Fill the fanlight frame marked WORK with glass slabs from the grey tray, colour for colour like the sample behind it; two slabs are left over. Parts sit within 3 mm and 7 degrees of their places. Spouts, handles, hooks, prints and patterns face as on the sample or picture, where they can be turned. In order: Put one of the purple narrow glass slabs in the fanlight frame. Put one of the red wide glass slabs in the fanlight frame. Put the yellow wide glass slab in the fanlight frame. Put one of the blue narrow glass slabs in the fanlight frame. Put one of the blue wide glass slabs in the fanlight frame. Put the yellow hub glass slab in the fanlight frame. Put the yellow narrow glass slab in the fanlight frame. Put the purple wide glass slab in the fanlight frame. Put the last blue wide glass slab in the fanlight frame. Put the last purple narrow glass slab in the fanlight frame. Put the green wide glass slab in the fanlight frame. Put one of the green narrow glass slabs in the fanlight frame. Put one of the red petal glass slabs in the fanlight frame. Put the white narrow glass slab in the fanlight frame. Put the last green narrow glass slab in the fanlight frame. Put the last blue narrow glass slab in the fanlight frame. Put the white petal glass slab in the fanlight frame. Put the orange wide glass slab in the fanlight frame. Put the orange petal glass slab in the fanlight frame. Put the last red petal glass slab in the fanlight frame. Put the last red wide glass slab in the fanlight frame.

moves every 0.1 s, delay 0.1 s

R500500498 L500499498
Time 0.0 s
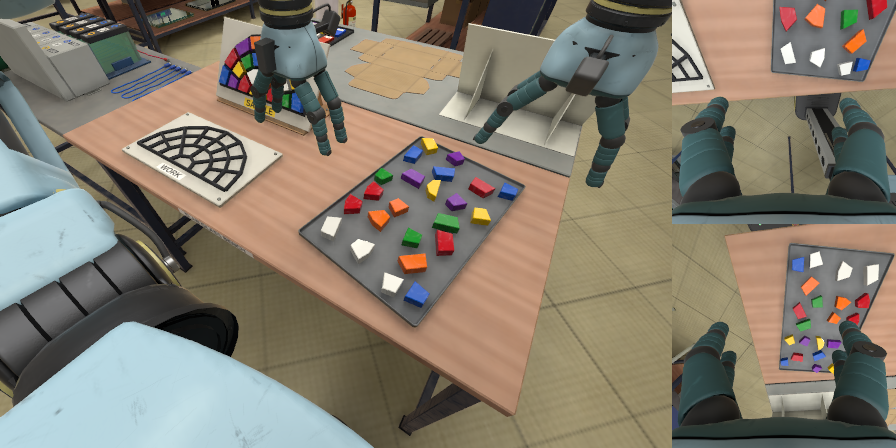C550 R567554328500600500421500562112t519434631i519566631m481566631r481434631e576513252 L490560350500600500579500438112t519566631i519434631m481434631r481566631e422512314 E538551

B500504505
B499515517
B498528532
B498539544
B497545550
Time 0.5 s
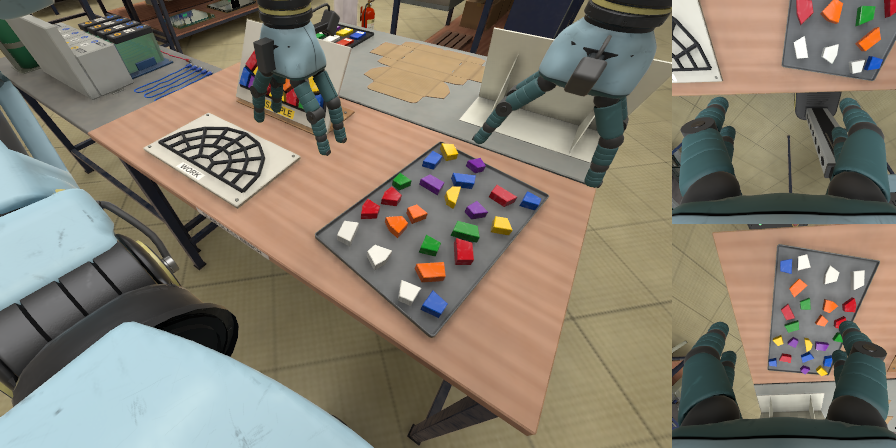C550 R566554328499600500421499562112t519434631i519566631m481566631r481434631e573513254 L489560351500600500579500438112t519566631i519434631m481434631r481566631e420512316 E538551

B497545550
B497538543
B498527530
B499513515
B503504508
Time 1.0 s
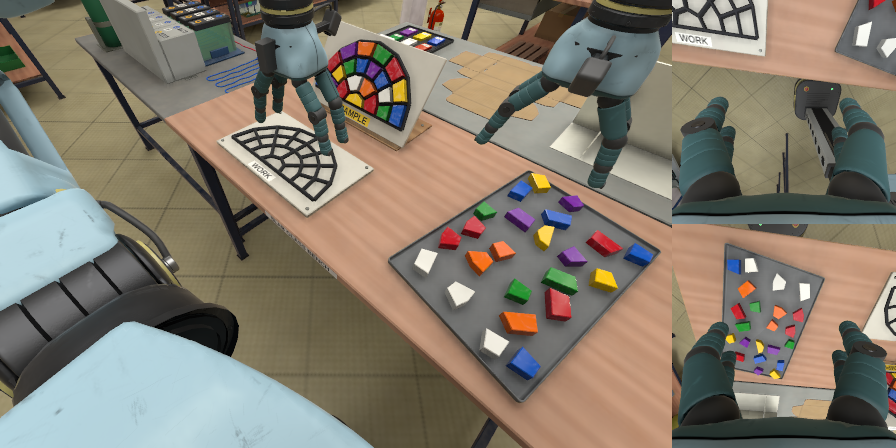C550 R568553327500600499421501562112t519434631i519566631m481566631r481434631e579513251 L491560349501600500579499438112t519566631i519434631m481434631r481566631e425511313 E538551

B510502512
B518506524
B526511536
B533516547
B539520555
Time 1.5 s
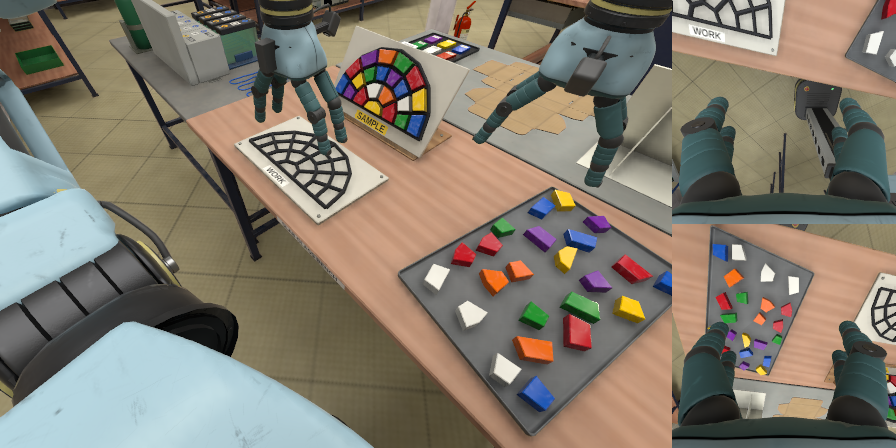C550 R567554328500600500421500562112t519434631i519566631m481566631r481434631e575514254 L490560351500600500579500438112t519566631i519434631m481434631r481566631e422512315 E538551

R499499499 B543522563
B548524569
B551526574
B553527578
B554528580
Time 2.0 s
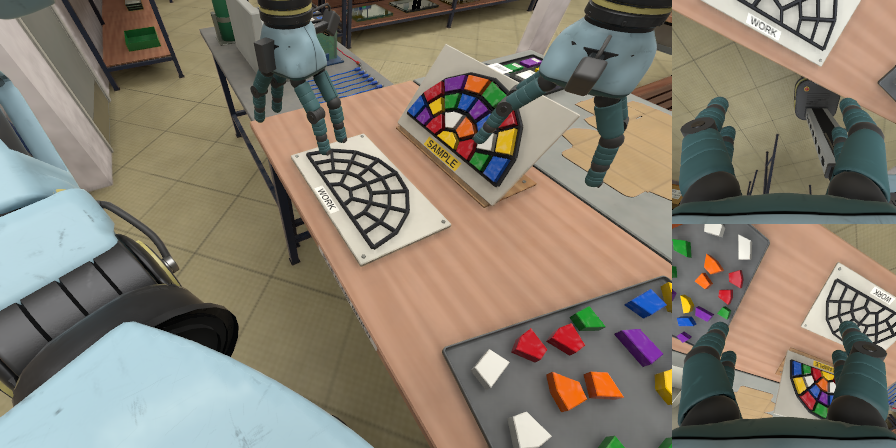C550 R567554328500600500421500562112t519434631i519566631m481566631r481434631e575513253 L490560351500600500579500438112t519566631i519434631m481434631r481566631e422512315 E538551

B554528579
B553527577
B551525573
B547523568
B542521562
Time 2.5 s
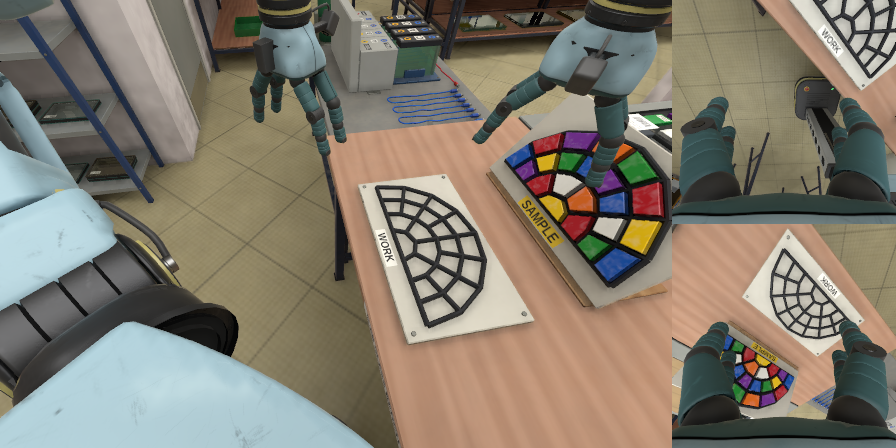C550 R567554327500600499421500562112t519434631i519566631m481566631r481434631e575513252 L489560350500600500579500438112t519566631i519434631m481434631r481566631e422512314 E538551

B537518554
B531515544
L500499497 B524511534
B516507523
B508504512
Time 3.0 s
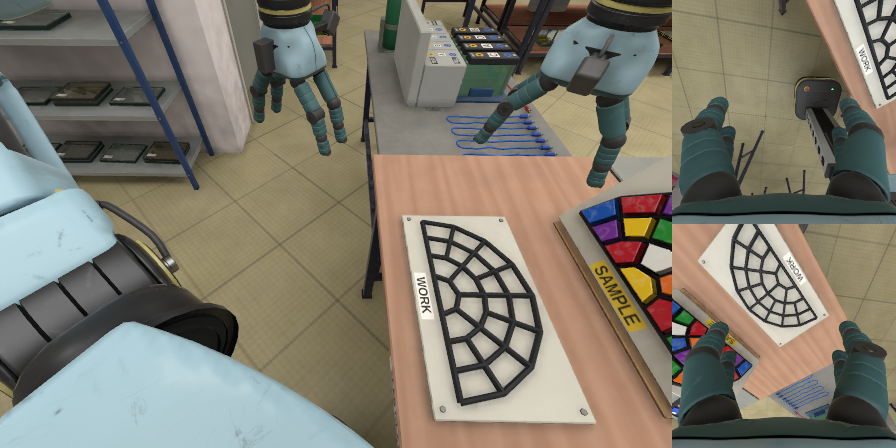C550 R567554327500600499421500562112t519434631i519566631m481566631r481434631e576513251 L490560350500600499579499438112t519566631i519434631m481434631r481566631e422512313 E538551

hold
hold
hold
hold
hold
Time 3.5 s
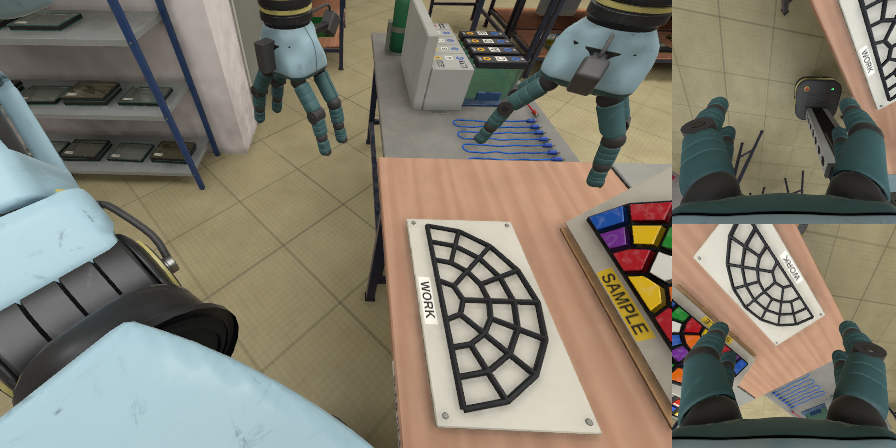C550 R567553328500600500421500562112t519434631i519566631m481566631r481434631e576513253 L490560350500600500579500438112t519566631i519434631m481434631r481566631e422512315 E538551

hold
hold
hold
E498500
E483500
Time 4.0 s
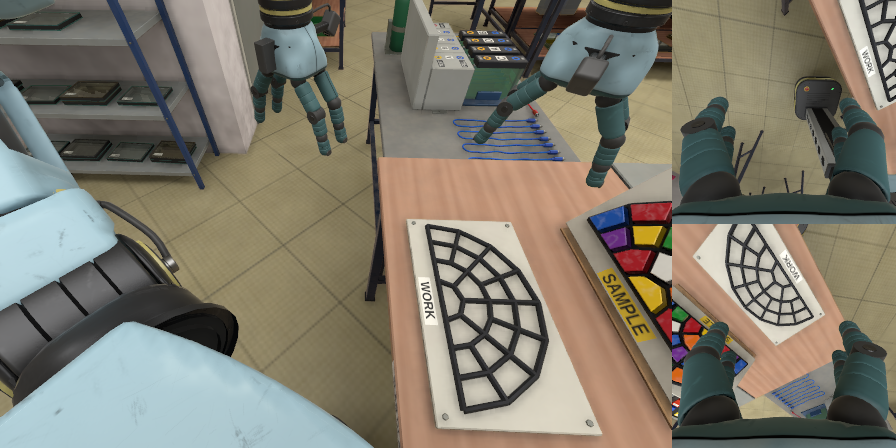C550 R567553328500600500421500562112t519434631i519566631m481566631r481434631e576513253 L490560350500600500579500438112t519566631i519434631m481434631r481566631e422512314 E538551

E457500
E425499
E394499
E369499
E352499
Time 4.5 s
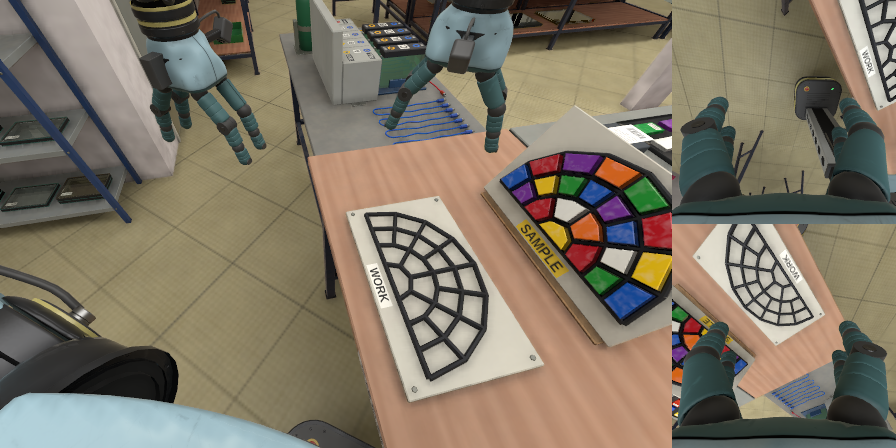C550 R524554345500600500403500526112t519434631i519566631m481566631r481434631e561513279 L444560335500600500597500474112t519566631i519434631m481434631r481566631e396512275 E515550

E346499
E350498
E365498
E389499
E421499
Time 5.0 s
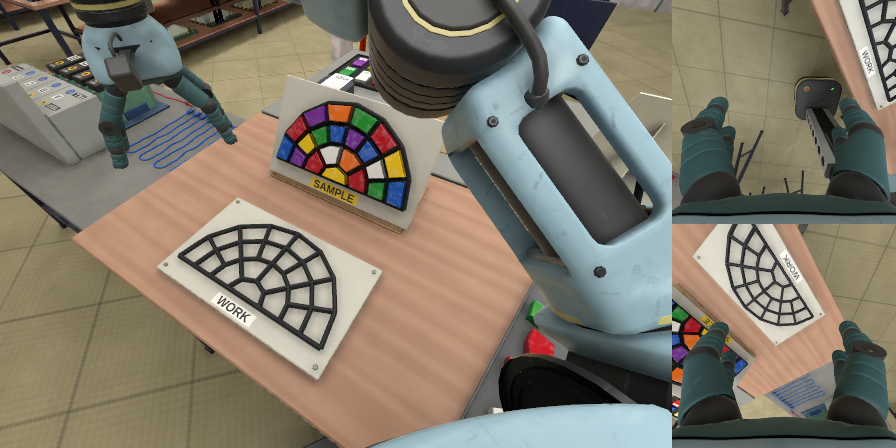C549 R440554327500600500413500451112t519434631i519566631m481566631r481434631e512513306 L389560264500600500587500549112t519566631i519434631m481434631r481566631e396512188 E471550

hold
hold
hold
hold
hold
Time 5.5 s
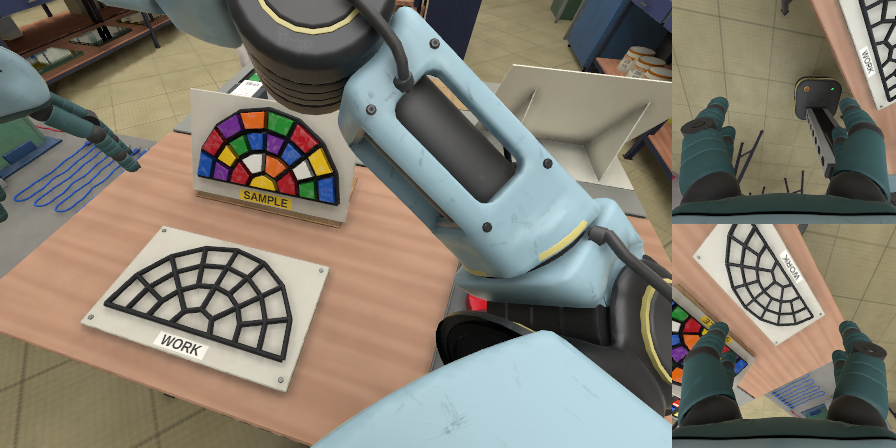C549 R426554316500600500421500438112t519434631i519566631m481566631r481434631e501513306 L385560246500600500579500562112t519566631i519434631m481434631r481566631e404512172 E462550

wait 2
R508501501t500508500i500492500m500492500r500508500
R515503503t500512500i500488500m500488500r500512500
R526506506500503500500t500511500i500489500m500489500r500511500
R536509509500507500500t500511499i500489499m500489499r500511499
R547512511500511500500t500511500i500489500m500489500r500511500e547485527
R556514513500513500500t500511500i500489500m500489500r500511500e554486527
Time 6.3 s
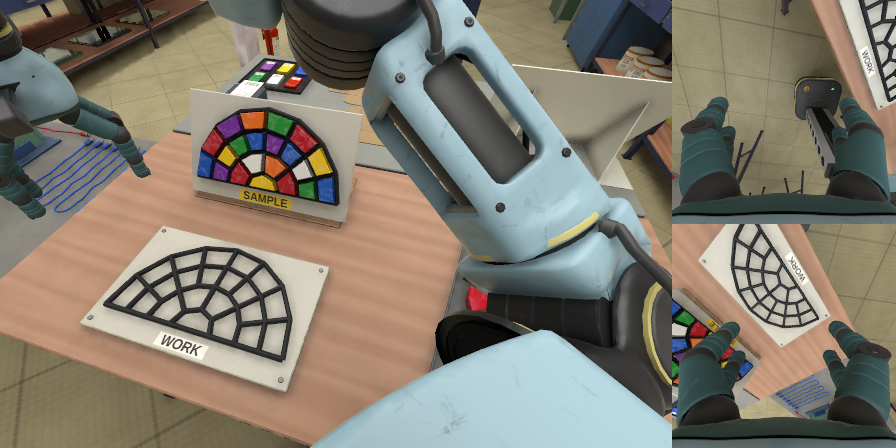C549 R434556318500600500418500442086t519449631i519552631m481552631r481448631e513509315 L385560246500600500579500562112t519566631i519434631m481434631r481566631e404512172 E462550

R562516514499514500500t500512500i500488500m500488500r500512500e559488525
R566517515499514500500t500512500i500489500m500489500r500511500e562493522
R567518516499514499500t500512500i500489500m500489500r500511500e562497518
R568518516500514499500t500510500i500488500m500488500r500512500e562502515
R567518516500515499500t500505500i500490500m500490500r500510500e561506512
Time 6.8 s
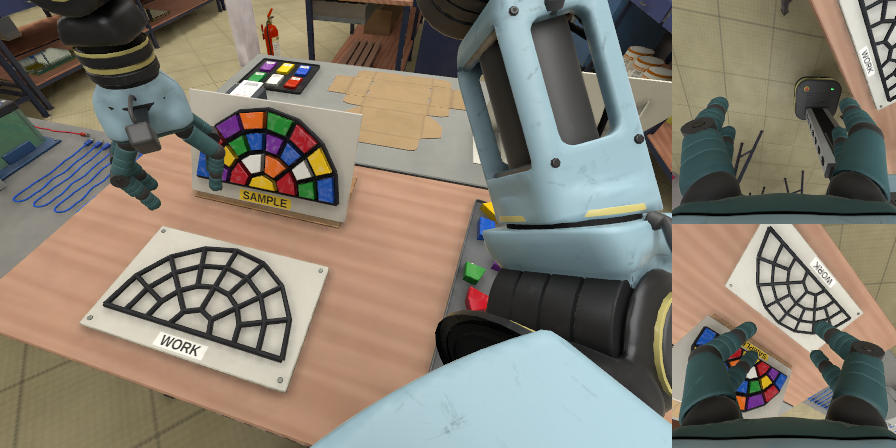C549 R460564324499600500408499460052t519467631i519536631m481536631r481464631e540505324 L385560246500600500579500562112t519566631i519434631m481434631r481566631e404512172 E462550

R567518516500515499500t500504500i500495500m500495500r500505500e562511509
R567518516499515499500t500503499i500497499m500497499r500504499e562522510
R567518517499514499500t500509498i500489497m500489497r500511497e562531509
R567518517500514499500t500501500i500499500m500499500r500501500e562541507
R567518517500514499500e560546502
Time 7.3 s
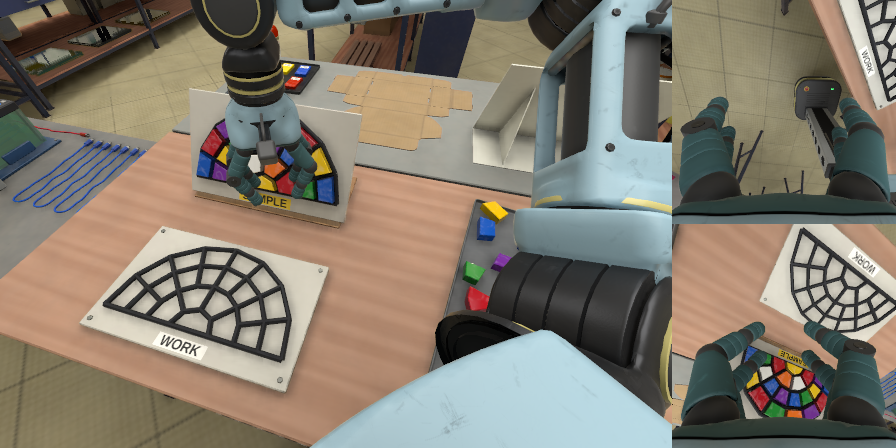C549 R488571331499600500402499480032t519476630i519525630m481525630r481476630e568515328 L385560246500600500579500562112t519566631i519434631m481434631r481566631e404512172 E462550

R566518516500515499500t500496501i500504501m500504501r500496501e559552497
R566518517500515499500
R567519517500515498500
R566519517500515498500
R567519516500515498500
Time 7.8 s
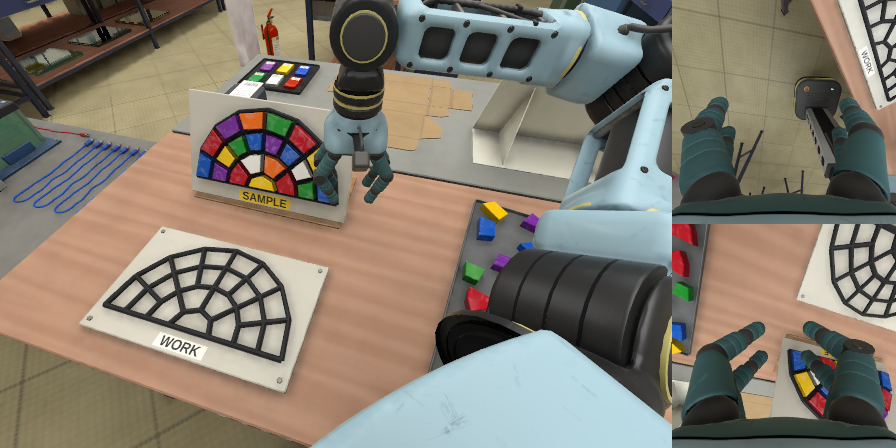C549 R515580339498600500400498501038t519473631i519528631m481528631r481473631e592539323 L385561246500600500579500562112t519566631i519434631m481434631r481566631e403512172 E462550

R566519516500515498500
R567520516500515498500e531550462
R567520516500515498500e527539459
R568520516500515498500e524526457
R568520516501515498500e522514456
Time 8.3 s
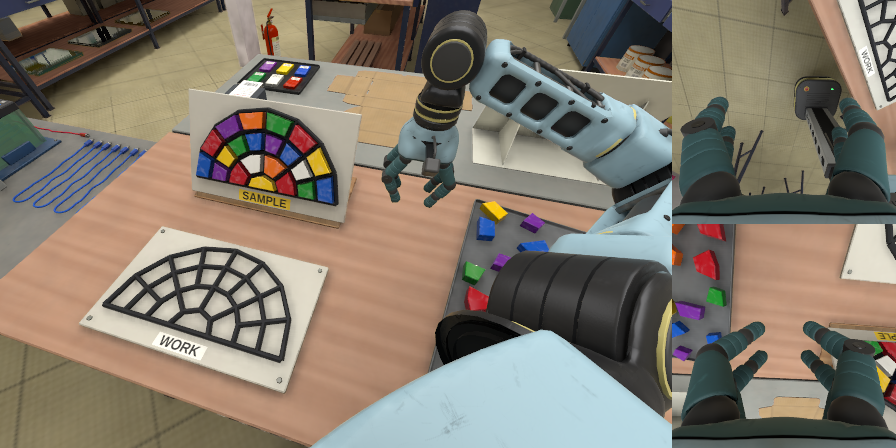C549 R543588346498600499403498522039t519473631i519528631m481528631r481472631e606560306 L385560246500600500579500562112t519566631i519434631m481434631r481566631e403512172 E462550

R568520516501515498500e519501459
R568520516500514498500e518492461
R567520516500514498500e515485466 L500500499
R567521517501514498500
R567521517501515498500
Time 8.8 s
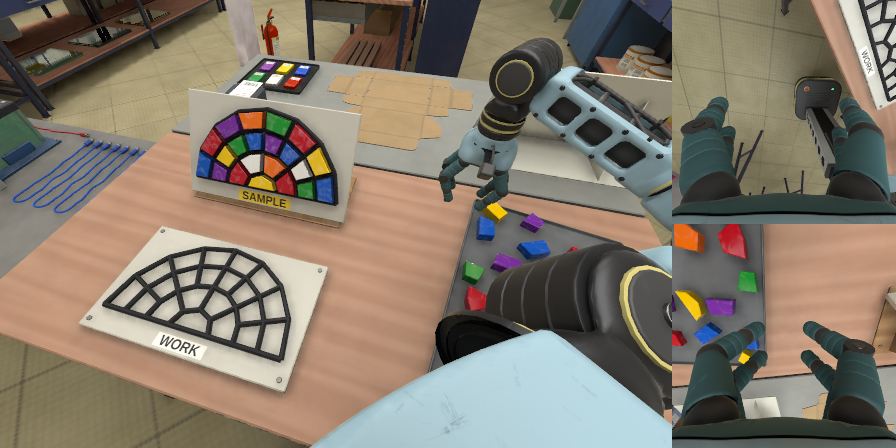C549 R570597353499600499409499542039t519473631i519528631m481528631r481472631e613558290 L385560246500600500579500562112t519566631i519434631m481434631r481566631e403512172 E462550

R567522516501515498500
R567523515500515499500e502501490
R566524515500515499500e501502494
R565525515500514499500e500501499
R564527515500514499500e499500503
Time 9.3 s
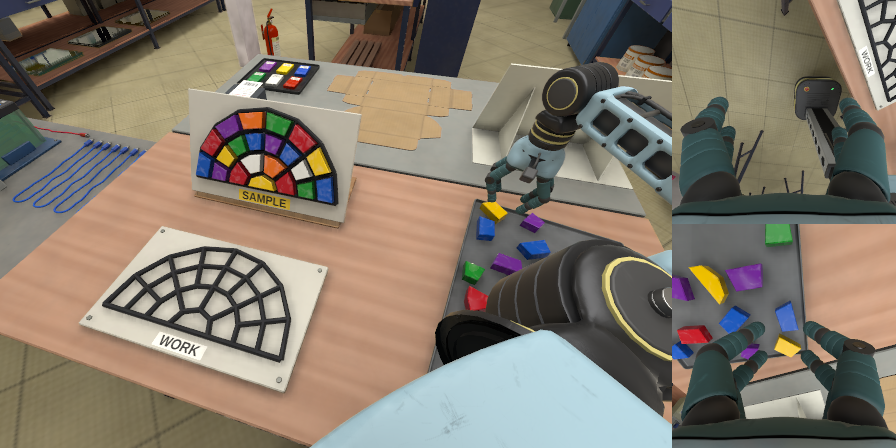C549 R597607360499600500420499561039t519473631i519528631m481528631r481472631e614558286 L385560246500600500579500562112t519566631i519434631m481434631r481566631e403512172 E462550

R559527514501514499500e498501508
R553527512501515498500e497502511
R542526509501514498500
R530524506501512498500
R518519503
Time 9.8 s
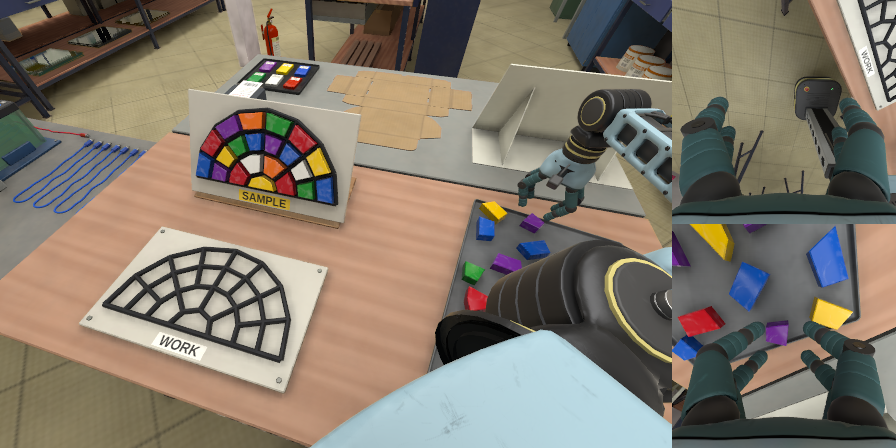C549 R619619366499600500435499576039t519473631i519528631m481528631r481472631e613559290 L385561246500600500579500562112t519566631i519434631m481434631r481566631e403512172 E462550

R509514501500504499500
hold
hold
hold
hold
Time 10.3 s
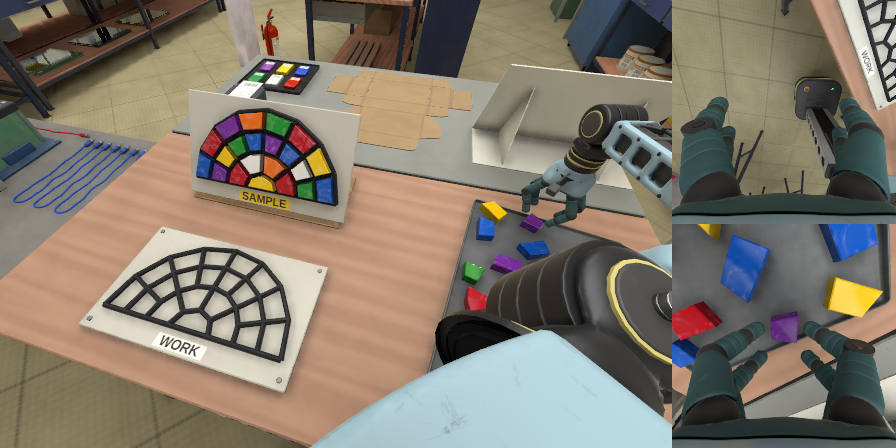C549 R623623366500600500438500579039t519473631i519528631m481528631r481472631e612559291 L385561246500600500579500562112t519566631i519434631m481434631r481566631e403512172 E462550

hold
hold
R500499498
hold
R500498498
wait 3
R500509498
R500519498500501500500
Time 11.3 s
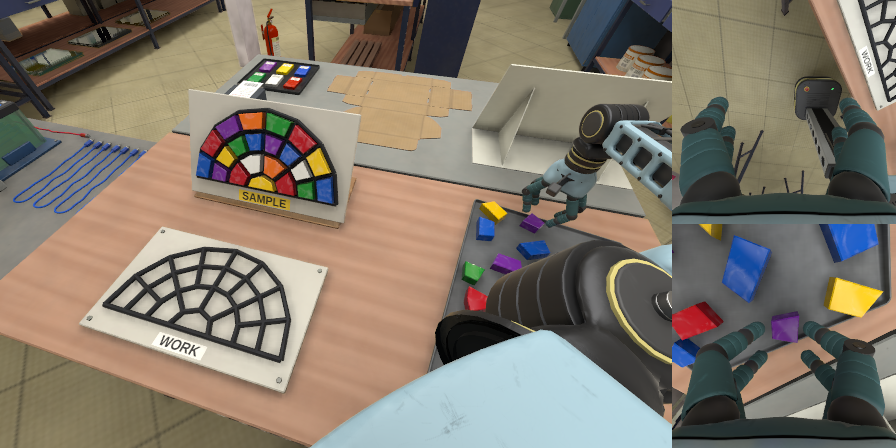C549 R623623366500600500438500579039t519473631i519528631m481528631r481472631e613559291 L385561246500600500579500562112t519566631i519434631m481434631r481566631e403512172 E462550

R500523499
R500520499
R500512499
hold
R500501498
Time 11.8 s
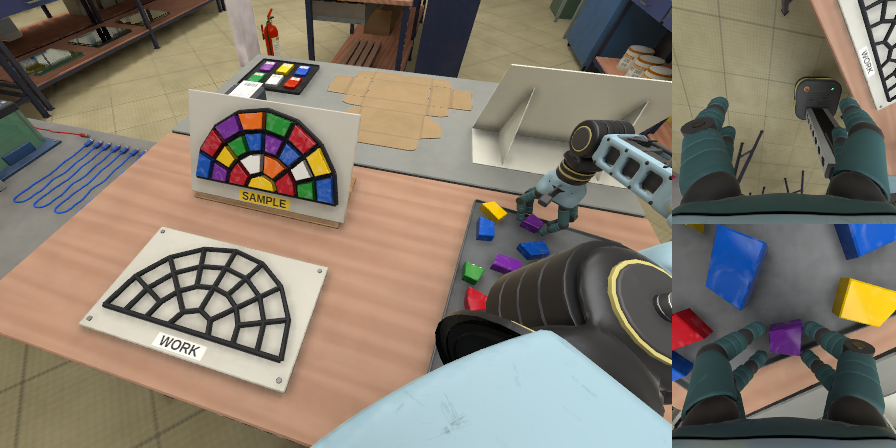C549 R623631366500600500439500579039t519473631i519528631m481528631r481472631e612560292 L385561246500600500579500562112t519566631i519434631m481434631r481566631e403512172 E462550

hold
hold
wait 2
Rt500505500i500495500m500495500r500505500
hold
Rt500505500i500495500r500505500
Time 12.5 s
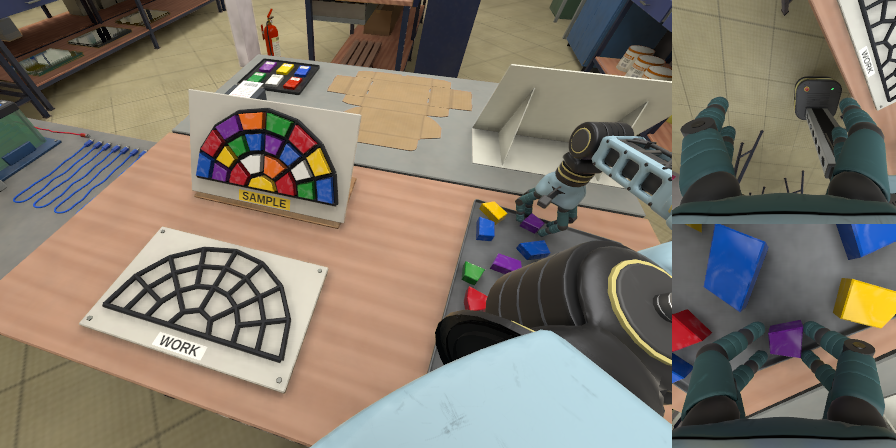C549 R623631366500600500439500579035t519475631i519526631m481527631r481474631e612560292 L385561246500600500579500562112t519566631i519434631m481434631r481566631e403512172 E462550

Rt500501500i500498500m500495500r500505500
Ri500501500m500499500r500505500
Rt500501500i500498500r500501500
Rt500505498i500493498m500494498r500505498
Rt500507498i500489497m500490497r500507497
R500499499
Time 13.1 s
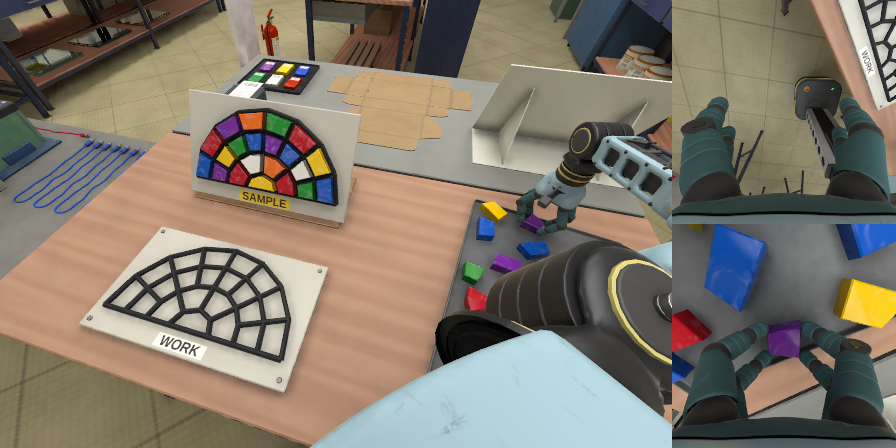C549 R623631366500600500439500579031t519477631i519524631m481525631r481479631e612560292 L385561246500600500579500562112t519566631i519434631m481434631r481566631e403512172 E462550

R500493499m500492498r500506498
R499486499i500491498r500505499
R496475498500503500500t500504499i500493498m500495499r500503499
R490466497500507500500i500494499m500496500r500501500e502500492
R476462494500510500500r500502500e503500489
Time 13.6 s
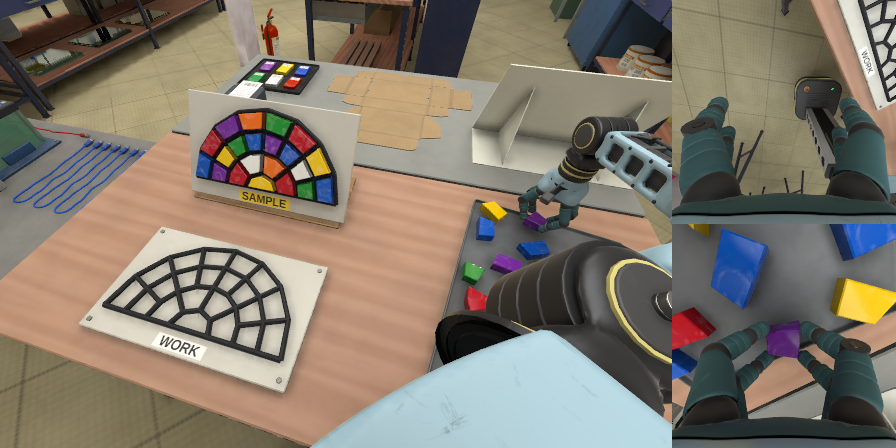C549 R622626366500600500441500580030t519477631i519523631m481523630r481480630e613559290 L385561246500600500579500562112t519566631i519434631m481434631r481566631e403512172 E462550

R461464490500511500500i500493498m500494499r500503499
R448472487500511500500t499506499i500492498m500493498r500505499
R439481485500511500500i500491498
R434490484500511501500e501501495
R431496483500511501500e500502499
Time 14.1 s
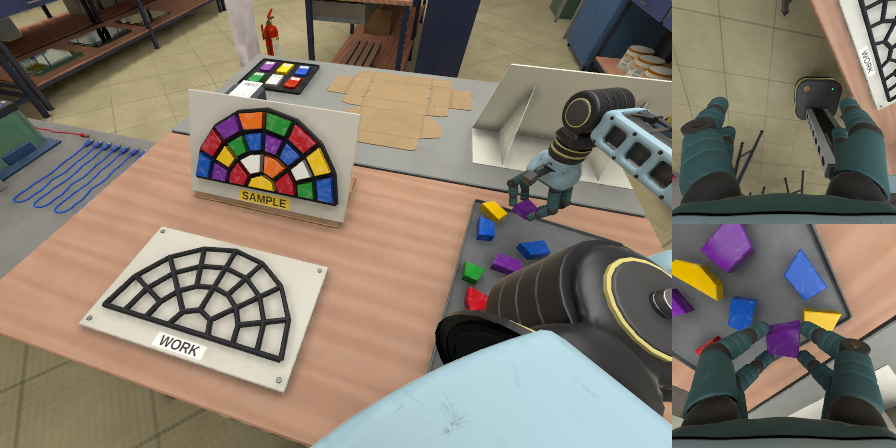C549 R603614362501600501454500589030t519477631i519523631m481523631r481480630e614559286 L385560246500600500579500562112t519566631i519434631m481434631r481566631e403512172 E462550

R431499483500511501500e498503506
R431499483499511501500e497501512
R431499483499511501500e496499517
R431499483500511502500e495497520
R431500483500512502500e493496525
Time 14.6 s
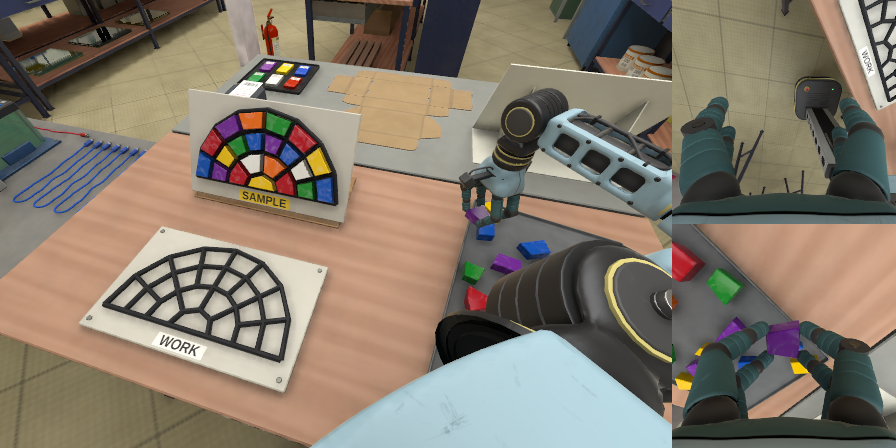C549 R575613355501600500469500595030t519477631i519523631m481523631r481480630e613559290 L385560246500600500579500562112t519566631i519434631m481434631r481566631e403512172 E462550

R431500483500512502500e489495532
R431500483500511501500
R431499483500511501500
R431499483500511501500
R431499482499511501500
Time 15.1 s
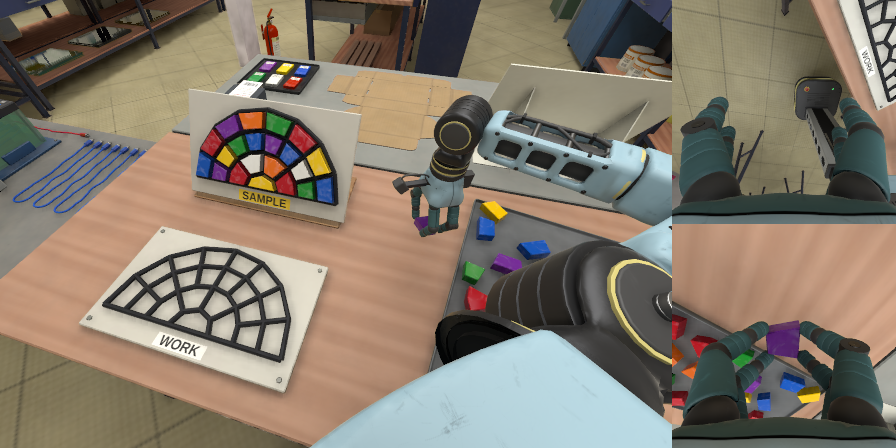C549 R546613349501600501486499599030t519477631i519523631m481523631r481480630e606555306 L385560246500600500579500562112t519566631i519434631m481434631r481566631e403512172 E462550

R431500482499511501500
R431500482499511501500
R431500483500512502500
R431500483500512502500e444480543
R432500482500512501500
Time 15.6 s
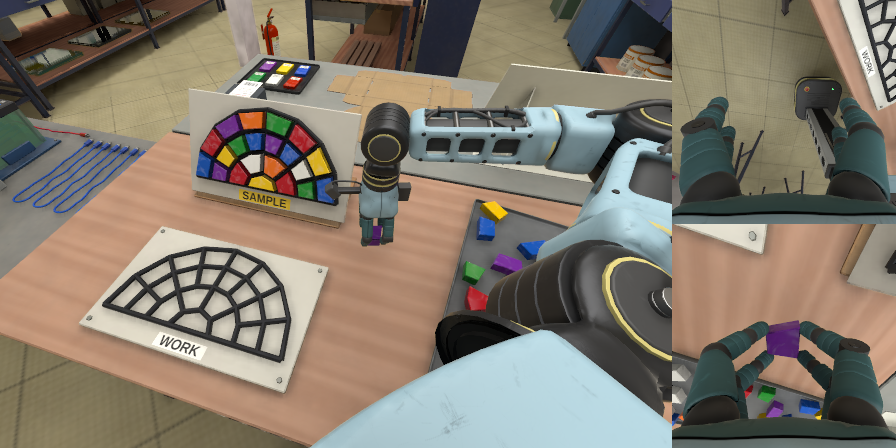C549 R517613342501600500503500600030t519477631i519523631m481523631r481480630e588547327 L385560246500600500579500562112t519566631i519434631m481434631r481566631e404512172 E462550

R432499482500511501500
R432499482500511501500
R431499483500511501500
R431500483500511501500e429493515
R431500483500511502500e429493508
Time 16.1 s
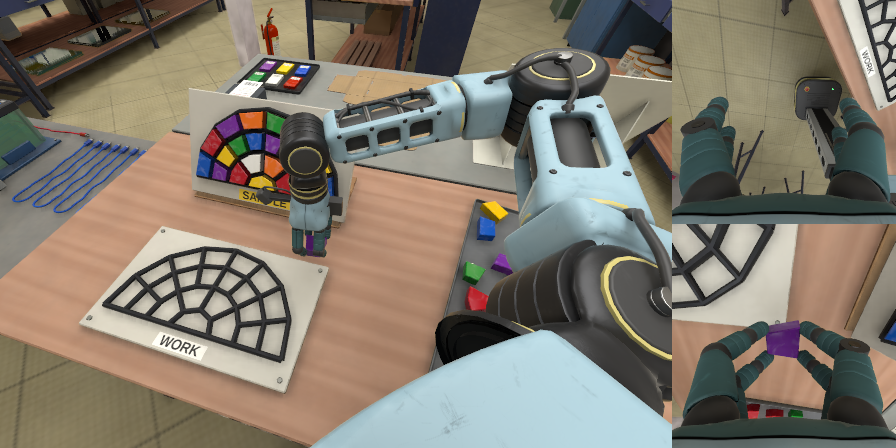C549 R488613335502600500519499598030t519477631i519523631m481523631r481480630e559541339 L385560246500600500579500562112t519566631i519434631m481434631r481566631e404512172 E462550

R432501483500512502500
R433502483500512502500
R437506484500512501500
R444511485500511501500
R456516489501511501500
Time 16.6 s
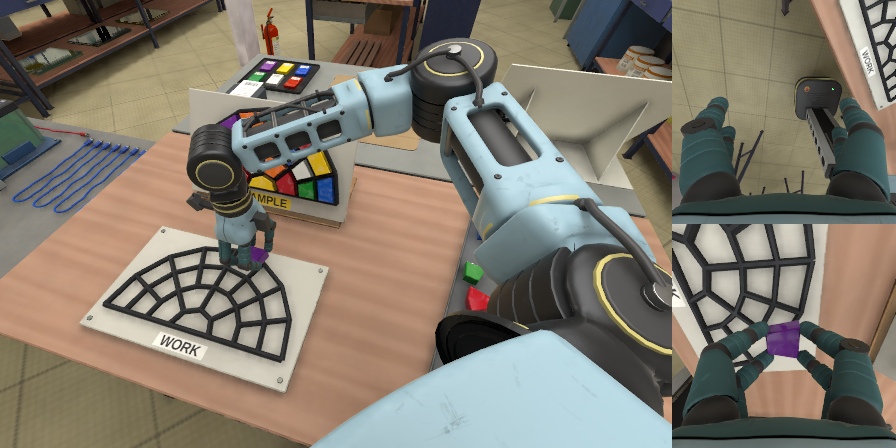C549 R460615329502600500536500593030t519477631i519523631m481523631r481480630e531542338 L385560246500600500579500562112t519566631i519434631m481434631r481566631e404512172 E462550

R470518492501510502500
R483517495
R493513498
R499508499500501501500
hold
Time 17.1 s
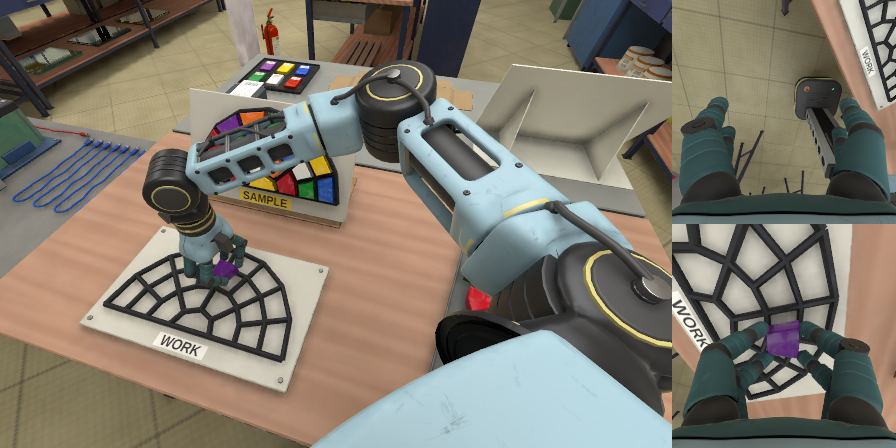C549 R450621326501600500545500589030t519477631i519523631m481523631r481480631e523546335 L385560246500600500579500562112t519566631i519434631m481434631r481566631e404512172 E462550

hold
hold
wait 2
R502499501e497497499
hold
hold
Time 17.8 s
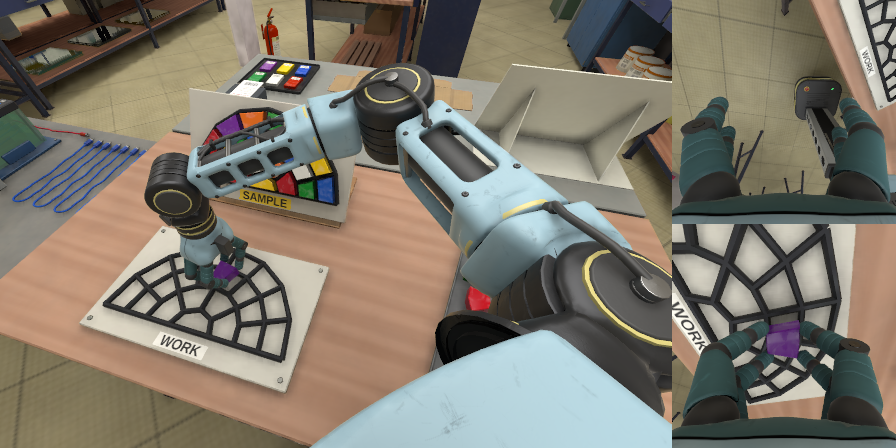C549 R450622326500600500545500589030t519477631i519523631m481523631r481480631e523545335 L385560246500600500579500562112t519566631i519434631m481434631r481566631e404512172 E462550

R502500500
hold
hold
R502505500
R502511500499500499500
R502514500
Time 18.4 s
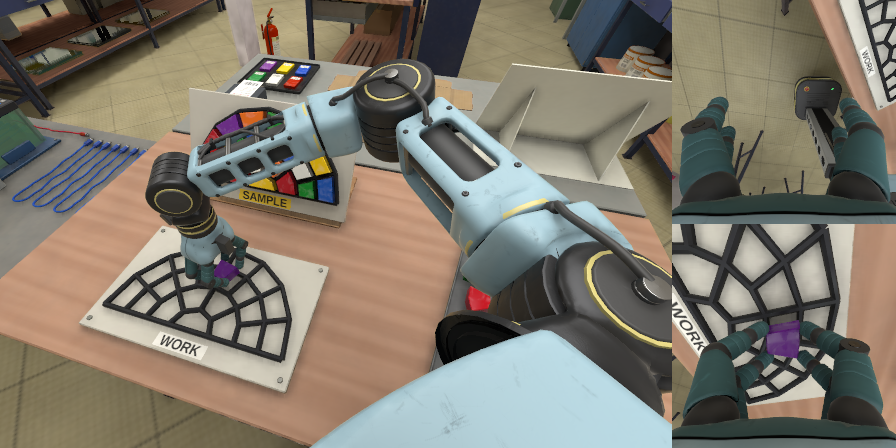C549 R450623327500600500545500589030t519477631i519523631m481523631r481480631e523546335 L385560246500600500579500562112t519566631i519434631m481434631r481566631e404512172 E462550

R502514500
R502511499
R502509499
hold
hold
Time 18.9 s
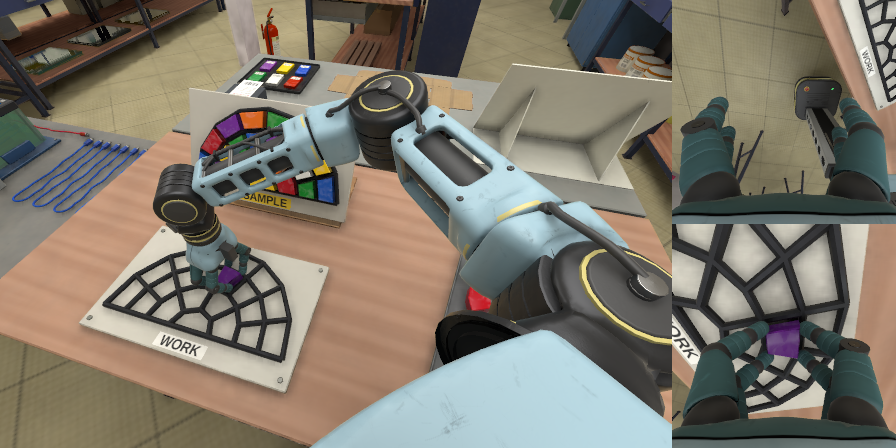C549 R450628327501600499545500589030t519477631i519523631m481523631r481481630e522548335 L385560246500600500579500562112t519566631i519434631m481434631r481566631e404512172 E462550

Rr501503499
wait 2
Rt500503499i500496499m500497499r500501500
Rt500501500i500501500m500501500r500500501
Rt500498500i500502500m500502500r500498500
Rt500496500i500504500m500504500r500496500
hold
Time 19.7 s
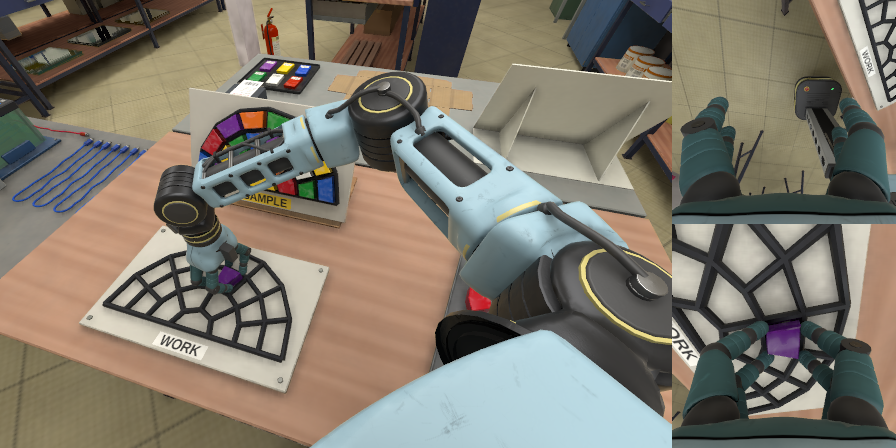C549 R450628327501600499545500589033t519475631i519525631m481525630r481480631e522549335 L385560246500600500579500562112t519566631i519434631m481434631r481566631e404512172 E462550

R502500500
Rm500501500r500496500
Rr500496500
R501496500
R501490500
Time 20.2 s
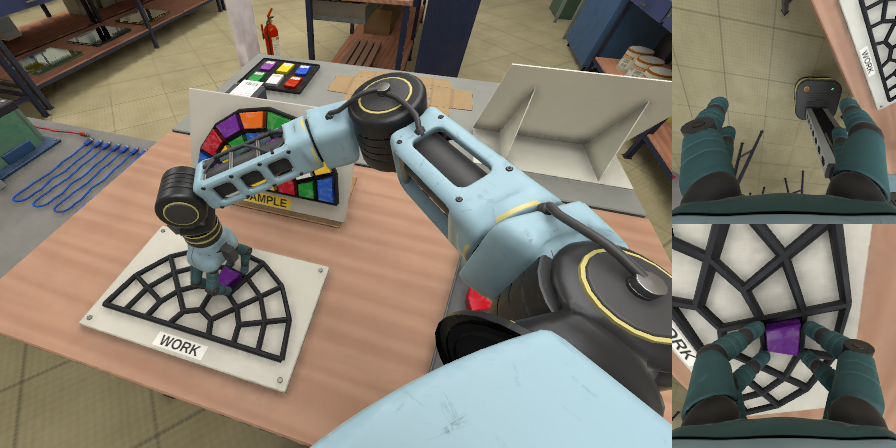C549 R450629327501600499545500589039t519473631i519528631m481527630r481475631e522549335 L385560246500600500579500562112t519566631i519434631m481434631r481566631e404512172 E462550

R506482500m500500501
R514474501r500499501
R528471502500501501500
R543473503r500499500e543483511
R556480504500501500500e552483510
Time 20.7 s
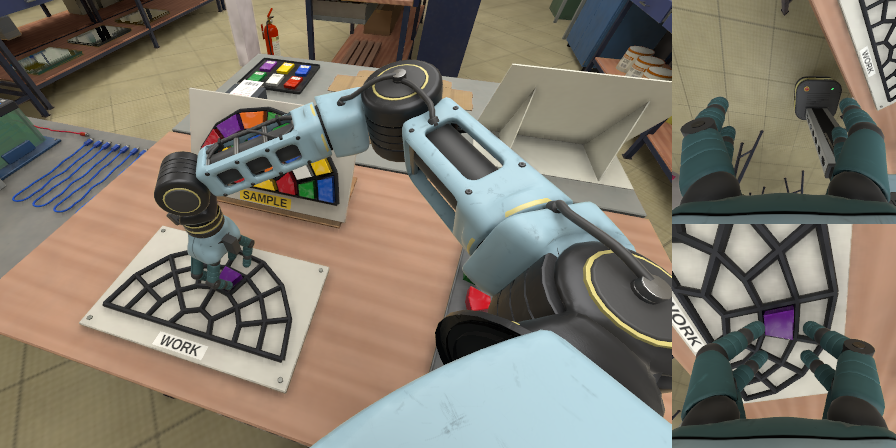C549 R456620327500600500546500589039t519473631i519528631m481527631r481473631e531543338 L385560246500600500579500562112t519566631i519434631m481434631r481566631e404512172 E462550

R564488505
R568494505
R569498505499501499500
R570499505
R570500505
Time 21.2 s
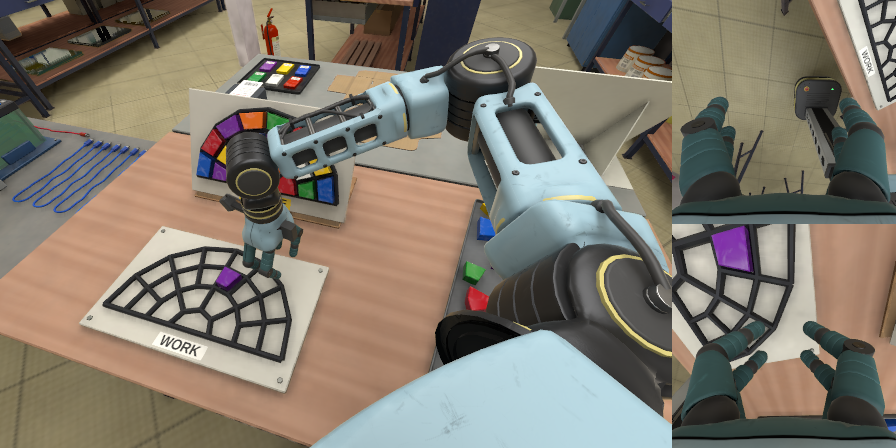C549 R482616330500600500547500588039t519473631i519528631m481527631r481472631e559541339 L385560246500600500579500562112t519566631i519434631m481434631r481566631e404512172 E462550

R570500505500501499500
R570500504500501499500
R570501504
R570501504500501499500
R570501504
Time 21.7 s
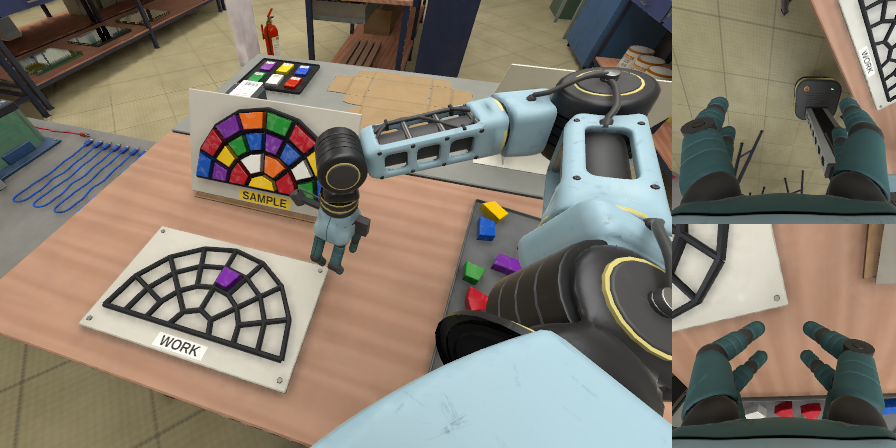C549 R511616332500600500548500588039t519473631i519528631m481527631r481472631e589548326 L385560246500600500579500562112t519566631i519434631m481434631r481566631e404512172 E462550

R570500504
R570500504500501498500e549524436
R569500504e542525432
R569501503500501499500
R569501503500501499500
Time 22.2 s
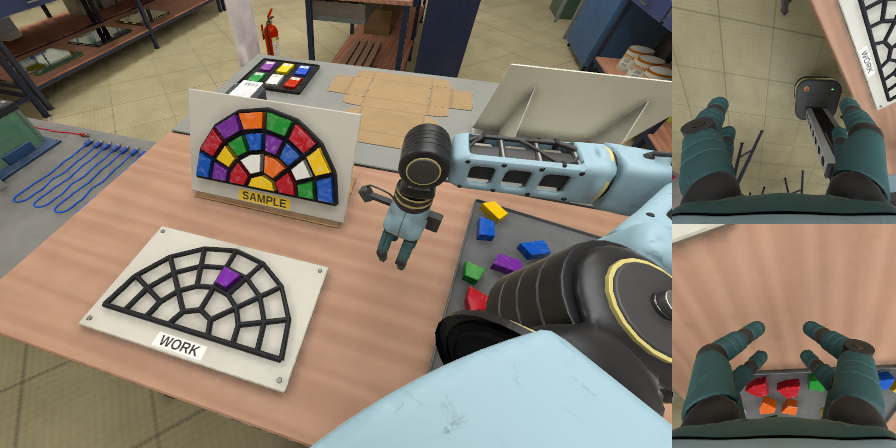C549 R540616334500600500549500587039t519473631i519528631m481527631r481472631e610558299 L385560246500600500579500562112t519566631i519434631m481434631r481566631e403512172 E462550

R570500503e517512435
R571500503500501498500e511510440
R570500503
R571501503
R571500503500501499500e500500462
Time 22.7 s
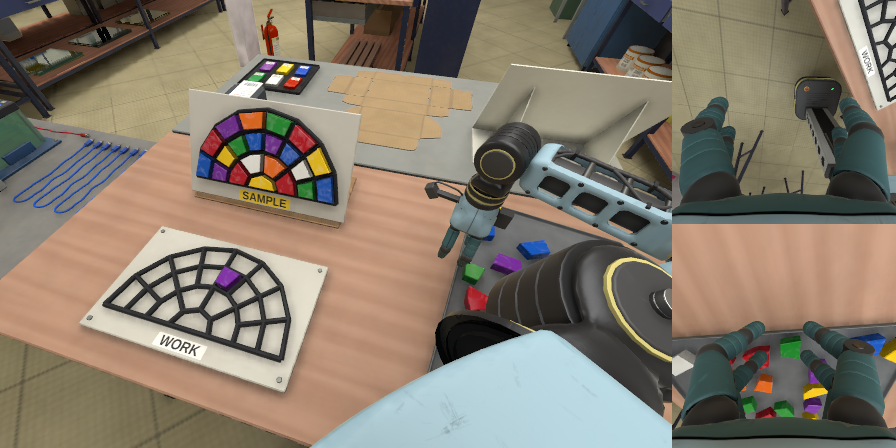C549 R569616336500600500550500587039t519473631i519528631m481527631r481472631e615562274 L385560246500600500579500562112t519566631i519434631m481434631r481566631e403512172 E462550

R571500503e499500467
R570500502500501499500e498501475
R570500502
R570500502500501499500
R570500503
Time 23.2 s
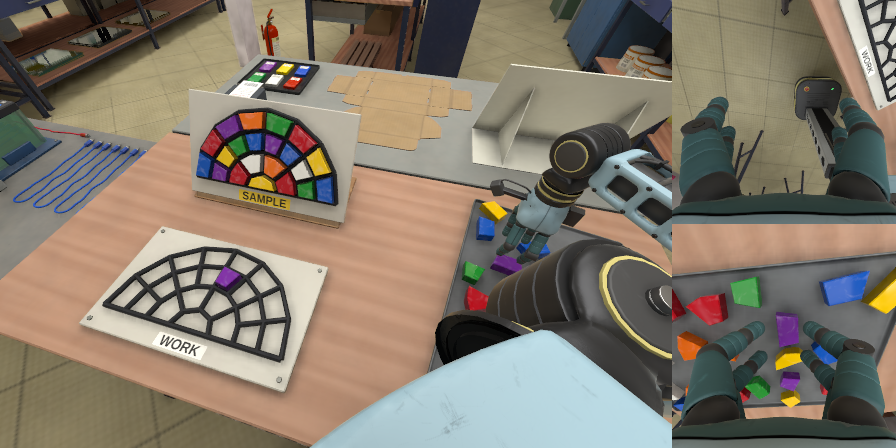C549 R598616338499600500551501586039t519473631i519528631m481527631r481472631e615561263 L385560246500600500579500562112t519566631i519434631m481434631r481566631e403512172 E462550

R570501503e500498498
R570502503501501499500e500500502
R567505502e501500507
R563509502e501500510
R552513501500501498500
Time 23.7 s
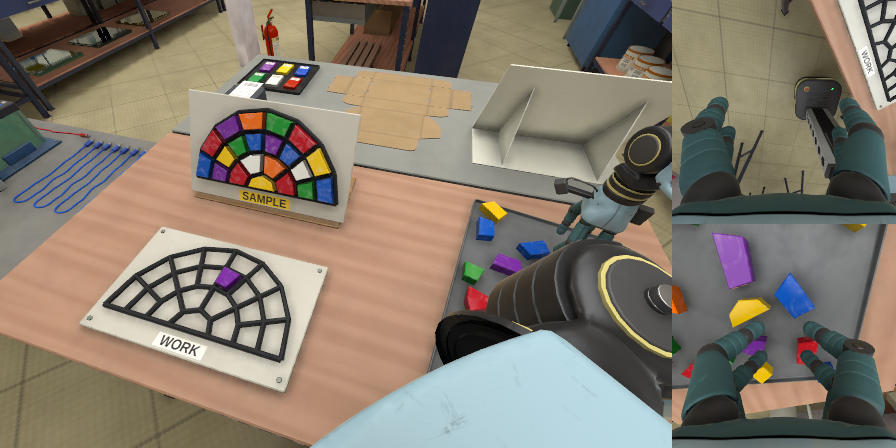C549 R626617339499600500552501585039t519473631i519528631m481527631r481472631e615561265 L385561246500600500579500562112t519566631i519434631m481434631r481566631e403512172 E462550

R539517501
R525518500500501498500
R513515500
R505510500
hold
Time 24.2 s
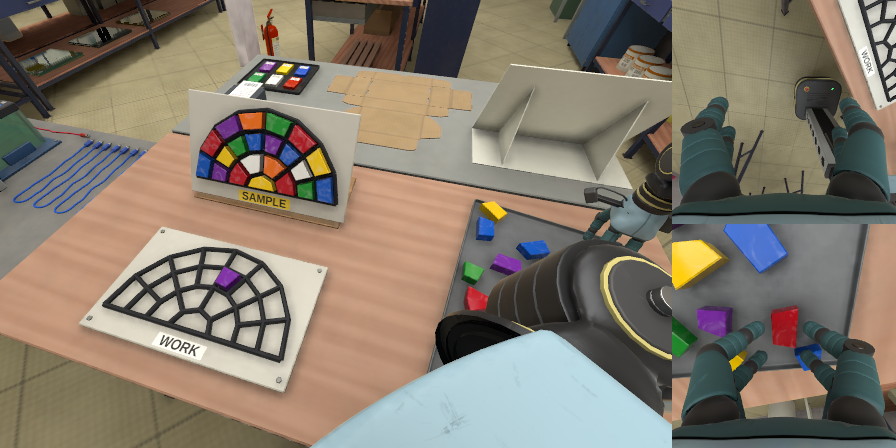C549 R640624340500600500553500585039t519473631i519528631m481527631r481472631e615562268 L385561246500600500579500562112t519566631i519434631m481434631r481566631e403512172 E462550

R500502499
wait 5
R499499499
hold
hold
R499500499
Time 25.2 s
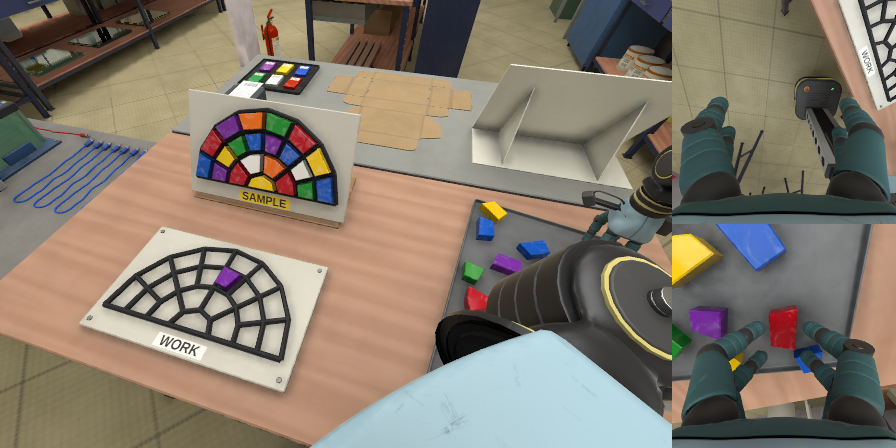C549 R640625340501600500553500585039t519473631i519528631m481527631r481472631e615562268 L385561246500600500579500562112t519566631i519434631m481434631r481566631e403512172 E462550

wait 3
R499507500
R499514500500501501500
R499518500
R499516499
R499510499
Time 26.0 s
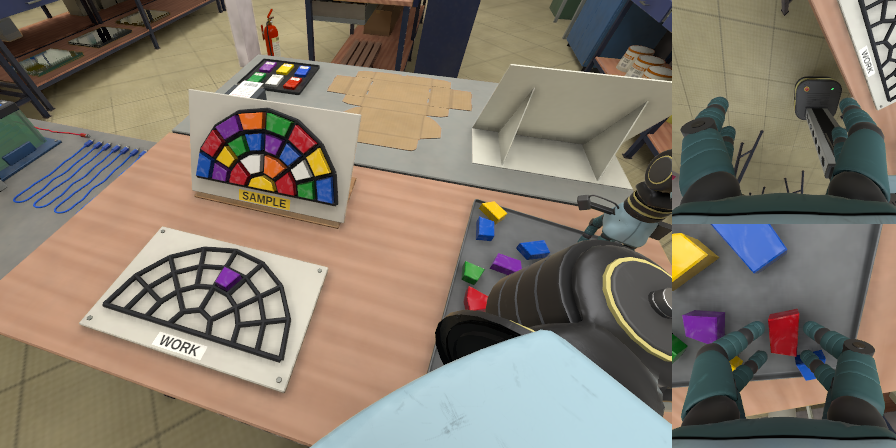C549 R639630340500600500554500584039t519473631i519528631m481527631r481472631e614564269 L385561246500600500579500562112t519566631i519434631m481434631r481566631e403512172 E462550

hold
hold
hold
Rt499505500i500495500m500494500r500504500
hold
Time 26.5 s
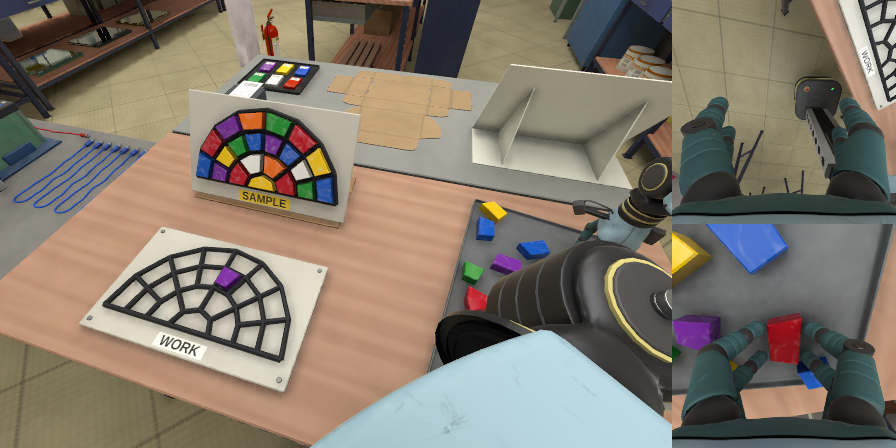C549 R639631340500600500554500584037t519473631i519527631m481526631r481473631e614564269 L385561246500600500579500562112t519566631i519434631m481434631r481566631e403512172 E462550

Rt500505500i500495500m500494500r500504500
Rt500501500i500495500m500497500r500504500
Rt500502499i500496499m500496498
Rt500506498i500491497m500491497r500508498
Rt500510497i500487496m500486495r500513496
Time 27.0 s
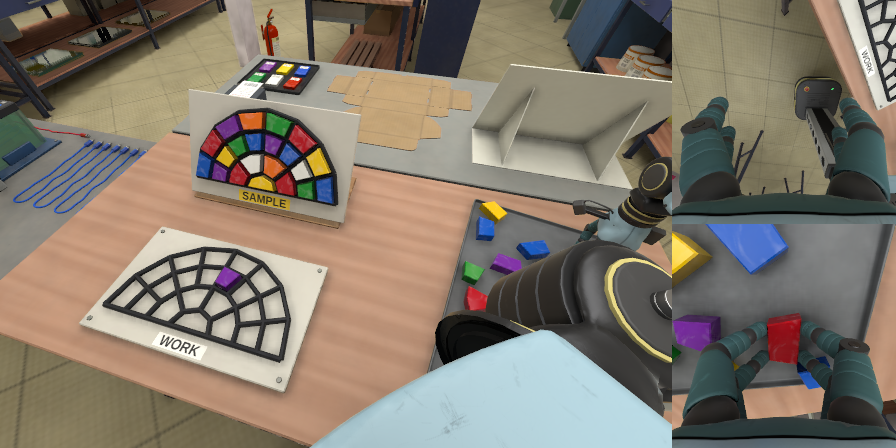C549 R639631340500600500554500584030t519477631i519523631m481522631r481476631e614564269 L385561246500600500579500562112t519566631i519434631m481434631r481566631e403512172 E462550

Rm500486496
R500498500
R500493499
R499485499
R496475499
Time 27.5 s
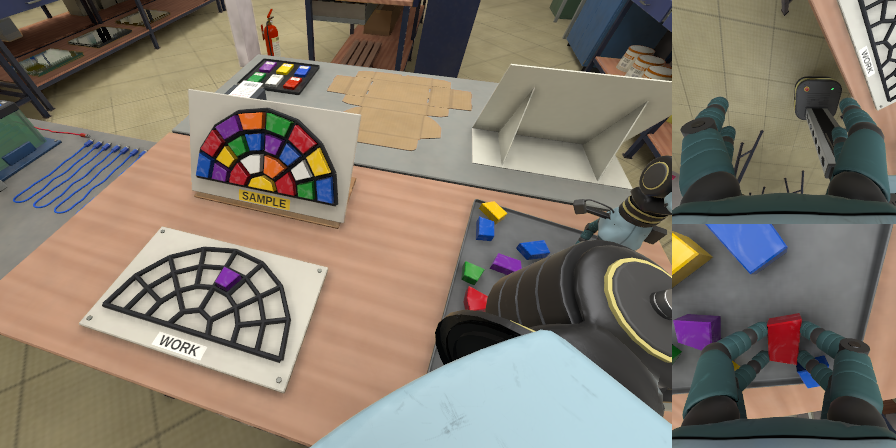C549 R639630340500600500554500584029t519477631i519523631m481522631r481476631e614563268 L385561246500600500579500562112t519566631i519434631m481434631r481566631e403512172 E462550

R490466499500502500500
R476463498500503500500e501493491
R461464497500503500500e500495488
R447472497500503500500e499498487
R438481496500503500500e499499490
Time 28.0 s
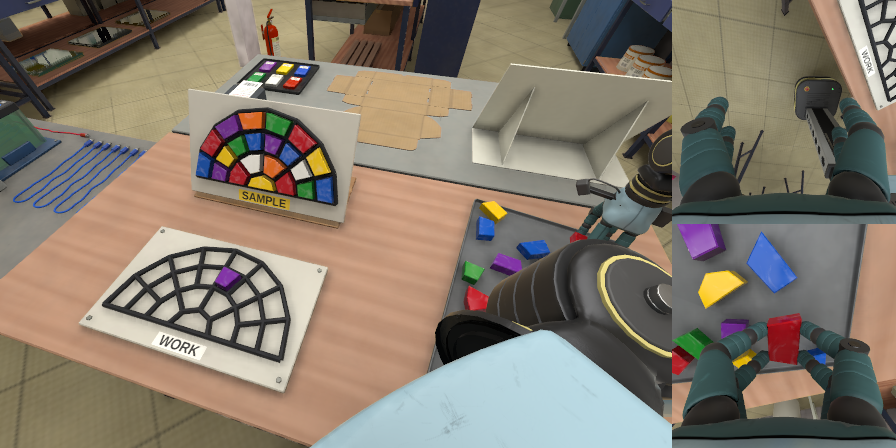C549 R628616339500600500557500582029t519477631i519523631m481522631r481476631e615560264 L385560246500600500579500562112t519566631i519434631m481434631r481566631e403512172 E462550

R434490496500503500500e499501493
R432496496500503501500e499504498
R432499496500503501500e500503502
R431500496500503501500e500505509
R431500495500503501500
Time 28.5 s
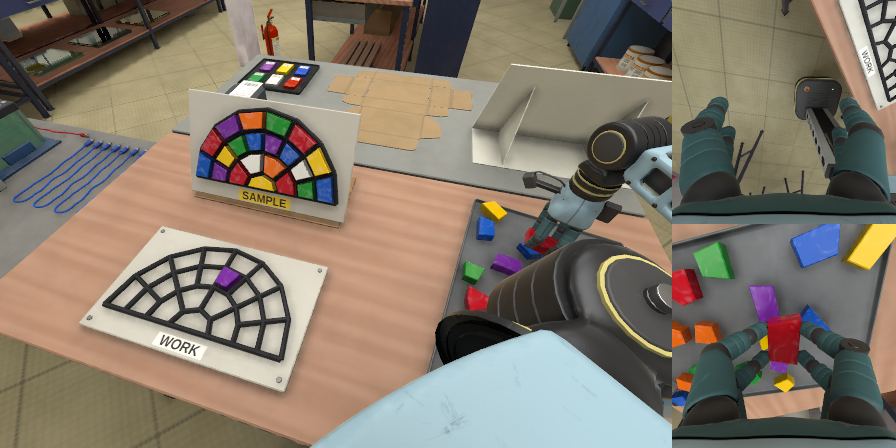C549 R600613338501600501560499580029t519477631i519523631m481522631r481476631e615561263 L385560246500600500579500562112t519566631i519434631m481434631r481566631e403512172 E462550

R431499495500503501500
R432499495500503502500
R432500495499503502500e501501532
R432500495499503502500e499502539
R432500495500503501500e496499547
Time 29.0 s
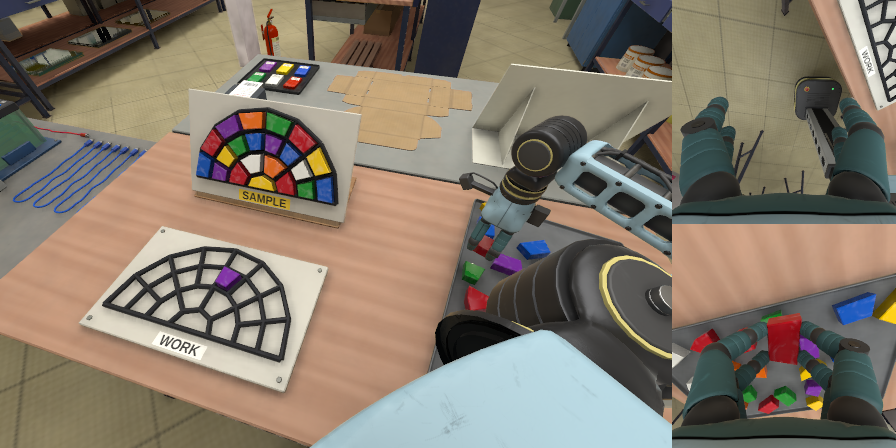C549 R571613336501600500564500577029t519477631i519523631m481522631r481476631e615561274 L385560246500600500579500562112t519566631i519434631m481434631r481566631e403512172 E462550

R431499495500503501500e493497553
R431500494500503501500
R432499494500503501500
R432499493500503501500
R432499493500503501500
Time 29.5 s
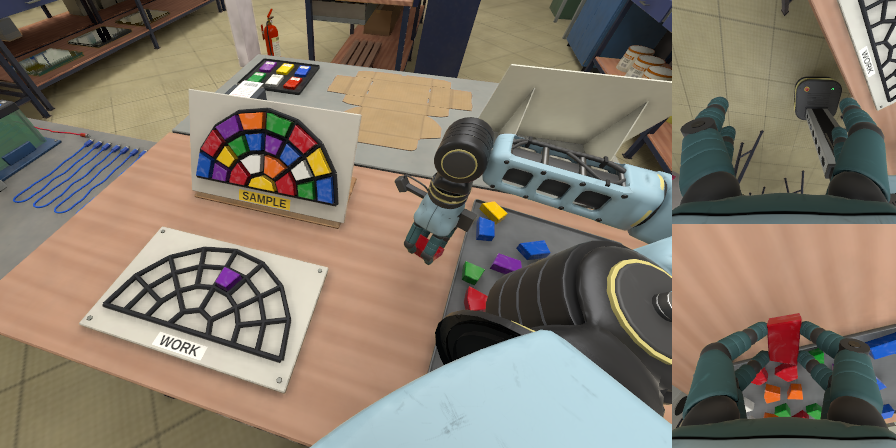C549 R542614334501600500567499574029t519477631i519523631m481522631r481476631e610557300 L385561246500600500579500562112t519566631i519434631m481434631r481566631e403512172 E462550

R432499493500503501500
R432500492500503501500
R432499492500503501500
R432499492500503501500
R432499492500503502500e433477543
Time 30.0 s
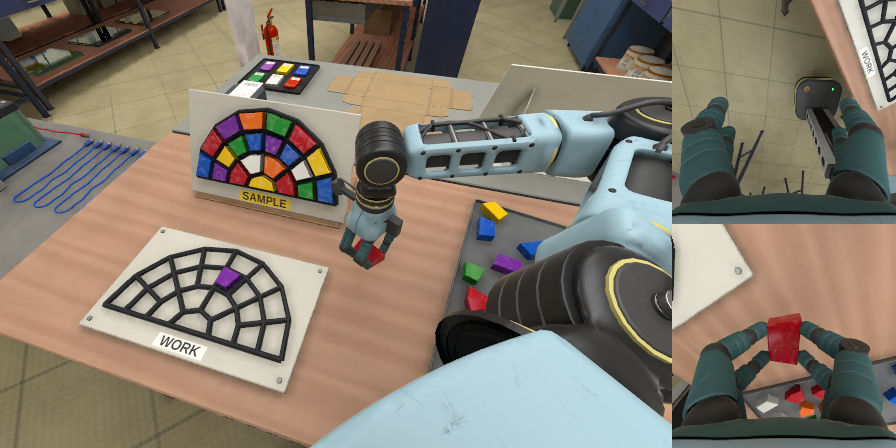C549 R514614332502600500570499571029t519477631i519523631m481522631r481476631e588547327 L385561246500600500579500562112t519566631i519434631m481434631r481566631e403512172 E462550

R431499492500503502500
R432499493500503502500
R432500492500503501500
R433503492500503501500
R436507492500503501500
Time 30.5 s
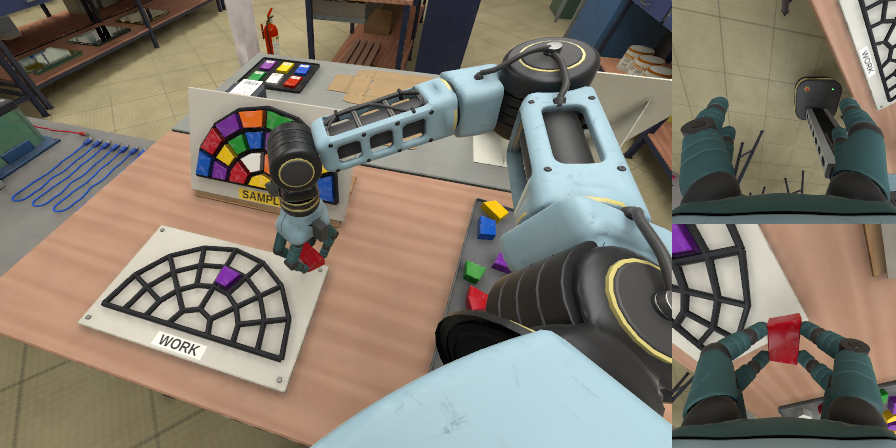C549 R485613329502600500573499568029t519477631i519523631m481522631r481476631e558539339 L385560246500600500579500561112t519566631i519434631m481434631r481566631e404512172 E462550

R443510493501503501500
R456515495501503502500
R469518496501503502500e467507499
R483517498e480506499
R493513499e487505499
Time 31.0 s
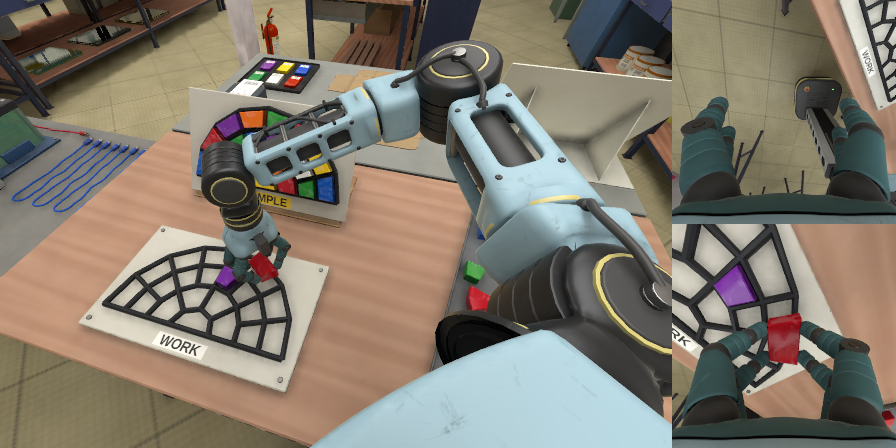C549 R467620327501600500576499565029t519477631i519523631m481522631r481476631e539542339 L385560246500600500579500562112t519566631i519434631m481434631r481566631e404512172 E462550

R498508500e496504500
Re499501500
hold
hold
hold
hold
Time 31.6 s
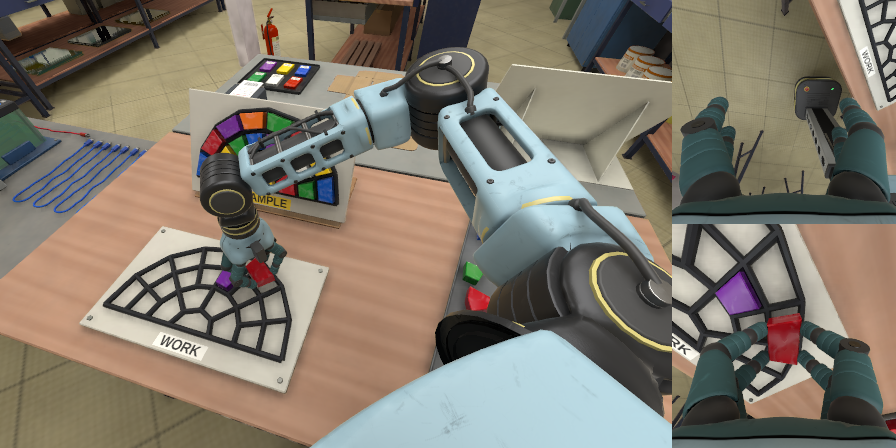C549 R467622327500600500576500565029t519477631i519523631m481522631r481476631e538543339 L385561246500600500579500562112t519566631i519434631m481434631r481566631e404512172 E462550

hold
R502499500
R503500500
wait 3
R502505500499499500500
R502511499499497501500
R503515499
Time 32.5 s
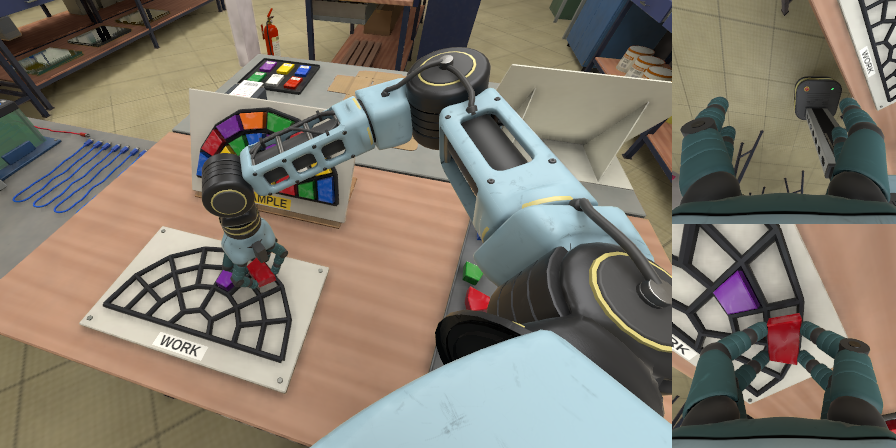C549 R467623327500600500576500565029t519477631i519523631m481522631r481476631e539544339 L385561246500600500579500562112t519566631i519434631m481434631r481566631e404512172 E462550

R502515499
R501512500
R501508500
R501505500
R502503499
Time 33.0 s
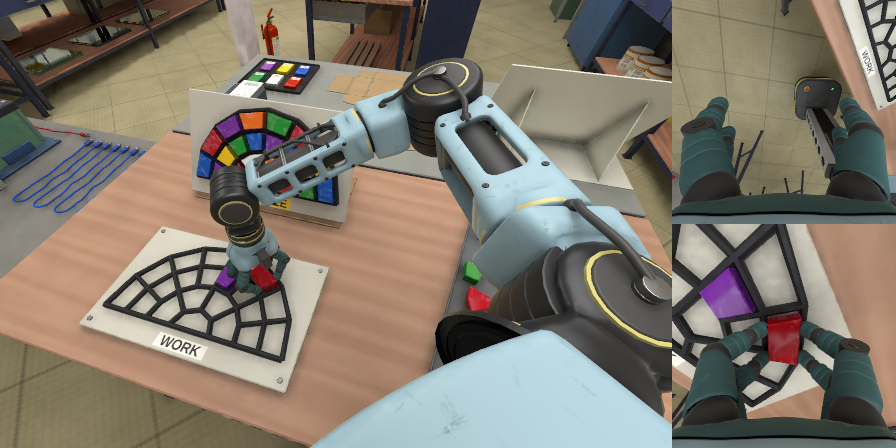C549 R467629327500600499575501567029t519477631i519523631m481522631r481476631e538547339 L385561246500600500579500562112t519566631i519434631m481434631r481566631e404512172 E462550

hold
R502499499
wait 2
Rt500504499i500493498m500493498r500507498
Rt500499500i500499500m500499500r500499500
Rt500498500i500502500m500502500r500498500
Rt500497500i500504500m500504500r500497500
Ri500503500m500503500
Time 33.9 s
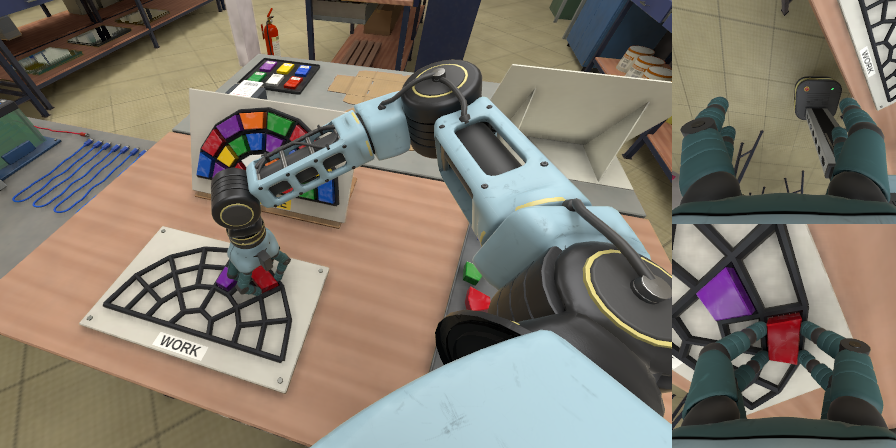C549 R467629327500600499575501567033t519475631i519524631m481523631r481474631e538547339 L385561246500600500579500562112t519566631i519434631m481434631r481566631e404512172 E462550

hold
Rt500499500i500501500m500502500
Ri500501500m500502500
R501496500t500499500
R501490500
R505482501500501500500
R513474503500502500500
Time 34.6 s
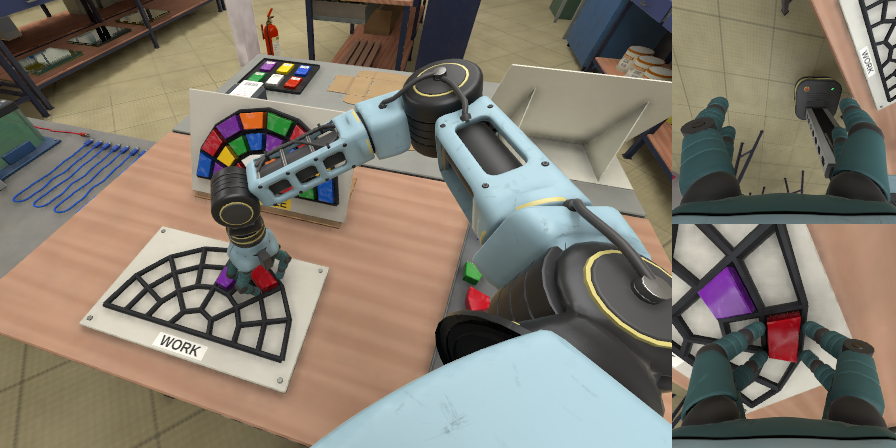C549 R467627327499600500575501567038t519473631i519527631m481527631r481473631e539546339 L385561246500600500579500562112t519566631i519434631m481434631r481566631e404512172 E462550

R526471507500503500500
R540472513500504500500e544487500
R552479518500504500500e555491497
R561487521500504499500e561497493
R565494522500504499500e563503488
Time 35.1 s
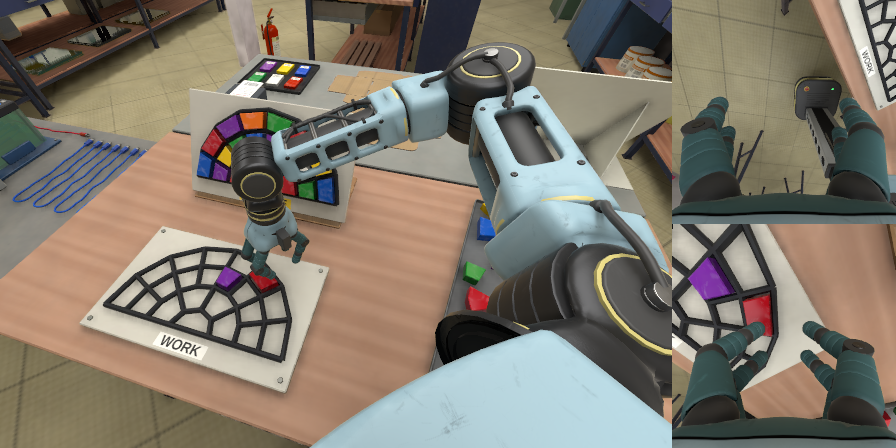C549 R481617332499600500578501563038t519473631i519527631m481527631r481473631e558541339 L385561246500600500579500562112t519566631i519434631m481434631r481566631e404512172 E462550

R566498522500504499500e565505482
R566500522500504499500
R566500522500503499500
R566500522500503499500
R567501522500504499500
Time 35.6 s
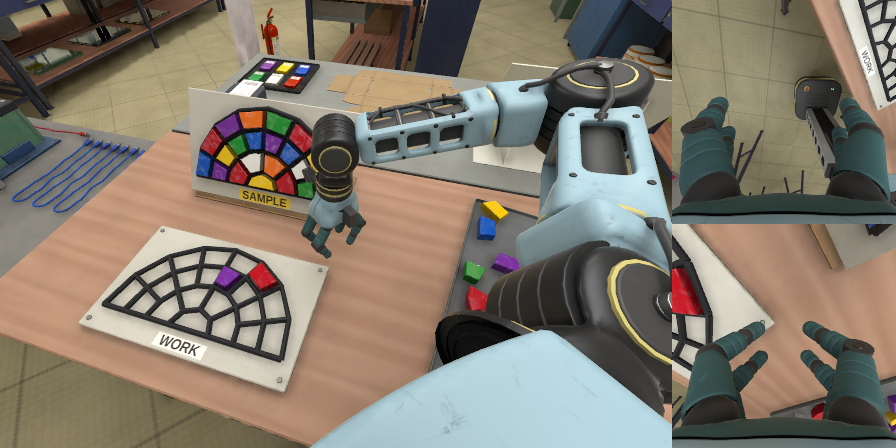C549 R508615342499600500581501559038t519473631i519527631m481527631r481473631e586545328 L385560246500600500579500561112t519566631i519434631m481434631r481566631e404512172 E462550

R567501522500504498500
R567500522500504498500
R567500522500504498500
R567500522500504499500
R567501522500504499500
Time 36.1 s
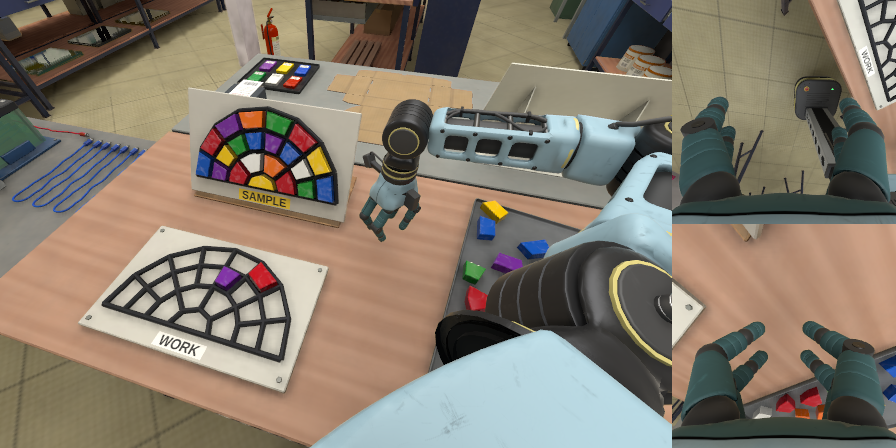C549 R536615351499600500584501554038t519473631i519527631m481527631r481473631e603553311 L385560246500600500579500562112t519566631i519434631m481434631r481566631e404512172 E462550

R566501523500504499500
R567500523500504498500e514509473
R567500523501504498500e511509476
R567500522501504499500e508509480
R567501522500504499500e506505485
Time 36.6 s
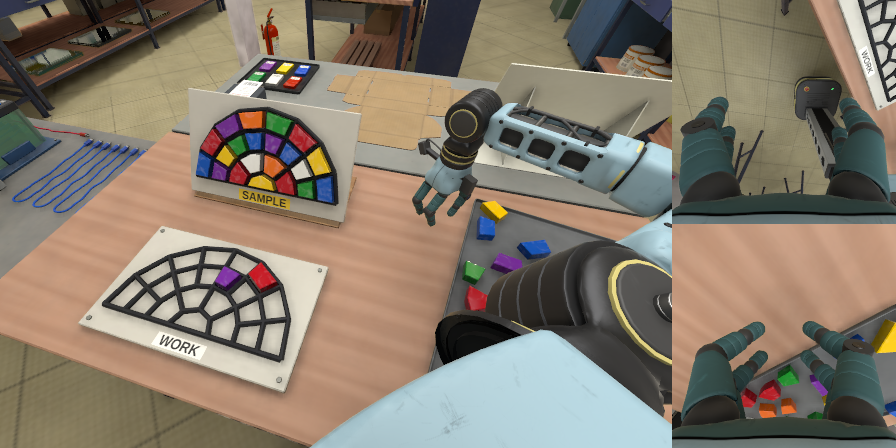C549 R563616361499600500587501549038t519473631i519527631m481527631r481473631e610558299 L385560246500600500579500562112t519566631i519434631m481434631r481566631e403512172 E462550

R566501522500503499500e503503492
R566502522500503499500e501501497
R563505522501504499500
R559508520501504499500
R550513516501504498500
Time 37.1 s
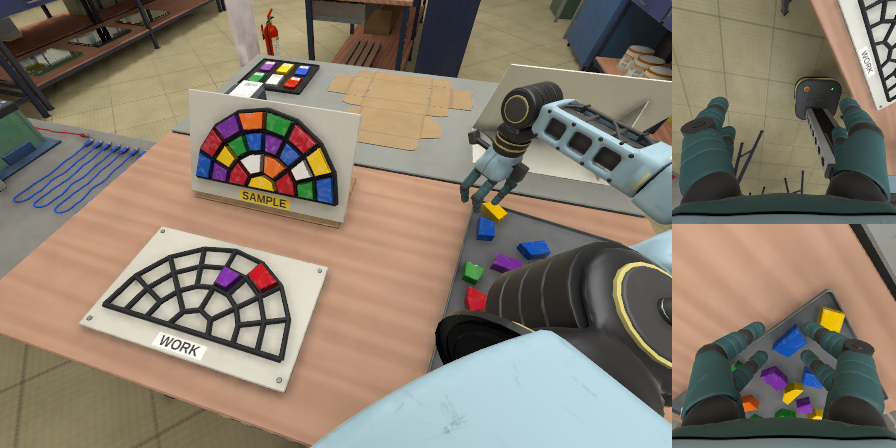C549 R590617371499600499590501544038t519473631i519527631m481527631r481473631e610559298 L385561246500600500579500562112t519566631i519434631m481434631r481566631e403512172 E462550

R538517512501504498500
R524518507
R512516503
R505510500
hold
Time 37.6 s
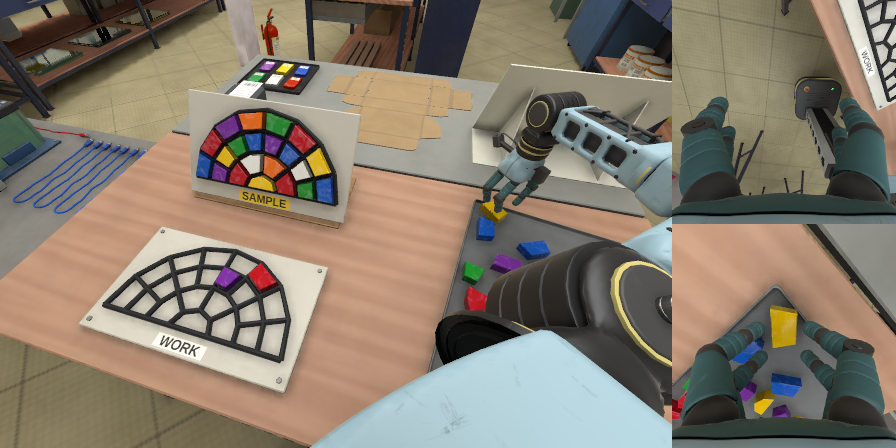C549 R603624376500600500592500540038t519473631i519527631m481527631r481473631e609558300 L385561246500600500579500562112t519566631i519434631m481434631r481566631e403512172 E462550

R501501499
hold
hold
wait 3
R499499498
R498499498
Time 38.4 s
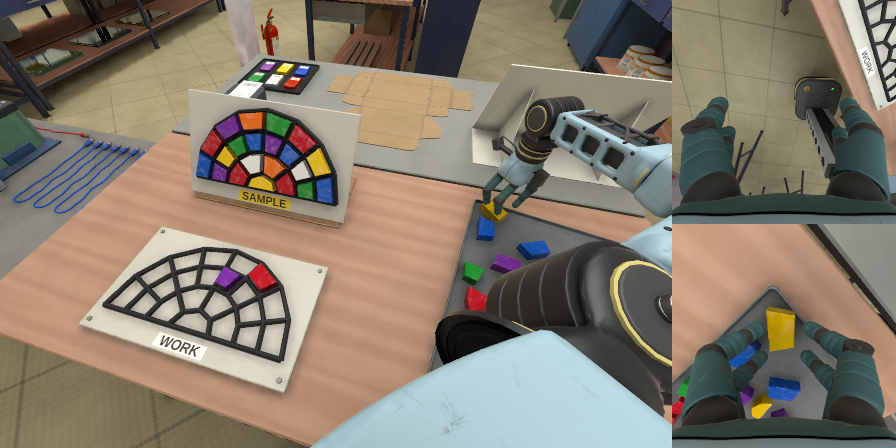C549 R603625376501600500592499540038t519473631i519527631m481527631r481473631e609558300 L385561246500600500579500562112t519566631i519434631m481434631r481566631e403512172 E462550

hold
hold
hold
R499507499500501501500
R498514499e498504504
R498518499
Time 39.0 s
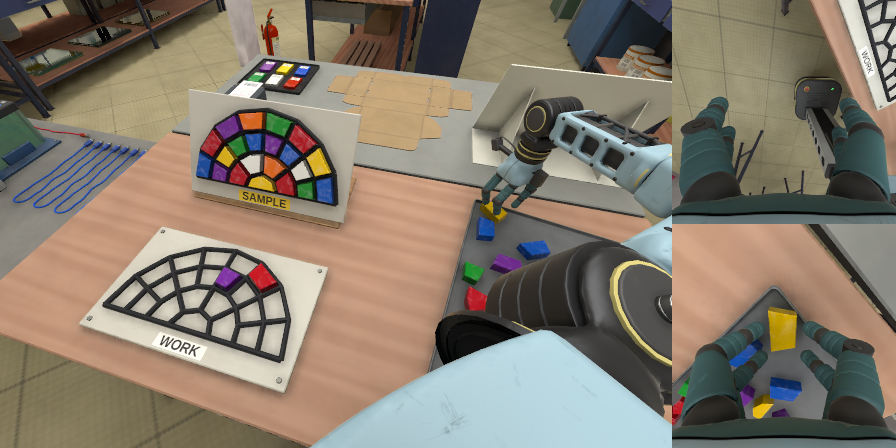C549 R603626376500600500592500540038t519473631i519527631m481527631r481473631e609558301 L385561246500600500579500562112t519566631i519434631m481434631r481566631e403512172 E462550

R499515499
R500510499
hold
hold
hold
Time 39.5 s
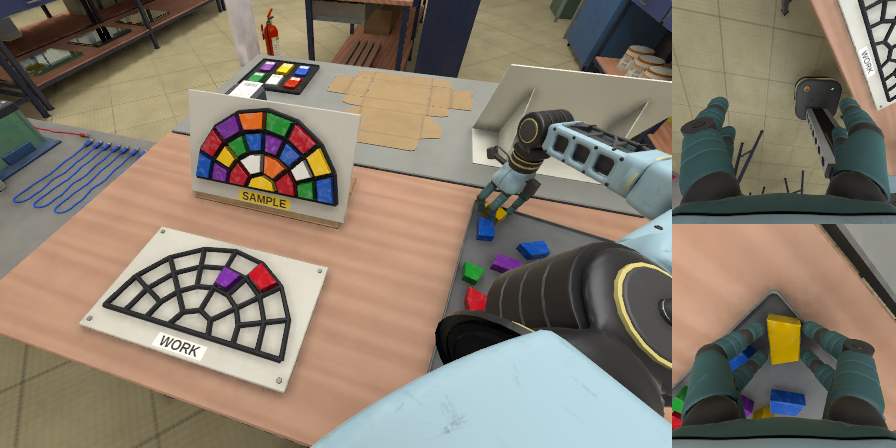C549 R602631376500600500592500539038t519473631i519527631m481527631r481473631e609559302 L385561246500600500579500562112t519566631i519434631m481434631r481566631e403512172 E462550

hold
hold
Rt500504500i500496500m500495500r500504500
hold
Rt500504500i500495500m500495500r500504500
Rt500504500m500495500r500504500
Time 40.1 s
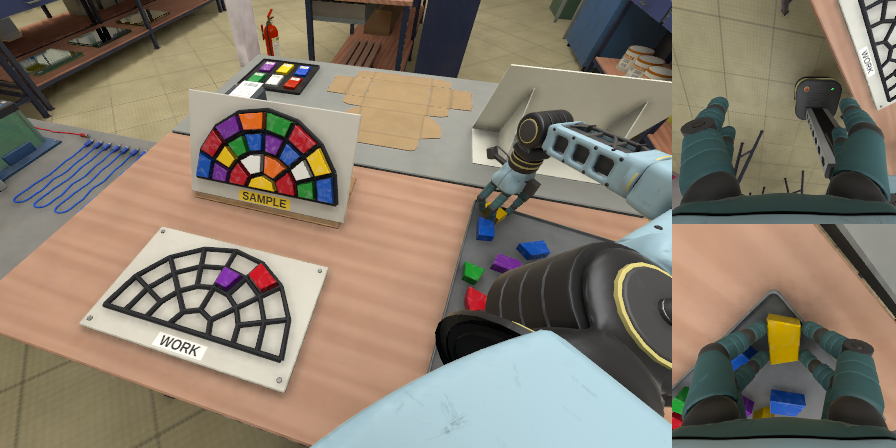C549 R602631376500600500592500539033t519476631i519525631m481524631r481476631e609559302 L385561246500600500579500562112t519566631i519434631m481434631r481566631e403512172 E462550

Rt500499500i500495500m500500499r500499500
Rt500501500i500499500m500497499r500501500
Rt500504499i500494499m500492498r500506499
Rt500508498i500489497m500487497r500512497
Rt500509497i500486496m500486496r500514496
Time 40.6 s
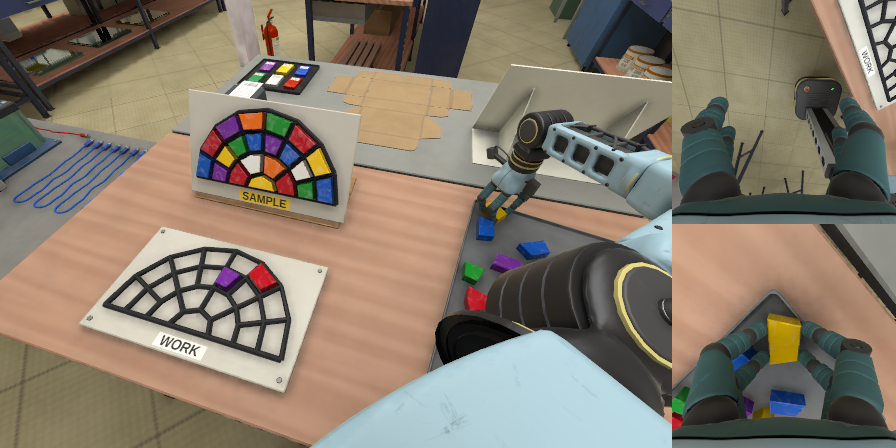C549 R602631376500600500592500539030t519478631i519524631m481523631r481476631e609559302 L385561246500600500579500562112t519566631i519434631m481434631r481566631e403512172 E462550

Rt500508498
R500497499
R500491499t500507498m500486496
R498480498500497500500i500488497
R495469496500493500500
R485463491500485500500
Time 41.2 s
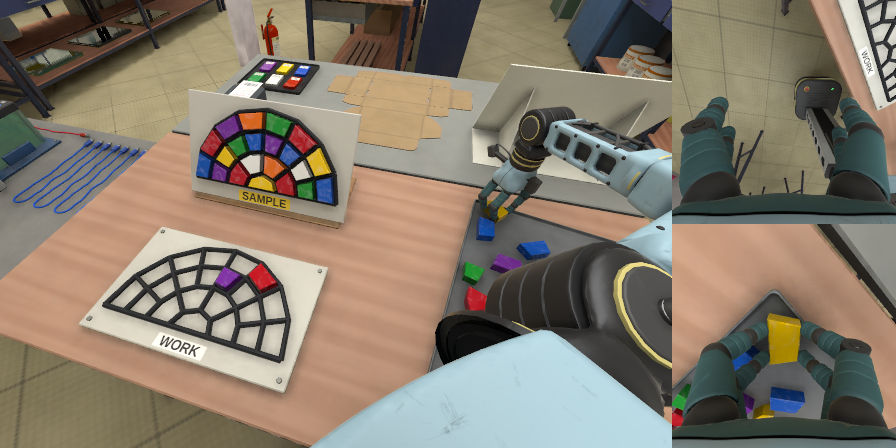C549 R602628375500600500591500541029t519478630i519523631m481522631r481477631e609558300 L385561246500600500579500562112t519566631i519434631m481434631r481566631e403512172 E462550

R471462484500477500500
R458467478500470500500e505502488
R447476473500464500500e504503489
R441485470500461500500e502502494
R438493468499459500500e501501497
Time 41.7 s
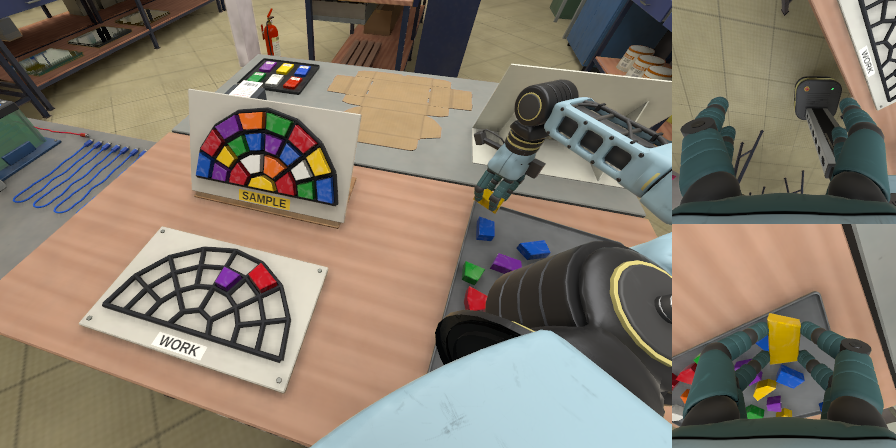C549 R587614368500600501569499572029t519478630i519523631m481522631r481477631e611559295 L385560246500600500579500562112t519566631i519434631m481434631r481566631e403512172 E462550

R437497468499458500500e499499503
R436499468499457501500e498498507
R436499467499457501500e496496512
R436500467499457501500e493495518
R436500467500458501500
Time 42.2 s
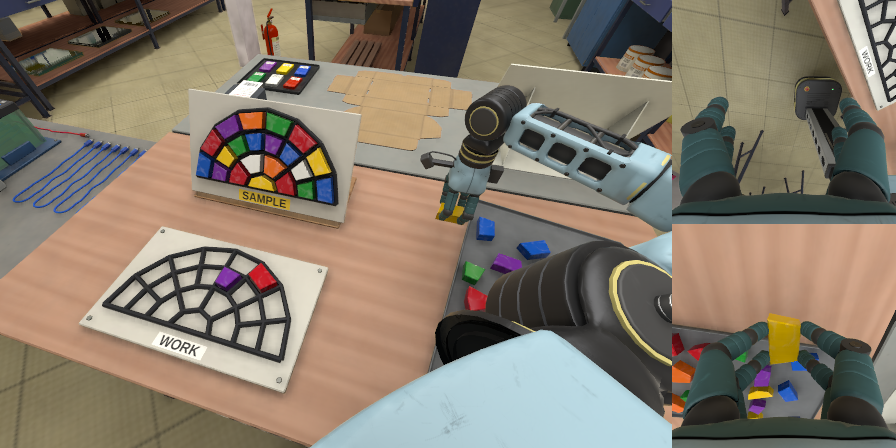C549 R560613356501600501514499599029t519478630i519523631m481522631r481477631e610558298 L385560246500600500579500562112t519566631i519434631m481434631r481566631e403512172 E462550

R436500467500458501500
R437500467499458501500
R437500467499457501500
R437499468499457501500
R436499467499457501500
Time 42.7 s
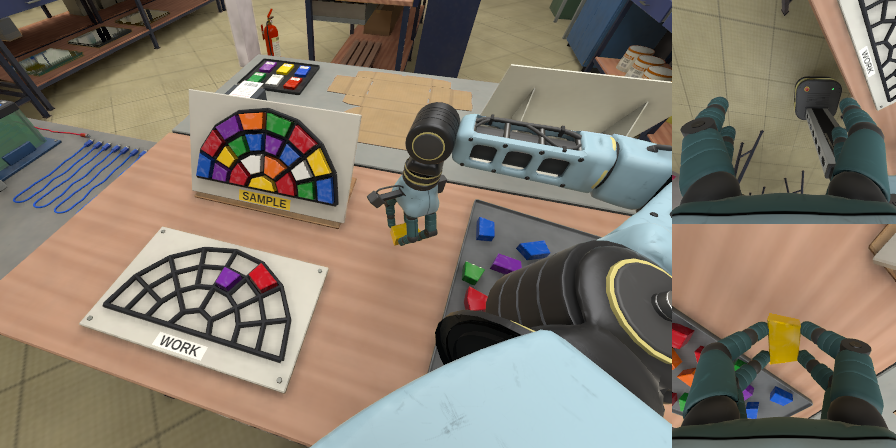C549 R534614343500600501454499589029t519478630i519523631m481522631r481477631e602552313 L385561246500600500579500562112t519566631i519434631m481434631r481566631e403512172 E462550

R436499467500458501500
R436500467500458501500
R437500467499458501500e440481542
R437500467499457501500
R437500467500457500500
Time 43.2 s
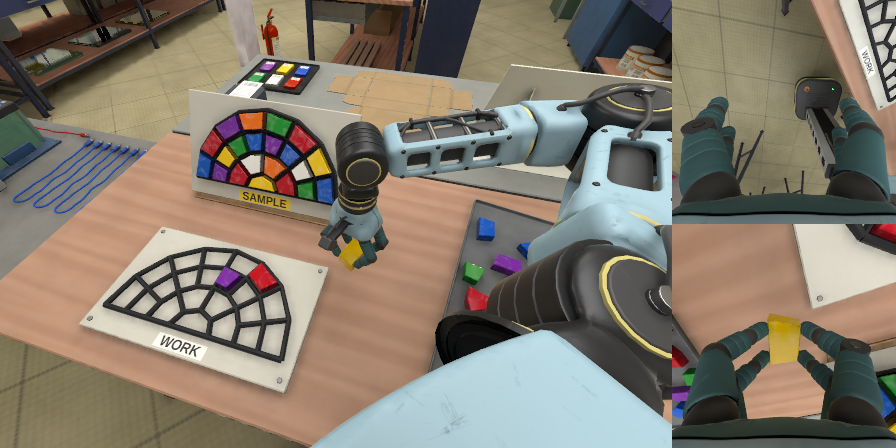C549 R507613329500600501411500546029t519478630i519523631m481522631r481477631e579545332 L385561246500600500579500562112t519566631i519434631m481434631r481566631e404512172 E462550

R437502467500457500500
R439505468499459501500e425492517
R444509471499462501500e432496510
R454513476499468501500
R466517482500476501500
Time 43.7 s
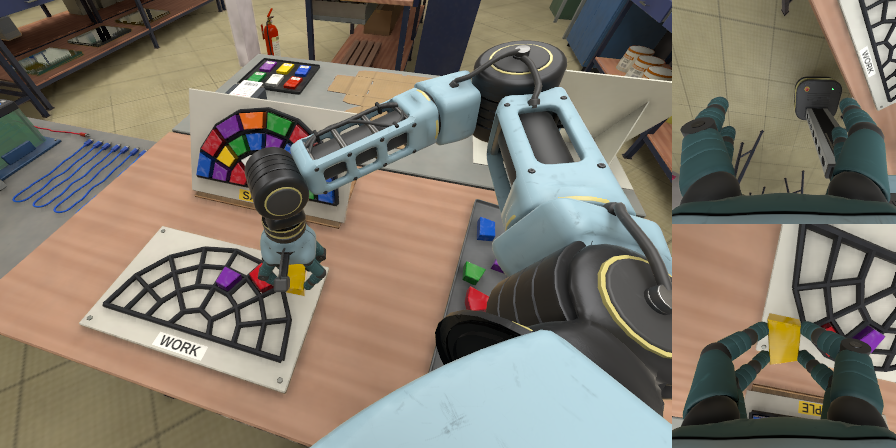C549 R482615317501600500401501488029t519478630i519523631m481522631r481477631e550541340 L385560246500600500579500562112t519566631i519434631m481434631r481566631e404512172 E462550

R479518488500484501500
R490516493
R497511497
hold
R501502500
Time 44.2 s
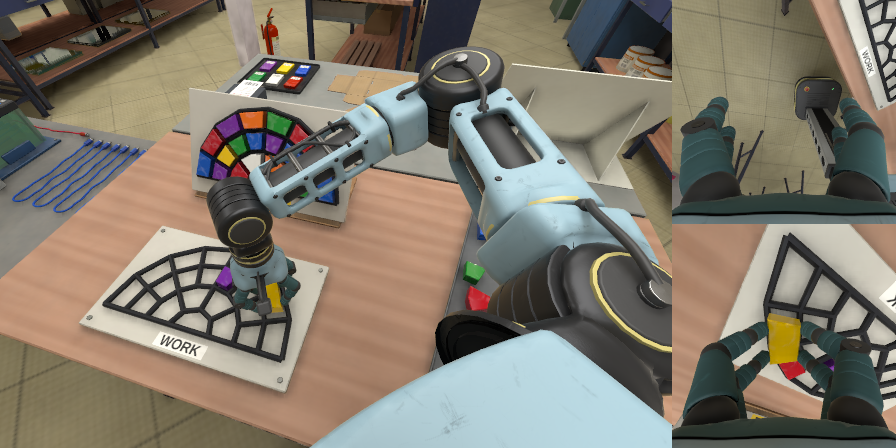C549 R474622313500600500405500470029t519478630i519523631m481522631r481477631e542544340 L385560246500600500579500562112t519566631i519434631m481434631r481566631e404512172 E462550

hold
hold
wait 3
R502499500
hold
hold
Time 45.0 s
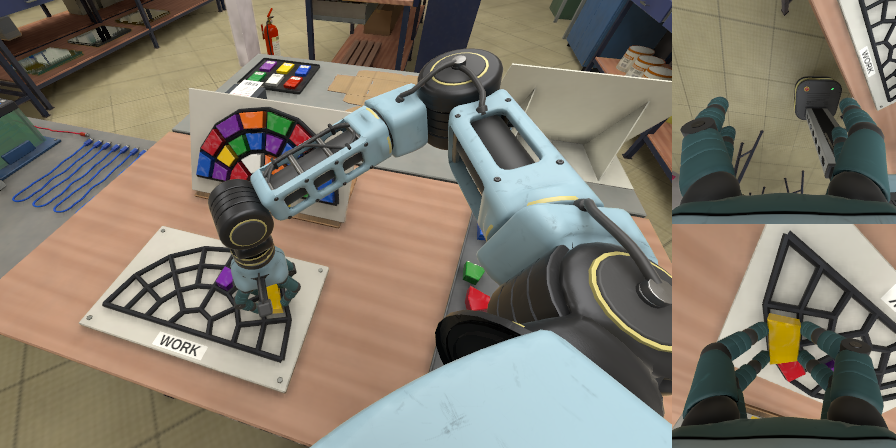C549 R474622313500600500405500470029t519478630i519523631m481522631r481477631e542544340 L385560246500600500579500562112t519566631i519434631m481434631r481566631e404512172 E462550

hold
R501506500500498500500
R501511501499496500500
R502515501
R502515500
R502512500
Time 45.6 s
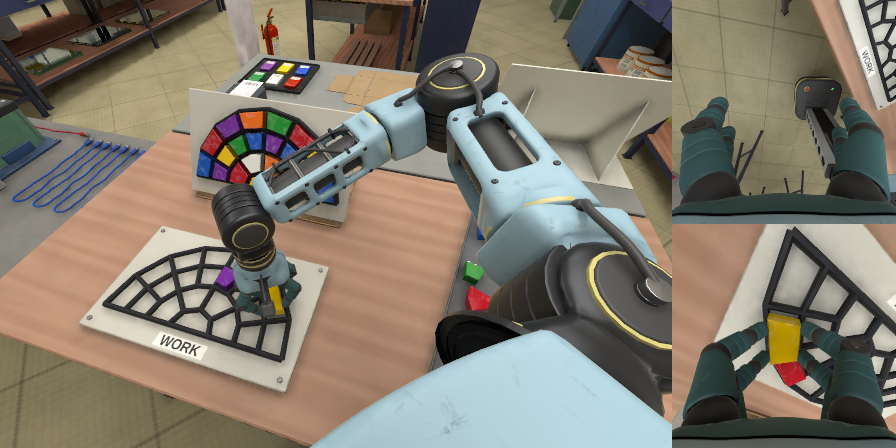C549 R474626313500600499406500467029t519478630i519523631m481522631r481477631e542546340 L385560246500600500579500562112t519566631i519434631m481434631r481566631e404512172 E462550

R501509499
hold
hold
hold
hold
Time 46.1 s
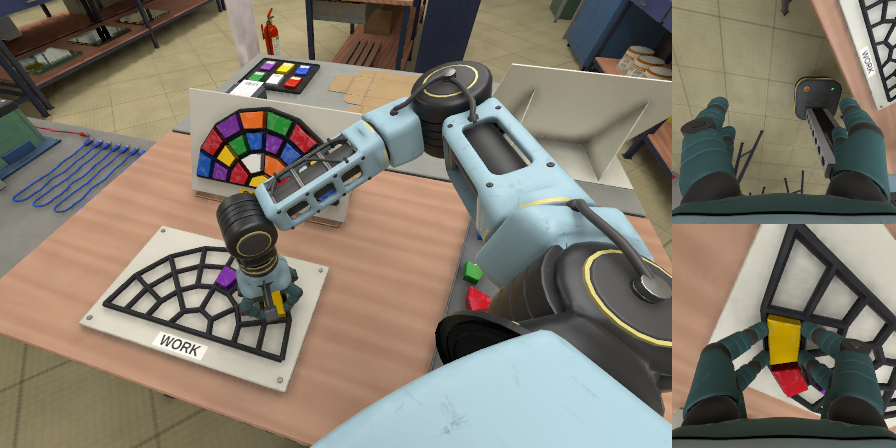C549 R474629313500600499406500467029t519478630i519524631m481522631r481477631e542547340 L385560246500600500579500562112t519566631i519434631m481434631r481566631e404512172 E462550

Rt500505499i500491498m500490497r500510497
Rt500502499i500497499m500497499r500503499
Rt500499500i500501500m500501500r500499500
Rt500497500i500503500m500503500r500497500
Rt500497500i500503500m500503500r500497500
hold
R501499500i500501500m500503500
R501494500t500499500m500502500
R503487500t500498500
R509478502500502501500e512487500
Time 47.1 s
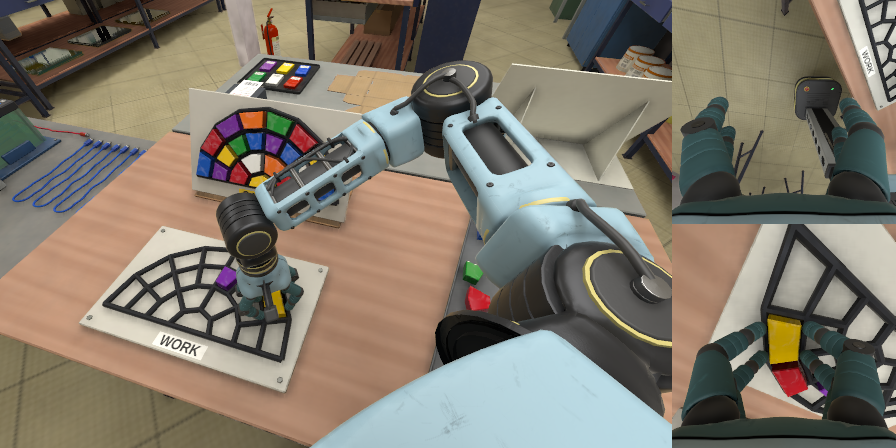C549 R474628313500600499406500467037t519474630i519527631m481527631r481473631e542547340 L385560246500600500579500562112t519566631i519434631m481434631r481566631e404512172 E462550

R518472506500504500500r500499500
R533471512500505500500t500500501
R547475516500506500500
R558484520500506500500
R565491522500506499500
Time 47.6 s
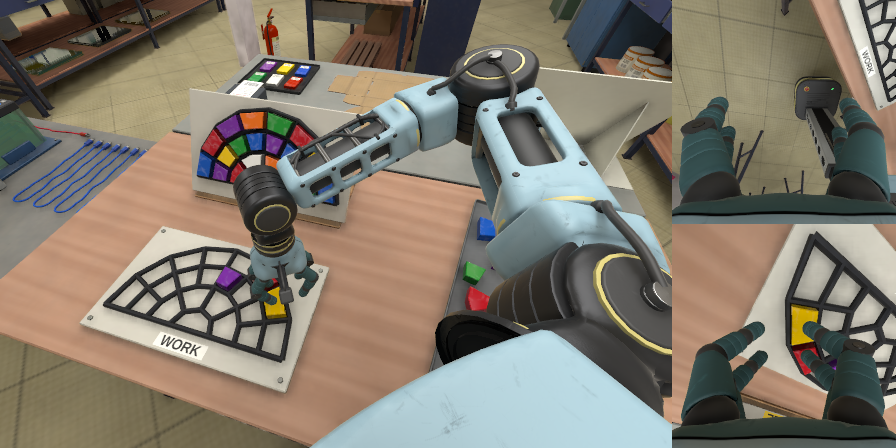C549 R486617318499600500404499472038t519473631i519527631m481528631r481472631e561542339 L385561246500600500579500562112t519566631i519434631m481434631r481566631e404512172 E462550

R568497522500506499500
R569499521500506499500
R570500520500507499500
R570500520500507499500
R570500519501506499500
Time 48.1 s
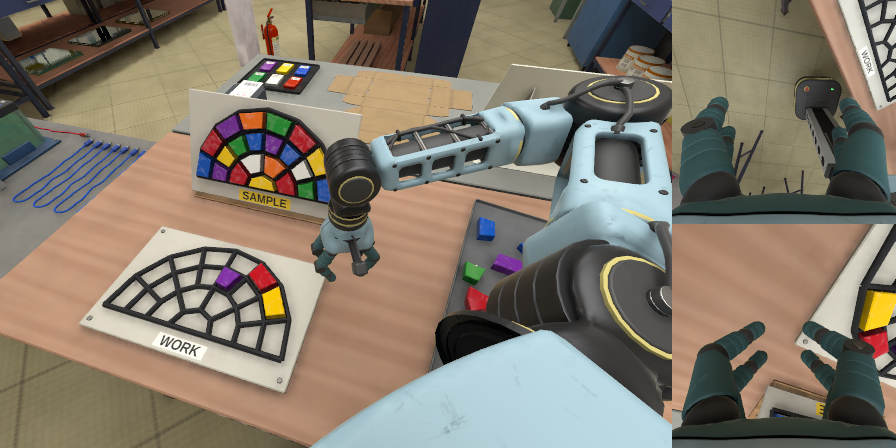C549 R514616327498600499402498481038t519473631i519527631m481528631r481472631e593549323 L385561246500600500579500562112t519566631i519434631m481434631r481566631e404512172 E462550

R571500517501506498500e552524436
R571501515501506498500
R571501514500507498500
R572501512500506499500
R573500511500506499500e519512437
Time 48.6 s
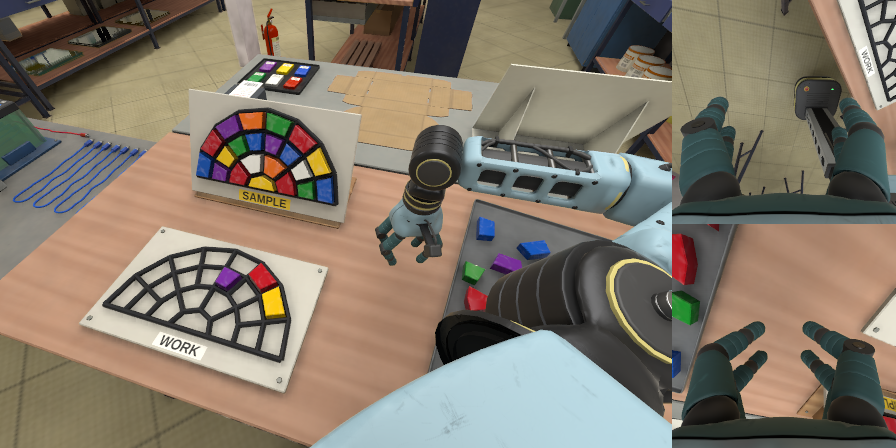C549 R543616335498600500400498490038t519473631i519527631m481528631r481472631e612558295 L385561246500600500579500562112t519566631i519434631m481434631r481566631e403512172 E462550

R573500509500506498500e513511442
R574500507500507498500e507508449
R574500506500507498500e504505454
R574500505500507499500e502502460
R574500504500506499500e500500468
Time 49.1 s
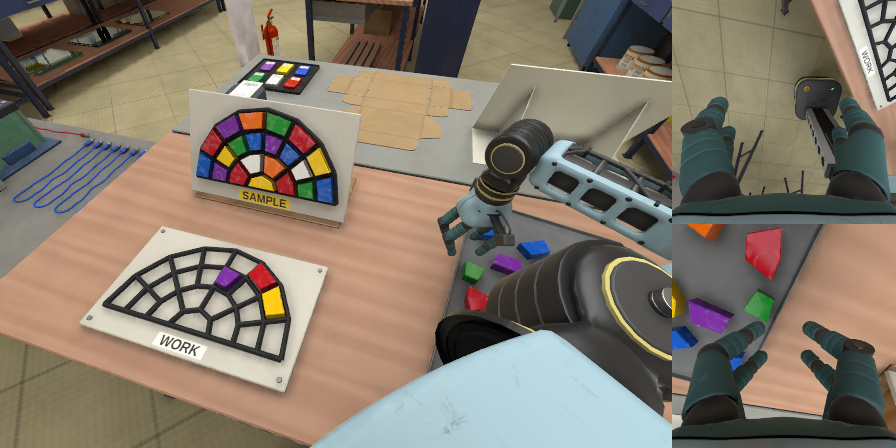C549 R573616339498600500400498500038t519473631i519527631m481528631r481472631e615562273 L385560246500600500579500562112t519566631i519434631m481434631r481566631e403512172 E462550

R574501503500506498500e500499473
R574500503500506498500e499500481
R573500502500506498500
R573500502500506499500
R573500501501506499500
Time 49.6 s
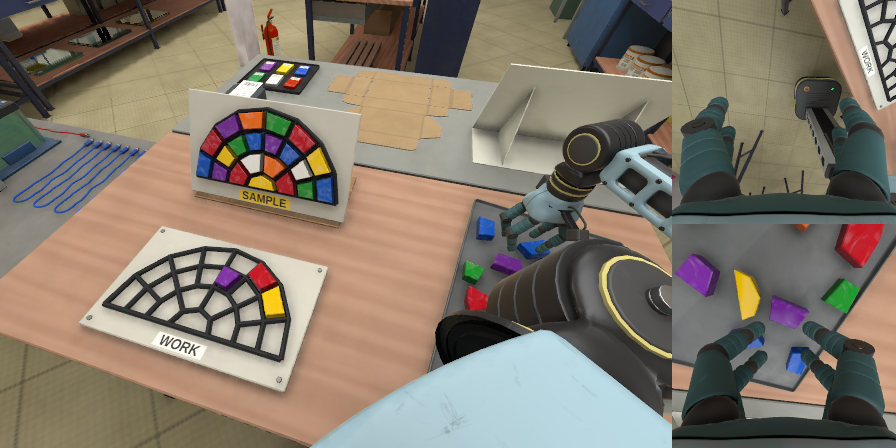C549 R604616341498600500400498508038t519473631i519527631m481528631r481472631e615561265 L385560246500600500579500562112t519566631i519434631m481434631r481566631e403512172 E462550

R574500501501507499500e501496503
R574499500501507498500e501498507
R573501500500506498500e501499513
R572502500500506498500
R567506499500506498500
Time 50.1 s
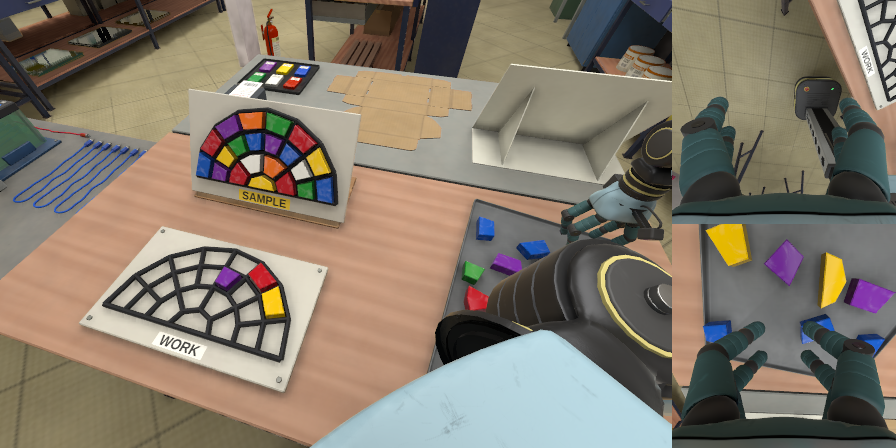C549 R634616341498600500402498517038t519473631i519527631m481528631r481472631e615560269 L385560246500600500579500562112t519566631i519434631m481434631r481566631e403512172 E462550

R560510499500506498500
R546515499500506498500
R533517499500506498500
R519516499
R509512499
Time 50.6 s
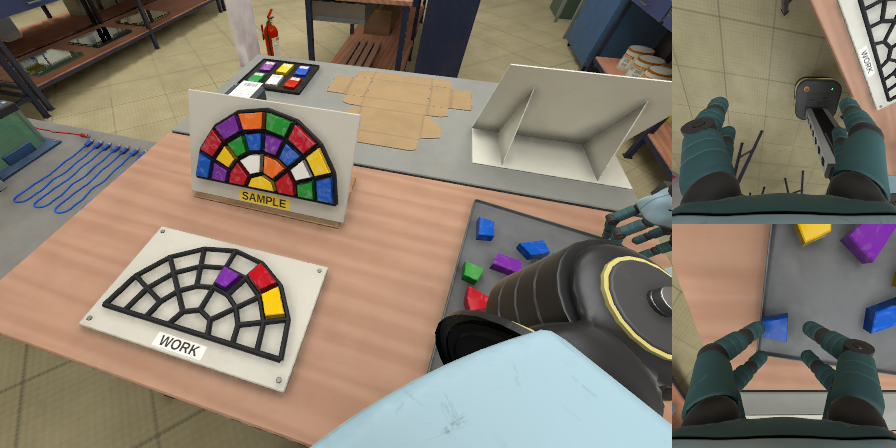C549 R655622341498600500403498526038t519473631i519527631m481528631r481472631e615561277 L385560246500600500579500562112t519566631i519434631m481434631r481566631e403512172 E462550

R503507499
R501503499500501499500
hold
hold
hold
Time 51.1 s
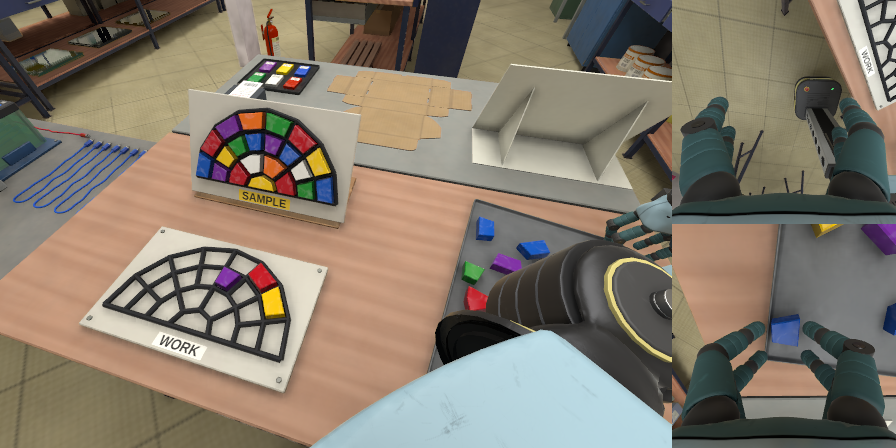C549 R656625341500600500404500527038t519473631i519527631m481528631r481472631e615561278 L385560246500600500579500562112t519566631i519434631m481434631r481566631e403512172 E462550

hold
R499499499
R498499499
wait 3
R498507499501501500500
R498514500501502500500
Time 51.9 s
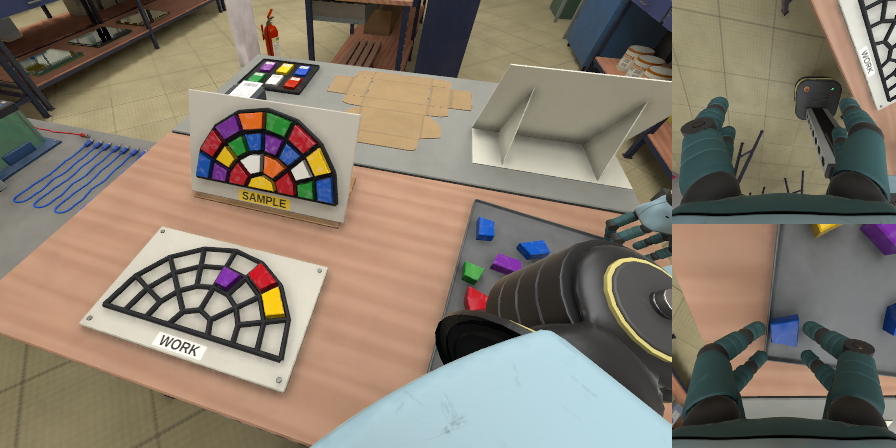C549 R656625341500600500404500527038t519473631i519527631m481528631r481472631e615561277 L385560246500600500579500562112t519566631i519434631m481434631r481566631e403512172 E462550

R498518500
R499515500
R499510499
hold
hold
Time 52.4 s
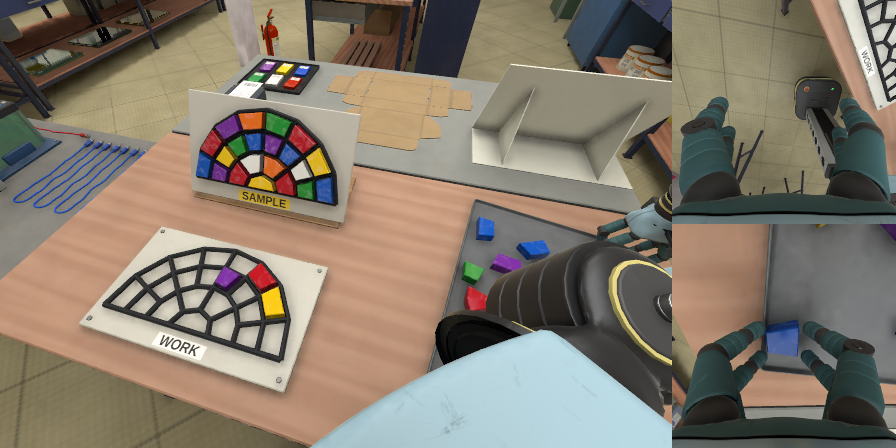C549 R655631341500600500404500529038t519473631i519527631m481528631r481472631e614564278 L385560246500600500579500562112t519566631i519434631m481434631r481566631e403512172 E462550

hold
Rt500506500i500495500m500495500r500505500
hold
Rt500506500m500495500
Rt500501500i500499500m500498500r500501500
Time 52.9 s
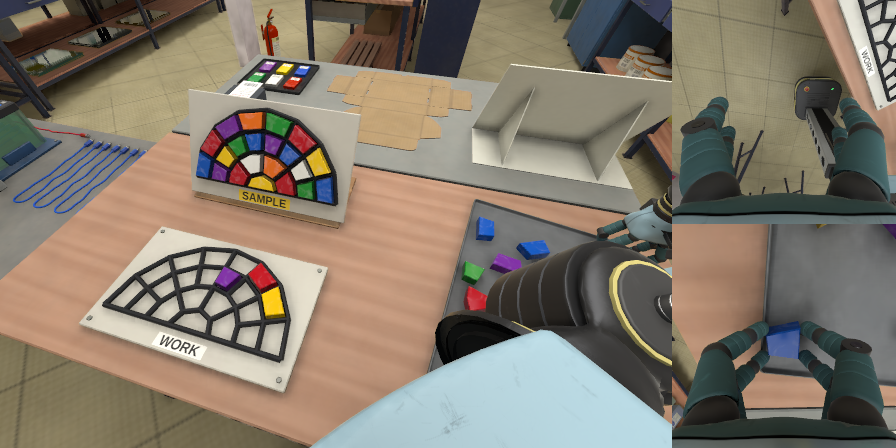C549 R655631341500600501404500529030t519477632i519524631m481524631r481475631e614564278 L385560246500600500579500562112t519566631i519434631m481434631r481566631e403512172 E462550

Rt500504498i500496499m500495498r500505499
Rt500507498i500492498m500491498r500509498
R500498500t500507498
R499493500
R498485500m500493498r500508498
R495475499500503500500
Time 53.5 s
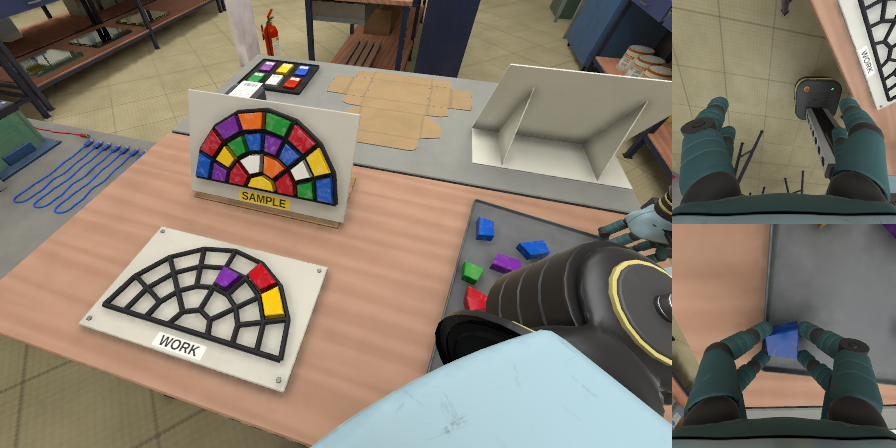C549 R655629341500600501404500529024t519481630i519522631m481523631r481476631e614563277 L385560246500600500579500562112t519566631i519434631m481434631r481566631e403512172 E462550

R489467498500507500500
R475463497500510500500
R460465497500511500500e501495475
R445473496500511500500e500500474
R436482495500512501500e498504474
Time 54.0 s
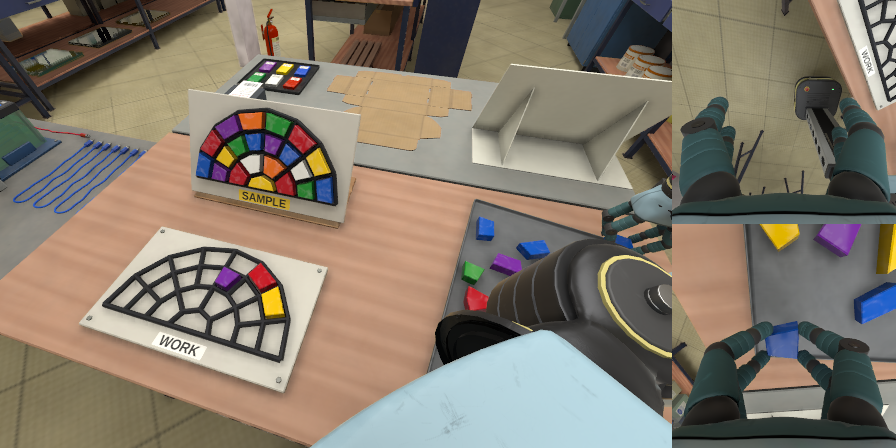C549 R644616341501600501409500541024t519481630i519522631m481523631r481476631e615560269 L385560246500600500579500562112t519566631i519434631m481434631r481566631e403512172 E462550

R430490495499512501500e498504480
R428495495500512501500e498504485
R428499495500511501500e498505490
R428500495500511502500e498506495
R428500496500511502500
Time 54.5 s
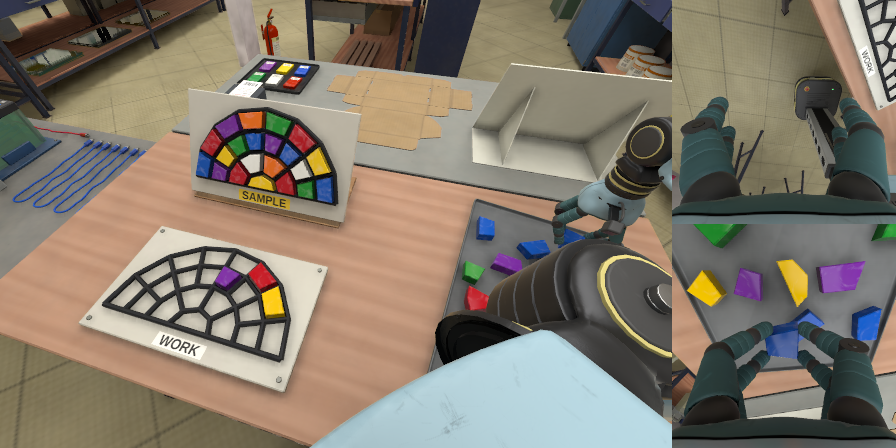C549 R614613339501600501417501556024t519481630i519522631m481523631r481476631e614561262 L385560246500600500579500562112t519566631i519434631m481434631r481566631e403512172 E462550

R428500496500512502500e502493505
R427500496500512501500
R427500495499512502500
R427500495499511502500
R428500495500511502500e501501531
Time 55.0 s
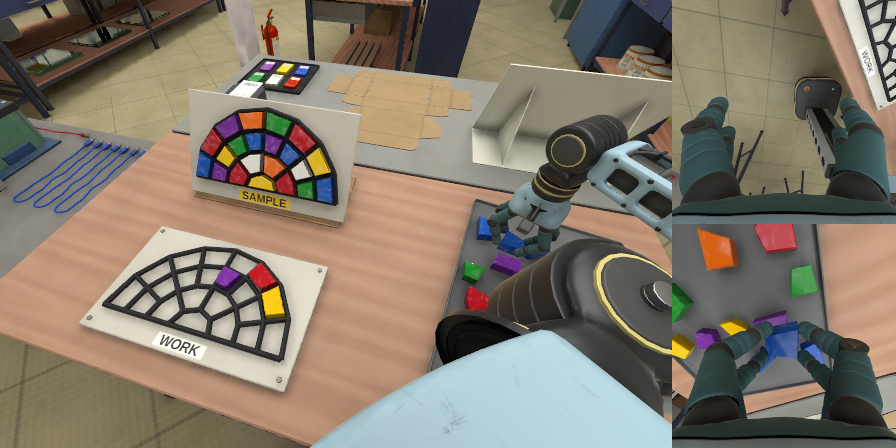C549 R584613338501600501428500570024t519481630i519522631m481523631r481476631e616559268 L385560246500600500579500562112t519566631i519434631m481434631r481566631e403512173 E462550

R428500495500511501500e499502540
R428500495500512501500e496501548
R428499495500512501500e492498556
R428499495500512502500
R428499495500511502500
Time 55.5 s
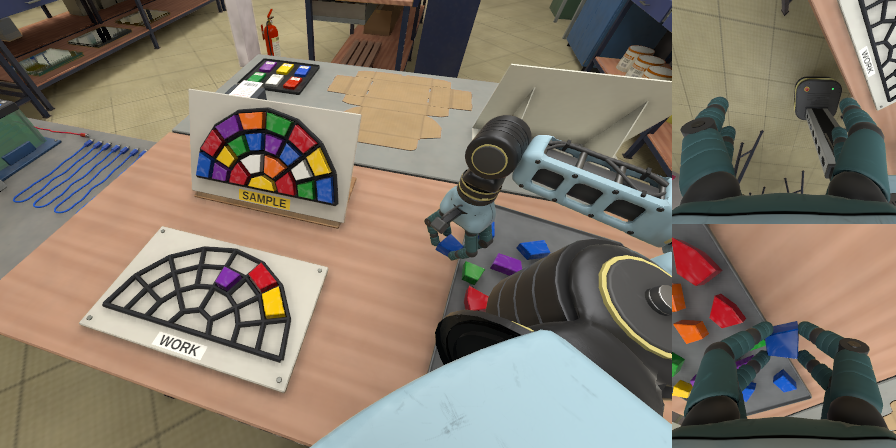C549 R554613336501600501441500581024t519481630i519522631m481523631r481476631e613558289 L385560246500600500579500562112t519566631i519434631m481434631r481566631e403512172 E462550

R428500495500511501500
R428500495500512501500
R428500495500512501500
R428499495500512502500
R428499494500511502500
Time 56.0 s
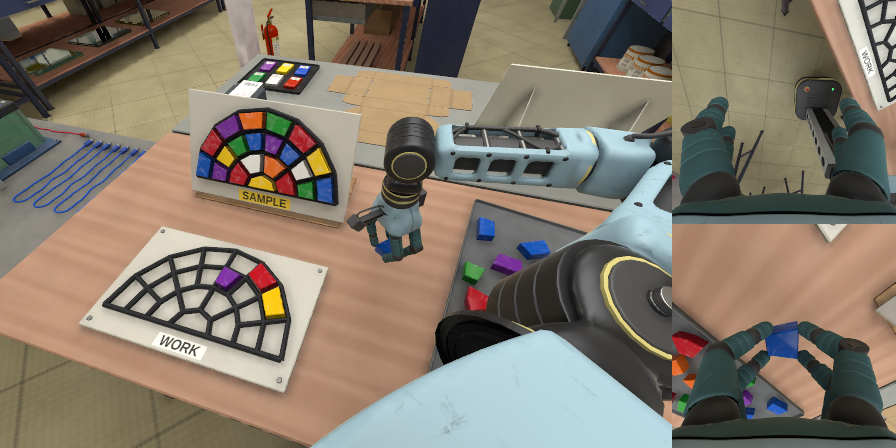C549 R524613334501600500456500590024t519481630i519522631m481523631r481476631e597550319 L385560246500600500579500562112t519566631i519434631m481434631r481566631e403512172 E462550

R428499495500511502500e434478550
R428499495500511501500
R428499496501512501500
R428498495501512501500
R428499495500512502500
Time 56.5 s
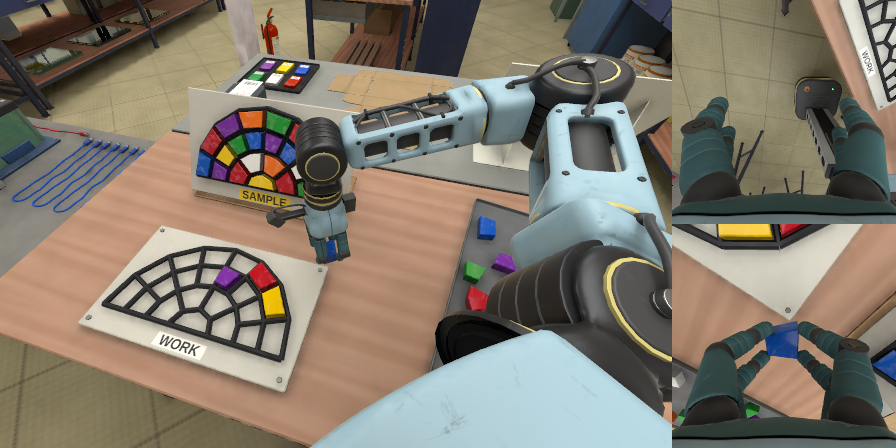C549 R493613333502600500471500596024t519481630i519522631m481523631r481476631e567542337 L385560246500600500579500561112t519566631i519434631m481434631r481566631e404512172 E462550

R428499495500512502500
R428499495500512502500
R428499495501511501500
R428500495501511501500e428500492
R429502495501512501500
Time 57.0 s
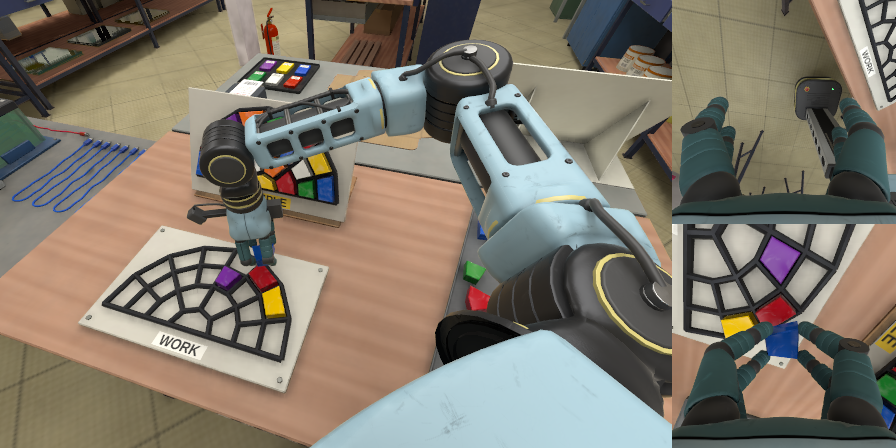C549 R463613331502600500488500599024t519481630i519522631m481523631r481476631e537542339 L385560246500600500579500562112t519566631i519434631m481434631r481566631e404512172 E462550

R434507495500512502500
R442511496501512502500
R456516497501511502500
R470518498501510502500
R483517499501507502500
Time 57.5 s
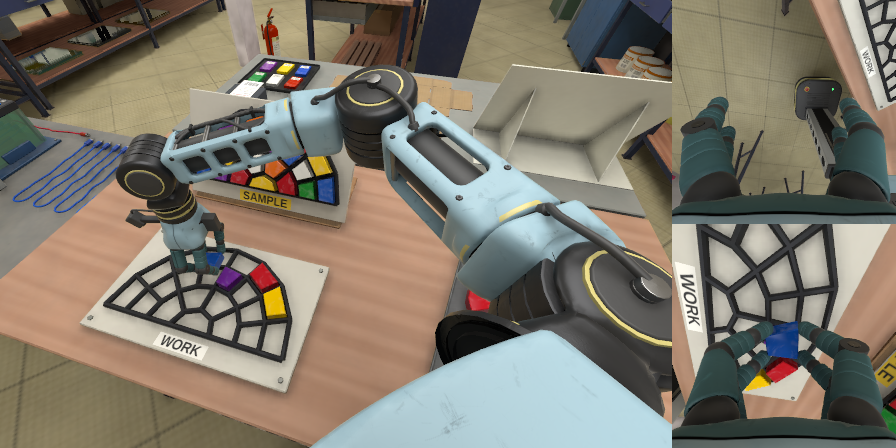C549 R441619329501600500505500600024t519481630i519522631m481523631r481476631e515547331 L385561246500600500579500562112t519566631i519434631m481434631r481566631e404512172 E462550

R493513500
hold
R501503500
hold
hold
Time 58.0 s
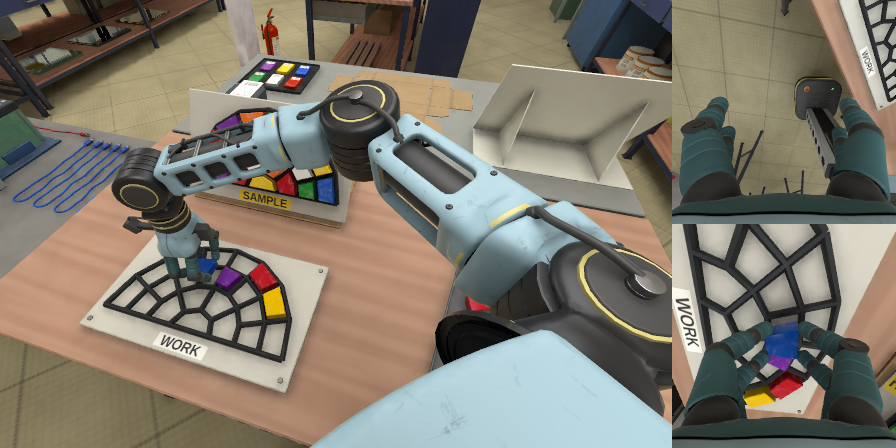C549 R438622329500600501508499600024t519481630i519522631m481523631r481476631e513549330 L385561246500600500579500562112t519566631i519434631m481434631r481566631e404512172 E462550

hold
hold
hold
R502499501
R503499501
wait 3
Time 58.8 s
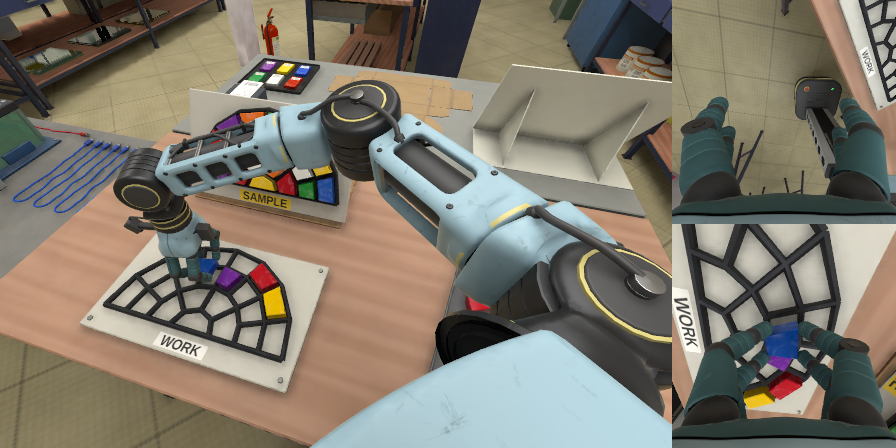C549 R439622330500600501508499600024t519481630i519522631m481523631r481476631e513549331 L385561246500600500579500562112t519566631i519434631m481434631r481566631e404512172 E462550

R501505501499501500500
R501510501499502499500
R501514501
R501514500
R502512500
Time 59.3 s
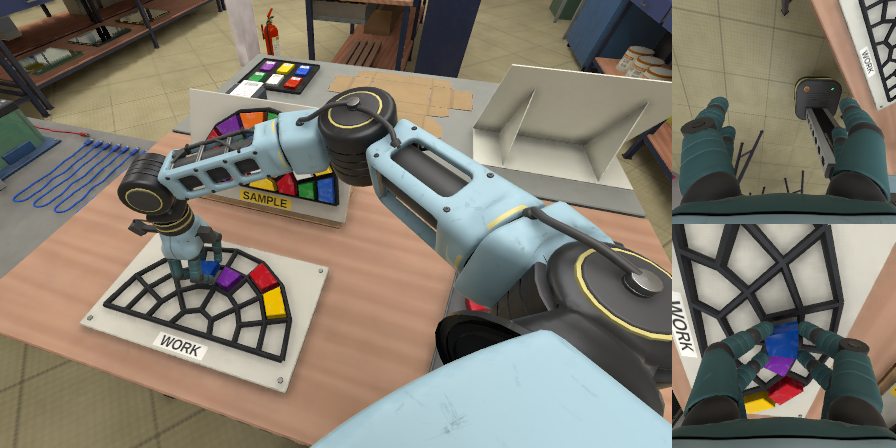C549 R438627330501600500510500599024t519481630i519522631m481523631r481476631e512552330 L385561246500600500579500562112t519566631i519434631m481434631r481566631e404512172 E462550

R502508500
R502504500
hold
hold
hold
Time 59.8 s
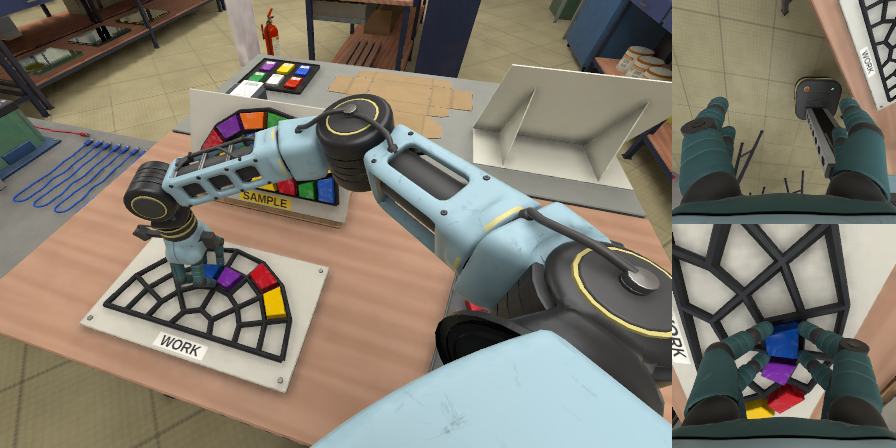C549 R439629330501600500510500600024t519481630i519522631m481523631r481476631e512553330 L385561246500600500579500562112t519566631i519434631m481434631r481566631e404512172 E462550

Rt500502499
Rt500499500i500497499m500496499r500505499
Rt500495501i500502500m500501500r500501500
Rt499492501i500505501m500505500r500497500
Rt499492501i500506501m500505500r500497500
Rt499493500m500504500
Rm500502500
Rt500499500i500501500
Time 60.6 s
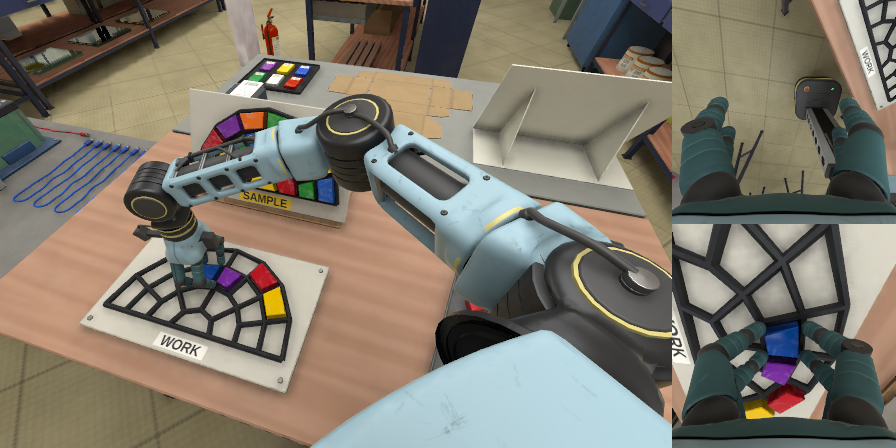C549 R439629330501600500510500600039t518472631i519527631m481527631r481473631e512553330 L385561246500600500579500562112t519566631i519434631m481434631r481566631e404512172 E462550

R501499500t500501500
R502493500e499495500
R503486500e502489502
R510477500500499501500
R520472501
R536472503500498500500
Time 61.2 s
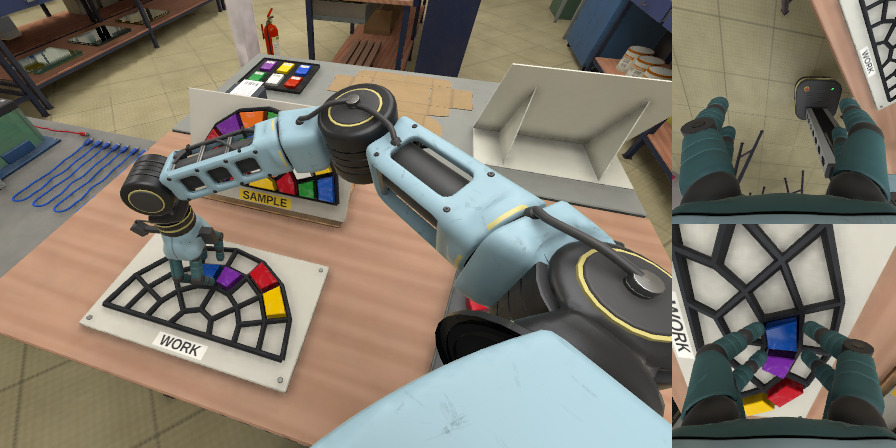C549 R440623330500600500509500600039t518472631i519528631m481528631r481472631e516547332 L385560246500600500579500561112t519566631i519434631m481434631r481566631e404512172 E462550

R550475505500498500500
R561483505499497499500
R566491506499497499500
R568496506e563494511
R569499506500498499500e564495506
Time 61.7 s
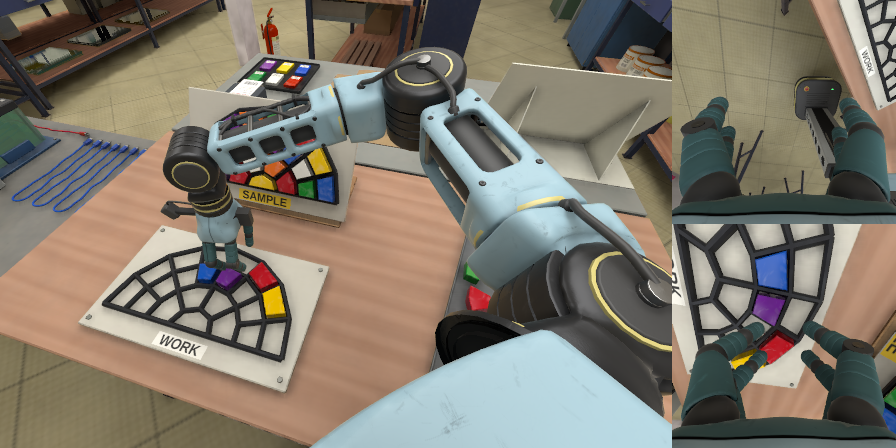C549 R462615332500600500506500600039t518472631i519528631m481528631r481472631e539542339 L385560246500600500579500562112t519566631i519434631m481434631r481566631e404512172 E462550

R569500505500498499500e566498501
R570501505500497499500e567500495
R569500506
R569500506499498499500
R569500505499498499500
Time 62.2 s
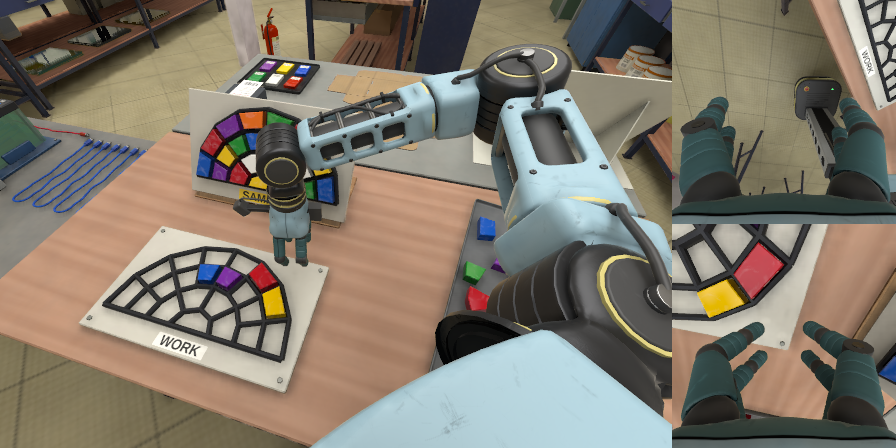C549 R490615335500600501502499600039t518472631i519528631m481528631r481472631e568543337 L385560246500600500579500562112t519566631i519434631m481434631r481566631e404512172 E462550

R569500505499498499500
R570500505500497499500
R570500506
R569500506500497499500
R569500506
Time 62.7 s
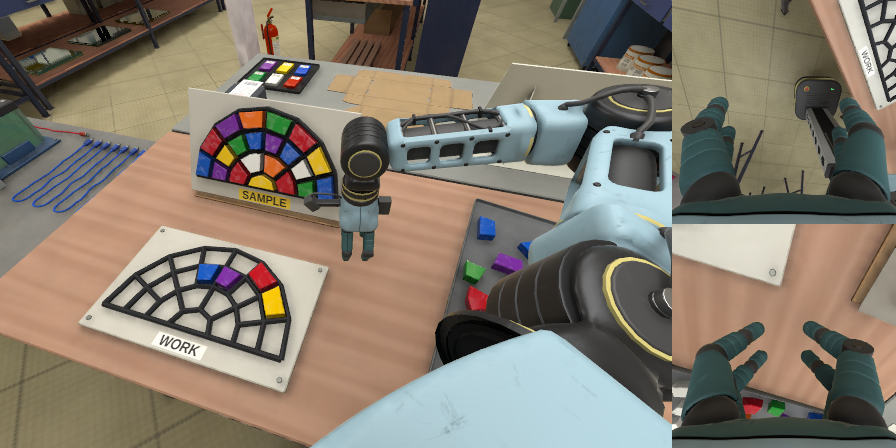C549 R519615338499600500499500600039t518472631i519528631m481528631r481472631e596550320 L385560246500600500579500562112t519566631i519434631m481434631r481566631e404512172 E462550

R569501505500498498500
R569501505500498498500
R569500505500497498500e530517440
R570500506e524514441
R570500506500498499500e518513443
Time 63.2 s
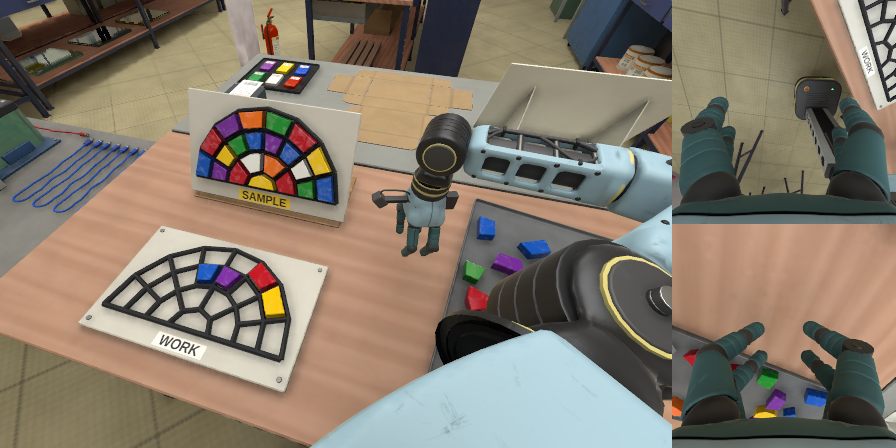C549 R547615341499600500495500600039t518472631i519528631m481528631r481472631e612557295 L385560246500600500579500562112t519566631i519434631m481434631r481566631e403512172 E462550

R570501505500498499500e512509449
R570500505500497499500e508506455
R570500505e505503462
R570500505500498498500e503502468
R570500505501498498500
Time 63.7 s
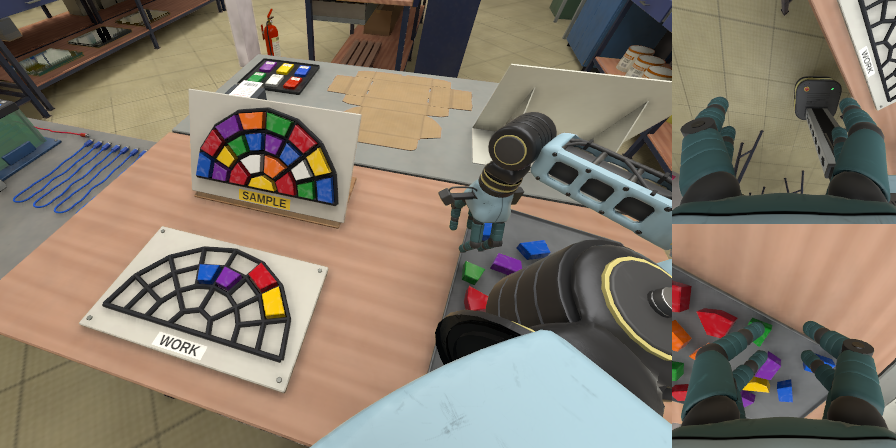C549 R576616344499600500492500600039t518472631i519528631m481528631r481472631e615561276 L385560246500600500579500562112t519566631i519434631m481434631r481566631e403512172 E462550

R570501505501497498500
R569503505500497499500
R566506505500498499500e500499492
R559510505500498499500e500501497
R546515503500498499500e500502500
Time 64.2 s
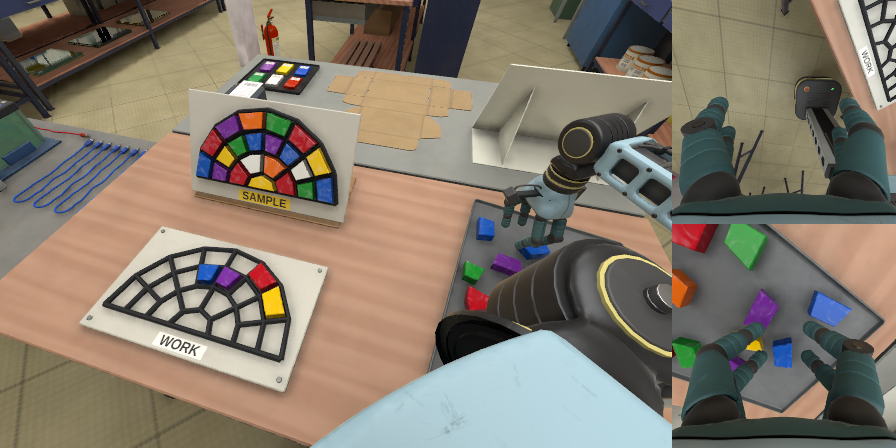C549 R604617346499600500488500599039t518472631i519528631m481528631r481472631e615560271 L385560246500600500579500562112t519566631i519434631m481434631r481566631e403512172 E462550

R533518502500498499500e500502501
R520517501e499504501
R509513500e499503501
hold
R501503499
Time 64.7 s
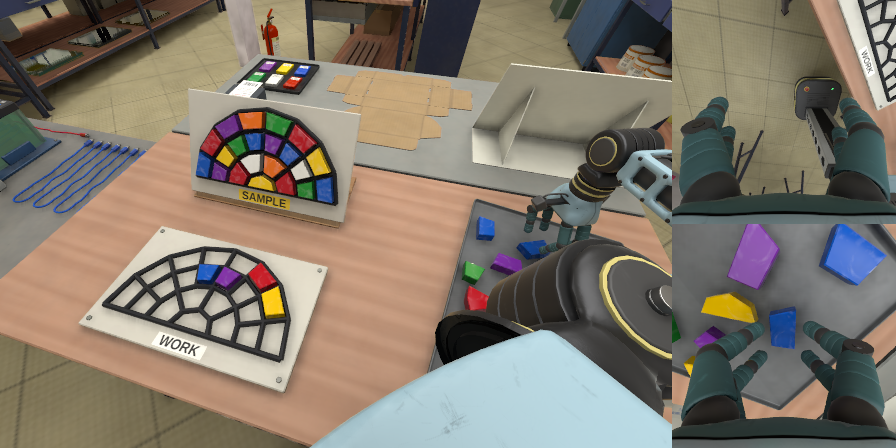C549 R615624347499600500486500599039t518472631i519528631m481528631r481472631e615562271 L385560246500600500579500562112t519566631i519434631m481434631r481566631e403512172 E462550

hold
hold
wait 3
R498499499
hold
hold
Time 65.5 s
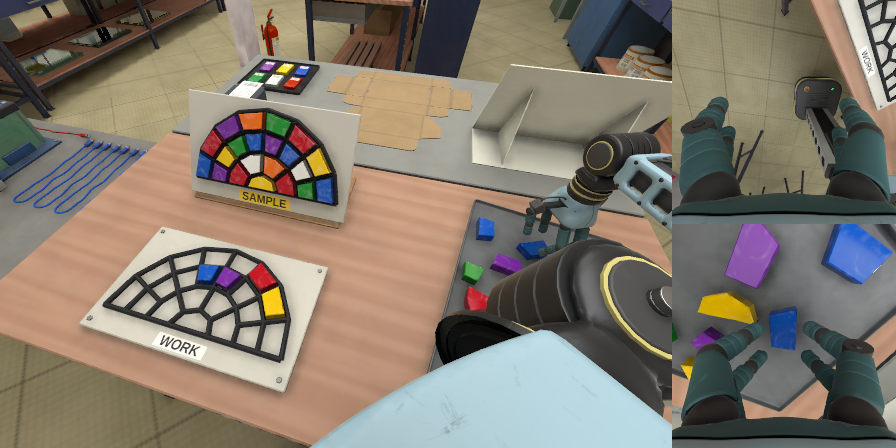C549 R615625347500600500486500599039t518472631i519528631m481528631r481472631e615562271 L385561246500600500579500562112t519566631i519434631m481434631r481566631e403512172 E462550

R500500499
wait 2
R500507499501499500500
R499515499
R499518499
R500516499500499499500
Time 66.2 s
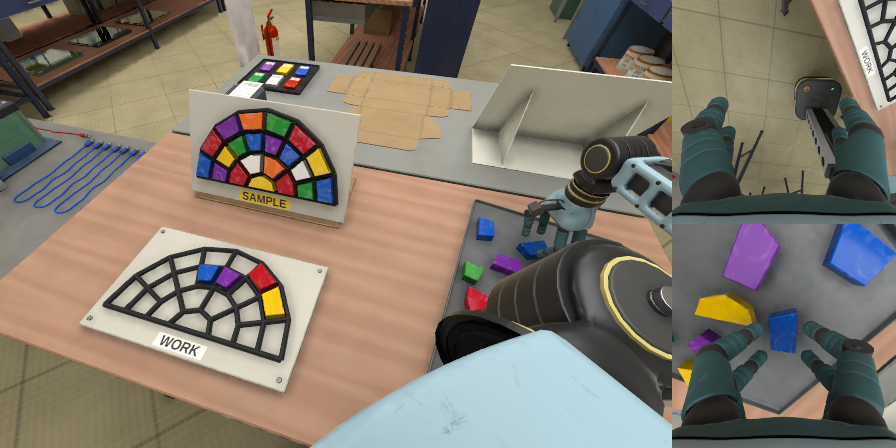C549 R615628347500600501485499599039t518472631i519528631m481528631r481472631e615562271 L385561246500600500579500562112t519566631i519434631m481434631r481566631e403512172 E462550

R500510499
hold
hold
hold
Rt500505500i500494500m500495500r500505500
hold
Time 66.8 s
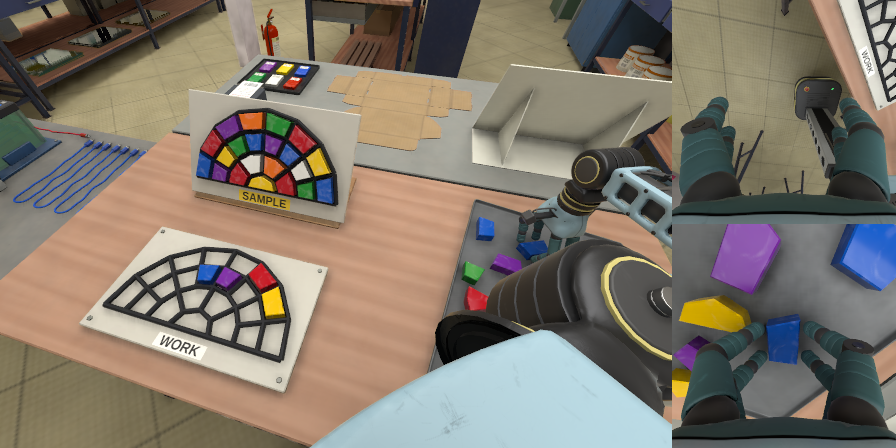C549 R615631347501600501484500599039t518472631i519528631m481528631r481472631e615563272 L385561246500600500579500562112t519566631i519434631m481434631r481566631e403512172 E462550

Rt500505500i500494500m500495500r500505500
Ri500499500m500495500r500505500
Ri500496499m500497499r500503499
Rt500505498i500491497m500493498r500508498
Rt500508497i500485495m500488496r500513496
Rt500509497i500485495m500486496r500514496
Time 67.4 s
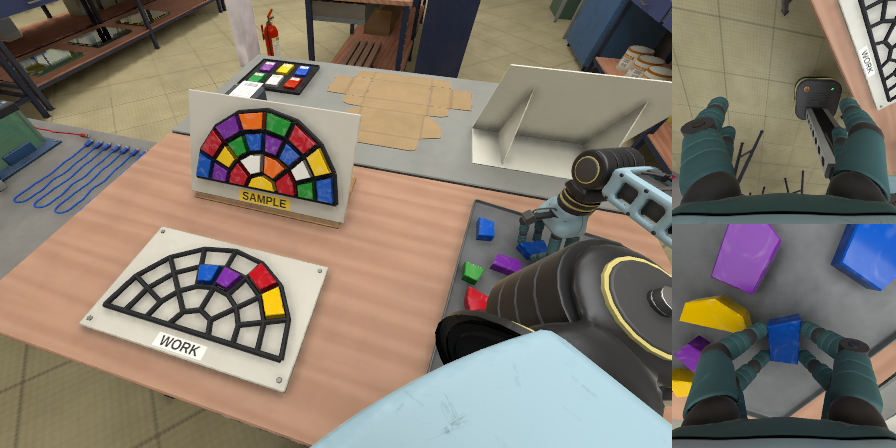C549 R615631347501600500484500599030t518477631i519523631m481523631r481477631e615563272 L385561246500600500579500562112t519566631i519434631m481434631r481566631e403512172 E462550

R500498499m500487496
R500493499
R500485499
R496475499500496500500
R491467498500490500500e501495497
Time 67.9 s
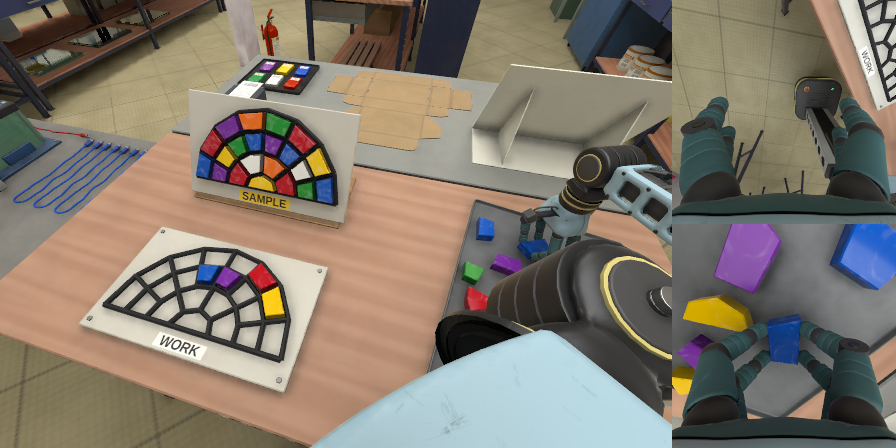C549 R615629347501600501484500599029t518477631i519523631m481523631r481477631e615561271 L385561246500600500579500562112t519566631i519434631m481434631r481566631e403512172 E462550

R479465497500481500500e501495497
R468468496500473500500e501495498
R459475495500466500500e501494500
R454482494499461500500e501495503
R451489494499457500500e501495506
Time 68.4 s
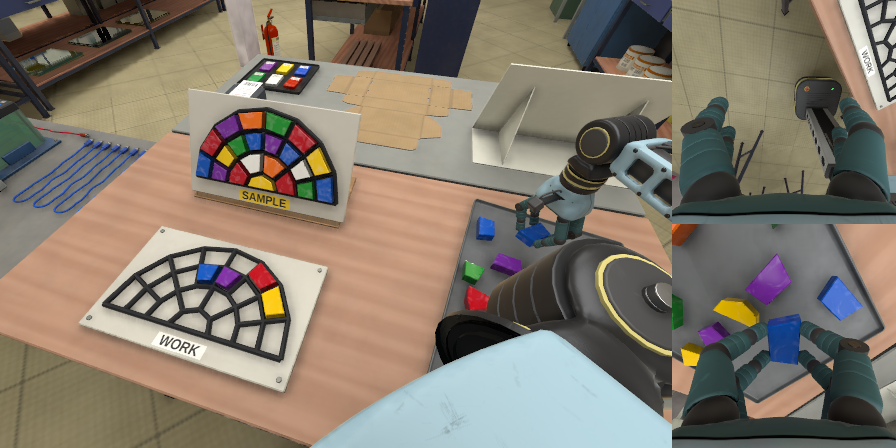C549 R603615346501600501452499588029t518477631i519523631m481523631r481477631e615559270 L385560246500600500579500562112t519566631i519434631m481434631r481566631e403512172 E462550

R450494494499456501500e501495509
R449497494500455501500e500497512
R449499493500456501500e500497514
R449499492500456500500e500498516
R450500491499456500500e499497521
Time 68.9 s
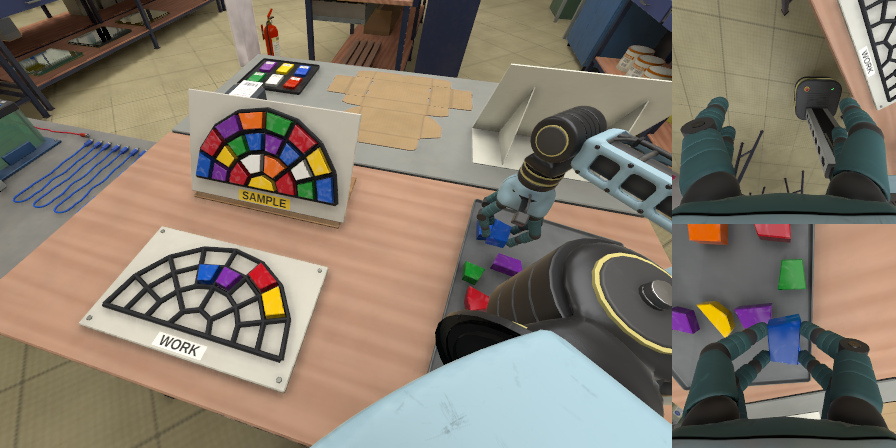C549 R582613344500600501409500541029t518477631i519523631m481523631r481477631e616557275 L385560246500600500579500562112t519566631i519434631m481434631r481566631e403512172 E462550

R450499491499456500500e498496525
R450499491499456501500e497497527
R450499490500456501500
R450500490500456501500
R451500489500456501500
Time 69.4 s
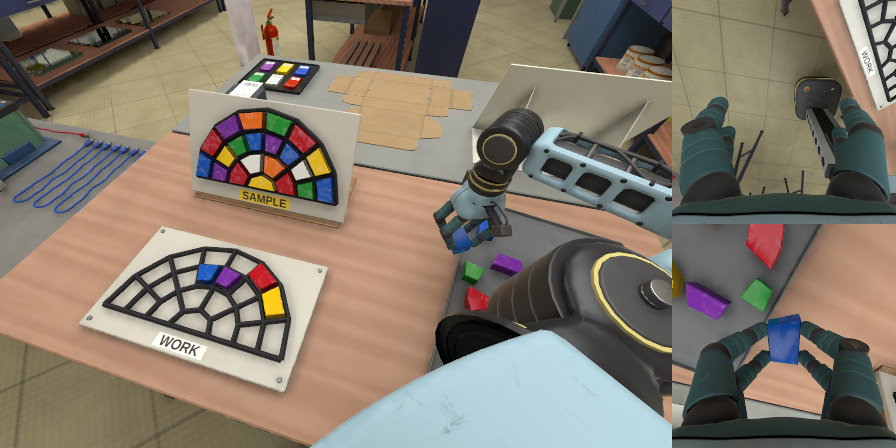C549 R561613340500600500403500477029t518477631i519523631m481523631r481477631e614555287 L385560246500600500579500562112t519566631i519434631m481434631r481566631e403512172 E462550

R451499488500456501500
R451499487500457501500e486495539
R451499485500457500500e482496542
R452499484500457500500e478496543
R452499483500456500500
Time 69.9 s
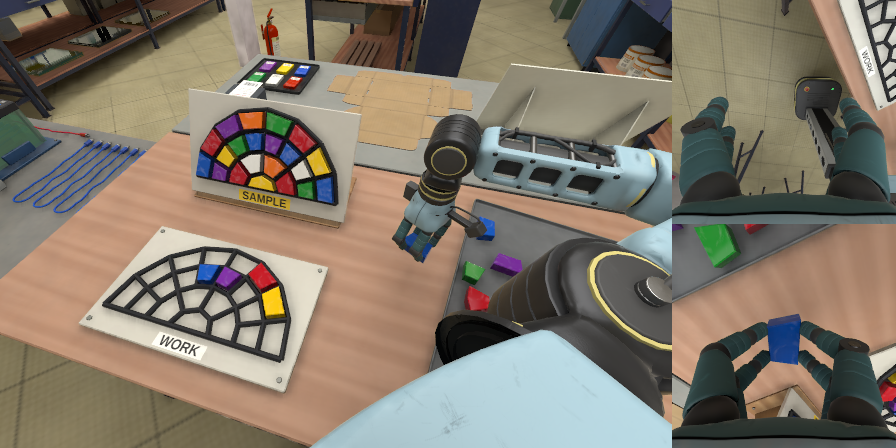C549 R540613335500600500437500423029t518477631i519523631m481523631r481477631e608553305 L385560246500600500579500562112t519566631i519434631m481434631r481566631e403512172 E462550

R453499481499456501500
R453499480499456501500
R454499478500456501500
R455499477500456501500
R456499475500457501500
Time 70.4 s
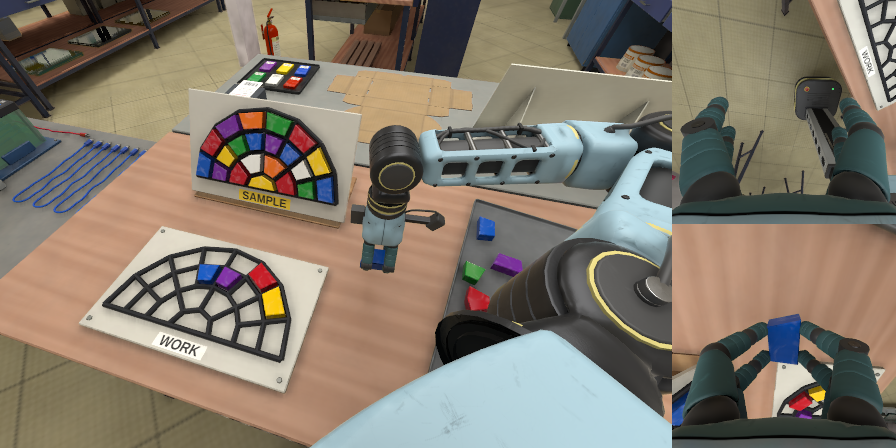C549 R519613327501600500497500400029t518477631i519523631m481523631r481477631e593550323 L385560246500600500579500562112t519566631i519434631m481434631r481566631e404512172 E462550

R457499474500457501500e452491534 Le500499501
R457499473500457501500
R458499473500456500500
R458499472500456500500
R459500471499456500500
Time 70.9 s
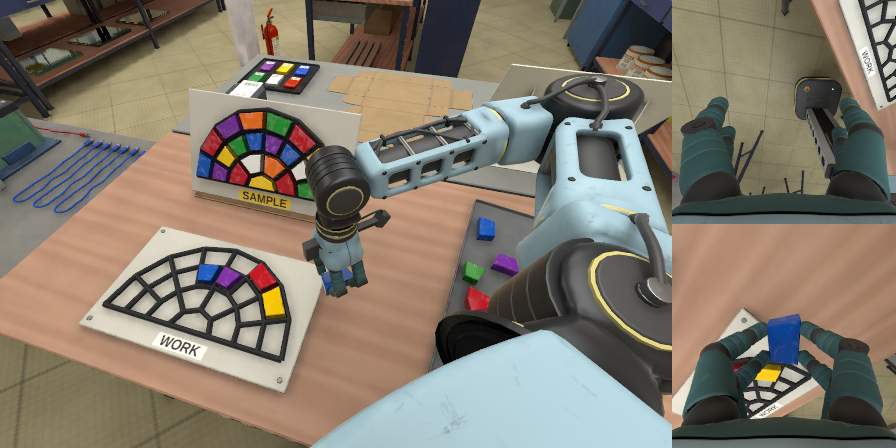C549 R501613316501600500558499419029t518477631i519523631m481523631r481477631e571547336 L385560246500600500579500562112t519566631i519434631m481434631r481566631e404512172 E462550

R459501470499457501500e441495513
R460503470499457501500
R460506470500460501500
R462510471500465501500
R469515476500473501500
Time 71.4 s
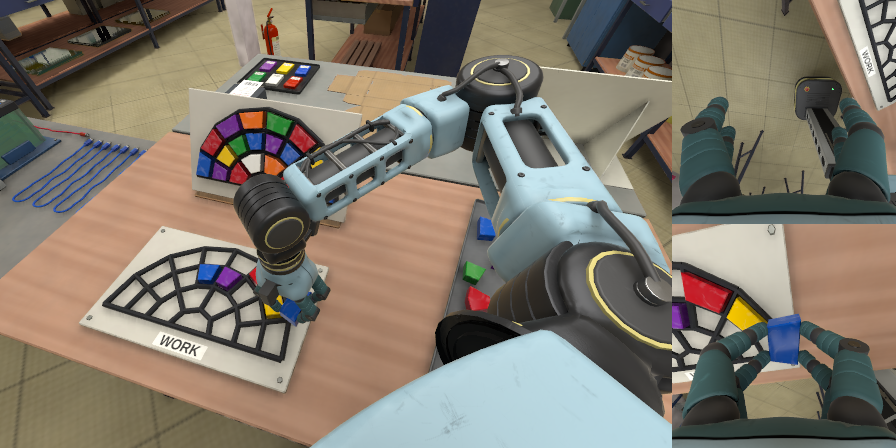C549 R483615304502600500595499469029t518477631i519523631m481523631r481477631e546546340 L385560246500600500579500562112t519566631i519434631m481434631r481566631e404512172 E462550

R478518482500480501500
R488517491
R495513496500495501500
R500508500
R501503500
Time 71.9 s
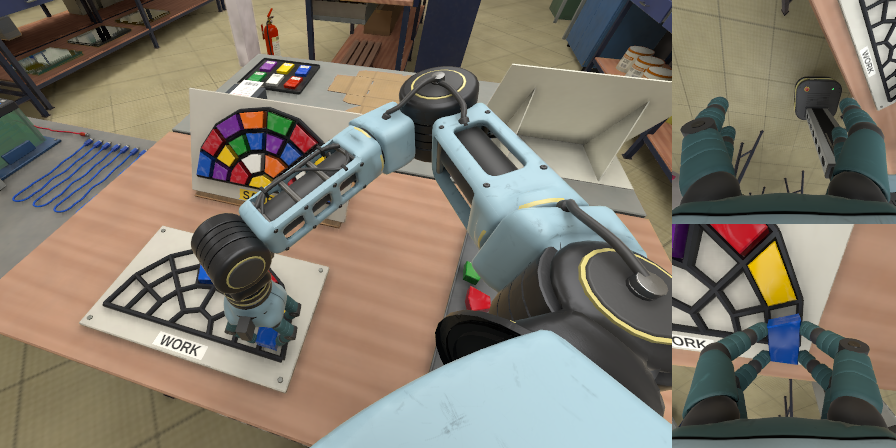C549 R476622298501600500600499492029t518477631i519523631m481523631r481477631e537549339 L385560246500600500579500562112t519566631i519434631m481434631r481566631e404512172 E462550

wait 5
R502499500
hold
hold
R502500500
hold
hold
R501505500499500501500
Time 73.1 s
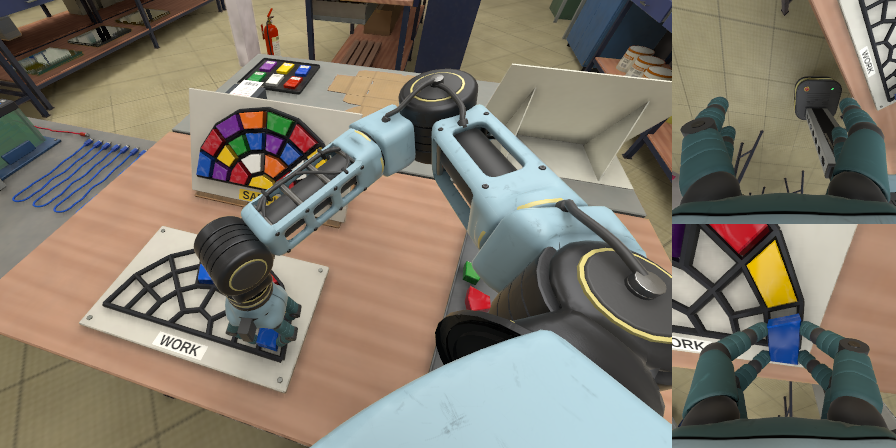C549 R476622298501600500600499492029t518477631i519523631m481523631r481477631e537549339 L385560246500600500579500562112t519566631i519434631m481434631r481566631e404512172 E462550

R501511500
R501514501
R501514501500500501500
R501512500
R501509500
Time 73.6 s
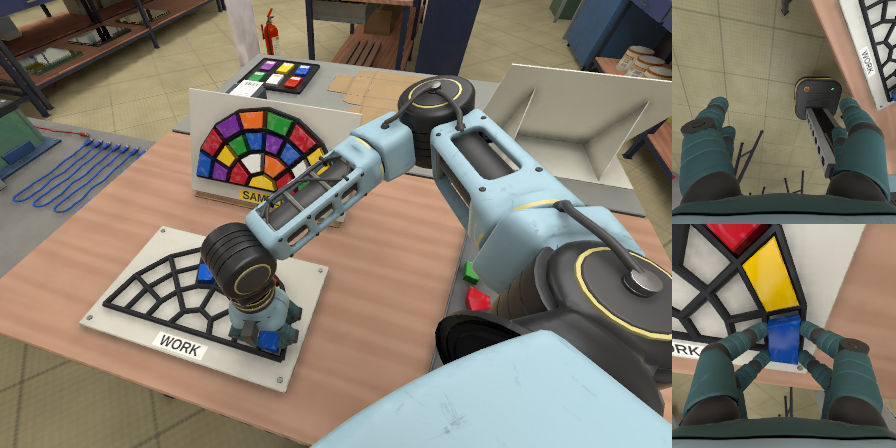C549 R476627298500600499600500492029t518477631i519523631m481523631r481477631e537552339 L385560246500600500579500562112t519566631i519434631m481434631r481566631e404512172 E462550

hold
hold
R501500499
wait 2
Rt500504499i500493498m500493498r500507498
Rt500501500i500501500m500501500r500499500
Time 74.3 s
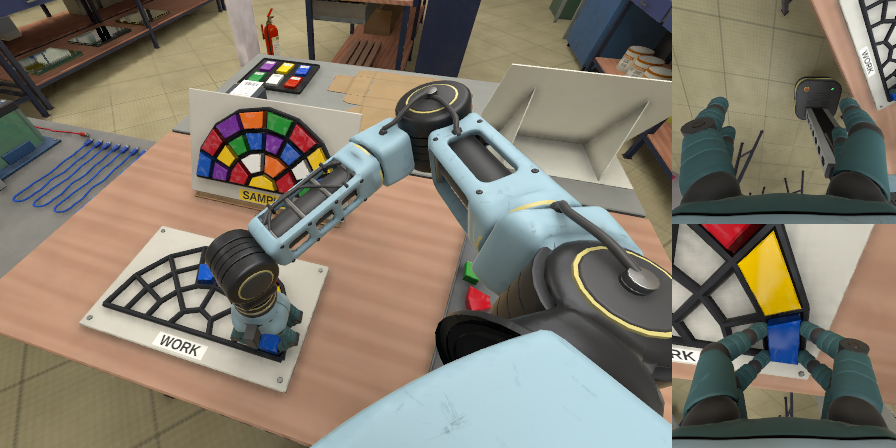C549 R476629298500600499600500492030t518477631i519523631m481523631r481477631e537553339 L385560246500600500579500562112t519566631i519434631m481434631r481566631e404512172 E462550

Rt500498500i500502500m500502500r500498500
Rt500496500i500503500m500503500r500497500
Rt500497500r500497500
Rm500502500r500498500
Ri500502500r500498500
hold
R501497500t500499500m500501500e499496500
R501491500e499491500
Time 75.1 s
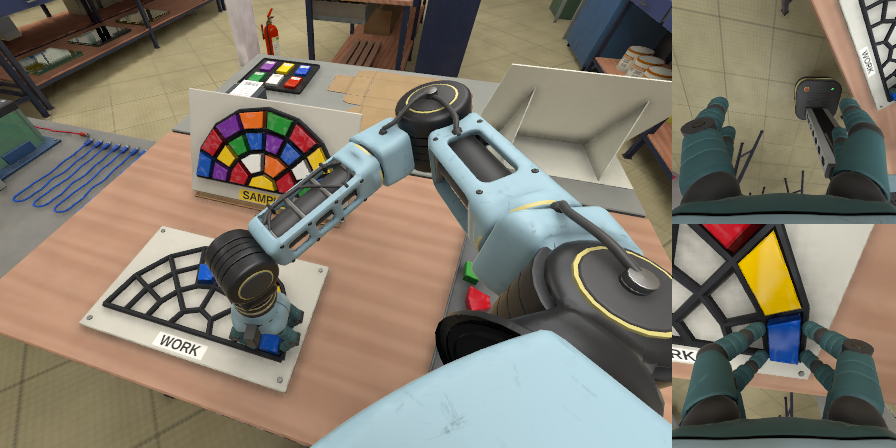C549 R476629298500600499600500492037t518474631i519527631m481527631r481473631e537552339 L385560246500600500579500562112t519566631i519434631m481434631r481566631e404512172 E462550

R505482503500503500500e506489501
R511474507500507500500
R522471515500515500500
R535472524500522500500
R546479532500529500500
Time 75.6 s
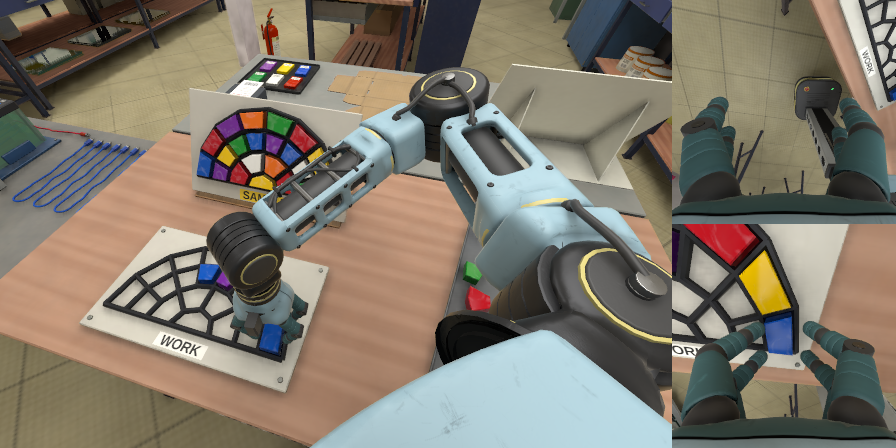C549 R480620301499600499598501481038t518473631i519527631m481527631r481472631e547547340 L385560246500600500579500562112t519566631i519434631m481434631r481566631e404512172 E462550

R553487536499532499500
R557494538499534499500
R559498538500535499500
R561500537500536499500
R562500536500536499500
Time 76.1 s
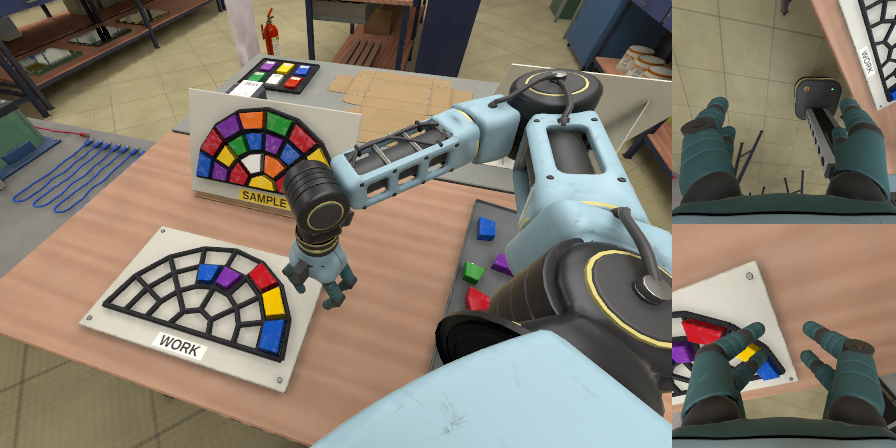C549 R502616317498600499578501438038t518473631i519527631m481527631r481472631e580548332 L385560246500600500579500562112t519566631i519434631m481434631r481566631e404512172 E462550

R563501534500535498500
R564500532500535498500
R565500529500535498500
R567500527500536499500e544510441
R568501524500536499500e536510442
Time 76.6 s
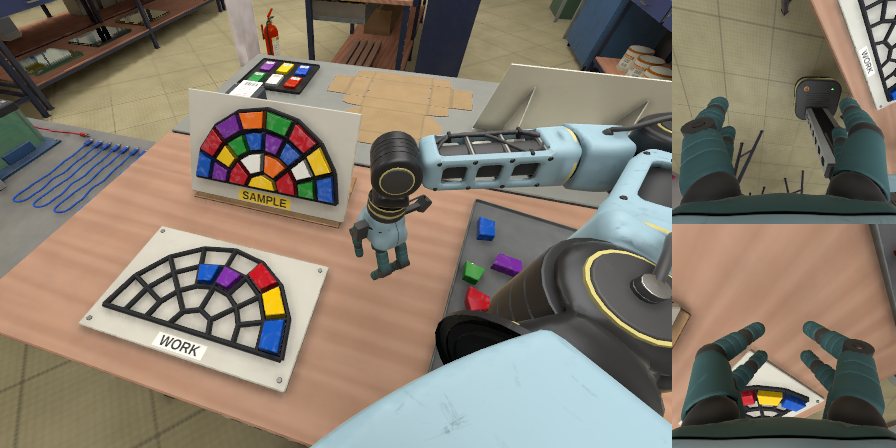C549 R528616331499600499537499407038t518473631i519527631m481527631r481472631e604552310 L385560246500600500579500562112t519566631i519434631m481434631r481566631e404512172 E462550

R568501522500535499500e529512443
R569501519500535498500
R569500518500535499500
R570500516500536498500
R571500514500536498500e509505459
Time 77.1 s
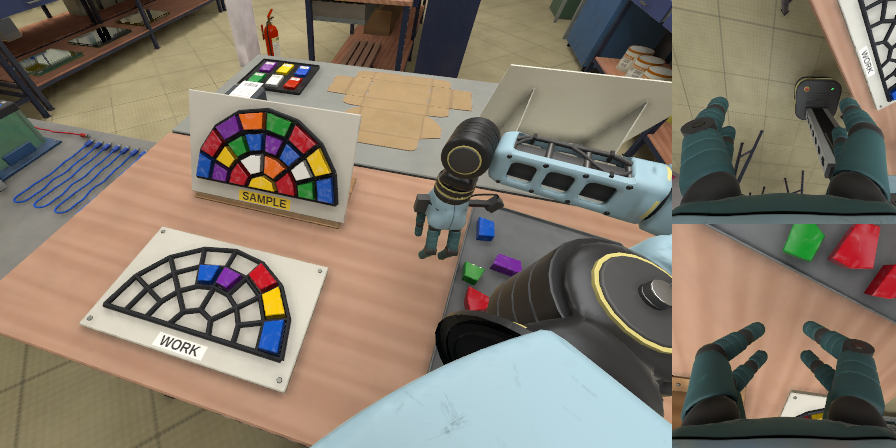C549 R556616340498600499486499401038t518473631i519527631m481527631r481472631e614556288 L385561246500600500579500562112t519566631i519434631m481434631r481566631e403512172 E462550

R572500513500536498500e506506464
R572500512500535499500
R571500511500535499500
R571500510500535499500
R571500509500535498500e500503488
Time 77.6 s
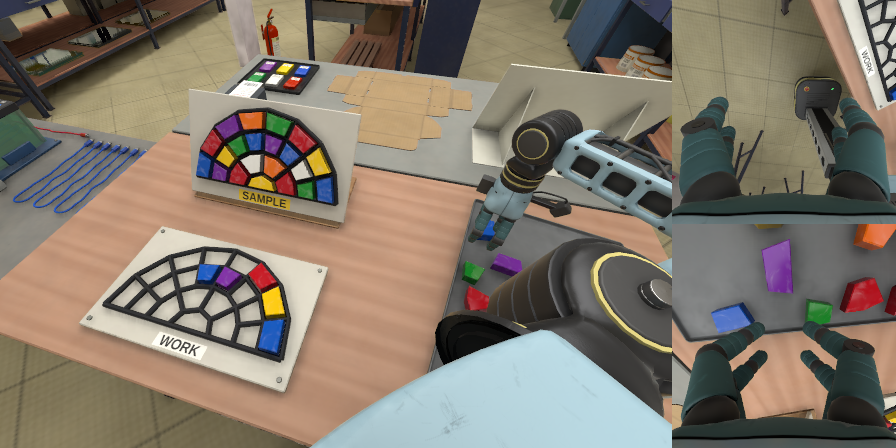C549 R586616346498600499439498421038t518473631i519527631m481527631r481472631e616557275 L385560246500600500579500562112t519566631i519434631m481434631r481566631e403512172 E462550

R572500509500536498500
R572500508500536498500
R572501507501536499500
R569502507501535499500e500501507
R564503506500534499500e499503510
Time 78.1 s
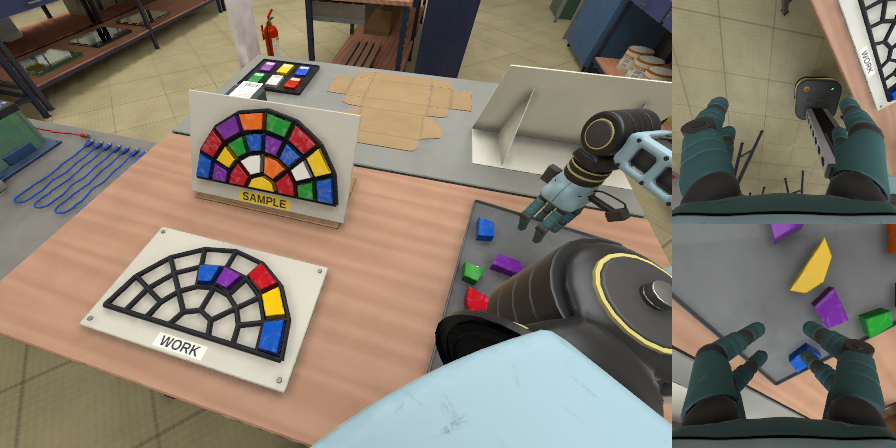C549 R616617350498600500408498462038t518473631i519527631m481527631r481472631e616558274 L385561246500600500579500562112t519566631i519434631m481434631r481566631e403512172 E462550

R555506505500530498500
R543509504500524498500
R529511502500516498500
R516511501
R507508500
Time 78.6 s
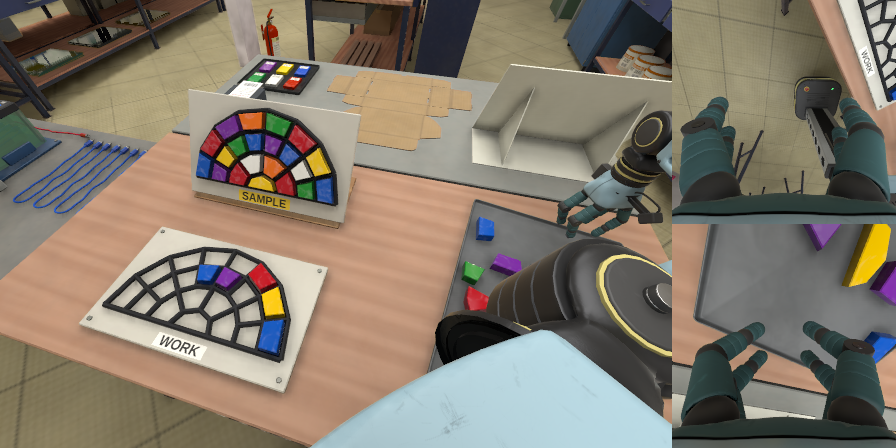C549 R635620352499600499400499498038t518473631i519527631m481527631r481472631e615559279 L385561246500600500579500562112t519566631i519434631m481434631r481566631e403512172 E462550

R502504499501501499500
hold
hold
R500500499
hold
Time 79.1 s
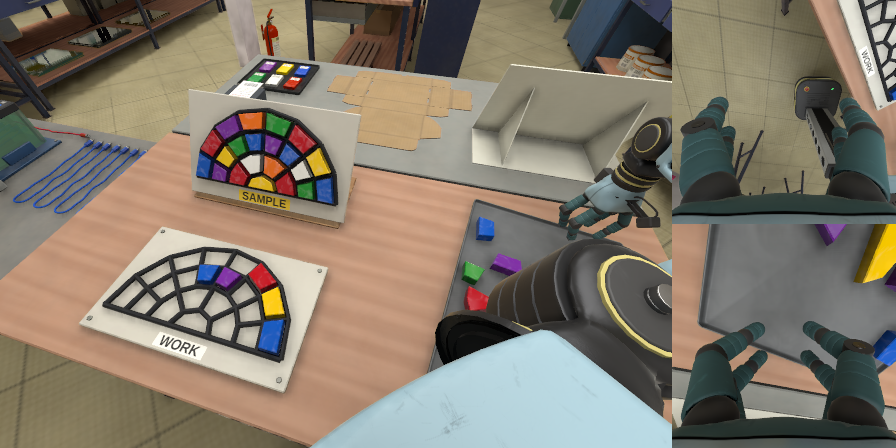C549 R636622352499600500400499499038t518473631i519527631m481527631r481472631e615559279 L385561246500600500579500562112t519566631i519434631m481434631r481566631e403512172 E462550

hold
B503508497
B509521492
B515535486
B519545482
B522551480
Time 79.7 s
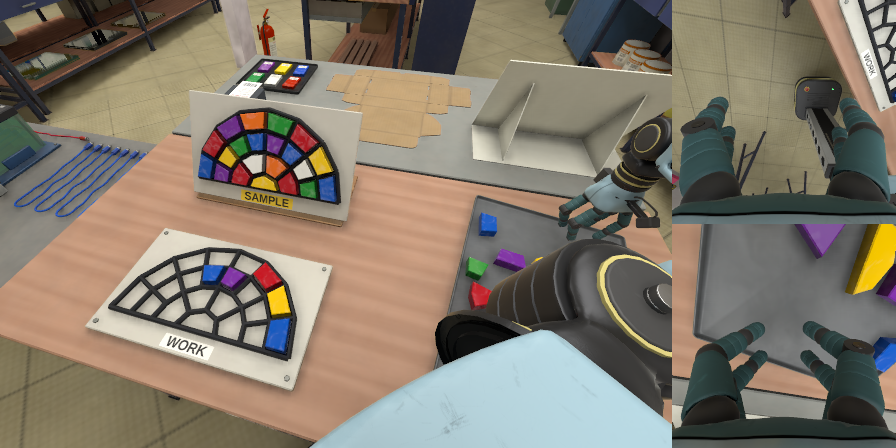C549 R635622352499600500400499499038t518473631i519527631m481527631r481472631e610559276 L384560246500600500579500562112t519566631i519434631m481434631r481566631e398512171 E462550

B523552479
B521549480
B517540484
B512528489
B506514494
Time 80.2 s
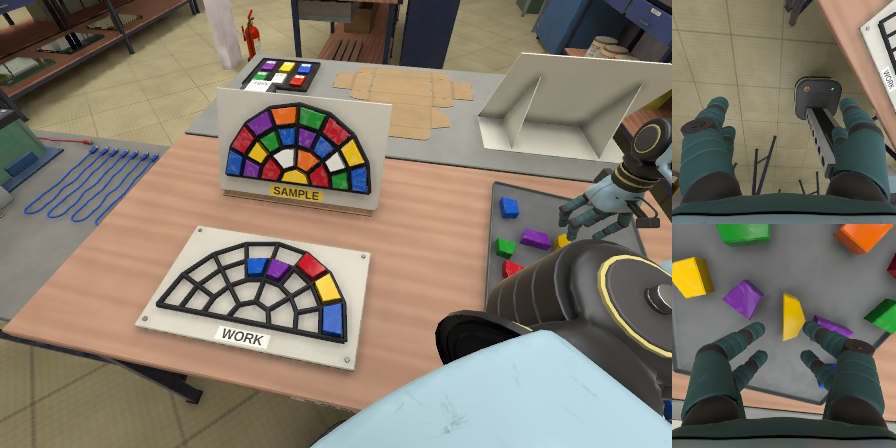C549 R637621352500600500400500499038t518473631i519527631m481527631r481472631e616559279 L385561246501600500579499561112t519566631i519434631m481434631r481566631e403512173 E462550

hold
hold
hold
hold
hold
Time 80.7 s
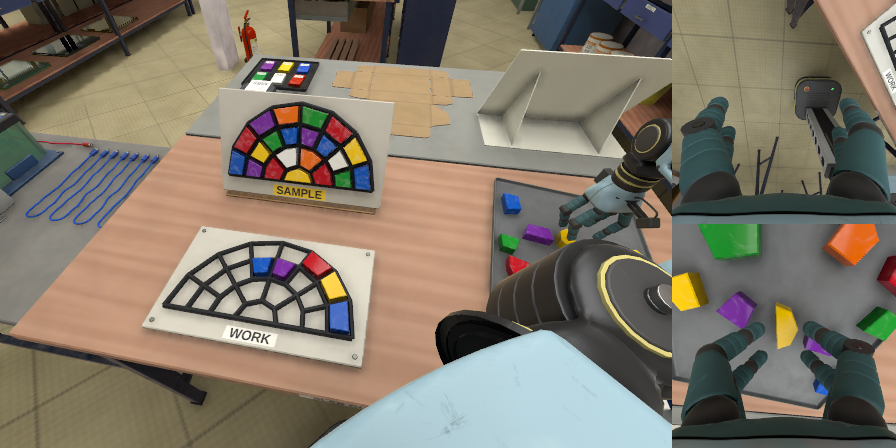C549 R636622352499600500400499499038t518473631i519527631m481527631r481472631e614559279 L385560246500600500579500562112t519566631i519434631m481434631r481566631e402512172 E462550

hold
hold
hold
R502505500
R503509499
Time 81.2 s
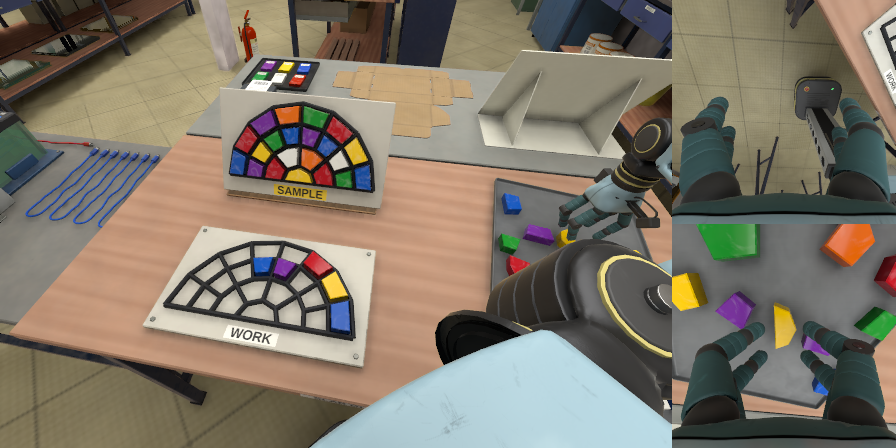C549 R636622352500600500400500499038t518473631i519527631m481527631r481472631e615559279 L385561246500600500579500562112t519566631i519434631m481434631r481566631e403512172 E462550

R502510499
R501507499
R500504499
hold
hold
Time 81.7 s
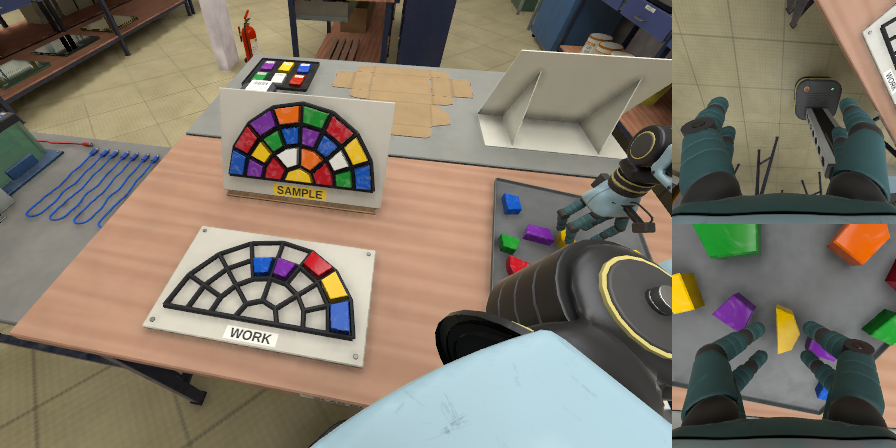C549 R637625352499600500400499499038t518473631i519527631m481527631r481472631e615560280 L385561246500600500579500562112t519566631i519434631m481434631r481566631e403512172 E462550

hold
hold
hold
R499499499
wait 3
R499507499500501499500t501504500i500495500m500495500r500505500
R499514498
R499517498t500504500i500495500r500505500
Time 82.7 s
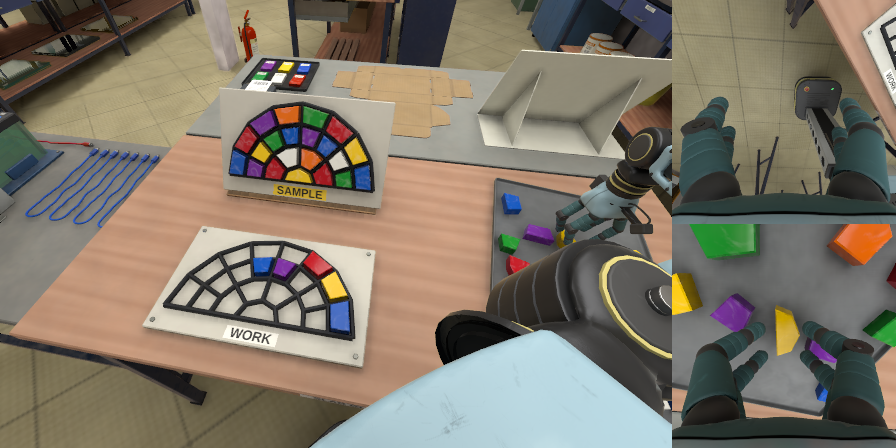C549 R636627352500600500400500500033t519475631i519525631m481524631r481475631e615560280 L385561246500600500579500562112t519566631i519434631m481434631r481566631e403512172 E462550

R499515499t500502500i500496499m500497499r500504499
R499510499t500505499i500491498m500492498r500509498
R499504499500500500500t500501500i500497500m500497500r500503500
R500501499t500504499i500493498m500493498r500507498
Rt500499501i500504501m500503501r500497501
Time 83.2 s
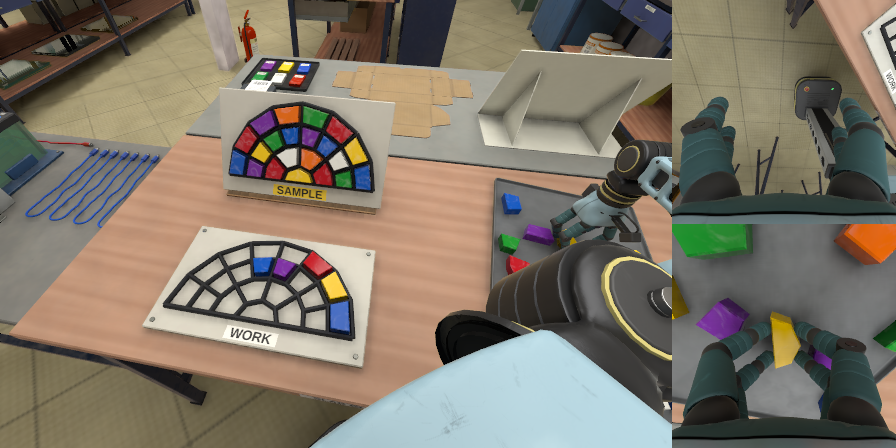C549 R636632352500600500400500500021t519480630i519518630m481519630r481481630e615561280 L385561246500600500579500562112t519566631i519434631m481434631r481566631e403512172 E462550

Rm500504501r500496501
Rt500498501i500505501r500495501
Rt500505501i500501501m500502501r500499501
Rt500505500i500501500
Rt500506500r500501500
Rt500507500
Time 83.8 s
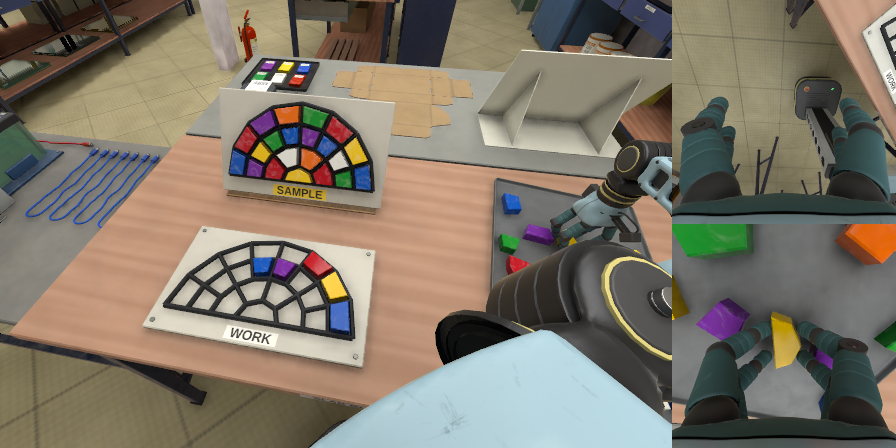C549 R636632352500600500400500500023t519482632i519522631m481522631r481478632e614561280 L385561246500600500579500562112t519566631i519434631m481434631r481566631e403512172 E462550

Rt500506500
Rt500502499m500499499r500502499
Rt500503498i500493498m500493498r500507498
Rt500505497i500487497m500488497r500512497
R500495499i500488497r500510497
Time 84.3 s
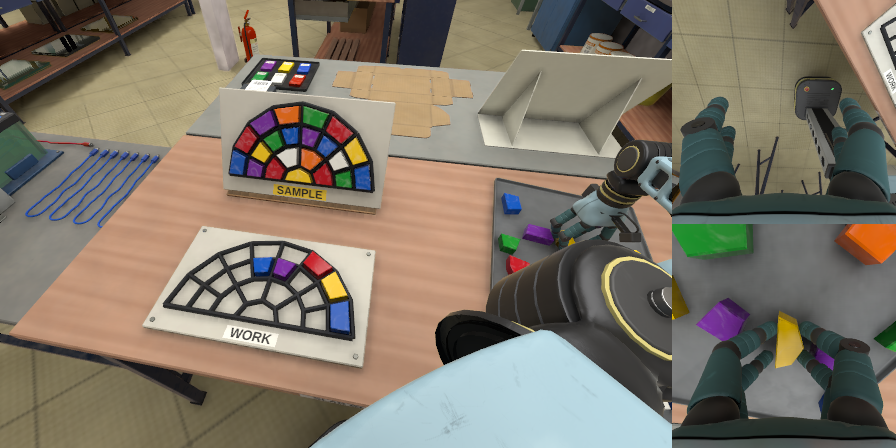C549 R636632352500600500400500500019t519487631i519522631m481521631r481482630e615561280 L385561246500600500579500562112t519566631i519434631m481434631r481566631e403512172 E462550

R500489499t500506498m500492498
R497480499500502500500i500491498r500507498
R493471498500505500500
R483464497500509500500
R468463494500514500500e502495485
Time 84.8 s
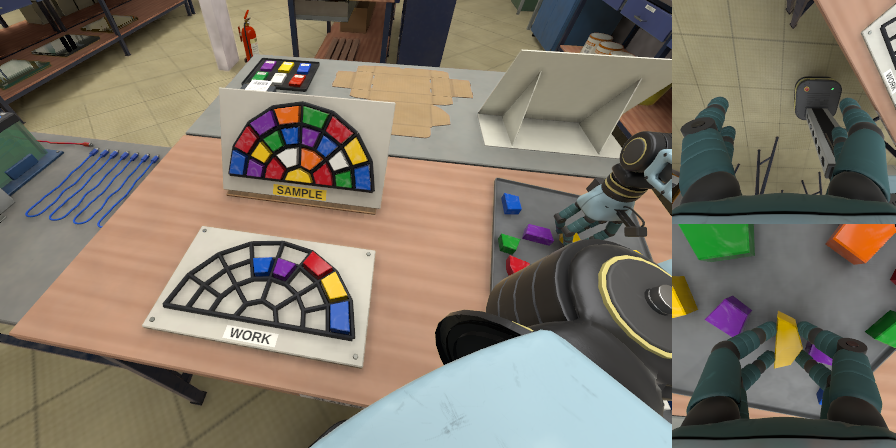C549 R635625352500600500400500503018t519487631i519520631m481520631r481483630e615558278 L385561246500600500579500562112t519566631i519434631m481434631r481566631e403512172 E462550

R453469492500517500500e501499482
R442477490500518500500
R436486489500518501500
R433493489500518501500
R432498489500518501500e500503496
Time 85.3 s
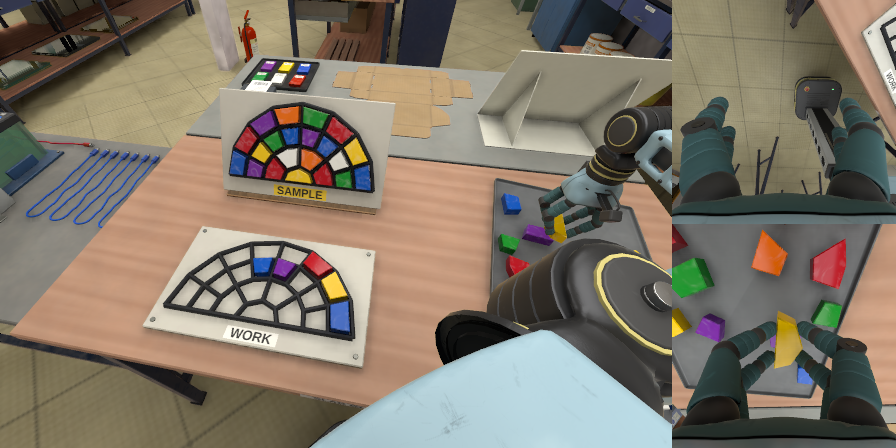C549 R614614349501600500404501527018t519487631i519520631m481520631r481483631e616558272 L385561246500600500579500562112t519566631i519434631m481434631r481566631e403512172 E462550

R431500488500518501500e499505503
R431500488500518501500e499506507
R431499488500519502500e499504512
R432500487500519502500e499502517
R432500487500518502500e498500524
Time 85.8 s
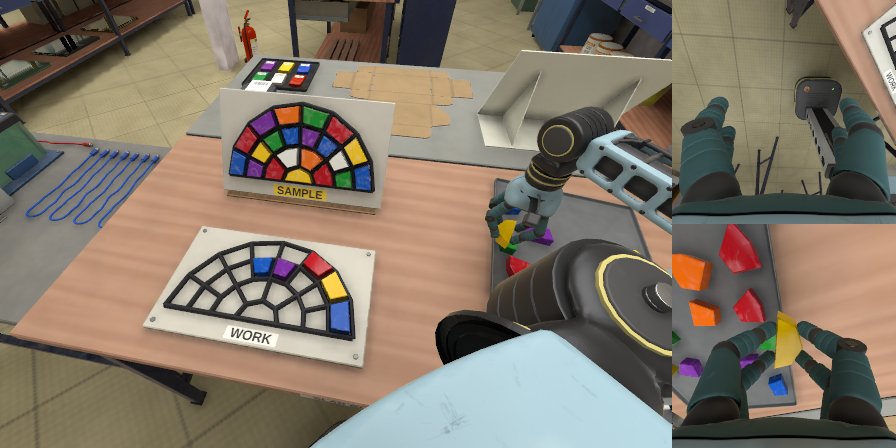C549 R585614344502600501415501552018t519487631i519520631m481520631r481483631e615559275 L385561246500600500579500562112t519566631i519434631m481434631r481566631e403512172 E462550

R432500486500518502500e496500530
R432499486500518501500e495500536
R432499485500518501500e492498542
R432499484500518501500e489494548
R433499484500519502500e482493553
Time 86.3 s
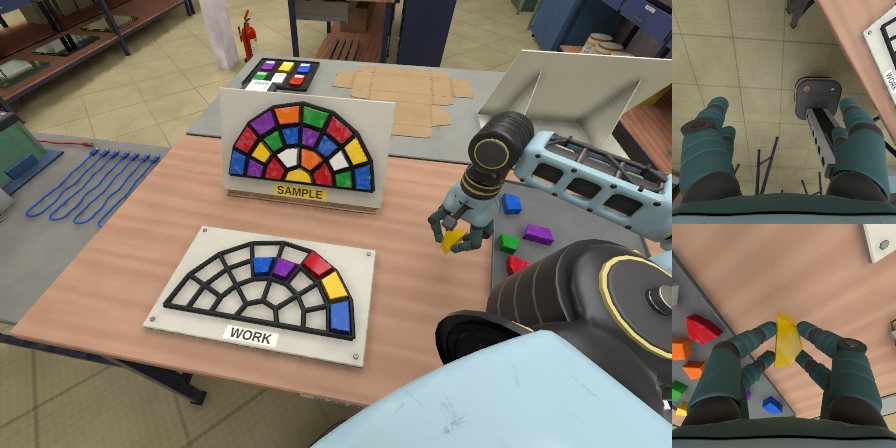C549 R557614339502600501431501573018t519487631i519520631m481520631r481483631e613558291 L385561246500600500579500562112t519566631i519434631m481434631r481566631e403512172 E462550

R433500482499519502500
R433500482499518502500
R434500480500518501500
R434499479500518501500
R434499478500519501500
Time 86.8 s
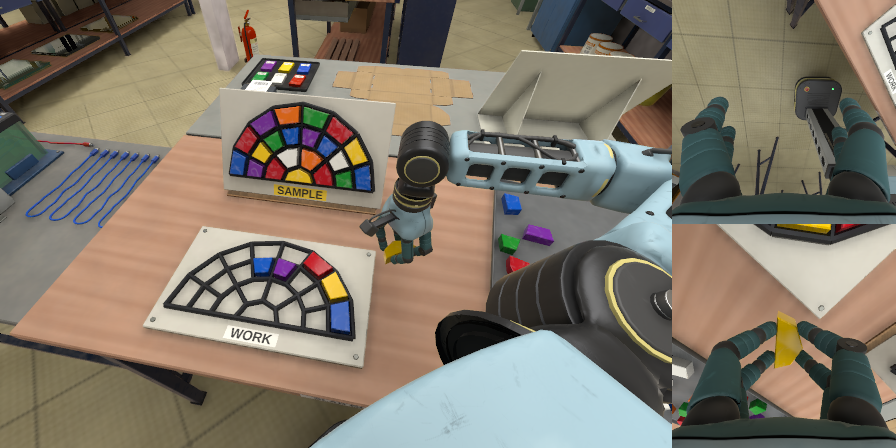C549 R528614332502600500453501588017t519487631i519520631m481520631r481483631e599551316 L385561246500600500579500562112t519566631i519434631m481434631r481566631e403512172 E462550

R434499478500518502500
R434500477500518502500i500490496m500493498r500508497
R435500476500518502500e427482538
R435499475500519501500e425484531
R435500475500519501500e424487523
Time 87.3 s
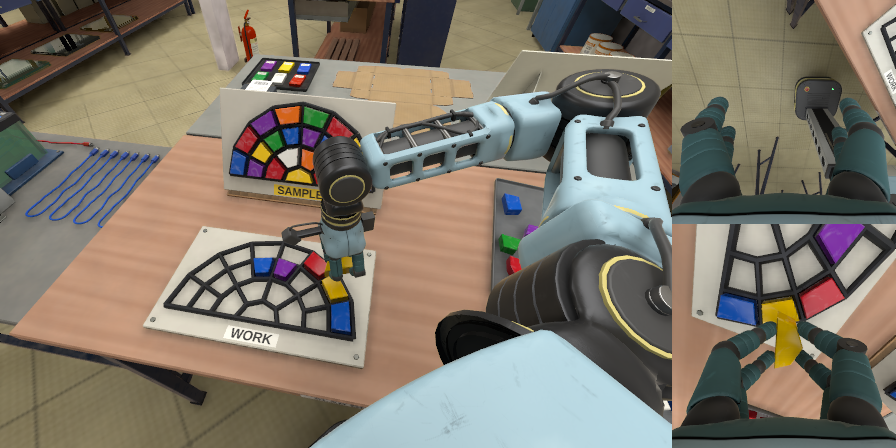C549 R501614323501600501478500598017t519487631i519520631m481520631r481483630e571543336 L385561246500600500579500562112t519566631i519434631m481434631r481566631e404512172 E462550

R435501475500518502500e425493515
R438504476500518502500e427496507
R443508477500518502500
R452512480500517501500
R464517485499515501500
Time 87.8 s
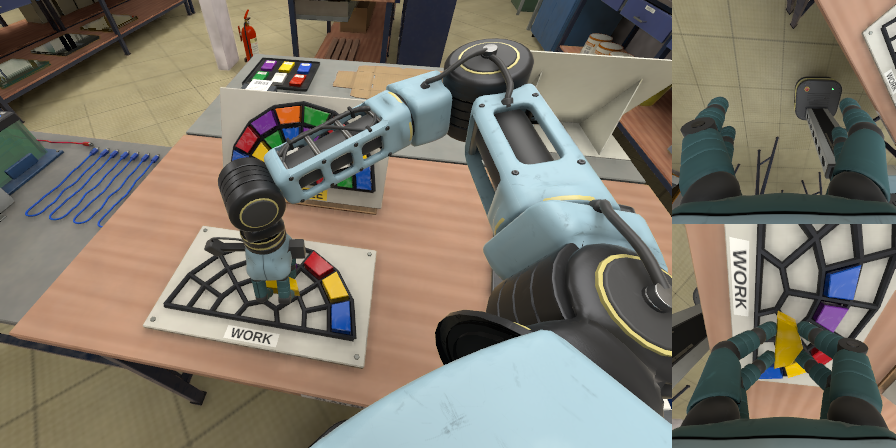C549 R475616313501600501505499600017t519487631i519520630m481520631r481483630e541541339 L385561246500600500579500562112t519566631i519434631m481434631r481566631e404512172 E462550

R477518491500511502500
R489516495
R497510498
hold
R501501500
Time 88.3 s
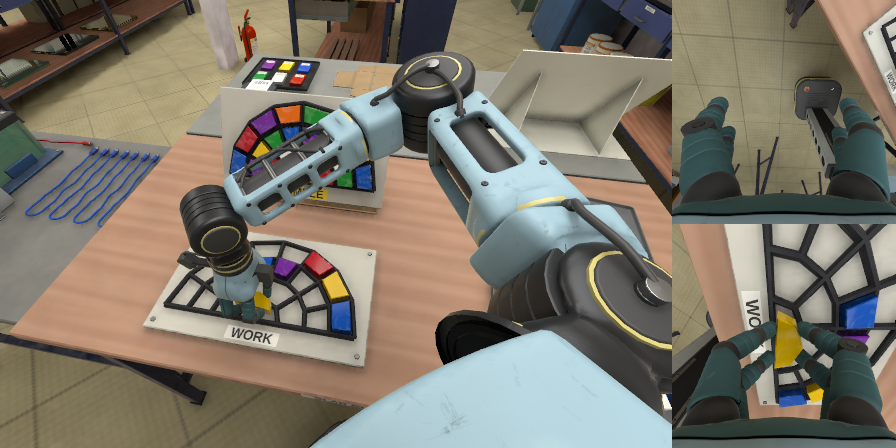C549 R467622310500600500517500599017t519487631i519520630m481520631r481483630e534545338 L385560246500600500579500562112t519566631i519434631m481434631r481566631e404512172 E462550

hold
R501500500
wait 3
R502499500
R503500500
hold
R502500500
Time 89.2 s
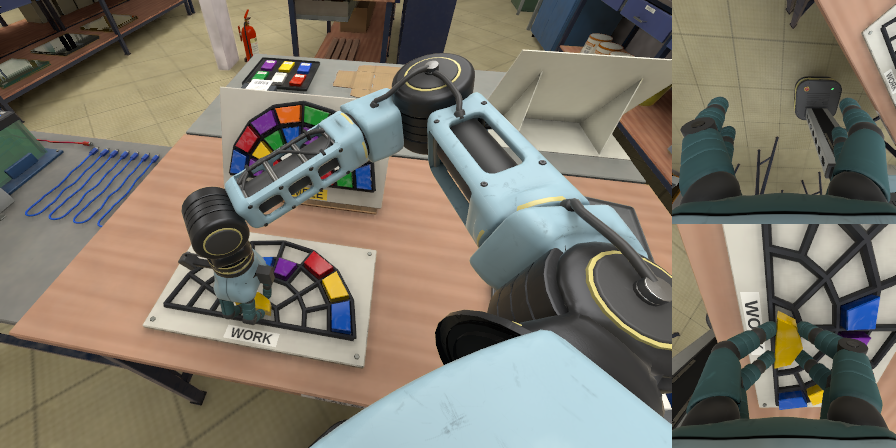C549 R467622310500600500517500599017t519487631i519520630m481520631r481483630e535545339 L385560246500600500579500562112t519566631i519434631m481434631r481566631e404512172 E462550

hold
R501499500
hold
R501500500500499500500
R501505499499495500500
R500511498499492500500
R500515498499492500500
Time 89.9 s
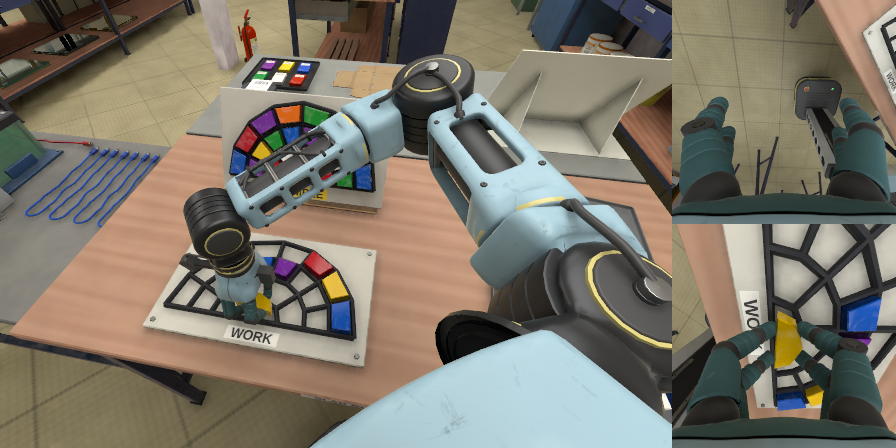C549 R467624310500600500513500599017t519487631i519520630m481520631r481483630e534546339 L385560246500600500579500562112t519566631i519434631m481434631r481566631e404512172 E462550

R501515499
R501513500
R502509500
R501505500
hold
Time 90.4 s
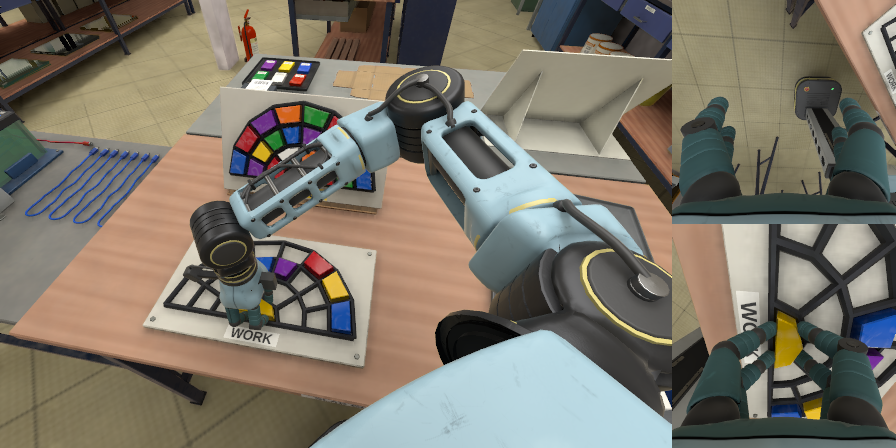C549 R467629310500600499509501600017t519487631i519520630m481520631r481483630e533548339 L385560246500600500579500562112t519566631i519434631m481434631r481566631e404512172 E462550

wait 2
R501501500t500504499i500493498m500495499r500506498
Rt500501499i500498499m500498499r500502499
Rt500499500i500501500m500501500r500499500
Rt500497500i500503500m500503500r500497500
Rt500495500i500505500m500506500r500495500
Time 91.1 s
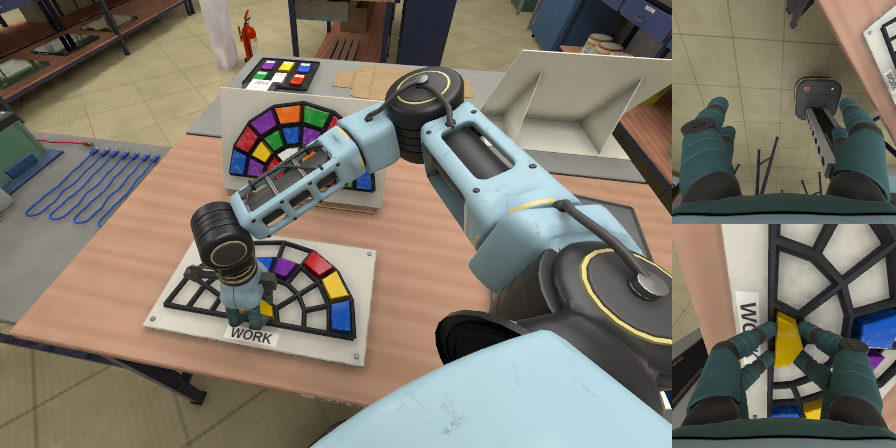C549 R467629310500600499509501600020t519486631i519522631m481520631r481481630e533549339 L385560246500600500579500562112t519566631i519434631m481434631r481566631e404512172 E462550

Rt500485500i500511500m500512500r500489500
Ri500507500m500513500r500492500
Rt500492500i500502500m500508500r500496500
R501498499m500499500
R501493499e500492500
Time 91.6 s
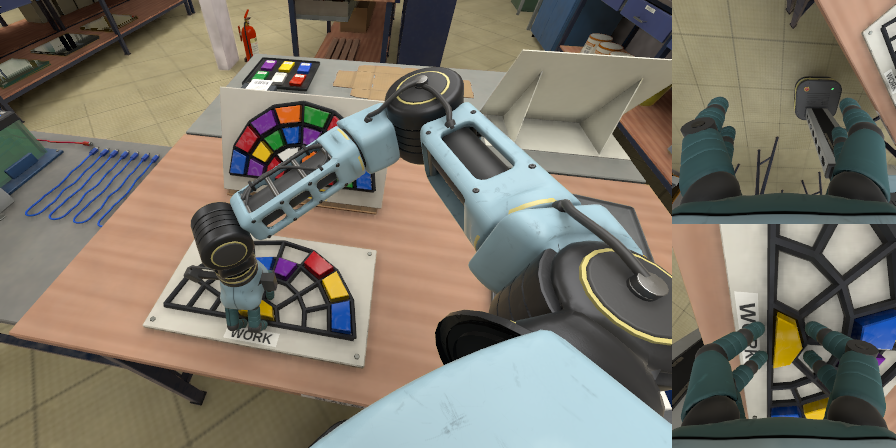C549 R467630310500600499509501600041t519472631i519529631m481532630r481473631e533549338 L385560246500600500579500562112t519566631i519434631m481434631r481566631e404512172 E462550

R503486500500501500500e502489500
R509478503500505500500e512487502
R519472506500510500500
R533471512500517500500
R546475517500522500500
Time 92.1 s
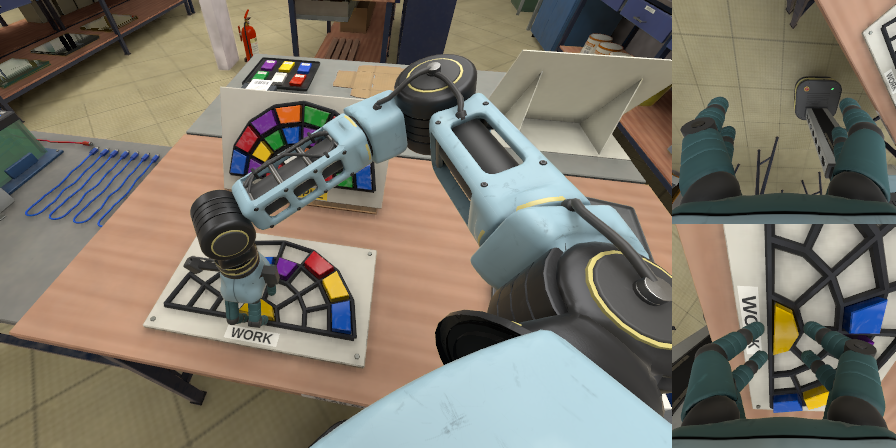C549 R471622311500600499516501599040t519472631i519528631m481528631r481473631e541543339 L385561246500600500579500562112t519566631i519434631m481434631r481566631e404512172 E462550

R557484521500525499500
R563491523500526499500
R565496524500526499500e573503487
R566499523500527499500e574506479
R567500522500527499500e572510471
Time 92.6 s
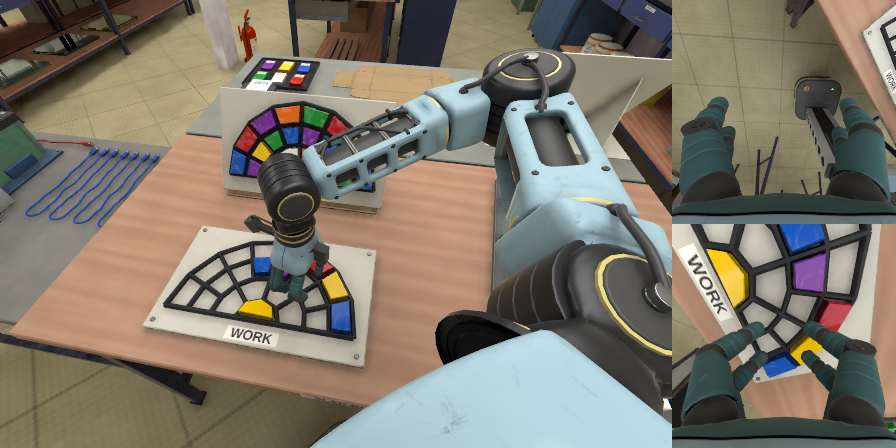C549 R494616320499600499550501587040t519472631i519528631m481528631r481473631e571544336 L385561246500600500579500562112t519566631i519434631m481434631r481566631e404512172 E462550

R567501521500527499500
R568500521500527498500
R568501520500527498500
R568500518500527498500
R569500516500527499500e549523436
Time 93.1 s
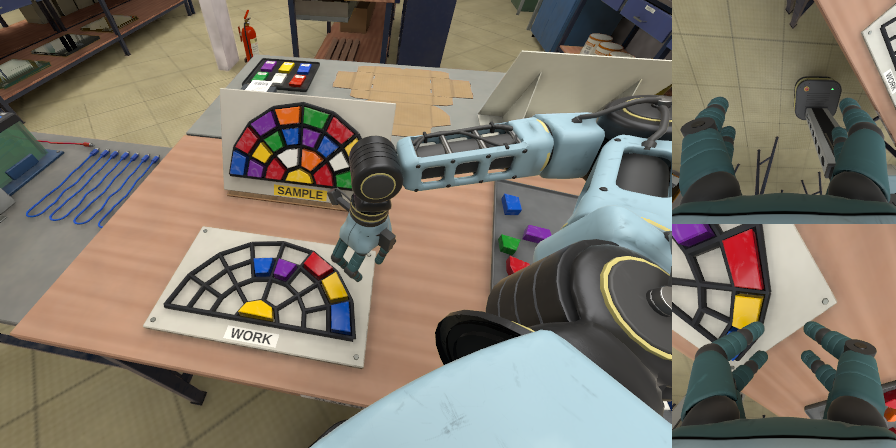C549 R522617330499600499579501561040t519472631i519528631m481528631r481473631e599551316 L385561246500600500579500562112t519566631i519434631m481434631r481566631e403512172 E462550

R569500514500526499500e541522434
R570501512500526499500e532520434
R570501511500526498500e523517438
R570500510500527498500
R570500509500527498500
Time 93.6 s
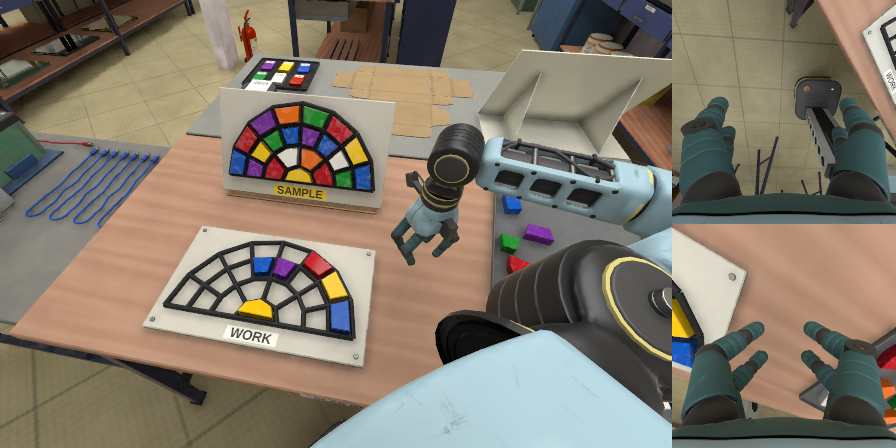C549 R551616336499600499596501526040t519472631i519528631m481528631r481473631e613559289 L385561246500600500579500562112t519566631i519434631m481434631r481566631e403512172 E462550

R571500507500527498500
R572500505500527498500e504506455
R572500504500527499500e501506461
R571500503500527499500e499506469
R571500503500526499500e499503474
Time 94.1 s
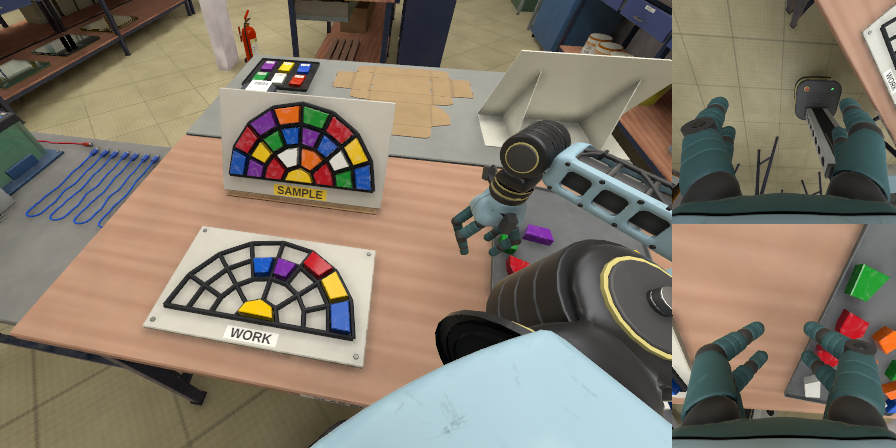C549 R580617339499600499599501487040t519472631i519528631m481528631r481473631e615562271 L385561246500600500579500562112t519566631i519434631m481434631r481566631e403512172 E462550

R571500502500526499500e499501480
R571500501500527499500e499500485
R571500501500527498500e499501491
R571500500500527498500
R571500500500527498500
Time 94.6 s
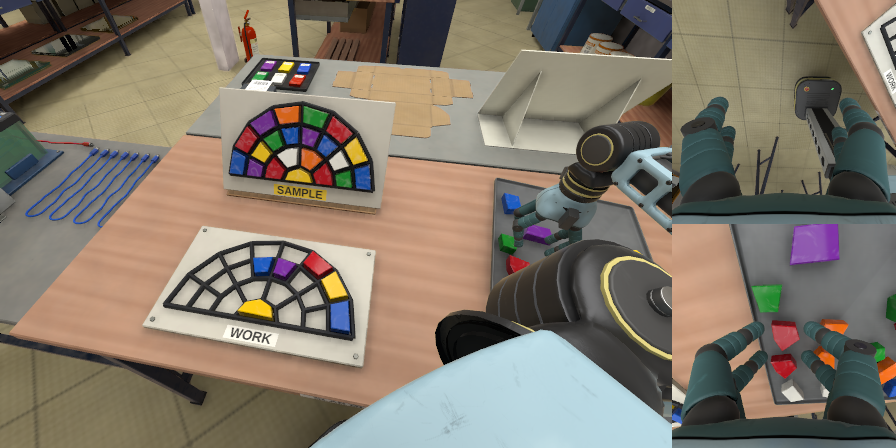C549 R609616341499600499587501450040t519472631i519528631m481528631r481473631e614563265 L385561246500600500579500562112t519566631i519434631m481434631r481566631e403512172 E462550

R571500499500527499500
R571500499500527499500
R571500499500526498500
R571501499500526498500
R570502498501527498500
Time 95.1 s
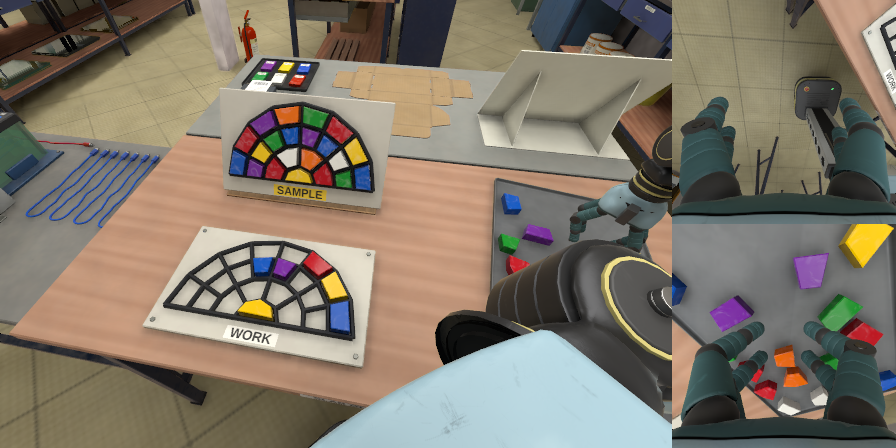C549 R639617341498600499561500421040t519472631i519528631m481528631r481473631e615561270 L385561246500600500579500562112t519566631i519434631m481434631r481566631e403512172 E462550

R565506498500527498500
R558510498500526498500
R545514498500523498500
R532517498500518498500
R519516498500511498500
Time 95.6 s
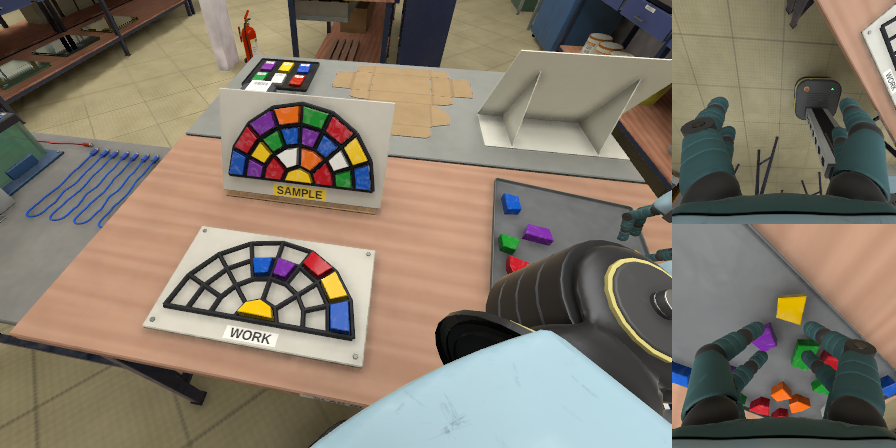C549 R663621340498600500528500404040t519472631i519528631m481528631r481473631e614561284 L385561246500600500579500562112t519566631i519434631m481434631r481566631e403512172 E462550

R509512499
R503507499
R501503499500501499500
hold
hold
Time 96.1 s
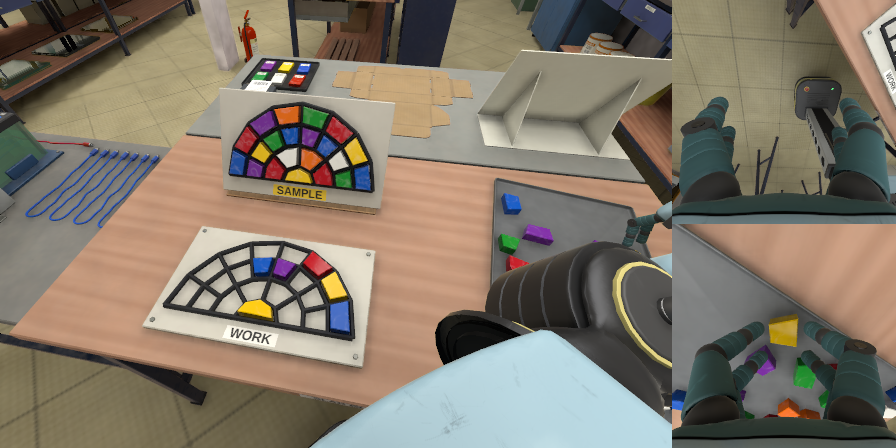C549 R667625340499600500521500402040t519472631i519528631m481528631r481473631e613562287 L385561246500600500579500562112t519566631i519434631m481434631r481566631e403512172 E462550

hold
hold
R499499499
R498498499
hold
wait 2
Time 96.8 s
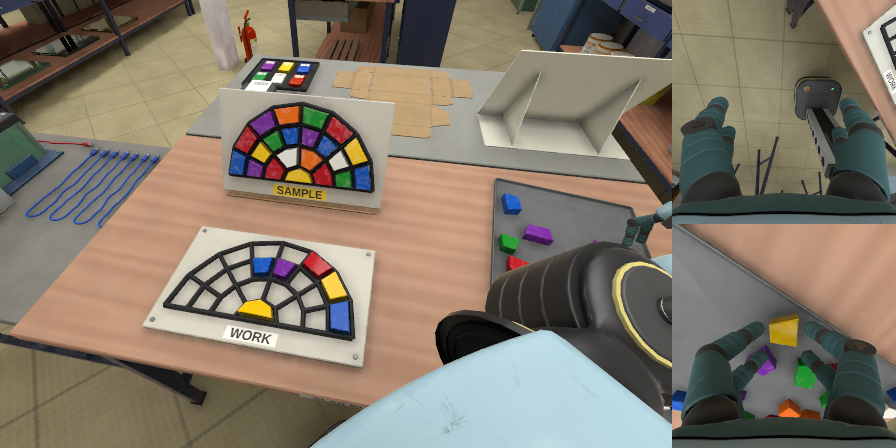C549 R666625340500600500521500402040t519472631i519528631m481528631r481473631e613562286 L385561246500600500579500562112t519566631i519434631m481434631r481566631e403512172 E462550

R500507498500501500500
R500515498501502500500
R500518499
R499516499
R499510499
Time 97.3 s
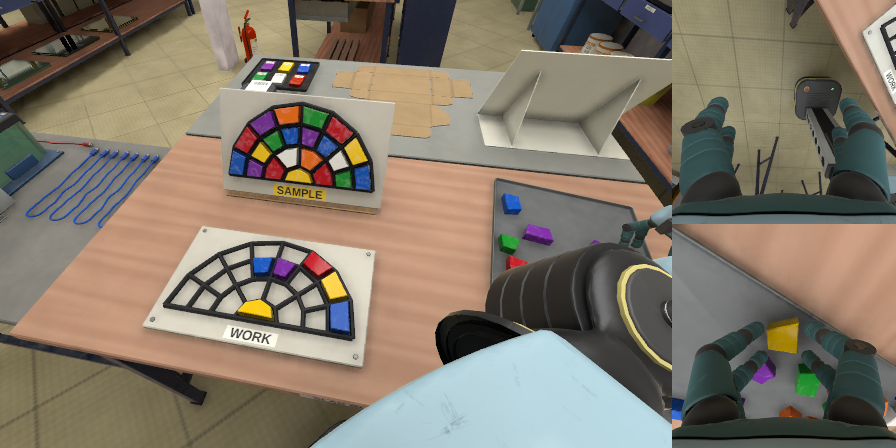C549 R666630340500600500520500402040t519472631i519528631m481528631r481473631e613564287 L385561246500600500579500562112t519566631i519434631m481434631r481566631e403512172 E462550

hold
hold
hold
R500499500t500505500i500496500m500496500r500504500
hold
Ri500496500m500496500
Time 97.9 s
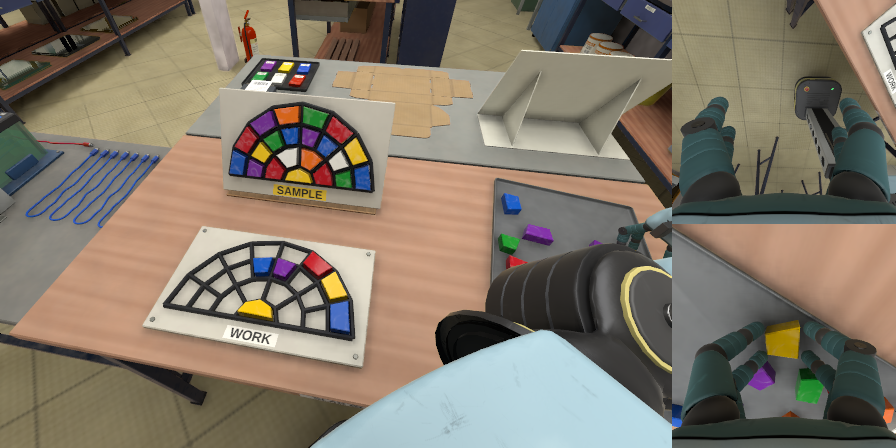C549 R666632340500600500519500402036t519474631i519527631m481527631r481474631e612564287 L385561246500600500579500562112t519566631i519434631m481434631r481566631e403512172 E462550

Rt500505500i500496500m500496500r500504500
Rt500499500i500501500m500496500r500504500
Rt500499500m500501500
Rt500502500i500497500m500498500r500501500
Rt500507499i500492499m500493499r500505499
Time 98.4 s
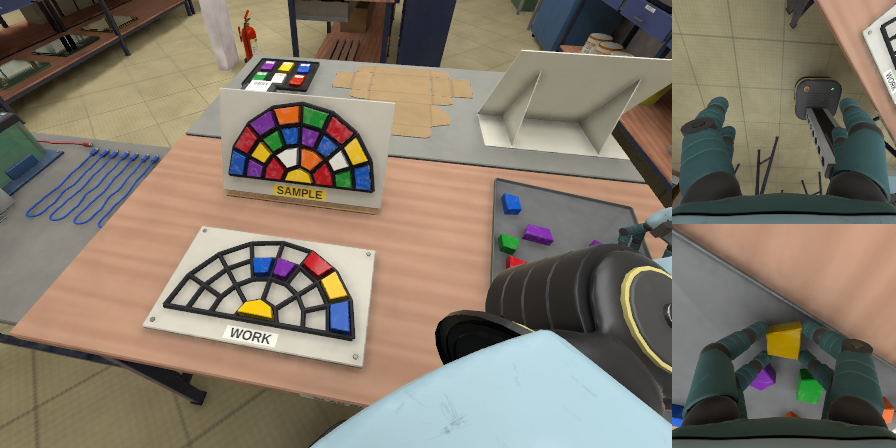C549 R666632340500600500520500402034t519476631i519526631m481525631r481478631e612564287 L385561246500600500579500562112t519566631i519434631m481434631r481566631e403512172 E462550

R500498499t500505499i500493499m500494499
R500493499
R499486499t500504499
R495475498500495500500t500505499
R489467498500490500500m500495499
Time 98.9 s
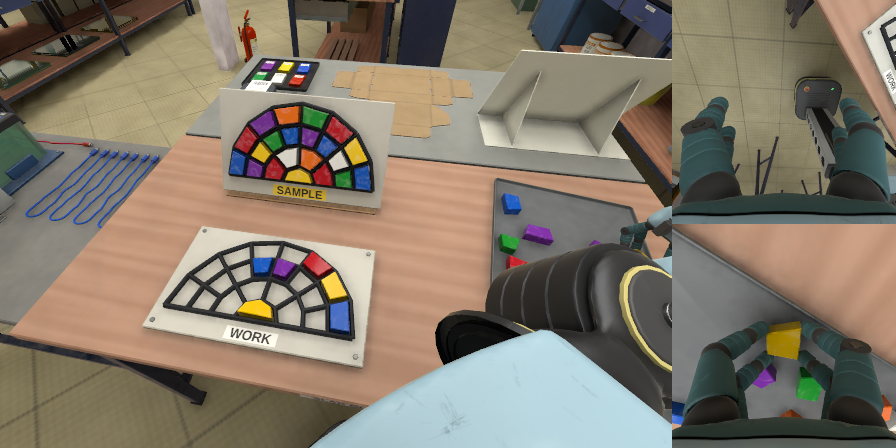C549 R666629340500600500520500402031t519477631i519524631m481523631r481480631e613563286 L385561246500600500579500562112t519566631i519434631m481434631r481566631e403512172 E462550

R475463498500481500500i500493498
R460464497500474500500t499506498i500492498m500494498r500504499
R444472497500469500500m500493498
R434481496500467500500e501502463
R429490496500467500500i500492498e499505469
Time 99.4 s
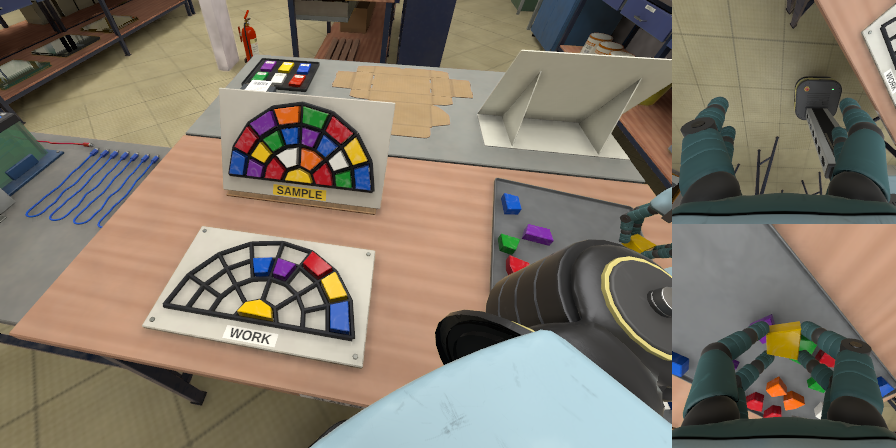C549 R652616340501600500550500413030t519477631i519524631m481522631r481481630e615560271 L385561246500600500579500562112t519566631i519434631m481434631r481566631e403512172 E462550

R427495496500466501500e498504475
R426499496499466501500e497505480
R426500496499466502500e498503486
R426500497499466502500e499501492
R426500497499466502500e500500497
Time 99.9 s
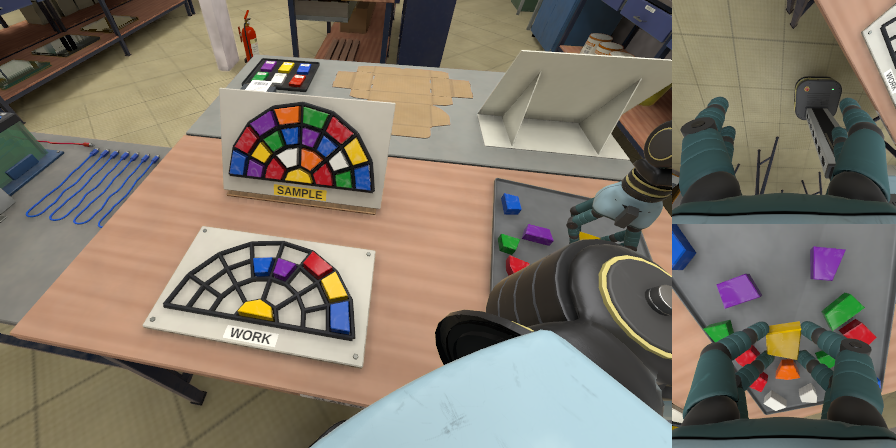C549 R622614339502600500585499448030t519477631i519524631m481522631r481481630e614561262 L385561246500600500579500562112t519566631i519434631m481434631r481566631e403512172 E462550

R426500496499466501500e500501504
R426500496500466501500
R426500496500466501500
R426500496500466502500
R426500496499466502500e502498531
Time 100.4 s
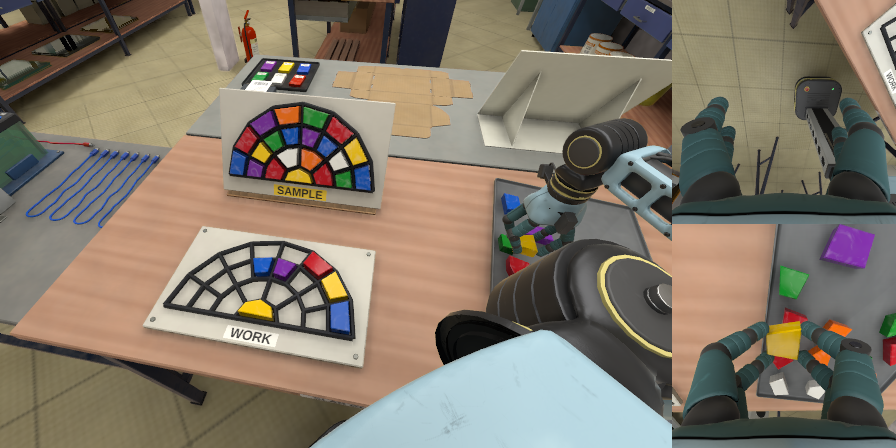C549 R591614337502600501600498495030t519477631i519524631m481522631r481481630e615560266 L385561246500600500579500562112t519566631i519434631m481434631r481566631e403512172 E462550

R426500496499466502500e501499538
R426500495499466501500e499498546
R427499495500466501500e495495553
R427499495500466501500e490493560
R427499495500466501500e484490566
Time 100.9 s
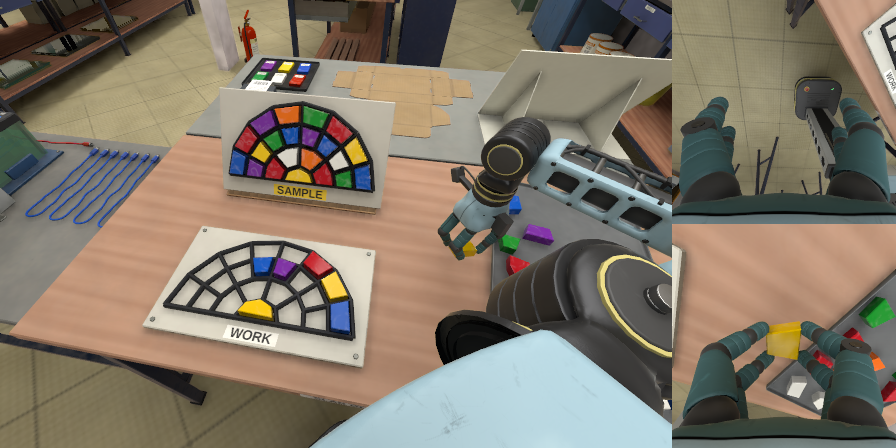C549 R560614336502600500590498543030t519477631i519524631m481522631r481481630e614558286 L385560246500600500579500562112t519566631i519434631m481434631r481566631e403512172 E462550

R427500494500466501500e475488571
R426500494499466501500
R426500494499466501500
R427499493499466502500
R427499492500466502500
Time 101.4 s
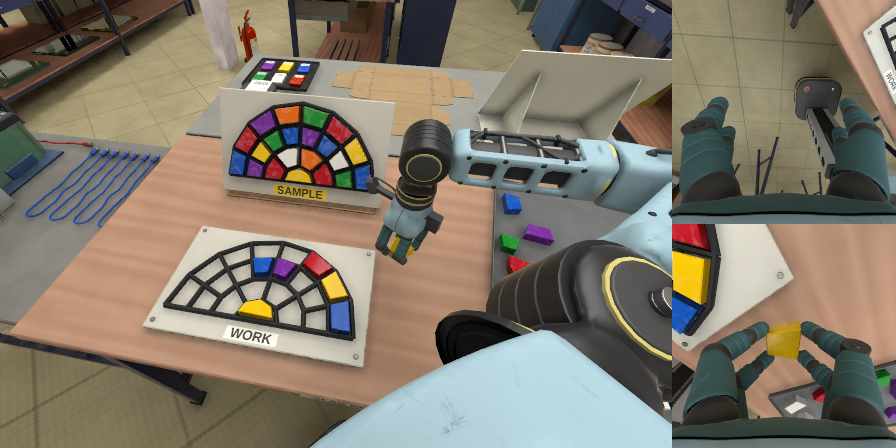C549 R529614334502600500558499581030t519477631i519524631m481522631r481481630e599551317 L385561246500600500579500562112t519566631i519434631m481434631r481566631e403512172 E462550

R427499492500466502500
R427499492500466501500
R426499492500466501500e424484539
R426499492500466501500e424487530
R426499493500466502500e424489521
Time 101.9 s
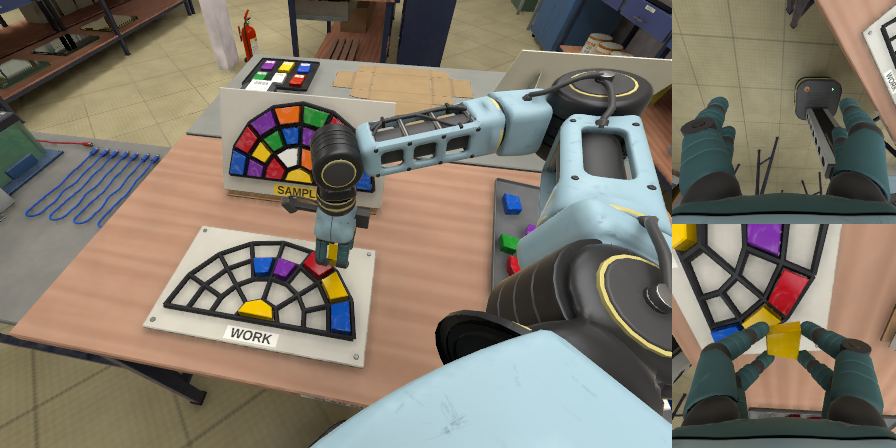C549 R498614331502600500513500599030t519477631i519524631m481522631r481481630e569544336 L385561246500600500579500562112t519566631i519434631m481434631r481566631e404512172 E462550

R427499492500466502500e426493513
R427499492500466501500e426496506
R427500492500465501500e425499499
R428502492500466501500
R433505493500466502500
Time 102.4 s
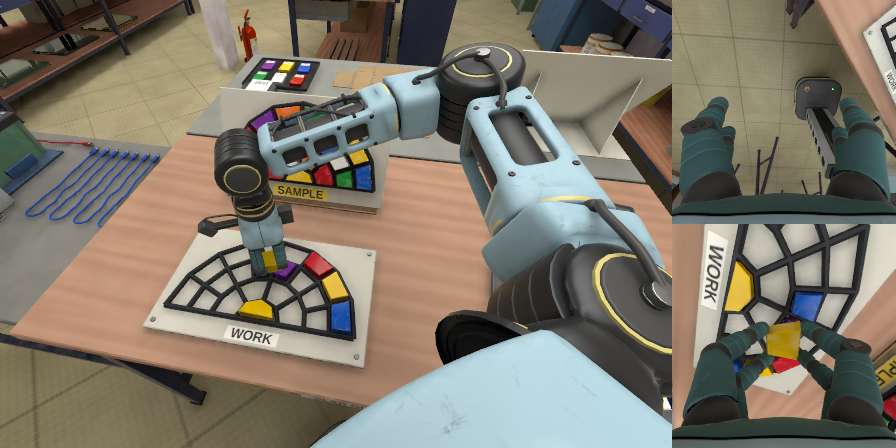C549 R468614328502600500463501593030t519477631i519524631m481522631r481481630e538542339 L385560246500600500579500562112t519566631i519434631m481434631r481566631e404512172 E462550

R441509494500468502500
R455514495500473502500
R468517496501479502500
R483517498
R493513500501494501500
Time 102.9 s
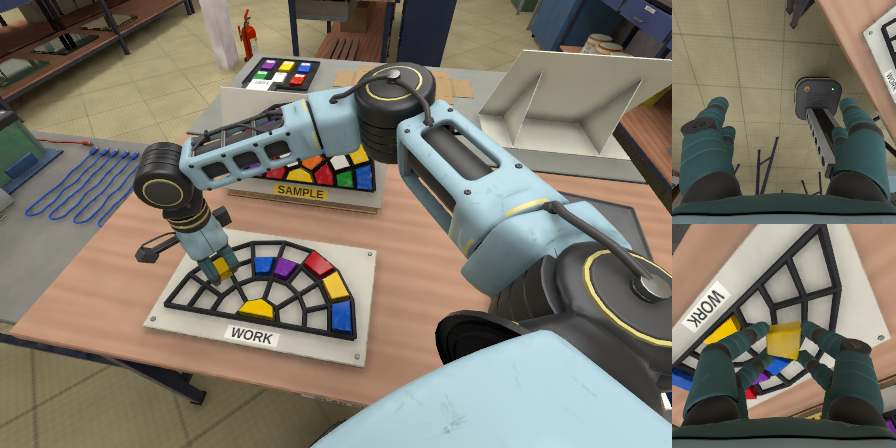C549 R447619325501600500430501571030t519477631i519524631m481522631r481481630e520547334 L385560246500600500579500562112t519566631i519434631m481434631r481566631e404512172 E462550

R499508501
hold
R501500500500500501500
hold
hold
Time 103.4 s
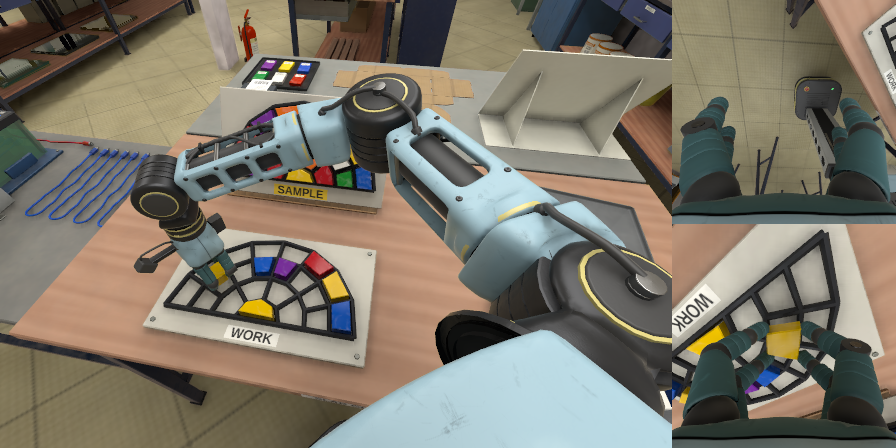C549 R446622325500600500428500569030t519477631i519524631m481522631r481481630e520548334 L385560246500600500579500562112t519566631i519434631m481434631r481566631e404512172 E462550

hold
hold
hold
R502500500
R503500500
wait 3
R502505500501497499500
R502511501501495499500
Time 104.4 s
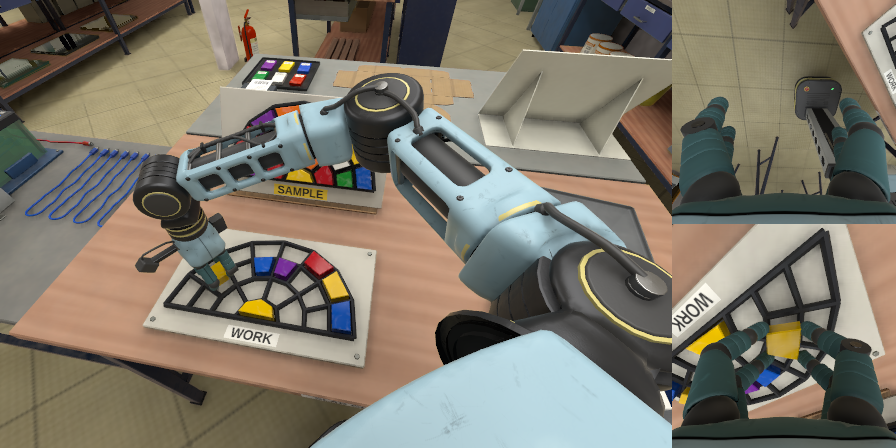C549 R446622326500600500428500569030t519477631i519524631m481522631r481481630e520549334 L385560246500600500579500562112t519566631i519434631m481434631r481566631e404512172 E462550

R502515501501495499500
R502515501
R502512500
R502509499
R501505499
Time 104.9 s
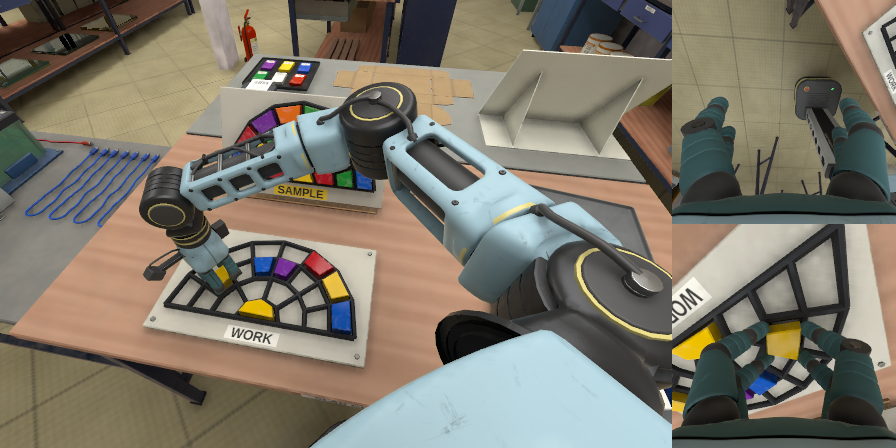C549 R446628326501600501424500565030t519477631i519524631m481522631r481481630e519552333 L385560246500600500579500562112t519566631i519434631m481434631r481566631e404512172 E462550

hold
hold
Rt500505499i500494498m500495498r500502499
Rt500502500i500498500m500498500r500501500
Rt500499500i500501500m500501500r500499500
Rt500497500i500503500m500503500r500497500
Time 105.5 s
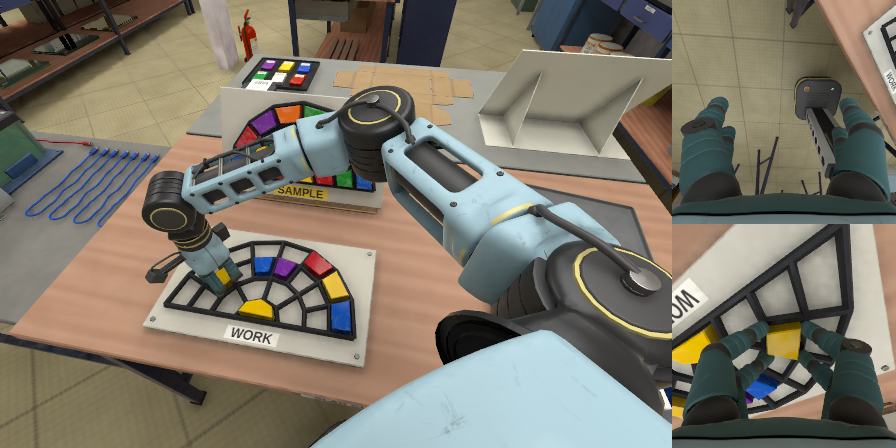C549 R446629326501600501424500565032t519477631i519525631m481523631r481481631e519552333 L385560246500600500579500562112t519566631i519434631m481434631r481566631e404512172 E462550

Rt500496500i500503500m500504500r500496500
Rm500503500
R502500500
Ri500499500r500496500
R502499500i500499500r500496500
R501493500i500500501m500501500
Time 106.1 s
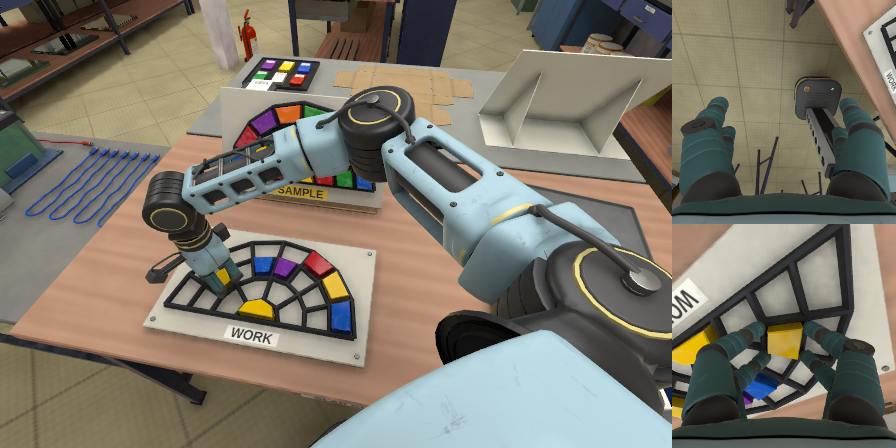C549 R446629326501600501424500565038t519473631i519527631m481527631r481476631e519552333 L385560246500600500579500562112t519566631i519434631m481434631r481566631e404512172 E462550

R503486500i500501500e501490501
R510477501500503500500
R520472503500507500500
R535472506500510500500
R549476509500511500500
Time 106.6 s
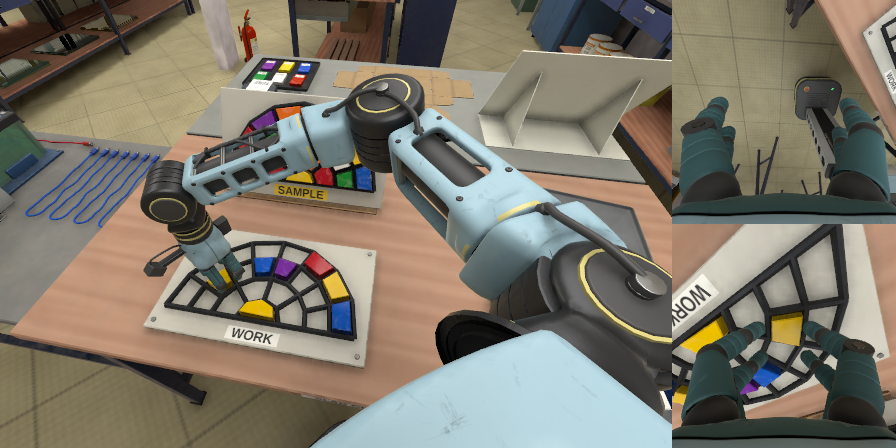C549 R450622327501600501427500569038t519473631i519528631m481527631r481473631e525547336 L385561246500600500579500562112t519566631i519434631m481434631r481566631e404512172 E462550

R559483510500512500500
R565490511500512500500e563492510
R568496511500513500500e566495505
R569499512499513500500e566496499
R569500512499513499500
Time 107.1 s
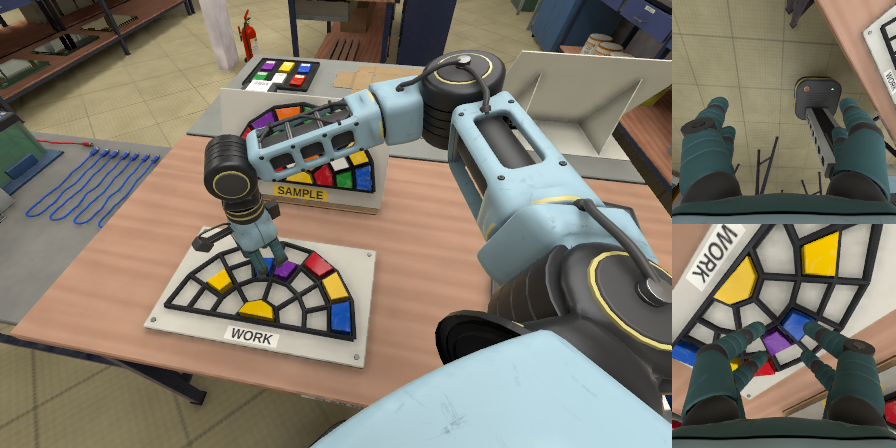C549 R475617331500600502441498580039t519473631i519528631m481527631r481473631e552543340 L385561246500600500579500562112t519566631i519434631m481434631r481566631e404512172 E462550

R569500511499512499500
R569500511500512499500
R570500512500512499500
R570500512500512499500
R569500511499512499500
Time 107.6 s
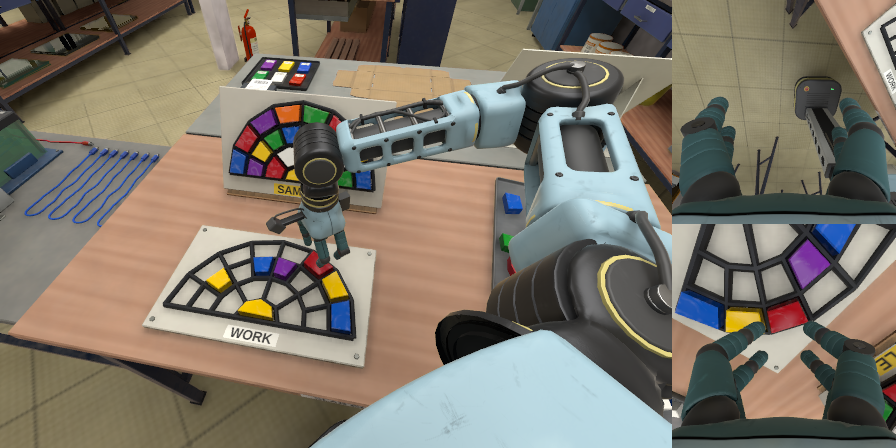C549 R503616336500600501456499590039t519473631i519528631m481527631r481473631e581546331 L385560246500600500579500562112t519566631i519434631m481434631r481566631e404512172 E462550

R569500511500513499500
R569500511500513499500
R569501511500513499500
R569501512500512499500
R569501512500512499500
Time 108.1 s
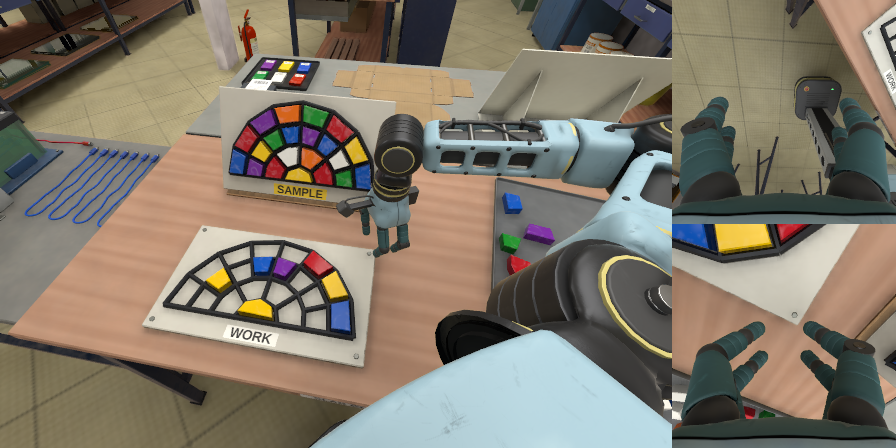C549 R532616342499600501473499596039t519473631i519528631m481527631r481473631e604553310 L385560246500600500579500562112t519566631i519434631m481434631r481566631e404512172 E462550

R569500512500512499500e526514448
R570500511500513499500
R569500511500513499500
R569500511500513499500
R570500511500512499500e508506465
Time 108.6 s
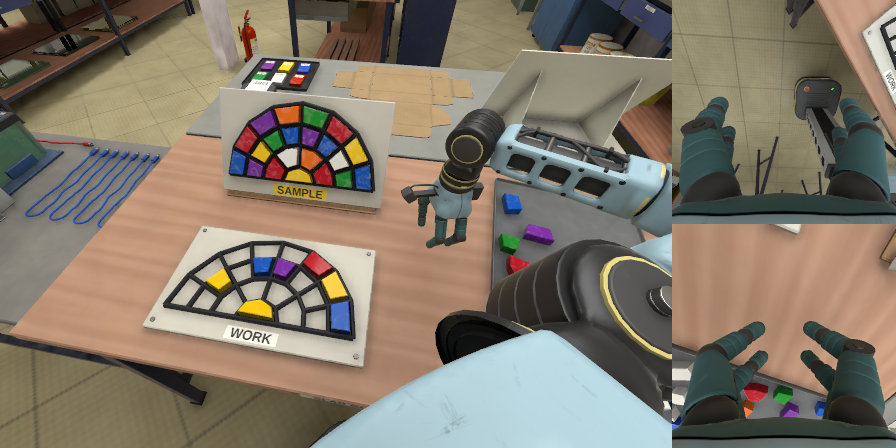C549 R560616347499600501491499600039t519473631i519528631m481527631r481473631e613558289 L385561246500600500579500562112t519566631i519434631m481434631r481566631e403512172 E462550

R570500511500512499500e505504472
R570500511500512499500e503506477
R570500511500512499500
R569500511500512499500
R569501511500513499500
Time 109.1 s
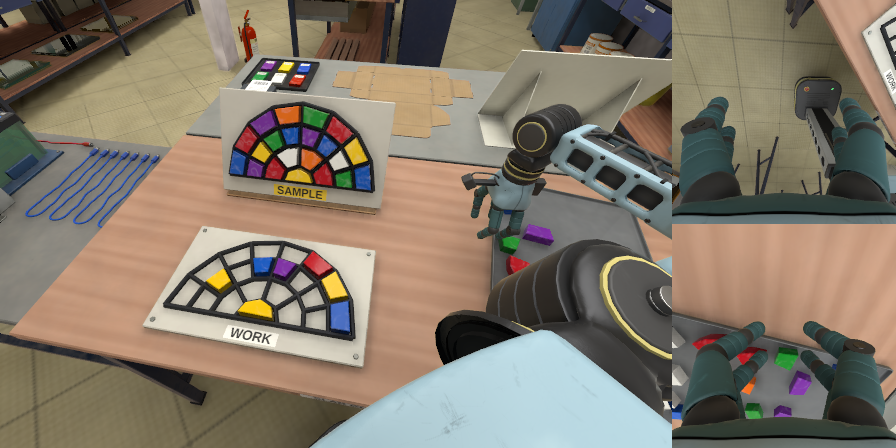C549 R589617352499600500509500600039t519473631i519528631m481527631r481473631e615560280 L385561246500600500579500562112t519566631i519434631m481434631r481566631e403512172 E462550

R568503511500513499500e500500500
R565506511500513498500e499502505
R559510510500512498500
R546515507500511499500
R533518505500510499500
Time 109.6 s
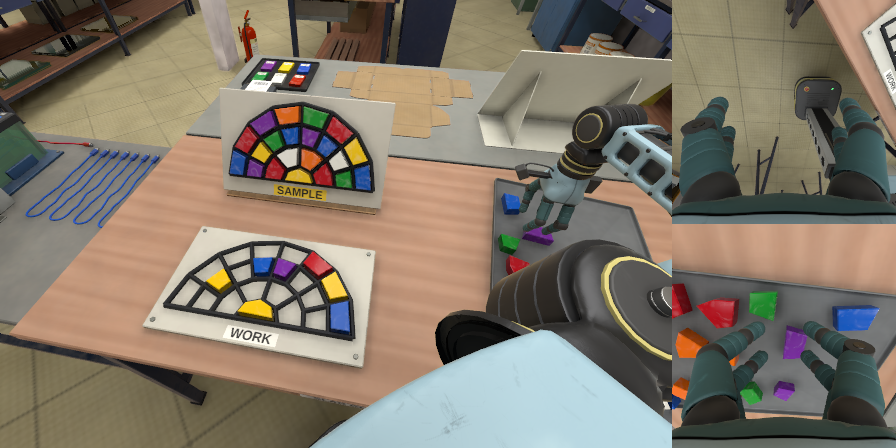C549 R616619357499600500527501596039t519473631i519528631m481527631r481473631e614560281 L385561246500600500579500562112t519566631i519434631m481434631r481566631e403512172 E462550

R519516502500507499500
R509512501
R503507499501502499500
hold
hold
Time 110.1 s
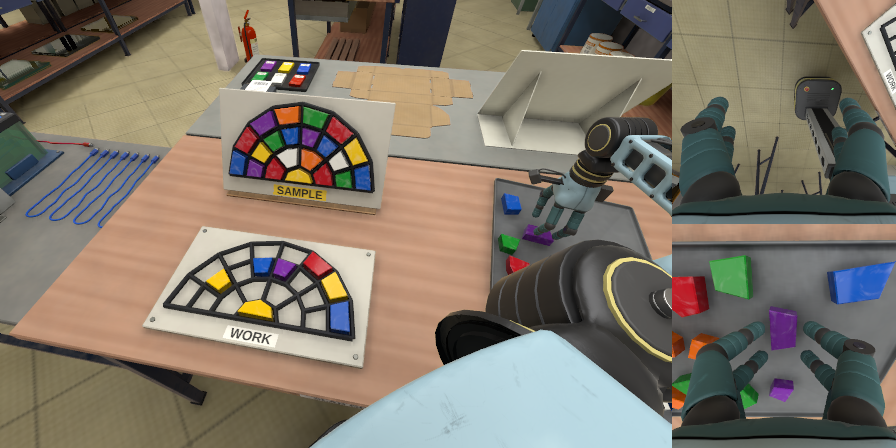C549 R622625358500600500534500594039t519473631i519528631m481527631r481473631e614560283 L385561246500600500579500562112t519566631i519434631m481434631r481566631e403512172 E462550

hold
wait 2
R499499499
R498499499
hold
hold
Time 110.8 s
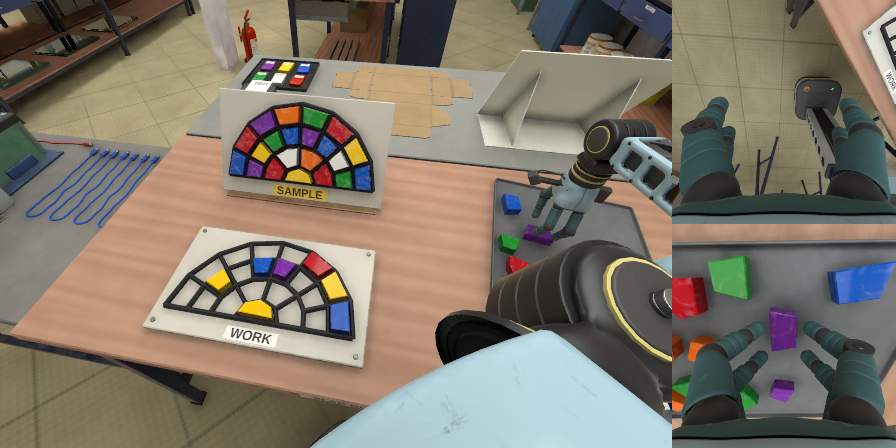C549 R622625358500600500535500594039t519473631i519528631m481527631r481473631e614560283 L385561246500600500579500562112t519566631i519434631m481434631r481566631e403512172 E462550

hold
R499507499
R499515499500501500500
R499518499
R499516499
R500510499
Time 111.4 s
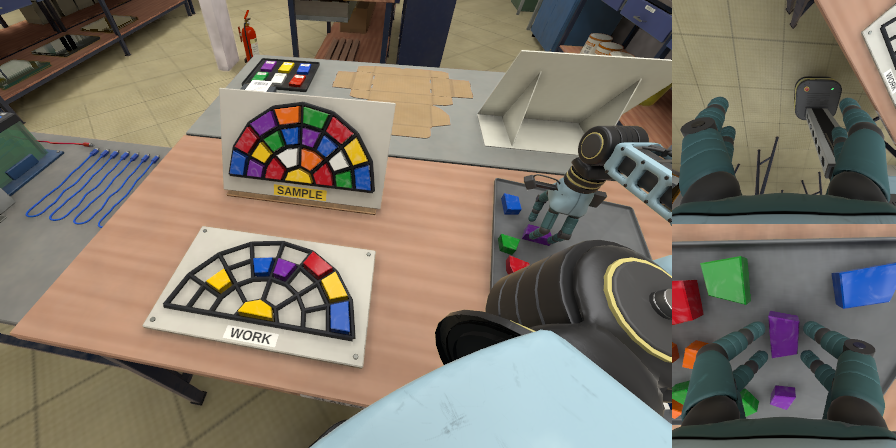C549 R621630358500600500535500594039t519473631i519528631m481527631r481473631e614561284 L385561246500600500579500562112t519566631i519434631m481434631r481566631e403512172 E462550

hold
hold
hold
Rt500505500i500495500m500495500r500504500
hold
Rt500505500i500495500
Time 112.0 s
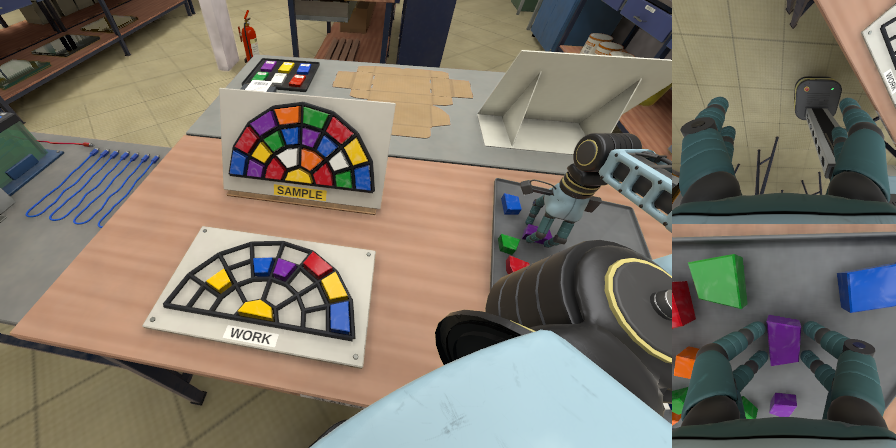C549 R621632358500600500536500593035t519475631i519526631m481526631r481474631e614561284 L385561246500600500579500562112t519566631i519434631m481434631r481566631e403512172 E462550

Rt499500500i500495500m500499500r500504500
Rt500502499i500496499m500497499r500503499
Rt500506499i500492498m500491498r500507499
Rt500510497i500488496m500486496r500512497
Ri500487496
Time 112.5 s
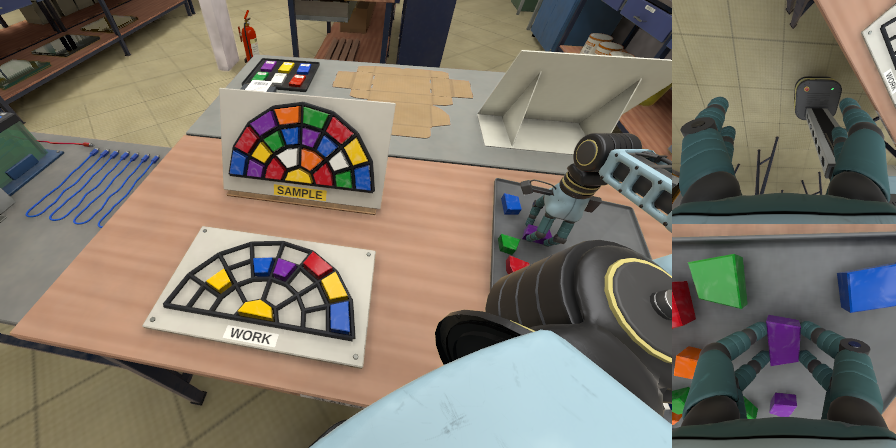C549 R621632358500600500536500593030t519477631i519523631m481523631r481477631e614561284 L385561246500600500579500562112t519566631i519434631m481434631r481566631e403512172 E462550

R500498499
R500493499
R499485499500499500500
R496475498500495500500e501499494
R489466498500490500500
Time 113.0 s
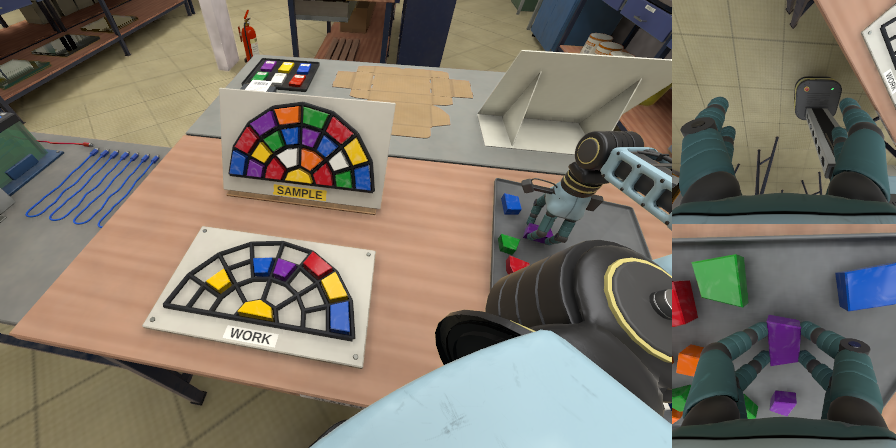C549 R621629358500600500535500594029t518478631i519523631m481523631r481477631e614561283 L385561246500600500579500562112t519566631i519434631m481434631r481566631e403512172 E462550

R475463497500481500500
R460465496500474500500
R447473494500466500500
R439481493500461500500e500498501
R434490493500458500500
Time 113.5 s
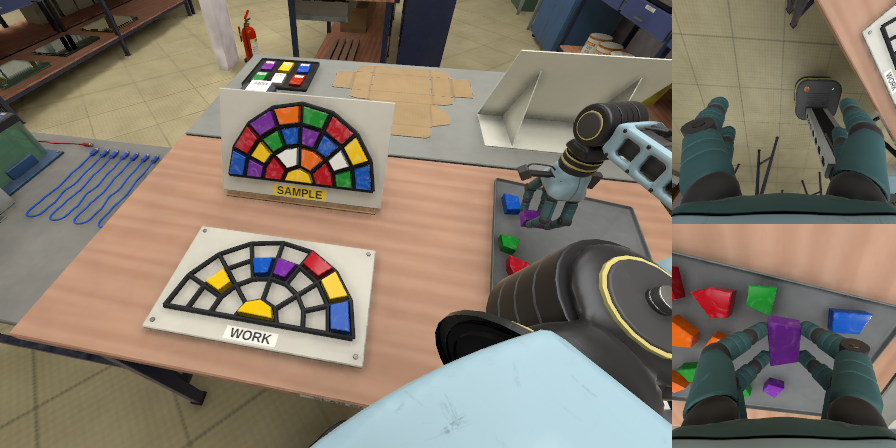C549 R607616357501600500502500600029t518478631i519523631m481523631r481477631e615558281 L385561246500600500579500562112t519566631i519434631m481434631r481566631e403512172 E462550

R433495493499456500500
R432499493499456501500
R432500492499456501500e496496522
R432500492500456501500e495498524
R433500492500456501500e492497530
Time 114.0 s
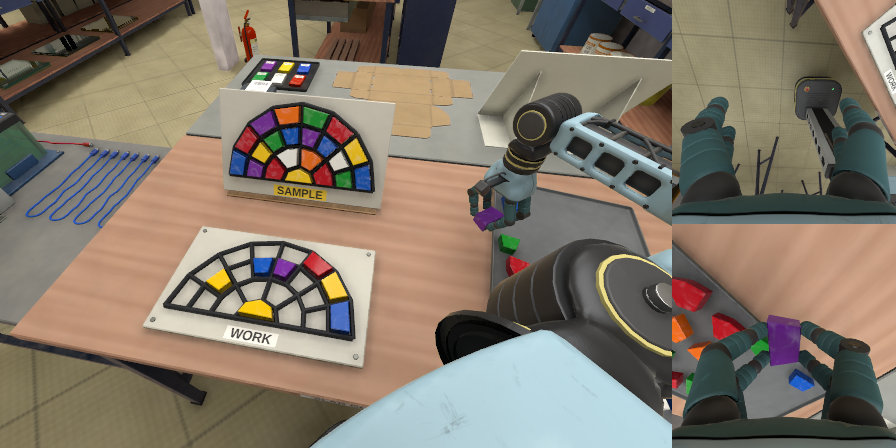C549 R579614354501600500442500581029t518478631i519523631m481523631r481477631e614557288 L385561246500600500579500562112t519566631i519434631m481434631r481566631e403512172 E462550

R433499493500456501500e490496534
R433499493499456501500
R432499493499455501500
R432500492499455501500
R432500492500456501500
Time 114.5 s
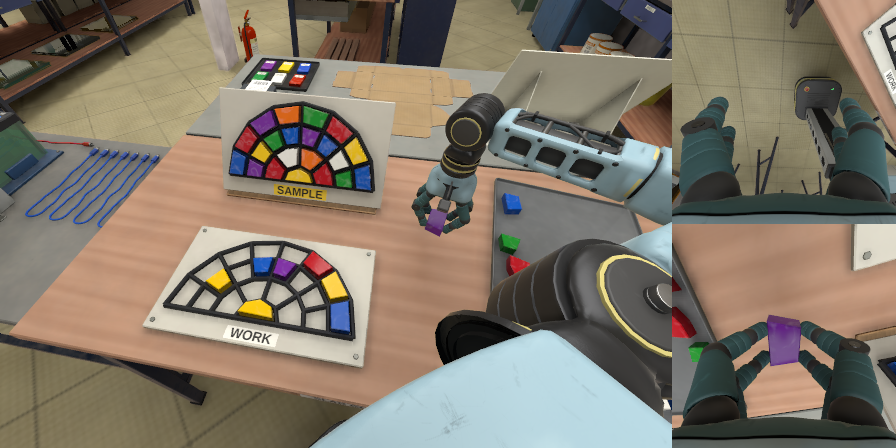C549 R551614352501600500404501530029t518478631i519523631m481523631r481477631e608554305 L385561246500600500579500562112t519566631i519434631m481434631r481566631e403512172 E462550

R433500492500456501500
R433499492500456501500
R433499492500456501500
R432499492500456501500
R432500492500456501500e446488540
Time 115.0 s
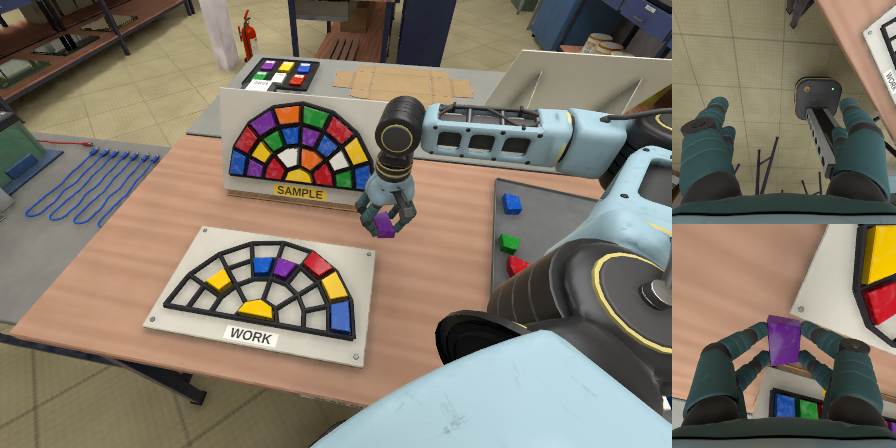C549 R523614349501600500406501466029t518478631i519523631m481523631r481477631e591549324 L385561246500600500579500562112t519566631i519434631m481434631r481566631e404512172 E462550

R432499492500456501500e443486536
R433499493500456501500
R433499493500456501500t500507498r499512496
R433499493500456501500
R433499493500456501500
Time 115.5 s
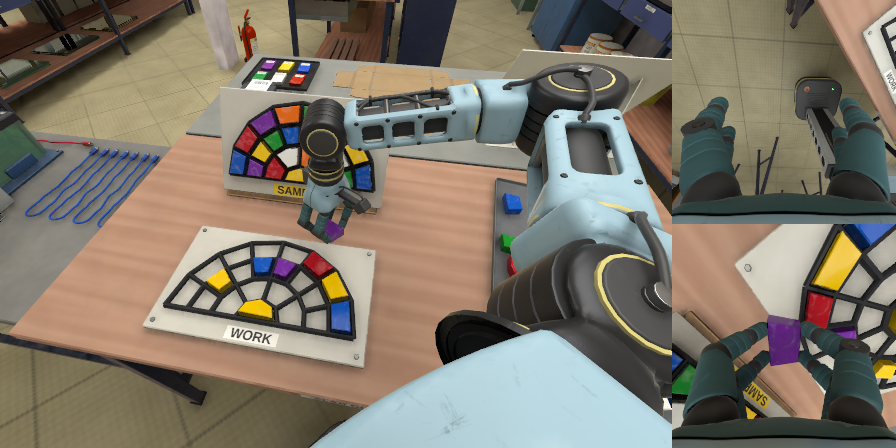C549 R494614347501600500445500416029t518478631i519523631m481523631r481478631e566544337 L385560246500600500579500562112t519566631i519434631m481434631r481566631e404512172 E462550

R433499493500456501500
R433501492500456501500
R433503493501457501500e433502499
R437506493501460501500e436503494
R443510494501464501500
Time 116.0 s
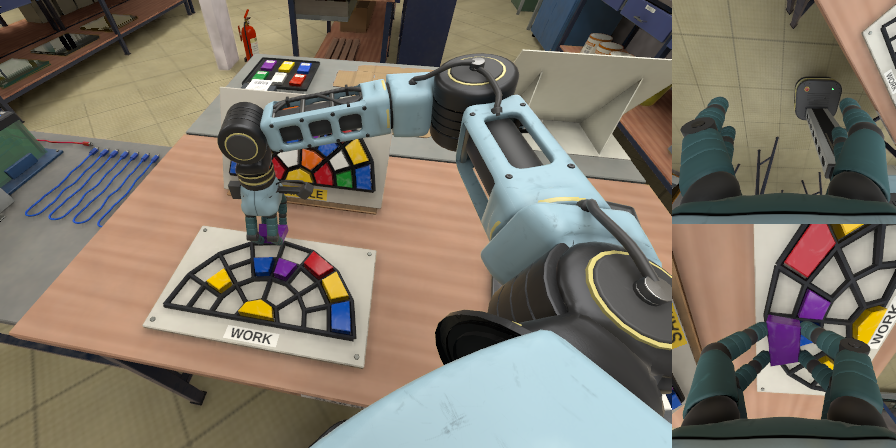C549 R466615344501600499506499400029t518478631i519523631m481523631r481478631e538545339 L385561246500600500579500562112t519566631i519434631m481434631r481566631e404512172 E462550

R456515495500471501500
R469518496500479502500
R483516498500488502500
R493513499
R499507500501498501500
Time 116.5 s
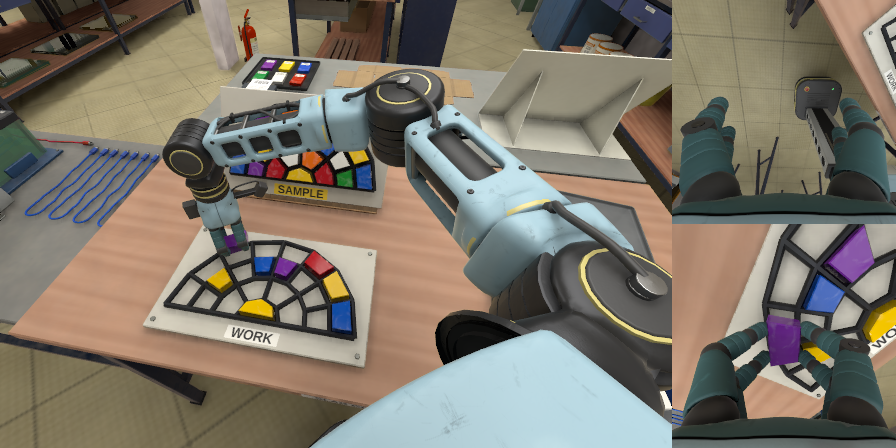C549 R451620342500600499540499408029t518478631i519523631m481523631r481478631e525549336 L385560246500600500579500562112t519566631i519434631m481434631r481566631e404512172 E462550

R501503500
hold
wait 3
R502499500
R503499500
hold
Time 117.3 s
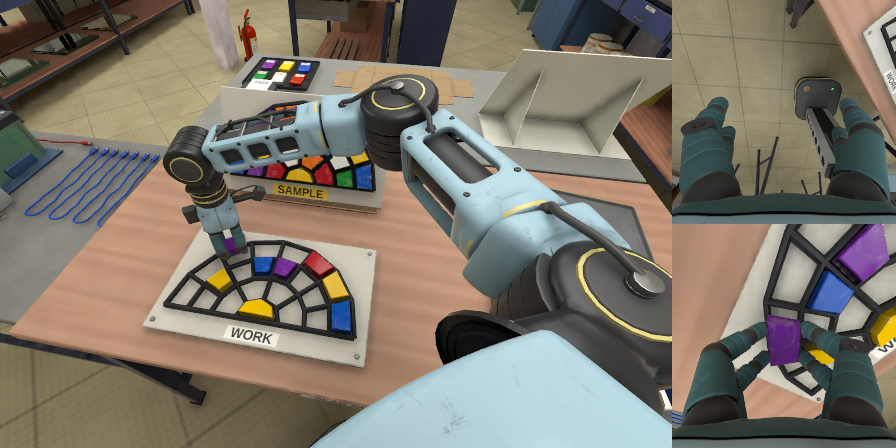C549 R450622342500600500541500409029t518478631i519523631m481523631r481478631e525550336 L385560246500600500579500562112t519566631i519434631m481434631r481566631e404512172 E462550

hold
hold
R502506500500501500500
R502512500
R502516500
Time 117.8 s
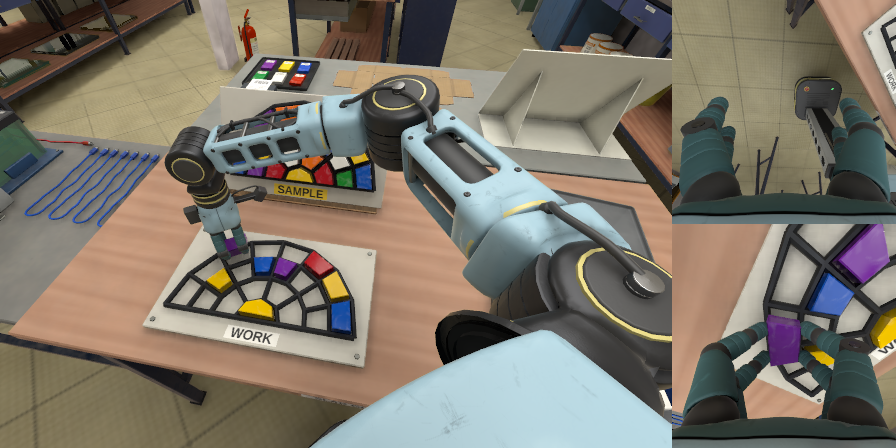C549 R451624343500600500540500408029t518478631i519523631m481523631r481478631e525550336 L385560246500600500579500562112t519566631i519434631m481434631r481566631e404512172 E462550

R502515499500501500500
R502512499
R501509500
R501505500
hold
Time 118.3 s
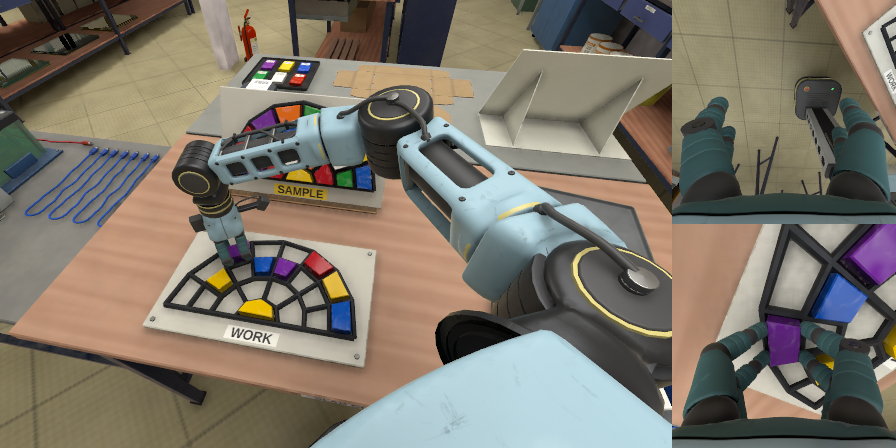C549 R451629343500600500539500408029t518478631i519523631m481523631r481478631e525553336 L385560246500600500579500562112t519566631i519434631m481434631r481566631e404512172 E462550

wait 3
Rt500504499i499493498m499494498r499506498
Rt500500501i500499500m500501500r500501500
Rt500498500i500502500m500502500r500498500
Rt500497500i500503500m500503500r500497500
Ri500503500
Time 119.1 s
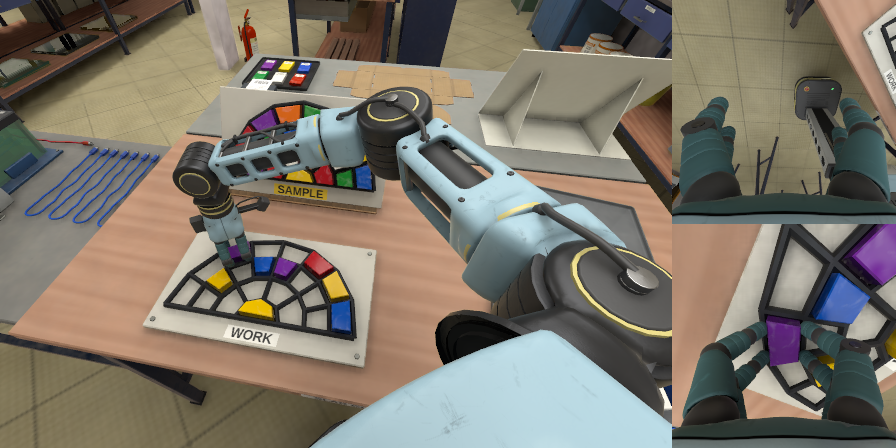C549 R451629343500600500539500408033t518475631i519524631m481525631r481475631e525553336 L385560246500600500579500562112t519566631i519434631m481434631r481566631e404512172 E462550

R502500499r500498500
Ri500503500r500499500
hold
R502497500i500503500
R502490500
R506482501500502500500
R514474501500505500500t500499500e513485505
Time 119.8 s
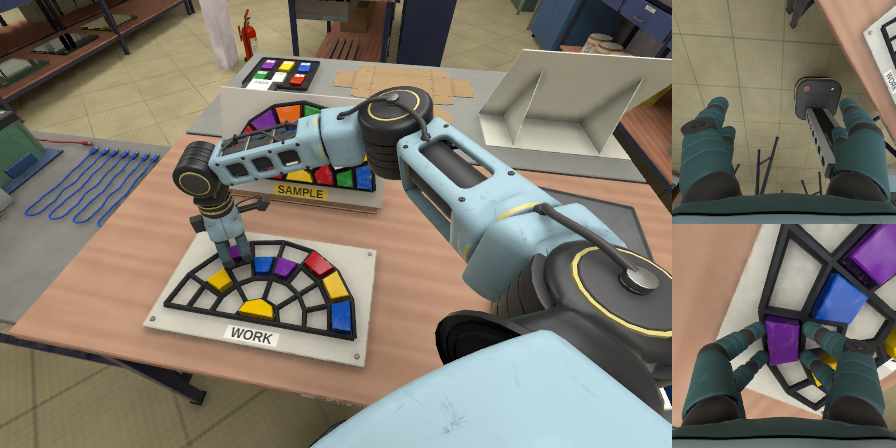C549 R451627342500600500539500408037t518474631i519527631m481527631r481474631e525552336 L385560246500600500579500562112t519566631i519434631m481434631r481566631e404512172 E462550

R527471503500510500500r500499500e527482508 Le500496501
R542472505500515500500i500500501m500501500e542483510
R554479507499519500500t500499500e554486509
R562487509499522500500
R565494509499523500500
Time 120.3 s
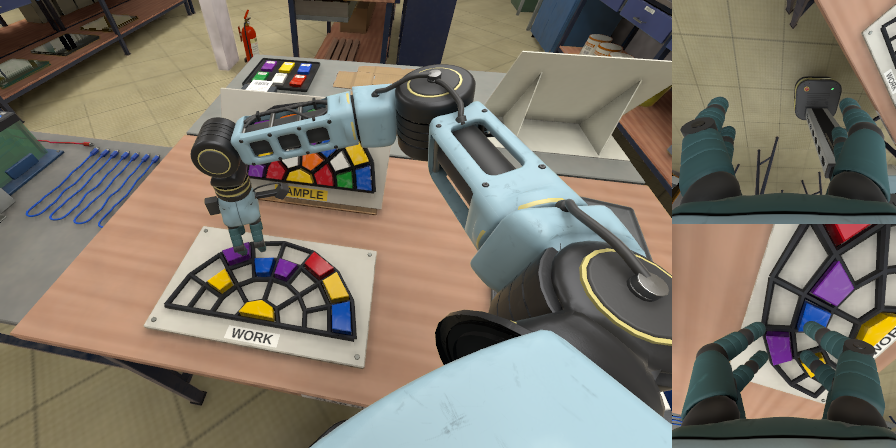C549 R465618345500600500521500402039t518473631i519528631m481527631r481473631e543546340 L385561246500600500579500562112t519566631i519434631m481434631r481566631e404512172 E462550

R565497509499524499500
R565499509500524499500i500500499
R565499509500524499500
R565500509500523499500
R566500509499523499500
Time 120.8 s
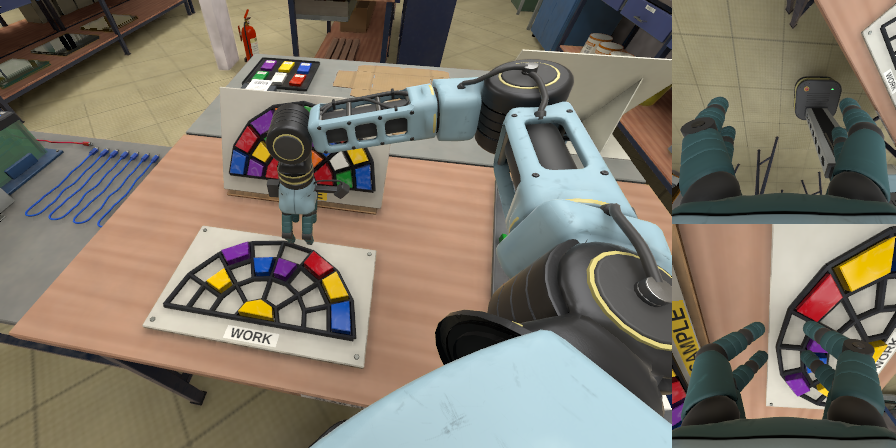C549 R492616349499600500487500401039t518473631i519528631m481527631r481473631e570546336 L385560246500600500579500562112t519566631i519434631m481434631r481566631e404512172 E462550

R566501510499523499500
R565501511500524499500
R565500511500524499500
R565500512500524499500
R565500512500524499500
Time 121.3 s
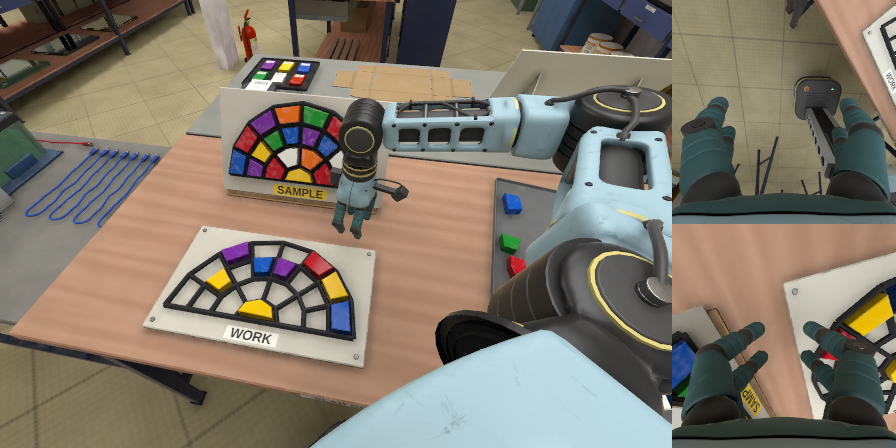C549 R519616354499600500454500411039t518473631i519528631m481527631r481473631e592549324 L385560246500600500579500562112t519566631i519434631m481434631r481566631e404512172 E462550

R565500513500524499500
R564500514500524499500
R564500515500523499500e525507466
R563500515500523499500e521508469
R563500516500523500500e517508472
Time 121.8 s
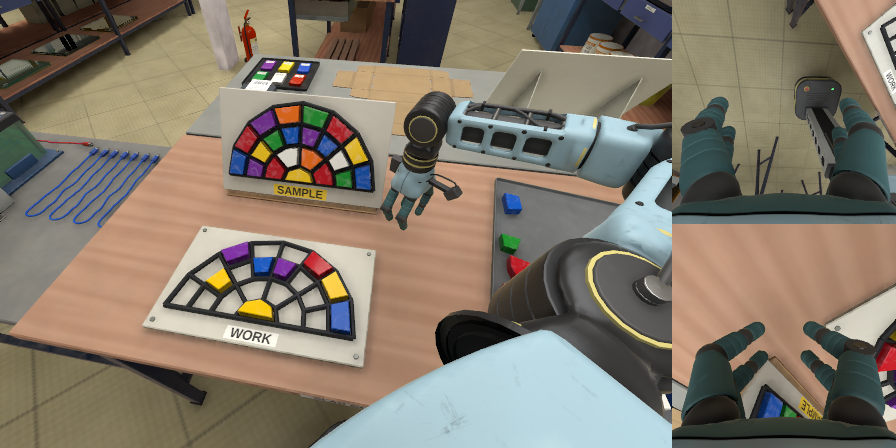C549 R546616360500600500426500432039t518473631i519528631m481527631r481473631e605552309 L385560246500600500579500562112t519566631i519434631m481434631r481566631e404511172 E462550

R563500517500523500500e514507475
R563500517500523499500
R562500518500524499500
R562499519500524499500
R561499520501523499500
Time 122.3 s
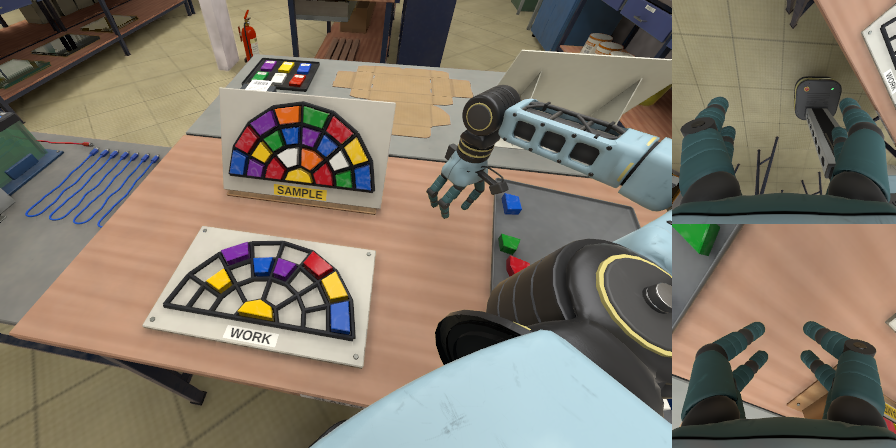C549 R573617368499600499408499461039t518473631i519528631m481527631r481473631e610554300 L385561246500600500579500562112t519566631i519434631m481434631r481566631e403512172 E462550

R562499520501523499500e501503497
R561500520501523499500
R561501520500524499500
R559504520500523499500
R556508519500523499500
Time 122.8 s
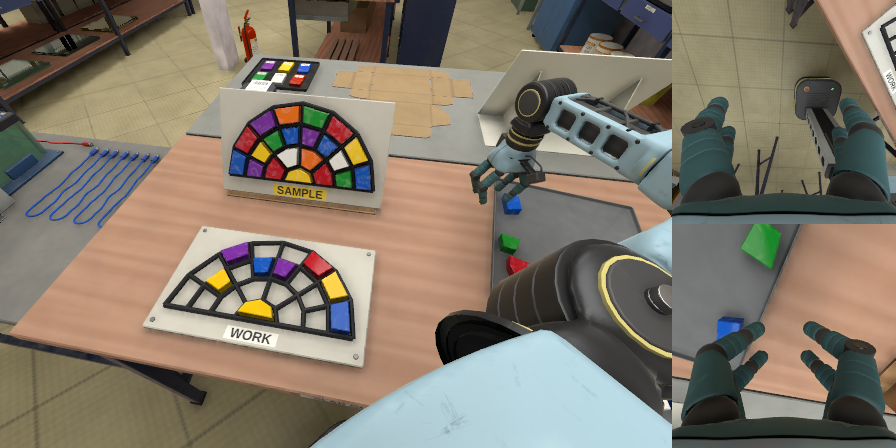C549 R599617376499600499400499495039t518473631i519528631m481527631r481473631e609554302 L385561246500600500579500562112t519566631i519434631m481434631r481566631e403512172 E462550

R547513516501520499500
R536516512501516499500
R523517508501511498500
R511514504
R504509501
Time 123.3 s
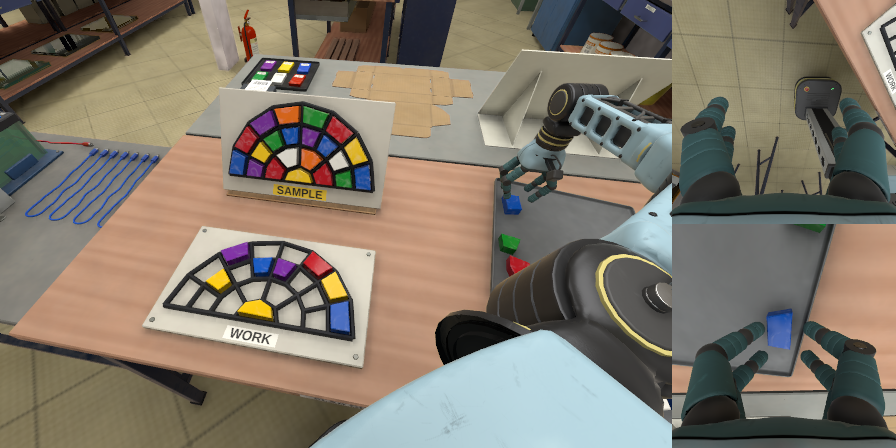C549 R615623382499600499402499520039t518473631i519528631m481527631r481473631e605553308 L385561246500600500579500562112t519566631i519434631m481434631r481566631e403512172 E462550

hold
R500501499501500500500
hold
hold
hold
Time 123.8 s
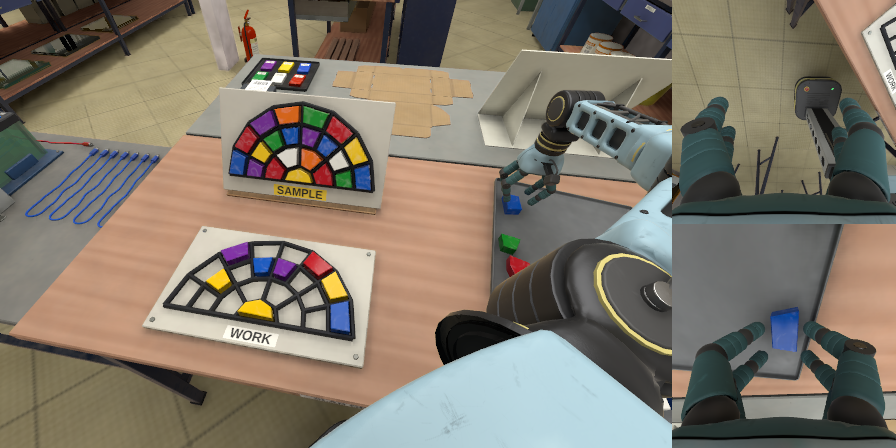C549 R616625382500600500402500521039t518473631i519528631m481527631r481473631e605553308 L385561246500600500579500562112t519566631i519434631m481434631r481566631e403512172 E462550

hold
hold
R498499498
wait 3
R500506498
R500513497
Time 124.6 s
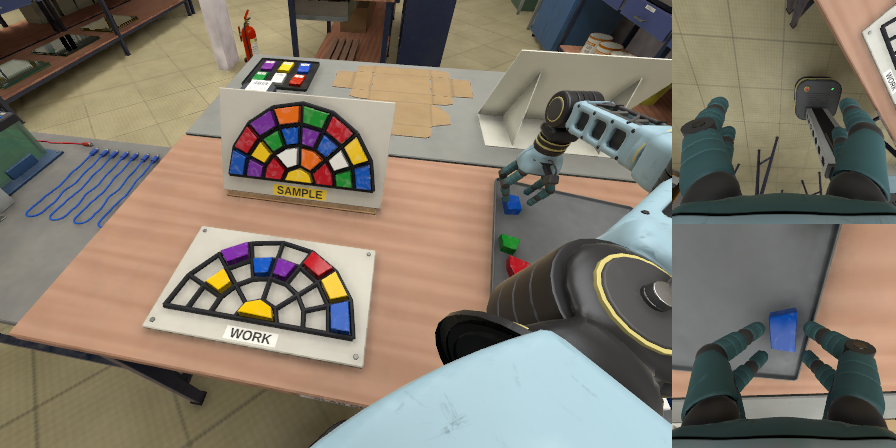C549 R615626382500600500402500521039t518473631i519528631m481527631r481473631e605553308 L385561246500600500579500562112t519566631i519434631m481434631r481566631e403511172 E462550

R500517498
R500515498
R500509499
hold
hold
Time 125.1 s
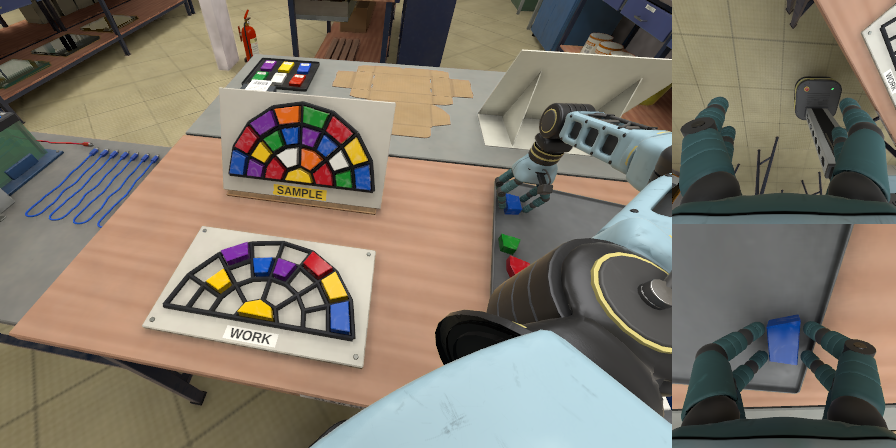C549 R615631382500600500402500521039t518473631i519528631m481527631r481473631e604554309 L385561246500600500579500562112t519566631i519434631m481434631r481566631e403512172 E462550

hold
Rt500505500i500496500m500495500r500504500
hold
Ri500496500r500504500
Rt500505500i500496500m500496500r500504500
Rt500501500i500498500m500498500r500502500
Rt500504498i500493498m500493498r500507498
Rt500507497i500488496m500487496r500512496
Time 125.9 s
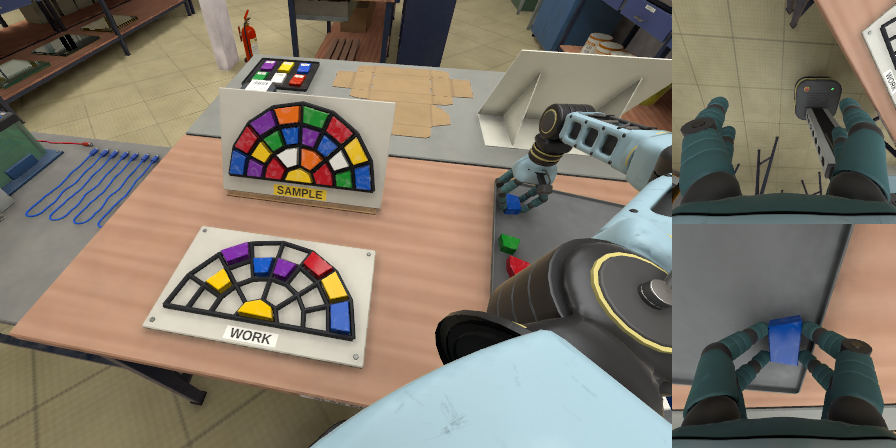C549 R615631382500600500402500521031t518477631i519525631m481524631r481476631e604554309 L385561246500600500579500562112t519566631i519434631m481434631r481566631e403511172 E462550

Rt500508497i500487496m500486495r500513496
R500498499m500487496
R499493499
R499485499
R495475497500501500500
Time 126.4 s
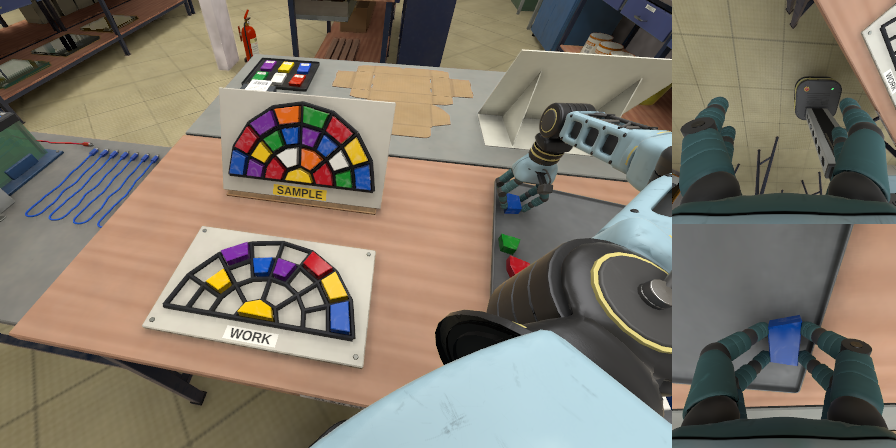C549 R615630382500600500402500521029t518478630i519524630m481523631r481477630e605553309 L385561246500600500579500562112t519566631i519434631m481434631r481566631e403511172 E462550

R490467495
R476463491e509504484
R462464486500501500500
R448472482500502500500
R439481478
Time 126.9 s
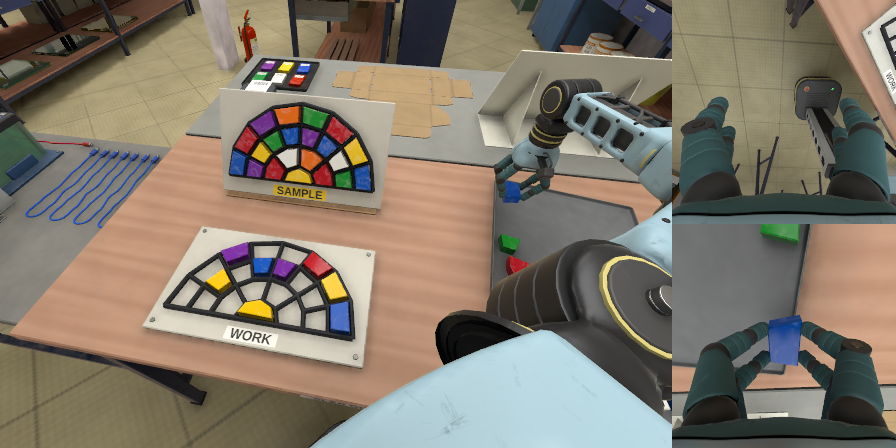C549 R604617378500600500403500522029t518478630i519524630m481523631r481477630e609555302 L385561246500600500579500562112t519566631i519434631m481434631r481566631e403512172 E462550

R433490477500502500500
R431495476
R430498475499501501500e499501502
R430499475499501502500e497500507
R430500475e494501512
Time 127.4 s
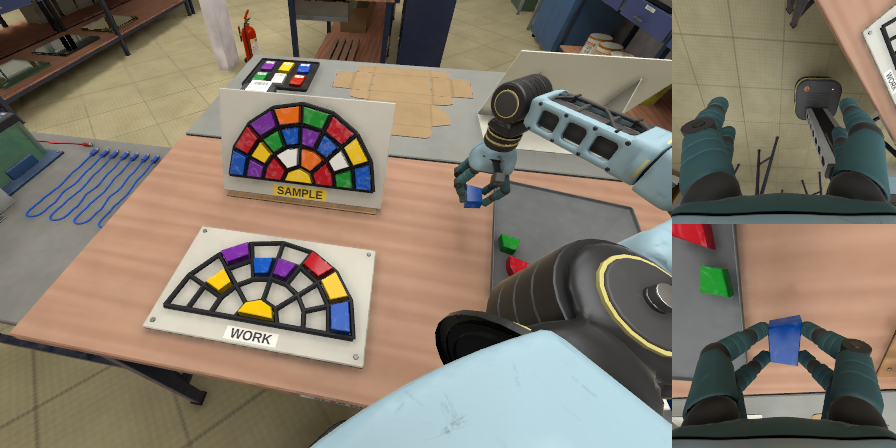C549 R576614369501600501403501525029t518478630i519524630m481523631r481477630e610554300 L385561246500600500579500562112t519566631i519434631m481434631r481566631e403512172 E462550

R430500475499502501500
R430500475
R430500475499502501500
R430500475
R430500475
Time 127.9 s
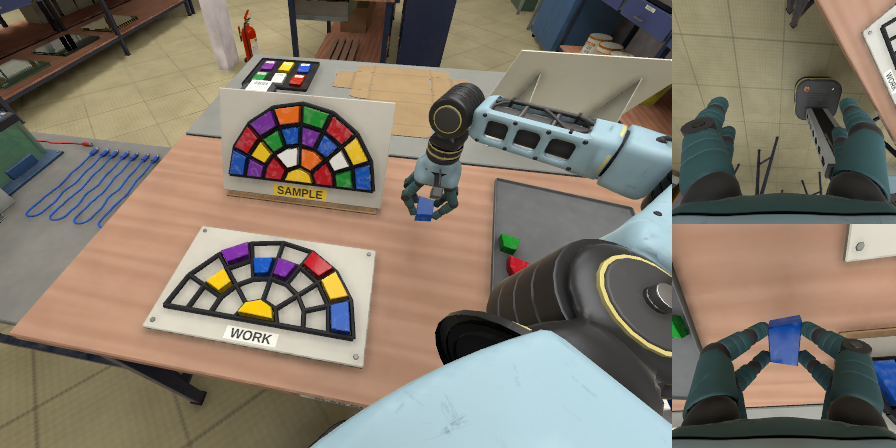C549 R546614359501600500404501527029t518478630i519524630m481523631r481477630e604552310 L385561246500600500579500562112t519566631i519434631m481434631r481566631e404512172 E462550

R430500475500501501500
R431500475500502501500
R430499475
R431500475e452489538
R430500475499501501500e446489537
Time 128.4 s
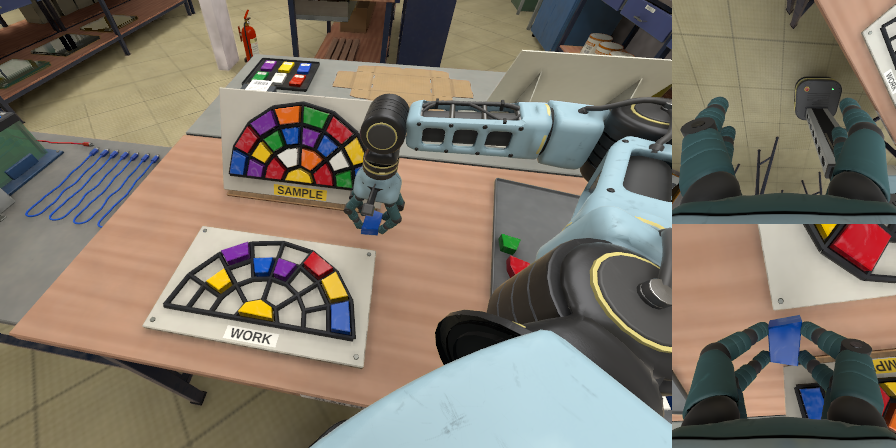C549 R517614350501600501404501529029t518478630i519524630m481523631r481477630e589549326 L385561246500600500579500562112t519566631i519434631m481434631r481566631e404512172 E462550

R430500475e443487533
R431500475500502501500
R431499475
R431499475500502501500
R431499475
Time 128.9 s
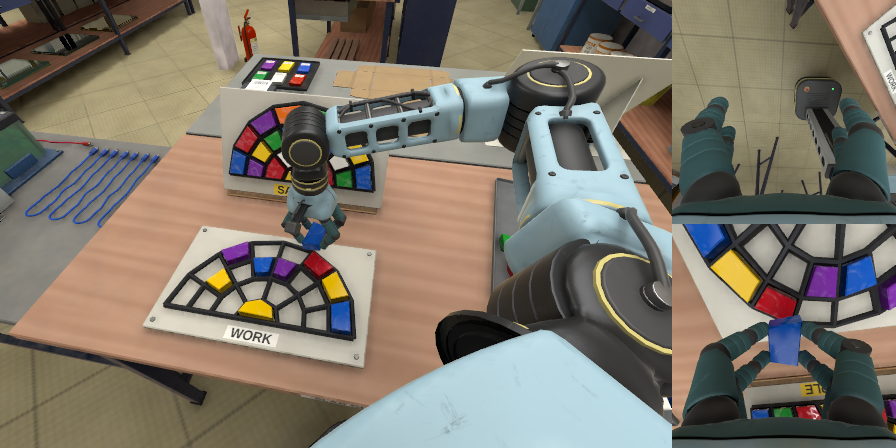C549 R488614340501600501405501531029t518478630i519524630m481523631r481477630e563544338 L385560246500600500579500562112t519566631i519434631m481434631r481566631e404511172 E462550

R430500475499502502500e429497506
R430500475
R431500475
R431499475500501501500
R431501475500502501500
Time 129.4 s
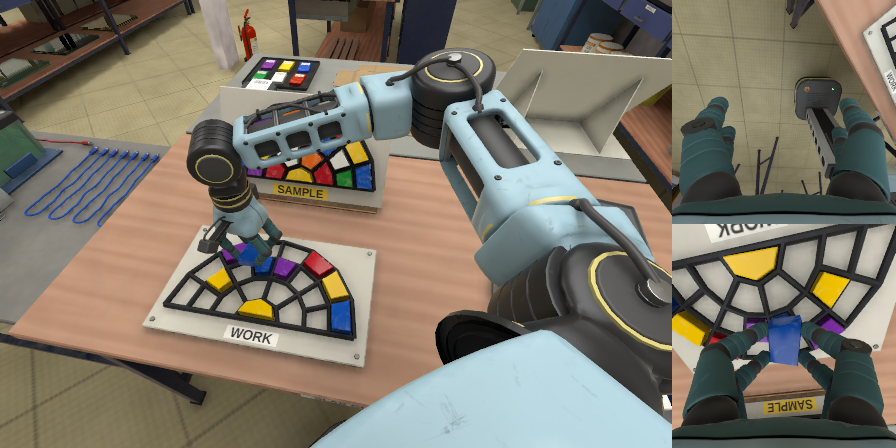C549 R459613330501600500406501533029t518478630i519524630m481523631r481477630e534544338 L385560246500600500579500562112t519566631i519434631m481434631r481566631e404511172 E462550

R432503476e431506476
R437507478
R445510480501501501500
R458515484501502502500
R471518488
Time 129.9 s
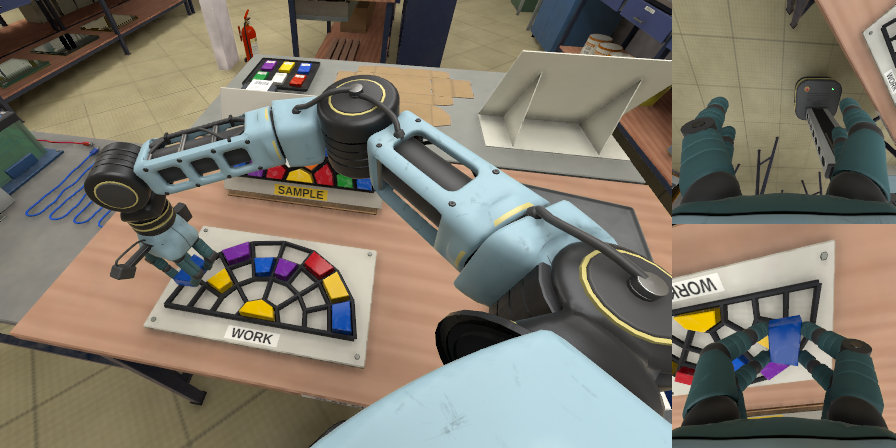C549 R434617322501600500406501535029t518478630i519524630m481523631r481477630e509548327 L385561246500600500579500562112t519566631i519434631m481434631r481566631e405512172 E462550

R484517493
R493513497500500501500
R499508499
hold
hold
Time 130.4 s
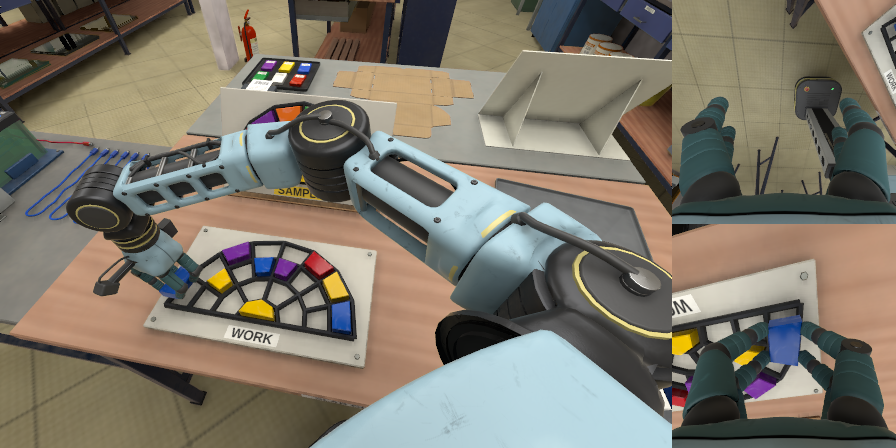C549 R429622320500600500407500536029t518478630i519524630m481523631r481477630e504552324 L385561246500600500579500562112t519566631i519434631m481434631r481566631e404512172 E462550

hold
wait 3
R503499501
hold
hold
hold
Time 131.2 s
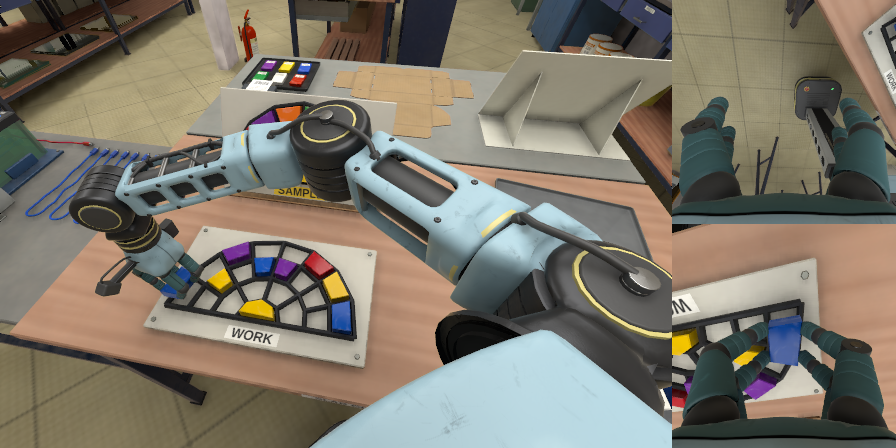C549 R429623320500600500407500536029t518478630i519524630m481523631r481477630e505552324 L385561246500600500579500562112t519566631i519434631m481434631r481566631e404512172 E462550

hold
R502505499
R503511499500499500500
R503515499t500506499
R503515499
R502512499
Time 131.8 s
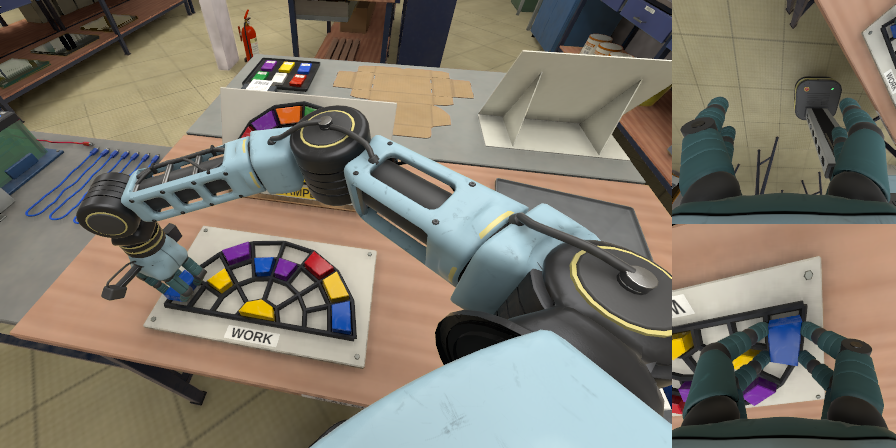C549 R430627320500600500406500535029t518478630i519523630m481523631r481477630e505554324 L385561246500600500579500562112t519566631i519434631m481434631r481566631e404512172 E462550

R502509499500500501500
hold
hold
hold
hold
Rt500503499i500494498m500494498r500506498
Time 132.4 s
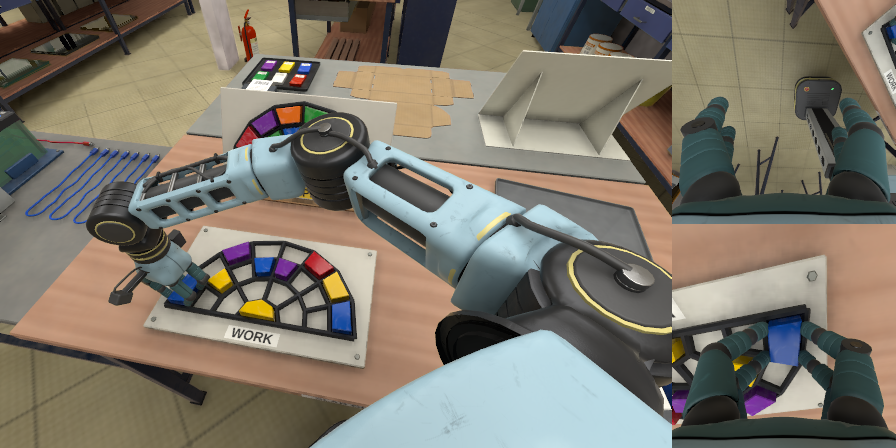C549 R430629320500600500406500535032t518476631i519525631m481524631r481476631e505556324 L385561246500600500579500562112t519566631i519434631m481434631r481566631e405512172 E462550

Rt500499500i500499500m500499500r500499500
Rt500498500i500502500m500502500r500498500
Rt500497500i500503500m500503500r500497500
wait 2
R501496500t500499500
R501490500t500499500m500501500r500499500
R506482500500502500500t500499500e503487504
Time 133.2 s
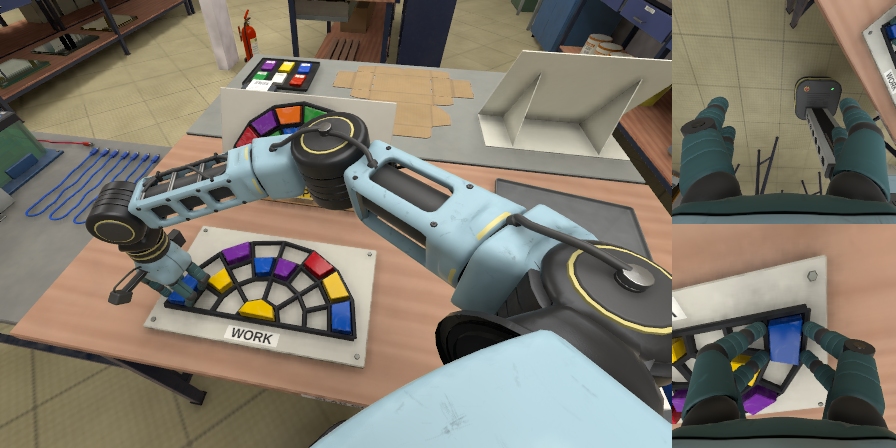C549 R430628320500600500406500535037t518474631i519527630m481526631r481474631e505555324 L385561246500600500579500562112t519566631i519434631m481434631r481566631e404512172 E462550

R514475501500505500500t500499500
R528471504500509500500
R543473505499513500500
R557479507499516500500
R566487509499517499500
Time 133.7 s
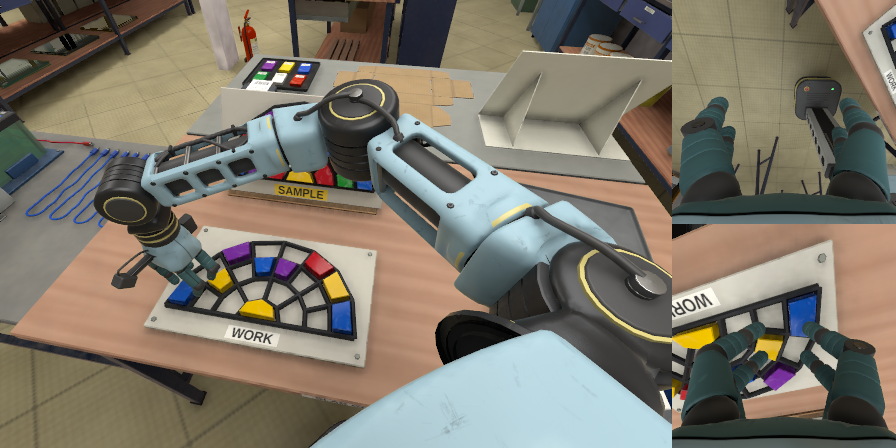C549 R442618322499600500412499548038t518473631i519527630m481527631r481473631e517547333 L385561246500600500579500562112t519566631i519434631m481434631r481566631e405512172 E462550

R571494509500517499500e562490522
R572498509500517499500e565492517
R573499508500518499500e566492511
R573500508499518499500
R573500508499518499500
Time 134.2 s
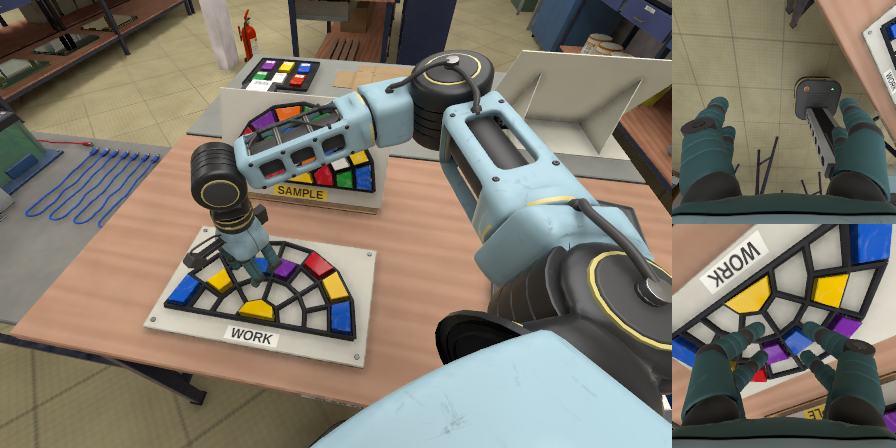C549 R472616326499600501427499568038t518473631i519527630m481527631r481473631e545543340 L385560246500600500579500562112t519566631i519434631m481434631r481566631e404512172 E462550

R573500509499517499500
R574500508499517499500
R573500508499517499500
R573500508500518498500
R573501508500518498500
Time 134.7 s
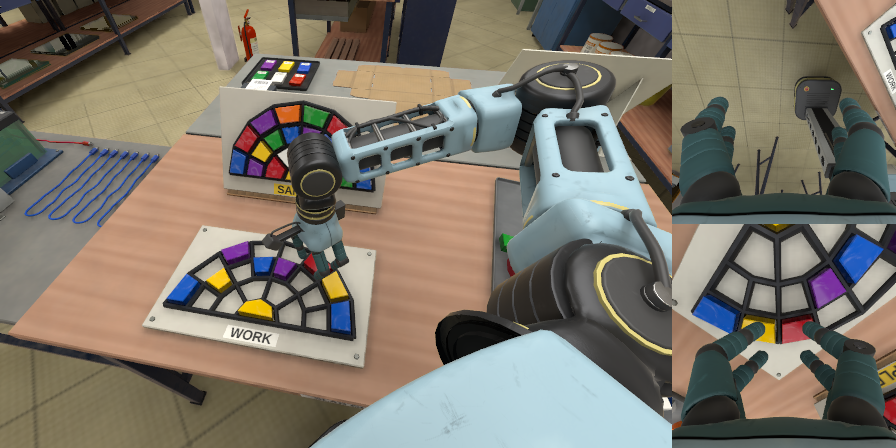C549 R502616329498600500446499584038t518473631i519527630m481527631r481473631e578546333 L385560246500600500579500562112t519566631i519434631m481434631r481566631e404511172 E462550

R573501508500518498500
R573501508500518499500
R573500508500517499500
R573500507500517499500
R573500508500518498500e542516430
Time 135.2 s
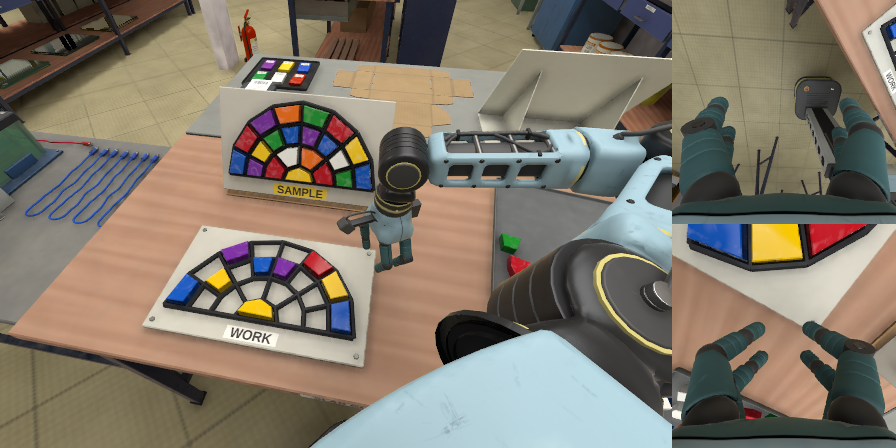C549 R532616333498600500470499595038t518473631i519527630m481527631r481473631e605553309 L385560246500600500579500562112t519566631i519434631m481434631r481566631e404511172 E462550

R574500507500518498500e531516430
R573500507500518498500
R573501507500517499500
R574501507500517499500e510504444
R574500507500517499500e506503450
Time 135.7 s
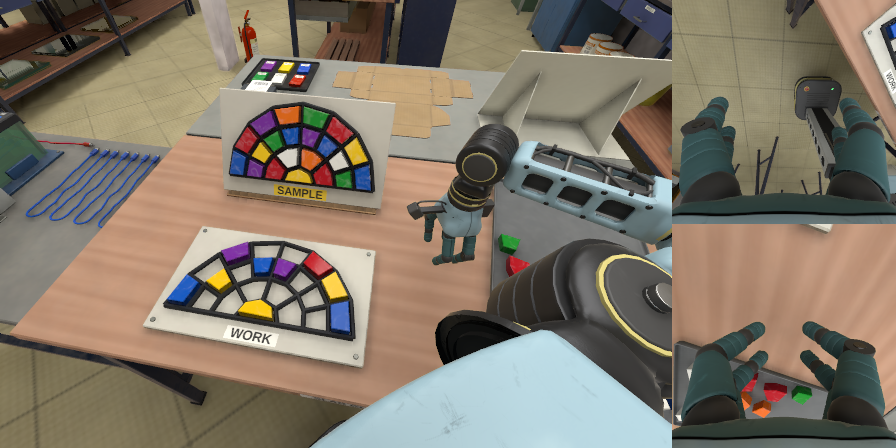C549 R562617337499600500495500600038t518473631i519527630m481527631r481473631e615558281 L385561246500600500579500562112t519566631i519434631m481434631r481566631e403512172 E462550

R575500506500518498500e502504459
R574500506500518498500e500503467
R574500506500518498500e499502474
R574500506500518499500e499500481
R574500506500517499500e499500488
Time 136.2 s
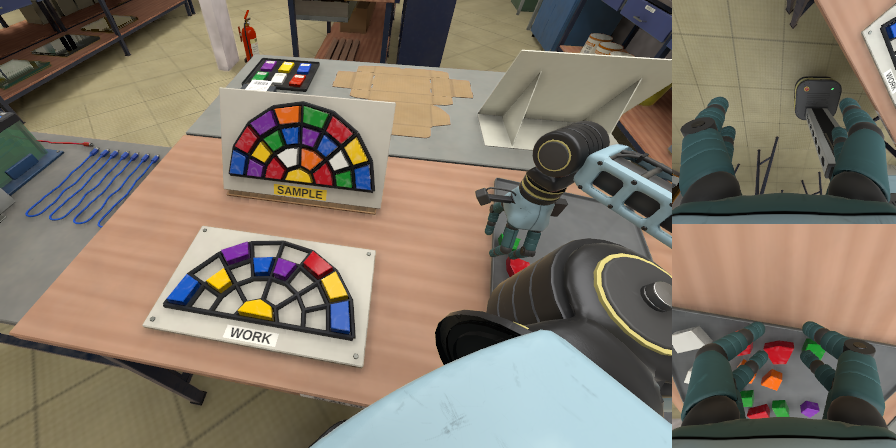C549 R593616340499600500521500598038t518473631i519527630m481527631r481473631e615559267 L385561246500600500579500562112t519566631i519434631m481434631r481566631e403512172 E462550

R574500506500517499500e500498494
R574499506500517499500e500499500
R574500506500518498500e501498507
R574500506500518498500e501499512
R574501506500518498500e501499517
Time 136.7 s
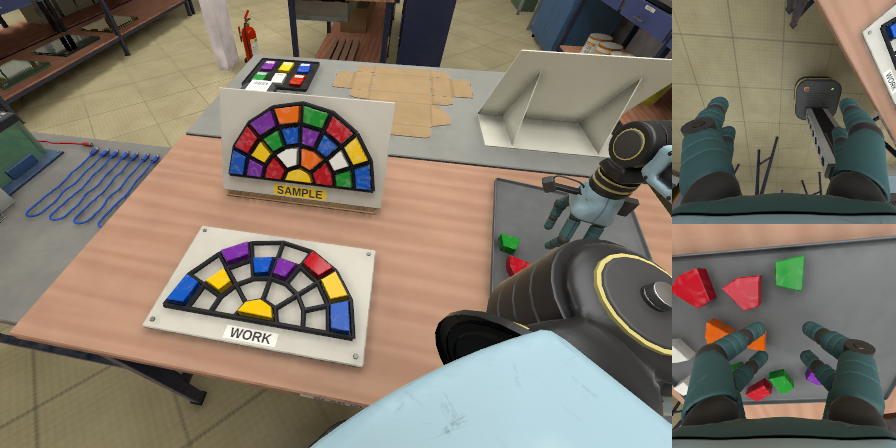C549 R623616343499600500545501589038t518473631i519527630m481527631r481473631e615559267 L385560246500600500579500562112t519566631i519434631m481434631r481566631e403511172 E462550

R570504506500517499500
R564507505500517498500
R553511504500516498500
R540515502501514498500
R526516501501510498500
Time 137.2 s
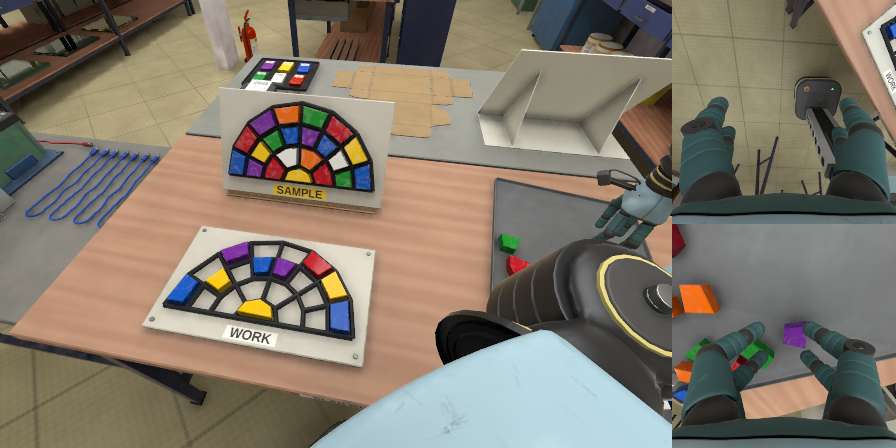C549 R648620346499600500565501576038t518473631i519527630m481527631r481473631e615559277 L385560246500600500579500562112t519566631i519434631m481434631r481566631e403511172 E462550

R514514500
R506510500500503499500
R502505499
hold
hold
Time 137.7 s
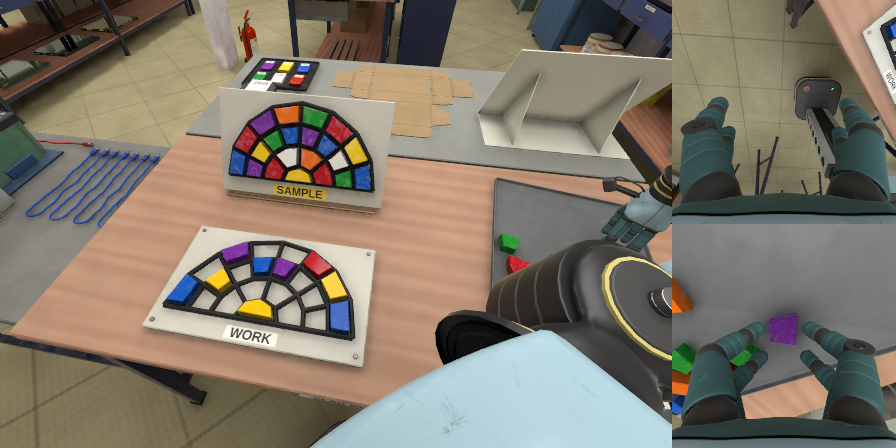C549 R652624346500600500569500572038t518473631i519527630m481527631r481473631e615560280 L385560246500600500579500562112t519566631i519434631m481434631r481566631e403511172 E462550

hold
hold
hold
R498499499
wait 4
R499507499500499500500
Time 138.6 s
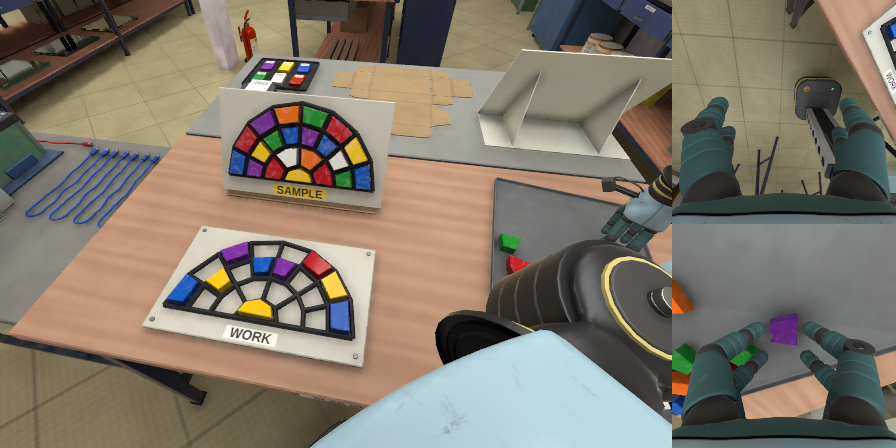C549 R651624346500600500569500573038t518473631i519527630m481527631r481473631e615560279 L385560246500600500579500562112t519566631i519434631m481434631r481566631e403511172 E462550

R499515499500498500500
R499518499
R499516500
R499510500
hold
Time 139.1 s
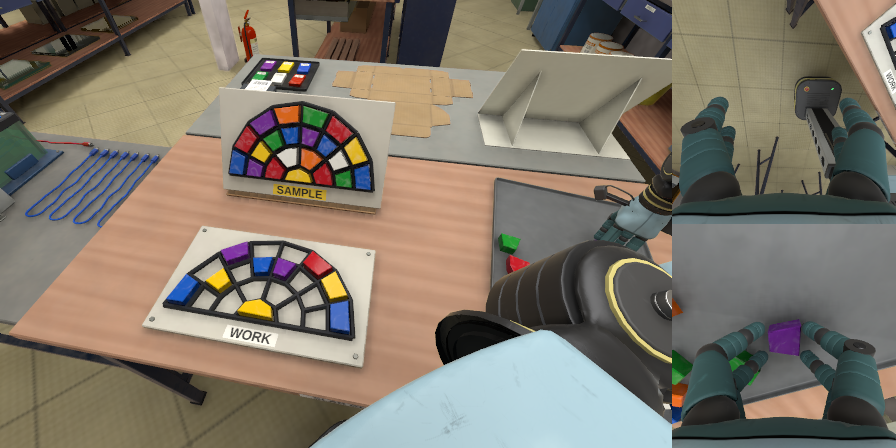C549 R651631346500600500568500574038t518473631i519527630m481527631r481473631e614562280 L385560246500600500579500562112t519566631i519434631m481434631r481566631e403511172 E462550

hold
R500499499
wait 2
Rt500504500i500496500m500496500r500504500
hold
Rt500504500m500496500
Rt500504500i500496500m500496500r500504500
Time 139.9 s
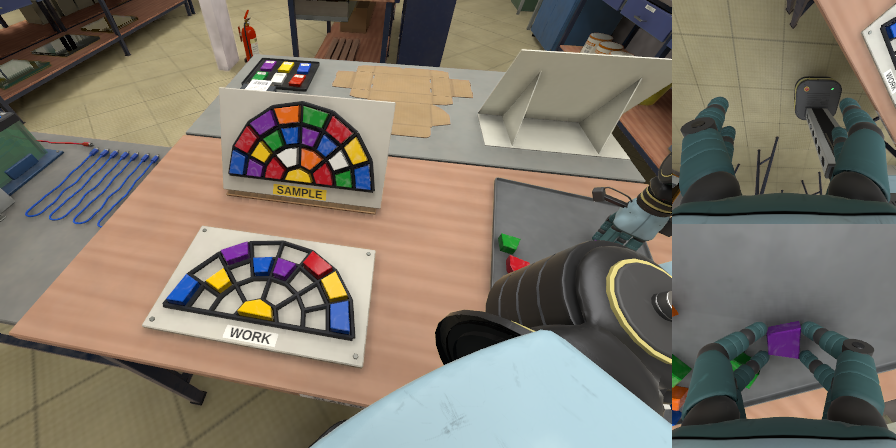C549 R651631346500600500568500574032t518476631i519524631m481524631r481476631e614562280 L385560246500600500579500562112t519566631i519434631m481434631r481566631e403511172 E462550

Rt500501500i500498500m500498500r500502500
Rt500504499i500493498m500493498r500507498
R500496499i500492498m500492498r500508498
R500490499i500493498
R497480499501498500500
R493471498500494500500
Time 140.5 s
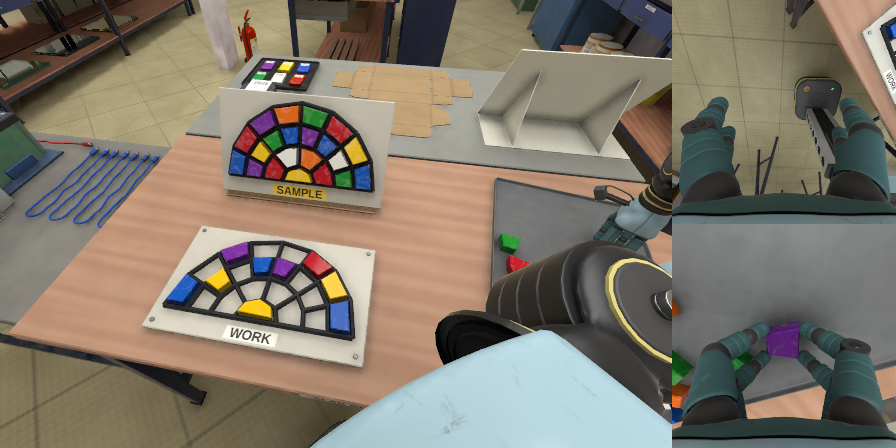C549 R651628346500600500567500574029t519478631i519523630m481523631r481477631e614561279 L385560246500600500579500562112t519566631i519434631m481434631r481566631e403511172 E462550

R482465497500490500500
R467464496500487500500
R451470495500485500500e502494476
R440478493500484500500e500500474
R434487493500483500500
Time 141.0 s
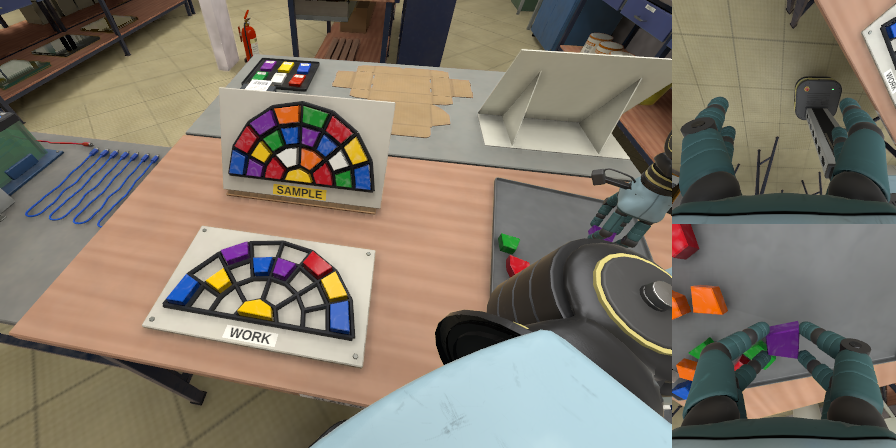C549 R636615345501600500552499585029t519478631i519523630m481523631r481477631e615558271 L385560246500600500579500562112t519566631i519434631m481434631r481566631e403511172 E462550

R431493493500483501500
R430498493499483501500
R429500492499483501500
R429500492499483501500e500501498
R430500492500483501500e500502503
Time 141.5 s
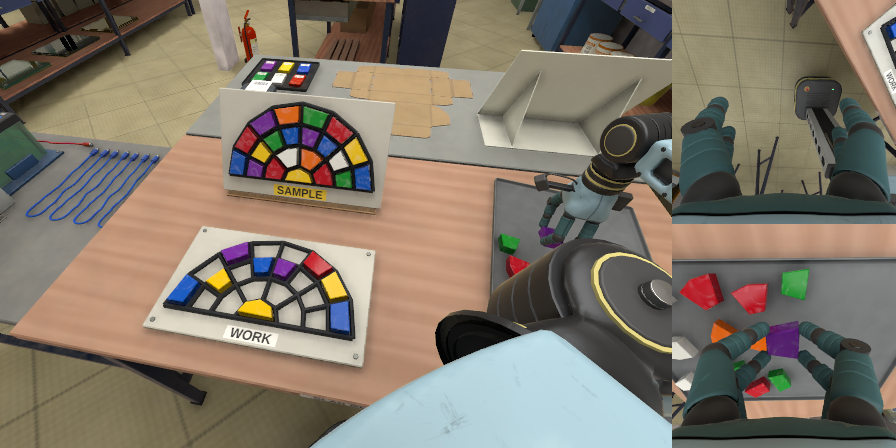C549 R607614342502600500530499595029t519478631i519523630m481523631r481477631e615558266 L385561246500600500579500562112t519566631i519434631m481434631r481566631e403511172 E462550

R430500493500483502500e500503510
R430500493500483502500e500502517
R429500492500483501500e501500521
R429500492500483501500e500501528
R430500491499482501500
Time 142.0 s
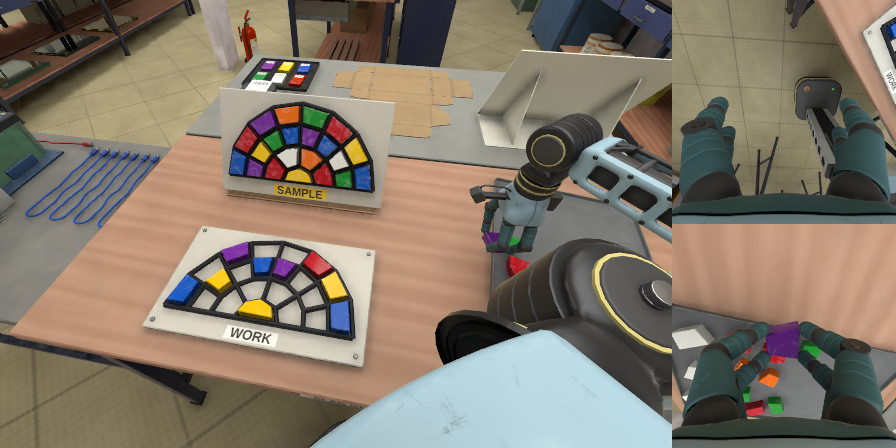C549 R578614339502600501505499600029t519478631i519523630m481523631r481477631e616558273 L385561246500600500579500562112t519566631i519434631m481434631r481566631e403511172 E462550

R430499491499482501500
R430500491500483501500
R430500491500483502500e488494555
R430500490500483502500e481496560
R430499489500483501500
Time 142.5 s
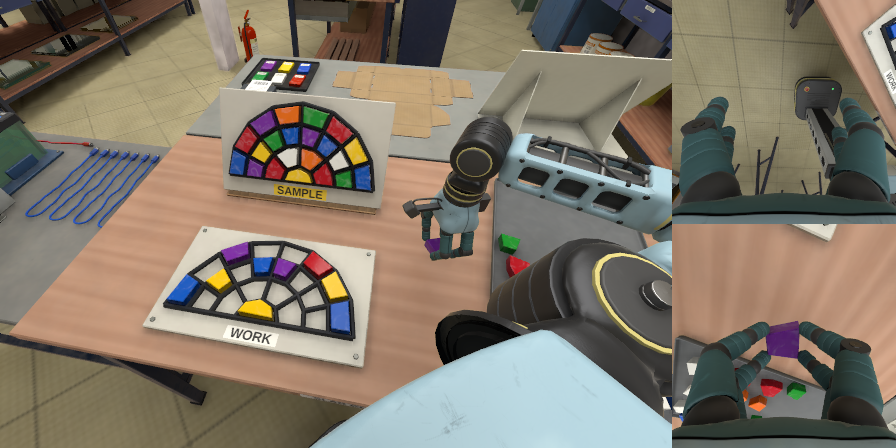C549 R548614336501600500480500598029t519478631i519523630m481523631r481477631e612556294 L385561246500600500579500562112t519566631i519434631m481434631r481566631e404511172 E462550

R430499489500483501500
R431499489500483501500
R431500488499483501500
R431499487500483501500
R430499487500483501500
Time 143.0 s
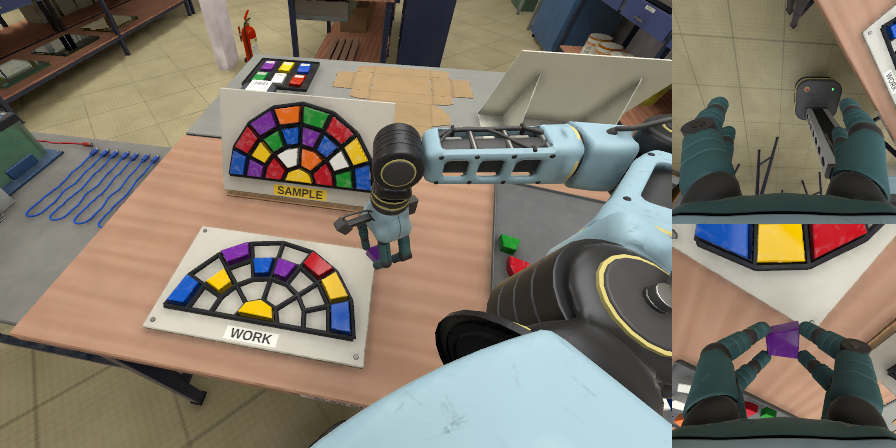C549 R519614331501600500456500590029t519478631i519523630m481523631r481477631e594549322 L385561246500600500579500562112t519566631i519434631m481434631r481566631e404512172 E462550

R430499487500483501500
R430500486499483502500e428485537
R431499486500483502500e428487529
R431499486500483501500e425490521
R431499486500483501500e426494514
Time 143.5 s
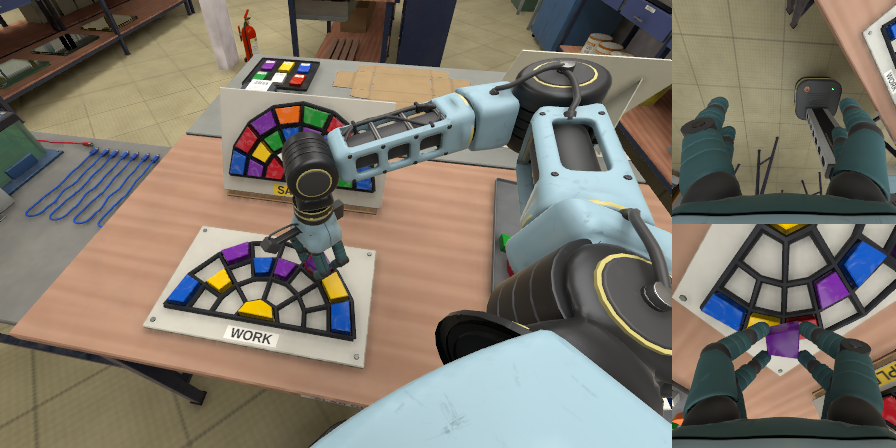C549 R490614326501600500435500576029t519478631i519523630m481523631r481477631e564544338 L385561246500600500579500562112t519566631i519434631m481434631r481566631e404512172 E462550

R431500486500482501500e427498507
R431499486500483502500e428499500
R431500486500483502500
R431501486500483502500
R434504486500483501500
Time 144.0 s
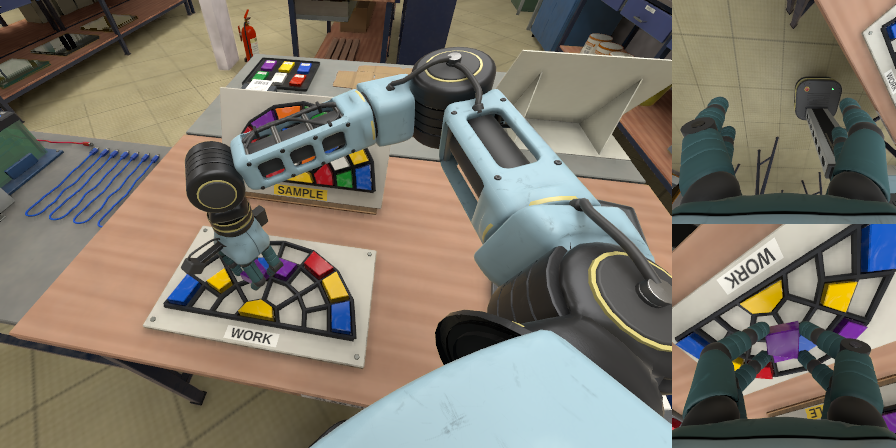C549 R461614320501600500418501558029t519478631i519523630m481523631r481477631e534544338 L385561246500600500579500562112t519566631i519434631m481434631r481566631e404512172 E462550

R439508487500483501500
R450512489501484501500
R463516492501486502500
R477517495501490502500
R488515498500494502500
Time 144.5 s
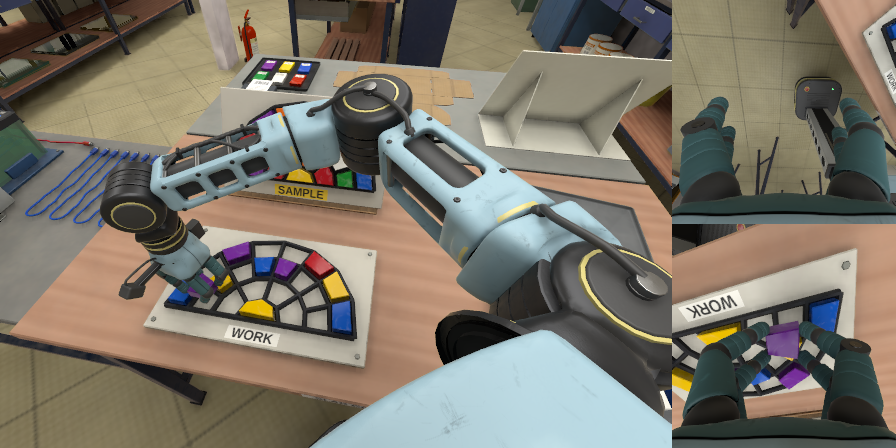C549 R441620316501600500408501539029t519478631i519523630m481523631r481477631e515549331 L385561246500600500579500562112t519566631i519434631m481434631r481566631e405512172 E462550

R496510500
R500505501
hold
hold
hold
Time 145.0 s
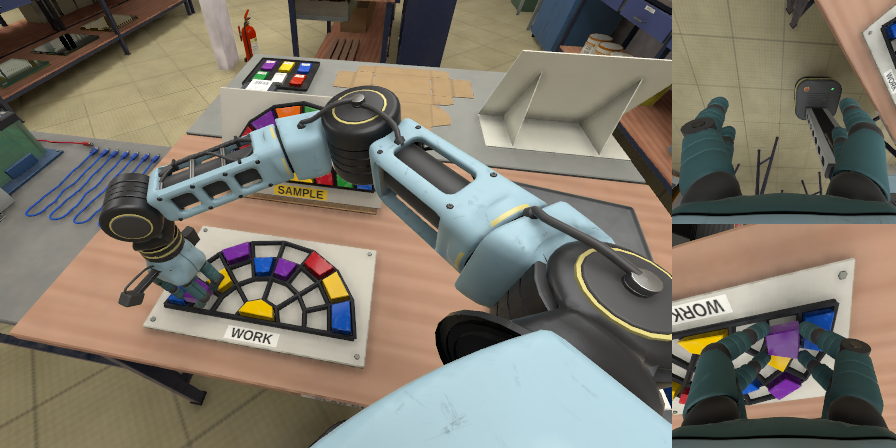C549 R440622316500600500407500536029t519478631i519523630m481523631r481477631e513550331 L385561246500600500579500562112t519566631i519434631m481434631r481566631e404512172 E462550

hold
hold
R502499500
R503499500
Re499496500
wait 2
R501499500
hold
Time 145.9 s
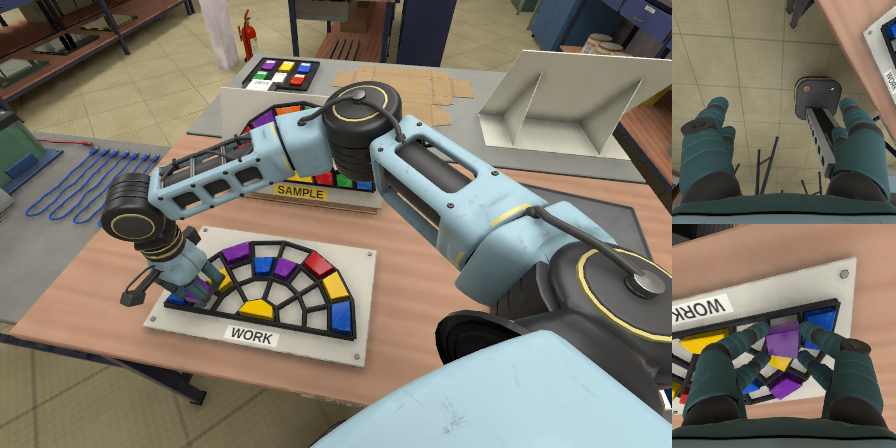C549 R440622316500600500407500536029t519478631i519523630m481523631r481477631e513549331 L385561246500600500579500562112t519566631i519434631m481434631r481566631e404512172 E462550

R501500500
R501504500501500500500
R501509500502499499500
R502511500
R502511500
R502509500
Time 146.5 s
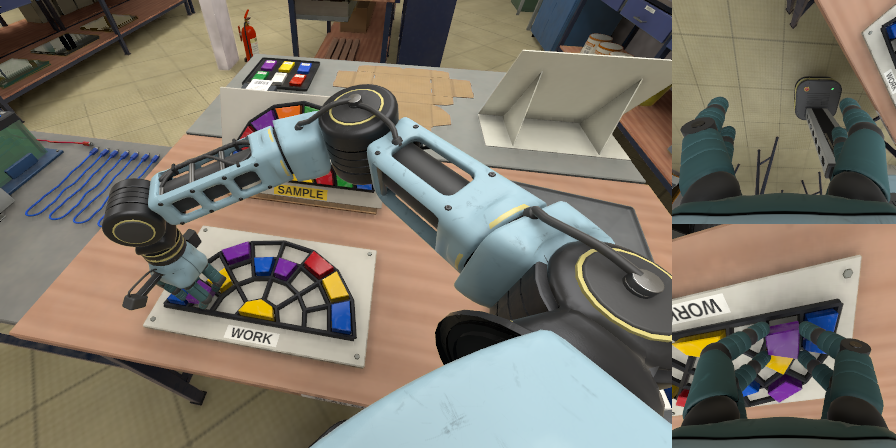C549 R440625316501600502407500536029t519478631i519523630m481523631r481477631e512551330 L385561246500600500579500562112t519566631i519434631m481434631r481566631e404512172 E462550

R501507499
hold
hold
R501500500
hold
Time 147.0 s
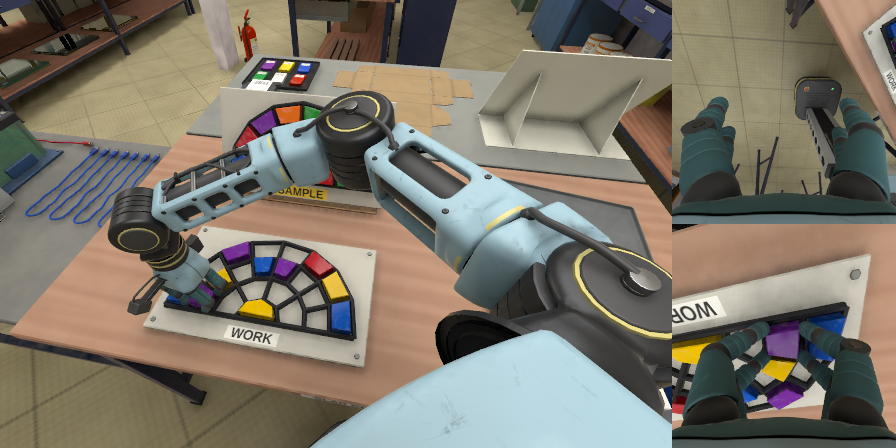C549 R440628316501600502407500536028t519478631i519522630m481523631r481477631e512552330 L385561246500600500579500562112t519566631i519434631m481434631r481566631e404512172 E462550

hold
Ri500495499m500495498r500506498
Rt500499500i500499500m500499500r500502500
Rt500496500i500504500m500503500r500498500
Rt500495501i500505501m500505501r500496501
Ri500506501m500506501r500497500
Ri500506501m500506501r500497500
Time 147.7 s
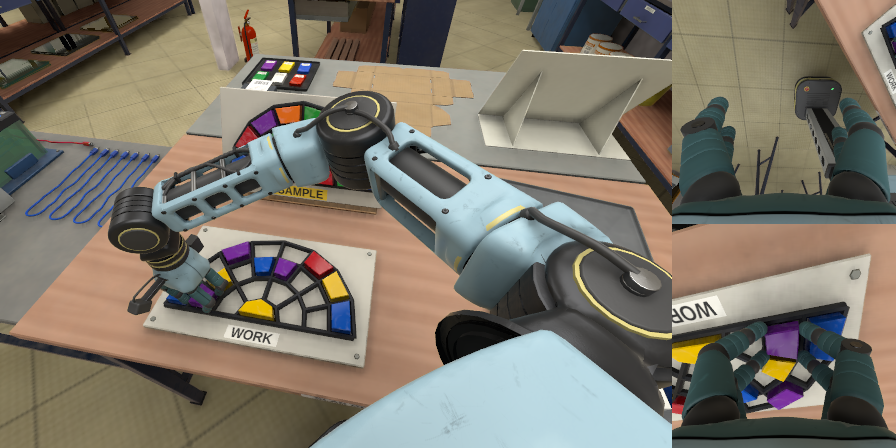C549 R440628316501600502407500536033t519473631i519523630m481523630r481474631e512552330 L385560246500600500579500562112t519566631i519434631m481434631r481566631e404512172 E462550

R501497500t500499500i500507502m500507501r500499500
R501491501i500507502m500507501
R506483502500502500500i500508502m500507501
R515476503500505500500i500507501m500506501
R530474505500508500500i500501500m500501500
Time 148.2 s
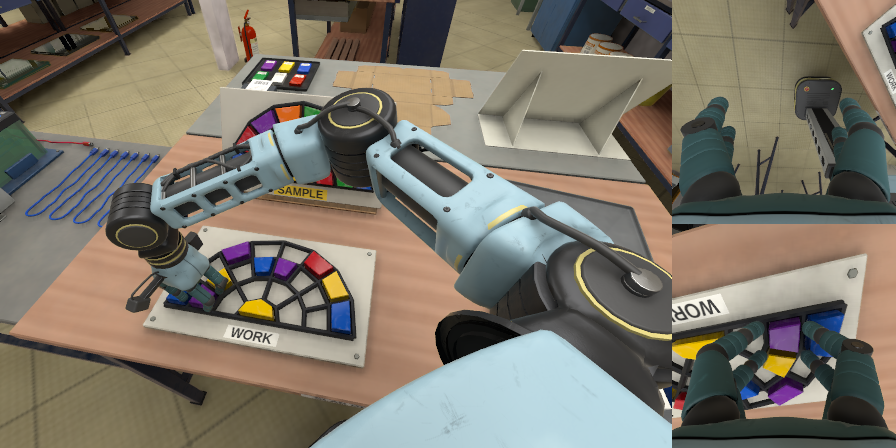C549 R441624317501600502407500537041t519472631i519530632m481530631r481472631e514550331 L385561246500600500579500562112t519566631i519434631m481434631r481566631e404512172 E462550

R545476508500509501500i500498499m500498500e542484519
R558483511500510500500i500497499e554484520
R566490512500510500500i500497499
R570496513499510499500
R572499514499510499500
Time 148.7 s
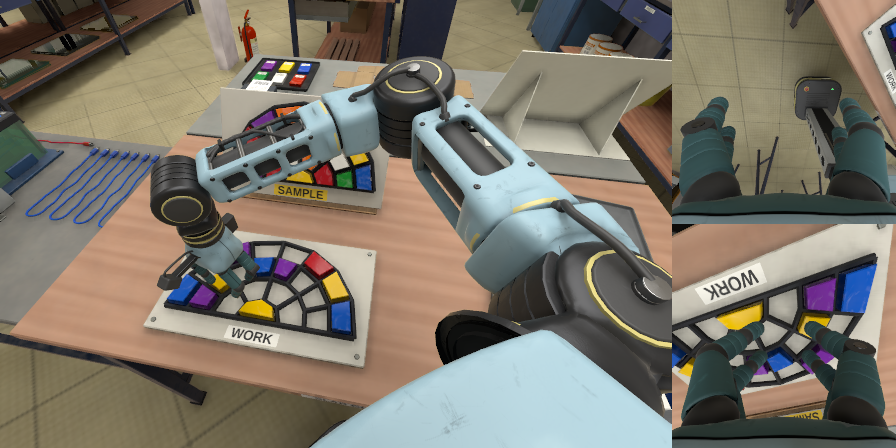C549 R461617321500600502413499549040t519472631i519528631m481529632r481472631e537544339 L385561246500600500579500562112t519566631i519434631m481434631r481566631e404512172 E462550

R572500514499510499500
R573500513500510499500e573500496
R573500513500510499500e575501489
R572500513500510499500
R572500512499510499500
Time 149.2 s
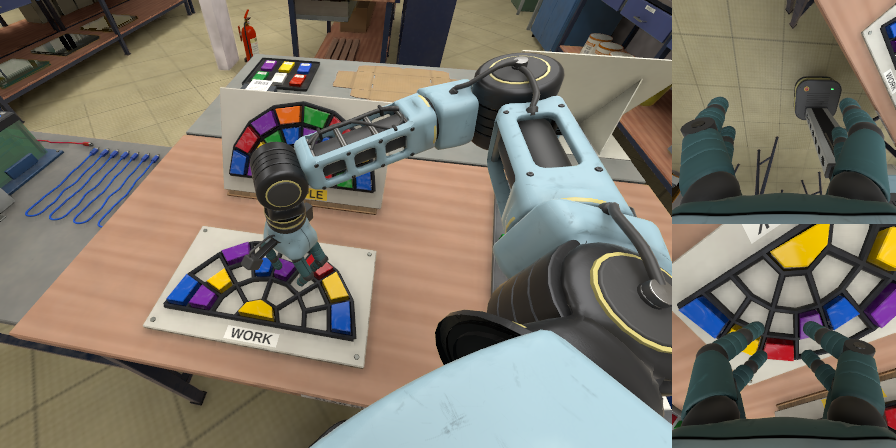C549 R491617327500600502421498561039t519472631i519528631m481528632r481472631e569545337 L385561246500600500579500562112t519566631i519434631m481434631r481566631e404512172 E462550

R572501511499510499500
R573500510499510499500
R573500510500510499500
R573500509500510499500e561519438
R573500508500510499500
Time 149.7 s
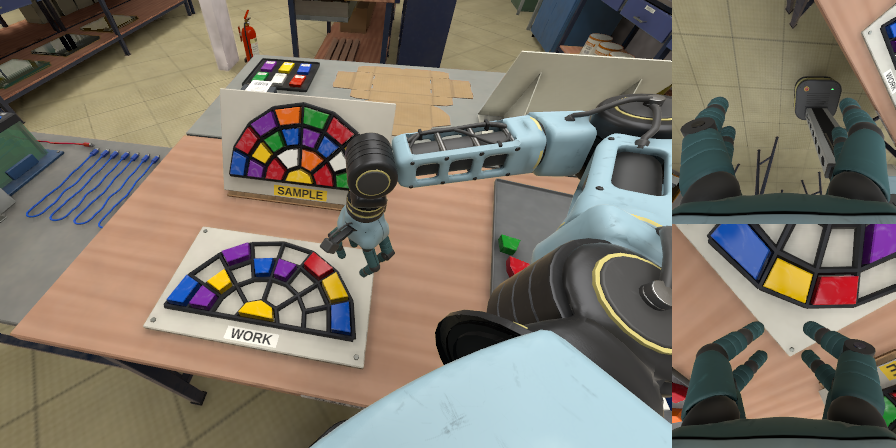C549 R521617332499600501430499572039t519472631i519528631m481528632r481472631e599551317 L385561246500600500579500562112t519566631i519434631m481434631r481566631e404512172 E462550

R572501507500510499500
R573501506500510499500
R573501506500510498500e526513431
R574500505500510498500
R574500505500510499500
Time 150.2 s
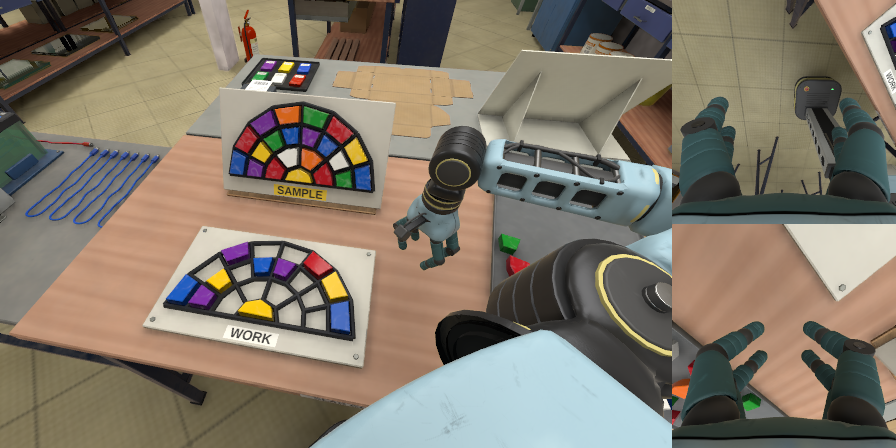C549 R551617336499600501442499581039t519472631i519528631m481528632r481472631e614558287 L385561246500600500579500562112t519566631i519434631m481434631r481566631e404512172 E462550

R574500504500510499500e506504446
R574500503500510499500e502502454
R574500502500510499500e500501460
R574500500500510499500e498500467
R574500499500510499500e498498472
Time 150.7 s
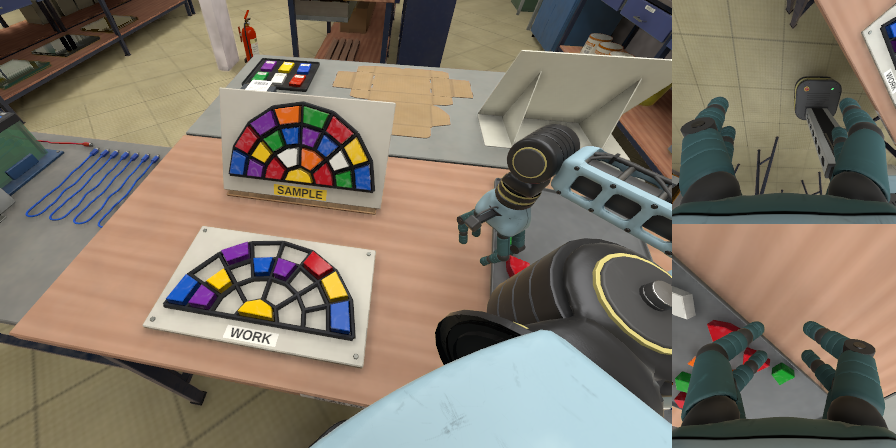C549 R582617338499600501454499589039t519472631i519528631m481528632r481472631e615559267 L385561246500600500579500562112t519566631i519434631m481434631r481566631e403511172 E462550

R574500496500510499500e497500477
R574500494500510499500
R573500491499510499500
R573500489499510499500
R572500486500510498500e499498493
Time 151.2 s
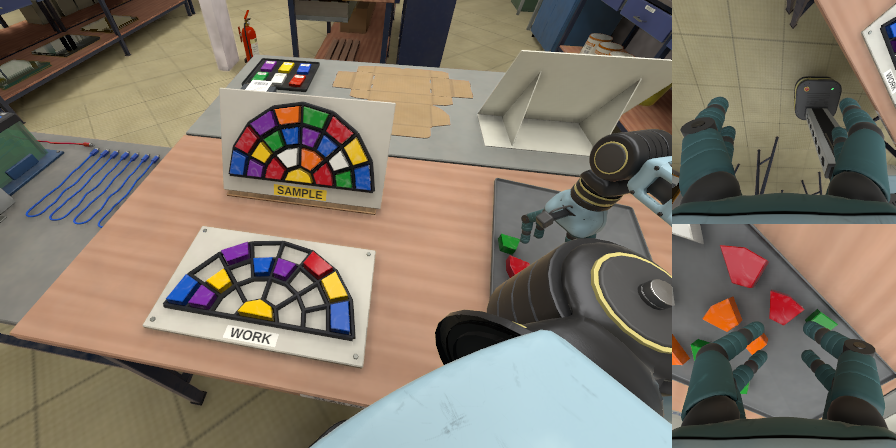C549 R612617336499600500467499594039t519472631i519528631m481528632r481472631e614558259 L385561246500600500579500562112t519566631i519434631m481434631r481566631e403512172 E462550

R572501484500510498500e499501495
R568504483500510499500
R562507483500510499500
R552512485500510499500
R539516488500510499500
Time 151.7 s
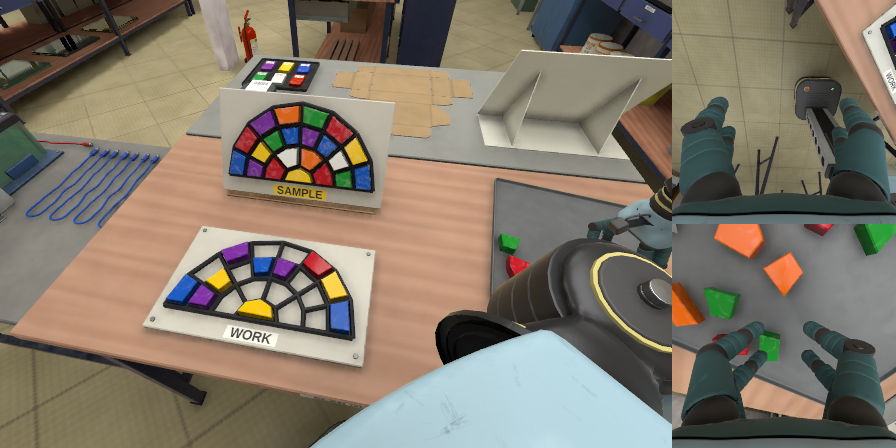C549 R641618330499600500481500598039t519472631i519528631m481528632r481472631e614558259 L385561246500600500579500562112t519566631i519434631m481434631r481566631e403512173 E462550

R525517492500508499500
R513515495
R505510498
R501505499500501499500
hold
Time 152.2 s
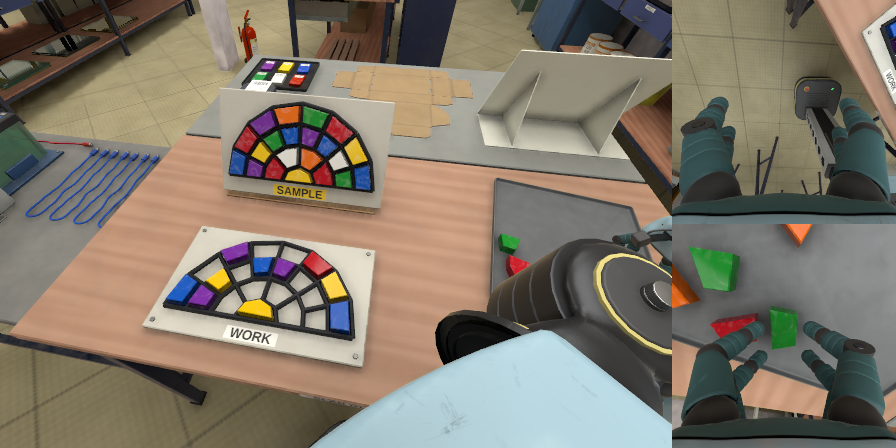C549 R649624327500600500490500599039t519472631i519528631m481528632r481472631e614560260 L385561246500600500579500562112t519566631i519434631m481434631r481566631e403512172 E462550

hold
hold
R500499500
R500500500
R499507500
R499514501500501500500
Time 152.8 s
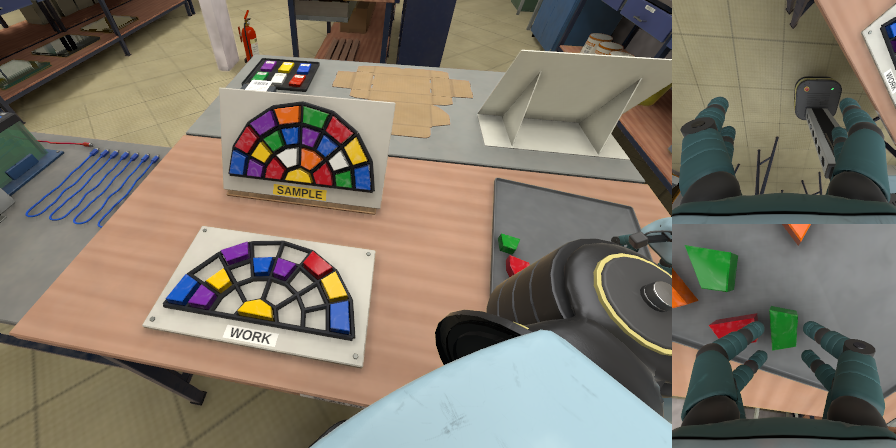C549 R649625327500600500490500600039t519472631i519528631m481528632r481472631e614560260 L385561246500600500579500562112t519566631i519434631m481434631r481566631e403511173 E462550

R499517501
R499516500
hold
hold
hold
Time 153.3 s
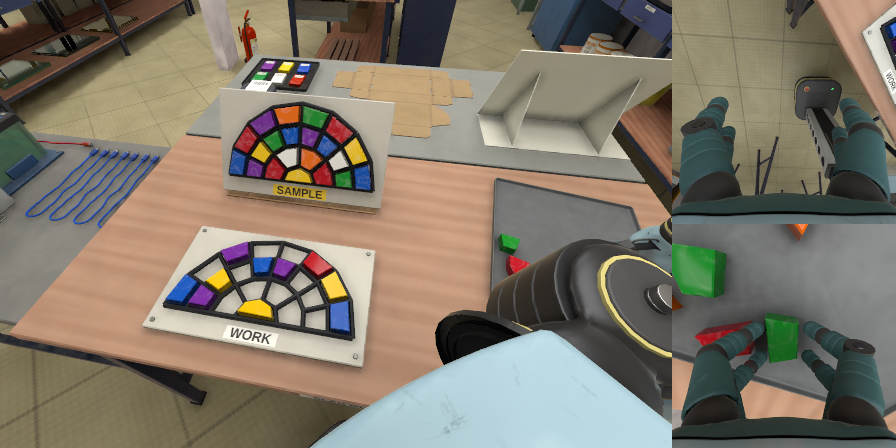C549 R649631328500600500491500600039t519472631i519528631m481528632r481472631e614562261 L385561246500600500579500562112t519566631i519434631m481434631r481566631e403512172 E462550

hold
hold
hold
R499500499
R498500499
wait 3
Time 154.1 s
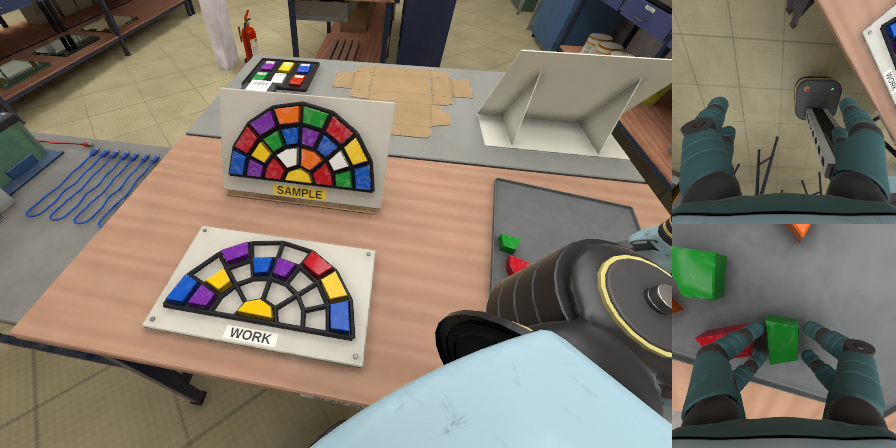C549 R648631328500600500491500600039t519472631i519528631m481528632r481472631e614562261 L385561246500600500579500562112t519566631i519434631m481434631r481566631e403511173 E462550

Rt500506500i500495500m500494500r500505500
hold
Rt500506500m500494500r500505500
Ri500499500m500494500r500505500
Rt500503499i500497499m500496499r500503499
Rt500506498i500491498m500491497r500508498
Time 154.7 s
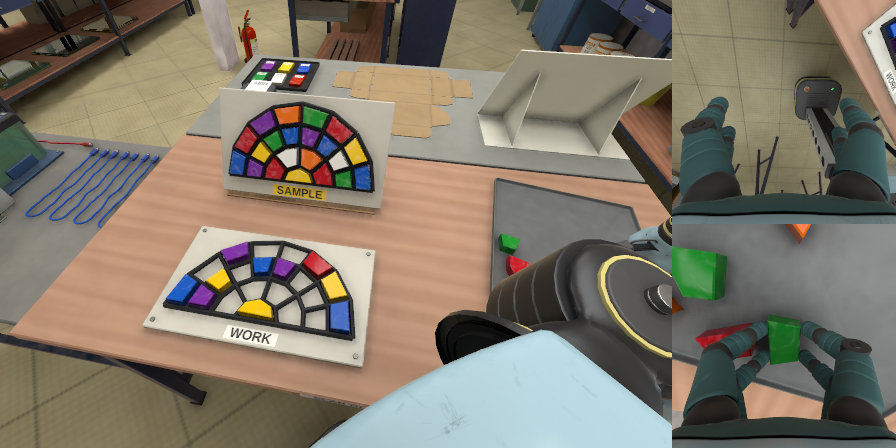C549 R649631328500600500491500600031t519477632i519525631m481524632r481476632e614562261 L385561246500600500579500562112t519566631i519434631m481434631r481566631e403511173 E462550

Rt500509497i500486496m500486495r500513496
Rt500509497i500486496m500485495r500514496
R500498500
R500493500
R499486500500499500500
R495475500500495500500
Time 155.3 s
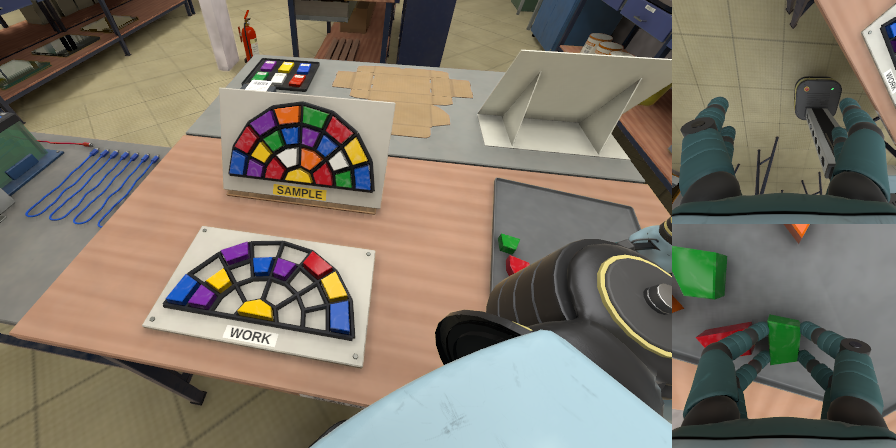C549 R648629328500600500491500600029t519478631i519523631m481522631r481477631e614562261 L385561246500600500579500562112t519566631i519434631m481434631r481566631e403511172 E462550

R489467502500490500500
R475464506500482500500e500489492
R461466511500476500500e500491494
R447474515500472500500e500494496
R438483517500470500500
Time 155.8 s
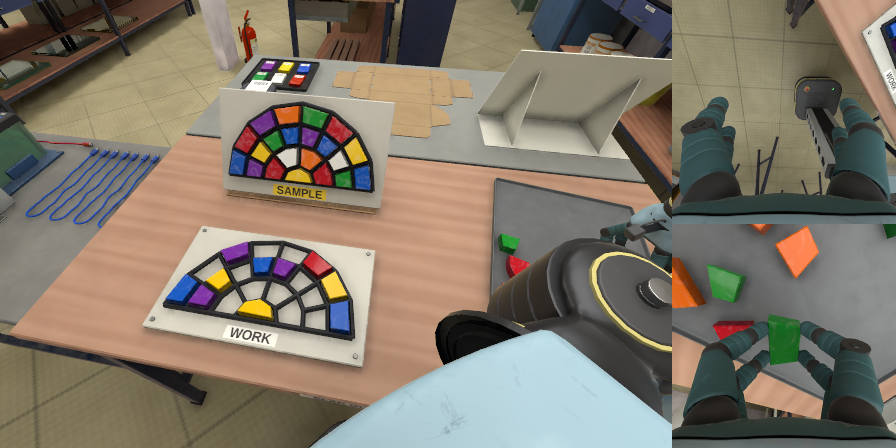C549 R637616331501600500466500594029t519478631i519523631m481522631r481477631e614557258 L385561246500600500579500562112t519566631i519434631m481434631r481566631e403511173 E462550

R432492516500469500500
R430496515500469501500
R429499513500470501500e502500512
R429499512500470501500e502502517
R428500510500470501500e502502522
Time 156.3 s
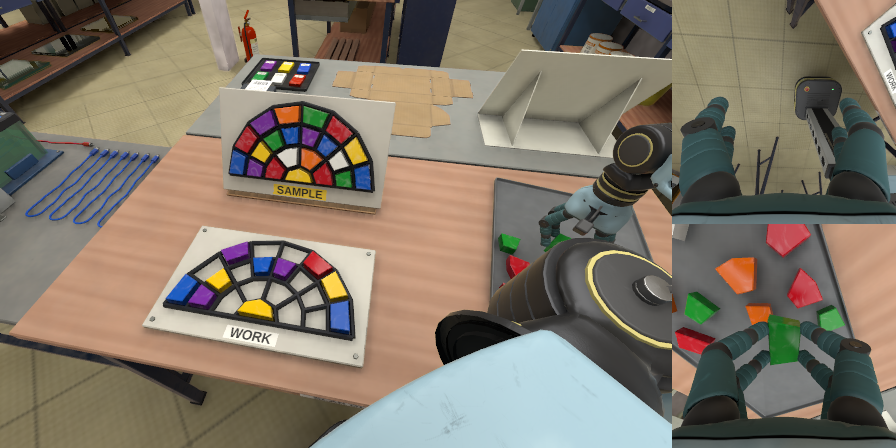C549 R608614337501600500428501570029t519478631i519523631m481522631r481477631e615556261 L385561246500600500579500562112t519566631i519434631m481434631r481566631e403511172 E462550

R428500508500469501500e503499524
R428500507500469501500e502500531
R428500506500469501500e501498537
R428499505500470501500e499500542
R428499504500470501500
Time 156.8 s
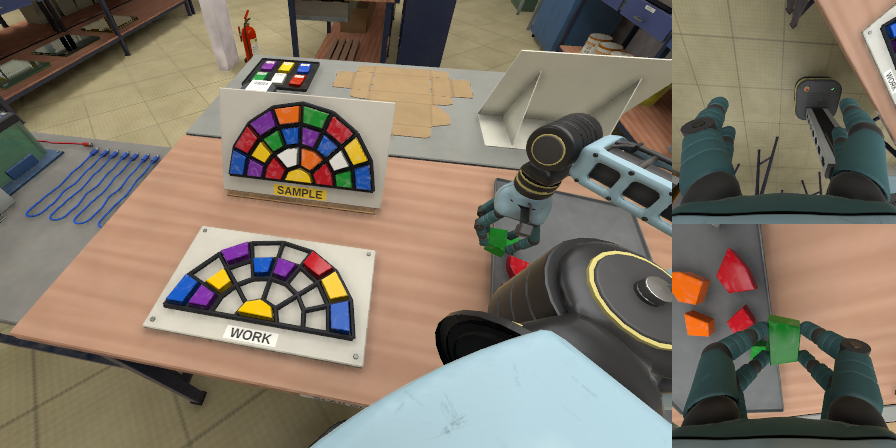C549 R578614341501600500405501532029t519478631i519523631m481522631r481477631e616555275 L385561246500600500579500562112t519566631i519434631m481434631r481566631e403511172 E462550

R428499504500470501500
R428500504500469501500
R428500503500469501500
R428500502500469501500
R428499501500470501500
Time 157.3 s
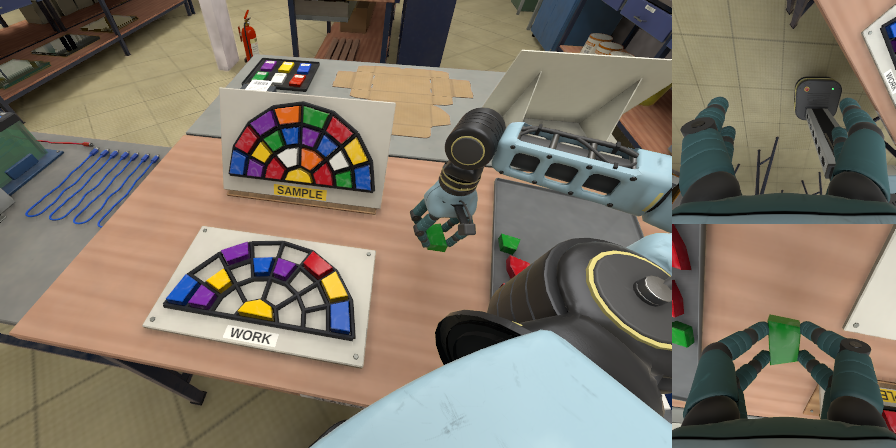C549 R548614343501600500401501488029t519478631i519523631m481522631r481477631e610553299 L385561246500600500579500562112t519566631i519434631m481434631r481566631e404511172 E462550

R428499501500470501500
R428499501500470501500
R428499500500469501500
R428499499500469502500e443490551 Le500500500
R428499499500469502500
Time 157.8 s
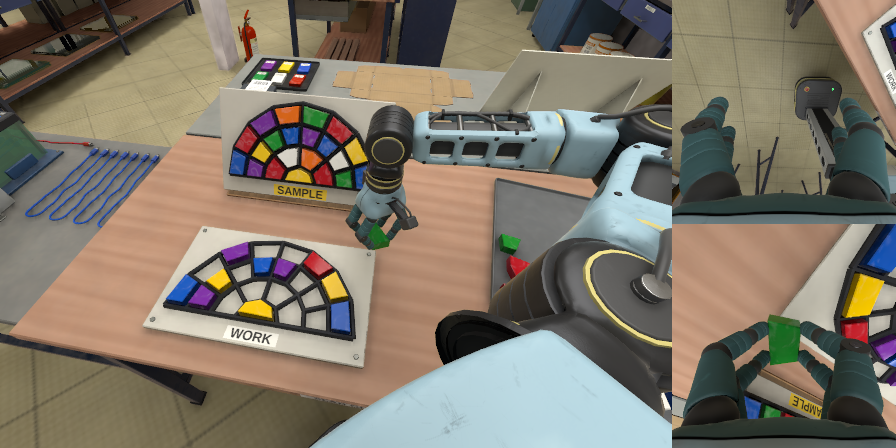C549 R518614343501600500416501446029t519478631i519524631m481522631r481477631e591549325 L385561246500600500579500562112t519566631i519434631m481434631r481566631e404511172 E462550

R428500500500470501500
R429502499500470501500
R434506499501470501500
R441510499501470501500
R455514500501474501500
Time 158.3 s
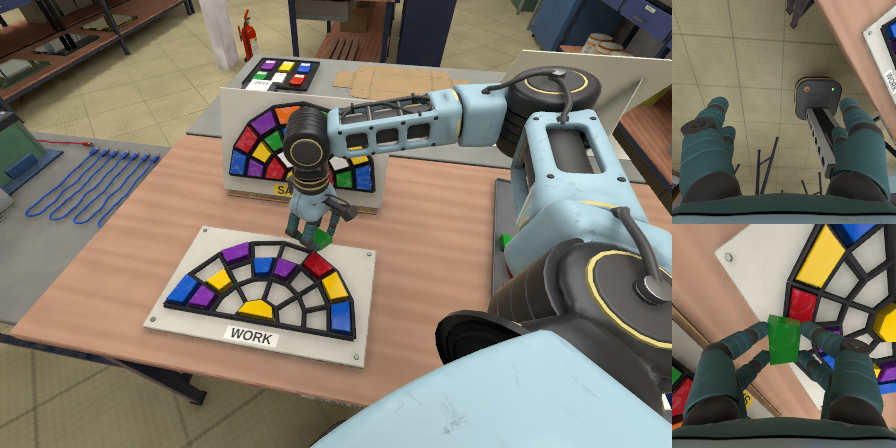C549 R489616343501600500447500415029t519478631i519524631m481522631r481477631e564547338 L385561246500600500579500562112t519566631i519434631m481434631r481566631e404512172 E462550

R468517500500480501500
R482516500500488502500
R492513500
R498507500
hold
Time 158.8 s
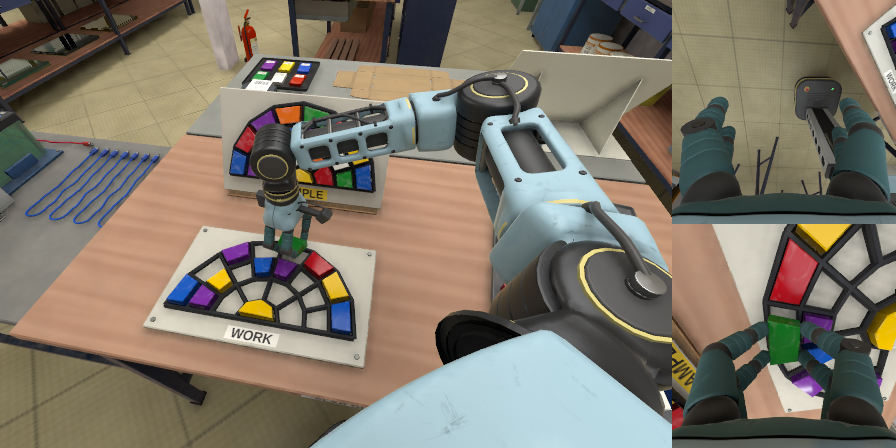C549 R481622343500600499464499407029t519478631i519523631m481522631r481477631e555550340 L385561246500600500579500562112t519566631i519434631m481434631r481566631e404512172 E462550

hold
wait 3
R502500499
hold
hold
R501499500
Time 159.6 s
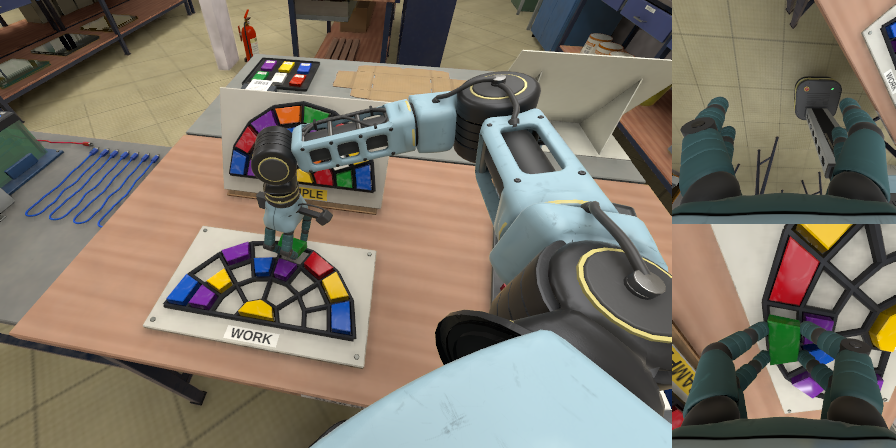C549 R481623343499600500464499407029t519478631i519523631m481522631r481477631e556550340 L385561246500600500579500562112t519566631i519434631m481434631r481566631e404512172 E462550

hold
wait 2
R502504499501499500500e498498501
R503509499501498499500
R503512499500498499500
R502511499
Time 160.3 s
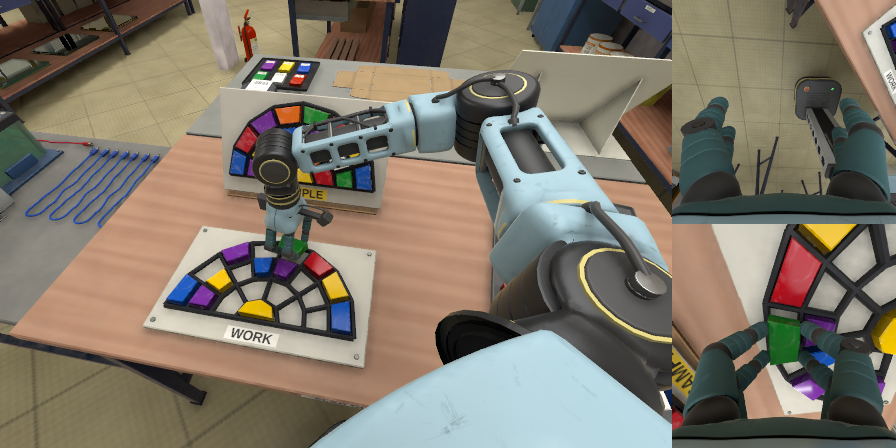C549 R481624343500600500465500406029t519478631i519523631m481522631r481477631e555550340 L385561246500600500579500562112t519566631i519434631m481434631r481566631e404512172 E462550

R501509499500499500500
R501506499
R501504499
hold
hold
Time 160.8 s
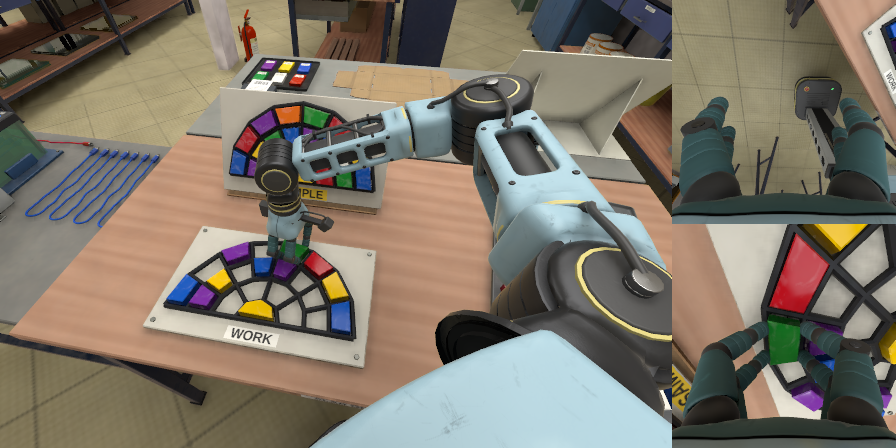C549 R481628343500600500466500406029t519478631i519523631m481522631r481477631e555551340 L385561246500600500579500562112t519566631i519434631m481434631r481566631e404512172 E462550

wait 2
Rt500504499i500493498m500493498r500507498
Rt500501500i500501500m500501500r500501500
Rt500498500i500502500m500502500r500498500
Rt500496500i500505500m500505500r500496500
hold
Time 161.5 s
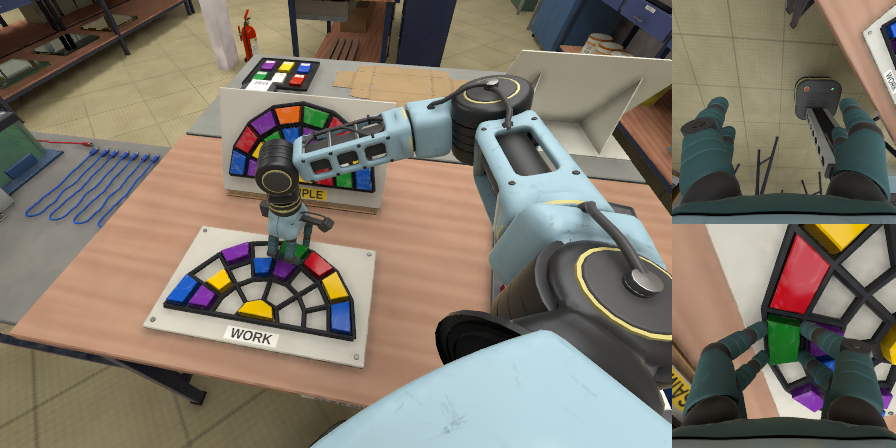C549 R481628343500600500466500406032t519476631i519524630m481523631r481475631e555551340 L385561246500600500579500562112t519566631i519434631m481434631r481566631e404512172 E462550

hold
Ri500505501m500505501
Ri500505501m500506501
R500497499i500506501
R501491499i500507501m500507501
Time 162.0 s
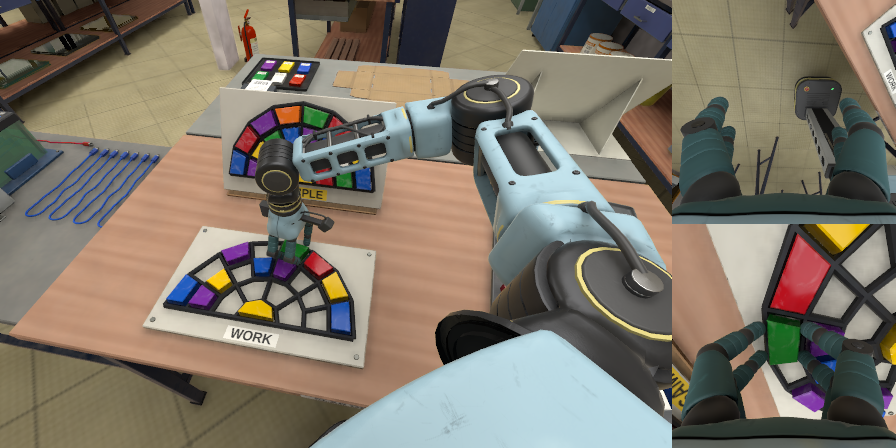C549 R481628343500600500466500406035t519473631i519525630m481524631r481472631e555551340 L385561246500600500579500562112t519566631i519434631m481434631r481566631e404512172 E462550

R506483499i500507501m500507501
R515475499i500506501m500506501
R529473501500501500500i500501500m500502500
R545477502i500497500m500499500
R557483504m500498500
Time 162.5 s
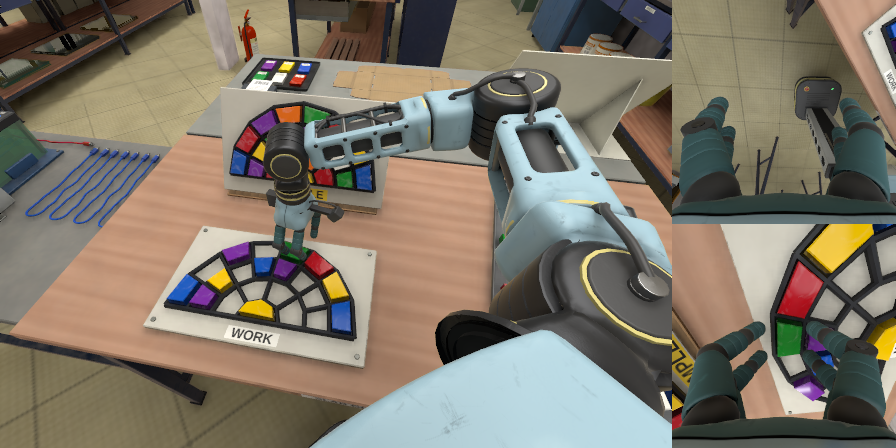C549 R490619344500600500465500406041t519473631i519530631m481530631r481472631e565548338 L385561246500600500579500562112t519566631i519434631m481434631r481566631e404512172 E462550

R565491504500501500500t500499500
R568495504m500498500
R568499503500502499500
R569500503
R569500503
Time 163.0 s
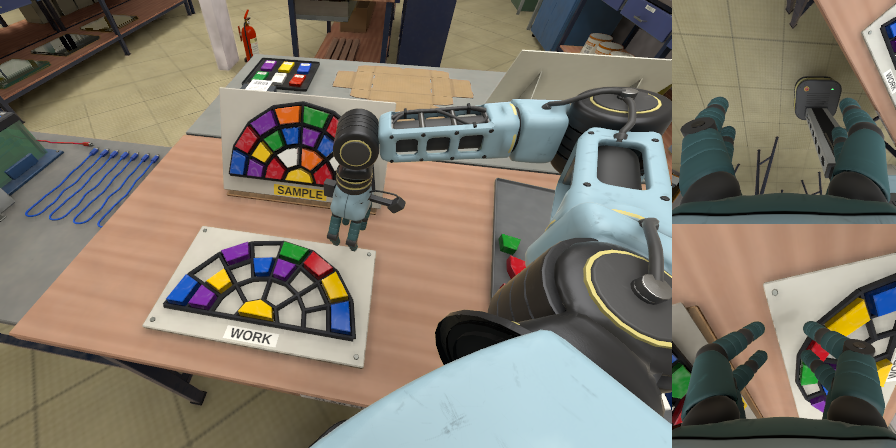C549 R517616346499600500464500407039t519472631i519528631m481528631r481472631e590550325 L385561246500600500579500562112t519566631i519434631m481434631r481566631e404512172 E462550

R569500503
R569500504500501499500e541508449
R569500504e536510448
R569500504
R569500503499501499500
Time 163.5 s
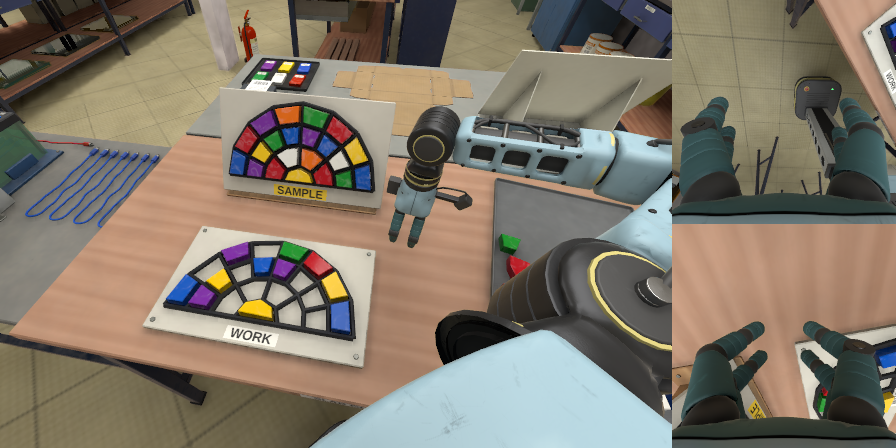C549 R545616348499600500463500407039t519472631i519528631m481528631r481472631e608553304 L385561246500600500579500562112t519566631i519434631m481434631r481566631e404512172 E462550

R569500503
R569500503500502499500e515504455
R569500503e511504459
R570500503e508503463
R570501503500501499500e505502470
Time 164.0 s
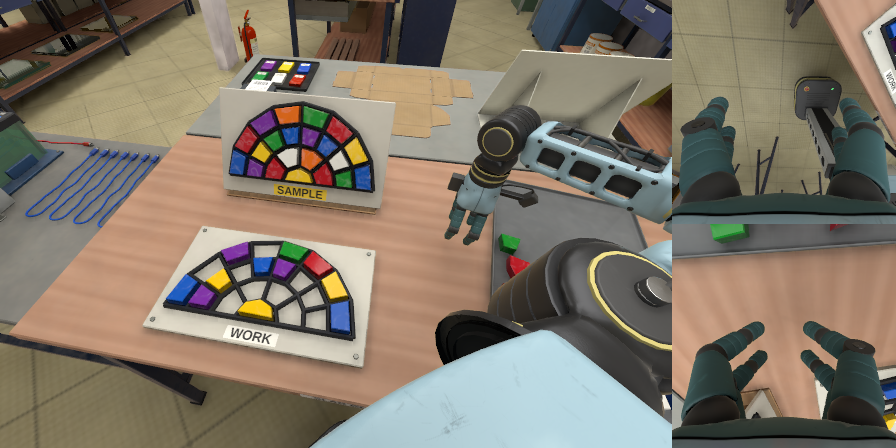C549 R574616349499600500461500408039t519472631i519528631m481528631r481472631e615555285 L385561246500600500579500562112t519566631i519434631m481434631r481566631e403511172 E462550

R567504503e504501474
R563508503500501499500e502501482
R553512502500501499500e501501489
R541516502
R526517501500501499500
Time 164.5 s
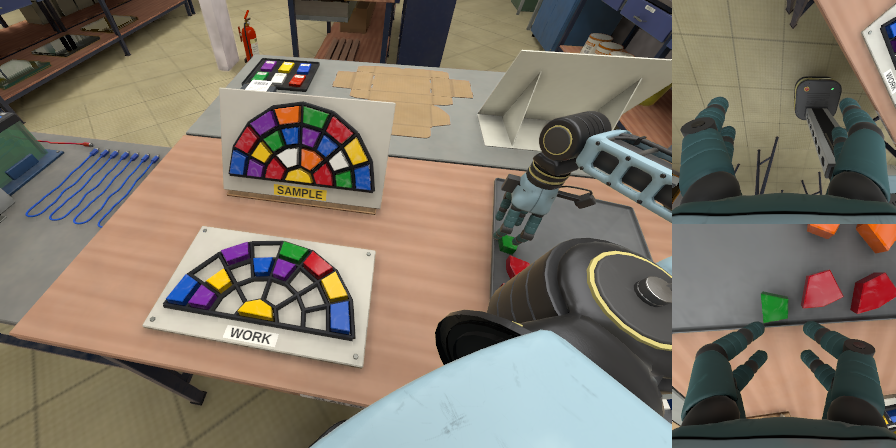C549 R598620351499600499460499408039t519472631i519528631m481528631r481472631e616556277 L385561246500600500579500562112t519566631i519434631m481434631r481566631e403512172 E462550

R514515500
R505510499
hold
hold
R500500499
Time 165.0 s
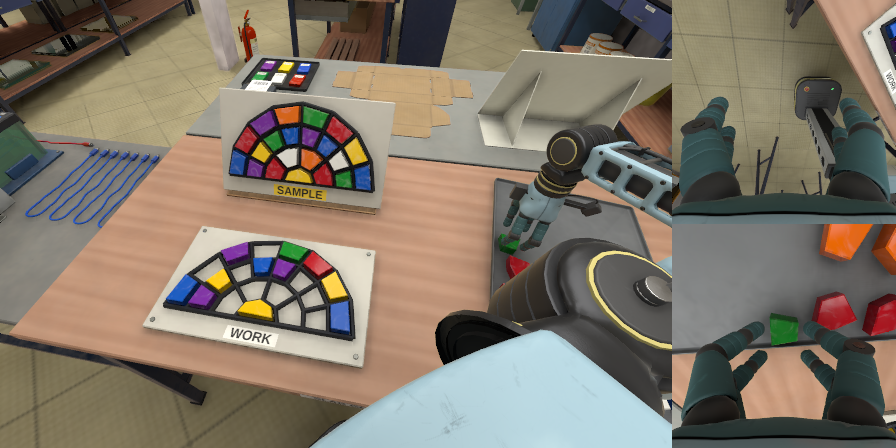C549 R602625351500600499459499409039t519472631i519528631m481528631r481472631e616556277 L385561246500600500579500562112t519566631i519434631m481434631r481566631e403511172 E462550

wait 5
R499499499
hold
hold
hold
R501508499501501500500
R501515499
R501518499
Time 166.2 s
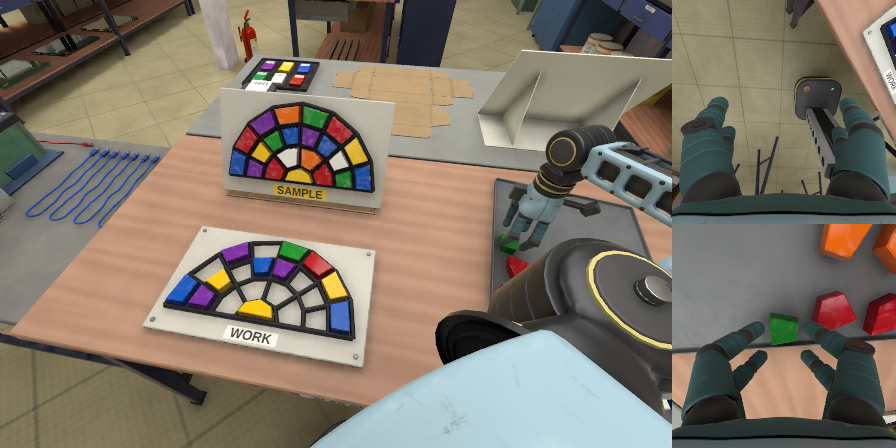C549 R602626351500600500459500409039t519472631i519528631m481528631r481472631e616556278 L385561246500600500579500562112t519566631i519434631m481434631r481566631e403511172 E462550

R501516499
R501510499
hold
hold
hold
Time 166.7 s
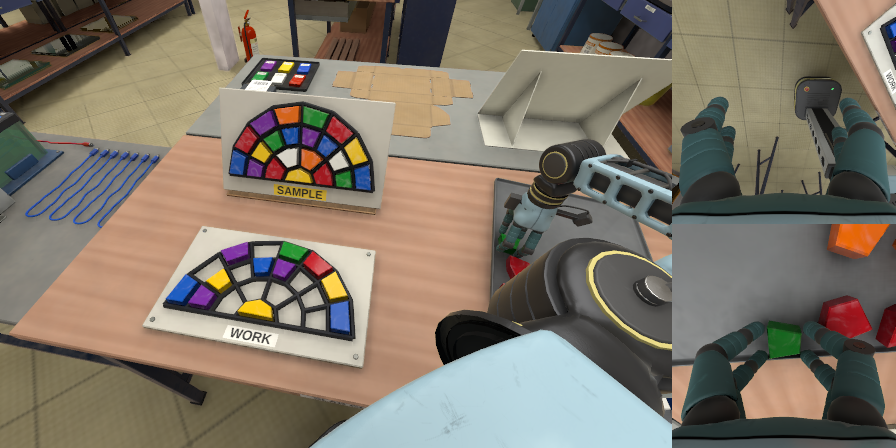C549 R602631351500600500458500409039t519472631i519528631m481528631r481472631e615556278 L385561246500600500579500562112t519566631i519434631m481434631r481566631e403511172 E462550

Rt500505500i500495500m500494500r500505500
hold
Rt500505500i500495500m500494500r500505500
Ri500495500m500497500r500505500
Ri500497499m500496499r500504499
Rt500505498i500492498m500490497r500509497
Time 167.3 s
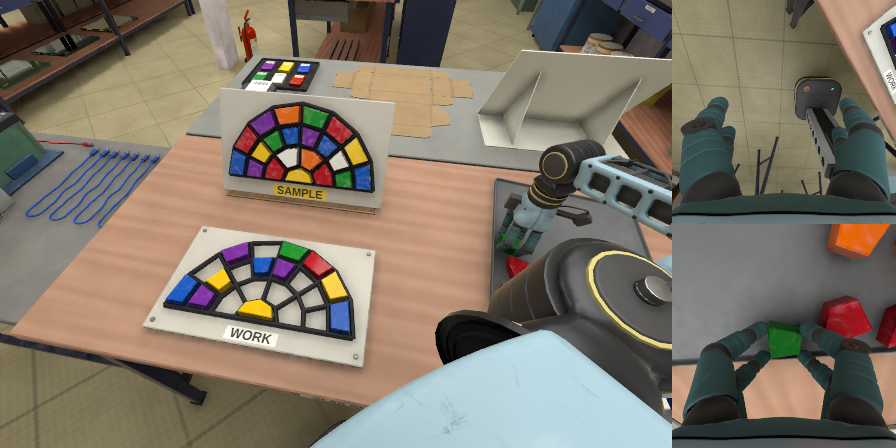C549 R602631351500600500458500409031t519476631i519524631m481524632r481476632e616556278 L385561246500600500579500562112t519566631i519434631m481434631r481566631e403511172 E462550

R500499499t500506498
R500493499t500505499i500493498m500492498r500507498
R499486499t500504499e500502497
R495475499500497500500
R489467498500494500500
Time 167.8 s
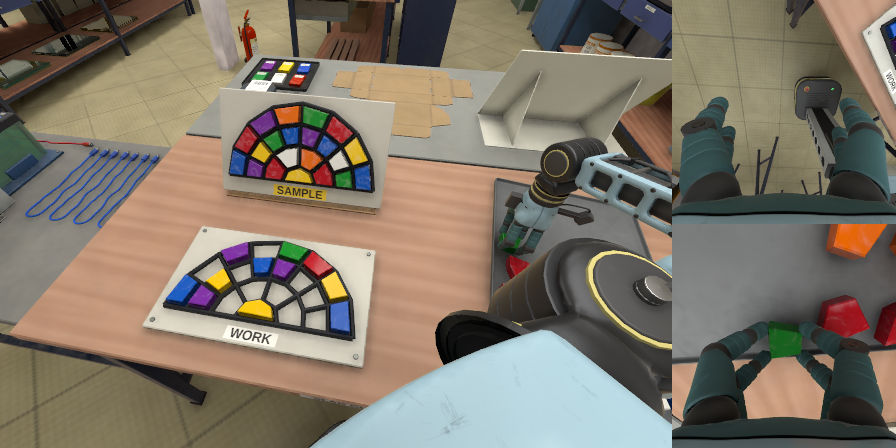C549 R602629351500600500459500409030t519477631i519523631m481522631r481478631e616556277 L385561246500600500579500562112t519566631i519434631m481434631r481566631e403511172 E462550

R475464496500492500500i500492498m500492498
R460467494500491500500t500505499r500507498
R446475492500490500500e499500509
R439483491500490500500
R436491491500490500500
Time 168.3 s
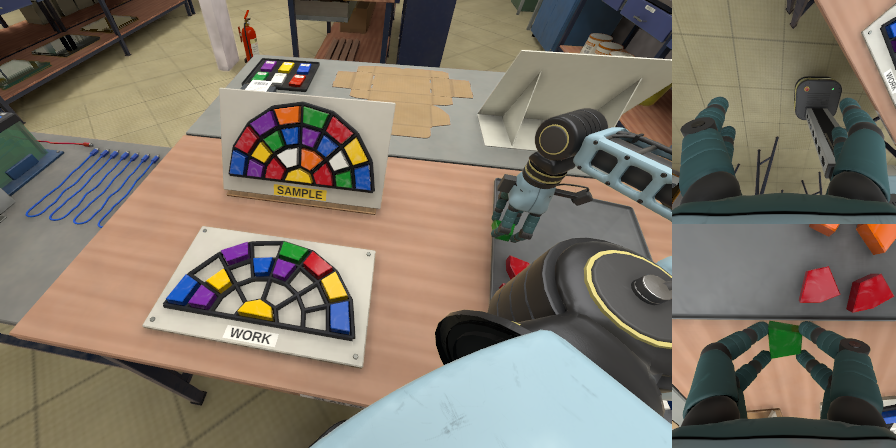C549 R588616349500600501470501405029t519477631i519523631m481522631r481478631e616555279 L385561246500600500579500562112t519566631i519434631m481434631r481566631e403512172 E462550

R434496491499491501500
R434499490499491501500e493499534
R433500490499491501500e491498539
R433500490500490501500e487498543
R433500490500490501500e483496547
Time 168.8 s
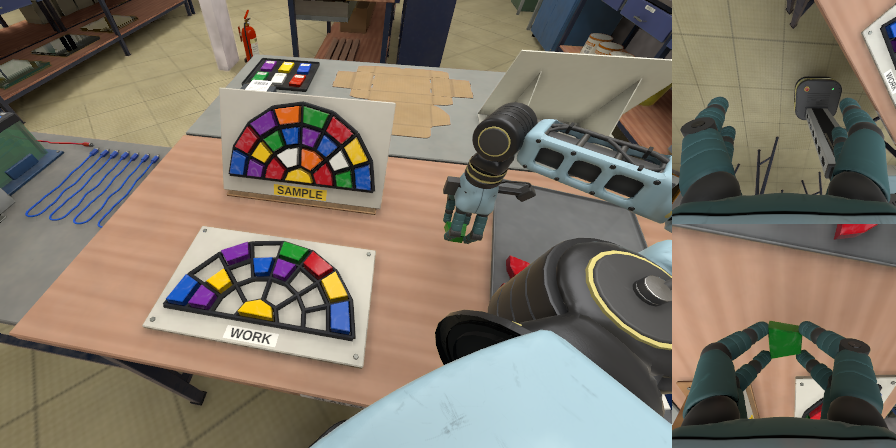C549 R560614346501600500483500401029t519477631i519523631m481522631r481478631e613553293 L385560246500600500579500562112t519566631i519434631m481434631r481566631e404512172 E462550

R434500490500490501500e476496551
R434499490500491501500
R434499490500491501500
R433499490500491501500
R433500490500490501500
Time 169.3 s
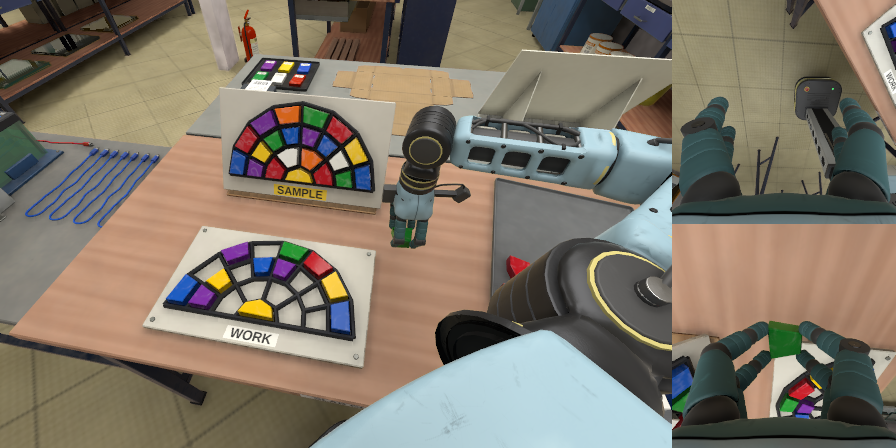C549 R532614342501600500497500400029t519477631i519523631m481522631r481478631e600551316 L385561246500600500579500562112t519566631i519434631m481434631r481566631e404511172 E462550

R433500490499490501500
R433500490499490501500
R433500490500491501500e440491538
R433500490500491501500e436491533
R434499490500491501500
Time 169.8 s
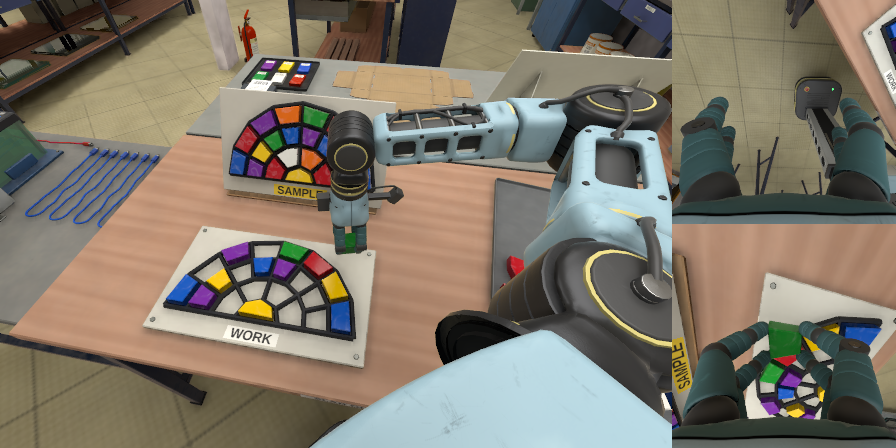C549 R504614338501600500512500401029t519478631i519523631m481522631r481478631e576547334 L385561246500600500579500562112t519566631i519434631m481434631r481566631e404511172 E462550

R434499490500490501500
R434500490500490501500
R433501490500491501500
R434503491500491501500e433499503
R437506491500491502500
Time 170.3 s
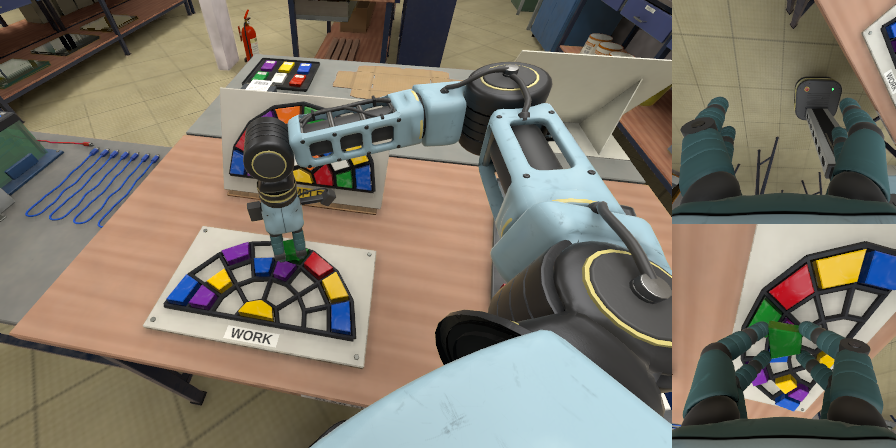C549 R476614335501600499525499403029t519478631i519523631m481522631r481478631e548547340 L385561246500600500579500562112t519566631i519434631m481434631r481566631e404512172 E462550

R444510492501490502500
R456514493501490502500
R469518495501491501500
R483517497500494501500
R493513499
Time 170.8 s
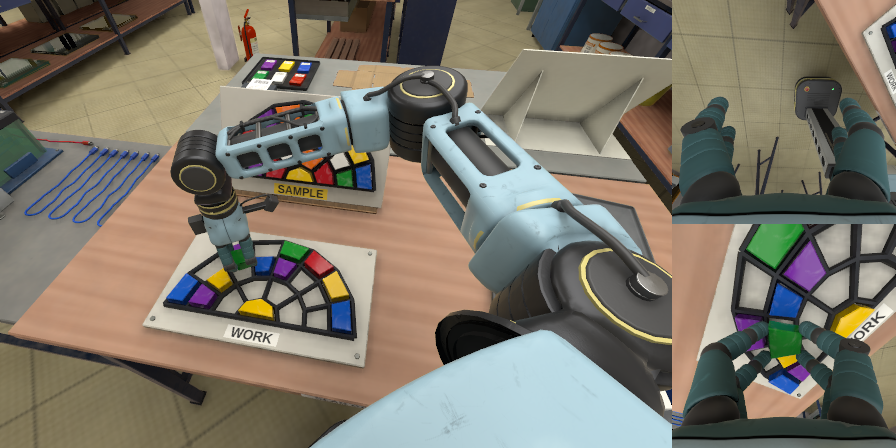C549 R456619332501600500538499408029t519478631i519523631m481522631r481478631e530549338 L385560246500600500579500562112t519566631i519434631m481434631r481566631e405511172 E462550

R499508500
hold
hold
hold
hold
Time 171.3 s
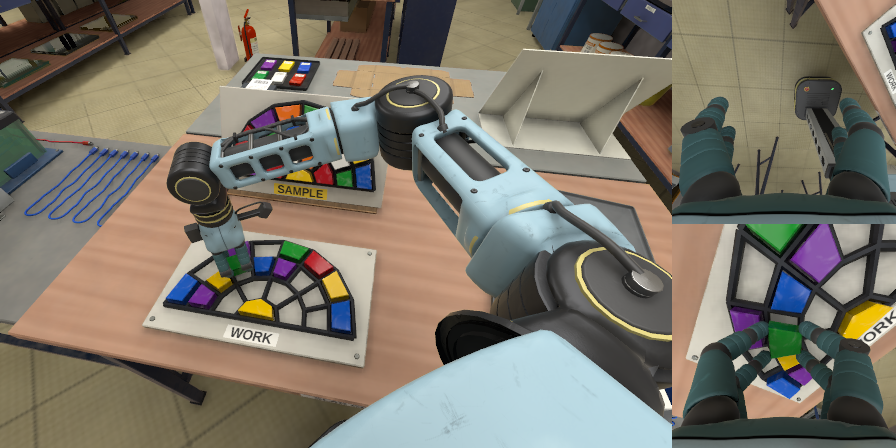C549 R455622332500600500540500408029t519478631i519523631m481522631r481478631e530550337 L385560246500600500579500562112t519566631i519434631m481434631r481566631e404511172 E462550

hold
hold
R502499500
hold
R502499500
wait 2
R501504500
R502508500
R502511500500500499500
R502511500
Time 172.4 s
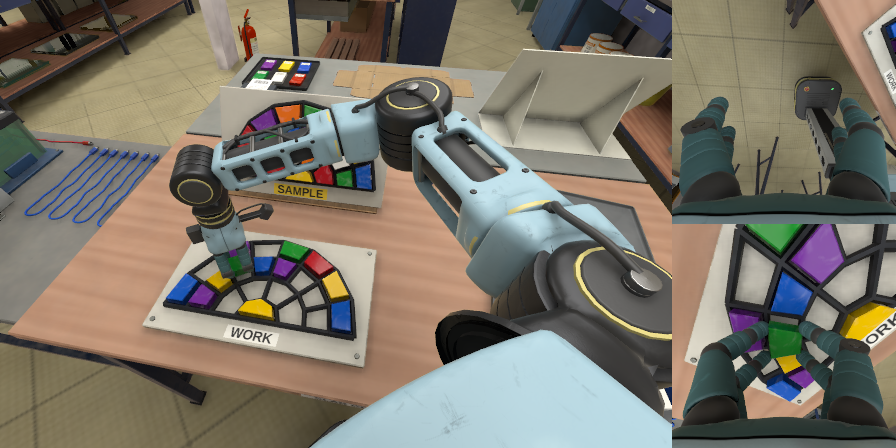C549 R455624332500600499540499408029t519478631i519523631m481522631r481478631e530551337 L385560246500600500579500562112t519566631i519434631m481434631r481566631e404511172 E462550

R501509500
R501507500
hold
hold
hold
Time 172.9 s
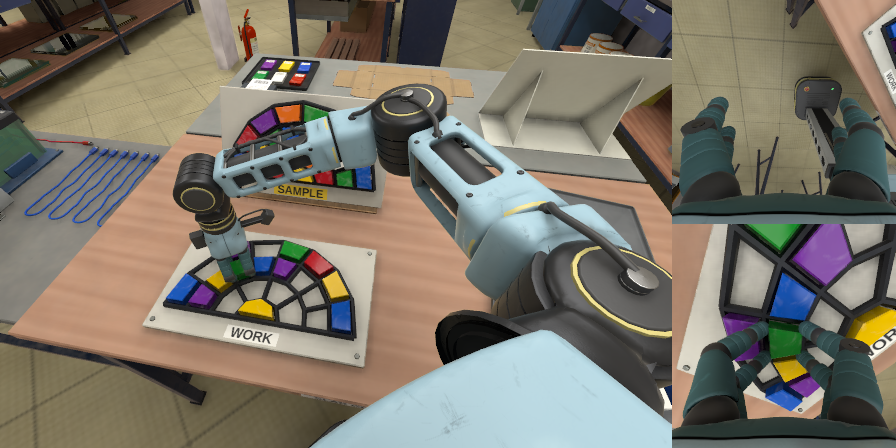C549 R455627332501600499540499408029t519478631i519523631m481522631r481478631e529553337 L385560246500600500579500562112t519566631i519434631m481434631r481566631e404511172 E462550

hold
Rt500503499i500493498m500494498r500505499
Rt500501500i500498500m500498500r500502500
Rt500499500i500501500m500501500r500499500
Rt500497500i500503500m500503500r500497500
Rt500496500i500504500m500504500r500496500
Rr500496500
Rt500496500r500496500
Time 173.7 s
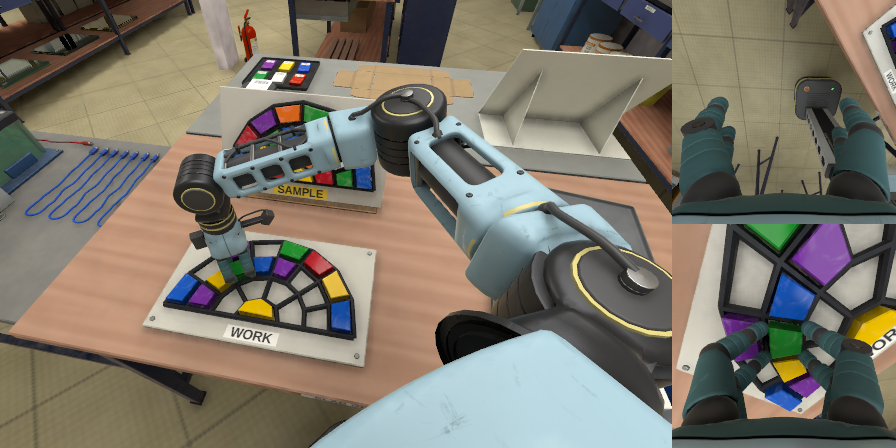C549 R455627332501600500540499408035t519476631i519527631m481525631r481476631e529553337 L385560246500600500579500562112t519566631i519434631m481434631r481566631e404511172 E462550

Ri500500499r500496500
R501499501t500496501r500495501
R501494501t500496501r500495501
R503487501500501500500t500495501
R511480503500503500500r500496500
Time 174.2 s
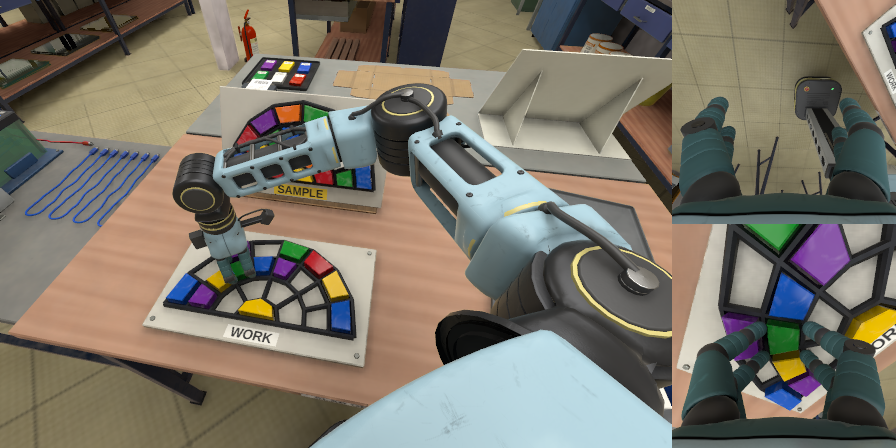C549 R455626332501600500540499408038t519473631i519527630m481527632r481473631e529552338 L385560246500600500579500562112t519566631i519434631m481434631r481566631e404511172 E462550

R522475505500506500500t500499500i500500501m500501500r500499500e523485506
R538475508500508501500t500502500r500501500e537483507
R551480510500509500500e551488507
R562488513500509500500e561494504
R568493515500509500500e566496499
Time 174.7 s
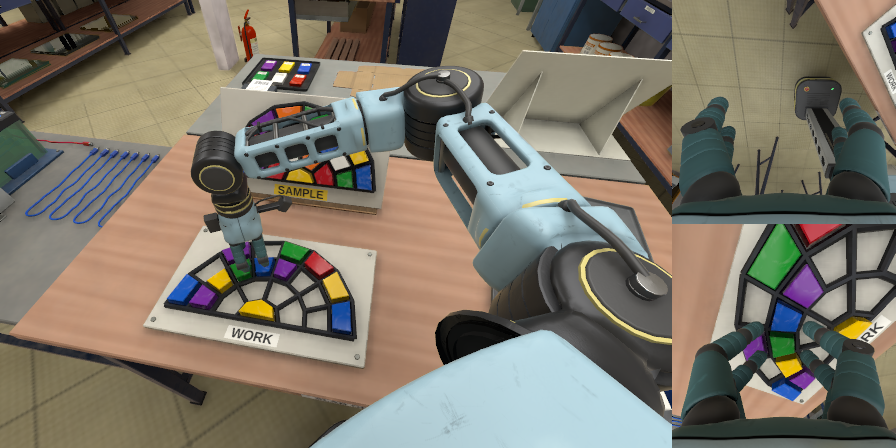C549 R468618335500600500531500405039t519472631i519527631m481527631r481472631e546548340 L385561246500600500579500562112t519566631i519434631m481434631r481566631e404512172 E462550

R571497516500509499500
R572499516500509499500
R573500516500510499500
R573500516499510499500
R573501516499509499500
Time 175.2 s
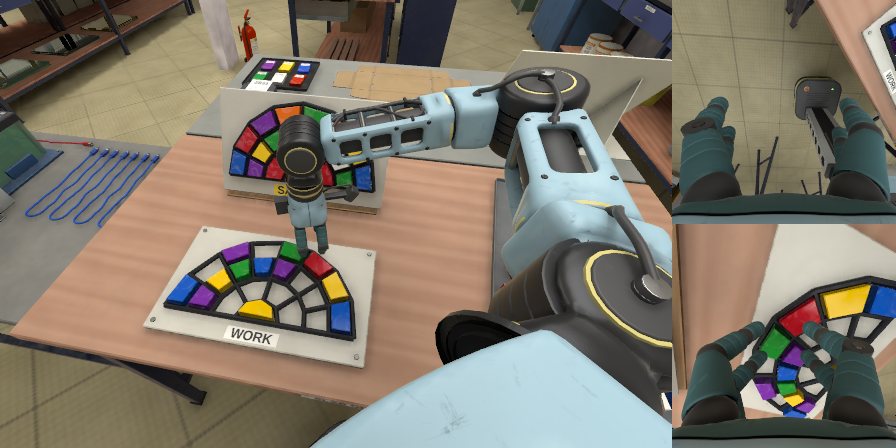C549 R497616342500600500517501402038t519473631i519527631m481527631r481472631e576548334 L385561246500600500579500562112t519566631i519434631m481434631r481566631e404512172 E462550

R572501515499509499500
R572501515500509499500
R572500516500509499500
R572500516500509499500
R572500516500510499500
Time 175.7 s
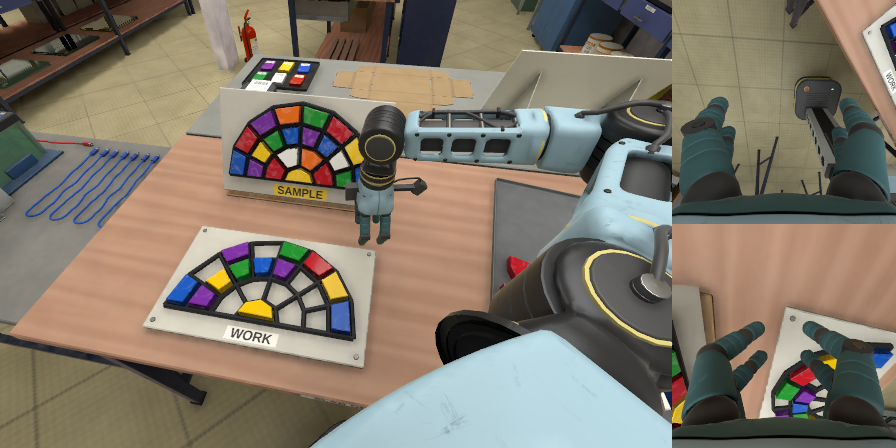C549 R527617349499600500504500400038t519473631i519527631m481527631r481472631e599551317 L385561246500600500579500562112t519566631i519434631m481434631r481566631e404512172 E462550

R573500516500510499500e532507455
R573500516500509499500e527508457
R572500515500509499500e521507462
R571501515500509499500e517505465
R567502514500509499500e512505472
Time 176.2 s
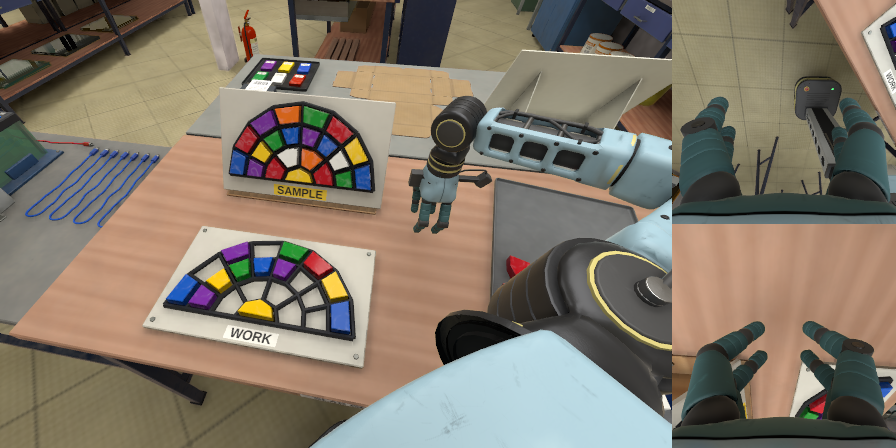C549 R557616357499600500490499400038t519473631i519527631m481527631r481472631e610553300 L385561246500600500579500562112t519566631i519434631m481434631r481566631e404512172 E462550

R560503513500509499500
R549506510500509499500
R537508508501509499500
R523510504
R511510501
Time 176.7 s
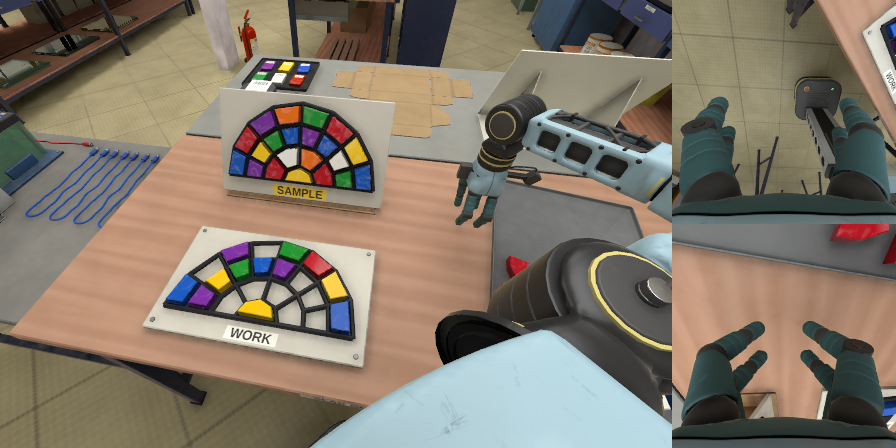C549 R579619362499600500477499403038t519473631i519527631m481527631r481472631e612554293 L385561246500600500579500562112t519566631i519434631m481434631r481566631e403511172 E462550

R504506499500501500500
R501502499500501500500
hold
hold
hold
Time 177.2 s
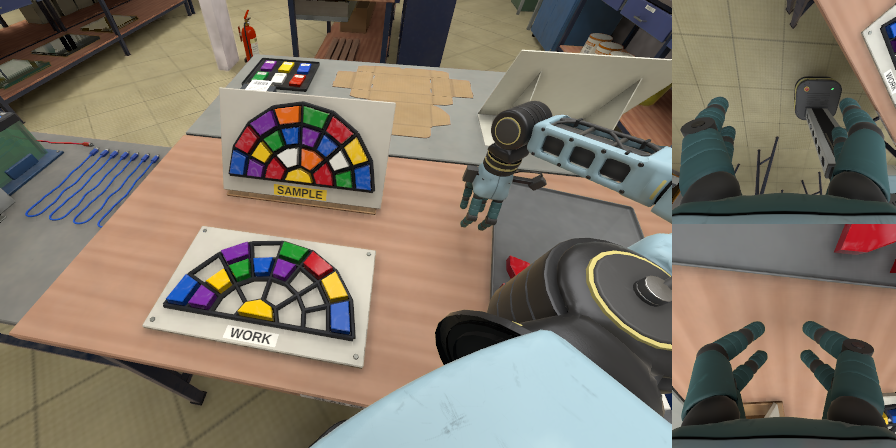C549 R580621362500600500475500403038t519473631i519527631m481527631r481472631e612554293 L385561246500600500579500562112t519566631i519434631m481434631r481566631e403511172 E462550

hold
hold
hold
R499499498
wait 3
B500501499
B500507490
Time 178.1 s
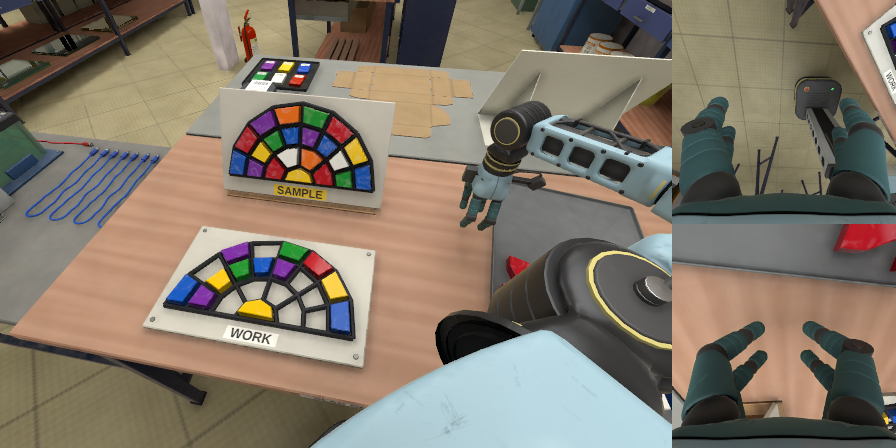C549 R580621362500600500475500403038t519473631i519527631m481527631r481472631e612554293 L385561246500600500579500562112t519566631i519434631m481434631r481566631e403511172 E462550

B500518474
B501530457
B502539444
R497497497 B503545437
B503545436
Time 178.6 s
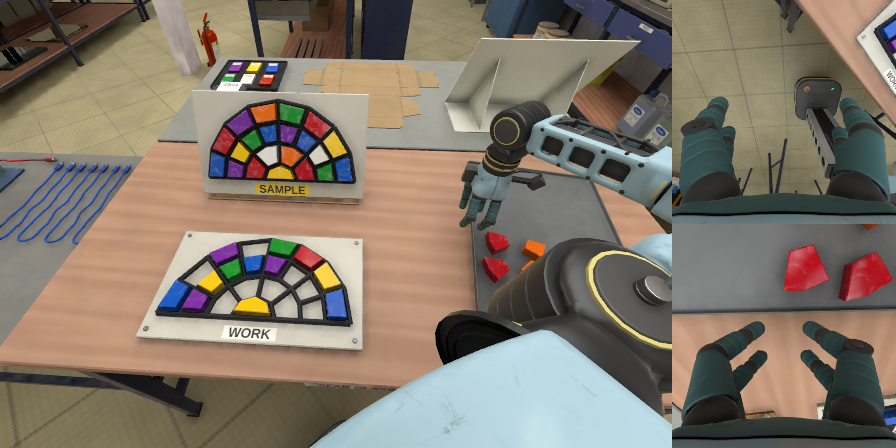C549 R580621362500600500475500403038t519473631i519527631m481527631r481472631e612554293 L384561246500600500579500562112t519566631i519434631m481434631r481566631e403512172 E462550

B502541441
B501533452
B501523467
B501510485
hold
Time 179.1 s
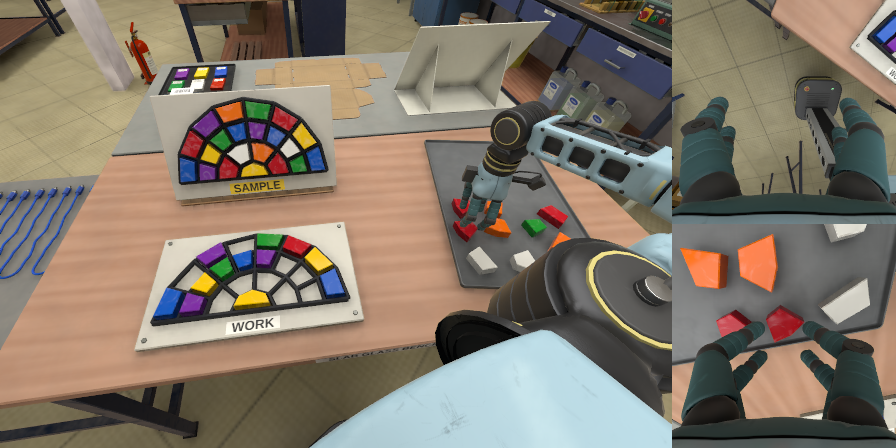C549 R581621362500600500475500403038t519473631i519527631m481527631r481472631e614554294 L385561247501600500579500562112t519566631i519434631m481434631r481566631e405511173 E462550

hold
hold
hold
hold
hold
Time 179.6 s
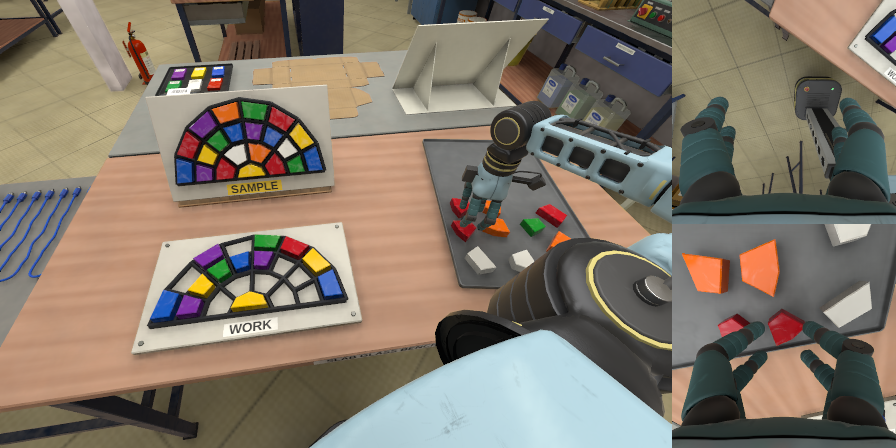C549 R580621362499600500475500403038t519473631i519527631m481527631r481472631e612554293 L385561246500600500579500562112t519566631i519434631m481434631r481566631e403511172 E462550

hold
hold
R501505500
R501510499500499500500
R501510499
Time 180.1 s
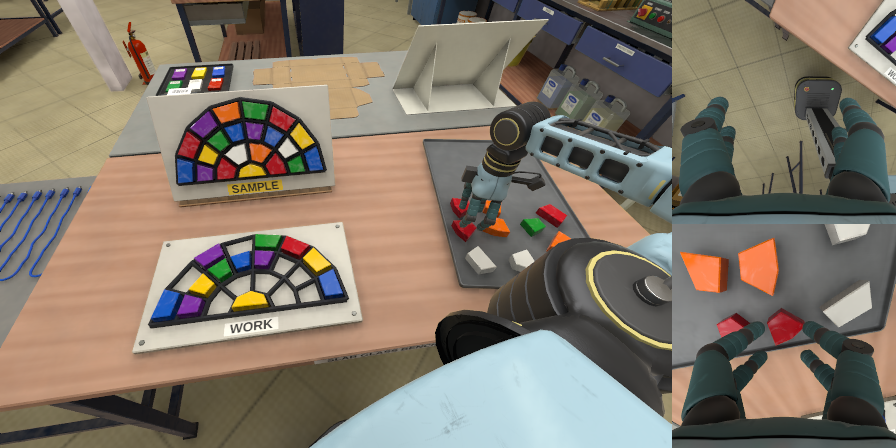C549 R580623362499600500476500403038t519473631i519527631m481527631r481472631e612554294 L385561246500600500579500562112t519566631i519434631m481434631r481566631e403511172 E462550

R500508499
R500504499
hold
hold
hold
R501507499501499499500
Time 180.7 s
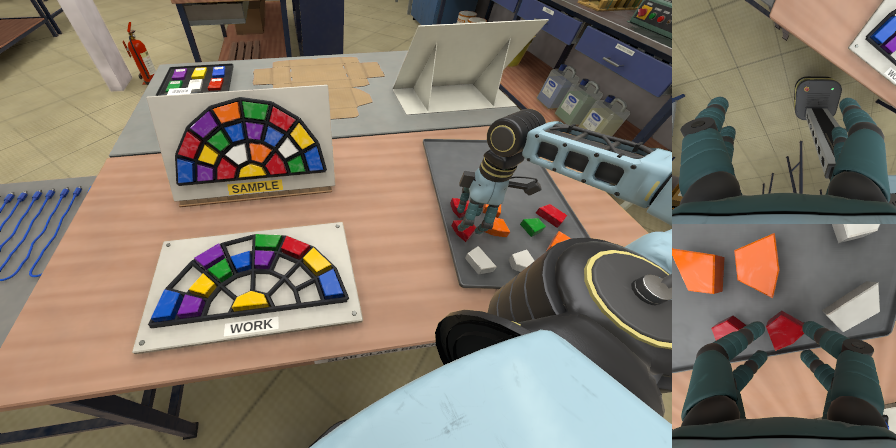C549 R580625362500600500476500403038t519473631i519527631m481527631r481472631e612554294 L385561246500600500579500562112t519566631i519434631m481434631r481566631e403511172 E462550

R501514500
R501518500
R501515499
R501509499
hold
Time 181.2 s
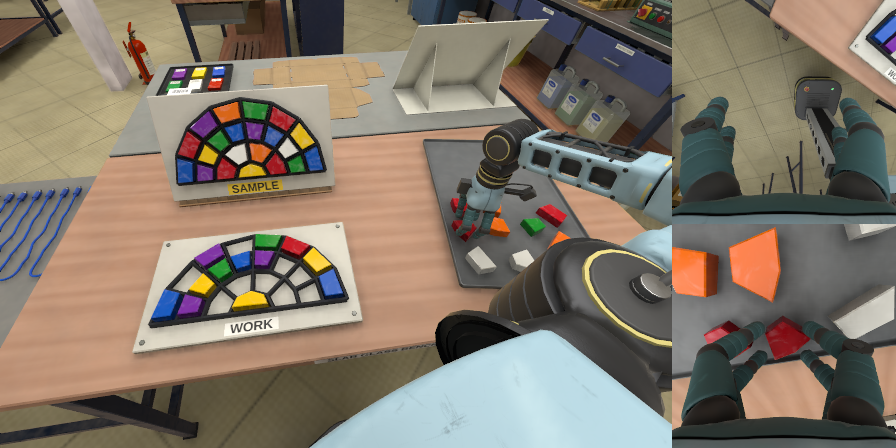C549 R581630362501600500477500403038t519473631i519527631m481527631r481472631e612553296 L385561246500600500579500562112t519566631i519434631m481434631r481566631e404511172 E462550

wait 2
R500500499
hold
Rt500505500i500494500m500494500r500505500
hold
Rt500506500i500494500m500494500r500505500
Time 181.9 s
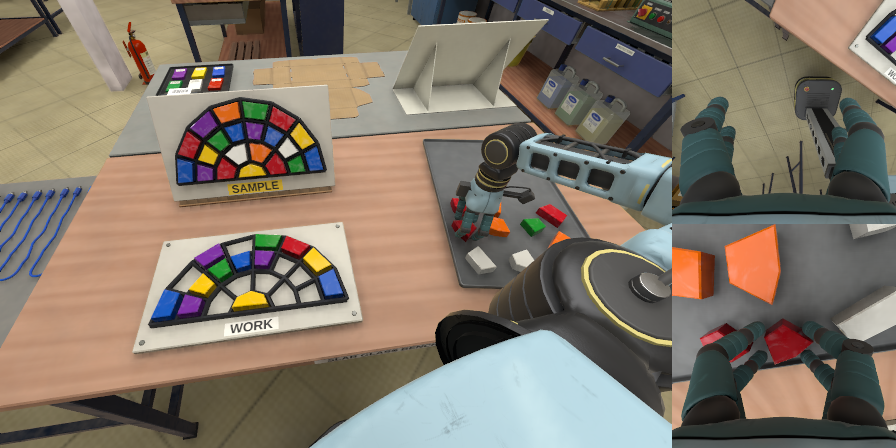C549 R581631362500600500477500403034t519475631i519525631m481525632r481474631e612553296 L385561246500600500579500562112t519566631i519434631m481434631r481566631e404511172 E462550

Rt500506500i500494500m500494500r500505500
Rt500506500i500494500m500494500r500505500
Rt500501500i500494500m500499500r500501500
Rt500503499i500496499m500494498r500504499
Rt500506498i500492497m500489496r500509497
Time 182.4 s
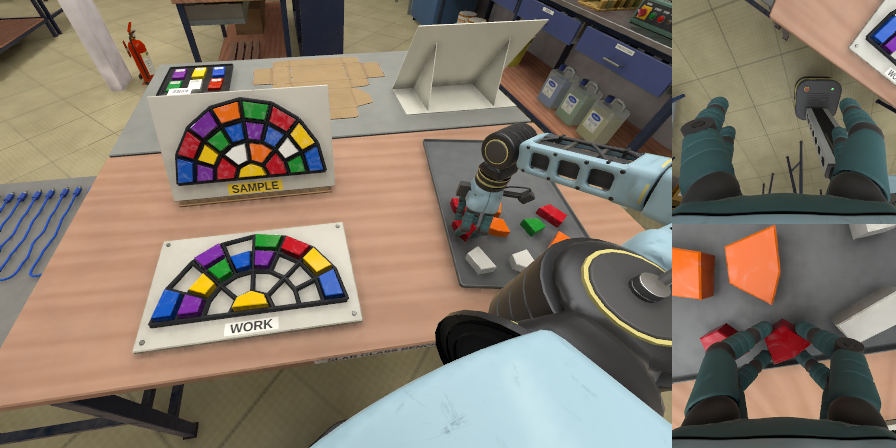C549 R581631362500600500477500403023t519480632i519519632m481521632r481478632e612553296 L385561246500600500579500562112t519566631i519434631m481434631r481566631e404511172 E462550

R500496499t500506498i500494497m500491497r500508497
R500490499t500505498
R498480498500502500500r500508498
R494470496500507500500i500494498e502502494
R486465492500515500500m500491497r500509498
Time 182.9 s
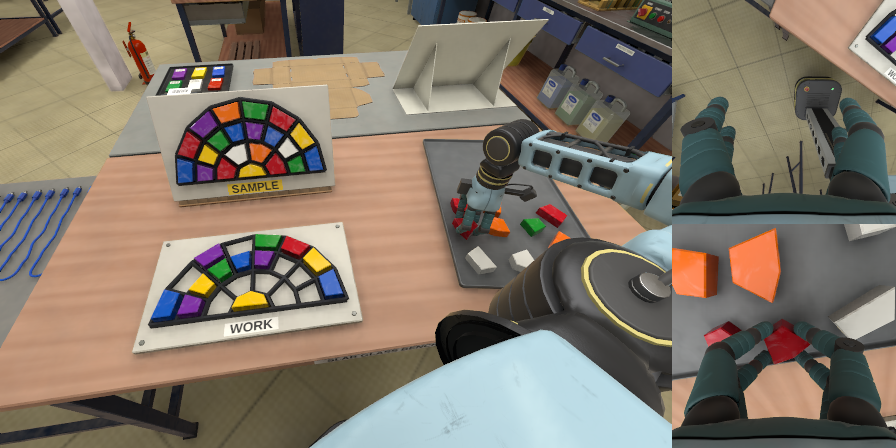C549 R580627362501600500476500403020t519481631i519518631m481520631r481478631e612553294 L385561246500600500579500562112t519566631i519434631m481434631r481566631e403511172 E462550

R475466488500523500500i500493498
R465472484500530500500
R457479481500535501500
R454486480500539501500e496502510
R452492479500541501500
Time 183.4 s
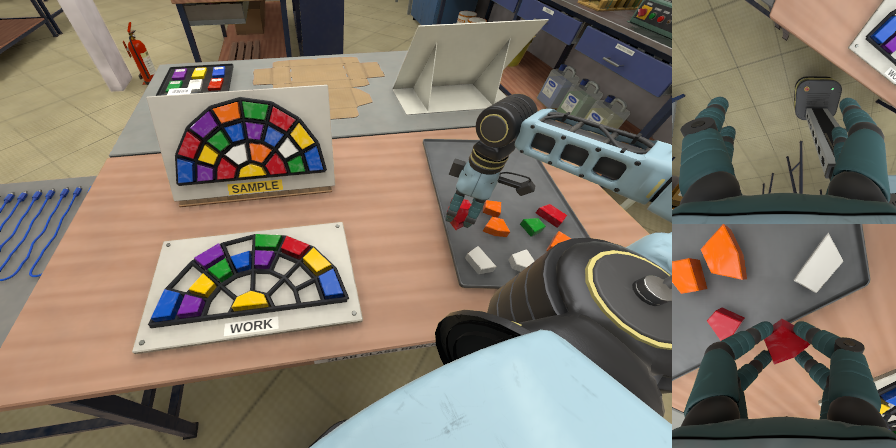C549 R568615357501600501441501419020t519481631i519518631m481520631r481479631e612553295 L385561246500600500579500562112t519566631i519434631m481434631r481566631e404511172 E462550

R452496479500542501500
R451499478500542501500
R451500478500542501500
R451500478499541501500
R451500478499541501500
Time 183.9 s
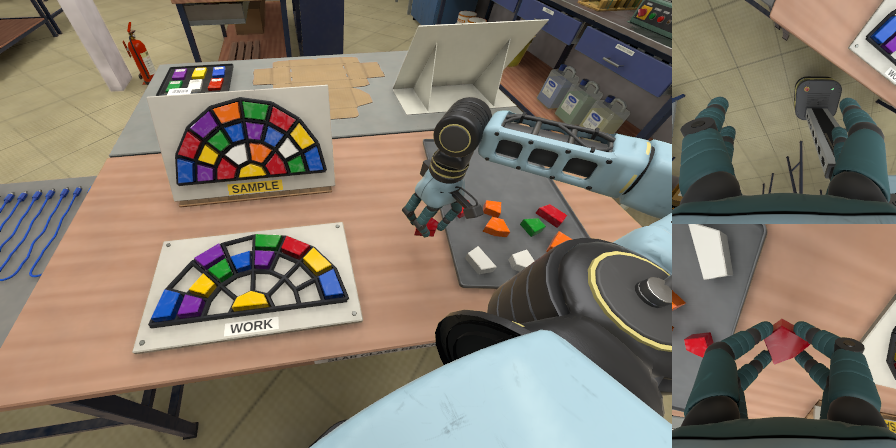C549 R547614348501600501405502468020t519481631i519518631m481520631r481479631e608552304 L385561246500600500579500562112t519566631i519434631m481434631r481566631e404511172 E462550

R451499478500541501500
R451499478500542501500
R451499478500542502500
R451500478500542502500
R451500478500542501500
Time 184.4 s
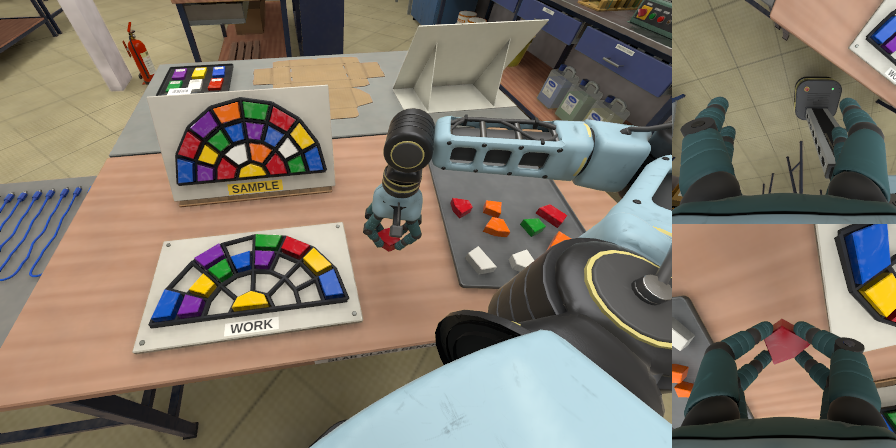C549 R526614339501600501404501529020t519481631i519518631m481520631r481479631e597550319 L385561246500600500579500562112t519566631i519434631m481434631r481566631e404512172 E462550

R451500478500542501500e460493535 Le500500500
R451500478500542501500e457491533
R452500479500541501500
R452499478500541501500
R451500478500542502500
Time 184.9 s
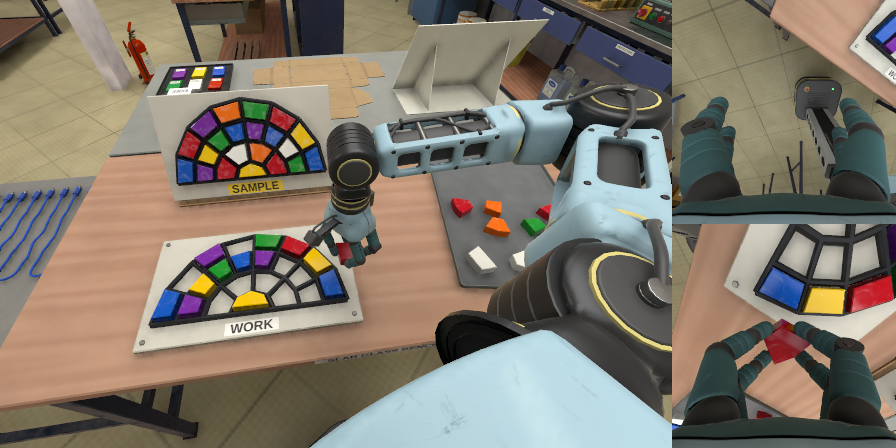C549 R506614331502600501438500579020t519481631i519518631m481520631r481479631e579547333 L385561246500600500579500562112t519566631i519434631m481434631r481566631e404511172 E462550

R451502478500542502500
R452505478499540502500
R452508479499537501500e446500513
R457512481499531501500e451502509
R466517485500524501500
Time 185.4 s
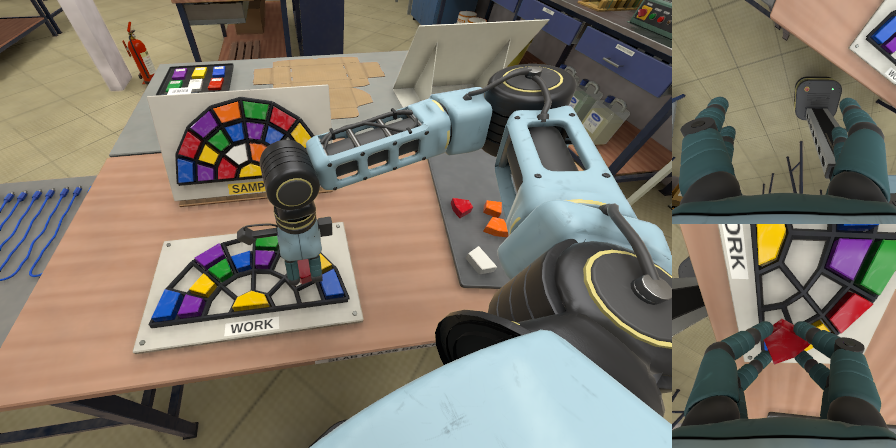C549 R485616322501600500492500600020t519481631i519518631m481520631r481479631e556547340 L385561246500600500579500562112t519566631i519434631m481434631r481566631e404511172 E462550

R479518489500516501500
R489516494500509501500
R497511498
hold
hold
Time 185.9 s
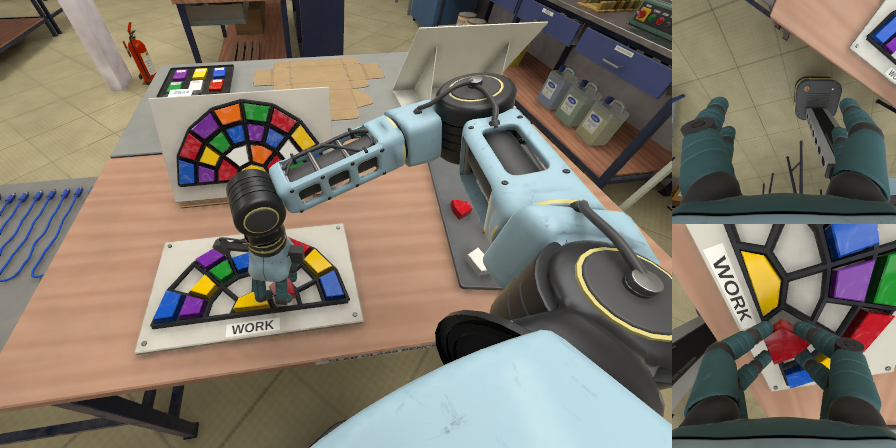C549 R478623319501600500511500599020t519481631i519518631m481520631r481479631e549551340 L385562246500600500579500562112t519566631i519434631m481434631r481566631e404512172 E462550

R501500499
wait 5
R502500500
hold
hold
hold
R500503500500499501500
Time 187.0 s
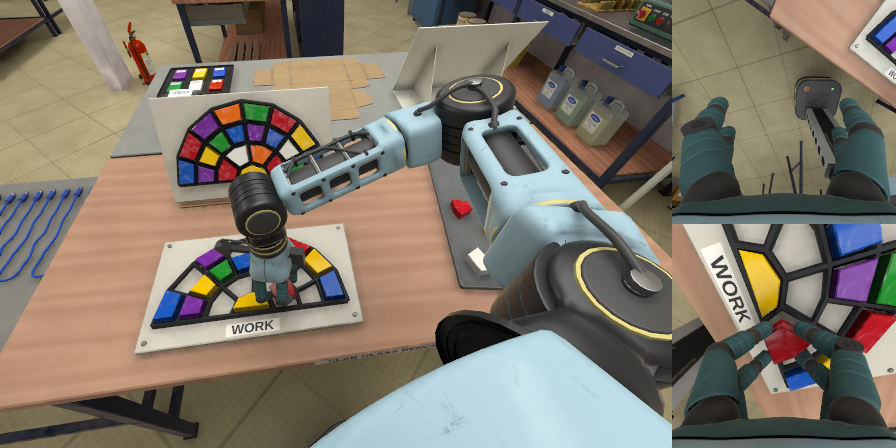C549 R478624319500600500511500599020t519481631i519518631m481520631r481479631e549551340 L385562246500600500579500562112t519566631i519434631m481434631r481566631e404512172 E462550

R500508500
R500511500
R500511500
R500508500i501494498m501490497r501510497
R501506500
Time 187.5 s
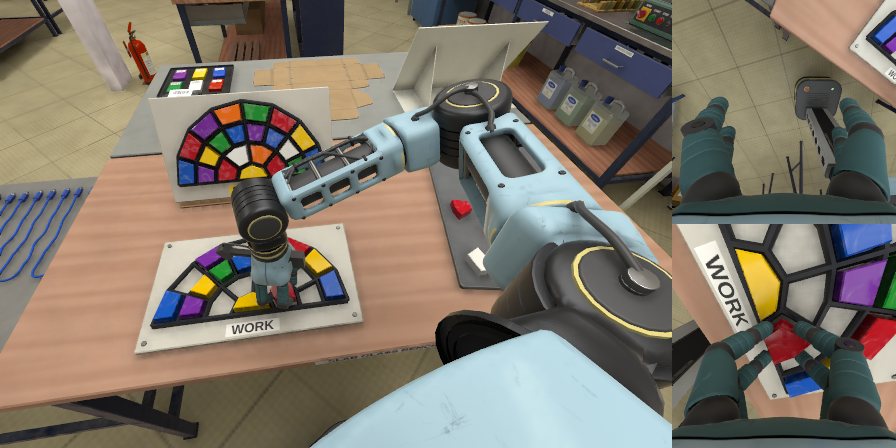C549 R478628319500600500510500599020t519481631i519518631m481520631r481479631e549553340 L385562246500600500579500562112t519566631i519434631m481434631r481566631e404512172 E462550

hold
hold
hold
hold
R501500499t500502500i500497500m500495499r500505499
Rt501500500i500501500m500499500r500501500
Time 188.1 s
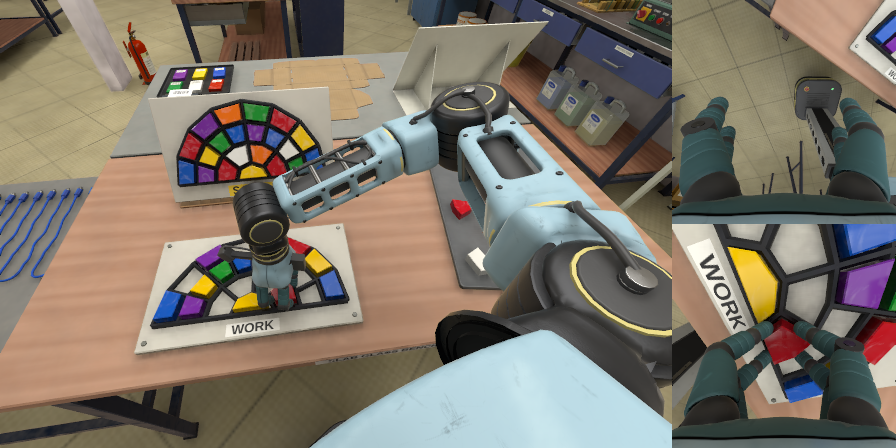C549 R478629319500600500510501599020t519481631i519518631m481520631r481479631e549553340 L385562246500600500579500562112t519566631i519434631m481434631r481566631e404512172 E462550

Rt500498500i500502500m500502500r500498500
Rt500495500i500504500m500504500r500496500
Rt499491500i500508499m500507499r500492499
Rt499490501i500509500m500507499r500494500
Rt500490501i500506500m500504500r500498500
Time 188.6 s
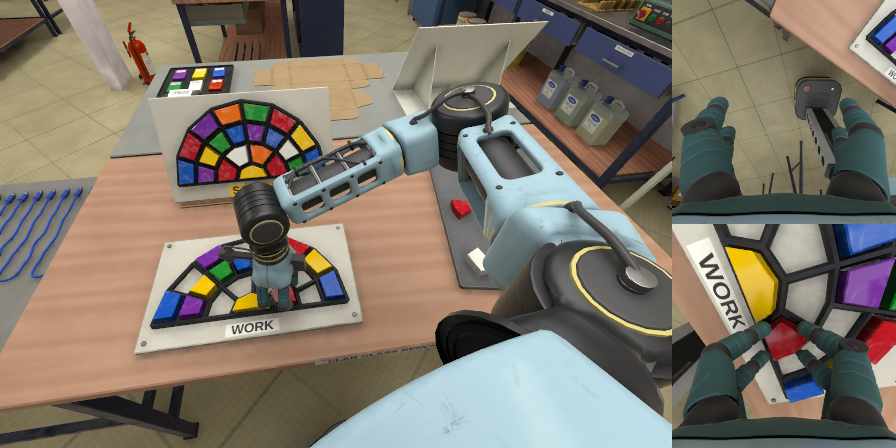C549 R478629319500600499510501599033t518476630i519525631m481527631r481472631e549553340 L385562246500600500579500562112t519566631i519434631m481434631r481566631e404512172 E462550

Rt500492501i500502500m500501500
R500496499t500493500r500501500
R499490499
R505483501501499500500t501496500
R515477504501498500500t501499501
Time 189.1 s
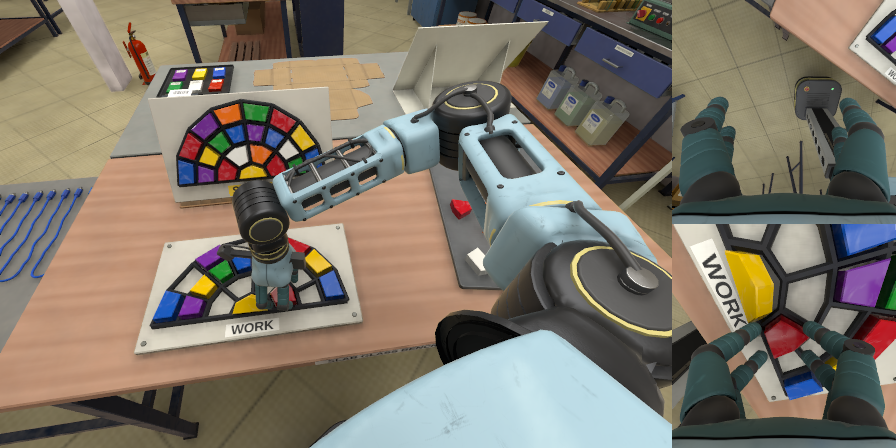C549 R478626319500600500510500600043t518468631i519527631m481528631r481472631e550552340 L385562246500600500579500562112t519566631i519434631m481434631r481566631e404512172 E462550

R530475508500496500500t501503501
R544477512500496500500t500505500
R555484514500495500500
R562491516500496499500
R565496516500496499500
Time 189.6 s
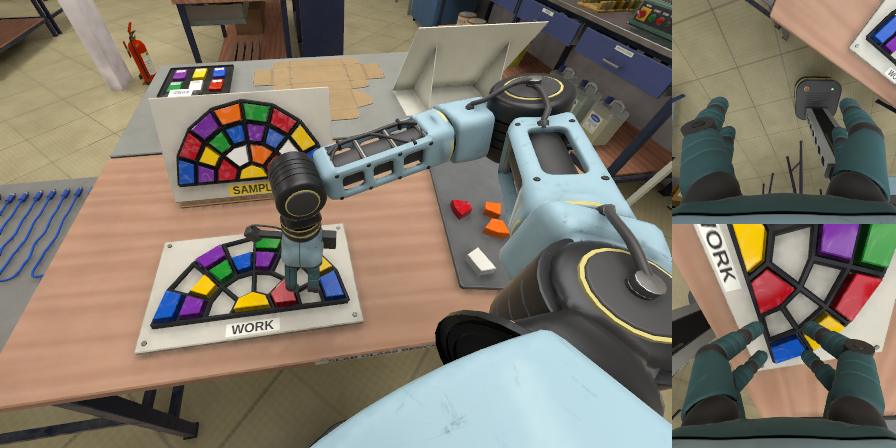C549 R496618324499600500504500600039t519472631i519527631m481528631r481472631e571549336 L385562246500600500579500562112t519566631i519434631m481434631r481566631e404512172 E462550

R566499516500496499500
R566500515500495499500
R566500515500495499500
R567500513500495499500
R567500512500495499500e548506441
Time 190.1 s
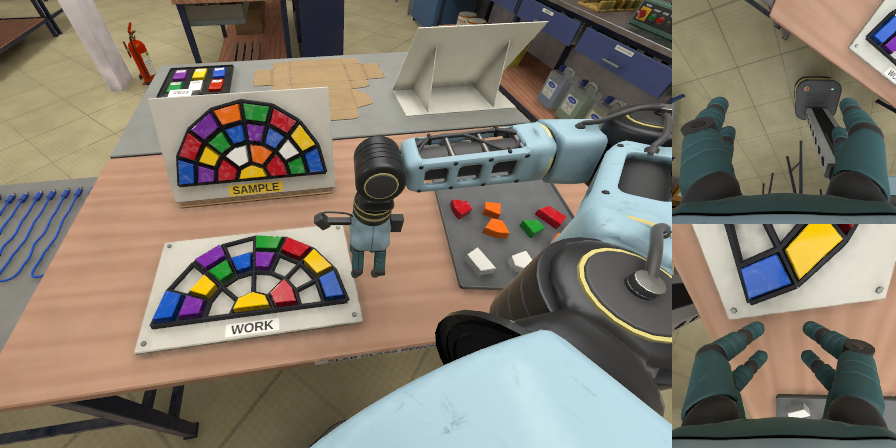C549 R523618331499600500497500600039t519472631i519527631m481528631r481472631e598551318 L385562246500600500579500562112t519566631i519434631m481434631r481566631e403512172 E462550

R568500510500496499500
R567500508500496499500
R568501506500496498500
R568501505500495498500e521503439
R569500504500495498500
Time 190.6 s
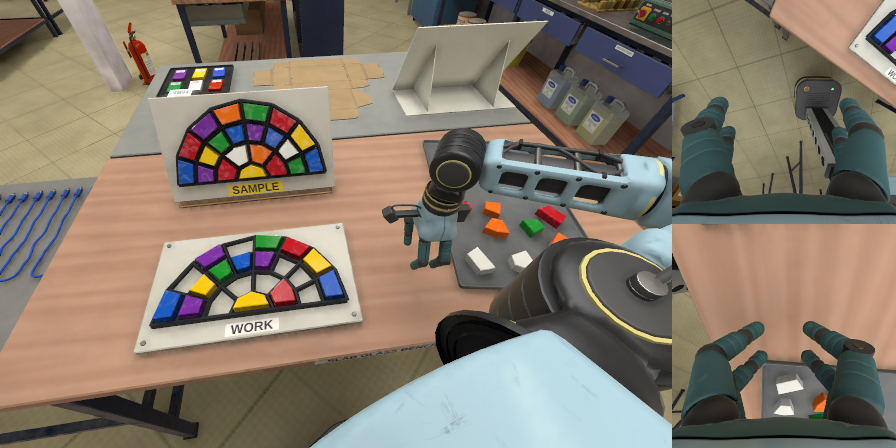C549 R551618335499600500490500600039t519472631i519527631m481528631r481472631e613552291 L385562246500600500579500562112t519566631i519434631m481434631r481566631e403512172 E462550

R568500502500495499500
R569500500500496499500
R569500499500496499500e503498452
R569500498500496499500e500499459
R569500497500495499500e498500465
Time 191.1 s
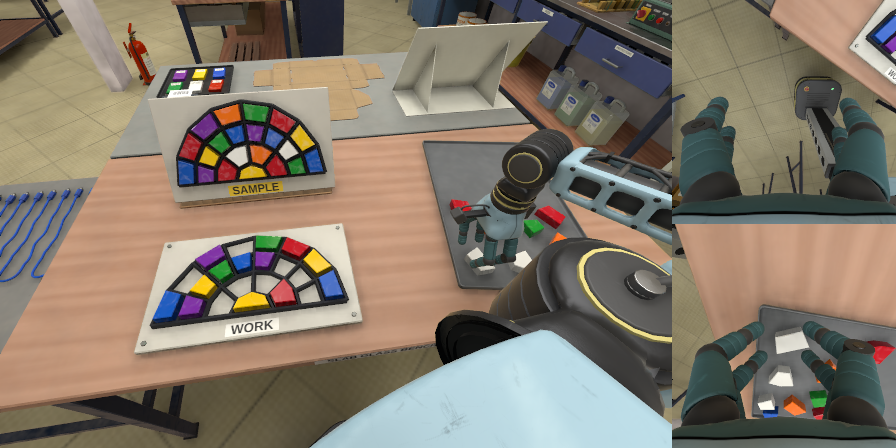C549 R580618336499600500484500599039t519472631i519527631m481528631r481472631e616552269 L385562246500600500579500562112t519566631i519434631m481434631r481566631e403512172 E462550

R569500496500495499500
R569500496500496499500
R568501495500496498500
R568502495500496498500e498498488
R566504495500495499500e499501492
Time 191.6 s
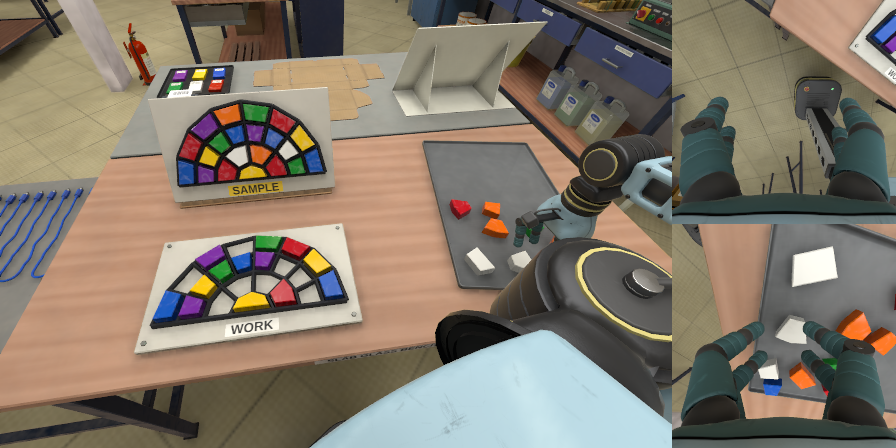C549 R608618334499600500477500597039t519472631i519527631m481528631r481472631e615551259 L385562246500600500579500562112t519566631i519434631m481434631r481566631e403512172 E462550

R562507495500495499500e499504497 Le500500500
R553511495500495499500
R540516496500496499500
R526518498500497499500
R514515499
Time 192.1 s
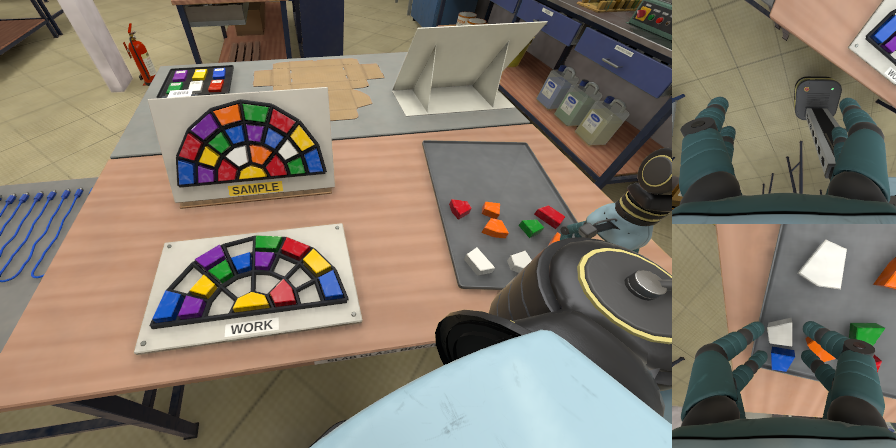C549 R628623333499600499471500596039t519472631i519527631m481528631r481472631e615553260 L385562246500600500579500562112t519566631i519434631m481434631r481566631e403512172 E462550

R505510499
R501505499501499499500
hold
hold
hold
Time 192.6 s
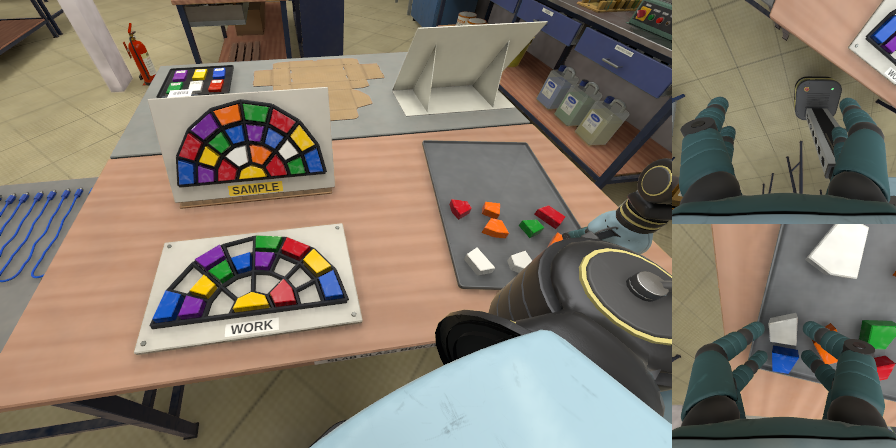C549 R630626333500600500470500595039t519472631i519527631m481528631r481472631e615554260 L385562246500600500579500562112t519566631i519434631m481434631r481566631e403512172 E462550

hold
hold
R499499500
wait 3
R499508499 Le501504501
R499515499e501502504
R499518499e501499504
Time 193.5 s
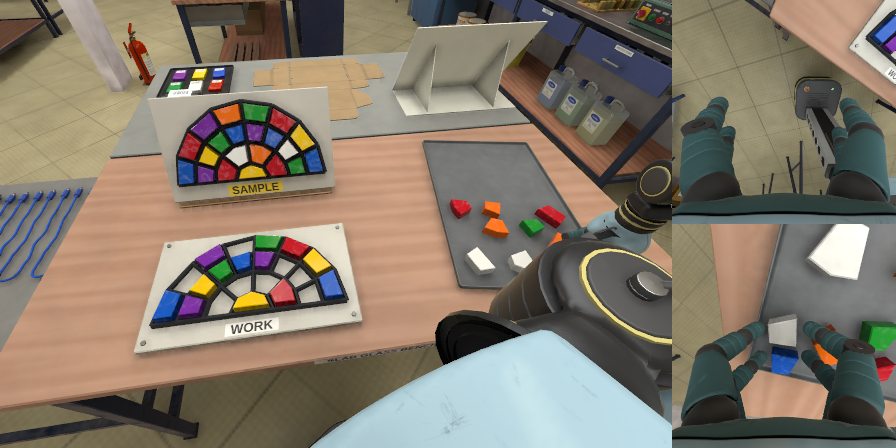C549 R629627333500600500470500595039t519472631i519527631m481528631r481472631e615553260 L385561246500600500579500562112t519566631i519434631m481434631r481566631e403512173 E462550

R499515499e501496505
R499510499e501497505
R500505499500500500500
hold
hold
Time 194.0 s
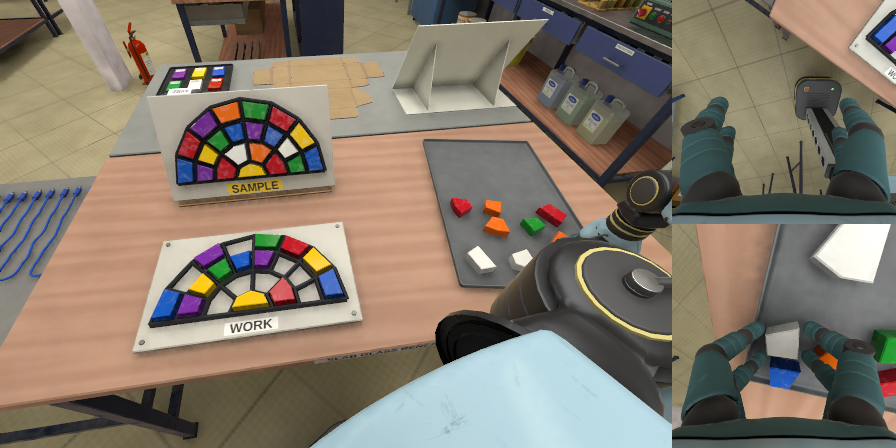C549 R629631333500600500470500595039t519472631i519527631m481528631r481472631e615552262 L385560246500600500579500562112t519566631i519434631m481434631r481566631e403511173 E462550

hold
Rt500505500i500495500m500495500r500505500
hold
Rm500495500r500505500
Rt500505500i500495500m500495500r500505500
Rt499500500i500499500m500499500r500501500
Rt500503499i500495498m500494498r500506498
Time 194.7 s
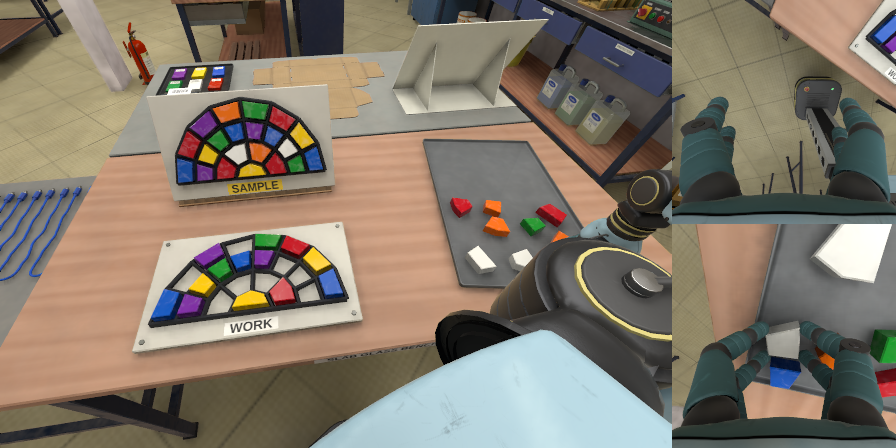C549 R629631333500600500470500595029t519478631i519523631m481524632r481476631e615552261 L385560246500600500579500562112t519566631i519434631m481434631r481566631e403511173 E462550

Rt500504498i500492497m500491497r500509497
hold
R500496500t500504499i500493498
R499490500
R497480500500502500500
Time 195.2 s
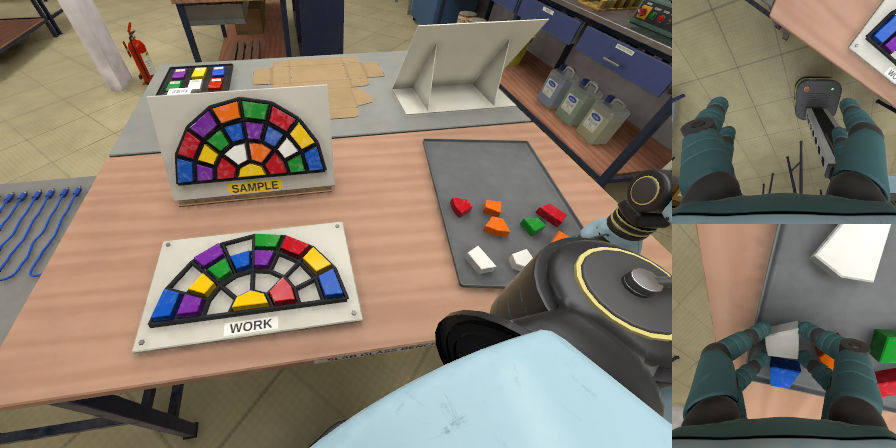C549 R629630333500600500470500595026t519480630i519522630m481523631r481476631e615551261 L385560246500600500579500562112t519566631i519434631m481434631r481566631e403511172 E462550

R493470500500505500500
R482465500500509500500
R467465501500512500500
R451471502500513500500
R440479502500514500500e499493499
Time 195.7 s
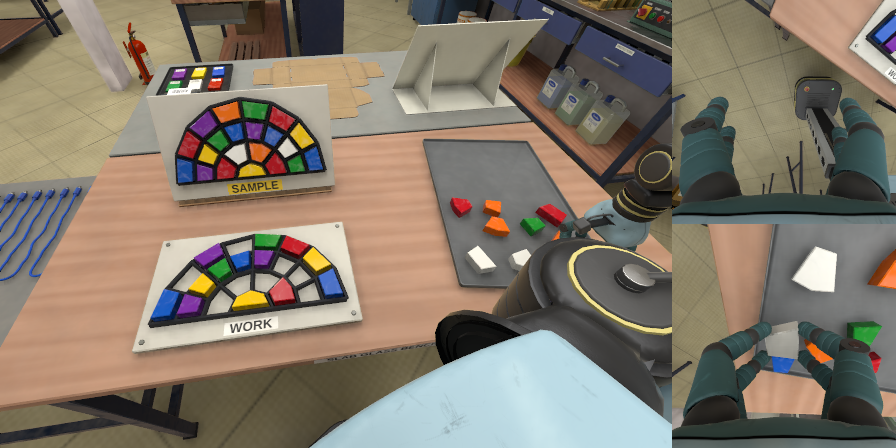C549 R620617333501600500482500598025t519480630i519522630m481523631r481476631e615546259 L385560246500600500579500562112t519566631i519434631m481434631r481566631e403511173 E462550

R433487502500514501500e501498505 Le500500500
R430494502500514501500e502501510
R429497503500514501500e503501519
R429500502500515501500e503502526
R428500501500515501500e503503531
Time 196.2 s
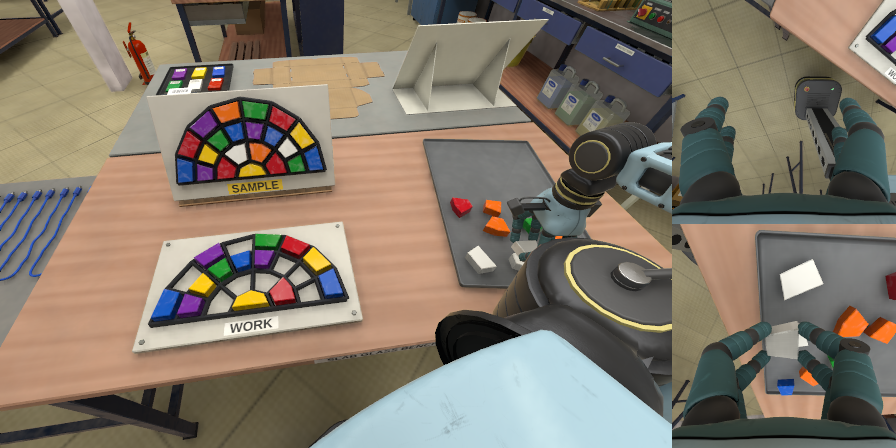C549 R591614335501600500503500600025t519480630i519522630m481523631r481476631e616545264 L385560246500600500579500562112t519566631i519434631m481434631r481566631e403511173 E462550

R428500501500515501500e502504539
R428500501500514501500e500505546
R429500501500514501500e498506551
R429500499500514502500e492507556
R428500498500515502500e486508563
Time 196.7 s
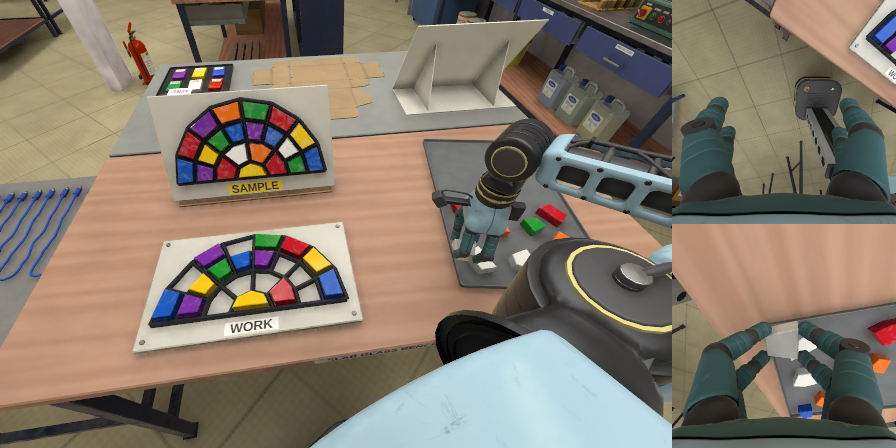C549 R561614335501600500524500597025t519480630i519522630m481523631r481476631e615547283 L385560246500600500579500562112t519566631i519434631m481434631r481566631e404511172 E462550

R428500497500515501500
R428499497500515501500
R428499496500514501500
R428499495500514501500
R429500494500514501500
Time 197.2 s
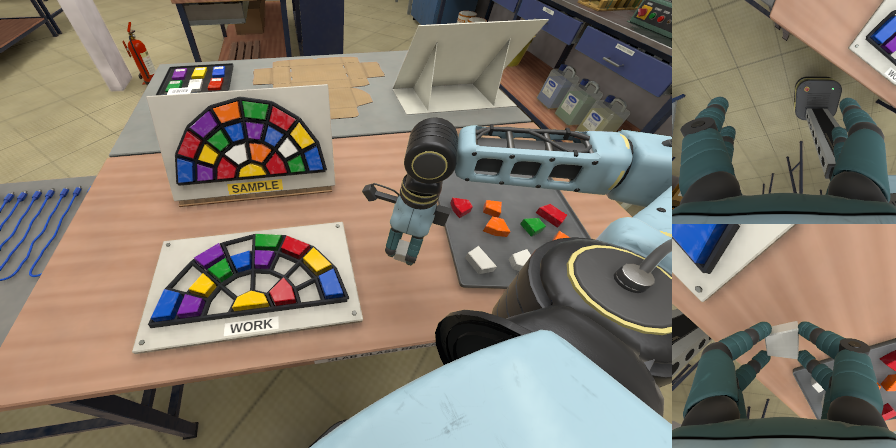C549 R531614334501600499544500590025t519480630i519522630m481523631r481476631e603550312 L385560246500600500579500562112t519566631i519434631m481434631r481566631e404511172 E462550

R429500493501515501500
R429500492501515501500
R428501492501514501500e433503545
R431504492500514501500e434503536
R437507493500514501500e436504527
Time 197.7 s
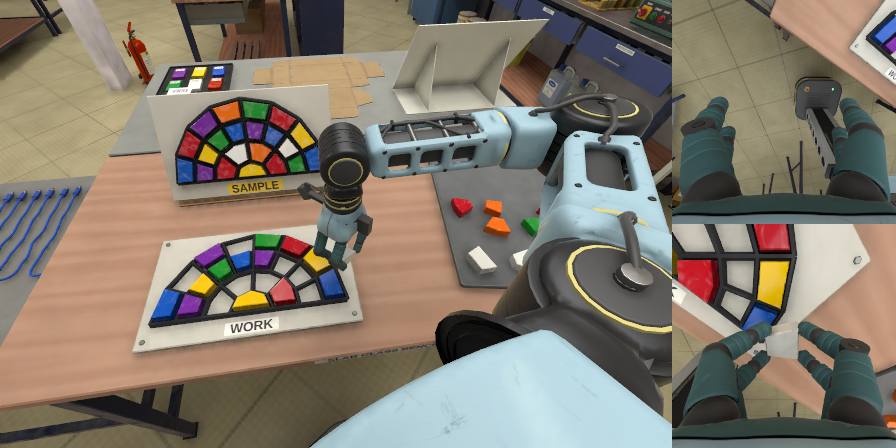C549 R501615332501600500562499578025t519480630i519522630m481523631r481476631e577552334 L385561246500600500579500562112t519566631i519434631m481434631r481566631e404512172 E462550

R448512493500514501500e446506518
R461517495501513502500e460507511
R476518496501510502500
R488515498
R496510499
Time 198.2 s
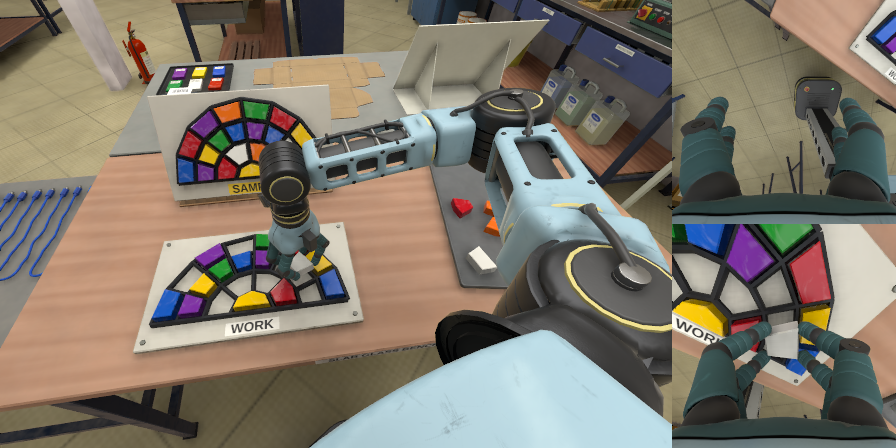C549 R486621330500600500574500567025t519480630i519522630m481523631r481476631e561554339 L385561246500600500579500562112t519566631i519434631m481434631r481566631e404512172 E462550

hold
hold
hold
hold
R501505500500502500500
R501509500500503501500
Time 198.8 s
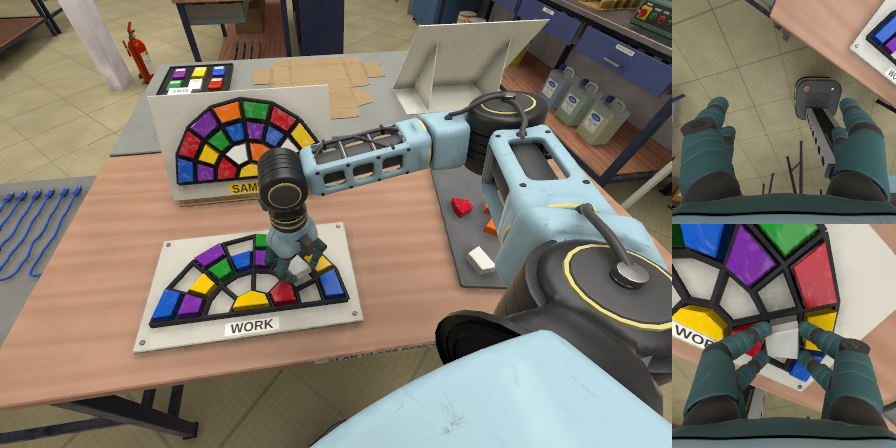C549 R485623330500600500575500566025t519480630i519522630m481523631r481476631e560555339 L385561246500600500579500562112t519566631i519434631m481434631r481566631e404512172 E462550

R501512500500503501500
R501512499
R502510499
R501507499
hold
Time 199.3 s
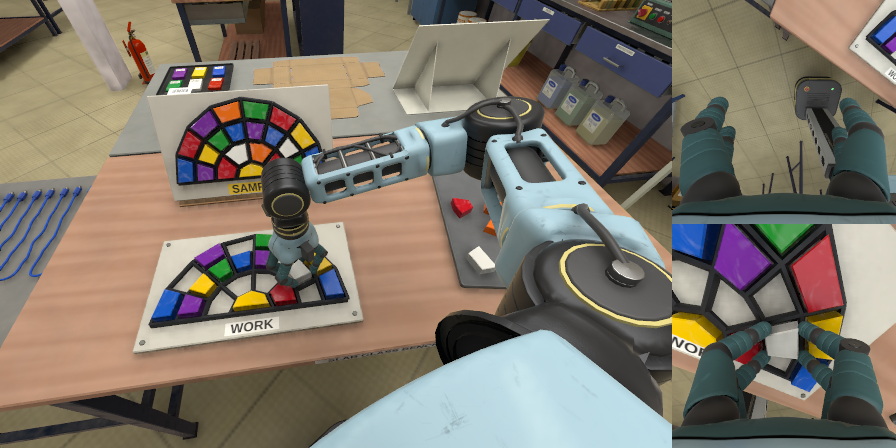C549 R485628330499600500577501564025t519480630i519522630m481523631r481476631e560557338 L385561246500600500579500562112t519566631i519434631m481434631r481566631e404512172 E462550

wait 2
R501501500t500501499i500495499m500494498r500508498
Rt500498500i500499500m500498499r500503499
Rt500494501i500504501m500503500r500498500
Rt500493501i500506501m500505501r500496500
Rt500494501i500507501m500506501
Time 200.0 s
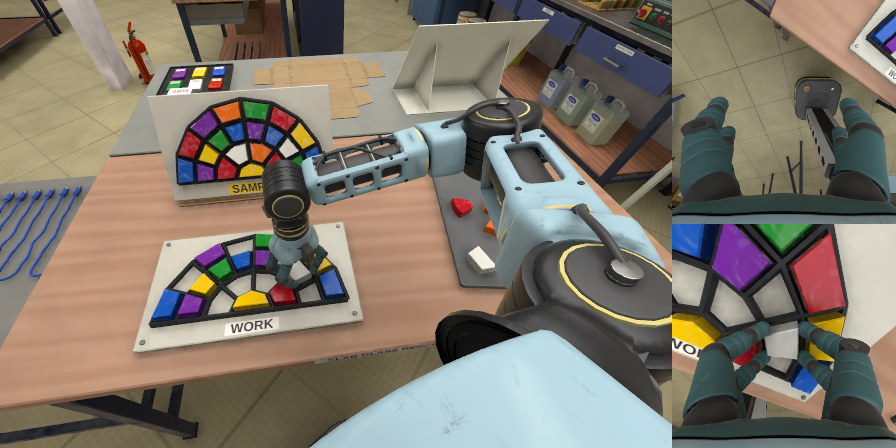C549 R485628330499600500576501564029t519476630i519522630m481523630r481476631e560557339 L385561246500600500579500562112t519566631i519434631m481434631r481566631e404512172 E462550

Ri500508501m500507501r500495501
Ri500509501m500507501r500494501
Ri500509501m500507501r500493501
R502498501i500510501m500508501r500492501
R502492501m500508501r500491501
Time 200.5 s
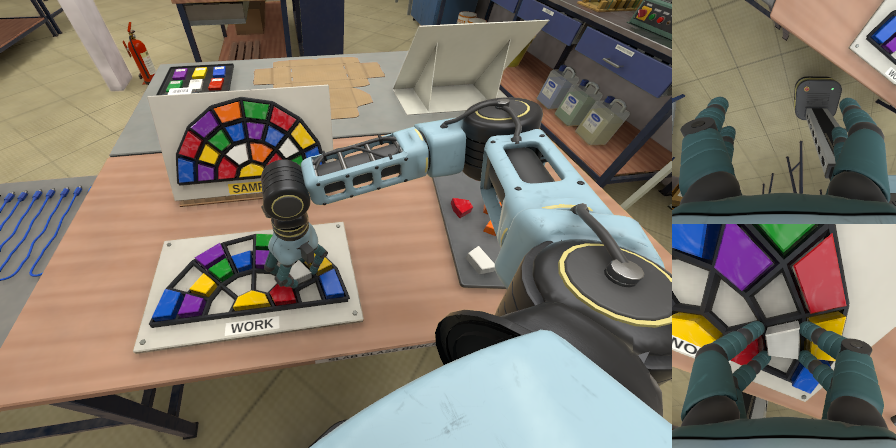C549 R485628330499600500576501565035t519472631i519524630m481524630r481477630e560557339 L385561246500600500579500562112t519566631i519434631m481434631r481566631e404512172 E462550

R508484502500502500500i500511501m500509501r500491501
R516477504500503500500r500493501
R530474507500504500500i500508501r500500501
R544476511500505500500i500504501m500498500r500504500
R555483513500505500500i500498501m500496500
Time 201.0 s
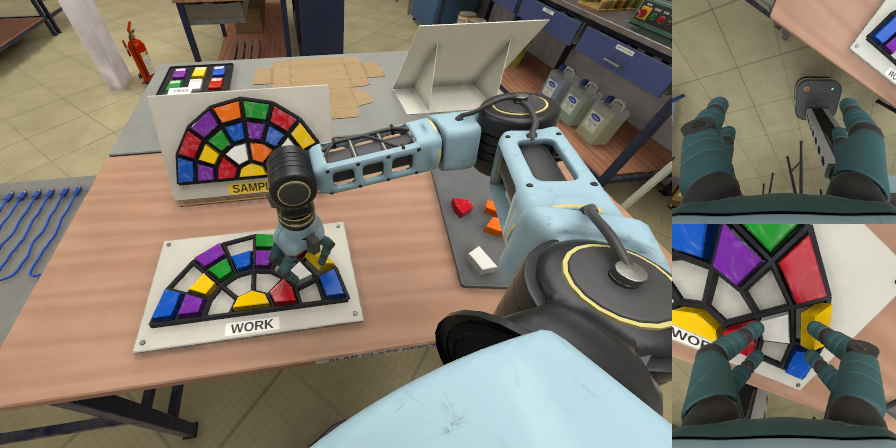C549 R491620331499600500579501562045t519472631i519534631m481533631r481468632e570554336 L385561246500600500579500562112t519566631i519434631m481434631r481566631e404512172 E462550

R561490514500505499500i500494500m500495500
R564495515500505499500
R565498515500505499500i500495499
R565499515500505499500
R565500515500505499500
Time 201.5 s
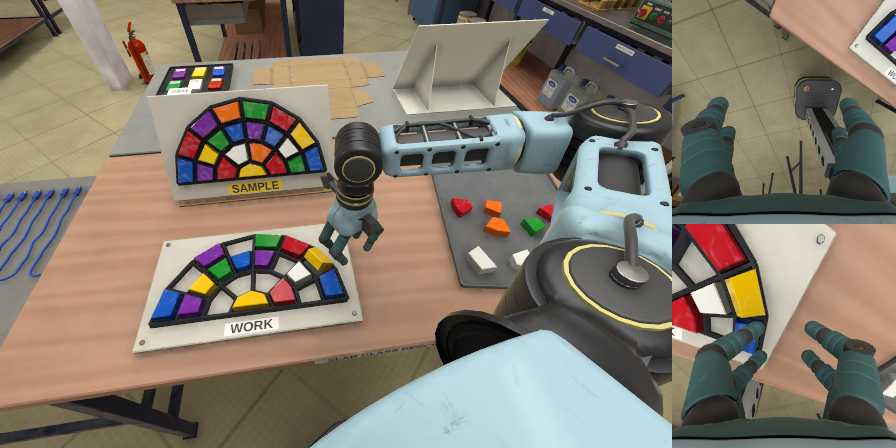C549 R516616338499600500583501556040t519472631i519529631m481528631r481472631e594551322 L385561246500600500579500562112t519566631i519434631m481434631r481566631e404512172 E462550

R565500515500505499500
R565500515500505499500e536496454
R565499515500505499500e530498455
R564500515500505499500e525500457
R564499515500505499500
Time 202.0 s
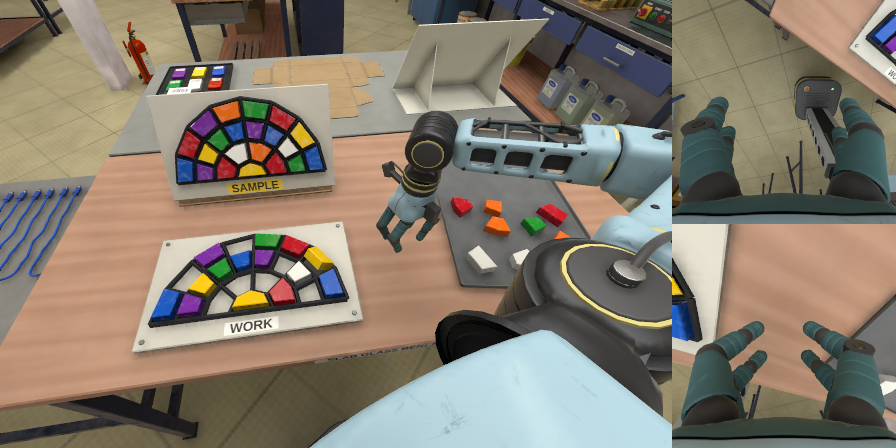C549 R544616345499600500587501550039t519472631i519528631m481528631r481472631e609548303 L385560246500600500579500562112t519566631i519434631m481434631r481566631e404511172 E462550

R564500515500505499500
R564500515500505499500
R564500515500505499500e509498473
R564499515500505499500e507501477
R564499515500505499500
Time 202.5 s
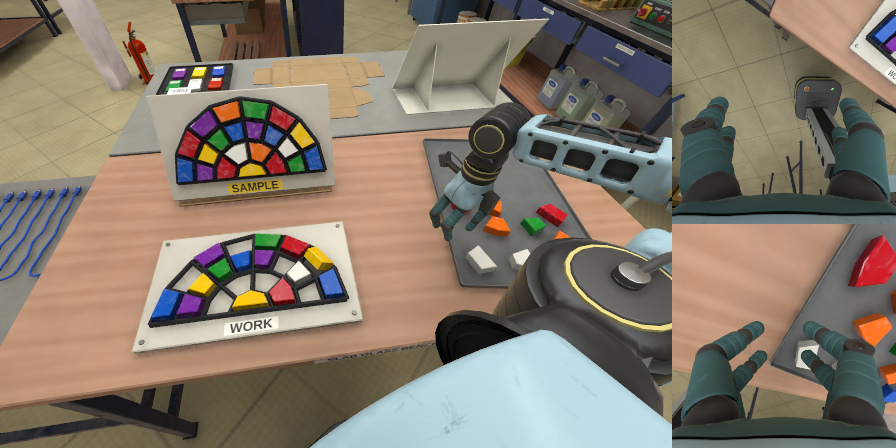C549 R571616352499600500590501543039t519472631i519528631m481528631r481472631e614548289 L385560246500600500579500562112t519566631i519434631m481434631r481566631e404511172 E462550

R564500514500505499500
R564500514501506499500
R564500515501506499500
R564501516501505499500e500502501
R562503515500505499500e499504506
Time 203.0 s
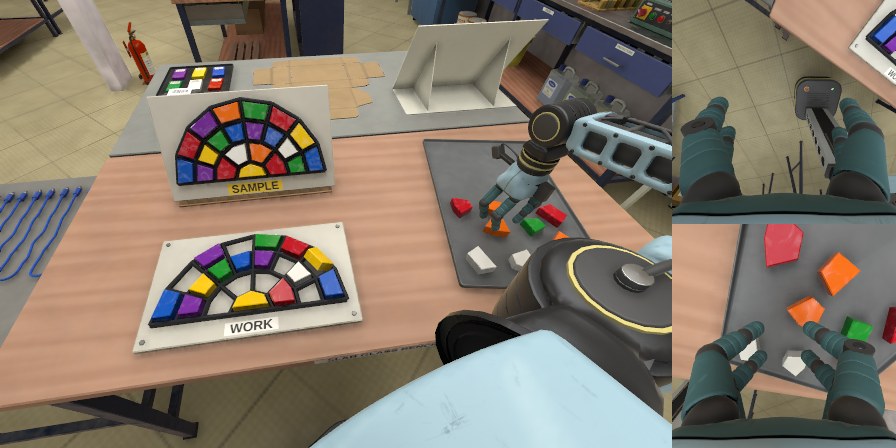C549 R598617358499600499594501535039t519472631i519528631m481528631r481472631e615548285 L385561246500600500579500562112t519566631i519434631m481434631r481566631e403512172 E462550

R558507514500505499500
R549511512500505499500
R537515509501505499500
R524516506501504499500
R512514503
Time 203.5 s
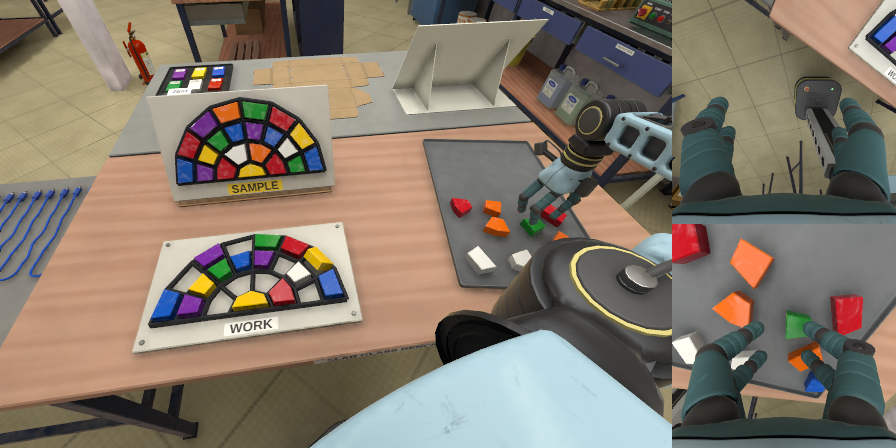C549 R620621364499600499596501528039t519472631i519528631m481528631r481472631e613550290 L385561246500600500579500562112t519566631i519434631m481434631r481566631e403512172 E462550

R504510501
hold
hold
hold
hold
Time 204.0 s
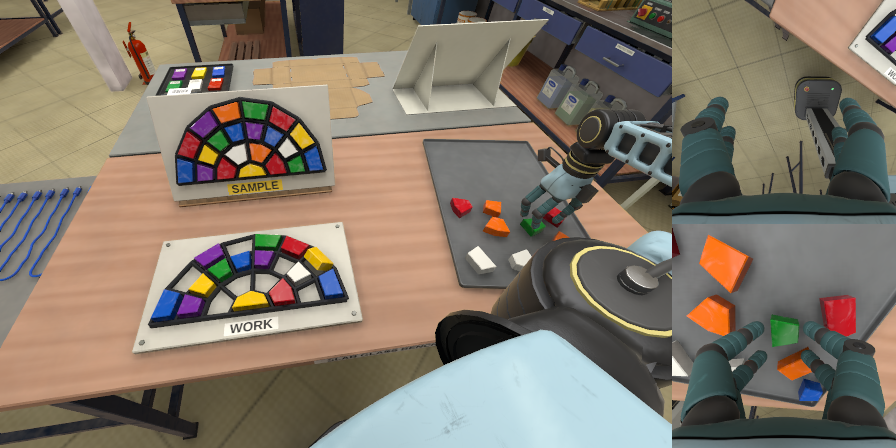C549 R622625364500600500596500527039t519472631i519528631m481528631r481472631e613550291 L385561246500600500579500562112t519566631i519434631m481434631r481566631e403511172 E462550

R500507499
R500514499501501500500
R500518499
R500515499
R500510498
hold
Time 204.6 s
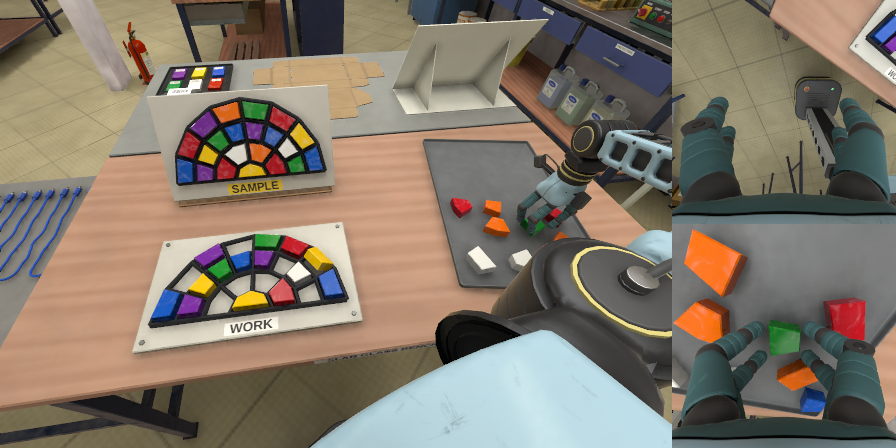C549 R622630364500600500596500526039t519472631i519528631m481528631r481472631e613551292 L385561246500600500579500562112t519566631i519434631m481434631r481566631e403511172 E462550

hold
R500499499
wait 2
Rt500505500i500495500m500494500r500505500
hold
Rt500505500m500494500r500505500
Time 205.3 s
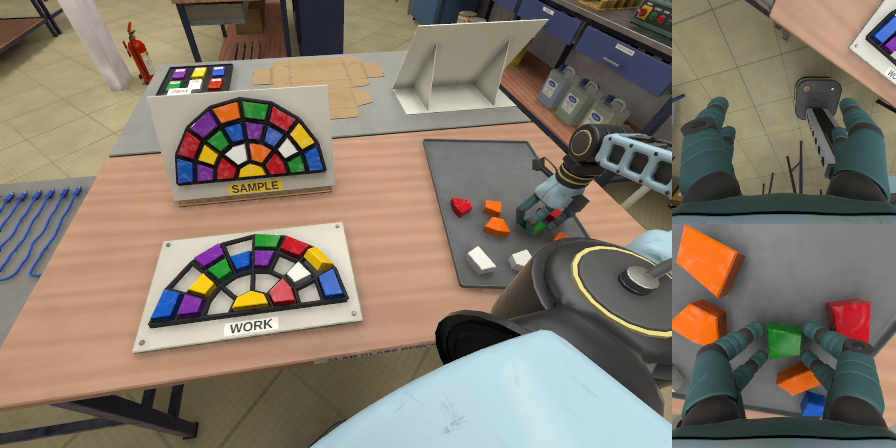C549 R622631364500600500596500526033t519475631i519525631m481525631r481475631e613551292 L385561246500600500579500562112t519566631i519434631m481434631r481566631e403511172 E462550

Rt500505500i500495500m500499500r500505500
Rt499500500i500495500r500500499
Rt500501500i500499500m500496499r500502500
Rt500504498i500495498m500490497r500507498
Ri500496499m500491498
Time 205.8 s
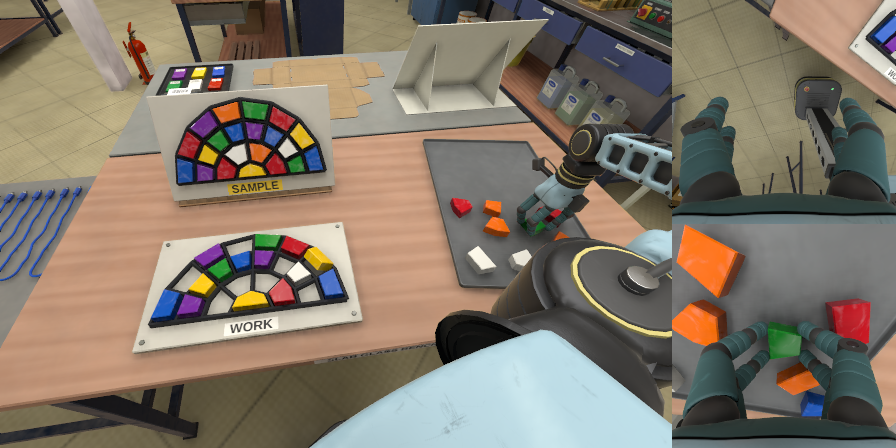C549 R622631364500600500596500526028t519477631i519522631m481524631r481476631e613551292 L385561246500600500579500562112t519566631i519434631m481434631r481566631e403511172 E462550

R500496499i500496499
R500490499
R497480498500497499500t500503500r500507498
R493470496500492499500
R483465493500485500500i500497499e504496485
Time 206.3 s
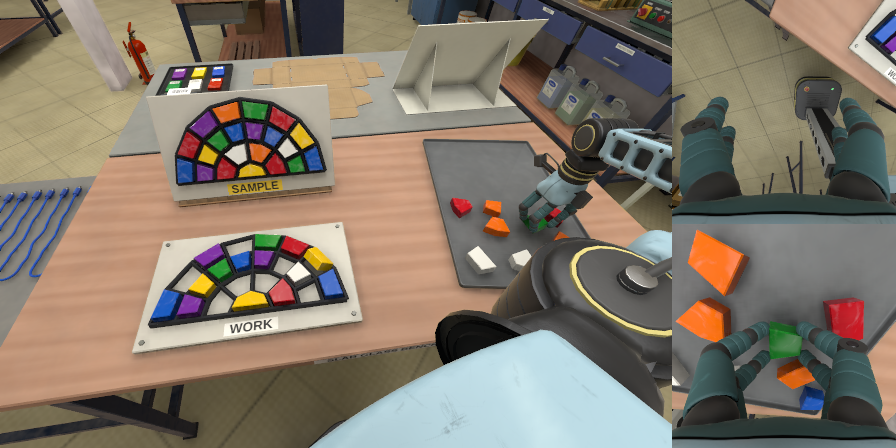C549 R621626364501600500596499530026t519478631i519520631m481524632r481477631e613550290 L385561246500600500579500562112t519566631i519434631m481434631r481566631e403511172 E462550

R470465488500478500500t500504499i500496499m500490497r500508498e505498482
R458470485500470500500i500495499m500489497r500509498
R449478482500465500500
R444487480499461500500t500504499
R442493479499460500500
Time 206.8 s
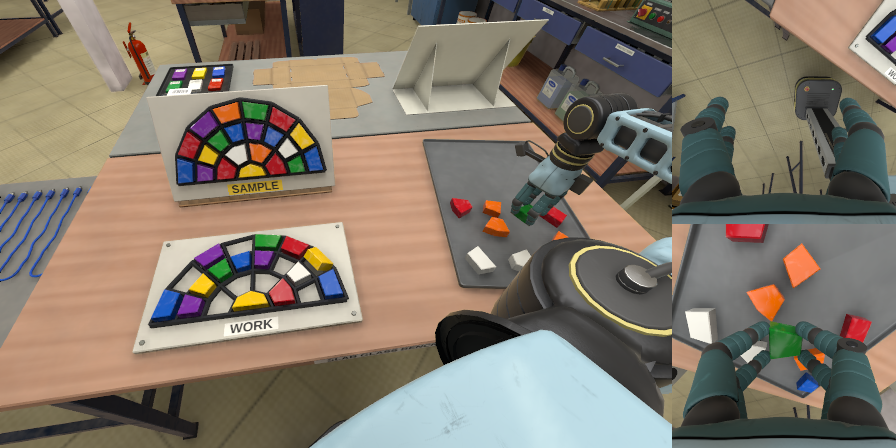C549 R604615359501600501575499566025t519478631i519520631m481524631r481477631e615548283 L385561246500600500579500562112t519566631i519434631m481434631r481566631e403511172 E462550

R441497479499459500500
R441499480499459501500e500501501
R441500479499459501500
R441500479499459501500
R441500479499459501500
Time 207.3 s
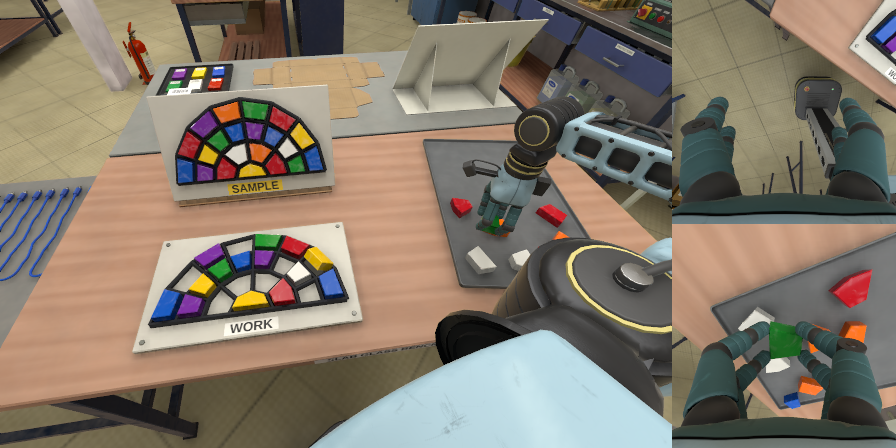C549 R579614350501600501524499597025t519478631i519520631m481524631r481477631e615547284 L385561246500600500579500562112t519566631i519434631m481434631r481566631e403511172 E462550

R441500479499459501500
R441500479499459501500e494504524
R441500479499459501500
R441499479499458501500
R442500479500459501500
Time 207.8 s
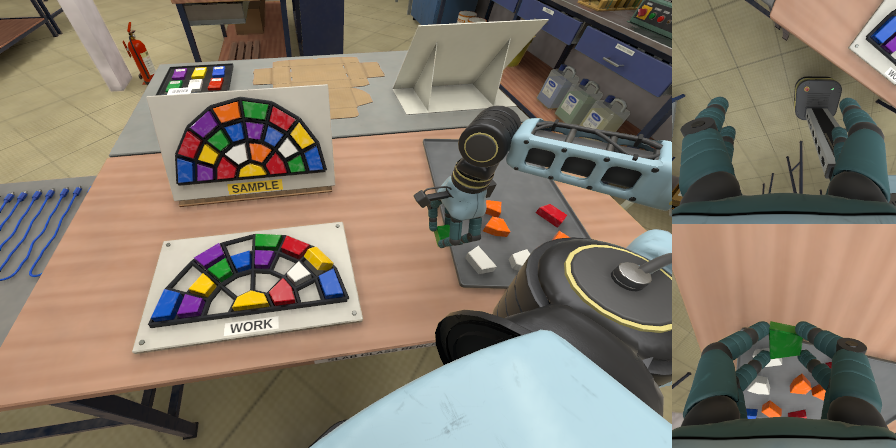C549 R554614342501600500465500594025t519478631i519520631m481524631r481477631e612548294 L385560246500600500579500562112t519566631i519434631m481434631r481566631e404511172 E462550

R442500479500459501500
R442500479500459501500
R442499479499459500500
R442499479499459500500
R442499480499460501500
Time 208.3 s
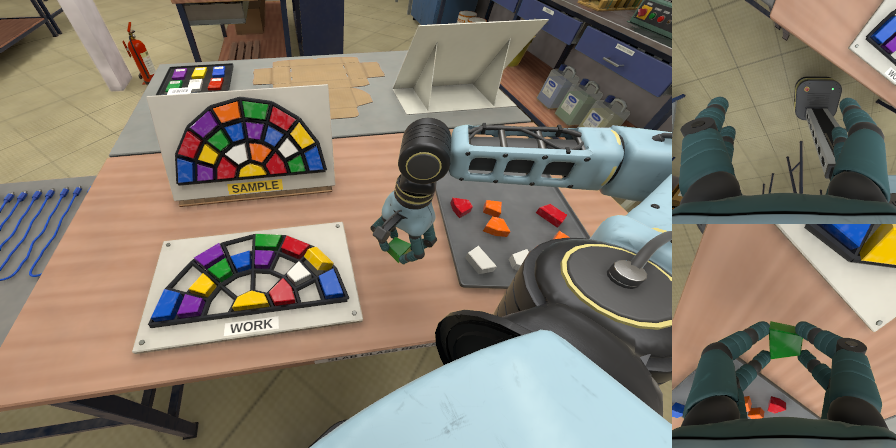C549 R530614333501600500418501557025t519478631i519520631m481524631r481477631e602549313 L385560246500600500579500562112t519566631i519434631m481434631r481566631e404511172 E462550

R442499480500460501500
R443500479500460501500
R443501479500459501500e446506540
R444504480499461501500e442504535
R446508481500463501500e440505529
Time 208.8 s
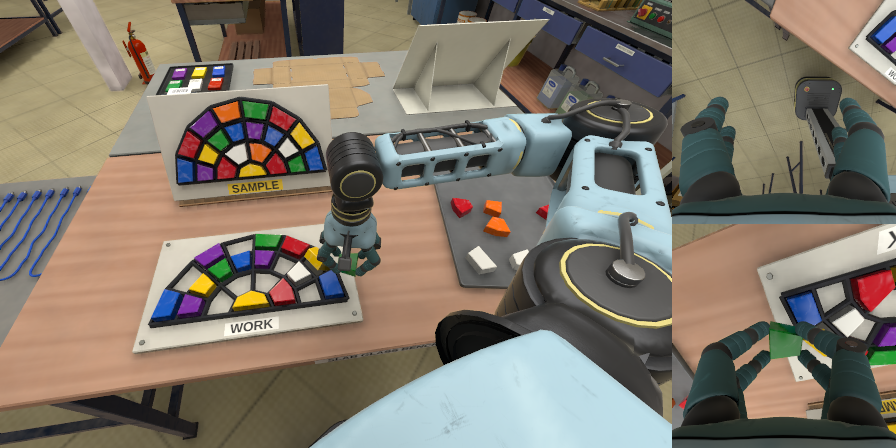C549 R505615325501600500400501501025t519478631i519520631m481524631r481477631e581553332 L385561246500600500579500562112t519566631i519434631m481434631r481566631e404511172 E462550

R454512483500469501500e447507521
R465516487500476501500e460507514
R478517491500484501500
R490515495
R497510498
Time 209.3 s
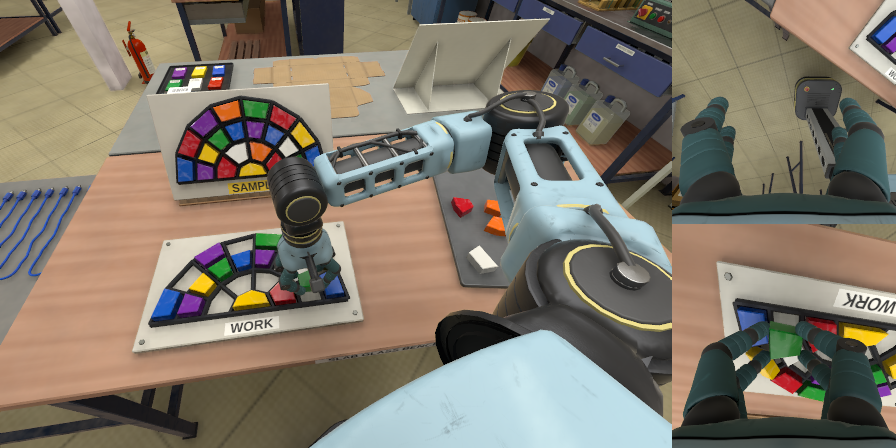C549 R491620320501600500405501467025t519478631i519520631m481524631r481477631e564555338 L385560246500600500579500562112t519566631i519434631m481434631r481566631e404511172 E462550

hold
R501502500
hold
hold
hold
hold
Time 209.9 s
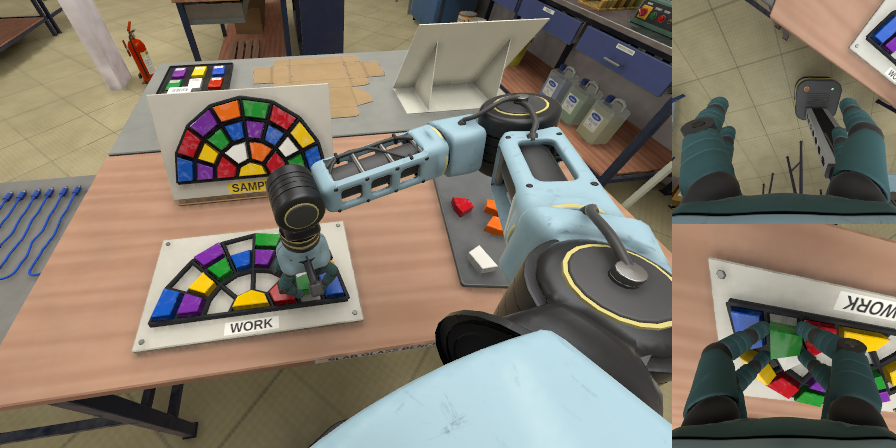C549 R491622320500600500406500467025t519478631i519520631m481524631r481477631e564555338 L385560246500600500579500562112t519566631i519434631m481434631r481566631e404511172 E462550

hold
R502499499
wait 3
R502504499500499500500
R502509499500498500500
R502512499
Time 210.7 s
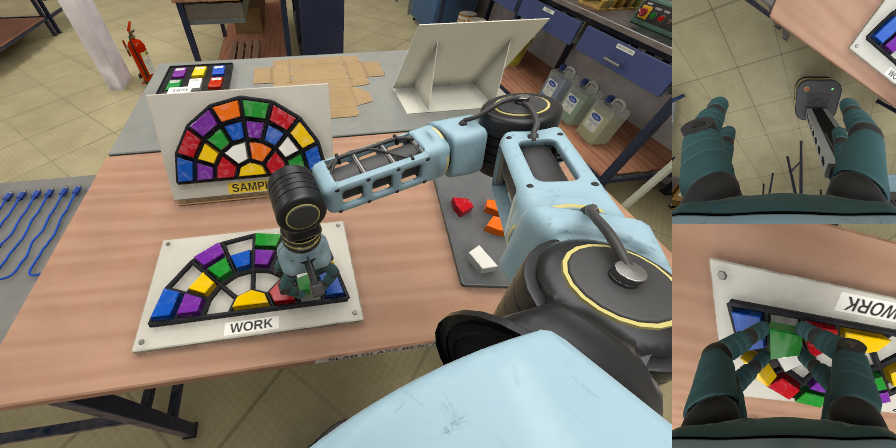C549 R491623320500600500406500466025t519478631i519520631m481524631r481477631e564556338 L385560246500600500579500562112t519566631i519434631m481434631r481566631e404511172 E462550

R501512499
R501509499
R501507499
hold
hold
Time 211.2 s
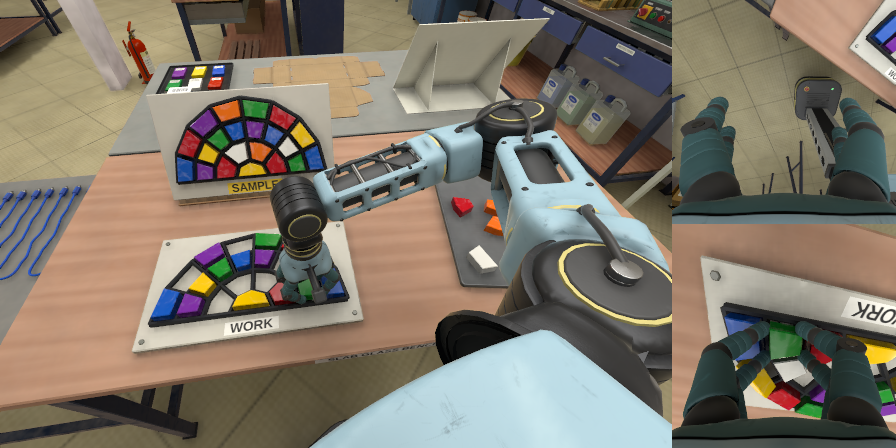C549 R491627320500600500406500465025t519478631i519520631m481524631r481477631e564557338 L385560246500600500579500562112t519566631i519434631m481434631r481566631e404511172 E462550

hold
Rt500503499i500497499m500492498r500506498
Rt500501500i500499500m500497500r500502500
Rt500499500i500501500m500501500r500499500
Rt500497500i500503500m500503500r500496500
Rt500495500i500505500m500505500r500495500
Ri500504500
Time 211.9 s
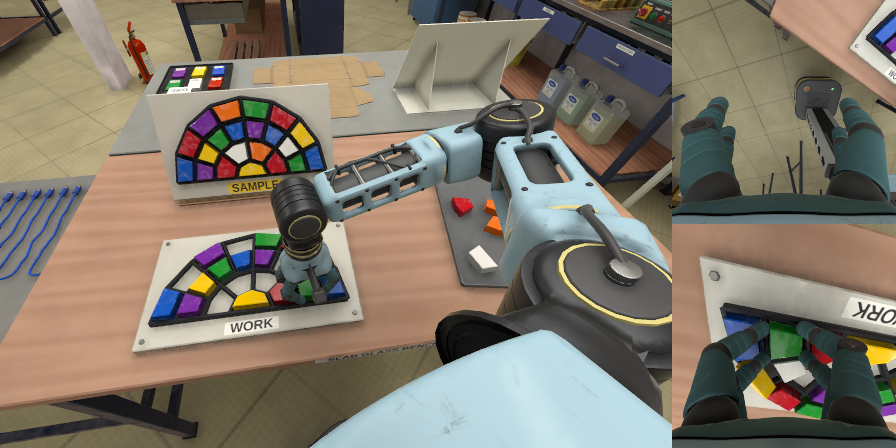C549 R491627320500600500406500465027t519478631i519521631m481524631r481477631e564557338 L385560246500600500579500562112t519566631i519434631m481434631r481566631e404511172 E462550

Rt500495500m500505500r500495500
Rt500495501i500503500m500506501r500494501
Rt500494501m500507501r500494501
Rt500494501i500501500m500508501r500493501
R502500500500499500500t500494501m500509501r500493501
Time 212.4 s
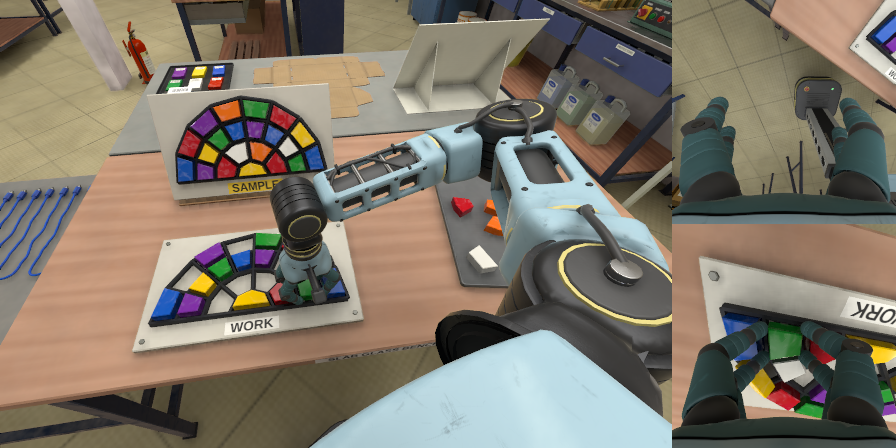C549 R491627320500600500406500466033t519476630i519526631m481525631r481476630e564557338 L385560246500600500579500562112t519566631i519434631m481434631r481566631e404511172 E462550

R502495500t500493501i500499500m500510501r500492501
R504489501m500510501
R512481504500501500500t500493501m500510501r500492501
R522476507500502501500m500502500
R537476512500503501500t500499500i500502500m500496499r500499500
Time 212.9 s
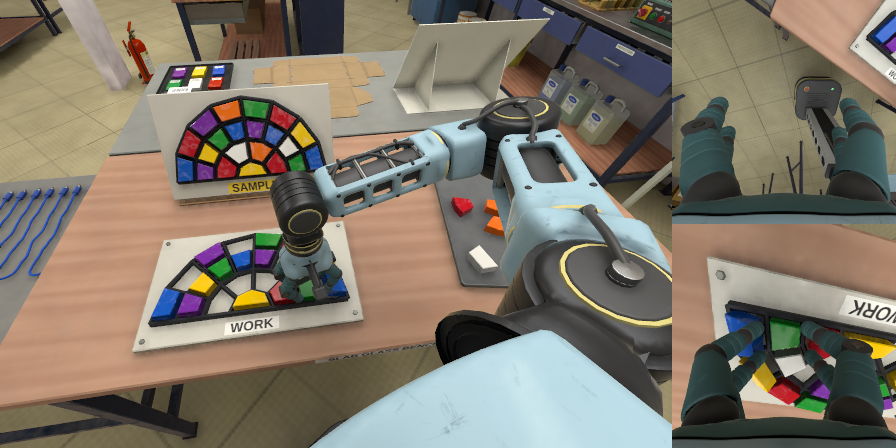C549 R493622320500600500406500466039t519470631i519525631m481534632r481469631e568555337 L385560246500600500579500562112t519566631i519434631m481434631r481566631e404511172 E462550

R549480516500503500500t500504499i500498499r500505499
R558487518500503499500t500508498i500493498m500490498r500511498
R562493519500503499500t500503500i500502500m500496500r500504500
R564497519500503499500t500502500i500499500m500496500r500503500
R565499518500504499500t500498501i500505501m500501501r500498501
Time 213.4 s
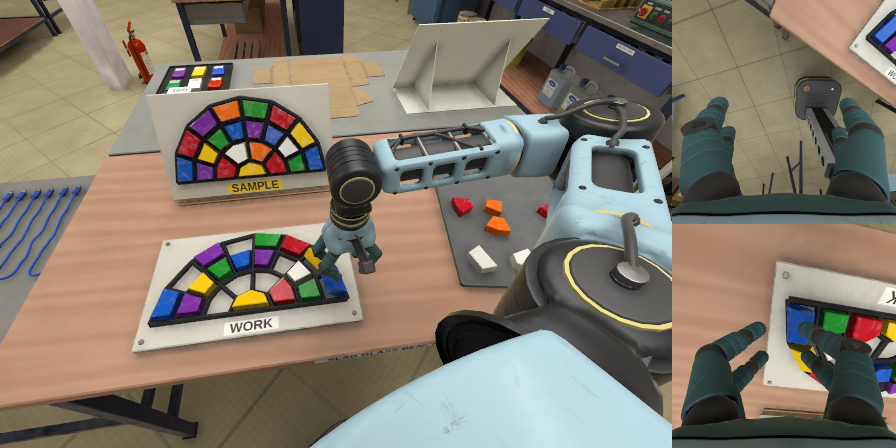C549 R514616328499600500405499470033t519474630i519523630m481527631r481474630e593551323 L385560246500600500579500562112t519566631i519434631m481434631r481566631e404511172 E462550

R565500516
R566500514500503499500
R567500512501503499500
R567500511501504499500e530493440
R568500509500504499500
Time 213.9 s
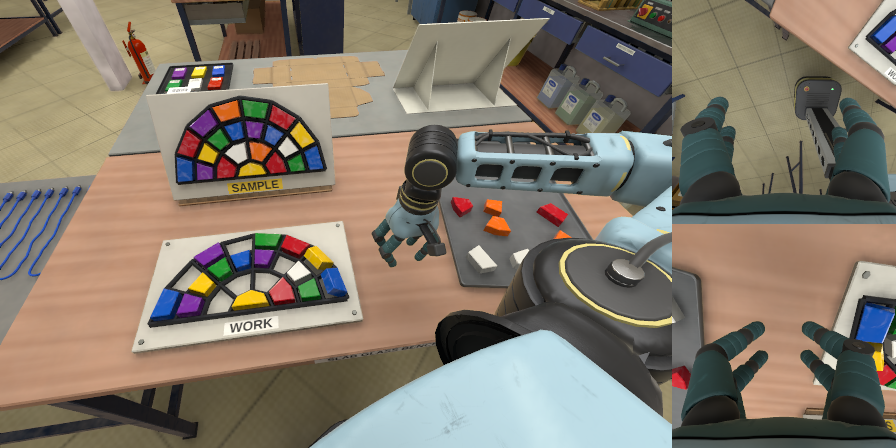C549 R541616334499600500403499474038t519473631i519527631m481527631r481473631e611547298 L385560246500600500579500562112t519566631i519434631m481434631r481566631e404511172 E462550

R567500507500504499500
R568500505500503499500
R568500503500503499500e508494451
R568500502500503499500e504497457
R568500501500504499500e502498461
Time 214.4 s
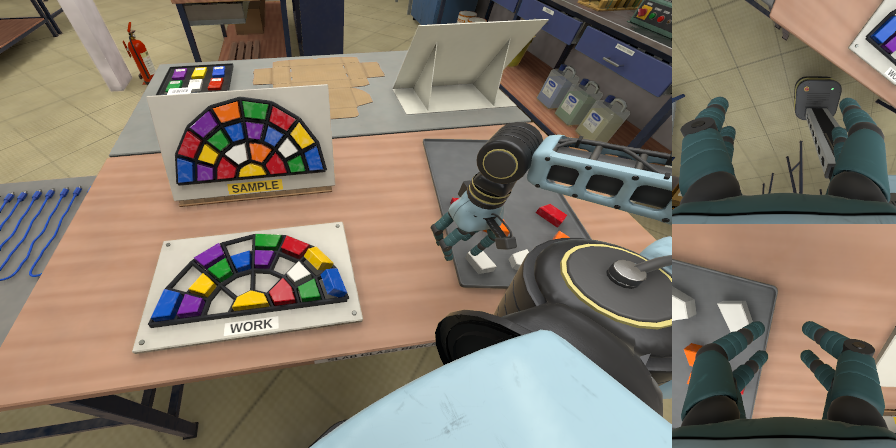C549 R570617337499600500402499479038t519472631i519527631m481527631r481473631e616545276 L385561246500600500579500562112t519566631i519434631m481434631r481566631e404511172 E462550

R568500500500504499500e500498467
R568499499500504499500
R568500498500503499500
R567500498500503499500
R567500498500503499500e499502487
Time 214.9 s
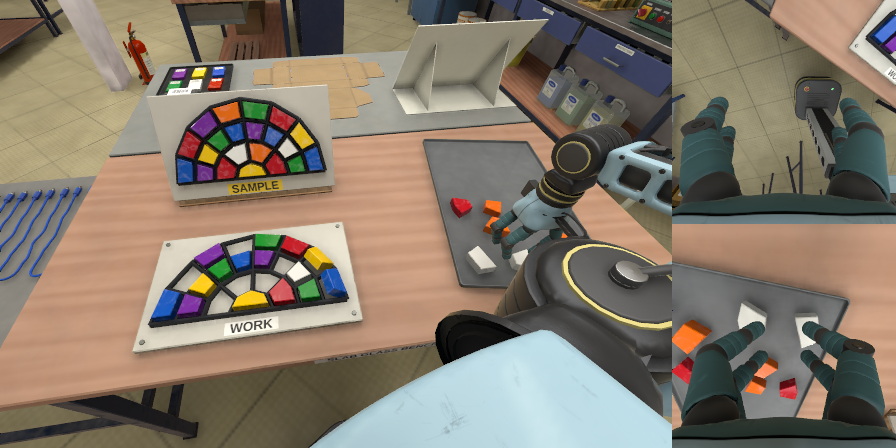C549 R598616338499600500401499484038t519472631i519527631m481527631r481473631e616544264 L385561246500600500579500562112t519566631i519434631m481434631r481566631e403511172 E462550

R568500497500504499500
R568501496
R567503496500503499500
R563506497500503499500
R557509497500504498500
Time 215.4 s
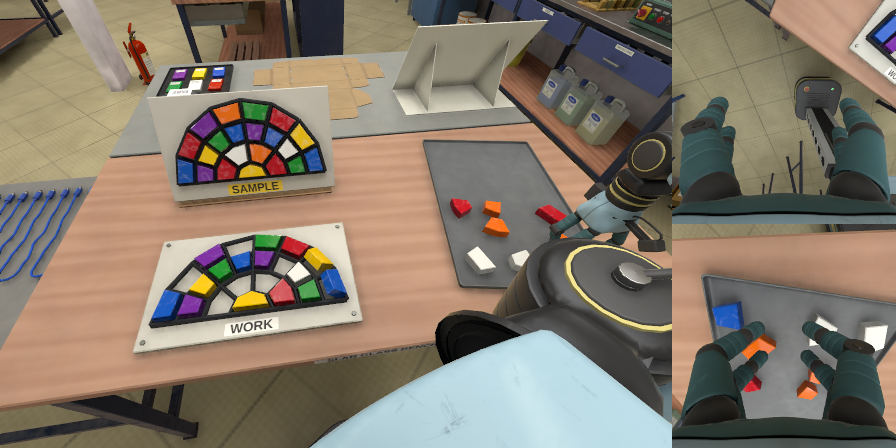C549 R627618337499600500401498489038t519472631i519527631m481527631r481473631e616546263 L385561246500600500579500562112t519566631i519434631m481434631r481566631e403512172 E462550

R545514497500504498500
R532517498501503498500
R518516499501502499500
R508512500
R502507500
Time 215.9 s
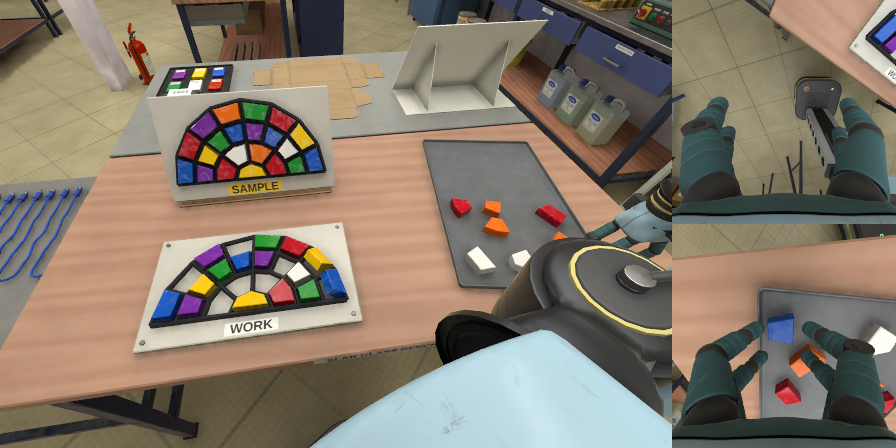C549 R642624336499600500400499494038t519472631i519527631m481527631r481473631e616549267 L385561246500600500579500562112t519566631i519434631m481434631r481566631e403512172 E462550

hold
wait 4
R499500499
hold
hold
R499499499
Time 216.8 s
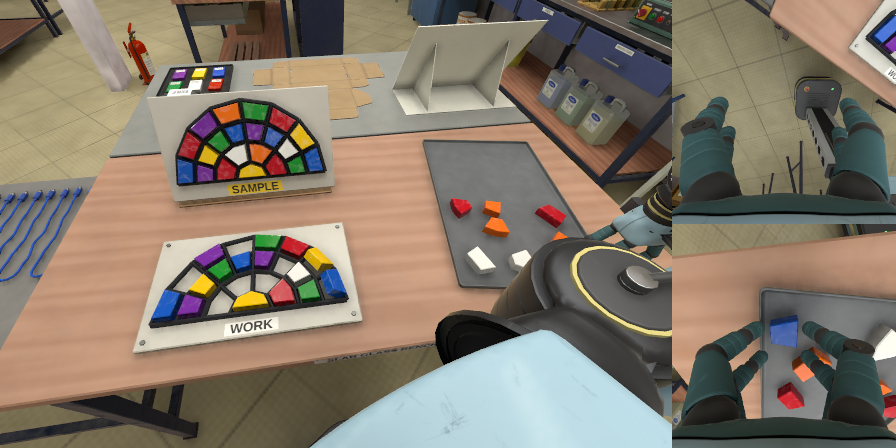C549 R642625336500600500400500494038t519472631i519527631m481527631r481473631e616550267 L385561246500600500579500562112t519566631i519434631m481434631r481566631e403512172 E462550

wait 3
R499507501499500500500
R499515502
R499518502
R499516500
hold
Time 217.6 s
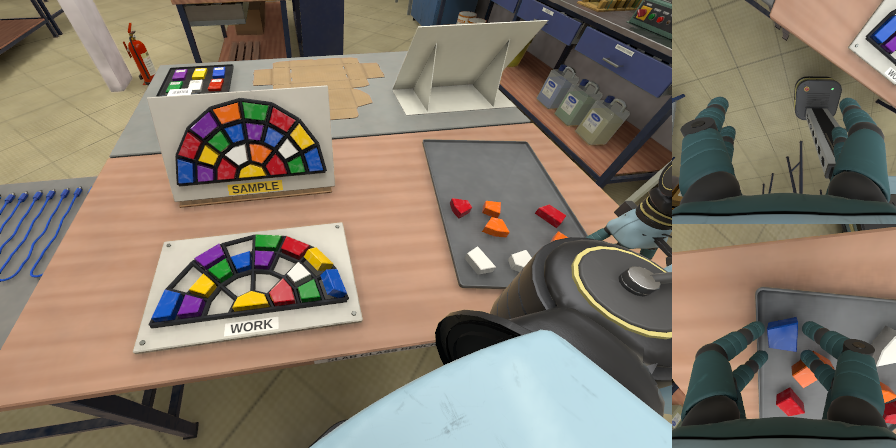C549 R642630336500600499400500494038t519472631i519527631m481527631r481473631e616551269 L385561246500600500579500562112t519566631i519434631m481434631r481566631e403512172 E462550

R499504499
hold
hold
hold
Rt500505500i500496500m500494500r500505500
hold
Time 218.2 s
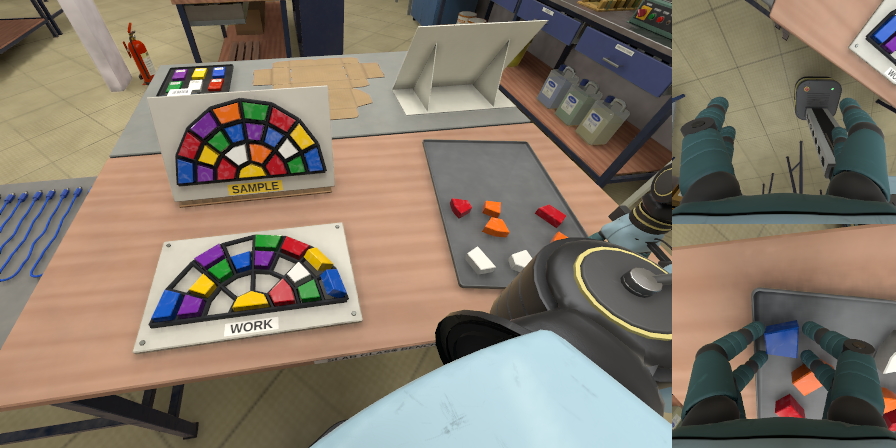C549 R642632336500600499400500494037t519473631i519526631m481527631r481474631e616552269 L385561246500600500579500562112t519566631i519434631m481434631r481566631e403512172 E462550

Rt500505500i500496500r500505500
Rt499500500i500499500m500499500r500505500
Rt500502500i500496500m500495499r500504499
Rt500506498i500491498m500490497r500508497
R500496499t500505498i500493498m500491497r500506498
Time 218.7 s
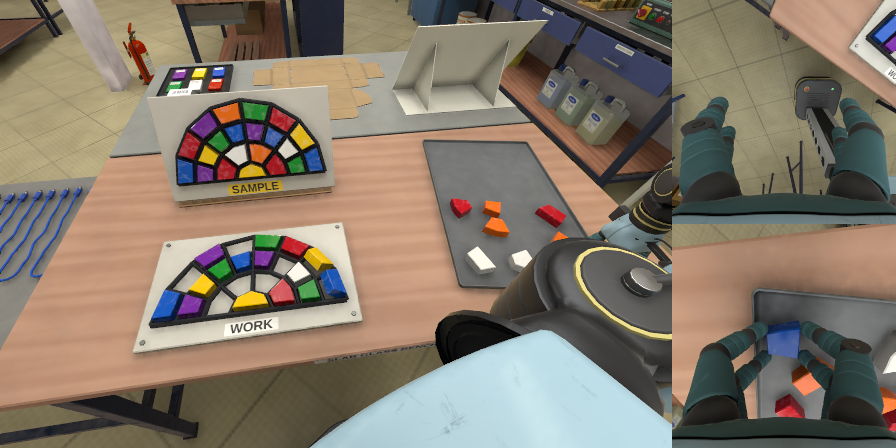C549 R642631336500600500400500494031t519476631i519524631m481523631r481478631e616552269 L385561246500600500579500562112t519566631i519434631m481434631r481566631e403512172 E462550

R500490499t500504499i500495499m500494498r500504499e500499497
R498481499500501500500e500496494
R493471499500505500500m500496499e500493490
R482465499500510500500m500495499e499488489
R466464499500515500500t499505499i500494499m500494499r500504499
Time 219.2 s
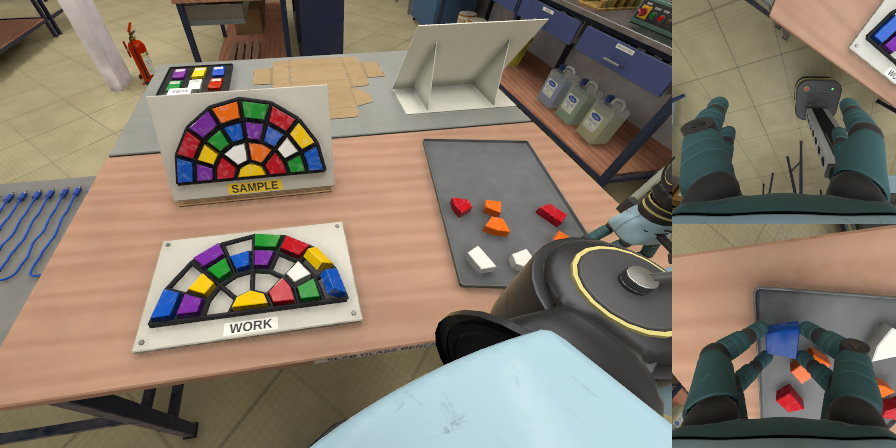C549 R640623336500600500400500499031t519476631i519523631m481522631r481479631e616549266 L385561246500600500579500562112t519566631i519434631m481434631r481566631e403511172 E462550

R451470499500519500500t499506498i500493498m500493498r500505498
R440479499500522500500
R434488500500524500500t500505499r500505499
R431494500500524501500
R429498500500524501500
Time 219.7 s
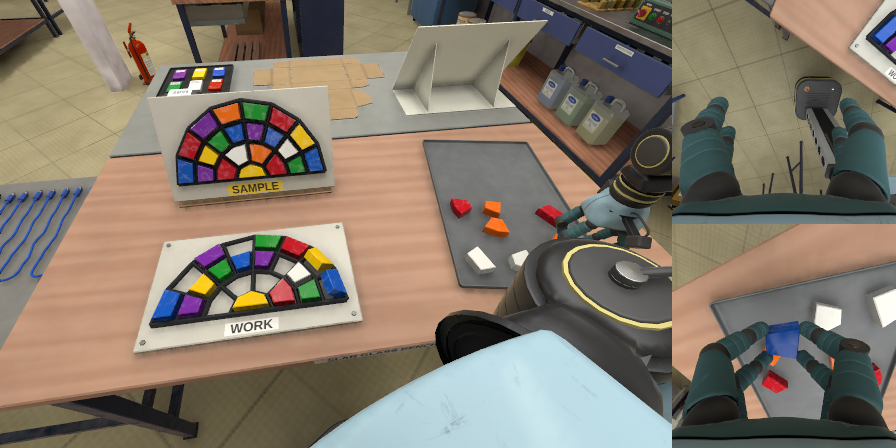C549 R616615336501600500404501530030t519476631i519523631m481521631r481479630e615544262 L385561246500600500579500562112t519566631i519434631m481434631r481566631e403512173 E462550

R429500500500524502500e501500508
R429500499500524502500e501503515
R429500499500524502500e502504519
R429500499500524501500e502503527
R430500499500524501500e501504534
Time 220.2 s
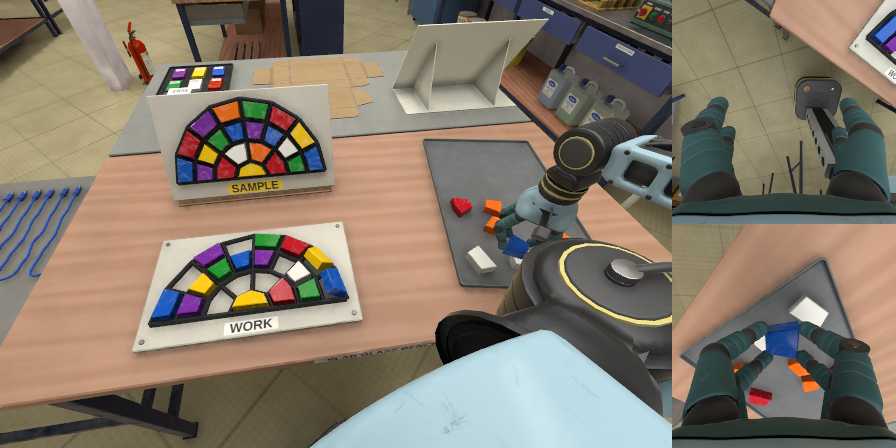C549 R586614337501600500421501561030t519476631i519523631m481521631r481479631e616543268 L385560246500600500579500562112t519566631i519434631m481434631r481566631e404511173 E462550

R430500499500524501500e499505541
R430500500500524501500e498507546
R429500500500524501500e494508553
R429500500500524501500e489509559
R429500499500524501500e482510563
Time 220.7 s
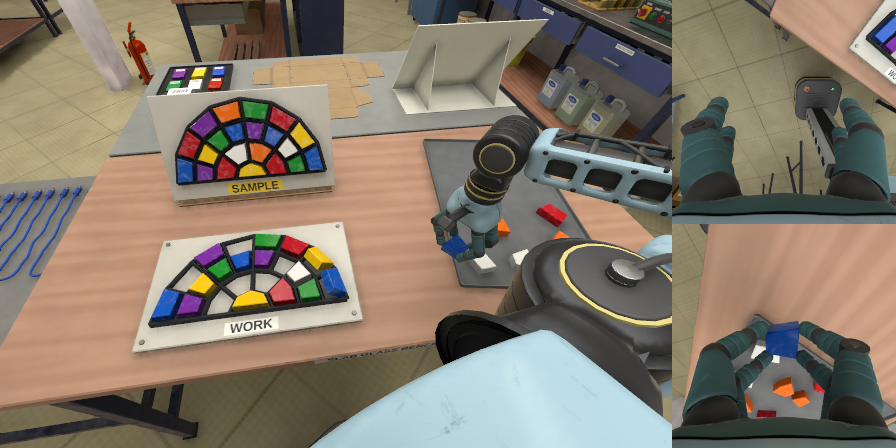C549 R557614337501600499447501585030t519476631i519523631m481521631r481479631e614546289 L385560246500600500579500562112t519566631i519434631m481434631r481566631e404511172 E462550

R429500499501524501500
R429499499501524501500
R429499499500524502500
R429499498500524502500
R429499498500524501500
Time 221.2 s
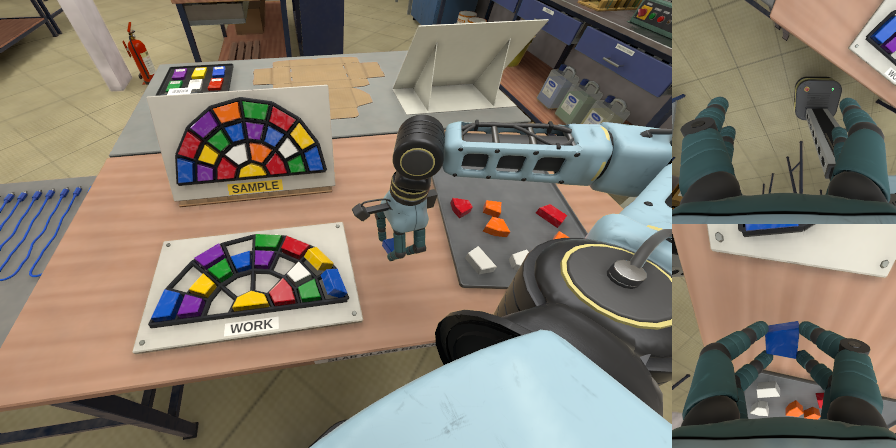C549 R527614337501600500479501598030t519476631i519523631m481521631r481479631e600550316 L385561246500600500579500562112t519566631i519434631m481434631r481566631e404512172 E462550

R429499498500524501500
R429500499500524501500
R429500499501525501500
R429501499501525501500e433507531
R432504498501524501500e434505524
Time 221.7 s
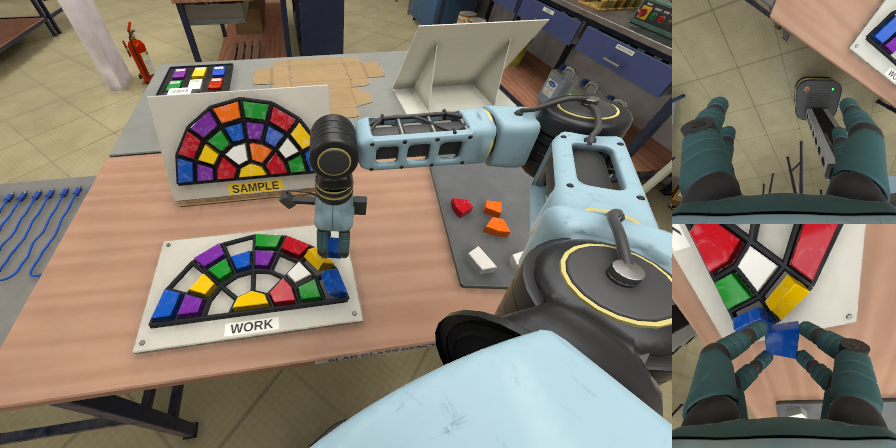C549 R498614337501600499515500599030t519476631i519523631m481521631r481479631e573554335 L385561246500600500579500562112t519566631i519434631m481434631r481566631e404512172 E462550

R438508498501523501500
R448512498501520501500
R461516499500516501500
R476518499500511502500
R488516499
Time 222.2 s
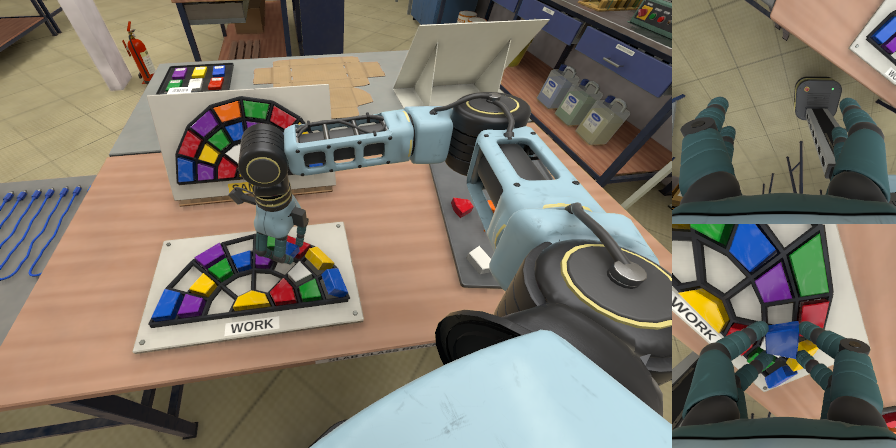C549 R477619336501600499541500591030t519476631i519523631m481521631r481479631e553557339 L385560246500600500579500562112t519566631i519434631m481434631r481566631e404511172 E462550

R496511499501503501500
hold
hold
hold
hold
R502504500500497502500t499506498i500493498m500495499r500504499
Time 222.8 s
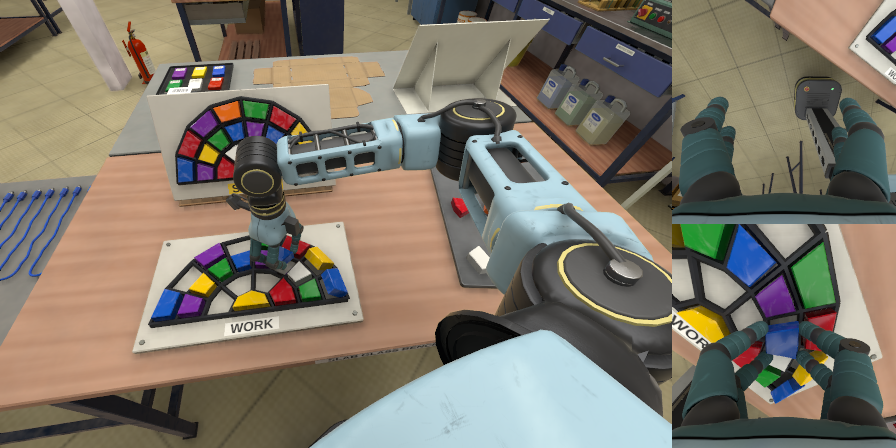C549 R476622336500600500544500590030t519476631i519523631m481521631r481479631e552558339 L385560246500600500579500562112t519566631i519434631m481434631r481566631e404512172 E462550

R503508500500494503500
R503511500
R502511500
R501509500
R501507500
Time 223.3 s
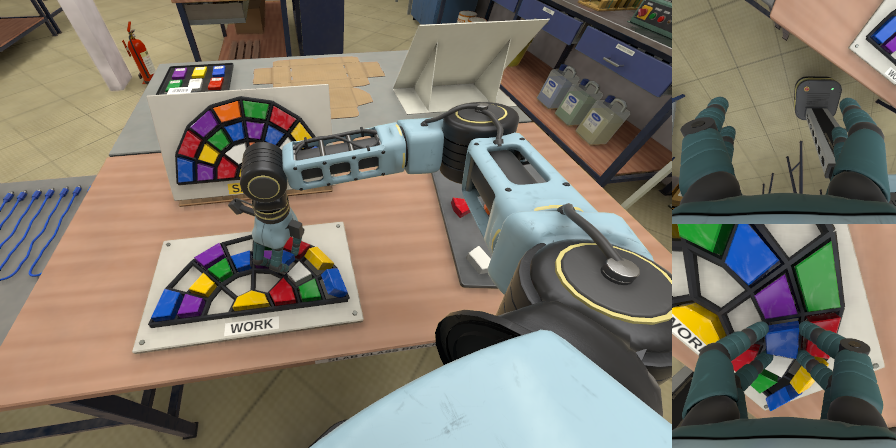C549 R476626337498600500539501592030t519477631i519523631m481522631r481479631e553559339 L385560246500600500579500562112t519566631i519434631m481434631r481566631e404512172 E462550

hold
hold
hold
hold
R501500500t500504499i500494498m500496499r500503499
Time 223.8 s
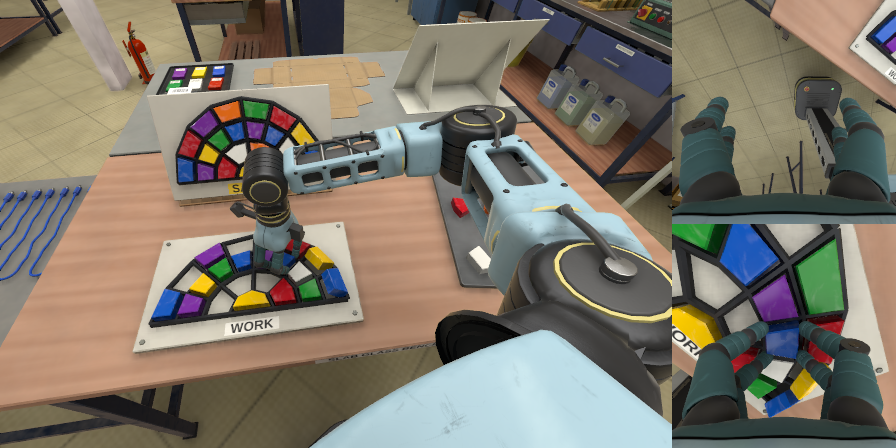C549 R476627337498600500539501592030t519476631i519523631m481521631r481479631e553560339 L385560246500600500579500562112t519566631i519434631m481434631r481566631e404512172 E462550

Rt500501500i500498500m500499500r500501500
Rt500499500i500501500m500501500r500499500
Rt500497500i500504500m500504500r500497500
Rr500497500
hold
Rt500499500m500504501
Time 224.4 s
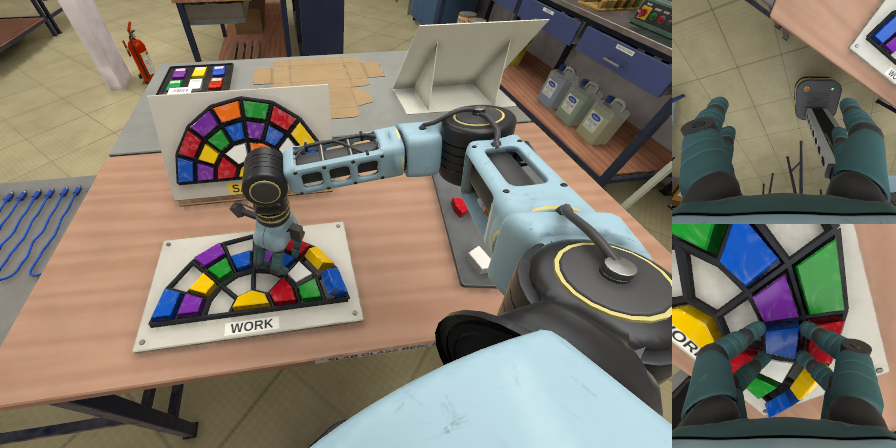C549 R476627337498600500539501592035t519473631i519524630m481522630r481477631e553560339 L385560246500600500579500562112t519566631i519434631m481434631r481566631e404512172 E462550

Rt500501500i500503501m500505501
hold
R501494500i500504501m500506501
R503488500
R512479500500501500500m500506501
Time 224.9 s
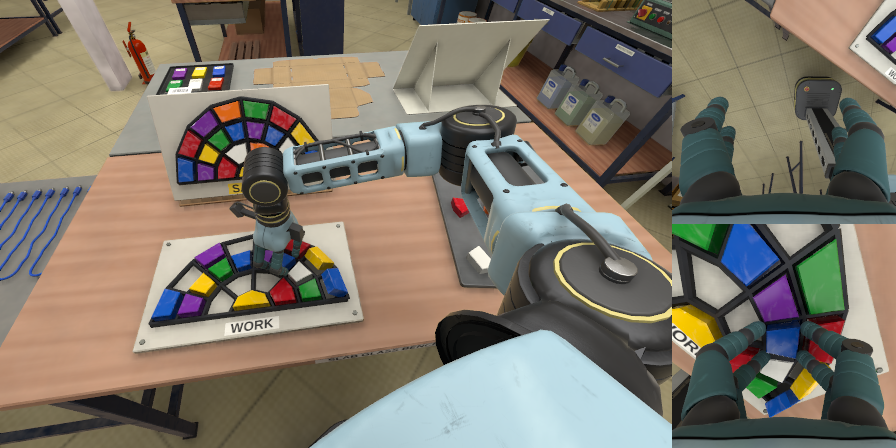C549 R476626337498600500539501592036t519474631i519526631m481524631r481476631e553559339 L385560246500600500579500562112t519566631i519434631m481434631r481566631e404511172 E462550

R523475500500502500500i500500499r500498500
R538475500500503500500t500499500i500499500m500501500r500497500
R551480500500504500500e548487490
R560487500500504499500e555488485
R565493501500504499500e560489478
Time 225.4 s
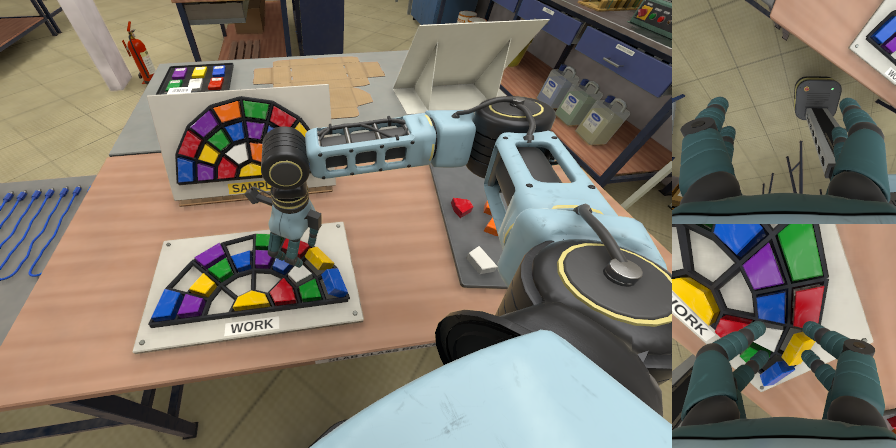C549 R489617337497600501542501591038t519473631i519527631m481528631r481473631e570555336 L385561246500600500579500562112t519566631i519434631m481434631r481566631e404512172 E462550

R566498500499504499500m500499500
R566499500499504499500i500501500
R566500500499504499500
R567500500
R567500500500504499500
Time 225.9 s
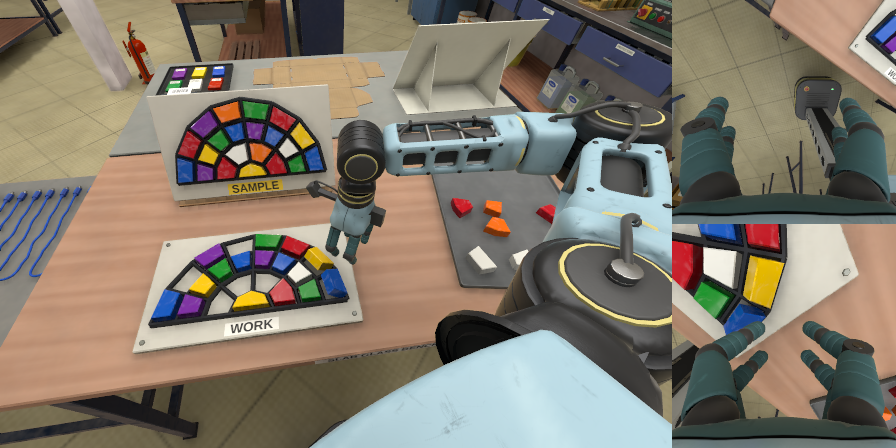C549 R517616337498600500547501588038t519473631i519528631m481528631r481473631e595551321 L385561246500600500579500562112t519566631i519434631m481434631r481566631e404512172 E462550

R567500500500504499500
R566500500500504498500e537491446
R566500500499504498500
R566500500499504499500
R566500500500504499500
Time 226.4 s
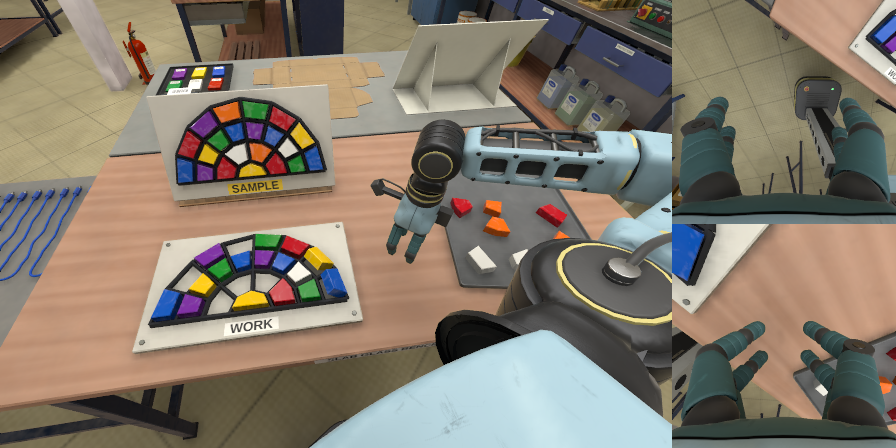C549 R544616338498600500552501585038t519473631i519528631m481527631r481473631e611546297 L385560246500600500579500562112t519566631i519434631m481434631r481566631e404511172 E462550

R566500500500504499500
R566500500500504499500e510493451
R566500500500504499500e507495454
R565500500500504499500e504496459
R565501500500504499500e501495467
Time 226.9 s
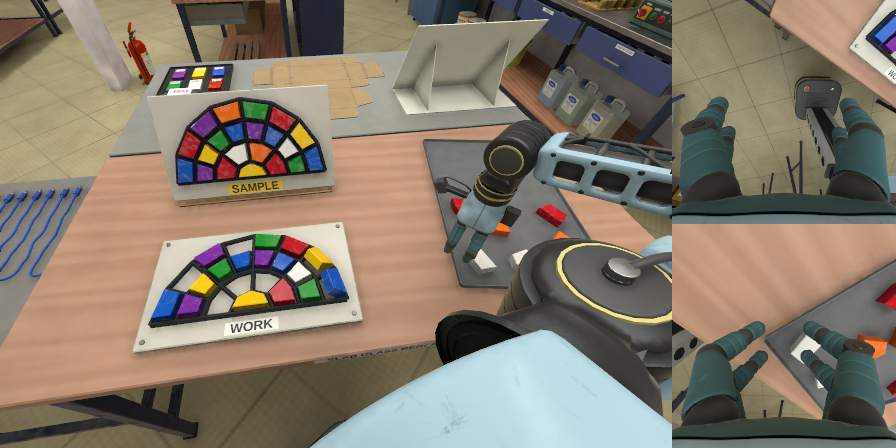C549 R572617339498600500557501582038t519473631i519528631m481527631r481473631e616543276 L385561246500600500579500562112t519566631i519434631m481434631r481566631e403512172 E462550

R565502500500504499500e500497472
R562505500500504499500e499499481
R557509500500503498500e500502485
R545514500500503498500e500502494
R532517500500503499500
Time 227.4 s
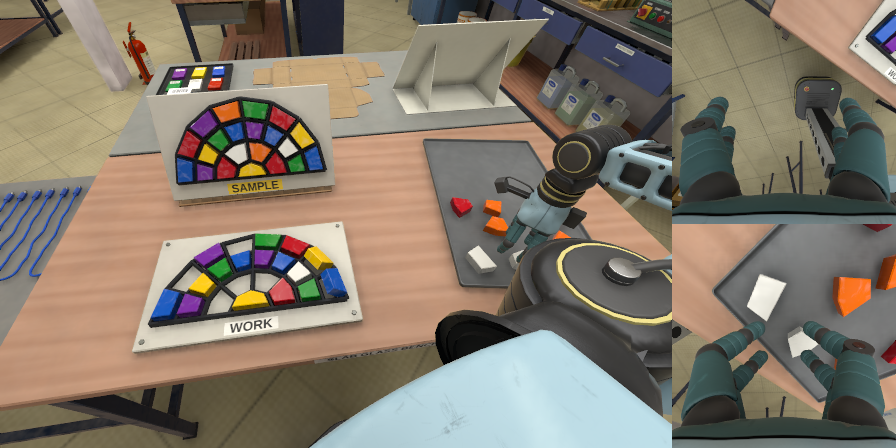C549 R598619339499600500561501579038t519473631i519528631m481527631r481473631e616543267 L385560246500600500579500562112t519566631i519434631m481434631r481566631e403511173 E462550

R518516500500503499500
R508513500
hold
R500503499
hold
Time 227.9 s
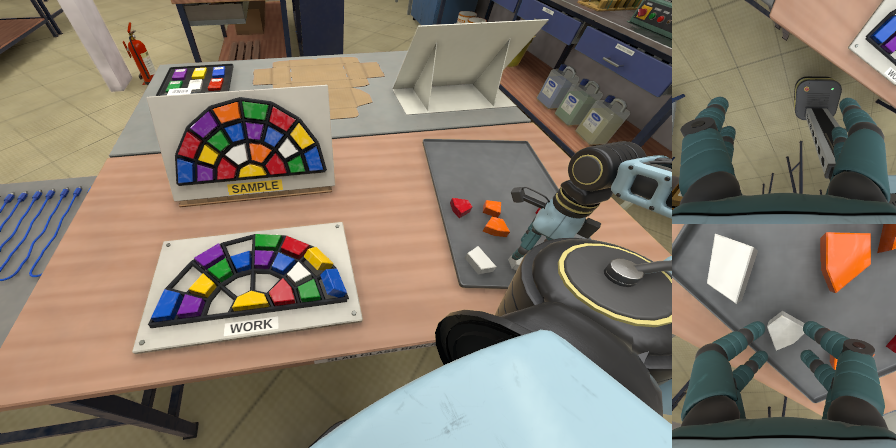C549 R605624339500600500564500577038t519473631i519528631m481527631r481473631e616544268 L385561246500600500579500562112t519566631i519434631m481434631r481566631e403512172 E462550

hold
hold
R500508499
R499515499501499500500
R499518499
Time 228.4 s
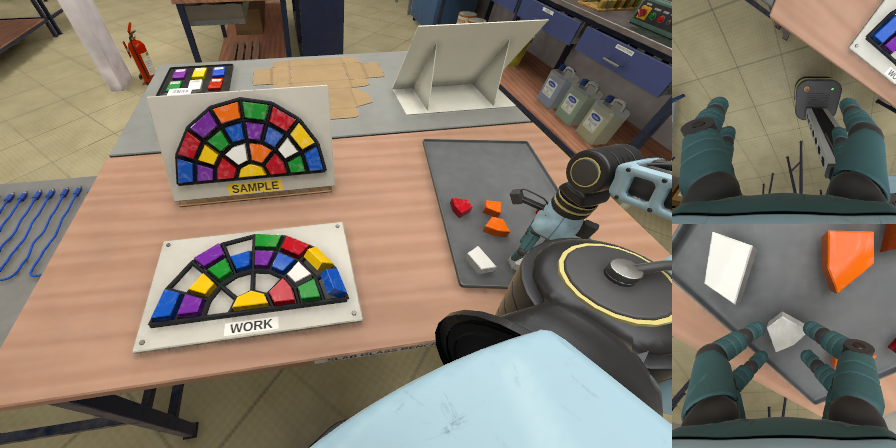C549 R605627339500600500564500577038t519473631i519528631m481527631r481473631e616544269 L385561246500600500579500562112t519566631i519434631m481434631r481566631e403512172 E462550

R500516499
R500510499500500500500
R500505499
R500501499
hold
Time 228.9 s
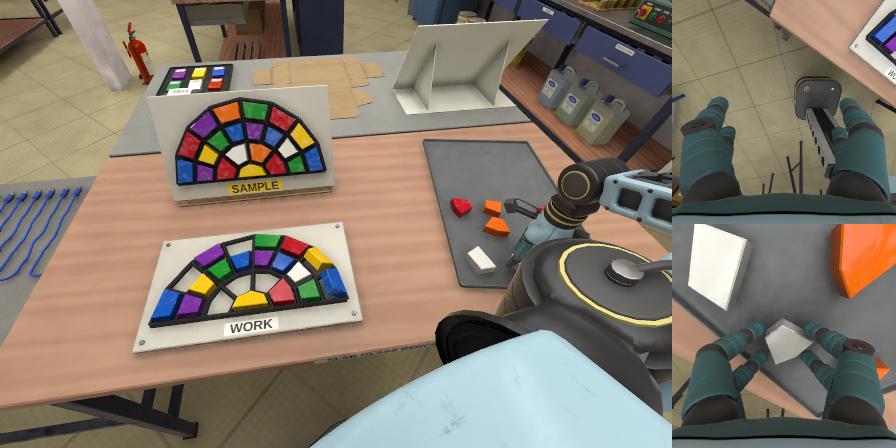C549 R605631339500600500563500577038t519473631i519528631m481527631r481473631e616545270 L385561246500600500579500562112t519566631i519434631m481434631r481566631e403512172 E462550

hold
Rt500504500i500495500m500494500r500504500
hold
Rt500504500i500495500m500494500r500504500
Rt500504501i500495500m500494500r500504501
Rt500504501i500495500m500494500r500504501
Rt500505500i500495500m500497500r500505500
Rt499500500i500498500m500499500r500500499
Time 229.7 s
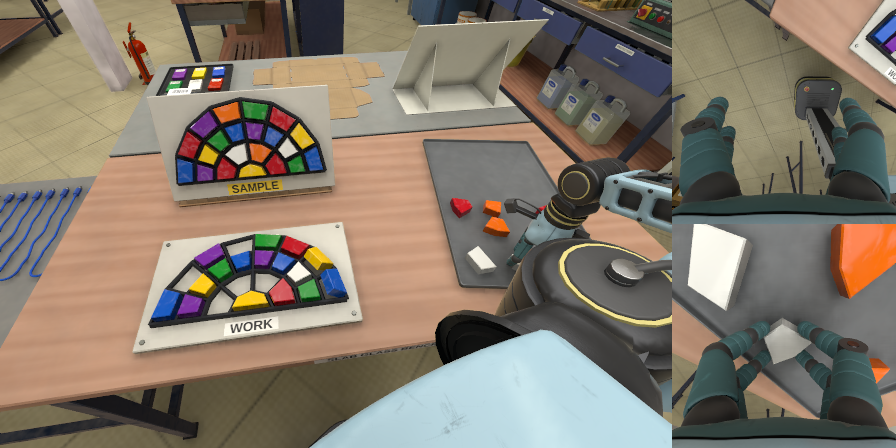C549 R605631339500600500563500577025t519479632i519521631m481521632r481478632e616545270 L385561246500600500579500562112t519566631i519434631m481434631r481566631e403512172 E462550

Rt499504498i500495498m500492497r500507497
Rt500506498i500491497m500488496r500510497
Rt500506498i500493498m500490497r500509498
R500496499
R500490499
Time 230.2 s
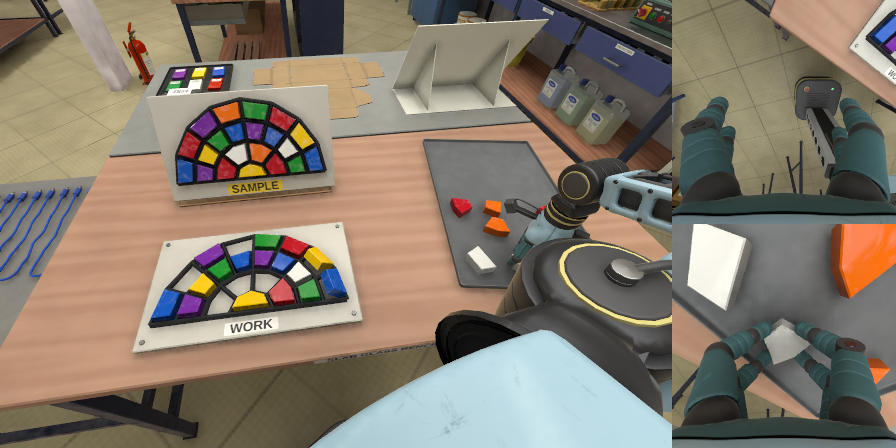C549 R605631339500600500563500577022t519481631i519519631m481520632r481479631e616545270 L385561246500600500579500562112t519566631i519434631m481434631r481566631e403512172 E462550

R498481499500498500500
R494471499500495500500e499495492
R483465498500490500500i500494498m500490497r500509498e499495492
R468464497500485500500i500493498m500489497e499496496
R454470497500480500500
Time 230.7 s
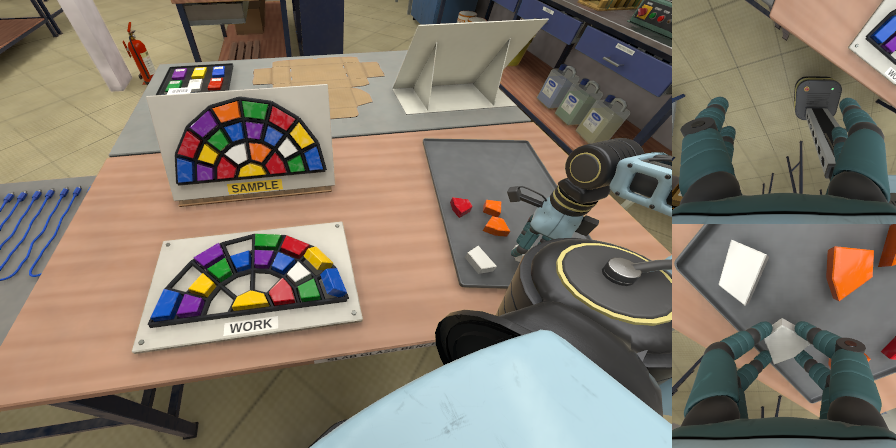C549 R600619339500600500555500583022t519481631i519519631m481520632r481479631e616542267 L385560246500600500579500562112t519566631i519434631m481434631r481566631e403511172 E462550

R445479496500477500500r500509497
R441488496500476500500
R439494496500475500500
R439498496500475501500e499505531
R438499495499475501500e498508537
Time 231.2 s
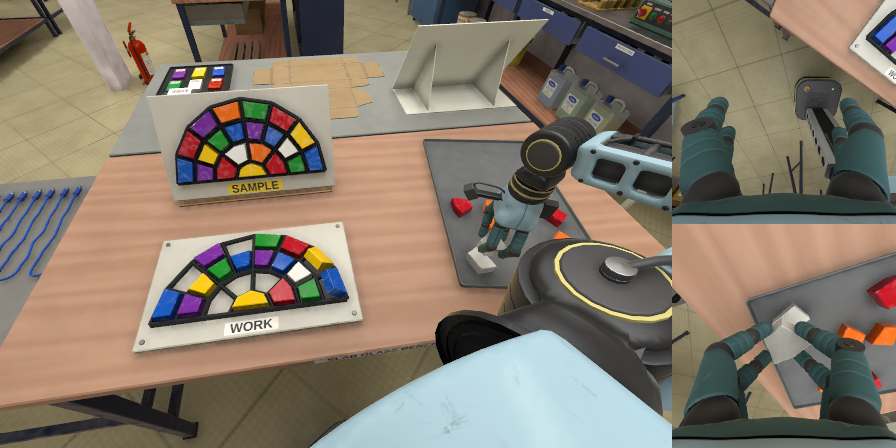C549 R575614337501600501523499597022t519481631i519519631m481520632r481479631e616541275 L385560246500600500579500562112t519566631i519434631m481434631r481566631e404511172 E462550

R438499494500476501500e496509540
R438499495500476501500
R439500494500475501500
R439500494500475501500
R439500494500475501500
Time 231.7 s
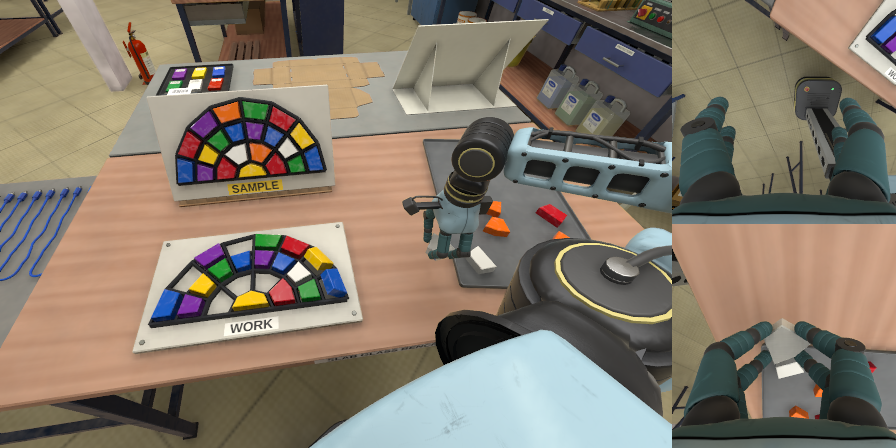C549 R549614335501600500487500599022t519481631i519519631m481520632r481479631e612545295 L385561246500600500579500562112t519566631i519434631m481434631r481566631e404511172 E462550

R438499493500476501500
R439499493500475500500
R439499493500475501500
R439499492500475501500
R439499492500476501500
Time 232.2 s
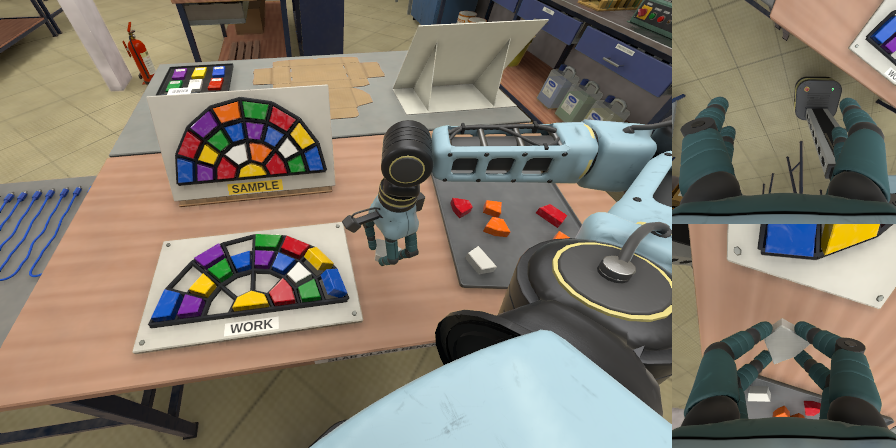C549 R523614333501600500452500588022t519481631i519519631m481520632r481479631e597550319 L385561246500600500579500562112t519566631i519434631m481434631r481566631e404511172 E462550

R439499492500476501500
R439499492500476501500e442511538
R439499492500475501500e438506533
R439499492500475500500e438504528
R440499492501475501500
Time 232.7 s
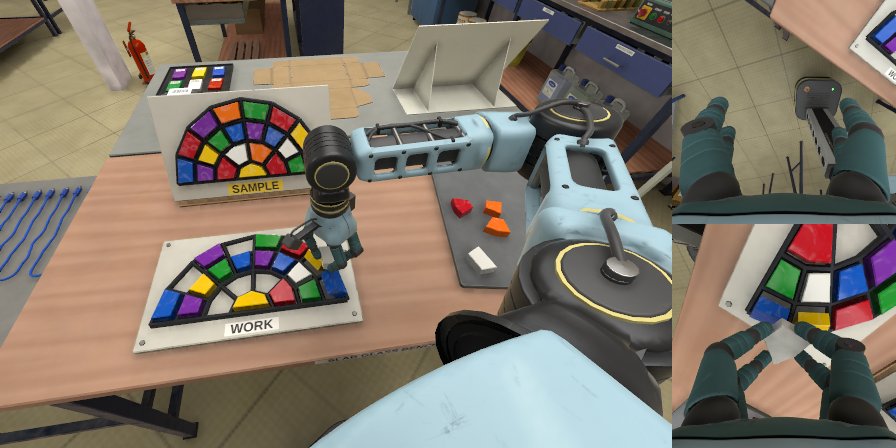C549 R497614330501600500424501565022t519481631i519519631m481520632r481479631e572555335 L385561246500600500579500562112t519566631i519434631m481434631r481566631e404512172 E462550

R440499492501476501500
R440500492500476501500
R440501492500475501500
R441504492500476501500
R444507493500477501500
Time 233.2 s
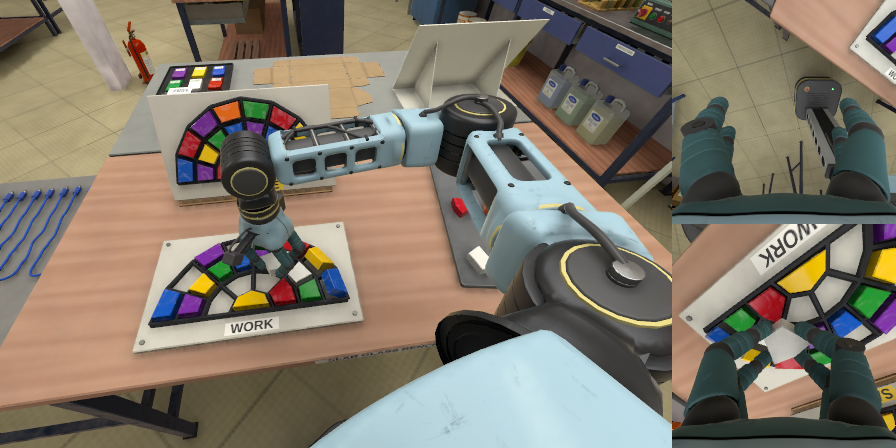C549 R471614326501600500406501533022t519481631i519519631m481520632r481479631e546557340 L385560246500600500579500562112t519566631i519434631m481434631r481566631e404511172 E462550

R452512494500480501500
R464516496501483501500
R478518497501489501500
R490515499
R498510501500498501500
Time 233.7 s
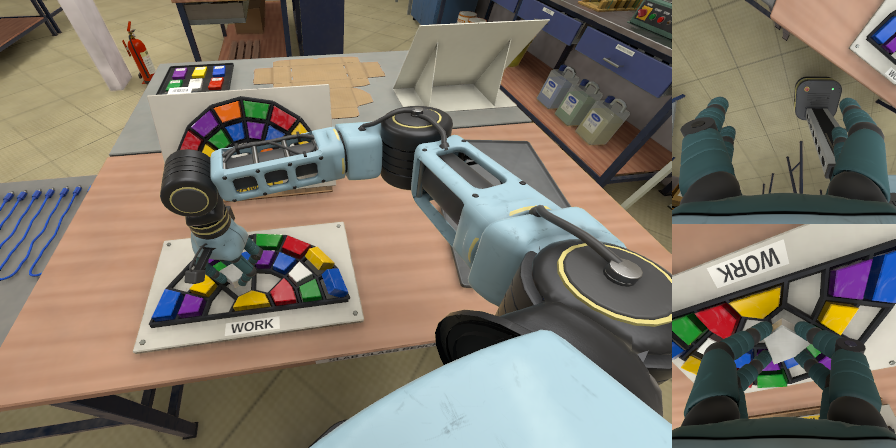C549 R456621324501600500401501512022t519481631i519519631m481520632r481479631e531560337 L385560246500600500579500562112t519566631i519434631m481434631r481566631e405512172 E462550

R501505501
hold
hold
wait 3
R502499500
R503499500
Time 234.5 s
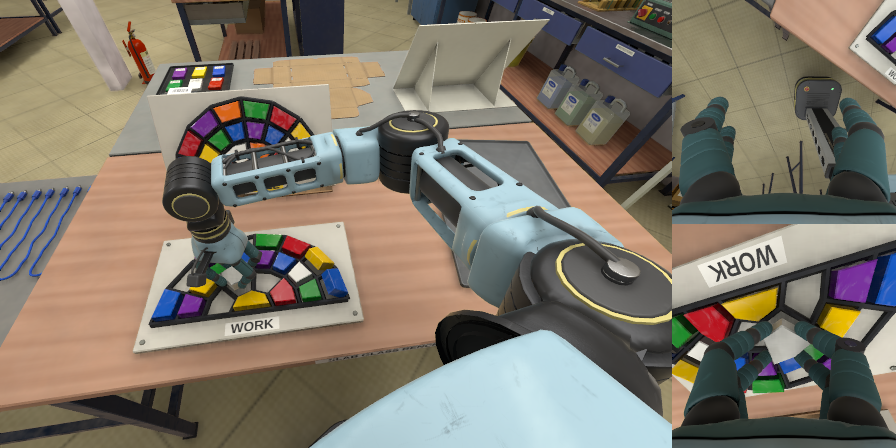C549 R456622325500600500401500511022t519481631i519519631m481520632r481479631e531561337 L385560246500600500579500562112t519566631i519434631m481434631r481566631e404512172 E462550

hold
hold
hold
R501504500500499501500
R501509499500498502500
R501512499
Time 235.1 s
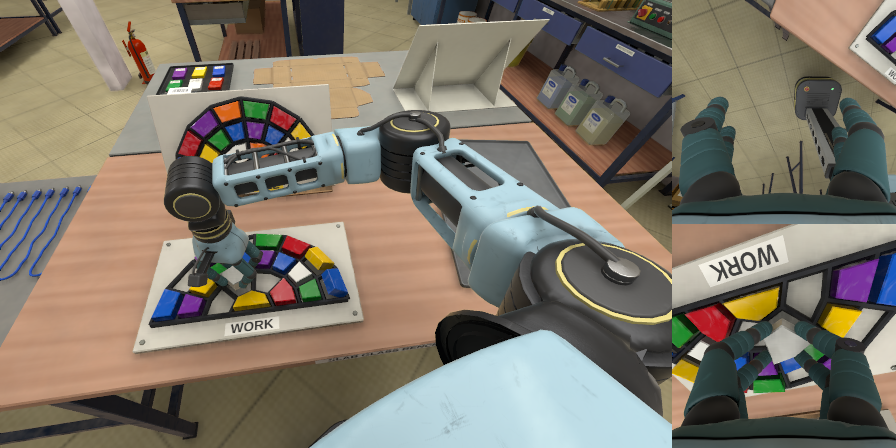C549 R456623325500600500401500511022t519481631i519519631m481520632r481479631e532561337 L385560246500600500579500562112t519566631i519434631m481434631r481566631e404512172 E462550

R502511500e501501500
R502509500i499494498m499489496r499509498
R502506500
R501503499
hold
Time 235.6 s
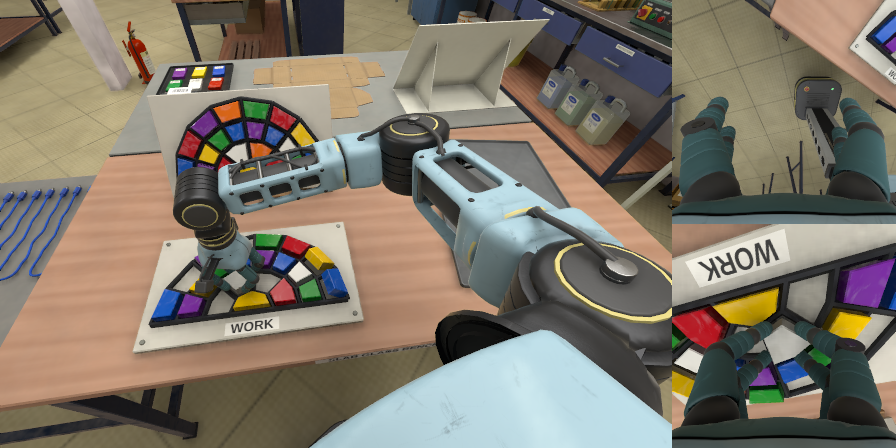C549 R456627325499600500400499509021t519481631i519518631m481519631r481478631e532562337 L385560246500600500579500562112t519566631i519434631m481434631r481566631e404512172 E462550

hold
R501501499t500502499i500497499m500495498r500505498
Rt500499500i500501500m500500501r500499500
Rt500498500i500502500m500502500r500498500
Rt500496500i500504500m500504500r500497500
Ri500503500
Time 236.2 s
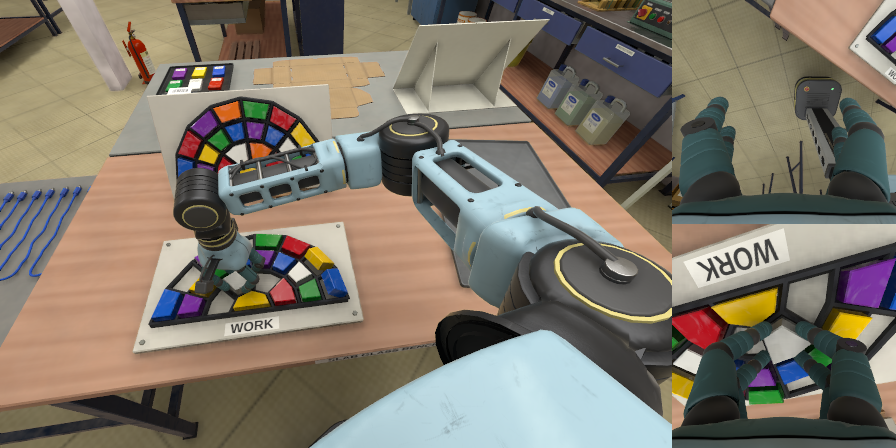C549 R456627325499600500400499510024t519480630i519520631m481519631r481476631e532562337 L385560246500600500579500562112t519566631i519434631m481434631r481566631e404512172 E462550

Rr500498500
Rt500496501m500505501r500499500
Rr500501500
R501497499t500496501m500506501r500501500
R501491499t500495501m500507501
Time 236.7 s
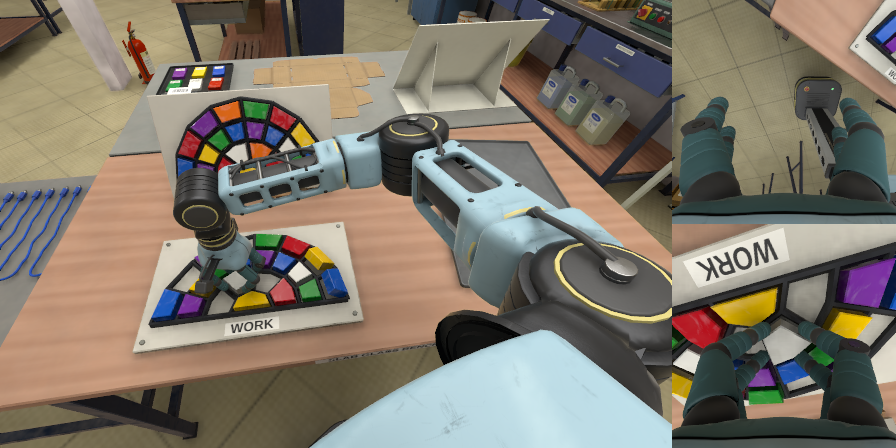C549 R456627325499600500400499510028t518479630i519522631m481520630r481475631e532562337 L385560246500600500579500562112t519566631i519434631m481434631r481566631e404512172 E462550

R503482500500498500500
R507472502501495500500m500505501
R516468505501490500500t500501500i500501500m500501500
R526472509500485500500m500499500
R535480513500480499500m500498500
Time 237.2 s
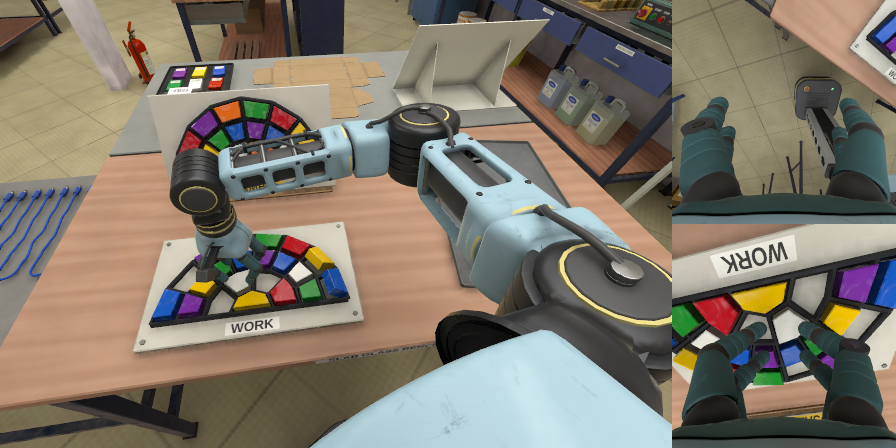C549 R460617326499600501400499500031t518475631i519523631m481526631r481475631e537558339 L385560246500600500579500562112t519566631i519434631m481434631r481566631e404512172 E462550

R540487516500477499500i500501500
R543493516500476499500
R544497516500475499500
R544499516500475499500
R544500517500475499500e541493496
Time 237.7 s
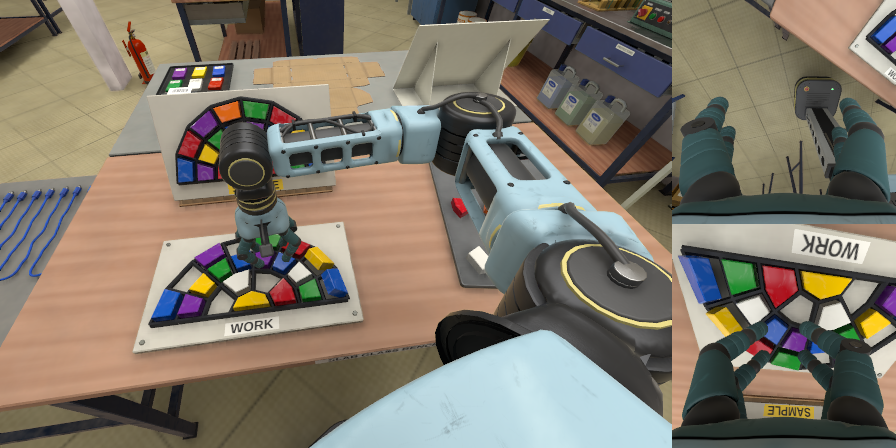C549 R477614333499600500406499465032t518476631i519524631m481524631r481475631e554556339 L385560246500600500579500562112t519566631i519434631m481434631r481566631e404512172 E462550

R544500517500476499500
R543501516500477499500
R540502515500480499500
R536504513500484499500
R527506510500489499500
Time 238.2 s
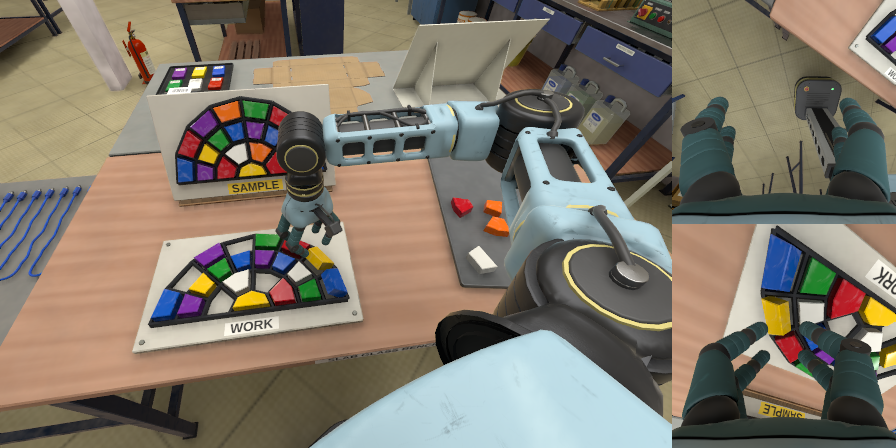C549 R494614340499600500422499437032t518476631i519524631m481524631r481475631e571553336 L385560246500600500579500562112t519566631i519434631m481434631r481566631e404512172 E462550

R516508505
R506507501
hold
hold
hold
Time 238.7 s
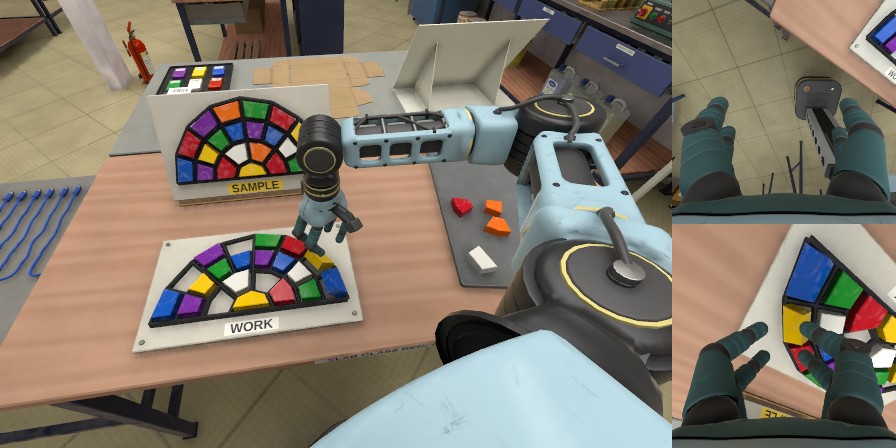C549 R498617341500600500425500433032t518476631i519524631m481524631r481475631e574554335 L385560246500600500579500562112t519566631i519434631m481434631r481566631e404511172 E462550

R501500500
hold
R501501500
R501506499
R501511499
R501513499
R501512499
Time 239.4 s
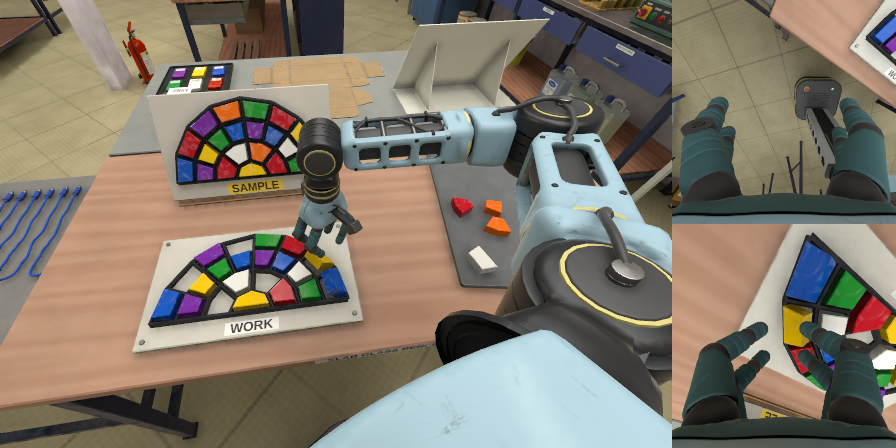C549 R498619341500600500425500433032t518476631i519524631m481524631r481475631e574555335 L385560246500600500579500562112t519566631i519434631m481434631r481566631e404511172 E462550

R499509498
R497506497
R496504496
R497503495
R497503495
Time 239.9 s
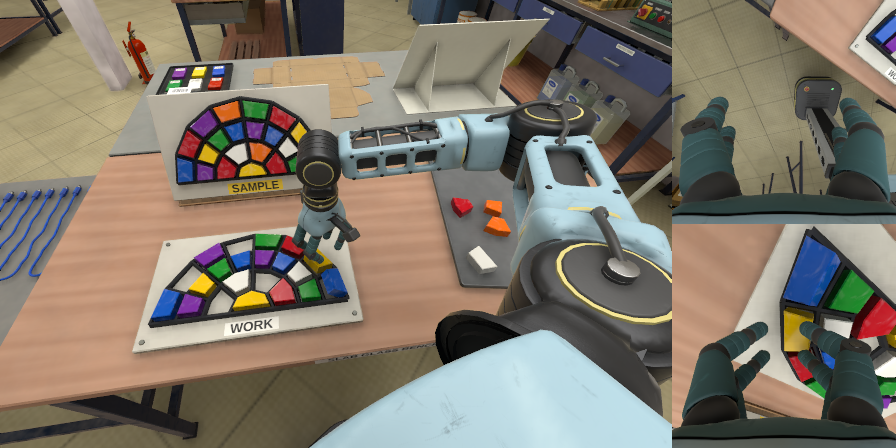C549 R497623341500600500425500433032t518476631i519524631m481524631r481475631e572556335 L385560246500600500579500562112t519566631i519434631m481434631r481566631e404511172 E462550

R497503495
R497503496
R497503497
hold
hold
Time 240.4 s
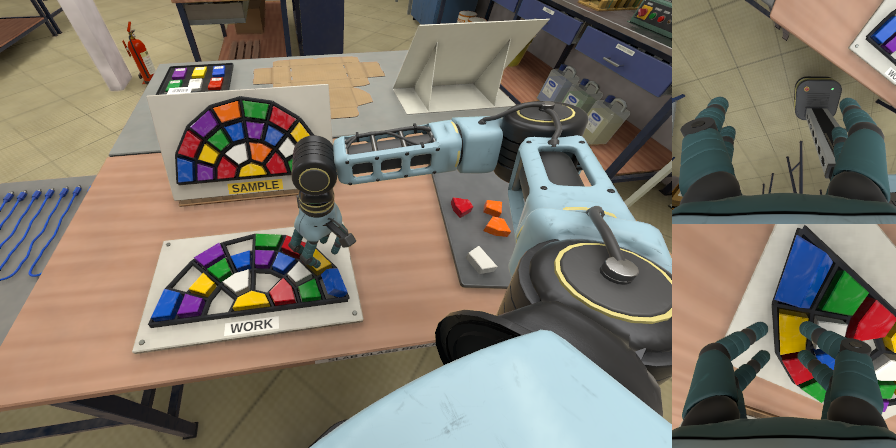C549 R496624339500600500425500433032t518476631i519524631m481524631r481475631e571557336 L385560246500600500579500562112t519566631i519434631m481434631r481566631e404511172 E462550

R501500499
R501500499
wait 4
R500500499
hold
hold
hold
R500492499
R501485498
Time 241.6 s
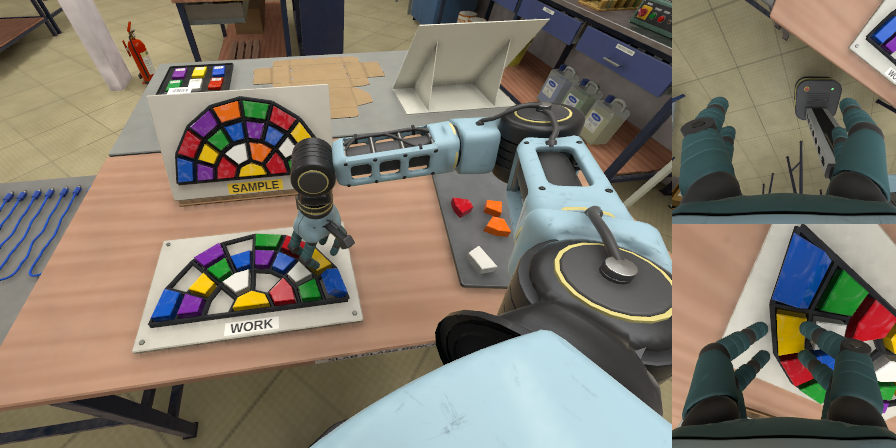C549 R495625339500600500425500433032t518476631i519524631m481524631r481475631e571557336 L385560246500600500579500562112t519566631i519434631m481434631r481566631e404511172 E462550

R505482495500504500500
R510484490500509500500
R517489483500515500500
R522493477500519500500
R525497474500522500500
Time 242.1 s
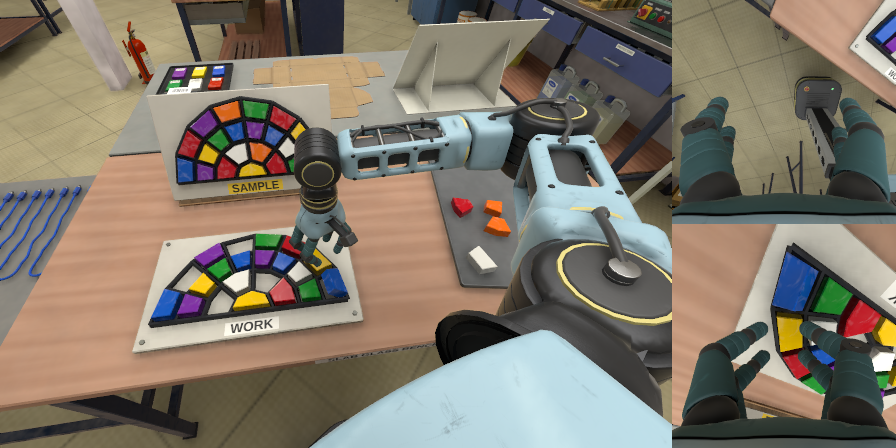C549 R499618335500600500418500442032t518476631i519524631m481524631r481475631e576555334 L385560246500600500579500562112t519566631i519434631m481434631r481566631e404511172 E462550

R524501475500521500500
R519504480500517500500
R514507486499512500500
R508508492499507499500
R503509495
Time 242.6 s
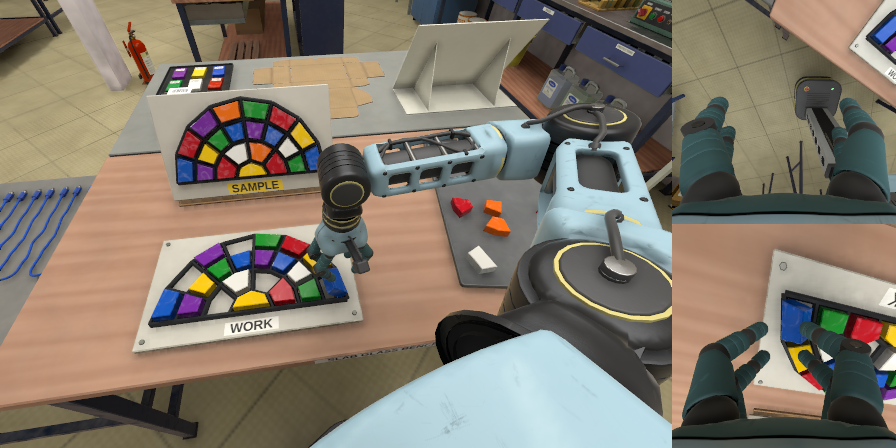C549 R507620327500600500406500465032t518476631i519524631m481524631r481475631e583555330 L385560246500600500579500562112t519566631i519434631m481434631r481566631e404511172 E462550

R499508497
R496506498
R495504497
R495504497
R495504497e494499504
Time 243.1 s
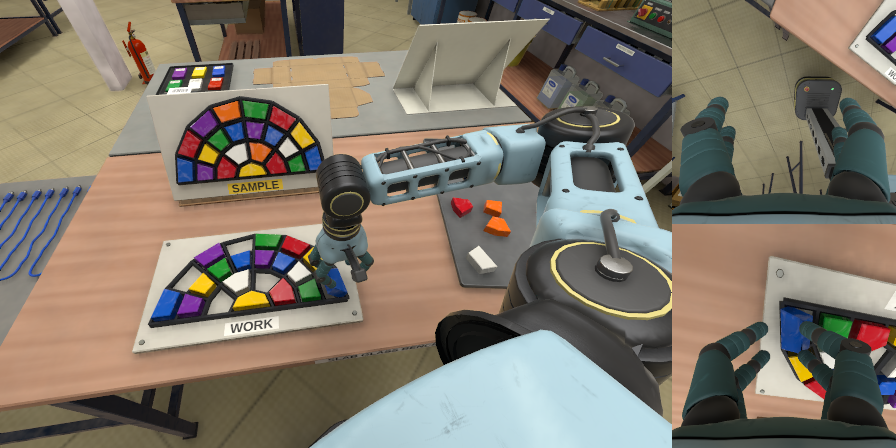C549 R506623326501600500406500467032t518476631i519524631m481524631r481475631e581556331 L385560246500600500579500562112t519566631i519434631m481434631r481566631e404511172 E462550

R495504498
R496503498
R497503498
hold
R499501499
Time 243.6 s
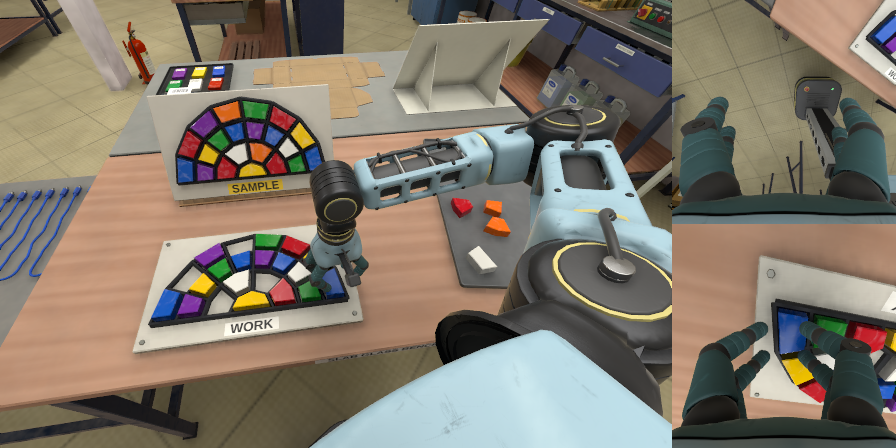C549 R504624325501600500406500467032t518476631i519524631m481524631r481475631e579556332 L385560246500600500579500562112t519566631i519434631m481434631r481566631e404512172 E462550

hold
hold
hold
R501493499t500497500i500504500m500503500r500497500
R504487500500501501500
R513482503500504501500t500497500
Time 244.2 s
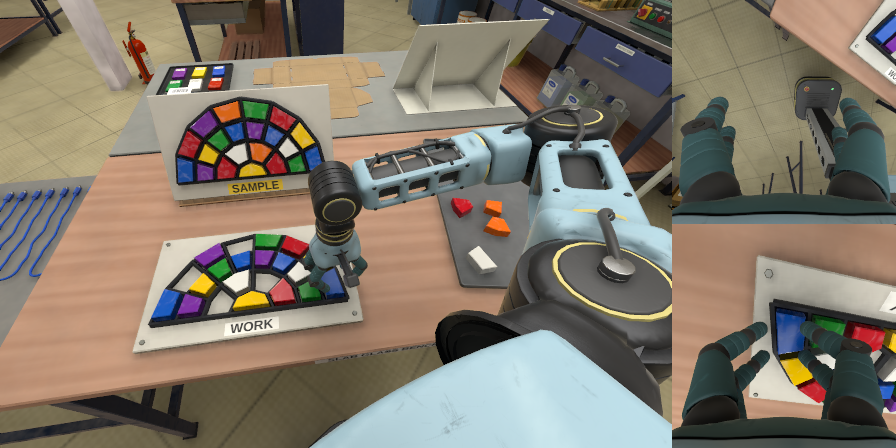C549 R504623325500600500406500467036t518474631i519526631m481526631r481474631e579556332 L385560246500600500579500562112t519566631i519434631m481434631r481566631e404512172 E462550

R526481506500507500500
R541483510500510500500
R553487513500513500500
R560492515500514500500
R563497515500515499500
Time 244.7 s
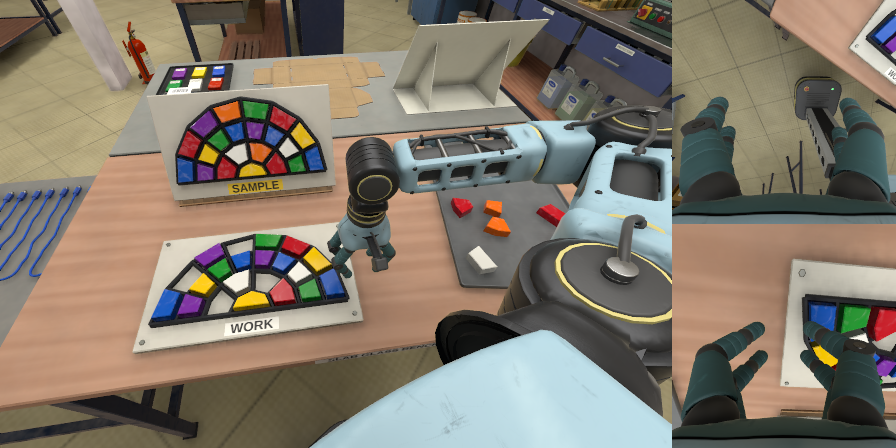C549 R520617329499600500402499481039t518473631i519528631m481527631r481473631e596551320 L385560246500600500579500562112t519566631i519434631m481434631r481566631e404512172 E462550

R564499515500514499500
R564499515500514499500e537490445
R564499514500515499500
R564500513500515499500
R564500512500515499500
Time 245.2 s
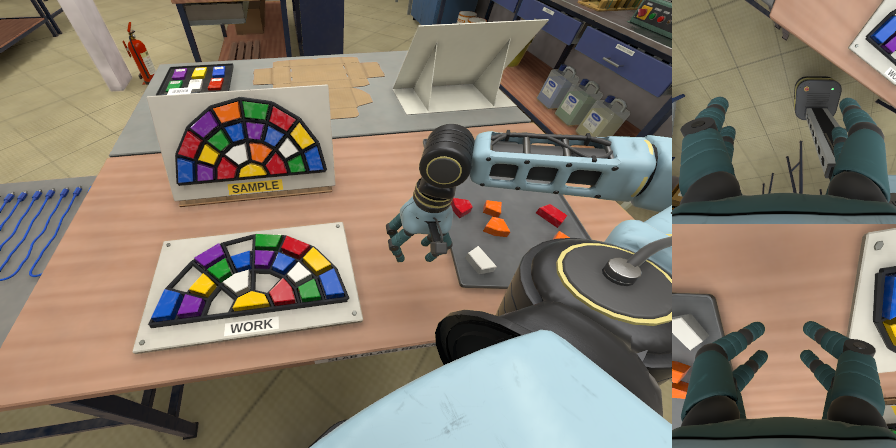C549 R547617336499600500400499503039t518473631i519528631m481527631r481473631e611546297 L385561246500600500579500562112t519566631i519434631m481434631r481566631e404512172 E462550

R565500512501515499500
R565500511501514499500e508494460
R565500511500514499500e506496465
R565499511500514499500e504498470
R565499510500515499500e502497476
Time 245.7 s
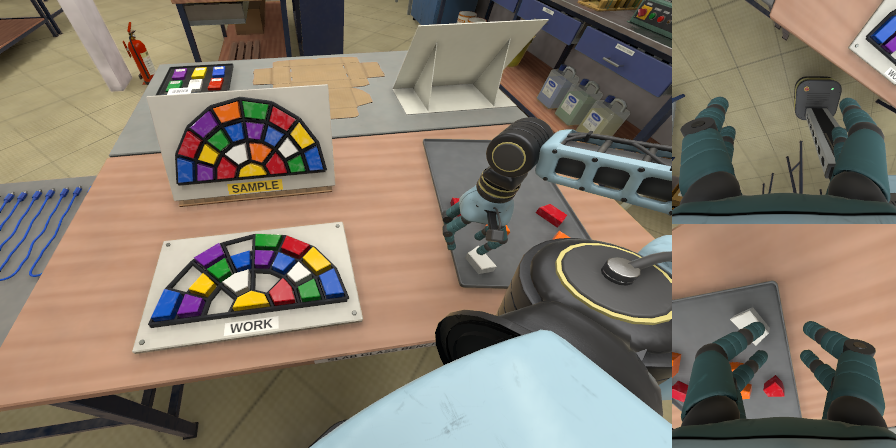C549 R575616342499600500403499524039t518473631i519528631m481527631r481473631e616543279 L385560246500600500579500562112t519566631i519434631m481434631r481566631e404511172 E462550

R565500510500515499500e502499479
R564500510500515499500
R564500510500515499500
R564500510500515499500
R565501510501515499500
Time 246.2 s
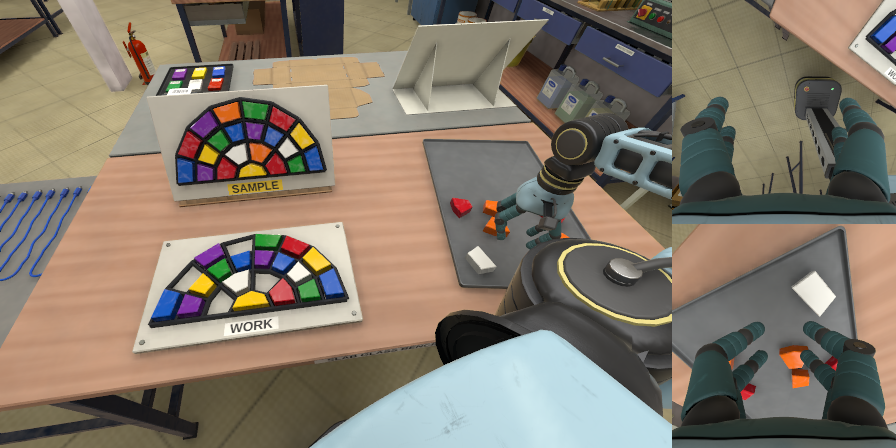C549 R602617346499600499410500545039t518473631i519528631m481527631r481473631e616543273 L385561246500600500579500562112t519566631i519434631m481434631r481566631e403512172 E462550

R564502510501514499500e500504504
R561506509501514499500e500507507
R555509508500514499500e500509512
R544514507500513499500
R531517505500512499500
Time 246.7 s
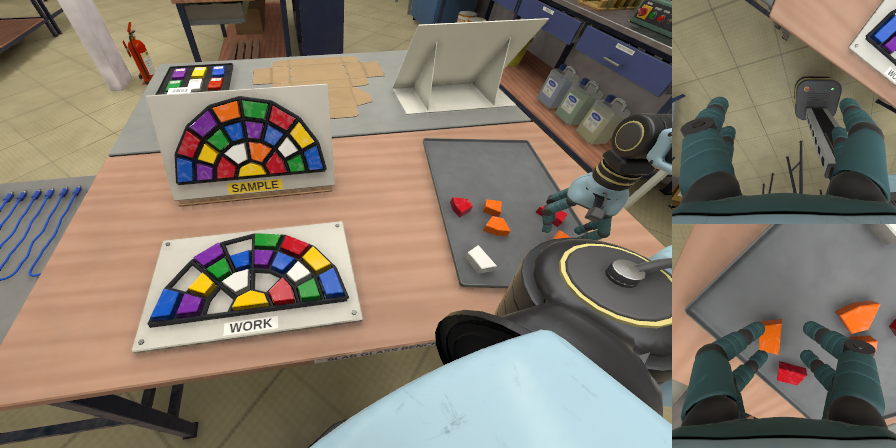C549 R627619350499600500422500562039t518473631i519528631m481527631r481473631e616546277 L385560246500600500579500562112t519566631i519434631m481434631r481566631e403511172 E462550

R517516503
R507512501
R501507501
hold
hold
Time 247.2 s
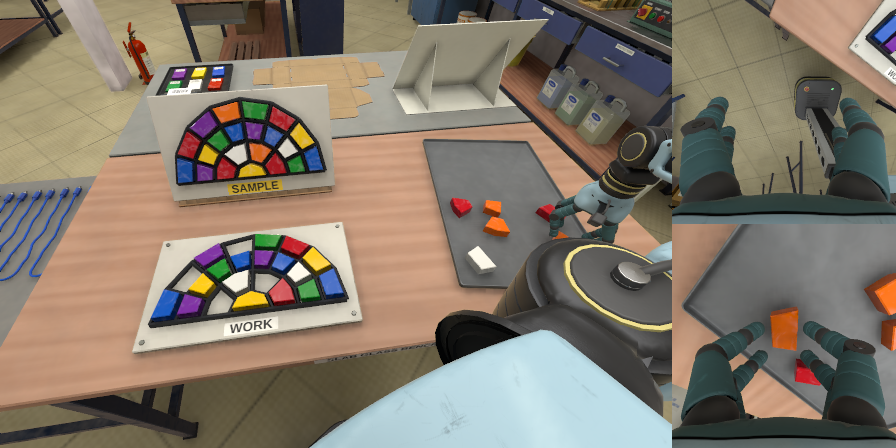C549 R632625351500600500426500567039t518473631i519528631m481527631r481473631e616547279 L385561246500600500579500562112t519566631i519434631m481434631r481566631e403512172 E462550

hold
hold
hold
R499499499
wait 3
R499507498
R499514498
R499518498
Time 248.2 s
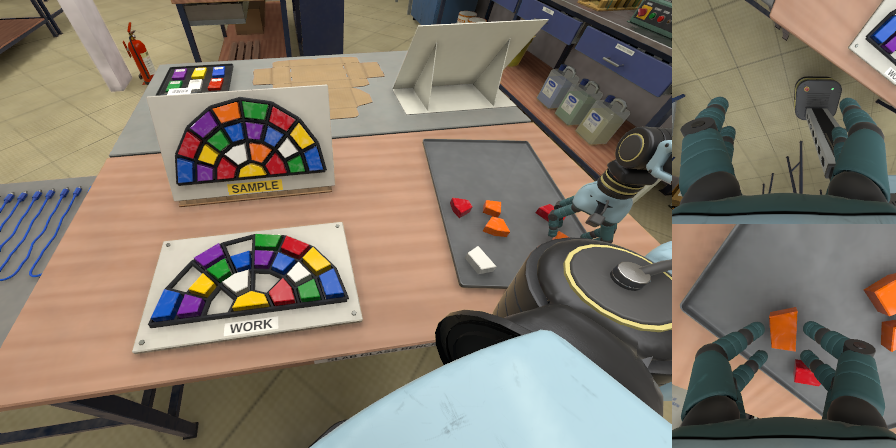C549 R631626351500600500426500567039t518473631i519528631m481527631r481473631e616548280 L385561246500600500579500562112t519566631i519434631m481434631r481566631e403511172 E462550

R500516498
hold
R499504499
hold
hold
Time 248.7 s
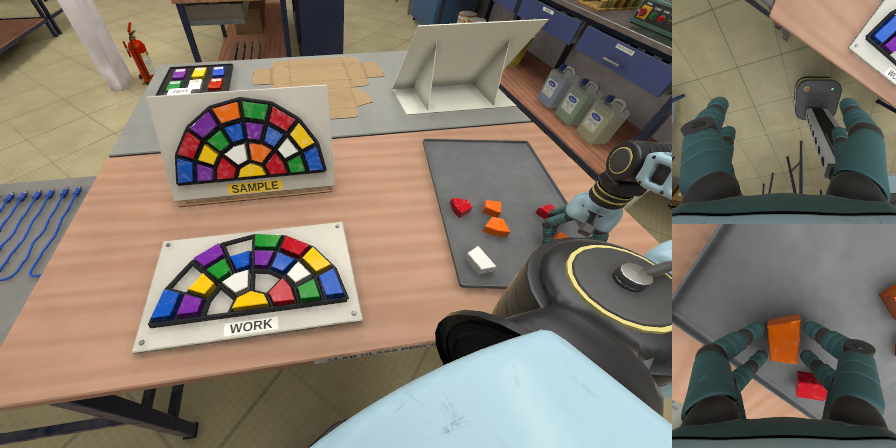C549 R631631350500600500426500567039t518473631i519528631m481527631r481473631e615549281 L385560246500600500579500562112t519566631i519434631m481434631r481566631e403511172 E462550

hold
Rt500505500i500495500m500494500r500506500
hold
Rm500494500r500506500
Ri500495500m500499499r500501499
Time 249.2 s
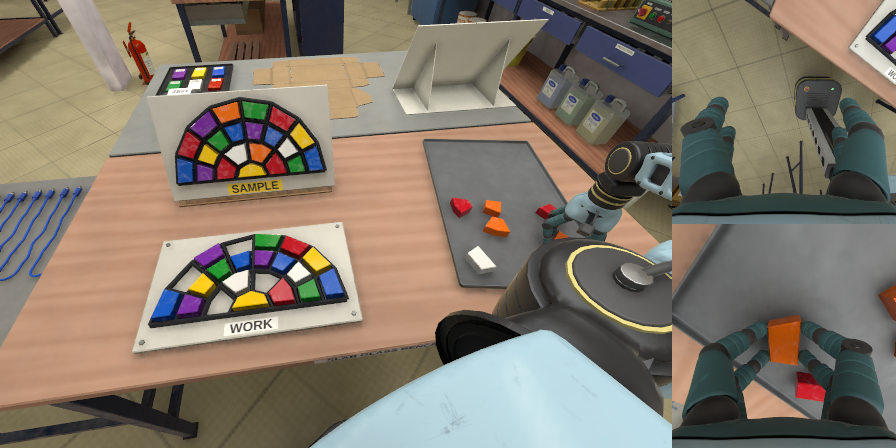C549 R631631350500600500426500567032t518476631i519524631m481524632r481476632e615549281 L385560246500600500579500562112t519566631i519434631m481434631r481566631e403511172 E462550

Rt500502499i500496499m500495498r500505498
Rt500506499i500492498m500489497r500510497
Rt500509497i500487496m500485495r500516495
R500499499r500515496
R500498499m500486496
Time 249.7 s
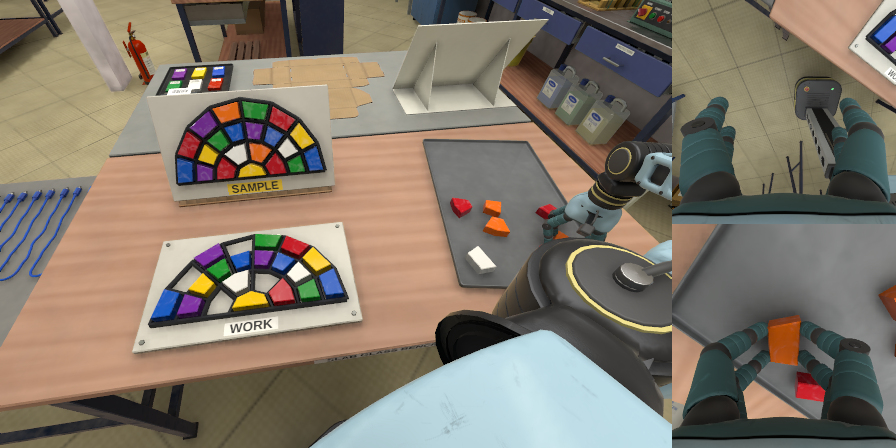C549 R631631350500600500426500567029t518478630i519523631m481523631r481477631e615549281 L385560246500600500579500562112t519566631i519434631m481434631r481566631e403511172 E462550

R500493499
R499485499
R496475499500502500500
R489466499500504500500
R475464499500505500500
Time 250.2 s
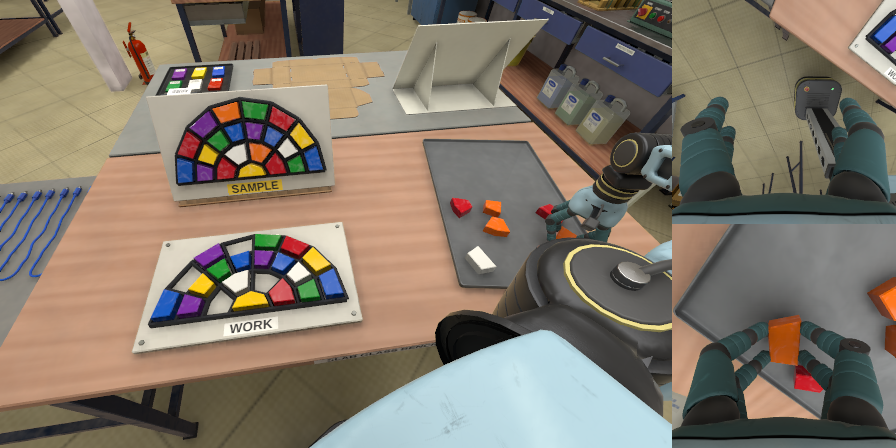C549 R630624350500600500427500569029t518478630i519523631m481523631r481477631e616547279 L385560246500600500579500562112t519566631i519434631m481434631r481566631e403511172 E462550

R459466498500505500500
R445474498500505500500e500492492
R435483498500505500500e500496496
R431491498500505501500
R429496498500504501500
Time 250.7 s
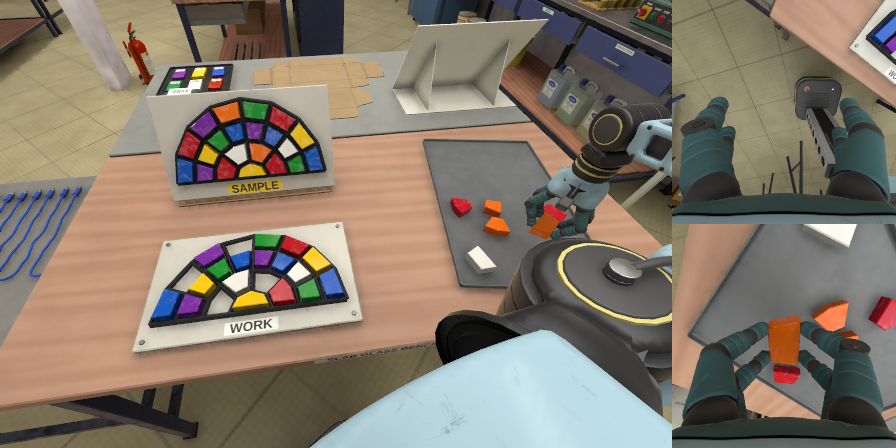C549 R608614350501600500433501574029t518478630i519523631m481523631r481478631e616543276 L385561246500600500579500562112t519566631i519434631m481434631r481566631e403511172 E462550

R429499498500504501500
R428500498500505501500
R428500498500505501500e496504527
R428500498500505501500e494507533
R428499499500505501500e493509536
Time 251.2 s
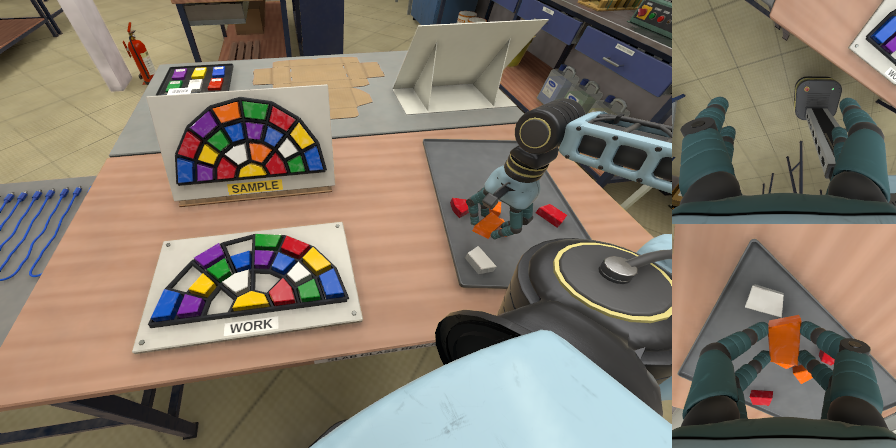C549 R578614350501600500438501578029t518478630i519523631m481523631r481478631e615543285 L385560246500600500579500562112t519566631i519434631m481434631r481566631e404511172 E462550

R428499498500505501500
R428499498500505501500
R429500498500505501500
R429500498500505501500
R429499498500504501500
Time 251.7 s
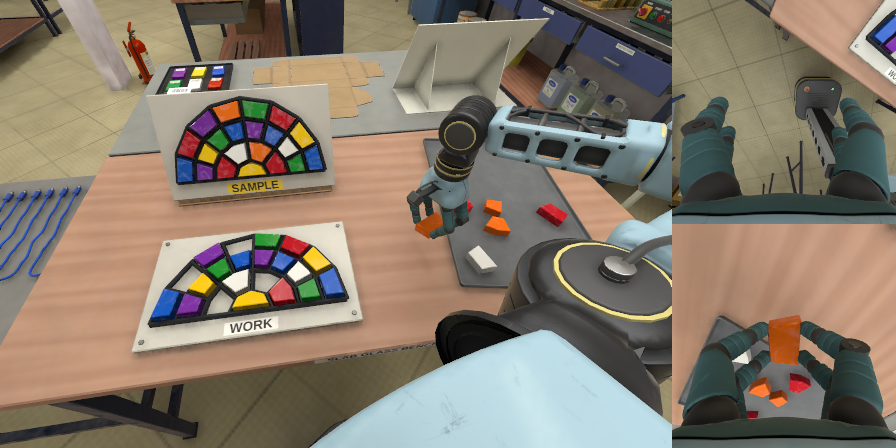C549 R547614350501600500444501583029t518478630i519523631m481523631r481478631e608546305 L385560246500600500579500562112t519566631i519434631m481434631r481566631e404511172 E462550

R429499498500504501500
R429499498500505501500
R429499498500505501500
R429499497501505501500e448509544
R429499497501505501500
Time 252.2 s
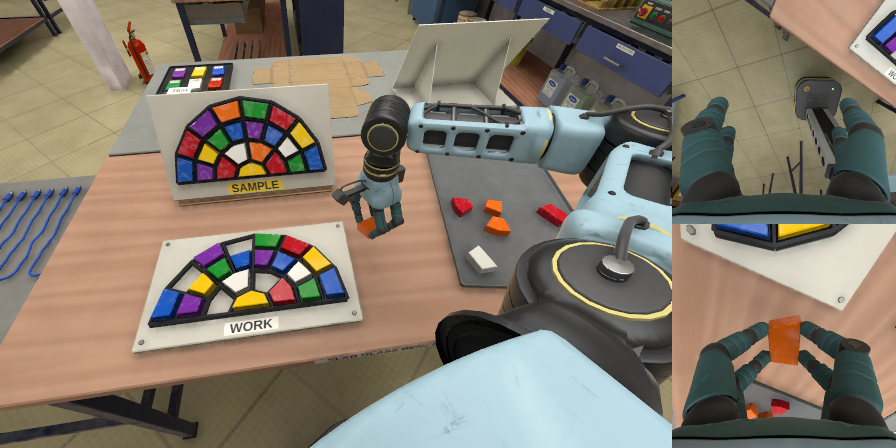C549 R517614349501600499450501587029t518478630i519523631m481523631r481478631e589552326 L385560246500600500579500562112t519566631i519434631m481434631r481566631e404511172 E462550

R429499498501505501500
R429499498501505501500
R430499498500504501500
R430499498500504501500
R430499498501505501500
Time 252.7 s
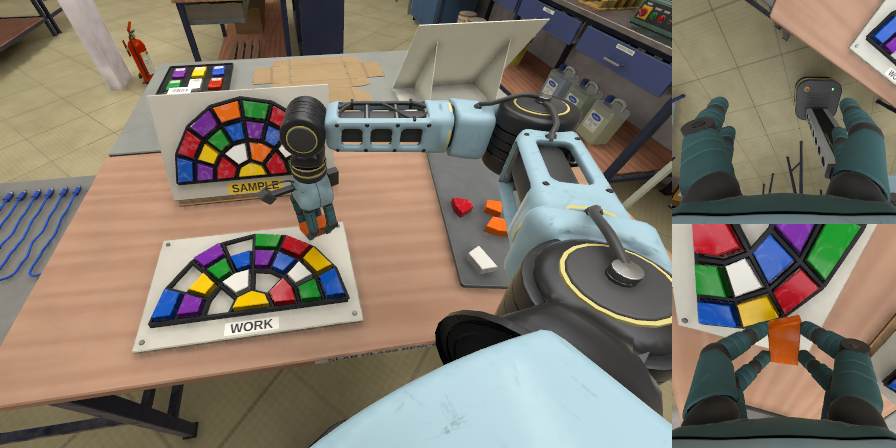C549 R487614348501600499456501590029t518478630i519523631m481523631r481478631e562555338 L385560246500600500579500562112t519566631i519434631m481434631r481566631e404511172 E462550

R430500499501505501500
R431502499501505501500e431501500
R435506499501505501500
R442509499501505501500
R456514499501505501500
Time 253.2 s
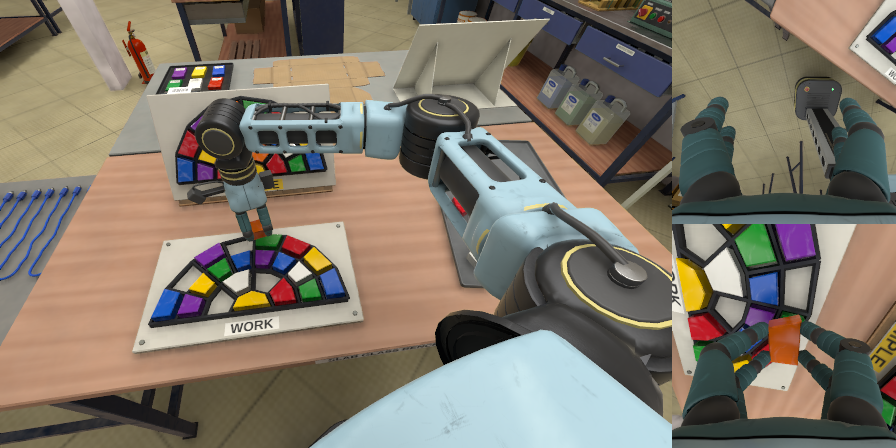C549 R458615348501600499463501593029t518478630i519523631m481523631r481478631e534557338 L385560246500600500579500562112t519566631i519434631m481434631r481566631e404511172 E462550

R470517500501504501500
R485517500
R495513501
R500508501
hold
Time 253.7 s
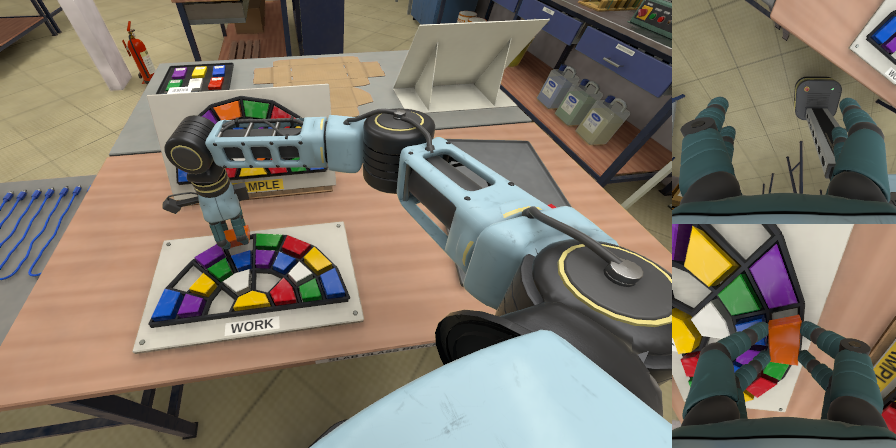C549 R450622348501600500467501594029t518478630i519523631m481523631r481478631e525560335 L385560246500600500579500562112t519566631i519434631m481434631r481566631e404511172 E462550

R501500500500500501500
hold
R502499500
Rt500507498i500487495r500513496
R502502500
R501506499500501501500
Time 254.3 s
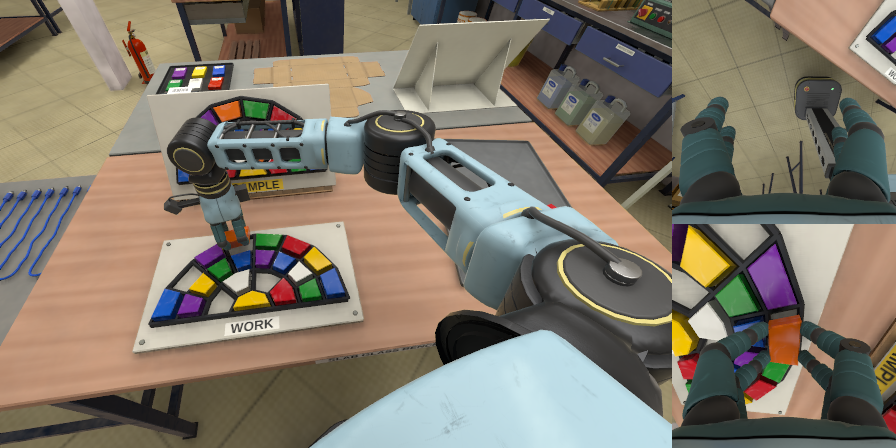C549 R450622348500600500467500594029t518478630i519523631m481523631r481478631e526560335 L385560246500600500579500562112t519566631i519434631m481434631r481566631e404511172 E462550

R500510498
R500511498
R501510499
R502508499
R502505500
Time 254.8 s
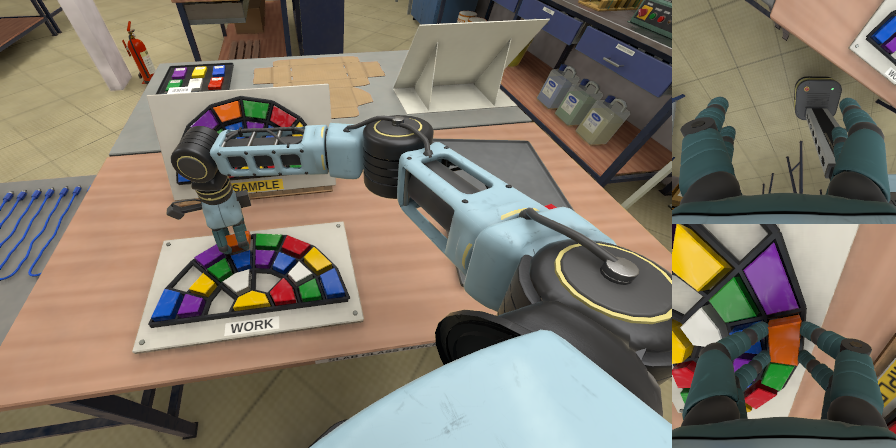C549 R450626348500600500468500595029t518478630i519523630m481523631r481477631e526562335 L385560246500600500579500562112t519566631i519434631m481434631r481566631e404511172 E462550

hold
R501501500
hold
R501500499
hold
Rt500505499i500490497m500489497r500510497
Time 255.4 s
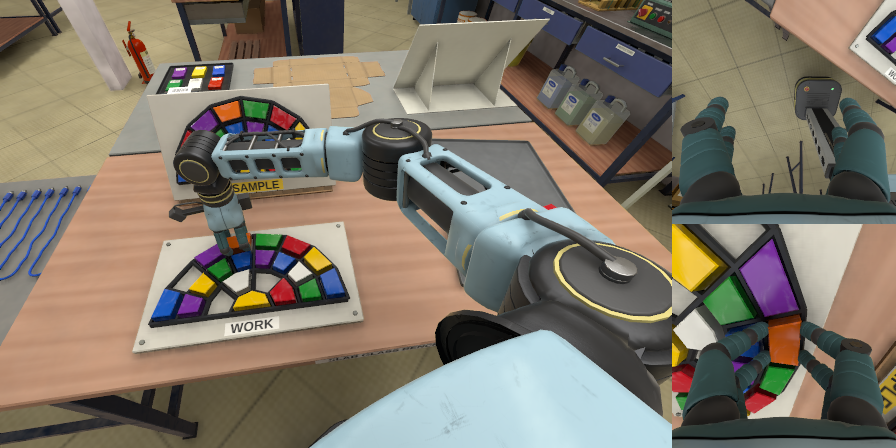C549 R450627348500600500467500595029t518478630i519523630m481523631r481478631e525562335 L385560246500600500579500562112t519566631i519434631m481434631r481566631e404511172 E462550

Rt500502499i500497499m500496499r500503499
Rt500499500i500501500m500501500r500499500
Rt500497500i500503500m500503500r500496500
Rt500497500
hold
hold
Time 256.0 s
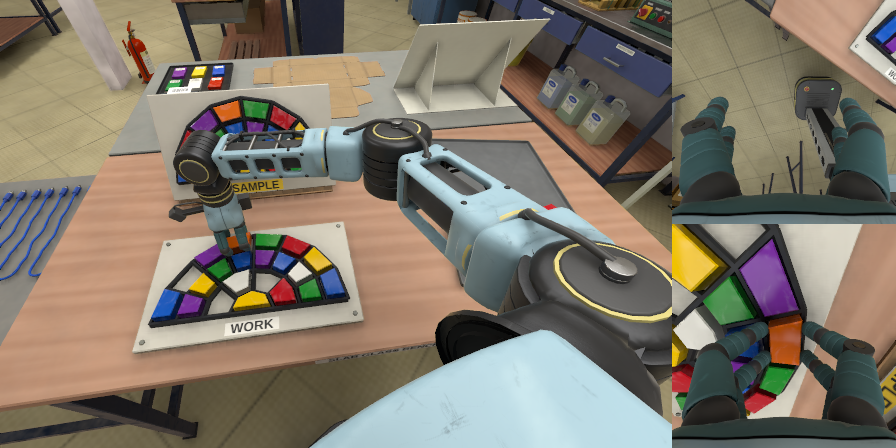C549 R450627348500600500468500595034t518476630i519526630m481526631r481477630e525562335 L385560246500600500579500562112t519566631i519434631m481434631r481566631e404511172 E462550

R501494499t500497501i500499500r500496501
R502487499t500497501r500495501
R507477500501499500500r500495501
R516471501500498500500i500501500m500501500
R532474503500497500500r500499500e532487510
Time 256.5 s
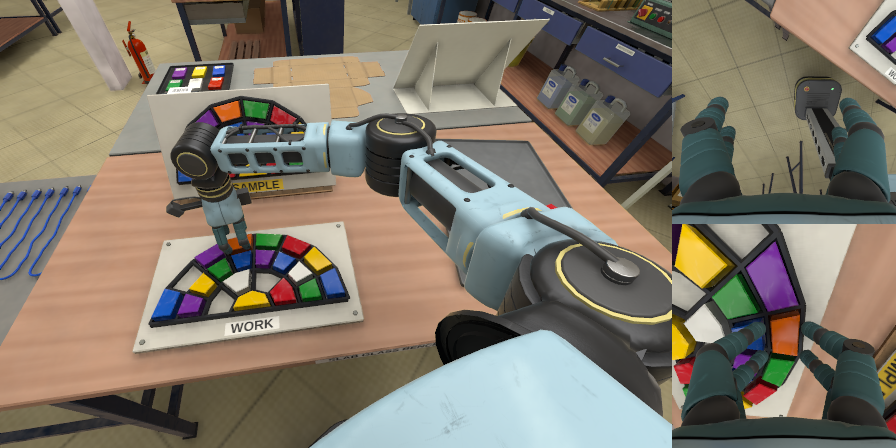C549 R452621348499600500467500594036t518473631i519526630m481526631r481472631e528560336 L385560246500600500579500562112t519566631i519434631m481434631r481566631e405512172 E462550

R549480505500497500500e547487512
R562489507500497500500i500501501
R570495507500497499500t500499500
R573498507499497499500
R574499507499497499500
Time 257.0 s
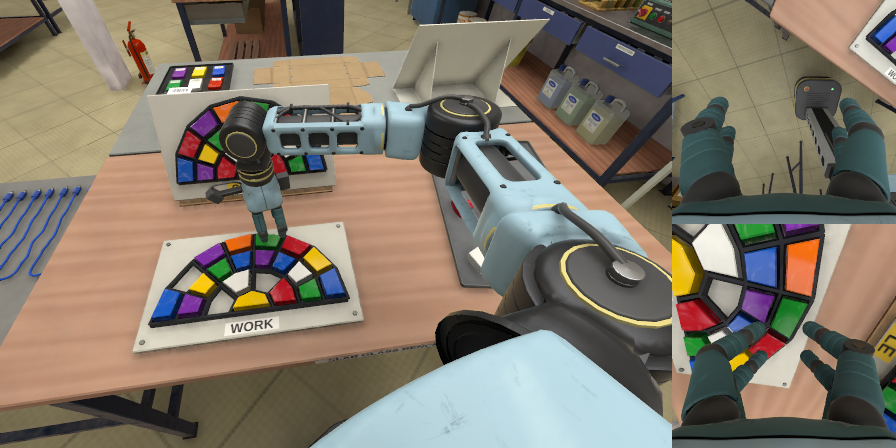C549 R476616350499600501462499593038t518473631i519527631m481527631r481472631e552556339 L385560246500600500579500562112t519566631i519434631m481434631r481566631e404512172 E462550

R574500507499497499500
R574500507500497499500
R574500507500497499500
R574500507500497499500
R574500507499496499500
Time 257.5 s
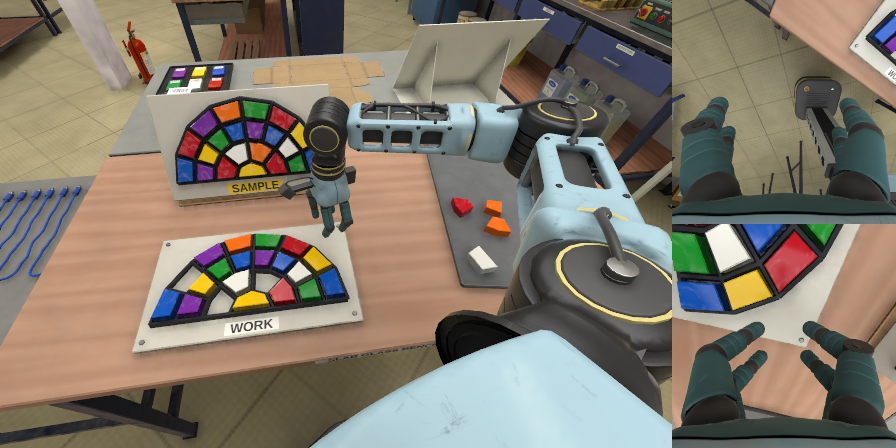C549 R506616354499600501458499591039t518472631i519527631m481527631r481472631e580554332 L385560246500600500579500562112t519566631i519434631m481434631r481566631e404512172 E462550

R574500507
R574500507499497499500
R574500507500497499500
R573500507500497499500
R573500507500497499500
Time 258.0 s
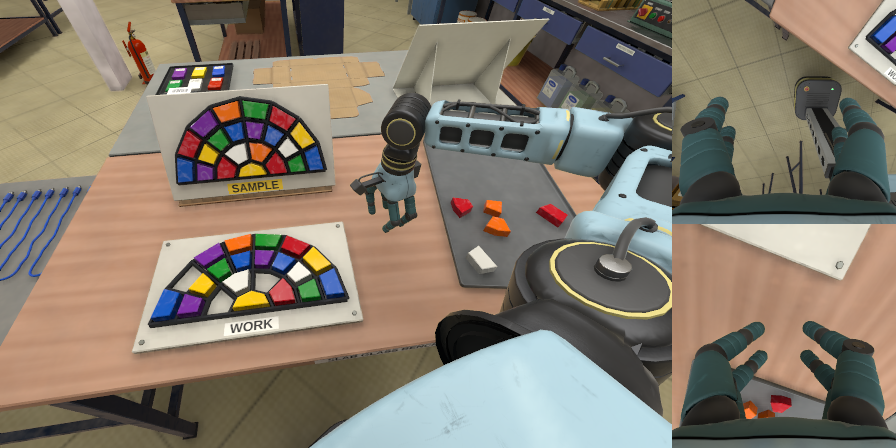C549 R537616357499600500454499589039t518472631i519527631m481527631r481472631e601549315 L385560246500600500579500562112t519566631i519434631m481434631r481566631e404511172 E462550

R573500507500497499500e527490461
R573499507500497499500e522493463
R572500506500497499500e519495464
R573500506500497499500
R573501506500497499500
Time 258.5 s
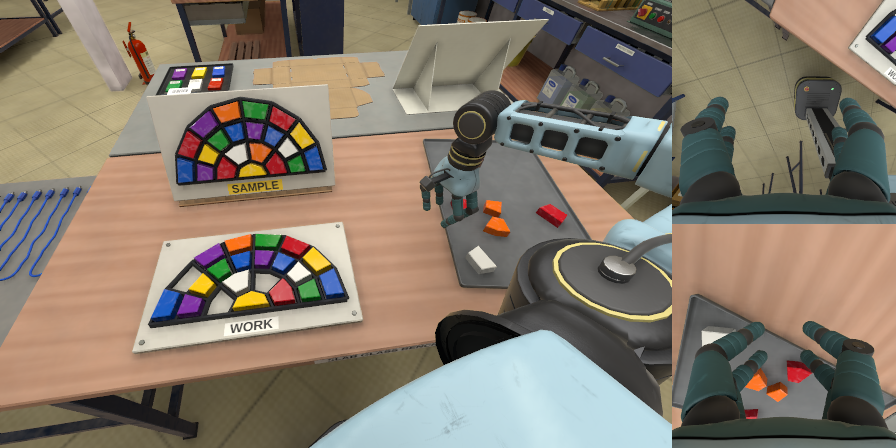C549 R568616361499600500450500586039t518472631i519527631m481527631r481472631e610546299 L385560246500600500579500562112t519566631i519434631m481434631r481566631e404511172 E462550

R571502507500497499500
R566505506500497499500
R558509505500497499500
R546514504501497499500
R533517502501497499500
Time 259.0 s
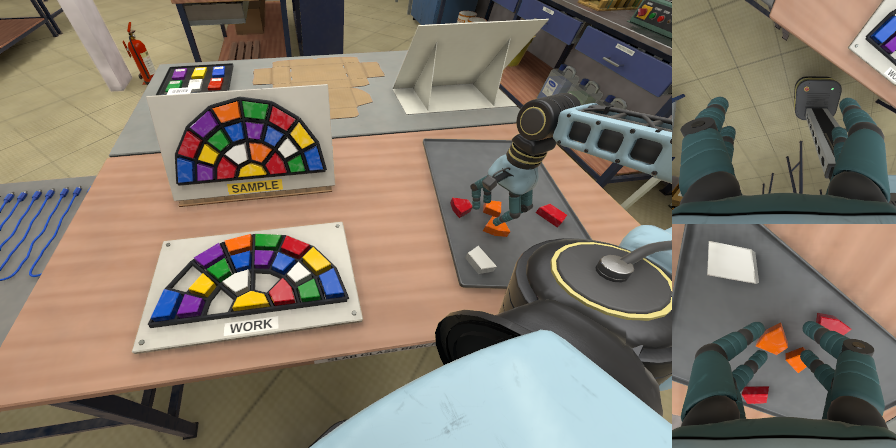C549 R595619364499600500446500584039t518472631i519527631m481527631r481472631e613544292 L385560246500600500579500562112t519566631i519434631m481434631r481566631e403511172 E462550

R518516501e500506502
R508512500e500505501
hold
R500503499
hold
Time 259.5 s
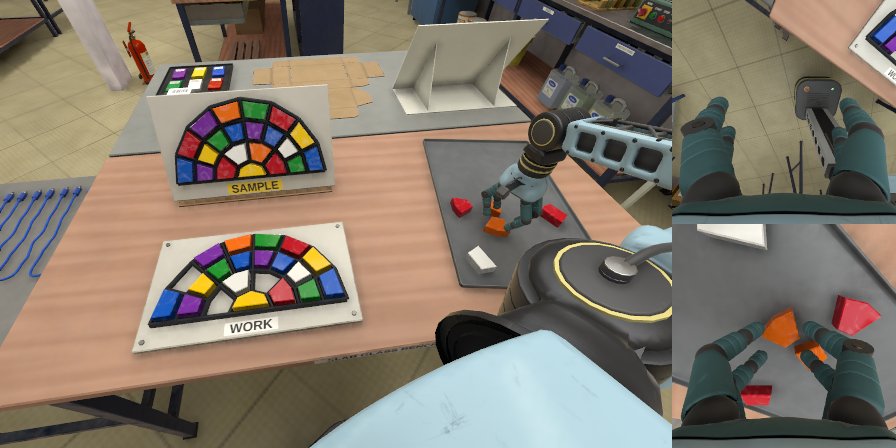C549 R599624364500600500444500583039t518472631i519527631m481527631r481472631e613545293 L385560246500600500579500562112t519566631i519434631m481434631r481566631e403511172 E462550

hold
hold
R499506498
R499514497
R499517497500499500500
R500515498
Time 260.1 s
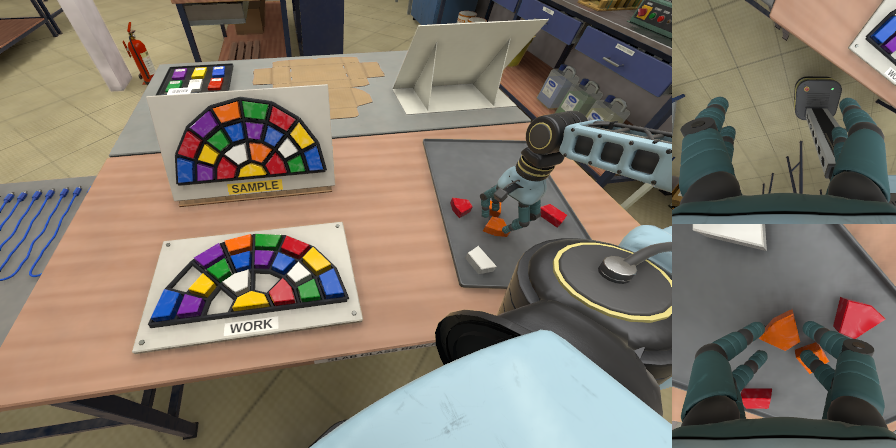C549 R599627364500600500444500583039t518472631i519527631m481527631r481472631e612546294 L385560246500600500579500562112t519566631i519434631m481434631r481566631e403511172 E462550

R500509499
R500504499500500500500
hold
hold
hold
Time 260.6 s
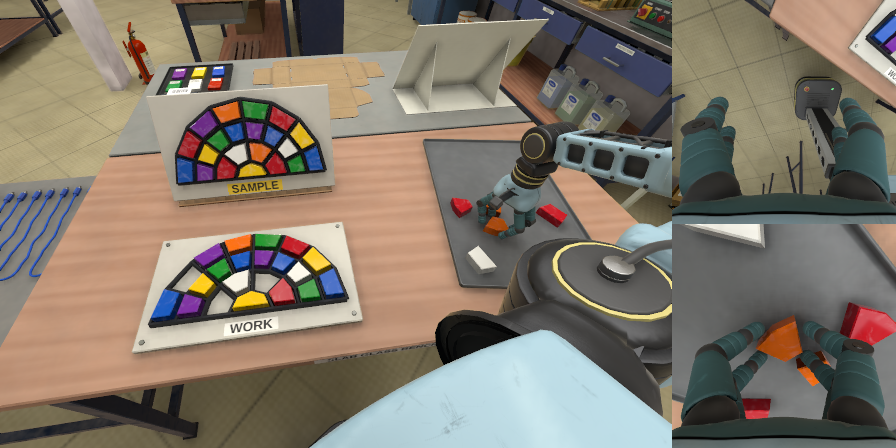C549 R599631364500600500444500583039t518472631i519527631m481527631r481472631e612546295 L385560246500600500579500562112t519566631i519434631m481434631r481566631e403511172 E462550

Rt500505500i500495500m500495500r500505500
hold
Ri500495500m500495500r500505500
Rt500504500i500495500m500494500r500505500
Rt500504500i500495500m500494500r500505500
Rt500504500i500494500m500494500r500505500
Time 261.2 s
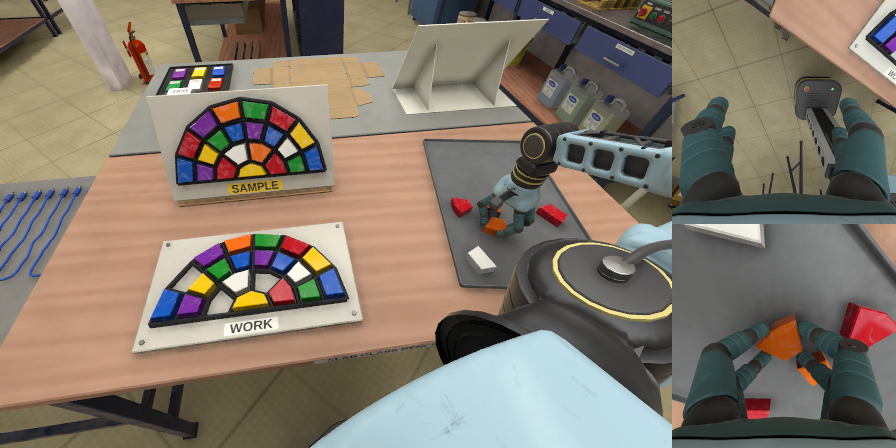C549 R599631364500600500444500583026t518479631i519521632m481521632r481478631e612546295 L385560246500600500579500562112t519566631i519434631m481434631r481566631e403511172 E462550

Rt500501500i500496499m500496499r500504499
Rt500505498i500491497m500492497r500508497
R500496499
R500490499
R498480498500498500500
R494471497500493500500
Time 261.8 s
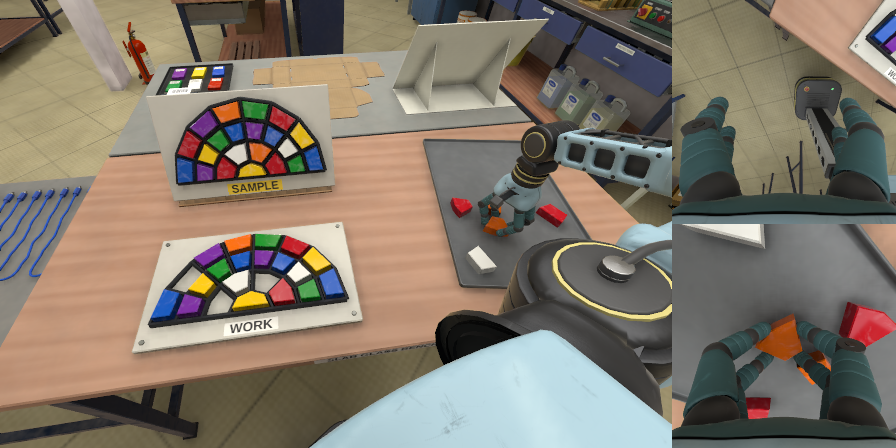C549 R599629364500600500444500583024t519479631i519520631m481519631r481480631e612545293 L385560246500600500579500562112t519566631i519434631m481434631r481566631e403511172 E462550

R484465494500485500500
R470465490500477500500
R457471486500470500500
R449479484500465500500e500502500
R445487483500462500500
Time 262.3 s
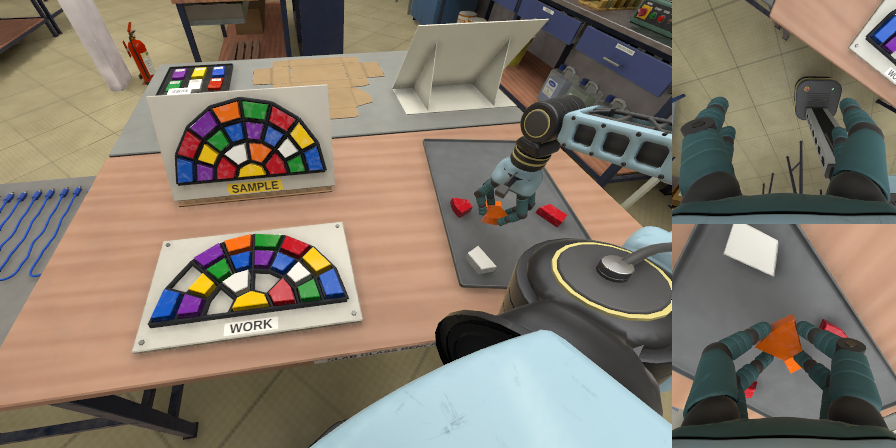C549 R588616361500600500423500563024t519479630i519520631m481519631r481480631e613543290 L385560246500600500579500562112t519566631i519434631m481434631r481566631e403511172 E462550

R443493483500460500500
R442497482500459500500
R441499482499459501500
R442500482499459501500
R442500482499459501500
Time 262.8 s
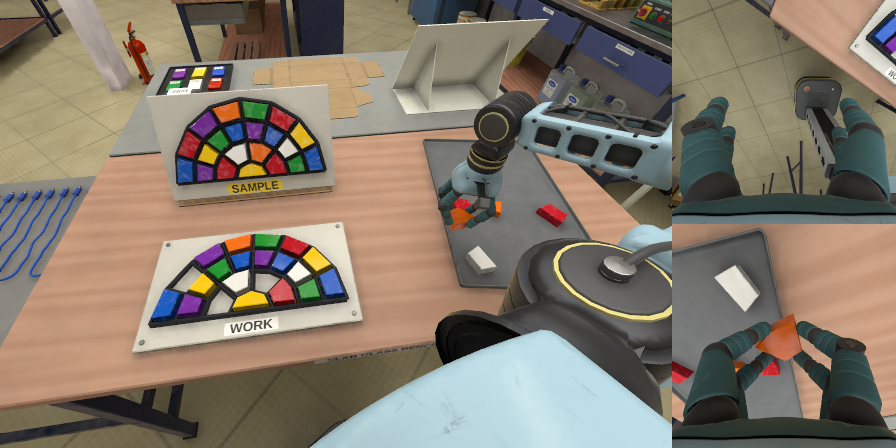C549 R564614354501600500400501509024t519479630i519520631m481519631r481480631e611545297 L385560246500600500579500562112t519566631i519434631m481434631r481566631e404511172 E462550

R442499482500459501500
R442499482500459501500
R443499482500460501500
R443499482500460500500
R443499482500460500500
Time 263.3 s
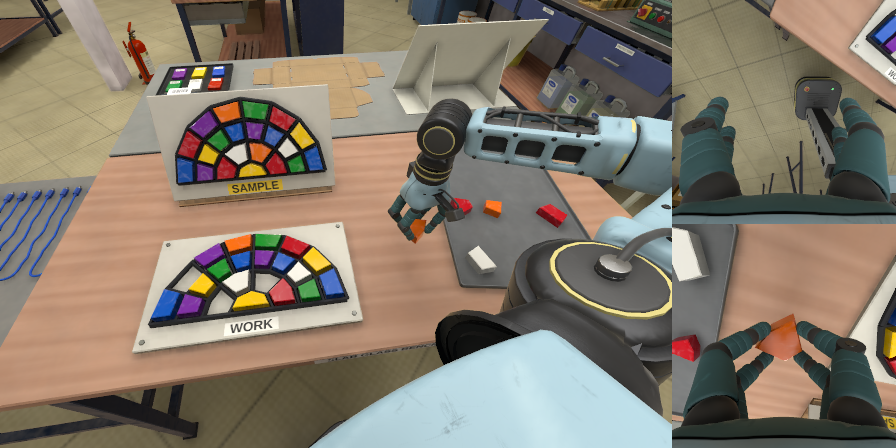C549 R539614347500600500413500451024t519479630i519520631m481519631r481480631e604548311 L385560246500600500579500562112t519566631i519434631m481434631r481566631e404511172 E462550

R443499483500459501500
R443500483500459501500
R443499482500459501500
R442499482500460501500e452510536
R443499482500460501500
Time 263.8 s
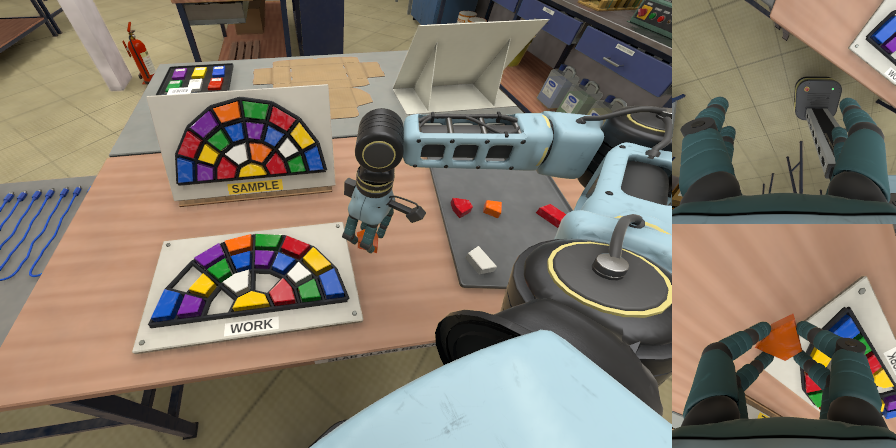C549 R515614339500600500457500410024t519479630i519520631m481519631r481480631e587553327 L385560246500600500579500562112t519566631i519434631m481434631r481566631e404511172 E462550

R443499483500460501500
R443499483500460500500
R443500483500460500500
R443501482500459501500
R444504483500461501500
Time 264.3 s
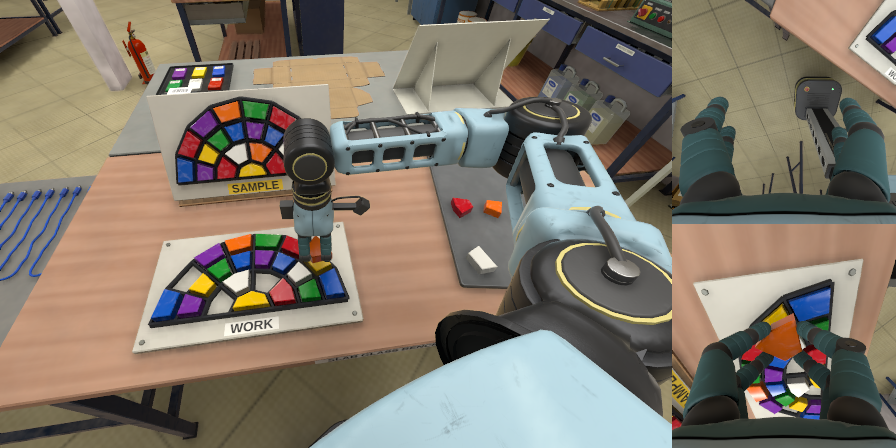C549 R490614332501600500515500401024t519479630i519520631m481519631r481480631e563556338 L385560246500600500579500562112t519566631i519434631m481434631r481566631e404511172 E462550

R446507483500464501500e445503507
R454512485500469501500e452504503
R465516489501476501500
R478517493501484501500
R490515497
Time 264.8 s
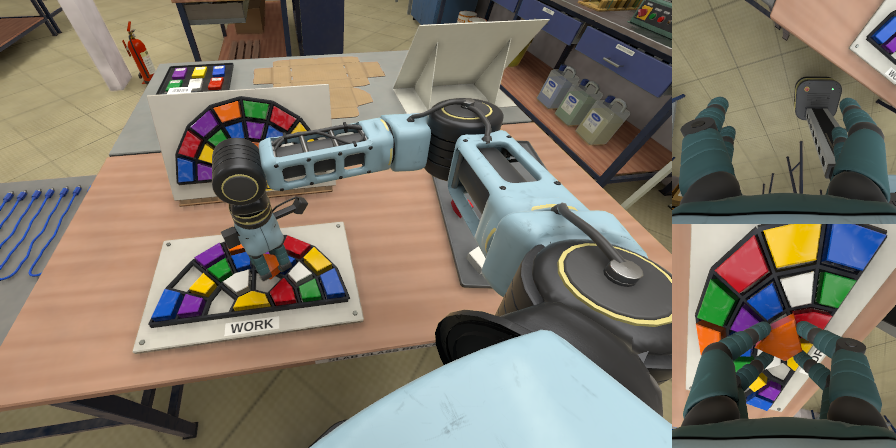C549 R470618326501600500559499419024t519479630i519520631m481519631r481480631e544559339 L385560246500600500579500562112t519566631i519434631m481434631r481566631e405511172 E462550

R498510499
R501505500
R502502500500500501500
hold
hold
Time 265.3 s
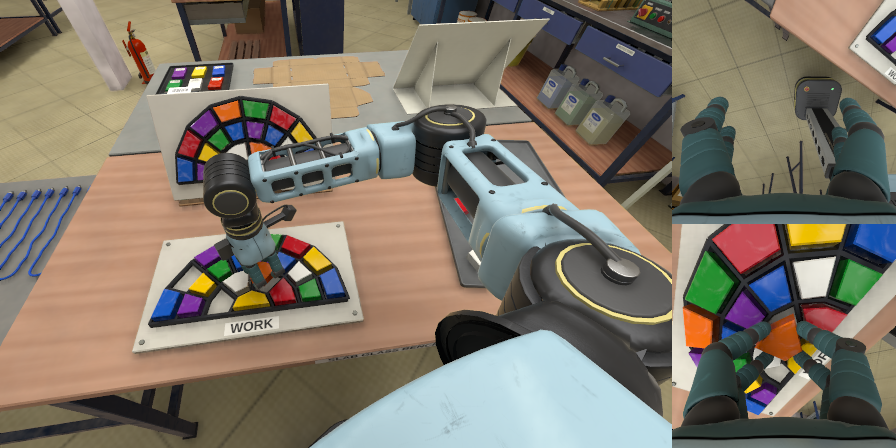C549 R468622326500600500563500422024t519479630i519520631m481519631r481480631e543560339 L385560246500600500579500562112t519566631i519434631m481434631r481566631e404511172 E462550

hold
hold
hold
R502499500
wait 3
R501504499
R501509499500499500500
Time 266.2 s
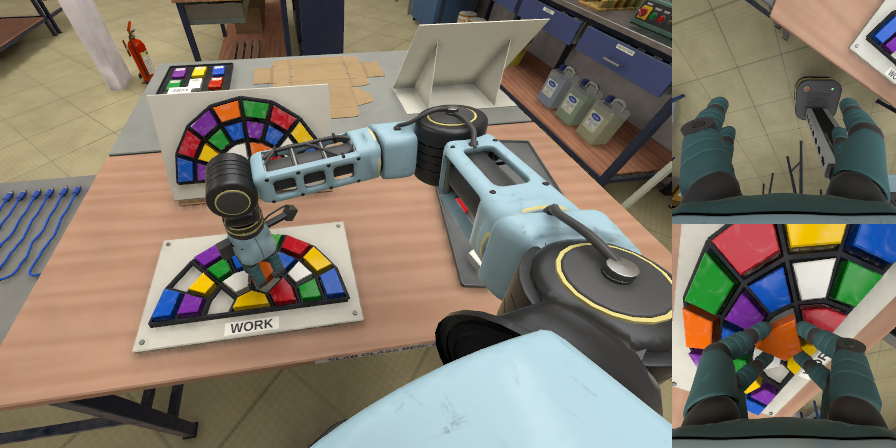C549 R468622326500600500562500422024t519479630i519520631m481519631r481480631e544560339 L385560246500600500579500562112t519566631i519434631m481434631r481566631e404511172 E462550

R501512499
R501511499
R501509499
R502506499i500491497m500494498r500506499
hold
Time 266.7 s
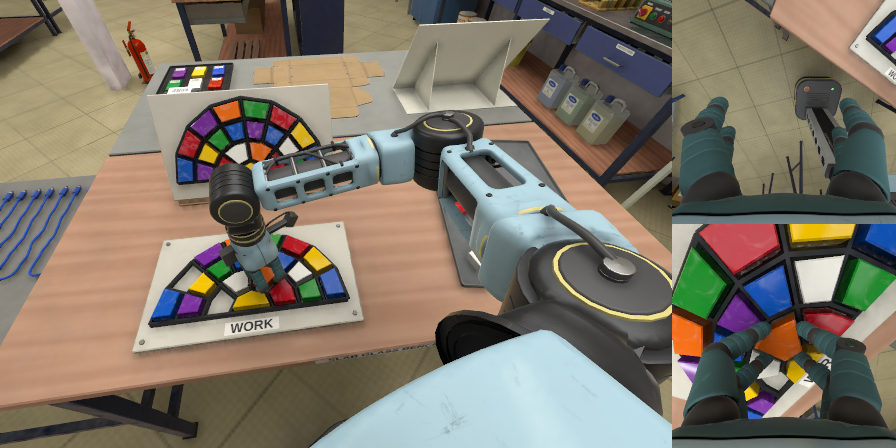C549 R468627326500600500563500423024t519479630i519520631m481518631r481480631e543562339 L385560246500600500579500562112t519566631i519434631m481434631r481566631e404511172 E462550

R501502499
Rm500496499
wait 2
Rt500502500i500496499m500498500r500503499
Rt500499500i500499500m500499500r500499500
Rt500498500i500502500m500502500r500498500
Rt500495500i500505500m500505500r500496500
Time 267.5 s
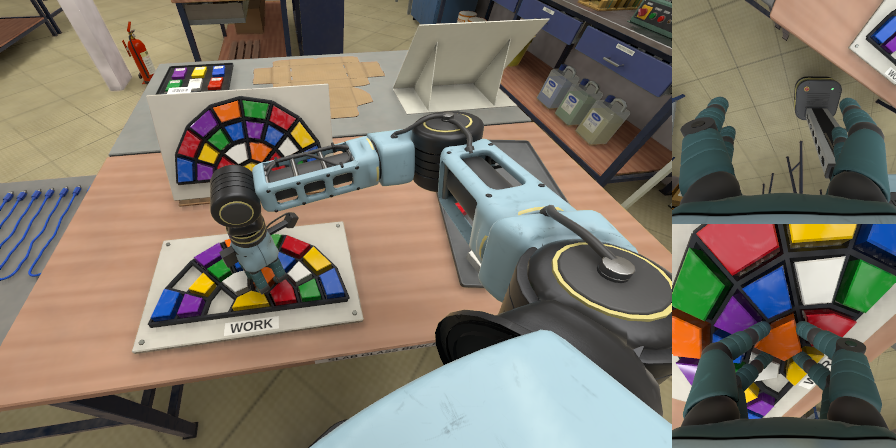C549 R468627326500600500563500422025t519478631i519519631m481518630r481479631e543562339 L385560246500600500579500562112t519566631i519434631m481434631r481566631e404511172 E462550

Rt500494500i500508500m500509500r500493500
Rt500492500i500510500m500511500r500492500
Rt500491501i500511501m500513501r500491500
Rt500490502i500512501m500513502r500491501
Rt500490502i500512502m500514503r500491501
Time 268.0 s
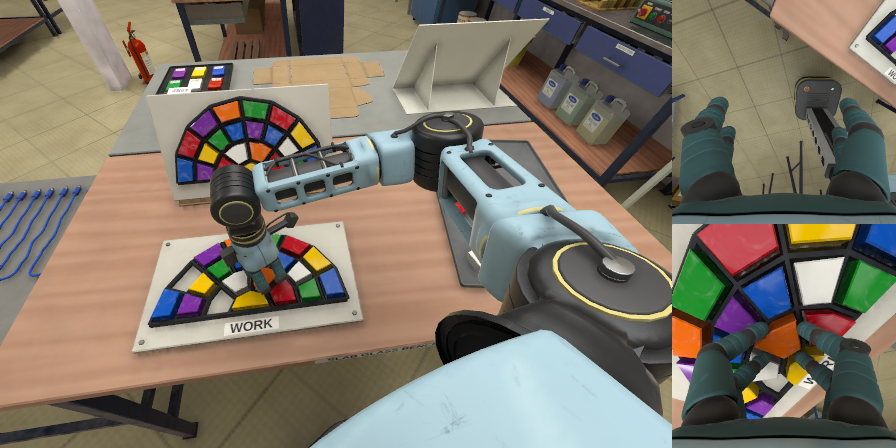C549 R468627326500600500563500422030t519476630i519522630m481522629r481476630e543562339 L385560246500600500579500562112t519566631i519434631m481434631r481566631e404511172 E462550

Rt500489502i500513502m500514503r500491501
R500499499t500489502i500514502m500512502
R500494499t500488502i500515502r500491501
R502485501500502500500i500516502
R507476503500505500500i500505501m500507501r500495501
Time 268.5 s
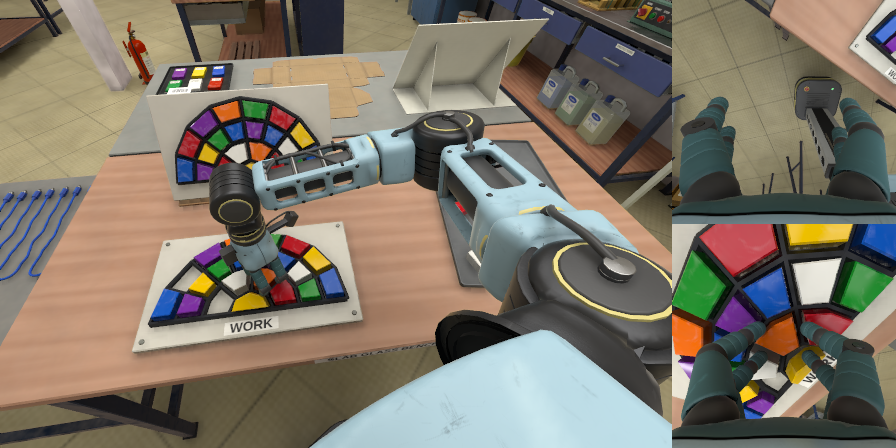C549 R468625326500600500563500422049t519467632i519532631m481531631r481469631e543561339 L385560246500600500579500562112t519566631i519434631m481434631r481566631e404511172 E462550

R521472508500509500500t500505499i500495500m500502500r500503500
R538477515500512500500t500508499i500492500m500494500r500505500
R551485522500514500500t500508499m500492499r500505500
R558493526500515500500
R560497528500516500500r500502500
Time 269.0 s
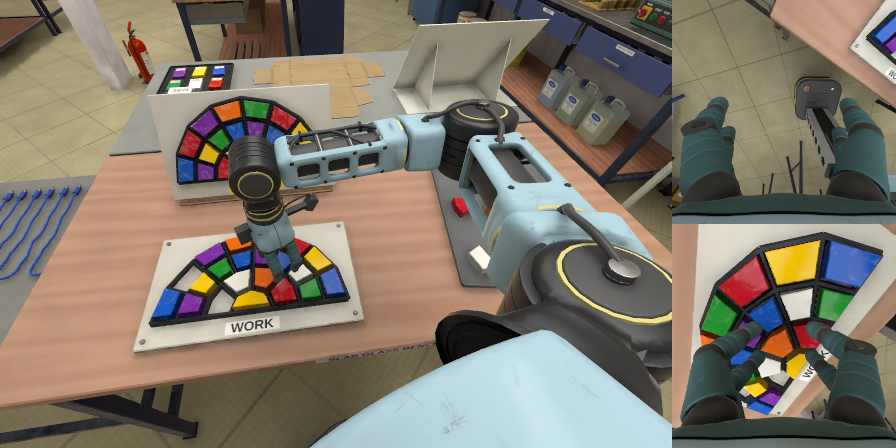C549 R481616332500600501551501414042t519471631i519529632m481531632r481471631e560557339 L385560246500600500579500562112t519566631i519434631m481434631r481566631e404511172 E462550

R560500527500516499500e558491484
R560500527500516499500e553489481
R560499527500516499500m500499500
R560500527500516500500
R560499527500515500500
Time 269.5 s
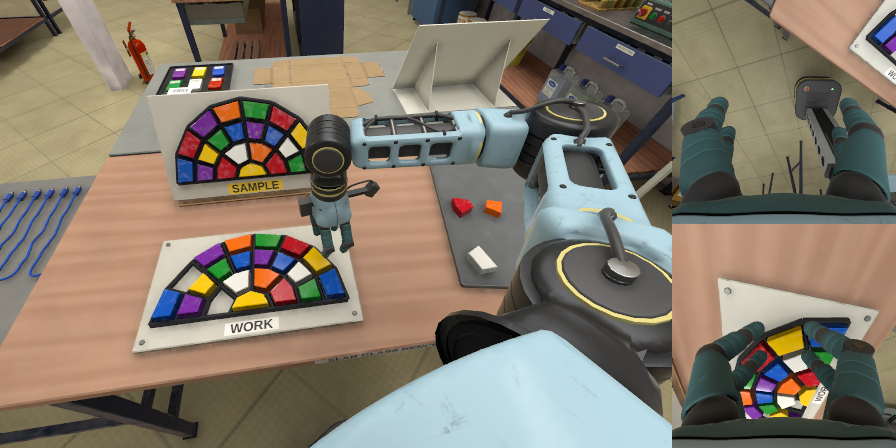C549 R506616344500600500529500404040t519472631i519529632m481528631r481472631e584553330 L385560246500600500579500562112t519566631i519434631m481434631r481566631e404511172 E462550

R560500527500515499500
R560500527500516499500
R560500526500516499500
R560499526500516500500
R560499526500516499500
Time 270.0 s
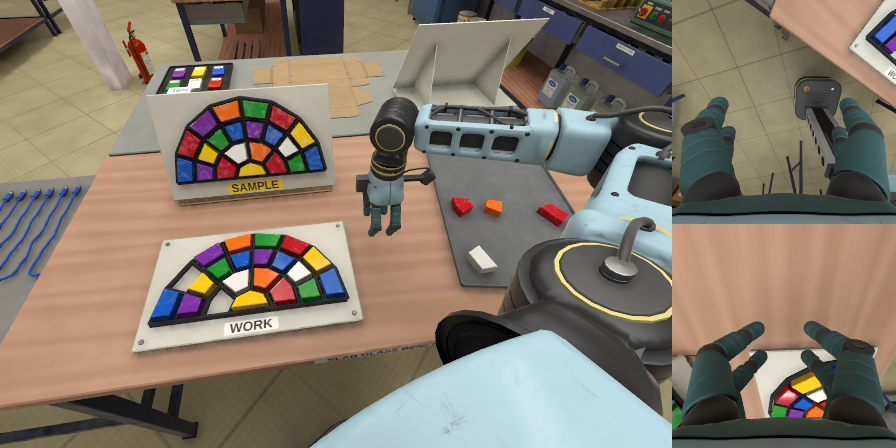C549 R531616355499600500506500400040t519472631i519529632m481528631r481472631e599550317 L385560246500600500579500562112t519566631i519434631m481434631r481566631e404511172 E462550

R560499526500516499500
R559500527501515499500
R559500527501515500500
R560500527501515500500
R560501526500516499500
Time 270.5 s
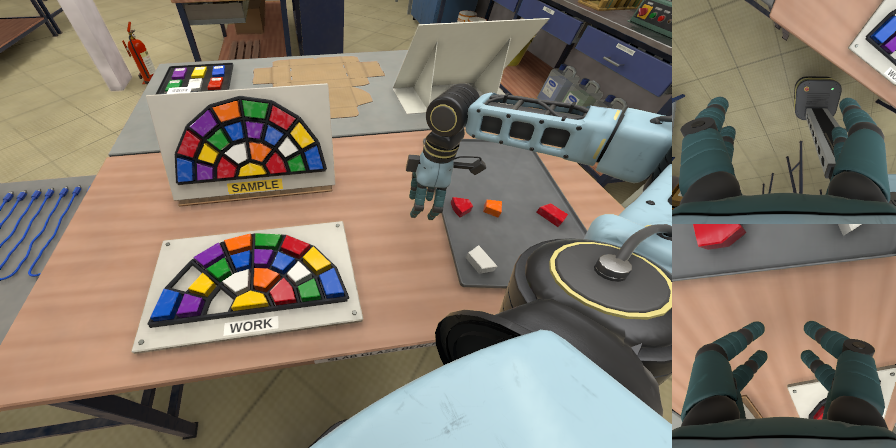C549 R557616367499600500483500401040t519472631i519529632m481528631r481472631e605547309 L385560246500600500579500562112t519566631i519434631m481434631r481566631e404511172 E462550

R558503525500516499500
R554507524500516499500
R546511520501515499500
R535515515501513499500
R522516509501509499500
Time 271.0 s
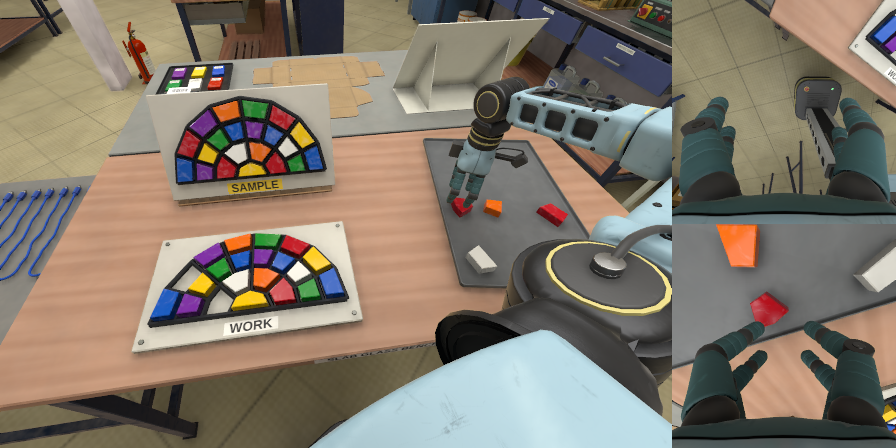C549 R579619378499600500461499408040t519472631i519529632m481528631r481472631e606547308 L385560246500600500579500562112t519566631i519434631m481434631r481566631e404511172 E462550

R511515504
R504510501501502500500
hold
hold
hold
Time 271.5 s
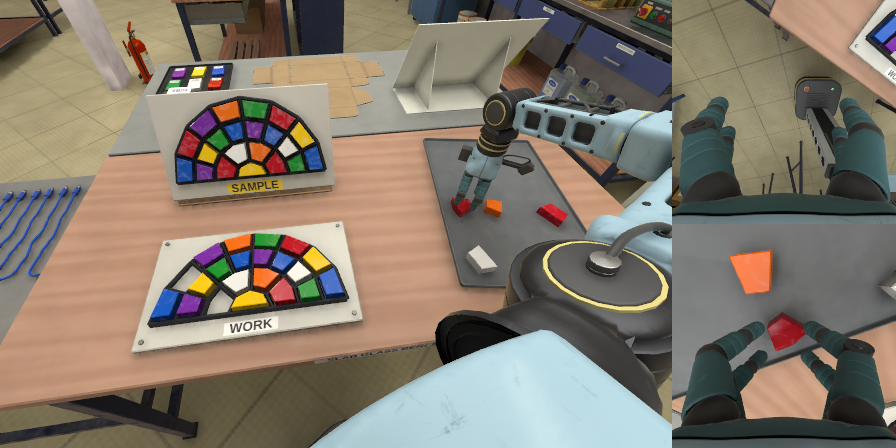C549 R584624380500600500455500411040t519472631i519529632m481528631r481472631e605547309 L385560246500600500579500562112t519566631i519434631m481434631r481566631e404511172 E462550

hold
hold
R499499499
R498499499
hold
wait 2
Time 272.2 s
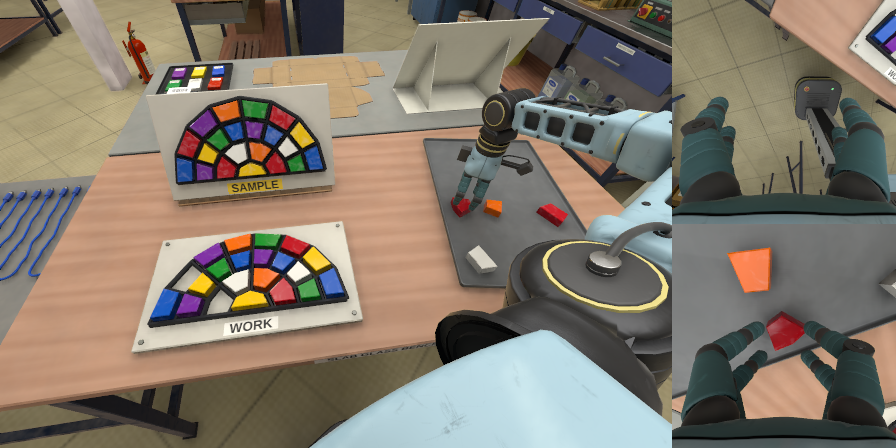C549 R583624380500600500455500410040t519472631i519529632m481528631r481472631e605547309 L385560246500600500579500562112t519566631i519434631m481434631r481566631e404511172 E462550

R500507499
R500515499499500499500
R500518499
R500516499
hold
R500504499
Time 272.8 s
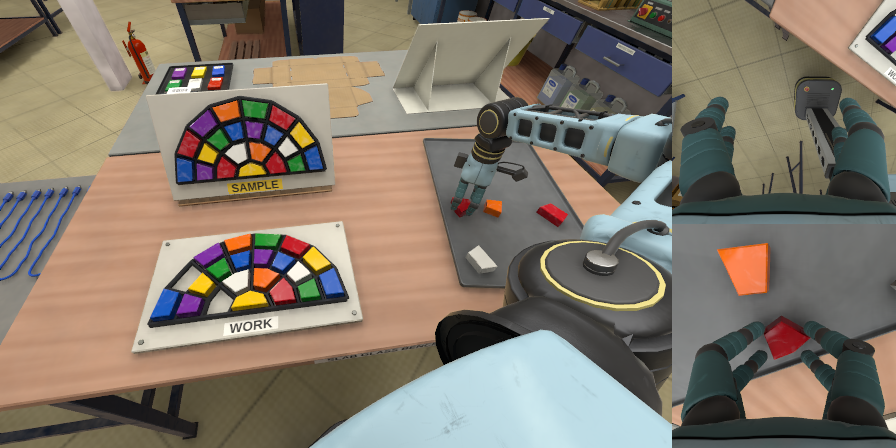C549 R583630380500600499455500410040t519472631i519529632m481528631r481472631e603548311 L385560246500600500579500562112t519566631i519434631m481434631r481566631e404511172 E462550

hold
hold
hold
Rt500505500i500494500m500495500r500505500
hold
Rt500505500i500494500m500495500r500505500
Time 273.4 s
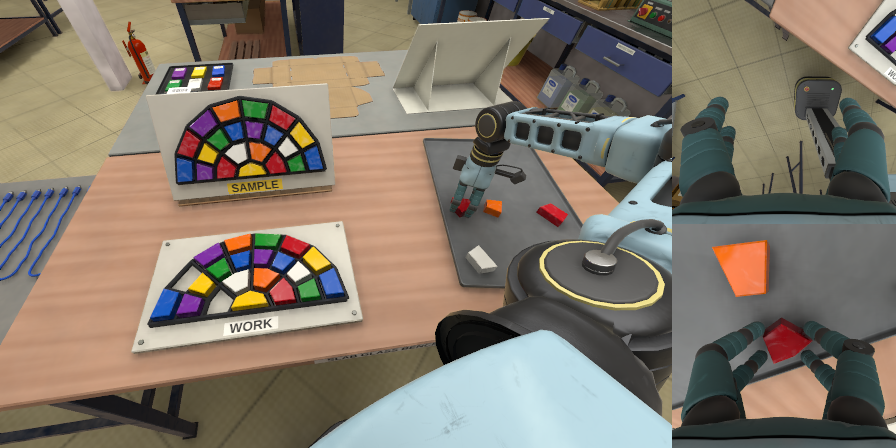C549 R583630380500600499455500410035t519475631i519526632m481526631r481474631e603548311 L385560246500600500579500562112t519566631i519434631m481434631r481566631e404511172 E462550

Rt500505500i500494500m500495500r500505500
Rt500505500i500494500m500495500r500505500
Rt500505500i500494499m500495500r500505500
Rt500502500m500496499r500504499
Rt500504498i500491497m500491497r500509497
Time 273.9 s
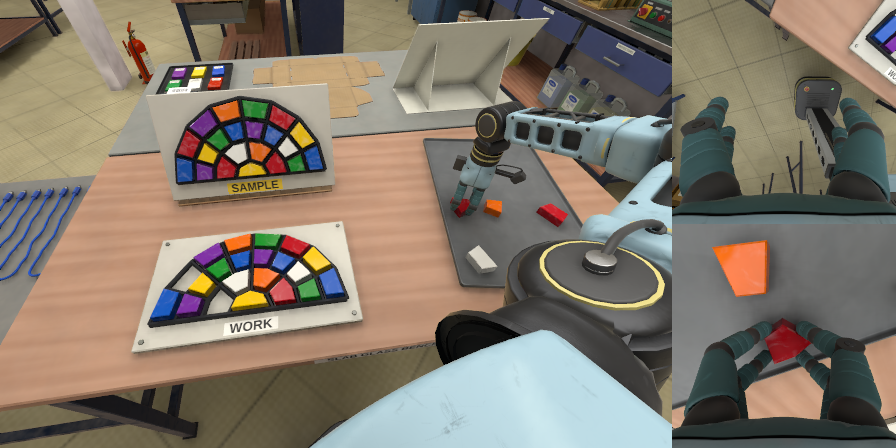C549 R583630380500600499455500410024t519480631i519520632m481521632r481479632e603548311 L385560246500600500579500562112t519566631i519434631m481434631r481566631e404511172 E462550

R500498499
R500493499
R499485498501501500500
R496475497500502500500
R490467494500503500500
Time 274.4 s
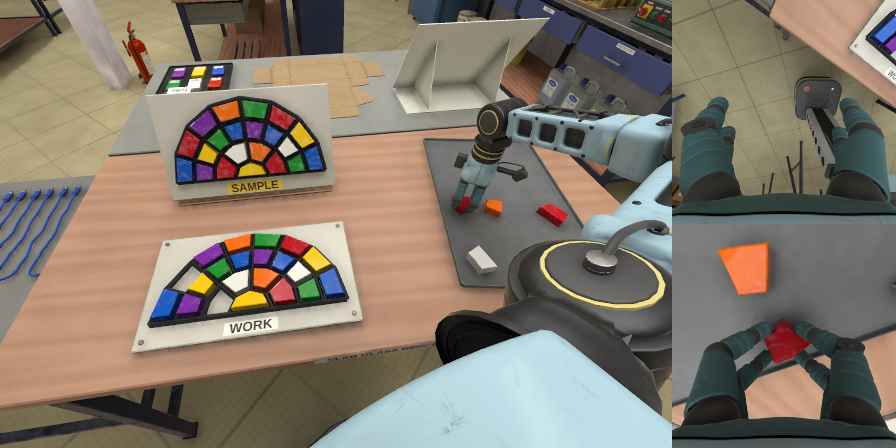C549 R583627380500600500455500411022t519481630i519519631m481520631r481479631e604547310 L385560246500600500579500562112t519566631i519434631m481434631r481566631e404511172 E462550

R477464488500504500500e506498492
R463466481500505500500e506500492
R451474475500505500500
R445483472500505500500
R441491470500505501500
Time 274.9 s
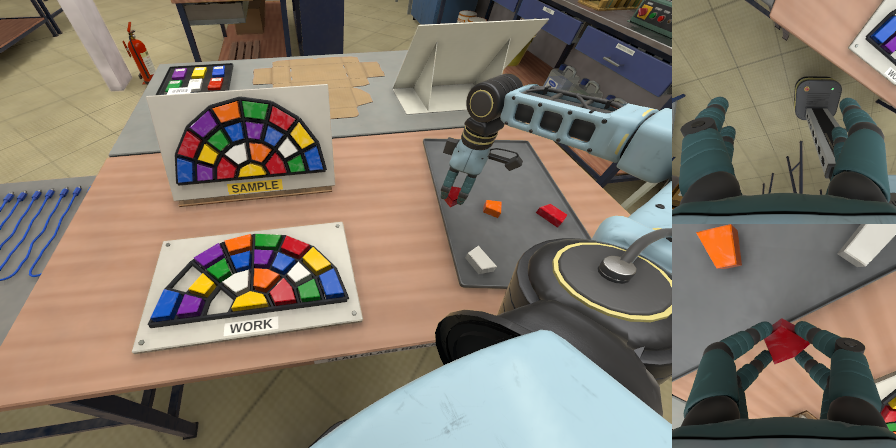C549 R568615372501600500449501414022t519481630i519519631m481520631r481479631e606547307 L385560246500600500579500562112t519566631i519434631m481434631r481566631e404511172 E462550

R439496470500505501500
R439499469499505501500
R439499469499505501500
R439500469499504501500
R439500469499504501500
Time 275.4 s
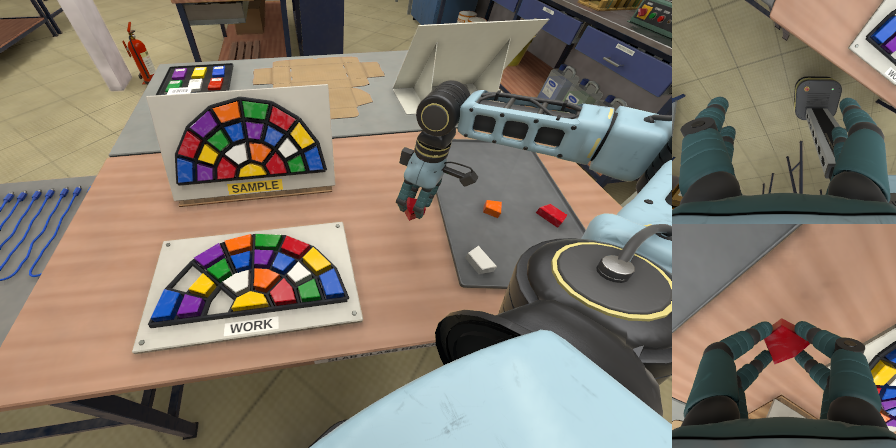C549 R542614360501600500443501418022t519481630i519519631m481520631r481479631e602548314 L385560246500600500579500562112t519566631i519434631m481434631r481566631e404511172 E462550

R439500469500505501500
R439499469500505501500
R439499469500505501500
R440499470500504501500e460507532
R440499470499505501500e454507531
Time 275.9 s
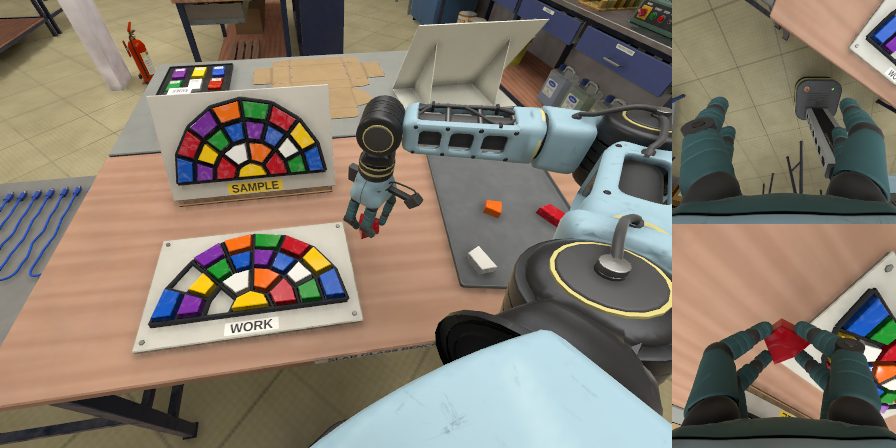C549 R516614347501600501437501422022t519481630i519519631m481520631r481479631e589553326 L385560246500600500579500562112t519566631i519434631m481434631r481566631e404511172 E462550

R440499470500505501500
R440499469500505501500
R440499469500504501500
R441499470500504501500
R441499470500505501500
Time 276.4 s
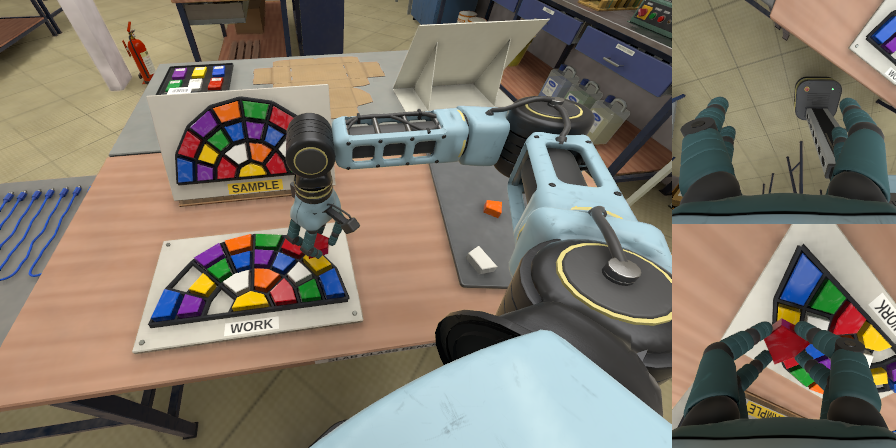C549 R490614335501600501432501427022t519481630i519519631m481520631r481479631e566556337 L385560246500600500579500562112t519566631i519434631m481434631r481566631e404511172 E462550

R441500470500505501500e437506509
R440500470499505501500e434504504
R440501470500505501500e434504499
R441502470500505501500e435504494
R445505472500504501500e441505490
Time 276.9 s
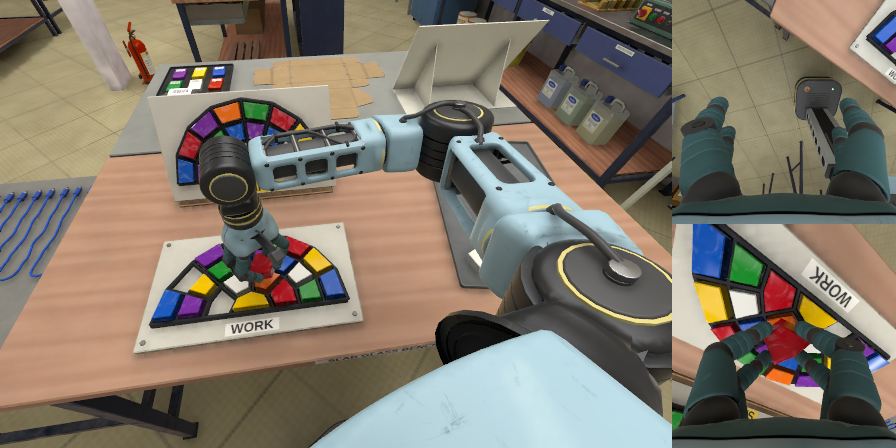C549 R465615322501600500426501432022t519481630i519519631m481520631r481479631e539558339 L385561246500600500579500562112t519566631i519434631m481434631r481566631e404512172 E462550

R450509475500504501500e448506487
R462515481500505501500
R473518486500505502500
R486516493
R495513497
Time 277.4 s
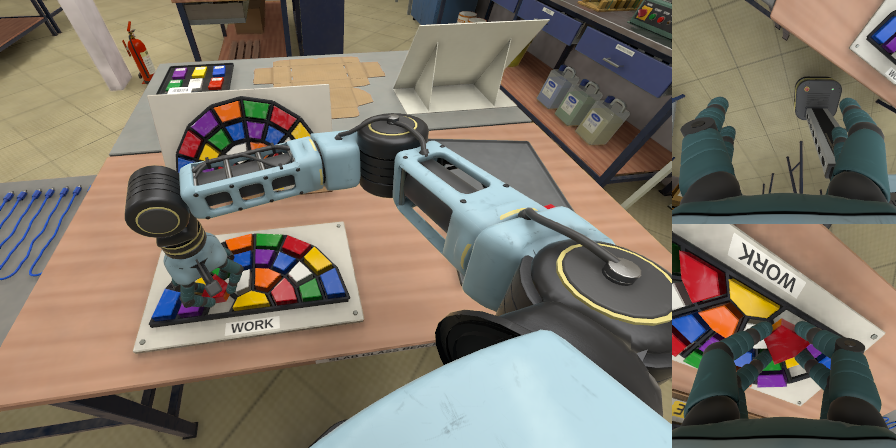C549 R449620314501600500422501437022t519481630i519519631m481520631r481479631e523561334 L385560246500600500579500562112t519566631i519434631m481434631r481566631e405511172 E462550

R500508500
hold
hold
hold
hold
hold
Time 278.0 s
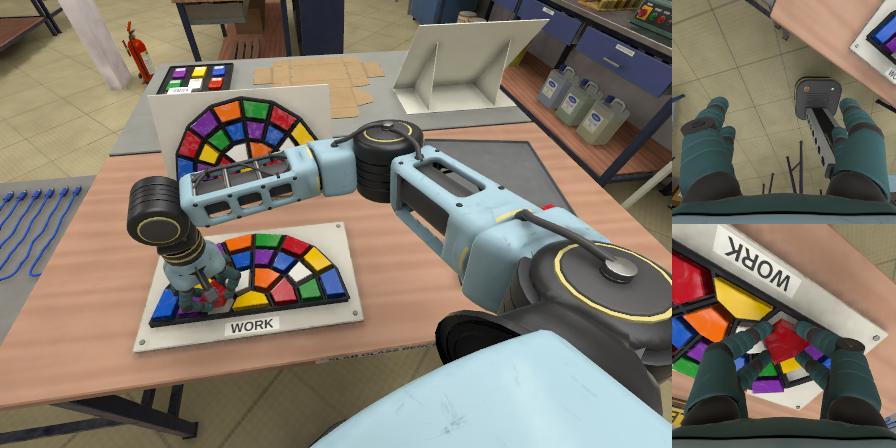C549 R448622314500600500422500438022t519481630i519519631m481520631r481479631e522562334 L385560246500600500579500562112t519566631i519434631m481434631r481566631e404511172 E462550

R502499500
R503499500
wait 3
R502504500
R502509500
R502511500
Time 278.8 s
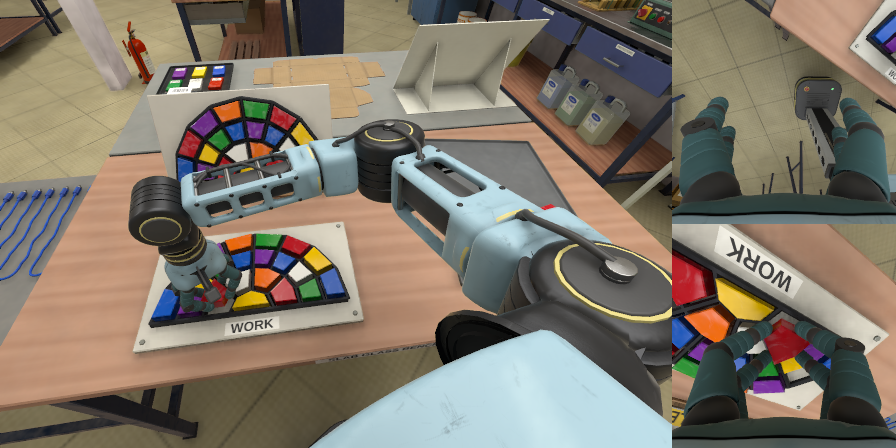C549 R449623315500600500422500438022t519481630i519519631m481520631r481479631e523563334 L385560246500600500579500562112t519566631i519434631m481434631r481566631e404512172 E462550

R501511500
R501509500
R501507500
Rt500502500i500494498r500509497
hold
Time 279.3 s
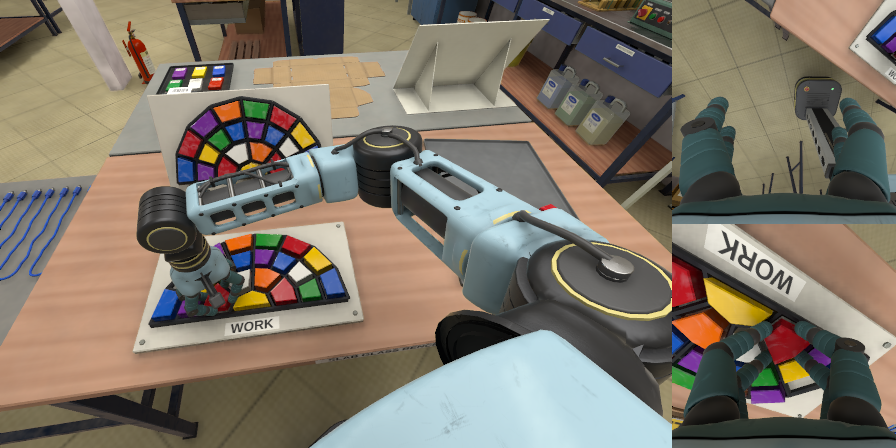C549 R448627315500600500422500437022t519481630i519519631m481520631r481479631e523565333 L385560246500600500579500562112t519566631i519434631m481434631r481566631e404511172 E462550

hold
Rt500501500i500497499m500496499r500505499
Rt500500499i500499500m500501500r500501500
Rt500498500i500502500m500502500r500498500
Rt500495500i500504500m500505500r500495500
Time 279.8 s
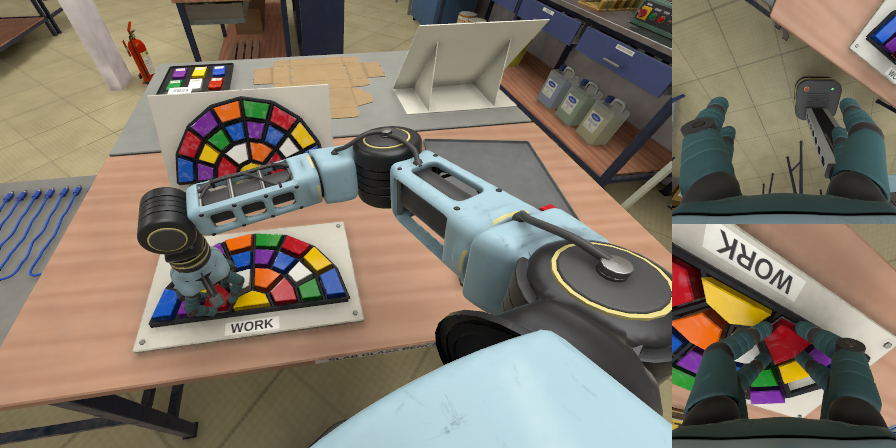C549 R448627315500600500422500437023t519481630i519520631m481521631r481479631e523565333 L385560246500600500579500562112t519566631i519434631m481434631r481566631e404511172 E462550

R502501500t500492501i500508500m500507500r500493500
Rt500490501i500509500m500509501r500492500
Rt500489501i500506500m500510501r500491501
Rt500489501i500502499m500511501r500491500
Rt500489502i500499500m500513502r500491501
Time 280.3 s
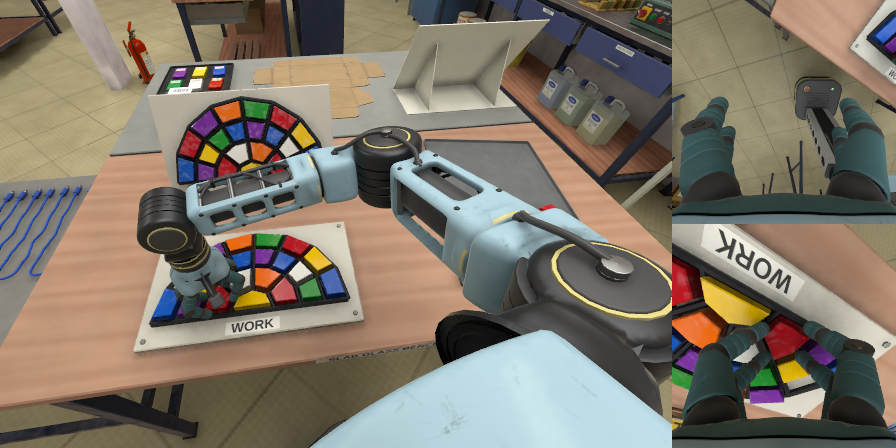C549 R448627315499600500422500438036t518476630i519529631m481521630r481476630e523565334 L385560246500600500579500562112t519566631i519434631m481434631r481566631e405511172 E462550

Rt500489502i500499500m500514502r500491501
R504499500t500488501m500515502r500490501
R504493500499500499500t501488501m500516502
R507485501t501488501m500516502r500490502
R512476503m500506501r500496501
R522472506500501500500t500504500m500495500r500503500
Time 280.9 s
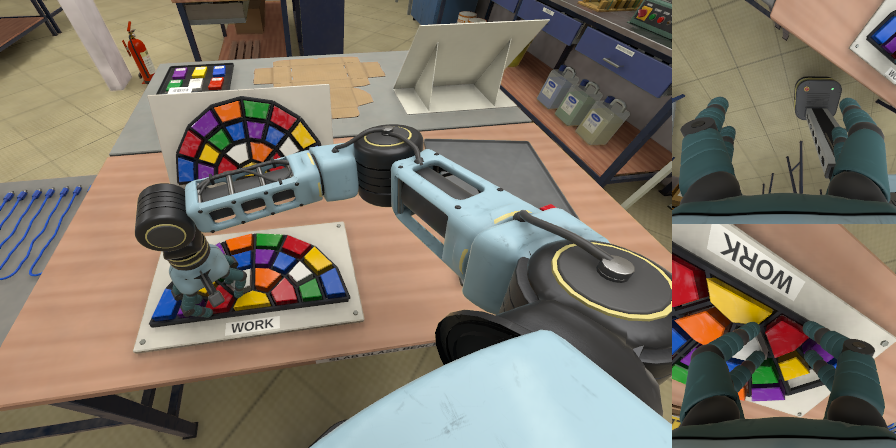C549 R449624315500600500422500438047t519464631i519528631m481536631r481467631e524563334 L385560246500600500579500562112t519566631i519434631m481434631r481566631e405511172 E462550

R538477511t500508500m500492500r500506500e535487513
R553485516500501500500t500508500
R564492519t500505500
R569497521
R571499521500501499500
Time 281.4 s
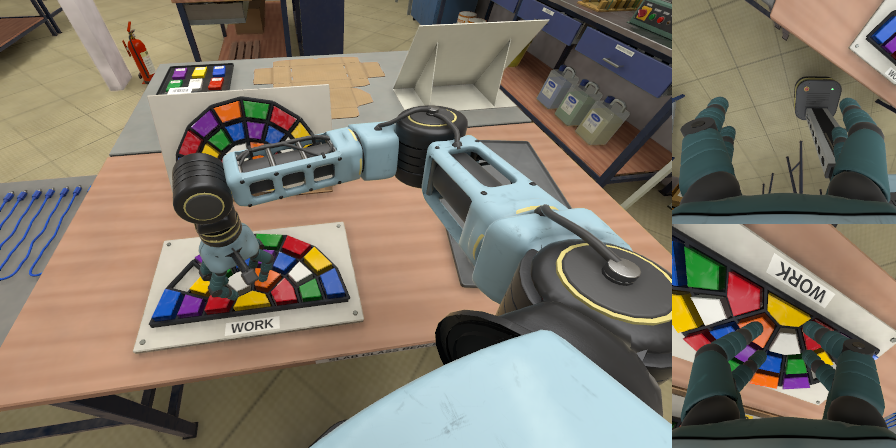C549 R467616321499600500421499438040t519472631i519528631m481529632r481472631e546559339 L385560246500600500579500562112t519566631i519434631m481434631r481566631e404512172 E462550

R571500521
R570500520
R570500520
R570500520500501499500
R571500521
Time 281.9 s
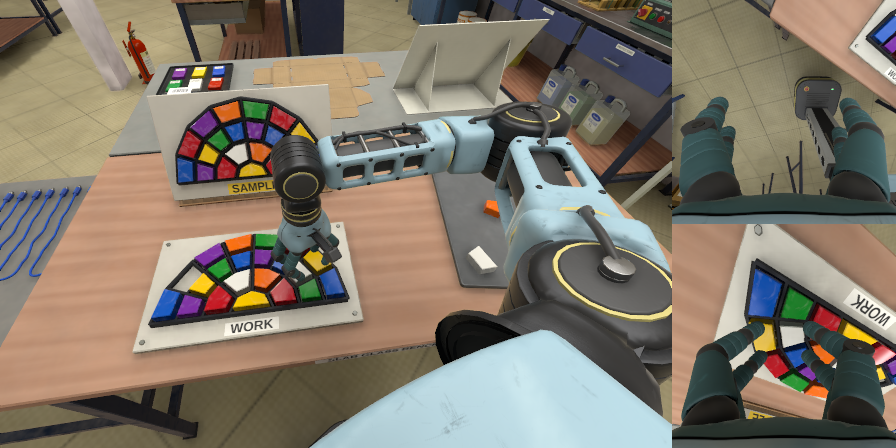C549 R496616330499600500421499439039t519472631i519528631m481528632r481472631e576556334 L385560246500600500579500562112t519566631i519434631m481434631r481566631e404512172 E462550

R571500521
R571500521500501499500
R570500521
R570500521500501499500
R570500520e537486453
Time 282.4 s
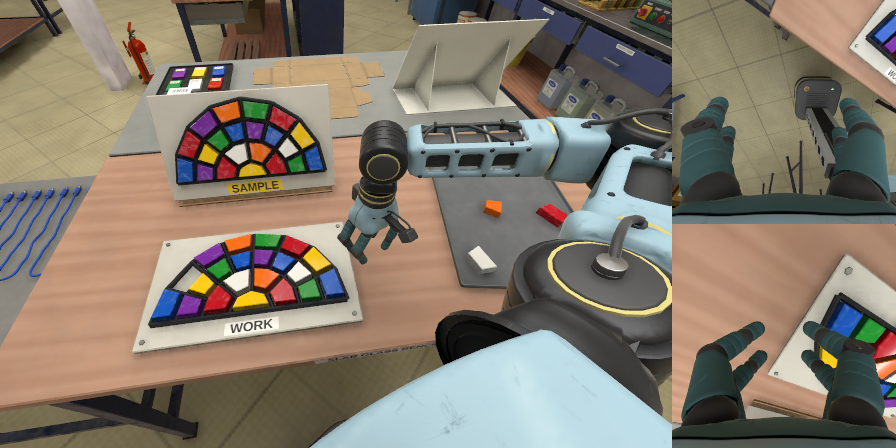C549 R526616339499600500420499440039t519472631i519528631m481528632r481472631e601549315 L385560246500600500579500562112t519566631i519434631m481434631r481566631e404512172 E462550

R570499521500501499500e530489454
R569499520
R569500520
R569500520500501499500
R569500521
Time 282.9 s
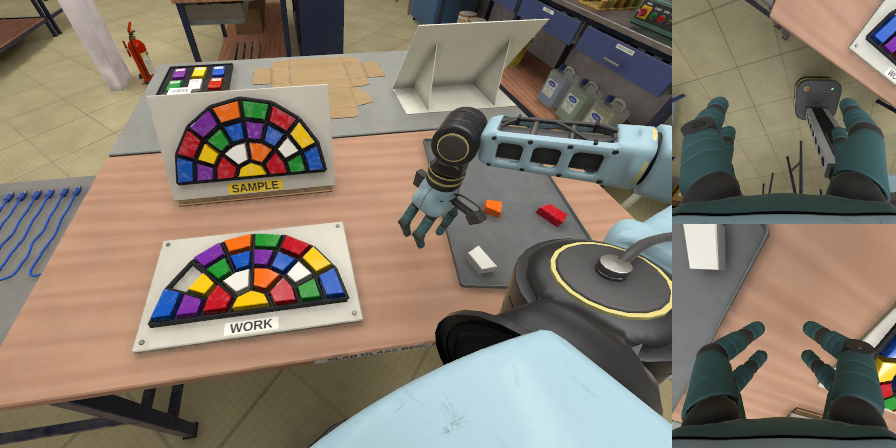C549 R555616348499600499419499441039t519472631i519528631m481528632r481472631e611544297 L385560246500600500579500562112t519566631i519434631m481434631r481566631e404511172 E462550

R570500520501501499500e508496475
R570499520501501499500e506498480
R570499520e504500486
R569499520e502501493
R569500521501501499500e501502497
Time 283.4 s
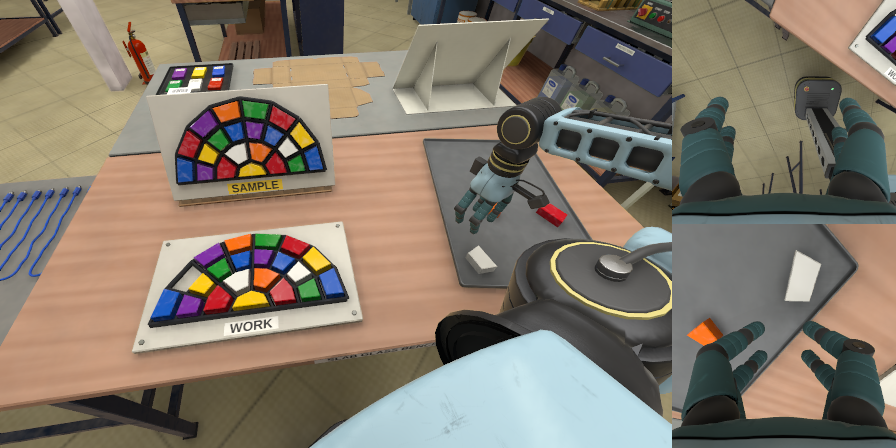C549 R584616357499600500418499442039t519472631i519528631m481528632r481472631e614543289 L385560246500600500579500562112t519566631i519434631m481434631r481566631e404511172 E462550

R569500521e499502505
R569500521501501499500e498504509
R569500520e496505516
R568501520500501499500e494508521
R565503520
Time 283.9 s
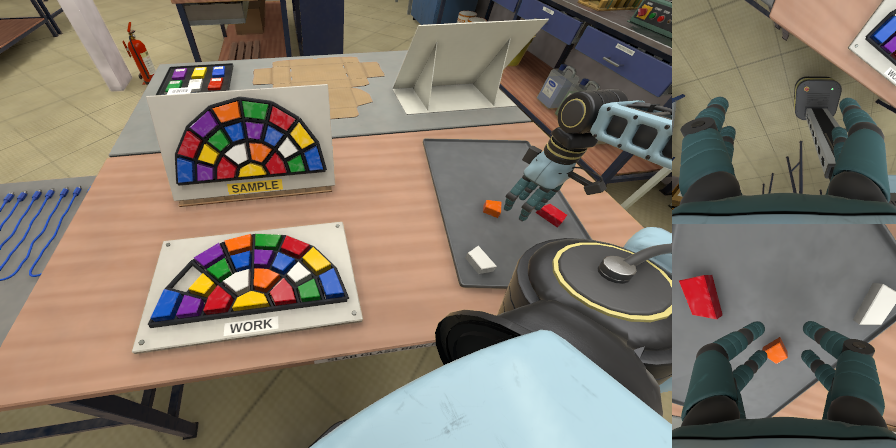C549 R614616366499600500418499443039t519472631i519528631m481528632r481472631e613545293 L385560246500600500579500562112t519566631i519434631m481434631r481566631e403511172 E462550

R559507519501501498500
R549512515501501498500
R537516511
R523516507
R512513504
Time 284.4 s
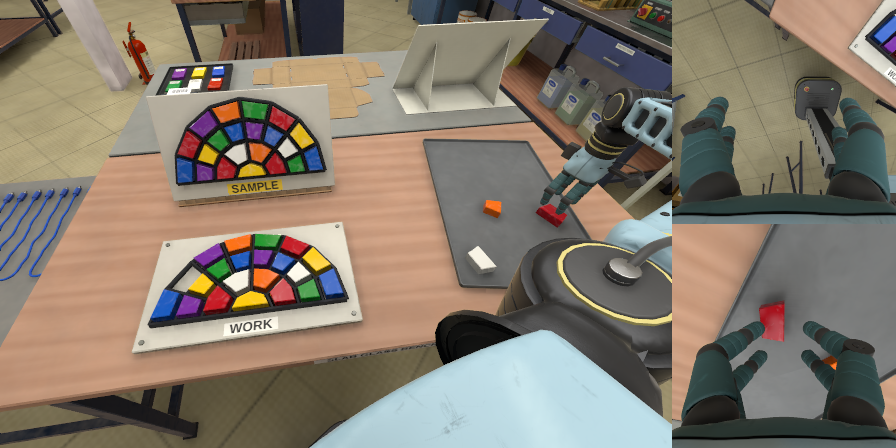C549 R636621373499600500417499444039t519472631i519528631m481528632r481472631e607549305 L385560246500600500579500562112t519566631i519434631m481434631r481566631e403511172 E462550

R504509502
hold
hold
hold
hold
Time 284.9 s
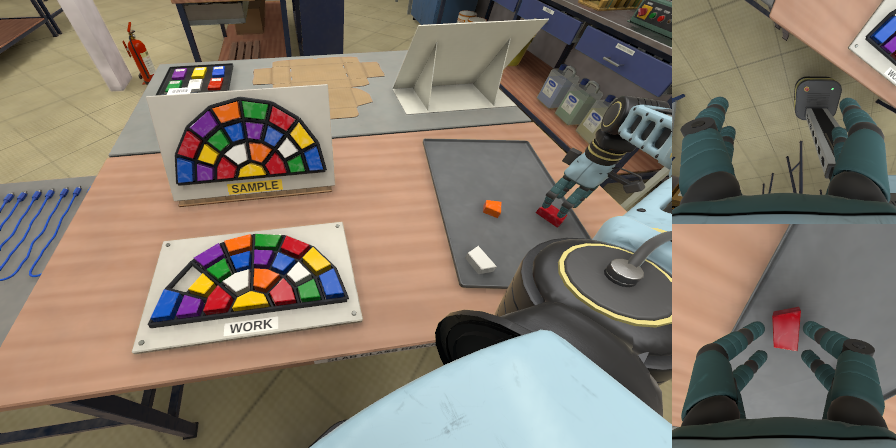C549 R638625374500600500417500444039t519472631i519528631m481528632r481472631e606550307 L385560246500600500579500562112t519566631i519434631m481434631r481566631e403511172 E462550

hold
hold
R498499498
hold
hold
R499499498
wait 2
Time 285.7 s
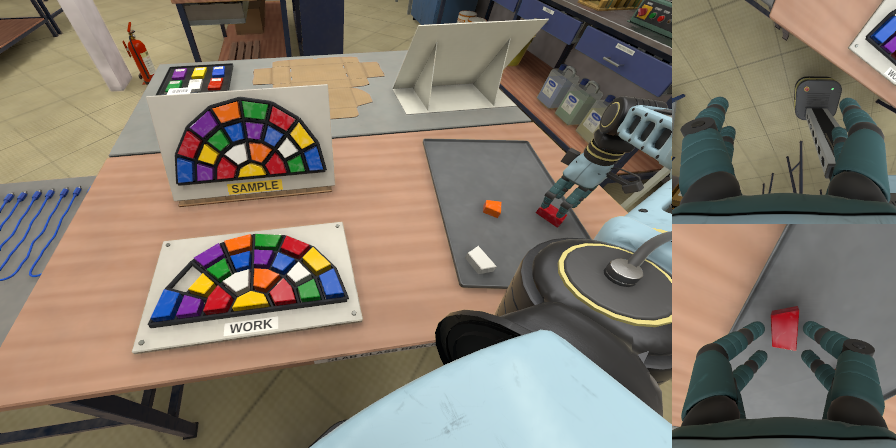C549 R637625374500600500417500444039t519472631i519528631m481528632r481472631e607550306 L385560246500600500579500562112t519566631i519434631m481434631r481566631e403511172 E462550

hold
R500506497500502500500
R501513496
R500517496
R500515498
R500509498
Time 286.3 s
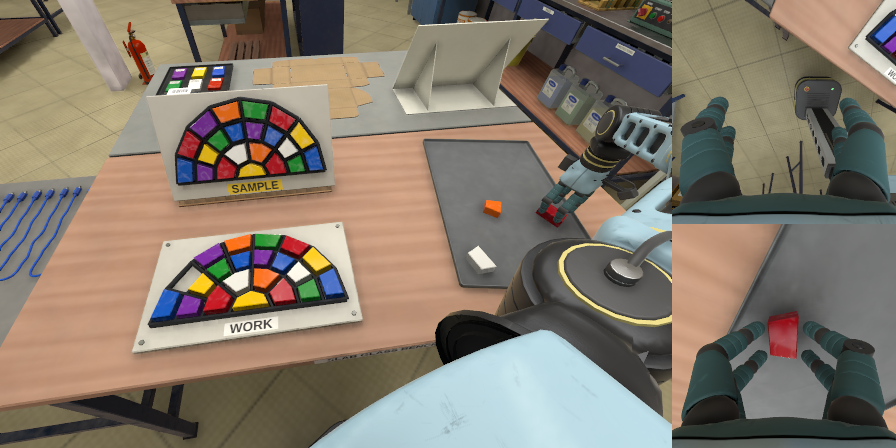C549 R637630373500600500416500445039t519472631i519528631m481528632r481472631e606551307 L385560246500600500579500562112t519566631i519434631m481434631r481566631e403511172 E462550

hold
hold
hold
R500499499t500506500i500495500m500494500r500506500
hold
Rt500506500i500495500m500494500
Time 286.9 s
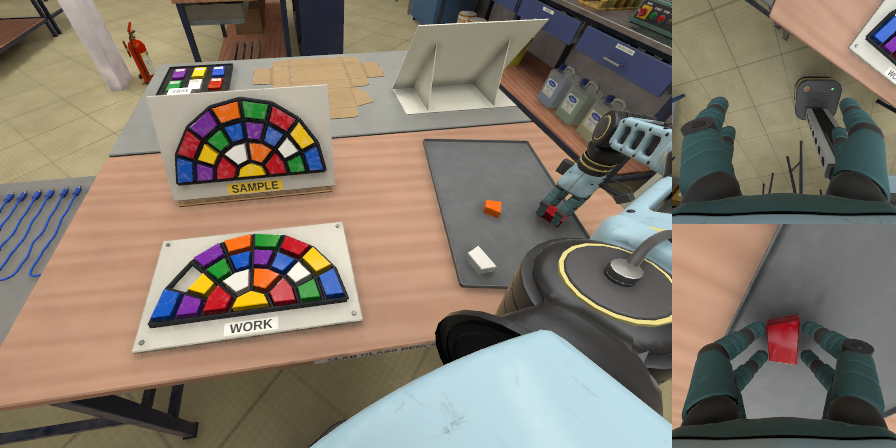C549 R637631373500600500416500446032t519476631i519525631m481525632r481476631e606551308 L385560246500600500579500562112t519566631i519434631m481434631r481566631e403511172 E462550

Rt500501500i500499500m500494500r500506500
Rt500503499i500495499m500494499r500505499
Rt500507498i500489497m500489497r500510497
Rt500510497i500485496m500485495r500514495
R500493499
R499486498501501501500
R496475497501503501500
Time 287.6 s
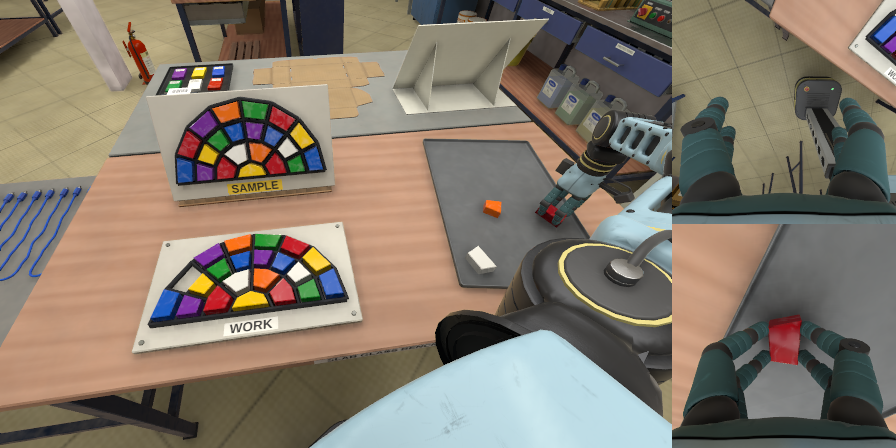C549 R637630373500600500416500445029t519478631i519523631m481523632r481478631e606550307 L385560246500600500579500562112t519566631i519434631m481434631r481566631e403511172 E462550

R489467495500506500500
R475463493500508500500
R460465490500509500500
R446473487500509500500
R438482486500508500500e509492475
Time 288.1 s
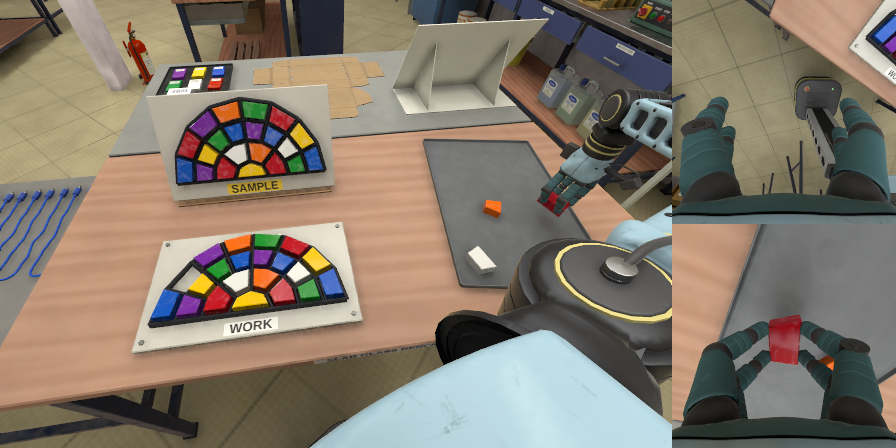C549 R628617371500600501411500454029t519478631i519523631m481523632r481478631e611545297 L385560246500600500579500562112t519566631i519434631m481434631r481566631e403511172 E462550

R433490484500508501500e506494482
R431496484500508501500e504496487
R431498483500509501500e502499494
R430499483499509501500
R430500483499509502500
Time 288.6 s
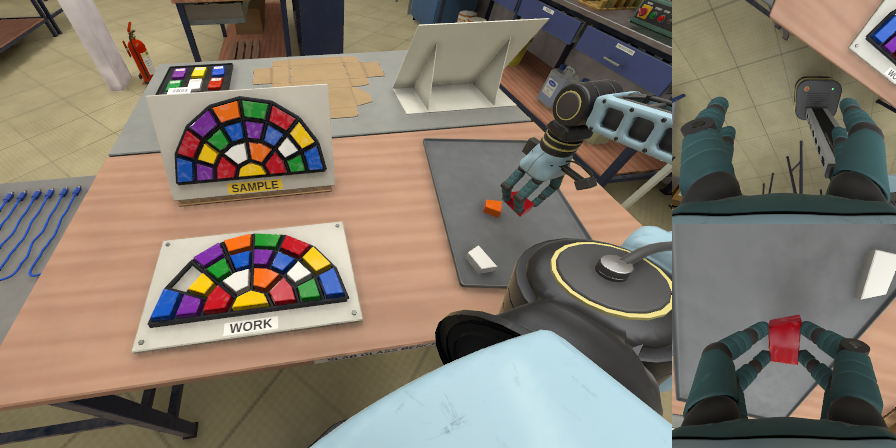C549 R600614365501600501406502465029t519478631i519523631m481523632r481478631e613543291 L385560246500600500579500562112t519566631i519434631m481434631r481566631e403511172 E462550

R430500484499508502500
R431500484500508501500
R431500484500508501500
R430500483500509501500
R430500483499509502500
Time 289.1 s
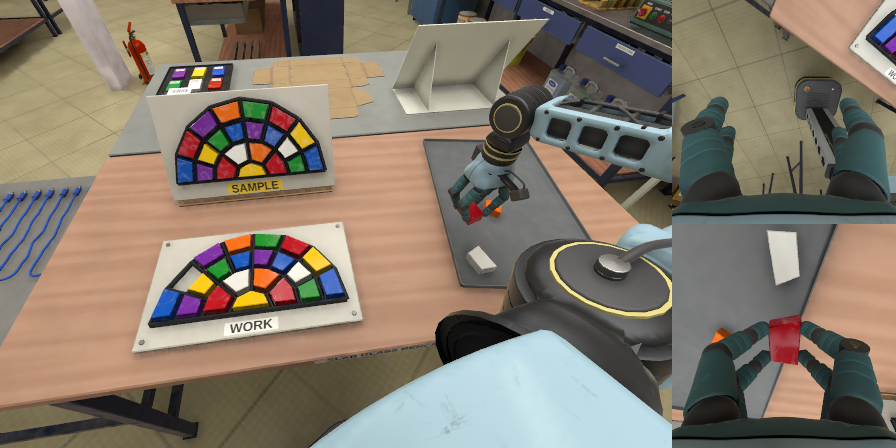C549 R571614359501600501403501477029t519478631i519523631m481523632r481478631e611543297 L385560246500600500579500562112t519566631i519434631m481434631r481566631e404511172 E462550

R430500483499509502500
R431500483499508501500
R432500483500508501500
R432499483500509501500
R431499484500509501500
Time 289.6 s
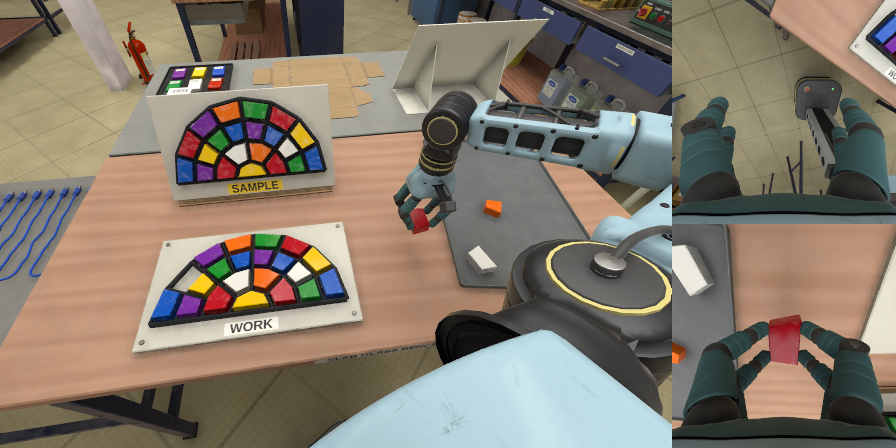C549 R542614352501600500401501490029t519478631i519523631m481523632r481478631e603547312 L385560246500600500579500562112t519566631i519434631m481434631r481566631e404511172 E462550

R431499484500509501500
R431499484500508501500
R432499484500508501500e450512540
R433499484500508501500
R433499484500509501500
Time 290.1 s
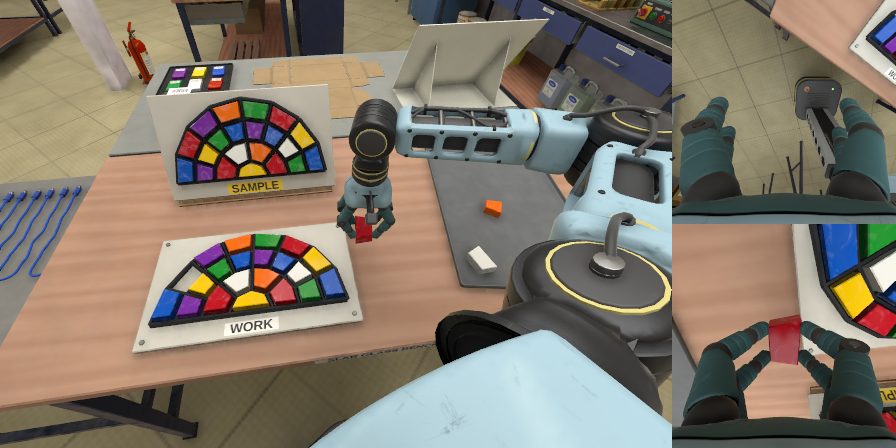C549 R512614346501600500400501503029t519478631i519523631m481523632r481478631e584554330 L385560246500600500579500562112t519566631i519434631m481434631r481566631e404511172 E462550

R433499484500509501500
R432499484500509501500
R432499484500508501500
R432499484500508501500
R432499484500508501500e434503506
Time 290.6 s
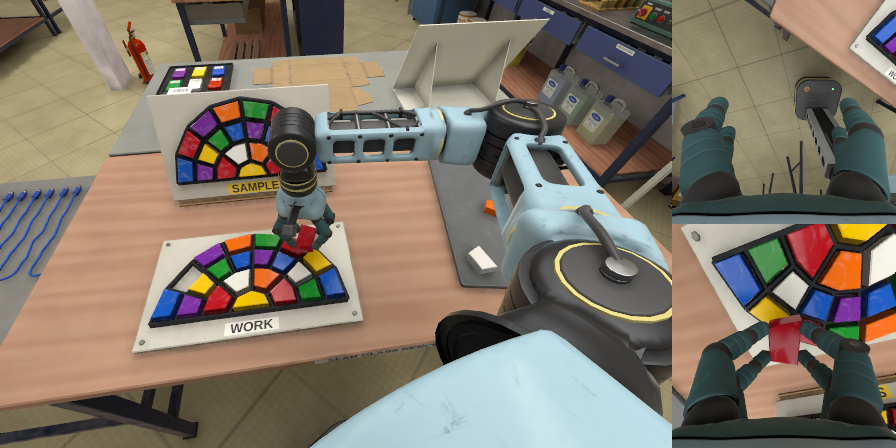C549 R484614339501600500401501515029t519478631i519523631m481523632r481478631e557558339 L385560246500600500579500562112t519566631i519434631m481434631r481566631e404511172 E462550

R433499484500509501500
R433499484501509501500
R433499485501509501500
R433501485500508501500
R434502485500508501500
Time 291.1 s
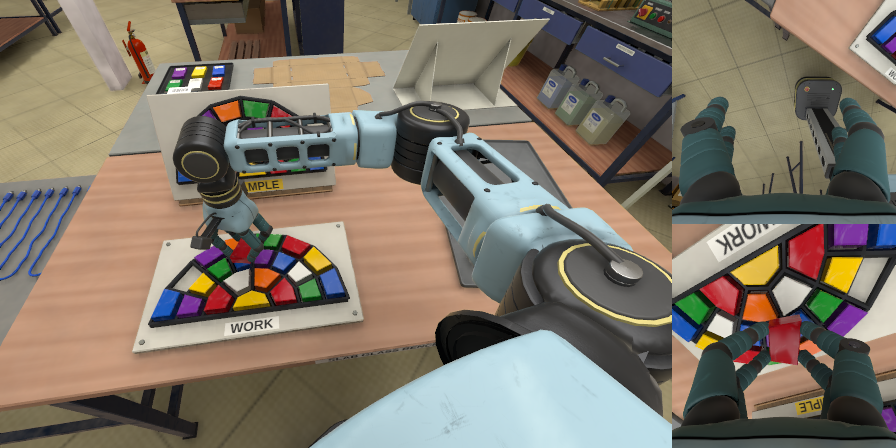C549 R454613333502600500404502528029t519478631i519523631m481523632r481478631e527558336 L385560246500600500579500562112t519566631i519434631m481434631r481566631e404511172 E462550

R438506486500508502500
R445510488501509502500
R458515491501509502500
R472517494501508501500
R485516497
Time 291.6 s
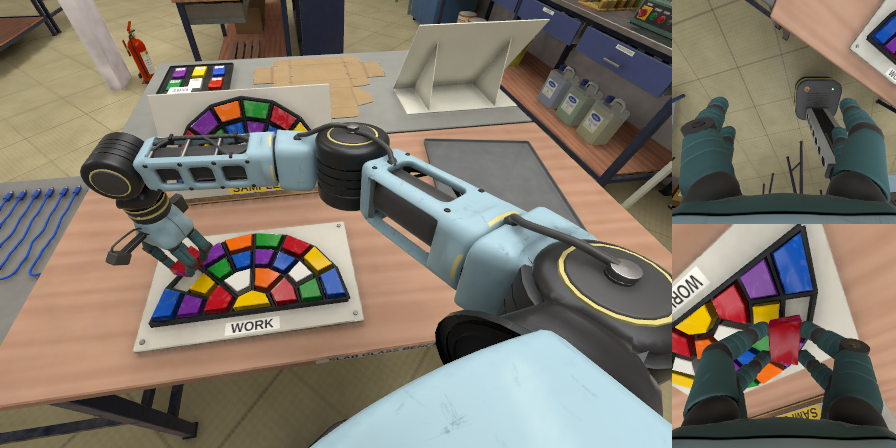C549 R431617328501600500408501540029t519478631i519523631m481523632r481478631e506560324 L385560246500600500579500562112t519566631i519434631m481434631r481566631e405511172 E462550

R495513500500503501500
R500508501
hold
hold
hold
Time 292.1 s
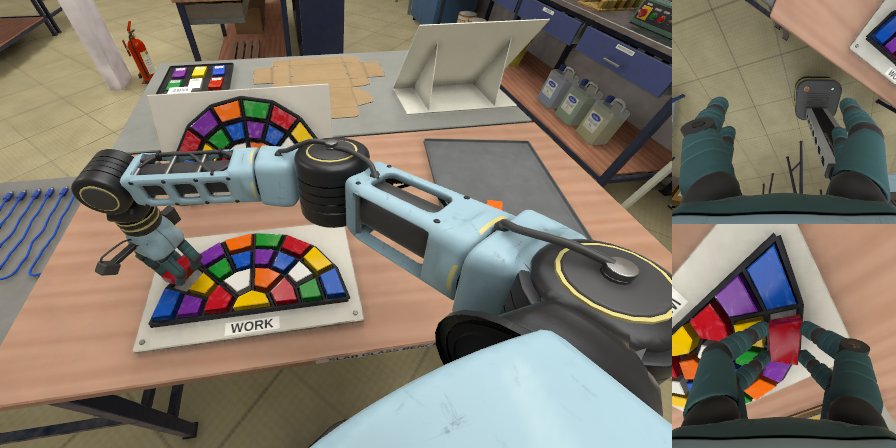C549 R428622327501600500410501543029t519478631i519523631m481523632r481478631e504562322 L385560246500600500579500562112t519566631i519434631m481434631r481566631e405511172 E462550

hold
hold
hold
R503499501
R504499501
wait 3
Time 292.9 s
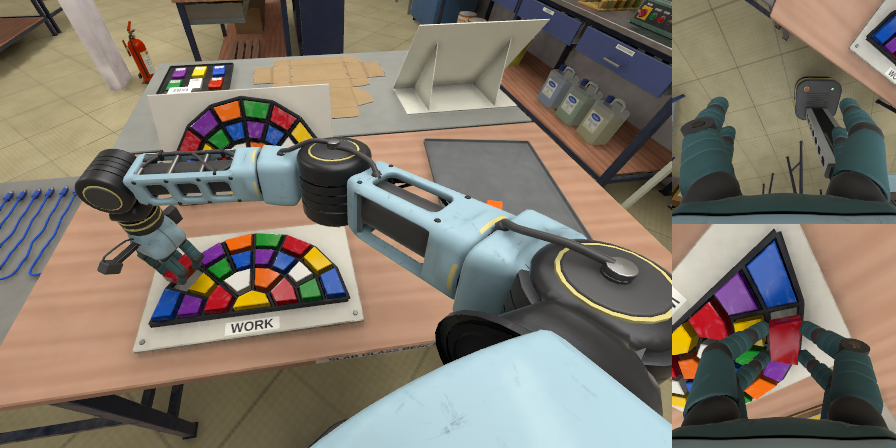C549 R428622328501600500410501543029t519478631i519523631m481523632r481478631e505562323 L385560246500600500579500562112t519566631i519434631m481434631r481566631e405511172 E462550

R502504498
R502508498500499501500e499502499
R502511498e500502499
R502511499
R502509499
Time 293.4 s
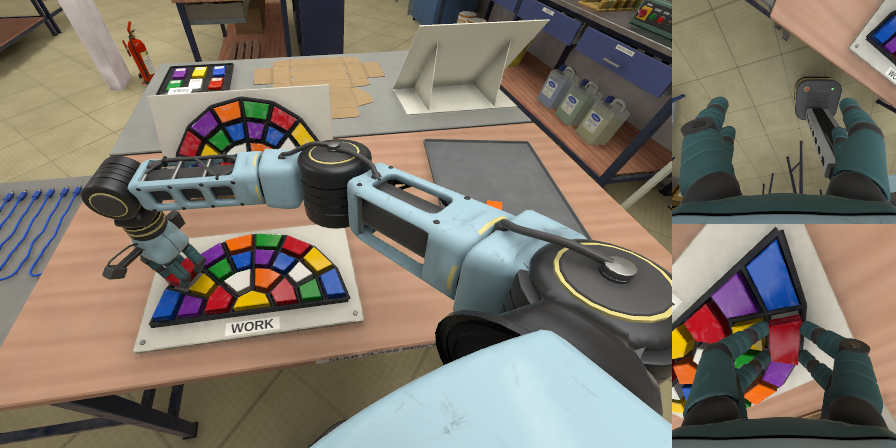C549 R428626327500600500410500543029t519478631i519523631m481523632r481478631e505563323 L385561246500600500579500562112t519566631i519434631m481434631r481566631e405512172 E462550

R502507499
hold
hold
hold
Rt500506498i500489496m500489496r500509497
R502500500t500502499i500496499m500496499r500503499
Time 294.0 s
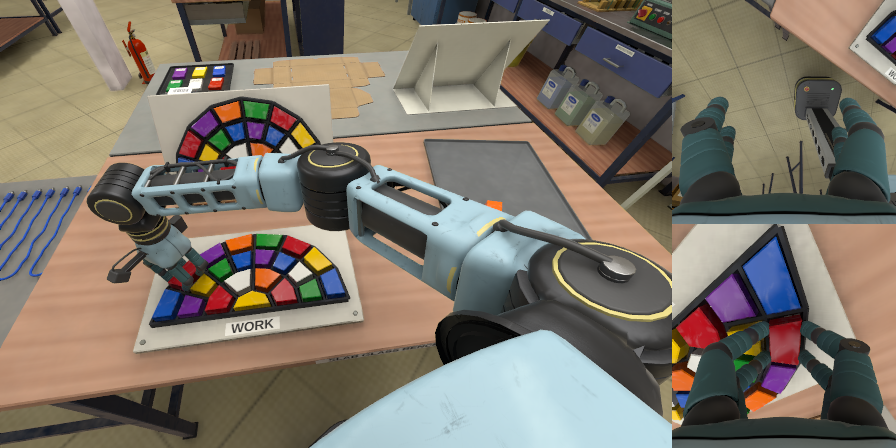C549 R428627327500600500410500543029t519479631i519524631m481523632r481478631e505564323 L385561246500600500579500562112t519566631i519434631m481434631r481566631e405512172 E462550

Rt500499500i500501500m500501500r500499500
Rt500496500i500503500m500503500r500496500
Ri500503500m500503500
hold
Rt500496501i500500499r500496501
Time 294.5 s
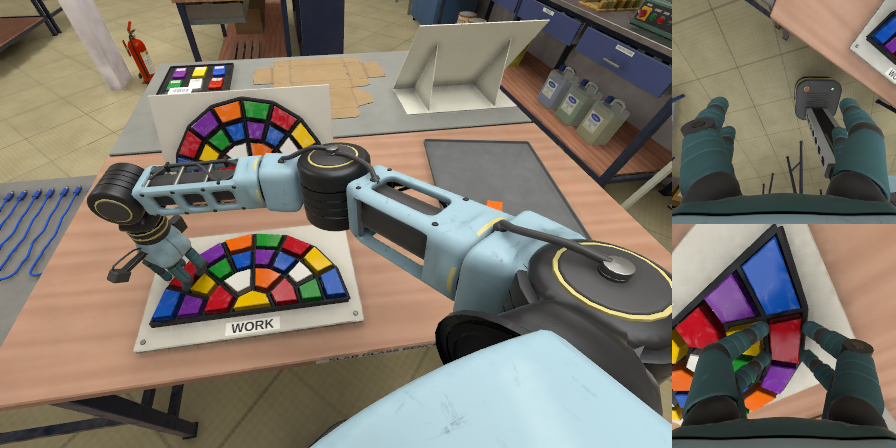C549 R428627327500600500410500543034t519477630i519528631m481527632r481477630e505564323 L385561246500600500579500562112t519566631i519434631m481434631r481566631e405512172 E462550

Ri500499500r500495501
Rt500495501
R503494500r500494501
R503487499t500495501r500494501
R503474499t500495501r500494501
R503467499t500499500r500498500
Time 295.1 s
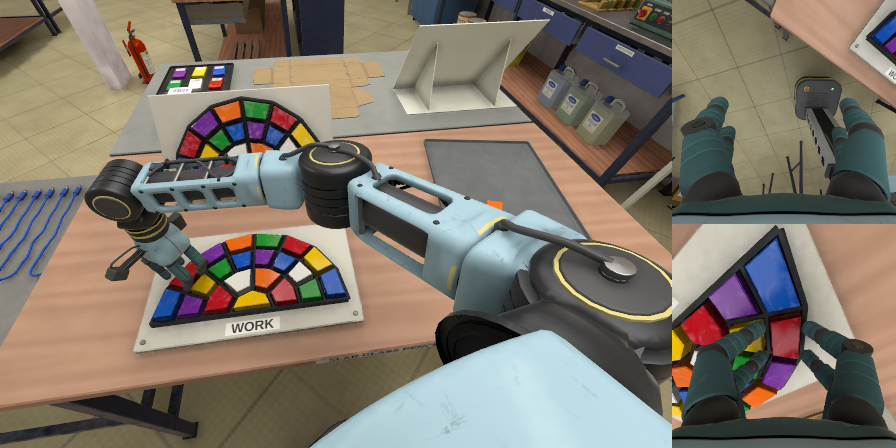C549 R429624327500600500410500543038t519472631i519527631m481528632r481472631e505562323 L385560246500600500579500562112t519566631i519434631m481434631r481566631e405512172 E462550

R503472500t500501500r500501500
R502485499m500499500r500502500
Rr500502500
Rt500501500m500499499
hold
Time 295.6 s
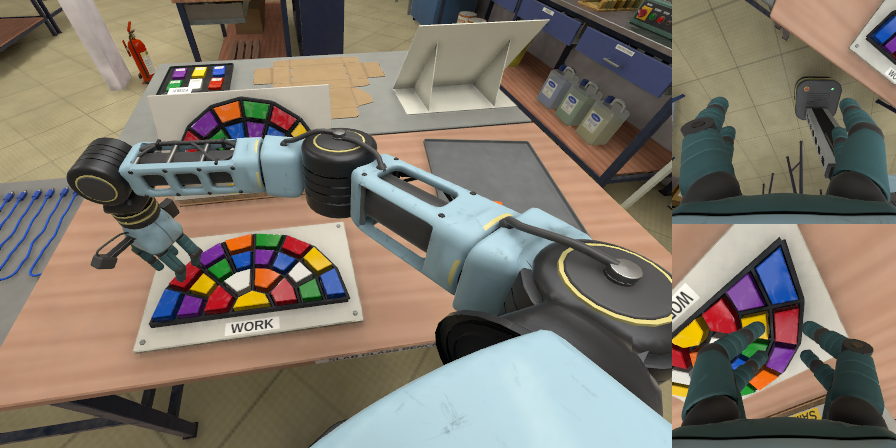C549 R429617327500600500410500543037t519473631i519527631m481527631r481473631e506560324 L385561246500600500579500562112t519566631i519434631m481434631r481566631e405512172 E462550

R502499500
R504488499t500488500i500512500m500512500r500489500
R507470497t500476500i500523500m500524500r500477500
R511454494t500467500i500534500m500534500r500466500
R516446491t500474500i500531499m500530500r500470499e509477510
R522445488t500483499m500520499r500480499e514476512
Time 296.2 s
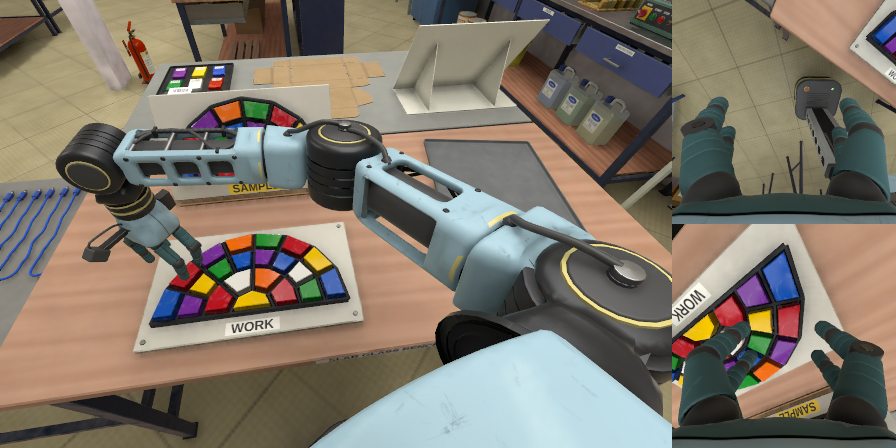C549 R431607326499600500410500543088t519446632i519551633m481551632r481449632e509555327 L385561246500600500579500562112t519566631i519434631m481434631r481566631e405511172 E462550

R527447485t500492499m500510499r500490499e517478513
R533452482e520481513
R537456479e524482513
R541462477e525477512
R543468475e528473511
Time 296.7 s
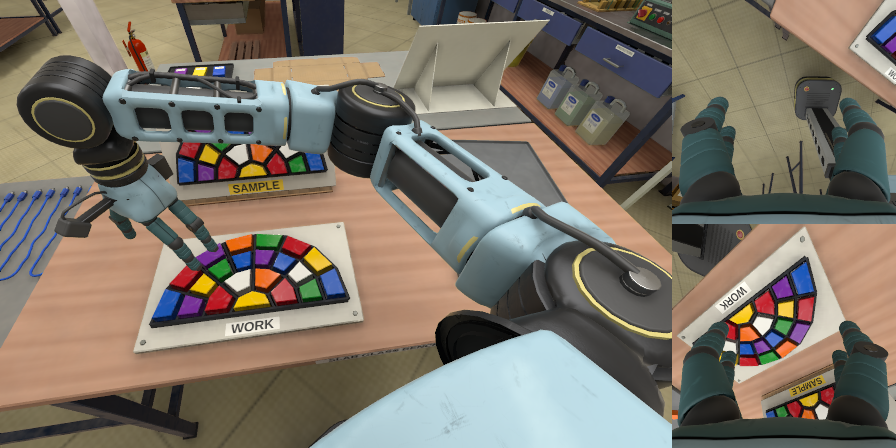C549 R443586319499600500410499543112t519434631i519566631m481566631r481434631e518546333 L385561246500600500579500562112t519566631i519434631m481434631r481566631e404512172 E462550

R542475476e528474509
R537481479499500498500e522481506
R529488484e516489504
R520494489
R513497493
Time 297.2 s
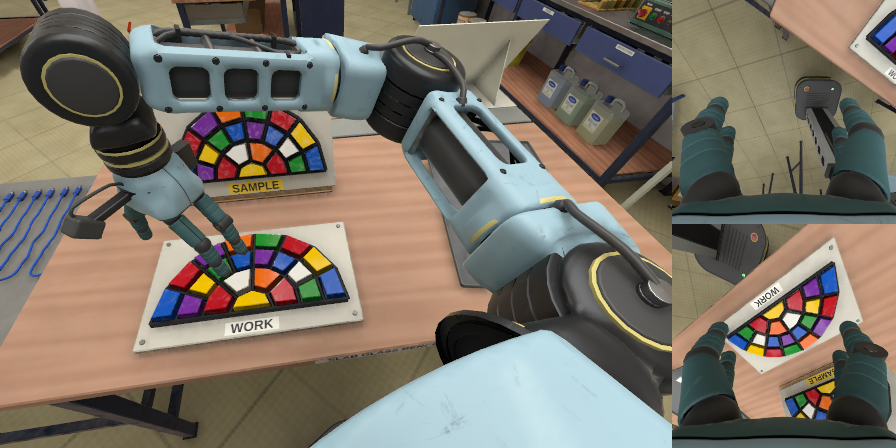C549 R457577310500600500409500542112t519434631i519566631m481566631r481434631e528538336 L385560246500600500579500562112t519566631i519434631m481434631r481566631e404512172 E462550

hold
hold
R502500499500500500500
hold
hold
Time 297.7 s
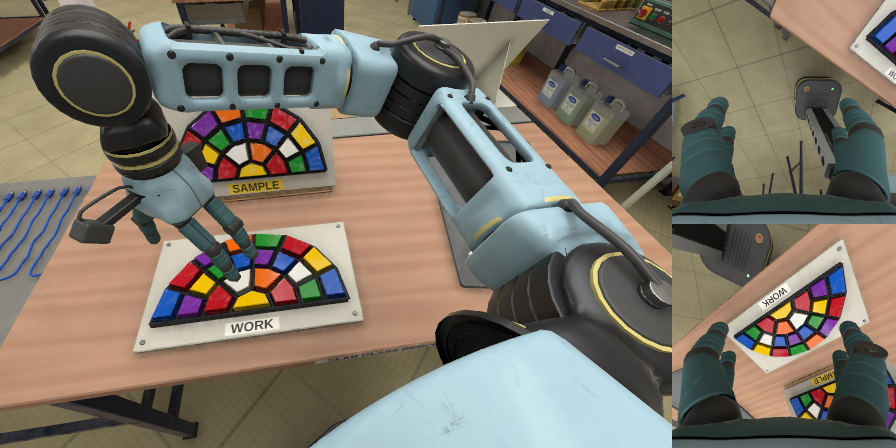C549 R459576309500600500410500543112t519434631i519566631m481566631r481434631e529538336 L385561246500600500579500562112t519566631i519434631m481434631r481566631e404512172 E462550

hold
hold
hold
hold
hold
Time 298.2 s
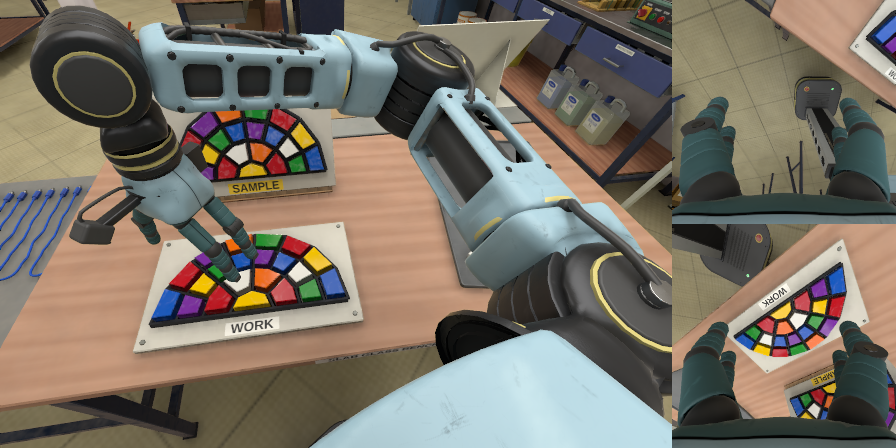C549 R459577309500600500410500543112t519434631i519566631m481566631r481434631e529538336 L385561246500600500579500562112t519566631i519434631m481434631r481566631e404512172 E462550

done
